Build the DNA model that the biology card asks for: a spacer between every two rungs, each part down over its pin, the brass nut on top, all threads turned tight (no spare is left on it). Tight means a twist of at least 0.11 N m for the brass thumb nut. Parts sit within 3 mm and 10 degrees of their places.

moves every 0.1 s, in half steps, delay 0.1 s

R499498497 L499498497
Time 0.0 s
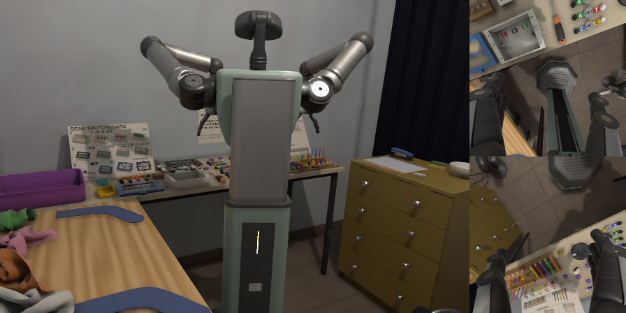C515 R587582690500600500400500494126t500425645i523574647m500574647r477574647e628478635 L474584661500600499600500506126t500576645i523426647m500426647r477426647e406490640

Li500498499r500498499
Li500490495r500490495
Li500486493r500486493
Li500480489r500480489
Li500484491r500484491
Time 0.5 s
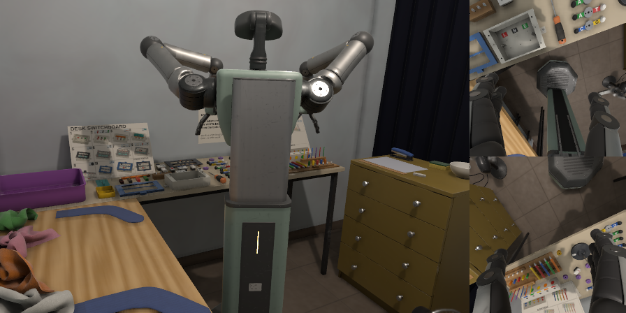C515 R587582690500600500400500494126t500425645i523574647m500574647r477574647e628478635 L474584661500600499600500507126t500576645i523413640m500426647r477413640e406490640

Li500487491r500487491
Li500491492r500491492
hold
hold
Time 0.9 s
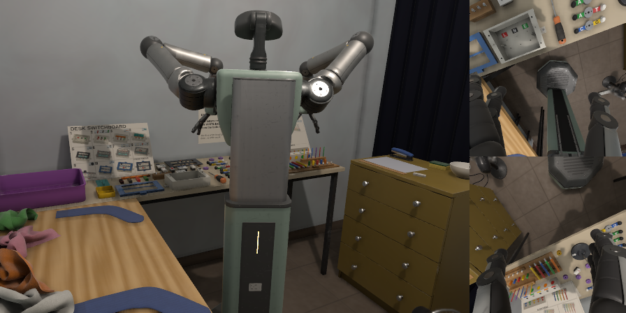C515 R587582690500600500400500494126t500425645i523574647m500574647r477574647e628478635 L474584661500600499600500507126t500576645i523400632m500426647r477400632e406490640

R509504495502496501500 L494504500500494500500t500496500m500504500e499498497
R522512489504492502500 L484508502500484500500t500493500m500507500e498492490
R540522482508486501500 L471516507498472499500t500490500m500510500e486498486
R557530476510478502500 L457524510496458498500t500489500m500511500
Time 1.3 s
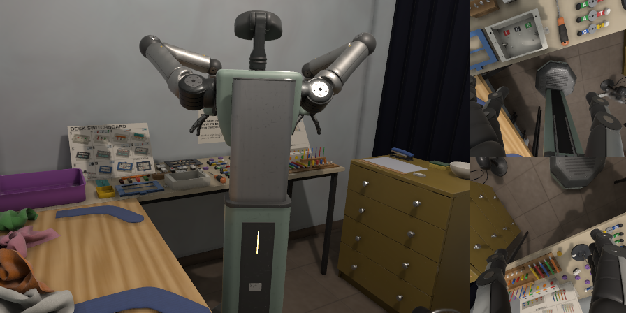C515 R592585688500600503401500488126t500425645i523574647m500574647r477574647e633480631 L470586662500600498598500518118t500569645i523398629m500433647r477398629e405489638

R568538472512474503500 L447528513496450498500t500490500m500511500
R572540472512474503500 L444528514496448498500t500492500m500511500
R578542469512472503500 L443532513494446498500t500494500m500511500
R575540470512472503500 L444530514497448497500t500495500m500511500
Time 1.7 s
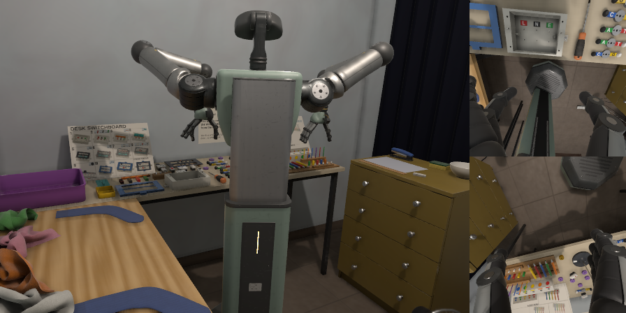C515 R605592683496599510405499470126t500425645i523574647m500574647r477574647e645488621 L460591665503600495586500550097t500560646i523398629m500445647r477398629e398495635

R572540472512474503500 L444530514497448497500t500494499m500511498
R563538472512476503500e535548432 L450526512499452497500t500493499m500511493e475524477
R561536473510476502500e511500442 L452526511498454499500t500492499m500511489
R570536473509476504500e496470451 L447526513499452497500t500491500m500511486
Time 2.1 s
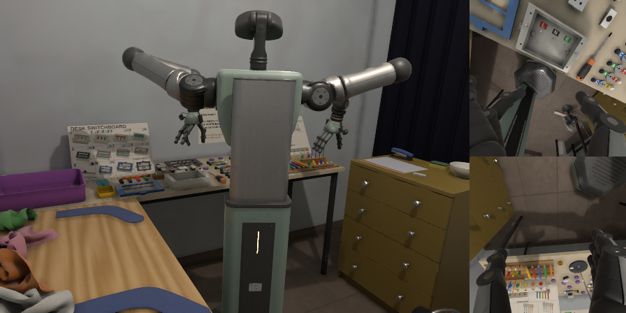C515 R620602678490598517413499451126t500425645i523574647m500574647r477574647e657504604 L449598669507600495561500579076t500553645i523398629m500459643r477398629e390502630

R573540470510474506500e495472459 L443530511498450495500t500491497m500510490e469542470
R575542470510472506500 L443530513498448495500t500490494m500510494e469544470
R572542472510474506500 L444530514500446496500t500491491m500504498e473536467
R565536475508478506500 L446530515502448496500t500491488m500503499
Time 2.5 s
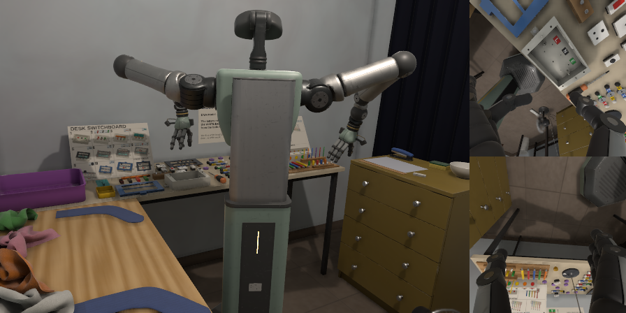C515 R636611672481596521424499435126t500425645i523574647m500574647r477574647e656498595 L437605672512599496526500597053t500543642i523398629m500472631r477398629e383510623

R554528479507480505500 L443530511500446496500t500491489m500503500
R537518485505486504500 L442530509500446496500t500490492
R522512488504492502500 L440528508502446496500t500492496m500502500
R509506493 L439522501503448497500t500502503i500500501m500505498r500500501
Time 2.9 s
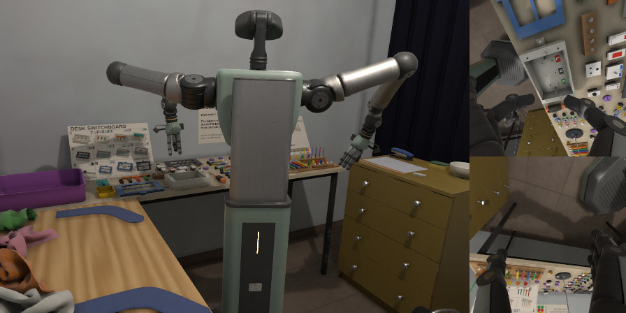C515 R646617668474594523434500425126t500425645i523574647m500574647r477574647e656499593 L424612676516599503480500598037t500530629i523398629m500475631r477398629e376519613

L435514490502448494500t500497501i500502502m500513494r500502502
R499498497500500500500 L431506482504450495500t500503500i500500501m500499500r500500501
L431502474503452497500t500499498m500496502
R499498497 L431500469503452497500t500497498
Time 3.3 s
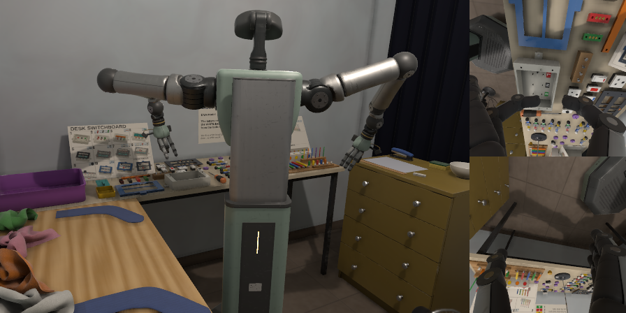C515 R647617668474594523434500425126t500425645i523574647m500574647r477574647e656499593 L411614674517598510448500585032t500530630i523398630m500480628r477398630e373524602

L431496467503454497500t500496499
L429496466503454497500
L430498465503454499500
L429496466503454499500
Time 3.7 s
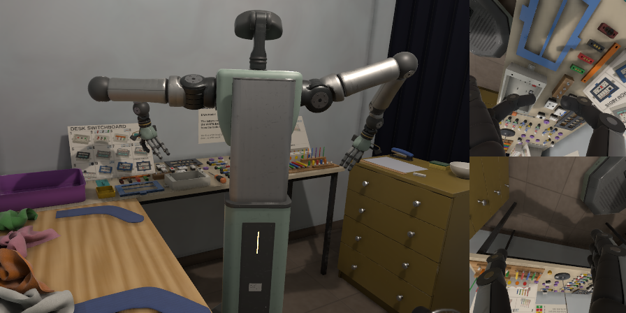C515 R647617668474594523434500425126t500425645i523574647m500574647r477574647e656499593 L395614667515597518421500562034t500527629i523397629m500475631r477397629e370531585

L429496466503454499500
L429496466504452500500
L429498466504452500500
L431496467504454500500e508510454
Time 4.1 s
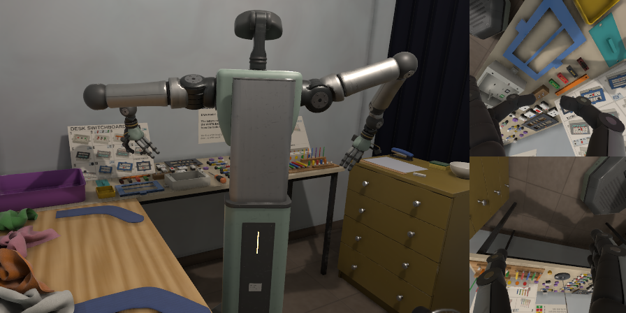C515 R647617668474594523434500425126t500425645i523574647m500574647r477574647e656499593 L378613660507596526403500526034t500527629i523397629m500475631r477397629e372538569

L431496467504454500500e508500460
L431496467504454500500e508500464
L431496467504454500500e509504469
L429496466504452502500e509504467
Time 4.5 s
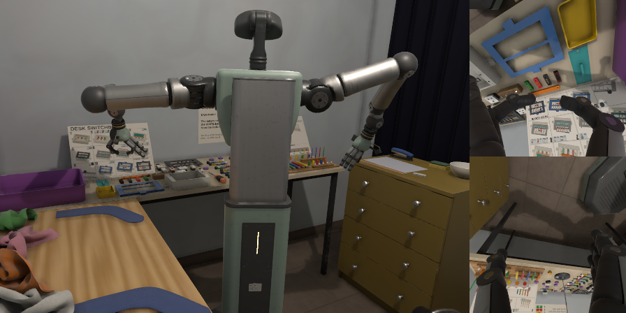C515 R647617668474594523434500425126t500425645i523574647m500574647r477574647e656499593 L362613653498596529400501491034t500527629i523397629m500475631r477397629e374539560

L431496469506452502500e507494473
L432496470506454502500e505492483
L433496468503454503500
L431496469503452503500
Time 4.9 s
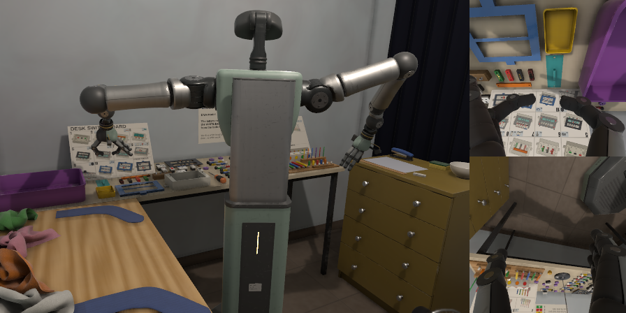C515 R646617668474594523434500425126t500425645i523574647m500574647r477574647e656499593 L348612648487595530408500460034t500527629i523397629m500475631r477397629e375538556

L431496467503454503500
L431496469505454504500
L431496469505452504500
L432496470503452503500e497502507
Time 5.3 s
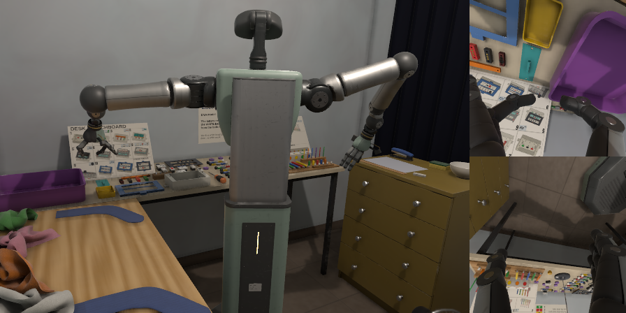C515 R646617668474594523434500425126t500425645i523574647m500574647r477574647e656499593 L332612641475593526429500430034t500527629i523397629m500475631r477397629e375537555

L434494471502454505500e495506517
L431494469502454505500
L432496472502454505500
L432498470500454504500
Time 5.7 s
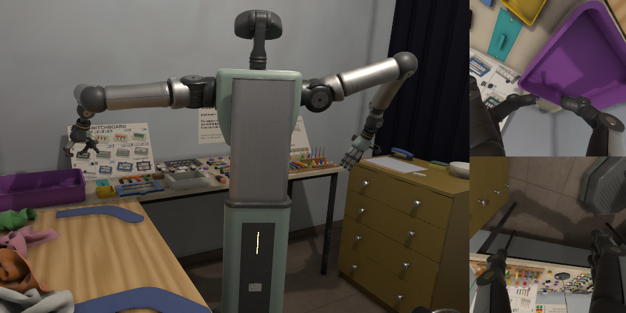C515 R646617668474594523434500425126t500425645i523574647m500574647r477574647e656499593 L315611634464592515462500408034t500527629i523397629m500475631r477397629e374537559

L434494471500456504500
L443494474500462504500
L453496478500468504500
L467498484500476504500
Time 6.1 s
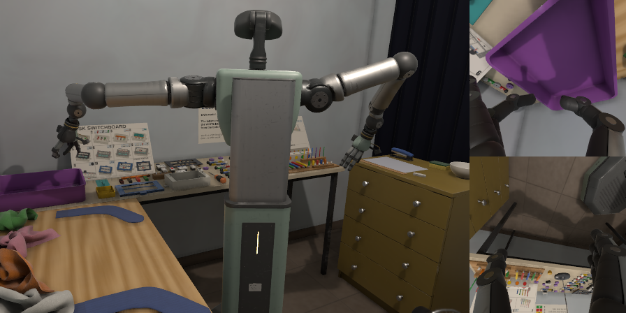C515 R646617668474594523434500425126t500425645i523574647m500574647r477574647e656499593 L301610629459591504491500400034t500527629i523397629m500475631r477397629e372535566

L480498490500484504500
L492496494
hold
hold
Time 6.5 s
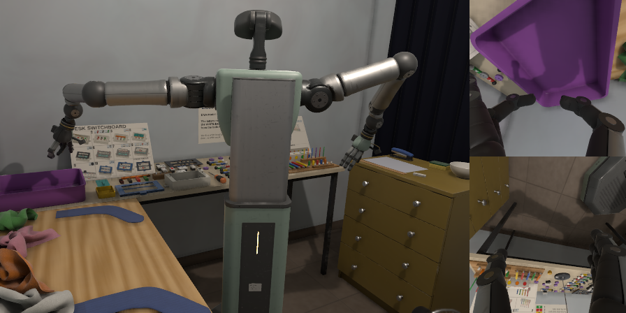C515 R646617668474594523434500425126t500425645i523574647m500574647r477574647e656499593 L298610628458591501498500400034t500527629i523397629m500475631r477397629e372534568

L501498498
hold
hold
hold
L502498496
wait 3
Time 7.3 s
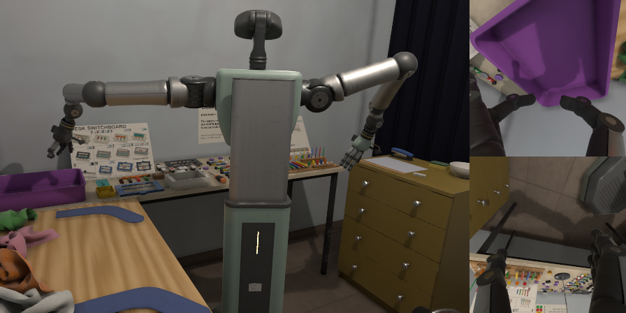C515 R646617668474594523434500425126t500425645i523574647m500574647r477574647e656499593 L298610627457590501498500400034t500527629i523397629m500475631r477397629e372534568

B503503500
B510509500
B520518500
B529526500
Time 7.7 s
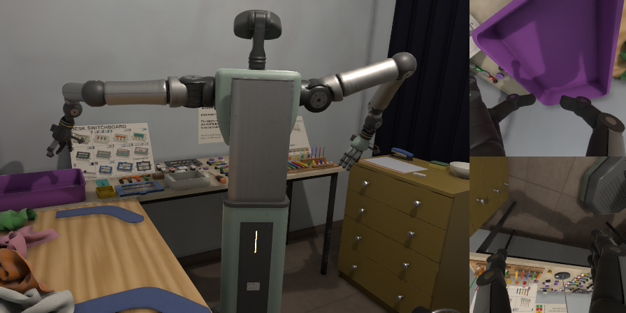C515 R645617670474594523434500425126t500425645i523574647m500574647r477574647e655499595 L297609629457590501498501400034t500527629i523397629m500475631r477397629e370534570

B537534500
B542538501
B545541501
B547542500
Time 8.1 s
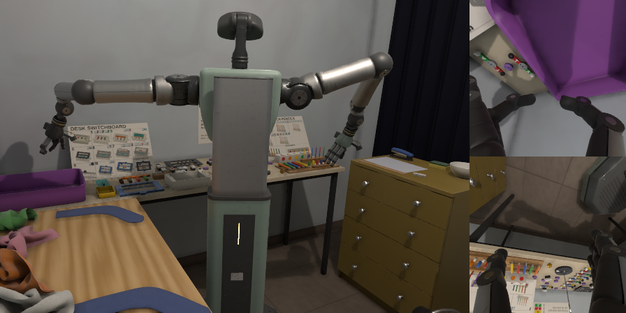C515 R627617686474594523434500425126t500425645i523574647m500574647r477574647e640499609 L279610645457591501498500400034t500527629i523397629m500475631r477397629e355534584

B544540500
B540536500
B533530500
L505494493500500500500 B524522500
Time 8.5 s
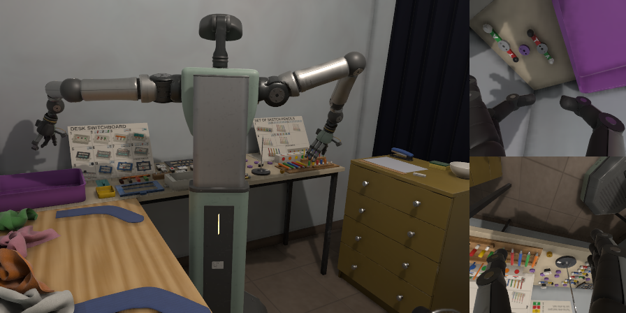C515 R609617704475594523434500425126t500425645i523574647m500574647r477574647e621499628 L261611664458591501498500400034t500527629i523397629m500475631r477397629e336534602

L508490492 B515514500
B506506500
hold
hold
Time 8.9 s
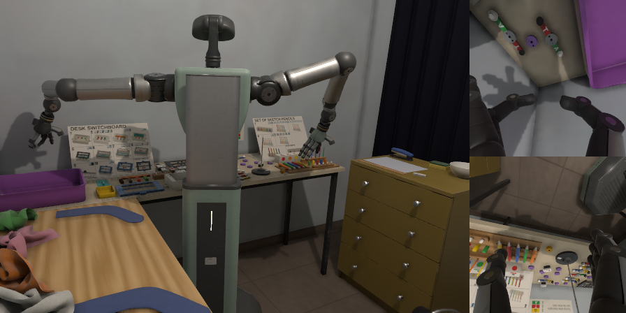C515 R604617709474594523434500425126t500425645i523574647m500574647r477574647e614499634 L256610668458591501498500400034t500527629i523397629m500475631r477397629e329534609

hold
hold
hold
hold
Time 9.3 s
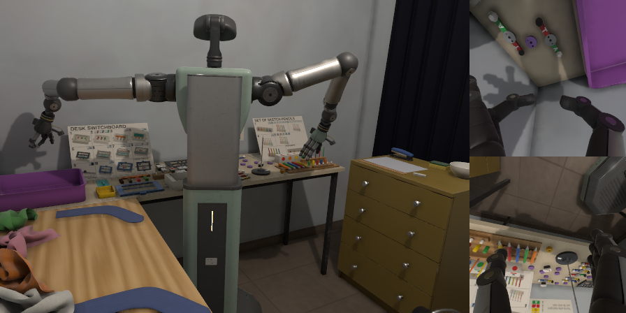C515 R604617709474594523434500425126t500425645i523574647m500574647r477574647e614499634 L256610668458591501498500400034t500527629i523397629m500475631r477397629e329534609

hold
hold
hold
L506510507
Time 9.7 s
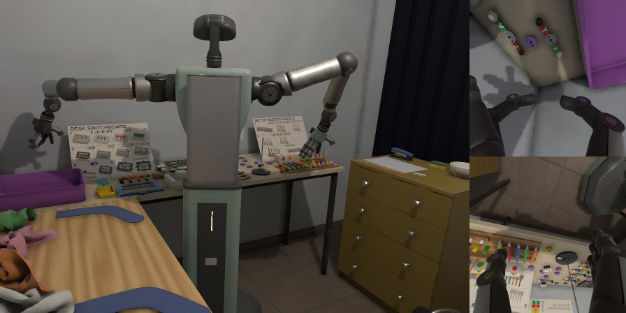C515 R604617709474594523434500425126t500425645i523574647m500574647r477574647e614499634 L256610668458591501498500400034t500527629i523397629m500475631r477397629e329534609

L507524514
L504544512
L499560508
L498560506502500501500
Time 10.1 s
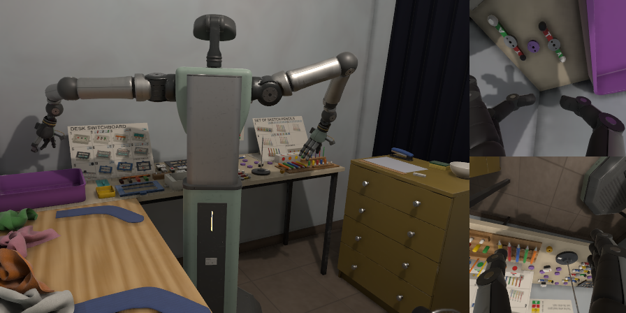C515 R604617709474594523434500425126t500425645i523574647m500574647r477574647e614499634 L257620671458591500498500400034t500527629i523397629m500475631r477397629e329534613

L497552503
L499538502
L499524502
L500512500
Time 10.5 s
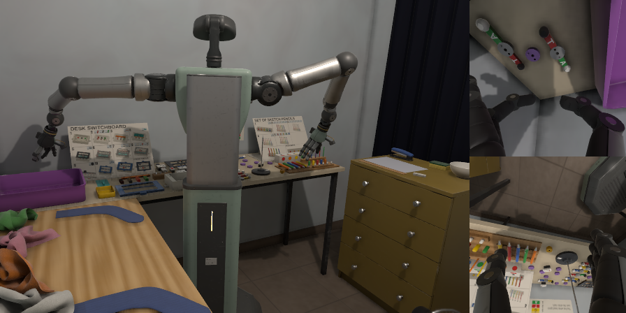C515 R604617709474594523434500425126t500425645i523574647m500574647r477574647e614499634 L256628671458591501498500400034t500527629i523397629m500475631r477397629e328534616

hold
hold
hold
hold
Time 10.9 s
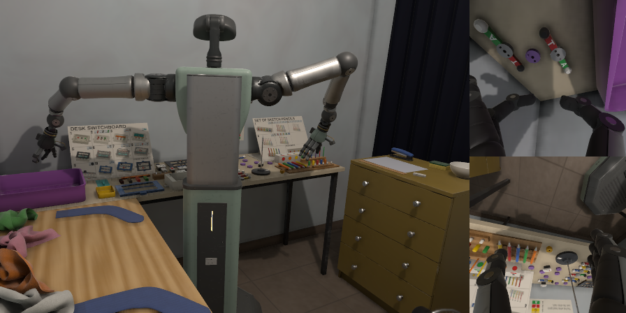C515 R604617709474594523434500425126t500425645i523574647m500574647r477574647e614499634 L256629672458591501498500400034t500527629i523397629m500475631r477397629e328534617

hold
L503498499
hold
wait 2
L504510495
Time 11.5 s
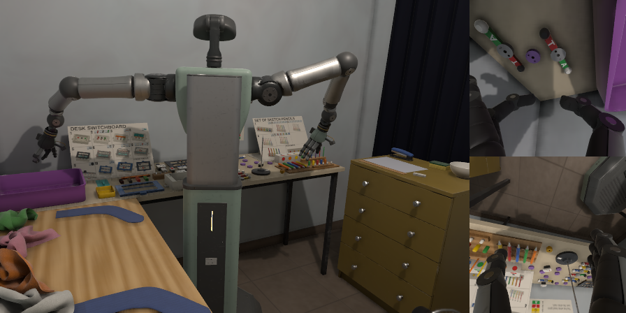C515 R604617709474594523434500425126t500425645i523574647m500574647r477574647e614499634 L256629672458591501498500400034t500527629i523397629m500475631r477397629e328534617

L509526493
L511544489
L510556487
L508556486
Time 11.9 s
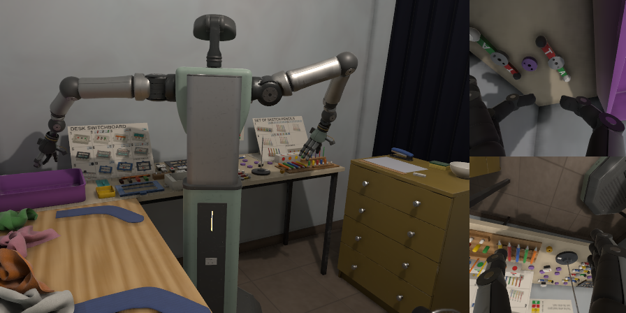C515 R604617709474594523434500425126t500425645i523574647m500574647r477574647e614499634 L258637670458591501498500400034t500527629i523397629m500475631r477397629e328534618

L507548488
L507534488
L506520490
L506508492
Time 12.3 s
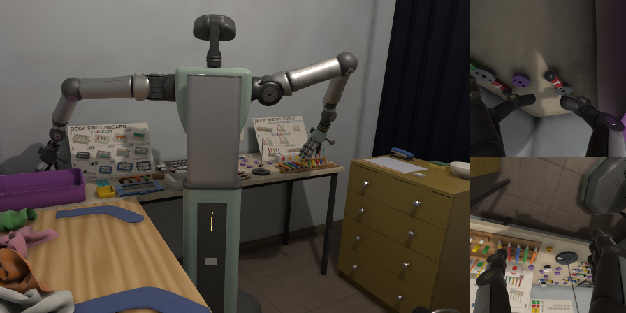C515 R604617709474594523434500425126t500425645i523574647m500574647r477574647e614499634 L259647668458591501498500400034t500527629i523397629m500475631r477397629e328535622

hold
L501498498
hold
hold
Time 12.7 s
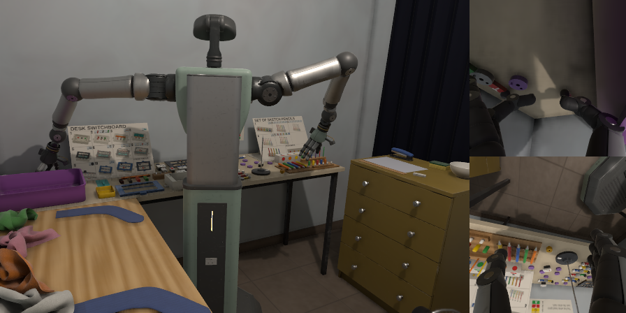C515 R604617709474594523434500425126t500425645i523574647m500574647r477574647e614499634 L260647667458591501498500400034t500527629i523397629m500475631r477397629e328535622

R503500477 L498480506
R505500452 L495458513
R507498425 L494428510
R507498404 L497406503
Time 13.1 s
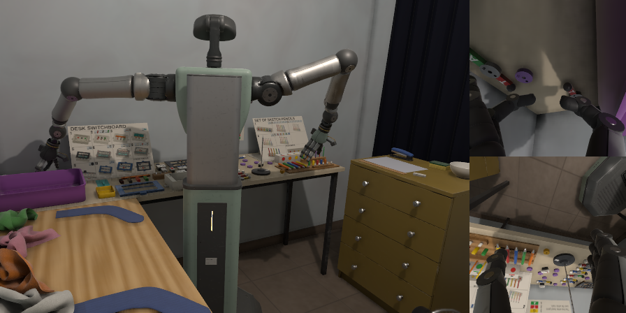C515 R604617702474594523434500425126t500425645i523574647m500574647r477574647e613496632 L259641669458591501498500400034t500527629i523397629m500475631r477397629e328535620

R508498391 L502394494500496500500
R508498391 L507392488500494500500
R509498404 L516404467498492499500
R507500421 L523422445498488499500
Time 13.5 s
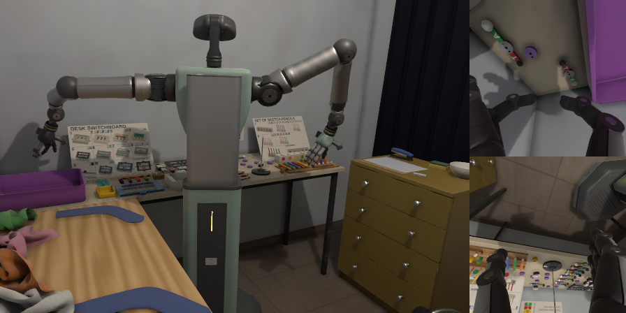C515 R606617679475594523434501425126t500425645i523574647m500574647r477574647e608486623 L259619668458591501500501400034t500527629i523397629m500475631r477397629e329533610

R507500442 L530454422500486500500
R506500459 L537478405500486500500e525484419
R502500479e496496494 L538492397498486499500e529466419
L538496399498488499500e532456427
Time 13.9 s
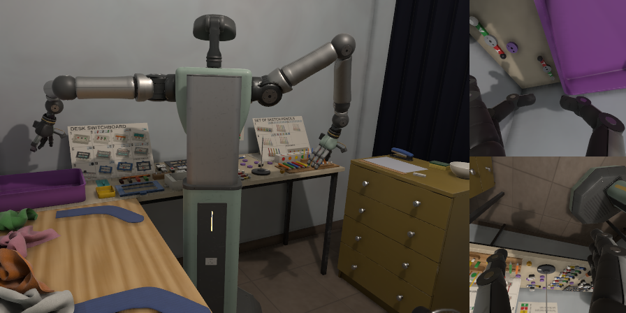C515 R607617668474594523434500425126t500425645i523574647m500574647r477574647e604482619 L266610650458591496510501401034t500527629i523397629m500475631r477397629e333531594

L538498399500488500500e540460424
L538498403500488500500e543476427
L533498414500490500500e538490440
L525500428500490500500e536494450
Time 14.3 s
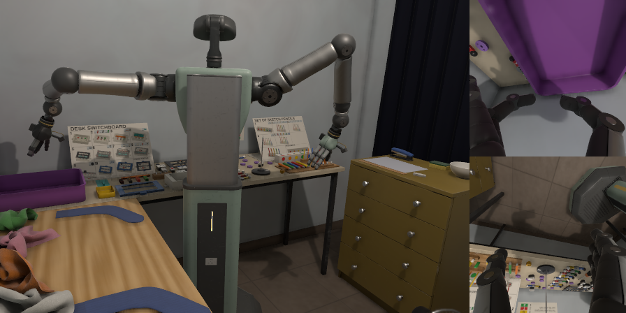C515 R607617668474594523434500425126t500425645i523574647m500574647r477574647e604482618 L274610628458590492519500402034t500527629i523397629m500475631r477397629e341524577

L520502447
L514500467498496499500
L506500485
hold
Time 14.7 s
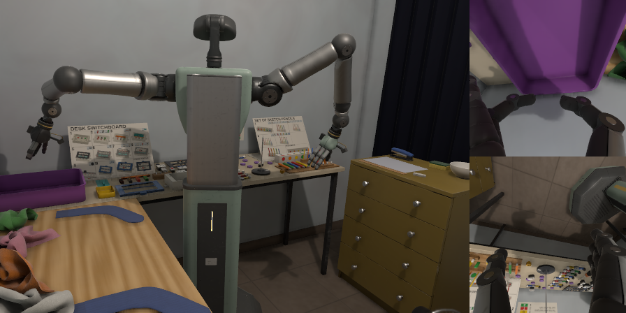C515 R607617668474594523434500425126t500425645i523574647m500574647r477574647e604482618 L278610617458590490523500403034t500527629i523397629m500475631r477397629e348522569

hold
L500498500
B501500500
B508501500
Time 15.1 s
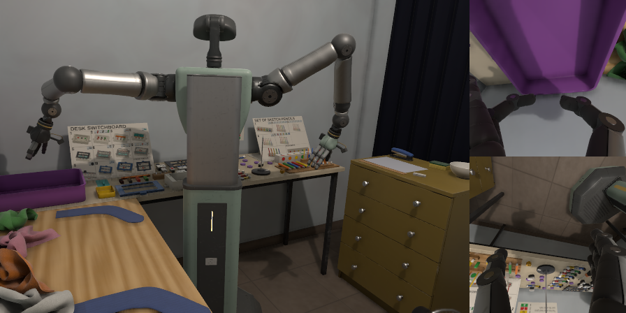C515 R607617668474594523434500425126t500425645i523574647m500574647r477574647e604482619 L277610617459590490524500403034t500527629i523397629m500475631r477397629e348522569

B520502500
L500500506500500500500 B534504500
B546505500
L497502512 B555506500
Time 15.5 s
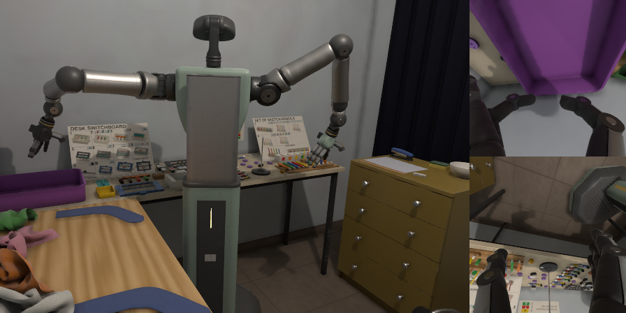C515 R604617681474594523434500425126t500425645i523574647m500574647r477574647e602482632 L275610630458590490524500403034t500527629i523397629m500475631r477397629e345522582

B559506500
B559506500
B555506500
B547505500
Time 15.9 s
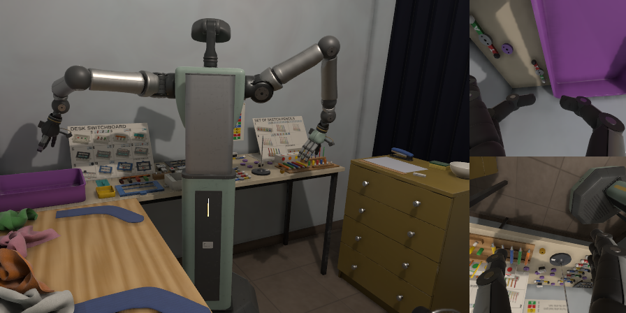C515 R600617704474594523434500425126t500425645i523574647m500574647r477574647e598482651 L271610654459590490524500403034t500527629i523397629m500475631r477397629e342522601

B538504500
B525503500
B510501500
hold
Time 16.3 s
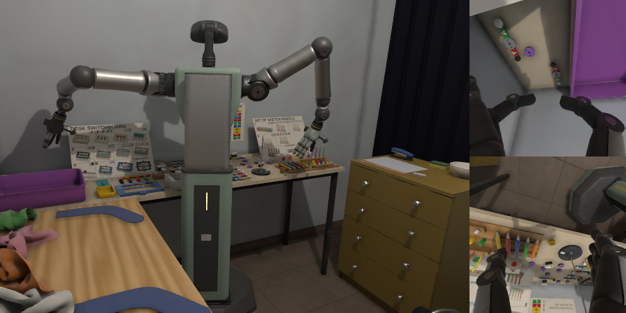C515 R597617719474594522434500425126t500425645i523574647m500574647r477574647e595482668 L268610669459590489524499403034t500527629i523397629m500475631r477397629e339522618

hold
hold
hold
hold
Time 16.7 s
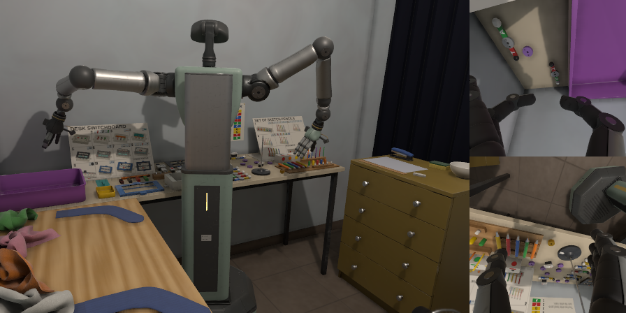C515 R598617717474594523434500425126t500425645i523574647m500574647r477574647e595482668 L269610666459590490524500403034t500527629i523397629m500475631r477397629e339522618

hold
R501500498
L502498496
hold
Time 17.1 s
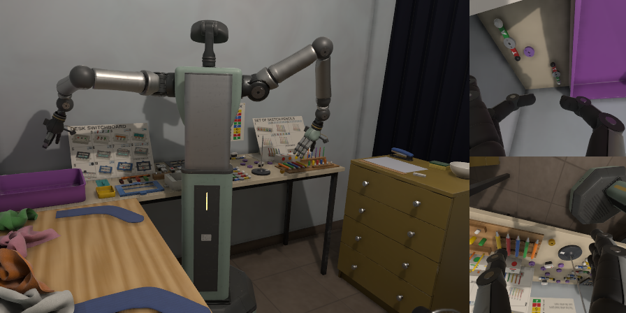C515 R598617718474594523434500425126t500425645i523574647m500574647r477574647e595482669 L269610667459590490524500403034t500527629i523397629m500475631r477397629e339522618

L500500500
L492502499500492500500
L482502492500482500500
L469504485500470500500e475488535
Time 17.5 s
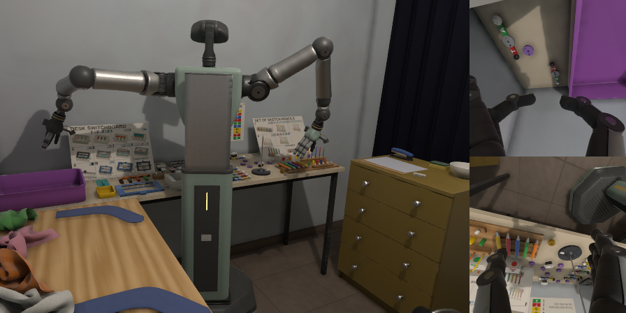C515 R598617718474594523434500425126t500425645i523574647m500574647r477574647e595482668 L267610667459590488528500404034t500527629i523397629m500475631r477397629e339522619

L458508481500460500500e462482556
L452510480500454500500e461484564
L446510478500450500500e459494572
L445508475500450500500e458498580
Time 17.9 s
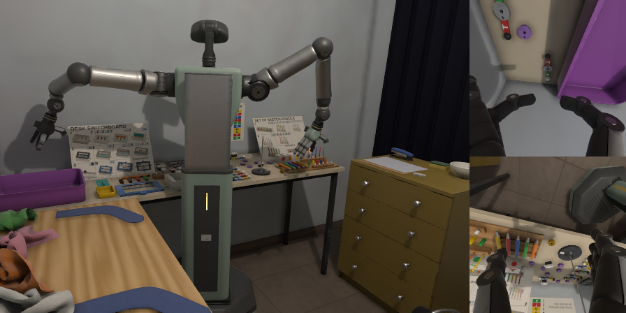C515 R598617718474594523434500425126t500425645i523574647m500574647r477574647e595482668 L258612662465591476556500417034t500527629i523397629m500475631r477397629e332520630

L448510474499450502500e463512578
L451520473499452502500e466526583
L453534476500454500500
L466554484500466500500
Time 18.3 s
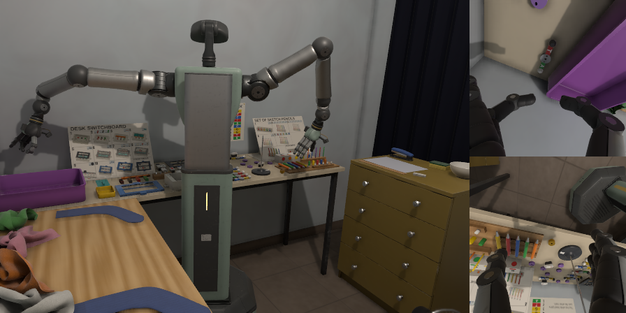C515 R598617718474594523434500425126t500425645i523574647m500574647r477574647e595482668 L246616656477591465583500444034t500527629i523397629m500475631r477397629e323522648

L477576488499478502500
L485586489498488504500
L490588492
L493576491
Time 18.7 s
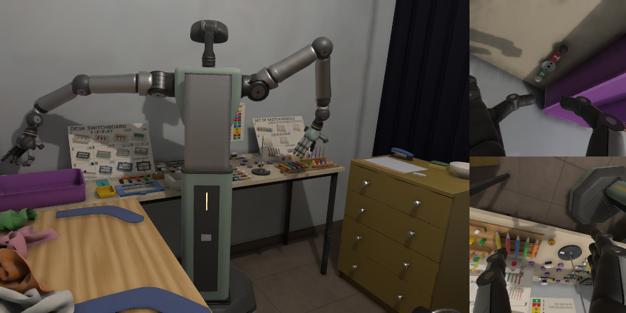C515 R598617718474594523434500425126t500425645i523574647m500574647r477574647e595482668 L242634654482590461591500458034t500527629i523397629m500475631r477397629e319533667

L494564489
L495544487
L496530488
L499512493
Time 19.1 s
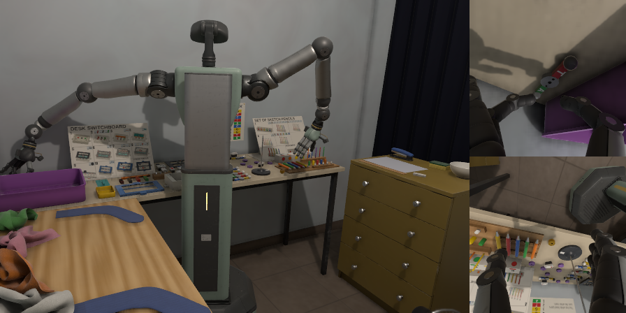C515 R598617718474594523434500425126t500425645i523574647m500574647r477574647e595482668 L240647652483590461591499458034t500527629i523397629m500475631r477397629e320543676

L502502496
hold
hold
L501510498
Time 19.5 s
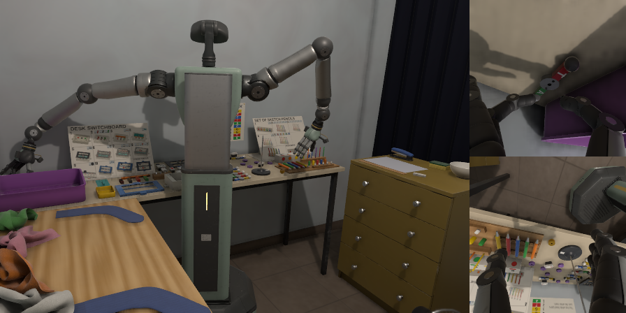C515 R598617718474594523434500425126t500425645i523574647m500574647r477574647e595482668 L240648651482590461591500458034t500527629i523397629m500475631r477397629e320544676

L502524496
L503526497
L503522499
L500516500
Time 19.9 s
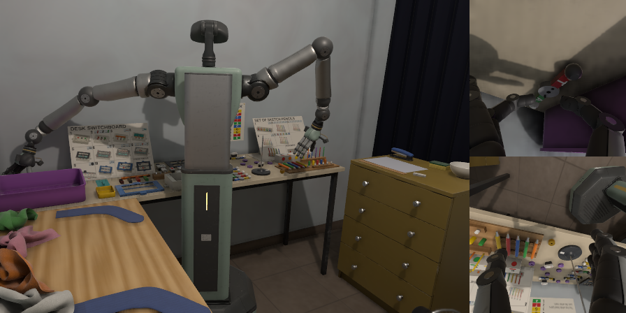C515 R598617718474594523434500425126t500425645i523574647m500574647r477574647e595482668 L240652651482590461591499458034t500527629i523397629m500475631r477397629e321548677

L501512498
hold
hold
hold
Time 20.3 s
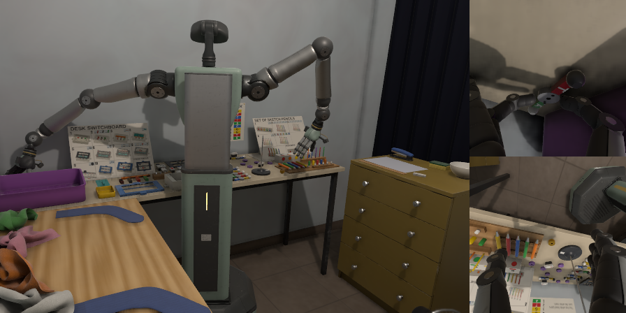C515 R598617718474594523434500425126t500425645i523574647m500574647r477574647e595482668 L240655651482590461591500458034t500527629i523397629m500475631r477397629e322551678

L503500499t500497501m500504500
Lt500495501m500505500
Lt500495500m500505500
Lm500505500
Lt500501499i500501501m500503499
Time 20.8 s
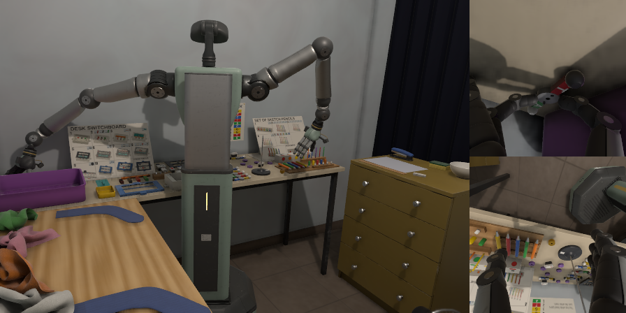C515 R598617718474594523434500425126t500425645i523574647m500574647r477574647e595482668 L240655651482590461591500458027t500524630i523397629m500478631r477397629e322550678

Lt500499498i500504503m500506497r500504503
Lt500498498i500506505r500506505
Lt500496499i500506505m500506498r500506505
Li500506505m500505498r500506505
Lt500496498i500506505r500506505
Lt500496498i500506505r500507505
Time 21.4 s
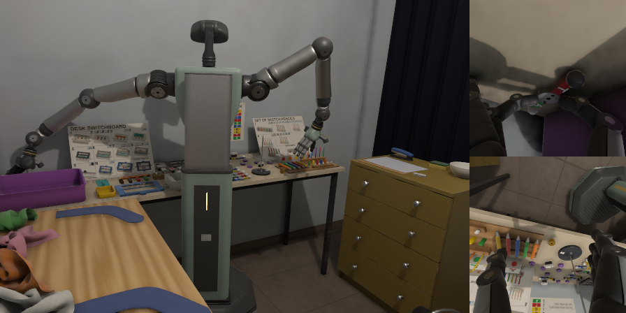C515 R598617718474594523434500425126t500425645i523574647m500574647r477574647e595482668 L240655651482590461591500458027t500524629i523399630m500480631r477404634e322550678

L502496501
L502486501i500506505r500502502
L504474502i500506505r500503502
L507460505t500497498i500506505m500505498
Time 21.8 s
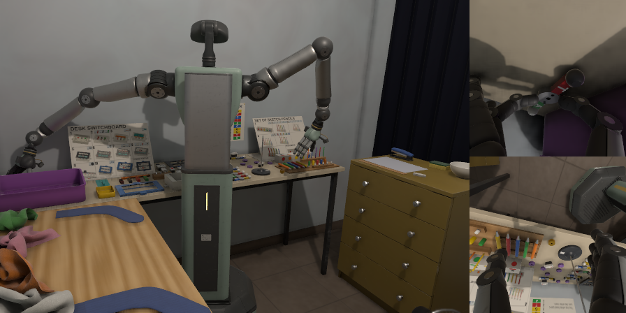C515 R598617718474594523434500425126t500425645i523574647m500574647r477574647e595482668 L240653651482590461591500458027t500524629i523403634m500479631r477410639e321547677

L509448510t500498499i500506504m500503499r500501500
L509434510i500502501r500498498
L508420506i500499499
L508408501t500497499i500501500m500504499r500499499
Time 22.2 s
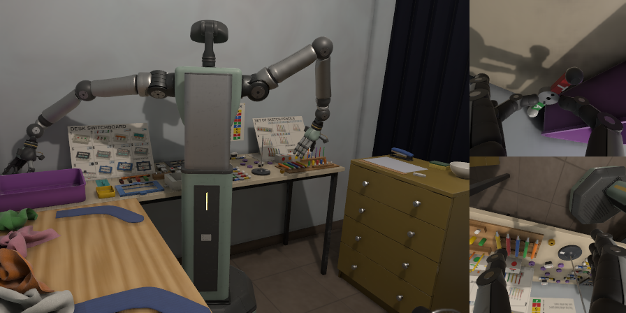C515 R598617718474594523434500425126t500425645i523574647m500574647r477574647e595482668 L242641654482590462590500457027t500524629i523409638m500479631r477411639e319536670

L513402499499502497500i500503502m500505498r500501501e506446440
L526400500499508497500t500496499i500504503r500503502e512436425
L542410504498518499500t500496498i500505503m500506497r500504503e522440405
L562436508500528500500r500504502
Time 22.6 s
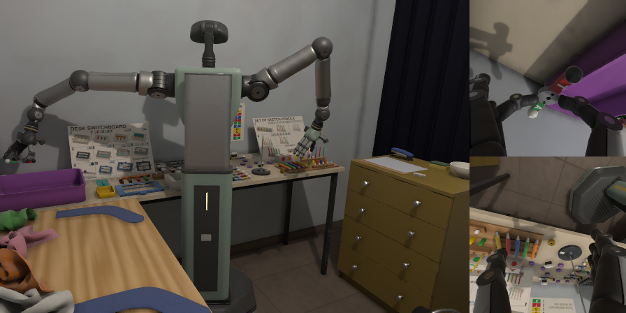C515 R598617718474594523434500425126t500425645i523574647m500574647r477574647e595482668 L244622654481590462589500454027t500524629i523410639m500479631r477411639e321526658

L577458508500534500500r500503502
L587474510500538500500i500503502r500502501
L584484511501538498500i500503502r500503501
L573490511501532498500
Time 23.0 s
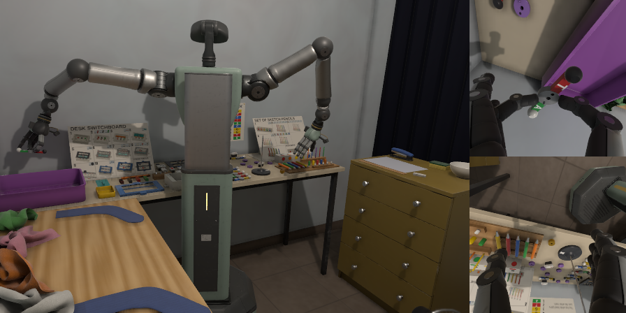C515 R598617718474594523434500425126t500425645i523574647m500574647r477574647e595482668 L260612656471590468575500433027t500524629i523414641m500479631r477415642e329515636

L559492509501524498500e532486455
L539494505501516498500m500505498
L523498503501510498500t500497499i500499499r500498499
L510500502i500497498m500504499r500496498
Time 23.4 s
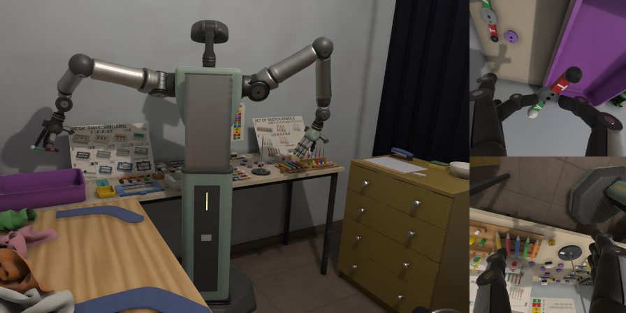C515 R598617718474594523434500425126t500425645i523574647m500574647r477574647e595482668 L273610658466590474560500420027t500524629i523417643m500479631r477418643e336511625

Li500495497r500494497
L500500500500500500500i500495497r500494497
Li500496497m500504498
hold
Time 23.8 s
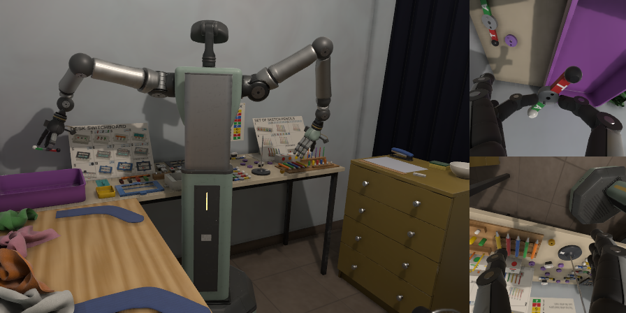C515 R598617718474594523434500425126t500425645i523574647m500574647r477574647e595482668 L274610658466591475558500419027t500524629i523413641m500479631r477413640e337510625

B499499500
B493495500
Lt500498499i500498499r500499499 B485489500
B477482500
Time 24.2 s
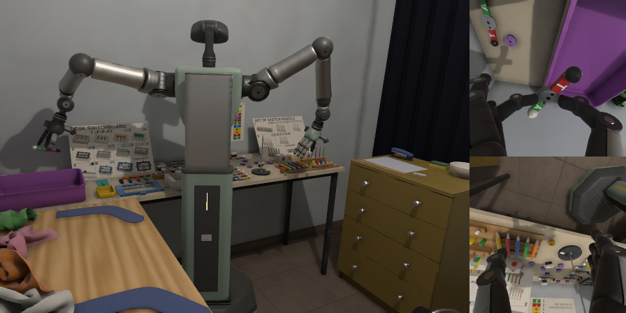C515 R599617717474594522434500425126t500425645i523574647m500574647r477574647e598482666 L275610657466591475558499419027t500524629i523411639m500479631r477411639e339510622

B469476500
B462471500
B456467500
B453464500
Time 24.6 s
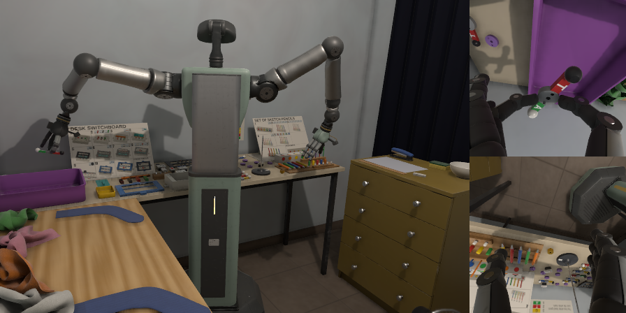C515 R609617705474594523434500425126t500425645i523574647m500574647r477574647e607482655 L285610645466591475558500419027t500524629i523409638m500479631r477410638e349510611

B449461500
B447460500
B448461501
B448460501
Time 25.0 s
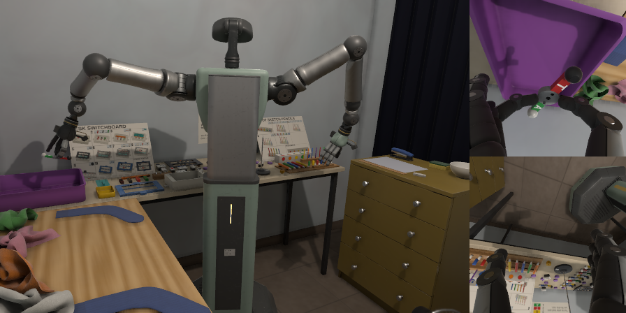C515 R630617681474594523434500425126t500425645i523574647m500574647r477574647e630482629 L306610621466591475559500419027t500524629i523409638m500479631r477410638e371510585

B451462500
B454465500
B459469500
B464473500
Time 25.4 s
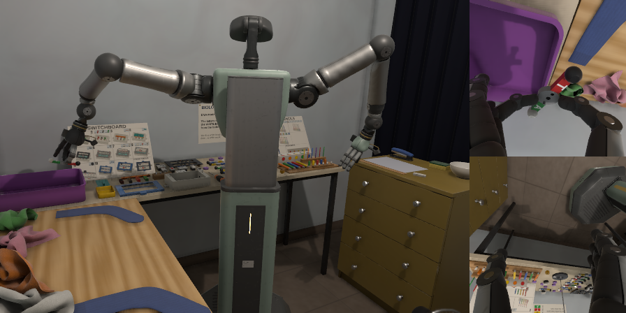C515 R646617663474594523434500425126t500425645i523574647m500574647r477574647e643482614 L322610603465590475559500419027t500524629i523409638m500479631r477410638e385510570

B471478500
B478483500
B487490500
B494496500
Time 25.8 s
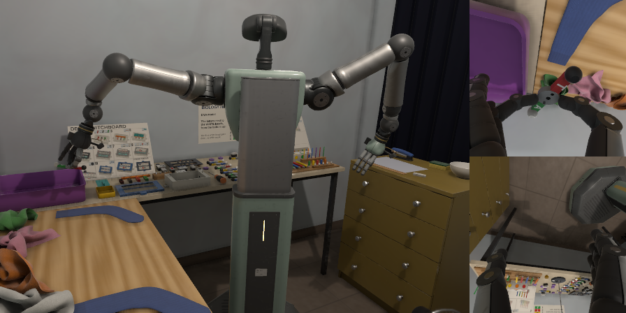C515 R657617650474594523434500425126t500425645i523574647m500574647r477574647e654482601 L333609590465591475559500419027t500524629i523409638m500479631r477410638e396510557

L496502505
hold
hold
hold
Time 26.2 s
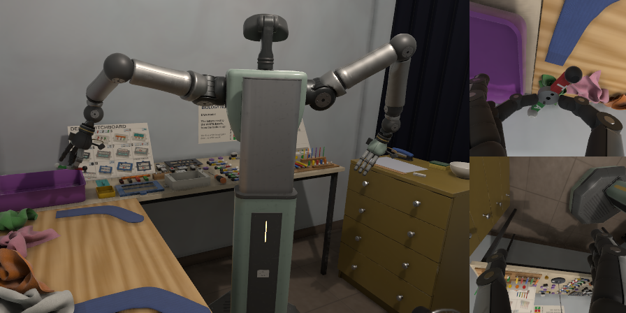C515 R657617650474594523434500425126t500425645i523574647m500574647r477574647e655482600 L334610589466591475559500419027t500524629i523409638m500479631r477410638e397510556

hold
L512498514500508500500
L519502532500516500500
L531504550500526500500
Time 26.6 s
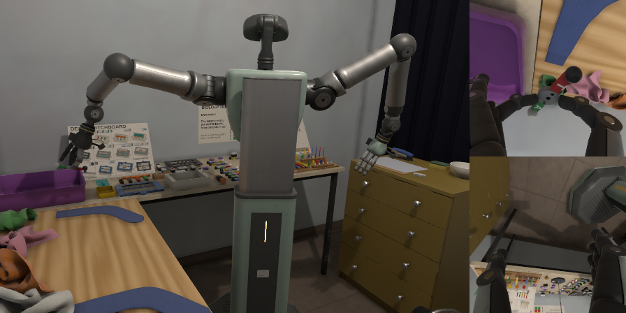C515 R658617649474594523434500425126t500425645i523574647m500574647r477574647e655482600 L335610590465591476557500418027t500524629i523409638m500479631r477410638e397510556

L542506565500534500500
L550506573500538500500
L549506574500538500500
L549506576502538501500e492510508
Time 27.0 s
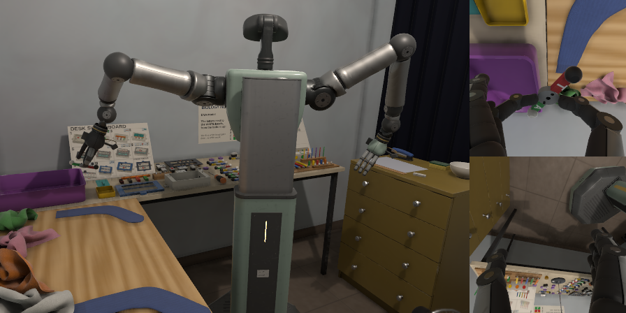C515 R658617649474594523434500425126t500425645i523574647m500574647r477574647e655482600 L343611603460590484536500407027t500524629i523409638m500479631r477410638e397510556

L549508576500540500500e490514509
L549506574501540498500
L548506572501538498500
L547508574500538500500
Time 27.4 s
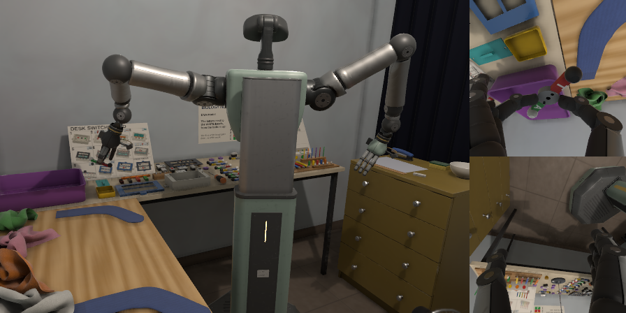C515 R658617649474594523434500425126t500425645i523574647m500574647r477574647e655482600 L354613620458590497506500400027t500524629i523409638m500479631r477410638e394512559

L547508574500538500500
L547506574500540500500
L549506574501540498500e481522525
L547506574501538498500
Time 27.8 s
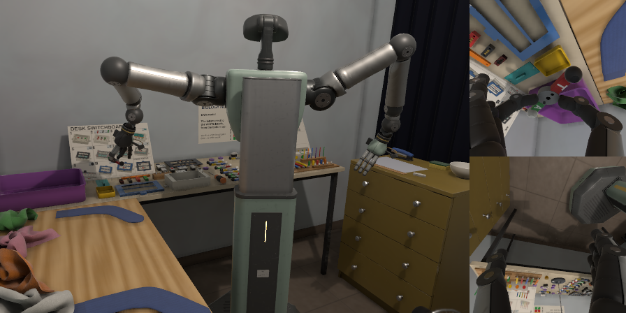C515 R658617650474594523434500425126t500425645i523574647m500574647r477574647e655482600 L366615639459591511473500404027t500524629i523409638m500479631r477410638e389515567

L547506574502538501500
L547508574502540501500
L547506574500540500500
L546506573500538500500
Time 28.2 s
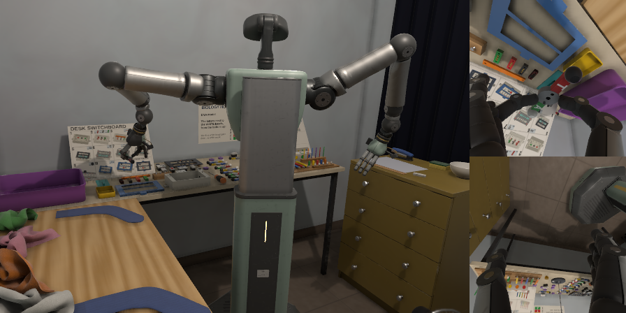C515 R658617650474594523434500425126t500425645i523574647m500574647r477574647e656482600 L376616654463590522449500414027t500524629i523409638m500479631r477410638e386518573

L547506574500538500500
L546506573500538500500
L546506573501540498500
L546506571501540498500
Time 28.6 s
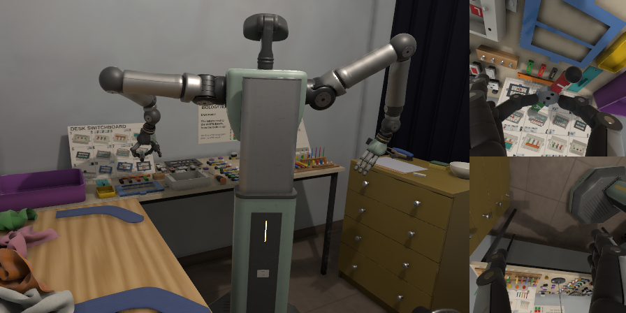C515 R658617650474594523434500425126t500425645i523574647m500574647r477574647e655482600 L387618670471591531426500433027t500524629i523409638m500479631r477410638e382523584

L548504572502538501500
L553500570502536501500
L562496565500536500500
L572488556500532500500
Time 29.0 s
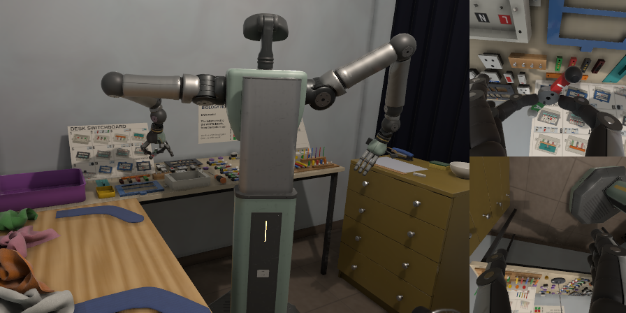C515 R658617650474594523434500425126t500425645i523574647m500574647r477574647e655482600 L398619686482590539410500457027t500524629i523409638m500479631r477410638e379528596

L583480550500528500500
L590474539500524500500
L593470536500520500500
L595470533500518500500
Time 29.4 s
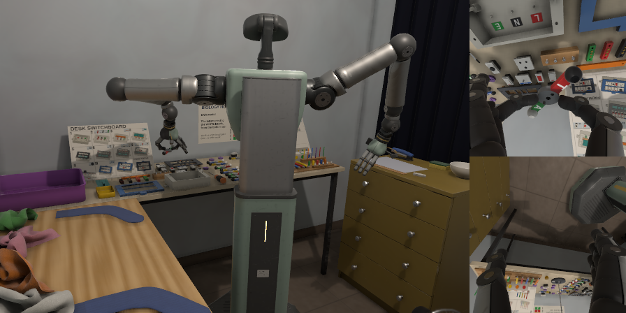C515 R658617650474594523434500425126t500425645i523574647m500574647r477574647e655482600 L418614698492591542402500480027t500524629i523409638m500479631r477410638e380534614

L597470533500520500500
L597470533500520500500e520510593
L595470533501520498500e529496592
L597470533501520498500e535480594
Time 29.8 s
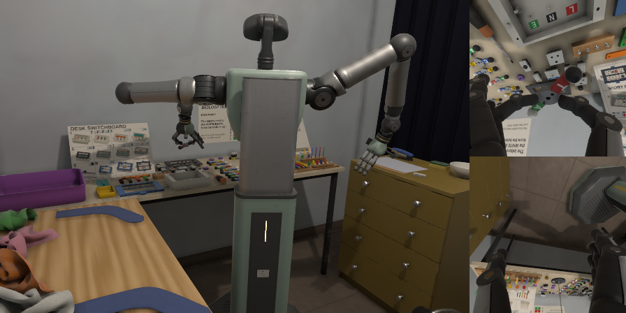C515 R658617650474594523434500425126t500425645i523574647m500574647r477574647e655482600 L437609705497591542400500493027t500524629i523409638m500479631r477410638e383537629

L595472533500520500500e539466594
L595468533500520500500e544454592
L593470532500520500500e552442584
L595470533500520500500e560432581
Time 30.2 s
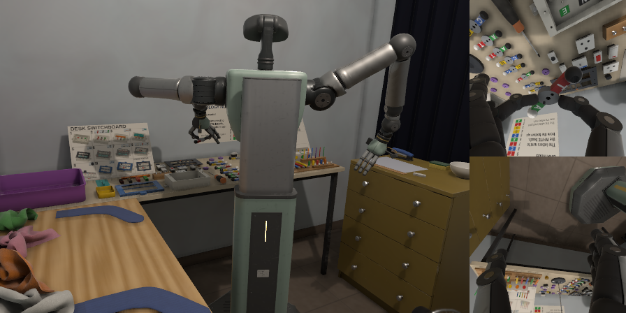C515 R658617650474594523434500425126t500425645i523574647m500574647r477574647e655482600 L458603712504591542400500508027t500524629i523409638m500479631r477410638e391530649

L593470532500520500500e560442570
L593468532501520498500e564464565
L593470532501520498500e567480562
L593474532501520498500e566482555
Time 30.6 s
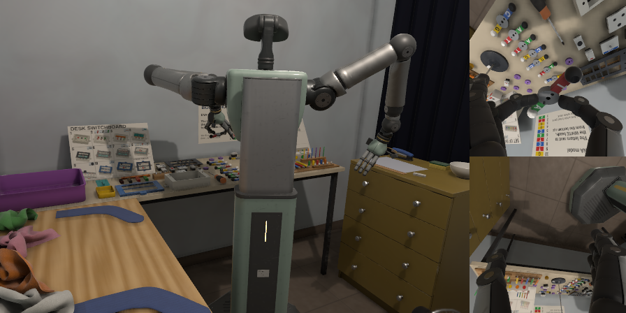C515 R658617650474594523434500425126t500425645i523574647m500574647r477574647e655482600 L479596720510591541403500523027t500524629i523409638m500479631r477410638e405518665

L595478533500520500500
L595482533500520500500
L597488533501522498500
L593496532501520498500
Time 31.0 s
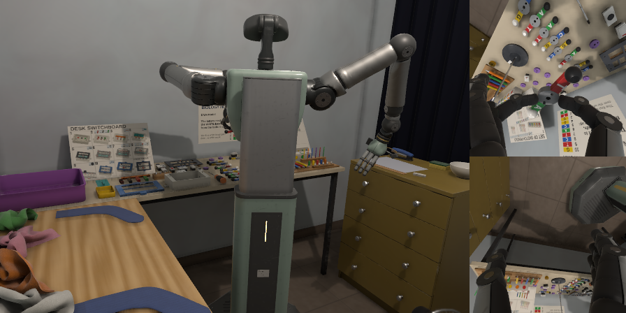C515 R658617650474594523434500425126t500425645i523574647m500574647r477574647e655482600 L503592728517591539408500540027t500524629i523409638m500479631r477410638e424515680

L595500533501520498500
L595502533501520498500e581500534
L591502531502520501500e579502528
L579502528502518501500e574512524
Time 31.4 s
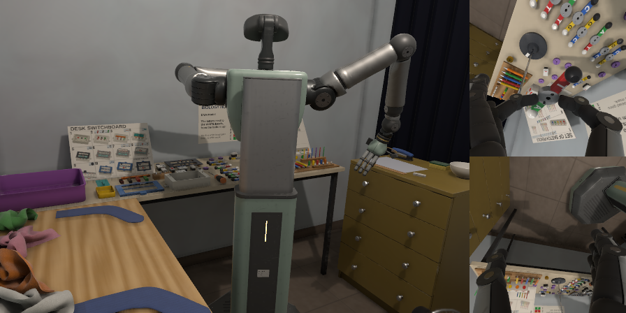C515 R658617650474594523434500425126t500425645i523574647m500574647r477574647e655482600 L522592735522591536414501552027t500524629i523409638m500479631r477410638e438516686

L566502523501514498500e560516518
L546500515501510498500
L531500509501508498500
L514498504
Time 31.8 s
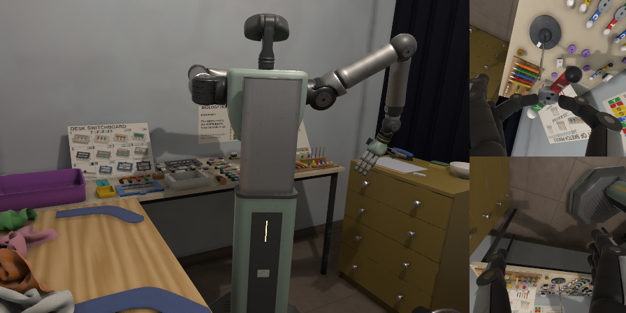C515 R658617650474594523434500425126t500425645i523574647m500574647r477574647e655482600 L538593740526591533421500561027t500524629i523409638m500479631r477410638e451518690

hold
hold
hold
hold
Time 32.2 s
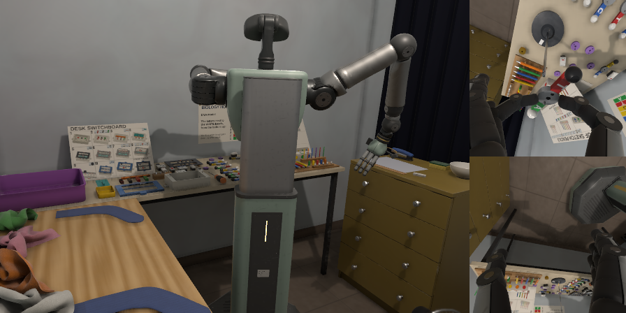C515 R658617650474594523434500425126t500425645i523574647m500574647r477574647e655482600 L540593741527590533422501562027t500524629i523409638m500479631r477410638e453518690

hold
L494498498
L493498497
hold
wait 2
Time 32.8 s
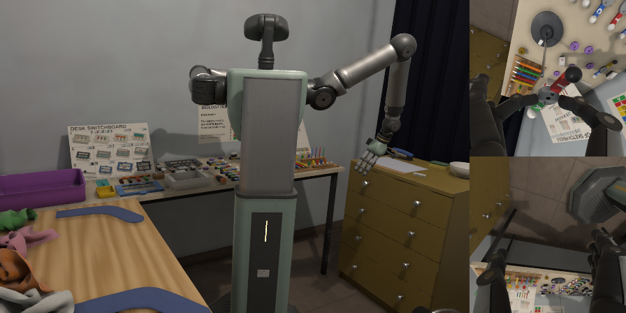C515 R658617650474594523434500425126t500425645i523574647m500574647r477574647e655482600 L539593741527590533422501562027t500524629i523409638m500479631r477410638e452518690

L502506490496500505500
L502512484492500508500
L502512484492500508500
L502512484493500506500
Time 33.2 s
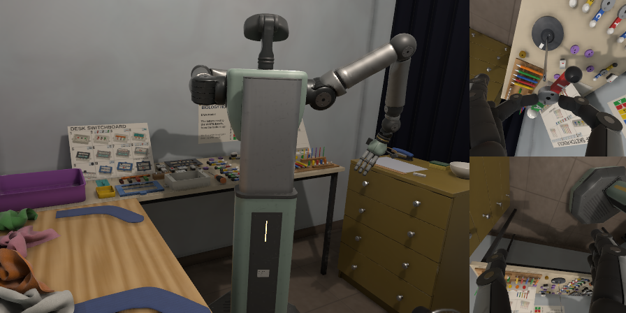C515 R658617650474594523434500425126t500425645i523574647m500574647r477574647e655482600 L540594740524592530422500562027t500524629i523409638m500479631r477410638e455518690

L501514487494500504500
L499518491497500503500
L498516495
L497512497
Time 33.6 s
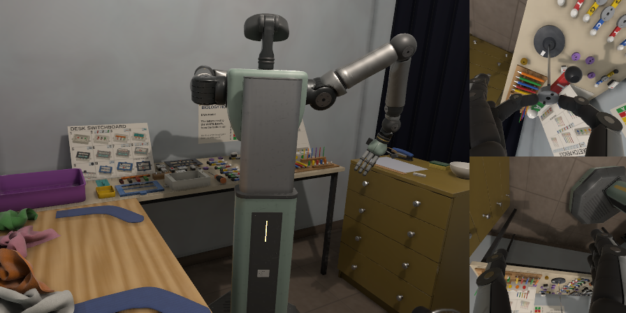C515 R658617650474594523434500425126t500425645i523574647m500574647r477574647e655482600 L540598737521594526422500562027t500524629i523409638m500479631r477410638e458519691

hold
hold
hold
L499516497501502498500
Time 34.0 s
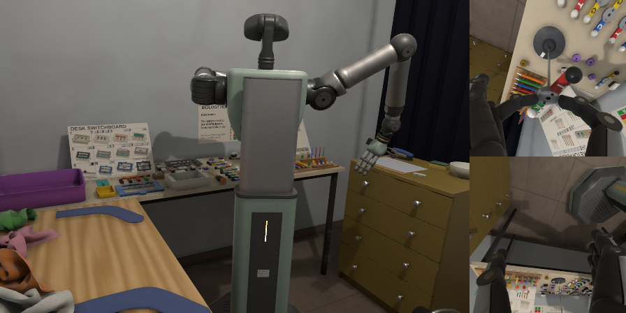C515 R658617650474594523434500425126t500425645i523574647m500574647r477574647e655482600 L540600737521594526422500562027t500524629i523409638m500479631r477410638e458520691

L499534497503504497500
L497546497513504490500
L495558496519502484500
L497550497521500481500
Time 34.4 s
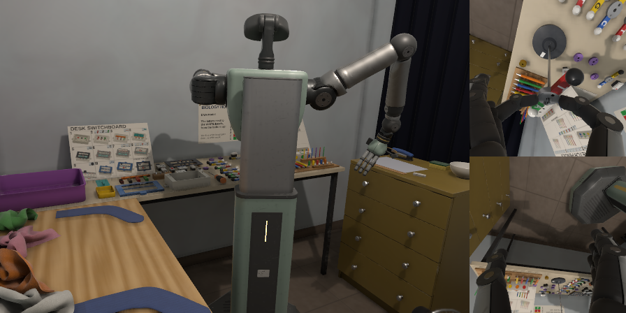C515 R658617650474594523434500425126t500425645i523574647m500574647r477574647e655482600 L540606737524592530423499564027t500525629i523409638m500480630r477410638e455524691

L495540496520500482500
L498528495516500487500
L498516495510500491500e481516494
L497508497506500496500
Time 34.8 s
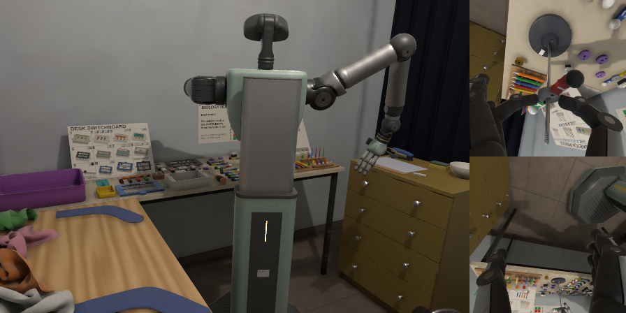C515 R658617650474594523434500425126t500425645i523574647m500574647r477574647e655482600 L540615737535584542423500564027t500524629i523409638m500479631r477410638e445534689

hold
hold
L499500497
hold
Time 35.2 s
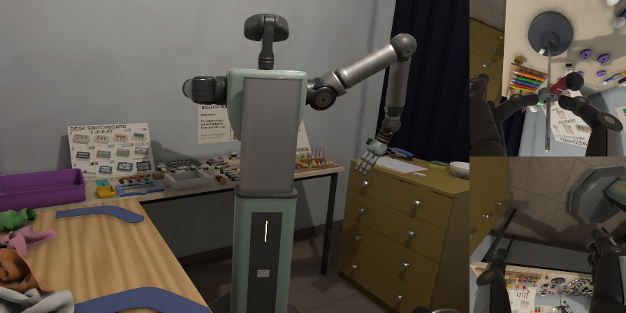C515 R658617650474594523434500425126t500425645i523574647m500574647r477574647e655482600 L540616737536582544423500564027t500524629i523409638m500480631r477410638e444535689

hold
L499516497
L498538499
L496560498
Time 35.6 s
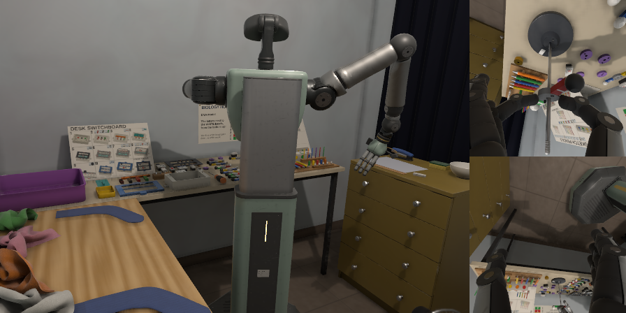C515 R658617650474594523434500425126t500425645i523574647m500574647r477574647e655482600 L540618737536582544423500564027t500524629i523409638m500480631r477410638e444536689

L496574498
L497576497
L499570497e512538496
L499558497
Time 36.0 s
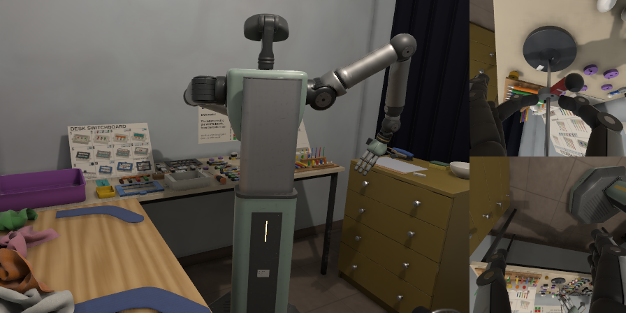C515 R658617650474594523434500425126t500425645i523574647m500574647r477574647e655482600 L540633737536582544423500564027t500524629i523409638m500480631r477410638e445546688

L499550497
L497542497
L496532498
L496524498
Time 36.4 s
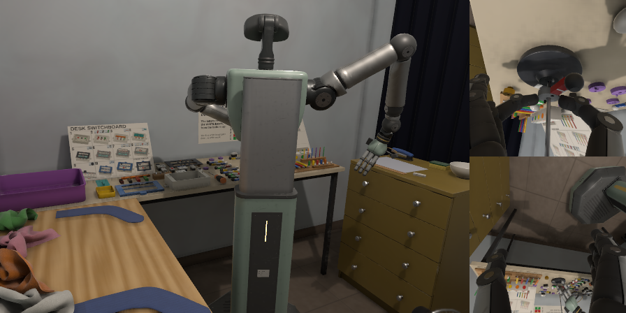C515 R658617650474594523434500425126t500425645i523574647m500574647r477574647e655482600 L540645737537582544423500564027t500524629i523409638m500480631r477410638e447552687

L499516497
hold
hold
L498500499500506500500
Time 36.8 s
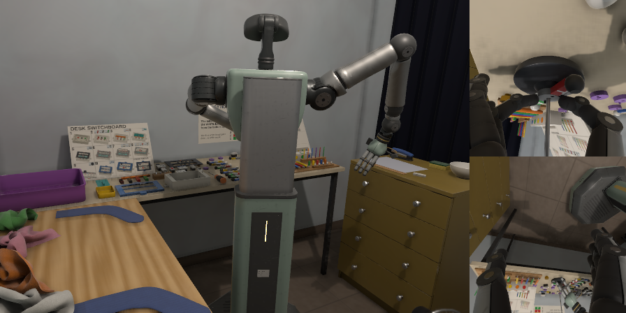C515 R658617650474594523434500425126t500425645i523574647m500574647r477574647e655482600 L540649737537582544423500564027t500525629i523409638m500480630r477410638e448554686

L498500499500510500500t500497499i500501501m500504498
L496500498500510500500i500502501m500505498r500501501
L496500498500510500500t500496499i500504502r500503502
Li500505503m500506498r500505503
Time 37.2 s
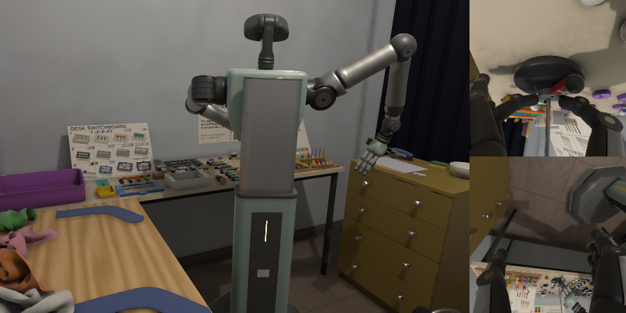C515 R658617650474594523434500425126t500425645i523574647m500574647r477574647e655482600 L540649737539582542427500568027t500525629i523410638m500480630r477410638e447554686

Li500505503r500506503
Lr500505503
Li500503502
Lt500497499m500505498
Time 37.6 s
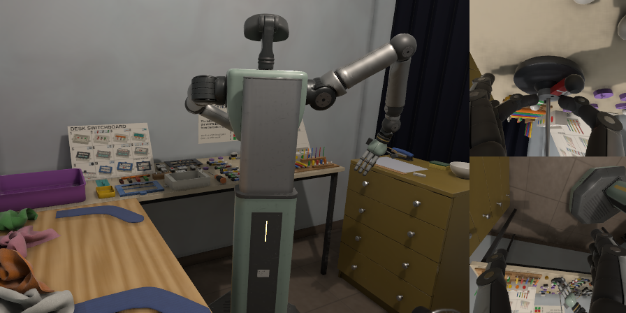C515 R658617650474594523434500425126t500425645i523574647m500574647r477574647e655482600 L540649737540582541428500570027t500524629i523415642m500480630r477416642e447553686

Lt500499500i500499500m500502500r500499500
Lt500501500i500498499m500499500r500498499
hold
Lt500502500m500498500
Lt500502500
Lt500503500m500497500
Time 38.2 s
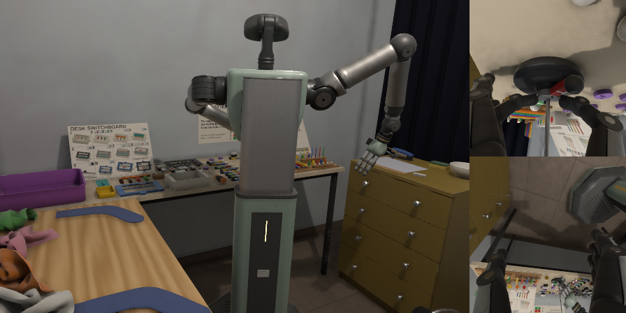C515 R658617650474594523434500425126t500425645i523574647m500574647r477574647e655482600 L540649737540582541428500570030t500526629i523414641m500478630r477415642e447554686

Lt500502500
Li500495497r500495496
Li500489493m500498500r500489493
Li500487491m500499500r500487491
Lt500499500i500489492r500489492
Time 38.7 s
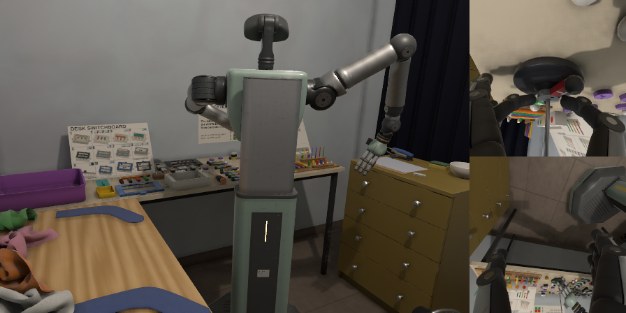C515 R658617650474594523434500425126t500425645i523574647m500574647r477574647e655482600 L540649737540582541428500570034t500527629i523408637m500475630r477408637e447554686

Li500493494r500493494
Li500496496r500495496
Li500498498
L499496497i500496496
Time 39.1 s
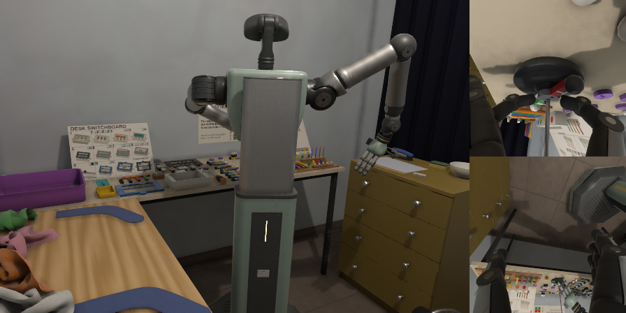C515 R658617650474594523434500425126t500425645i523574647m500574647r477574647e655482600 L540649737540582541428500570034t500527629i523400632m500475630r477399630e447553686

L495480496i500496496
L488464488
L466460467i500496496e460470497
L446464443i500496496e434472486
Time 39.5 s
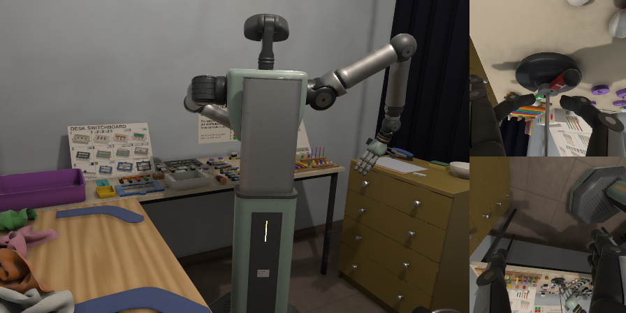C515 R658617650474594523434500425126t500425645i523574647m500574647r477574647e655482600 L539645736540582541428500570034t500527629i523401632m500475630r477398629e445551686

L430474430i500496496e419478475
L421482429500498500500e418482468
L416484437500496500500e417482461
L410482445500494500500
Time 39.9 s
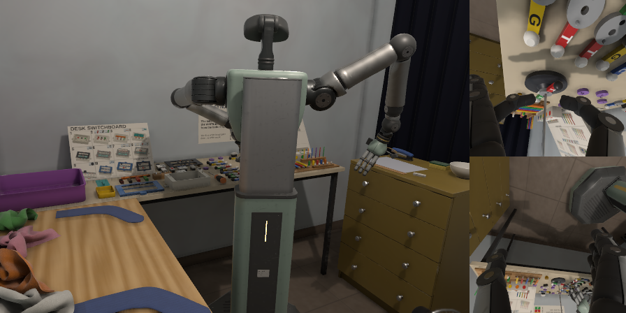C515 R658617650474594523434500425126t500425645i523574647m500574647r477574647e655482600 L522639721540582542428500569034t500527629i523402633m500475630r477398629e423545679

L407480457498492499500i500496496
L402478464497490501500
L402476470499488502500e426472439
L399476471499488502500
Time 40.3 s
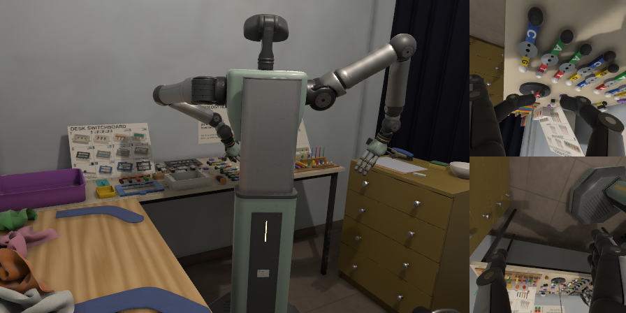C515 R658617650474594523434500425126t500425645i523574647m500574647r477574647e655482600 L504635713537582543424500565034t500527629i523402633m500475630r477398629e409542669

L401476472499488502500i500496496
L400478469497488501500
L402476470498488499500
L402476470500488500500e448480401
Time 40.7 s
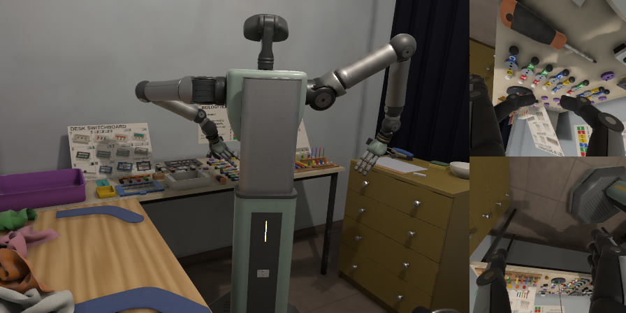C515 R658617650474594523434500425126t500425645i523574647m500574647r477574647e655482600 L480629707532583546417500557034t500527629i523402633m500475630r477398629e390536646

L402476470499488502500i500496496
L401474472499488502500
L401476472498488499500
L402476470498488499500
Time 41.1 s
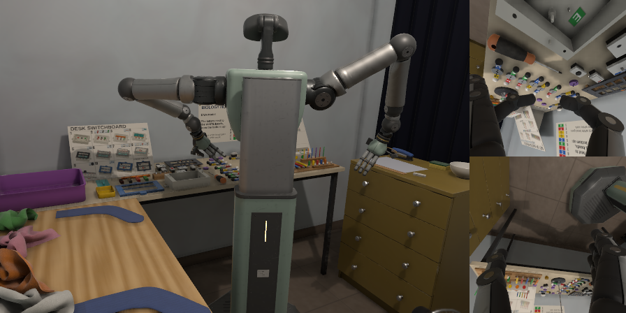C515 R658617650474594523434500425126t500425645i523574647m500574647r477574647e655482600 L458624701527583549413500549034t500527629i523402633m500475630r477398629e381533622

L402476470499488502500i500496496
L401476472499488502500
L401476472497488501500
L401476472497488501500e509514406
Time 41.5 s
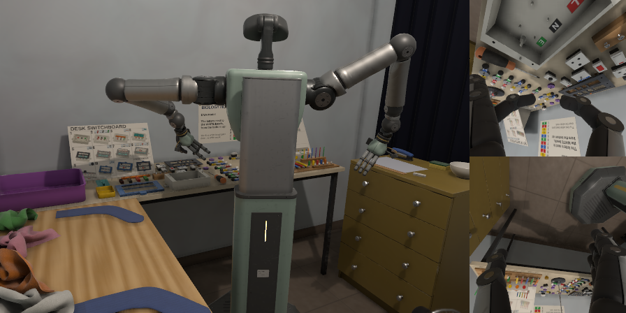C515 R658617650474594523434500425126t500425645i523574647m500574647r477574647e655482600 L439619696523584550409500542034t500527629i523403634m500475630r477398629e379533603

L402476470500488500500i500496496e514514413
L404476471500486500500e516510424
L404476471497488501500e515508437
L401474472497488501500
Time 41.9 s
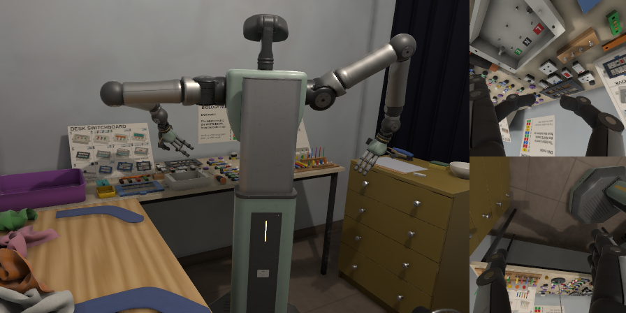C515 R658617650474594523434500425126t500425645i523574647m500574647r477574647e655482600 L415614689517584551405500532034t500527629i523403634m500475630r477398629e382536581

L401476472497488501500i500496497
L402476470499488502500
L404476471500488500500e512506470
L406476472498488499500i500496496e508504480
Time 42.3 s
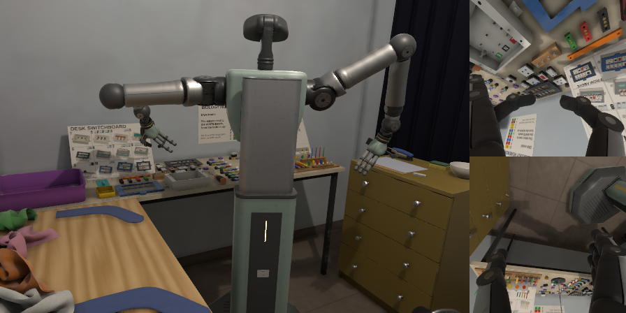C515 R658617650474594523434500425126t500425645i523574647m500574647r477574647e655482600 L395609684513585552403500525034t500527629i523402633m500475630r477398629e385536573

L401474472497486501500i500496497e505500487
L403476473497488501500e503496493
L401476472499488502500e502498496
L404476471499488502500
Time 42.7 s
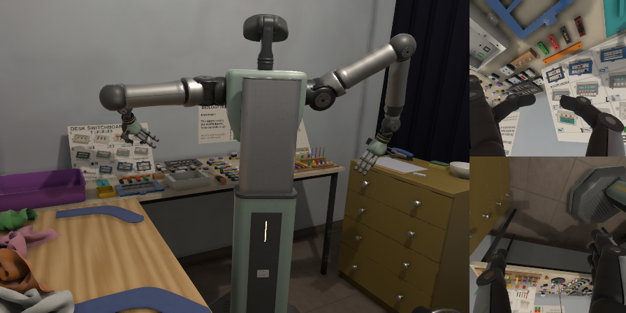C515 R658617650474594523434500425126t500425645i523574647m500574647r477574647e655482600 L374604678509585552401500516034t500527629i523399631m500475630r477398629e386536570

L405476474500486500500
L405476474498486499500
L403474473497488501500
L404476471497488501500e489492526
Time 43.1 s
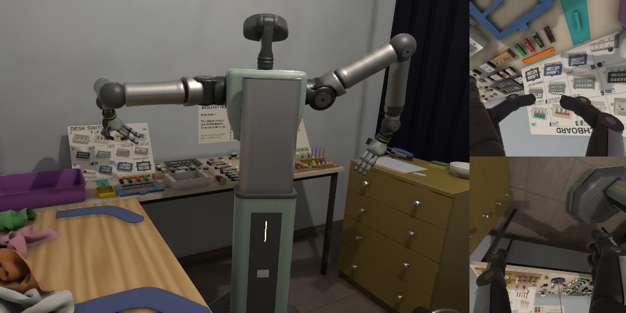C515 R658617650474594523434500425126t500425645i523574647m500574647r477574647e655482600 L352598673504585552400501506034t500527629i523397629m500475630r477398629e386534571

L401476472499488502500e487494531
L403476473499488502500e487490538
L405474474497488501500
L407474473497488501500
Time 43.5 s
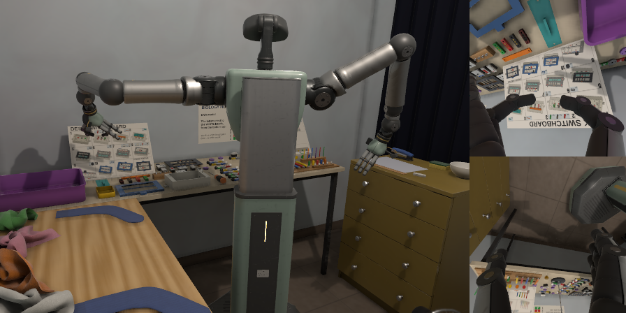C515 R658617650474594523434500425126t500425645i523574647m500574647r477574647e655482600 L330593667499586551400500498034t500527629i523397629m500475630r477398629e383532578

L420478478497488501500e487474557
L432482481499490502500e490476554
L452488485499494502500
L470490490499496502500
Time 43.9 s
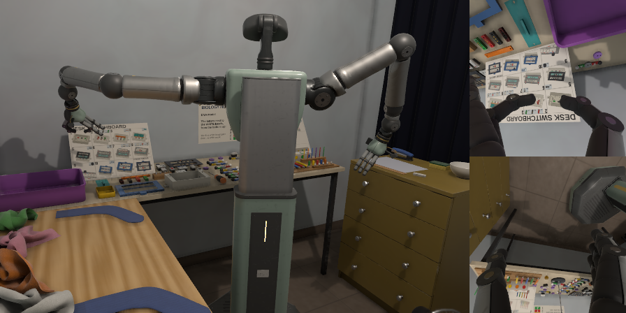C515 R658617650474594523434500425126t500425645i523574647m500574647r477574647e655482600 L310589662495586550401500489034t500527629i523397629m500475630r477398629e380527594

L487494495
hold
hold
L501498498500498500500
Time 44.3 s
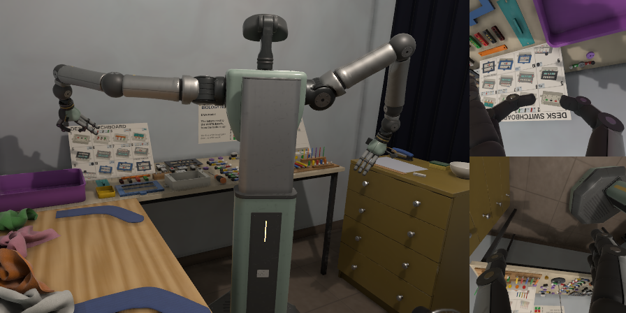C515 R657617650474594523434500425126t500425645i523574647m500574647r477574647e655482600 L308588661494586550401500488034t500527629i523397629m500475630r477398629e379527597

hold
hold
hold
hold
L503496497
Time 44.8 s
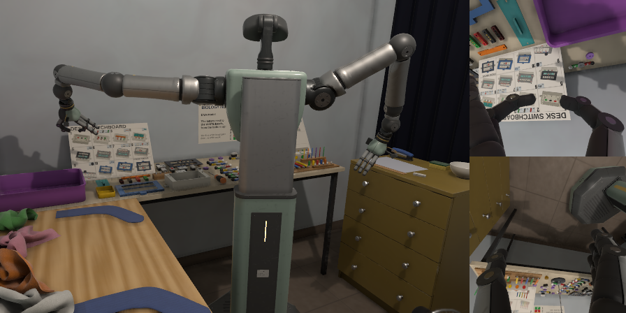C515 R658617650474594523434500425126t500425645i523574647m500574647r477574647e655482600 L307588661494586550401500487034t500527629i523397629m500475630r477398629e379527597

L505496498
hold
L503498499
hold
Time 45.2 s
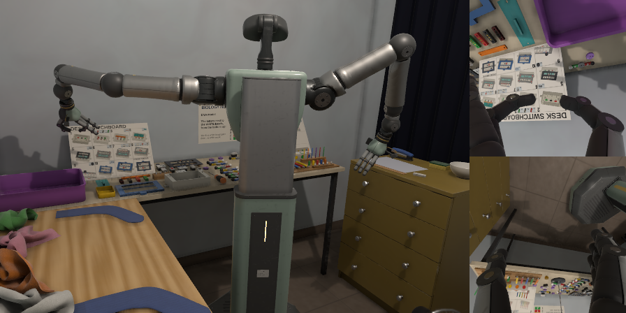C515 R658617650474594523434500425126t500425645i523574647m500574647r477574647e655482600 L308588661494586550401500487034t500527629i523397629m500475630r477398629e380527596

hold
B502503500
B505512500
B511524500
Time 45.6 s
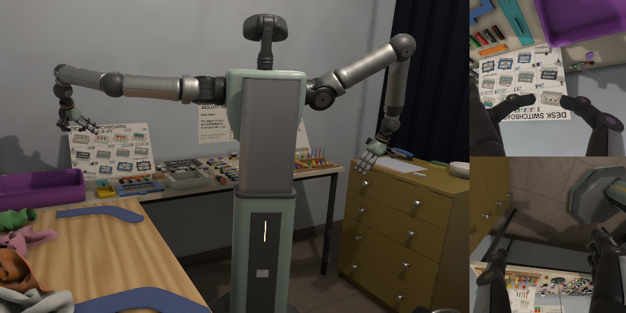C515 R656618650474594523434500425126t500425645i523574647m500574647r477574647e653482601 L307587661493586550401500487034t500527629i523397629m500475630r477398629e377527596

B516536500
B520545501
B524552501
B525554501
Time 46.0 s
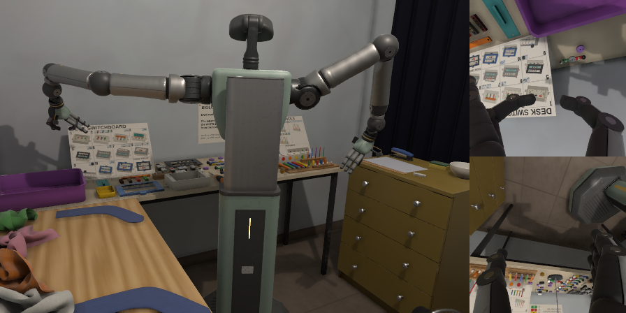C515 R639617656474594523435500424126t500425645i523574647m500574647r477574647e640482606 L290588667493586550401500487034t500527629i523397629m500475630r477398629e364527601

B525555500
B523552500
B520545501
B517537501
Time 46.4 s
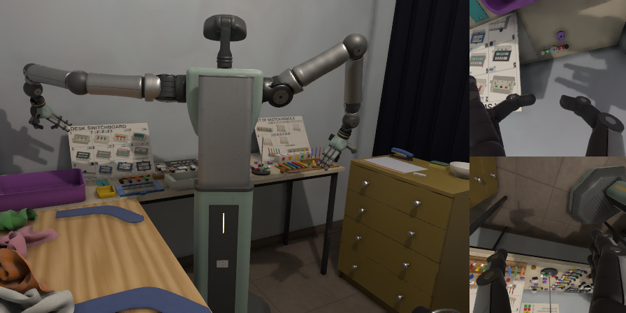C515 R615617666474594523435500424126t500425645i523574647m500574647r477574647e616482615 L265588676494586550401500487034t500527629i523397629m500475630r477398629e340527610

B512526500
B506514500
hold
hold
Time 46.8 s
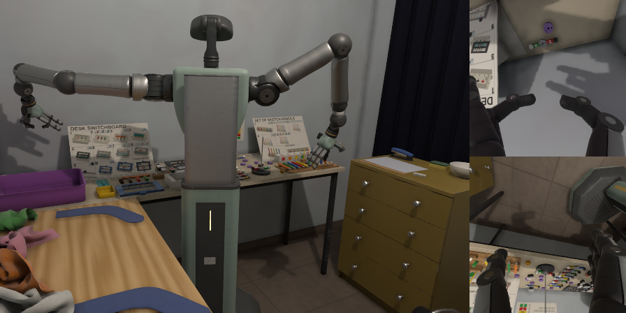C515 R604617670474594522435500424126t500425645i523574647m500574647r477574647e603482620 L255588680494586550401500487034t500527629i523397629m500475630r477398629e327527614

hold
hold
hold
hold
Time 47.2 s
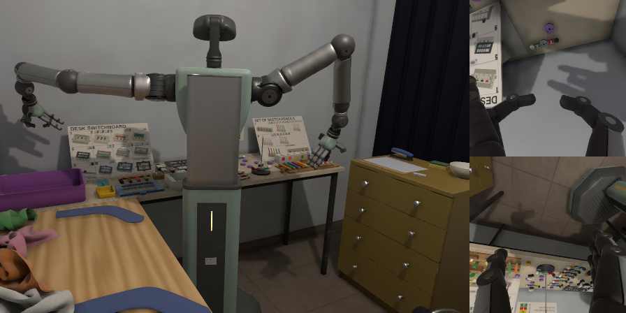C515 R605617669474594523435500424126t500425645i523574647m500574647r477574647e603482620 L256588679493586550401500487034t500527629i523397629m500475630r477398629e328527614

hold
hold
hold
L503510499499490502500
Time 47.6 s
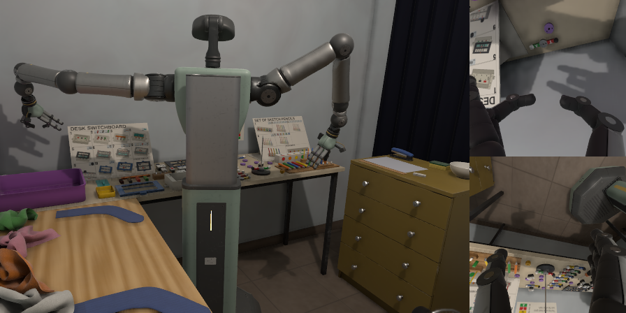C515 R605617669474594523435500424126t500425645i523574647m500574647r477574647e603482620 L256588679493586550401500487034t500527629i523397629m500475630r477398629e327527614

L500528500497480501500
L503546499498470499500
L506562500496458498500
L510570502496452498500
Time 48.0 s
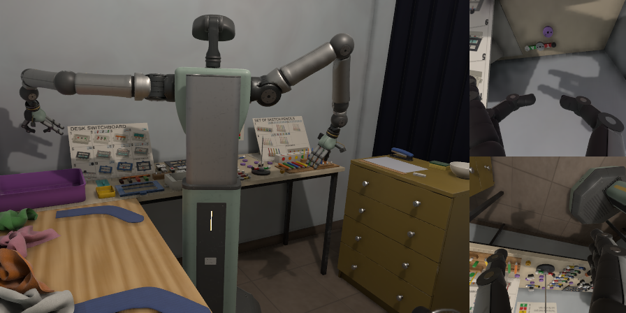C515 R605617669474594523435500424126t500425645i523574647m500574647r477574647e603482620 L256596680485587546405500469034t500527629i523397629m500475630r477398629e328528607

L510572502498450499500
L506572500498450499500
L506570502496452498500
L505576504497454497500
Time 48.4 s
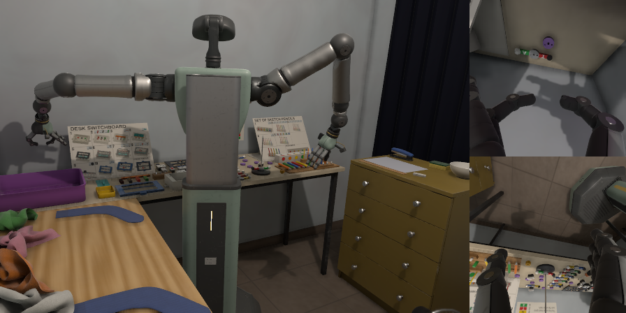C515 R605617669474594523435500424126t500425645i523574647m500574647r477574647e603482620 L257613680471589535423500436034t500527629i523397629m500475630r477398629e329530603

L503580503499458497500
L504586502498466499500
L504590502498476499500
L503584499500486500500
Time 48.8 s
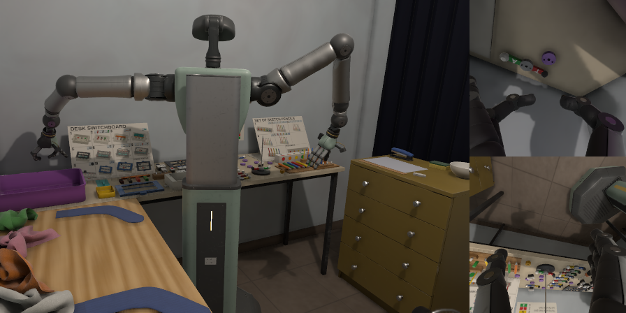C515 R605617669474594523435500424126t500425645i523574647m500574647r477574647e603482620 L257632681464590524444500417034t500527629i523397629m500475630r477398629e328532612

L501572498500494500500
L501552498500498500500
L501534498
L502516496
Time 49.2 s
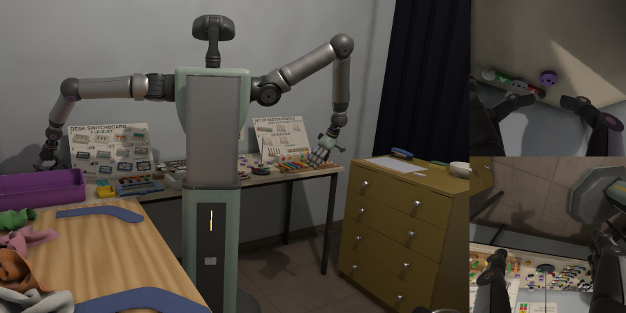C515 R605617670474594523435500424126t500425645i523574647m500574647r477574647e603482620 L257646681463591522449500414034t500527629i523397629m500475630r477398629e327535622

hold
hold
hold
L502510501
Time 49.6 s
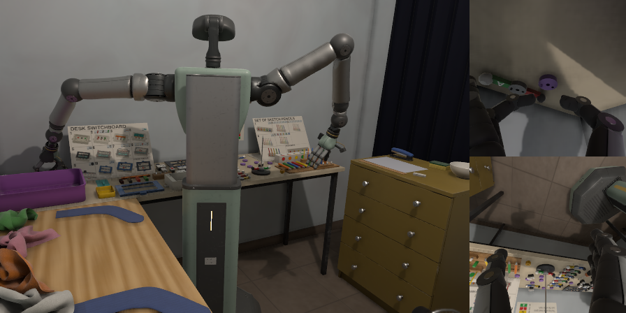C515 R605617669474594523435500424126t500425645i523574647m500574647r477574647e603482620 L257648681463590522448500414034t500527629i523397629m500475630r477398629e327536623

L502522501
L500524500
L500522500
L501516498
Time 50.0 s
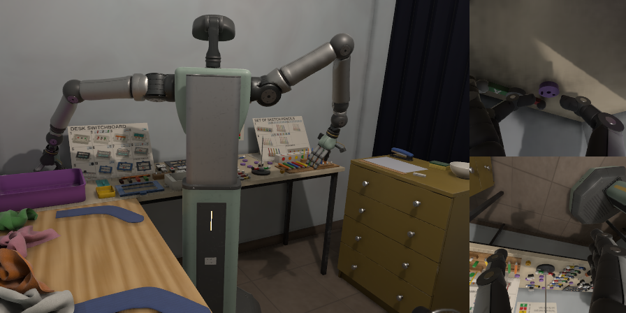C515 R605617670474594523435500424126t500425645i523574647m500574647r477574647e603482620 L257653681463591521449499414034t500527629i523397629m500475630r477398629e327538627

L503510499
hold
hold
hold
Lt500498500m500502500
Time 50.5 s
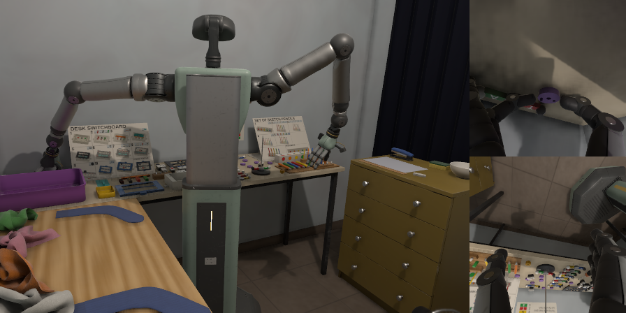C515 R605617669474594523435500424126t500425645i523574647m500574647r477574647e603482620 L258655681463591522449500414034t500527629i523397628m500475630r477398629e327539628

Lt500495499m500505500
hold
Lt500496500m500505500
Lt500502500m500501500
Lt500500499i500502502m500504498r500501501
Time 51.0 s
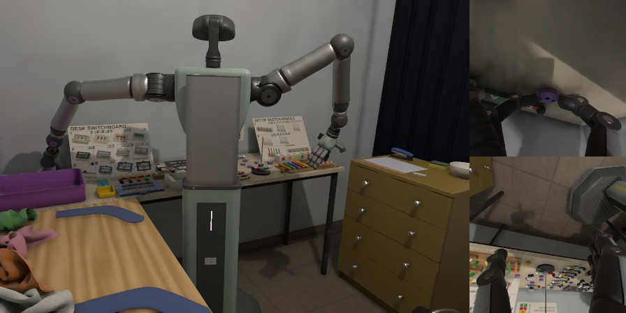C515 R605617669474594523435500424126t500425645i523574647m500574647r477574647e603482620 L258654681463591522449500414027t500523629i523397628m500479631r477398629e327539628

Lt500499498i500506505m500505497r500504504
Lt500497499m500506498r500507506
Lt500496499i500506505r500508506
Li500506505r500507505
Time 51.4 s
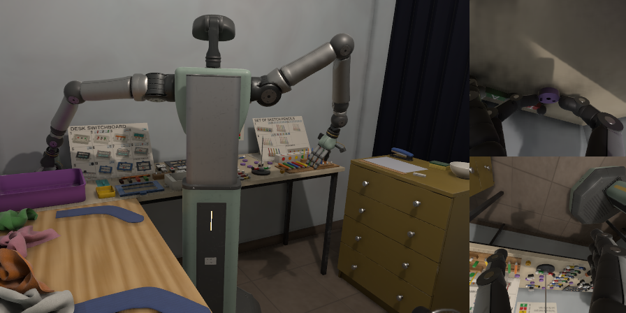C515 R605617669474594523435500424126t500425645i523574647m500574647r477574647e603482620 L258654681464591522448500414027t500525629i523399630m500480630r477402633e327539628

Li500506505r500505504
Lt500496498i500506505r500507504
L499492497r500506504
L499482497i500506505r500503502
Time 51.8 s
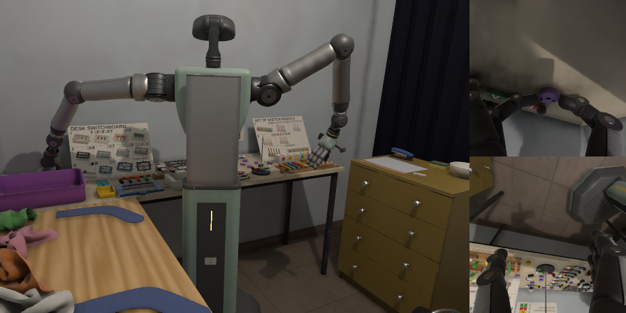C515 R605617669474594523435500424126t500425645i523574647m500574647r477574647e603482620 L258654681464591522448500414027t500524629i523400631m500480631r477410639e327539628

L501468498i500506505r500504502
L503454499i500507505r500503501
L501438498t500498499m500504498r500501501
L502426496i500501501r500499499
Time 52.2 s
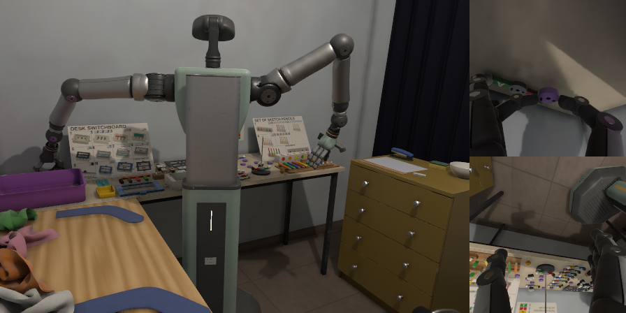C515 R605617670474594523435500424126t500425645i523574647m500574647r477574647e603482620 L258646681463590522448500414027t500524629i523408638m500480631r477415642e327536624

L505416489i500500499r500497498
L504406480i500499499r500497498
L507402468i500499499r500497498e510488433
L509398458501500498500t500497498i500502501r500499499e514492430
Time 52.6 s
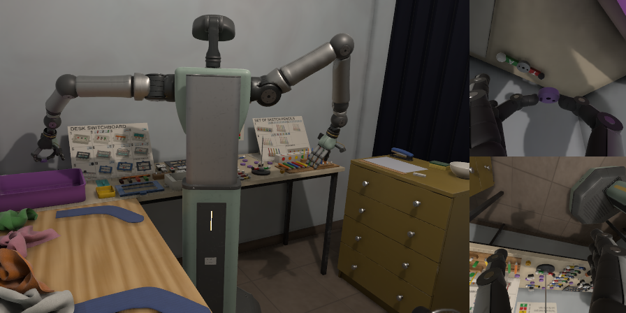C515 R605617670474594523435500424126t500425645i523574647m500574647r477574647e603482620 L258625677463590522448499414027t500524629i523409638m500480631r477411639e328531608

L511398453t500496498i500504502m500505498r500502501e517492433
L511402453i500505503m500506498r500504502e518490445
L508414460i500505503r500504503e516492457
L507426466i500505503r500504502
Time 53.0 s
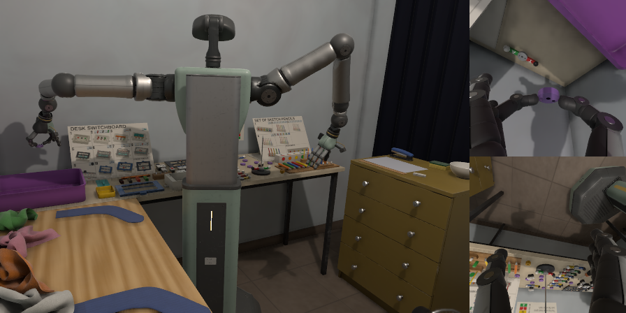C515 R605617669474594523435500424126t500425645i523574647m500574647r477574647e603482620 L260606668463590522448500414027t500524629i523413640m500480631r477413640e331529597

L505448476r500503502
L504466484
L503484493
Lt500497499i500498499m500504498r500498499
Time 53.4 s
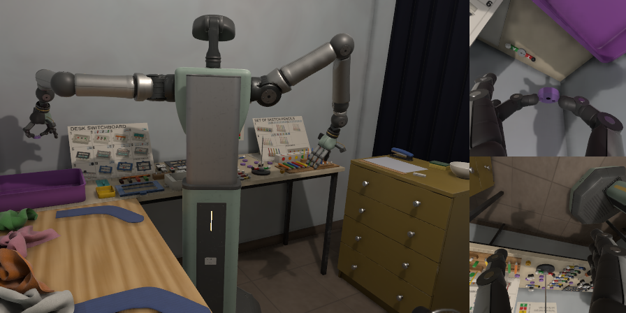C515 R605617669474594523435500424126t500425645i523574647m500574647r477574647e603482620 L261596664463590522448500414027t500524629i523417642m500480631r477417643e333528591

L500498500i500496498r500496497
L500498500i500495497r500495497
Li500495497r500495497
hold
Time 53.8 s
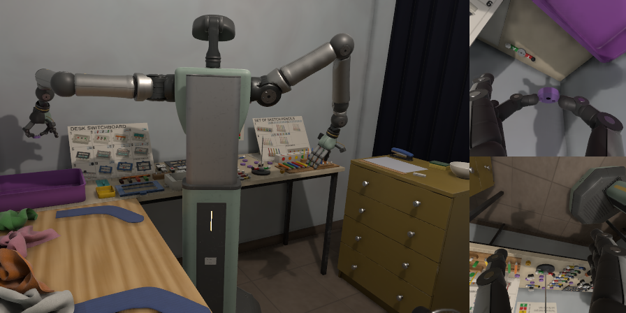C515 R605617669474594523435500424126t500425645i523574647m500574647r477574647e603482620 L261596664463590522448500414027t500524629i523412640m500480631r477412640e333528591

R501494498 L501494498
R500482500e500482500 L501480498e499484502
R500466500e502466501 L501464498e499468502
R503460499e502458501 L502458501e499458502
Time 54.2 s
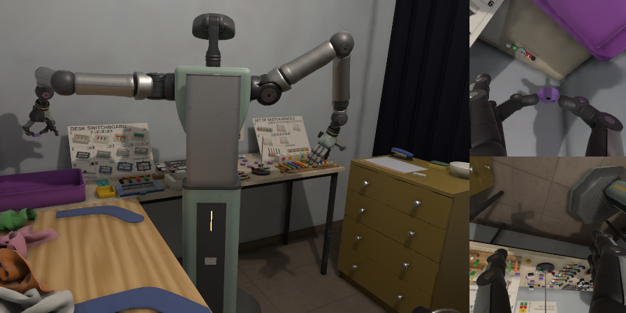C515 R605613670474594523435500424126t500425645i523574647m500574647r477574647e603478620 L261591664464590522448500414027t500524629i523411639m500480631r477411639e333524591

R503462499e502462501 L503460499e500458500
R501472498e502470501 L501470498e500468500
R501486498 L501484498
hold
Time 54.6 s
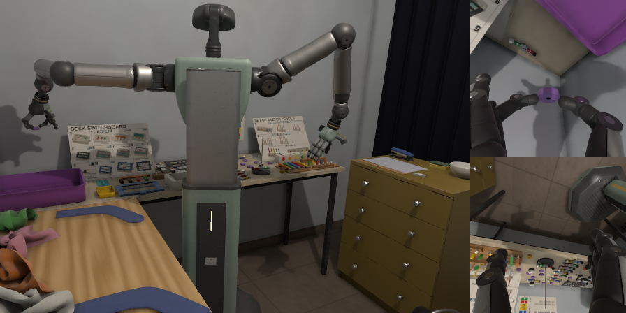C515 R605607669474594523435500424126t500425645i523574647m500574647r477574647e603472620 L261585664463590522448500414027t500524629i523410639m500480631r477411639e333518591

hold
hold
hold
hold
B501496500
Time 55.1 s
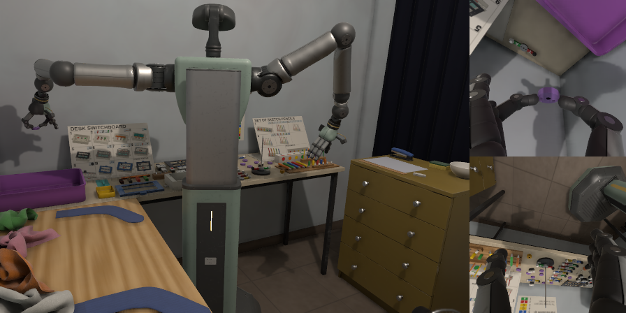C515 R605607669474594523435500424126t500425645i523574647m500574647r477574647e603472620 L261585664463590522448500414027t500524629i523410639m500480631r477411639e333518591

B502488500
B503479500
B504470500
B505462500
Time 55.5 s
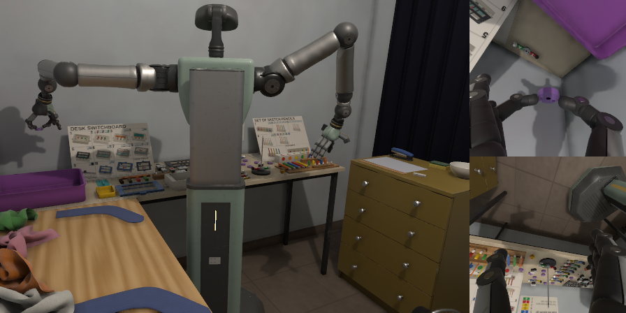C515 R613606671474594523435500424126t500425645i523574647m500574647r477574647e611472622 L268586665464591522448500414027t500524629i523410639m500480631r477411639e341518593

B506455500
B507449499
B508444499
B508439500
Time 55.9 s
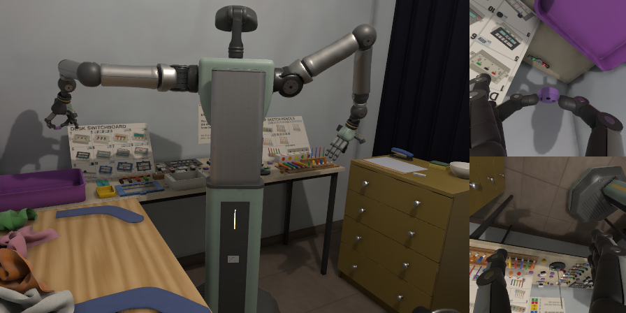C515 R635607675474594523435500424126t500425645i523574647m500574647r477574647e633472626 L290586670464590522448500414027t500524629i523410639m500480631r477411639e363518598

B509436500
B509433499
L504496500 B509433499
B510431500
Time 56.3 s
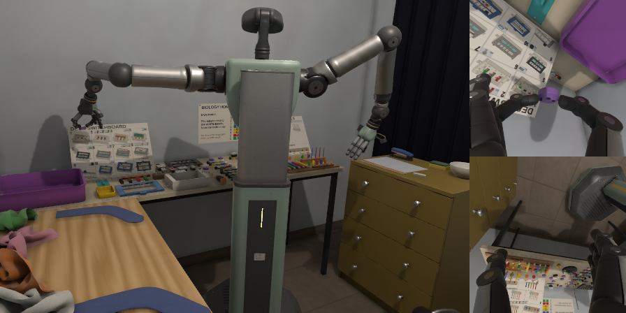C515 R660607681474594523434500425126t500425645i523574647m500574647r477574647e654472630 L316585676464590522448500415027t500524629i523410639m500480631r477411639e384518603

B510433500
B509435500
B508438500
B508441499
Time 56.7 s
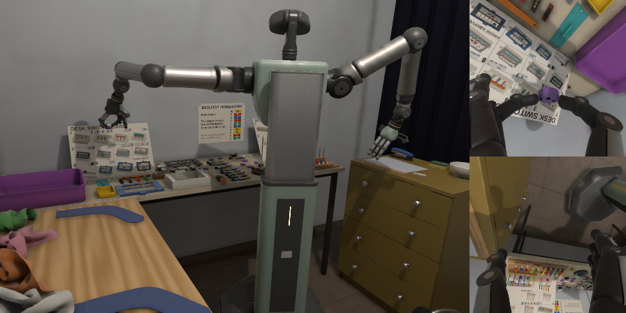C515 R689607687474594523434500424126t500425645i523574647m500574647r477574647e683472636 L345585682463590522448500415027t500524629i523410639m500480631r477411639e413518609

B507447499
R498498499 B507453500
B506460500
B504468500
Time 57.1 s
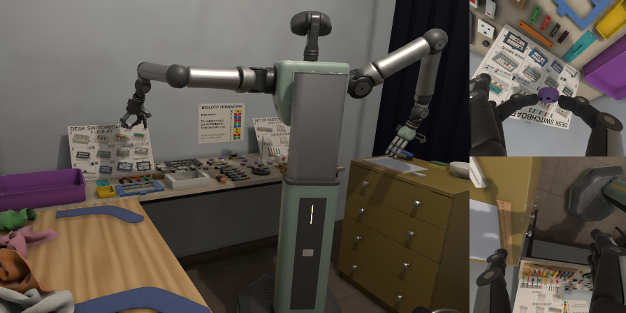C515 R713607692474594523434500425126t500425645i523574647m500574647r477574647e707472641 L368585687463590522448500415027t500524629i523410639m500480631r477411639e437518614

B503475500
B502484500
B501492500
hold
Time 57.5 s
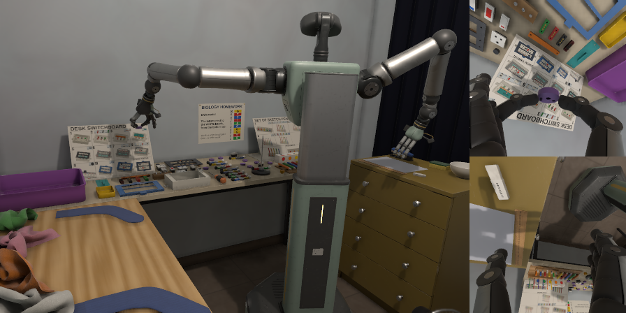C515 R722607693474594523434500425126t500425645i523574647m500574647r477574647e719472643 L377585689463590522448500415027t500524629i523410639m500480631r477411639e448518616

hold
L510502502500508500500
L532500507500516500500
L554498511500528500500
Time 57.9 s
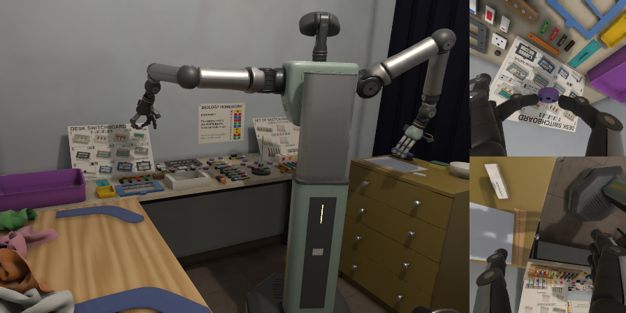C515 R721607693474594523434500425126t500425645i523574647m500574647r477574647e719472644 L378586690464590524445500417027t500524629i523410639m500480631r477411639e449518616

L569498518500538500500
L572500519501540498500
L574502520501542498500e513508473
L576502521501544498500
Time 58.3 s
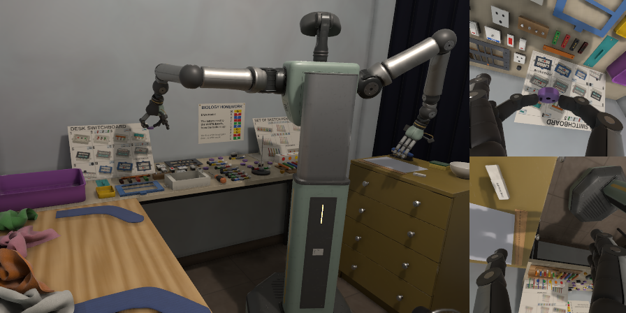C515 R722607693474594523434500425126t500425645i523574647m500574647r477574647e719472644 L393586694472591532424500435027t500524629i523410639m500480631r477411639e452517610

L576502521500544500500
L576502521500544500500
L575500522501544498500
L575500522501544498500e503506493
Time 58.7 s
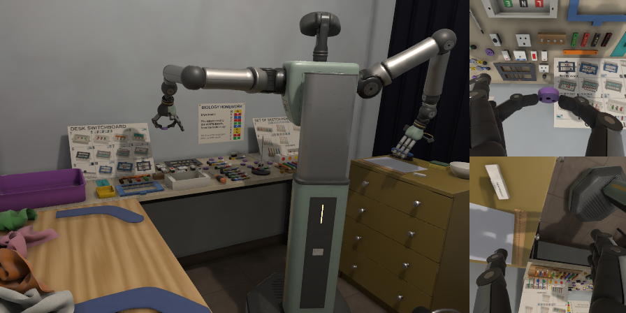C515 R721607693474594523434500425126t500425645i523574647m500574647r477574647e719472644 L410587698484590540407500464027t500524629i523410639m500480631r477411639e454518605

L575502522501544498500
L575502522501544498500
L575502522500542500500
L574502524500544500500
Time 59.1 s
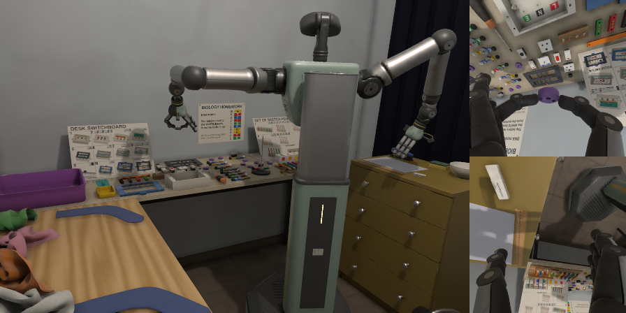C515 R721607693474594523434500425126t500425645i523574647m500574647r477574647e719472644 L427587703499590543400500496027t500524629i523410639m500480631r477411639e455518604

L574502524500544500500e490502513
L575502522501542498500e492504518
L575502522501544498500e487502521
L575502522498544499500e483498530
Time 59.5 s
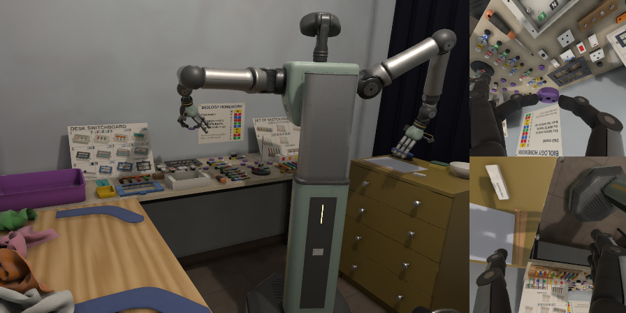C515 R721607693474594523434500425126t500425645i523574647m500574647r477574647e719472643 L444588708512590541404500528027t500524629i523410639m500480631r477411639e453518607

L575500527500544500500e483496536
L574504524500542500500e483500536
L573500524500542500500e482500543
L575502522498544499500e479506552
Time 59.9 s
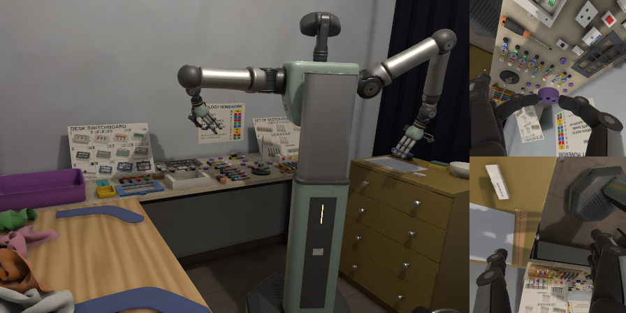C515 R721607693474594523434500425126t500425645i523574647m500574647r477574647e719472644 L461588713525591535419500558027t500524629i523410639m500480631r477411639e450518614

L574502524501544498500
L574502524501542498500
L574502524500542500500
L574502524500544500500
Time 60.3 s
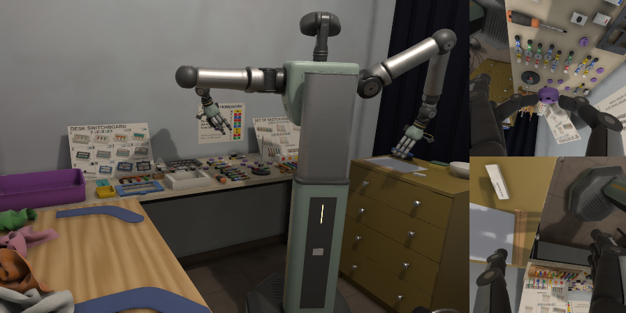C515 R721607693474594523434500425126t500425645i523574647m500574647r477574647e719472644 L480589719536590523446500584027t500524629i523410639m500480631r477411639e445518630

L576502525500544500500
L576500525500542500500
L578500526500544500500
L577502523500542500500
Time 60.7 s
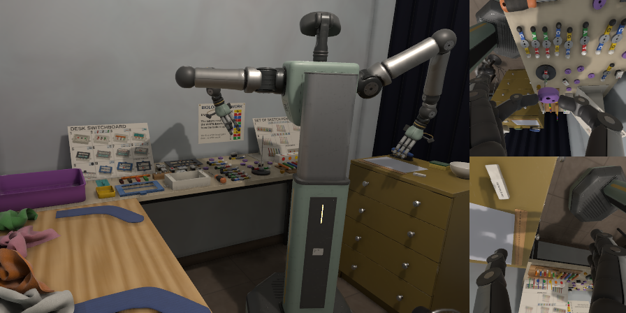C515 R721607693474594523434500425126t500425645i523574647m500574647r477574647e719472644 L497590724541591510477500597027t500524629i523410639m500480631r477411639e443520648

L574502524501542498500
L577502523500544500500
L577500523500542500500
L579500524500542500500e526498604
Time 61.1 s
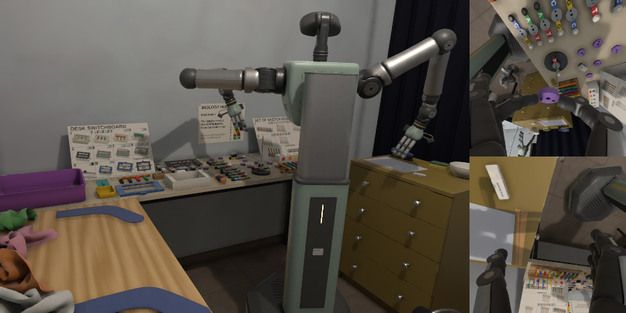C515 R721607693474594523434500425126t500425645i523574647m500574647r477574647e719472644 L512590729542591498505500600027t500524629i523410639m500480631r477411639e444521664

L579502524500544500500e534486607
L576502525500544500500e543472605
L574502524500540500500e548468598
L565504520500536500500e549470585
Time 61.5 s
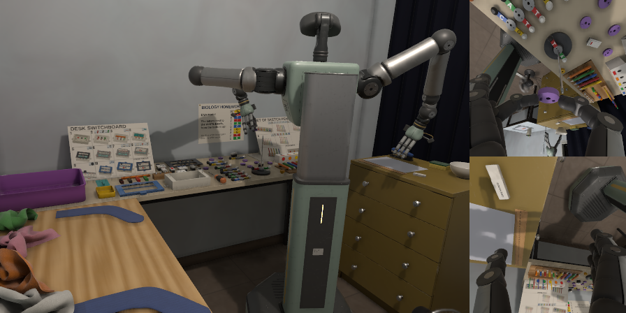C515 R722607693474594523434500425126t500425645i523574647m500574647r477574647e719472643 L529591734539590484537501593027t500524629i523410639m500480631r477411639e452519687

L553510513500530500500e543476568
L533516509503518499500e529488540
L516518502503508499500e518492520
L503512499500502500500
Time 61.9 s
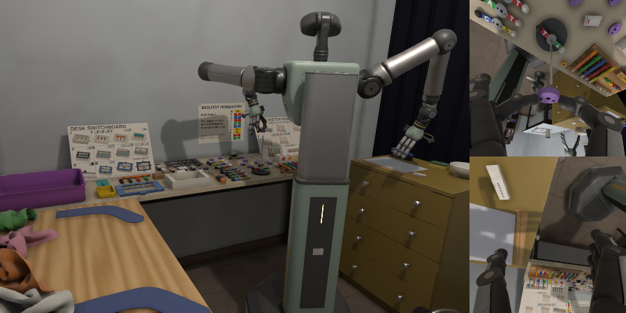C515 R722607694474594523434500425126t500425645i523574647m500574647r477574647e719472643 L539594737536590477554500584027t500524629i523410639m500480631r477411639e462513702

hold
hold
hold
L500508500
L500516500
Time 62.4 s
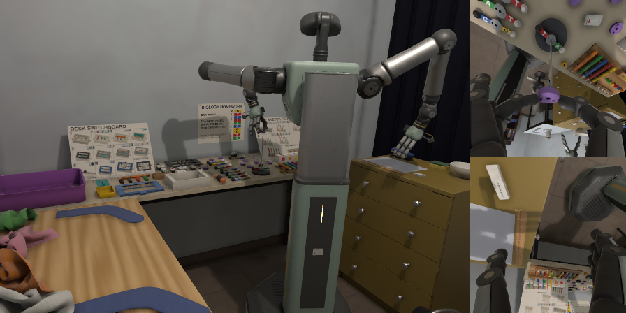C515 R722607693474594523434500425126t500425645i523574647m500574647r477574647e719472643 L539595737535590476554501584027t500524629i523410639m500480631r477411639e462513703

L498518499
L499516497
L499512497
L499508497
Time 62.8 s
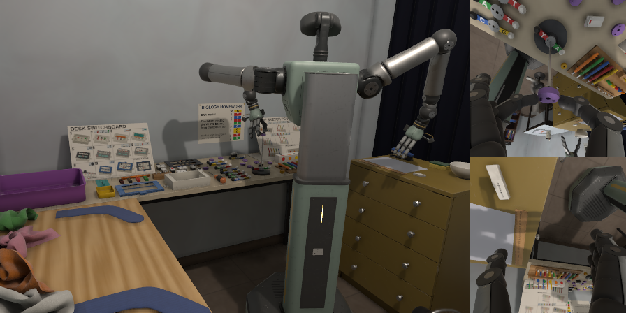C515 R722607693474594523434500425126t500425645i523574647m500574647r477574647e719472643 L539599738535590476554501584027t500524629i523410639m500480631r477411639e463515704

hold
hold
hold
L498516499
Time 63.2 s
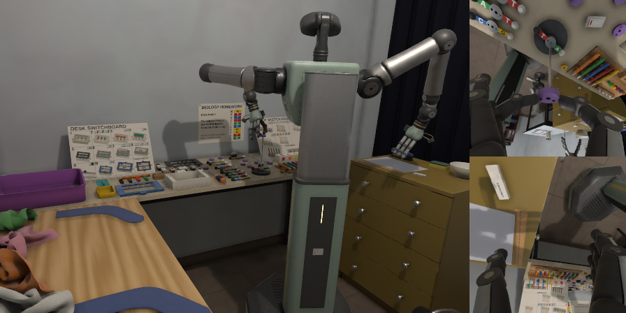C515 R722607693474594523434500425126t500425645i523574647m500574647r477574647e719472643 L539600738535590476554501584027t500524629i523410639m500480631r477411639e463516704

L498536499499500497500
L496552498494500489500
L496562498490500483500
L496570498490500483500
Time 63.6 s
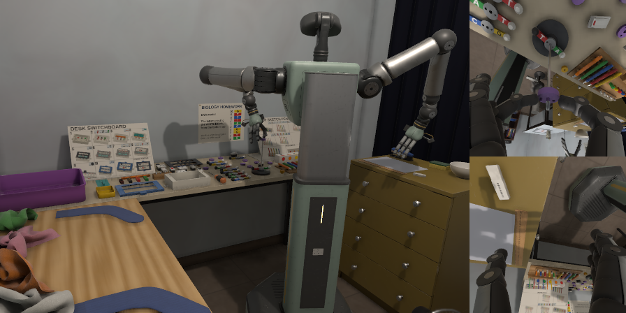C515 R722607693474594523434500425126t500425645i523574647m500574647r477574647e719472643 L539609738540588473554501584027t500524629i523410639m500480631r477411639e463522705

L497574497492500484500
L497580497
L499578497499500497500
L499572497
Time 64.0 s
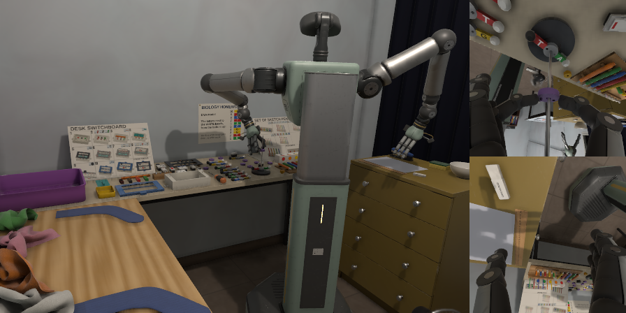C515 R722607693474594523434500425126t500425645i523574647m500574647r477574647e719472643 L539623738548582468555500584027t500524629i523410639m500480631r477411639e465530706

L499564497m500505497e518526514
L499556497i500501500m500506497
L499548497i500502501r500502501
L498540499i500503502r500503502
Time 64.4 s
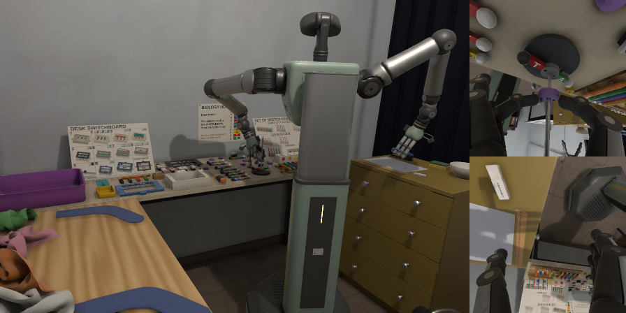C515 R722607693474594523434500425126t500425645i523574647m500574647r477574647e719472643 L540638738548582468555501584027t500524629i523411639m500480630r477411639e469536709

L496532498t500497499m500505498
L497522497i500501500m500504498r500501500
L499514497i500498499r500498499
L499506497i500497498r500497498
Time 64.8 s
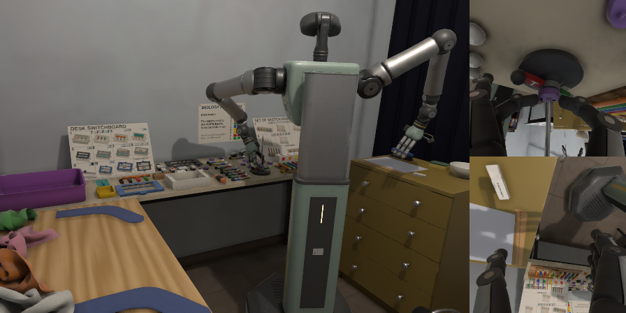C515 R722607693474594523434500425126t500425645i523574647m500574647r477574647e719472643 L539646738548582468555500584027t500525630i523414641m500480630r477414641e472540710

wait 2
Lt500498499m500503499
Lt500499500i500501500m500501500r500501500
Lt500501500m500499500
hold
Lt500502500m500498500
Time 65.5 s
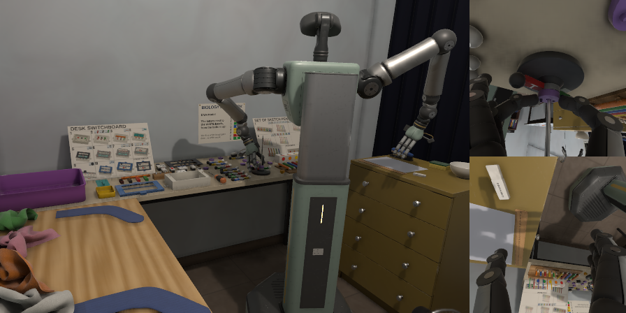C515 R722607693474594523434500425126t500425645i523574647m500574647r477574647e719472643 L539646738548582469555500584027t500525629i523412639m500479630r477412639e472541710

L499500497t500502500m500498500
Lt500504500m500497500
hold
Lt500502500i500499500r500499500
Lt500499500i500494497m500499500r500494497
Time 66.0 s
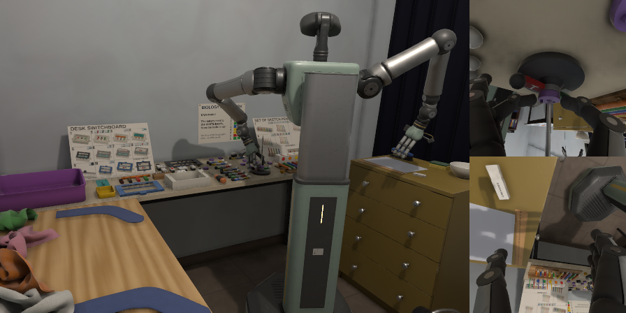C515 R722607693474594523434500425126t500425645i523574647m500574647r477574647e719472643 L539647738548582468555500584034t500528629i523412639m500476630r477412639e472541710

Li500492495m500499500r500492495
Li500491493r500490493
Li500492493r500492493
Li500493495r500494495
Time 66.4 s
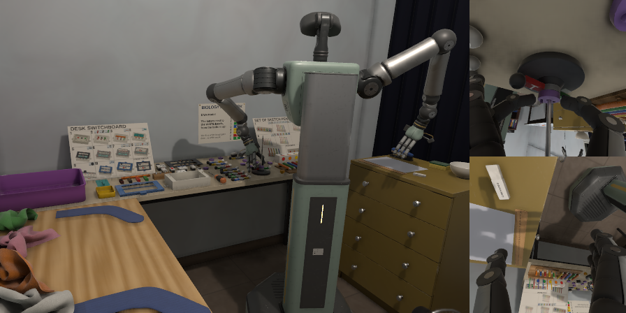C515 R722607693474594523434500425126t500425645i523574647m500574647r477574647e719472643 L539647738548582468555500584034t500527629i523402633m500475630r477401633e472541710

Li500496497
L498490499i500498498r500498498
L496472500r500499499
L478458511
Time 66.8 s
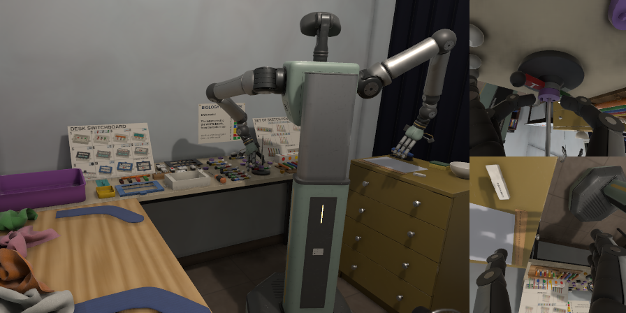C515 R722607693474594523434500425126t500425645i523574647m500574647r477574647e719472643 L539645738548582468555500584034t500527629i523398630m500475630r477398630e472540710

L447458528500498500500
L421468539501492503500
L409484538502484505500i500500501
L405498532504476506500
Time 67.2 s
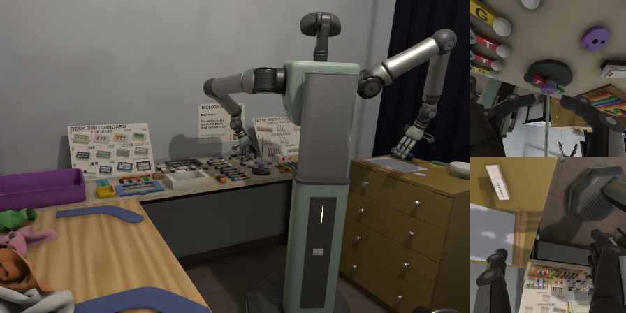C515 R722607693474594523434500425126t500425645i523574647m500574647r477574647e719472643 L524637746548583473549500587034t500527629i523397629m500475630r477398629e467534707

L408504525503470508500i500500501
L407504520503468508500
L409506521504468510500
L411508522504468510500i500499499
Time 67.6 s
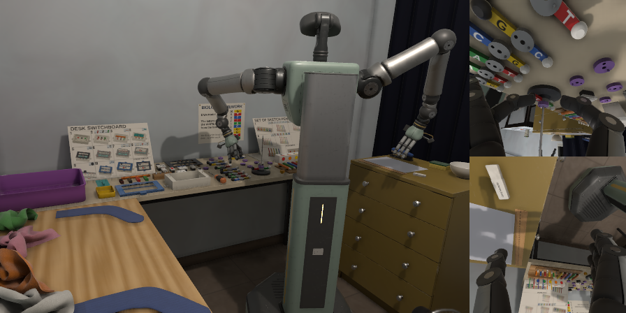C515 R721607693474594523434500425126t500425645i523574647m500574647r477574647e719472643 L504639752548587486527500596034t500527629i523399630m500475630r477398629e460533699

L411510522502468510500
L418516520502470510500
L435524516501476509500
L452532511501482507500
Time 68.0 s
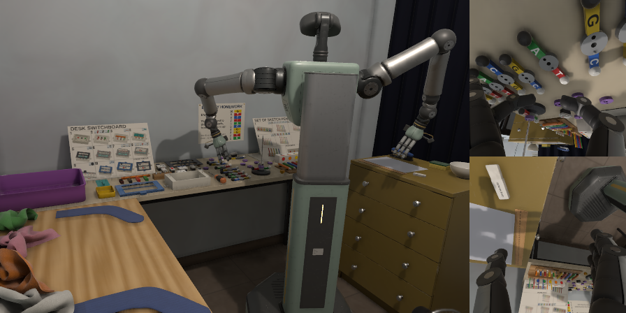C515 R721607693474594523434500425126t500425645i523574647m500574647r477574647e719472643 L488642757544590497508500600034t500527629i523399630m500475630r477398629e458534696

L477532503
L493524501
L500510500500498500500
L501502498
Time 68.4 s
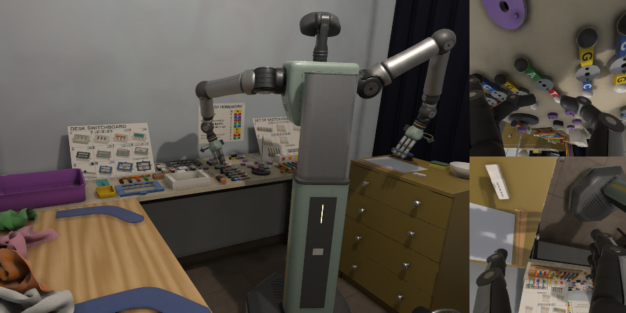C515 R721607693474594523434500425126t500425645i523574647m500574647r477574647e719472643 L484648758543590499501500600034t500527629i523399630m500475630r477398629e460538697

hold
hold
L501510492
L502520486
L502524486
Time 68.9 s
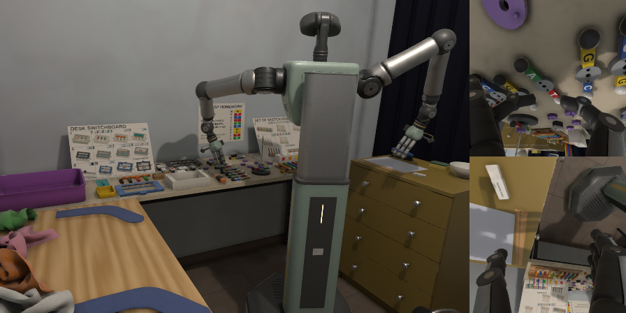C515 R722607693474594523434500425126t500425645i523574647m500574647r477574647e719472643 L484650757543590499501500600034t500527629i523399630m500475630r477398629e460539696

L501520492
L502516496
L500510500
L500504500
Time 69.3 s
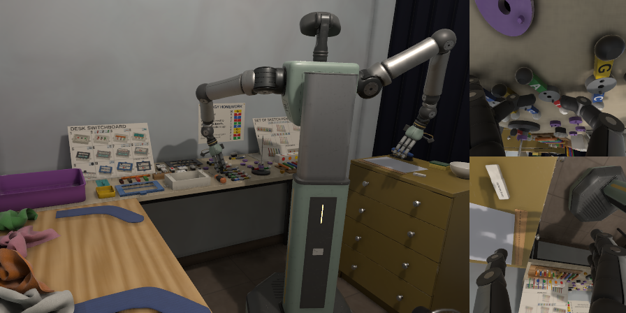C515 R721607693474594523434500425126t500425645i523574647m500574647r477574647e719472643 L484654756543590499501500600034t500527629i523399630m500475630r477398629e460541697

L501502498
Li500498498
hold
Lt500498500i500500499m500501501
Lt500495500m500505501
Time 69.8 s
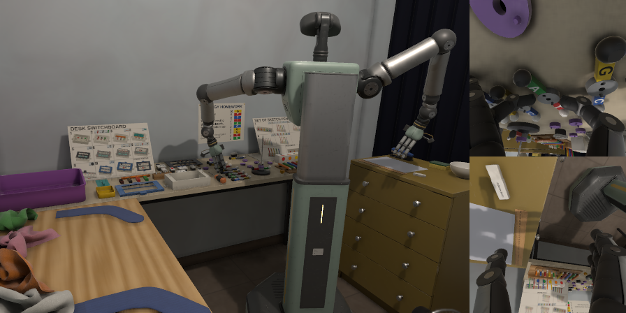C515 R722607693474594523434500425126t500425645i523574647m500574647r477574647e719472643 L484655756543591499501501600034t500527629i523398629m500475630r477398629e461541697

Lm500505500
Lt500496500m500505500
Lt500502500m500501500
Lt500500499i500499500m500504498r500501501
Lt500498498i500503502m500506497r500505504
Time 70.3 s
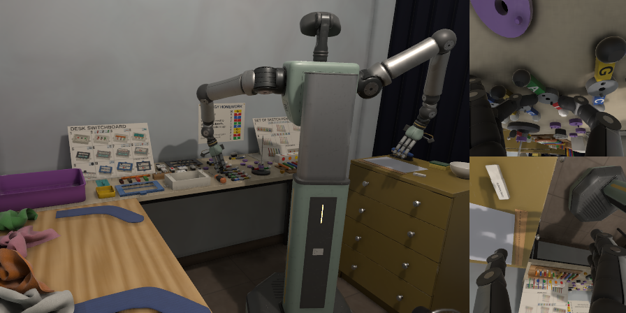C515 R722607693474594523434500425126t500425645i523574647m500574647r477574647e719472643 L484654756542591499501501600027t500524630i523399631m500479631r477398629e461541697

Li500506505r500506505
Lt500496498i500506505r500506505
Li500506505r500506505
Li500506505r500507505
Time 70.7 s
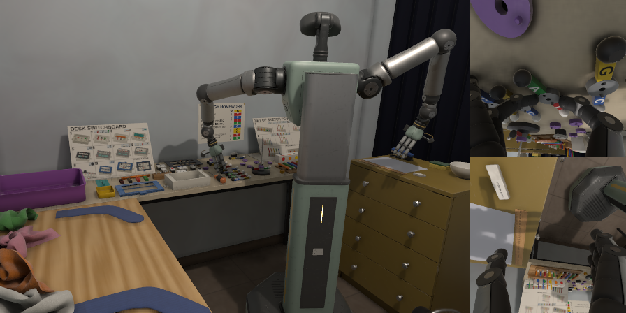C515 R722607693474594523434500425126t500425645i523574647m500574647r477574647e719472643 L484654756542591499501501600027t500525629i523399630m500480630r477403634e461541697

L500498500i500506505r500507505
L500492500r500507504e496488498
L500482500i500506505r500507504
L503470497i500506505
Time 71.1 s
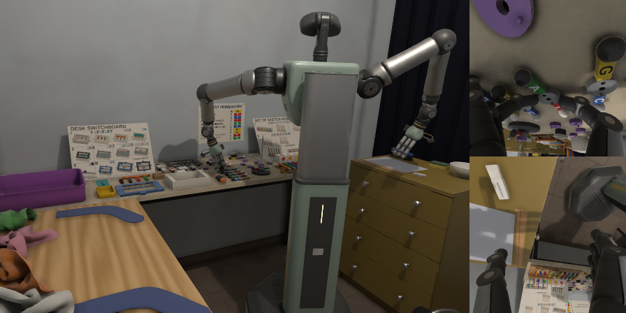C515 R722607693474594523434500425126t500425645i523574647m500574647r477574647e719472643 L484653756542591499501501600027t500524629i523402634m500480630r477412640e460539697

L506458496t500498499i500506504m500504499
L514448493502498501500i500502501m500503499r500499500
L526440489500496500500i500499499r500497498
L542434483500492500500i500501500r500496498
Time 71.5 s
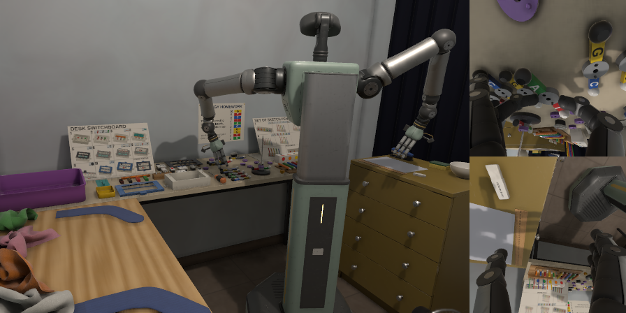C515 R721607693474594523434500425126t500425645i523574647m500574647r477574647e719472643 L486645755542591500500500600027t500524629i523409638m500480631r477415641e457535693

L554430479500490500500i500502501r500497498
L562430476500490500500
L569430474501488498500
L572428473501488498500m500503499r500498499
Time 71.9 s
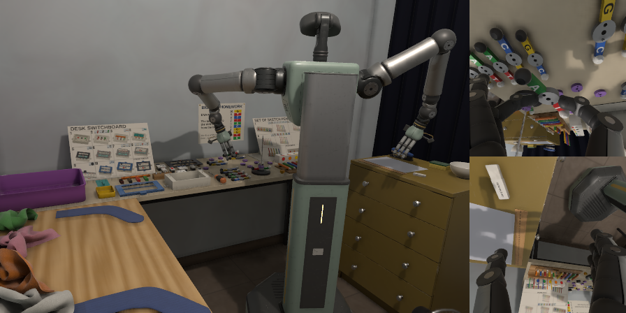C515 R721607693474594523434500425126t500425645i523574647m500574647r477574647e719472643 L497631751542591503493500600027t500524629i523409638m500480631r477411639e451529685

L572428473499488497500
L573430476498488499500
L571430475500488500500
L574428472501488498500
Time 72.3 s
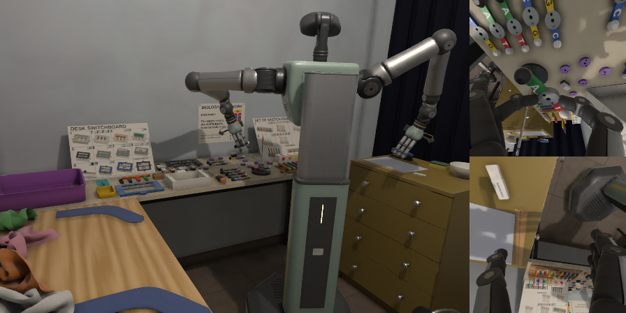C515 R722607693474594523434500425126t500425645i523574647m500574647r477574647e719472643 L513615746541591507484500599027t500524629i523409638m500480631r477409638e449525679

L572428472499488497500t500497499m500504499e499478508
L572428473498488499500
L571434475500488500500
L566448476501490498500i500502501m500505498r500501500
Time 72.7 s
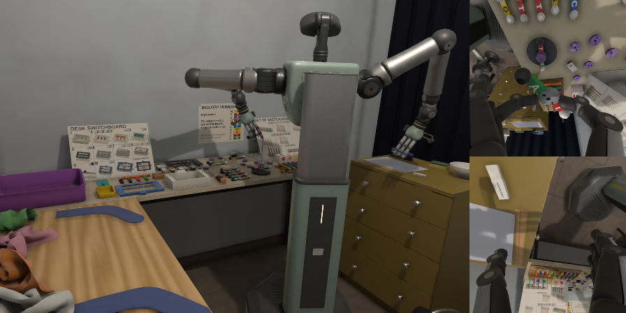C515 R722607693474594523434500425126t500425645i523574647m500574647r477574647e719472643 L528600740541591511474500597027t500524629i523409638m500479631r477409638e449521680

L556466480501492498500t500496499i500503502m500506498r500502501
L534492486500494500500i500505503r500503502
L513514490498498499500t500497499r500505503
L502514496i500502501m500504498r500503502
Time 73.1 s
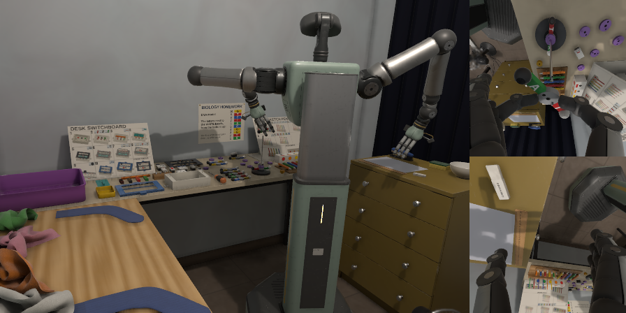C515 R722607693474594523434500425126t500425645i523574647m500574647r477574647e719472643 L541593736539591514468500595027t500524629i523413640m500479631r477411639e451520685

Li500498499r500500499
Li500497498r500497498
Li500496498
L499500497
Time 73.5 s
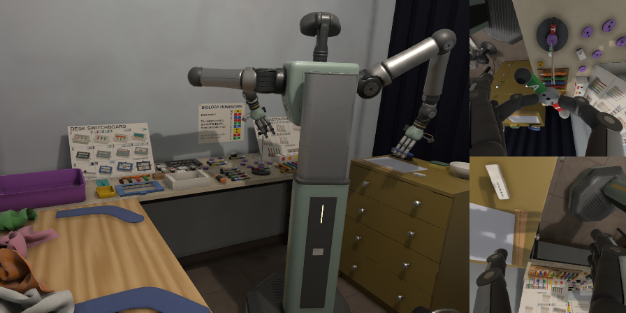C515 R722607693474594523434500425126t500425645i523574647m500574647r477574647e719472643 L541594736540591513468500595027t500524629i523412640m500479631r477412640e451520685

L497506503499500502500
L493514506500500506500
L493518506500500506500
L497518503498500504500r500499499
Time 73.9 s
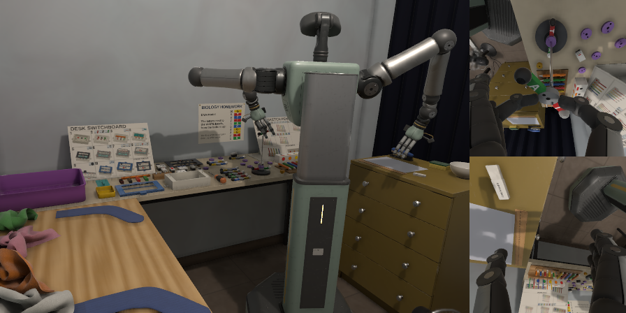C515 R722607693474594523434500425126t500425645i523574647m500574647r477574647e719472643 L540597737538592513468500595027t500524629i523410639m500479631r477410639e452521688

L498516499
L499510497
L499504497
hold
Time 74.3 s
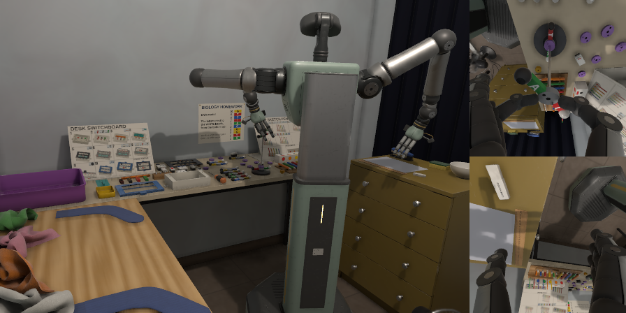C515 R722607693474594523434500425126t500425645i523574647m500574647r477574647e719472643 L540600737537592512468500595027t500524629i523410639m500479631r477410638e453522688

hold
hold
L499516497
L499536497502502496500
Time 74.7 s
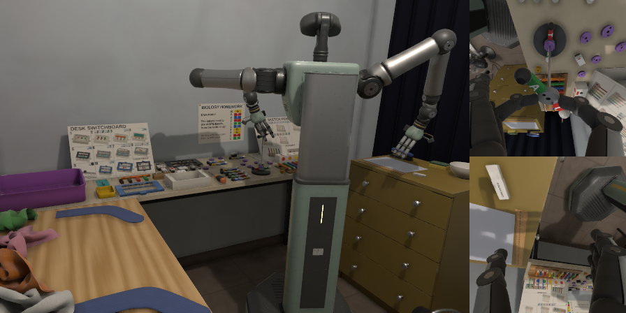C515 R722607693474594523434500425126t500425645i523574647m500574647r477574647e719472643 L540600737537592512468500595027t500524629i523410639m500479631r477410638e453522689

L497550497505502487500
L496558498507500477500e482526456
L495560496508500475500
L495564496509500478500m500505499r500501501
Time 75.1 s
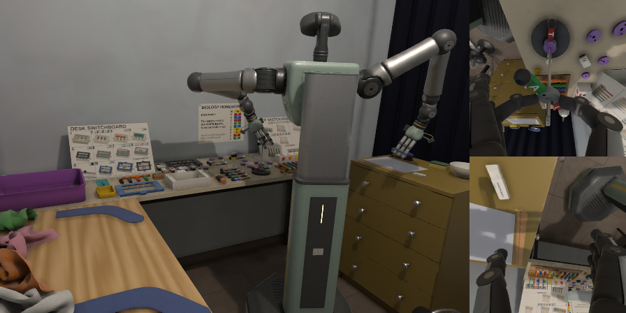C515 R722607693474594523434500425126t500425645i523574647m500574647r477574647e719472643 L540613737549586515469501595027t500524629i523410639m500479631r477410638e450528681

L495572496506500485500i500502501m500505498r500502502
L497574497t500496498i500503502m500506498r500504503
L499574497i500504502r500505503
L499568497i500504502
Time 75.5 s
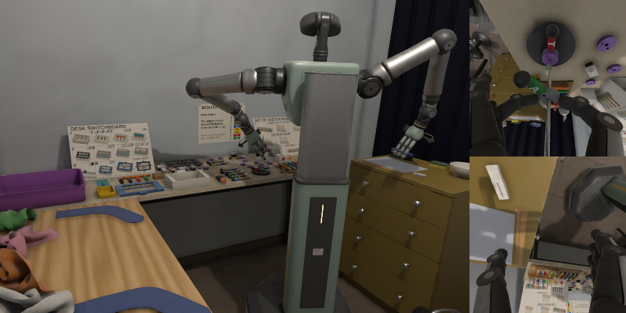C515 R722607693474594523434500425126t500425645i523574647m500574647r477574647e719472643 L540629737554582517469501595027t500524629i523412640m500480631r477413640e450535680

L499556497i500504502r500504502
L499548497i500503502r500503502
L497538497
L499532497m500505498
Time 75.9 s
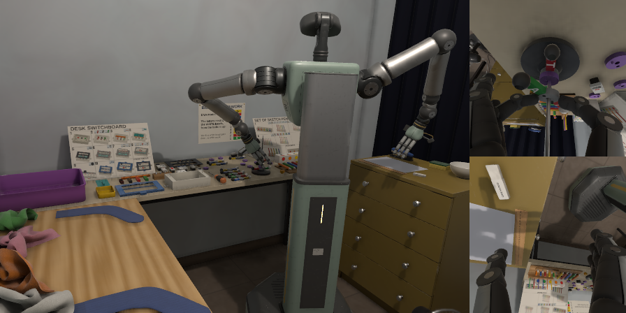C515 R722607693474594523434500425126t500425645i523574647m500574647r477574647e719472643 L540640737554582518469500595027t500524629i523416642m500480631r477416642e452540682

L499524497m500506497
L499514497m500505498
L499506497t500498499i500498498m500504498r500497498
Li500495497r500495497
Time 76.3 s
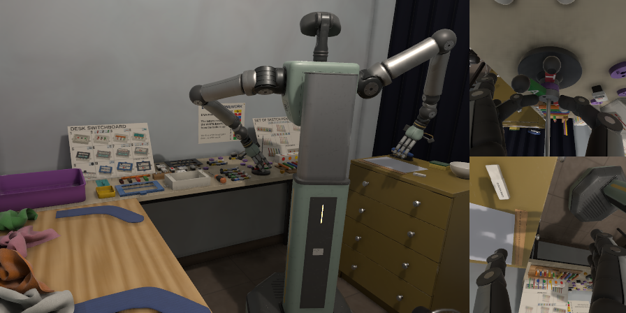C515 R722607693474594523434500425126t500425645i523574647m500574647r477574647e719472643 L540644737554582518469500595027t500524629i523417643m500480631r477417643e453542683

Li500494497r500494496
L499502497t500497499
L498500499t500496499i500499499m500504499r500499499
Li500499499
Lr500502501
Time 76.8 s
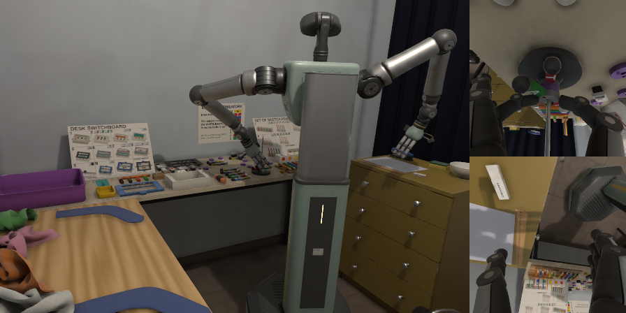C515 R722607693474594523434500425126t500425645i523574647m500574647r477574647e719472644 L540644737554582518469500595027t500525629i523411640m500480631r477411639e453542683

Li500502501
Lt500497499i500502501
Lt500499499i500501501m500502499r500499500
Lt500501500i500499499m500499500
hold
Lt500501500
Lt500502500m500498500
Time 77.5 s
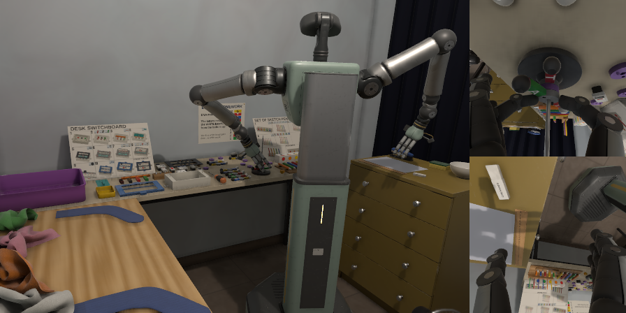C515 R722607693474594523434500425126t500425645i523574647m500574647r477574647e719472643 L540644737554582518469500595028t500525629i523412639m500479631r477412640e453542683

L501498498t500503500m500497500
Lt500503500m500496500
Lt500502500i500496498r500496497
Lt500501500i500492495r500491494
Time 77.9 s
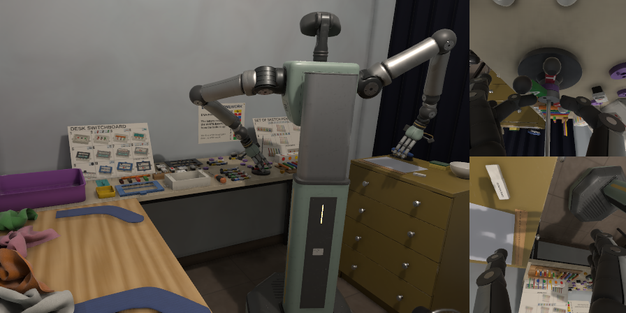C515 R722607693474594523434500425126t500425645i523574647m500574647r477574647e719472643 L540644737554582518469500595033t500527629i523411639m500477631r477412640e453542683

Lt500499500i500490493r500489492
Lt500499500i500491493r500491493
Lr500495495
Li500496497
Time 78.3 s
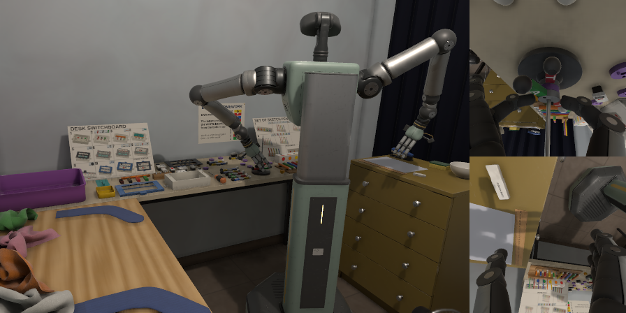C515 R722607693474594523434500425126t500425645i523574647m500574647r477574647e719472643 L540644737554582518469500595034t500527629i523401632m500475631r477402633e453542683

Li500498498
hold
hold
Li500499499
L496500498r500496496
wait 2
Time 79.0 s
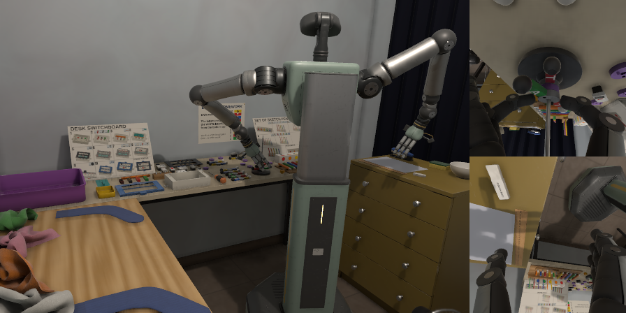C515 R722607693474594523434500425126t500425645i523574647m500574647r477574647e719472643 L539644737554582518469500595034t500527629i523398629m500475631r477403634e453542683

hold
L497480497r500496497
L490462494
L460458488500502500500
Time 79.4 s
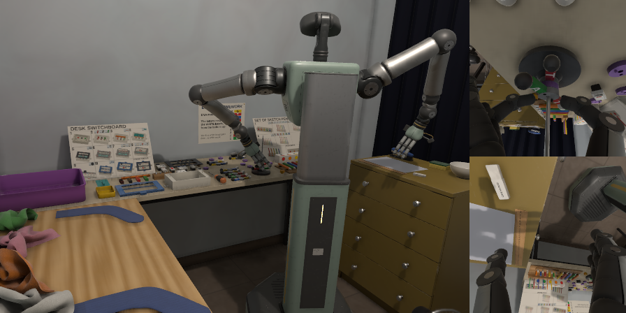C515 R722607694474594523434500425126t500425645i523574647m500574647r477574647e719472643 L538640737554582518469500595034t500527629i523398629m500475631r477402633e452540681

L433464483500510500500r500496496
L440478503499530502500r500496497
L460496529500548506500
L480504548499558508500
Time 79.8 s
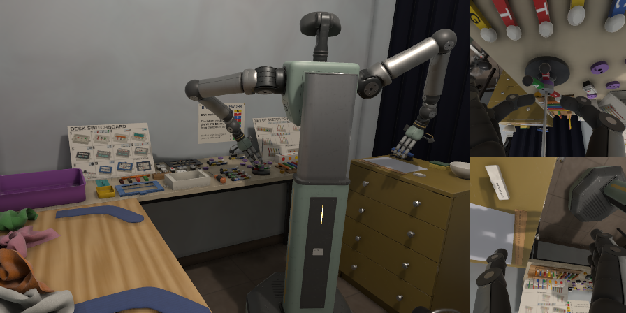C515 R721607693474594523434500425126t500425645i523574647m500574647r477574647e719472643 L527635737555583509484499599034t500527629i523398629m500475631r477399631e449535677

L494508552498560510500e552494604
L500508552501562509500e566490614
L501506550501560509500
L499506549502560510500
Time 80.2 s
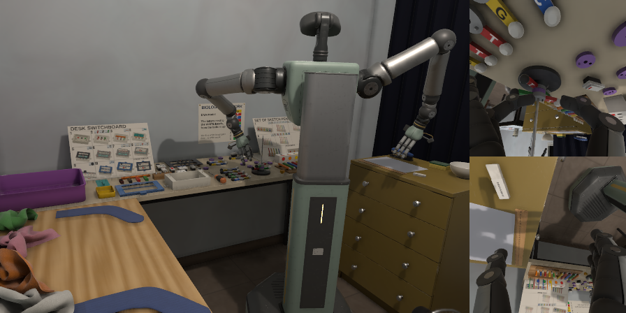C515 R722607694474594523434500425126t500425645i523574647m500574647r477574647e719472644 L526637748549586486529500596034t500527629i523398629m500475631r477397629e460534698

L499508549503560508500
L500510548503560508500
L501514546505558509500
L499522539506548507500
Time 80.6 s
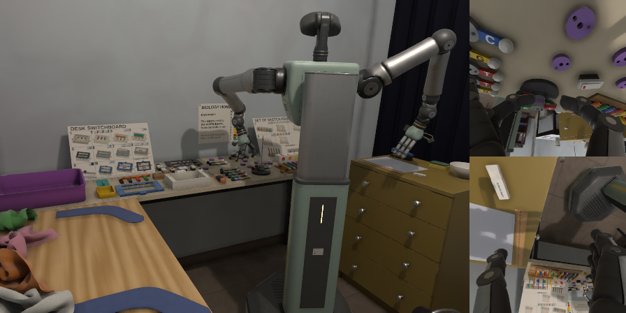C515 R722607694474594523434500425126t500425645i523574647m500574647r477574647e719472643 L525640759532589468572500570034t500527629i523398629m500475631r477397629e486532722

L499530528505536504500
L498532514504520502500
L497528503
L497516497
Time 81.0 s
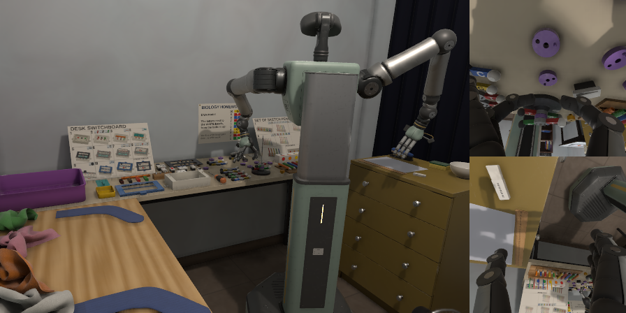C515 R722607693474594523434500425126t500425645i523574647m500574647r477574647e719472643 L525647764524590465583500556034t500527629i523398629m500475631r477397629e498535728

L499506497
hold
hold
L499510497
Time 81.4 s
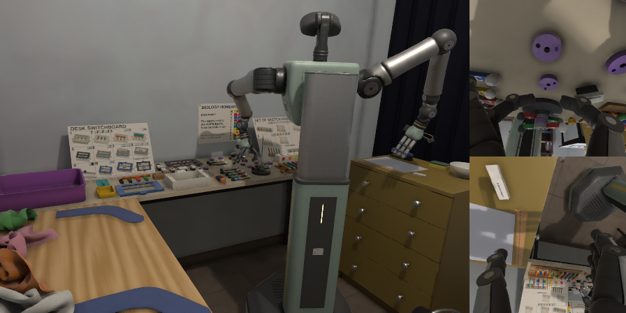C515 R722607693474594523434500425126t500425645i523574647m500574647r477574647e719472643 L525648764524590465583500556034t500527629i523398629m500475631r477397629e498536728

L497524497
L497528497
L496522498
L499516497
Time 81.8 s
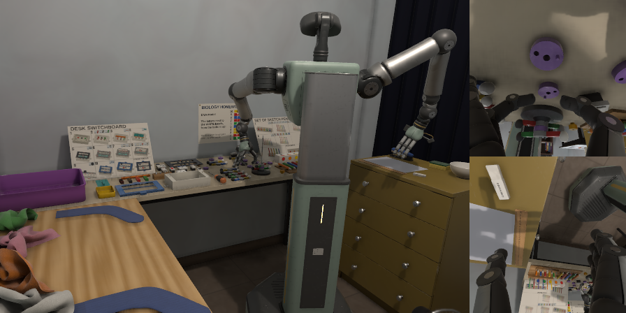C515 R722607693474594523434500425126t500425645i523574647m500574647r477574647e719472643 L525653764524590465583500556034t500527629i523398629m500475631r477397629e500539728

L500512496
hold
L498500499
hold
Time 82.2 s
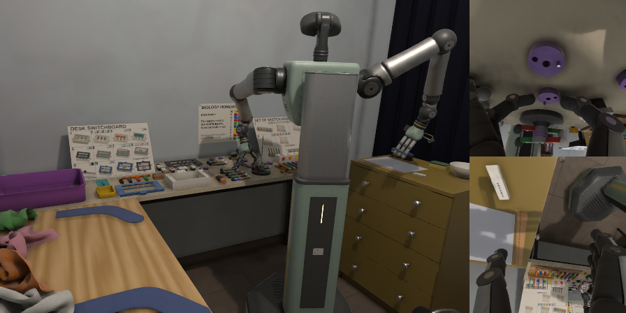C515 R722607693474594523434500425126t500425645i523574647m500574647r477574647e719472643 L525655763524590465583500557034t500527629i523397629m500475631r477397629e502541728

hold
Lt500498500m500502500
Lt500495500m500505500
hold
Lm500505500
Lt500501500m500501499
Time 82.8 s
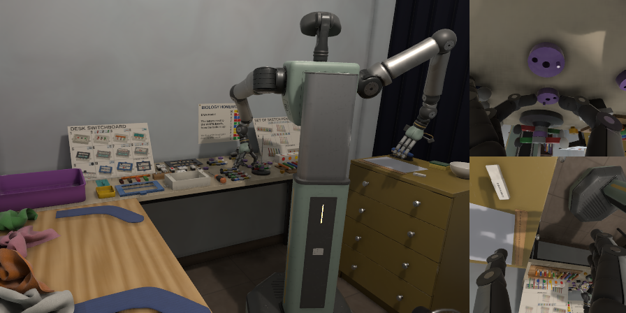C515 R722607693474594523434500425126t500425645i523574647m500574647r477574647e719472643 L525655764524591465582500557028t500524629i523397628m500478631r477397629e502541728

Lt500500499i500504503m500505498r500503503
Lt500499498i500506505m500505497r500506505
Lt500497499i500506505m500506498
L499500497500502500500t500496499i500506505r500506505
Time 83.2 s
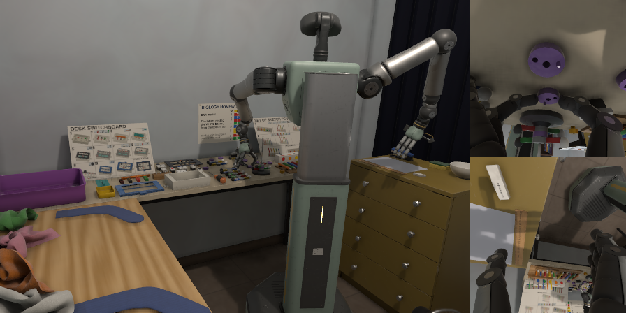C515 R722607693474594523434500425126t500425645i523574647m500574647r477574647e719472643 L525655764524591465582500557027t500525629i523398629m500479630r477401632e502541728

Li500506505r500506505
Li500506505r500506505
L499498497i500506505r500506504
L499492497i500506505r500502502
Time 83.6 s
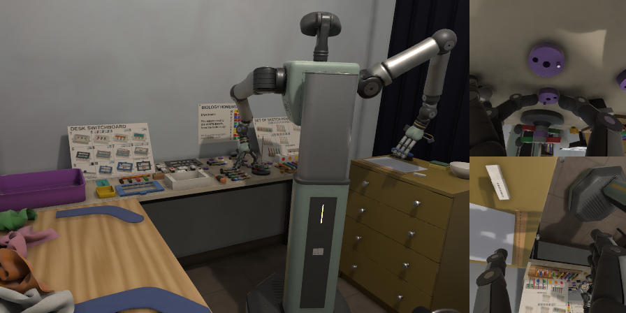C515 R722607693474594523434500425126t500425645i523574647m500574647r477574647e719472643 L525655764523591465583501556027t500524629i523399631m500479630r477406637e503541728

L501482498
L500468496i500506505r500502501
L500454494t500498499i500507505m500503499r500501501
L502440490r500500499
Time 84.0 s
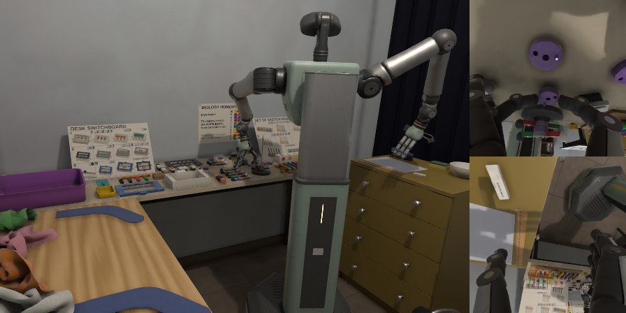C515 R722607694474594523434500425126t500425645i523574647m500574647r477574647e719472643 L525651763523591465583500556027t500524629i523405635m500479630r477409639e500538728

L506430485i500502501
L509418478i500501500r500496497
L514410471500502500500
L516402467500504500500
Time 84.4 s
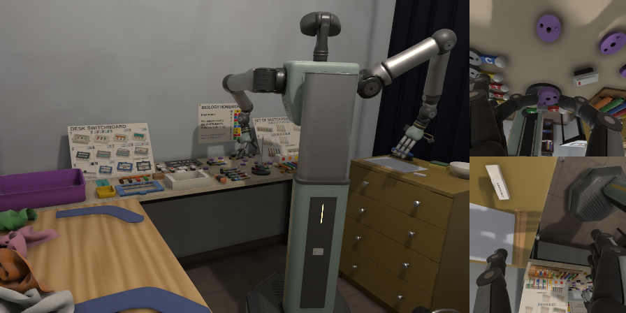C515 R722607693474594523434500425126t500425645i523574647m500574647r477574647e719472643 L527633760523591465583500556027t500524629i523410639m500479631r477411640e488524724

L519400465498504499500
L520398463
L520396463498504499500t500497499i500501501m500505499e474438479
L520400463i500502502m500505498r500499499e485426479
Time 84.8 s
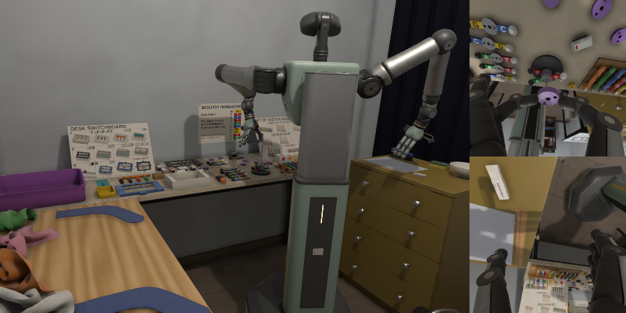C515 R722607693474594523434500425126t500425645i523574647m500574647r477574647e719472643 L531614753522591465584500554027t500524629i523410638m500479631r477407637e481514720

L524406458498506499500t500496498i500504503m500506498r500500499e489432478
L528434449498508499500i500505503r500501500e492462484
L528466447498508499500i500503502e493486491
L522492457498508499500i500503501r500498499e493496495
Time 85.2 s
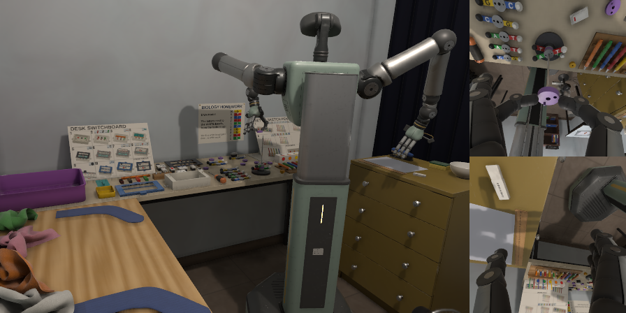C515 R722607693474594523434500425126t500425645i523574647m500574647r477574647e719472643 L536595744521591464586500550027t500524629i523413641m500479631r477410639e478501715

L513506473t500497499m500504499r500496497
L506508485i500499499r500494496
Li500496498r500494496
L499500497501502498500i500495497m500504498r500494496
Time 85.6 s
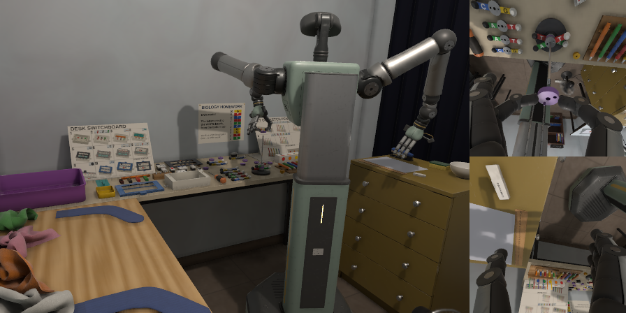C515 R722607694474594523434500425126t500425645i523574647m500574647r477574647e719472643 L540595738519591463588501547027t500524629i523416642m500479631r477411640e477501715

L499498497i500496498
L499498497500500500500
hold
L498504499504500502500i500499499r500499499
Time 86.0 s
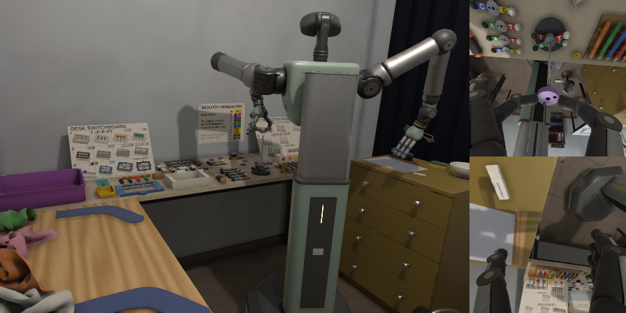C515 R722607693474594523434500425126t500425645i523574647m500574647r477574647e719472643 L540595738520591462588500547027t500524629i523411639m500479631r477405636e477501715

L498508499509500504500
L499510497511500505500
L497510497509500504500r500501501
L497512497507500503500
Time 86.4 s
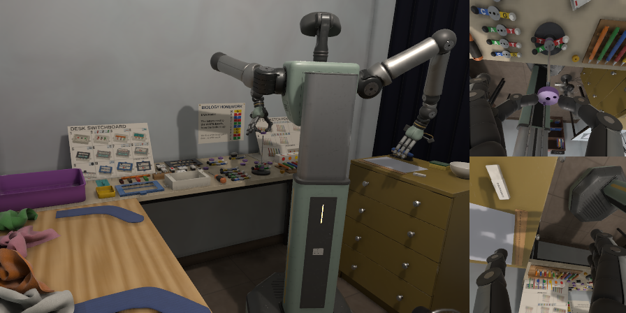C515 R722607693474594523434500425126t500425645i523574647m500574647r477574647e719472643 L540596738517593467589500547027t500524629i523410639m500479631r477405635e476502714

L499514497
L498514499r500499499
L498510499
hold
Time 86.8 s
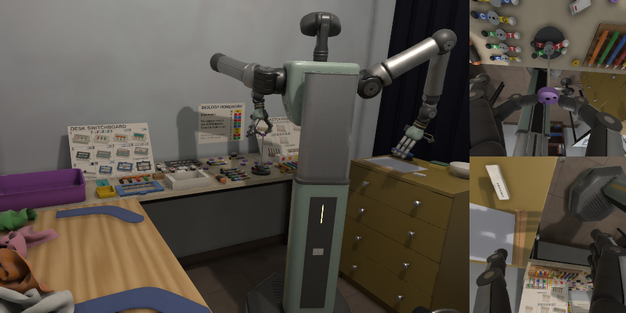C515 R722607693474594523434500425126t500425645i523574647m500574647r477574647e719472643 L540600738516594470589500547027t500524629i523410638m500479631r477406636e476503714

hold
hold
hold
L497516497498498499500
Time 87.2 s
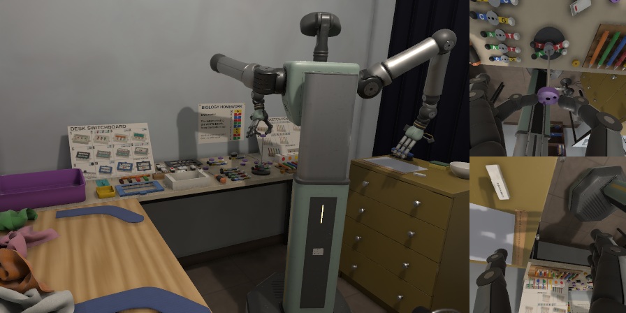C515 R722607693474594523434500425126t500425645i523574647m500574647r477574647e719472643 L540600738516594470589500547027t500524629i523410638m500479631r477407637e476503714

L496536498496496498500
L496548498488496493500
L496558498477498488500
L498548499476500486500
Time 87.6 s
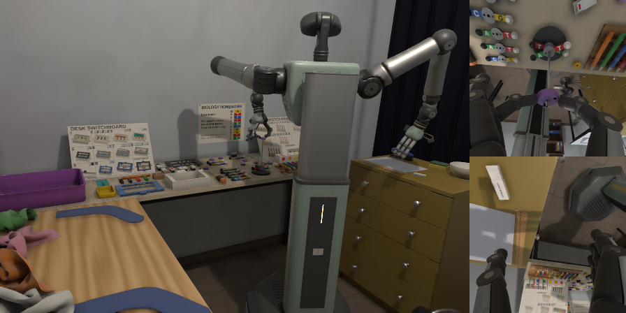C515 R722607693474594523434500425126t500425645i523574647m500574647r477574647e719472643 L540606738519592466587500548028t500524629i523410638m500479630r477407637e477508716

L498538499479500487500
L497528497486500492500
L497518497492500494500
L497510497
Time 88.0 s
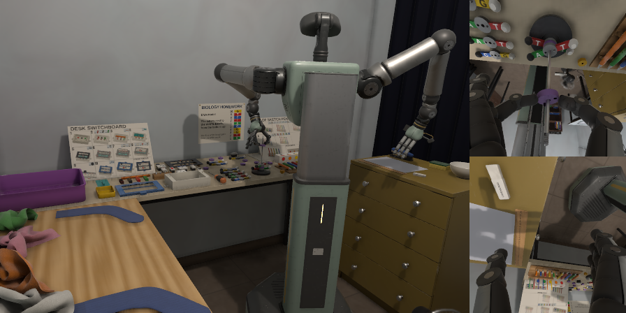C515 R722607694474594523434500425126t500425645i523574647m500574647r477574647e719472643 L540616738527583451587500548027t500524629i523410638m500479631r477407637e482516721

L497504497498500499500
hold
hold
L499520497
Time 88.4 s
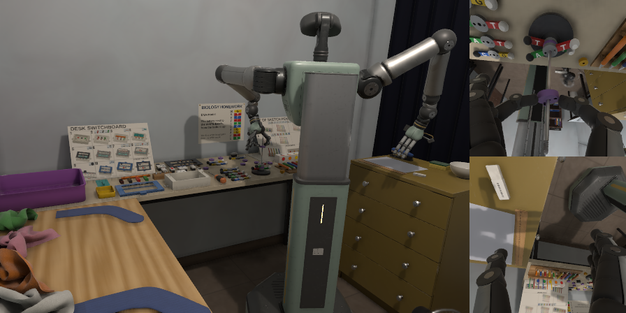C515 R722607693474594523434500425126t500425645i523574647m500574647r477574647e719472643 L540616738528582450587500548027t500524629i523410638m500479631r477407637e482517721

L499542497
L499558497
L499568497
L499564497
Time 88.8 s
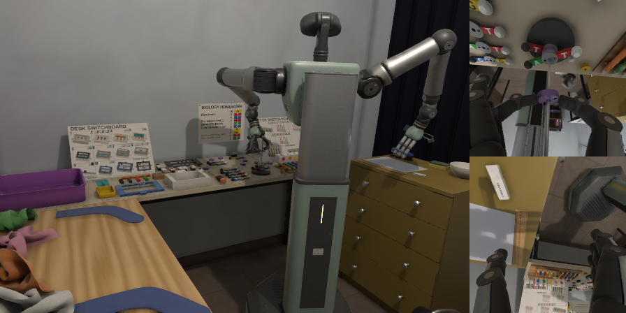C515 R722607693474594523434500425126t500425645i523574647m500574647r477574647e719472643 L540624738528582450587500548027t500524629i523410638m500479631r477407637e484521723

L499554497
L499546497
L499536497
L499528497
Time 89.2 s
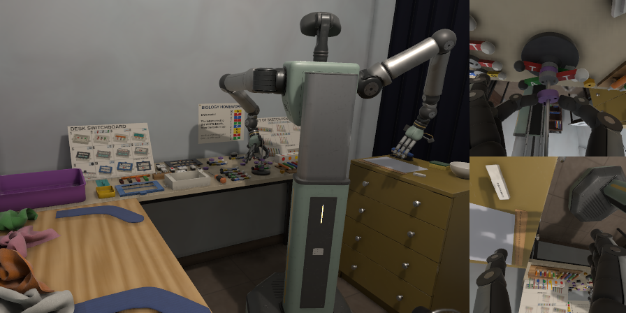C515 R722607693474594523434500425126t500425645i523574647m500574647r477574647e719472643 L540637738528582450587500549027t500524629i523410638m500479631r477407637e488529724

L498518499
hold
L499502497
hold
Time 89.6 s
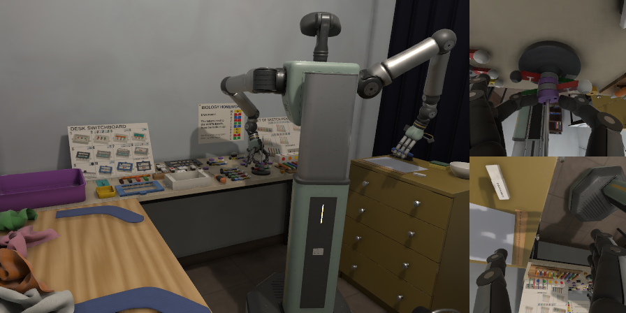C515 R722607693474594523434500425126t500425645i523574647m500574647r477574647e719472643 L540642738528582450587500548027t500524629i523410638m500479631r477407637e490532725

hold
L499500497500502500500
L498500499500506500500
L498500499500508500500
L499500497500508500500
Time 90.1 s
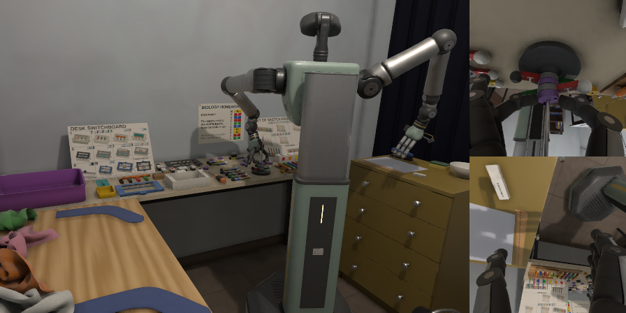C515 R722607693474594523434500425126t500425645i523574647m500574647r477574647e719472643 L540642738527582449588500547027t500524629i523410638m500479631r477407637e491532725

L499500497500508500500m500504499
L499500497500508500500
L497500497500506500500
L497502497500506500500
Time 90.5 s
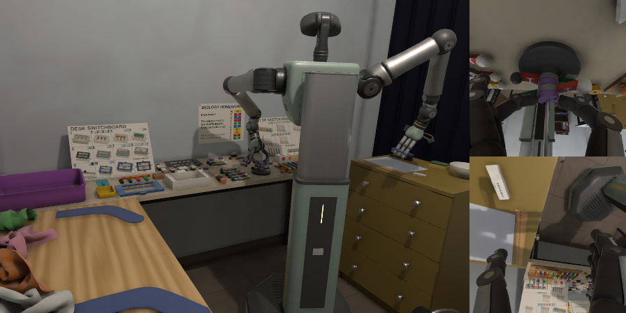C515 R722607693474594523434500425126t500425645i523574647m500574647r477574647e719472643 L540642738524582448591500541027t500524629i523410638m500479631r477407637e493531727

L499504497
L499498497500500500500
L497498497500500500500i500501501m500505499r500498498
hold
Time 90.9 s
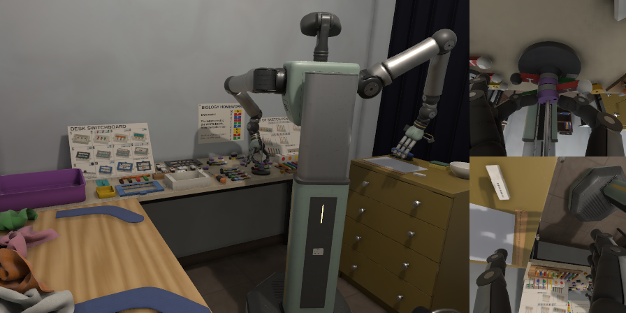C515 R722607693474594523434500425126t500425645i523574647m500574647r477574647e719472643 L540642738523582447592500539027t500524629i523410638m500479631r477407637e494531727

Li500502501
Li500502501r500497498
hold
Lt500496498m500505498
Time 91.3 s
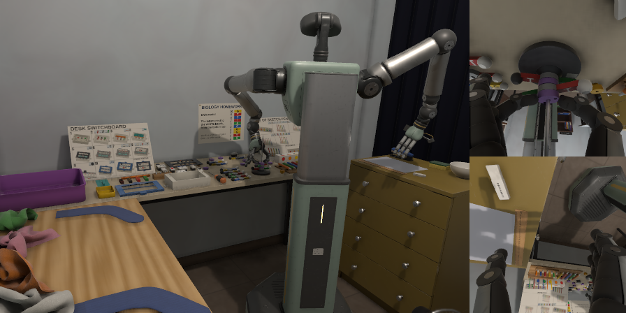C515 R722607693474594523434500425126t500425645i523574647m500574647r477574647e719472643 L540642738522582447592500539027t500524629i523412639m500479631r477409639e494531727

L498500499500496500500i500502501r500499499
L496500498500492500500i500503502m500506498
L497500497500490500500i500503502m500504498
L499500497500490500500t500497499i500500501m500503499r500501501
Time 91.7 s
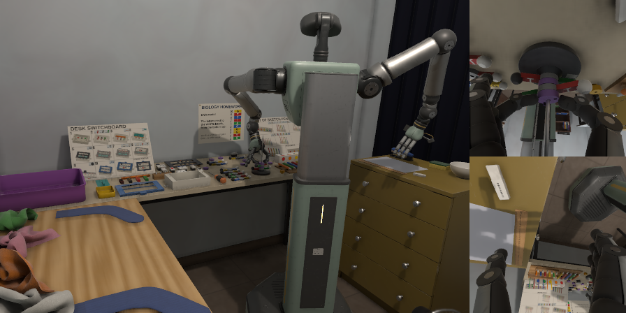C515 R722607693474594523434500425126t500425645i523574647m500574647r477574647e719472643 L540642738524582448591500542027t500524629i523413640m500479631r477407637e493531727

Li500498499
L499500497500498500500i500497498r500501500
Li500497498r500497498
hold
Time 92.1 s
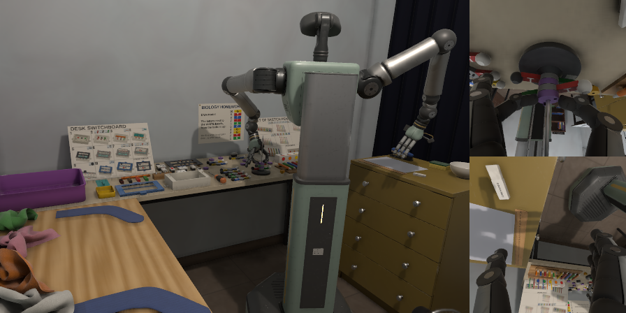C515 R722607693474594523434500425126t500425645i523574647m500574647r477574647e719472643 L540642738526582449589500546027t500524629i523412640m500479631r477409638e491532726

Lr500496497
Lt500499500i500501500m500502500r500499500
Lt500501500i500502501m500500501r500503502
Lm500499500
Lt500501500
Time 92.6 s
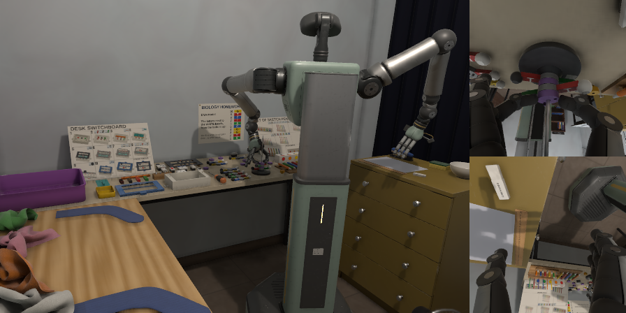C515 R722607693474594523434500425126t500425645i523574647m500574647r477574647e719472643 L540642738526582449589500546028t500524629i523412639m500479631r477408638e491532726

Lt500502500m500498499
Lt500503500m500497500
Lt500503500m500497500
Lt500502500i500495497r500496497
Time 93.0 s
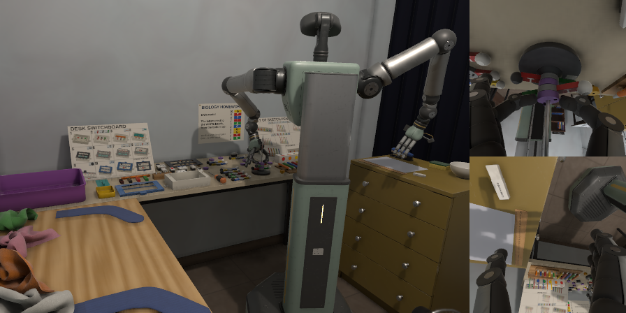C515 R722607693474594523434500425126t500425645i523574647m500574647r477574647e719472643 L540642738526582449589500546031t500526629i523412640m500477631r477409639e491532726

Lt500501500i500490494r500492494
Lt500499500i500489492r500491493
Lt500499500i500491493r500492494
Li500494495
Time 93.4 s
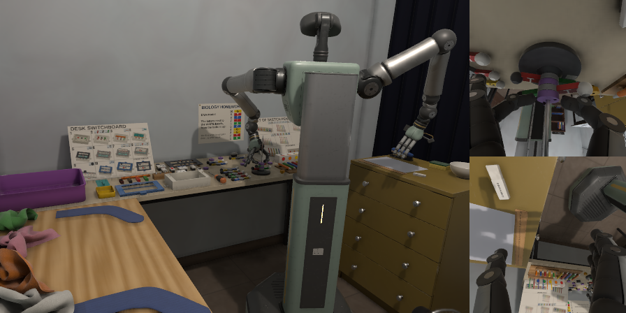C515 R722607693474594523434500425126t500425645i523574647m500574647r477574647e719472643 L540642738526582449589500546035t500528629i523404635m500475631r477403634e491532726

Lm500500499r500497497
Li500498498
hold
L498486499i500499499
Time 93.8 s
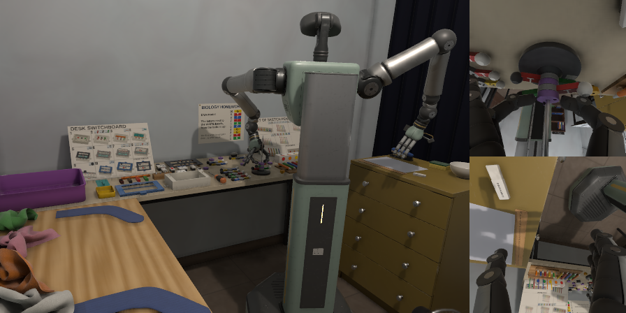C515 R722607693474594523434500425126t500425645i523574647m500574647r477574647e719472643 L540642738526582449589500546034t500527629i523399630m500475630r477398630e491532726

L497468503
L485458522
L467456549500502500500
L449472544502514501500
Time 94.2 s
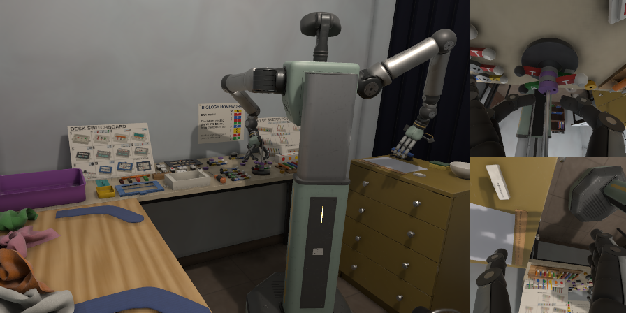C515 R722607693474594523434500425126t500425645i523574647m500574647r477574647e719472643 L539636740526582449589500546034t500527629i523398629m500475630r477398629e490528726

L434492523506530502500
L430506497507540503500
L431510478507544503500e500494500
L435510469507546503500
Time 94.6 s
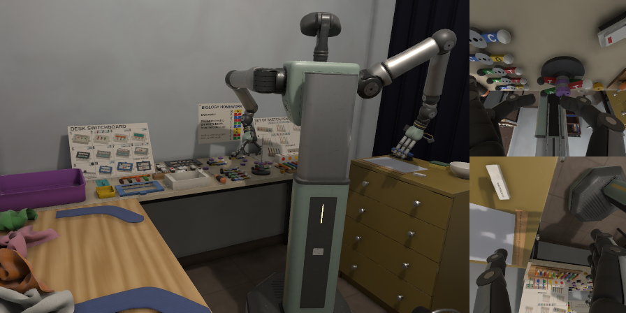C515 R722607694474594523434500425126t500425645i523574647m500574647r477574647e719472643 L526634747516584448596500528034t500527629i523398629m500475630r477398629e496523728

L435512464508546501500
L436512467508544501500e471496486
L436512467508544501500
L439514468509544499500e462500478
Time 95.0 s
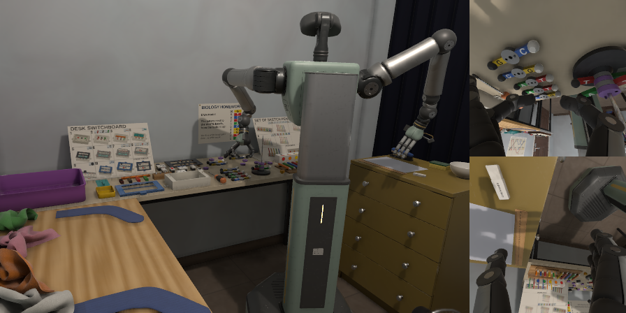C515 R722607693474594523434500425126t500425645i523574647m500574647r477574647e719472643 L509637739495587452599500490034t500527629i523398629m500475630r477398629e488521725

L439516468509542499500e458504476
L446526469507536499500
L459534479505528498500
L475536487503518499500e490526492
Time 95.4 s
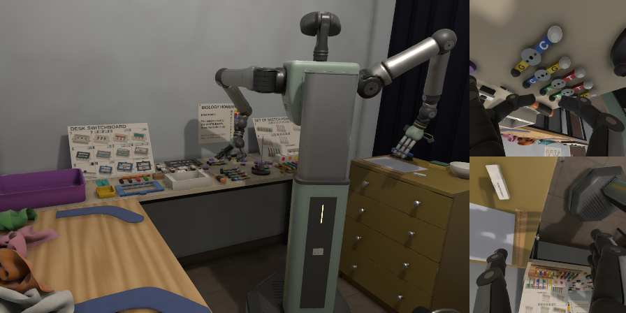C515 R722607693474594523434500425126t500425645i523574647m500574647r477574647e719472644 L497642733483590460592500461034t500527629i523398629m500475630r477398629e481522721

L490530494e494532493
L497520497e499526497
Le502510501
hold
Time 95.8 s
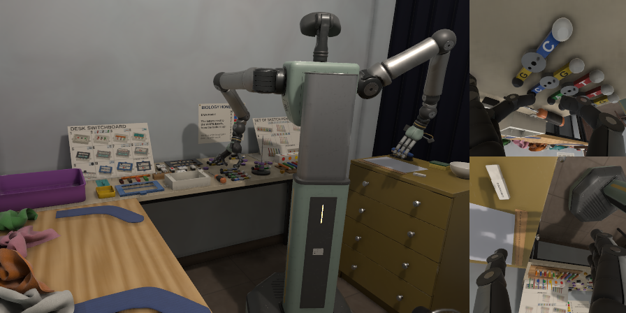C515 R722607694474594523434500425126t500425645i523574647m500574647r477574647e719472643 L495648732481591462590500456034t500527629i523398629m500475630r477398629e480527720

hold
L501512498
L501524498
L499528497
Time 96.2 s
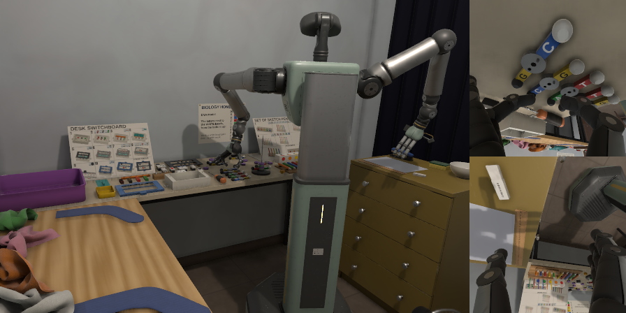C515 R722607693474594523434500425126t500425645i523574647m500574647r477574647e719472643 L495649732482591462590500457034t500527629i523398629m500475630r477398629e481528720

L499524497
L499518497
L499512497
hold
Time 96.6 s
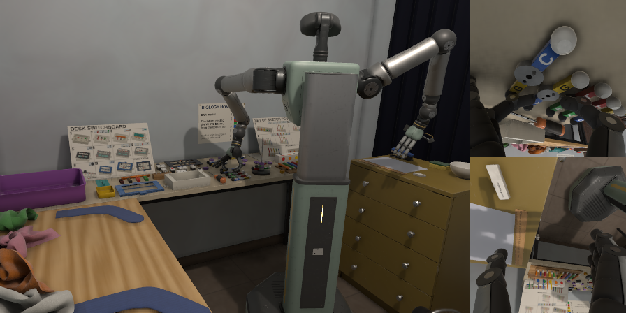C515 R722607693474594523434500425126t500425645i523574647m500574647r477574647e719472643 L495654732482591462590500457034t500527629i523398629m500475630r477398629e483532721

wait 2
Lt500497500m500503500
Lt500495500m500505500
hold
Lt500496500m500505500
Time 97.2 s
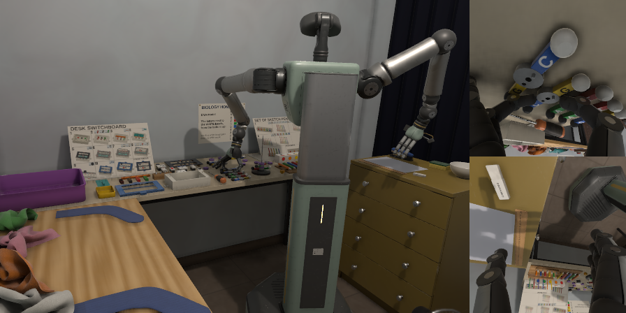C515 R722607693474594523434500425126t500425645i523574647m500574647r477574647e719472643 L495655732481591462590500457029t500524629i523397629m500478630r477398629e483532721

Lt500501500m500501500
Lt500499499i500504503m500505498r500503503
Lt500499498i500506505r500506505
Lt500497499i500506505m500506498
Li500506505r500506505
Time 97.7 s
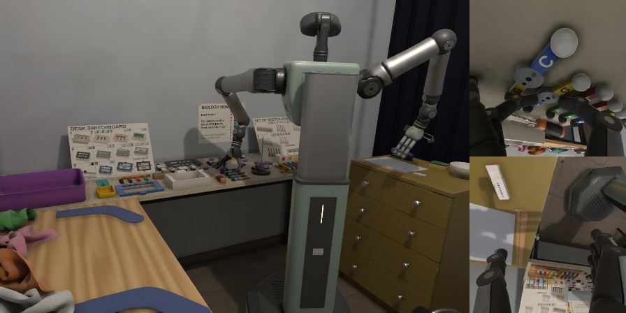C515 R722607693474594523434500425126t500425645i523574647m500574647r477574647e719472643 L495655732481591462590500457027t500524629i523399630m500479630r477400631e483532721

Lt500496499i500506505r500506505
Li500506505r500507505
L499496497i500506505r500505504
L499488497
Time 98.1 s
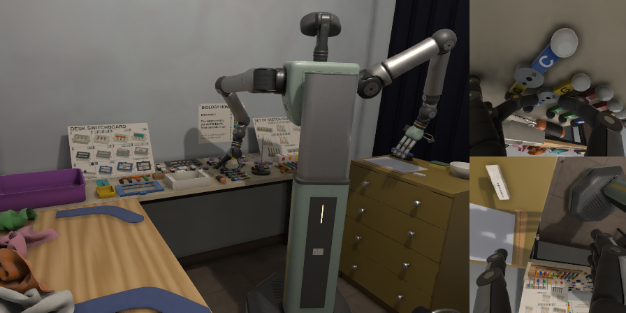C515 R722607693474594523434500425126t500425645i523574647m500574647r477574647e719472643 L495654732481591462590501457027t500524629i523401632m500479631r477407637e483532721

L501478498i500506505r500502501
L501466498t500497499i500507505m500505498r500499500
L504454500500496500500t500498499i500504502m500503499r500498498
L511444500500490500500i500499499r500499499
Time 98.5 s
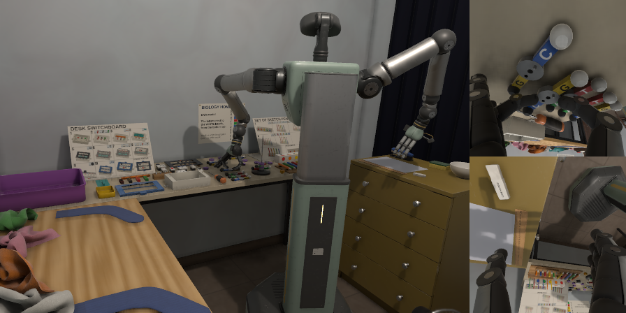C515 R722607693474594523434500425126t500425645i523574647m500574647r477574647e719472643 L495650732481591462590500456027t500524629i523407637m500479631r477411640e481529720

L519438501500484500500i500499499
L527430503500478500500i500501500
L533428505500474500500
L539424505498470499500
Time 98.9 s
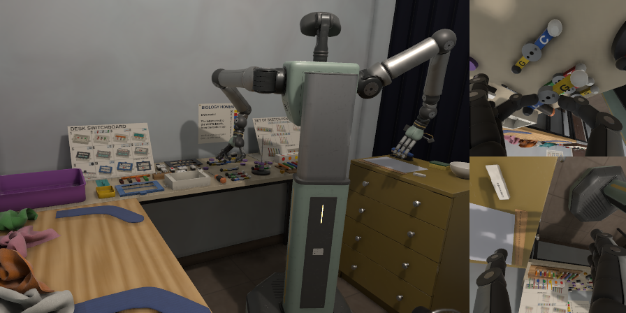C515 R722607693474594523434500425126t500425645i523574647m500574647r477574647e719472643 L501635733486591460595501469027t500524629i523410638m500479631r477409638e477519717

L543424505499466497500e494462493
L543424505501466498500t500497499i500499500m500505498e503446497
L543424505500466500500i500500501r500502501e500448494
L543424505498466499500i500502502m500506498r500503502e499452491
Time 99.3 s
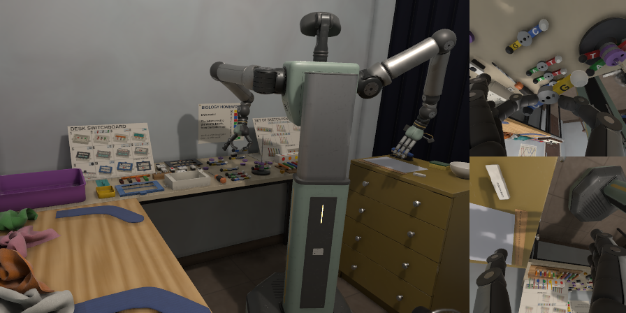C515 R722607693474594523434500425126t500425645i523574647m500574647r477574647e719472643 L509620735496591459600500491027t500524629i523410639m500479631r477409638e476511716

L544424503498466499500t500496498i500505503r500504502e498452488
L543424505501468498500i500503501r500505503e498458488
L545428506499466497500i500502501e497456486
L548436505498462499500t500497499i500502501m500505498r500502501e498466488
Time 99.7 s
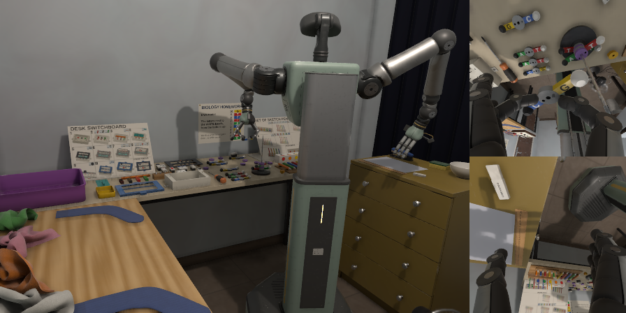C515 R722607693474594523434500425126t500425645i523574647m500574647r477574647e719472643 L521601736508591459598500520027t500524629i523414641m500479631r477414641e475499713

L554452505498458499500i500501500e493488491
L558474507501456498500i500501500r500499499
L554492505501456498500t500496498m500506497
L546506504500462500500r500500501
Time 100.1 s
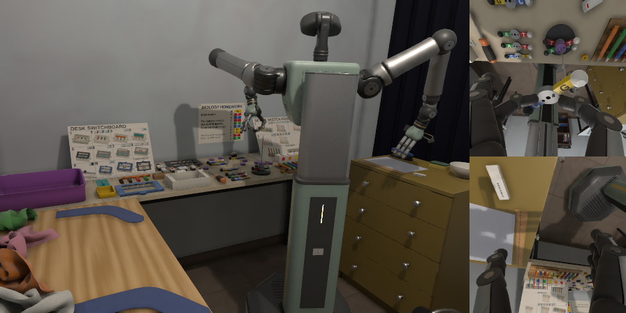C515 R722607693474594523434500425126t500425645i523574647m500574647r477574647e719472643 L532593738519591463589500546027t500524629i523415641m500479631r477416642e474498711

L536510502500472500500i500501501r500502501
L528508501501480498500i500502502
L513504501501488498500i500502501r500501500
Lt500497499i500499500m500504498r500498499
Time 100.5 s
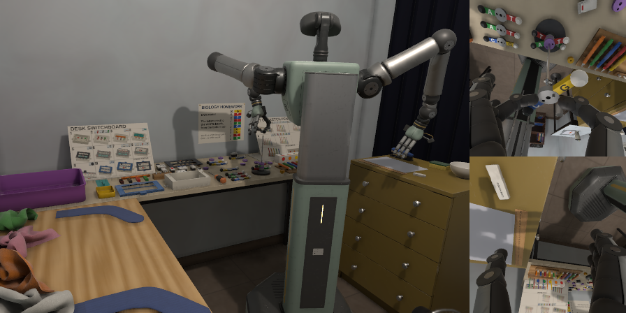C515 R722607693474594523434500425126t500425645i523574647m500574647r477574647e719472643 L541594739527591468576501565027t500524629i523415642m500479631r477417643e472502711

L499498497i500496498r500495498
L499498497i500495497r500495497
Li500496497r500496497
L497502497502500501500
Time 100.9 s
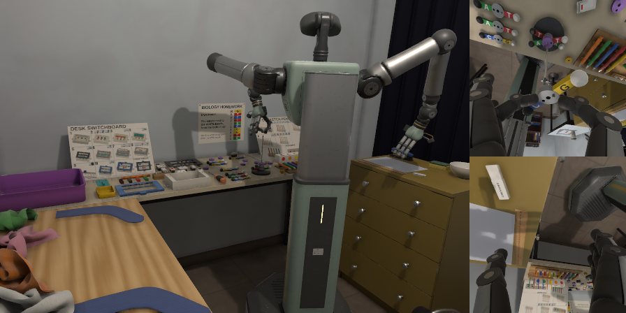C515 R722607693474594523434500425126t500425645i523574647m500574647r477574647e719472643 L542594739528591468575500566027t500524629i523413640m500479631r477412640e472502711

L494506493505500504500
L492508492508500506500
L492508492508500506500
L492510492507500505500
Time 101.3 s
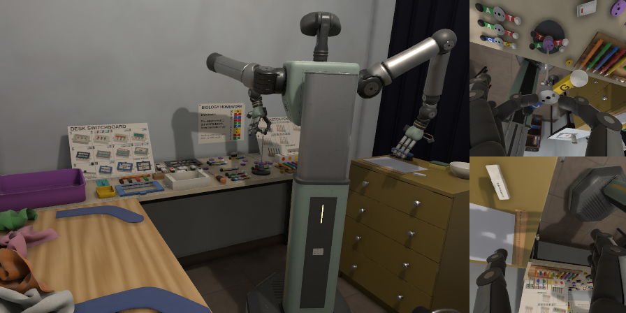C515 R722607693474594523434500425126t500425645i523574647m500574647r477574647e719472643 L541596738525593472575500567027t500524629i523411639m500479631r477411639e471503710

L496514494
L497514497
L499510497
L499506497
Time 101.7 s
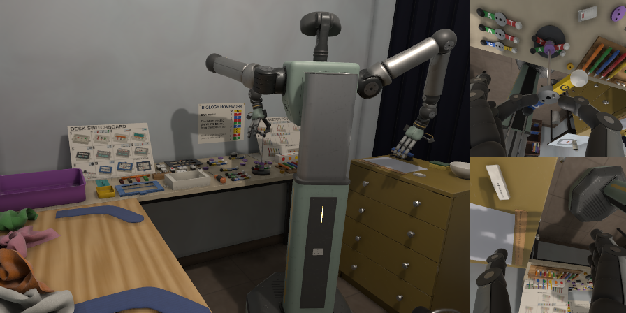C515 R722607693474594523434500425126t500425645i523574647m500574647r477574647e719472643 L540599737523594474575500567027t500524629i523411639m500479631r477410638e471504710

hold
hold
hold
L498516499
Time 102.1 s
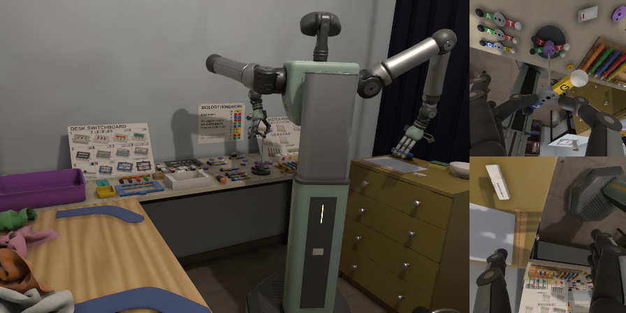C515 R722607693474594523434500425126t500425645i523574647m500574647r477574647e719472643 L540600737523594474575500567027t500524629i523411639m500479631r477410638e471504710

L496534498498502499500
L496544498490502492500
L496554498483500484500
L496552500480500481500
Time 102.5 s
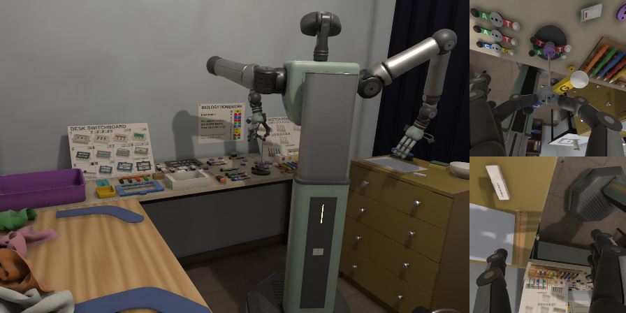C515 R722607693474594523434500425126t500425645i523574647m500574647r477574647e719472643 L540606737525592471575500566027t500524629i523411639m500479630r477410638e472508712

L496550498480500481500e518536518
L497558497486500486500
L499564497492500492500
L499564497
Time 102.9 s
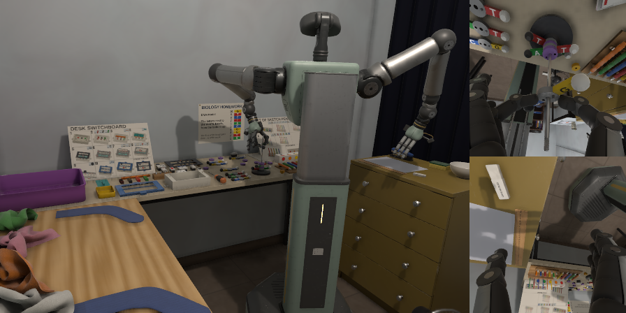C515 R722607694474594523434500425126t500425645i523574647m500574647r477574647e719472643 L540618738537583458575500566027t500524629i523411639m500479630r477410638e475516716

L499560497
L497552497
L497542497
L497536497
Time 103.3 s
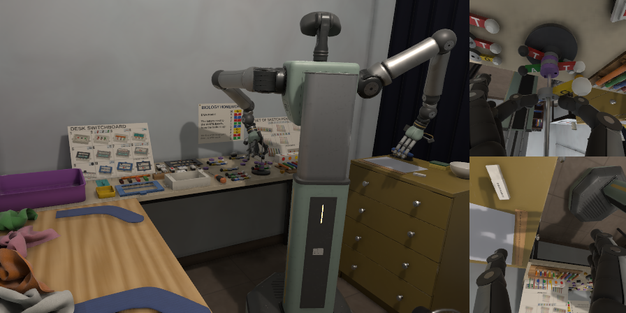C515 R722607693474594523434500425126t500425645i523574647m500574647r477574647e719472643 L540631737538582457575500566027t500524630i523411639m500479630r477410638e478525718

L499530497
L499522497
L499514497t500496498m500505499
Lt500497498m500504499
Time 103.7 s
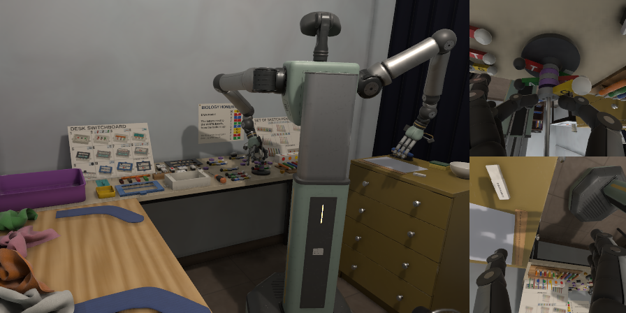C515 R722607693474594523434500425126t500425645i523574647m500574647r477574647e719472643 L540638737538582457575500566027t500524630i523411639m500479630r477410638e480529719

Li500499500r500499500
hold
hold
Lt500498499m500502499
Lt500500501i500501500m500501500r500501500
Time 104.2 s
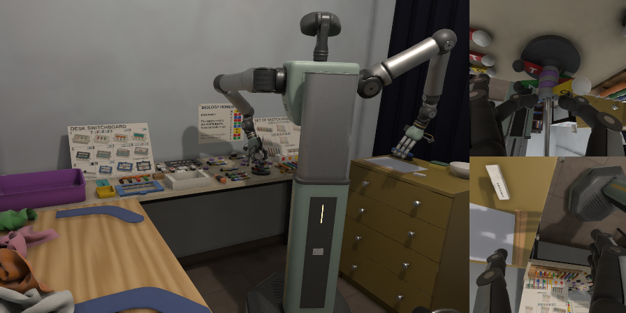C515 R722607693474594523434500425126t500425645i523574647m500574647r477574647e719472643 L540638737538582457575500566027t500524629i523409638m500479631r477409638e480529719

Lt500501500m500499500
hold
Lt500502500m500498500
Lt500502500m500498500
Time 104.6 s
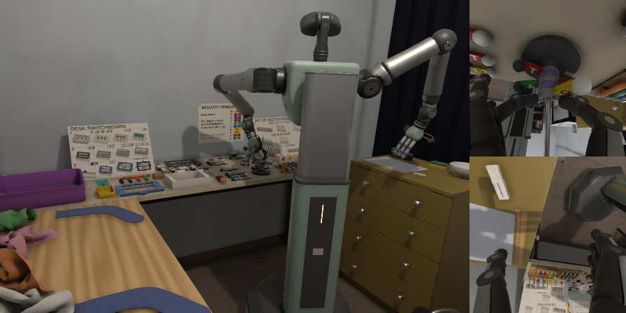C515 R722607693474594523434500425126t500425645i523574647m500574647r477574647e719472643 L540638737538582457575500566028t500525629i523411639m500479631r477410639e480529719

L498500499t500503500m500497500
Lt500502500i500495497m500497500r500495497
Lt500501500i500492495r500492495
Li500491494r500492494
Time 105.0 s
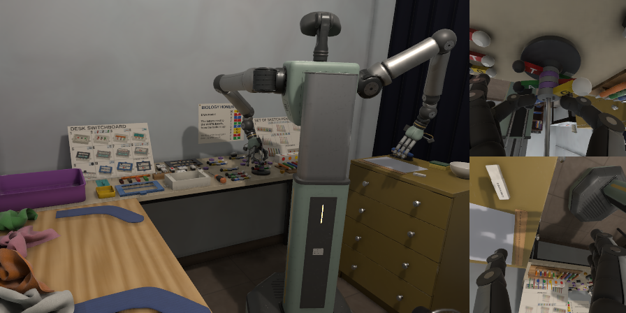C515 R722607693474594523434500425126t500425645i523574647m500574647r477574647e719472643 L540639737538582457575500566034t500527629i523406636m500475631r477406636e480529719

Li500492494r500492494
Li500495495r500494495
Li500496497
hold
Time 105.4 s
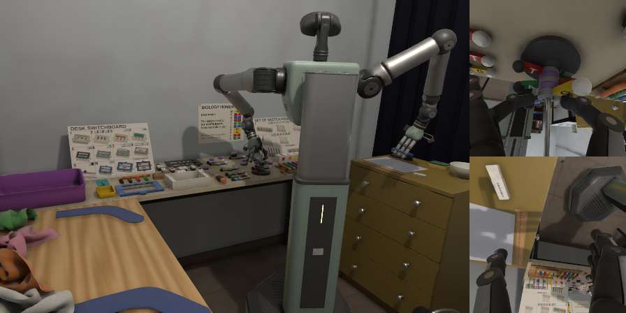C515 R722607693474594523434500425126t500425645i523574647m500574647r477574647e719472643 L540639737538582457575500566034t500527629i523400631m500475631r477399630e480529719

Lr500499499
L496490498
L496472500
L483458515
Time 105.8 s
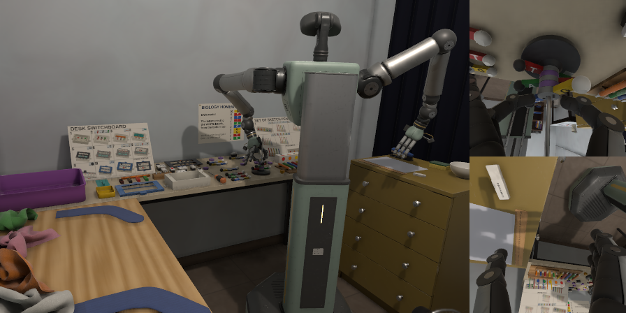C515 R722607693474594523434500425126t500425645i523574647m500574647r477574647e719472643 L540636738538582457575500566034t500527629i523397629m500475631r477398629e479528719

L462456539500498500500
L451466556500488500500
L449480561503474503500
L452492558504462506500
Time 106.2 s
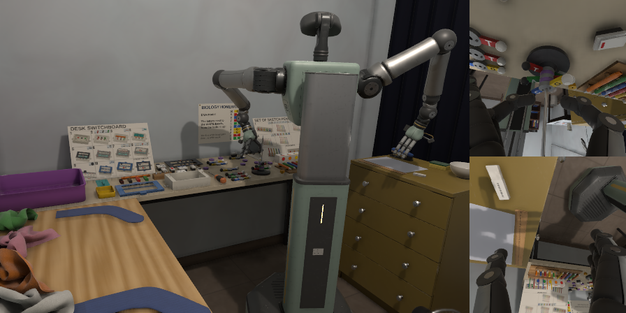C515 R722607693474594523434500425126t500425645i523574647m500574647r477574647e719472643 L532629747540583460570500571034t500527629i523397629m500475631r477398629e479524719

L460498550504454506500
L464502546506450507500
L468508545506448507500
L471516544505448509500
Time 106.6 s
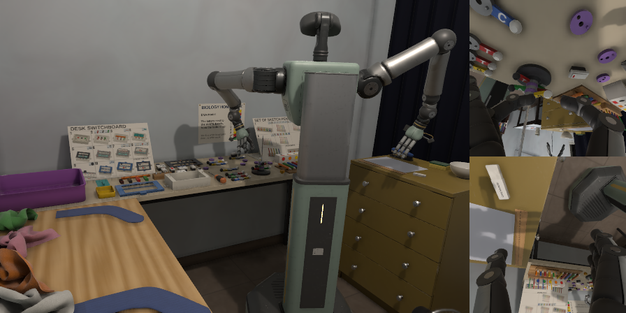C515 R722607693474594523434500425126t500425645i523574647m500574647r477574647e719472643 L523630761547586481537500593034t500527629i523397629m500475631r477398629e471526712

L471524544503450508500
L471532544503450508500
L474538541501454507500
L477542536501458507500
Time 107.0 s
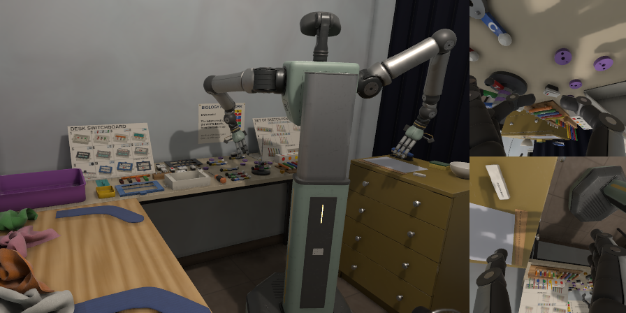C515 R722607693474594523434500425126t500425645i523574647m500574647r477574647e719472643 L518636770545589497505501600034t500527629i523397629m500475631r477398629e468531709

L485546526501468507500
L491542516500482504500
L496536505501492503500
L498522499
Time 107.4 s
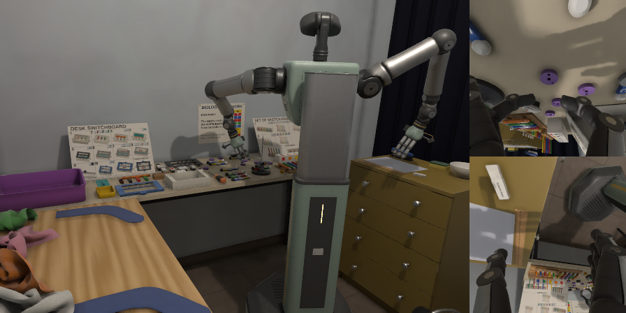C515 R722607693474594523434500425126t500425645i523574647m500574647r477574647e719472643 L515646776541591506484501599034t500527629i523397629m500475631r477398629e471538710

L499508497
L499500497
hold
hold
L499512497
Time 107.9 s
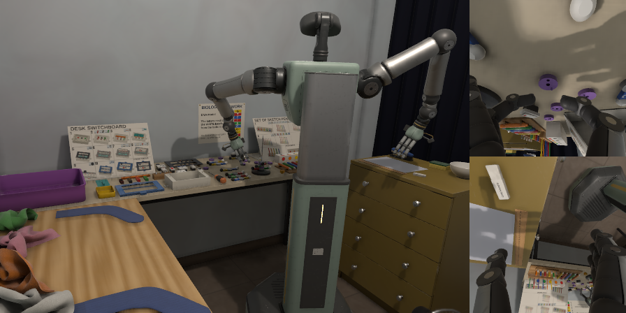C515 R722607693474594523434500425126t500425645i523574647m500574647r477574647e719472643 L515648776541591507484500599034t500527629i523397629m500475631r477398629e471539709

L500524496
L502526496
L501520498
L499516497
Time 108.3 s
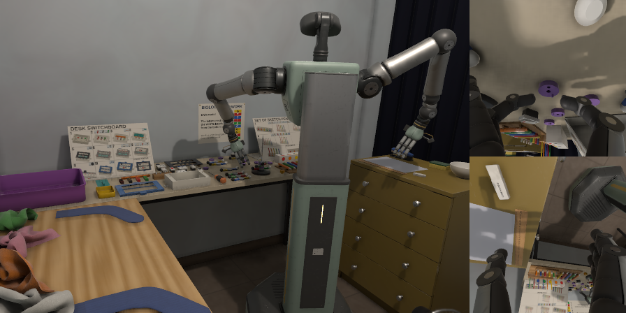C515 R722607693474594523434500425126t500425645i523574647m500574647r477574647e719472643 L515652776541591506484500599034t500527629i523397629m500475631r477398629e473542710

L499510497
L499504497
hold
hold
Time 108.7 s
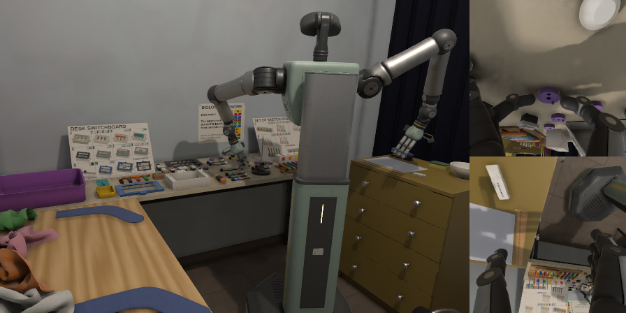C515 R722607693474594523434500425126t500425645i523574647m500574647r477574647e719472643 L515654775541591506484500599034t500527629i523397629m500475631r477398629e473543710

L498500499t500496500m500504500
Lt500495500m500505500
Lm500505500
Lt500496500m500505500
Lt500501499i500501501m500502499
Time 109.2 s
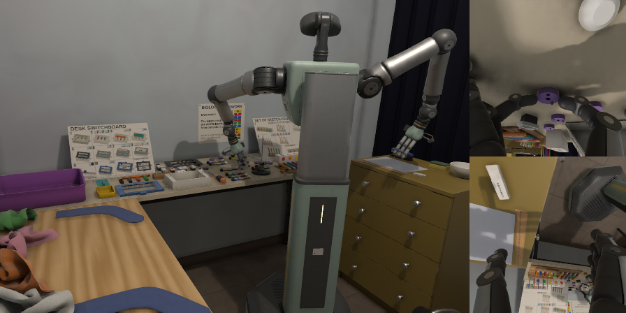C515 R722607693474594523434500425126t500425645i523574647m500574647r477574647e719472643 L515654776541591506484500599028t500524630i523397629m500478631r477398629e474543711

Lt500499498i500504504m500505497r500505504
Li500506505r500506505
Lt500497498i500506505m500505498r500506505
Li500506505r500506505
Lt500496499i500506505r500506505
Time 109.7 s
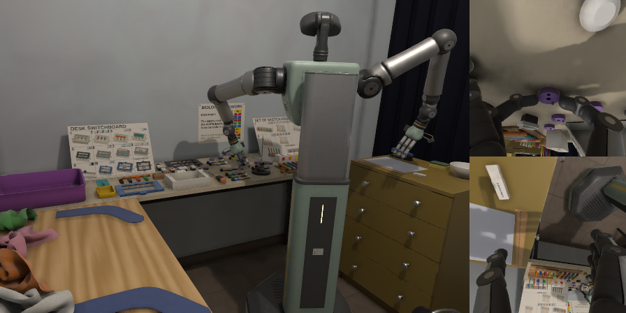C515 R722607693474594523434500425126t500425645i523574647m500574647r477574647e719472643 L515654775541591506484501599027t500525629i523399630m500479630r477404634e474543711

L500500500503500499500i500506505r500507505
L500496500r500507504e497492501
L500486500
L500472500i500506505r500505503
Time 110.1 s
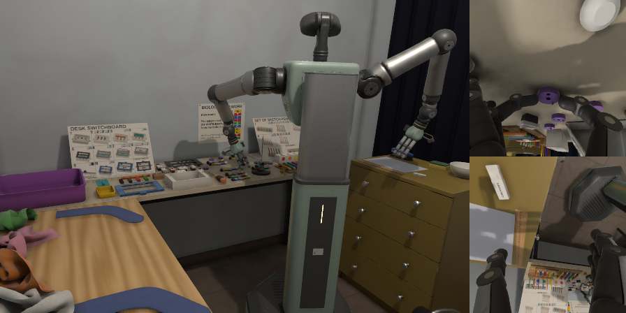C515 R722607693474594523434500425126t500425645i523574647m500574647r477574647e719472643 L515654775541591506484501599027t500524629i523400632m500479630r477411639e473542711

L499460497t500497499i500506505r500505503
L499446497t500498499i500506504m500503499r500502501
L500436496500504500500i500503502r500498499
L504424491500510500500i500499499r500496497
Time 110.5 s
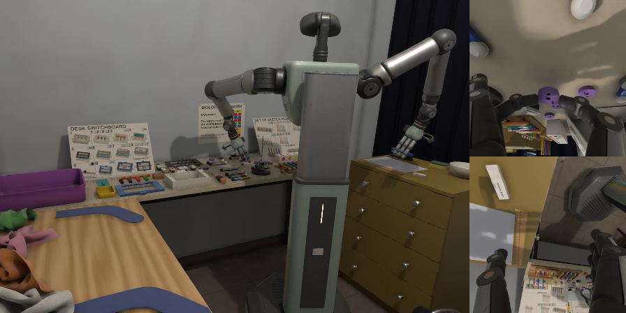C515 R722607693474594523434500425126t500425645i523574647m500574647r477574647e719472643 L515644775541591507484500599027t500524629i523408638m500479630r477416642e470537709

L511416485500518500500i500501500r500495497
L513416479498528499500
L519424471498540499500
L523430466498546499500m500504499
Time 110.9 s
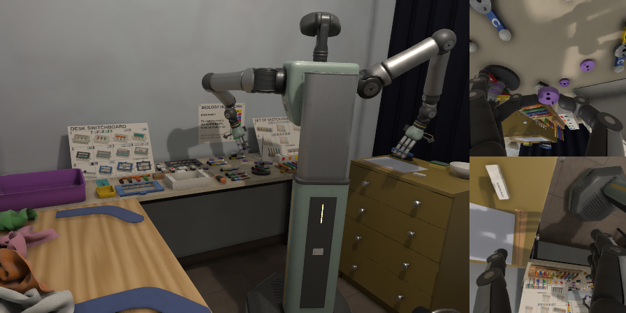C515 R722607693474594523434500425126t500425645i523574647m500574647r477574647e719472643 L518625771542591498506500600027t500524629i523410638m500479630r477410639e466525708

L524434462498548499500t500497499i500501501m500505499r500501501
L524438462500550500500i500503502r500502502
L526438463500552500500t500496499i500505503m500506498r500504503
L527438461498552499500i500505503r500504502e528448522
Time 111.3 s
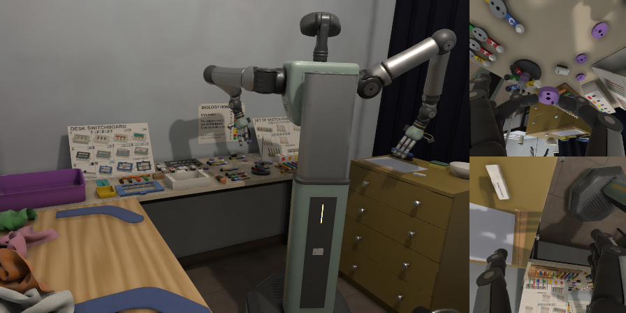C515 R722607693474594523434500425126t500425645i523574647m500574647r477574647e719472643 L523613764539591485537499593027t500524629i523411639m500479631r477411640e468518709

L527436461498550499500i500505503r500502501
L524438462499548502500t500496498r500502501
L527438461499552502500r500503501
L528448459498554499500
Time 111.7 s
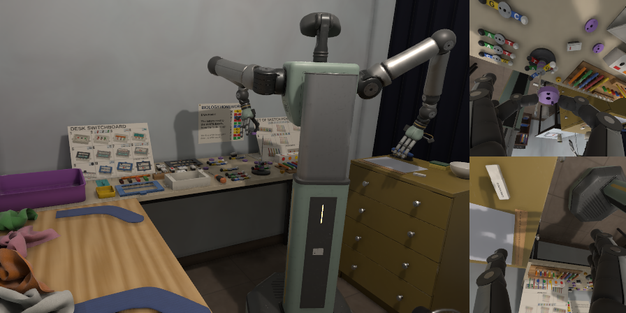C515 R722607693474594523434500425126t500425645i523574647m500574647r477574647e718472643 L528599755530591471570500572027t500524629i523416642m500479631r477414641e473507713

L530460458498554499500
L531476457498556499500t500497499i500499499m500505498r500499500e553448524
L532492455498560499500i500497498m500504498r500496498e557448524
L528502458499554502500i500495497r500495497
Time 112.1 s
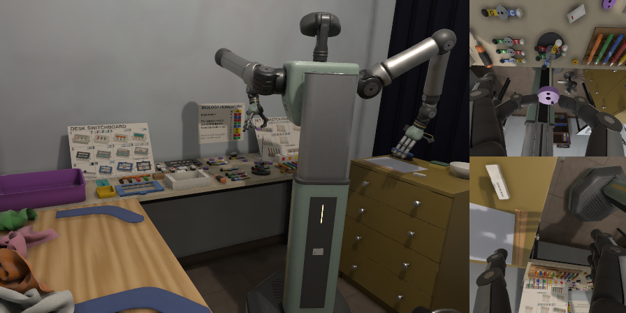C515 R722607693474594523434500425126t500425645i523574647m500574647r477574647e719472643 L534592746516591461593500537027t500524629i523417642m500479631r477416642e482496717

L525510461499548502500i500495497r500495497
L517510470500536500500i500495497
L511508479500524500500
L505504487500514500500
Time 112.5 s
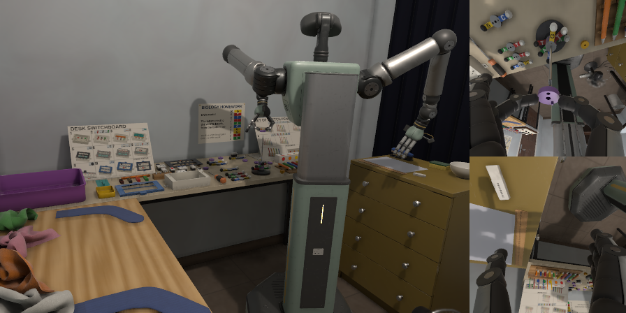C515 R722607693474594523434500425126t500425645i523574647m500574647r477574647e719472643 L540594738501591458600500503027t500524629i523411639m500479631r477411639e492491721

L501502492r500498499
hold
hold
hold
L498504499504500500500
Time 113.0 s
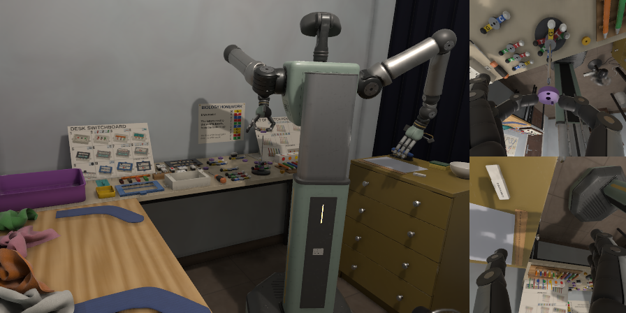C515 R722607693474594523434500425126t500425645i523574647m500574647r477574647e719472643 L540594738500591458600500501027t500524629i523410638m500479631r477409638e493491722

L499508497509500499500
L497510497509500499500
L497512497507500499500
L499516497504500500500
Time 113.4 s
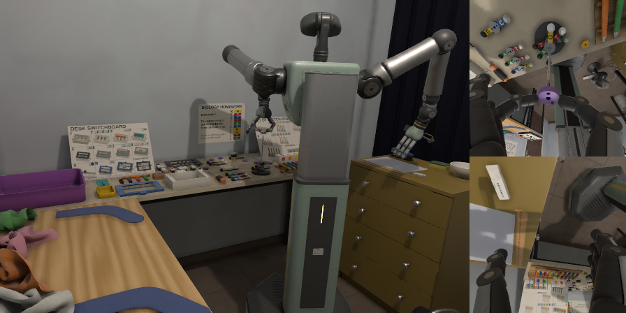C515 R722607693474594523434500425126t500425645i523574647m500574647r477574647e719472643 L540596738500592462600500501027t500524629i523410638m500479631r477409638e491492721

L498516499
L498512499503500499500
L498506499
L497502497
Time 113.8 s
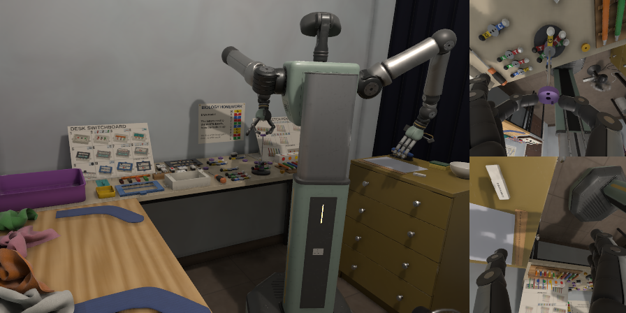C515 R722607694474594523434500425126t500425645i523574647m500574647r477574647e719472643 L540600738501593464600500501027t500524629i523410638m500479631r477409638e490494721

hold
hold
hold
L498518499497502501500
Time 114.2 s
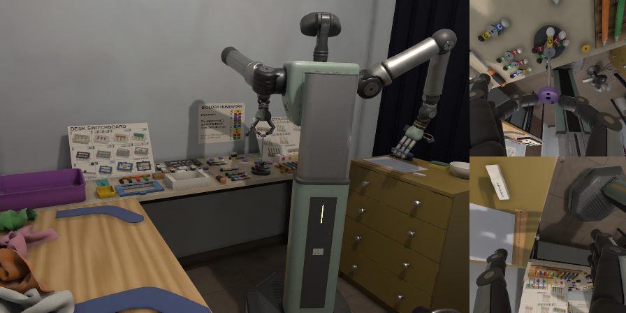C515 R722607693474594523434500425126t500425645i523574647m500574647r477574647e719472643 L540600738501593465600500501027t500524629i523410638m500479631r477409638e490494721

L498536499494504500500
L498550499485504500500
L498560499474502500500
L498560499470500500500
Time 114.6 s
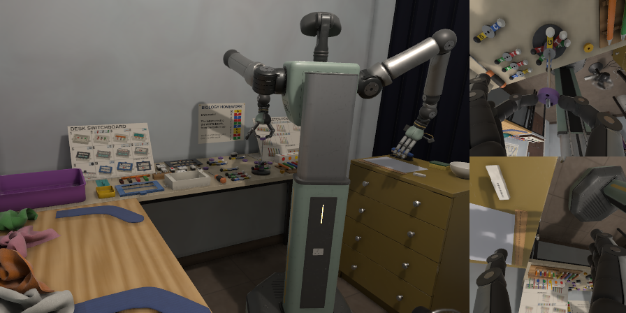C515 R722607693474594523434500425126t500425645i523574647m500574647r477574647e719472643 L540606738500591459600500499027t500524629i523410638m500479631r477409638e494499725

L498558499474500500500
L497564497485500500500
L497566497
L497562497
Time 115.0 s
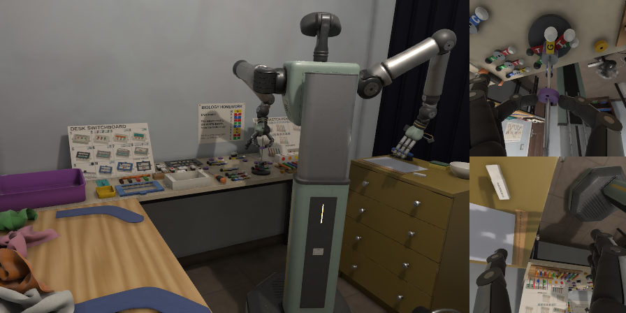C515 R722607694474594523434500425126t500425645i523574647m500574647r477574647e719472643 L540620738499582442600500499027t500524629i523410638m500479631r477409638e506511732

L497554497
L499544497m500505498r500501500e508542506
L498534499i500501501m500506498r500502501e506536500
L496526498i500502501m500505498r500502501e506526502
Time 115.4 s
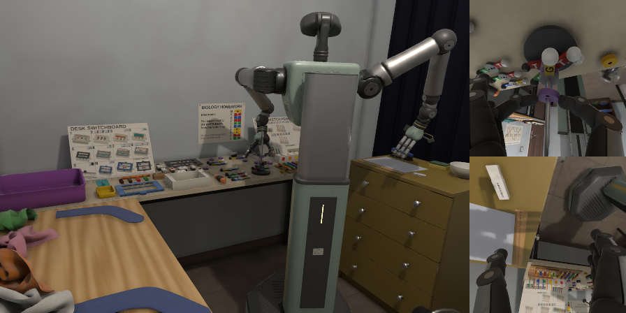C515 R722607693474594523434500425126t500425645i523574647m500574647r477574647e719472643 L540632738499582442600500498027t500524629i523410638m500479631r477409638e509521733

L499516497
L499506497t500497499i500501500
Li500498499r500499500
L497500497
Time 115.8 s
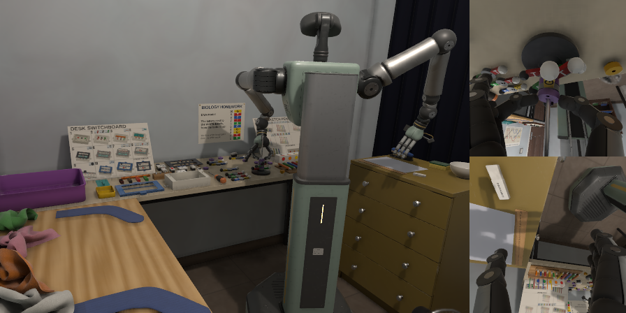C515 R722607693474594523434500425126t500425645i523574647m500574647r477574647e719472643 L540636738499582443600500499027t500524630i523412639m500479631r477411639e509525733

hold
L499500497
L499502497500502500500r500499499
L499504497500504500500
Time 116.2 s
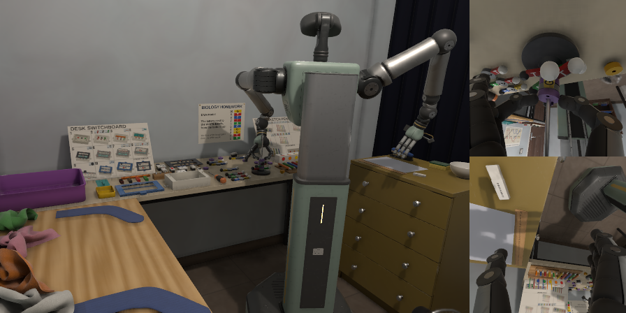C515 R722607693474594523434500425126t500425645i523574647m500574647r477574647e719472643 L540636738499582443600500499027t500524630i523410638m500479631r477410639e509525733

L499506497
L499498497500500500500
Lm500504499r500501500
hold
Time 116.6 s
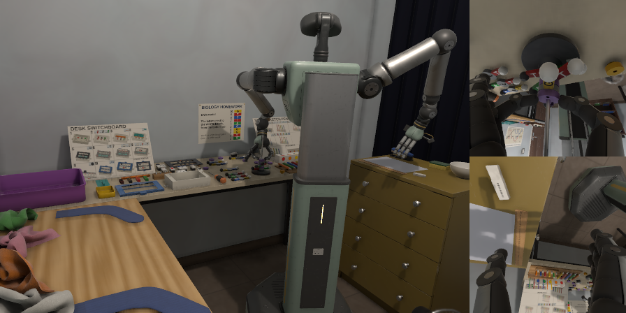C515 R722607693474594523434500425126t500425645i523574647m500574647r477574647e719472643 L540637738498582443600500497027t500524630i523410638m500479630r477409638e510525733

hold
hold
hold
Lt500498499m500503499
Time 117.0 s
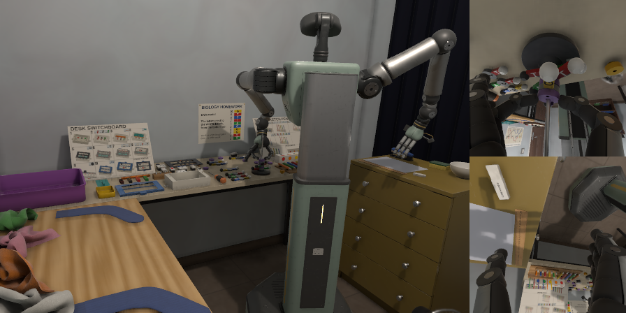C515 R722607693474594523434500425126t500425645i523574647m500574647r477574647e719472643 L540637738498582443600500497027t500524630i523410638m500479630r477410638e510525733

L499500497500502500500t500499500m500501500
Lt500501500m500499500
hold
Lt500502500m500499500
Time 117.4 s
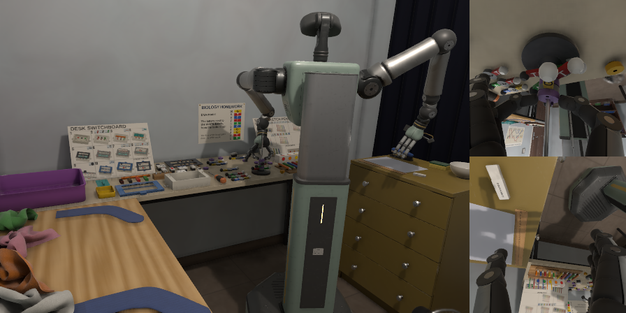C515 R722607693474594523434500425126t500425645i523574647m500574647r477574647e719472643 L540637738498582443600500496028t500525630i523410638m500479631r477410638e511525733

Lt500502500m500498500
Lt500503500m500497500
hold
Lt500501500i500495497r500495497
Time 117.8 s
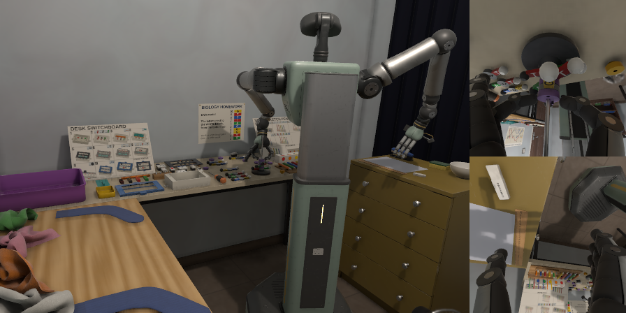C515 R722607693474594523434500425126t500425645i523574647m500574647r477574647e719472643 L540637738498582443600500496031t500526629i523410638m500477631r477410638e511525733

Li500492494r500492495
Li500491493r500492494
Li500493494r500492494
Li500495496
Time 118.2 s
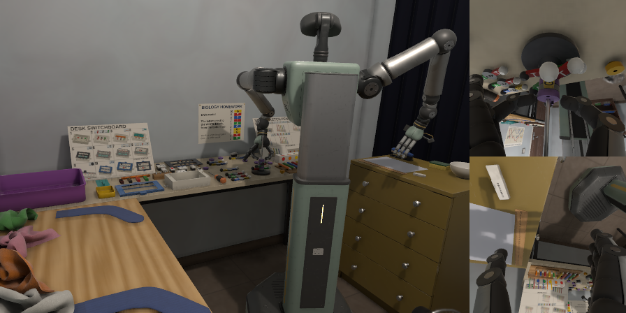C515 R722607693474594523434500425126t500425645i523574647m500574647r477574647e719472643 L540637738498582443600500496034t500527629i523402633m500475631r477403633e511525733

Li500497497r500496497
hold
L498492499i500499499r500499499
L497474501
L498460514
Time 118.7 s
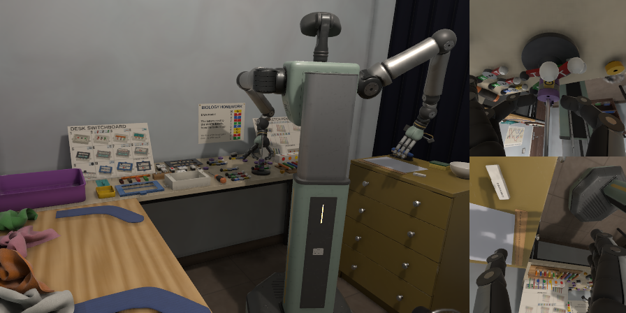C515 R722607693474594523434500425126t500425645i523574647m500574647r477574647e719472643 L540635738498582443600500496034t500527629i523398629m500475631r477398630e510523733

L496458546501498498500
L487466568503492499500
L465482568508480501500
L445498555513470501500
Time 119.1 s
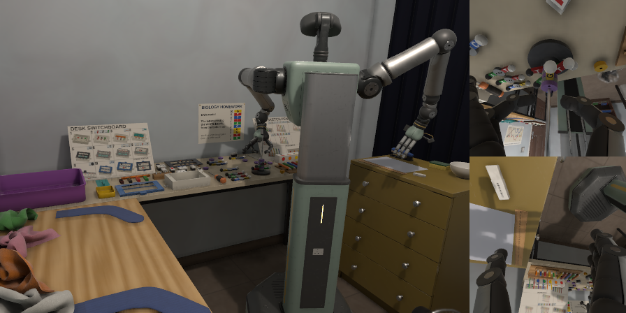C515 R722607693474594523434500425126t500425645i523574647m500574647r477574647e719472643 L538628749501583444600500501034t500527629i523398629m500475631r477397629e514520734

L429508540517464501500
L428512528518462503500
L428512522517462505500
L430512523517460505500
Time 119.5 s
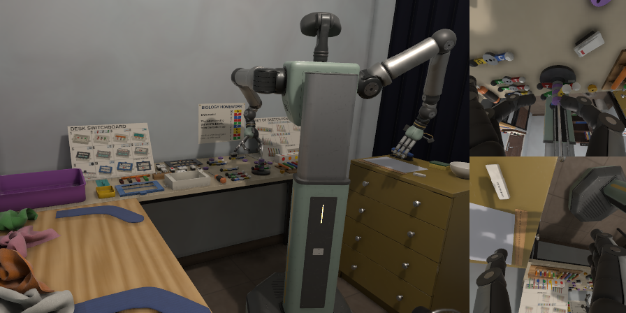C515 R721607693474594523434500425126t500425645i523574647m500574647r477574647e719472643 L524630759513589456596500528034t500527629i523398629m500475631r477397629e497521729

L434510524515462506500e435522469
L434510524514462508500
L432512524516460509500
L431510526515460511500
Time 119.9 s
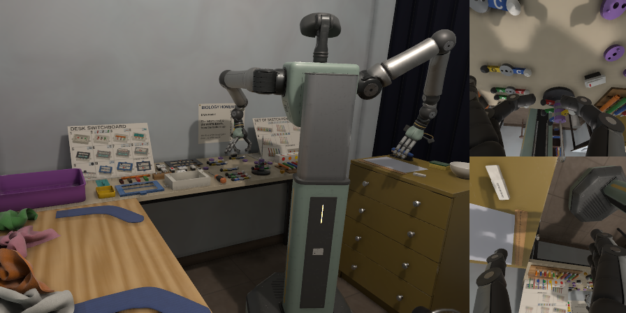C515 R722607693474594523434500425126t500425645i523574647m500574647r477574647e718472643 L511632764518593469586500552034t500527629i523398629m500475631r477397629e486524724

L432512524512462512500
L434512524512462512500
L434512524512462514500
L433512526511460515500
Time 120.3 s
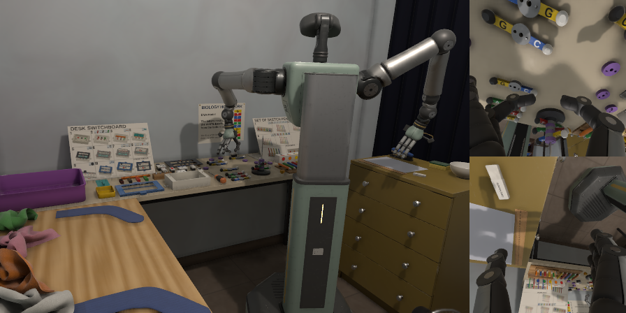C515 R722607693474594523434500425126t500425645i523574647m500574647r477574647e718472643 L497635770517597484566500575034t500527629i523398629m500475631r477397629e477526718

L433512526511460515500
L435512525509462515500
L435514525508462516500
L443520524507466516500
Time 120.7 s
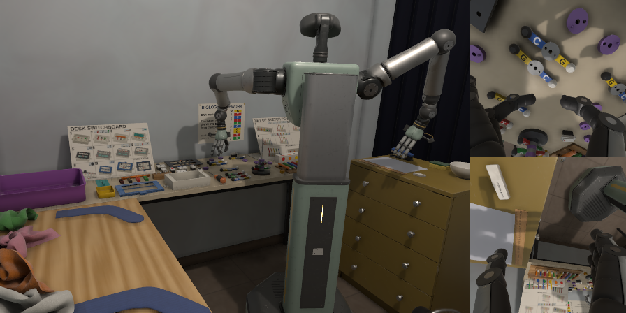C515 R722607693474594523434500425126t500425645i523574647m500574647r477574647e718472643 L482638777509599495541501591034t500527629i523398629m500475631r477397629e475529715

L456530518504472512500
L469534513503482508500
L485534505502492505500
L494526500501496503500
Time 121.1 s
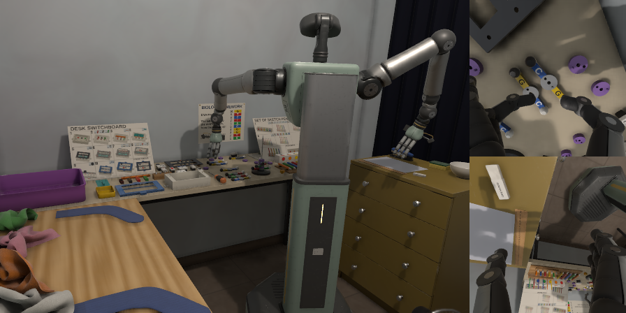C515 R722607693474594523434500425126t500425645i523574647m500574647r477574647e718472643 L472645782501600499521500598034t500527629i523398629m500475631r477397629e479534718

hold
hold
hold
hold
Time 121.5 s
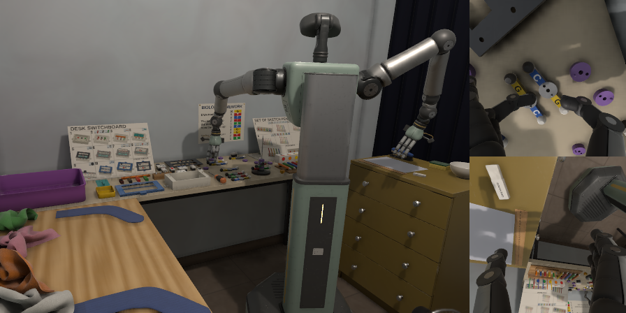C515 R722607693474594523434500425126t500425645i523574647m500574647r477574647e718472643 L471648782500600500519500598034t500527629i523398629m500475631r477397629e481537719

L502512496
L503524497
L503528497
L502524496
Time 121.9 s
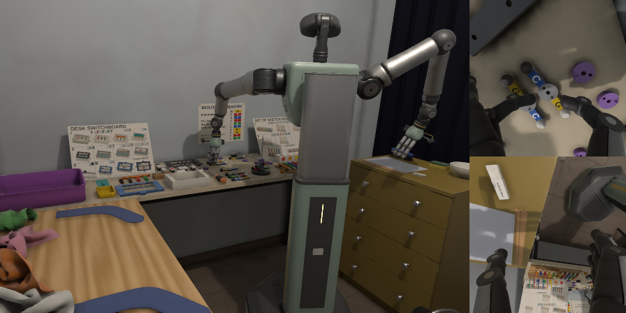C515 R722607693474594523434500425126t500425645i523574647m500574647r477574647e718472643 L472652782500600500519500598034t500527629i523398629m500475631r477397629e483540719

L499516497
L499512497
hold
hold
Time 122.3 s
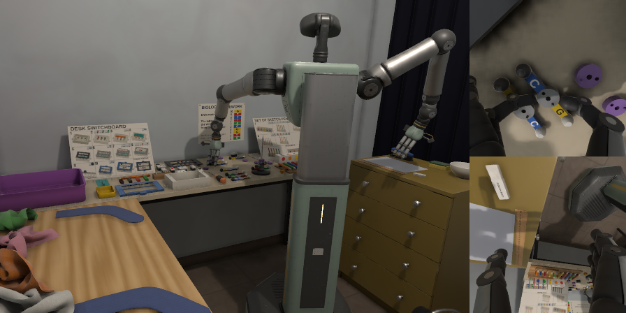C515 R722607693474594523434500425126t500425645i523574647m500574647r477574647e718472643 L471655782500600500519500598034t500527629i523398629m500475631r477397629e485543720

hold
Lt500496500m500503500
Lt500494500m500505500
hold
Lt500501500m500501500
Lt500500498i500502502m500503498r500502502
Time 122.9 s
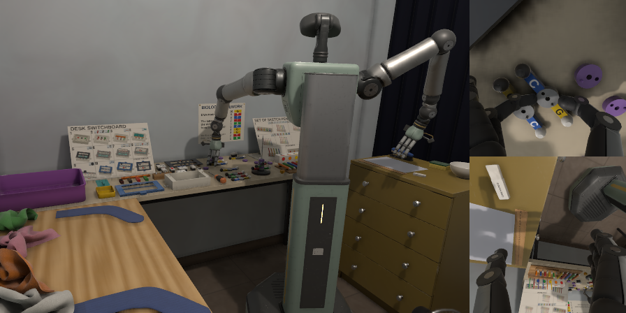C515 R722607693474594523434500425126t500425645i523574647m500574647r477574647e718472643 L472655782500600500519500598029t500524630i523398629m500477631r477397629e485543720

Lt500498498i500505504m500506497r500506505
Li500506505m500505498
Lt500497499i500506505m500505499r500506505
Li500506505r500506505
Lt500497499i500507505r500506505
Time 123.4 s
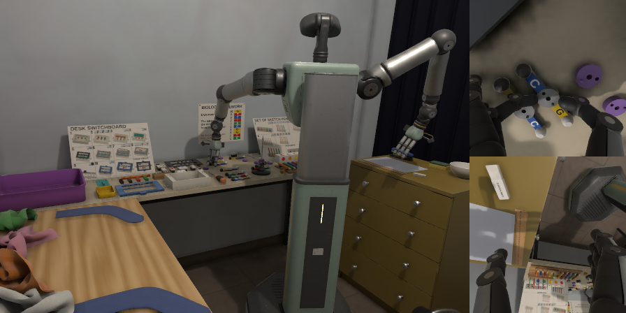C515 R722607693474594523434500425126t500425645i523574647m500574647r477574647e718472643 L471655782500600500519500598028t500524629i523403633m500479630r477403634e485542720

Li500507505r500506504
L499496497i500507504r500503502
L499488497i500507504
L501476498t500496499m500505498r500503502
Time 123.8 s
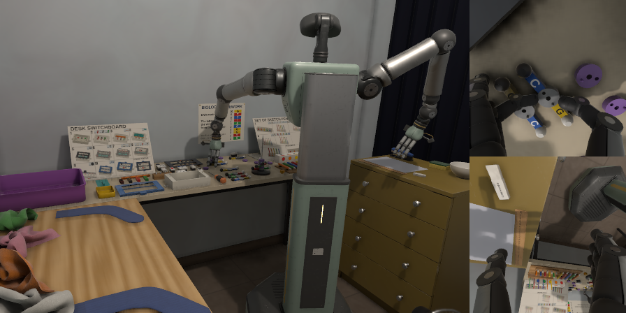C515 R722607693474594523434500425126t500425645i523574647m500574647r477574647e718472643 L472655782500600500519500598027t500524629i523410639m500479630r477409638e484542720

L503462497i500505503
L508452492500494500500
L517446485500488500500
L528442479501480498500
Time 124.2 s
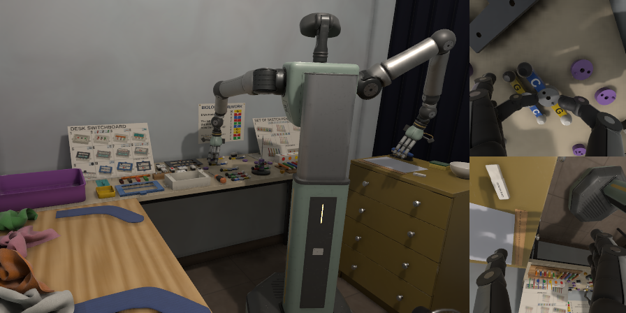C515 R722607693474594523434500425126t500425645i523574647m500574647r477574647e718472643 L472648782500600500517500598027t500524629i523417642m500479630r477411640e480536718

L539440473501474498500
L547442470500468500500
L553440466500464500500
L556440465500462500500
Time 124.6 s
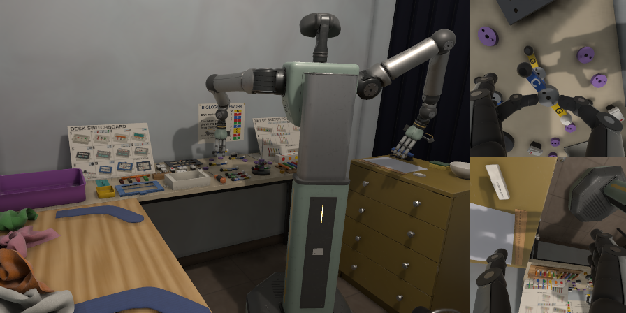C515 R721607693474594523434500425126t500425645i523574647m500574647r477574647e718472643 L481635776500600500498500600027t500524629i523417643m500479630r477412640e470528711

L558442465498462499500
L558442465499462497500e489470489
Re505498504 L558440465501462498500e494456493
Re501500503 L555440466500462500500e500446500
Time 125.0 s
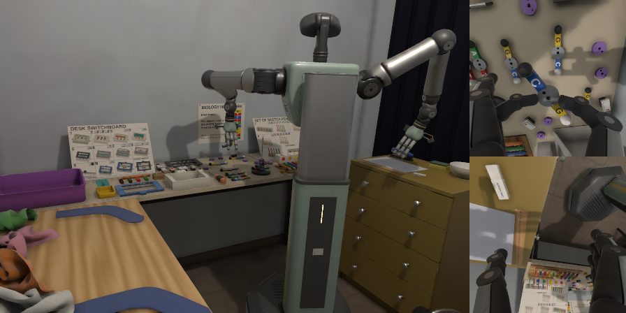C515 R722607694474594523434500425126t500425645i523574647m500574647r477574647e719472644 L495620768500600501466499594027t500524629i523418643m500479630r477412640e465520706

L557442463498460499500e506442502
L558440464499460497500e506442500
L558440464499462497500e508452501
L556442465498462499500e515454506
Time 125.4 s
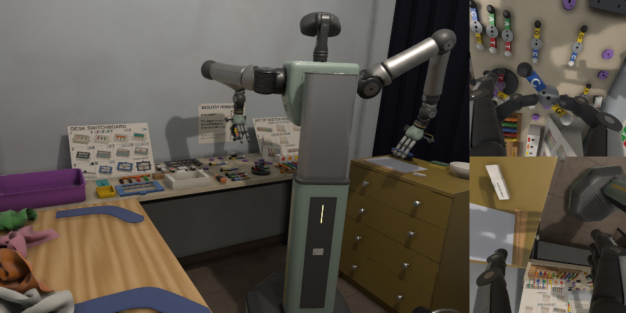C515 R722607693474594523434500425126t500425645i523574647m500574647r477574647e719472643 L506609761500600501443499582027t500524629i523418643m500479630r477412640e465510706

L558442465500462500500e516450504
L558448464500460500500e521446507
L559456462498458499500e522458509
L562464461499458497500e524464510
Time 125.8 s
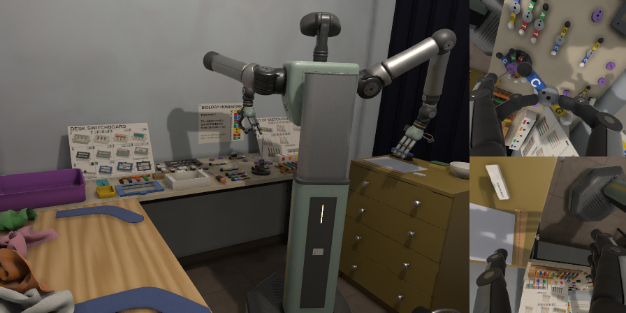C515 R722607693474594523434500425126t500425645i523574647m500574647r477574647e719472644 L519597754499600501422499562027t500524629i523418643m500479630r477412640e468499706

L566476460499456497500e527466513
L566486460501454498500e533476520
L567494458500454500500e532492526
L559500462498458499500e530502527
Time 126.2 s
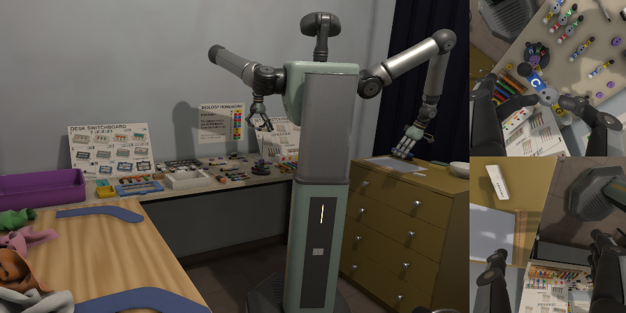C515 R722607693474594523434500425126t500425645i523574647m500574647r477574647e719472643 L533591745500600500406500533027t500524629i523418643m500479630r477412640e474492709

L551506467499466497500e527506524
L536512476501476498500
L519518486501484498500
L508516490
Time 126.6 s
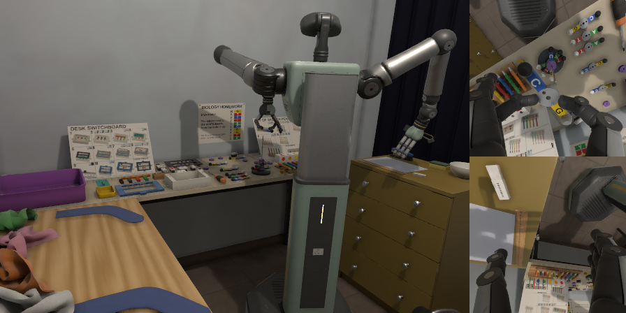C515 R722607693474594523434500425126t500425645i523574647m500574647r477574647e719472643 L544593738499600500400499507027t500524629i523418643m500479630r477412640e481493715

hold
L499500497
hold
hold
L487502499
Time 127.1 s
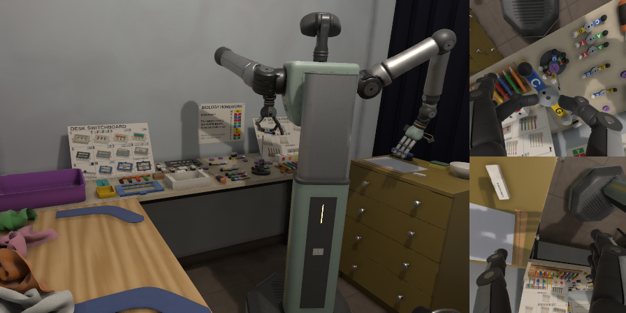C515 R722607693474594523434500425126t500425645i523574647m500574647r477574647e719472643 L546595737500600500400500504027t500524629i523418643m500479630r477412640e481495716

L478508500
L474510500
L475512498
L484512498
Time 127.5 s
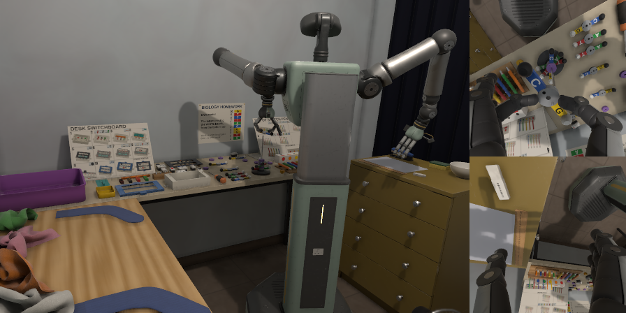C515 R722607693474594523434500425126t500425645i523574647m500574647r477574647e719472643 L542596738500600500400500504027t500524629i523418643m500479630r477412640e479496714

L494514500
L498512499
L499508497
hold
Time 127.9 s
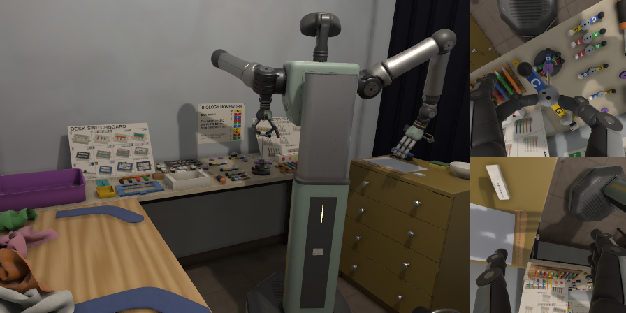C515 R722607693474594523434500425126t500425645i523574647m500574647r477574647e719472643 L540599738500600500400500504027t500524629i523418643m500479630r477412640e477498714

hold
hold
hold
L499514497502494501500
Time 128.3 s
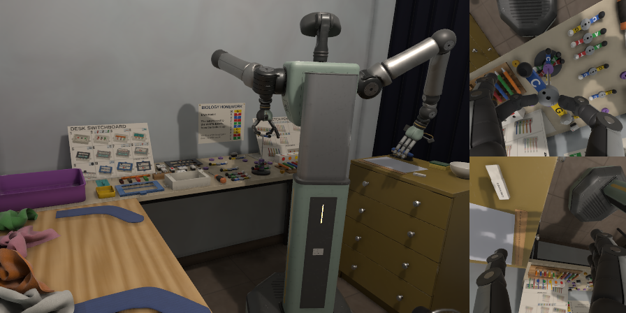C515 R722607693474594523434500425126t500425645i523574647m500574647r477574647e719472643 L540600738500600500400500504027t500524629i523418643m500479630r477412640e477498714

L497530497506492500500
L497534497519494501500
L497536497532498500500e496516500
L498544495537500500500
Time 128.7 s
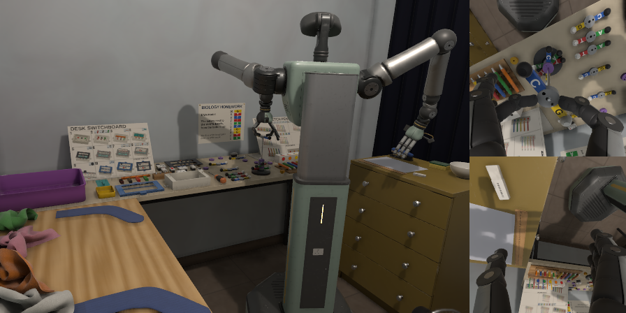C515 R722607693474594523434500425126t500425645i523574647m500574647r477574647e719472643 L540605738499599510400499500027t500524628i523418643m500479629r477412640e477502715

L498530495539500499500
L498524495539500499500
L499524493539500501500
L499524493534500501500
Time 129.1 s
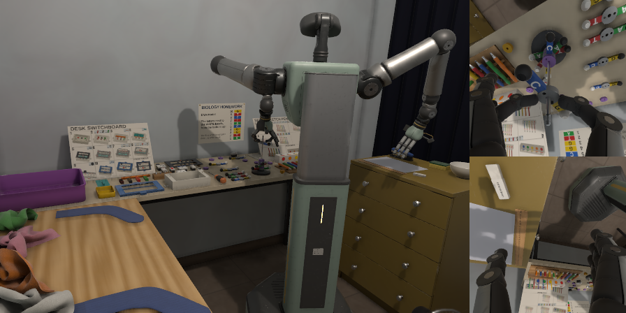C515 R722607694474594523434500425126t500425645i523574647m500574647r477574647e719472643 L540611738500594535400500499027t500524629i523418643m500479630r477412640e477507716

L500520496530502500500
L499514497523502501500
L499510497515500500500
L499504497509500499500
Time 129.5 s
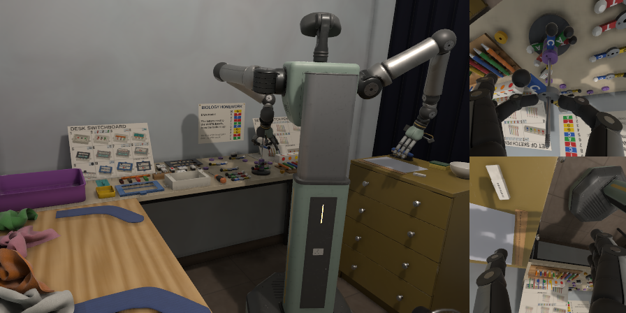C515 R722607693474594523434500425126t500425645i523574647m500574647r477574647e719472643 L540616738500584554400499500027t500524629i523418643m500479630r477412640e481515720

hold
hold
L499514497e492520494
L499530497e478546485
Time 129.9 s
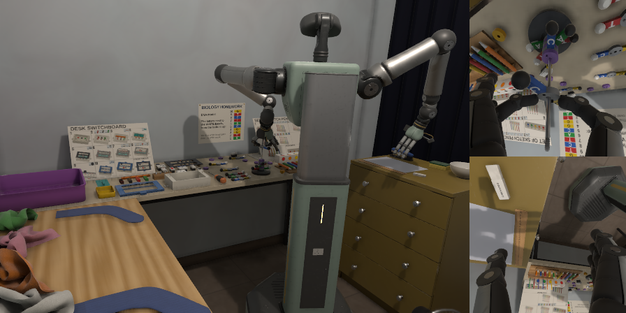C515 R722607693474594523434500425126t500425645i523574647m500574647r477574647e719472643 L540617738500582558400500500027t500524629i523418643m500479630r477412640e481518720

L499540497e468564474
L496546498e466560467
L496544498500500500500e474542474
L499536497e483526482
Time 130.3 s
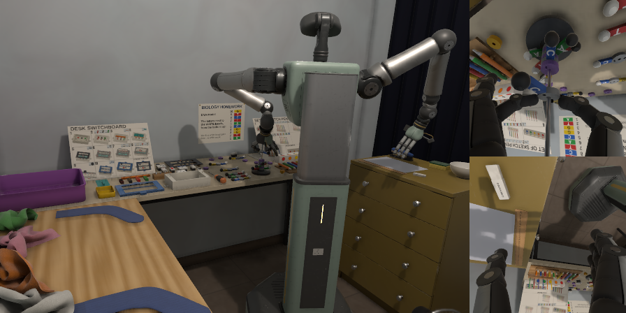C515 R722607693474594523434500425126t500425645i523574647m500574647r477574647e719472643 L540626738499582557400500500027t500524629i523418643m500479630r477412640e475530715

L500530496e485520483
L499526497e486520481
L499518497e487516484
L499510497m500506497r500501500e491512485
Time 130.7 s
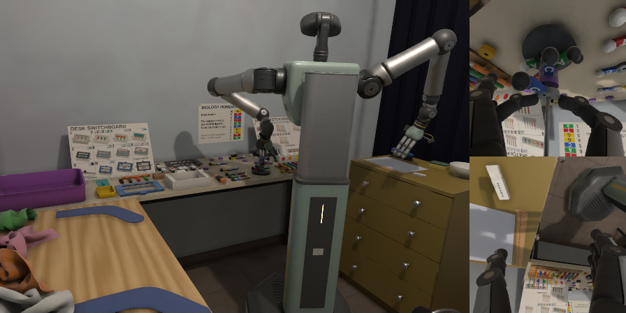C515 R722607693474594523434500425126t500425645i523574647m500574647r477574647e719472644 L540632738499582557400499500027t500524629i523418643m500479630r477412640e472534712

hold
L499500497
Lr500503502
Lr500505502
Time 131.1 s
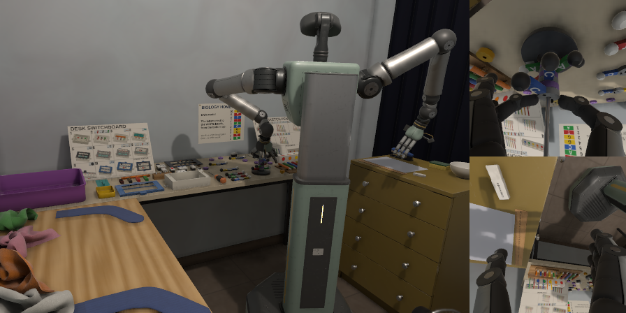C515 R722607693474594523434500425126t500425645i523574647m500574647r477574647e719472644 L540634738500582557400500500027t500524629i523418643m500479630r477413641e471535711

Lt500497498m500505498r500503502
Lt500499500m500502500r500499499
Lt500501500m500499500r500496498
hold
Lt500502500m500498500
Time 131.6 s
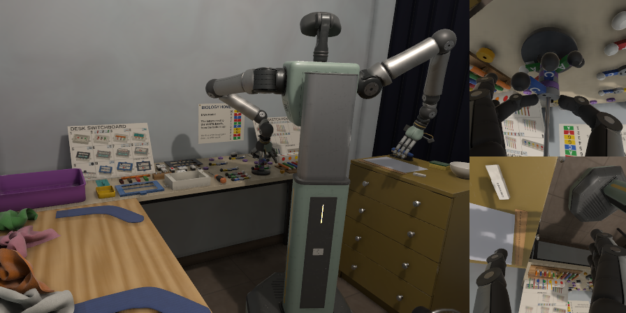C515 R722607693474594523434500425126t500425645i523574647m500574647r477574647e719472644 L540634738500582557400500500027t500524629i523418643m500479630r477414641e471535711

Lt500502500
Lt500503500i500493496m500497500r500495497
Lt500502500i500487492r500490493
Li500487491m500498500r500488491
Li500487491r500490492
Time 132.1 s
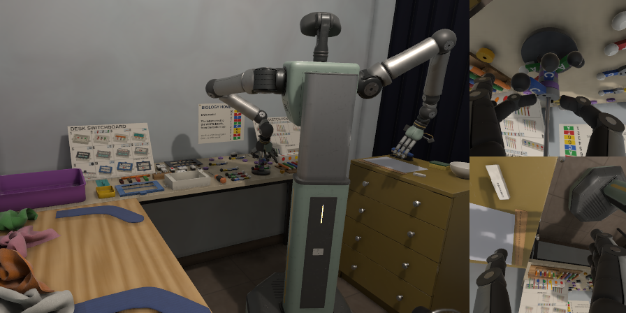C515 R722607693474594523434500425126t500425645i523574647m500574647r477574647e719472644 L540634738500582557400500500033t500527629i523409638m500476630r477407637e471535711

Li500491493r500493494
Li500494495
Li500498498r500497498
Li500497497
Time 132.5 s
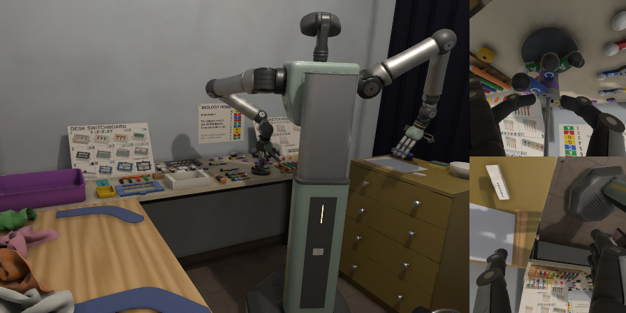C515 R722607693474594523434500425126t500425645i523574647m500574647r477574647e719472644 L540634738500582557400500500034t500527629i523400632m500475630r477399630e471535711

Lt500499500i500497498
L499496497
L500482496498500499500i500497497
L500466489496500500500
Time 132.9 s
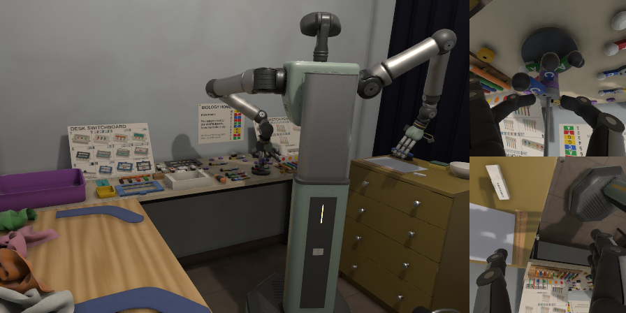C515 R722607693474594523434500425126t500425645i523574647m500574647r477574647e719472644 L540634738500582557400500500034t500527629i523399631m500475630r477397629e471535711

L500462468487500499500e515492515
L493466449478500500500
L467472449475504503500
L438480461477508503500
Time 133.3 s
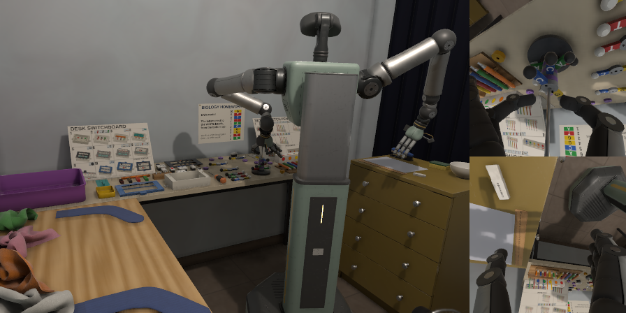C515 R722607693474594523434500425126t500425645i523574647m500574647r477574647e719472644 L540626731501587549400501501033t500527629i523398629m500475630r477397629e472533712

L415484485487512501500e400464376
L406486507496516498500e401468347
L401486520500518500500
L399486523500518500500
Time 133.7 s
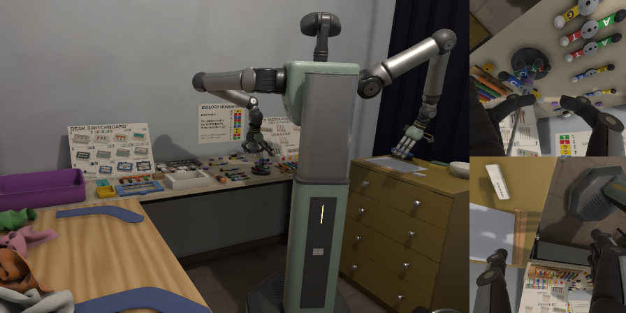C515 R721607693474594523434500425126t500425645i523574647m500574647r477574647e719472644 L525623728503592540400500509033t500527629i523397629m500475630r477397629e453526689

L401486526501520498500
L401486526503520499500
L400488528502518501500
L399496525502516501500
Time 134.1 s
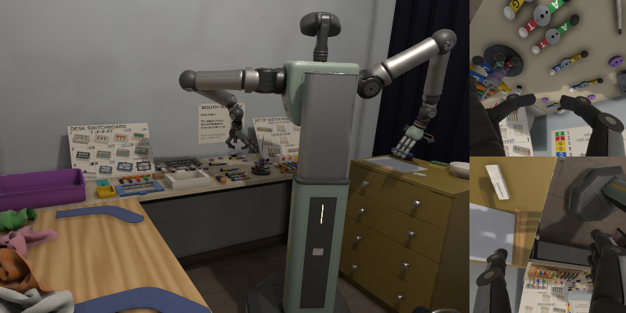C515 R722607693474594523434500425126t500425645i523574647m500574647r477574647e719472644 L503620734510591540403500524033t500527629i523397629m500475630r477397629e444524660

L401510524502514501500
L403524525500512500500
L409542525
L417556522502502501500
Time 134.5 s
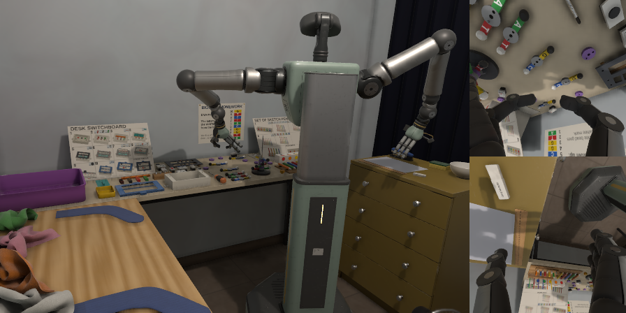C515 R721607693474594523434500425126t500425645i523574647m500574647r477574647e719472644 L479623741515591539406500535033t500527629i523397629m500475630r477397629e443524652

L423566518502502501500
L429570516
L444568514
L464558509e505508545
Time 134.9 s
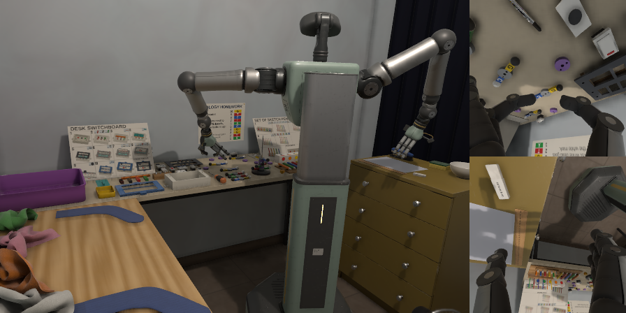C515 R721607693474594523434500425126t500425645i523574647m500574647r477574647e719472644 L464636745515591539407500536033t500527629i523397629m500475630r477397629e443526657

L480546502e506508533
L492530503
L500520496
hold
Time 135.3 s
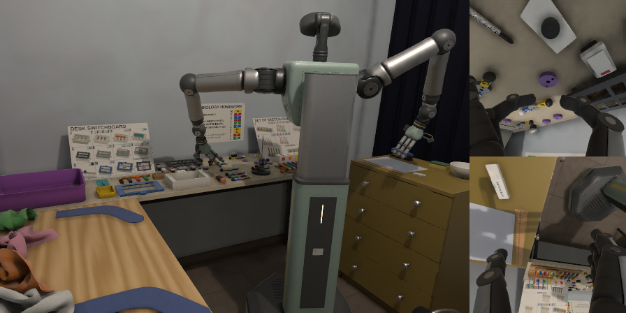C515 R721607694474594523434500425126t500425645i523574647m500574647r477574647e719472644 L459647747515591539407500536033t500527629i523397629m500475630r477397629e445528664

hold
hold
hold
hold
L502510501
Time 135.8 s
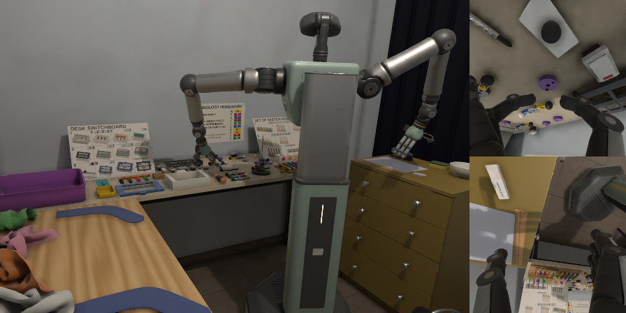C515 R721607693474594523434500425126t500425645i523574647m500574647r477574647e719472644 L459648747515591540407500536033t500527629i523397629m500475630r477397629e445529665

L502522501
L503526499
L503522499
L501516498
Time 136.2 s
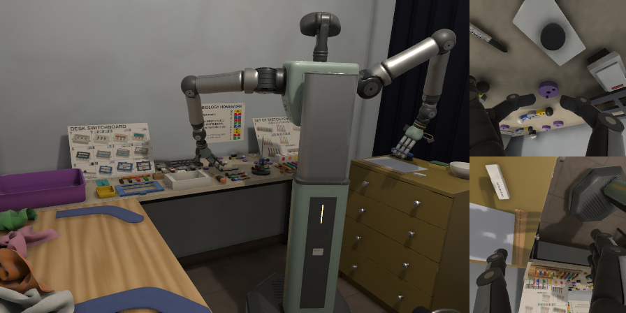C515 R721607693474594523434500425126t500425645i523574647m500574647r477574647e719472644 L459652747515591539407500536033t500527629i523397629m500475630r477397629e445530667

L499512497
hold
hold
Li500501501
hold
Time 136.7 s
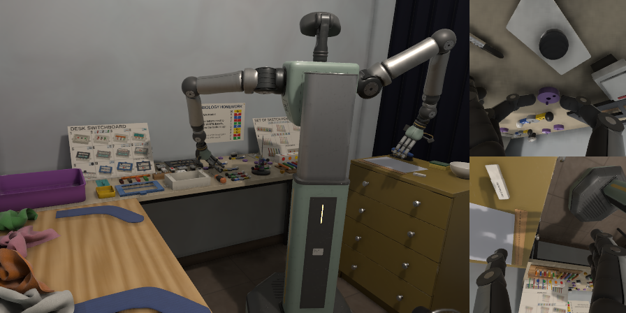C515 R721607693474594523434500425126t500425645i523574647m500574647r477574647e719472644 L459655747515591539407500536033t500527629i523396628m500475630r477397629e446531669

Lt500498500m500501501
Lt500495499m500505500
Lt500495500
Lm500505500
Lt500501500m500501500
Lt500499499i500504503m500505498r500502501
Lt500499498i500506505r500505505
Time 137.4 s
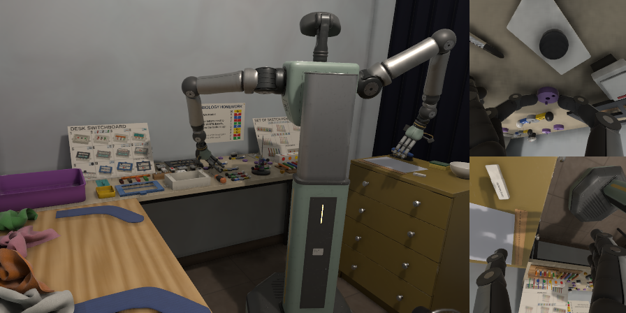C515 R721607693474594523434500425126t500425645i523574647m500574647r477574647e719472644 L459654747515591539407500536028t500524629i523397628m500478631r477397629e446531669

Lt500497498i500506505m500506497r500506505
Li500506505r500506505
Li500506505m500505498r500506505
Li500506505r500506505
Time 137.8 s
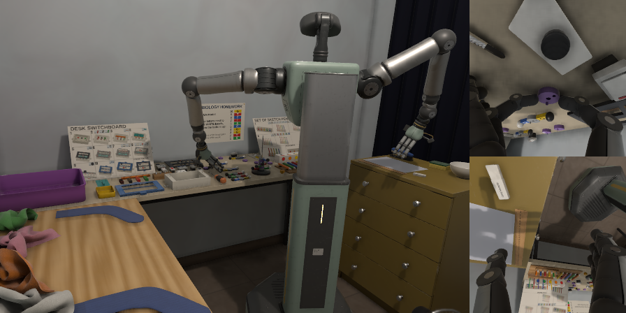C515 R722607693474594523434500425126t500425645i523574647m500574647r477574647e719472644 L459654747516591539407501536027t500524629i523398629m500479630r477404635e446531669

Lr500506504
L498492499i500506505r500503502
L498484499
L502472501i500506505r500502501
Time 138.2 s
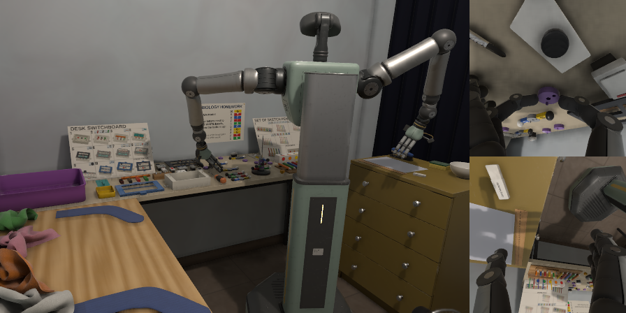C515 R721607693474594523434500425126t500425645i523574647m500574647r477574647e719472644 L459653747515591539407501536027t500524629i523401632m500479630r477410639e446531669

L506460500502502501500t500497499i500506505m500504499r500502501
L516450498500508500500i500507505m500503499r500501500
L526448495500514500500i500505503
L540448493500520500500t500498499i500502501
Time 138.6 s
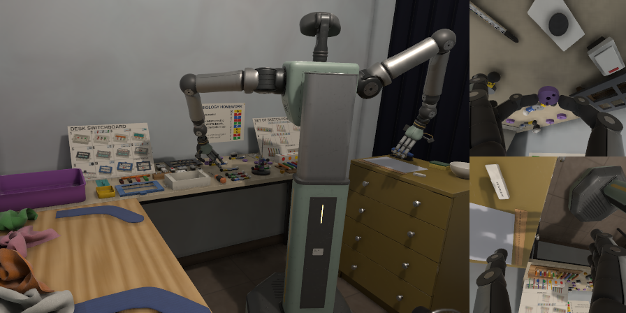C515 R721607693474594523434500425126t500425645i523574647m500574647r477574647e719472644 L462645747517591539408500539027t500524629i523408638m500479631r477412640e445528664

L553448492500526500500i500501500r500499499
L563450494500530500500
L568450492500534500500
L571452490498536499500t500497499m500504499r500499500
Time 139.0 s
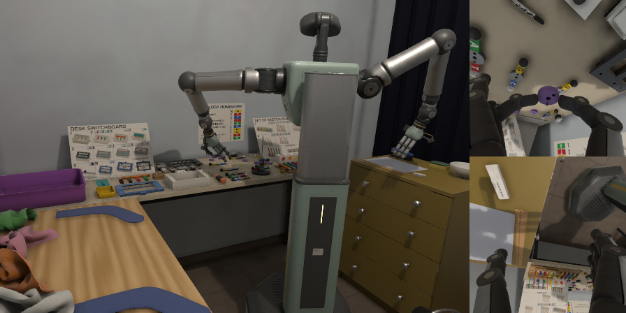C515 R721607693474594523434500425126t500425645i523574647m500574647r477574647e719472644 L476632745525591534420499560027t500524629i523411639m500479631r477411639e444525659

L572452493498536499500t500498499i500499500m500503499
L571454490500534500500r500499500
L573452491500536500500
L571452490498534499500
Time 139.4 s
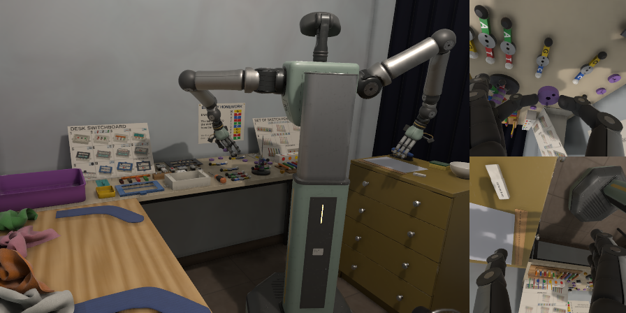C515 R721607693474594523434500425126t500425645i523574647m500574647r477574647e719472644 L490623743532591527436499577027t500524629i523409638m500479631r477409639e444524660

L572450493499534497500e505484530
Re502498501 L570452492501536498500r500499499e507482535
L572452493500536500500
L573452491500534500500
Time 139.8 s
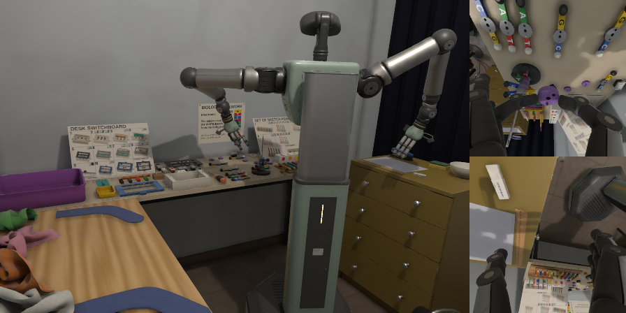C515 R721607693474594523434500425126t500425645i523574647m500574647r477574647e719472644 L506613741538591518459499591027t500524629i523410639m500479631r477409638e445521666

L573452491500534500500
L573452491498536499500
L572452493498536499500
L572452493500534500500e522472557
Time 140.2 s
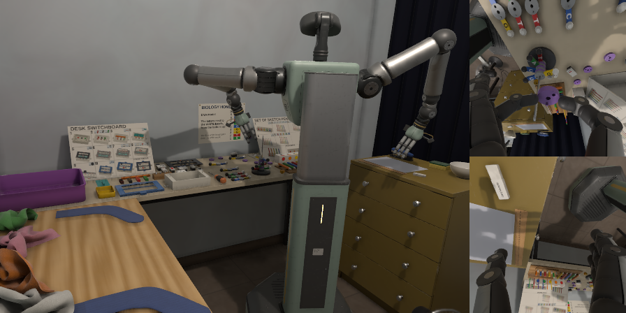C515 R721607693474594523434500425126t500425645i523574647m500574647r477574647e719472644 L522602739542591506485500599027t500524629i523410639m500479631r477408638e447518676

L568456492500532500500e526470556
L560464490498530499500e527476555
L551474493499526497500
L535492495501516498500
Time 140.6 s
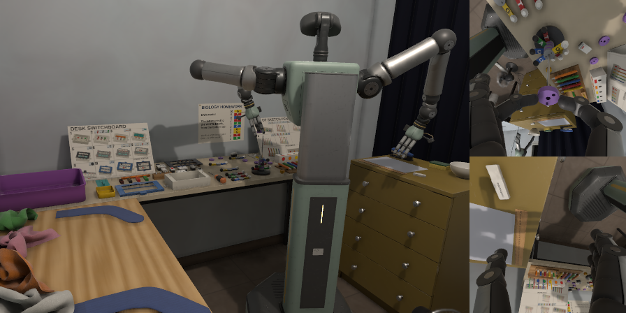C515 R722607693474594523434500425126t500425645i523574647m500574647r477574647e719471644 L538593738542591495511500599027t500524629i523410639m500479631r477408638e454511691

L519506497500508500500
L505506498500504500500
L499502497
hold
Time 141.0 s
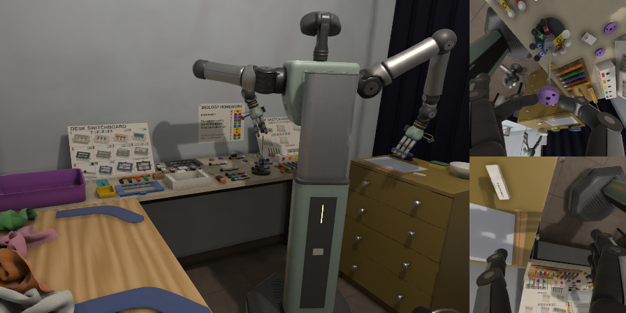C515 R722607693474594523434500425126t500425645i523574647m500574647r477574647e719472644 L540594737542591494515500599027t500524629i523410639m500479631r477408638e456511693

hold
L501504498502500505500
L501506498502500512500
L501508498503500514500
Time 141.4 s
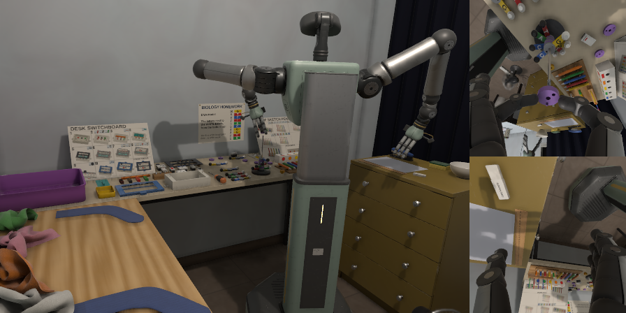C515 R722607693474594523434500425126t500425645i523574647m500574647r477574647e719472644 L540595737539592494515500599027t500524629i523410639m500479631r477408638e456511694

L500508500503500514500
L501512498502500512500
L499514497501500507500
L497514497
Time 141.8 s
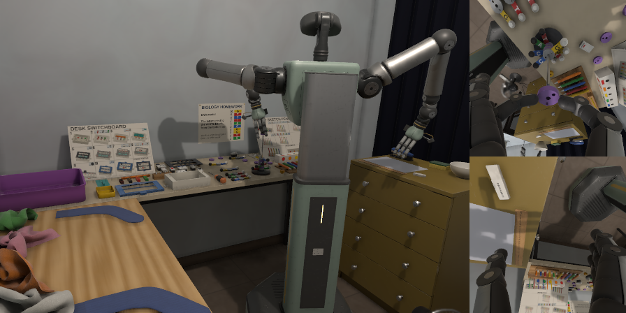C515 R722607693474594523434500425126t500425645i523574647m500574647r477574647e719472644 L540598737530595496515500599027t500524629i523410639m500479631r477408638e460510699

L499512497
hold
hold
hold
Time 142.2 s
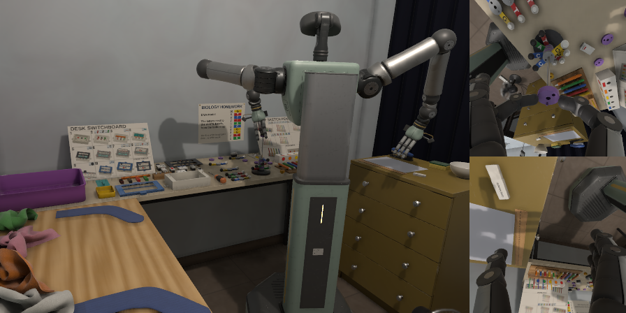C515 R722607693474594523434500425126t500425645i523574647m500574647r477574647e719472644 L540600737530595496515500599027t500524629i523410639m500479631r477408638e460511700

L499512497500504500500
L498524499499508497500
L496534498498508490500
L494544498497504481500
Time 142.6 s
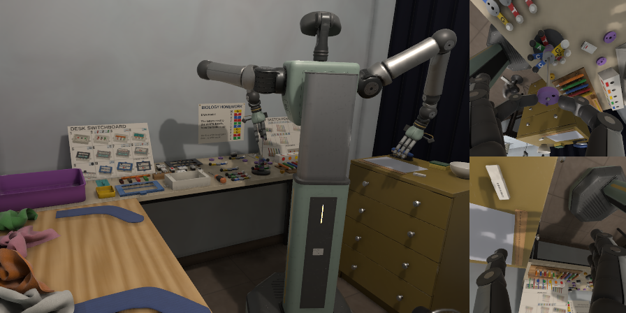C515 R722607693474594523434500425126t500425645i523574647m500574647r477574647e719472644 L541602738531595494519500598028t500524628i523410639m500478629r477408638e461512700

L495554496495502474500
L494548498494500472500m500505499r500502501
L494536498495500476500t500498500i500501501m500504499r500503502
L495526496497500481500i500502501r500503502e493516486
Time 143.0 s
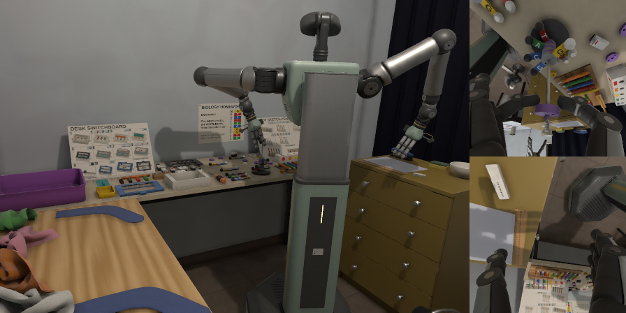C515 R721607694474594523434500425126t500425645i523574647m500574647r477574647e719472644 L540613738549586489520500598022t500522628i523410639m500482629r477410638e456521695

L497518497499498487500t500498501i500488490m500501501r500488491
L498512499500498489500t500496500m500503501
Lt500495500m500503501
L499502497t500495500m500504500
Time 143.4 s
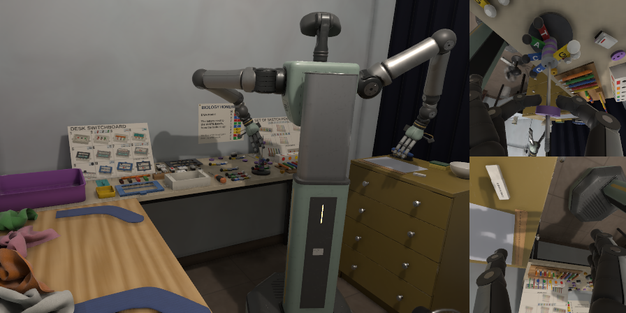C515 R722607693474594523434500425126t500425645i523574647m500574647r477574647e719472644 L540616738556582489520499598017t500520629i523399630m500485630r477399631e455523693

Lt500496500m500505500r500498498
Lt500496500m500505500
Lt500502500m500496500
Lt500506500m500490500
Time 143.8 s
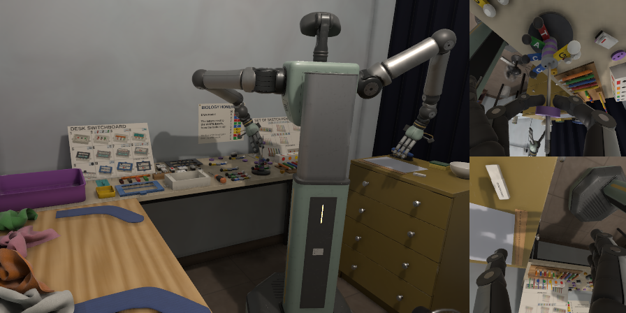C515 R722607693474594523434500425126t500425645i523574647m500574647r477574647e719472644 L540616737556582489520499598009t500516629i523398629m500490630r477398629e455523693

Lt500510500m500487500
Lt500509500m500489500
hold
hold
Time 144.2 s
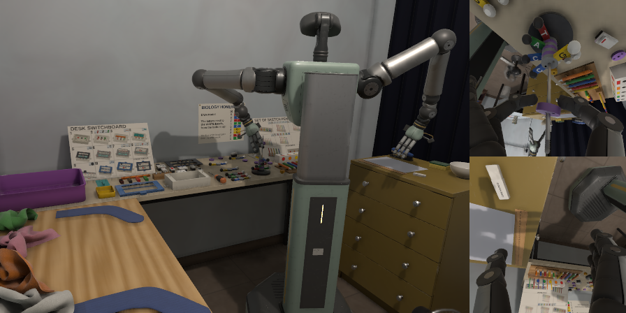C515 R722607693474594523434500425126t500425645i523574647m500574647r477574647e719472644 L540616737556582489520499598030t500524629i523398629m500477630r477398629e455523693

hold
hold
hold
hold
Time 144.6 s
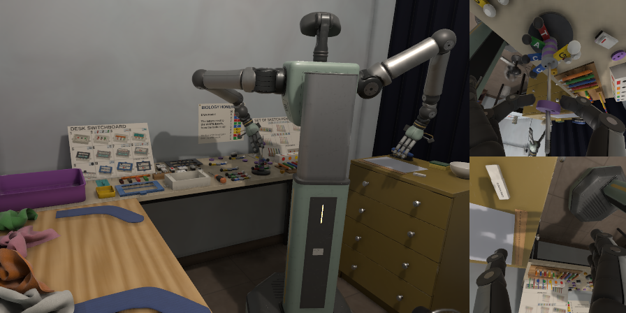C515 R722607693474594523434500425126t500425645i523574647m500574647r477574647e719472644 L540616737556582489520499598034t500527629i523398629m500475630r477398629e455523693

L499512497
L499526497
L499528497
L498520499
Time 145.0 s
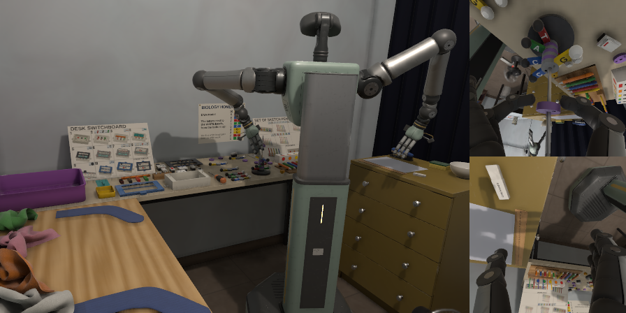C515 R722607693474594523434500425126t500425645i523574647m500574647r477574647e719472644 L540621737556582489520500598034t500527629i523398629m500475630r477398629e456525694

L499512497
L499502497
hold
hold
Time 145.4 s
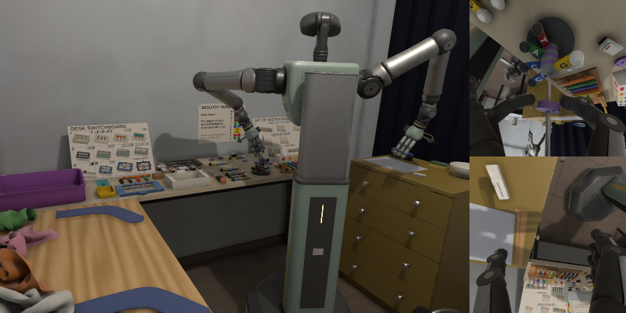C515 R722607693474594523434500425126t500425645i523574647m500574647r477574647e719472644 L540622737556582489520499598034t500527629i523398629m500475630r477398629e456526695

hold
L496480498
L489462500498502499500
L459456505
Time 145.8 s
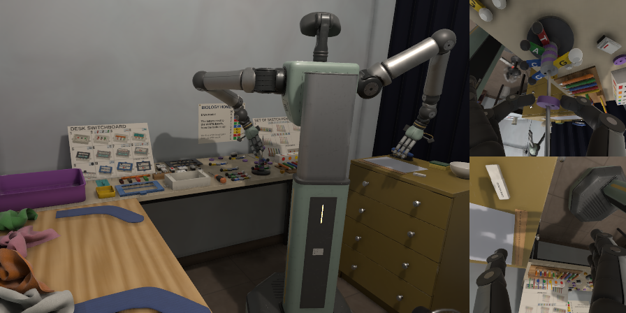C515 R722607694474594523434500425126t500425645i523574647m500574647r477574647e719472644 L540619738556582489520500598034t500527629i523398629m500475630r477398629e456525694

L431464510500508500500
L425486514501524503500
L432508513500542504500e527478546
L448522511500554504500e544478570
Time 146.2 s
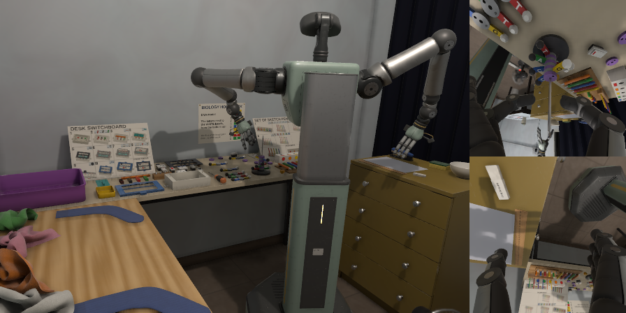C515 R721607693474594523434500425126t500425645i523574647m500574647r477574647e719472644 L526614740554582482532500595034t500527629i523398629m500475630r477397629e454521692

L462526508502558505500e553480576
L467528506504560506500
L466528503504560506500e562494569
L466528503504560506500e561506562
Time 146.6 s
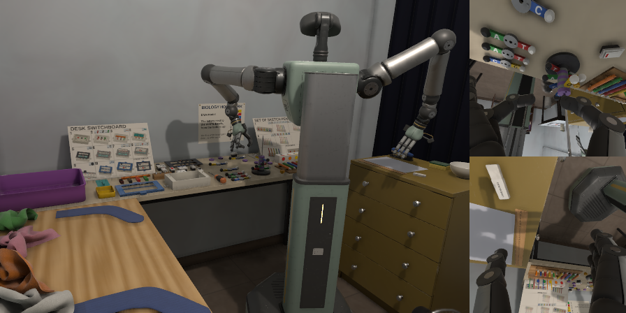C515 R722607694474594523434500425126t500425645i523574647m500574647r477574647e719472644 L517620742539584463569499572034t500527629i523398629m500475630r477397629e465517706

L464530503504560506500
L466528503505558504500
L466528503506560502500
L467528501506562502500e551504534
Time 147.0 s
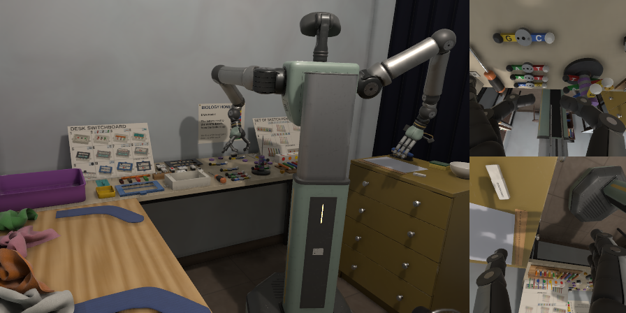C515 R722607694474594523434500425126t500425645i523574647m500574647r477574647e719472643 L508628743515587453596499529034t500527629i523398629m500475630r477397629e481517720

L467528501506560502500e539510527
L467528501506558502500e533510520
L468530500506558500500
L466532499506558500500e516508509
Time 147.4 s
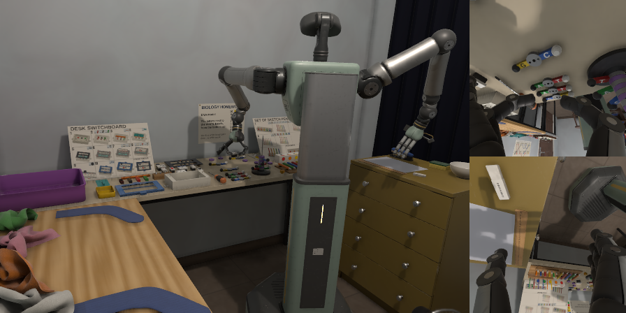C515 R722607693474594523434500425126t500425645i523574647m500574647r477574647e719472644 L501634744496589454599500490034t500527629i523398629m500475630r477397629e487518724

L468534500504556500500e510518506
L474538500504544500500e506524502
L480540501504532500500e503530503
L488540497503520499500e500536500
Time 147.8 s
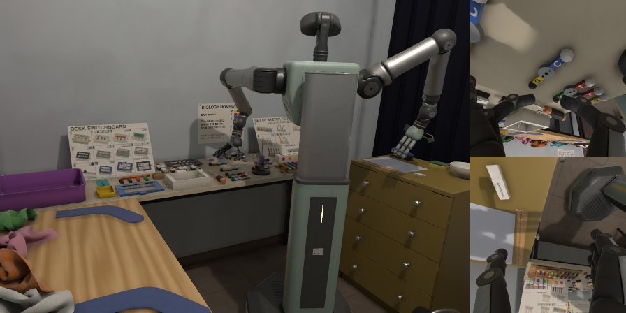C515 R722607693474594523434500425126t500425645i523574647m500574647r477574647e719472644 L494643744479590463587500451034t500527629i523398629m500475630r477397629e489523725

L494530498e502530501
L497518497
hold
hold
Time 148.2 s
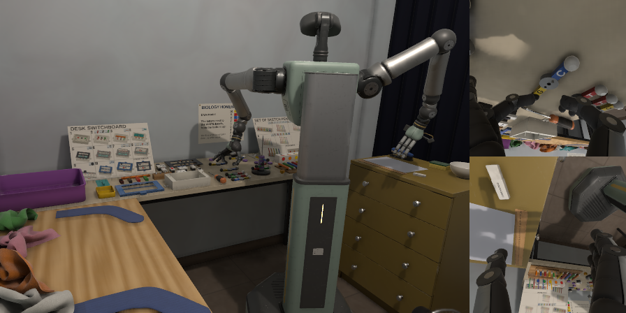C515 R722607693474594523434500425126t500425645i523574647m500574647r477574647e719472644 L494648744478591464586500449034t500527629i523398629m500475630r477397629e489527725

L499498497500500500500
L498500499
L498512499
L499524497
L500526496
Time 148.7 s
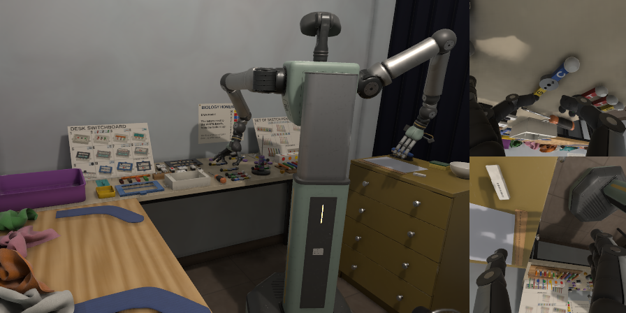C515 R722607693474594523434500425126t500425645i523574647m500574647r477574647e719472644 L494649744478591464586500449034t500527629i523398629m500475630r477397629e489528725

L499522497
L499518497
L498512499
L498504499
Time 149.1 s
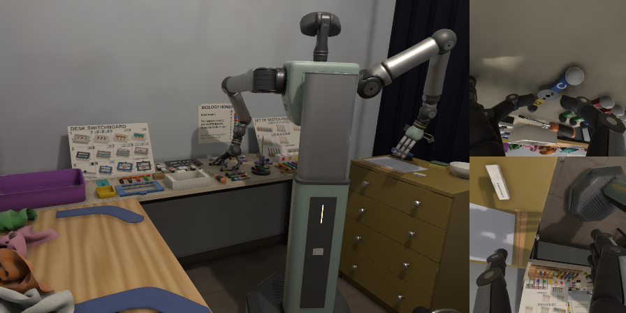C515 R722607693474594523434500425126t500425645i523574647m500574647r477574647e719472644 L494654744478591463586500449034t500527629i523398629m500475630r477397629e492532726

hold
hold
L499500497t500494500m500503500
L499502497t500493500m500505500
hold
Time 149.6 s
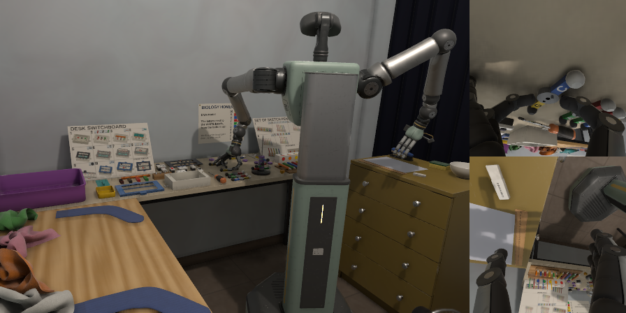C515 R722607693474594523434500425126t500425645i523574647m500574647r477574647e719472644 L494655744478591464586500449031t500525629i523398629m500476630r477397629e492533726

Lt500499500m500505500
Lt500501499i500500501m500503499r500501501
Lt500499498i500503503m500505497r500505504
Li500506505r500506505
Lt500496498i500506505m500505498r500506505
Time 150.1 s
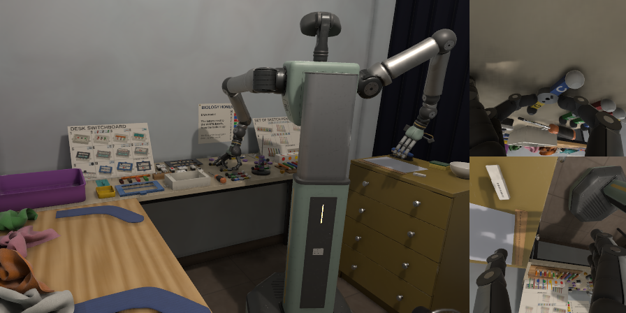C515 R722607693474594523434500425126t500425645i523574647m500574647r477574647e719472644 L494655744478591464586500449027t500524629i523397629m500478630r477400631e492533726

Li500506505r500506505
L499500497i500506505r500506505
Lr500507505
Lt500497499i500506505r500507504
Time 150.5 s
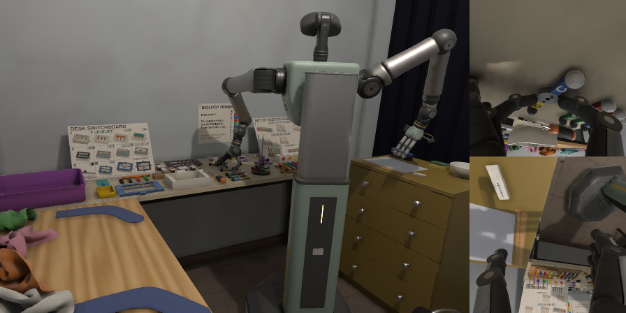C515 R722607693474594523434500425126t500425645i523574647m500574647r477574647e719472644 L494655744478591464586501449027t500523629i523399631m500478630r477407637e492533726

L499500497
L499492497i500506505r500505503
L499482497r500506503
L499470497498498499500i500506505
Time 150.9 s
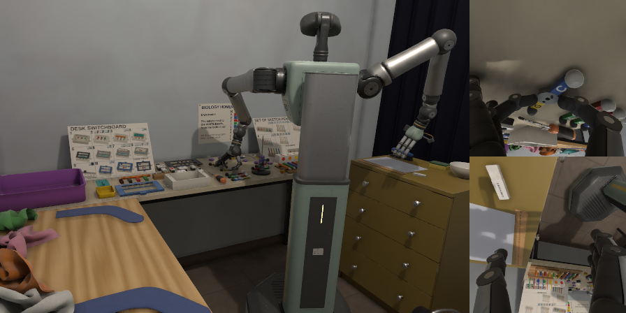C515 R722607693474594523434500425126t500425645i523574647m500574647r477574647e719472644 L494654744478591464586500449027t500523629i523403634m500478630r477413641e491531725

L501458498500494500500t500498499i500507505m500503499r500502501
L505448498500488500500i500504503r500497498
L512442496498480499500i500501500r500494497
L519440497499470497500i500499499r500494497
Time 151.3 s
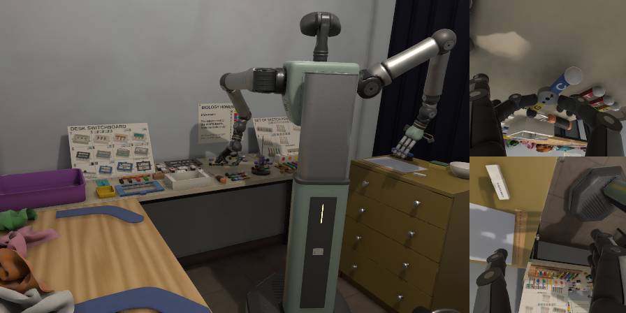C515 R722607693474594523434500425126t500425645i523574647m500574647r477574647e719472644 L495644744480591462589500455027t500523629i523409638m500478630r477416642e487524724

L523442497501460498500
L526440495500452500500i500501501r500498499
L530440495500450500500
L532440496500448500500
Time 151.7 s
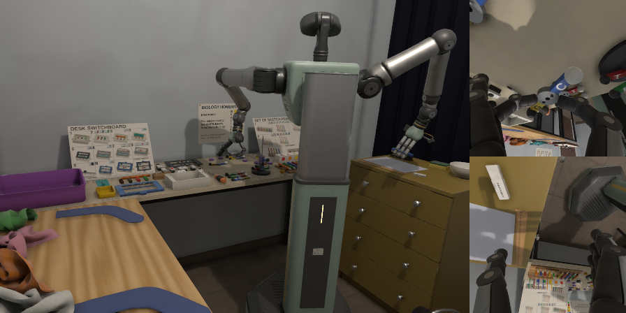C515 R722607693474594523434500425126t500425645i523574647m500574647r477574647e719472644 L500633744491591459598500480027t500523629i523408638m500478630r477411639e482520721

L530442495498448499500i500500499r500499499e475474481
L530442495499448497500t500497499i500499499m500504499r500501500e472464478
L531442493501448498500t500498499i500501500m500503499
L531440493500448500500t500497499i500502501m500504499
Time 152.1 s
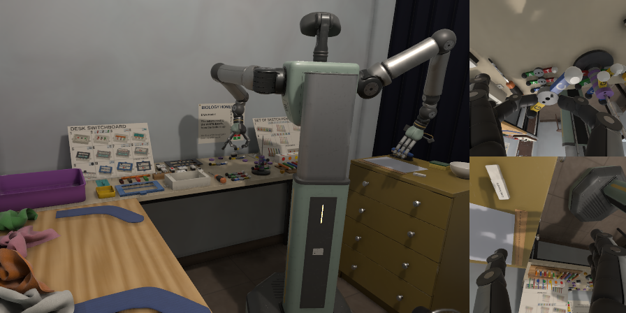C515 R722607694474594523434500425126t500425645i523574647m500574647r477574647e719471644 L509618743510591459597500524027t500523629i523409638m500478630r477411639e473512714

L529442493498450499500i500503502r500501501e465478464
L530440495501450498500i500504502m500505498r500502502e467470460
L533440494501448498500t500497499i500505503m500506498r500504503
L534442492499448497500i500505503r500505503
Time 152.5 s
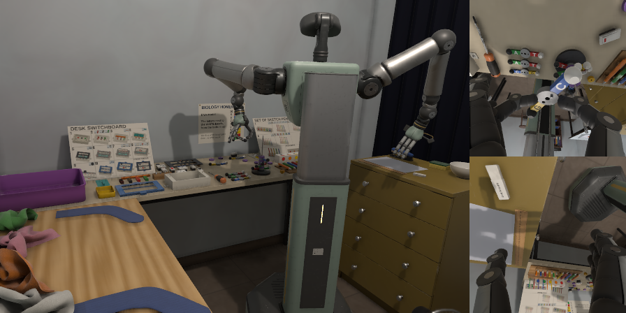C515 R722607693474594523434500425126t500425645i523574647m500574647r477574647e719472643 L516605742525591466581500559027t500523629i523413640m500478631r477412640e465508705

L534442492498446499500m500505498r500503501
L535448495500444500500
L535462493501444498500r500501500
L538476492501440498500
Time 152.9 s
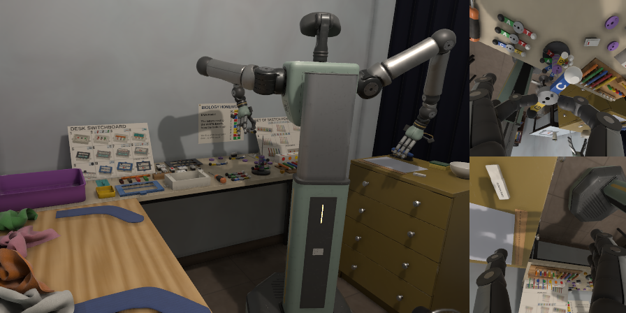C515 R722607693474594523434500425126t500425645i523574647m500574647r477574647e719472643 L523594741535591477555500584027t500523629i523416642m500478631r477416642e459508698

L541490491501440498500i500499500
L541500491501440498500i500499499r500499500
L540508493501440498500m500506498
L535510493501446498500i500501500r500501501
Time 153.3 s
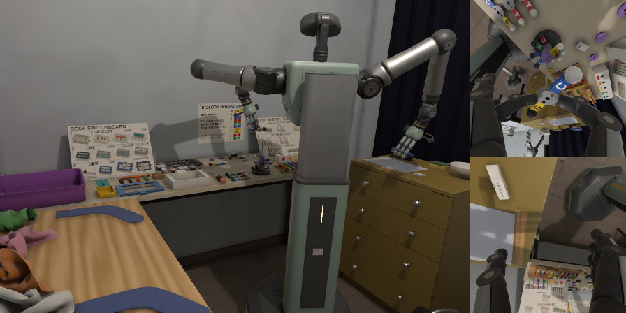C515 R722607693474594523434500425126t500425645i523574647m500574647r477574647e719472643 L532592740542591495512500599027t500523629i523416642m500478631r477416642e453512689

L529510493499456497500i500501501
L521506496501468498500
L512504496500480500500
L505500498500490500500m500505498
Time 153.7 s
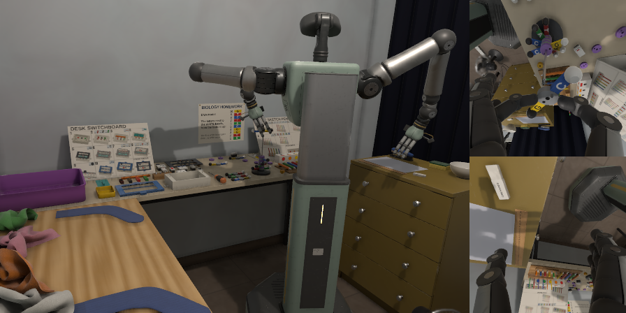C515 R722607693474594523434500425126t500425645i523574647m500574647r477574647e719472644 L539594739541591509478500598027t500523629i523416643m500479631r477417643e452515687

Lt500498499i500498499m500503498r500498499
Li500496497r500495497
Li500494496r500494497
L500500496r500495497
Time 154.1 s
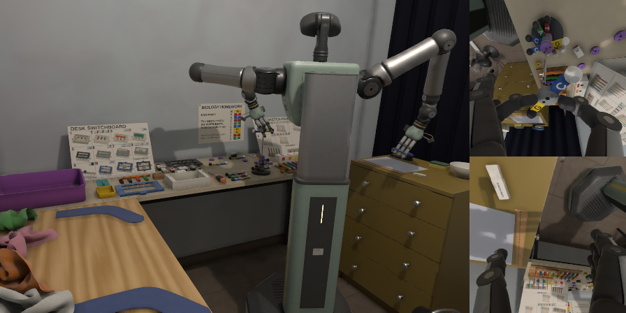C515 R722607693474594523434500425126t500425645i523574647m500574647r477574647e719472644 L540594740541591511474500597027t500523629i523416642m500478631r477416642e452515687

L500504494498500506500
L501508492498500510500
L501508492497500512500i500498499r500498499
L501510492497500512500
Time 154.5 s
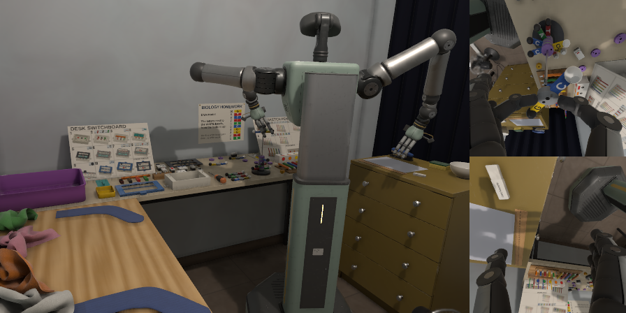C515 R722607693474594523434500425126t500425645i523574647m500574647r477574647e719472644 L540596738536593510474500597027t500523629i523411639m500478630r477411639e454514691

L500512494499500508500
L500514496498500506500
L499514497r500499499
L499510497
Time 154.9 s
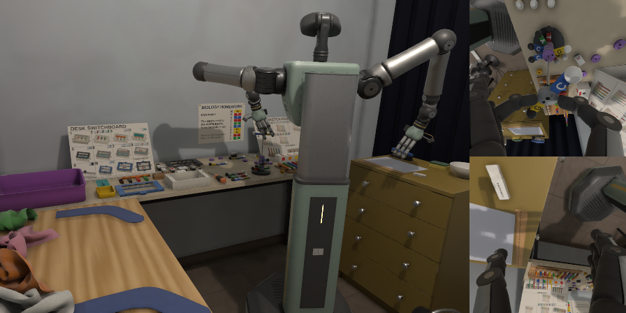C515 R722607693474594523434500425126t500425645i523574647m500574647r477574647e719472644 L540598738531595508474500597027t500523629i523409638m500478630r477409638e456514694

L497506497
Lr500501500
hold
hold
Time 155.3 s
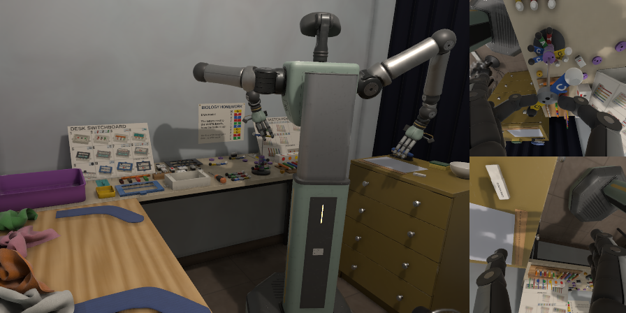C515 R722607693474594523434500425126t500425645i523574647m500574647r477574647e719472643 L540600738531595508474500597027t500523629i523409638m500478630r477409638e456515695

L499516497501500498500
L499536497502502494500e492518492
L497546497505502483500e483528469
L497548497507500473500
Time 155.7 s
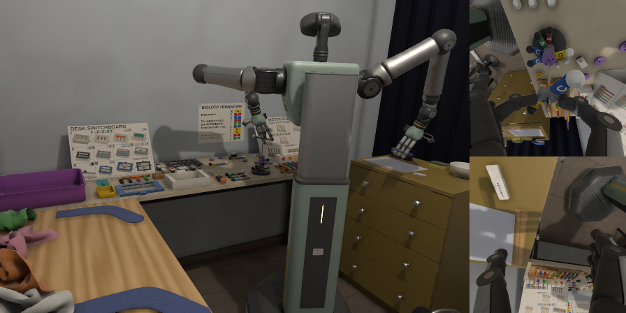C515 R722607693474594523434500425126t500425645i523574647m500574647r477574647e719472643 L540605738534593509475500597027t500523629i523409638m500478630r477410638e456517694

L495546496510500472500
L495540496508500475500
L495530496506500481500t500497499m500504499
L497520497505500487500i500502501r500501501
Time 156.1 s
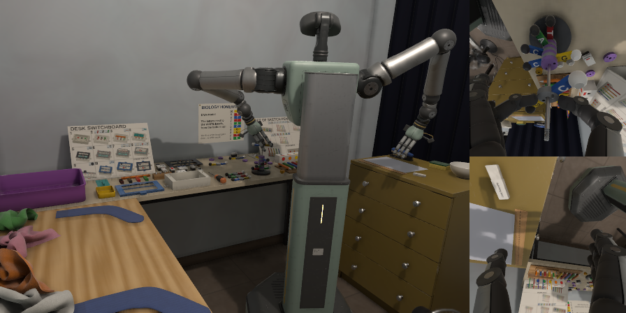C515 R721607693474594523434500425126t500425645i523574647m500574647r477574647e719472644 L540614738552584513475500597027t500524629i523409638m500479630r477410638e450524684

Li500503502r500503502
L499502497i500504502r500504503
Li500502501m500503499r500502501
Li500499500r500499500
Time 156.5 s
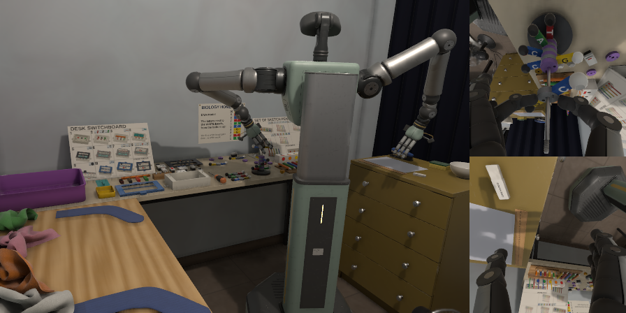C515 R722607693474594523434500425126t500425645i523574647m500574647r477574647e719472644 L540616738555582515475500597027t500523629i523413640m500479631r477412640e449526681

L499502497i500497499r500498499
L499514497i500498499r500498498
L499530497
L499538497t500498499i500498498r500499499
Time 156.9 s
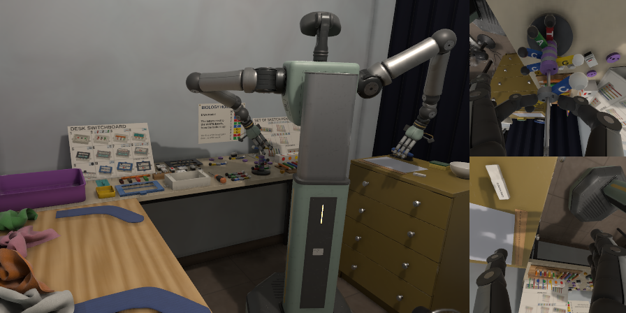C515 R722607693474594523434500425126t500425645i523574647m500574647r477574647e719472644 L540619738555582515475500597027t500523629i523410639m500479631r477411639e449527681

L499540497i500499499r500498499
L499534497
L499528497
L499520497
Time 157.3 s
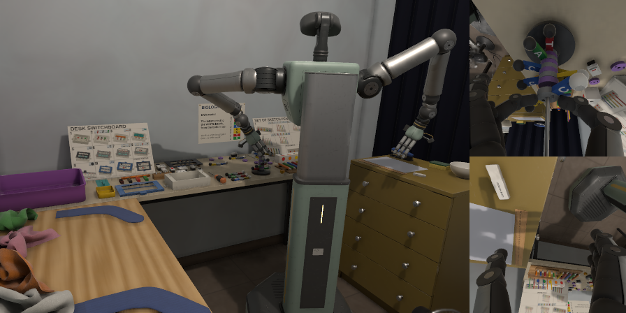C515 R722607693474594523434500425126t500425645i523574647m500574647r477574647e719472644 L540627738555582515475500597027t500523629i523409638m500479631r477409638e451530683

L499514497
L499508497
hold
hold
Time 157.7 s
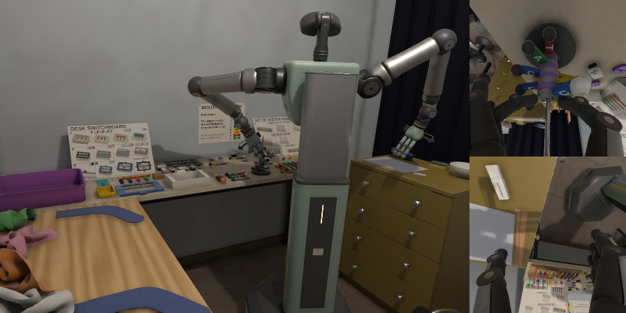C515 R722607693474594523434500425126t500425645i523574647m500574647r477574647e719472644 L540629738555582515475499597027t500523629i523409638m500478630r477409638e451532684

L497504497498494499500t500497499i500501501m500504499r500501501
L497504497498488499500i500502502r500503502
L497504497500486500500i500504502m500505498r500504503
L497504497500488500500t500496499r500505503
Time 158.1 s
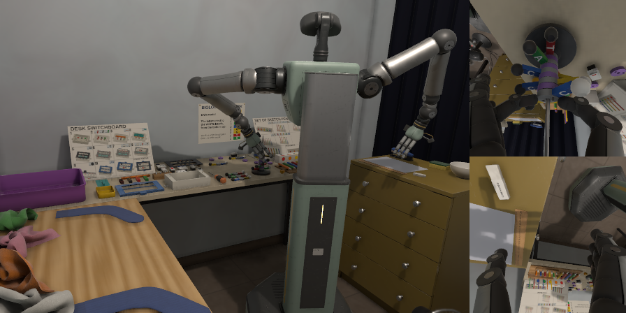C515 R722607693474594523434500425126t500425645i523574647m500574647r477574647e719472644 L540629738555582518468500595027t500524629i523411640m500478630r477411639e451532682

Li500502501r500505503
L500504496500498500500i500504502
hold
Lm500505499r500502501
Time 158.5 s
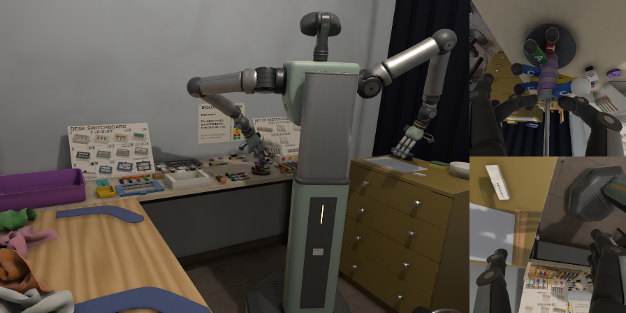C515 R722607693474594523434500425126t500425645i523574647m500574647r477574647e719472644 L540629738554582520466500594027t500523629i523415641m500478629r477415642e450532682

L499498497
hold
hold
hold
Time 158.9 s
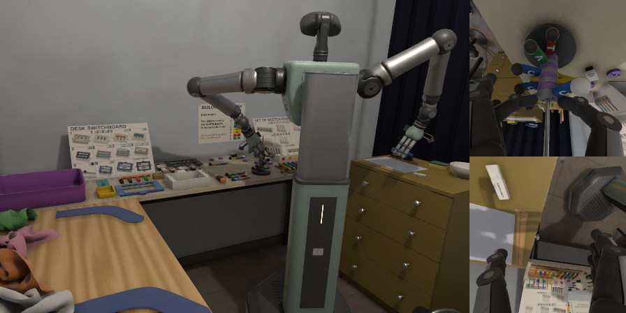C515 R722607693474594523434500425126t500425645i523574647m500574647r477574647e719472644 L540629738554582520466500594027t500523629i523417642m500478630r477417643e450532682

L499498497
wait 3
Li500501501r500501500
Lt500498499m500502499
Lt500501500i500500499m500500501r500499500
Li500500499m500499500r500499500
Li500499499
Lt500502500i500499500m500498500
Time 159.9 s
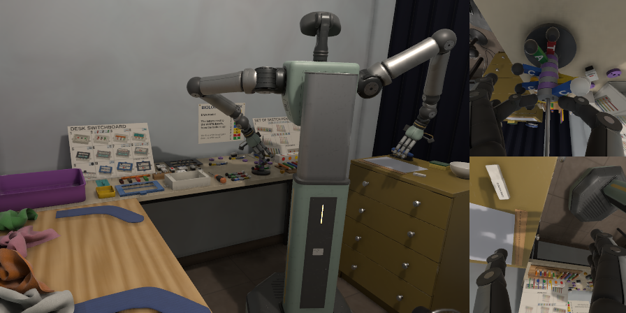C515 R722607693474594523434500425126t500425645i523574647m500574647r477574647e719472644 L540629737554582520466500594028t500524629i523418642m500478630r477416643e450532682

Lt500502500m500497500
Lt500502500m500498500
Lt500502500i500491495r500491494
Li500486491r500487492
Li500485490r500487491
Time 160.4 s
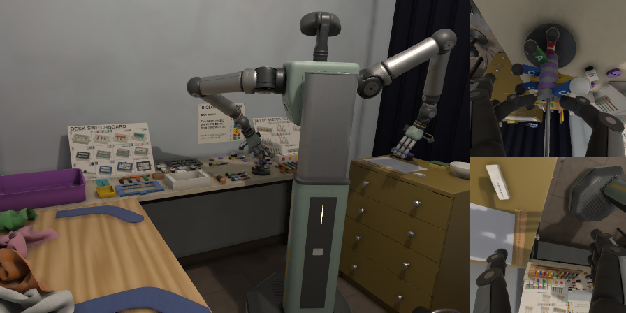C515 R722607693474594523434500425126t500425645i523574647m500574647r477574647e719472644 L540629737554582520465500594033t500526629i523413640m500476630r477413641e450532682

Li500489492m500499500r500489492
Li500493494
Lr500496497
Li500498498r500496496
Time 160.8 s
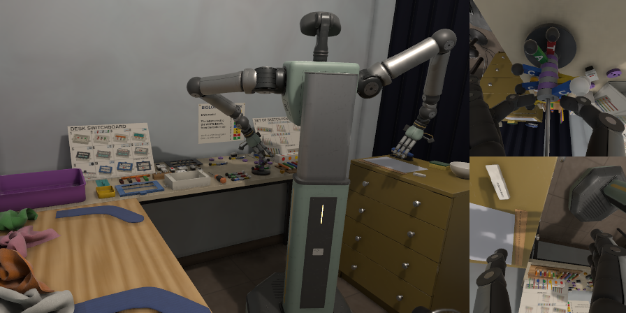C515 R722607693474594523434500425126t500425645i523574647m500574647r477574647e719472644 L540629738554582520465500594034t500527629i523399631m500475630r477400632e450532682

hold
L497490497
L495474496
L472462490500498500500r500499499
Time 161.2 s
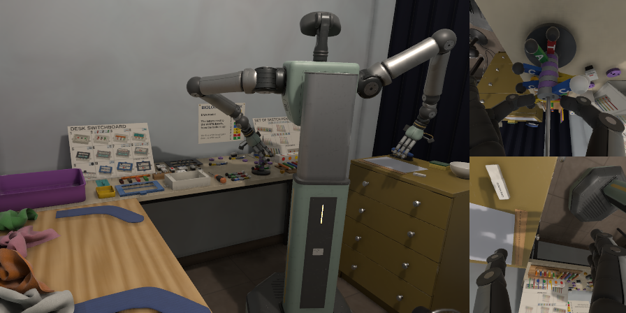C515 R722607693474594523434500425126t500425645i523574647m500574647r477574647e719472644 L540627737554582520466500594034t500527629i523398629m500475630r477398630e450532681

L440458482500496500500
L422464494499488502500
L423472524499478502500
L433480552498470504500
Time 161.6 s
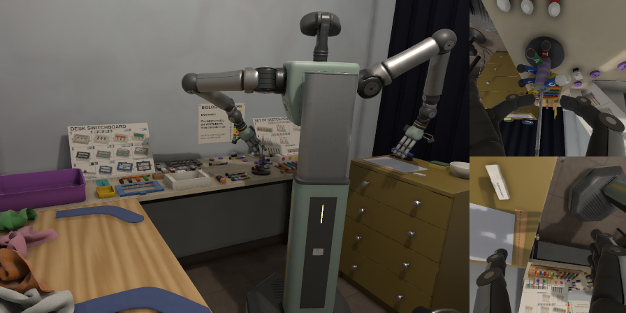C515 R722607693474594523434500425126t500425645i523574647m500574647r477574647e719472644 L527619737552582524459500591034t500527629i523398629m500475630r477398629e446527670

L445484566497466503500
L452488573498464504500
L454496570498464506500
L452504569496464505500e509494536
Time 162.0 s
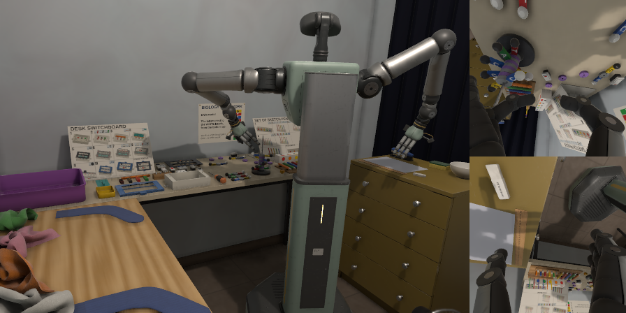C515 R722607694474594523434500425126t500425645i523574647m500574647r477574647e719472644 L515617752542584534437500578034t500527629i523398629m500475630r477398629e446526670

L452514569497462503500
L455524568498464504500
L455530568498464506500
L454532570497464503500
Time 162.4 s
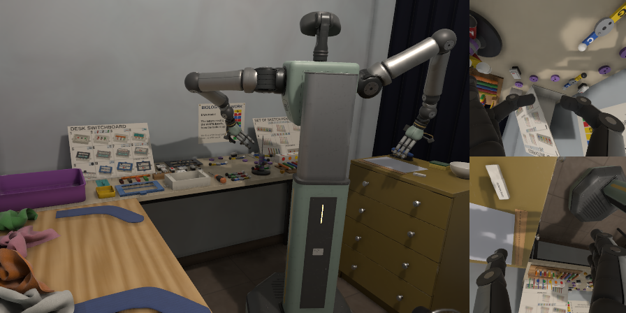C515 R721607693474594523434500425126t500425645i523574647m500574647r477574647e719472644 L503622770527587542416500554034t500527629i523398629m500475630r477398629e449527681

L456532570497466503500
L454532570497464503500
L455530568497464503500
L455532568497464503500
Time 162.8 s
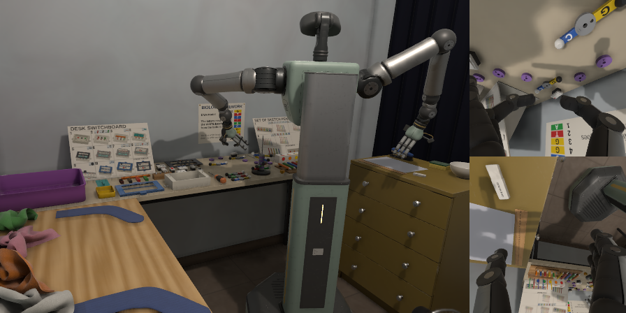C515 R722607693474594523434500425126t500425645i523574647m500574647r477574647e719472644 L493630786515588544405501530034t500527629i523398629m500475630r477398629e456532692

L456532569497466501500e544520561
L457532567497466501500e549520564
L457534567497466501500
L462538556497470501500
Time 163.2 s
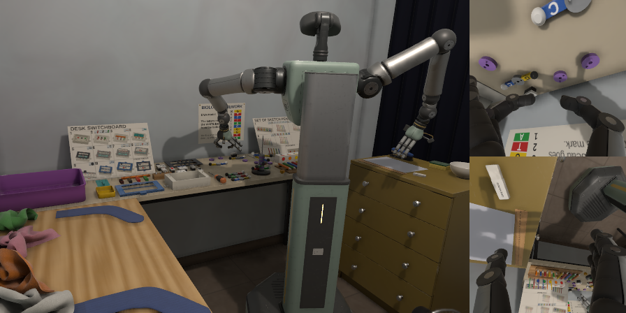C515 R722607693474594523434500425126t500425645i523574647m500574647r477574647e719472644 L485636800504590544400501508034t500527629i523398629m500475630r477398629e463535702

L469542543497476501500
L480542527499486502500
L493534512
L497522501
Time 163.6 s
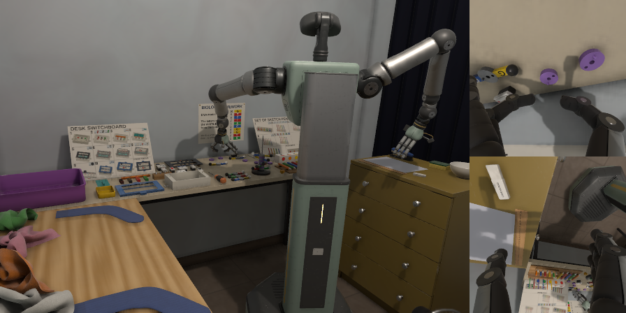C515 R722607694474594523434500425126t500425645i523574647m500574647r477574647e719472644 L479646809497591542400500493034t500527629i523398629m500475630r477398629e475542712

L499508497500500500500
hold
hold
L500510496
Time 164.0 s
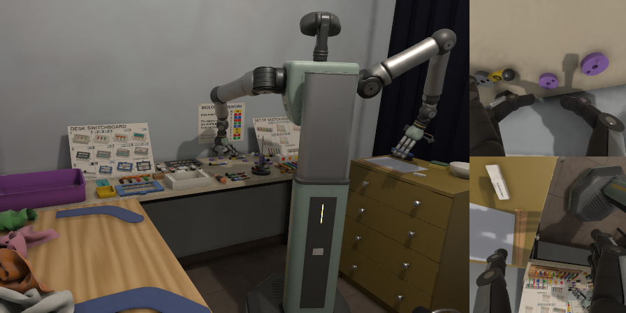C515 R722607693474594523434500425126t500425645i523574647m500574647r477574647e719472644 L479648809497591542400500493034t500527629i523398629m500475630r477398629e477544713

L500522496
L502526496
L502522496
L500516496
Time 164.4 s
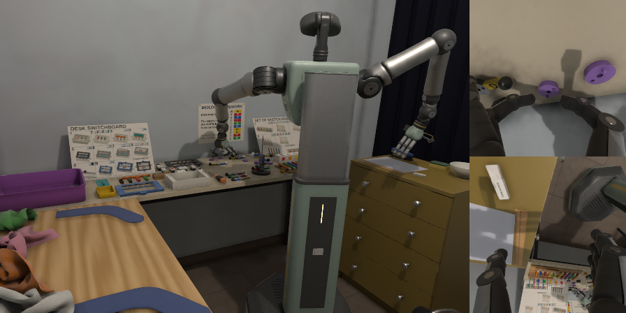C515 R722607693474594523434500425126t500425645i523574647m500574647r477574647e719472644 L479653808497591542400500493034t500527629i523398629m500475630r477398629e479547714

L499510497
hold
L499502497
hold
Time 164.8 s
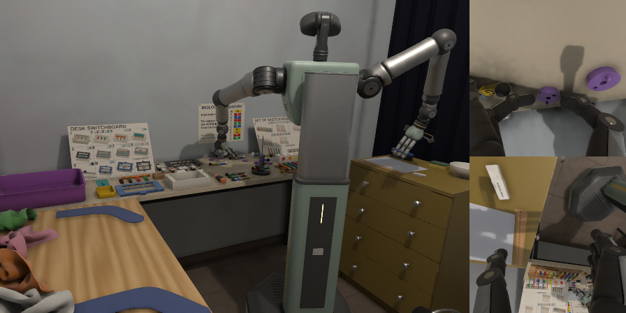C515 R722607693474594523434500425126t500425645i523574647m500574647r477574647e719472644 L479655808497591542400500493034t500527629i523397629m500475630r477398629e480549714

L501500498
Lt500498500m500502500
Lt500495500m500505500
hold
Lt500496500m500505500
Lt500502500m500501500
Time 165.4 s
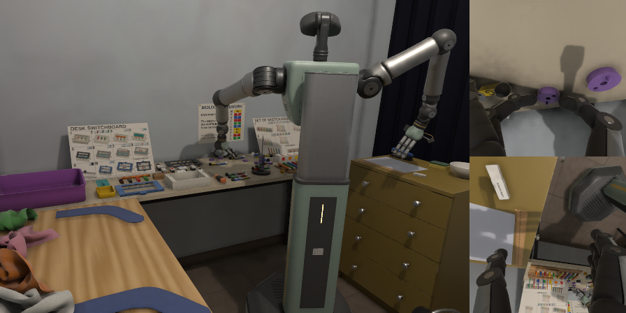C515 R722607693474594523434500425126t500425645i523574647m500574647r477574647e719472644 L479655808498591542400501493028t500524629i523397629m500478630r477398629e480549714

Lt500500499i500502502m500503499r500501502
Lt500499498i500506505m500505497r500504504
Lm500505498r500506505
Lt500496498i500506505m500505498r500506505
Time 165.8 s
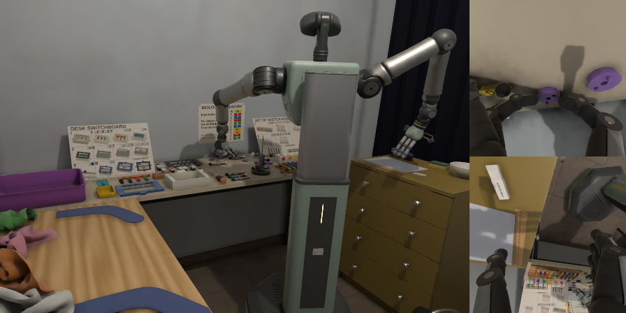C515 R722607693474594523434500425126t500425645i523574647m500574647r477574647e719472644 L479655808498591542400501493027t500525629i523398630m500479630r477400632e480549714

Lt500496499i500506505r500506505
Li500506505r500506505
L496500498r500507505
L496492498i500506505r500504503
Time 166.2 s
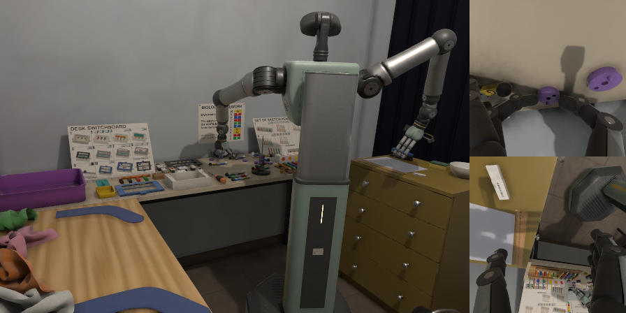C515 R722607693474594523434500425126t500425645i523574647m500574647r477574647e719472644 L480654808498591542400501493027t500524629i523399630m500479630r477407638e480549714

L497482497
L502468496i500506505r500501501
L502454494501502503500t500498499i500506505m500504499r500499499
L511444485500506500500i500506504m500503499r500497498
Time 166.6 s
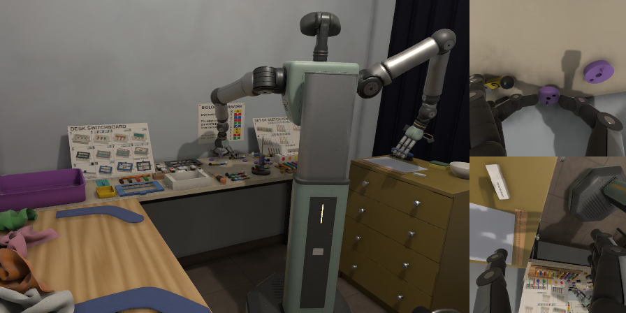C515 R722607694474594523434500425126t500425645i523574647m500574647r477574647e719472644 L480648808497591542400500494027t500524629i523406636m500479630r477409639e476544712

L520440473500512500500i500502501r500496497e460456477
L531434463500518500500i500498499
L539434453500522500500i500500499r500496497
L544434445500524500500
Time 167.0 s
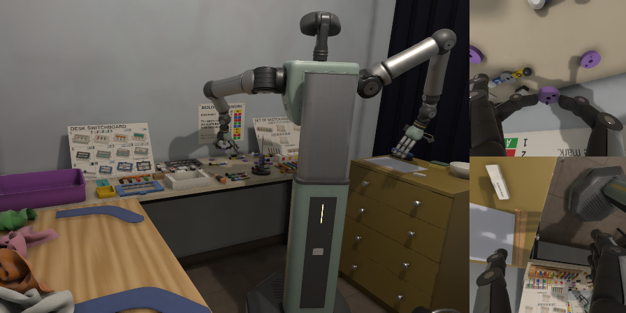C515 R722607693474594523434500425126t500425645i523574647m500574647r477574647e719471644 L485636802501590543400500504027t500524629i523407637m500479630r477408638e468537708

L548434442498526499500
L548434442498528499500i500501501m500504499
L550436443499528497500t500497499i500501501m500505499
L550434441499528497500i500503502m500505498r500501501
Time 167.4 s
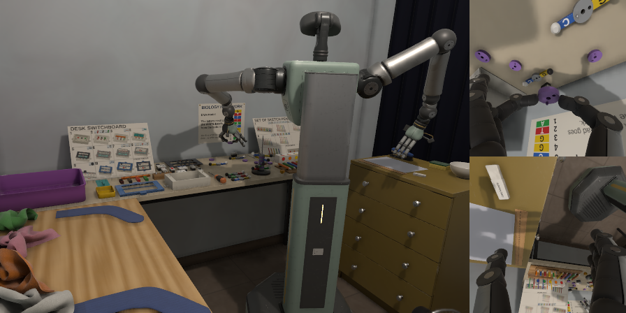C515 R722607693474594523434500425126t500425645i523574647m500574647r477574647e719472644 L497620788511590541403500526027t500524629i523410638m500479631r477405636e457528696

L550432441498528499500t500496499i500505503m500506498r500502501
L550432443500528500500t500496498i500505503r500503502e483468473
L550436443498528499500i500505503
L550436443498528499500r500505503
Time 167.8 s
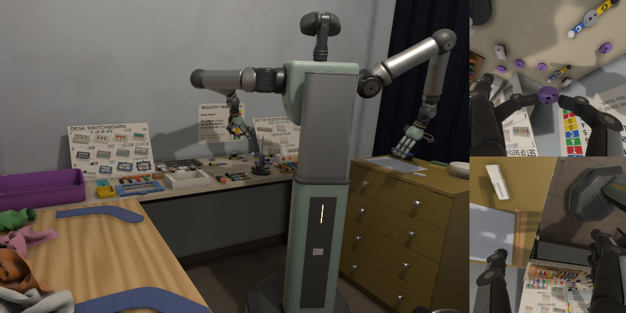C515 R722607693474594523434500425126t500425645i523574647m500574647r477574647e719472644 L508606775519591538411499545027t500524629i523415641m500479631r477408637e453521689

L550434443498528499500
L550438441498528499500
L554446438498530499500i500501501r500504503
L558462433498532499500r500504502
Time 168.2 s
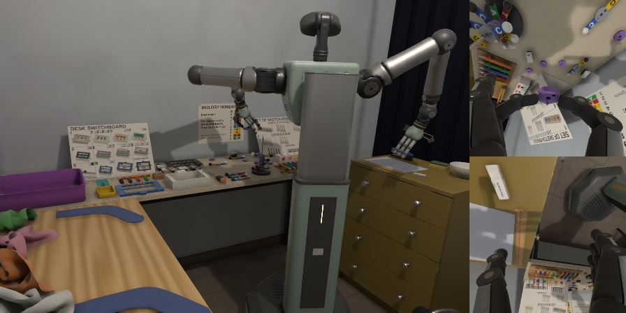C515 R722607693474594523434500425126t500425645i523574647m500574647r477574647e719472644 L518594763526591534421499561027t500524629i523417642m500479631r477412640e451518685

L558480433500532500500
L559498431498534499500r500501500e500494500
L558510433499532497500t500497499i500500499r500502501e500498500
L552514442501528498500i500498498m500504498r500499499
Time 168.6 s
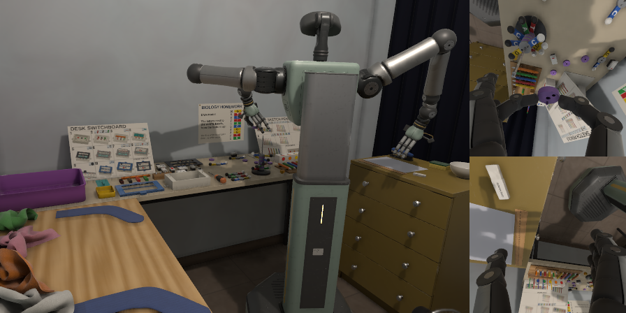C515 R722607693474594523434500425126t500425645i523574647m500574647r477574647e719472644 L531591748533591526439500579027t500524629i523417643m500479631r477415642e450516683

L544514447500524500500i500495497r500497498
L533508462498518499500i500494497r500495497
L521508476498512499500i500495497r500495497
L510504487
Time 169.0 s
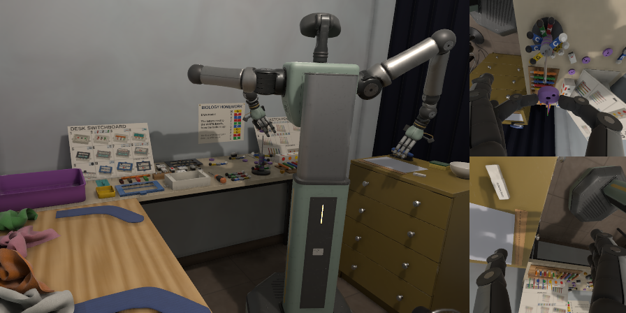C515 R722607693474594523434500425126t500425645i523574647m500574647r477574647e718472643 L540594738537591520453500588027t500524629i523412640m500479631r477412640e451517685

L500500494500502500500
Lt500498499i500498499r500498499
hold
L498500499
L498508499499500502500
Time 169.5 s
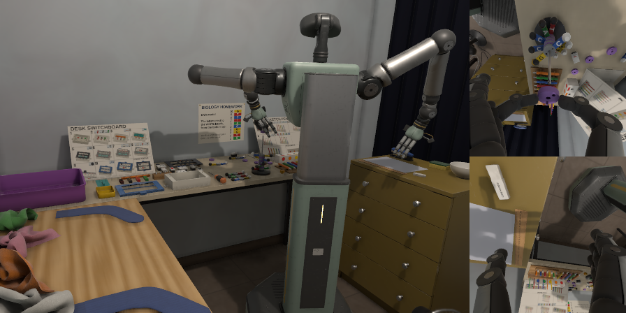C515 R722607693474594523434500425126t500425645i523574647m500574647r477574647e718472643 L540594737537591520454500589027t500524629i523410638m500479631r477409638e451517685

L496514498498500506500
L496518498
L499518497499500502500
L500514496
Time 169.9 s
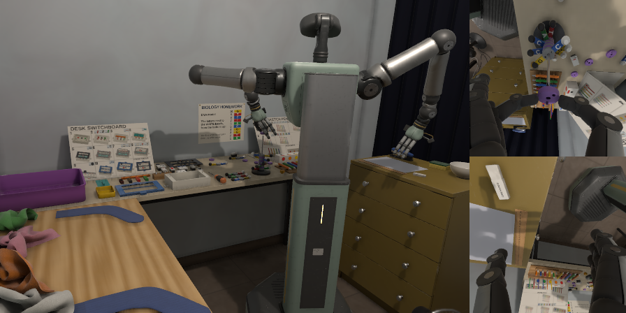C515 R722607693474594523434500425126t500425645i523574647m500574647r477574647e718472643 L540597737535592519454500589027t500524629i523409638m500479631r477409638e452518687

L499510497
L498506499500500500500
hold
L499498497
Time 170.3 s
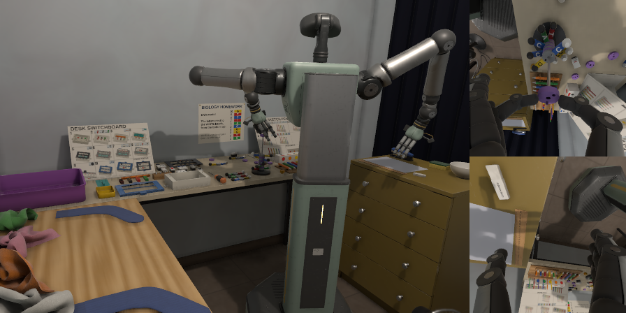C515 R722607693474594523434500425126t500425645i523574647m500574647r477574647e718472643 L540600737535592518454500589027t500524629i523409638m500479631r477409638e452519688

hold
L499500497
L499518497
L497536497502502496500
L497548497505502487500
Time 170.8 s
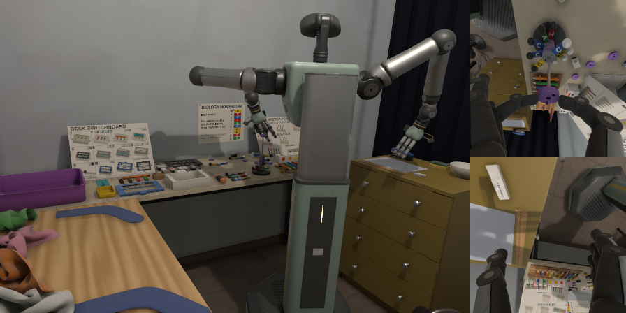C515 R722607693474594523434500425126t500425645i523574647m500574647r477574647e718472643 L540602737535592518454500589027t500524629i523409638m500479631r477409638e452521688

L497554497510500480500
L495554496514500478500
L495550496513500479500
L495548496508500486500t500497499m500505498r500501500
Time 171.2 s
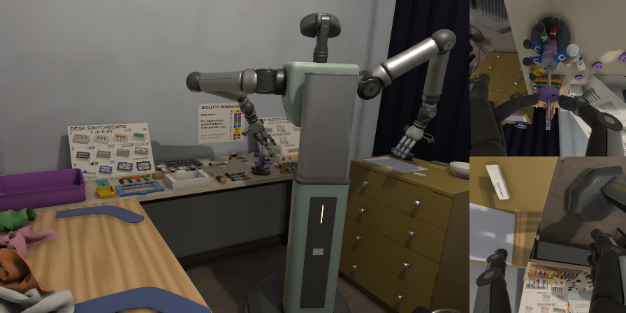C515 R722607693474594523434500425126t500425645i523574647m500574647r477574647e718472643 L540614737547585524454500589027t500524629i523409638m500479631r477409638e448529677

L499548497i500502501r500502501
L501542498i500503502m500506497r500503502
L499534497i500504502r500503502e504506510
L499524497i500501501m500504498r500502501e501502507
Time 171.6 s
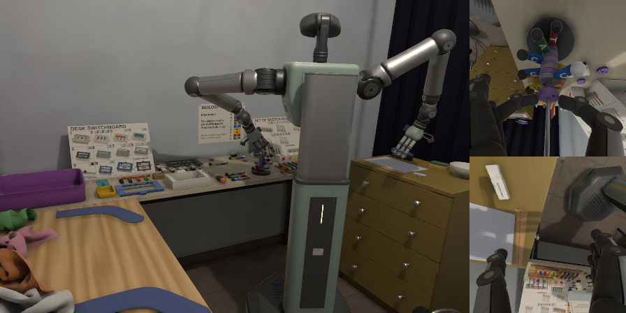C515 R722607694474594523434500425126t500425645i523574647m500574647r477574647e718472643 L540624737551582526454500589027t500524629i523411639m500480631r477411639e449532678

L498516499t500497499i500499500r500499500
L499508497i500498499r500498499
Li500498499r500498499
hold
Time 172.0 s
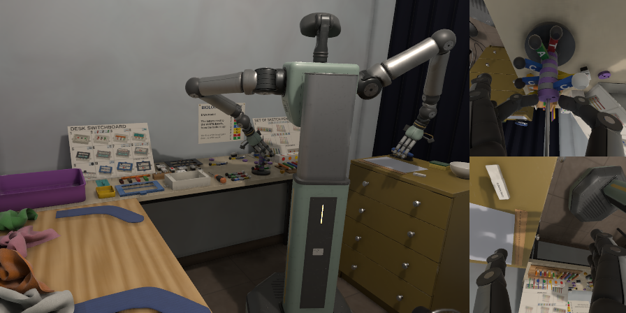C515 R722607693474594523434500425126t500425645i523574647m500574647r477574647e718472643 L540626737551582526454500589027t500524629i523411640m500480630r477411639e449533678

hold
Lt500498499i500501500m500502499
Lt500500501i500501501m500501500
Lt500501500m500499500
hold
Lt500502500m500498500
Lt500502500i500499499m500498500
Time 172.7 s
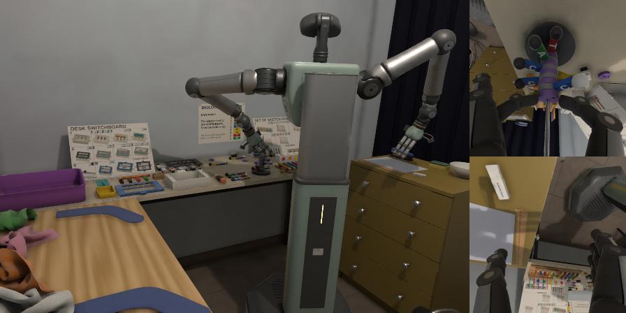C515 R722607693474594523434500425126t500425645i523574647m500574647r477574647e718472643 L540627737551582526454500589028t500525630i523410639m500479630r477410639e449533678

Lt500503500m500497500
Lt500502500i500497497m500497500r500497498
Li500493494r500492495
Lt500500499i500491493r500490493
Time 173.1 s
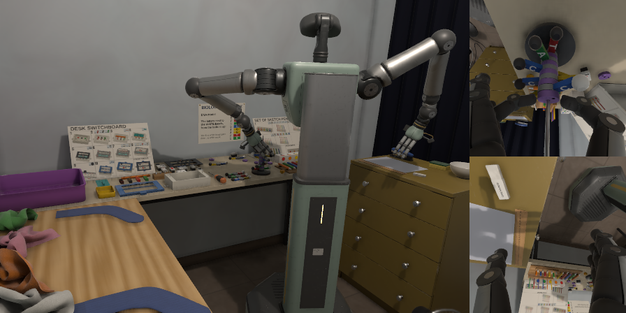C515 R722607693474594523434500425126t500425645i523574647m500574647r477574647e718472643 L540627737551582526454500589034t500527629i523408637m500476630r477408637e449533678

Li500491493r500491493
Li500494495r500494495
Li500496497
Lr500497497
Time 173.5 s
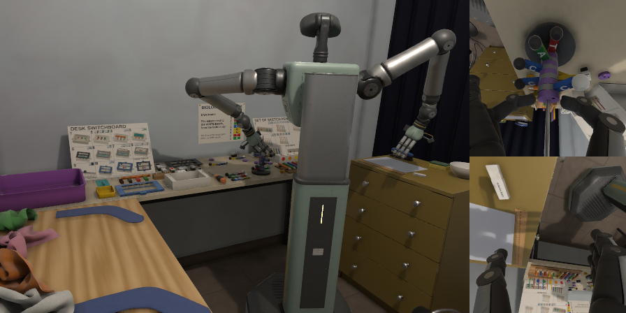C515 R722607693474594523434500425126t500425645i523574647m500574647r477574647e718472643 L540627737551582526454500589034t500527628i523400631m500475630r477400631e449533678

Li500498499r500498498
R499502491 L497490497
R503510477 L493472495r500497497
R505518461 L476462486r500497497
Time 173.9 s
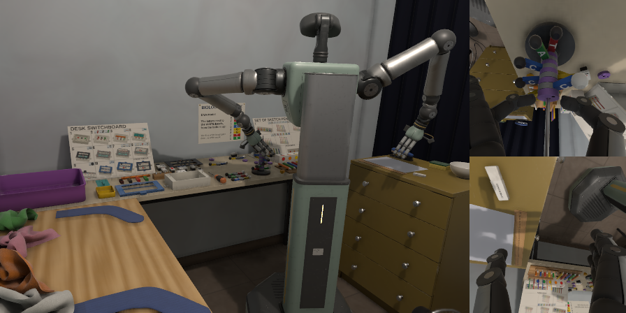C515 R722608692474594523434500425126t500425645i523574647m500574647r477574647e718472643 L540625737551582526454500589034t500527628i523398630m500475630r477400631e449532678

R508528445 L446460469
R508530438 L421468455
R507528442 L410480450500498500500
R504522454 L408488451500496500500
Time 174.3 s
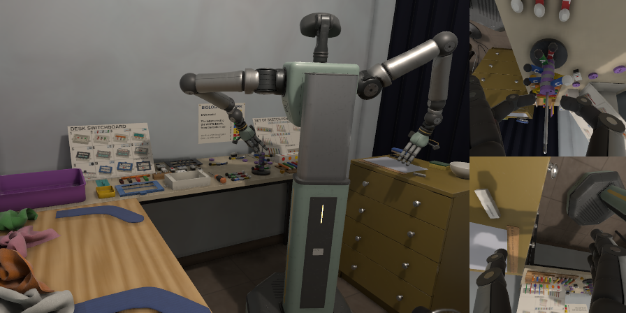C515 R723614681474594523434500425126t500425645i523574647m500574647r477574647e720474642 L527618730551582527454500589034t500527628i523399630m500475630r477400631e444528663

R505516467 L406490455498494499500
R504508480 L405490457497490501500
R499502491 L408490455498486504500i500498498e509486406
R499500497 L410490456498484504500e518488410
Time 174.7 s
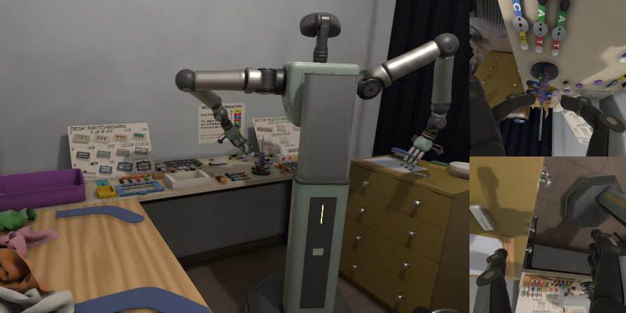C515 R724617675474594523434500425126t500425645i523574647m500574647r477574647e721476641 L503615720547583530447500585034t500527628i523399630m500475630r477400631e444522635

L407488457497482503500e518486419
L411488459497482503500e519486428
L411490459497482503500e522488436
L409488458498482504500e525486439
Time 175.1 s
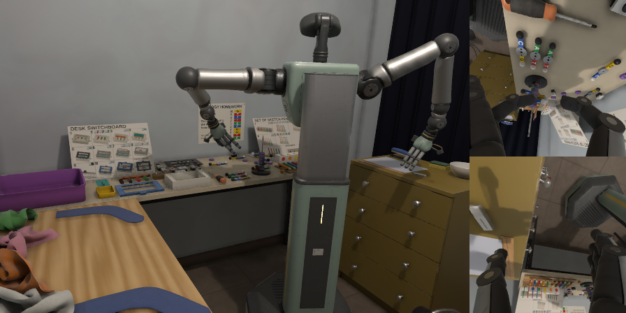C515 R724617675474594523434500425126t500425645i523574647m500574647r477574647e721476641 L483613711541584534436500577034t500527628i523399631m500475630r477400631e448519618

L409488458498482504500e525488445
L409488458497482501500e521488455
L408488460497482501500e519490465
R500500500501498498500 L410488461497482503500e517490470
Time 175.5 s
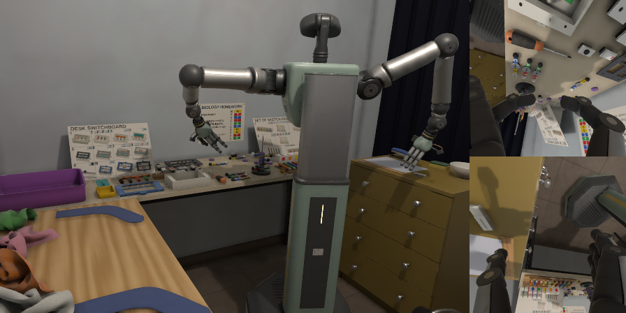C515 R724617675474594523434500425126t500425645i523574647m500574647r477574647e721476641 L462610702535585539426500567034t500527628i523399631m500475630r477400631e453517608

L411486459497482503500e515486474
R500498500500500500500 L412484461497484503500e511490483
L410484461497484503500
L412484461497482503500
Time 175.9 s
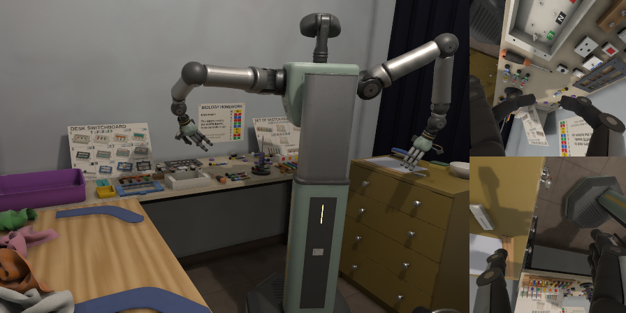C515 R724617675474594523435501424126t500425645i523574647m500574647r477574647e720476641 L445607695529587540419500558034t500527628i523399631m500475630r477400631e455515604

R500500500 L411484459497482503500
L410482461497482503500
L410482461497482503500e498494506
L410484461496482500500e492498508
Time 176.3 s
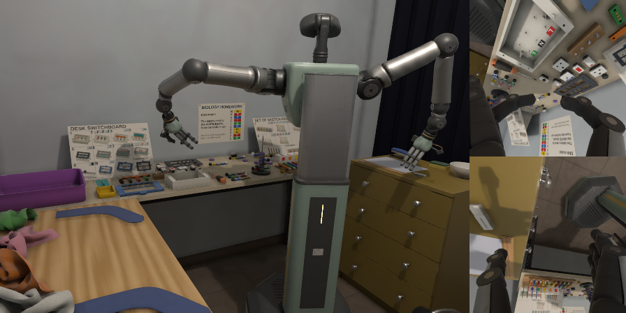C515 R724617675474594523435501424126t500425645i523574647m500574647r477574647e720476641 L425604686522588542412500547034t500527628i523399631m500475630r477400631e456512603

L410484461496482500500
L414484462497482503500
L412482461497482503500
L421484465497484503500
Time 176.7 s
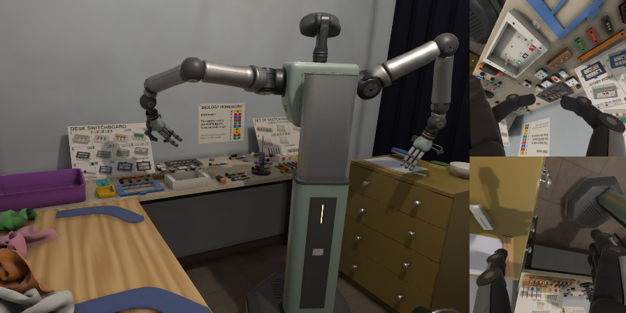C515 R724617675474594523435501424126t500425645i523574647m500574647r477574647e721476641 L405600677515589542406500534034t500527628i523399631m500475630r477400631e454510607

L431486469497486501500
L445490477497490501500
L465494485497492501500
L480494492
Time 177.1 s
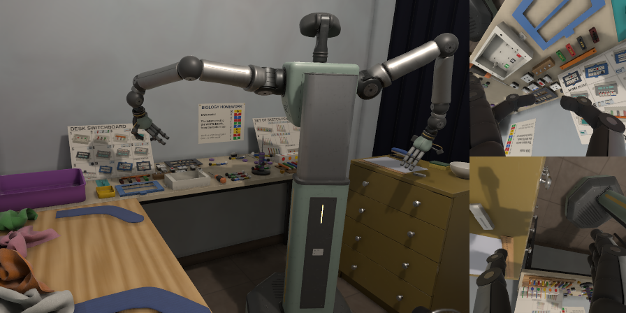C515 R724617675474594523435501424126t500425645i523574647m500574647r477574647e721476641 L390598672511590542403500525034t500527628i523399631m500475630r477400631e451509614

L493494495499498502500
L501498498
hold
hold
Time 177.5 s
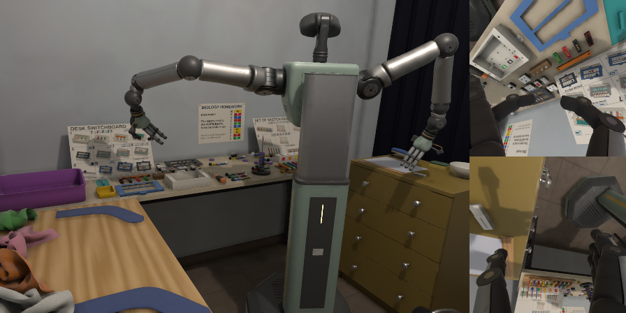C515 R724617675474594523435501424126t500425645i523574647m500574647r477574647e721476641 L388597671510591541403500524034t500527628i523399631m500475630r477400631e450509615

hold
hold
L503498503
hold
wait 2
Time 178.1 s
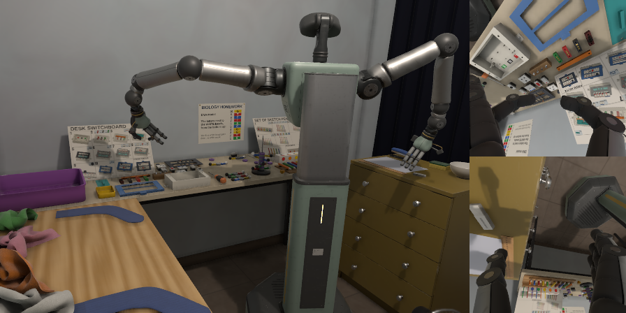C515 R724617675474594523435501424126t500425645i523574647m500574647r477574647e721476641 L389597671510591541403500524034t500527628i523399631m500475630r477400631e450509615

B501502500
B503507501
B505515502
B508523504
B510530505
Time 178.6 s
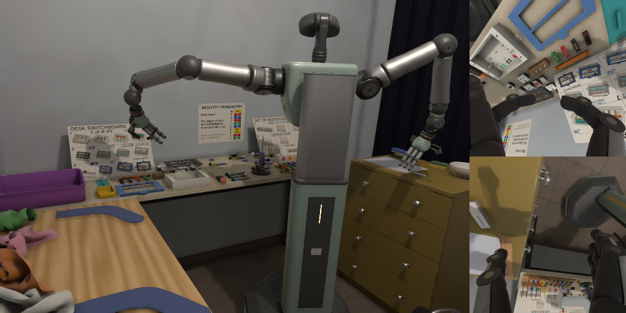C515 R720617677474594523435500424126t500425645i523574647m500574647r477574647e714476644 L385596671509591541403499523034t500527628i523399631m500475630r477400631e444509616

B513537506
B515544506
B517549507
B519553508
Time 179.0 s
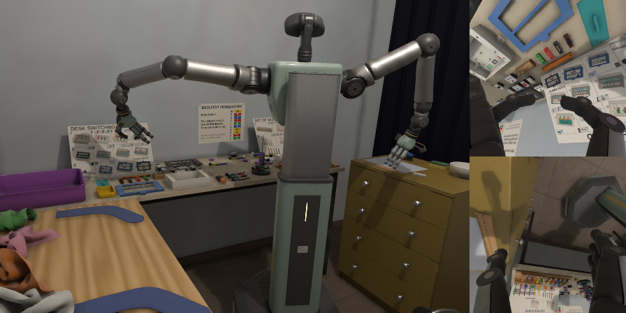C515 R704617683474594522436501423126t500425645i523574647m500574647r477574647e701476649 L369597672509591541402500522034t500527628i523399631m500475630r477400631e431509617

B521557509
B521561510
B522564510
B523566510
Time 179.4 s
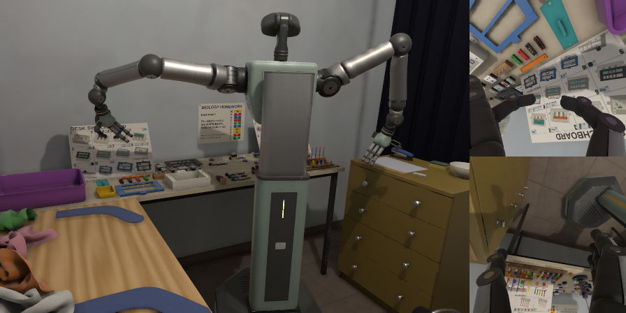C515 R677617693473594522439501421126t500425645i523574647m500574647r477574647e675476659 L342597673508591542402500519034t500527628i523399631m500475630r477400631e406509620

B523565510
B523566510
B522564510
B521561509
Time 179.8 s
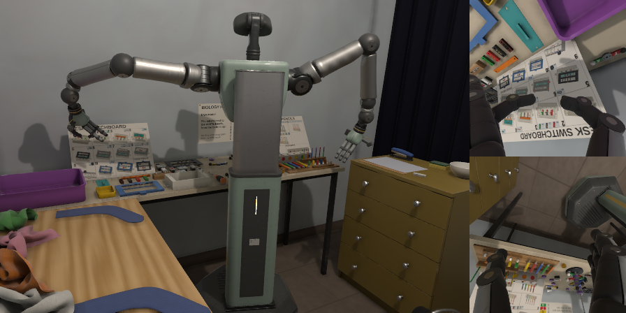C515 R645617704473594521441501419126t500425645i523574647m500574647r477574647e644476670 L311597673507591542401500516034t500527628i523399631m500475630r477400631e377509622

B521559509
B519556509
B517550508
B515543506
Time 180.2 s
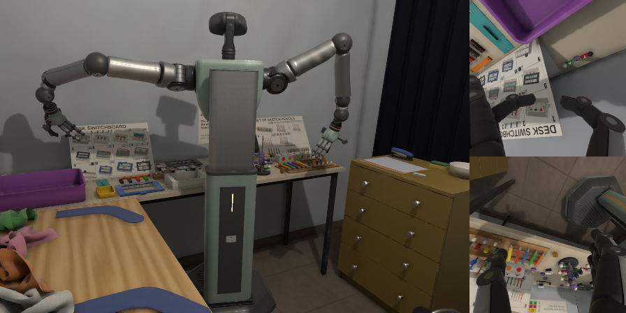C515 R616617712472594520443501418126t500425645i523574647m500574647r477574647e617476679 L283598673506591542401500513034t500527628i523399631m500475630r477400631e351509624

B514537506
B511531505
B508524504
B506517502
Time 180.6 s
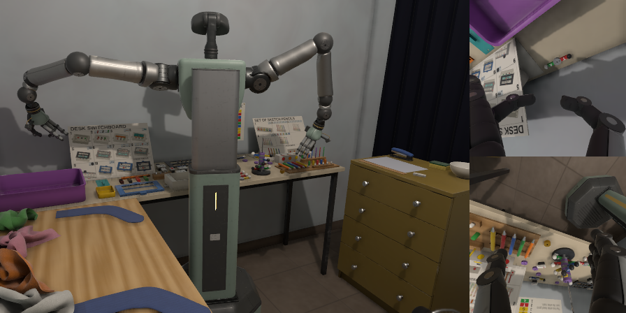C515 R597617718472594519445501417126t500425645i523574647m500574647r477574647e599476684 L265598672505591542401500511034t500527628i523399631m500475630r477400631e334509624

B503509501
hold
hold
hold
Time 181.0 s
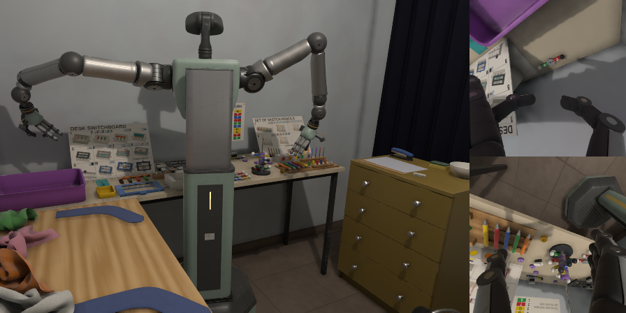C515 R592617719472594519445501416126t500425645i523574647m500574647r477574647e593476685 L260598672505591542401500511034t500527628i523399631m500475630r477400631e329509624

hold
hold
hold
hold
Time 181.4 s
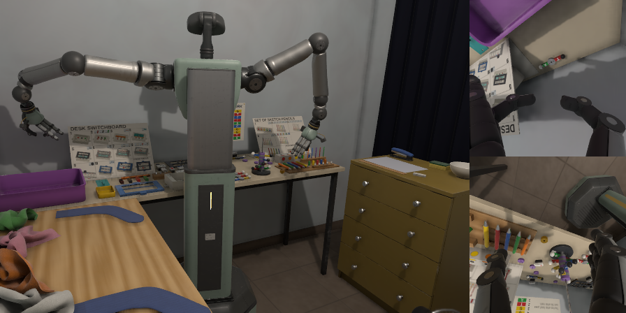C515 R593617718472594519445501416126t500425645i523574647m500574647r477574647e594476685 L261597671504591542401500511034t500527628i523399631m500475630r477400631e329509624

hold
hold
R502506501 L502502501
R500518500e500518500 L500516500e500518500
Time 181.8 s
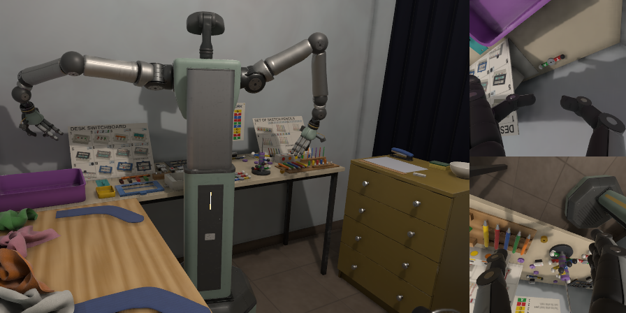C515 R592617718472594519445501416126t500425645i523574647m500574647r477574647e594477685 L260597671505591542401500511034t500527628i523399631m500475630r477400631e329509624

R500532500e498532499 L500532500e500534500
R500538500e498538499 L502538501e501540498
R502534501e498536499 L502534501e501536498
R503520499e498522499 L501518498e500522500
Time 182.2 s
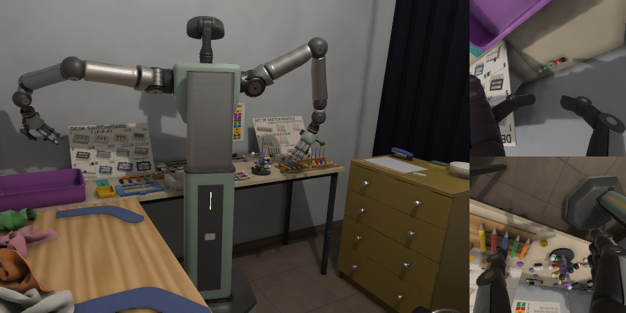C515 R592623719472594519445501416126t500425645i523574647m500574647r477574647e594483685 L260604672505591542401500511034t500527628i523399631m500475630r477400631e329515624

L501506498
hold
R500502500 L502500501
hold
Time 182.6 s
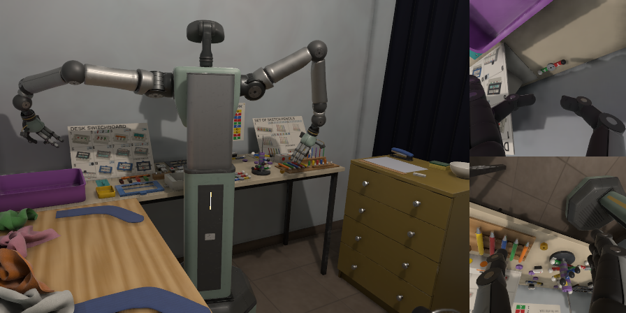C515 R592626718472594519445501416126t500425645i523574647m500574647r477574647e593485685 L260607671505591542401500511034t500527628i523399631m500475630r477400631e329518624

hold
L495508513500508500500
L489520528500516500500
L484540543500522500500
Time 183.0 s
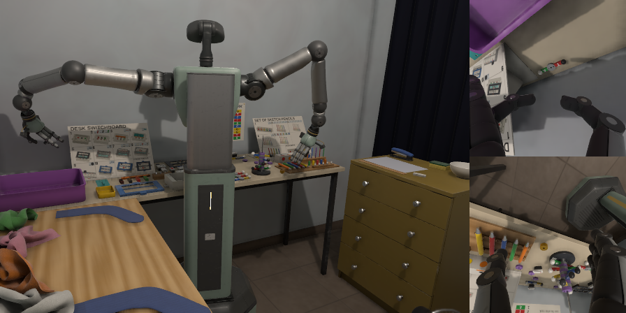C515 R592626718472594519445501416126t500425645i523574647m500574647r477574647e593485685 L260608673506590542401500515034t500527628i523399631m500475630r477400631e326519629

L482558555500526500500
L487576557500522500500
L496588552499516502500
L505594545
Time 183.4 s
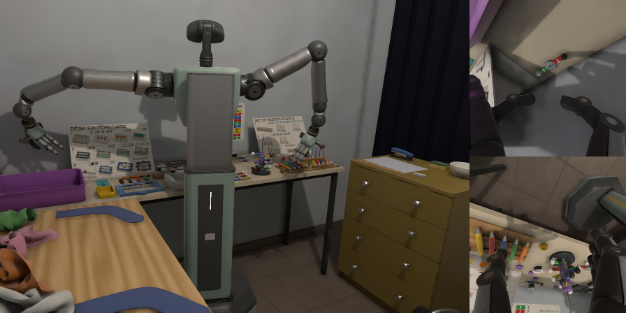C515 R592626719472594519445501416126t500425645i523574647m500574647r477574647e593485685 L257622685514590541405500532034t500527628i523399631m500475630r477400631e319528646

L510592539499502502500
L513582536
L510566532
L508548523
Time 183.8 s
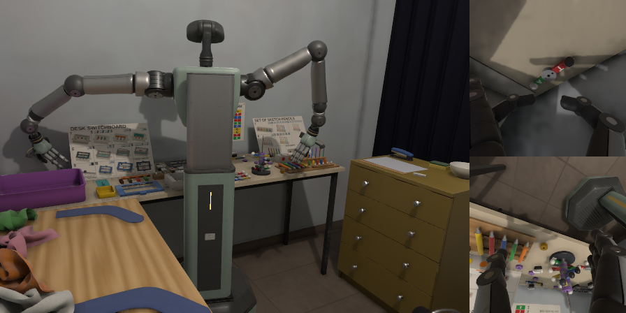C515 R592626718472594519445501416126t500425645i523574647m500574647r477574647e593485685 L259642694515591539406501535034t500527628i523399631m500475630r477400631e318536653

L507530516
L503514508
R503500499
hold
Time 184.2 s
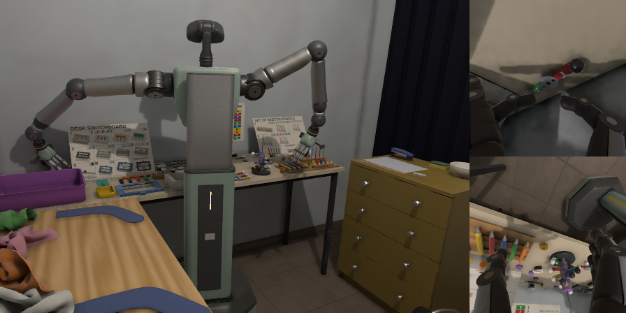C515 R592626719472594519445501416126t500425645i523574647m500574647r477574647e593485685 L260648697515591539406501534034t500527628i523399631m500475630r477400631e317538656

hold
hold
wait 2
L501496498
hold
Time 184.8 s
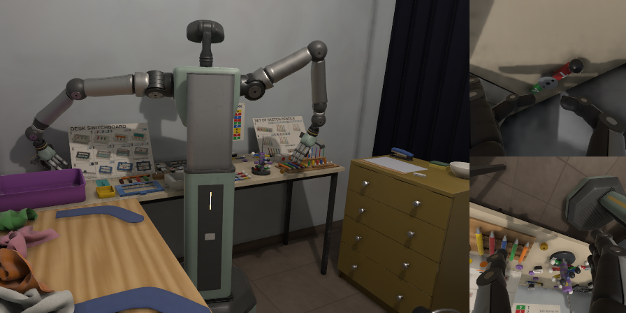C515 R592626719472594519445501416126t500425645i523574647m500574647r477574647e593485685 L260648697515591540406500534034t500527628i523399631m500475630r477400631e317537655

L501498498
hold
hold
L502510496
L502522494
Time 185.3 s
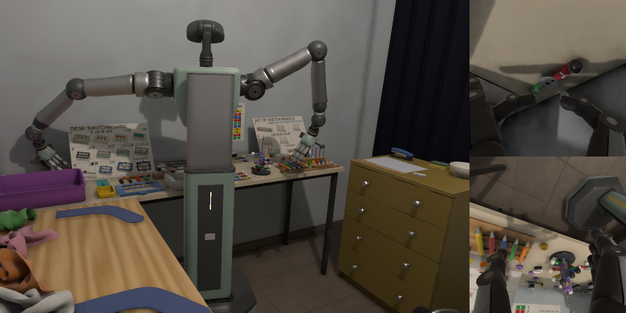C515 R592626719472594519445501416126t500425645i523574647m500574647r477574647e593485685 L260648696514591540406500534034t500527628i523399631m500475630r477400631e317537655

L502524496
L501522498502500501500
L503516499
L503510499
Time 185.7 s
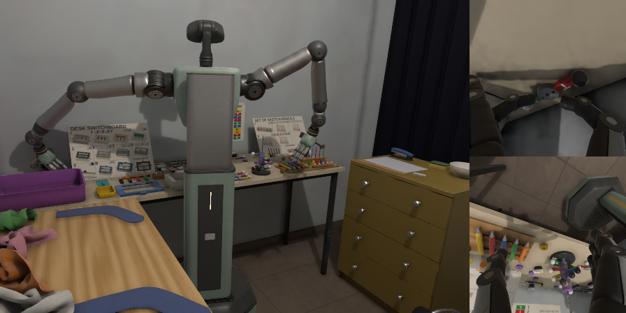C515 R592626719472594519445501416126t500425645i523574647m500574647r477574647e593485685 L260654696515591540406500534034t500527628i523399631m500475630r477400631e317541658

L501504498i500498499
Li500498498
Li500498498
Li500500499
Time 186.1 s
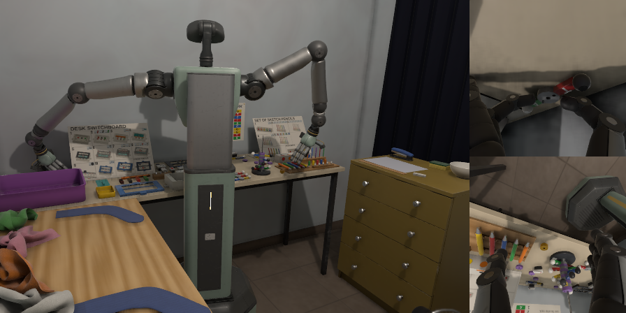C515 R592626719472594519445501416126t500425645i523574647m500574647r477574647e593485685 L260655696515591540406500534034t500527628i523397628m500475630r477400631e318542659

hold
Li500501501
Lt500496500m500503500r500498498
Lt500495500m500505500
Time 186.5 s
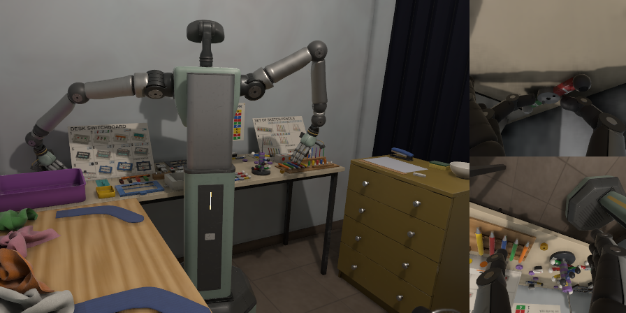C515 R592626719472594519445501416126t500425645i523574647m500574647r477574647e593485685 L260655696515591540406500534034t500527628i523396628m500475630r477400631e318542658

hold
Lt500496500m500505500
Lt500501500m500501500
Lt500499499i500505504m500504498r500499499
Li500506505m500505497r500503502
Lt500497499i500506505m500506498r500505504
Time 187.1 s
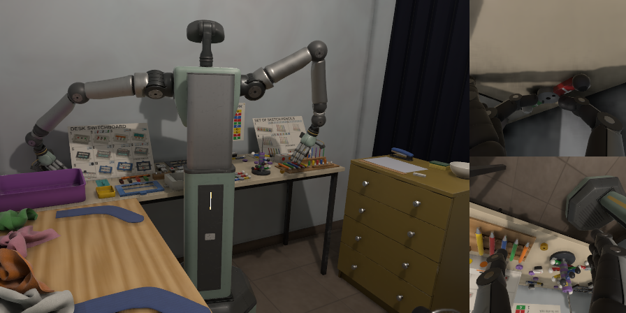C515 R592626719472594519445501416126t500425645i523574647m500574647r477574647e593485685 L260654696515591540406500534027t500524629i523397629m500479630r477402633e318542658

Li500506505r500505504
Li500506505m500505499
Lt500496498i500506505r500501501
L500496500i500506505
L498488499
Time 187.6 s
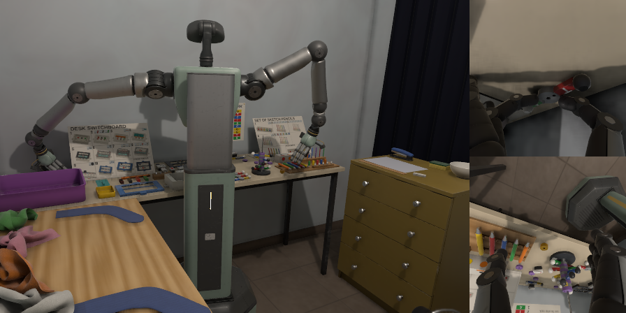C515 R593626719472594519445501416126t500425645i523574647m500574647r477574647e593485685 L260654695515591540406501534027t500525629i523399630m500480630r477408638e318542658

L495478491i500506505
L491470479t500497499i500506505m500504498
L488464467t500498499i500507505m500503499r500499499
L483454458r500497498
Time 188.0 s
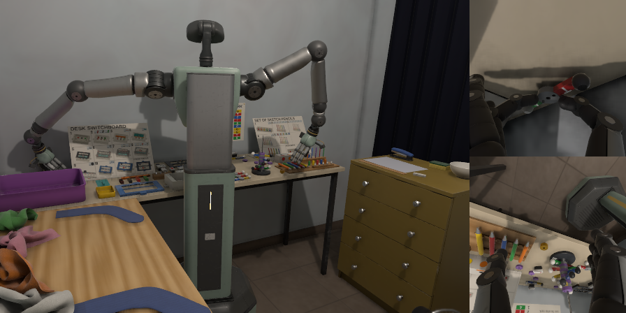C515 R592626719472594519445501416126t500425645i523574647m500574647r477574647e593485685 L259651694514591540406500534027t500524629i523405635m500479631r477408638e317539656

L482442460i500502501
L485424468i500502501r500498499
L496406479498500499500i500501500r500498499
L507396488e506454474
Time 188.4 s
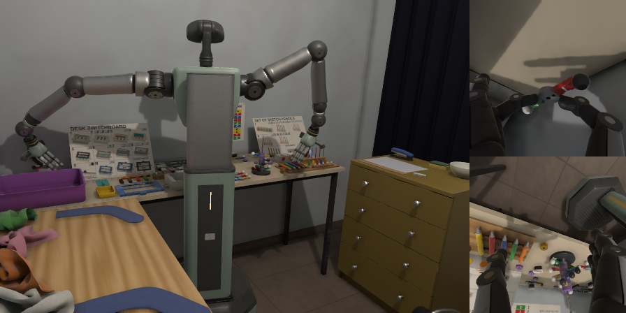C515 R592626719472594519445501416126t500425645i523574647m500574647r477574647e593485685 L254638686514590540406499534027t500524629i523410638m500479631r477406636e318534650

L525402487499504497500t500497499m500504498e510440461
L547412476501508498500m500505498r500500499e522430436
L568430466500510500500t500496499i500502501r500502502
L586454455500510500500i500503502m500506498r500505503
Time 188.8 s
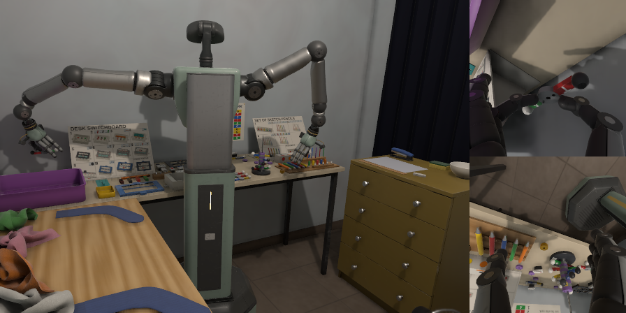C515 R592626719472594519445501416126t500425645i523574647m500574647r477574647e593485685 L259617682515591540407500536027t500524629i523411639m500479631r477405636e321521640

L595472453501510498500i500504503r500507504
L595478453501512498500r500506504
L585482457501512498500i500504502m500506497r500506504
L574486463501510498500r500506503
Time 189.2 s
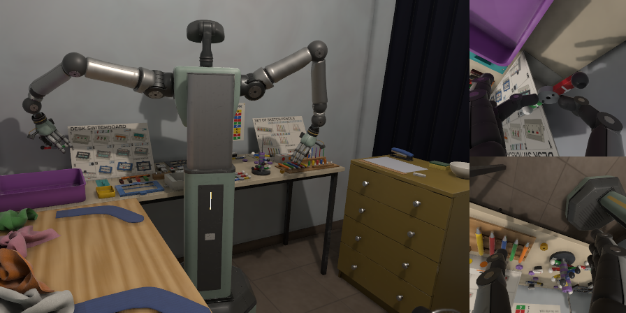C515 R593626718472594519445501416126t500425645i523574647m500574647r477574647e593485685 L281609671518591538410499544027t500524629i523414641m500479631r477412640e335507618

L557490472499508497500i500503501r500504502
L538492481i500501500m500505498
L522494488501502498500t500497498i500499500
L510498496t500497499i500496498m500504499r500497498
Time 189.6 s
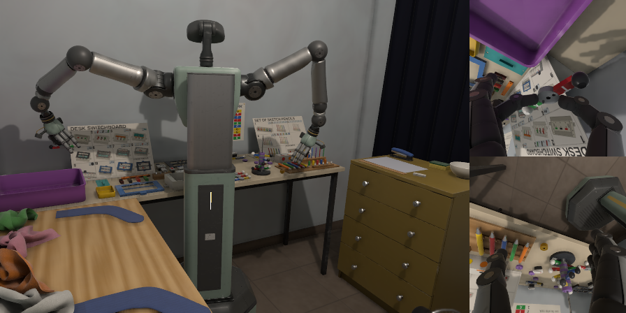C515 R593626718472594519445501416126t500425645i523574647m500574647r477574647e594485685 L292607665520591537412500548027t500524629i523418643m500479631r477417642e341503613

L502500501i500494497m500504498r500495497
Li500495497r500495497
Li500496498r500496498
hold
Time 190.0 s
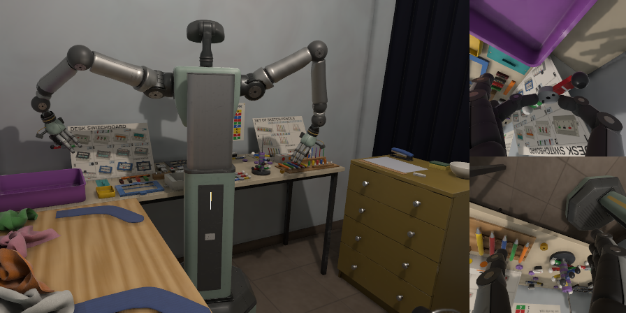C515 R592626718472594519445501416126t500425645i523574647m500574647r477574647e593485685 L292607665521590537412500548027t500524629i523413640m500479631r477413640e341503613

Li500498499r500498499
R500492500e500492500 L500490500e501498498
R500478500e500478500 L500476500e501482498
R500462500e498464499 L500462500e501466498
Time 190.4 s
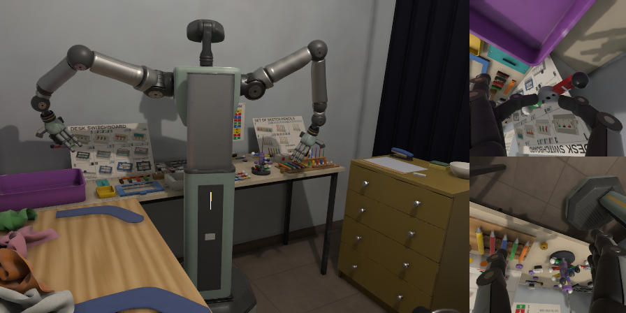C515 R592624718472594519445501416126t500425645i523574647m500574647r477574647e593484685 L292605665521590538412500548027t500524629i523410639m500479631r477410639e341503612

R500452500e494454498 L502452501e503456499
R502452501e496454498 L502452501e502456501
R502456501e498456499 L500454500e500458500
R502460501e500460500 L500458500e500460500
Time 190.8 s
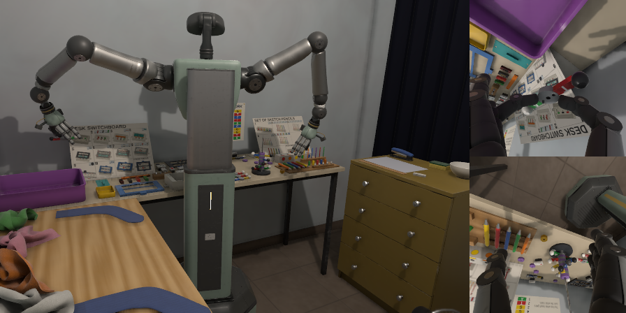C515 R592614718472594519445501416126t500425645i523574647m500574647r477574647e592475685 L292595665521590537412500548027t500524629i523410639m500479631r477410639e342494612

R500464500e500464500 L500464500e500462500
R500464500e502464501 L500464500e500464500
R502462501e502462501 L500462500e500462500
R502460501e500460500 L502458501e500460500
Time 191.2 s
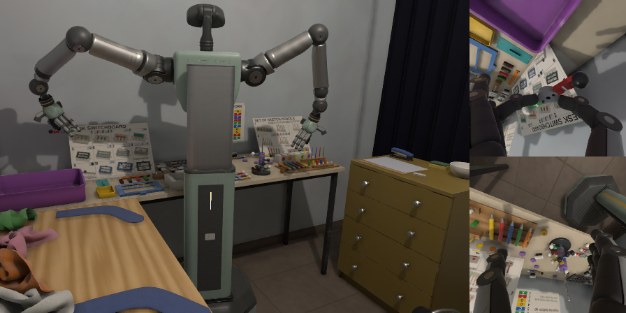C515 R592605718472594519445501416126t500425645i523574647m500574647r477574647e593464685 L292586665521590537412500548027t500524629i523410639m500479631r477410639e342483612

R500466500e502466501 L502464501e498464499
R500478500e507476503 L500478500e496472500
L500492500
hold
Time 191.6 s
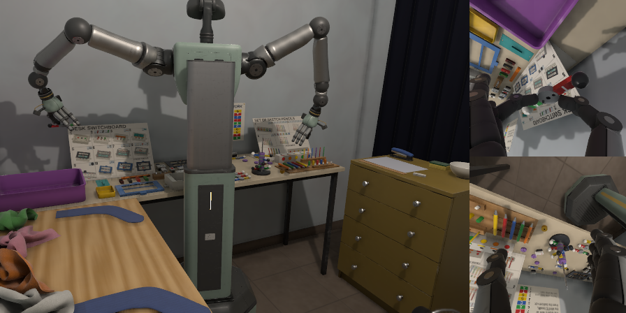C515 R593599718472594519445501416126t500425645i523574647m500574647r477574647e593459685 L292581664521590537412500548027t500524629i523410639m500479631r477410639e341477612

hold
hold
hold
B500499500
B498495499
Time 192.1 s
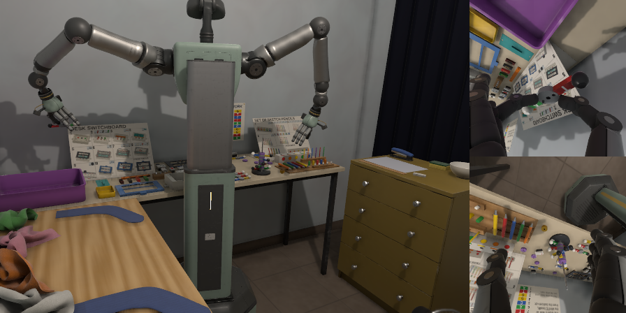C515 R592600718472594519445501416126t500425645i523574647m500574647r477574647e594459685 L292581665521590537412500548027t500524629i523410639m500479631r477410639e341477612

B496488498
B494480497
B492472497
B489465496
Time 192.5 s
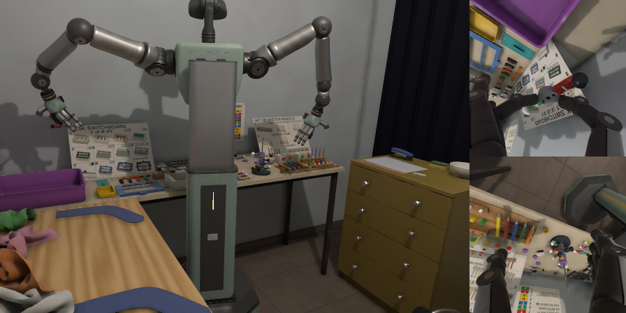C515 R597599717472594519445501417126t500425645i523574647m500574647r477574647e599459684 L296582665521590537413500549027t500524629i523410639m500479631r477410639e346477612

B487460495
B486454493
B485449493
B483444492
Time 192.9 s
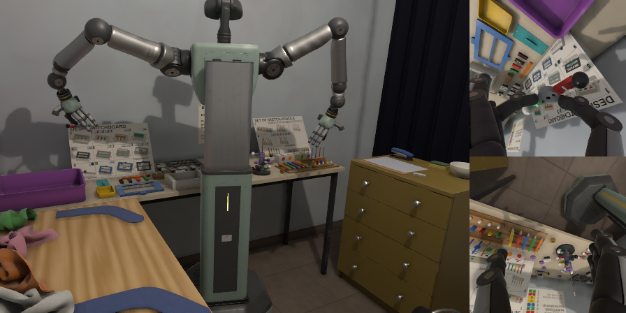C515 R617600713472594520443501418126t500425645i523574647m500574647r477574647e617459680 L315581666521590537413500550027t500524629i523410639m500479631r477410639e363477612

B481440492
B480438492
R503500499 B479434491
B479434491
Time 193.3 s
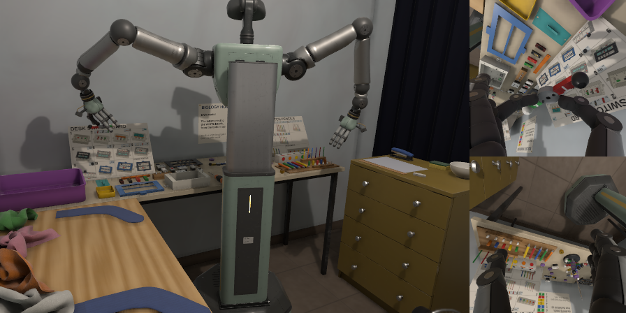C515 R649600706473594521441501419126t500425645i523574647m500574647r477574647e652459671 L346581666523590536415500553027t500524629i523410639m500479631r477410639e396477612

B479433491
B479433491
B479433490
B480436491
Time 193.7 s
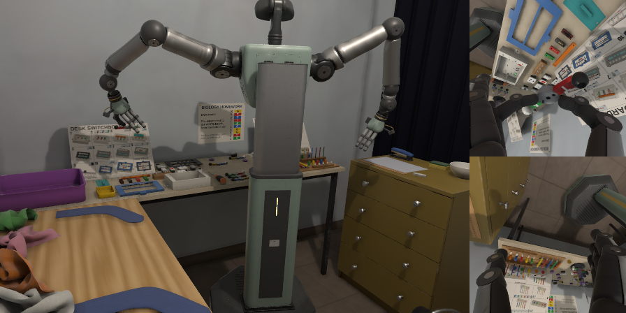C515 R681600697473594521439501421126t500425645i523574647m500574647r477574647e683459662 L377581666523590536416500555027t500524629i523410639m500479631r477410639e425477610

B480437491
B481441492
B483445493
B485450493
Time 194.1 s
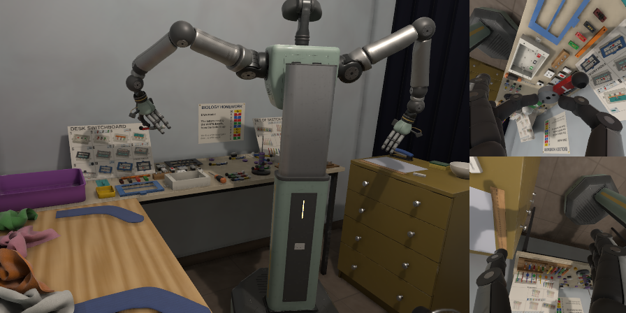C515 R707600689473594522437501422126t500425645i523574647m500574647r477574647e704459656 L403580666524590535418500557027t500524629i523410639m500479631r477410639e446477609

B486456494
B488461495
B490468496
B492475496
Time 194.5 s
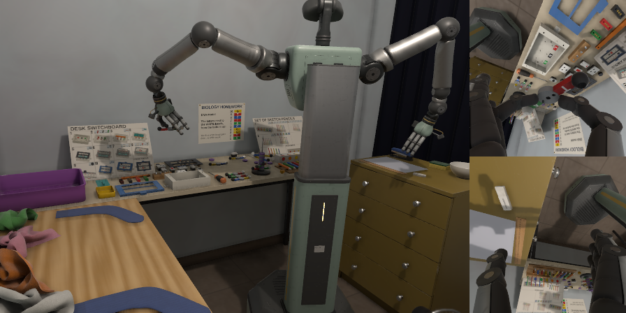C515 R730600682474594523436501424126t500425645i523574647m500574647r477574647e728459648 L426580664525590535419500558027t500524629i523410639m500479631r477410639e469477606

B494481497
B497488498
hold
hold
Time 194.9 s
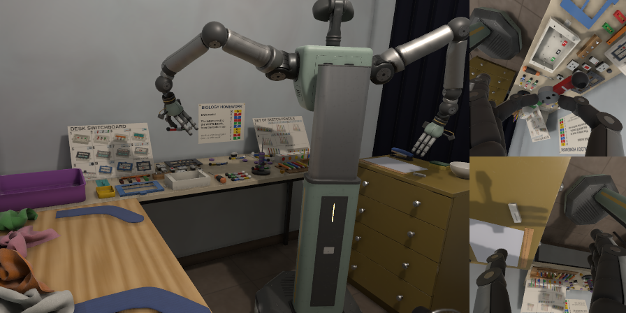C515 R738600679474594523435501424126t500425645i523574647m500574647r477574647e734459646 L433580664525590535419500559027t500524629i523410639m500479631r477410639e474477606

hold
hold
hold
hold
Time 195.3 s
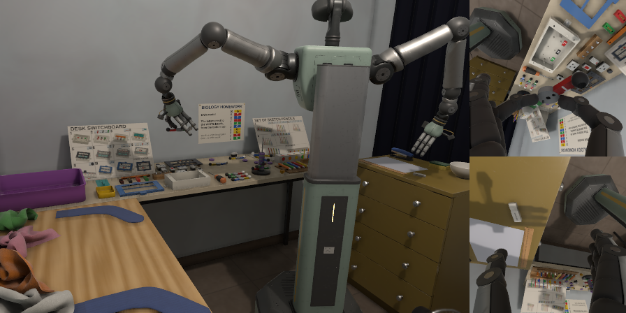C515 R737599679474594523435501424126t500425645i523574647m500574647r477574647e734459646 L432581664525590534419500559027t500524629i523410639m500479631r477410639e474477606

L519504512500502500500
L534516527500504500500
L550528540500506500500
L567534554500508500500
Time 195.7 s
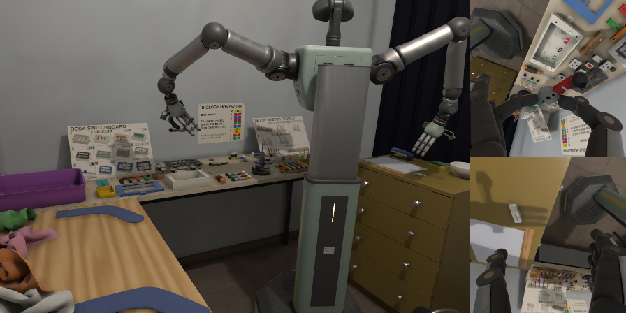C515 R737600679474594523435501424126t500425645i523574647m500574647r477574647e734459646 L436582667526590534420500560027t500524629i523410639m500479631r477410639e474478606

L578538563500508500500
L580538563500508500500
L582540562500508500500e484530508
L581538561500510500500
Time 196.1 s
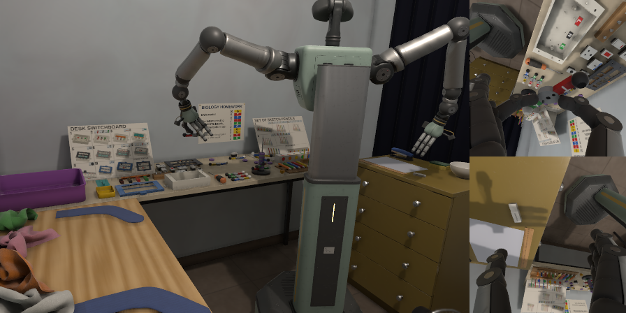C515 R737600679474594523435501424126t500425645i523574647m500574647r477574647e734459646 L452591679528590532424500565027t500524629i523410639m500479631r477410639e472482607

L579532561502512501500
L580528559500516500500
L581516560500524500500
L580502559500532500500e471524549
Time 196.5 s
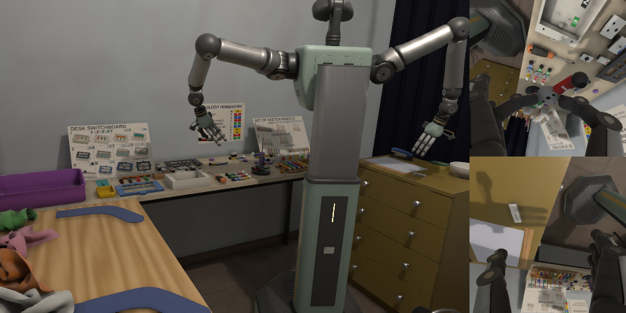C515 R737600679474594523435501424126t500425645i523574647m500574647r477574647e734459646 L470598692531590530431500572027t500524629i523410639m500479631r477410639e467488613

L576490553500536500500e475528550
L573482550500540500500
L572480547500542500500
L572478547500542500500
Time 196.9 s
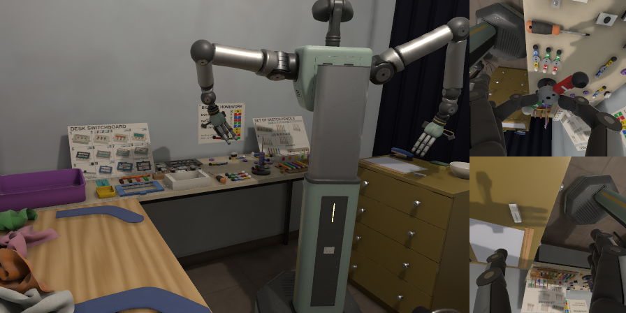C515 R737600679474594523435501424126t500425645i523574647m500574647r477574647e734459646 L489597705538591519456500590027t500524629i523410639m500479631r477410639e460495628

L572478547500544500500
L568480545500544500500
L563484541500548500500
L557488539498554499500
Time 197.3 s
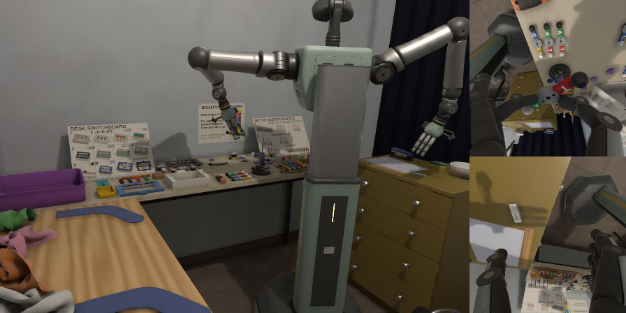C515 R737600679474594523435501424126t500425645i523574647m500574647r477574647e734459646 L505592715542591506488499599027t500524629i523410639m500479631r477410639e456502646

L549492533498558499500
L544494529500562500500
L539498525500564500500e516532608
L536500523500564500500t500497498e522512609
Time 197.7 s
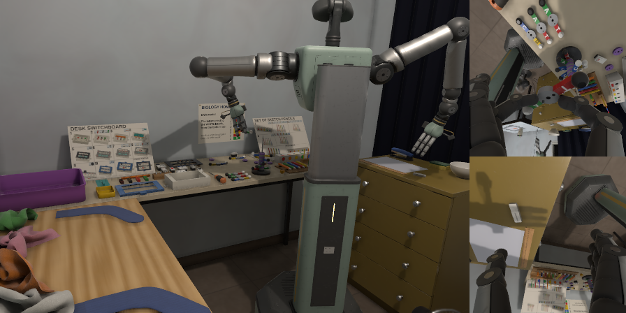C515 R737600679474594523435501424126t500425645i523574647m500574647r477574647e734459646 L514591721541591489527500596027t500524629i523410639m500479631r477410639e457510663

L536500523500566500500i500501501r500501500e530494605
L537500522500566500500t500496498i500503502m500505498r500503501e537474610
L535500521500564500500i500504502m500506498r500504502e543458605
L532498522501564503500r500504503e554454600
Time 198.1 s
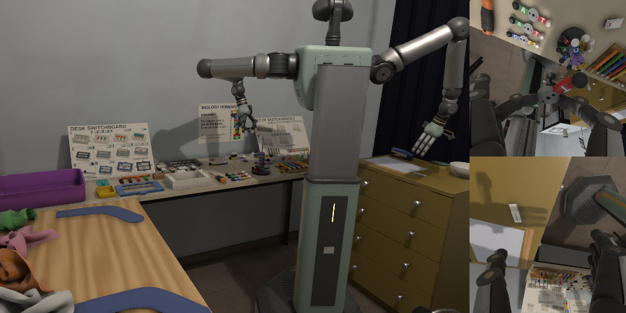C515 R737600679474594523435501424126t500425645i523574647m500574647r477574647e734459646 L523592727529590468574499567027t500524629i523411640m500479631r477412640e466506693

L535498521499564502500i500504502r500504502e558456600
L537500520500566500500i500503502r500504502e573450595
L537500520500566500500e579436587
L535498519502564501500e592434581
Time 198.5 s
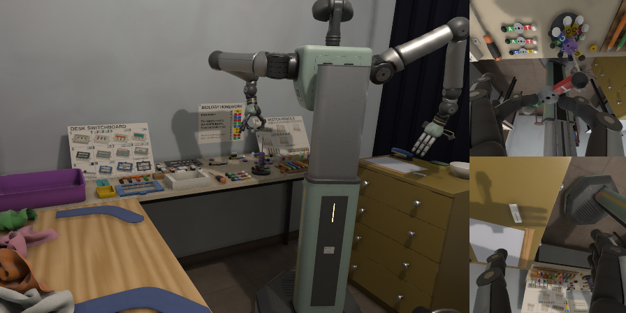C515 R737600679474594523435501424126t500425645i523574647m500574647r477574647e733459645 L531592731510590458597500523027t500524629i523416642m500479631r477417642e481495713

L535498519502564501500e598438573
L534500516500562500500e594456561
L531502515500554500500
L525504513500546500500
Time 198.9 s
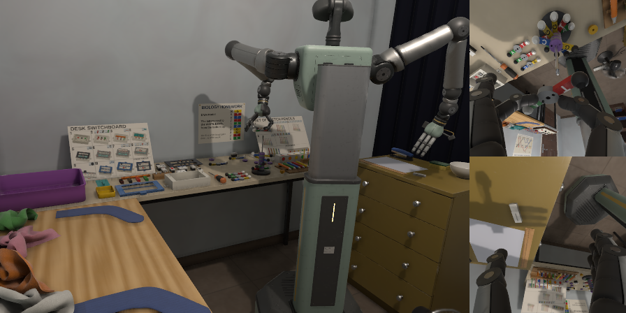C515 R738600679474594523435500424126t500425645i523574647m500574647r477574647e734459646 L538592736490590458597500476027t500524629i523417643m500479631r477417642e501485726

L515508506500532500500
L507510503500518500500i500501500
L502506501503508499500t500498498i500498499m500504498r500497499
Li500496497r500495498
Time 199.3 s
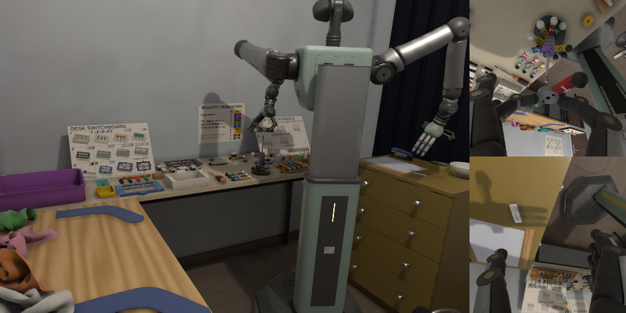C515 R737600679474594523435501424126t500425645i523574647m500574647r477574647e734459646 L541594737481590461590500457027t500524629i523417643m500479631r477417642e507485729

L499500497500500500500t500498499i500494497r500495497
Li500495497r500496498
hold
hold
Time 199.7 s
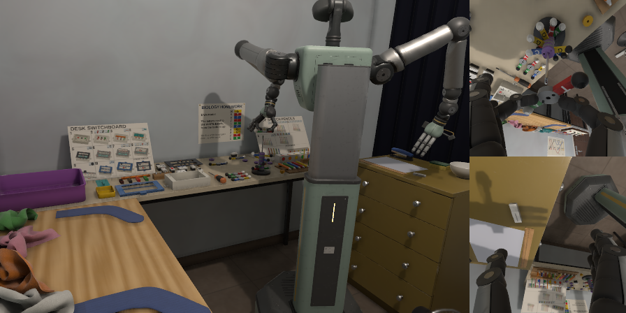C515 R737600679474594523435501424126t500425645i523574647m500574647r477574647e734459646 L541594737481590462590500456027t500524629i523412640m500479631r477412640e507485729

Lt500497499i500498499r500499499
L495500496
hold
hold
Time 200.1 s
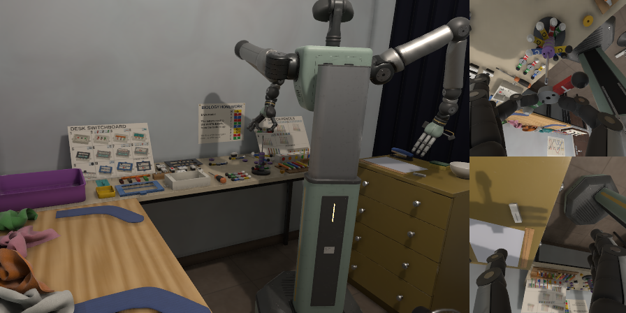C515 R737600679474594523435500424126t500425645i523574647m500574647r477574647e734459646 L541594737481590462590500456027t500524629i523409638m500479631r477410639e507485729

hold
L496504498503500497500
L494508498508500497500
L494510498508500497500
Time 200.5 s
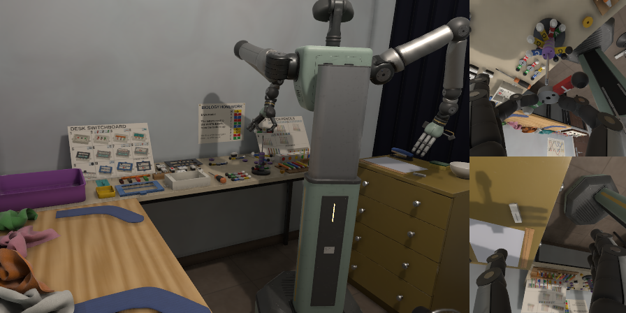C515 R738600679474594523435500424126t500425645i523574647m500574647r477574647e734459646 L541595738482591463590500456027t500524629i523409638m500479631r477410638e506485729

L494512500508500497500
L496514498
L496514498503500499500
L498512499
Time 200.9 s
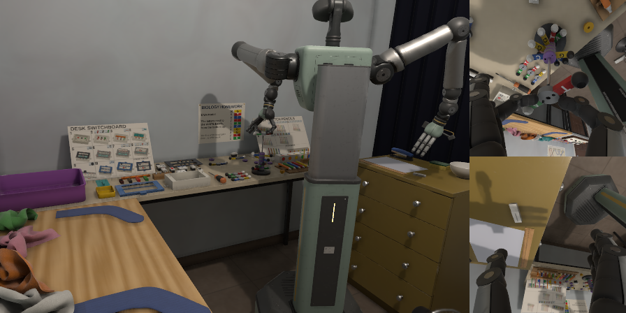C515 R737600679474594523435501424126t500425645i523574647m500574647r477574647e734459646 L540598738484593467590500456027t500524629i523409638m500479631r477410638e503486728

L499508497
hold
hold
hold
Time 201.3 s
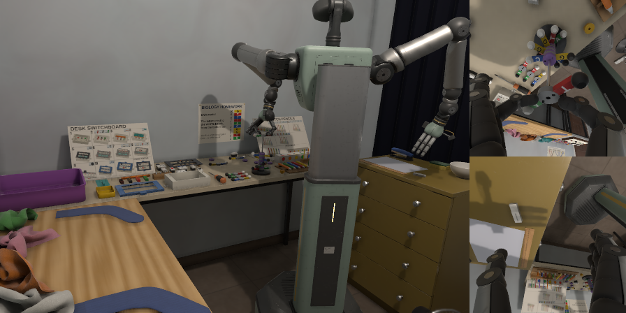C515 R737600679474594523435500424126t500425645i523574647m500574647r477574647e734459646 L540600738484593467590500456027t500524629i523409638m500479631r477410638e503488728

L498516499498504499500
L498536499496506500500
L498546499489504506500
L498550499480502511500
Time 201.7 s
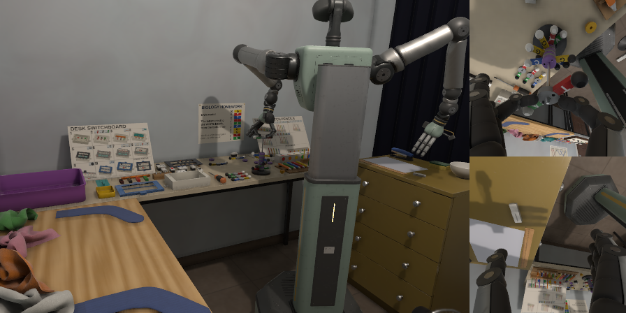C515 R737600679474594523435501424126t500425645i523574647m500574647r477574647e734459646 L540606738481591464588500453027t500524629i523409638m500479631r477410638e507492731

L500548500478500512500
L500542500483500510500
L499538497488500508500
L497538497491500505500
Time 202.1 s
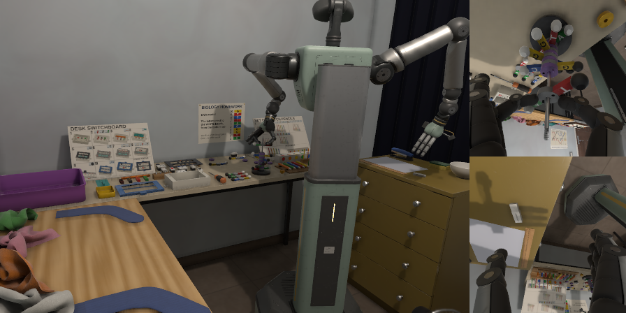C515 R738600680474594523435500424126t500425645i523574647m500574647r477574647e734459646 L540615738475584452588500453027t500524629i523409638m500479631r477410638e518501736

L497536497495500502500
L499532497
L499526497
L498516499
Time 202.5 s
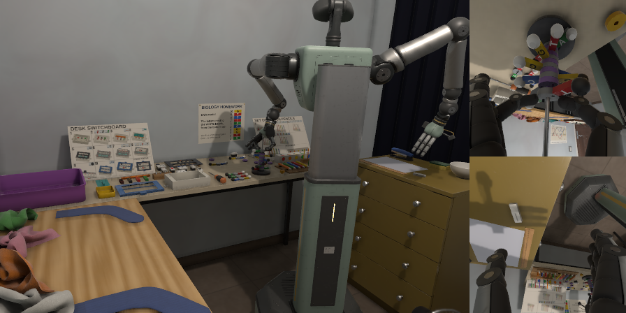C515 R737600679474594523435501424126t500425645i523574647m500574647r477574647e734459645 L540622738473582449588500453027t500524629i523409638m500479631r477410638e525508737

L499508497
hold
hold
hold
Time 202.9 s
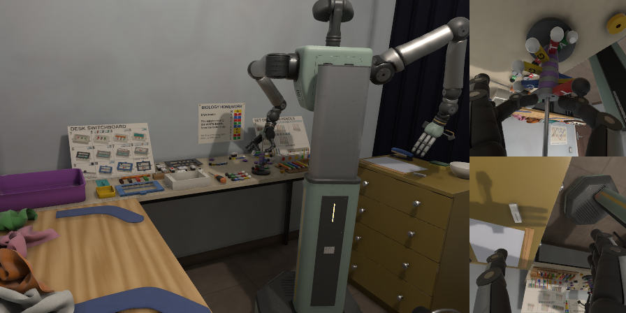C515 R737600679474594523435501424126t500425645i523574647m500574647r477574647e734459645 L540624738473582449588500453027t500524629i523409638m500479631r477410638e525510738

Lt500499499m500502499
Lt500499500m500501500
Lt500501500m500499500
hold
Lt500502500m500498500
Lt500502500m500498500
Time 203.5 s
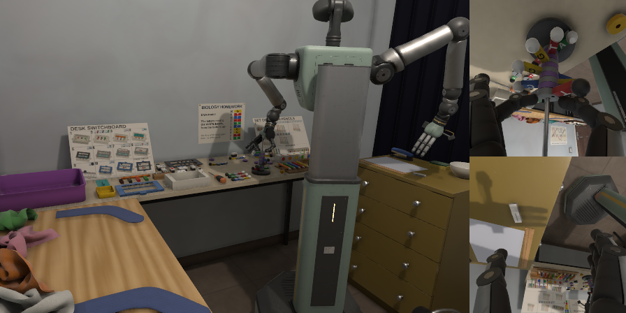C515 R737600679474594523435500424126t500425645i523574647m500574647r477574647e734459646 L540624738473582449588500453028t500524629i523409638m500478631r477410638e525510738

Lt500503500m500497500
Lt500502500i500496497r500495497
Li500492494r500492494
Li500491493r500491493
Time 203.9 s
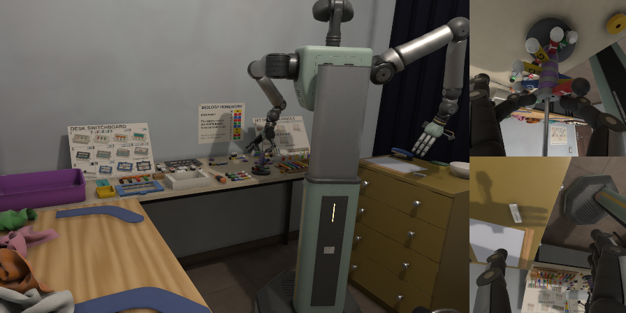C515 R737600679474594523435500424126t500425645i523574647m500574647r477574647e734459646 L540624738473582449588500453033t500526629i523409638m500476631r477409638e525510738

Li500492494r500493494
Li500495496r500495496
Lr500497497
Li500499499
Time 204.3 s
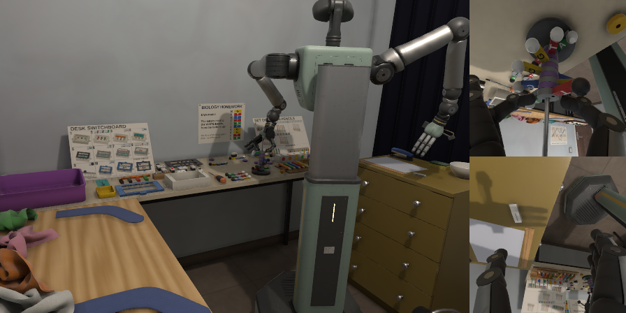C515 R737600679474594523435501424126t500425645i523574647m500574647r477574647e734459645 L540624738473582449588500453034t500527629i523399631m500475631r477400631e525510738

Lr500499499
L498488499
L499470502i500498498
L509460521
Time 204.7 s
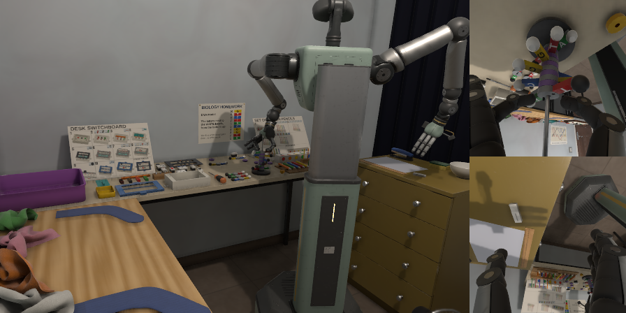C515 R737600679474594523435500424126t500425645i523574647m500574647r477574647e734459645 L540622738473582449588500453034t500527629i523400631m500475631r477398629e525509738

L521458550500496500500e548474509
L517470563500482500500i500497497e556484510
L494488560501464498500e526506506
L468504547503448499500
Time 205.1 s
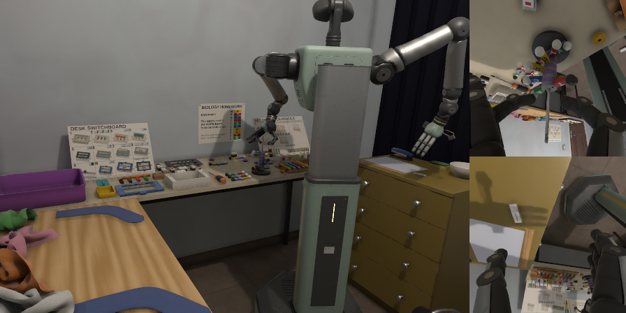C515 R738600679474594523435500424126t500425645i523574647m500574647r477574647e734459646 L544615749478582447592500462034t500527629i523400631m500475631r477398629e532504739

L450512531503442499500
L447512524503442499500
L449512520504442500500
L453512520504442502500
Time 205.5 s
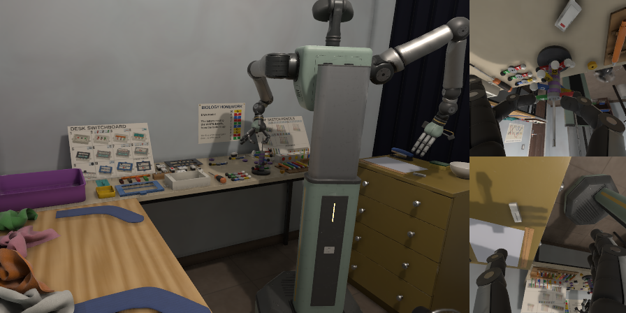C515 R737600679474594523435501424126t500425645i523574647m500574647r477574647e734459645 L533618757506583445599500510034t500527629i523400631m500475631r477398629e522511737

L455512520504442502500
L453512520504440500500
L449512518504440500500
L449512518504442502500
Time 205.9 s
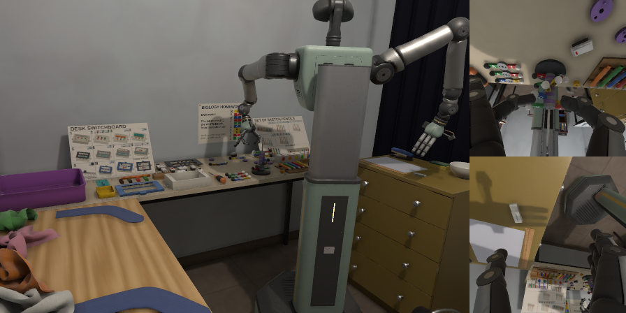C515 R738600679474594523435500424126t500425645i523574647m500574647r477574647e734459646 L525620762526584453588500548034t500527629i523400631m500475631r477398629e513516733

L452514517502442501500
L454512518502442501500
L454512518504440502500
L456512518504442502500
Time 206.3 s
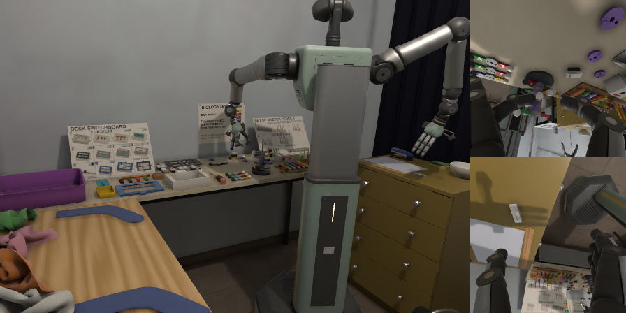C515 R737600679474594523435501424126t500425645i523574647m500574647r477574647e734459646 L514624768544585472554500584034t500527629i523400631m500475631r477398629e497522724

L454512518503440503500
L456512518501440503500
L456512518502442501500
L457512519501442503500e458526446
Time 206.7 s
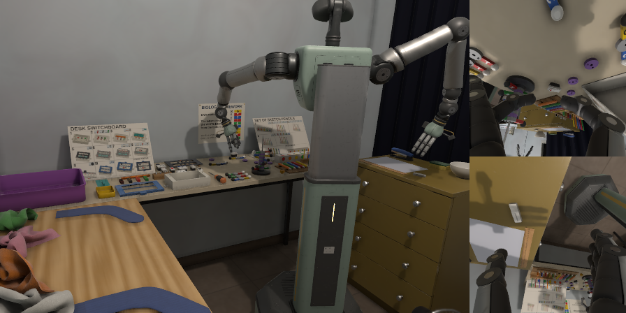C515 R737600679474594523435501424126t500425645i523574647m500574647r477574647e734459646 L506626772550586491517500599034t500527629i523400631m500475631r477398629e488525716

L457512519501440503500e458528444
L458512517501442503500
L458512517501440503500
L459512520501440503500
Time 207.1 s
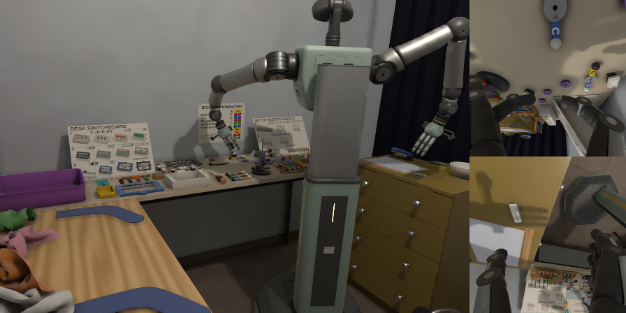C515 R737600679474594523435501424126t500425645i523574647m500574647r477574647e734459646 L495630778546588516467500594034t500527629i523400631m500475631r477398629e476531702

L459512520501440503500
L461512521501440503500
L461512521499442502500
L459512520499442502500
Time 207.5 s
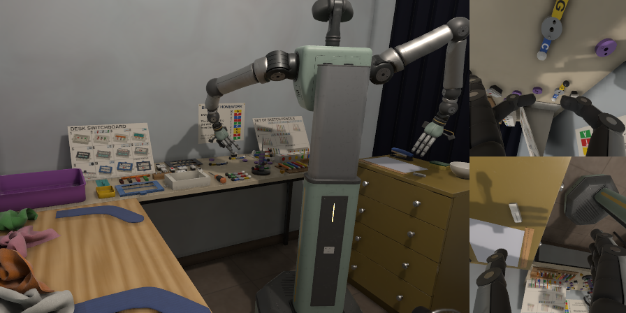C515 R737600679474594523435501424126t500425645i523574647m500574647r477574647e734459646 L487632783535588531433500574034t500527629i523400631m500475631r477398629e473534695

L460512523499440502500
L460512523499440502500
L463512521499440502500
L463512521499442502500
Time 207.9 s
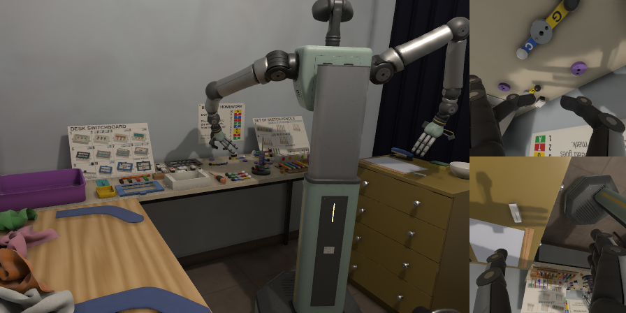C515 R737600679474594523435501424126t500425645i523574647m500574647r477574647e734459646 L478635789517589542407500537034t500527629i523400631m500475631r477398629e473537691

L462510523497442501500
L460512523497440501500
L462514523497442501500
L467522521497450501500
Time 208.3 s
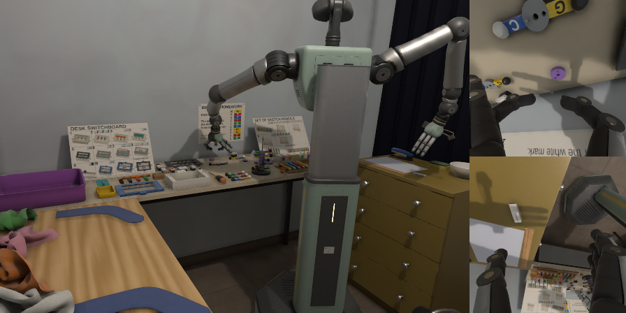C515 R737600679474594523435501424126t500425645i523574647m500574647r477574647e734459646 L469639794497590543400500493034t500527629i523400631m500475631r477398629e476541694

L475528518499460502500
L484534508499474502500
L490532502500488500500
L496522498
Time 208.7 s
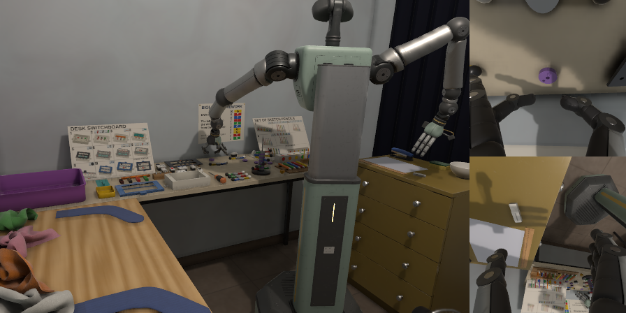C515 R737600680474594523435501424126t500425645i523574647m500574647r477574647e734459646 L464645798486591540406500467034t500527629i523400631m500475631r477398629e485545702

hold
hold
hold
hold
hold
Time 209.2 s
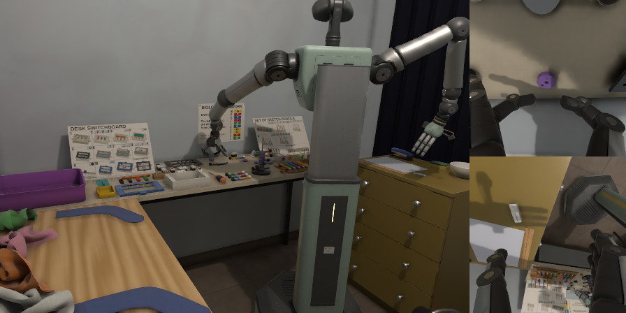C515 R737600679474594523435501424126t500425645i523574647m500574647r477574647e734459646 L464647798486591540406500467034t500527629i523400631m500475631r477398629e487547704

hold
L503498499
hold
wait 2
L504510495
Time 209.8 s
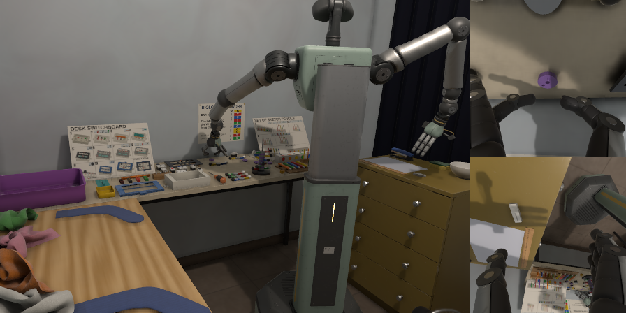C515 R737600679474594523435501424126t500425645i523574647m500574647r477574647e734459646 L464647798486591540406500467034t500527629i523400631m500475631r477398629e487547704

L507522494
L506526496
L502522496
L501516498
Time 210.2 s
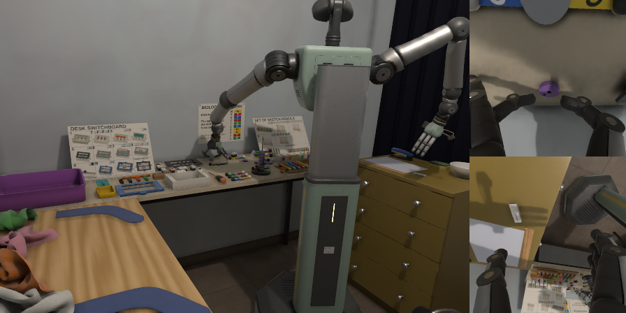C515 R737600679474594523435501424126t500425645i523574647m500574647r477574647e734459646 L465653797486591540406500467034t500527629i523400631m500475631r477398629e491549705

L499510497
L501504498i500498498
Li500498498
hold
Li500497498
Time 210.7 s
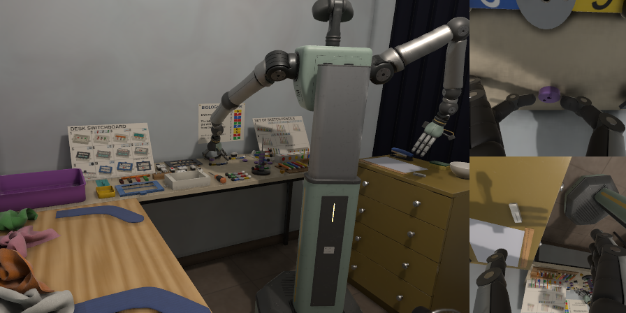C515 R737600679474594523435501424126t500425645i523574647m500574647r477574647e734459646 L465654797486591540406501467034t500527629i523399631m500475631r477398629e492550706

Lt500498500m500502500
Lt500495500i500499498m500505500
Lm500505500
Lt500496500m500505500
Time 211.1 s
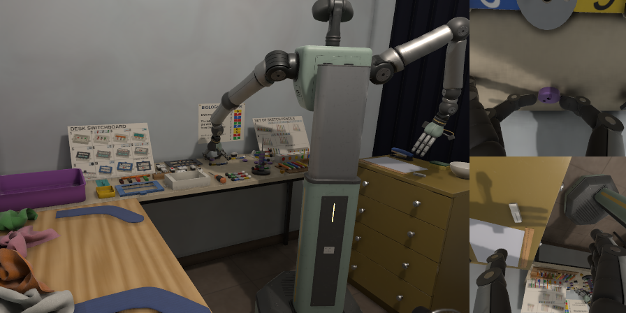C515 R737600679474594523435501424126t500425645i523574647m500574647r477574647e734459646 L465654797486591540406500467028t500524629i523397628m500478631r477398629e492550706

Lt500501500i500500501m500501499
Lt500500499i500501501m500504498r500502502
Lt500498498i500504504m500506497r500504504
Li500507506m500505498r500506505
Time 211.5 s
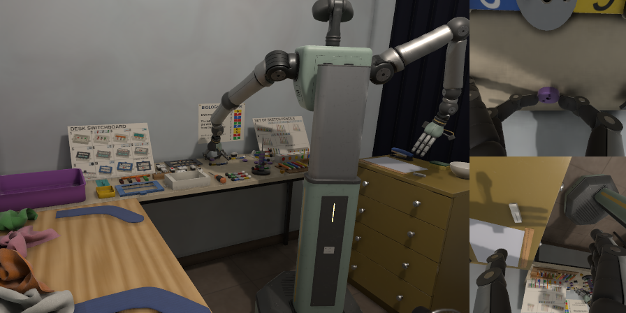C515 R737600679474594523435501424126t500425645i523574647m500574647r477574647e734459646 L465654797486591540406500467027t500525629i523397629m500480630r477399630e492550706

Lt500496499i500509508r500506505
Li500509507r500506505
Lm500505499r500506505
Li500508506r500507505
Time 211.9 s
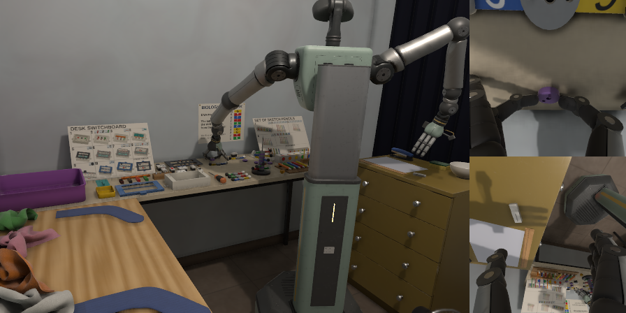C515 R737600679474594523435501424126t500425645i523574647m500574647r477574647e734459646 L466654797487591540406501467027t500524629i523401632m500480630r477405635e492550706

L497494497i500506505
L497482497
L498470495501502503500i500506505r500503502
L502458494501506503500
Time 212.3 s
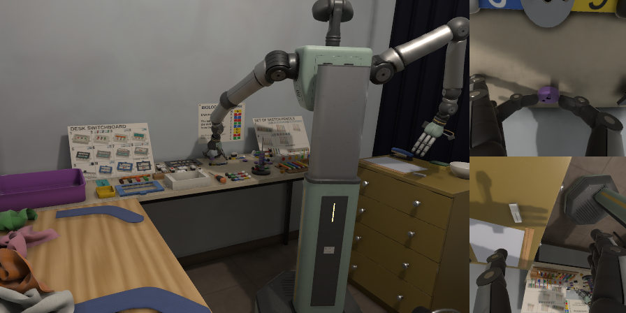C515 R737600680474594523435500424126t500425645i523574647m500574647r477574647e734459646 L465652797486591540406500467027t500524629i523406636m500479631r477411640e490549705

L509452489499516502500t500498499i500501500m500503499r500501500
L518452483500528500500i500498499r500498498
L523458477501540498500
L529466471498550499500i500501500
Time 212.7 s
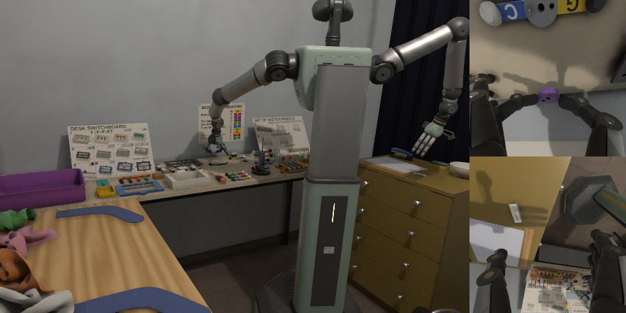C515 R737600679474594523435501424126t500425645i523574647m500574647r477574647e734459646 L468642795492590542402499482027t500524629i523407637m500479631r477412640e481545698

L533470468498556499500t500497499i500501500m500505498
L535472469501558498500i500502501r500501501
L535472469501558498500t500496498i500504503m500506497r500503502e476468486
L537470468498560499500i500506504r500504503
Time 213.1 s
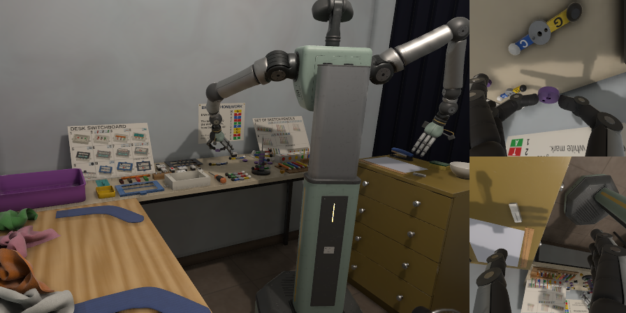C515 R737600679474594523435501424126t500425645i523574647m500574647r477574647e734459646 L476635788510591541403499524027t500524629i523408637m500479631r477411639e473539691

L536470470498560499500i500506504r500505503
L536472470499560497500
L535470469501558498500i500503501
L535472469500558500500
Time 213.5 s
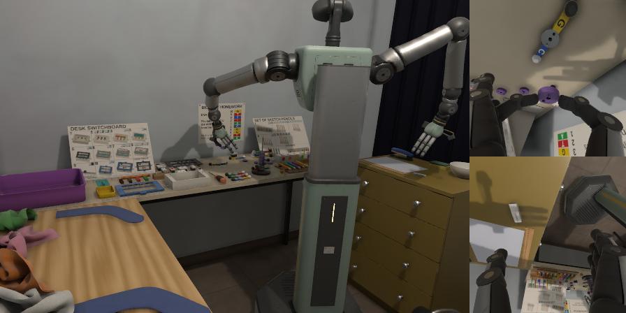C515 R737600679474594523435501424126t500425645i523574647m500574647r477574647e734459646 L484629781527591532424500565027t500524629i523414641m500479631r477415642e470533690

L536472470498558499500i500502501r500502501
L538470470498560499500
L538470470498560499500
L538472470498558499500
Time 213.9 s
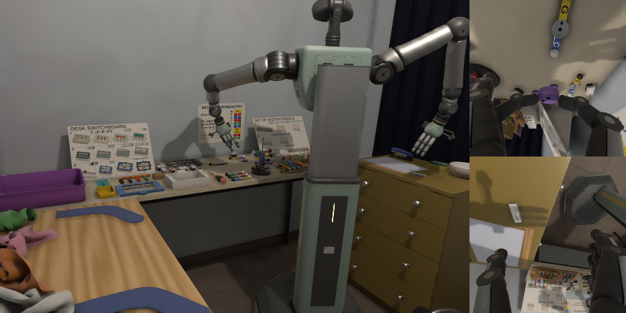C515 R737600679474594523435501424126t500425645i523574647m500574647r477574647e734459646 L493623774538591518460499591027t500524629i523416642m500479631r477417643e470528693

L538472470500560500500
L540470471500560500500
L540470471498560499500
L540472471498558499500e520466545
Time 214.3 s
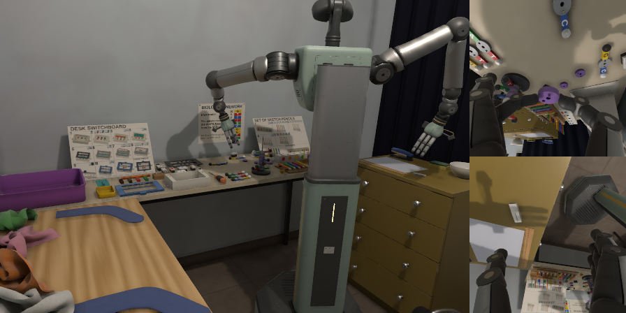C515 R737600679474594523435501424126t500425645i523574647m500574647r477574647e734459646 L501617767542591499503499600027t500524629i523417643m500479631r477417643e472524699

L539470473500560500500e520452545
L539470473500560500500t500497498m500505498r500499499e524446542
L541470469498560499500t500497499i500497498m500504499r500496498e528444546
L541470469498560499500i500495497r500494497e533446542
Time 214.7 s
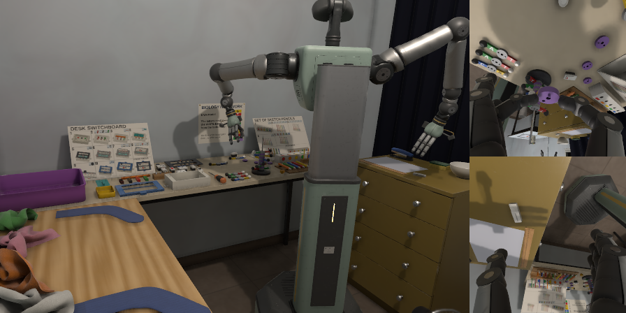C515 R737600679474594523435501424126t500425645i523574647m500574647r477574647e734459646 L510611761538591481547499588027t500524629i523417643m500480631r477417643e476515707

L543470470500560500500i500494497r500494497e531454539
L543472470499558502500i500495497e535450541
L541472469499558502500e537454537
L541472469498558499500r500498499
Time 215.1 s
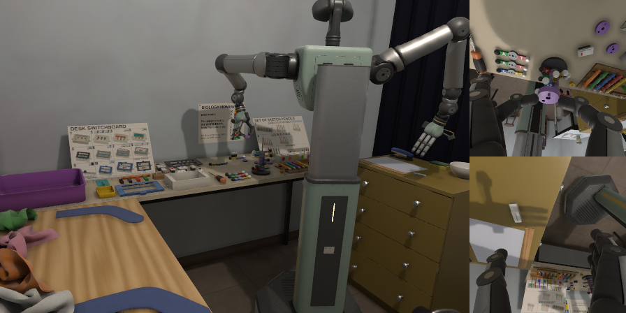C515 R737600679474594523435501424126t500425645i523574647m500574647r477574647e734459646 L520604753523591465584500554027t500524629i523410639m500479632r477411640e484501717

L543470468498560499500
L541472469500558500500m500505498r500498498e545454532
L542472467500560500500r500497497e550452531
L542472467500558500500e544460525
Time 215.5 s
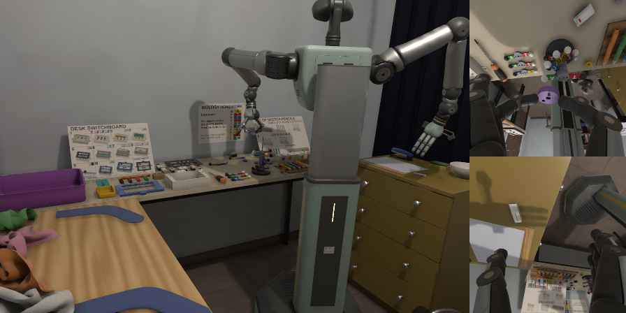C515 R737600679474594523435501424126t500425645i523574647m500574647r477574647e734459646 L528599748507591459599500517027t500524629i523410639m500479632r477409639e491495721

L542472467500558500500r500501500e545470523
L541472469500556500500e547468522
L538480470498552499500e554462522
L530488475498542499500e549466518
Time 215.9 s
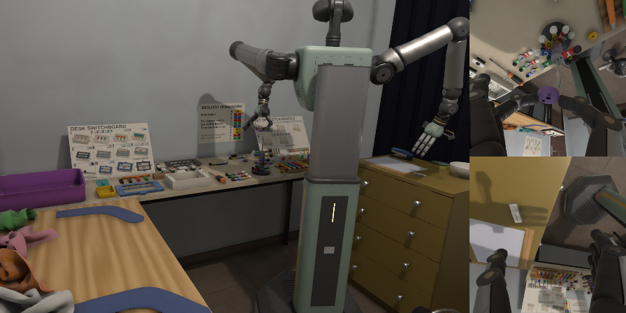C515 R737600679474594523435501424126t500425645i523574647m500574647r477574647e734459645 L537593741489591459596500474027t500524629i523410638m500479632r477409638e500486726

L518500482500528500500e531486513
L509512489500514500500e518502509
L502510494500506500500
hold
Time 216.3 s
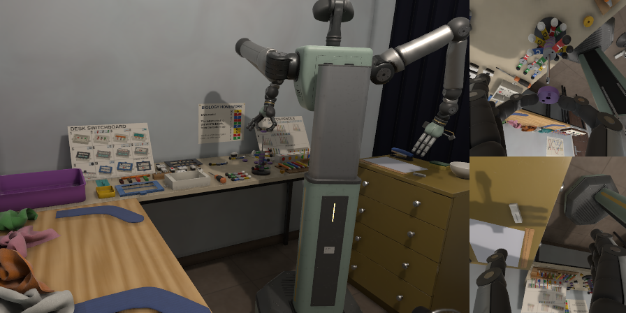C515 R738600679474594523435500424126t500425645i523574647m500574647r477574647e734459646 L541594738481590462590500456027t500524629i523410638m500479632r477410638e507482729

hold
L499500497
hold
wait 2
L494500498
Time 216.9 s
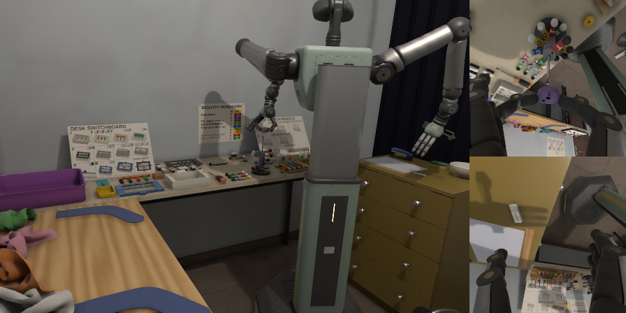C515 R737600679474594523435500424126t500425645i523574647m500574647r477574647e734459646 L541594738481591462590500456027t500524629i523410638m500479632r477410638e508483729

hold
hold
hold
L499506497503500497500
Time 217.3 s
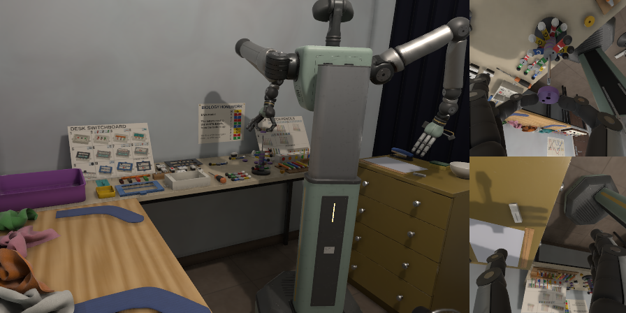C515 R737600679474594523435501424126t500425645i523574647m500574647r477574647e734459646 L540594738481591462590500456027t500524629i523410638m500479632r477410638e508483729

L499512497508500497500
L499518497508500497500
L498518499
L496516498
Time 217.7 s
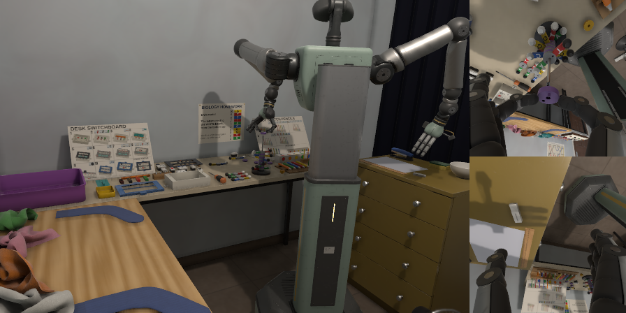C515 R737600679474594523435501424126t500425645i523574647m500574647r477574647e734459646 L540597738483592465590500456027t500524629i523410638m500479632r477410638e505484728

L498510499
L499506497
hold
hold
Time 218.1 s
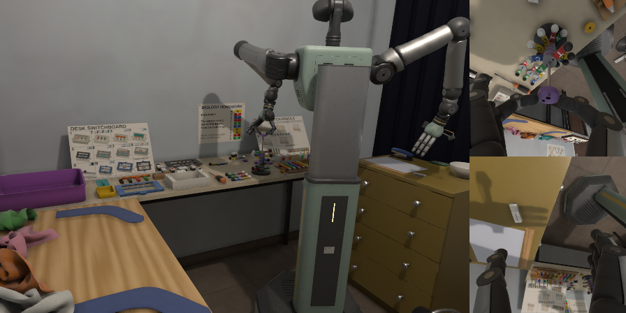C515 R737600679474594523435500424126t500425645i523574647m500574647r477574647e734459646 L540600738483592466590500456027t500524629i523410638m500479632r477410638e506486729

hold
L499514497500504500500
L499532497497506501500
L498544499491506505500
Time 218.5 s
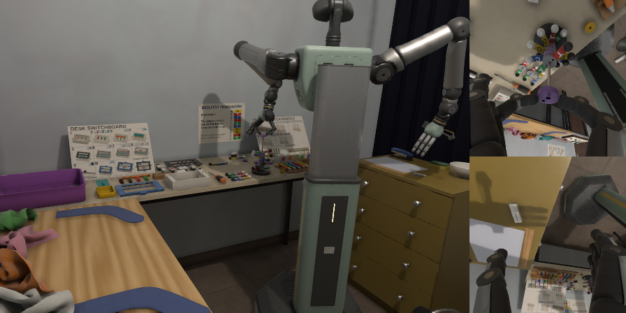C515 R737600679474594523435501424126t500425645i523574647m500574647r477574647e734459646 L540601738483592466589500455027t500524629i523410638m500479632r477410638e506486729

L498554499484502508500
L499552497481500509500
L498544499484500508500
L498534499486500507500t500498500i500501501m500503499r500501501
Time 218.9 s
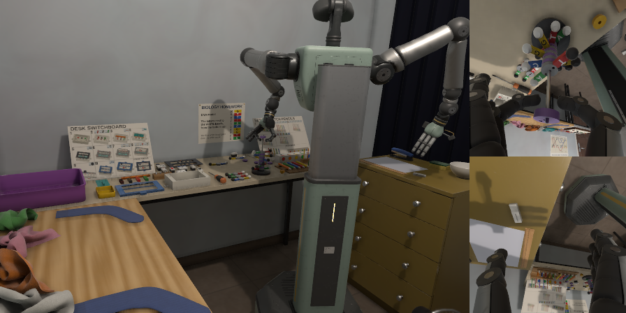C515 R737600680474594523435500424126t500425645i523574647m500574647r477574647e734459646 L540612738477586456588500453021t500522628i523410638m500483630r477410638e519498736

L499532497489502506500t500500501i500488491m500500501r500488491
L499528497494502504500t500497501m500503501
L497526497t500495500m500504501
L498522499
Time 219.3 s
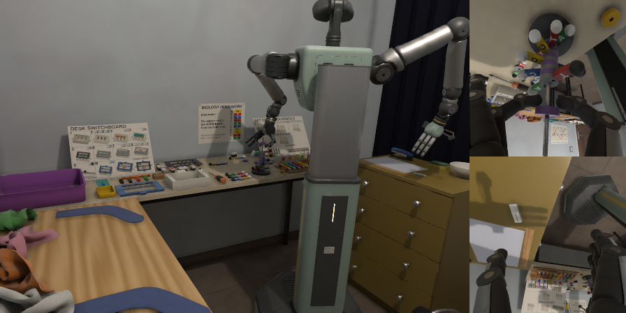C515 R737600679474594523435501424126t500425645i523574647m500574647r477574647e734459645 L540618738473582449588500453019t500521629i523402633m500485630r477402633e525503738

L499516497t500495500i500498498m500505500
L499508497t500496500m500505500
Lt500496500m500505500
Lt500496500m500505500
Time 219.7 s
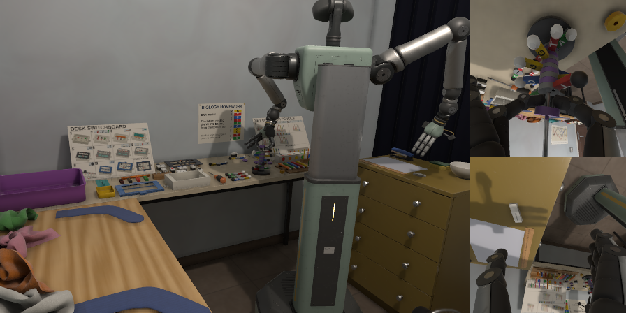C515 R737600679474594523435501424126t500425645i523574647m500574647r477574647e734459645 L540622738473582449588500453007t500516629i523398629m500491631r477398629e526506738

Lt500495500m500505500
Lt500500499m500496499
Lt500504500m500490499
Lt500509499m500485498
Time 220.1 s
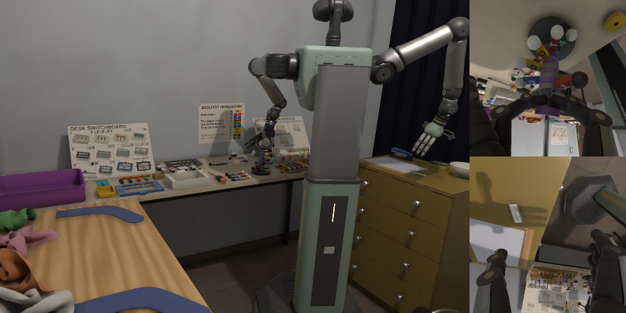C515 R737600679474594523435501424126t500425645i523574647m500574647r477574647e734459645 L540622738473582450588500453002t500512629i523397629m500492631r477398629e526506738

Lt500511500m500486500
Lt500512501m500490500
hold
Lt500505501
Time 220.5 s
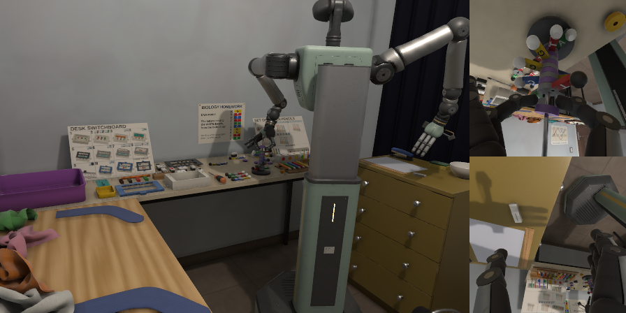C515 R737600679474594523435501424126t500425645i523574647m500574647r477574647e734459645 L540622738473582450588500453027t500522629i523397629m500477630r477398629e526506738

Lt500502500
Lt500501499
hold
hold
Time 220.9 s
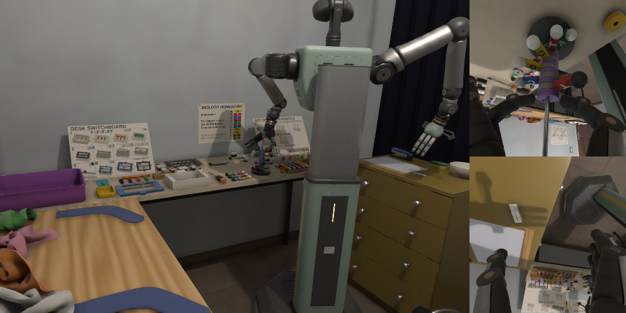C515 R737600679474594523435500424126t500425645i523574647m500574647r477574647e734459645 L540622738473582450588500453034t500527629i523397629m500475630r477398629e526506738

hold
L498480499
L501462507
L514456534500498500500
L522458557500492500500
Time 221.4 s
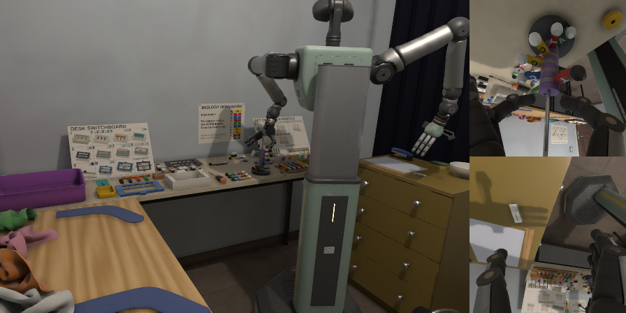C515 R737600679474594523435501424126t500425645i523574647m500574647r477574647e734459645 L540618739473582450588500453034t500527629i523397629m500475630r477398629e526503738

L506472554505474498500
L478486538508454497500
L453496520510446496500
L441498506512444496500
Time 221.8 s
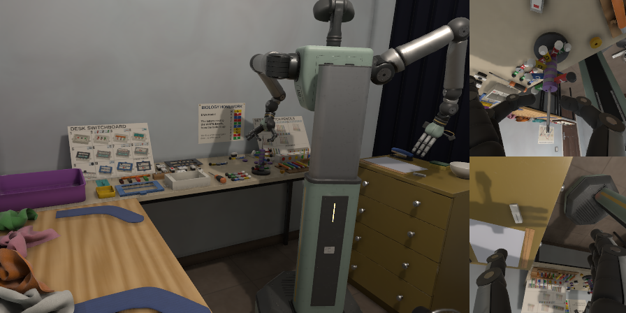C515 R738600680474594523435500424126t500425645i523574647m500574647r477574647e734459646 L542612750484584448595500470034t500527629i523397629m500475630r477398629e525502738

L442498500512444498500
L446498499511442500500
L451500497510442502500
L453504494512442503500
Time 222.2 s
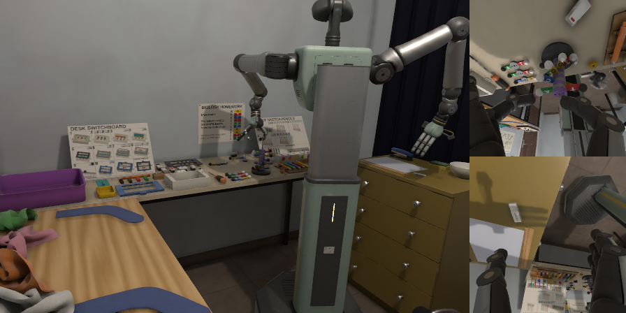C515 R737600679474594523435501424126t500425645i523574647m500574647r477574647e734459645 L530612751506588453599500513034t500527629i523397629m500475630r477398629e504502730

L459508485512442503500
L463512478511442505500
L471518471510442506500
L478520465508442506500
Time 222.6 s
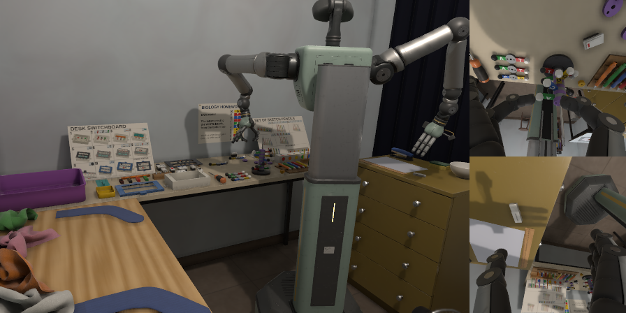C515 R737600679474594523435500424126t500425645i523574647m500574647r477574647e734459645 L522613750521592467584500555034t500527629i523397629m500475630r477398629e484504716

L481522462508442508500
L484524461508442508500
L486526462507444509500e459510431
L486526462504444510500e468508441
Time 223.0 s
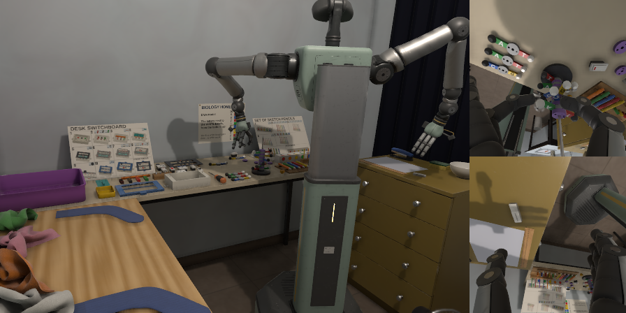C515 R737600679474594523435501424126t500425645i523574647m500574647r477574647e734459646 L518619742527595483552500585034t500527629i523397629m500475630r477398629e470509699

L488524460504442510500e473510445
L487524462504442510500
L487524464502444510500
L486524462501444509500
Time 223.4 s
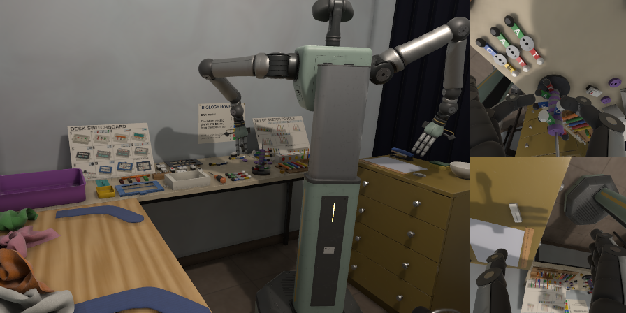C515 R737600679474594523435501424126t500425645i523574647m500574647r477574647e734459646 L515624735523597498511500599034t500527629i523397629m500475630r477398629e463511687

L486524462500442511500
L487524462497444512500
L489524465496444509500
L488524467496444509500
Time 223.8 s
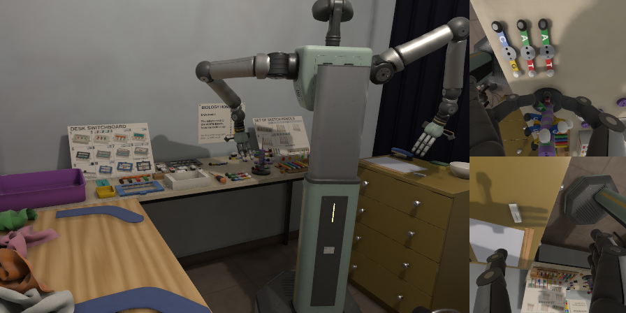C515 R737600679474594523435501424126t500425645i523574647m500574647r477574647e734459646 L512631726513599505463500593034t500527629i523397629m500475630r477398629e461514679

L487526464494442508500
L487526464494442508500e502506505
L488526467492444508500e505508513
L489528469492448508500
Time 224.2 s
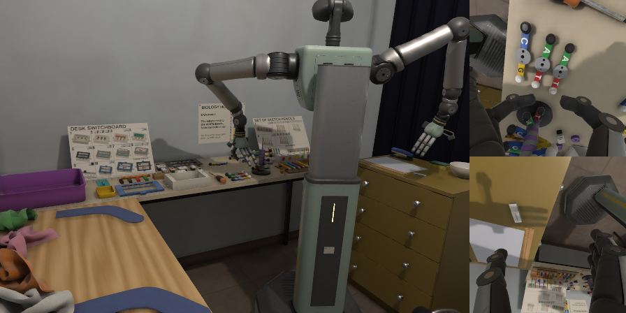C515 R737600679474594523435501424126t500425645i523574647m500574647r477574647e734459646 L509636719505600505430500572034t500527629i523397629m500475630r477398629e461516679

L490536472493456506500
L491540479497468503500
L495538487497482501500
L498530495
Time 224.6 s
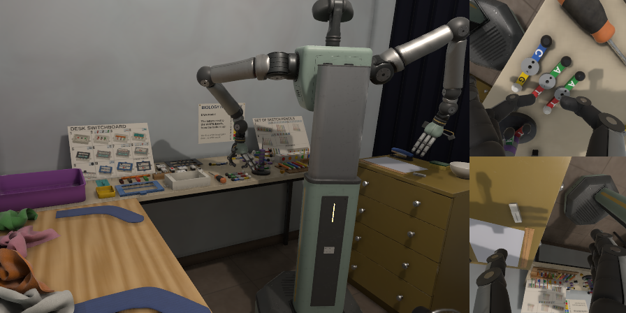C515 R737600679474594523435501424126t500425645i523574647m500574647r477574647e734459646 L507644714500600501411500545034t500527629i523397629m500475630r477398629e462520681

L501516498
hold
hold
hold
hold
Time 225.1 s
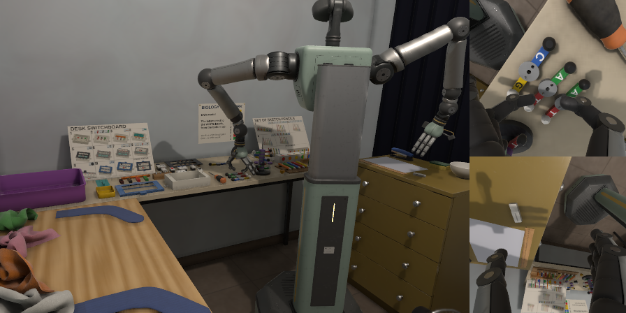C515 R737600679474594523435501424126t500425645i523574647m500574647r477574647e734459646 L507648714500600500410500543034t500527629i523397629m500475630r477398629e463522683

L501512498
L502524496
L502528496
L499524497
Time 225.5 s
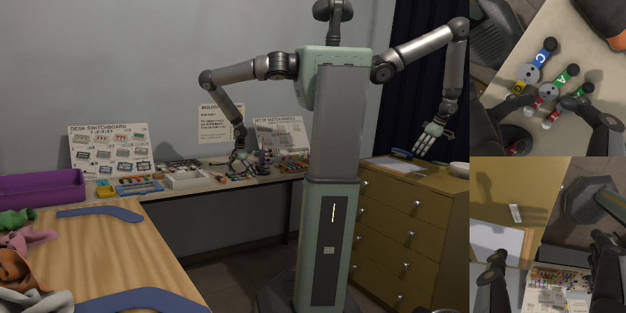C515 R737600679474594523435501424126t500425645i523574647m500574647r477574647e734459646 L507651713500600500410500543034t500527629i523397629m500475630r477398629e464523684

L499516497
L499510497
L501506498
hold
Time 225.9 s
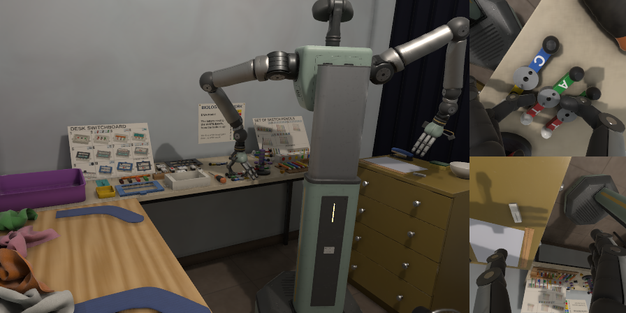C515 R737600679474594523435501424126t500425645i523574647m500574647r477574647e734459646 L507655713500600500410500543034t500527629i523397629m500475630r477398629e465526685

hold
L498498499
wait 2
Lt500496500m500503500
Lt500495500m500505500
hold
Lt500499500m500505500
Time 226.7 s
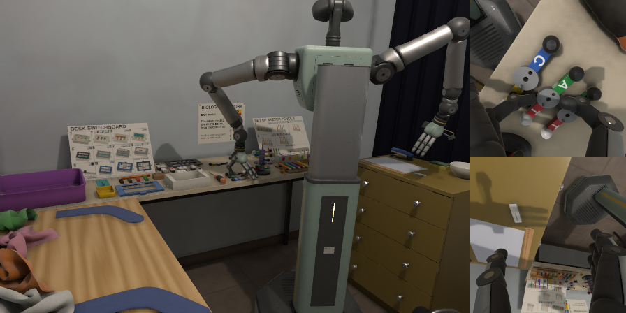C515 R737600679474594523435501424126t500425645i523574647m500574647r477574647e734459646 L507655713500600500410500543029t500524629i523397629m500477631r477398629e465526685

Li500501501m500502499r500500501
Lt500499499i500505505m500505498r500503503
Li500506505r500506505
Lt500497499i500506505m500505498r500506505
Li500506505r500506505
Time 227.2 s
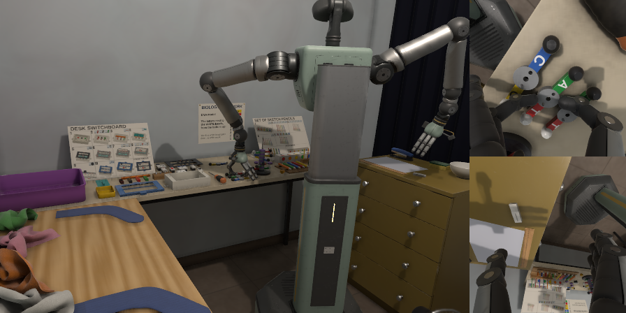C515 R737600679474594523435501424126t500425645i523574647m500574647r477574647e734459646 L507655713500600500410500543027t500524629i523402633m500479630r477401632e465526685

Lt500496499i500506505r500506505
Li500507505r500507505
L501496498i500503502r500507505
L501488498
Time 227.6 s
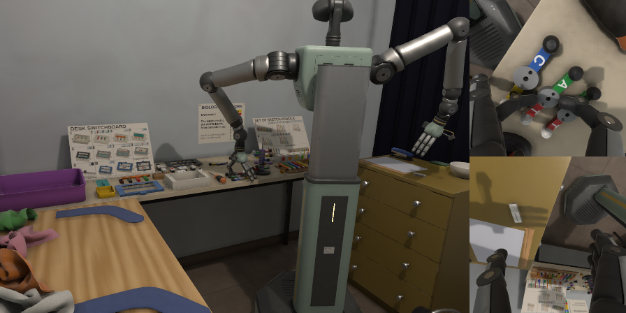C515 R737600679474594523435501424126t500425645i523574647m500574647r477574647e734459646 L507654713500600500410500543027t500524629i523409639m500479630r477408638e465526685

L498478499i500502501r500505503
L500466500500502500500i500503502m500505498r500502501
L504456502500508500500
L507448503500516500500i500504502r500502501
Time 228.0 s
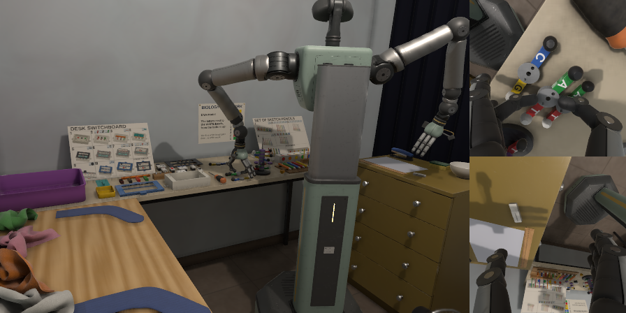C515 R737600679474594523435501424126t500425645i523574647m500574647r477574647e734459646 L507648714500600500411500545027t500524629i523411640m500479630r477413641e463522683

L514444508500526500500e496474500
L518444509500534500500e499472508
L522446514499542502500i500503501r500503501e501478513
L524446514497548501500i500504502e502482516
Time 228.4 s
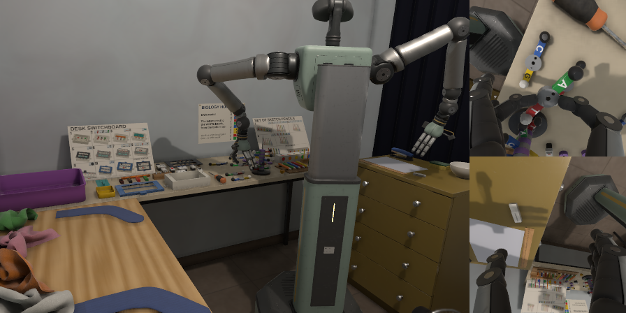C515 R737600679474594523435501424126t500425645i523574647m500574647r477574647e734459646 L510637715500600501422500562027t500524629i523414641m500479630r477414641e463518683

L528444516498552499500e504482517
L528446516500552500500r500502501e505480519
L526446515500552500500
L526448515500552500500
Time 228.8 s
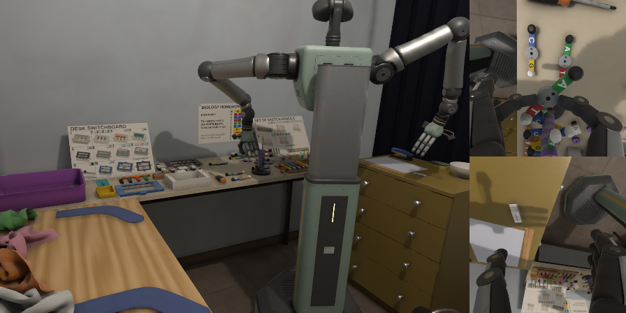C515 R737600679474594523435501424126t500425645i523574647m500574647r477574647e734459646 L516625719500600500452500588027t500524629i523418643m500479630r477417643e463513686

L527446518500552500500
L527444518499554502500
L526446515499552502500
L528446516498552499500
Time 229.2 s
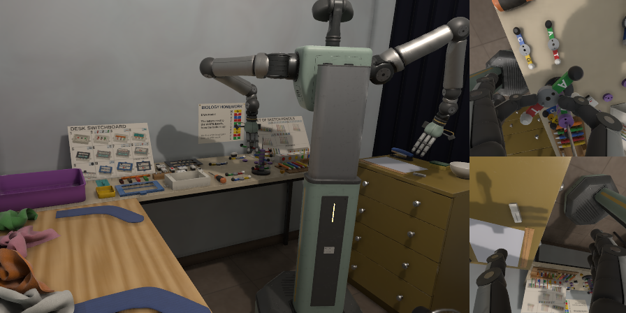C515 R737600679474594523435501424126t500425645i523574647m500574647r477574647e734459646 L522613723500600501491499600027t500524629i523418643m500479630r477418643e465509691

L527446518500552500500e512470529
L526448515500550500500e516468528
L525446517500552500500
L528450516500552500500
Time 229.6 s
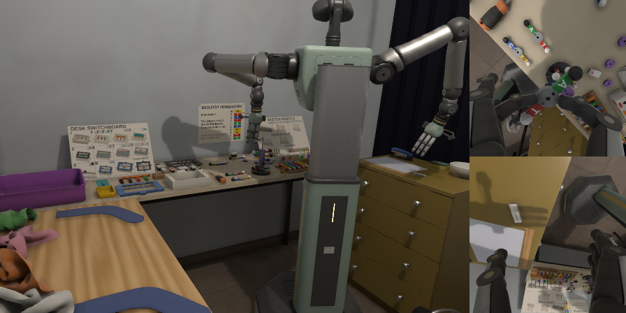C515 R737600679474594523435501424126t500425645i523574647m500574647r477574647e734459646 L529600728500600500536500593027t500524629i523418643m500479630r477418643e469501697

L529456519500554500500e525454534
L527464518497556501500e525454534
L529474519500558500500e525472530
L531484519500560500500
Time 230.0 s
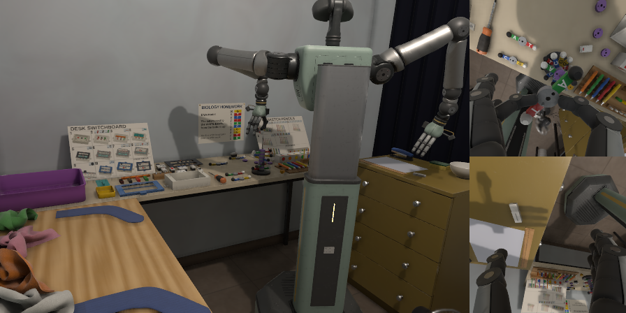C515 R737600679474594523435501424126t500425645i523574647m500574647r477574647e734459646 L535593731500600500567500574027t500524629i523418643m500479630r477418643e473494703

L530490521500560500500
L529498519500560500500
L528502516500554500500
L522506514500546500500
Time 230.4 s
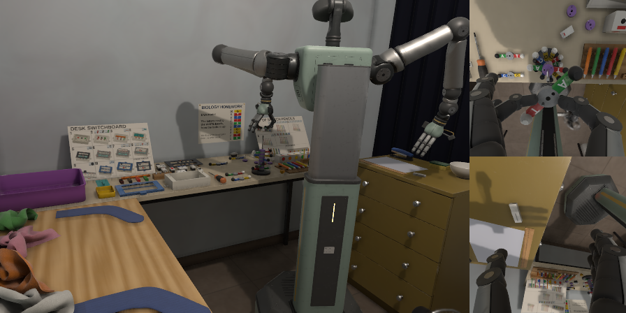C515 R737600679474594523435501424126t500425645i523574647m500574647r477574647e734459646 L542591736500600500593500537027t500524629i523418643m500479630r477418643e479492710

L515512511500534500500
L507518503500520500500
L503516499501508498500
hold
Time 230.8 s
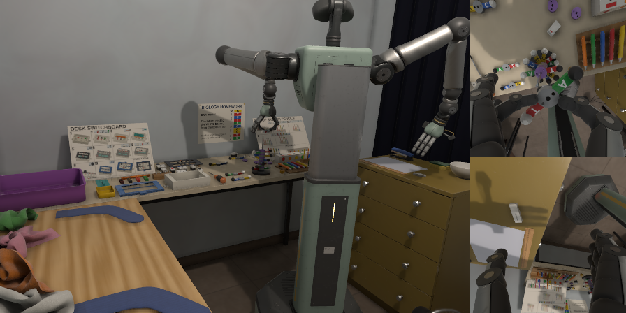C515 R737600679474594523435500424126t500425645i523574647m500574647r477574647e734459646 L545594738500600500599500515027t500524629i523418643m500479630r477418643e483493714

L496500498500500500500
hold
hold
L489504495
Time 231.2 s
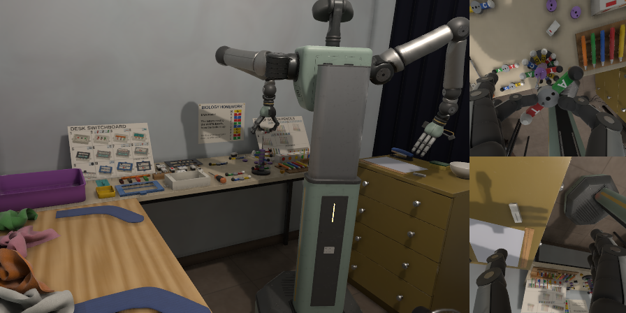C515 R737600679474594523435501424126t500425645i523574647m500574647r477574647e734459646 L545595738500600500599500515027t500524629i523418643m500479630r477418643e483494714

L479508493e489498489
L476510495
L478510495
L484514496
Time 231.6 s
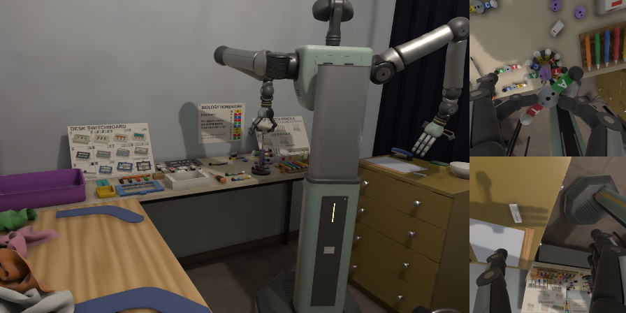C515 R737600679474594523435501424126t500425645i523574647m500574647r477574647e734459646 L541597738500600500599500515027t500524629i523418643m500479630r477418643e481494712

L493514497
L496512498
L499508497
hold
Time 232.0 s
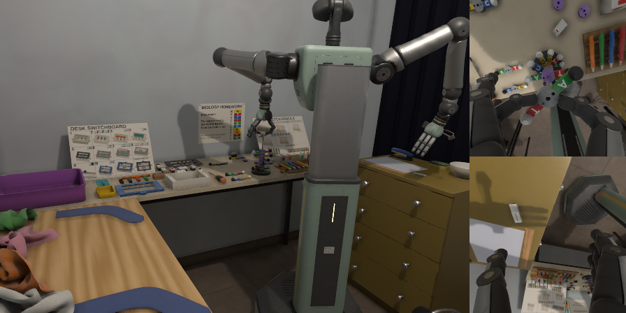C515 R737600679474594523435501424126t500425645i523574647m500574647r477574647e734459646 L540600738500600500599500515027t500524629i523418643m500479630r477418643e480496712

L499500497
hold
hold
L498516499500502500500t500497498m500504499
L498532499
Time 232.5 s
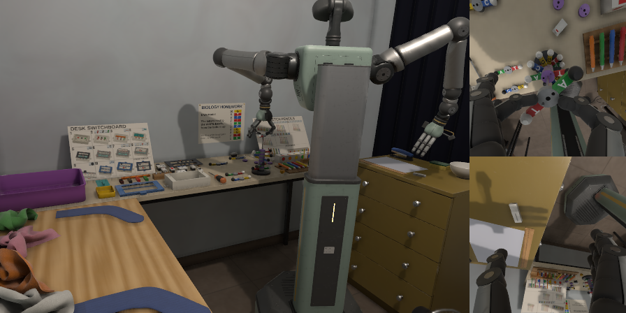C515 R737600679474594523435501424126t500425645i523574647m500574647r477574647e734459646 L540601738500600500599500514027t500524629i523418643m500479630r477418643e480497712

L499544497
L497552497502502501500
L497550497
L499542497
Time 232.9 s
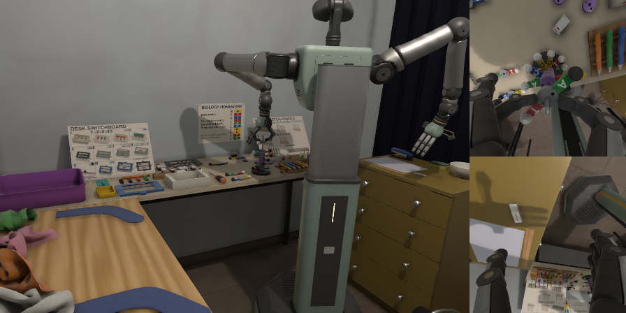C515 R737600679474594523435500424126t500425645i523574647m500574647r477574647e734459646 L540612738500600500599500513027t500523628i523418643m500478631r477418643e481503714

L499534497
L497528497
L497520497t500497499m500506498
L498514499
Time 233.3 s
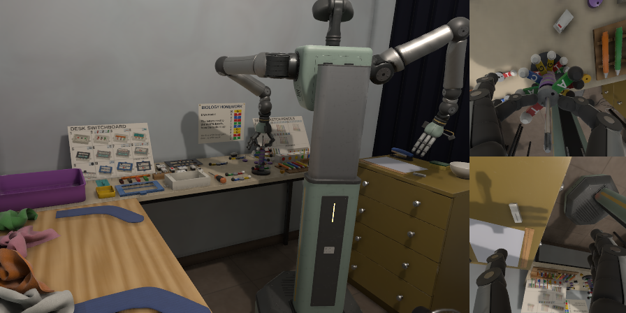C515 R737600679474594523435501424126t500425645i523574647m500574647r477574647e734459646 L540619738500600500599500513027t500523628i523418643m500478631r477418643e482507715

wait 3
Lt500497499m500504499
Lt500499500m500501500
L499500497t500501500m500499500
hold
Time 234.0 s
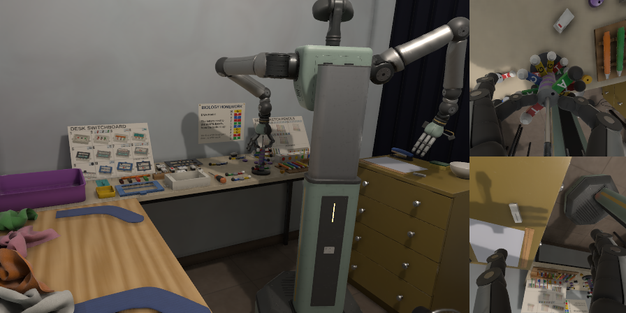C515 R737600679474594523435501424126t500425645i523574647m500574647r477574647e734459646 L540619738500600500599500513027t500523629i523418643m500479631r477418643e483508715

Lt500502500m500498500
Lt500502500
Lt500503500m500497500
Lt500502500
Li500497499r500497499
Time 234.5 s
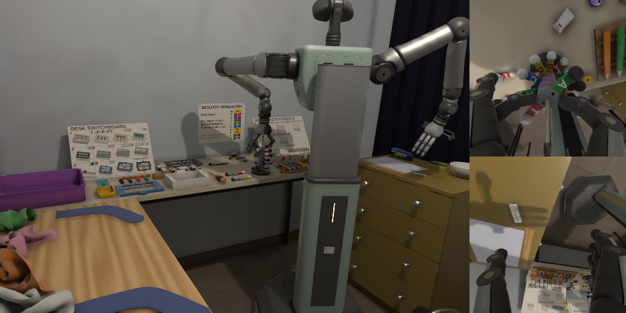C515 R737600679474594523435500424126t500425645i523574647m500574647r477574647e734459646 L540620738500600500599500513033t500526629i523418643m500476631r477418643e483508715

Li500489493r500489494
Li500487492r500487492
Li500487491r500487491
Li500489492r500489491
Li500492494r500492493
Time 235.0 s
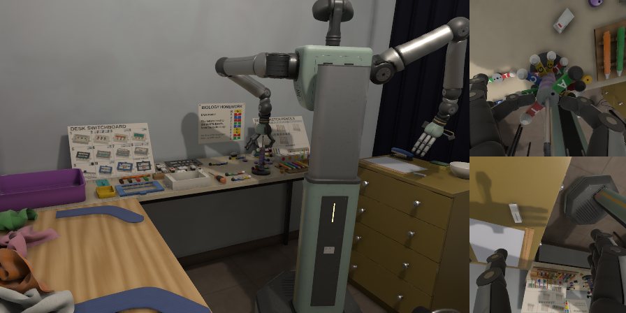C515 R737600679474594523435501424126t500425645i523574647m500574647r477574647e734459646 L540620738500600500599500513034t500527629i523405635m500475631r477405635e483508715

Li500494495r500494496
L498496499
L498482499r500498499
L497464507i500498498
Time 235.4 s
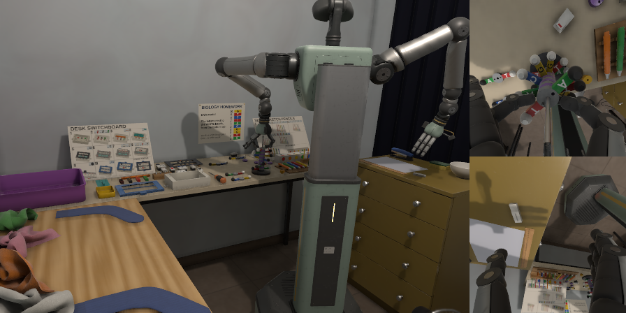C515 R737600679474594523435501424126t500425645i523574647m500574647r477574647e734459646 L540619738500600500599500513034t500527629i523399630m500475631r477398629e483507715

L493460538e508472508
L489466569e515474515
L488494586e526490526
L491528589
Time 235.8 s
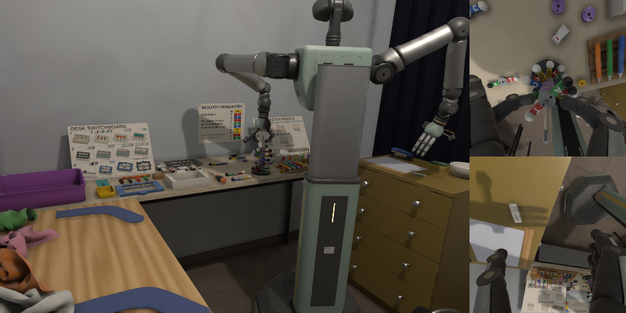C515 R737600679474594523435501424126t500425645i523574647m500574647r477574647e734459646 L539612748500600500599500513034t500527629i523400631m500475631r477397629e485502718

L492550588500500500500i500497497
L494562582
L493566579
L494566578502498501500
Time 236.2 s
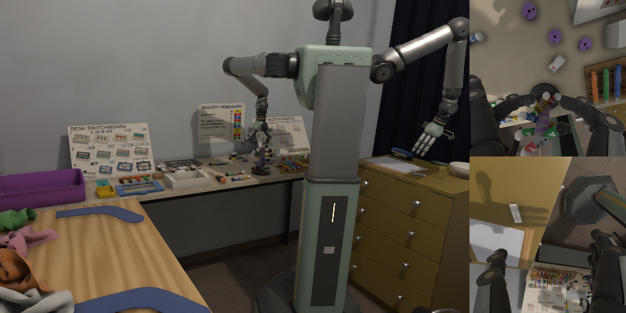C515 R737600680474594523435500424126t500425645i523574647m500574647r477574647e734459646 L538624768500600499599500513034t500527629i523400631m500475631r477397629e497510726

L495566574502496501500
L495568569502496501500
L495566554503496499500
L497558538
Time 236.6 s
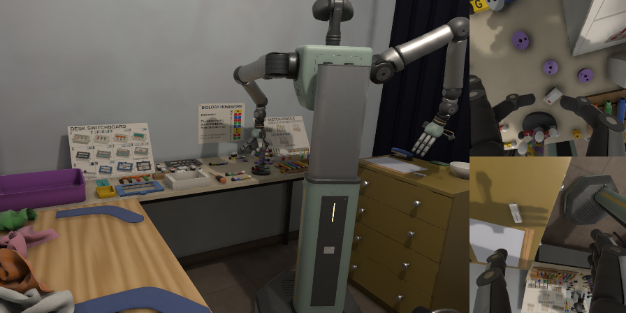C515 R737600679474594523435501424126t500425645i523574647m500574647r477574647e734459646 L537637783500600499599500515034t500527629i523400631m500475631r477397629e509519731

L497544518502498501500
L497532503
L499516497
L499504497
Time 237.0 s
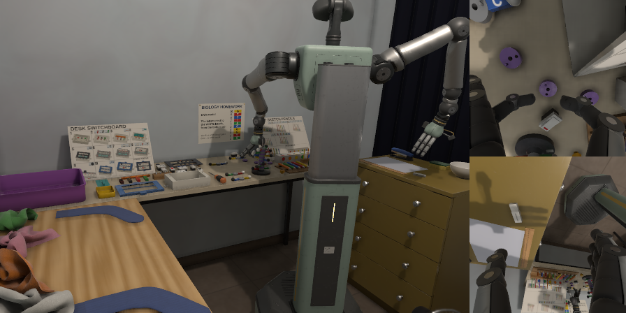C515 R737600679474594523435501424126t500425645i523574647m500574647r477574647e734459646 L537647788500600499599500517034t500527629i523400631m500475631r477397629e519528732

hold
hold
L500508496
L500518494
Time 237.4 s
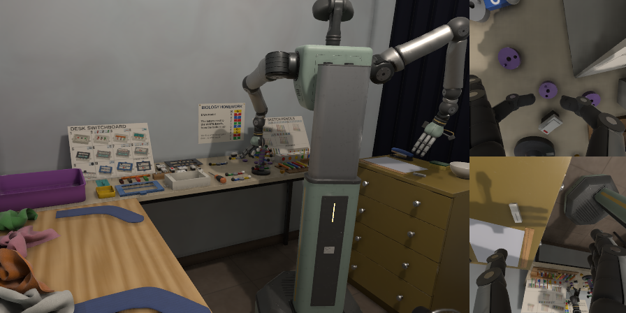C515 R737600679474594523435501424126t500425645i523574647m500574647r477574647e734459646 L537648788500600500599500517034t500527629i523400631m500475631r477397629e519529732

L500522494
L500520494
L498518495
L497514497
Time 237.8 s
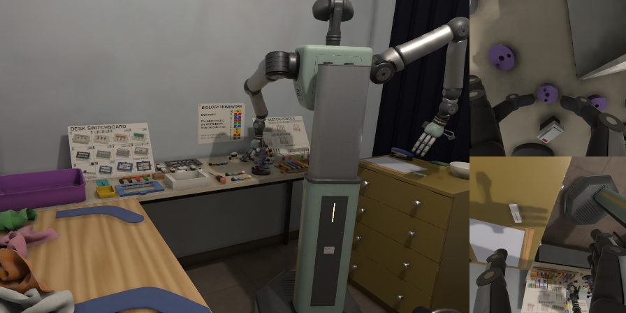C515 R737600679474594523435500424126t500425645i523574647m500574647r477574647e734459646 L538653787500600500599500517034t500527629i523400631m500475631r477397629e521532732

L499510497
L499506497
hold
hold
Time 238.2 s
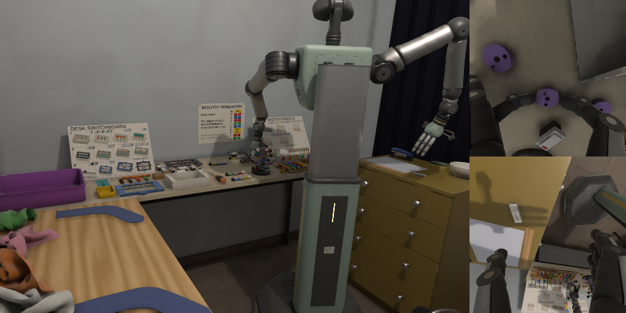C515 R737600679474594523435501424126t500425645i523574647m500574647r477574647e734459646 L537655787500600500599500517034t500527629i523400631m500475631r477397629e523534731

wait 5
Lt500497501i500498498m500504500
Lt500495501m500505500
Lt500495500m500505500
Lt500501500m500502500
Lt500500499i500498498m500504498r500501501
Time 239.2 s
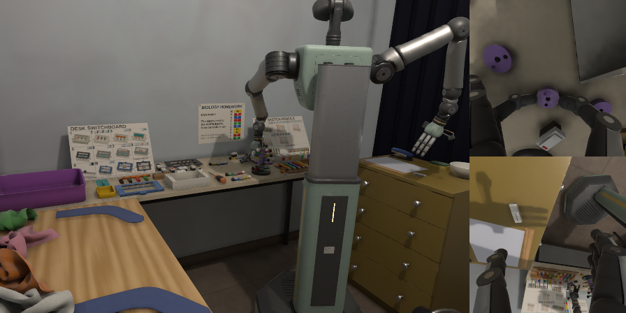C515 R737600679474594523435501424126t500425645i523574647m500574647r477574647e734459646 L537655787500600500599500517029t500524630i523400632m500477631r477397629e523534731

Lt500499498i500501501m500506497r500504504
Li500504503r500507506
Lt500496499i500505504r500508506
Li500505504m500504499r500507505
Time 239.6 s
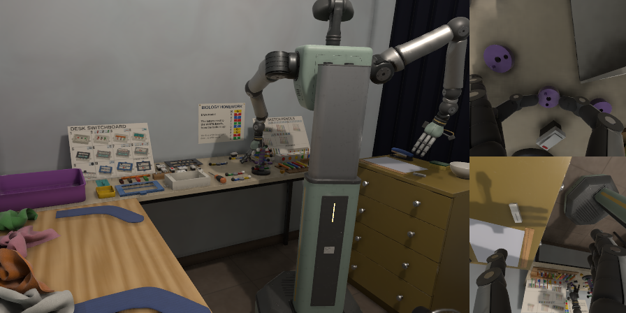C515 R737600679474594523435501424126t500425645i523574647m500574647r477574647e734459646 L537655787500600500599500517027t500525628i523403634m500480630r477402633e523534731

Li500506504r500506504
Li500504503r500507504
L497496497r500507504
L497488497i500503502r500507504
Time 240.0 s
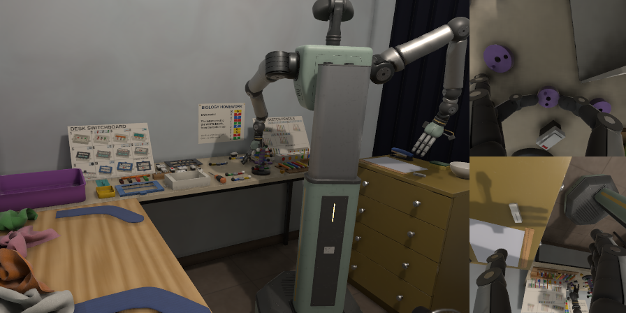C515 R737600679474594523435501424126t500425645i523574647m500574647r477574647e734459646 L537655787500600500599500517027t500524629i523409638m500479630r477410639e523534731

L499474497i500501500m500506498r500506504
L500462496500502500500
L500450489500504500500i500501500r500503502
L501440481500506500500t500496498i500504502
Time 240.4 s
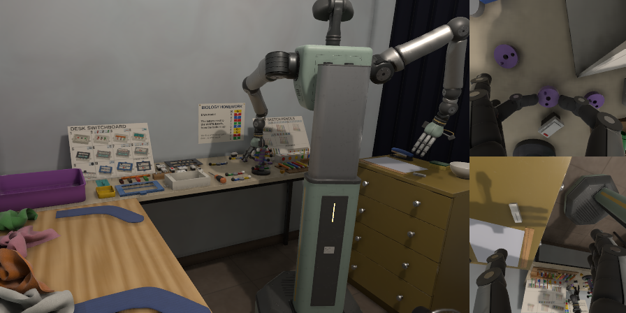C515 R737600679474594523435500424126t500425645i523574647m500574647r477574647e734459646 L537649787500600500599500516027t500524629i523411639m500479631r477416643e519530732

L503432473500508500500i500506503r500501500
L503426460500510500500
L505420450498514499500i500504502
L505416446498516499500
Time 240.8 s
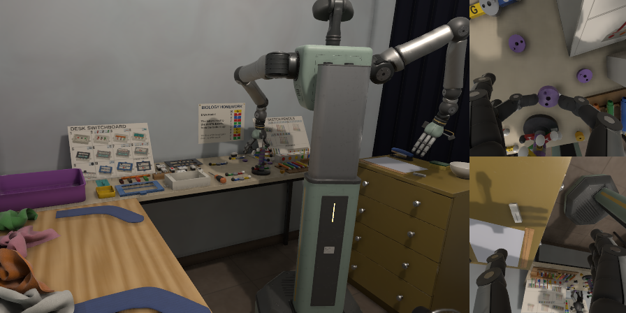C515 R737600679474594523435500424126t500425645i523574647m500574647r477574647e734459646 L538634780499600501600501509027t500524629i523416642m500479631r477418643e507518730

L507414442498518499500
L507416440498518499500
Re498500499 L508416443498518499500e464440477
L509414441498518499500
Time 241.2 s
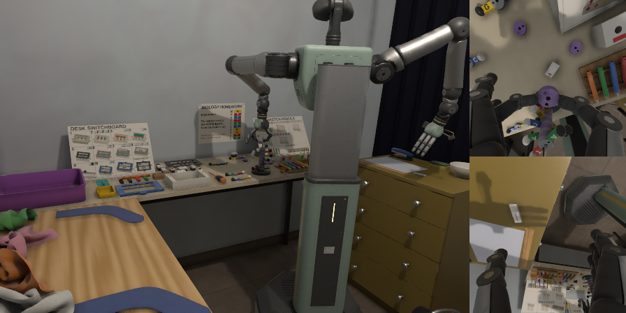C515 R737600679474594523435501424126t500425645i523574647m500574647r477574647e734459646 L540615768500600501600500496027t500524629i523417643m500479631r477418643e495505725

L508416438498518499500
L507418436498520499500
L509430430498522499500
L511446422498524499500
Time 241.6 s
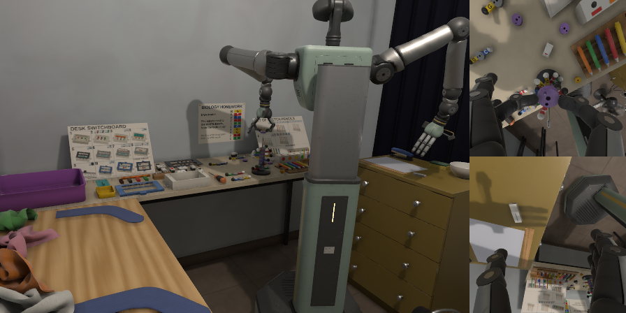C515 R737600679474594523435500424126t500425645i523574647m500574647r477574647e734459645 L542597754500600501598500481027t500524629i523417643m500479631r477418643e488493719

L510468424498524499500
L509490430498522499500e490492487
L507510447497516501500e497496497
L502520468500510500500
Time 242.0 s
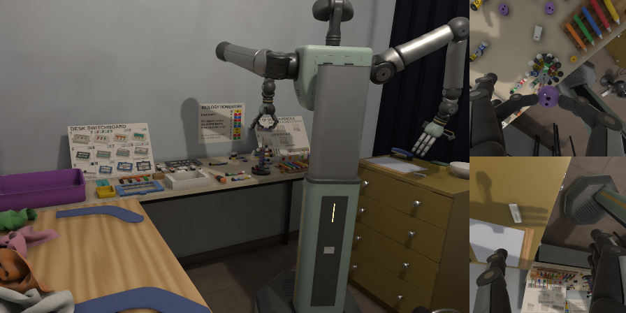C515 R737600679474594523435501424126t500425645i523574647m500574647r477574647e734459645 L544592737500600500593500463027t500524629i523417643m500479631r477418643e483488713

L500518485498504499500
hold
hold
hold
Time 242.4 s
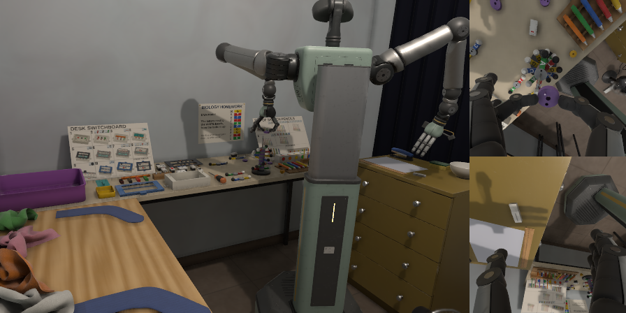C515 R737600679474594523435500424126t500425645i523574647m500574647r477574647e733459645 L545595736500600499592500462027t500524629i523417643m500479631r477418643e483490714

L488504502
L481508505
L478512506
L479512504502500501500
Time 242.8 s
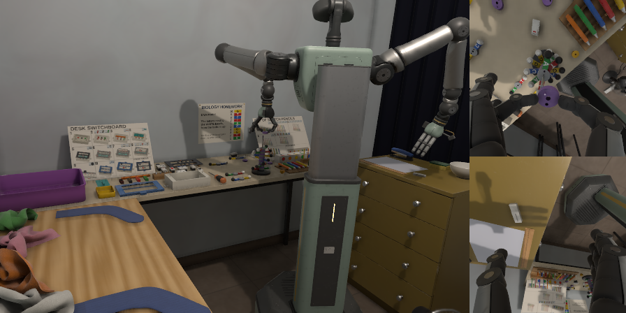C515 R737600679474594523435501424126t500425645i523574647m500574647r477574647e733459645 L542596737500600499592499462027t500524629i523417643m500479631r477418643e481491712

L486514503
L494514500
L498512499
L498508499
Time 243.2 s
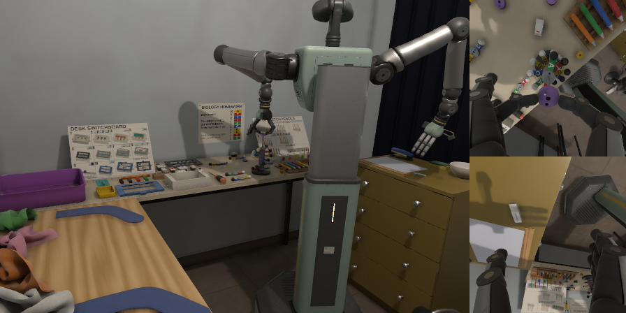C515 R737600679474594523435501424126t500425645i523574647m500574647r477574647e733459645 L540599738500600500592500462027t500524629i523417643m500479631r477418643e481493712

hold
hold
hold
L499518497500502500500
L499540497
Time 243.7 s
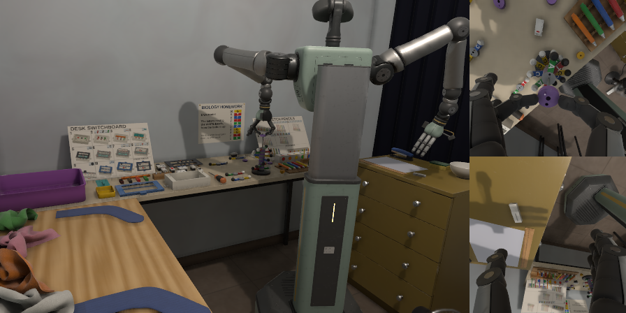C515 R737600679474594523435501424126t500425645i523574647m500574647r477574647e733459645 L540600738500600500592500462027t500524629i523417643m500479631r477418643e481494713

L497552497500502500500
L499550497
L499544497500502500500
L499536497
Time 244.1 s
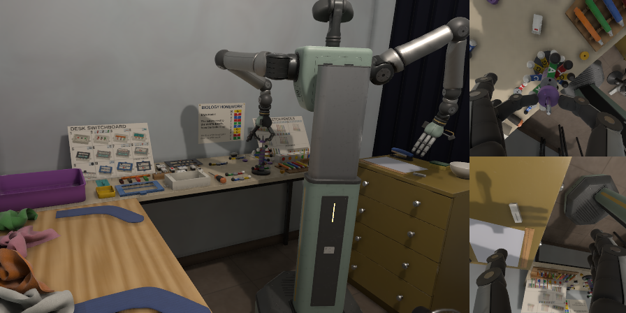C515 R737600679474594523435500424126t500425645i523574647m500574647r477574647e734459645 L540610738500600500592500460027t500524629i523417643m500479631r477418643e482499714

L496526498
L497518497
L499510497
hold
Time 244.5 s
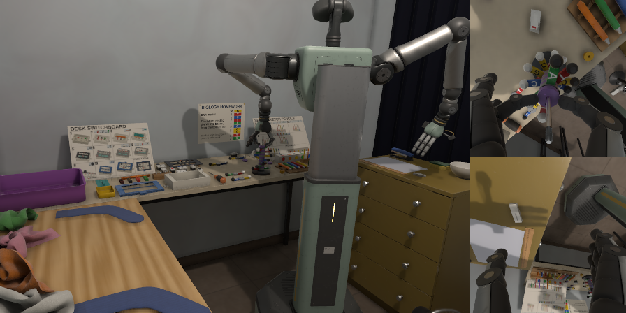C515 R737600679474594523435500424126t500425645i523574647m500574647r477574647e733459645 L540617738500600499592500460027t500524629i523417643m500479631r477418643e483503716

hold
Lt500497499m500504499
Lt500499500m500501500
Lt500501500m500499500
hold
Lt500502500m500498500
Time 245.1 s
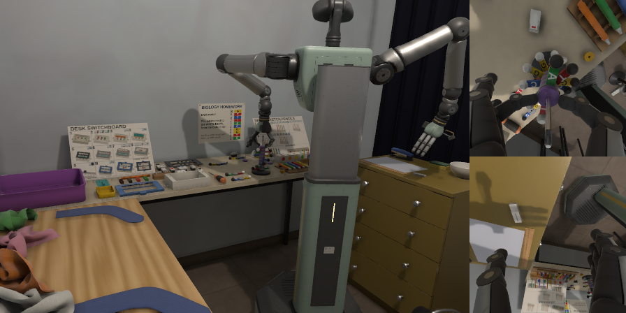C515 R737600679474594523435501424126t500425645i523574647m500574647r477574647e733459645 L540617738500600500592500460028t500524629i523417643m500479631r477418643e483503716

Lt500502500
Lt500503500m500497500
Lt500502500i500490494m500497500r500490494
Li500487492r500485491
Li500487491r500484490
Li500490493r500489492
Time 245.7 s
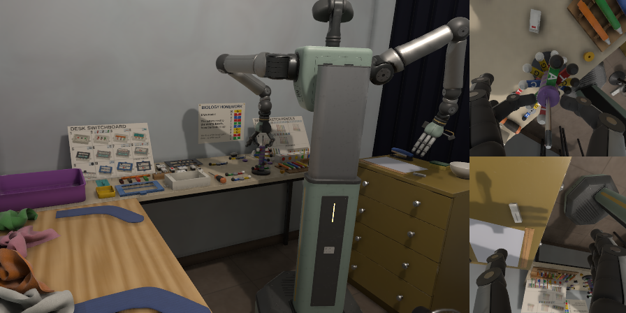C515 R737600679474594523435500424126t500425645i523574647m500574647r477574647e733459645 L540617738500600500592500460034t500527629i523408637m500475631r477407637e483503716

Li500492494r500494495
Lr500497497
Li500496497r500496496
hold
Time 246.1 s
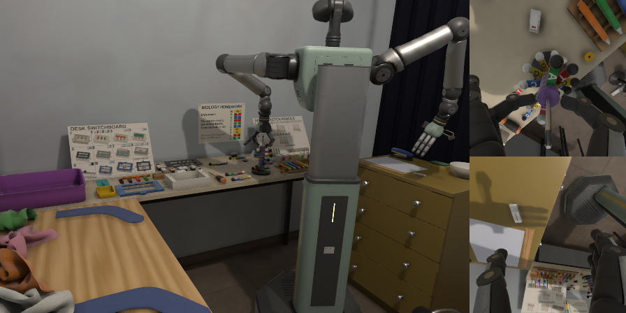C515 R737600679474594523435501424126t500425645i523574647m500574647r477574647e733459645 L540617738500600500592500460035t500527629i523398630m500475631r477401632e483503716

L498496499
L500480500
L501462507e502474501
L511456537501498498500e516466513
L515460563500492500500e529474525
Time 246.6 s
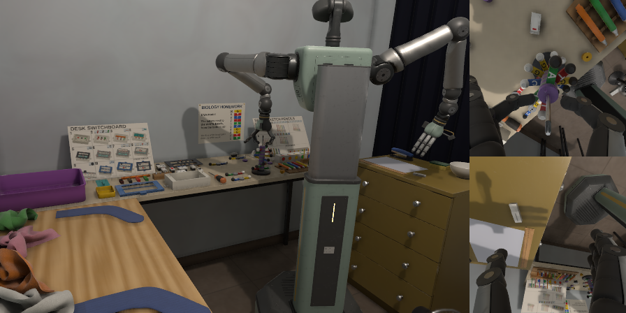C515 R737600679474594523435501424126t500425645i523574647m500574647r477574647e734459646 L541612740500600500592500460035t500527629i523397629m500475631r477401632e484499717

L495474565500474500500
L466488551500458500500
L443496533500450500500
L433498520503446499500
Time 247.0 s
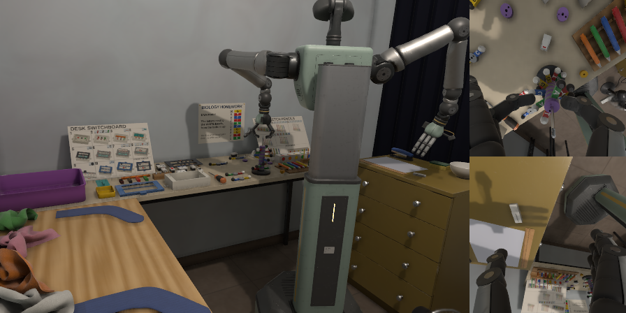C515 R738600680474594523435500424126t500425645i523574647m500574647r477574647e734459646 L538607753500600499598500482035t500527629i523397629m500475631r477401632e484498716

L434506514503446499500
L436512514500448500500
L439520516500450500500
L440526519502448501500
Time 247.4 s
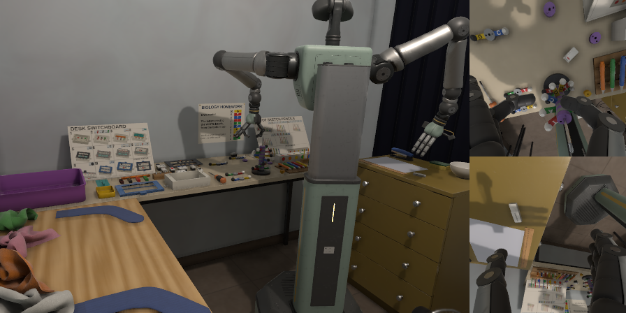C515 R737600679474594523435501424126t500425645i523574647m500574647r477574647e734459646 L525608756500600500598500518035t500527629i523397629m500475631r477401632e480500712

L439532516502448501500
L440536514500450500500
L441538512500452500500
L440538514502452501500
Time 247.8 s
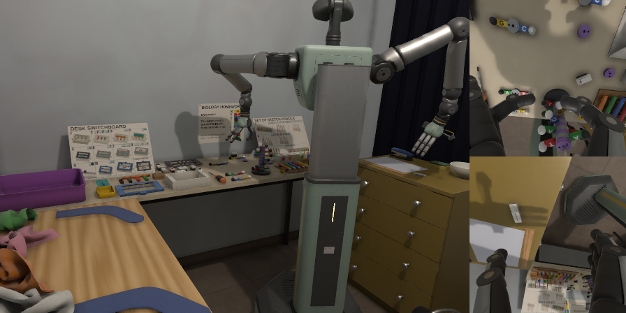C515 R737600679474594523435500424126t500425645i523574647m500574647r477574647e734459646 L512615761500600499584500554035t500527629i523397629m500475631r477401632e477505709

L439540516502450501500
L441540517502450501500e504520502
L441538517502450501500
L441536517502452501500
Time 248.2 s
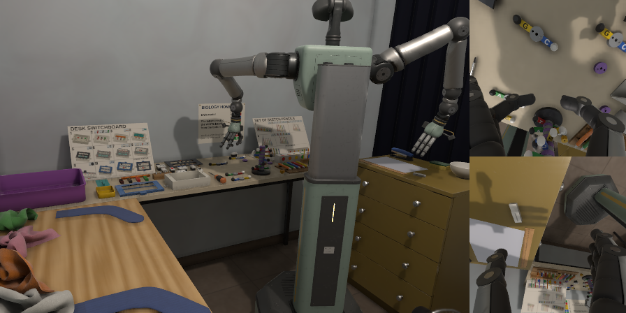C515 R737600679474594523435501424126t500425645i523574647m500574647r477574647e734459645 L498626765500600500554500584035t500527629i523397629m500475631r477401632e477511709

L442538515500450500500
L440540514502450501500
L444540516502452501500
L444544514502454501500
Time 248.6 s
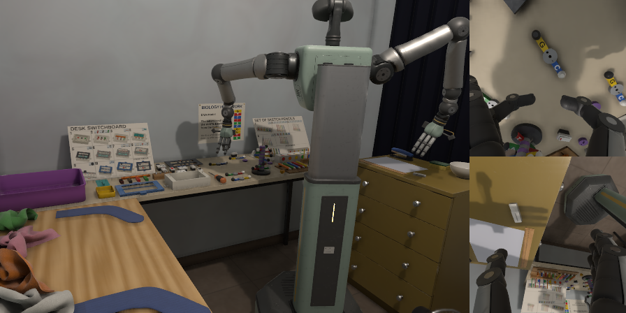C515 R737600679474594523435501424126t500425645i523574647m500574647r477574647e734459645 L487633769500600500523500597035t500527629i523397629m500475631r477401632e479517709

L456546512502462501500
L469546507500474500500
L484540502500486500500
L494530500502494501500
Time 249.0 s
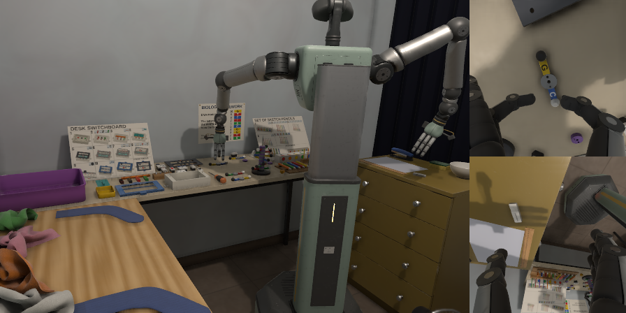C515 R737600679474594523435501424126t500425645i523574647m500574647r477574647e734459645 L477644772500600499495501600035t500527629i523397629m500475631r477401632e484526713

L498516499
hold
hold
L499498497
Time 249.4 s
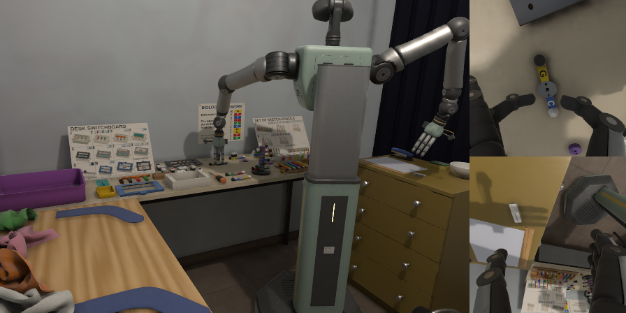C515 R737600679474594523435501424126t500425645i523574647m500574647r477574647e734459645 L476648772500600500492500600035t500527629i523397629m500475631r477401632e487529714

L499500497
L499512497
L502524496
L502526494
L502522496
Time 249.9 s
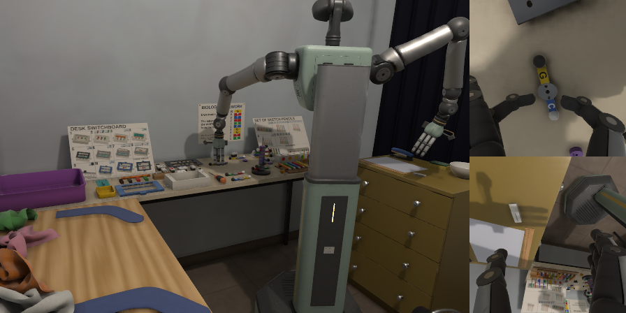C515 R737600679474594523435501424126t500425645i523574647m500574647r477574647e734459645 L476651772500600500492500600035t500527629i523397629m500475631r477401632e488532714

L499516497
L499512497
hold
hold
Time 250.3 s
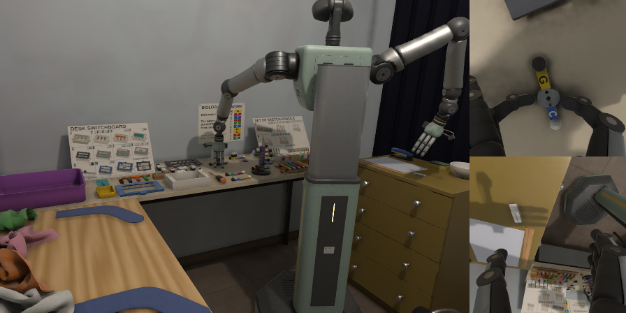C515 R737600679474594523435501424126t500425645i523574647m500574647r477574647e734459645 L476655772500600500492500600035t500527629i523397629m500475631r477401632e491535715

hold
Lt500496500m500504500r500497497
Lt500495500m500505500
Lt500495500m500505500
Lm500505500
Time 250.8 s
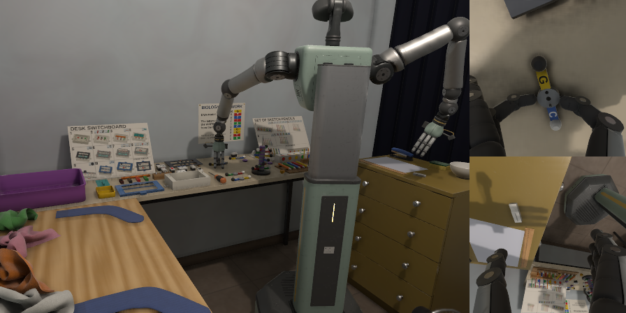C515 R737600679474594523435501424126t500425645i523574647m500574647r477574647e734459645 L476655772500600500492500600030t500525629i523397629m500477631r477401633e491535715

L499500497t500500499m500503498
Lt500499499i500503503m500506497r500499499
Lt500499498i500506505r500502502
Lt500497499i500508506m500506498r500504503
Li500507505m500505499r500504503
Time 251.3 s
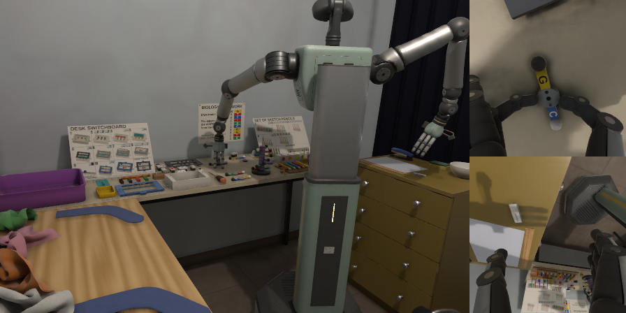C515 R737600679474594523435501424126t500425645i523574647m500574647r477574647e734459646 L476655772500600500492500600027t500525629i523401633m500480630r477404635e491535715

Li500506505
Li500507504r500504503
L501496498
L501488498i500502501r500503502
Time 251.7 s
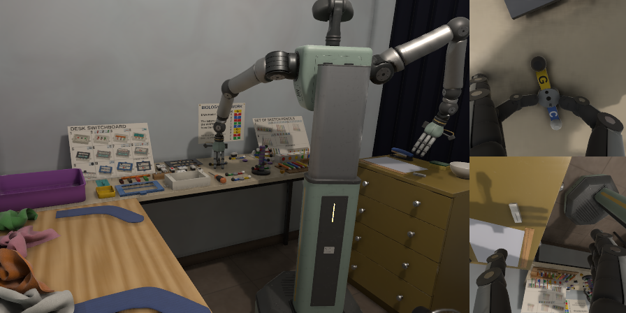C515 R737600679474594523435501424126t500425645i523574647m500574647r477574647e734459646 L476655772500600500492500600027t500525629i523409638m500480630r477408638e491535715

L501474498500502500500t500496498m500505498r500501500
L501462498
L505452493500506500500m500506498r500502501
L514444488500514500500r500505503
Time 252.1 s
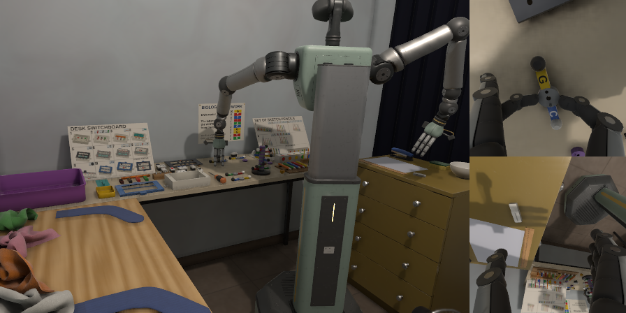C515 R737600679474594523435501424126t500425645i523574647m500574647r477574647e734459646 L477649772500600500493500600027t500524629i523414642m500480631r477410639e488531714

L524440484500524500500
L534440480500532500500
L542440476501538498500r500503501
L546442472498542499500
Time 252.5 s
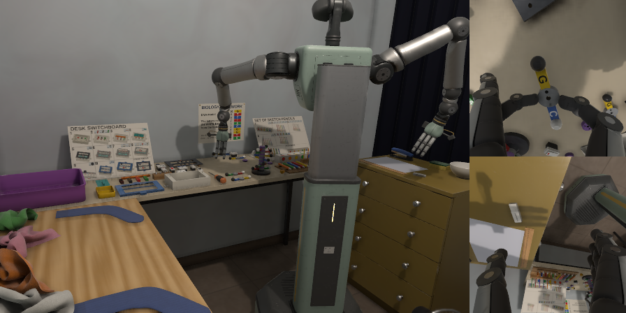C515 R737600679474594523435501424126t500425645i523574647m500574647r477574647e734459645 L483636768499600501514500599027t500524629i523414642m500480631r477415642e479520709

L546442472498544499500r500502501
L548442472498546499500e485454485
L549440470498546499500
L548440472498546499500
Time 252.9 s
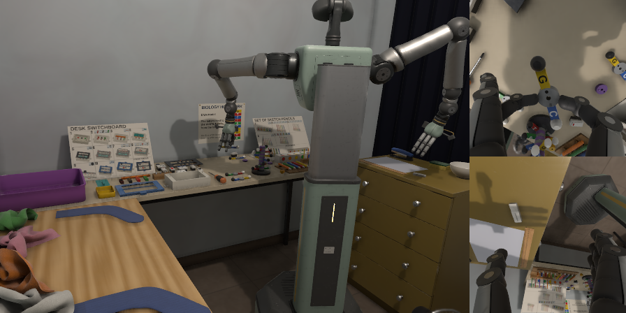C515 R737600679474594523435501424126t500425645i523574647m500574647r477574647e734459646 L495621761499600500550500587027t500524629i523414642m500480631r477417643e473508703

L546442472498544499500
L546442472500544500500
L548442472500544500500
L548442472498544499500
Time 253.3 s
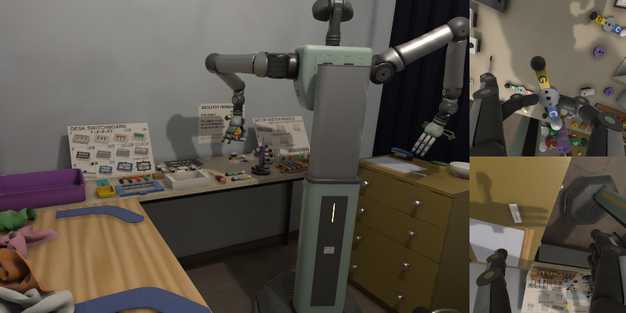C515 R737600679474594523435501424126t500425645i523574647m500574647r477574647e734459646 L504610756499600501574500567027t500524629i523414642m500480631r477417643e471503701

L548444472498546499500
L551450471498546499500
L553458470498548499500
L556466469498550499500
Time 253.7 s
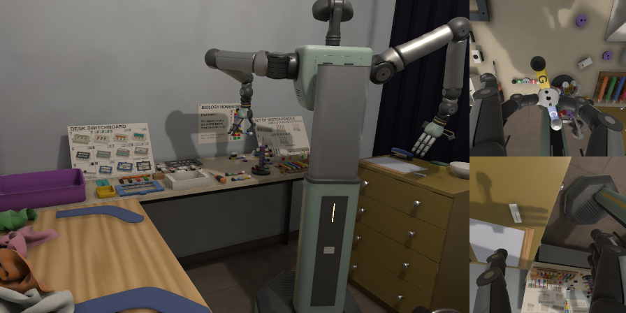C515 R737600679474594523435501424126t500425645i523574647m500574647r477574647e734459646 L515599750500600500593500538027t500524629i523414642m500480631r477417643e470498700

L554478468500550500500e515482517
L557490467500552500500e514484519
L552496469498548499500e517492522
L544498473498542499500e517496522
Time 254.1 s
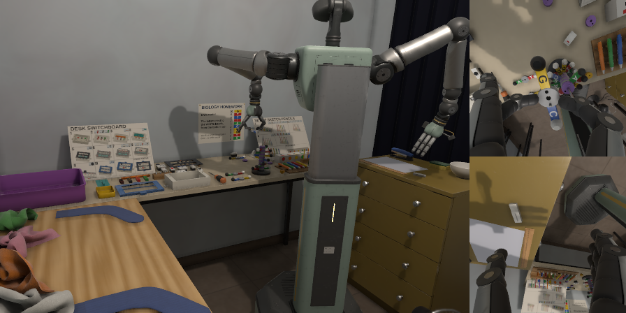C515 R737600679474594523435500424126t500425645i523574647m500574647r477574647e734459645 L529595742500600500600500495027t500524629i523414642m500480631r477417643e474494704

L534500480500532500500e514496519
L523500486501524498500
L513500490499514497500
hold
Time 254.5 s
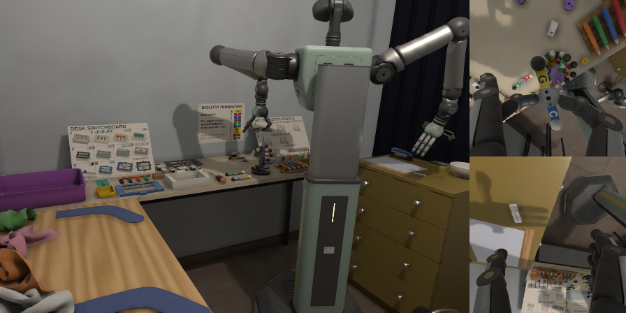C515 R737600679474594523435500424126t500425645i523574647m500574647r477574647e734459645 L535595739500600500597500476027t500524629i523414642m500480631r477417643e476493707

L499500497500500500500
hold
L499498497
L504500495
L513504495
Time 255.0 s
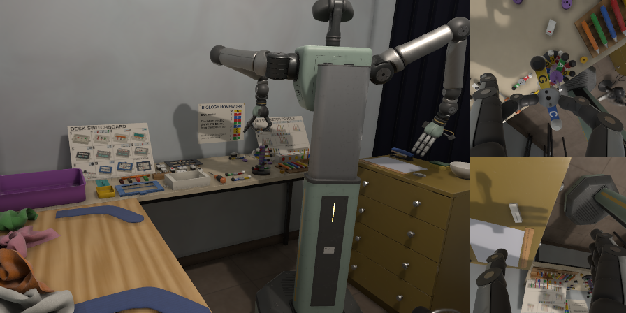C515 R737600679474594523435501424126t500425645i523574647m500574647r477574647e734459645 L535595739500600500597500476027t500524629i523414642m500480631r477417643e476493707

L518508492
L520512493502500501500
L516512493
L508512497
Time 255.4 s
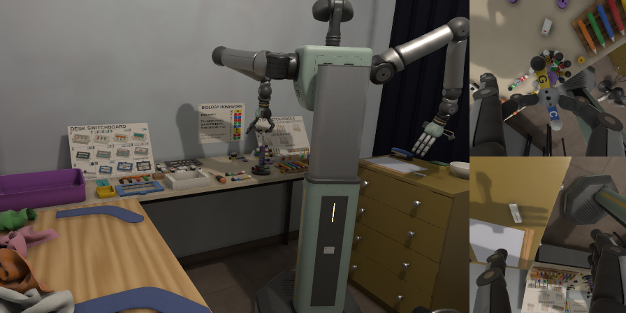C515 R737600679474594523435500424126t500425645i523574647m500574647r477574647e734459645 L540597738500600501597501476027t500524629i523414642m500480631r477417643e479495711

L502512496501500498500
L497510497
L496506498
L498502499
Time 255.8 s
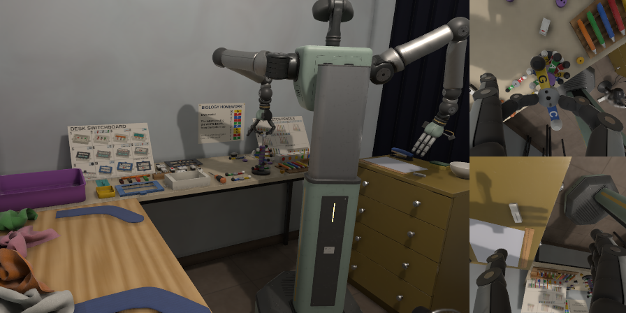C515 R737600679474594523435501424126t500425645i523574647m500574647r477574647e734459645 L540600738500600501597500476027t500524629i523414642m500480631r477417643e479496711

hold
hold
L499516497500502500500
L497534497
L497544497500504500500
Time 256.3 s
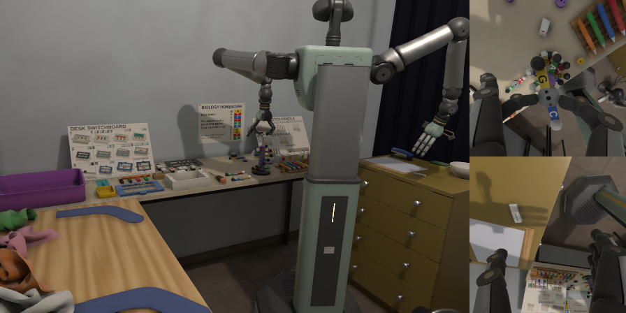C515 R737600679474594523435501424126t500425645i523574647m500574647r477574647e734459645 L540602738500600501597500475027t500524629i523414642m500480631r477417643e480499712

L498542499
L499538497
L499532497
L499524497
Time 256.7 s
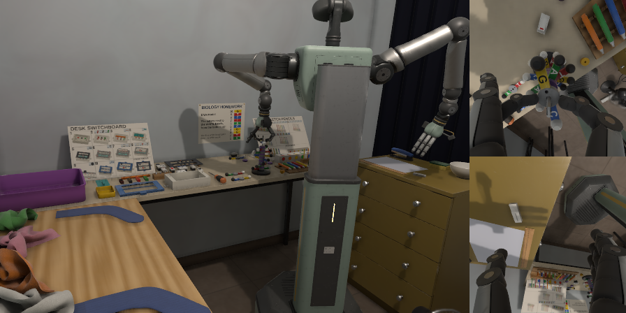C515 R737600679474594523435500424126t500425645i523574647m500574647r477574647e734459645 L540611738500600501596500474027t500524629i523414642m500480631r477417643e481503713

L499516497
hold
hold
hold
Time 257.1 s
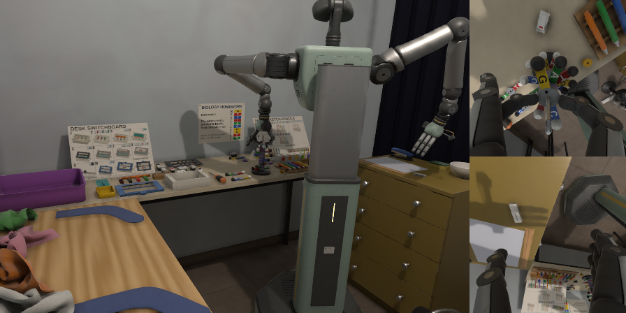C515 R737600679474594523435501424126t500425645i523574647m500574647r477574647e734459645 L540614738500600501597500474027t500524629i523414642m500480631r477417643e481505714

Lt500497499i500496497m500505498
Lt500499500i500499499m500502499
Lt500501500i500499500m500499500
hold
Lt500502500m500498500
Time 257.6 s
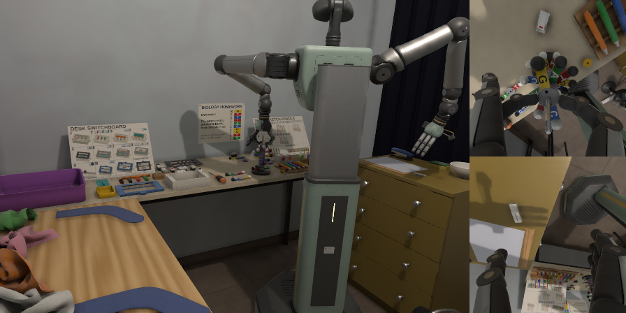C515 R737600679474594523435501424126t500425645i523574647m500574647r477574647e734459645 L540614738500600501597500474027t500525629i523415643m500479631r477417643e481505714

Li500498499m500498500r500499499
L498500499t500503500i500491494m500496500r500490494
Lt500501500i500488491r500487491
Lr500487491
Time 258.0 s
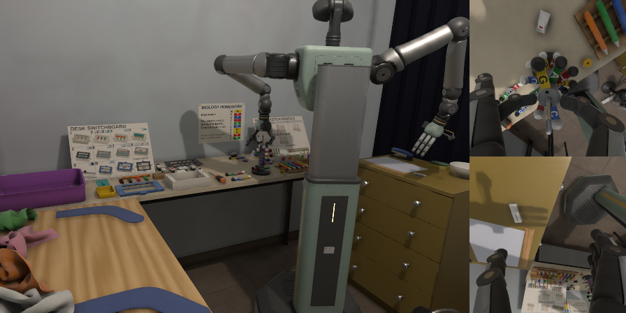C515 R737600679474594523435501424126t500425645i523574647m500574647r477574647e734459645 L540614738500600501597500474032t500527629i523410639m500477631r477413640e481505714

Li500495496r500489492
Li500496497r500493495
Li500496497r500495496
Lr500497498
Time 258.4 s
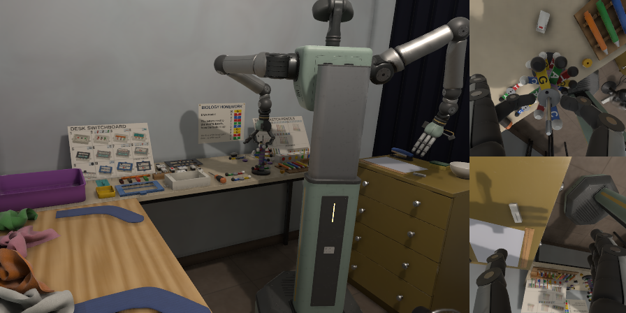C515 R737600679474594523435501424126t500425645i523574647m500574647r477574647e734459645 L540614738500600501597500474034t500527629i523404635m500475631r477400631e481505714

Li500496496
Li500496496
L499496497
L498480499e502482501
L501464509
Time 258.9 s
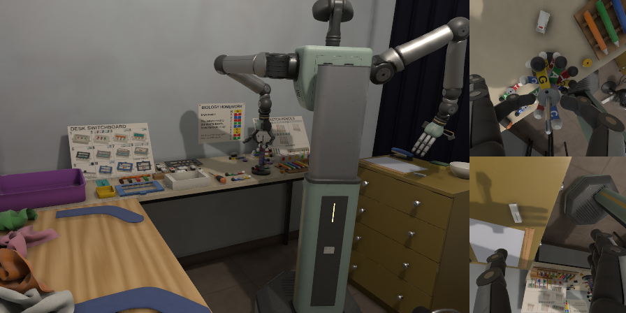C515 R737600679474594523435500424126t500425645i523574647m500574647r477574647e734459645 L540614738500600501597500474034t500527629i523402633m500475631r477397629e481505714

L508458538
L514464566500494500500
L512490576500480500500
L502516572500464500500
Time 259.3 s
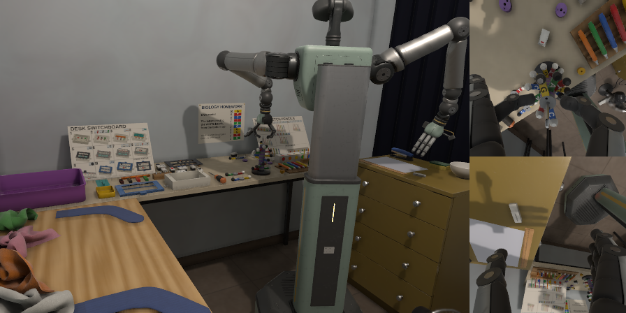C515 R737600679474594523435501424126t500425645i523574647m500574647r477574647e734459646 L542606748500600501597500478034t500527629i523402633m500475631r477397629e484500716

L496530563500454500500
L489536552500450500500
L490538546503448499500
L489538547503446499500
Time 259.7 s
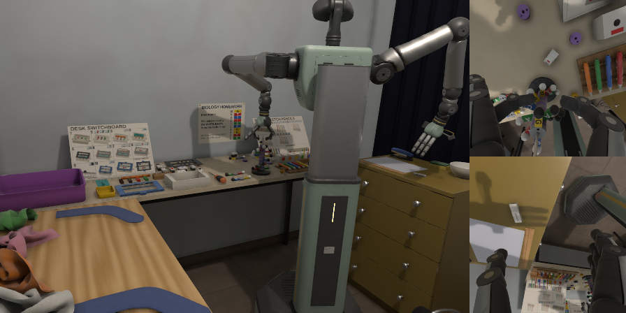C515 R737600680474594523435500424126t500425645i523574647m500574647r477574647e734459646 L542613762500600500599500513034t500527629i523402633m500475631r477397629e491504722

L489538547502448501500
L491540548502448501500
L491540548502446501500
L492538546501446498500
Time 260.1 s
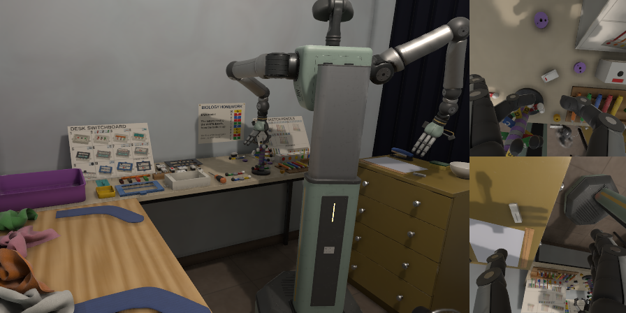C515 R737600679474594523435501424126t500425645i523574647m500574647r477574647e734459645 L540622773499600500586500551034t500527629i523402633m500475631r477398629e497512726

L504538543501446498500
L519540538502446501500
L536538528502448501500
L550536521502452501500
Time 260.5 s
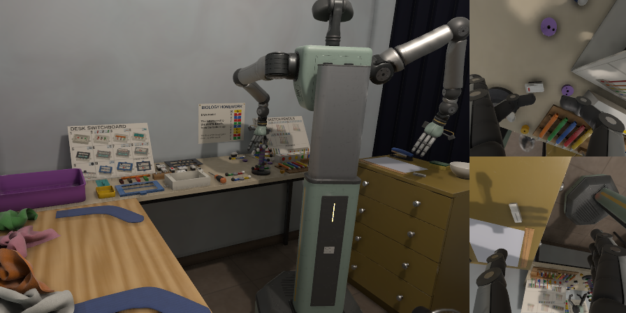C515 R737600679474594523435501424126t500425645i523574647m500574647r477574647e734459645 L544632783500600499554501584034t500527629i523402633m500475631r477398629e509523730

L557536515502454501500
L558538511503456499500
L546542508503466499500
L534546506502476501500
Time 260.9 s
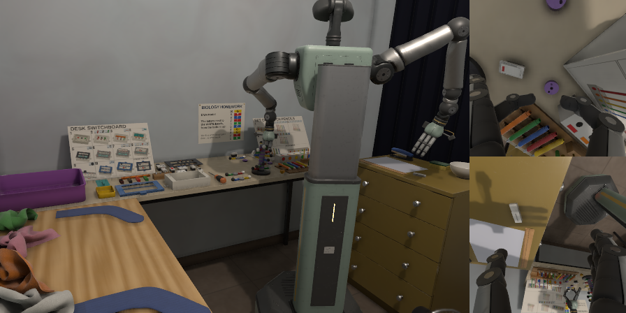C515 R738600679474594523435500424126t500425645i523574647m500574647r477574647e734459645 L555640786500600500527500596034t500527629i523402633m500475631r477398629e520529732

L519540501500486500500
L506530500
L498516499
hold
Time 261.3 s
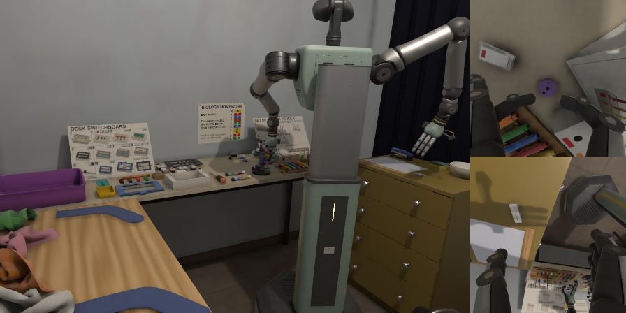C515 R737600679474594523435500424126t500425645i523574647m500574647r477574647e734459645 L559648787500600499518501598034t500527629i523402634m500475631r477398629e530536732

hold
hold
L499510497
L498522495
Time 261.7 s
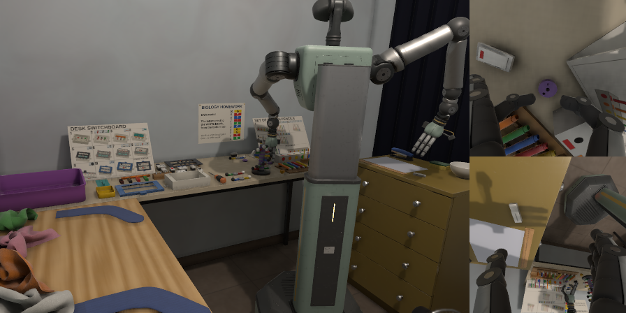C515 R737600679474594523435501424126t500425645i523574647m500574647r477574647e734459645 L559649787500600500518500598034t500527629i523402634m500475631r477398629e530537732

L498526495
L499520497
L499514497
L497510497
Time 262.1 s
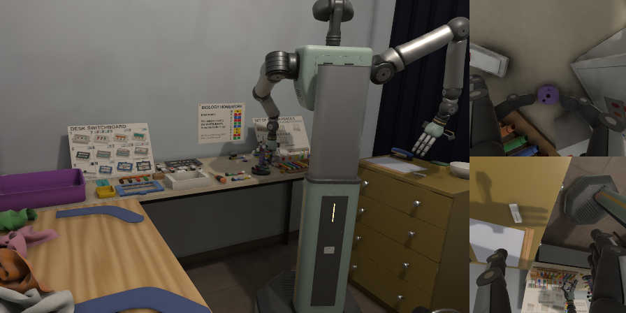C515 R737600679474594523435500424126t500425645i523574647m500574647r477574647e734459645 L559654787500600500518500598034t500527629i523402634m500475631r477398629e533539731

L499506497
hold
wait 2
Lt500496500i500495496m500504499
Lt500495500m500506499
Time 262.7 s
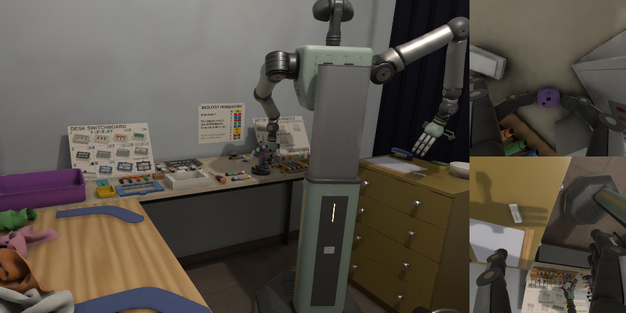C515 R737600679474594523435501424126t500425645i523574647m500574647r477574647e734459645 L559655787500600500518500598034t500527629i523402633m500475631r477398629e535541731

hold
Lt500501500m500501500
Lt500500499i500499499m500503498r500501501
Lt500499498i500503503m500505497r500504504
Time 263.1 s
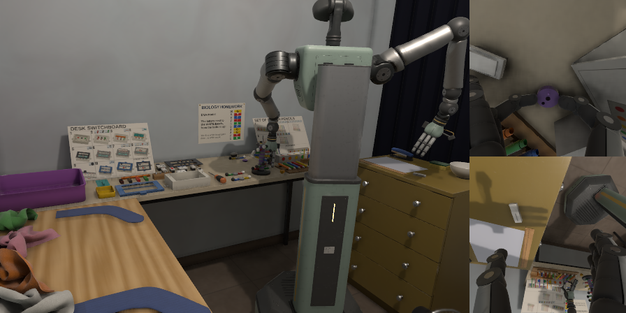C515 R737600679474594523435501424126t500425645i523574647m500574647r477574647e734459645 L559655787500600500518500598029t500524629i523399630m500478631r477398629e535541731

Li500506505m500505498r500507505
Lt500497499i500507505r500507506
Li500506505r500506505
Li500506504r500507505
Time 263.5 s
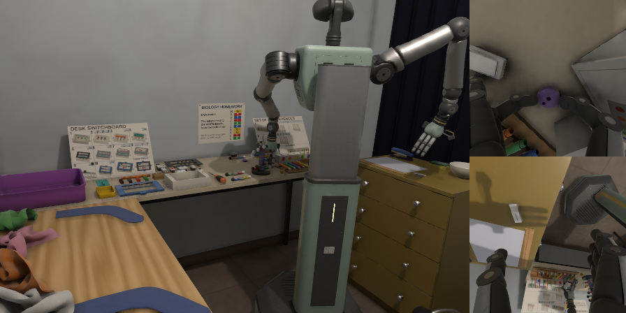C515 R737600679474594523435501424126t500425645i523574647m500574647r477574647e734459645 L559655787500600500518500598027t500525628i523405636m500479630r477404635e535541731

Li500507504r500505503
L499494497i500504503
L499486497t500496499i500505503m500505499r500504503
L496476498i500505503r500506504
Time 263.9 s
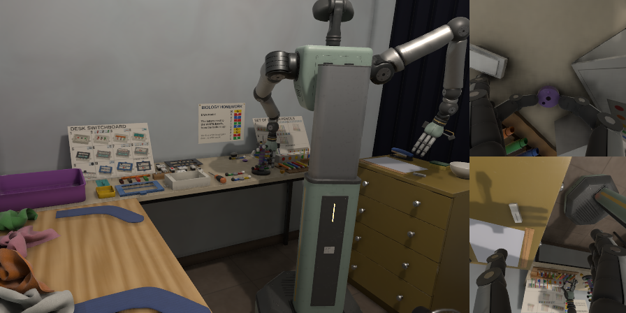C515 R737600679474594523435500424126t500425645i523574647m500574647r477574647e734459645 L559654787500600500519500598027t500524629i523410639m500479630r477409638e534540731

L497464497i500501501
L497450497i500501501r500501500
L499438497i500501500r500501500
L496428494500502500500i500498499r500501500
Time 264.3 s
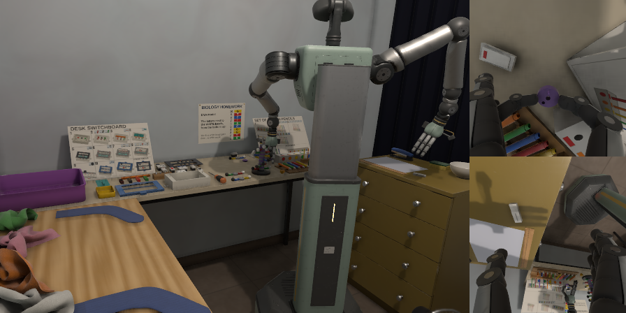C515 R737600679474594523435500424126t500425645i523574647m500574647r477574647e734459645 L559644787500600500519500598027t500524629i523414642m500479631r477414641e526534732

L496416490500506500500i500498498r500503502e455446505
L495408485500510500500i500500499r500504502
L493402480500514500500i500498499
L491402475498516499500
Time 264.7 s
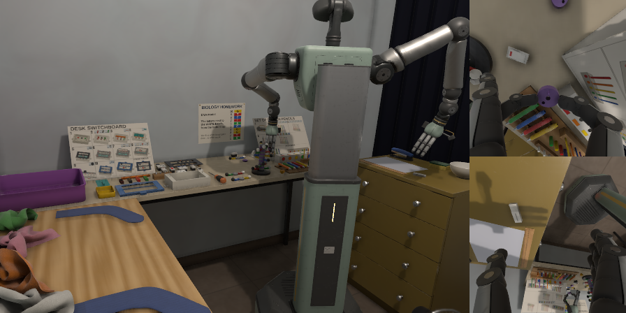C515 R737600679474594523435500424126t500425645i523574647m500574647r477574647e734459645 L558627785499600501524499597027t500524629i523415643m500479631r477417643e517525733

L490402472498518499500e459434494
L489404469498520499500e467412495
Re502502501 L490402468498522499500e474398494
L488410460500524500500e471404486
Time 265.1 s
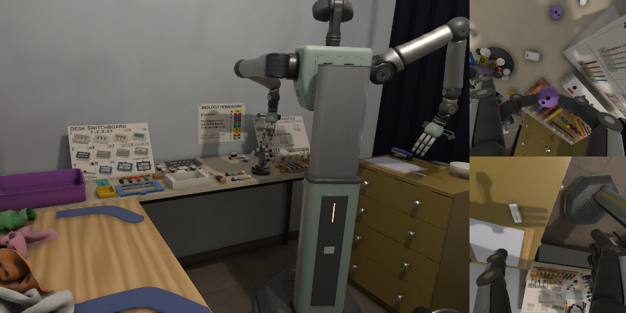C515 R737600679474594523435500424126t500425645i523574647m500574647r477574647e734459645 L556605779500600501538499593027t500524629i523411640m500479631r477419643e507509732

L483424447498526499500e469414476
L477444434498528499500e463436469
L473472418497530501500
L471494412497528501500
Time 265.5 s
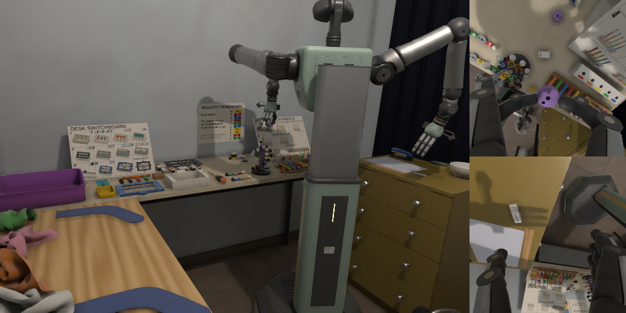C515 R737600679474594523435500424126t500425645i523574647m500574647r477574647e734459645 L552591766500600501556499583027t500524629i523411640m500479631r477419643e499491726

L470512410498528499500
L473516418500526500500
L477514430500520500500
L482512443498516499500
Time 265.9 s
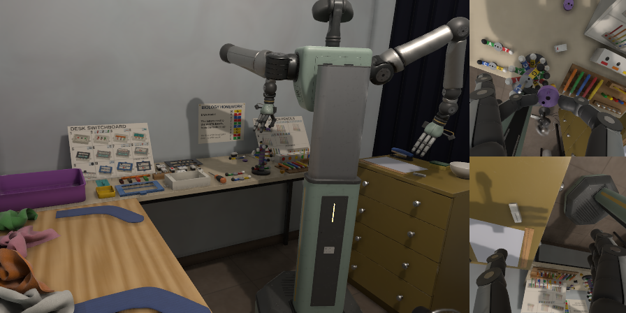C515 R737600679474594523435501424126t500425645i523574647m500574647r477574647e733459645 L546593746500600501572500569027t500524629i523411640m500479631r477419643e486491717

L488508460498512499500
L492504477
L496502490500502500500
L497500497
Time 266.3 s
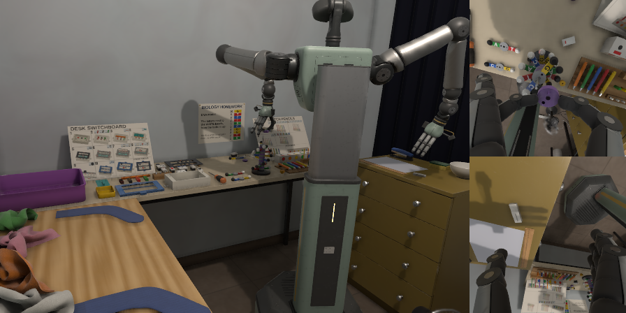C515 R737600679474594523435501424126t500425645i523574647m500574647r477574647e734459645 L544595741500600500576500565027t500524629i523411640m500479631r477419643e483492714

hold
hold
L490502492
L483508484
L482512482
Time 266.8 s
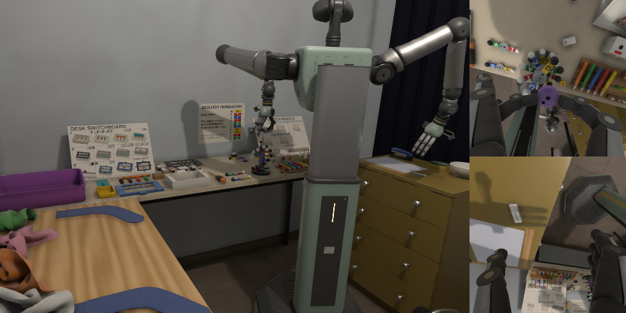C515 R737600679474594523435500424126t500425645i523574647m500574647r477574647e734459645 L543595740500600500576500565027t500524629i523411640m500479631r477419643e482492714

L483512484
L488512488e497502497
L494514493
L499512497
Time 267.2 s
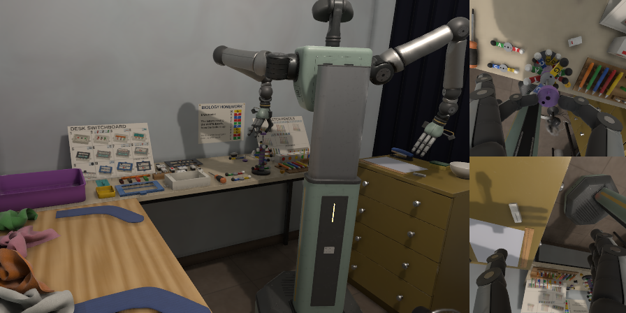C515 R737600679474594523435501424126t500425645i523574647m500574647r477574647e734459645 L540598737500600500576500565027t500524629i523411640m500479631r477419643e480494712

L499508497
hold
hold
hold
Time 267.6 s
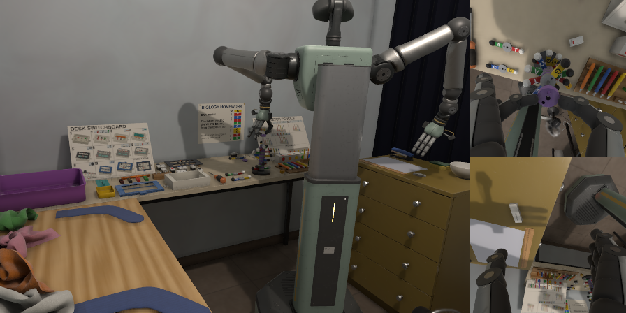C515 R737600679474594523435501424126t500425645i523574647m500574647r477574647e734459645 L540600737500600500576500565027t500524629i523411640m500479631r477419643e480494712

L498514499
L498530499
L499536497
L499534497500498500500
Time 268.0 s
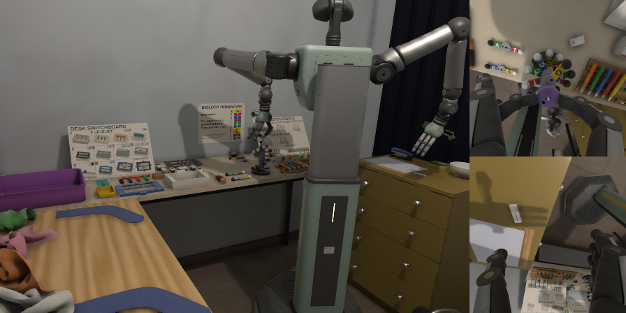C515 R737600679474594523435501424126t500425645i523574647m500574647r477574647e734459645 L540603737500600500576500565027t500524629i523411640m500479631r477419643e480496712

L497532497
L497526497
L499518497
L498512499
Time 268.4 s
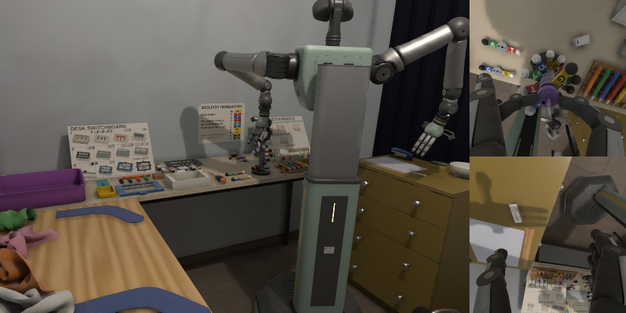C515 R737600679474594523435500424126t500425645i523574647m500574647r477574647e734459645 L540610737500600500576500565027t500524629i523411640m500479631r477419643e481501714

hold
L499502497
hold
hold
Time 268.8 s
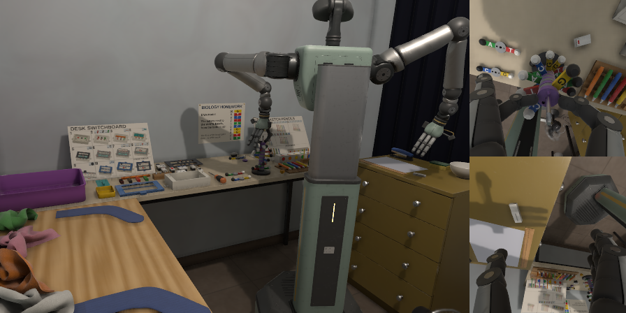C515 R737600679474594523435501424126t500425645i523574647m500574647r477574647e734459645 L540612737500600500576500565027t500524629i523411640m500479631r477419643e482502714

Lt500498499m500504498
Lt500499500i500499500m500502500
Lt500501500m500499500
hold
Lt500502500m500498500
Li500502501m500498500
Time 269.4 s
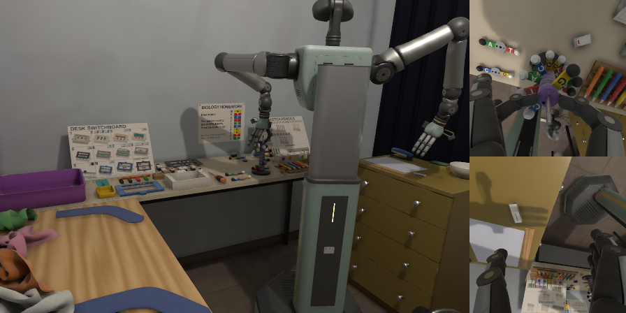C515 R737600679474594523435501424126t500425645i523574647m500574647r477574647e734459645 L540612737500600500576500565028t500524629i523411640m500479631r477419643e482502714

Lt500503500i500502502m500497500
Lt500502500i500494496r500491495
Li500489492m500498500r500486492
Li500491493r500487491
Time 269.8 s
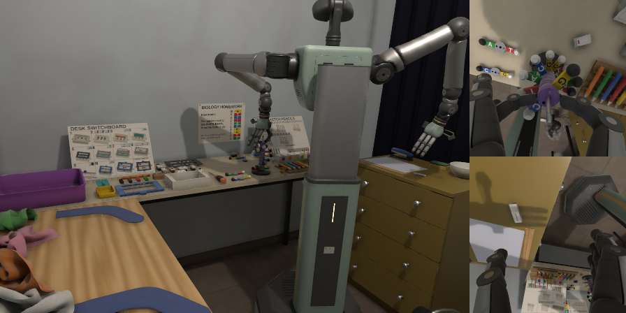C515 R737600679474594523435501424126t500425645i523574647m500574647r477574647e734459645 L540612737500600500576500565033t500527629i523407637m500476631r477412640e482502714

Li500493495r500488491
Li500494495r500495496
hold
Lr500496496
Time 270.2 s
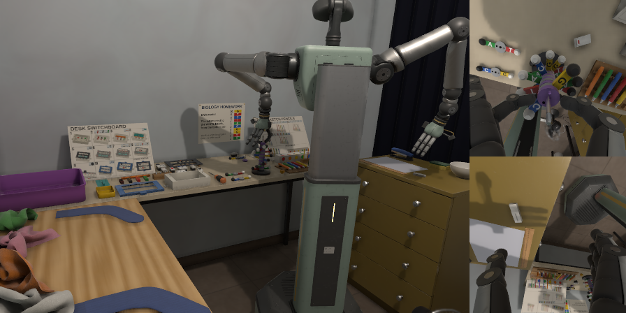C515 R737600679474594523435501424126t500425645i523574647m500574647r477574647e734459645 L540612737500600500576500565034t500527629i523399631m500475631r477403634e482502714

Lr500496496
L498496499i500499499r500496496
L496480500r500496496
L491462505r500496497
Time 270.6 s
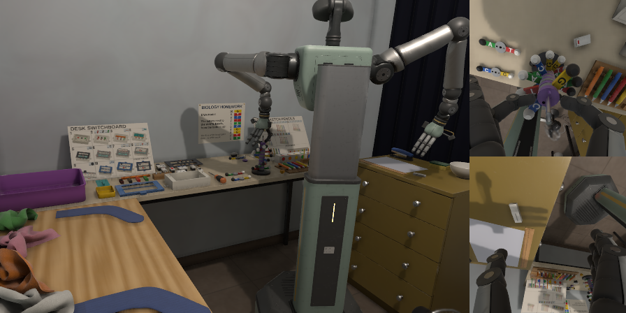C515 R737600679474594523435501424126t500425645i523574647m500574647r477574647e734459645 L540611738500600500576500565034t500527629i523398630m500475631r477403634e482502714

L470456525500498500500
L446460541499494497500e477472471
L431474526492482492500r500496496e466484458
L428488496486468486500e455500442
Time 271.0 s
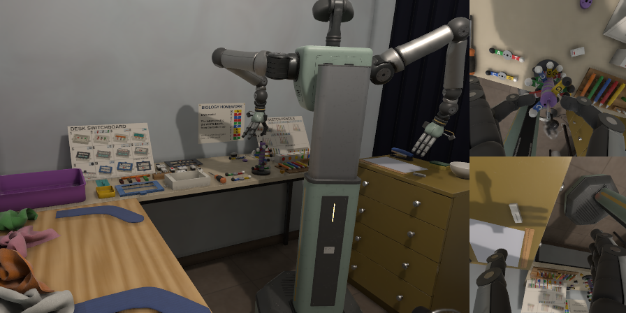C515 R738600679474594523435500424126t500425645i523574647m500574647r477574647e734459645 L532603744501600499573499568034t500527629i523399630m500475631r477401632e478496710

L432502472485462483500r500496497
L441512458488462482500
L449528457490464483500
L452546459490466483500
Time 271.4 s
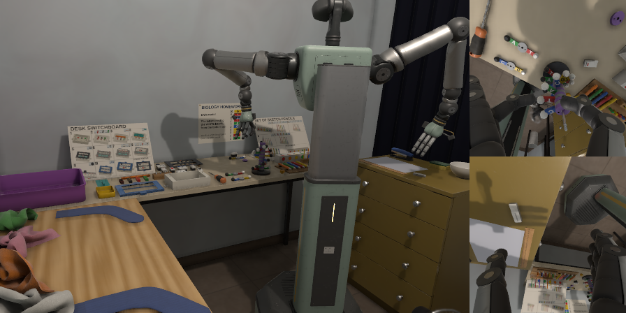C515 R737600679474594523435501424126t500425645i523574647m500574647r477574647e734459645 L519604738516598491551499586034t500527629i523399630m500475631r477398630e467498695

L455564462492468484500
L462576467495472485500
L465582468496476488500
L467582469496476488500
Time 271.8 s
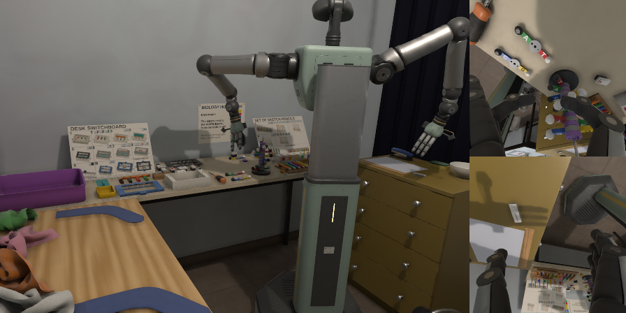C515 R737600679474594523435501424126t500425645i523574647m500574647r477574647e734459645 L509621730531595491528500596034t500527629i523399630m500475631r477397629e461508682

L467584471497476486500
L468582472499478487500
L475576477501482492500
L483568484500488494500
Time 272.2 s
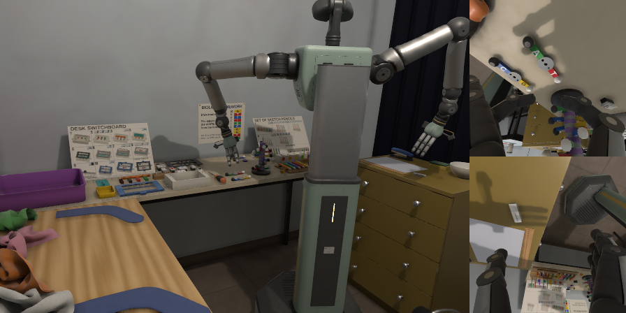C515 R737600679474594523435501424126t500425645i523574647m500574647r477574647e734459645 L503637725540592494514501599034t500527629i523399630m500475631r477397629e461514680

L492550492502494496500
L499532497
L501516498
hold
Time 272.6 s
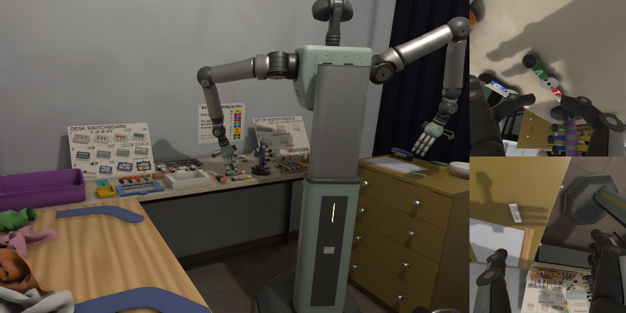C515 R737600679474594523435501424126t500425645i523574647m500574647r477574647e734459645 L502647724542591496510500600034t500527629i523399630m500475631r477397629e463519682

hold
hold
L498510499
L498522499
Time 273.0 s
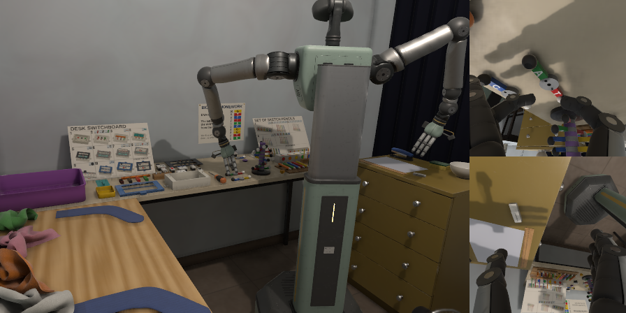C515 R737600679474594523435501424126t500425645i523574647m500574647r477574647e734459645 L502648723542591496510500600034t500527629i523399630m500475631r477397629e463520682

L501526498
L503522499
L499516497
L499510497
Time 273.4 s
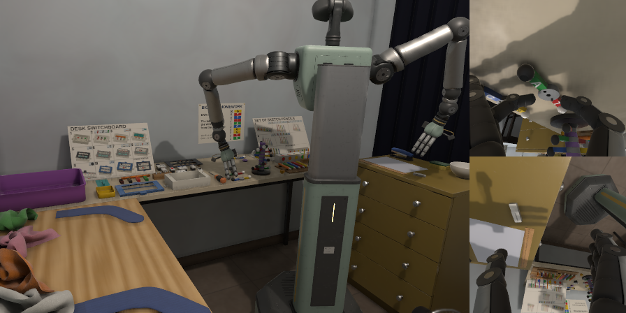C515 R737600679474594523435501424126t500425645i523574647m500574647r477574647e734459645 L502653724542591496510500600034t500527629i523399630m500475631r477397629e465523685

hold
L500500500
Li500498498
hold
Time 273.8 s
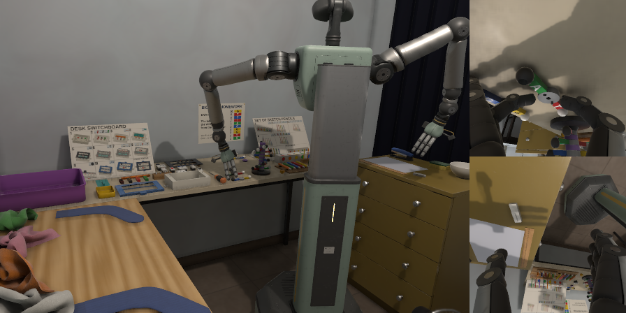C515 R737600679474594523435501424126t500425645i523574647m500574647r477574647e734459645 L502654724542591496510500600034t500527629i523398630m500475631r477397629e465524686

Li500498498
hold
L501500498i500496496
Li500498498
Li500498498
L501500498i500498498
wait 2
Lt500496500i500501500m500504500
Lt500495500m500505500
Lt500495500m500505500
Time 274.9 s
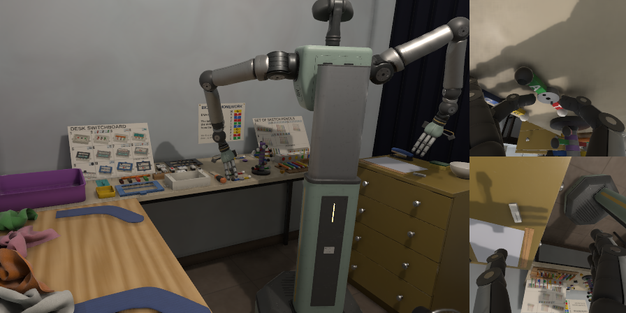C515 R737600679474594523435501424126t500425645i523574647m500574647r477574647e734459645 L502654724542591496510500600030t500525629i523398629m500477631r477397629e465524686

Lm500505500
Lt500501500i500499499m500502499r500501501
Lt500499498i500501501m500505497r500504504
Li500504504m500506497r500506505
Lt500497498i500506505r500506505
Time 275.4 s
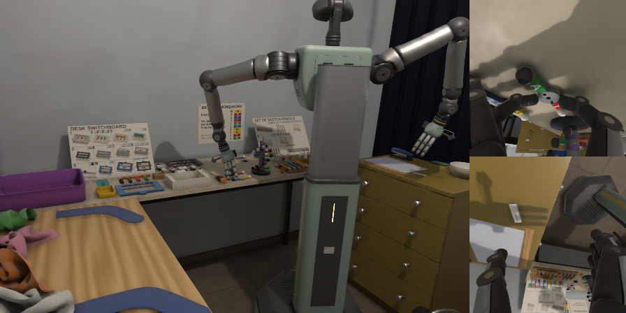C515 R737600679474594523435501424126t500425645i523574647m500574647r477574647e734459645 L502654723542591496510500600027t500525629i523399631m500480630r477400631e465524686

Li500508506r500506505
Lt500496499r500506505
Li500506505r500506505
L500496500i500506505r500504503
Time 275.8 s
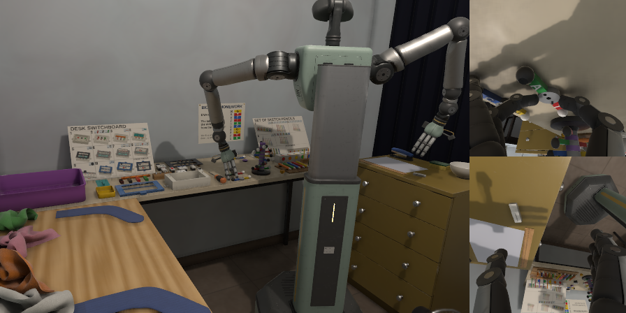C515 R737600679474594523435501424126t500425645i523574647m500574647r477574647e734459645 L502654723542591495510501600027t500525629i523400632m500480630r477405636e465524686

L500488500
L500476500
L501462498501502498500i500506504m500504499e488486478
L503450499500510500500t500498499i500503502m500503500r500499499e488482478
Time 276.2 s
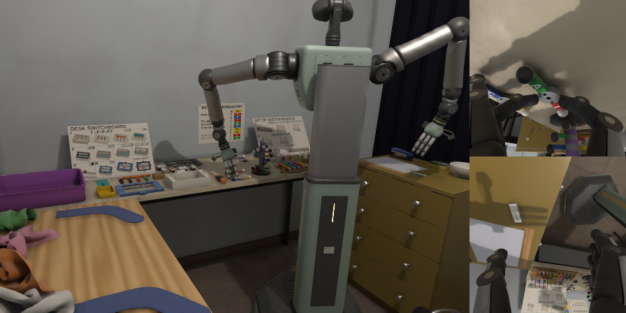C515 R737600679474594523435501424126t500425645i523574647m500574647r477574647e734459645 L502650724542591496510500600027t500525629i523405636m500480630r477409638e464522684

L504442500500518500500m500503499r500497498e491476490
L507436505500528500500i500502501
L511436505500538500500i500501501r500499499
L514432508498548499500r500498499
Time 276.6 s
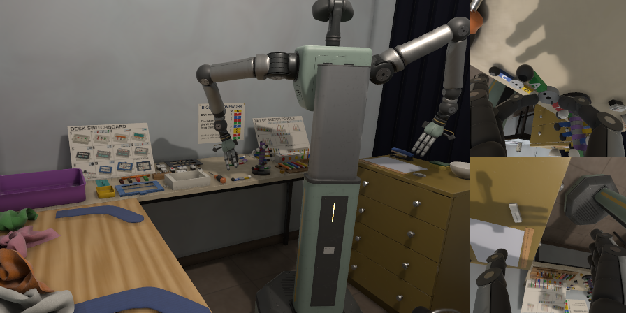C515 R737600679474594523435501424126t500425645i523574647m500574647r477574647e734459645 L503638724540591489526500596027t500524629i523409638m500480631r477406636e462517681

L515434506498552499500t500497499i500501500m500504499
L517432507500556500500i500499499m500505498r500501501
L517432507497556501500t500496498i500500499r500503502
L518430508497556501500i500504502m500506497
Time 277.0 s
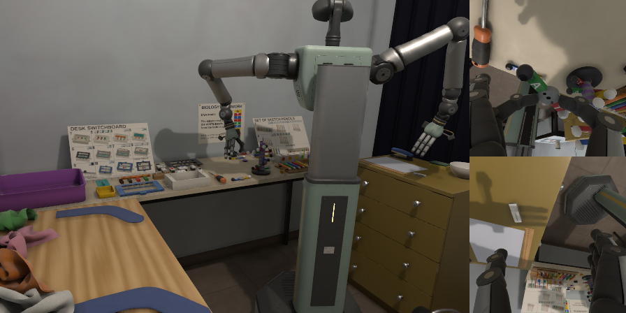C515 R737600679474594523435501424126t500425645i523574647m500574647r477574647e734459645 L506623726533591475562499579027t500524629i523409638m500480631r477406636e464511687

L518432508498554499500i500506503e522462550
L518432508498556499500i500506504r500503502e525460549
Re499500502 L517432507500556500500m500506498r500504502e530452547
L523434507500552500500
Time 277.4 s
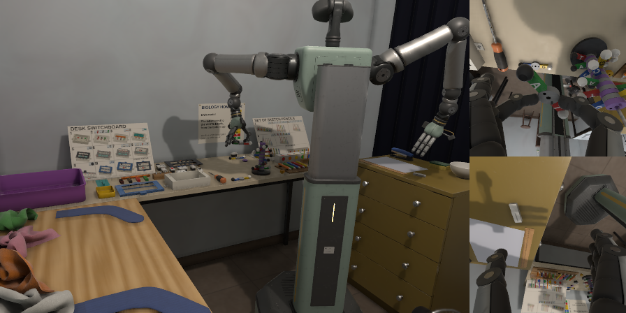C515 R737600679474594523435500424126t500425645i523574647m500574647r477574647e733459645 L510608727520591463588500547027t500524629i523415641m500480631r477410639e468503697

L538434513500550500500r500503502
L558452517497542501500t500497499m500505498r500503502e550460562
L579464528497528501500i500497498m500504498r500501500e567464573
L587480531500516500500i500496497r500499499e571472568
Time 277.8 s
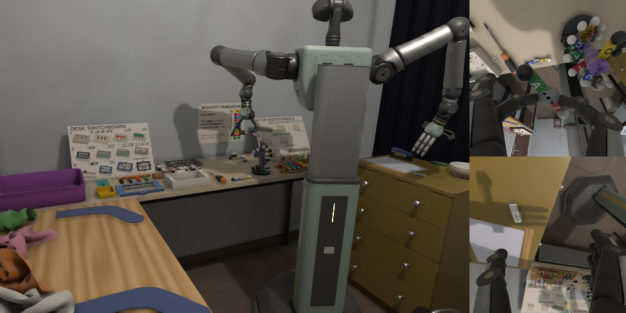C515 R737600679474594523435501424126t500425645i523574647m500574647r477574647e734459646 L522595732505591458599500512027t500524629i523416642m500479631r477414641e481492712

L579492528i500495497r500496498e562482554
L563498522r500496498
L544500514
L524500505i500498499r500498499
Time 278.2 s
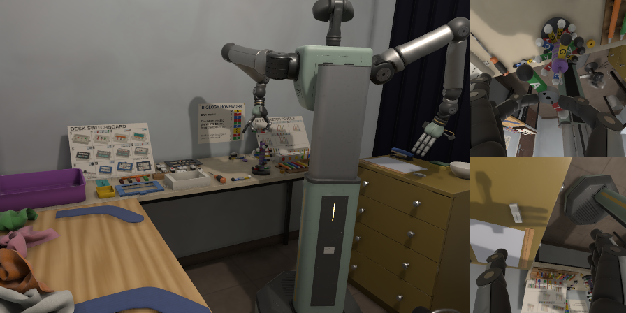C515 R738600680474594523435500424126t500425645i523574647m500574647r477574647e734459646 L536594737503591458600500509027t500524629i523411639m500479631r477410639e490489720

hold
hold
Lr500496497
hold
L501502498
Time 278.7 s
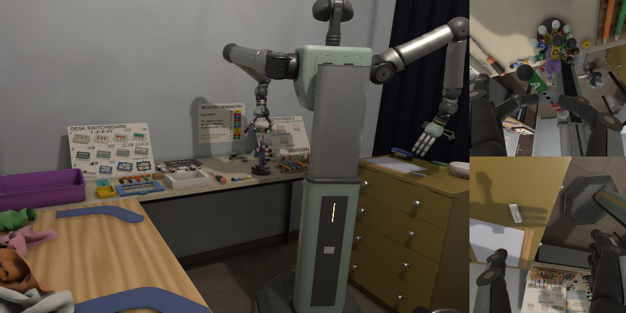C515 R737600679474594523435501424126t500425645i523574647m500574647r477574647e734459646 L538594737504591458600500510027t500524629i523409638m500479631r477408638e492490721

L504506500504500500500
L506508500508500501500
L505510498508500501500
L503512497506500500500
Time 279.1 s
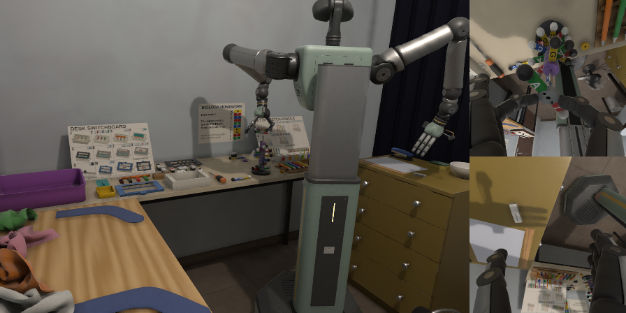C515 R737600679474594523435500424126t500425645i523574647m500574647r477574647e734459646 L539596738504592461600500510027t500524629i523409638m500479631r477406636e491490721

L501514498504500500500
L499512497
L499510497
L499506497
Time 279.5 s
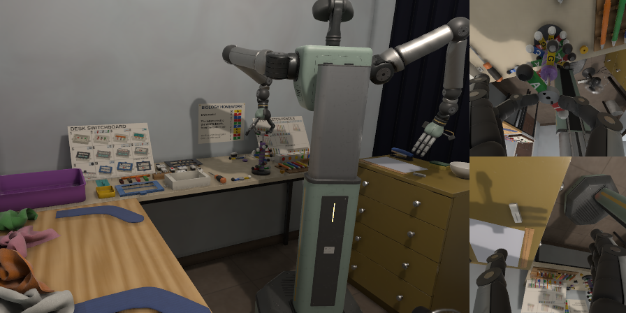C515 R737600679474594523435501424126t500425645i523574647m500574647r477574647e734459646 L540599738503593464600500510027t500524629i523409638m500479631r477406636e491492721

hold
hold
hold
hold
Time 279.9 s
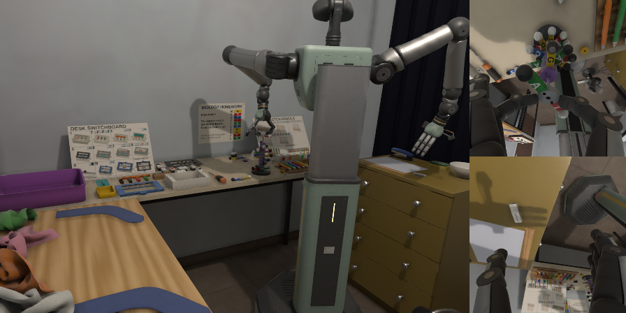C515 R737600679474594523435501424126t500425645i523574647m500574647r477574647e734459646 L540600738503593464600500510027t500524629i523409638m500479631r477406636e491492722

L498516499500502500500
L498532499
L499536497502502501500
L497536497502504501500
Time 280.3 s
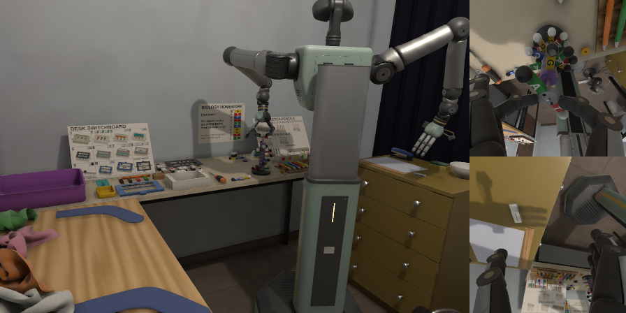C515 R737600679474594523435501424126t500425645i523574647m500574647r477574647e734459646 L540604738503593464600500509027t500524629i523409638m500479631r477406636e493496723

L496526498
L499516497
L499506497
hold
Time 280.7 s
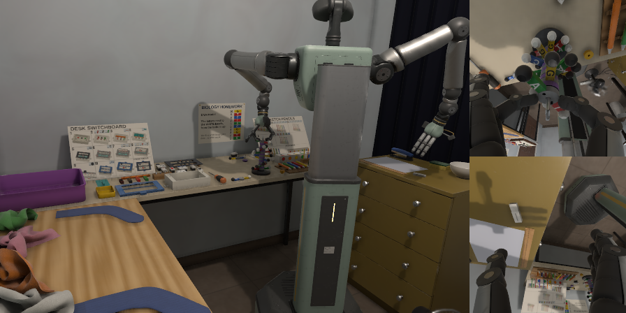C515 R737600680474594523435500424126t500425645i523574647m500574647r477574647e734459646 L540609738502593464600500507027t500524629i523409638m500479631r477406636e493498724

hold
hold
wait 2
L497500497
hold
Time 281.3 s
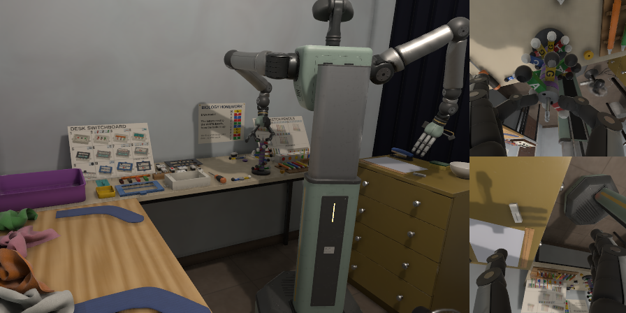C515 R737600679474594523435501424126t500425645i523574647m500574647r477574647e734459646 L540609738502593464600500507027t500524629i523409638m500479631r477406636e493498724

hold
hold
Lt500499500m500503499r500499499
Lt500499500m500501500r500499500
Lt500501500m500499500
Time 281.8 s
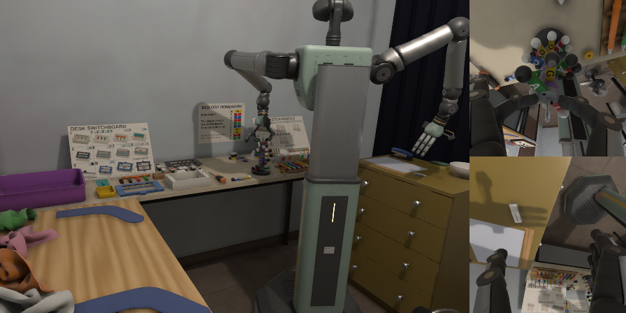C515 R737600679474594523435501424126t500425645i523574647m500574647r477574647e734459646 L540609738502593464600500507027t500524629i523409638m500479631r477406636e493498724

Lr500499500
Lt500502500m500498500
Lt500502500m500498500
Lt500503500m500497500
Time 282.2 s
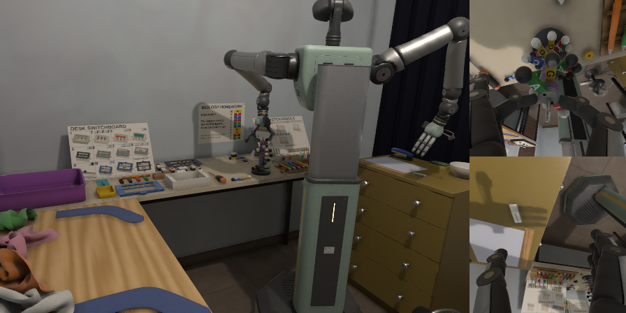C515 R737600679474594523435500424126t500425645i523574647m500574647r477574647e734459646 L540609738502593464600500507029t500525629i523409638m500478631r477405636e493498724

Lt500502500i500496497m500497500r500497498
Lt500501500i500492494r500495496
Li500491493
Li500492494r500494495
Li500495496r500495496
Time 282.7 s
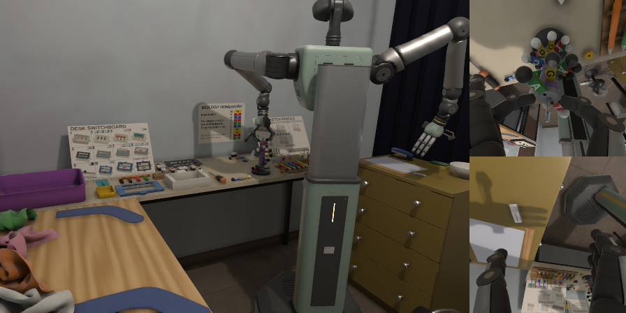C515 R737600679474594523435501424126t500425645i523574647m500574647r477574647e734459646 L540609738502593464600500507034t500527629i523402633m500475631r477402633e493498724

hold
Li500499499r500498498
hold
L498490499r500498498
L497472501i500498498r500497497
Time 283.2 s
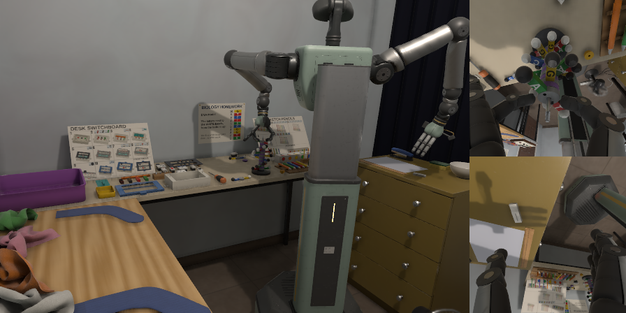C515 R737600679474594523435501424126t500425645i523574647m500574647r477574647e734459646 L540609738502593464600500507034t500527629i523399631m500475631r477400631e493498724

L495460522
L492458555500498500500
L488476575498488499500
L482504579498472499500
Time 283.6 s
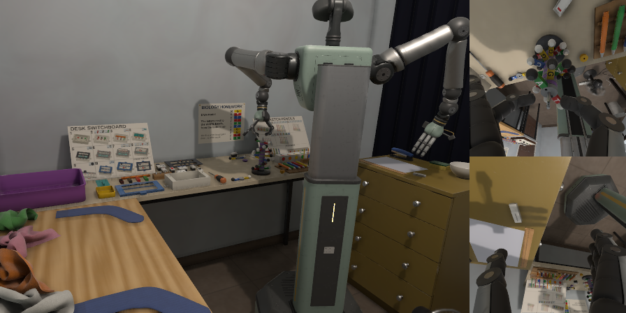C515 R737600679474594523435501424126t500425645i523574647m500574647r477574647e734459646 L539601746503593464600500509034t500527629i523399631m500475631r477399631e495494724

L475528570498460499500
L473538556501456498500
L471542549501452498500
L472544547500450500500
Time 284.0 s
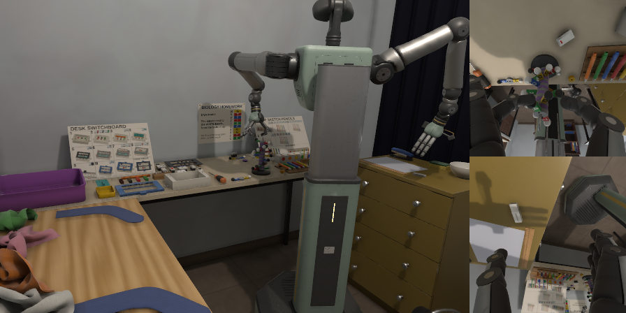C515 R737600680474594523435500424126t500425645i523574647m500574647r477574647e734459646 L535608761514593465593500538034t500527629i523399631m500475631r477399631e499500727

L475544546500450500500
L478544547500452500500
L476544548501452498500
L475544546501450498500
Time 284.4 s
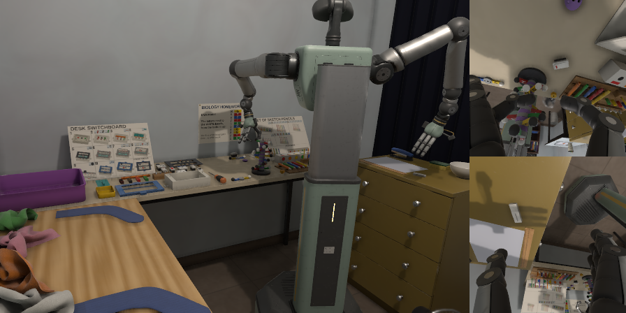C515 R737600679474594523435501424126t500425645i523574647m500574647r477574647e734459646 L530618772526592472572501570034t500527629i523399631m500475631r477399631e501510728

L475542544501448498500
L476540542503448499500
L478534537502446501500
L481532531501442498500
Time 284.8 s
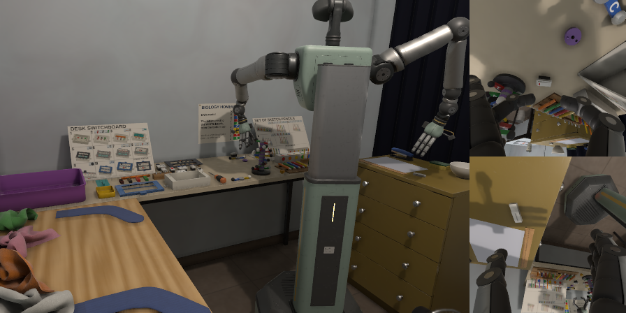C515 R737600679474594523435501424126t500425645i523574647m500574647r477574647e734459646 L525627783536592484540500592034t500527629i523399631m500475631r477399631e503521728

L482528527501440498500
L484526524501438498500
L486524522503438499500
L489522521503438499500
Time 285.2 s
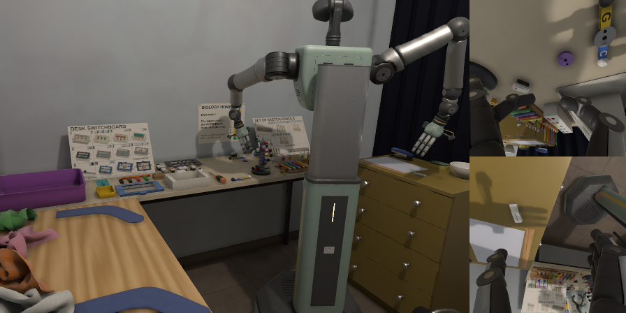C515 R737600679474594523435501424126t500425645i523574647m500574647r477574647e734459646 L522633790540592501495501600034t500527629i523399631m500475631r477399631e499528723

L489524521503438497500
L489526521503440497500
L490532520503446499500
L492538514503458499500
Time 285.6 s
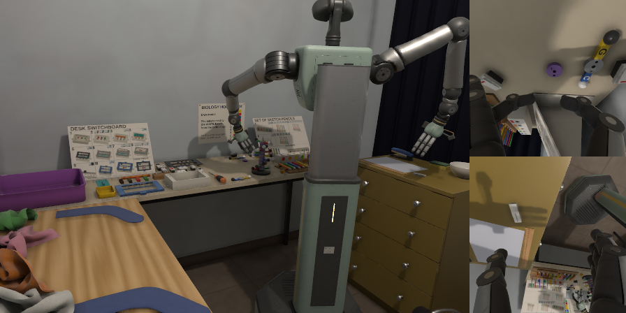C515 R737600679474594523435501424126t500425645i523574647m500574647r477574647e734459646 L519640796535591522446500584034t500527629i523399631m500475631r477399631e492537714

L497538507501474498500
L499534502500488500500
L500522500
hold
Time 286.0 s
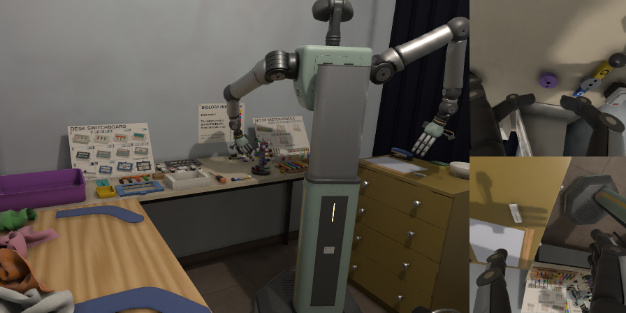C515 R737600679474594523435501424126t500425645i523574647m500574647r477574647e734459646 L519647797532591526436500577034t500527629i523399631m500475631r477399631e494541714

hold
L497498497
hold
L499506497
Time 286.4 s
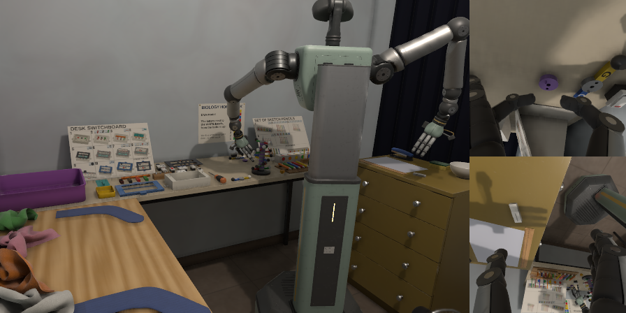C515 R737600679474594523435501424126t500425645i523574647m500574647r477574647e734459646 L519648797532591527436500577034t500527629i523399631m500475631r477399631e495542714

L501516498
L501522498
L501522498
L499518497
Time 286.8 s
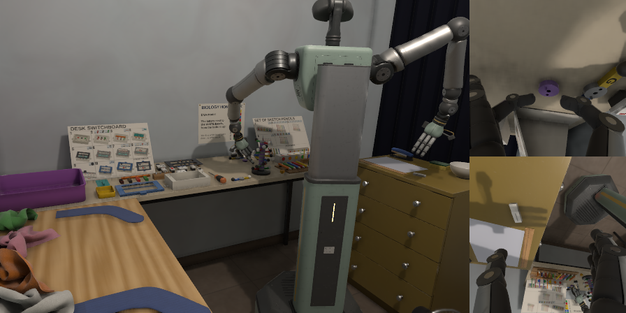C515 R737600679474594523435501424126t500425645i523574647m500574647r477574647e734459646 L519652797532591526436500577034t500527629i523399631m500475631r477399631e499544715

L499514497
L499508497
Li500498498
hold
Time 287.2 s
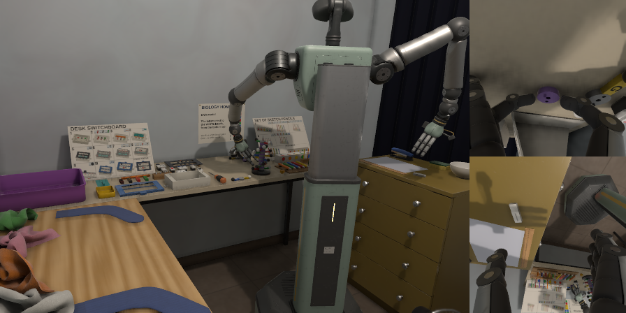C515 R737600679474594523435501424126t500425645i523574647m500574647r477574647e734459646 L519654798533591526436500577034t500527629i523399630m500475631r477399631e501545716

hold
Lt500496500m500504500r500498498
Lt500495500m500506500
Li500499499
Lt500497500m500506500
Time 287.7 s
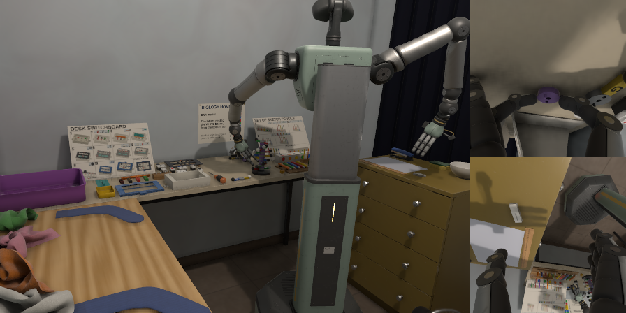C515 R737600679474594523435501424126t500425645i523574647m500574647r477574647e734459646 L519654797533591526436501577028t500524629i523399630m500478631r477400632e501545716

Lt500501499m500503498
Lt500499498i500501501m500506497r500500499
Lt500498498i500505504r500503503
Lt500496498i500507505m500505498r500505504
Li500508506r500504503
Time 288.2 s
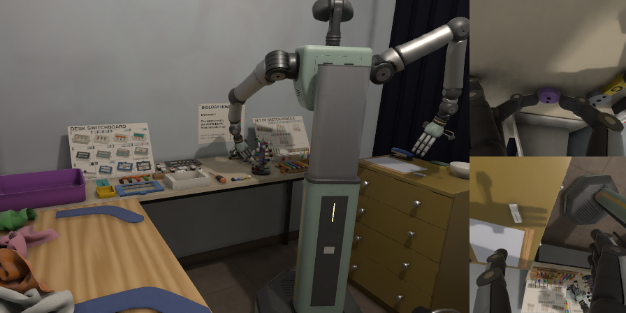C515 R737600679474594523435501424126t500425645i523574647m500574647r477574647e734459646 L519654797533591526436501577027t500525629i523399631m500480630r477403634e501545716

Li500506505r500504503
Li500506505r500504503
L497498501r500504503
L498488499
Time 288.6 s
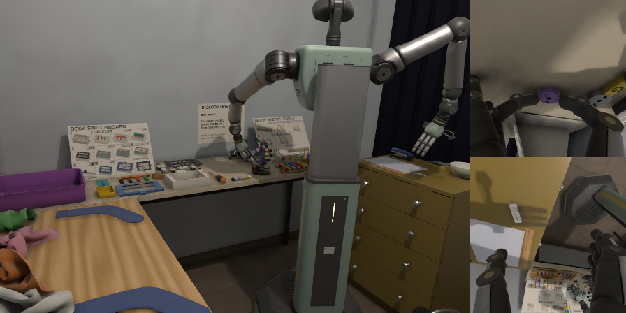C515 R737600679474594523435501424126t500425645i523574647m500574647r477574647e734459646 L519654797533591526436501577027t500525629i523400632m500480631r477407637e501545716

L498476499i500506505r500501500
L497464497i500506505r500499499
L497454492503506499500t500497499m500503499r500497498
L496446483503514499500i500501500r500500499
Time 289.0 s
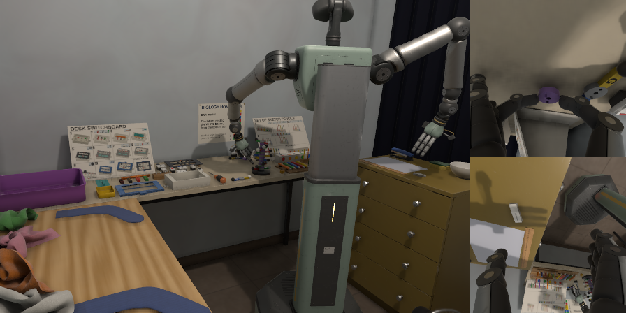C515 R737600680474594523435500424126t500425645i523574647m500574647r477574647e734459646 L519650797532591526436500577027t500525629i523406636m500480631r477410639e496543714

L498442473500522500500i500498498r500500499
L497440464500530500500r500499499
L498440458500536500500i500502501r500501500
L496440451498542499500m500504499r500501501
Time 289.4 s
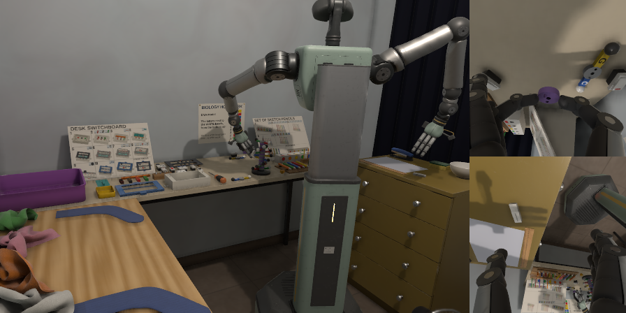C515 R737600679474594523435501424126t500425645i523574647m500574647r477574647e734459646 L519638792536591522449499586027t500524629i523407636m500480631r477409638e486535711

L497440449498544499500i500505503m500505498r500503502e474452496
L495440448498546499500t500496499i500504503r500503502
L495440448498546499500i500505503m500506498r500505503
L497440449498544499500i500505503r500505503
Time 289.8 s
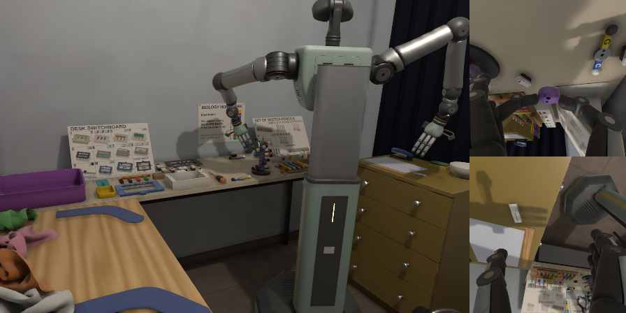C515 R737600679474594523435501424126t500425645i523574647m500574647r477574647e734459646 L518625781541591509480499598027t500524629i523411639m500480631r477411639e479525708

L497440449498544499500t500496498r500505503
L498440447498546499500i500504502m500506497
L499440450498546499500
L499440450498544499500
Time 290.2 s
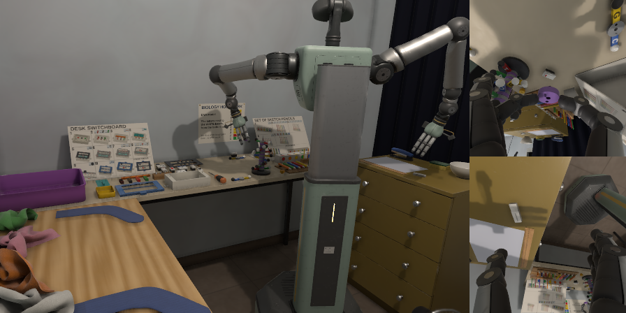C515 R737600679474594523435501424126t500425645i523574647m500574647r477574647e734459646 L518612770541591495513500599027t500524629i523415642m500480631r477416642e475517706

L499440450498544499500e496458498
L500442448498544499500e496446505
L510444446498544499500e498440504
L524450441500540500500e499442497
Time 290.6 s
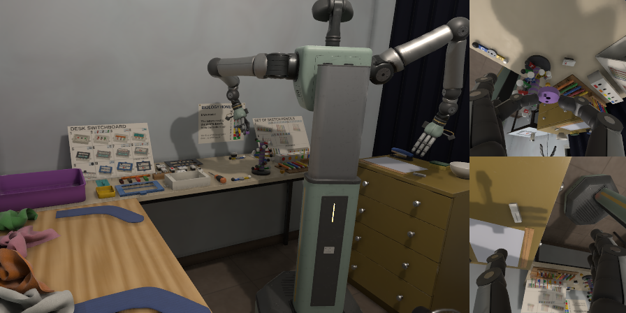C515 R737600679474594523435501424126t500425645i523574647m500574647r477574647e734459645 L518597757537591480549500587027t500524629i523417643m500480631r477417643e473504704

L545468438500532500500e500462496
L566488441498520499500t500497499i500499500m500505498r500499499e498482499
L572504447498510499500i500496498m500504498r500497498e501504503
L569508459i500495497r500495497
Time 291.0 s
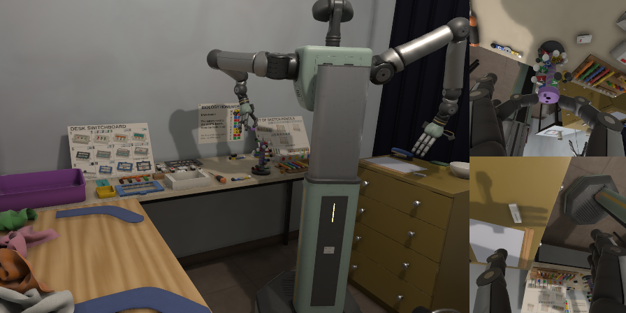C515 R737600679474594523435501424126t500425645i523574647m500574647r477574647e734459646 L529592744532591472566500575027t500524629i523417643m500480631r477417642e473499703

L554512468i500495497r500495497
L538506477i500496497r500496498
L521502487
L507502494i500498499r500498499
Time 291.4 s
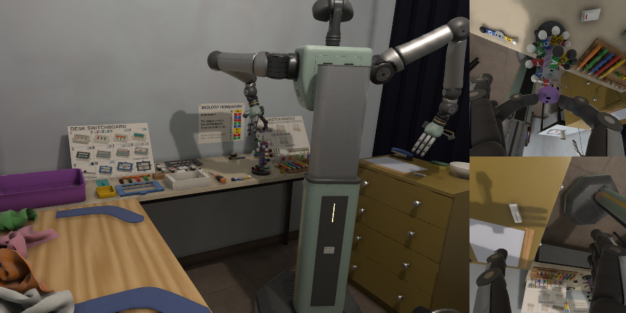C515 R737600679474594523435500424126t500425645i523574647m500574647r477574647e734459646 L539594738531591472566500575027t500524629i523412640m500479631r477412640e473500704

hold
hold
hold
L499508497
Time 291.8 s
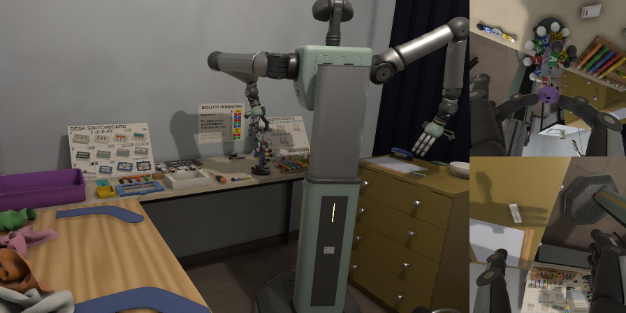C515 R737600679474594523435501424126t500425645i523574647m500574647r477574647e734459646 L540594738532591472566500575027t500524629i523410638m500479631r477410639e473501705

L499518497
L499518497
L498516499
L498512499502500501500
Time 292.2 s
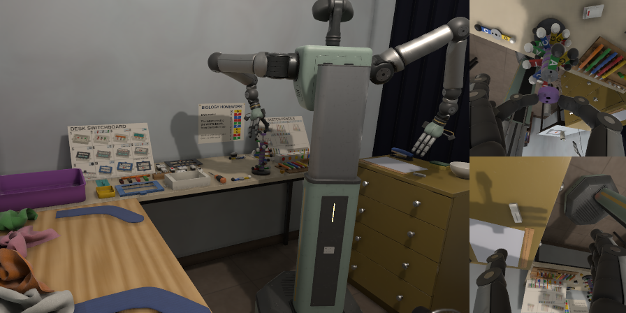C515 R737600679474594523435501424126t500425645i523574647m500574647r477574647e734459646 L540598738532591472566500575027t500524629i523410639m500479631r477410639e474503705

L499508497
L499504497
hold
hold
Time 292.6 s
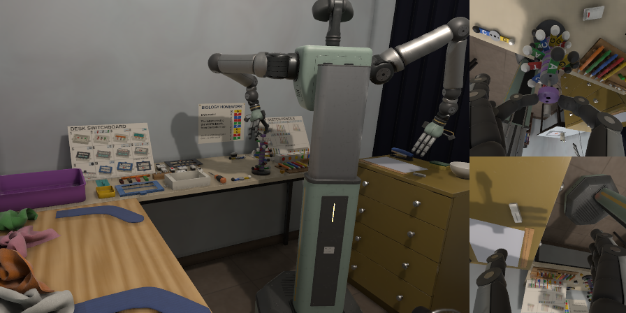C515 R737600679474594523435501424126t500425645i523574647m500574647r477574647e734459646 L540600738531591472566500575027t500524629i523410639m500479631r477410639e474503705

hold
L499510497
L499522497500502500500
L499526497
L499524497
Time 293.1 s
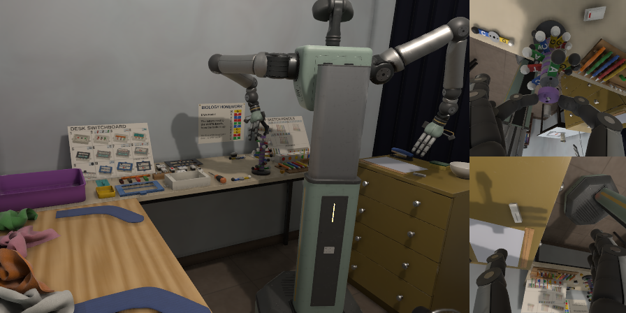C515 R737600679474594523435501424126t500425645i523574647m500574647r477574647e734459646 L540602738531591472567500574027t500524629i523410639m500479631r477410639e474504706

L499518497
L499512497
L499506497
hold
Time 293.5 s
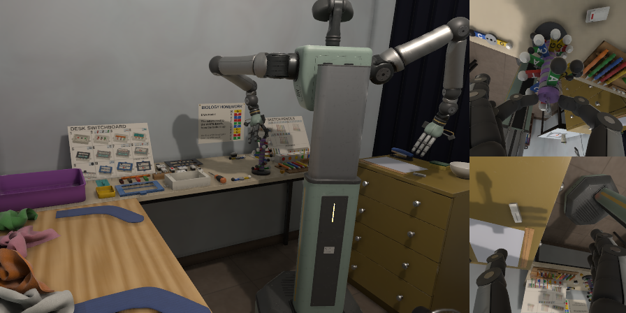C515 R737600679474594523435501424126t500425645i523574647m500574647r477574647e734459646 L540606738531591472567500574027t500524629i523410639m500479631r477410639e475506707

hold
Lt500499499m500502499
Lt500499500m500501500
Lt500501500m500499500
hold
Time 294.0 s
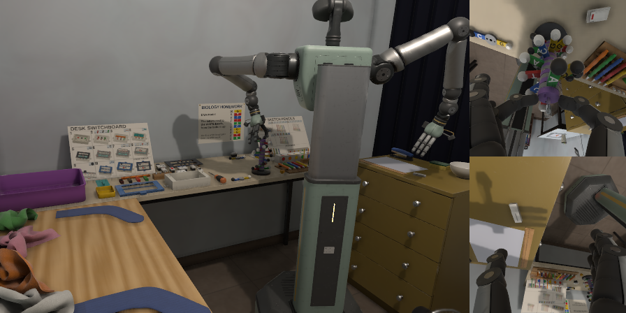C515 R737600679474594523435501424126t500425645i523574647m500574647r477574647e734459646 L540607738531591472567500574027t500524629i523410639m500479631r477410639e475507707

Lt500502500m500498500
Lt500502500m500498500
Lt500504500m500497500
Lt500502500i500495497m500497500r500495496
Lt500501500i500492494r500491494
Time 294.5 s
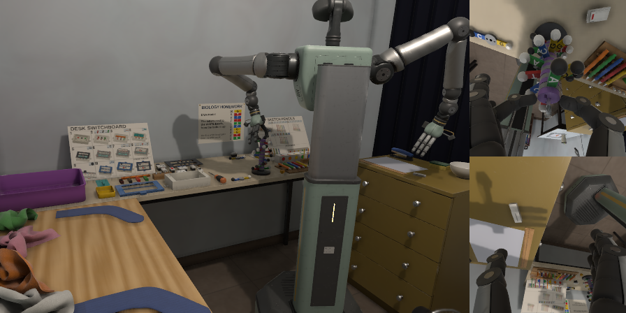C515 R737600679474594523435501424126t500425645i523574647m500574647r477574647e734459646 L540607738531591472567500574032t500527629i523410639m500477631r477410639e475507707

Li500491493r500490493
Li500495496r500492494
Li500493493
Lr500497498
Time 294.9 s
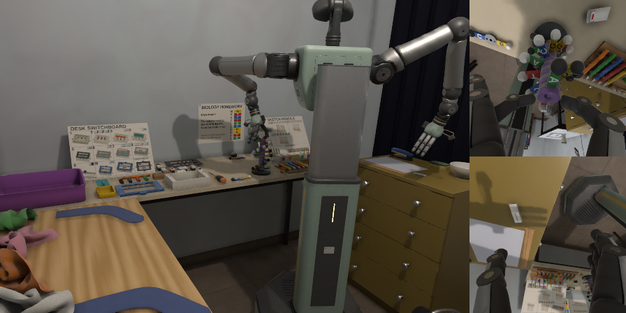C515 R737600679474594523435501424126t500425645i523574647m500574647r477574647e734459646 L540607738531591472567500574034t500527629i523402634m500475631r477400631e475507707

Li500496496
Li500496496
L496488498i500496496
L496470500i500496496
L479460513r500498498
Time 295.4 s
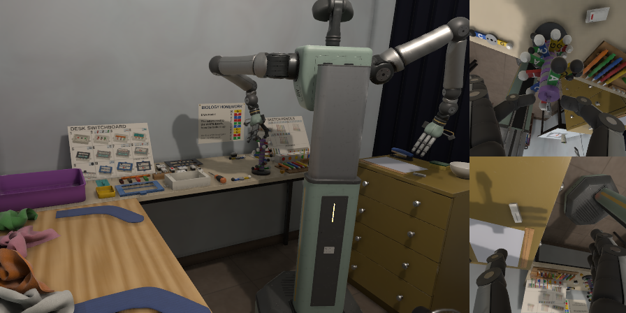C515 R737600679474594523435501424126t500425645i523574647m500574647r477574647e734459646 L540605738531591472567500574034t500527629i523401633m500475631r477399630e475506707

L452458532502498501500
L440466520502488505500
L441480484507472509500i500496496e460484440
L449492451512462514500
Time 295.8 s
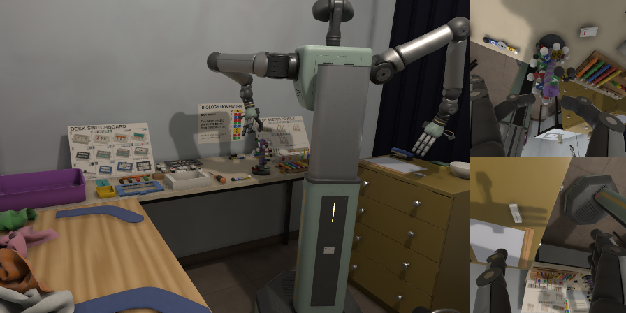C515 R737600680474594523435500424126t500425645i523574647m500574647r477574647e734459646 L530597742530592476562500579034t500527629i523402633m500475631r477399631e473502703

L461498432511460515500
L469508429508462516500
L474522431506462518500i500496496
L478542439504464517500
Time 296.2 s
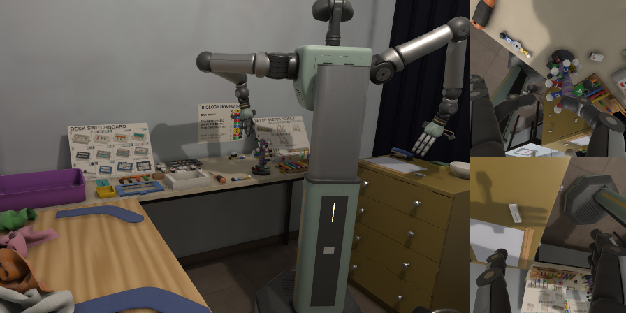C515 R737600679474594523435501424126t500425645i523574647m500574647r477574647e734459646 L522598728524597491536500593034t500527629i523402633m500475631r477399631e462502683

L477560445504468517500
L478572450503472514500
L481580451502474512500i500496496
L482582454502476512500
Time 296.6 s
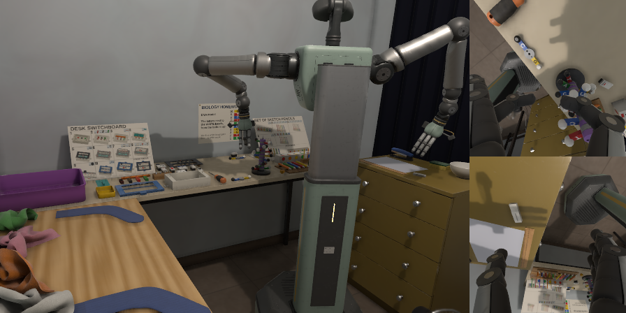C515 R737600680474594523435500424126t500425645i523574647m500574647r477574647e734459646 L517612717514599498512500599034t500527629i523402633m500475631r477399631e459507674

L482584454501474513500
L483582456502474512500
L485582459502478512500i500496496
L485580463500480511500
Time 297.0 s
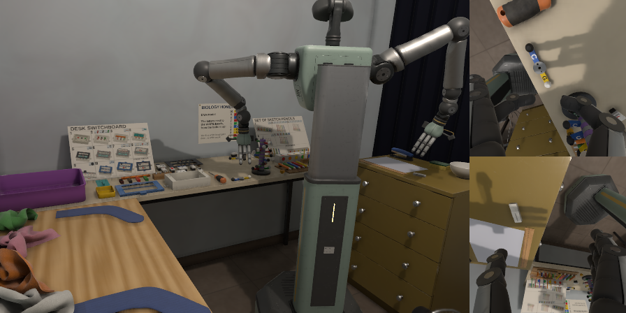C515 R737600679474594523435501424126t500425645i523574647m500574647r477574647e734459646 L513631708505600500493500600034t500527629i523402634m500475631r477399631e459513674

L487570473500484506500
L492558482500492504500
L498542490i500496496
L499524497500498500500
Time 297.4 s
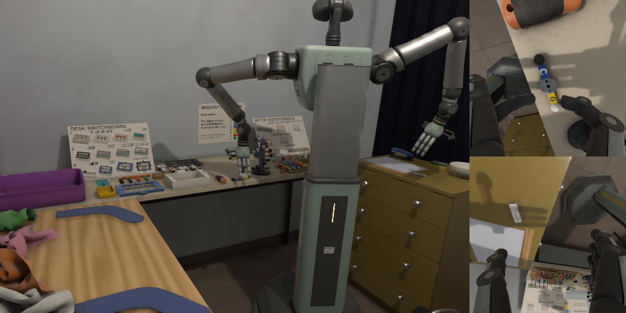C515 R737600679474594523435501424126t500425645i523574647m500574647r477574647e734459646 L511646703500600500484500599034t500527629i523403634m500475631r477399631e462520678

L498508499
hold
Li500496497
hold
L501500498
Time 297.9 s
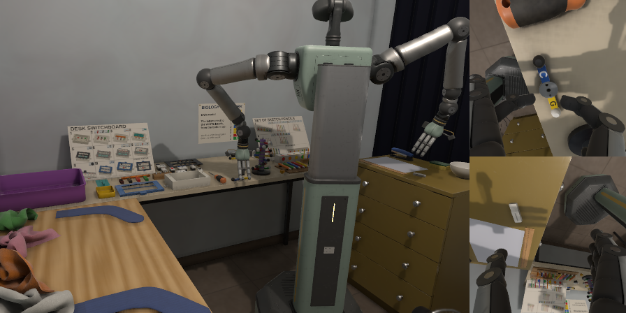C515 R737600679474594523435501424126t500425645i523574647m500574647r477574647e734459646 L510648703500600500483500599034t500527629i523403634m500475631r477399631e462522679

L501502498i500496496
L501512498
L499522497i500496497
L499524497
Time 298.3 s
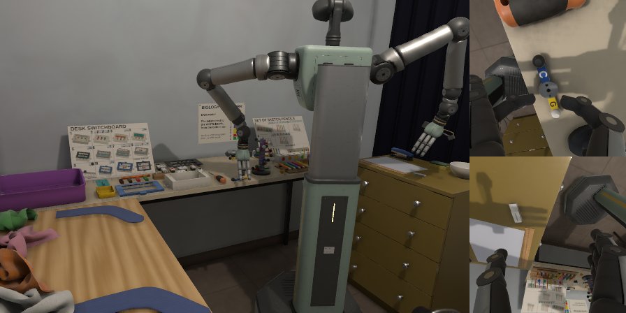C515 R737600679474594523435501424126t500425645i523574647m500574647r477574647e734459646 L511650703500600500483500599034t500527629i523401632m500475631r477399631e463524681

L498522499
L501516498
L501512498
hold
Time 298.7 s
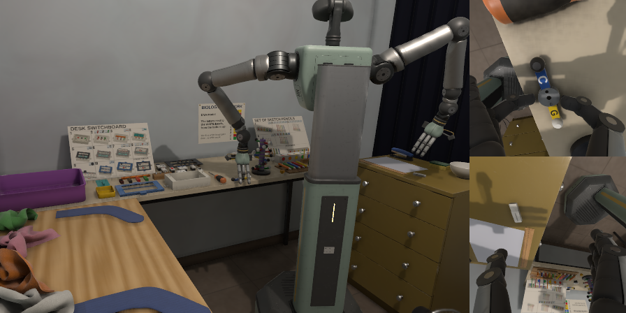C515 R737600679474594523435501424126t500425645i523574647m500574647r477574647e734459646 L511654703500600500483500599034t500527629i523397629m500475631r477399631e464525682

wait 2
Lt500496500m500504500r500498498
Lt500495500m500505500
Lt500495500m500505500
Lt500501500m500502500
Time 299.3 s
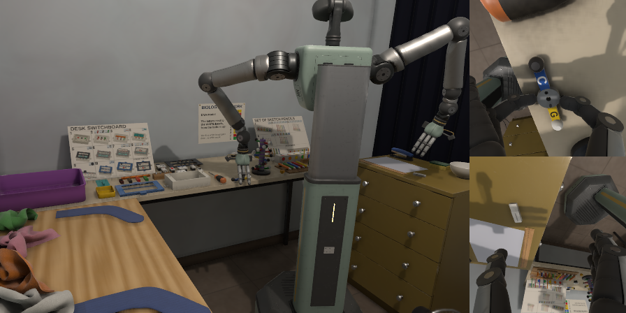C515 R737600679474594523435501424126t500425645i523574647m500574647r477574647e734459646 L511655703500600500483500599029t500524629i523397629m500478631r477399631e464526682

Lt500500499i500502502m500504498r500499499
Lt500498498i500506505m500506497r500502502
Lr500505504
Lt500496499i500506505m500505498r500506505
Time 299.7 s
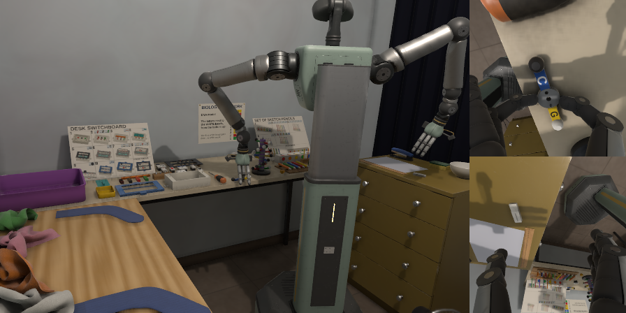C515 R737600679474594523435501424126t500425645i523574647m500574647r477574647e734459646 L511655703500600500483500599028t500525628i523401632m500479630r477402633e464526682

Li500506505r500506504
Li500506505r500505504
Lt500497499i500507505
L498496499r500505503
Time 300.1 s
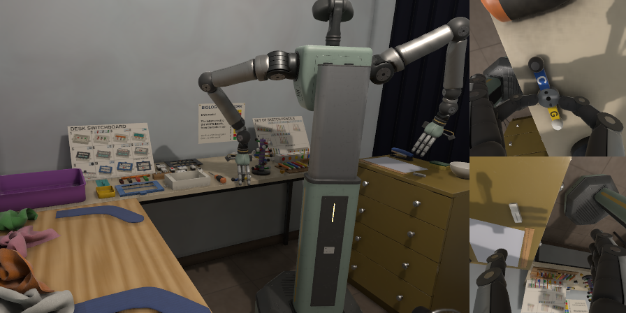C515 R737600679474594523435501424126t500425645i523574647m500574647r477574647e734459646 L511655703500600500483500599027t500524629i523407637m500479630r477407638e464526682

L498488499i500502501r500501501
L500476500t500496499i500502501m500505499
L502464501502502501500i500503502r500501501
L504452502500504500500i500504502r500501500
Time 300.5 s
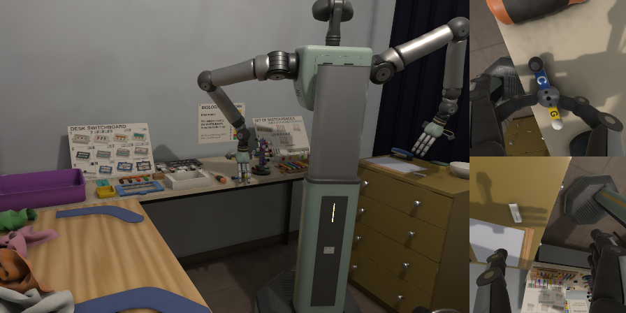C515 R737600679474594523435501424126t500425645i523574647m500574647r477574647e734459646 L511651703500600500483500599027t500524629i523411639m500479631r477409638e463524681

L505440504500504500500
L511430511500508500500
L515422517500512500500i500503502m500506497r500497498e493468497
L518412520500516500500e497466503
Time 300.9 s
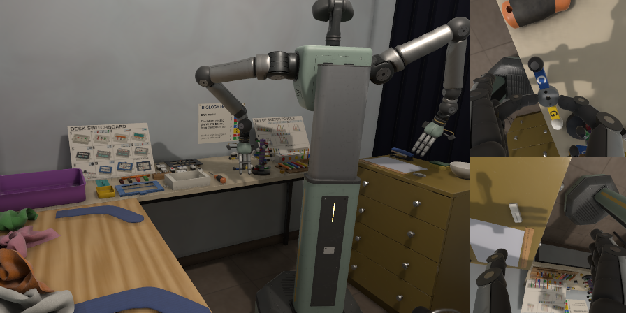C515 R737600679474594523435501424126t500425645i523574647m500574647r477574647e734459646 L513637705500600500488500599027t500524629i523415641m500479631r477414642e461519677

L521406524500518500500e496466505
L522404524500520500500
L524404525498520499500i500500499m500506498
L524406525497520501500
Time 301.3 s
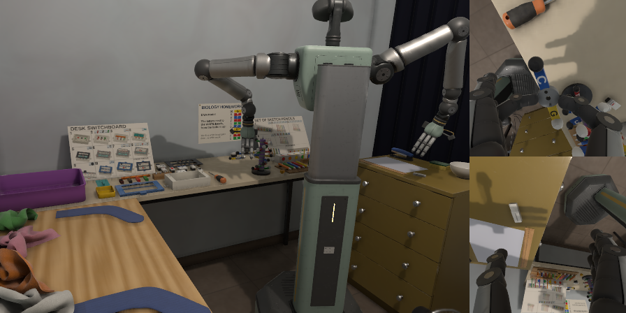C515 R737600679474594523435501424126t500425645i523574647m500574647r477574647e734459646 L517617710500600501503499600027t500524629i523417643m500479631r477412640e460511678

L525406528499520502500
L530412532500524500500i500501500e511462541
Re500500500 L536426539498530499500e522446557
L543448548498538499500e535440573
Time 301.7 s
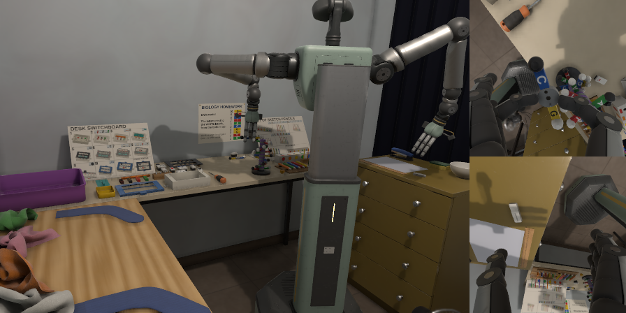C515 R737600679474594523435501424126t500425645i523574647m500574647r477574647e734459646 L524596718500600500523500597027t500524629i523418643m500479631r477412640e463501687

L547476554500540500500e545454579
L546498551500540500500
L540508545500534500500
L530510532500526500500
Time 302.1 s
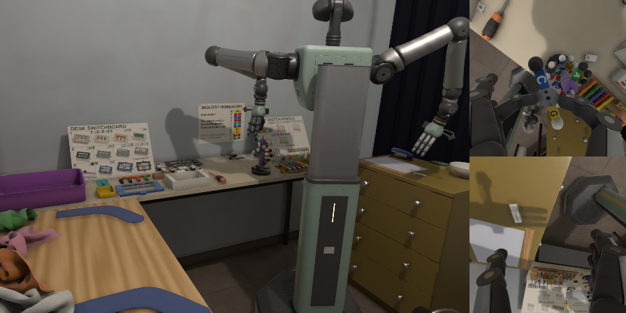C515 R737600680474594523435500424126t500425645i523574647m500574647r477574647e734459646 L533593728500600500548500588027t500524629i523418643m500479631r477412640e470495700

L521506522501518498500
L511502511501510498500
hold
L498500499
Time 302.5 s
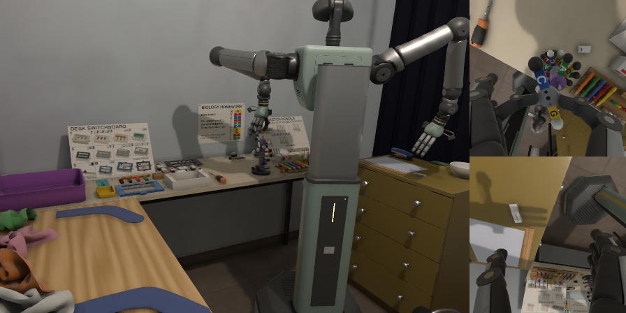C515 R737600679474594523435501424126t500425645i523574647m500574647r477574647e734459646 L538595733500600500558500582027t500524629i523418643m500479631r477412640e475495707

hold
hold
L503504508502500501500
L507508514
L511510515
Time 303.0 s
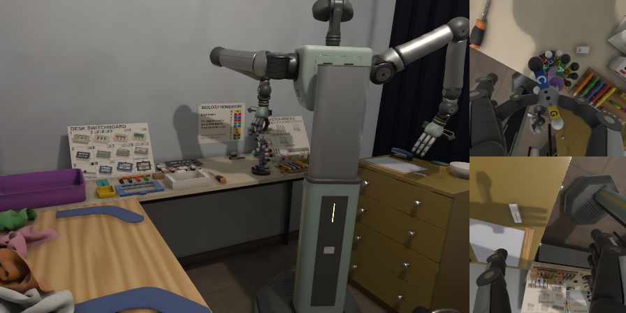C515 R737600679474594523435501424126t500425645i523574647m500574647r477574647e734459646 L538596735500600500558500582027t500524629i523418643m500479631r477412640e477496708

L509512515
L505512509
L501512503
L499510497
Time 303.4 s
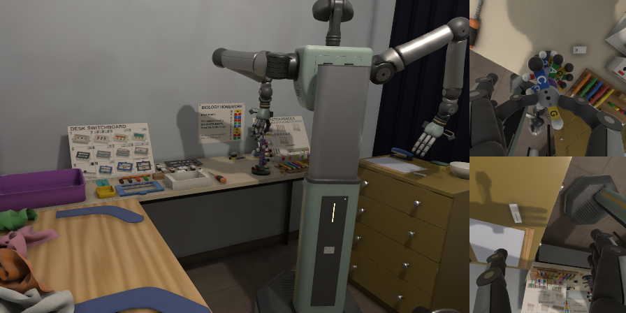C515 R737600680474594523435500424126t500425645i523574647m500574647r477574647e734459646 L540598738500600500558500582027t500524629i523418643m500479631r477412640e479497711

L497508497
hold
hold
hold
L498506499500502500500
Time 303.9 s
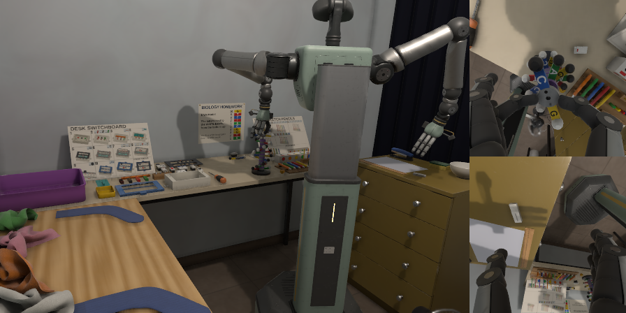C515 R737600679474594523435501424126t500425645i523574647m500574647r477574647e734459646 L540600737500600500558500582027t500524629i523418643m500479631r477412640e479498711

L499514497
L499518497
L499516497
L499512497
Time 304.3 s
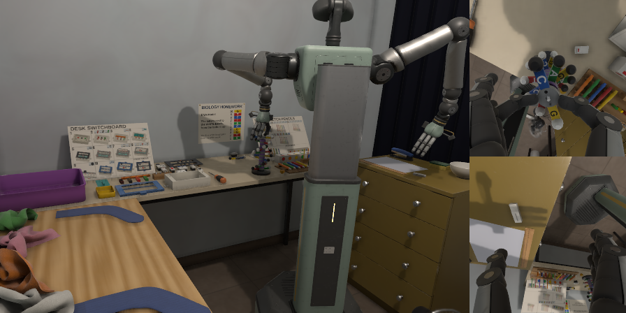C515 R737600679474594523435501424126t500425645i523574647m500574647r477574647e734459646 L540603737500600500558500581027t500524629i523418643m500479631r477412640e479499712

L498506499
L497502497
L497500497
hold
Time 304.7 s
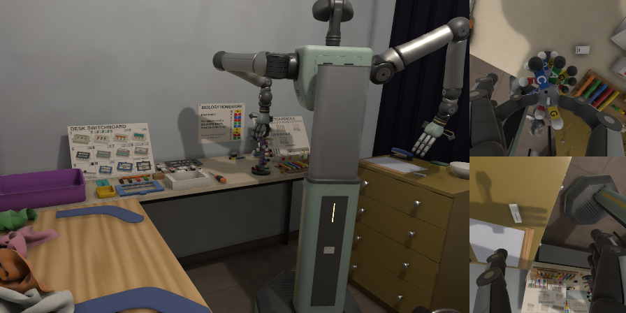C515 R737600679474594523435501424126t500425645i523574647m500574647r477574647e734459646 L540604737500600500558500581027t500524629i523418643m500479631r477412640e479500712

hold
L499500497t500497498m500504498
Lt500499499m500501499r500499500
Lt500501500m500499500
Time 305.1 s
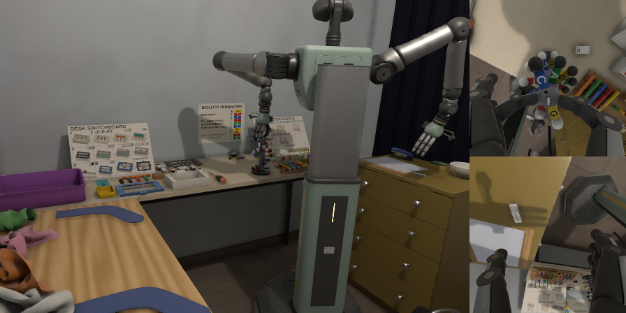C515 R737600679474594523435501424126t500425645i523574647m500574647r477574647e734459646 L540604737500600500558500581027t500524629i523418643m500479631r477411640e479500712

hold
Lt500502500m500499500
Lt500502500m500498500r500502501
Lt500504500m500496500r500502502
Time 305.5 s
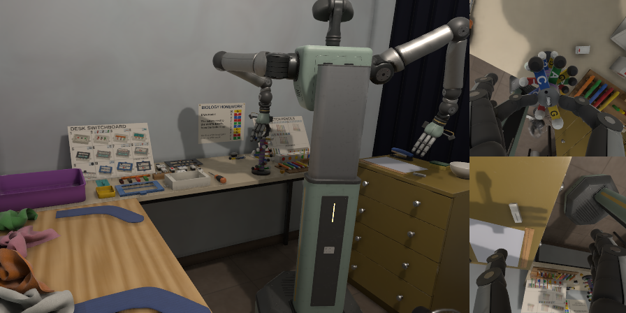C515 R737600679474594523435501424126t500425645i523574647m500574647r477574647e734459646 L540604737500600500558500581029t500525629i523418643m500478631r477411640e479500712

Lt500502500i500490495r500493495
Li500488493r500489492
Li500484490r500488491
Li500488492r500491493
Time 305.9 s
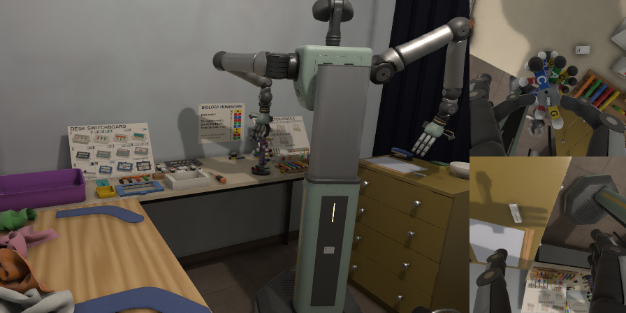C515 R737600679474594523435501424126t500425645i523574647m500574647r477574647e734459646 L540604737500600500558500581034t500527629i523409638m500475631r477405636e479500712

Li500491493
Lr500497497
Li500497498
Li500496496
L498496499i500497497r500497497
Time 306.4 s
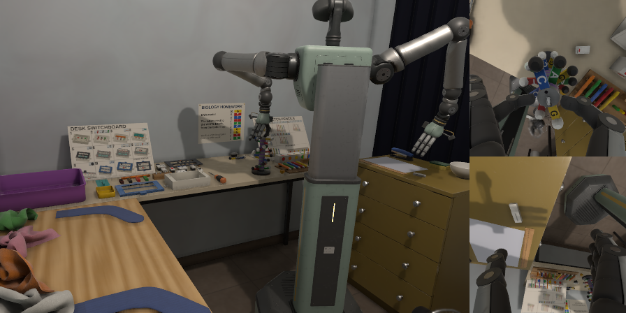C515 R737600679474594523435501424126t500425645i523574647m500574647r477574647e734459646 L540604737500600500558500581035t500527629i523400631m500475631r477400632e479500712

L499480497
L499462497
L498446499
L499438497e496462490
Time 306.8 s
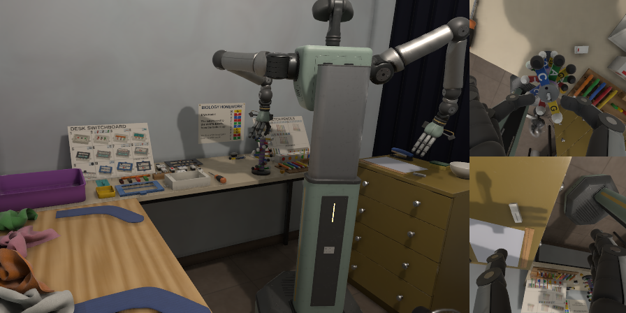C515 R737600679474594523435500424126t500425645i523574647m500574647r477574647e734459646 L540600737500600500559500581035t500527629i523398629m500475631r477400632e479498711

L499448497e499464493
L499464497e502468496
L498482499
hold
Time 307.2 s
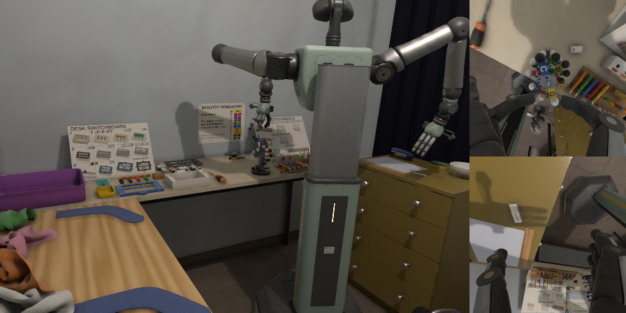C515 R737600679474594523435501424126t500425645i523574647m500574647r477574647e734459646 L540589737500600500558500581035t500527629i523398629m500475631r477400632e478490709

L498498499
hold
hold
Lt500505506m500495505
Lt500518514m500480514
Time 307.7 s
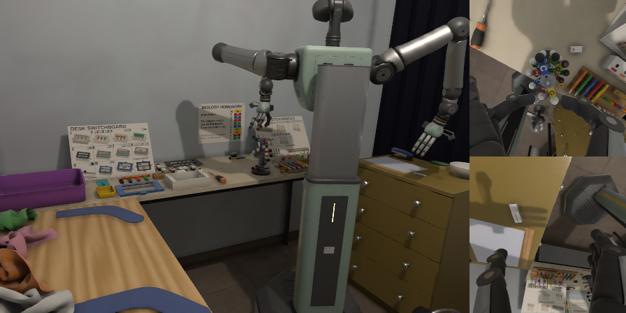C515 R737600679474594523435500424126t500425645i523574647m500574647r477574647e734459645 L540589737500600500558500581035t500527629i523398629m500475631r477400632e478490709

Lt500535517m500462516
Lt500541511m500458510
Lt500530505
Lt500518500m500486499
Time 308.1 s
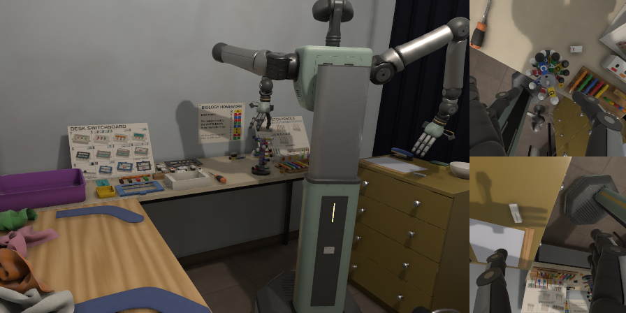C515 R737600679474594523435501424126t500425645i523574647m500574647r477574647e734459645 L540589737500600500559500581110t500562647i523398629m500434648r477400632e478490709

Lt500509498
hold
Lt500500499m500502500r500497497
L510498498500490500500t500496499m500505500
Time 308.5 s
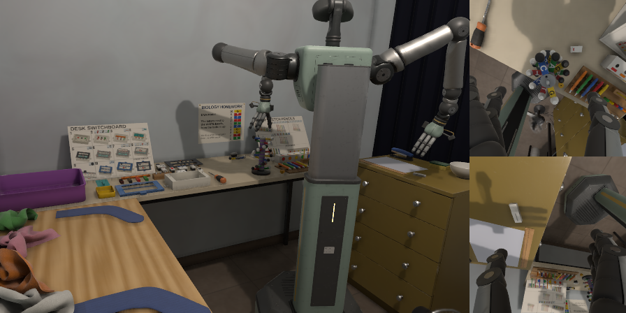C515 R737600679474594523435501424126t500425645i523574647m500574647r477574647e734459645 L540589737500600500559500581126t500574645i523398629m500426647r477400632e478490709

L522498498500478500500t500493500m500509500
L539500499500466500500t500490500m500510500
L553500498501454498500t500489500m500511500e539496538
L559500498501446498500t500491500m500511500e550480542
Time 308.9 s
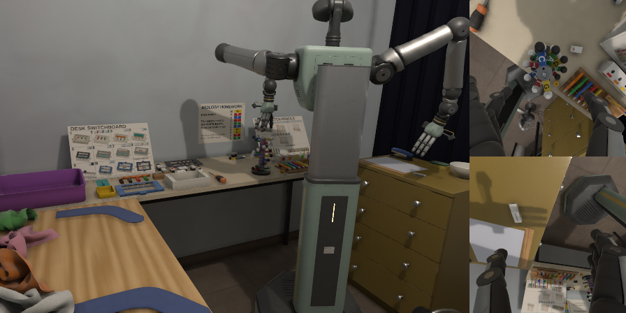C515 R737600679474594523435501424126t500425645i523574647m500574647r477574647e734459645 L547589738500600500541500591111t500566645i523398629m500437647r477401632e482490713

L557502498500446500500t500493500m500511500e556480543
L555510499501444498500t500494500m500511500
L551520497501442498500t500494499m500511499
L542534498501444498500t500493499m500511499
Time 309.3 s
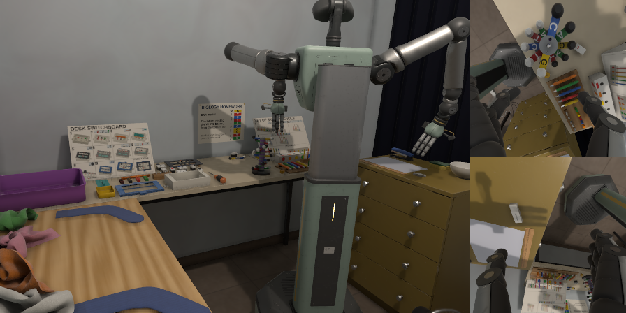C515 R738600679474594523435500424126t500425645i523574647m500574647r477574647e734459645 L561591737500600500494500600087t500557646i523398629m500451647r477401632e496489724

L535548499501446498500t500493499m500511500
L527558498501448498500t500492500m500511501
L524564499500448500500t500491500m500512500
L522570498500450500500t500491500m500511500e535550521
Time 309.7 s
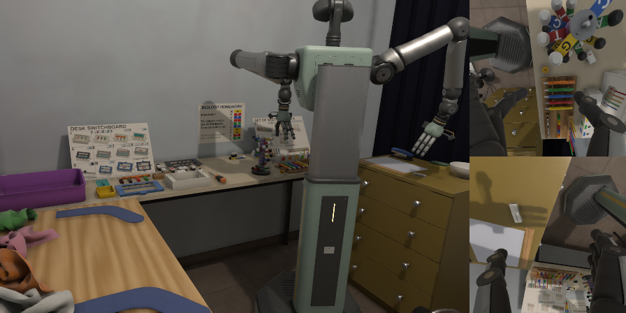C515 R737600679474594523435501424126t500425645i523574647m500574647r477574647e734459645 L567602738500600500460500592070t500550645i523398629m500462647r477401632e501497728

L520576498503454499500t500491500m500505500
L514582497503466499500t500491500m500504500
L508590497501474498500t500490500e517578501
L504584500501486498500t500489500
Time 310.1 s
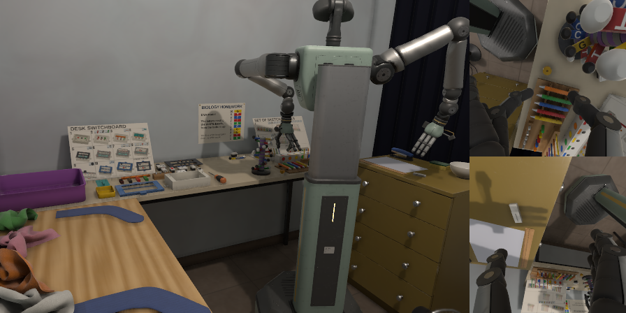C515 R738600679474594523435500424126t500425645i523574647m500574647r477574647e734459646 L572620738499600500434500575052t500540645i523398629m500470647r477401632e508509732

L501574498502494501500t500498499i500500501m500504499r500497497
L499552497502498501500t500496499i500505504m500509498r500500499
L499534497t500498500i500501500m500500501r500496497
L498516499t500499500m500499500
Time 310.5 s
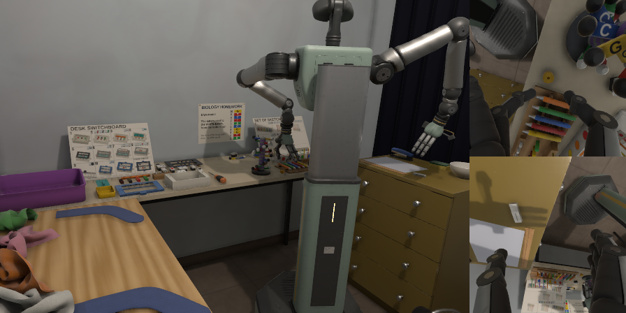C515 R737600679474594523435501424126t500425645i523574647m500574647r477574647e734459645 L572634738499600500430500571041t500534644i523400632m500476646r477403634e511522731

Lt500495500i500497497m500502500r500496497
Lt500497500m500497500r500496496
hold
Lr500498498
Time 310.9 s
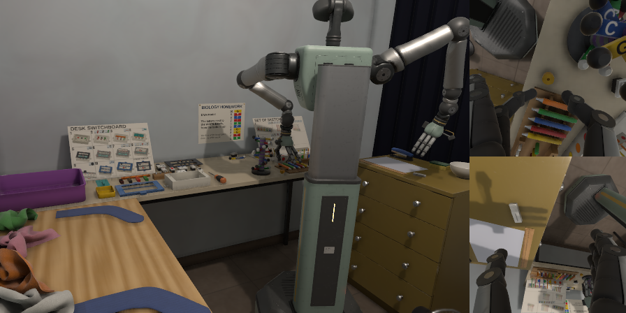C515 R737600679474594523435501424126t500425645i523574647m500574647r477574647e734459646 L572635738499600500430500571039t500531645i523403634m500474646r477399631e511523731

hold
L497508497
L497522497
L497534497
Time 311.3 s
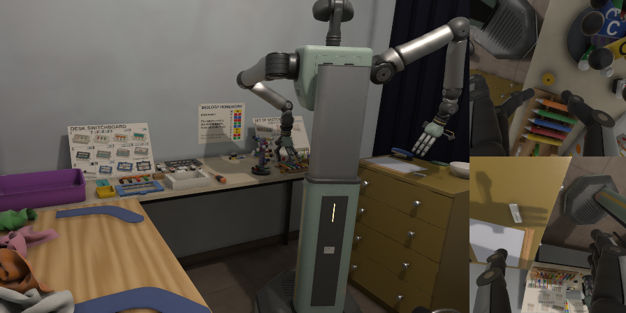C515 R737600679474594523435501424126t500425645i523574647m500574647r477574647e734459646 L572637737499600500430500571041t500530645i523403634m500472646r477397629e511523731

L497538497
L497538497
L497534497
L497528497
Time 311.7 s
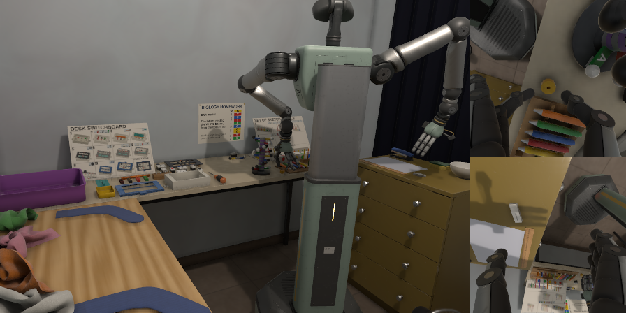C515 R737600679474594523435501424126t500425645i523574647m500574647r477574647e734459645 L572646737499600500430500571041t500530645i523403634m500471646r477397629e513530730

L498522499
L499516497
L499512497
L499508497
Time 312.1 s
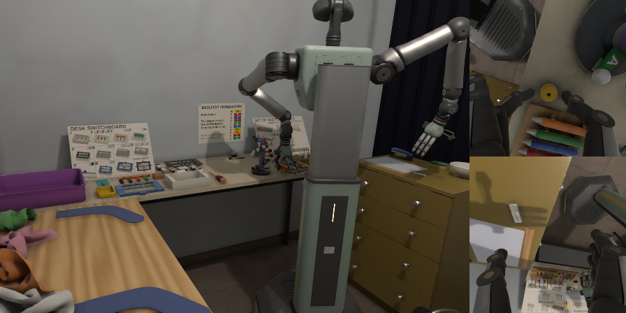C515 R737600679474594523435501424126t500425645i523574647m500574647r477574647e734459645 L572650737499600500430500571041t500530645i523403634m500471646r477397629e514533729

hold
L496500498
hold
hold
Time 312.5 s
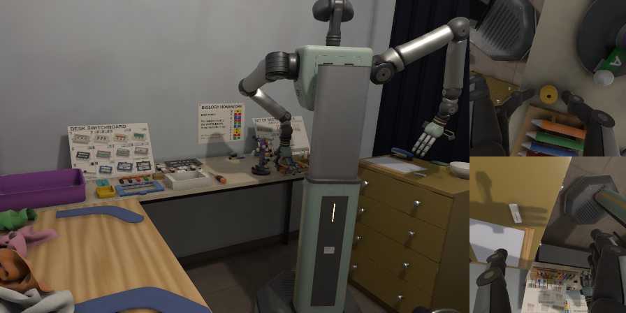C515 R737600679474594523435501424126t500425645i523574647m500574647r477574647e734459646 L572651737500600500430500571041t500530645i523403634m500471646r477397629e514533729

Lt500497500i500494495m500503500
Lt500496500m500505500
Lt500496500
Lt500496500m500505500
Lt500496500m500505500
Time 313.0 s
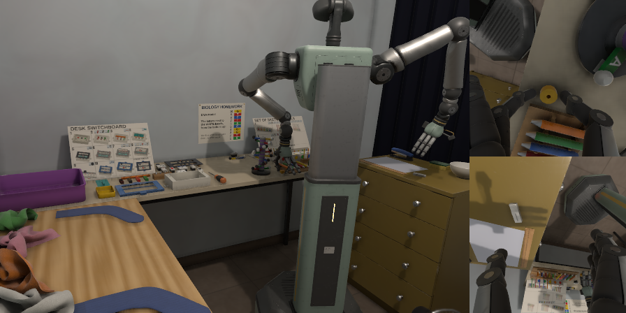C515 R737600679474594523435501424126t500425645i523574647m500574647r477574647e734459646 L572651737500600500430500571034t500527645i523399630m500475646r477397629e514533729

Lt500496500m500505500
Lt500496500m500505500
Lt500496500m500505500
Lt500501500m500501500
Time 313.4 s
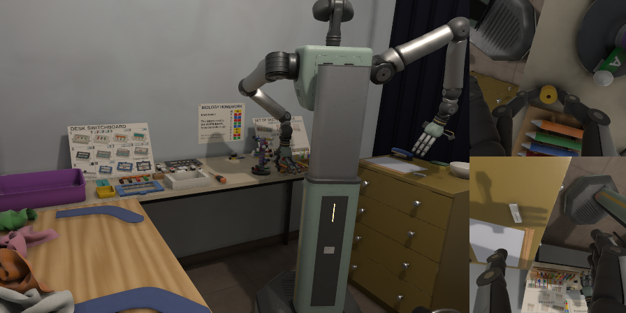C515 R737600679474594523435501424126t500425645i523574647m500574647r477574647e734459646 L572651737500600500430500571025t500523645i523398629m500481647r477397629e514533729

Lt500497499m500505498r500501501
Lt500494498i500503503m500510496r500506505
Lt500490497i500507506m500514495
Li500508506r500506505
Li500507506r500506505
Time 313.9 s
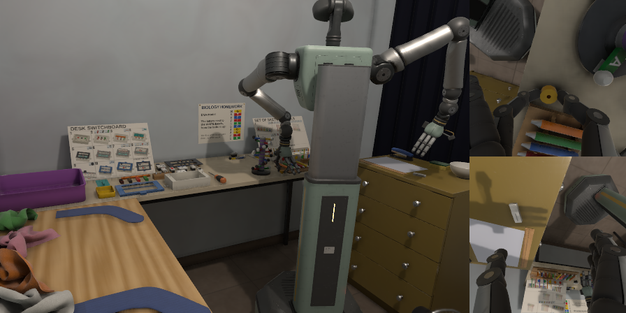C515 R737600679474594523435500424126t500425645i523574647m500574647r477574647e734459646 L572651737500600500430500571022t500523644i523401633m500482646r477402633e514533729

Lt500491497i500506505r500506505
Li500507504m500513495r500507505
Lr500507505
L499494497
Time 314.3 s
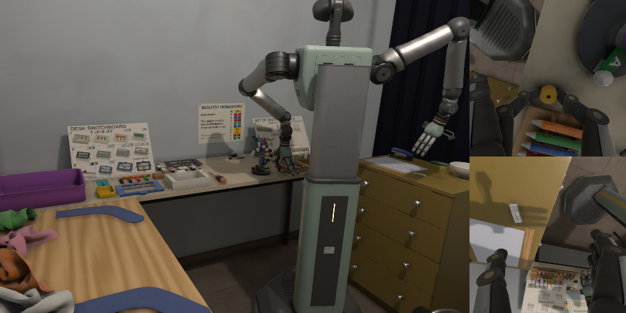C515 R737600679474594523435501424126t500425645i523574647m500574647r477574647e734459646 L572651737500600500430500571022t500522644i523408638m500482646r477407638e514533729

L499486497i500498499r500504502
L498474499r500501501e498482506
L498462499e494470508
L498448499r500502501
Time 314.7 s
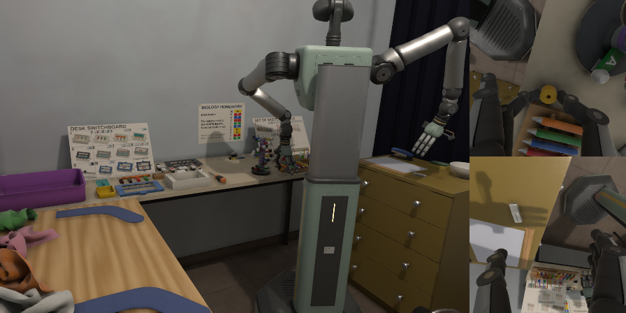C515 R737600679474594523435501424126t500425645i523574647m500574647r477574647e734459646 L572648737500600500430500571022t500522644i523414642m500482646r477413641e513531730

L498436499500498500500r500501500
L497424503500496500500
L492414510500492500500r500502501
L488408514500486500500r500504502
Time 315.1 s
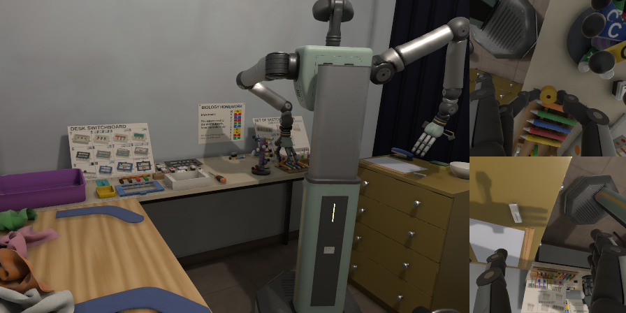C515 R737600679474594523435500424126t500425645i523574647m500574647r477574647e734459645 L571635738500600500429499570022t500522644i523411640m500482646r477414642e510523731

L483406521498482499500e475436498
L478404528498478499500
L475408529500474500500r500503501
L474408531500472500500e480430490
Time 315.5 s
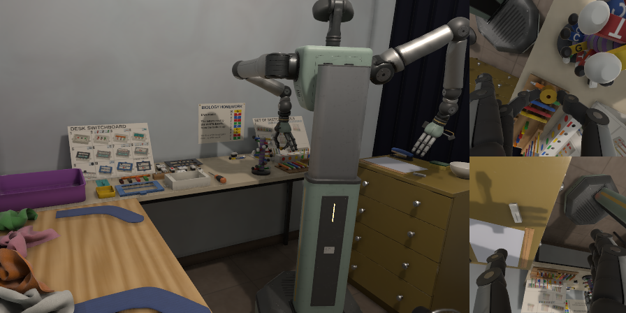C515 R737600679474594523435500424126t500425645i523574647m500574647r477574647e734459645 L568614743500600500420500561022t500522644i523411640m500482646r477418643e504510730

L474408531500472500500r500503501e487420490
L471410527500470500500e485426485
L467418521500464500500e484430481
L462436508500456500500e482434475
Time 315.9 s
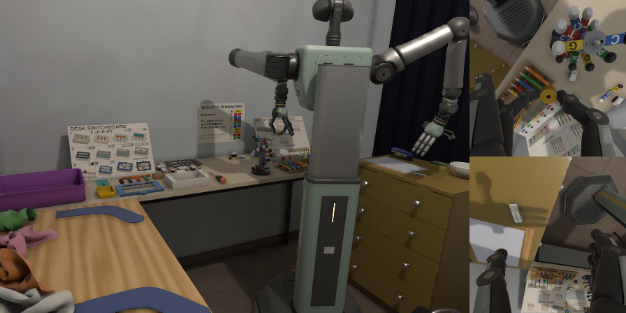C515 R737600679474594523435500424126t500425645i523574647m500574647r477574647e734459646 L562592750500600500408500538022t500522644i523411640m500482646r477421644e498490725

L458458491500450500500e475454472
L455476477500444500500e467480471
L457492467500442500500e460500471
L457502463498442499500e459506468
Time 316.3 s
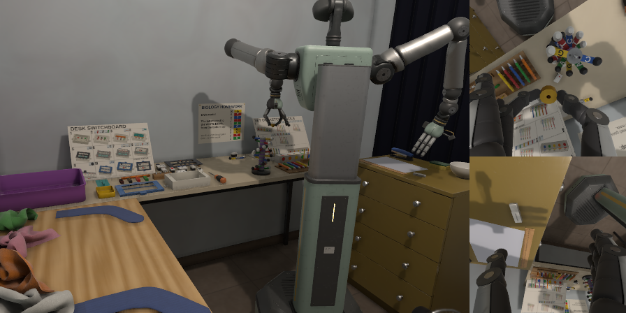C515 R737600679474594523435500424126t500425645i523574647m500574647r477574647e734459645 L554584749500600500400500505022t500522644i523411640m500482646r477421644e492484720

L455504462498442499500
L457504463500442500500
L459504463500444500500
L461508464500448500500
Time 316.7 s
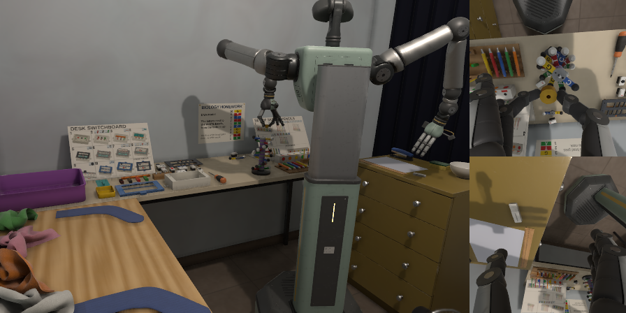C515 R737600679474594523435500424126t500425645i523574647m500574647r477574647e734459645 L545585741500600500408500461022t500522644i523411640m500482646r477421644e483486713

L465510468500456500500
L475514477500468500500
L484518487500482500500
L492516492500490500500
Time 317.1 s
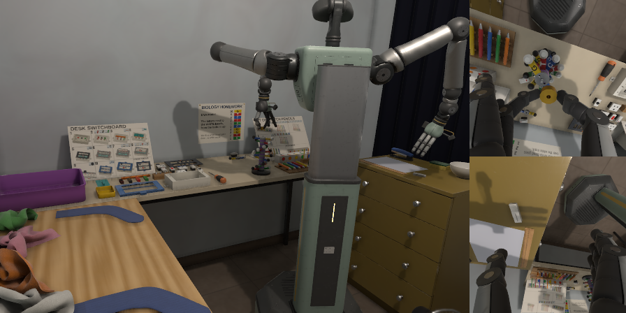C515 R737600679474594523435501424126t500425645i523574647m500574647r477574647e734459645 L537587735500600500426500433022t500522644i523411640m500482646r477421644e476490706

hold
hold
hold
hold
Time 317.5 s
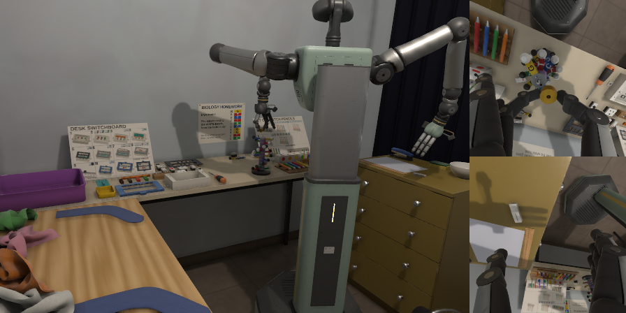C515 R737600679474594523435500424126t500425645i523574647m500574647r477574647e734459645 L537590734500600499429499430022t500522644i523411640m500482646r477421644e475491706

L505506504e505494509
L510512508
L512514512
L513512510
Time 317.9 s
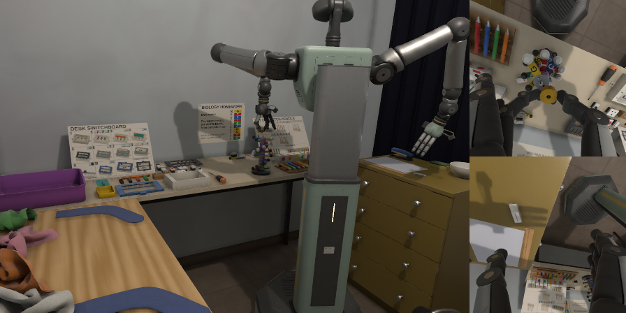C515 R737600679474594523435501424126t500425645i523574647m500574647r477574647e734459645 L538592736500600499429499430022t500522644i523411640m500482646r477421644e477491708

L510510508
L506510502
L503510499
L498506499
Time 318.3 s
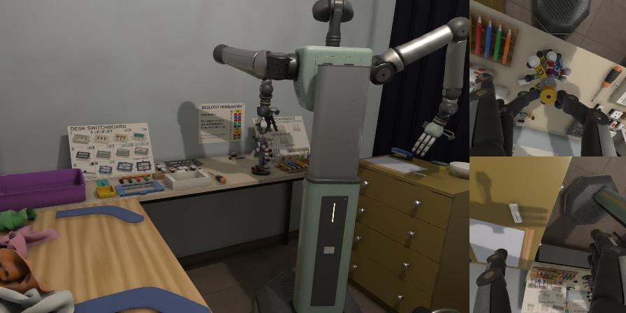C515 R737600679474594523435501424126t500425645i523574647m500574647r477574647e734459645 L541595737500600499429499430022t500522644i523411640m500482646r477421644e480492711

L498502499503500499500
hold
hold
hold
L499504497
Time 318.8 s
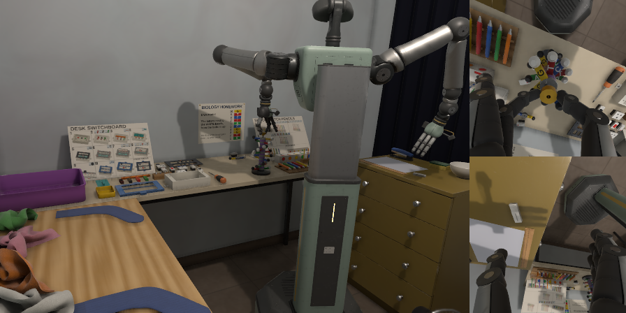C515 R737600679474594523435501424126t500425645i523574647m500574647r477574647e734459645 L541595738500600500429500430022t500522644i523411640m500482646r477421644e479493711

L498508499
L496510498
L497508497
hold
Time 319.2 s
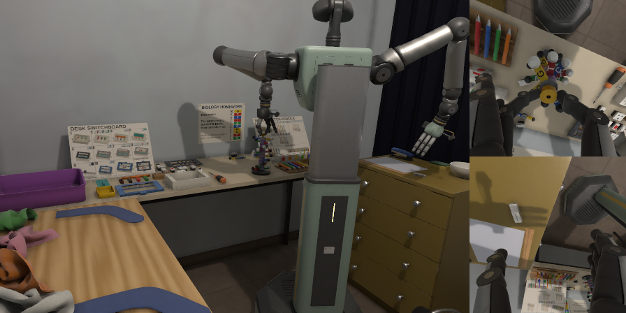C515 R737600679474594523435501424126t500425645i523574647m500574647r477574647e734459645 L541597738500600500429500430022t500522644i523411640m500482646r477421644e480494711

hold
L499500497500524500500
L499500497499548502500
L499500497499564502500e506492507
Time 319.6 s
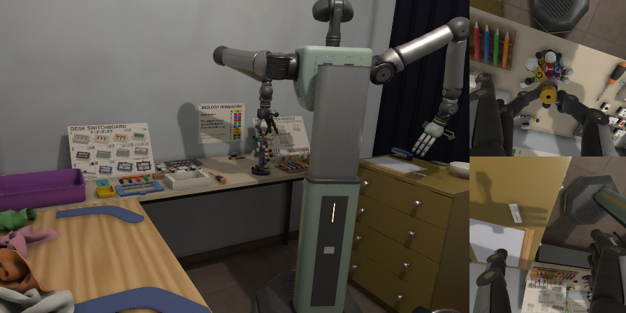C515 R737600679474594523435501424126t500425645i523574647m500574647r477574647e734459645 L541597738500600500420500439022t500522644i523411640m500482646r477421644e480494711

L497500497500576500500
L497500497500592500500
L497500497500602500500e507488503
L497500497500606500500
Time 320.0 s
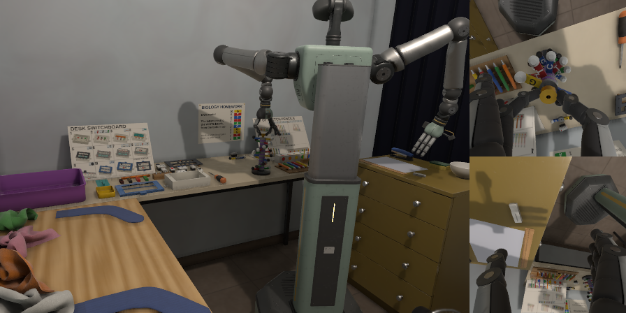C515 R737600679474594523435500424126t500425645i523574647m500574647r477574647e734459646 L541597737500600500400500498022t500522644i523411640m500482646r477421644e480493712

L497500497500608500500
L497500497499608502500e504490502
L497500497499608502500
L498500499500608500500e506488502
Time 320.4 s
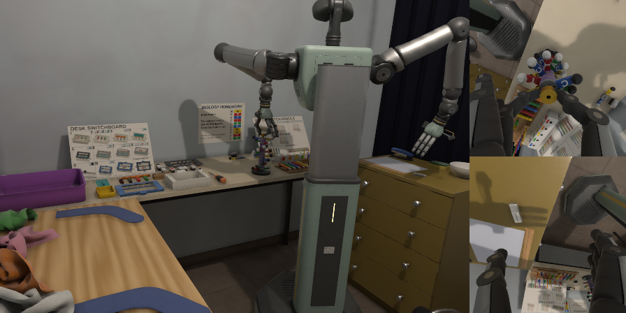C515 R737600679474594523435501424126t500425645i523574647m500574647r477574647e734459645 L540597737500600500437500578022t500522644i523411640m500482646r477421644e481490712

L496500498500608500500e500500500
L496500498500610500500
L498500499500608500500
L498500499499608502500
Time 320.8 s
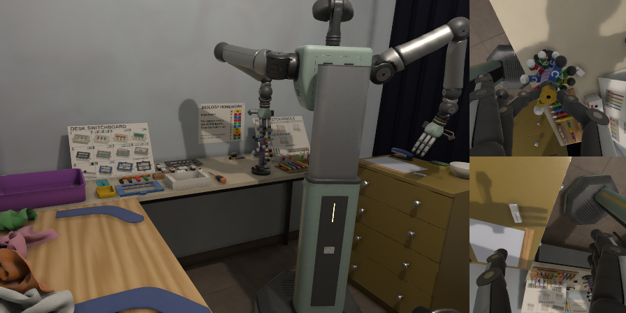C515 R737600679474594523435501424126t500425645i523574647m500574647r477574647e734459646 L540597737501600500504500600022t500522644i523411640m500482646r477421644e481489712

L498500499499608502500
L499500497500608500500e498508499
L499500497500608500500
L498500499500608500500
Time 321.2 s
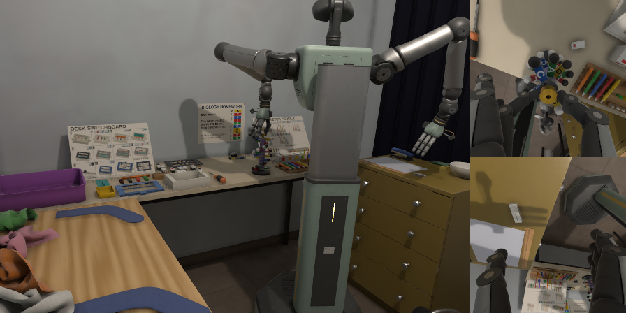C515 R737600679474594523435500424126t500425645i523574647m500574647r477574647e734459646 L540597737500600500576500565022t500522644i523411640m500482646r477421644e481489712

L498500499500606500500
L499500497500608500500
L499500497500608500500e500506500
L499500497500610500500e498514499
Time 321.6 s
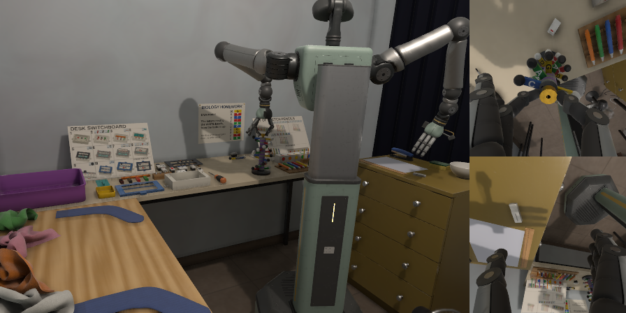C515 R738600679474594523435501424126t500425645i523574647m500574647r477574647e734459646 L540597738500600500598500479022t500522644i523411640m500482646r477421644e481489712

L499500497500602500500
L499500497500572500500
L499500497500538500500
L497500497500516500500
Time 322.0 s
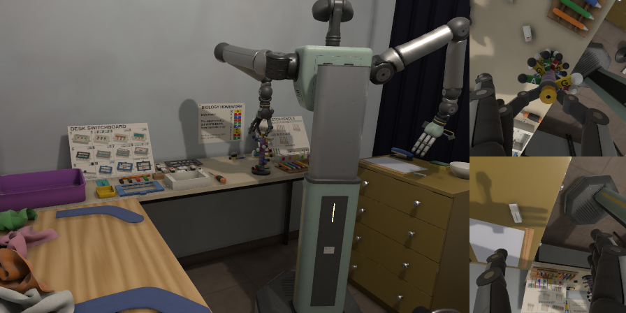C515 R737600679474594523435501424126t500425645i523574647m500574647r477574647e734459645 L540597738500600500573500432022t500522644i523411640m500482646r477421644e481490712

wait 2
Lt500493498m500510497r500501500
Lt500498499m500503499
Lt500501500m500499500r500499500
Lr500499500
Lt500501500
Lt500501500m500499500
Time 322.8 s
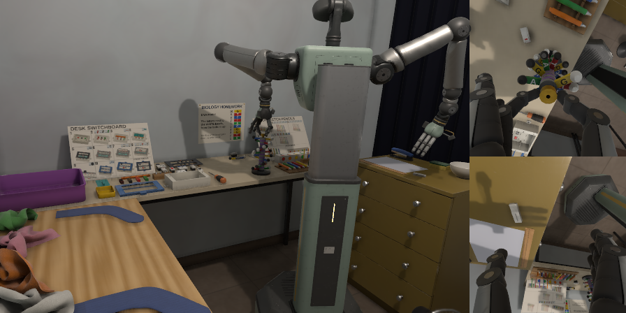C515 R737600679474594523435500424126t500425645i523574647m500574647r477574647e734459645 L540597738500600500570499429025t500523644i523411640m500480646r477421644e481490712

L498500499t500503500m500497500
Lt500505500m500496500
Lm500497500
Lt500502500i500495496m500497500r500491495
L499498497500492500500i500491493m500497500r500486492
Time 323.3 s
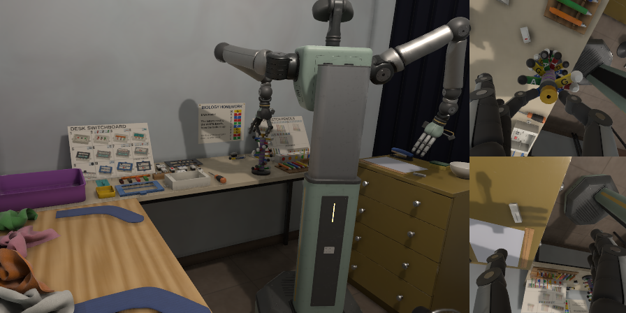C515 R737600679474594523435501424126t500425645i523574647m500574647r477574647e734459645 L540598738500600500570499429032t500527644i523411640m500477646r477421645e481490712

L499498497500456500500i500493494r500486492
L499500497500420500500i500493495r500487491
L499500497502402501500i500489491r500489492e499508502
L500498496503400499500r500491493
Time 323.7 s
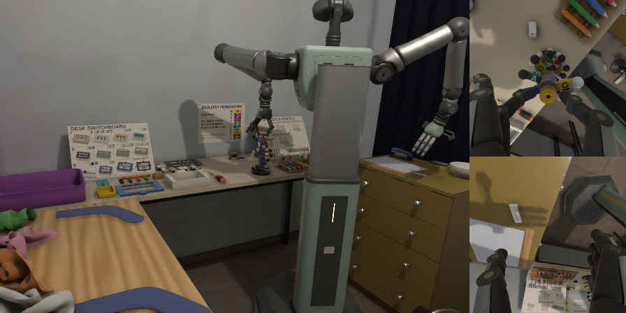C515 R737600679474594523435500424126t500425645i523574647m500574647r477574647e734459646 L540598738500600499593500463036t500528644i523407637m500474646r477405635e481491712

L500498496501400498500i500493494
L499500497500398500500e499508502
L498500499500398500500i500498498
L498498499501398498500
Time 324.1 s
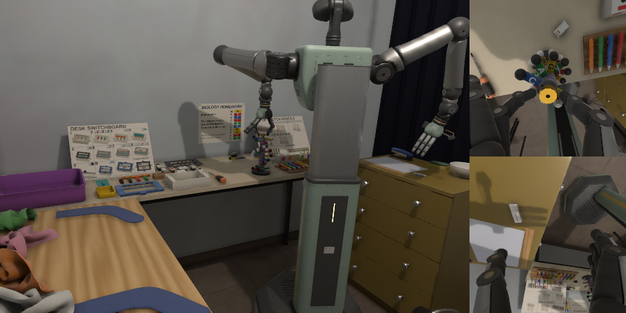C515 R737600679474594523435501424126t500425645i523574647m500574647r477574647e734459646 L540597737500600500596500529036t500528644i523399631m500474646r477398629e480493712

L499498497501398498500i500498498e497508497
L497500497500400500500
L499500497500398500500i500497497
L498498499502398501500
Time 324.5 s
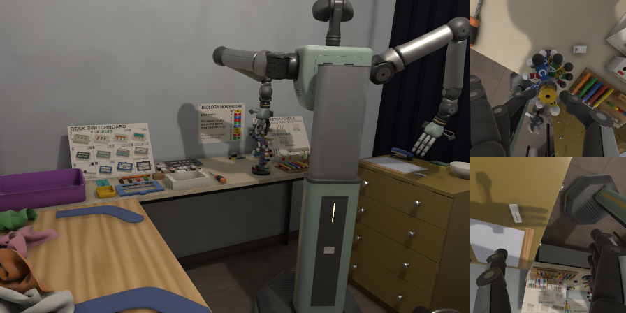C515 R737600679474594523435501424126t500425645i523574647m500574647r477574647e734459646 L540597738500600499540500592036t500528644i523400631m500474646r477398629e479496711

L496498498502400501500e498504499
L499500497501400498500
L499500497501398498500
L499500497501400498500e502504501
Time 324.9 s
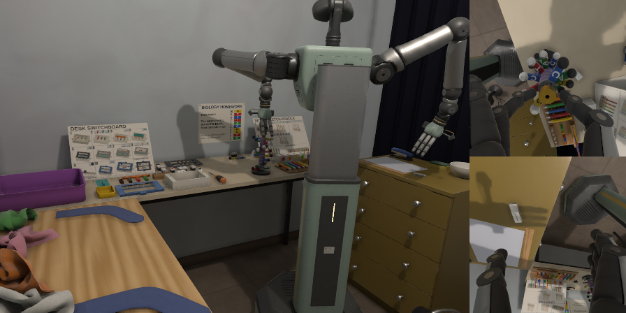C515 R737600679474594523435500424126t500425645i523574647m500574647r477574647e734459645 L540597738500600500473500596036t500528644i523400631m500474646r477398629e479497711

L499498497500400500500
L499498497500400500500
L499500497501398498500e502496501
L499500497501400498500e502488501
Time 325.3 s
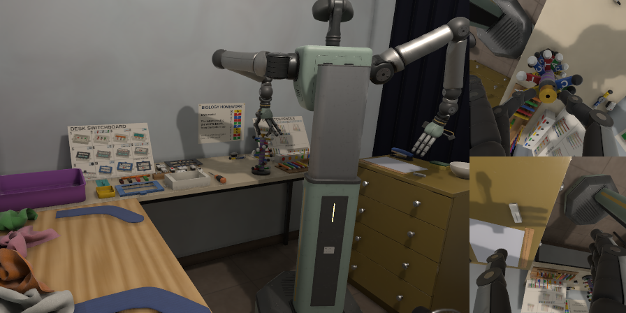C515 R737600679474594523435501424126t500425645i523574647m500574647r477574647e734459646 L540597738500600500414500551036t500528644i523400631m500474646r477398629e479498711

L497498497500398500500
L497498497500400500500e500506500
L498498499501398498500
L498500499501400498500e500502500
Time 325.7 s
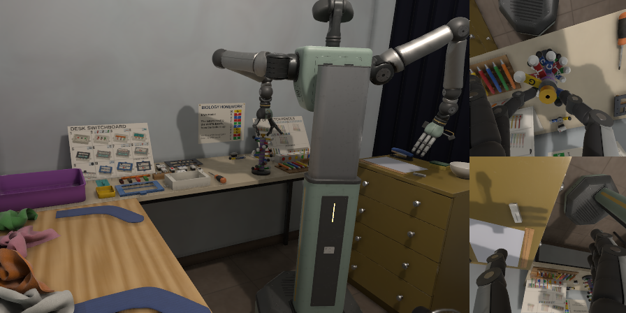C515 R737600679474594523435501424126t500425645i523574647m500574647r477574647e733459645 L540597738500600500403500477036t500528644i523400631m500474646r477398629e479498711

L497500497500398500500
L499500497500400500500e503490503
L499500497501398498500
L499498497503406499500e504494502
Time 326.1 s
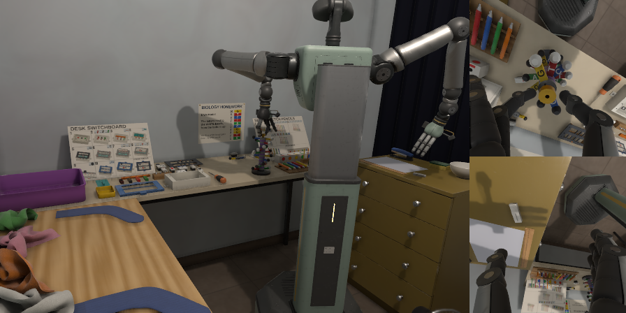C515 R737600679474594523435501424126t500425645i523574647m500574647r477574647e734459645 L540598738500600499445500416036t500528644i523400631m500474646r477398629e479498711

L497498497500444500500
L499498497500480500500
L499500497
hold
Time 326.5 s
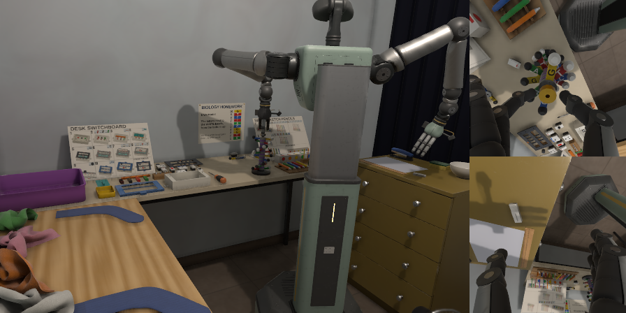C515 R737600679474594523435501424126t500425645i523574647m500574647r477574647e734459646 L540597737500600500489500401036t500528644i523400631m500474646r477398629e479497711

Li500498498m500501500
Lt500496500m500505500
Lt500493500m500508500
Lt500491500m500504500
Lt500496500m500504500
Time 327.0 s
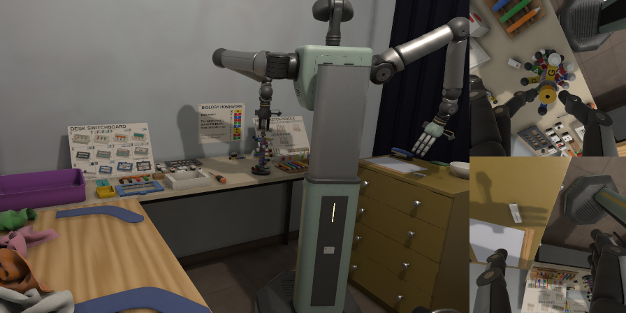C515 R737600679474594523435501424126t500425645i523574647m500574647r477574647e734459646 L540597738500600500488500401030t500525644i523400632m500478646r477398629e479497711

Lt500499501m500499500
Lt500498499m500507498
Lt500494498i500501500m500513496r500503503
L499500497500508500500t500491497i500504503m500517494r500507506
L499500497500546500500t500491497i500506505r500508506
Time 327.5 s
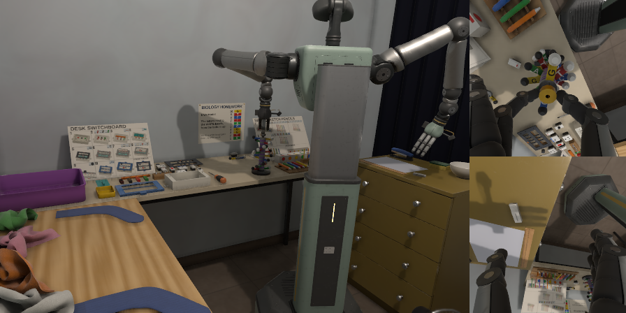C515 R737600679474594523435501424126t500425645i523574647m500574647r477574647e734459646 L540597738500600500486500401022t500521644i523404635m500481646r477400632e479497711

L497500497500586500500t500490497i500505504m500516495r500507506
L497498497500604500500i500503502r500506505
L497498497500608500500i500503502r500507504e506488502
L498500499499608502500m500516494
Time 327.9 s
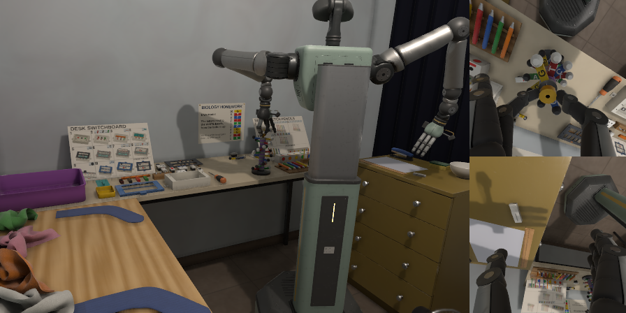C515 R737600679474594523435501424126t500425645i523574647m500574647r477574647e734459646 L540597738500600500430500428022t500521644i523409639m500481646r477407637e479496711

L498500499499606502500i500503502r500503502
L498500499500606500500e504490502
L498500499500608500500
L498498499500608500500
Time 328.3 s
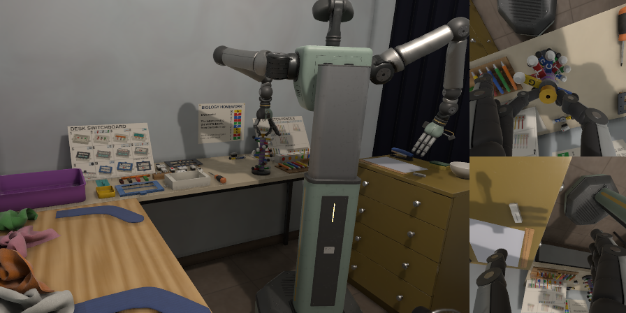C515 R737600679474594523435501424126t500425645i523574647m500574647r477574647e734459645 L540598738500600500401500511022t500521645i523412641m500481646r477414642e480493711

L498498499500608500500e504488502
L498500499499606502500
L498500499499608502500
L498498499500608500500e504486502
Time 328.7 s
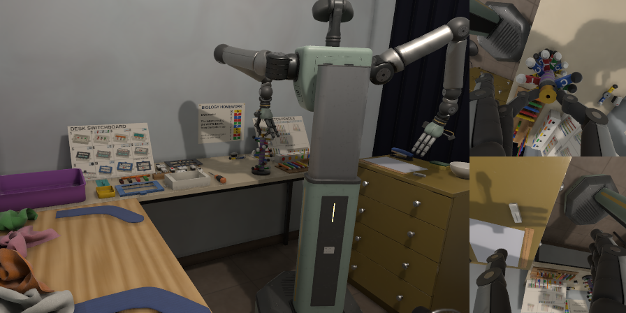C515 R737600679474594523435500424126t500425645i523574647m500574647r477574647e734459645 L540598738500600499440500580022t500521645i523413641m500481646r477414642e481491712

L498498499500608500500
L498500499500606500500
L498500499500608500500
L500498500502606501500e498504499
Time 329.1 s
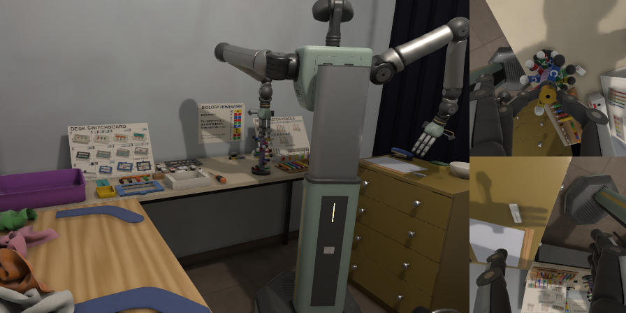C515 R737600679474594523435501424126t500425645i523574647m500574647r477574647e734459645 L540598738500600499518501598022t500521645i523413641m500481646r477414642e482489712

L501500498502608501500
L499500497500608500500
L499498497500608500500
L501500498500610500500
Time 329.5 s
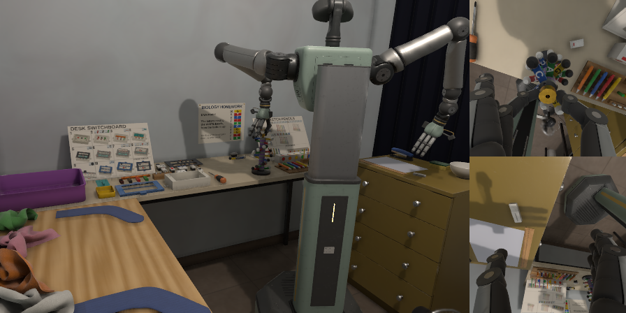C515 R737600679474594523435501424126t500425645i523574647m500574647r477574647e734459645 L540598738500600500578500562022t500521645i523413641m500481646r477414642e481490712

L501500498499610502500e500506504
L499498497500606500500
L499500497500606500500
L499500497500610500500
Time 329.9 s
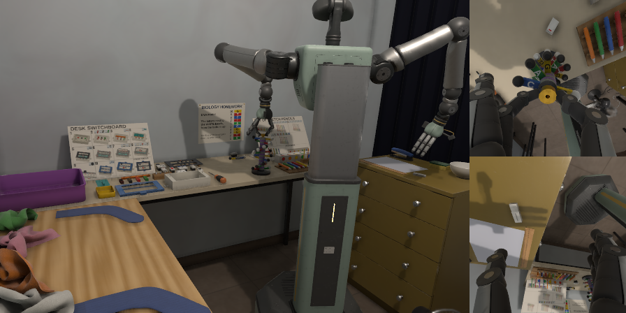C515 R737600679474594523435501424126t500425645i523574647m500574647r477574647e734459646 L540598738500600500599500486022t500521645i523413641m500481646r477414642e481490712

L499498497500602500500
L499498497500566500500
L499500497500532500500
L499500497500510500500
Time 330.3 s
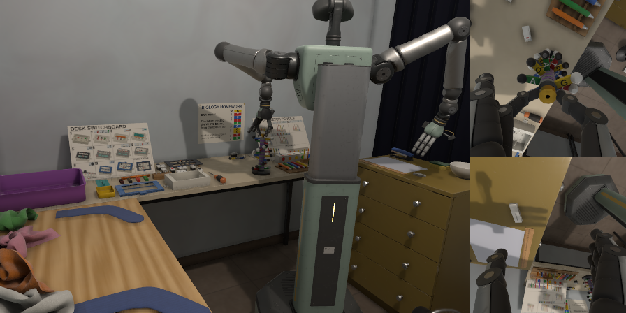C515 R737600679474594523435501424126t500425645i523574647m500574647r477574647e734459646 L540598738500600500572500431022t500521645i523413641m500481646r477413642e482489712

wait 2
Lt500495499m500508498r500499499
Lt500501500m500501500r500499500
Lm500499500
Lt500501500r500499499
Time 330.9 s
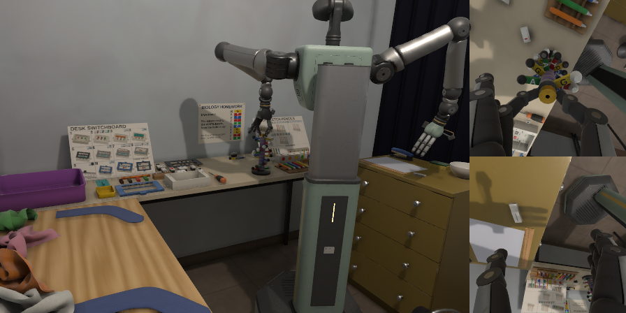C515 R737600679474594523435501424126t500425645i523574647m500574647r477574647e734459646 L540598738500600500571500430024t500522645i523413641m500480647r477414642e482489713

Lt500501500m500500499
Lt500501500i500499499m500499500
Lt500505500i500498499m500495500r500497499
Lt500505500i500492494m500494500r500491494
Li500490493m500495500r500489492
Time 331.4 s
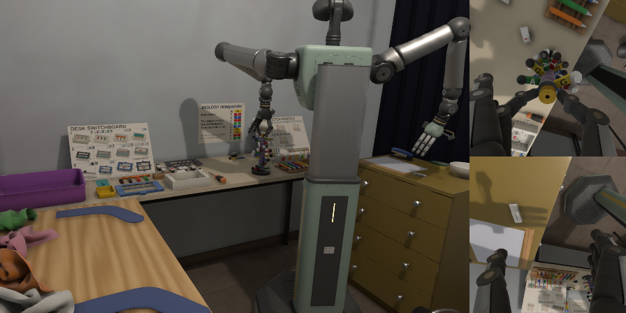C515 R737600679474594523435501424126t500425645i523574647m500574647r477574647e734459646 L540598738500600500571500430030t500524645i523411640m500477647r477412641e482489713

Lm500498500r500491493
L499498497500478500500i500491493
L499498497500438500500e502500501
L499498497500408500500r500496497
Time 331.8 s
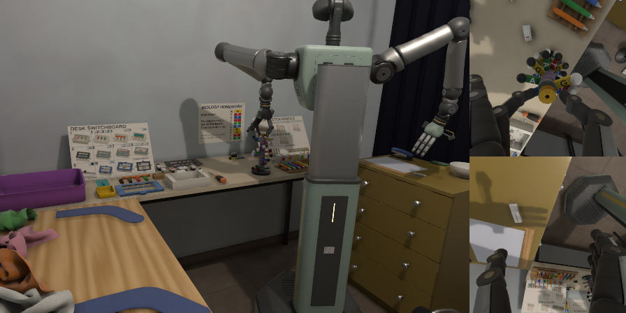C515 R737600679474594523435501424126t500425645i523574647m500574647r477574647e734459645 L540598737500600500584500446036t500527645i523400632m500474647r477404635e482489713

L499498497501398498500i500497497r500496497
L498498499501400498500i500498498r500496497
L496498498500402500500r500496496e496506498
L497498497500400500500i500497497
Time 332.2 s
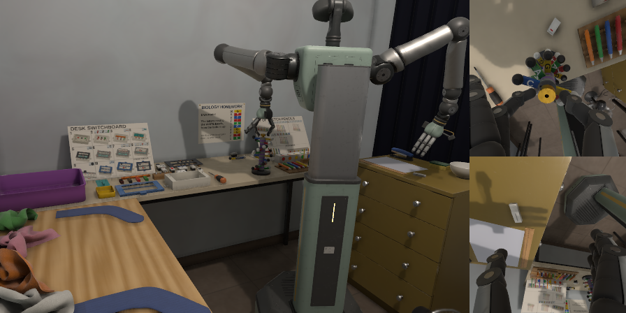C515 R737600679474594523435501424126t500425645i523574647m500574647r477574647e734459645 L541597738500600499599500511036t500528645i523400631m500474647r477401632e481491712

L499500497502400501500
L499500497502400501500e499508502
L499500497501400498500r500499499
L498498499501400498500
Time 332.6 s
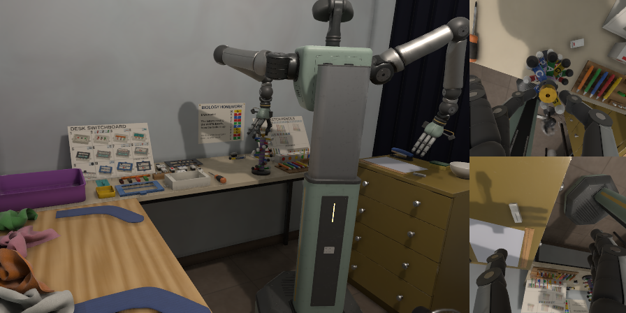C515 R737600679474594523435501424126t500425645i523574647m500574647r477574647e734459645 L541597737500600500556500583036t500528645i523399631m500474647r477398629e480493711

L496500498500400500500e496506498
L498500499500400500500
L499498497501402498500
L499498497501398498500
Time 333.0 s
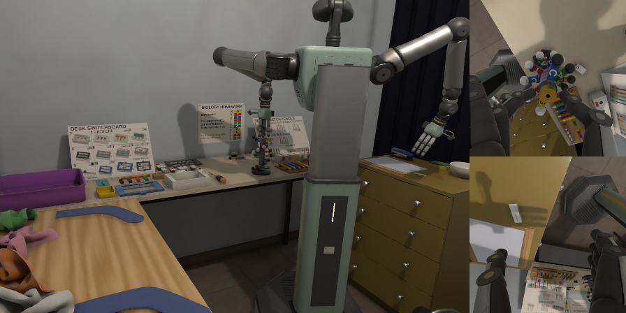C515 R737600679474594523435501424126t500425645i523574647m500574647r477574647e734459645 L540597738500600500494500600036t500528645i523399631m500474647r477398629e480495711

L497500497500398500500e500506500
L499500497500400500500
L499498497500400500500
L498498499500400500500e501504503
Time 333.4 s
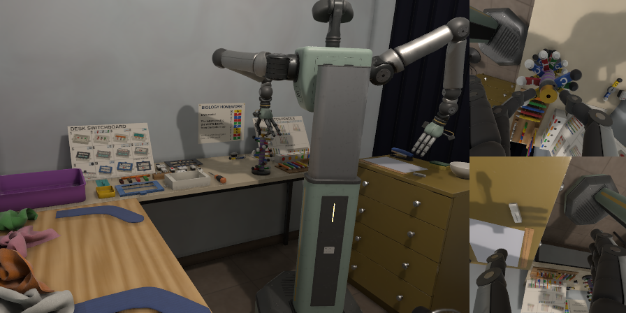C515 R737600679474594523435500424126t500425645i523574647m500574647r477574647e733459645 L540597737500600500426500567036t500528645i523399631m500474647r477398629e479497711

L498500499500400500500
L499500497503400499500
L497500497503398499500e504490502
L499498497501400498500
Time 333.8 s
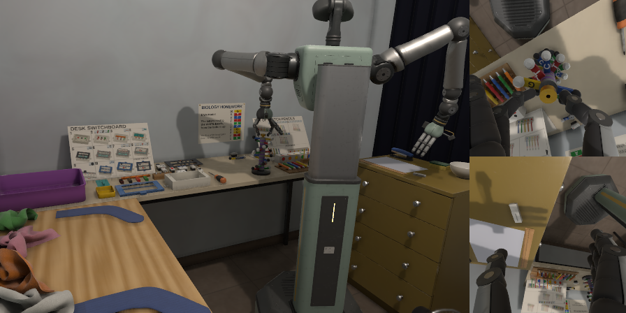C515 R737600679474594523435500424126t500425645i523574647m500574647r477574647e734459646 L540598738500600500401500488036t500528645i523399631m500474647r477398629e479497711

L499498497501400498500e504496502
L499500497500398500500
L498498499500400500500
L497498497501400498500e497506497
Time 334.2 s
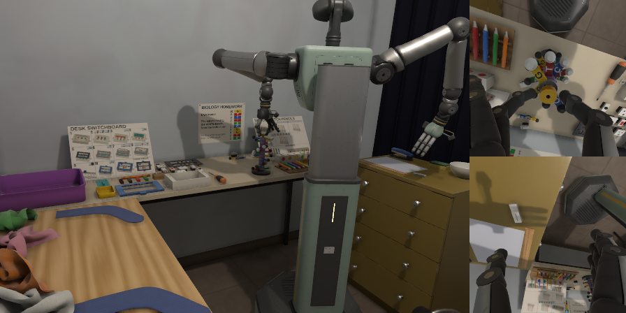C515 R737600679474594523435501424126t500425645i523574647m500574647r477574647e734459645 L541597738500600500430500429036t500528645i523399631m500474647r477398629e479497711

L497500497501398498500
L499500497501422498500
L499498497500462500500
hold
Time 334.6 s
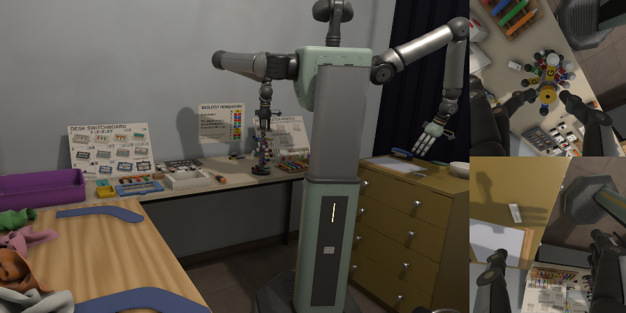C515 R737600679474594523435500424126t500425645i523574647m500574647r477574647e733459645 L540597738500600500486500401036t500528645i523399631m500474647r477398629e478499710

hold
hold
Lt500497500i500498498m500503500
Lt500495500m500507500
Lm500510500
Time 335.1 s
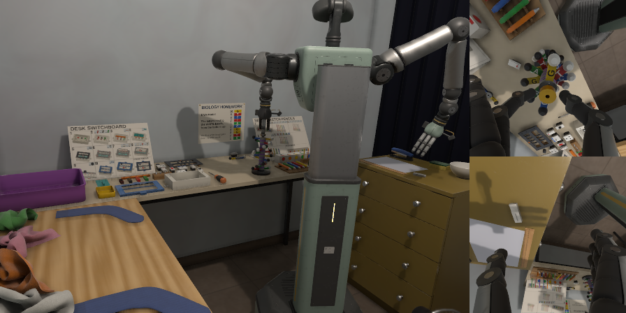C515 R737600679474594523435500424126t500425645i523574647m500574647r477574647e733459645 L540597738500600500487500401036t500527645i523400631m500474647r477398629e478499711

Lt500495500m500505500
Lt500495500m500501500
Lt500495500m500499500
Lt500497499i500498498m500507498r500501501
Lt500494497i500501500m500515495r500504503
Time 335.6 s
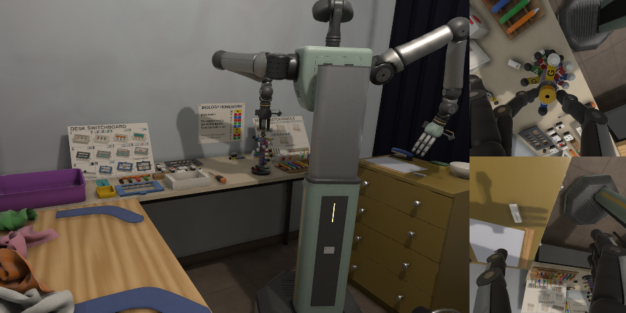C515 R737600679474594523435501424126t500425645i523574647m500574647r477574647e733459645 L540597737500600500487500401025t500521645i523400632m500479647r477398629e478499711

Lt500491496i500504503m500520492r500506505
Li500506504m500518493r500506505
L499500497500524500500t500490497i500505504r500506505
L497500497500568500500i500503502m500517494r500506505e500494500
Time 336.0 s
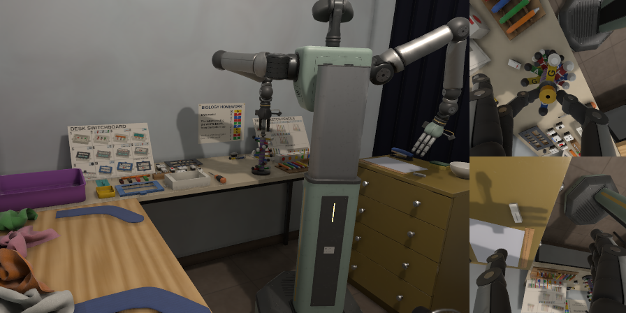C515 R737600680474594523435500424126t500425645i523574647m500574647r477574647e733459645 L540597738500600500484500401022t500521644i523409638m500481646r477403634e478499711

L497498497500598500500r500507505
L499498497500606500500i500501500r500507504e502490501
L499500497500608500500i500502501r500507504
L497500497500608500500i500504502r500507504e504490502
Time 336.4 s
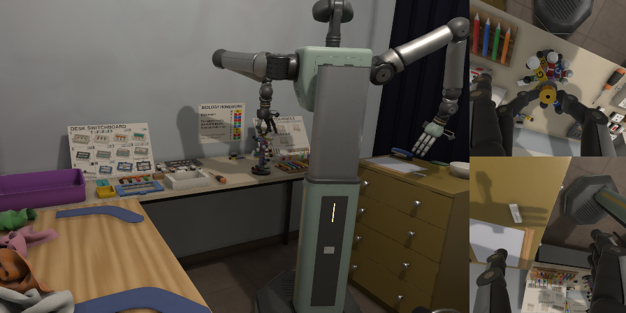C515 R737600679474594523435500424126t500425645i523574647m500574647r477574647e733459645 L540598737500600500417500444022t500521645i523412640m500482646r477412640e479498711

L496498498500608500500i500506503r500507504
L498500499499606502500r500507504
L498500499499606502500i500505503r500507503e506488507
L498498499500608500500i500505502
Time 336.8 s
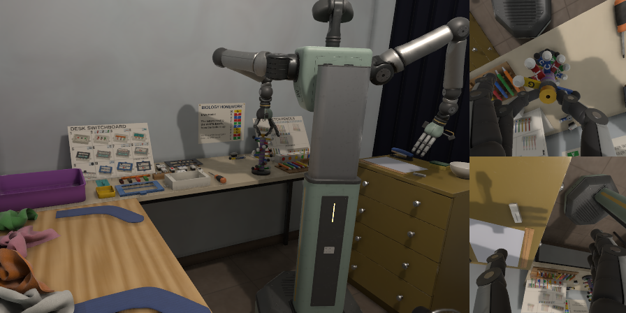C515 R737600679474594523435501424126t500425645i523574647m500574647r477574647e733459645 L540598737500600500401500512022t500521645i523417643m500482646r477419644e479496711

L498500499500610500500
L498500499500608500500e502490501
L498498499500608500500i500502501
L498498499500610500500
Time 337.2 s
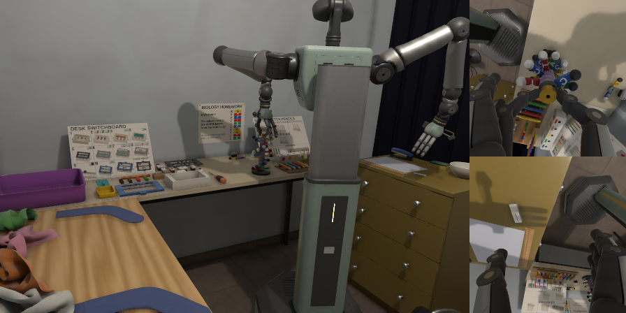C515 R737600679474594523435501424126t500425645i523574647m500574647r477574647e734459645 L540597737500600500450501586022t500521645i523421645m500481646r477423645e480493711

L498500499500608500500e508488506
L498500499500606500500
L500498500502608501500
L501498498502610501500
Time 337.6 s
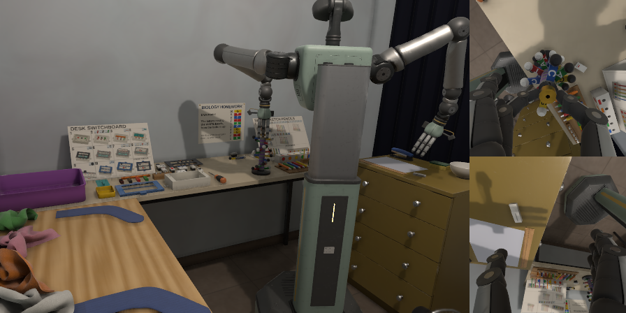C515 R737600679474594523435501424126t500425645i523574647m500574647r477574647e734459646 L540598738500600499520500598022t500521645i523423645m500481646r477423645e480491712

L501500498500606500500e507486503
L501500498500608500500
L501498498499608502500e501504503
L501498498499608502500
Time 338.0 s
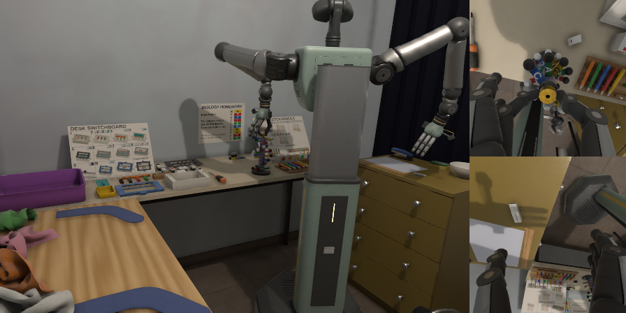C515 R737600679474594523435501424126t500425645i523574647m500574647r477574647e734459645 L540598738500600500585500552022t500521645i523423645m500481646r477423645e482489712

L499500497500606500500
L499500497500606500500
L499500497500608500500
L499500497500608500500
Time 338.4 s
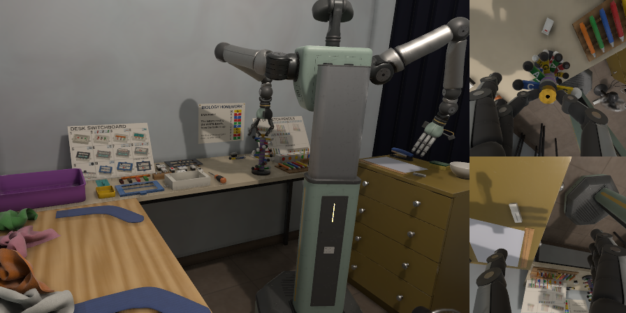C515 R737600679474594523435501424126t500425645i523574647m500574647r477574647e734459645 L540598738500600500596500473022t500521645i523423645m500481646r477423645e482489712

L499498497500584500500e506488502
L499498497500544500500
L499500497500516500500
hold
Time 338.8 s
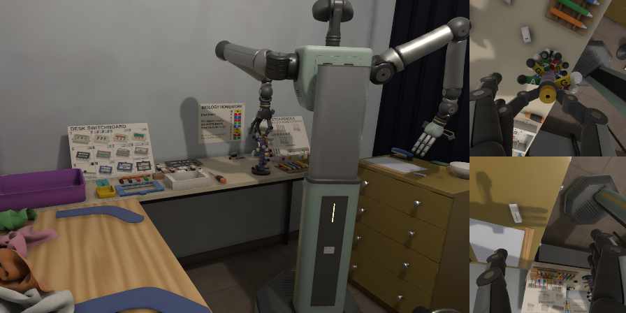C515 R737600679474594523435501424126t500425645i523574647m500574647r477574647e734459645 L540598738500600500572500430022t500521645i523423645m500481646r477423645e482487713

hold
Lt500493497m500513496
Lt500497499m500504499
Lt500501500m500499500
hold
Lt500501500
Lt500501500m500500499
Lt500504500i500498499m500497500r500498499
Lt500507500i500491495m500494500r500491495
Lt500505500i500486492r500486493
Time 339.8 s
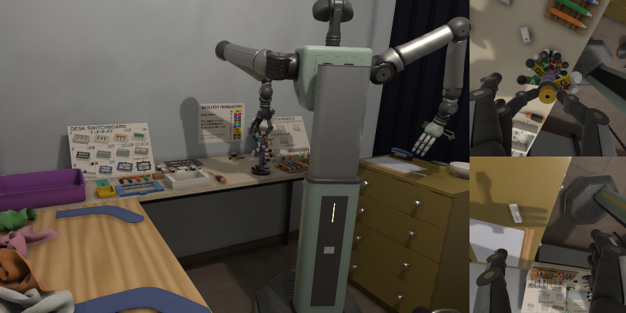C515 R737600679474594523435501424126t500425645i523574647m500574647r477574647e734459645 L540598738500600500571500430027t500523645i523422645m500478646r477423645e482488713

Lt500503500i500486492m500497500r500482490
L499498497500494500500i500487492r500487492
L499498497500458500500i500490493r500489492
L497500497500420500500i500491493r500493494
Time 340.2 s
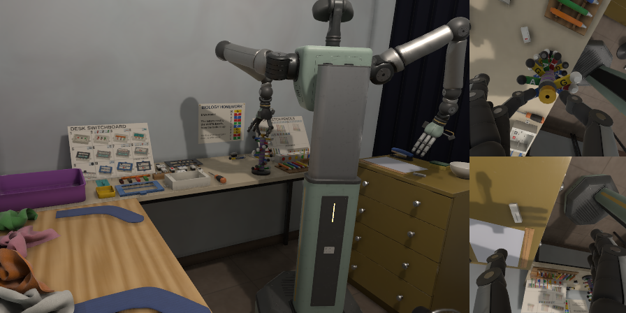C515 R737600679474594523435501424126t500425645i523574647m500574647r477574647e734459645 L540598738500600500573500431036t500528645i523408637m500474647r477405636e482488713

L497500497500402500500i500493495
L499498497501398498500r500497497e498508499
L497500497501398498500
L499500497500400500500
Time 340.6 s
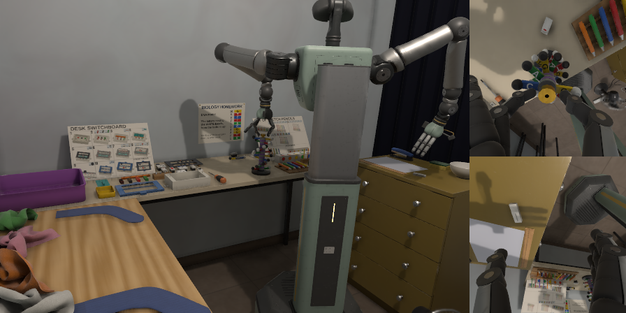C515 R737600679474594523435500424126t500425645i523574647m500574647r477574647e734459645 L540598737500600499600500492036t500528645i523398629m500474647r477399630e481490712

L499500497500400500500i500498498
L499498497502400501500e496506498
L496498498502402501500
L498498499501400498500
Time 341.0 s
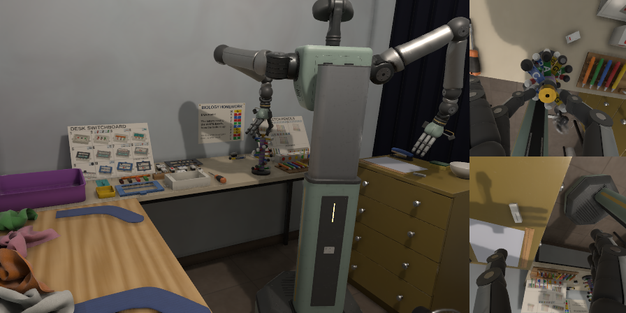C515 R737600679474594523435501424126t500425645i523574647m500574647r477574647e734459645 L540598737500600500578500563036t500528645i523399631m500474647r477397629e480492712

L498500499501400498500e496506498
L497500497500400500500
L499500497500400500500
L499500497501402498500
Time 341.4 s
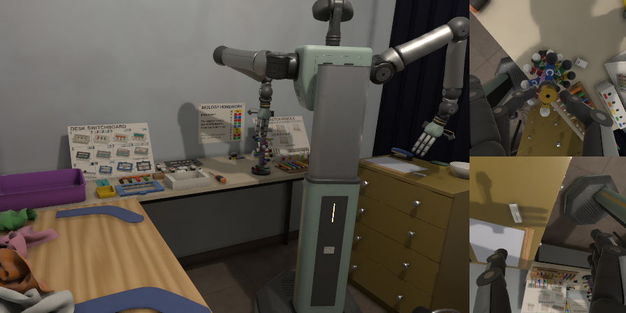C515 R737600679474594523435501424126t500425645i523574647m500574647r477574647e734459646 L540598737500600500502500600036t500528645i523399631m500474647r477397629e480495711

L499498497501402498500e497506497
L497498497500400500500
L499498497500398500500
L498500499500398500500e501506503
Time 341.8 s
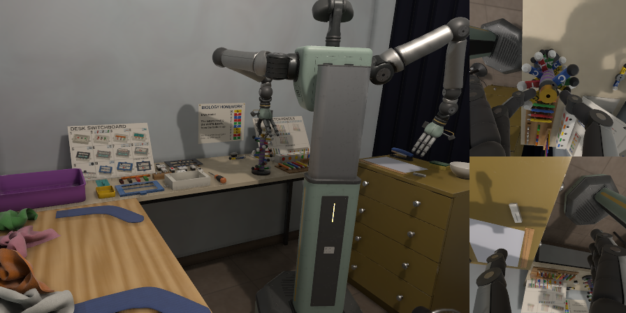C515 R737600679474594523435501424126t500425645i523574647m500574647r477574647e734459645 L540598737500600500433500574036t500528645i523399631m500474647r477397629e479497711

L498500499500400500500
L499500497503400499500
L499500497503400499500
L497498497501398498500e501506498
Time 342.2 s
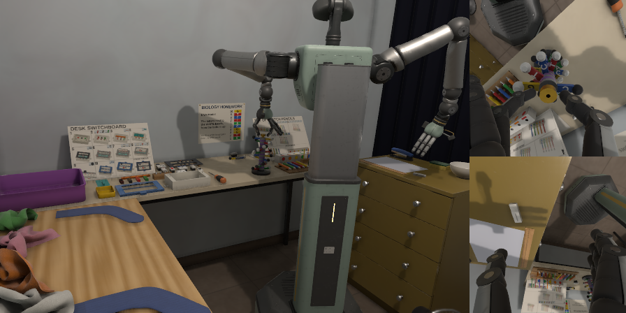C515 R737600679474594523435500424126t500425645i523574647m500574647r477574647e734459646 L540598738500600500401500517036t500528645i523399631m500474647r477397629e479498711

L499498497501398498500e507482505
L499498497500400500500
L498498499500400500500e505494504
L499502497501400498500
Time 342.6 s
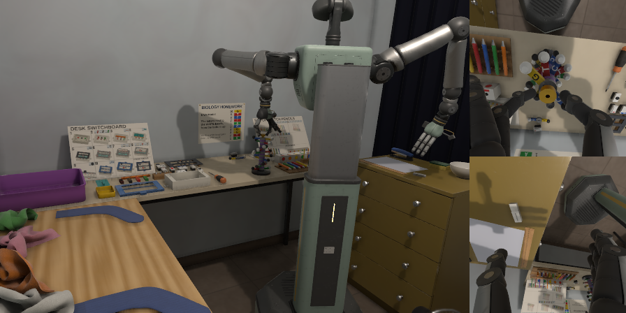C515 R737600679474594523435501424126t500425645i523574647m500574647r477574647e734459646 L540598737500600500423500436036t500528645i523399631m500474647r477397629e479497711

L499498497501400498500
L497498497501406498500
L497500497500442500500
L499500497
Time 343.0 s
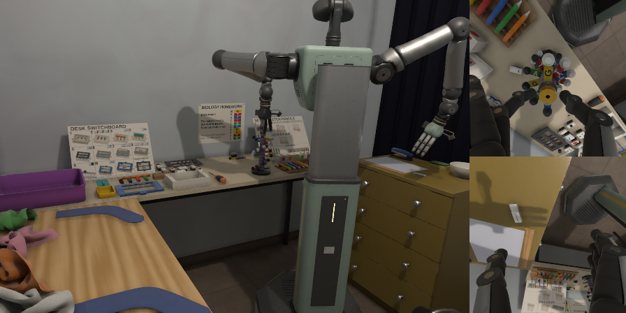C515 R737600679474594523435501424126t500425645i523574647m500574647r477574647e734459645 L540598738500600500478500403036t500528645i523399631m500474647r477397629e478499710

hold
hold
Lt500497500i500498498m500504500
Lt500493500m500505500
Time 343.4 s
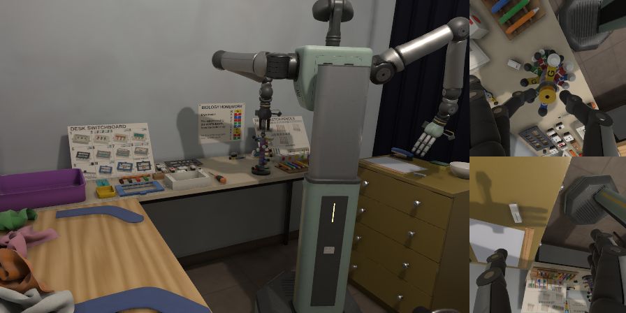C515 R737600679474594523435500424126t500425645i523574647m500574647r477574647e734459645 L540598738500600500486500401036t500528645i523399631m500474647r477397629e478499711

Lt500490500m500505500
Lt500495500i500498498m500505500
Lt500495500m500505500
Lt500498499m500503499
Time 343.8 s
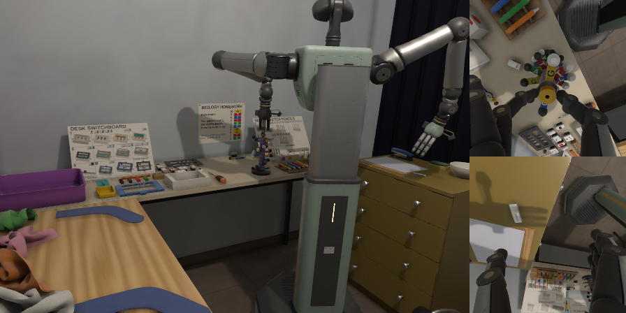C515 R737600679474594523435501424126t500425645i523574647m500574647r477574647e734459645 L540598737500600500486500401025t500522645i523400631m500479647r477397629e478499711

Lt500494498i500499499m500509497r500503503
Lt500490496i500503502m500514494r500506505
L499500497500524500500t500489496i500506505m500516494r500506505e501490503
L499498497500568500500t500489496i500507505m500516494r500506505
L498498499500598500500i500505504r500506505
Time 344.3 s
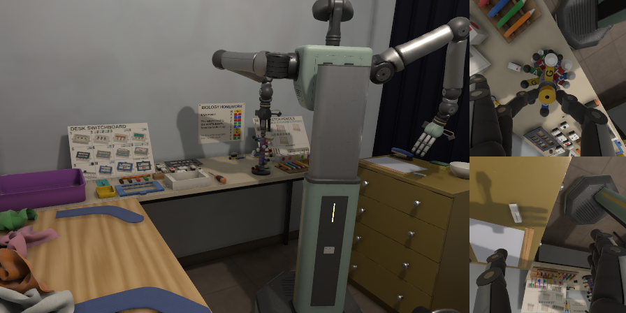C515 R737600679474594523435501424126t500425645i523574647m500574647r477574647e734459646 L540598737500600500472500404022t500521645i523406636m500480646r477403633e479499711

L496498498500606500500i500504503r500507505
L496498498500606500500i500505503m500515495r500507505e504486502
L498498499500608500500i500503502r500507504
L498498499500608500500r500507504
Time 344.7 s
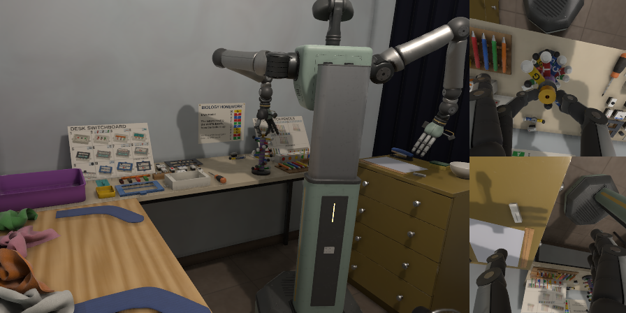C515 R737600679474594523435501424126t500425645i523574647m500574647r477574647e734459646 L540598737500600500412500453022t500521645i523411640m500480646r477410639e479497711

L498498499500610500500i500502501r500506504
L498498499500608500500r500506503e504488502
L498498499499608502500
L498498499499606502500i500503501r500502501
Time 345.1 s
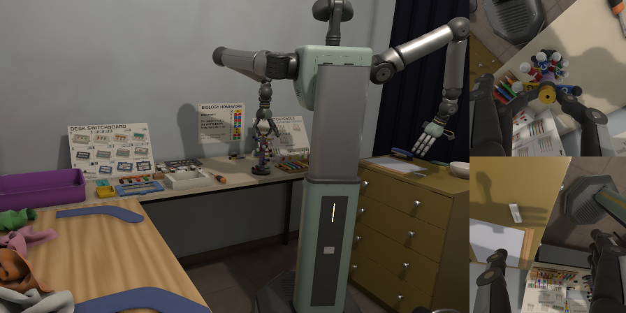C515 R737600679474594523435501424126t500425645i523574647m500574647r477574647e734459645 L540598738501600500406501533022t500520644i523414642m500480646r477417643e479495711

L500498500500608500500i500503501r500503501e507488505
L500498500500608500500i500503502r500503501
L500498500500610500500i500505502r500503501
L499498497500608500500e506488502
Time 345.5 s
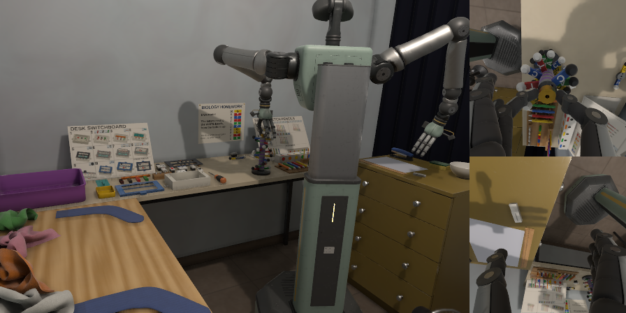C515 R737600679474594523435501424126t500425645i523574647m500574647r477574647e734459646 L540598738500600499470501595022t500520644i523418643m500480646r477422645e480492712

L499498497500608500500i500502501r500501500
L501498498500608500500i500502501
L501498498500608500500e508488506
L499498497500608500500
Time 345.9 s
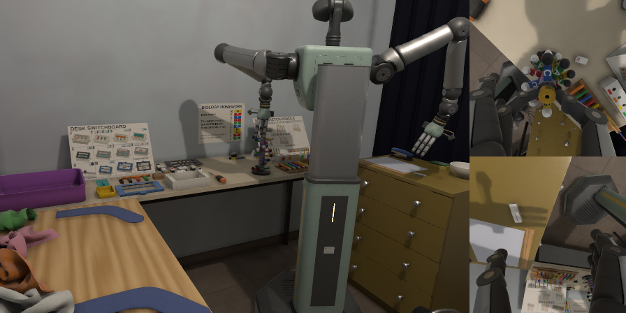C515 R737600679474594523435501424126t500425645i523574647m500574647r477574647e734459645 L540598738500600499540501592022t500520644i523421645m500480646r477423645e481491712

L499498497500608500500e500504500
L501498498500606500500
L499498497500608500500
L499498497500608500500
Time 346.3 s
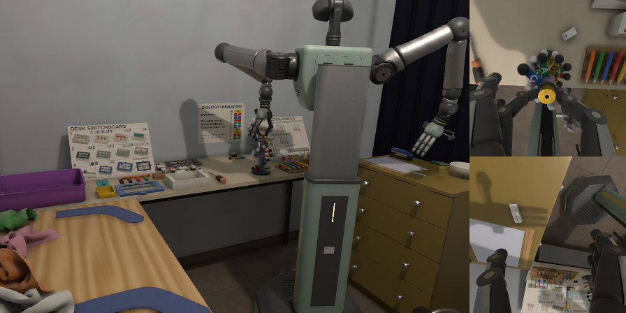C515 R737600679474594523435501424126t500425645i523574647m500574647r477574647e734459645 L540598738500600499597500523022t500520644i523422645m500480646r477423645e482490713

L499498497500606500500
L499498497500608500500e498506499
L499498497500608500500
L497498497500584500500
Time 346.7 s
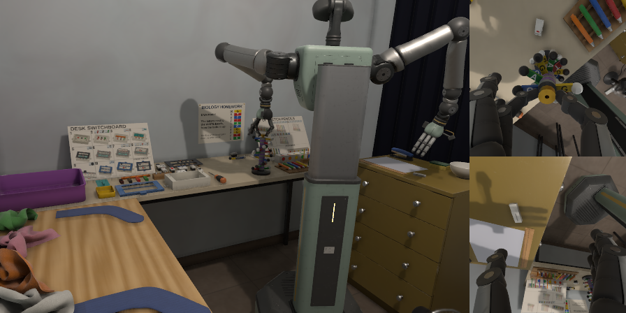C515 R737600679474594523435500424126t500425645i523574647m500574647r477574647e734459645 L541598738500600499584500445022t500520644i523422645m500480646r477423645e482490713

L497498497500542500500
L499498497500512500500
hold
hold
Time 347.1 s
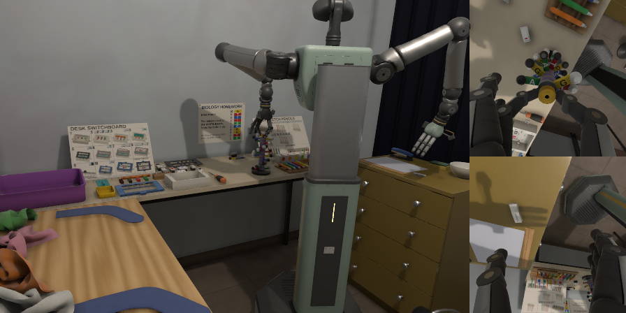C515 R737600679474594523435501424126t500425645i523574647m500574647r477574647e734459645 L541598738500600499572500430022t500520644i523422645m500480646r477423645e482489713

Lt500495499m500508498
Lt500499500m500501500
Lt500501500m500499500
hold
Lt500501499m500499499
Lt500502500i500498499r500498499
Lt500505500i500497499m500496500r500497499
Lt500505500i500487493m500496500r500488494
Li500482489r500486492
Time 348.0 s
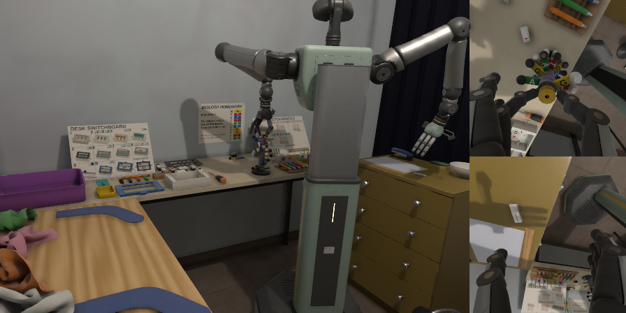C515 R737600679474594523435501424126t500425645i523574647m500574647r477574647e734459645 L541598738500600499572500430032t500525645i523418644m500476646r477419643e482489713

Li500483489r500484490
L498500499500478500500i500489492r500486490
L496500498501436498500t500501500i500493494r500489492
L497500497501406498500i500496496
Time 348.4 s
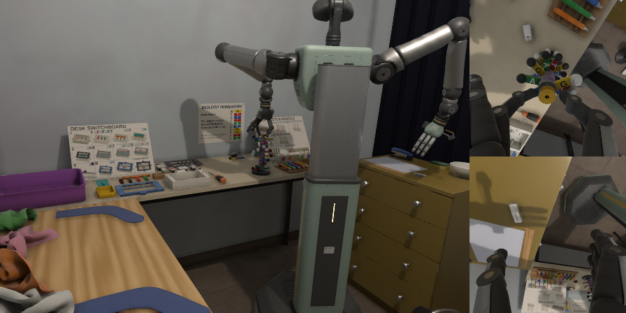C515 R737600679474594523435501424126t500425645i523574647m500574647r477574647e734459645 L541598738500600499580500440035t500527645i523401633m500474646r477403633e482490713

L497498497502396501500
L497498497500396500500i500497498r500498499
L498498499501398498500e497508497
L498500499501396498500i500496496
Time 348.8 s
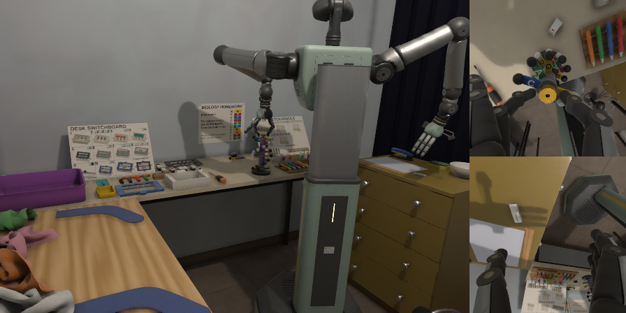C515 R737600679474594523435501424126t500425645i523574647m500574647r477574647e734459645 L540598738500600499597500523036t500528645i523401632m500474646r477397629e480493712

L499498497500396500500i500497497
L499500497500394500500r500499499
L498500499502394501500e501506503
L498500499502398501500r500498498
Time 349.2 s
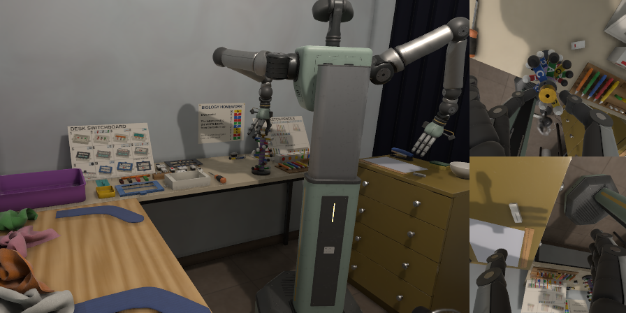C515 R737600679474594523435500424126t500425645i523574647m500574647r477574647e734459645 L540598738500600499560500580036t500528645i523398630m500474646r477399631e479495711

L499498497501398498500
L497500497501396498500e497508497
L497500497500396500500
L499498497500396500500
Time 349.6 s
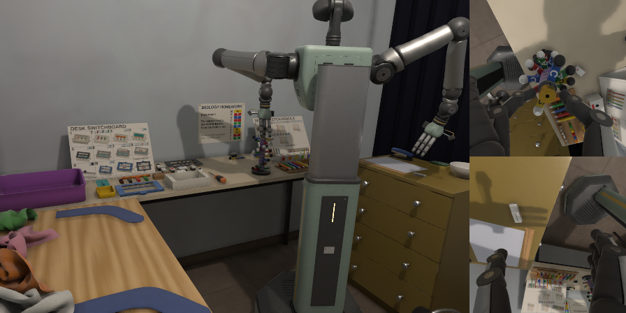C515 R737600679474594523435501424126t500425645i523574647m500574647r477574647e734459645 L540598738500600500486500599036t500528645i523398629m500474646r477399631e479497711

L499498497501396498500
L498500499501396498500e497504497
L499500497500398500500
L499498497500396500500e503490503
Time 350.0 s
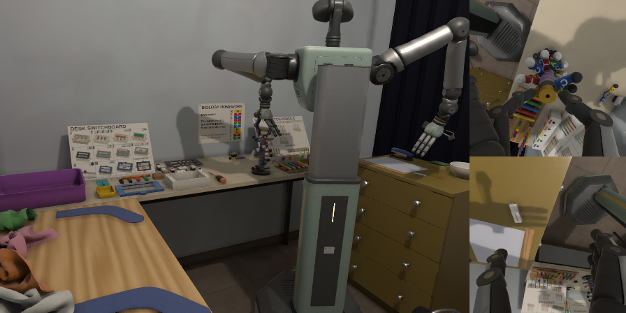C515 R737600679474594523435500424126t500425645i523574647m500574647r477574647e734459645 L540598738500600500420500559036t500528645i523398629m500474646r477399631e478499710

L499498497501398498500e505482504
L499498497500398500500
L499500497500396500500
L496500498501394498500
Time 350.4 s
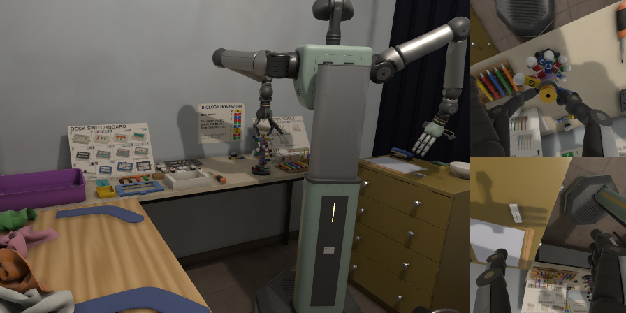C515 R737600679474594523435500424126t500425645i523574647m500574647r477574647e734459646 L540598738500600499401500486036t500528645i523398629m500474646r477399631e479497711

L496498498503396499500e499506497
L499500497502398501500e506488507
L499498497500398500500e507488505
L499498497501418498500
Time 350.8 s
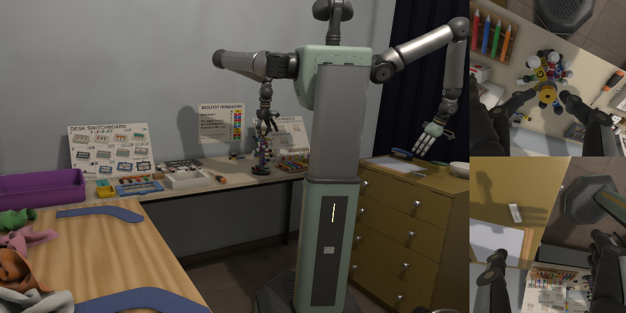C515 R737599679474594523435501424126t500425645i523574647m500574647r477574647e734459645 L540598738500600500440500420036t500528645i523398629m500474646r477399631e479498711

L499500497501462498500
hold
L497500497500500500500
hold
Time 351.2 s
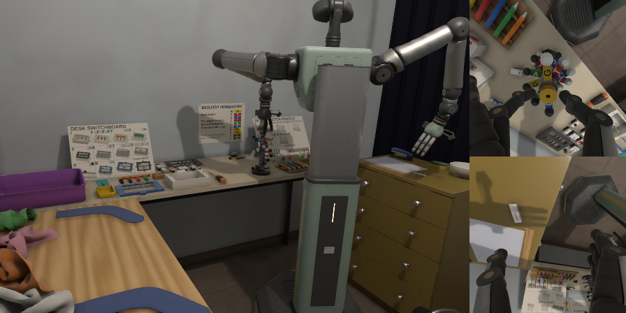C515 R737600679474594523435500424126t500425645i523574647m500574647r477574647e733459645 L540598738500600500464500407036t500528645i523398629m500474646r477399631e479498711

hold
Lt500497500m500503500r500498498
Lt500494500m500507500
Lt500490500m500510500
Lt500497500m500504499r500498498
Lm500499500
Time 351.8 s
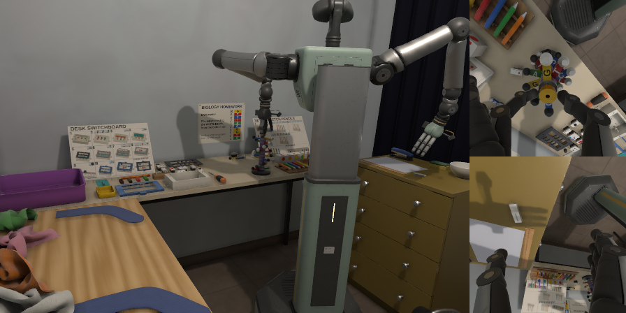C515 R737600679474594523435501424126t500425645i523574647m500574647r477574647e733459645 L540598738500600500464500407026t500523645i523398629m500479646r477400631e479498711

Lt500498499m500505498
Lt500493498i500504504m500512497r500501500
Lt500489496i500506505m500517494r500504503
L499498497500524500500r500506505e505490504
L499498497500568500500i500506505r500505504
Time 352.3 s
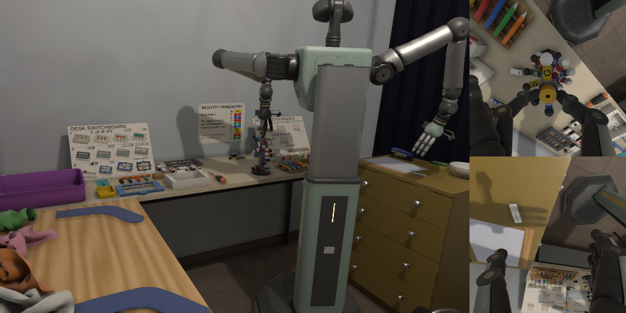C515 R737600679474594523435500424126t500425645i523574647m500574647r477574647e733459645 L540598738500600500464500407022t500521644i523400632m500481646r477404635e479498711

L499498497500598500500t500490497i500506505r500503502
L499498497500608500500i500507505m500515495r500503502
L499498497499608502500e505488504
L499498497499608502500r500503502
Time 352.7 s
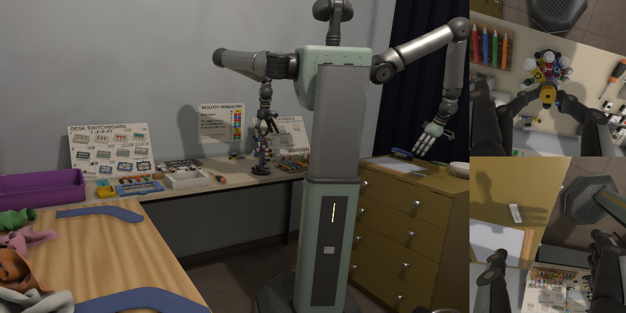C515 R737600679474594523435501424126t500425645i523574647m500574647r477574647e734459645 L540598738500600500415500447022t500521644i523407637m500481646r477410639e479496711

L499498497500606500500i500505503e504486502
L499498497500608500500i500506503
L499498497500608500500
L499500497500608500500i500504502e508490506
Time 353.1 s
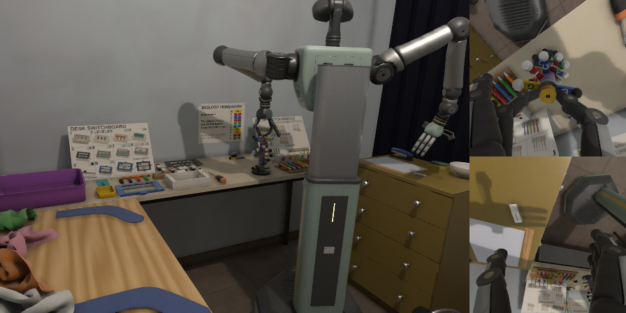C515 R737600679474594523435500424126t500425645i523574647m500574647r477574647e734459645 L540598738500600500403500526022t500521644i523414641m500482646r477412641e480494711

L499500497499608502500i500505502
L499498497499608502500
L499498497500606500500
L499498497500608500500i500503501e507486503
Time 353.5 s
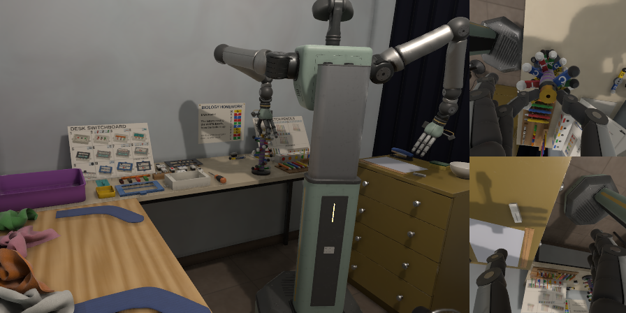C515 R737600679474594523435500424126t500425645i523574647m500574647r477574647e734459646 L540598737500600499462501592022t500521645i523420644m500482646r477413641e481491712

L499498497500610500500
L499498497500608500500
L499500497500604500500e498508499
L499500497500602500500
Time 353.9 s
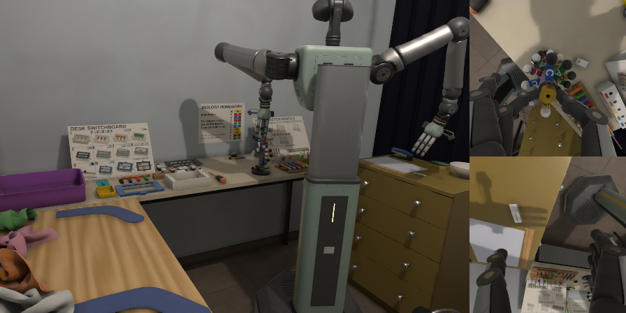C515 R737600679474594523435501424126t500425645i523574647m500574647r477574647e734459645 L540598737500600499532500595022t500521645i523422645m500482646r477413641e482489712

L499498497500580500500
L499498497500548500500
L499498497500522500500
hold
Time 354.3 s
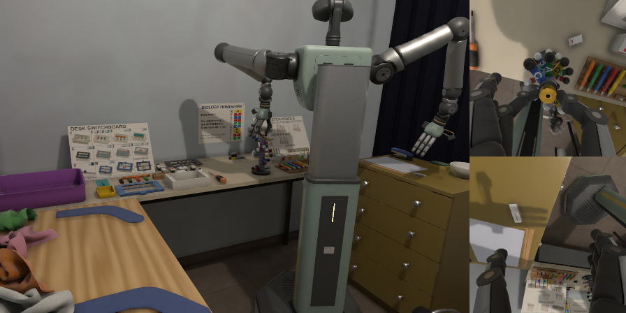C515 R737600679474594523435501424126t500425645i523574647m500574647r477574647e734459645 L540598737500600499580500561022t500521645i523422645m500482646r477413641e481490712

hold
L499500497500516500500
L499500497500532500500
L499500497500538500500
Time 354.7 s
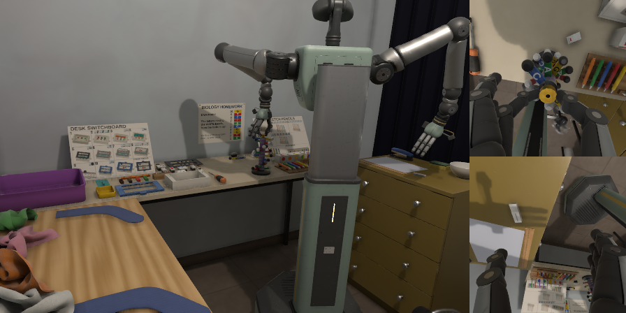C515 R737600679474594523435501424126t500425645i523574647m500574647r477574647e734459645 L540598738500600499584500554022t500521645i523422645m500481646r477413641e481490712

L499500497500538500500
L499500497500538500500
L499500497500538500500
L499500497500538500500
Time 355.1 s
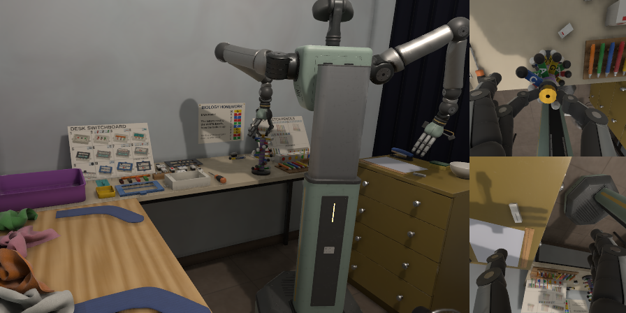C515 R737600679474594523435501424126t500425645i523574647m500574647r477574647e734459645 L540598738500600499597500524022t500521644i523422645m500481646r477413641e482489713

L497500497500538500500e494514498
L497500497500538500500
L497500497500538500500
L497500497500538500500
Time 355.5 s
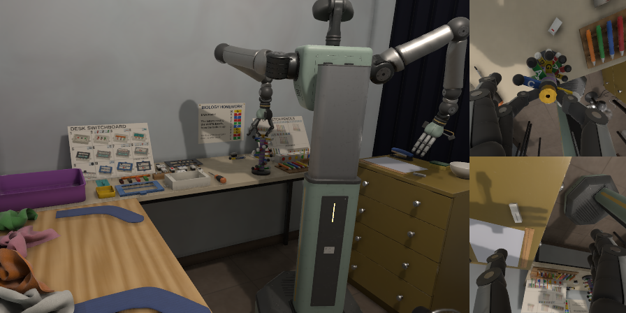C515 R737600679474594523435500424126t500425645i523574647m500574647r477574647e734459645 L540598738500600499600500499022t500521645i523422645m500481646r477413641e481491712

L497500497500538500500
L497500497500530500500
L499502497500522500500
hold
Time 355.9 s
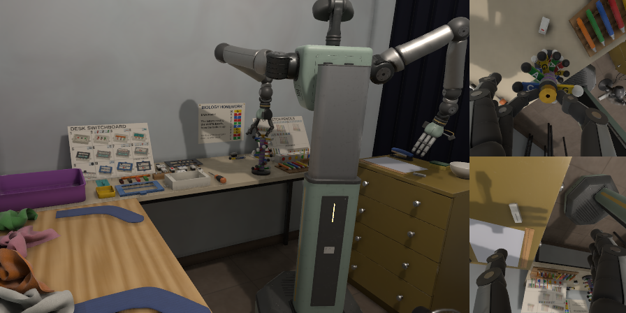C515 R737600679474594523435501424126t500425645i523574647m500574647r477574647e734459645 L540598737500600499596500473022t500521645i523422645m500481646r477413641e481490712

L496500498501504498500
hold
hold
Lt500493498m500512496
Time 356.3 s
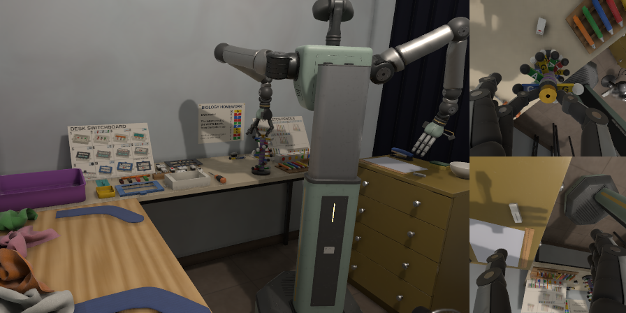C515 R737600679474594523435501424126t500425645i523574647m500574647r477574647e734459645 L540598737500600500595500468022t500521645i523422645m500481646r477413641e481490712

Lt500497499m500504499
L499500497t500501500m500499500
hold
Lt500501500m500499500
Lt500501500
Lt500503500i500498499m500497500r500499499
Lt500508500i500491496m500492500r500494496
Li500486493m500492500r500491494
Lt500505500i500483490r500491493
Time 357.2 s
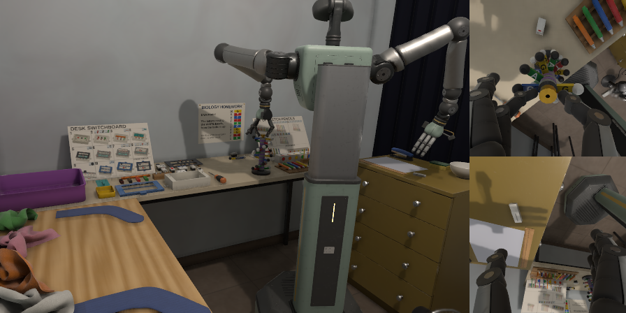C515 R737600679474594523435501424126t500425645i523574647m500574647r477574647e734459645 L540598737500600500595500468034t500527645i523418643m500475647r477410639e481491712

Li500485490m500498500
Li500489491r500496497
L496496498i500493494r500495496
L494480498i500496496
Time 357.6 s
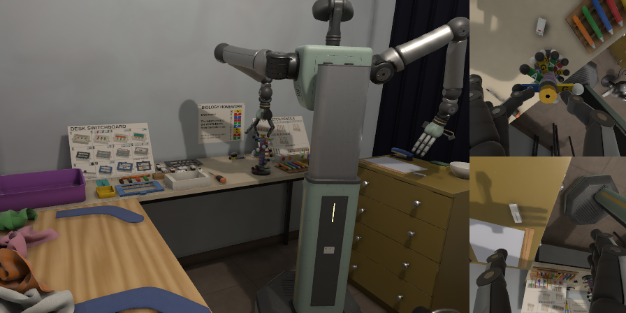C515 R737600679474594523435501424126t500425645i523574647m500574647r477574647e734459645 L540598737500600500595500468041t500530645i523401632m500471647r477405636e481491712

L487462499i500497498r500496497
L457452504r500496497
L425452508r500496497
L406462509r500496496
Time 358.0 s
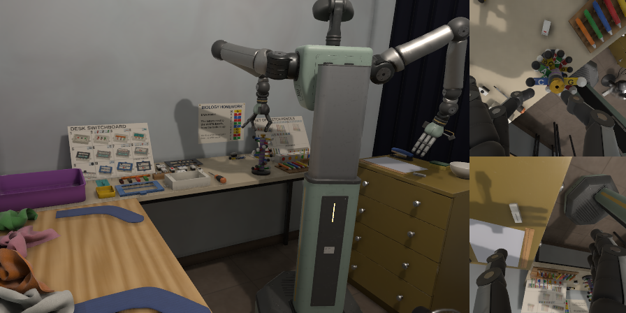C515 R738600680474594523435500424126t500425645i523574647m500574647r477574647e734459645 L534590739500600500595500467041t500530645i523397629m500471647r477401632e477487707

L397474509499500502500e458494433
L405482510
L423484509
L446488506
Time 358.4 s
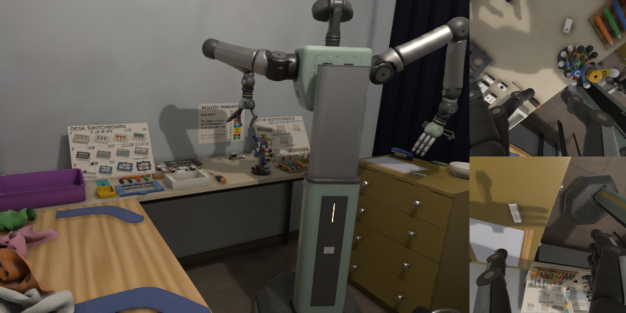C515 R737600679474594523435501424126t500425645i523574647m500574647r477574647e734459645 L512584742500600500595500467041t500530645i523397629m500471647r477398629e466487690

L466492503
L482496501
hold
hold
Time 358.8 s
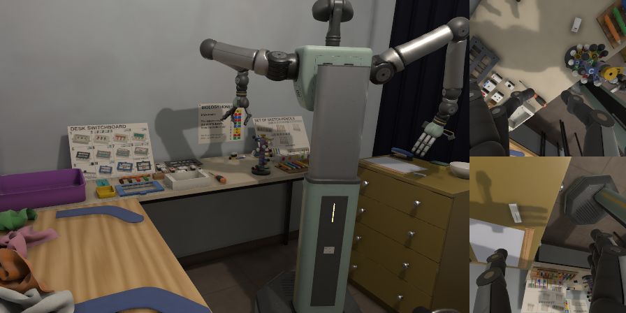C515 R737600679474594523435501424126t500425645i523574647m500574647r477574647e734459645 L507583742500600500595500467041t500530645i523397629m500471647r477398629e465487688

hold
hold
hold
hold
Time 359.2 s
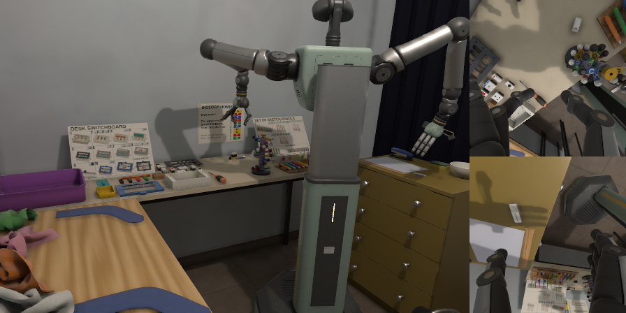C515 R737600679474594523435501424126t500425645i523574647m500574647r477574647e734459645 L507583742500600500595500467041t500530645i523397629m500471647r477398629e465487688

hold
hold
hold
hold
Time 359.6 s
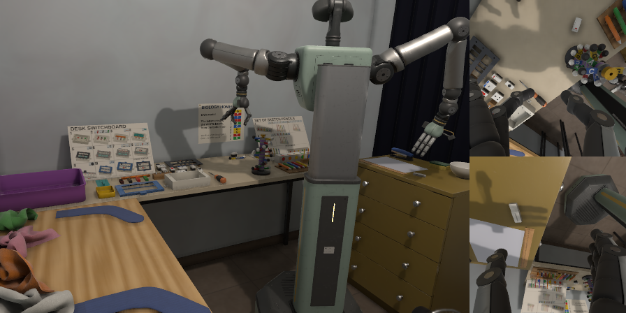C515 R737600679474594523435501424126t500425645i523574647m500574647r477574647e734459645 L507583742500600500595500467041t500530645i523397629m500471647r477398629e465487688

done
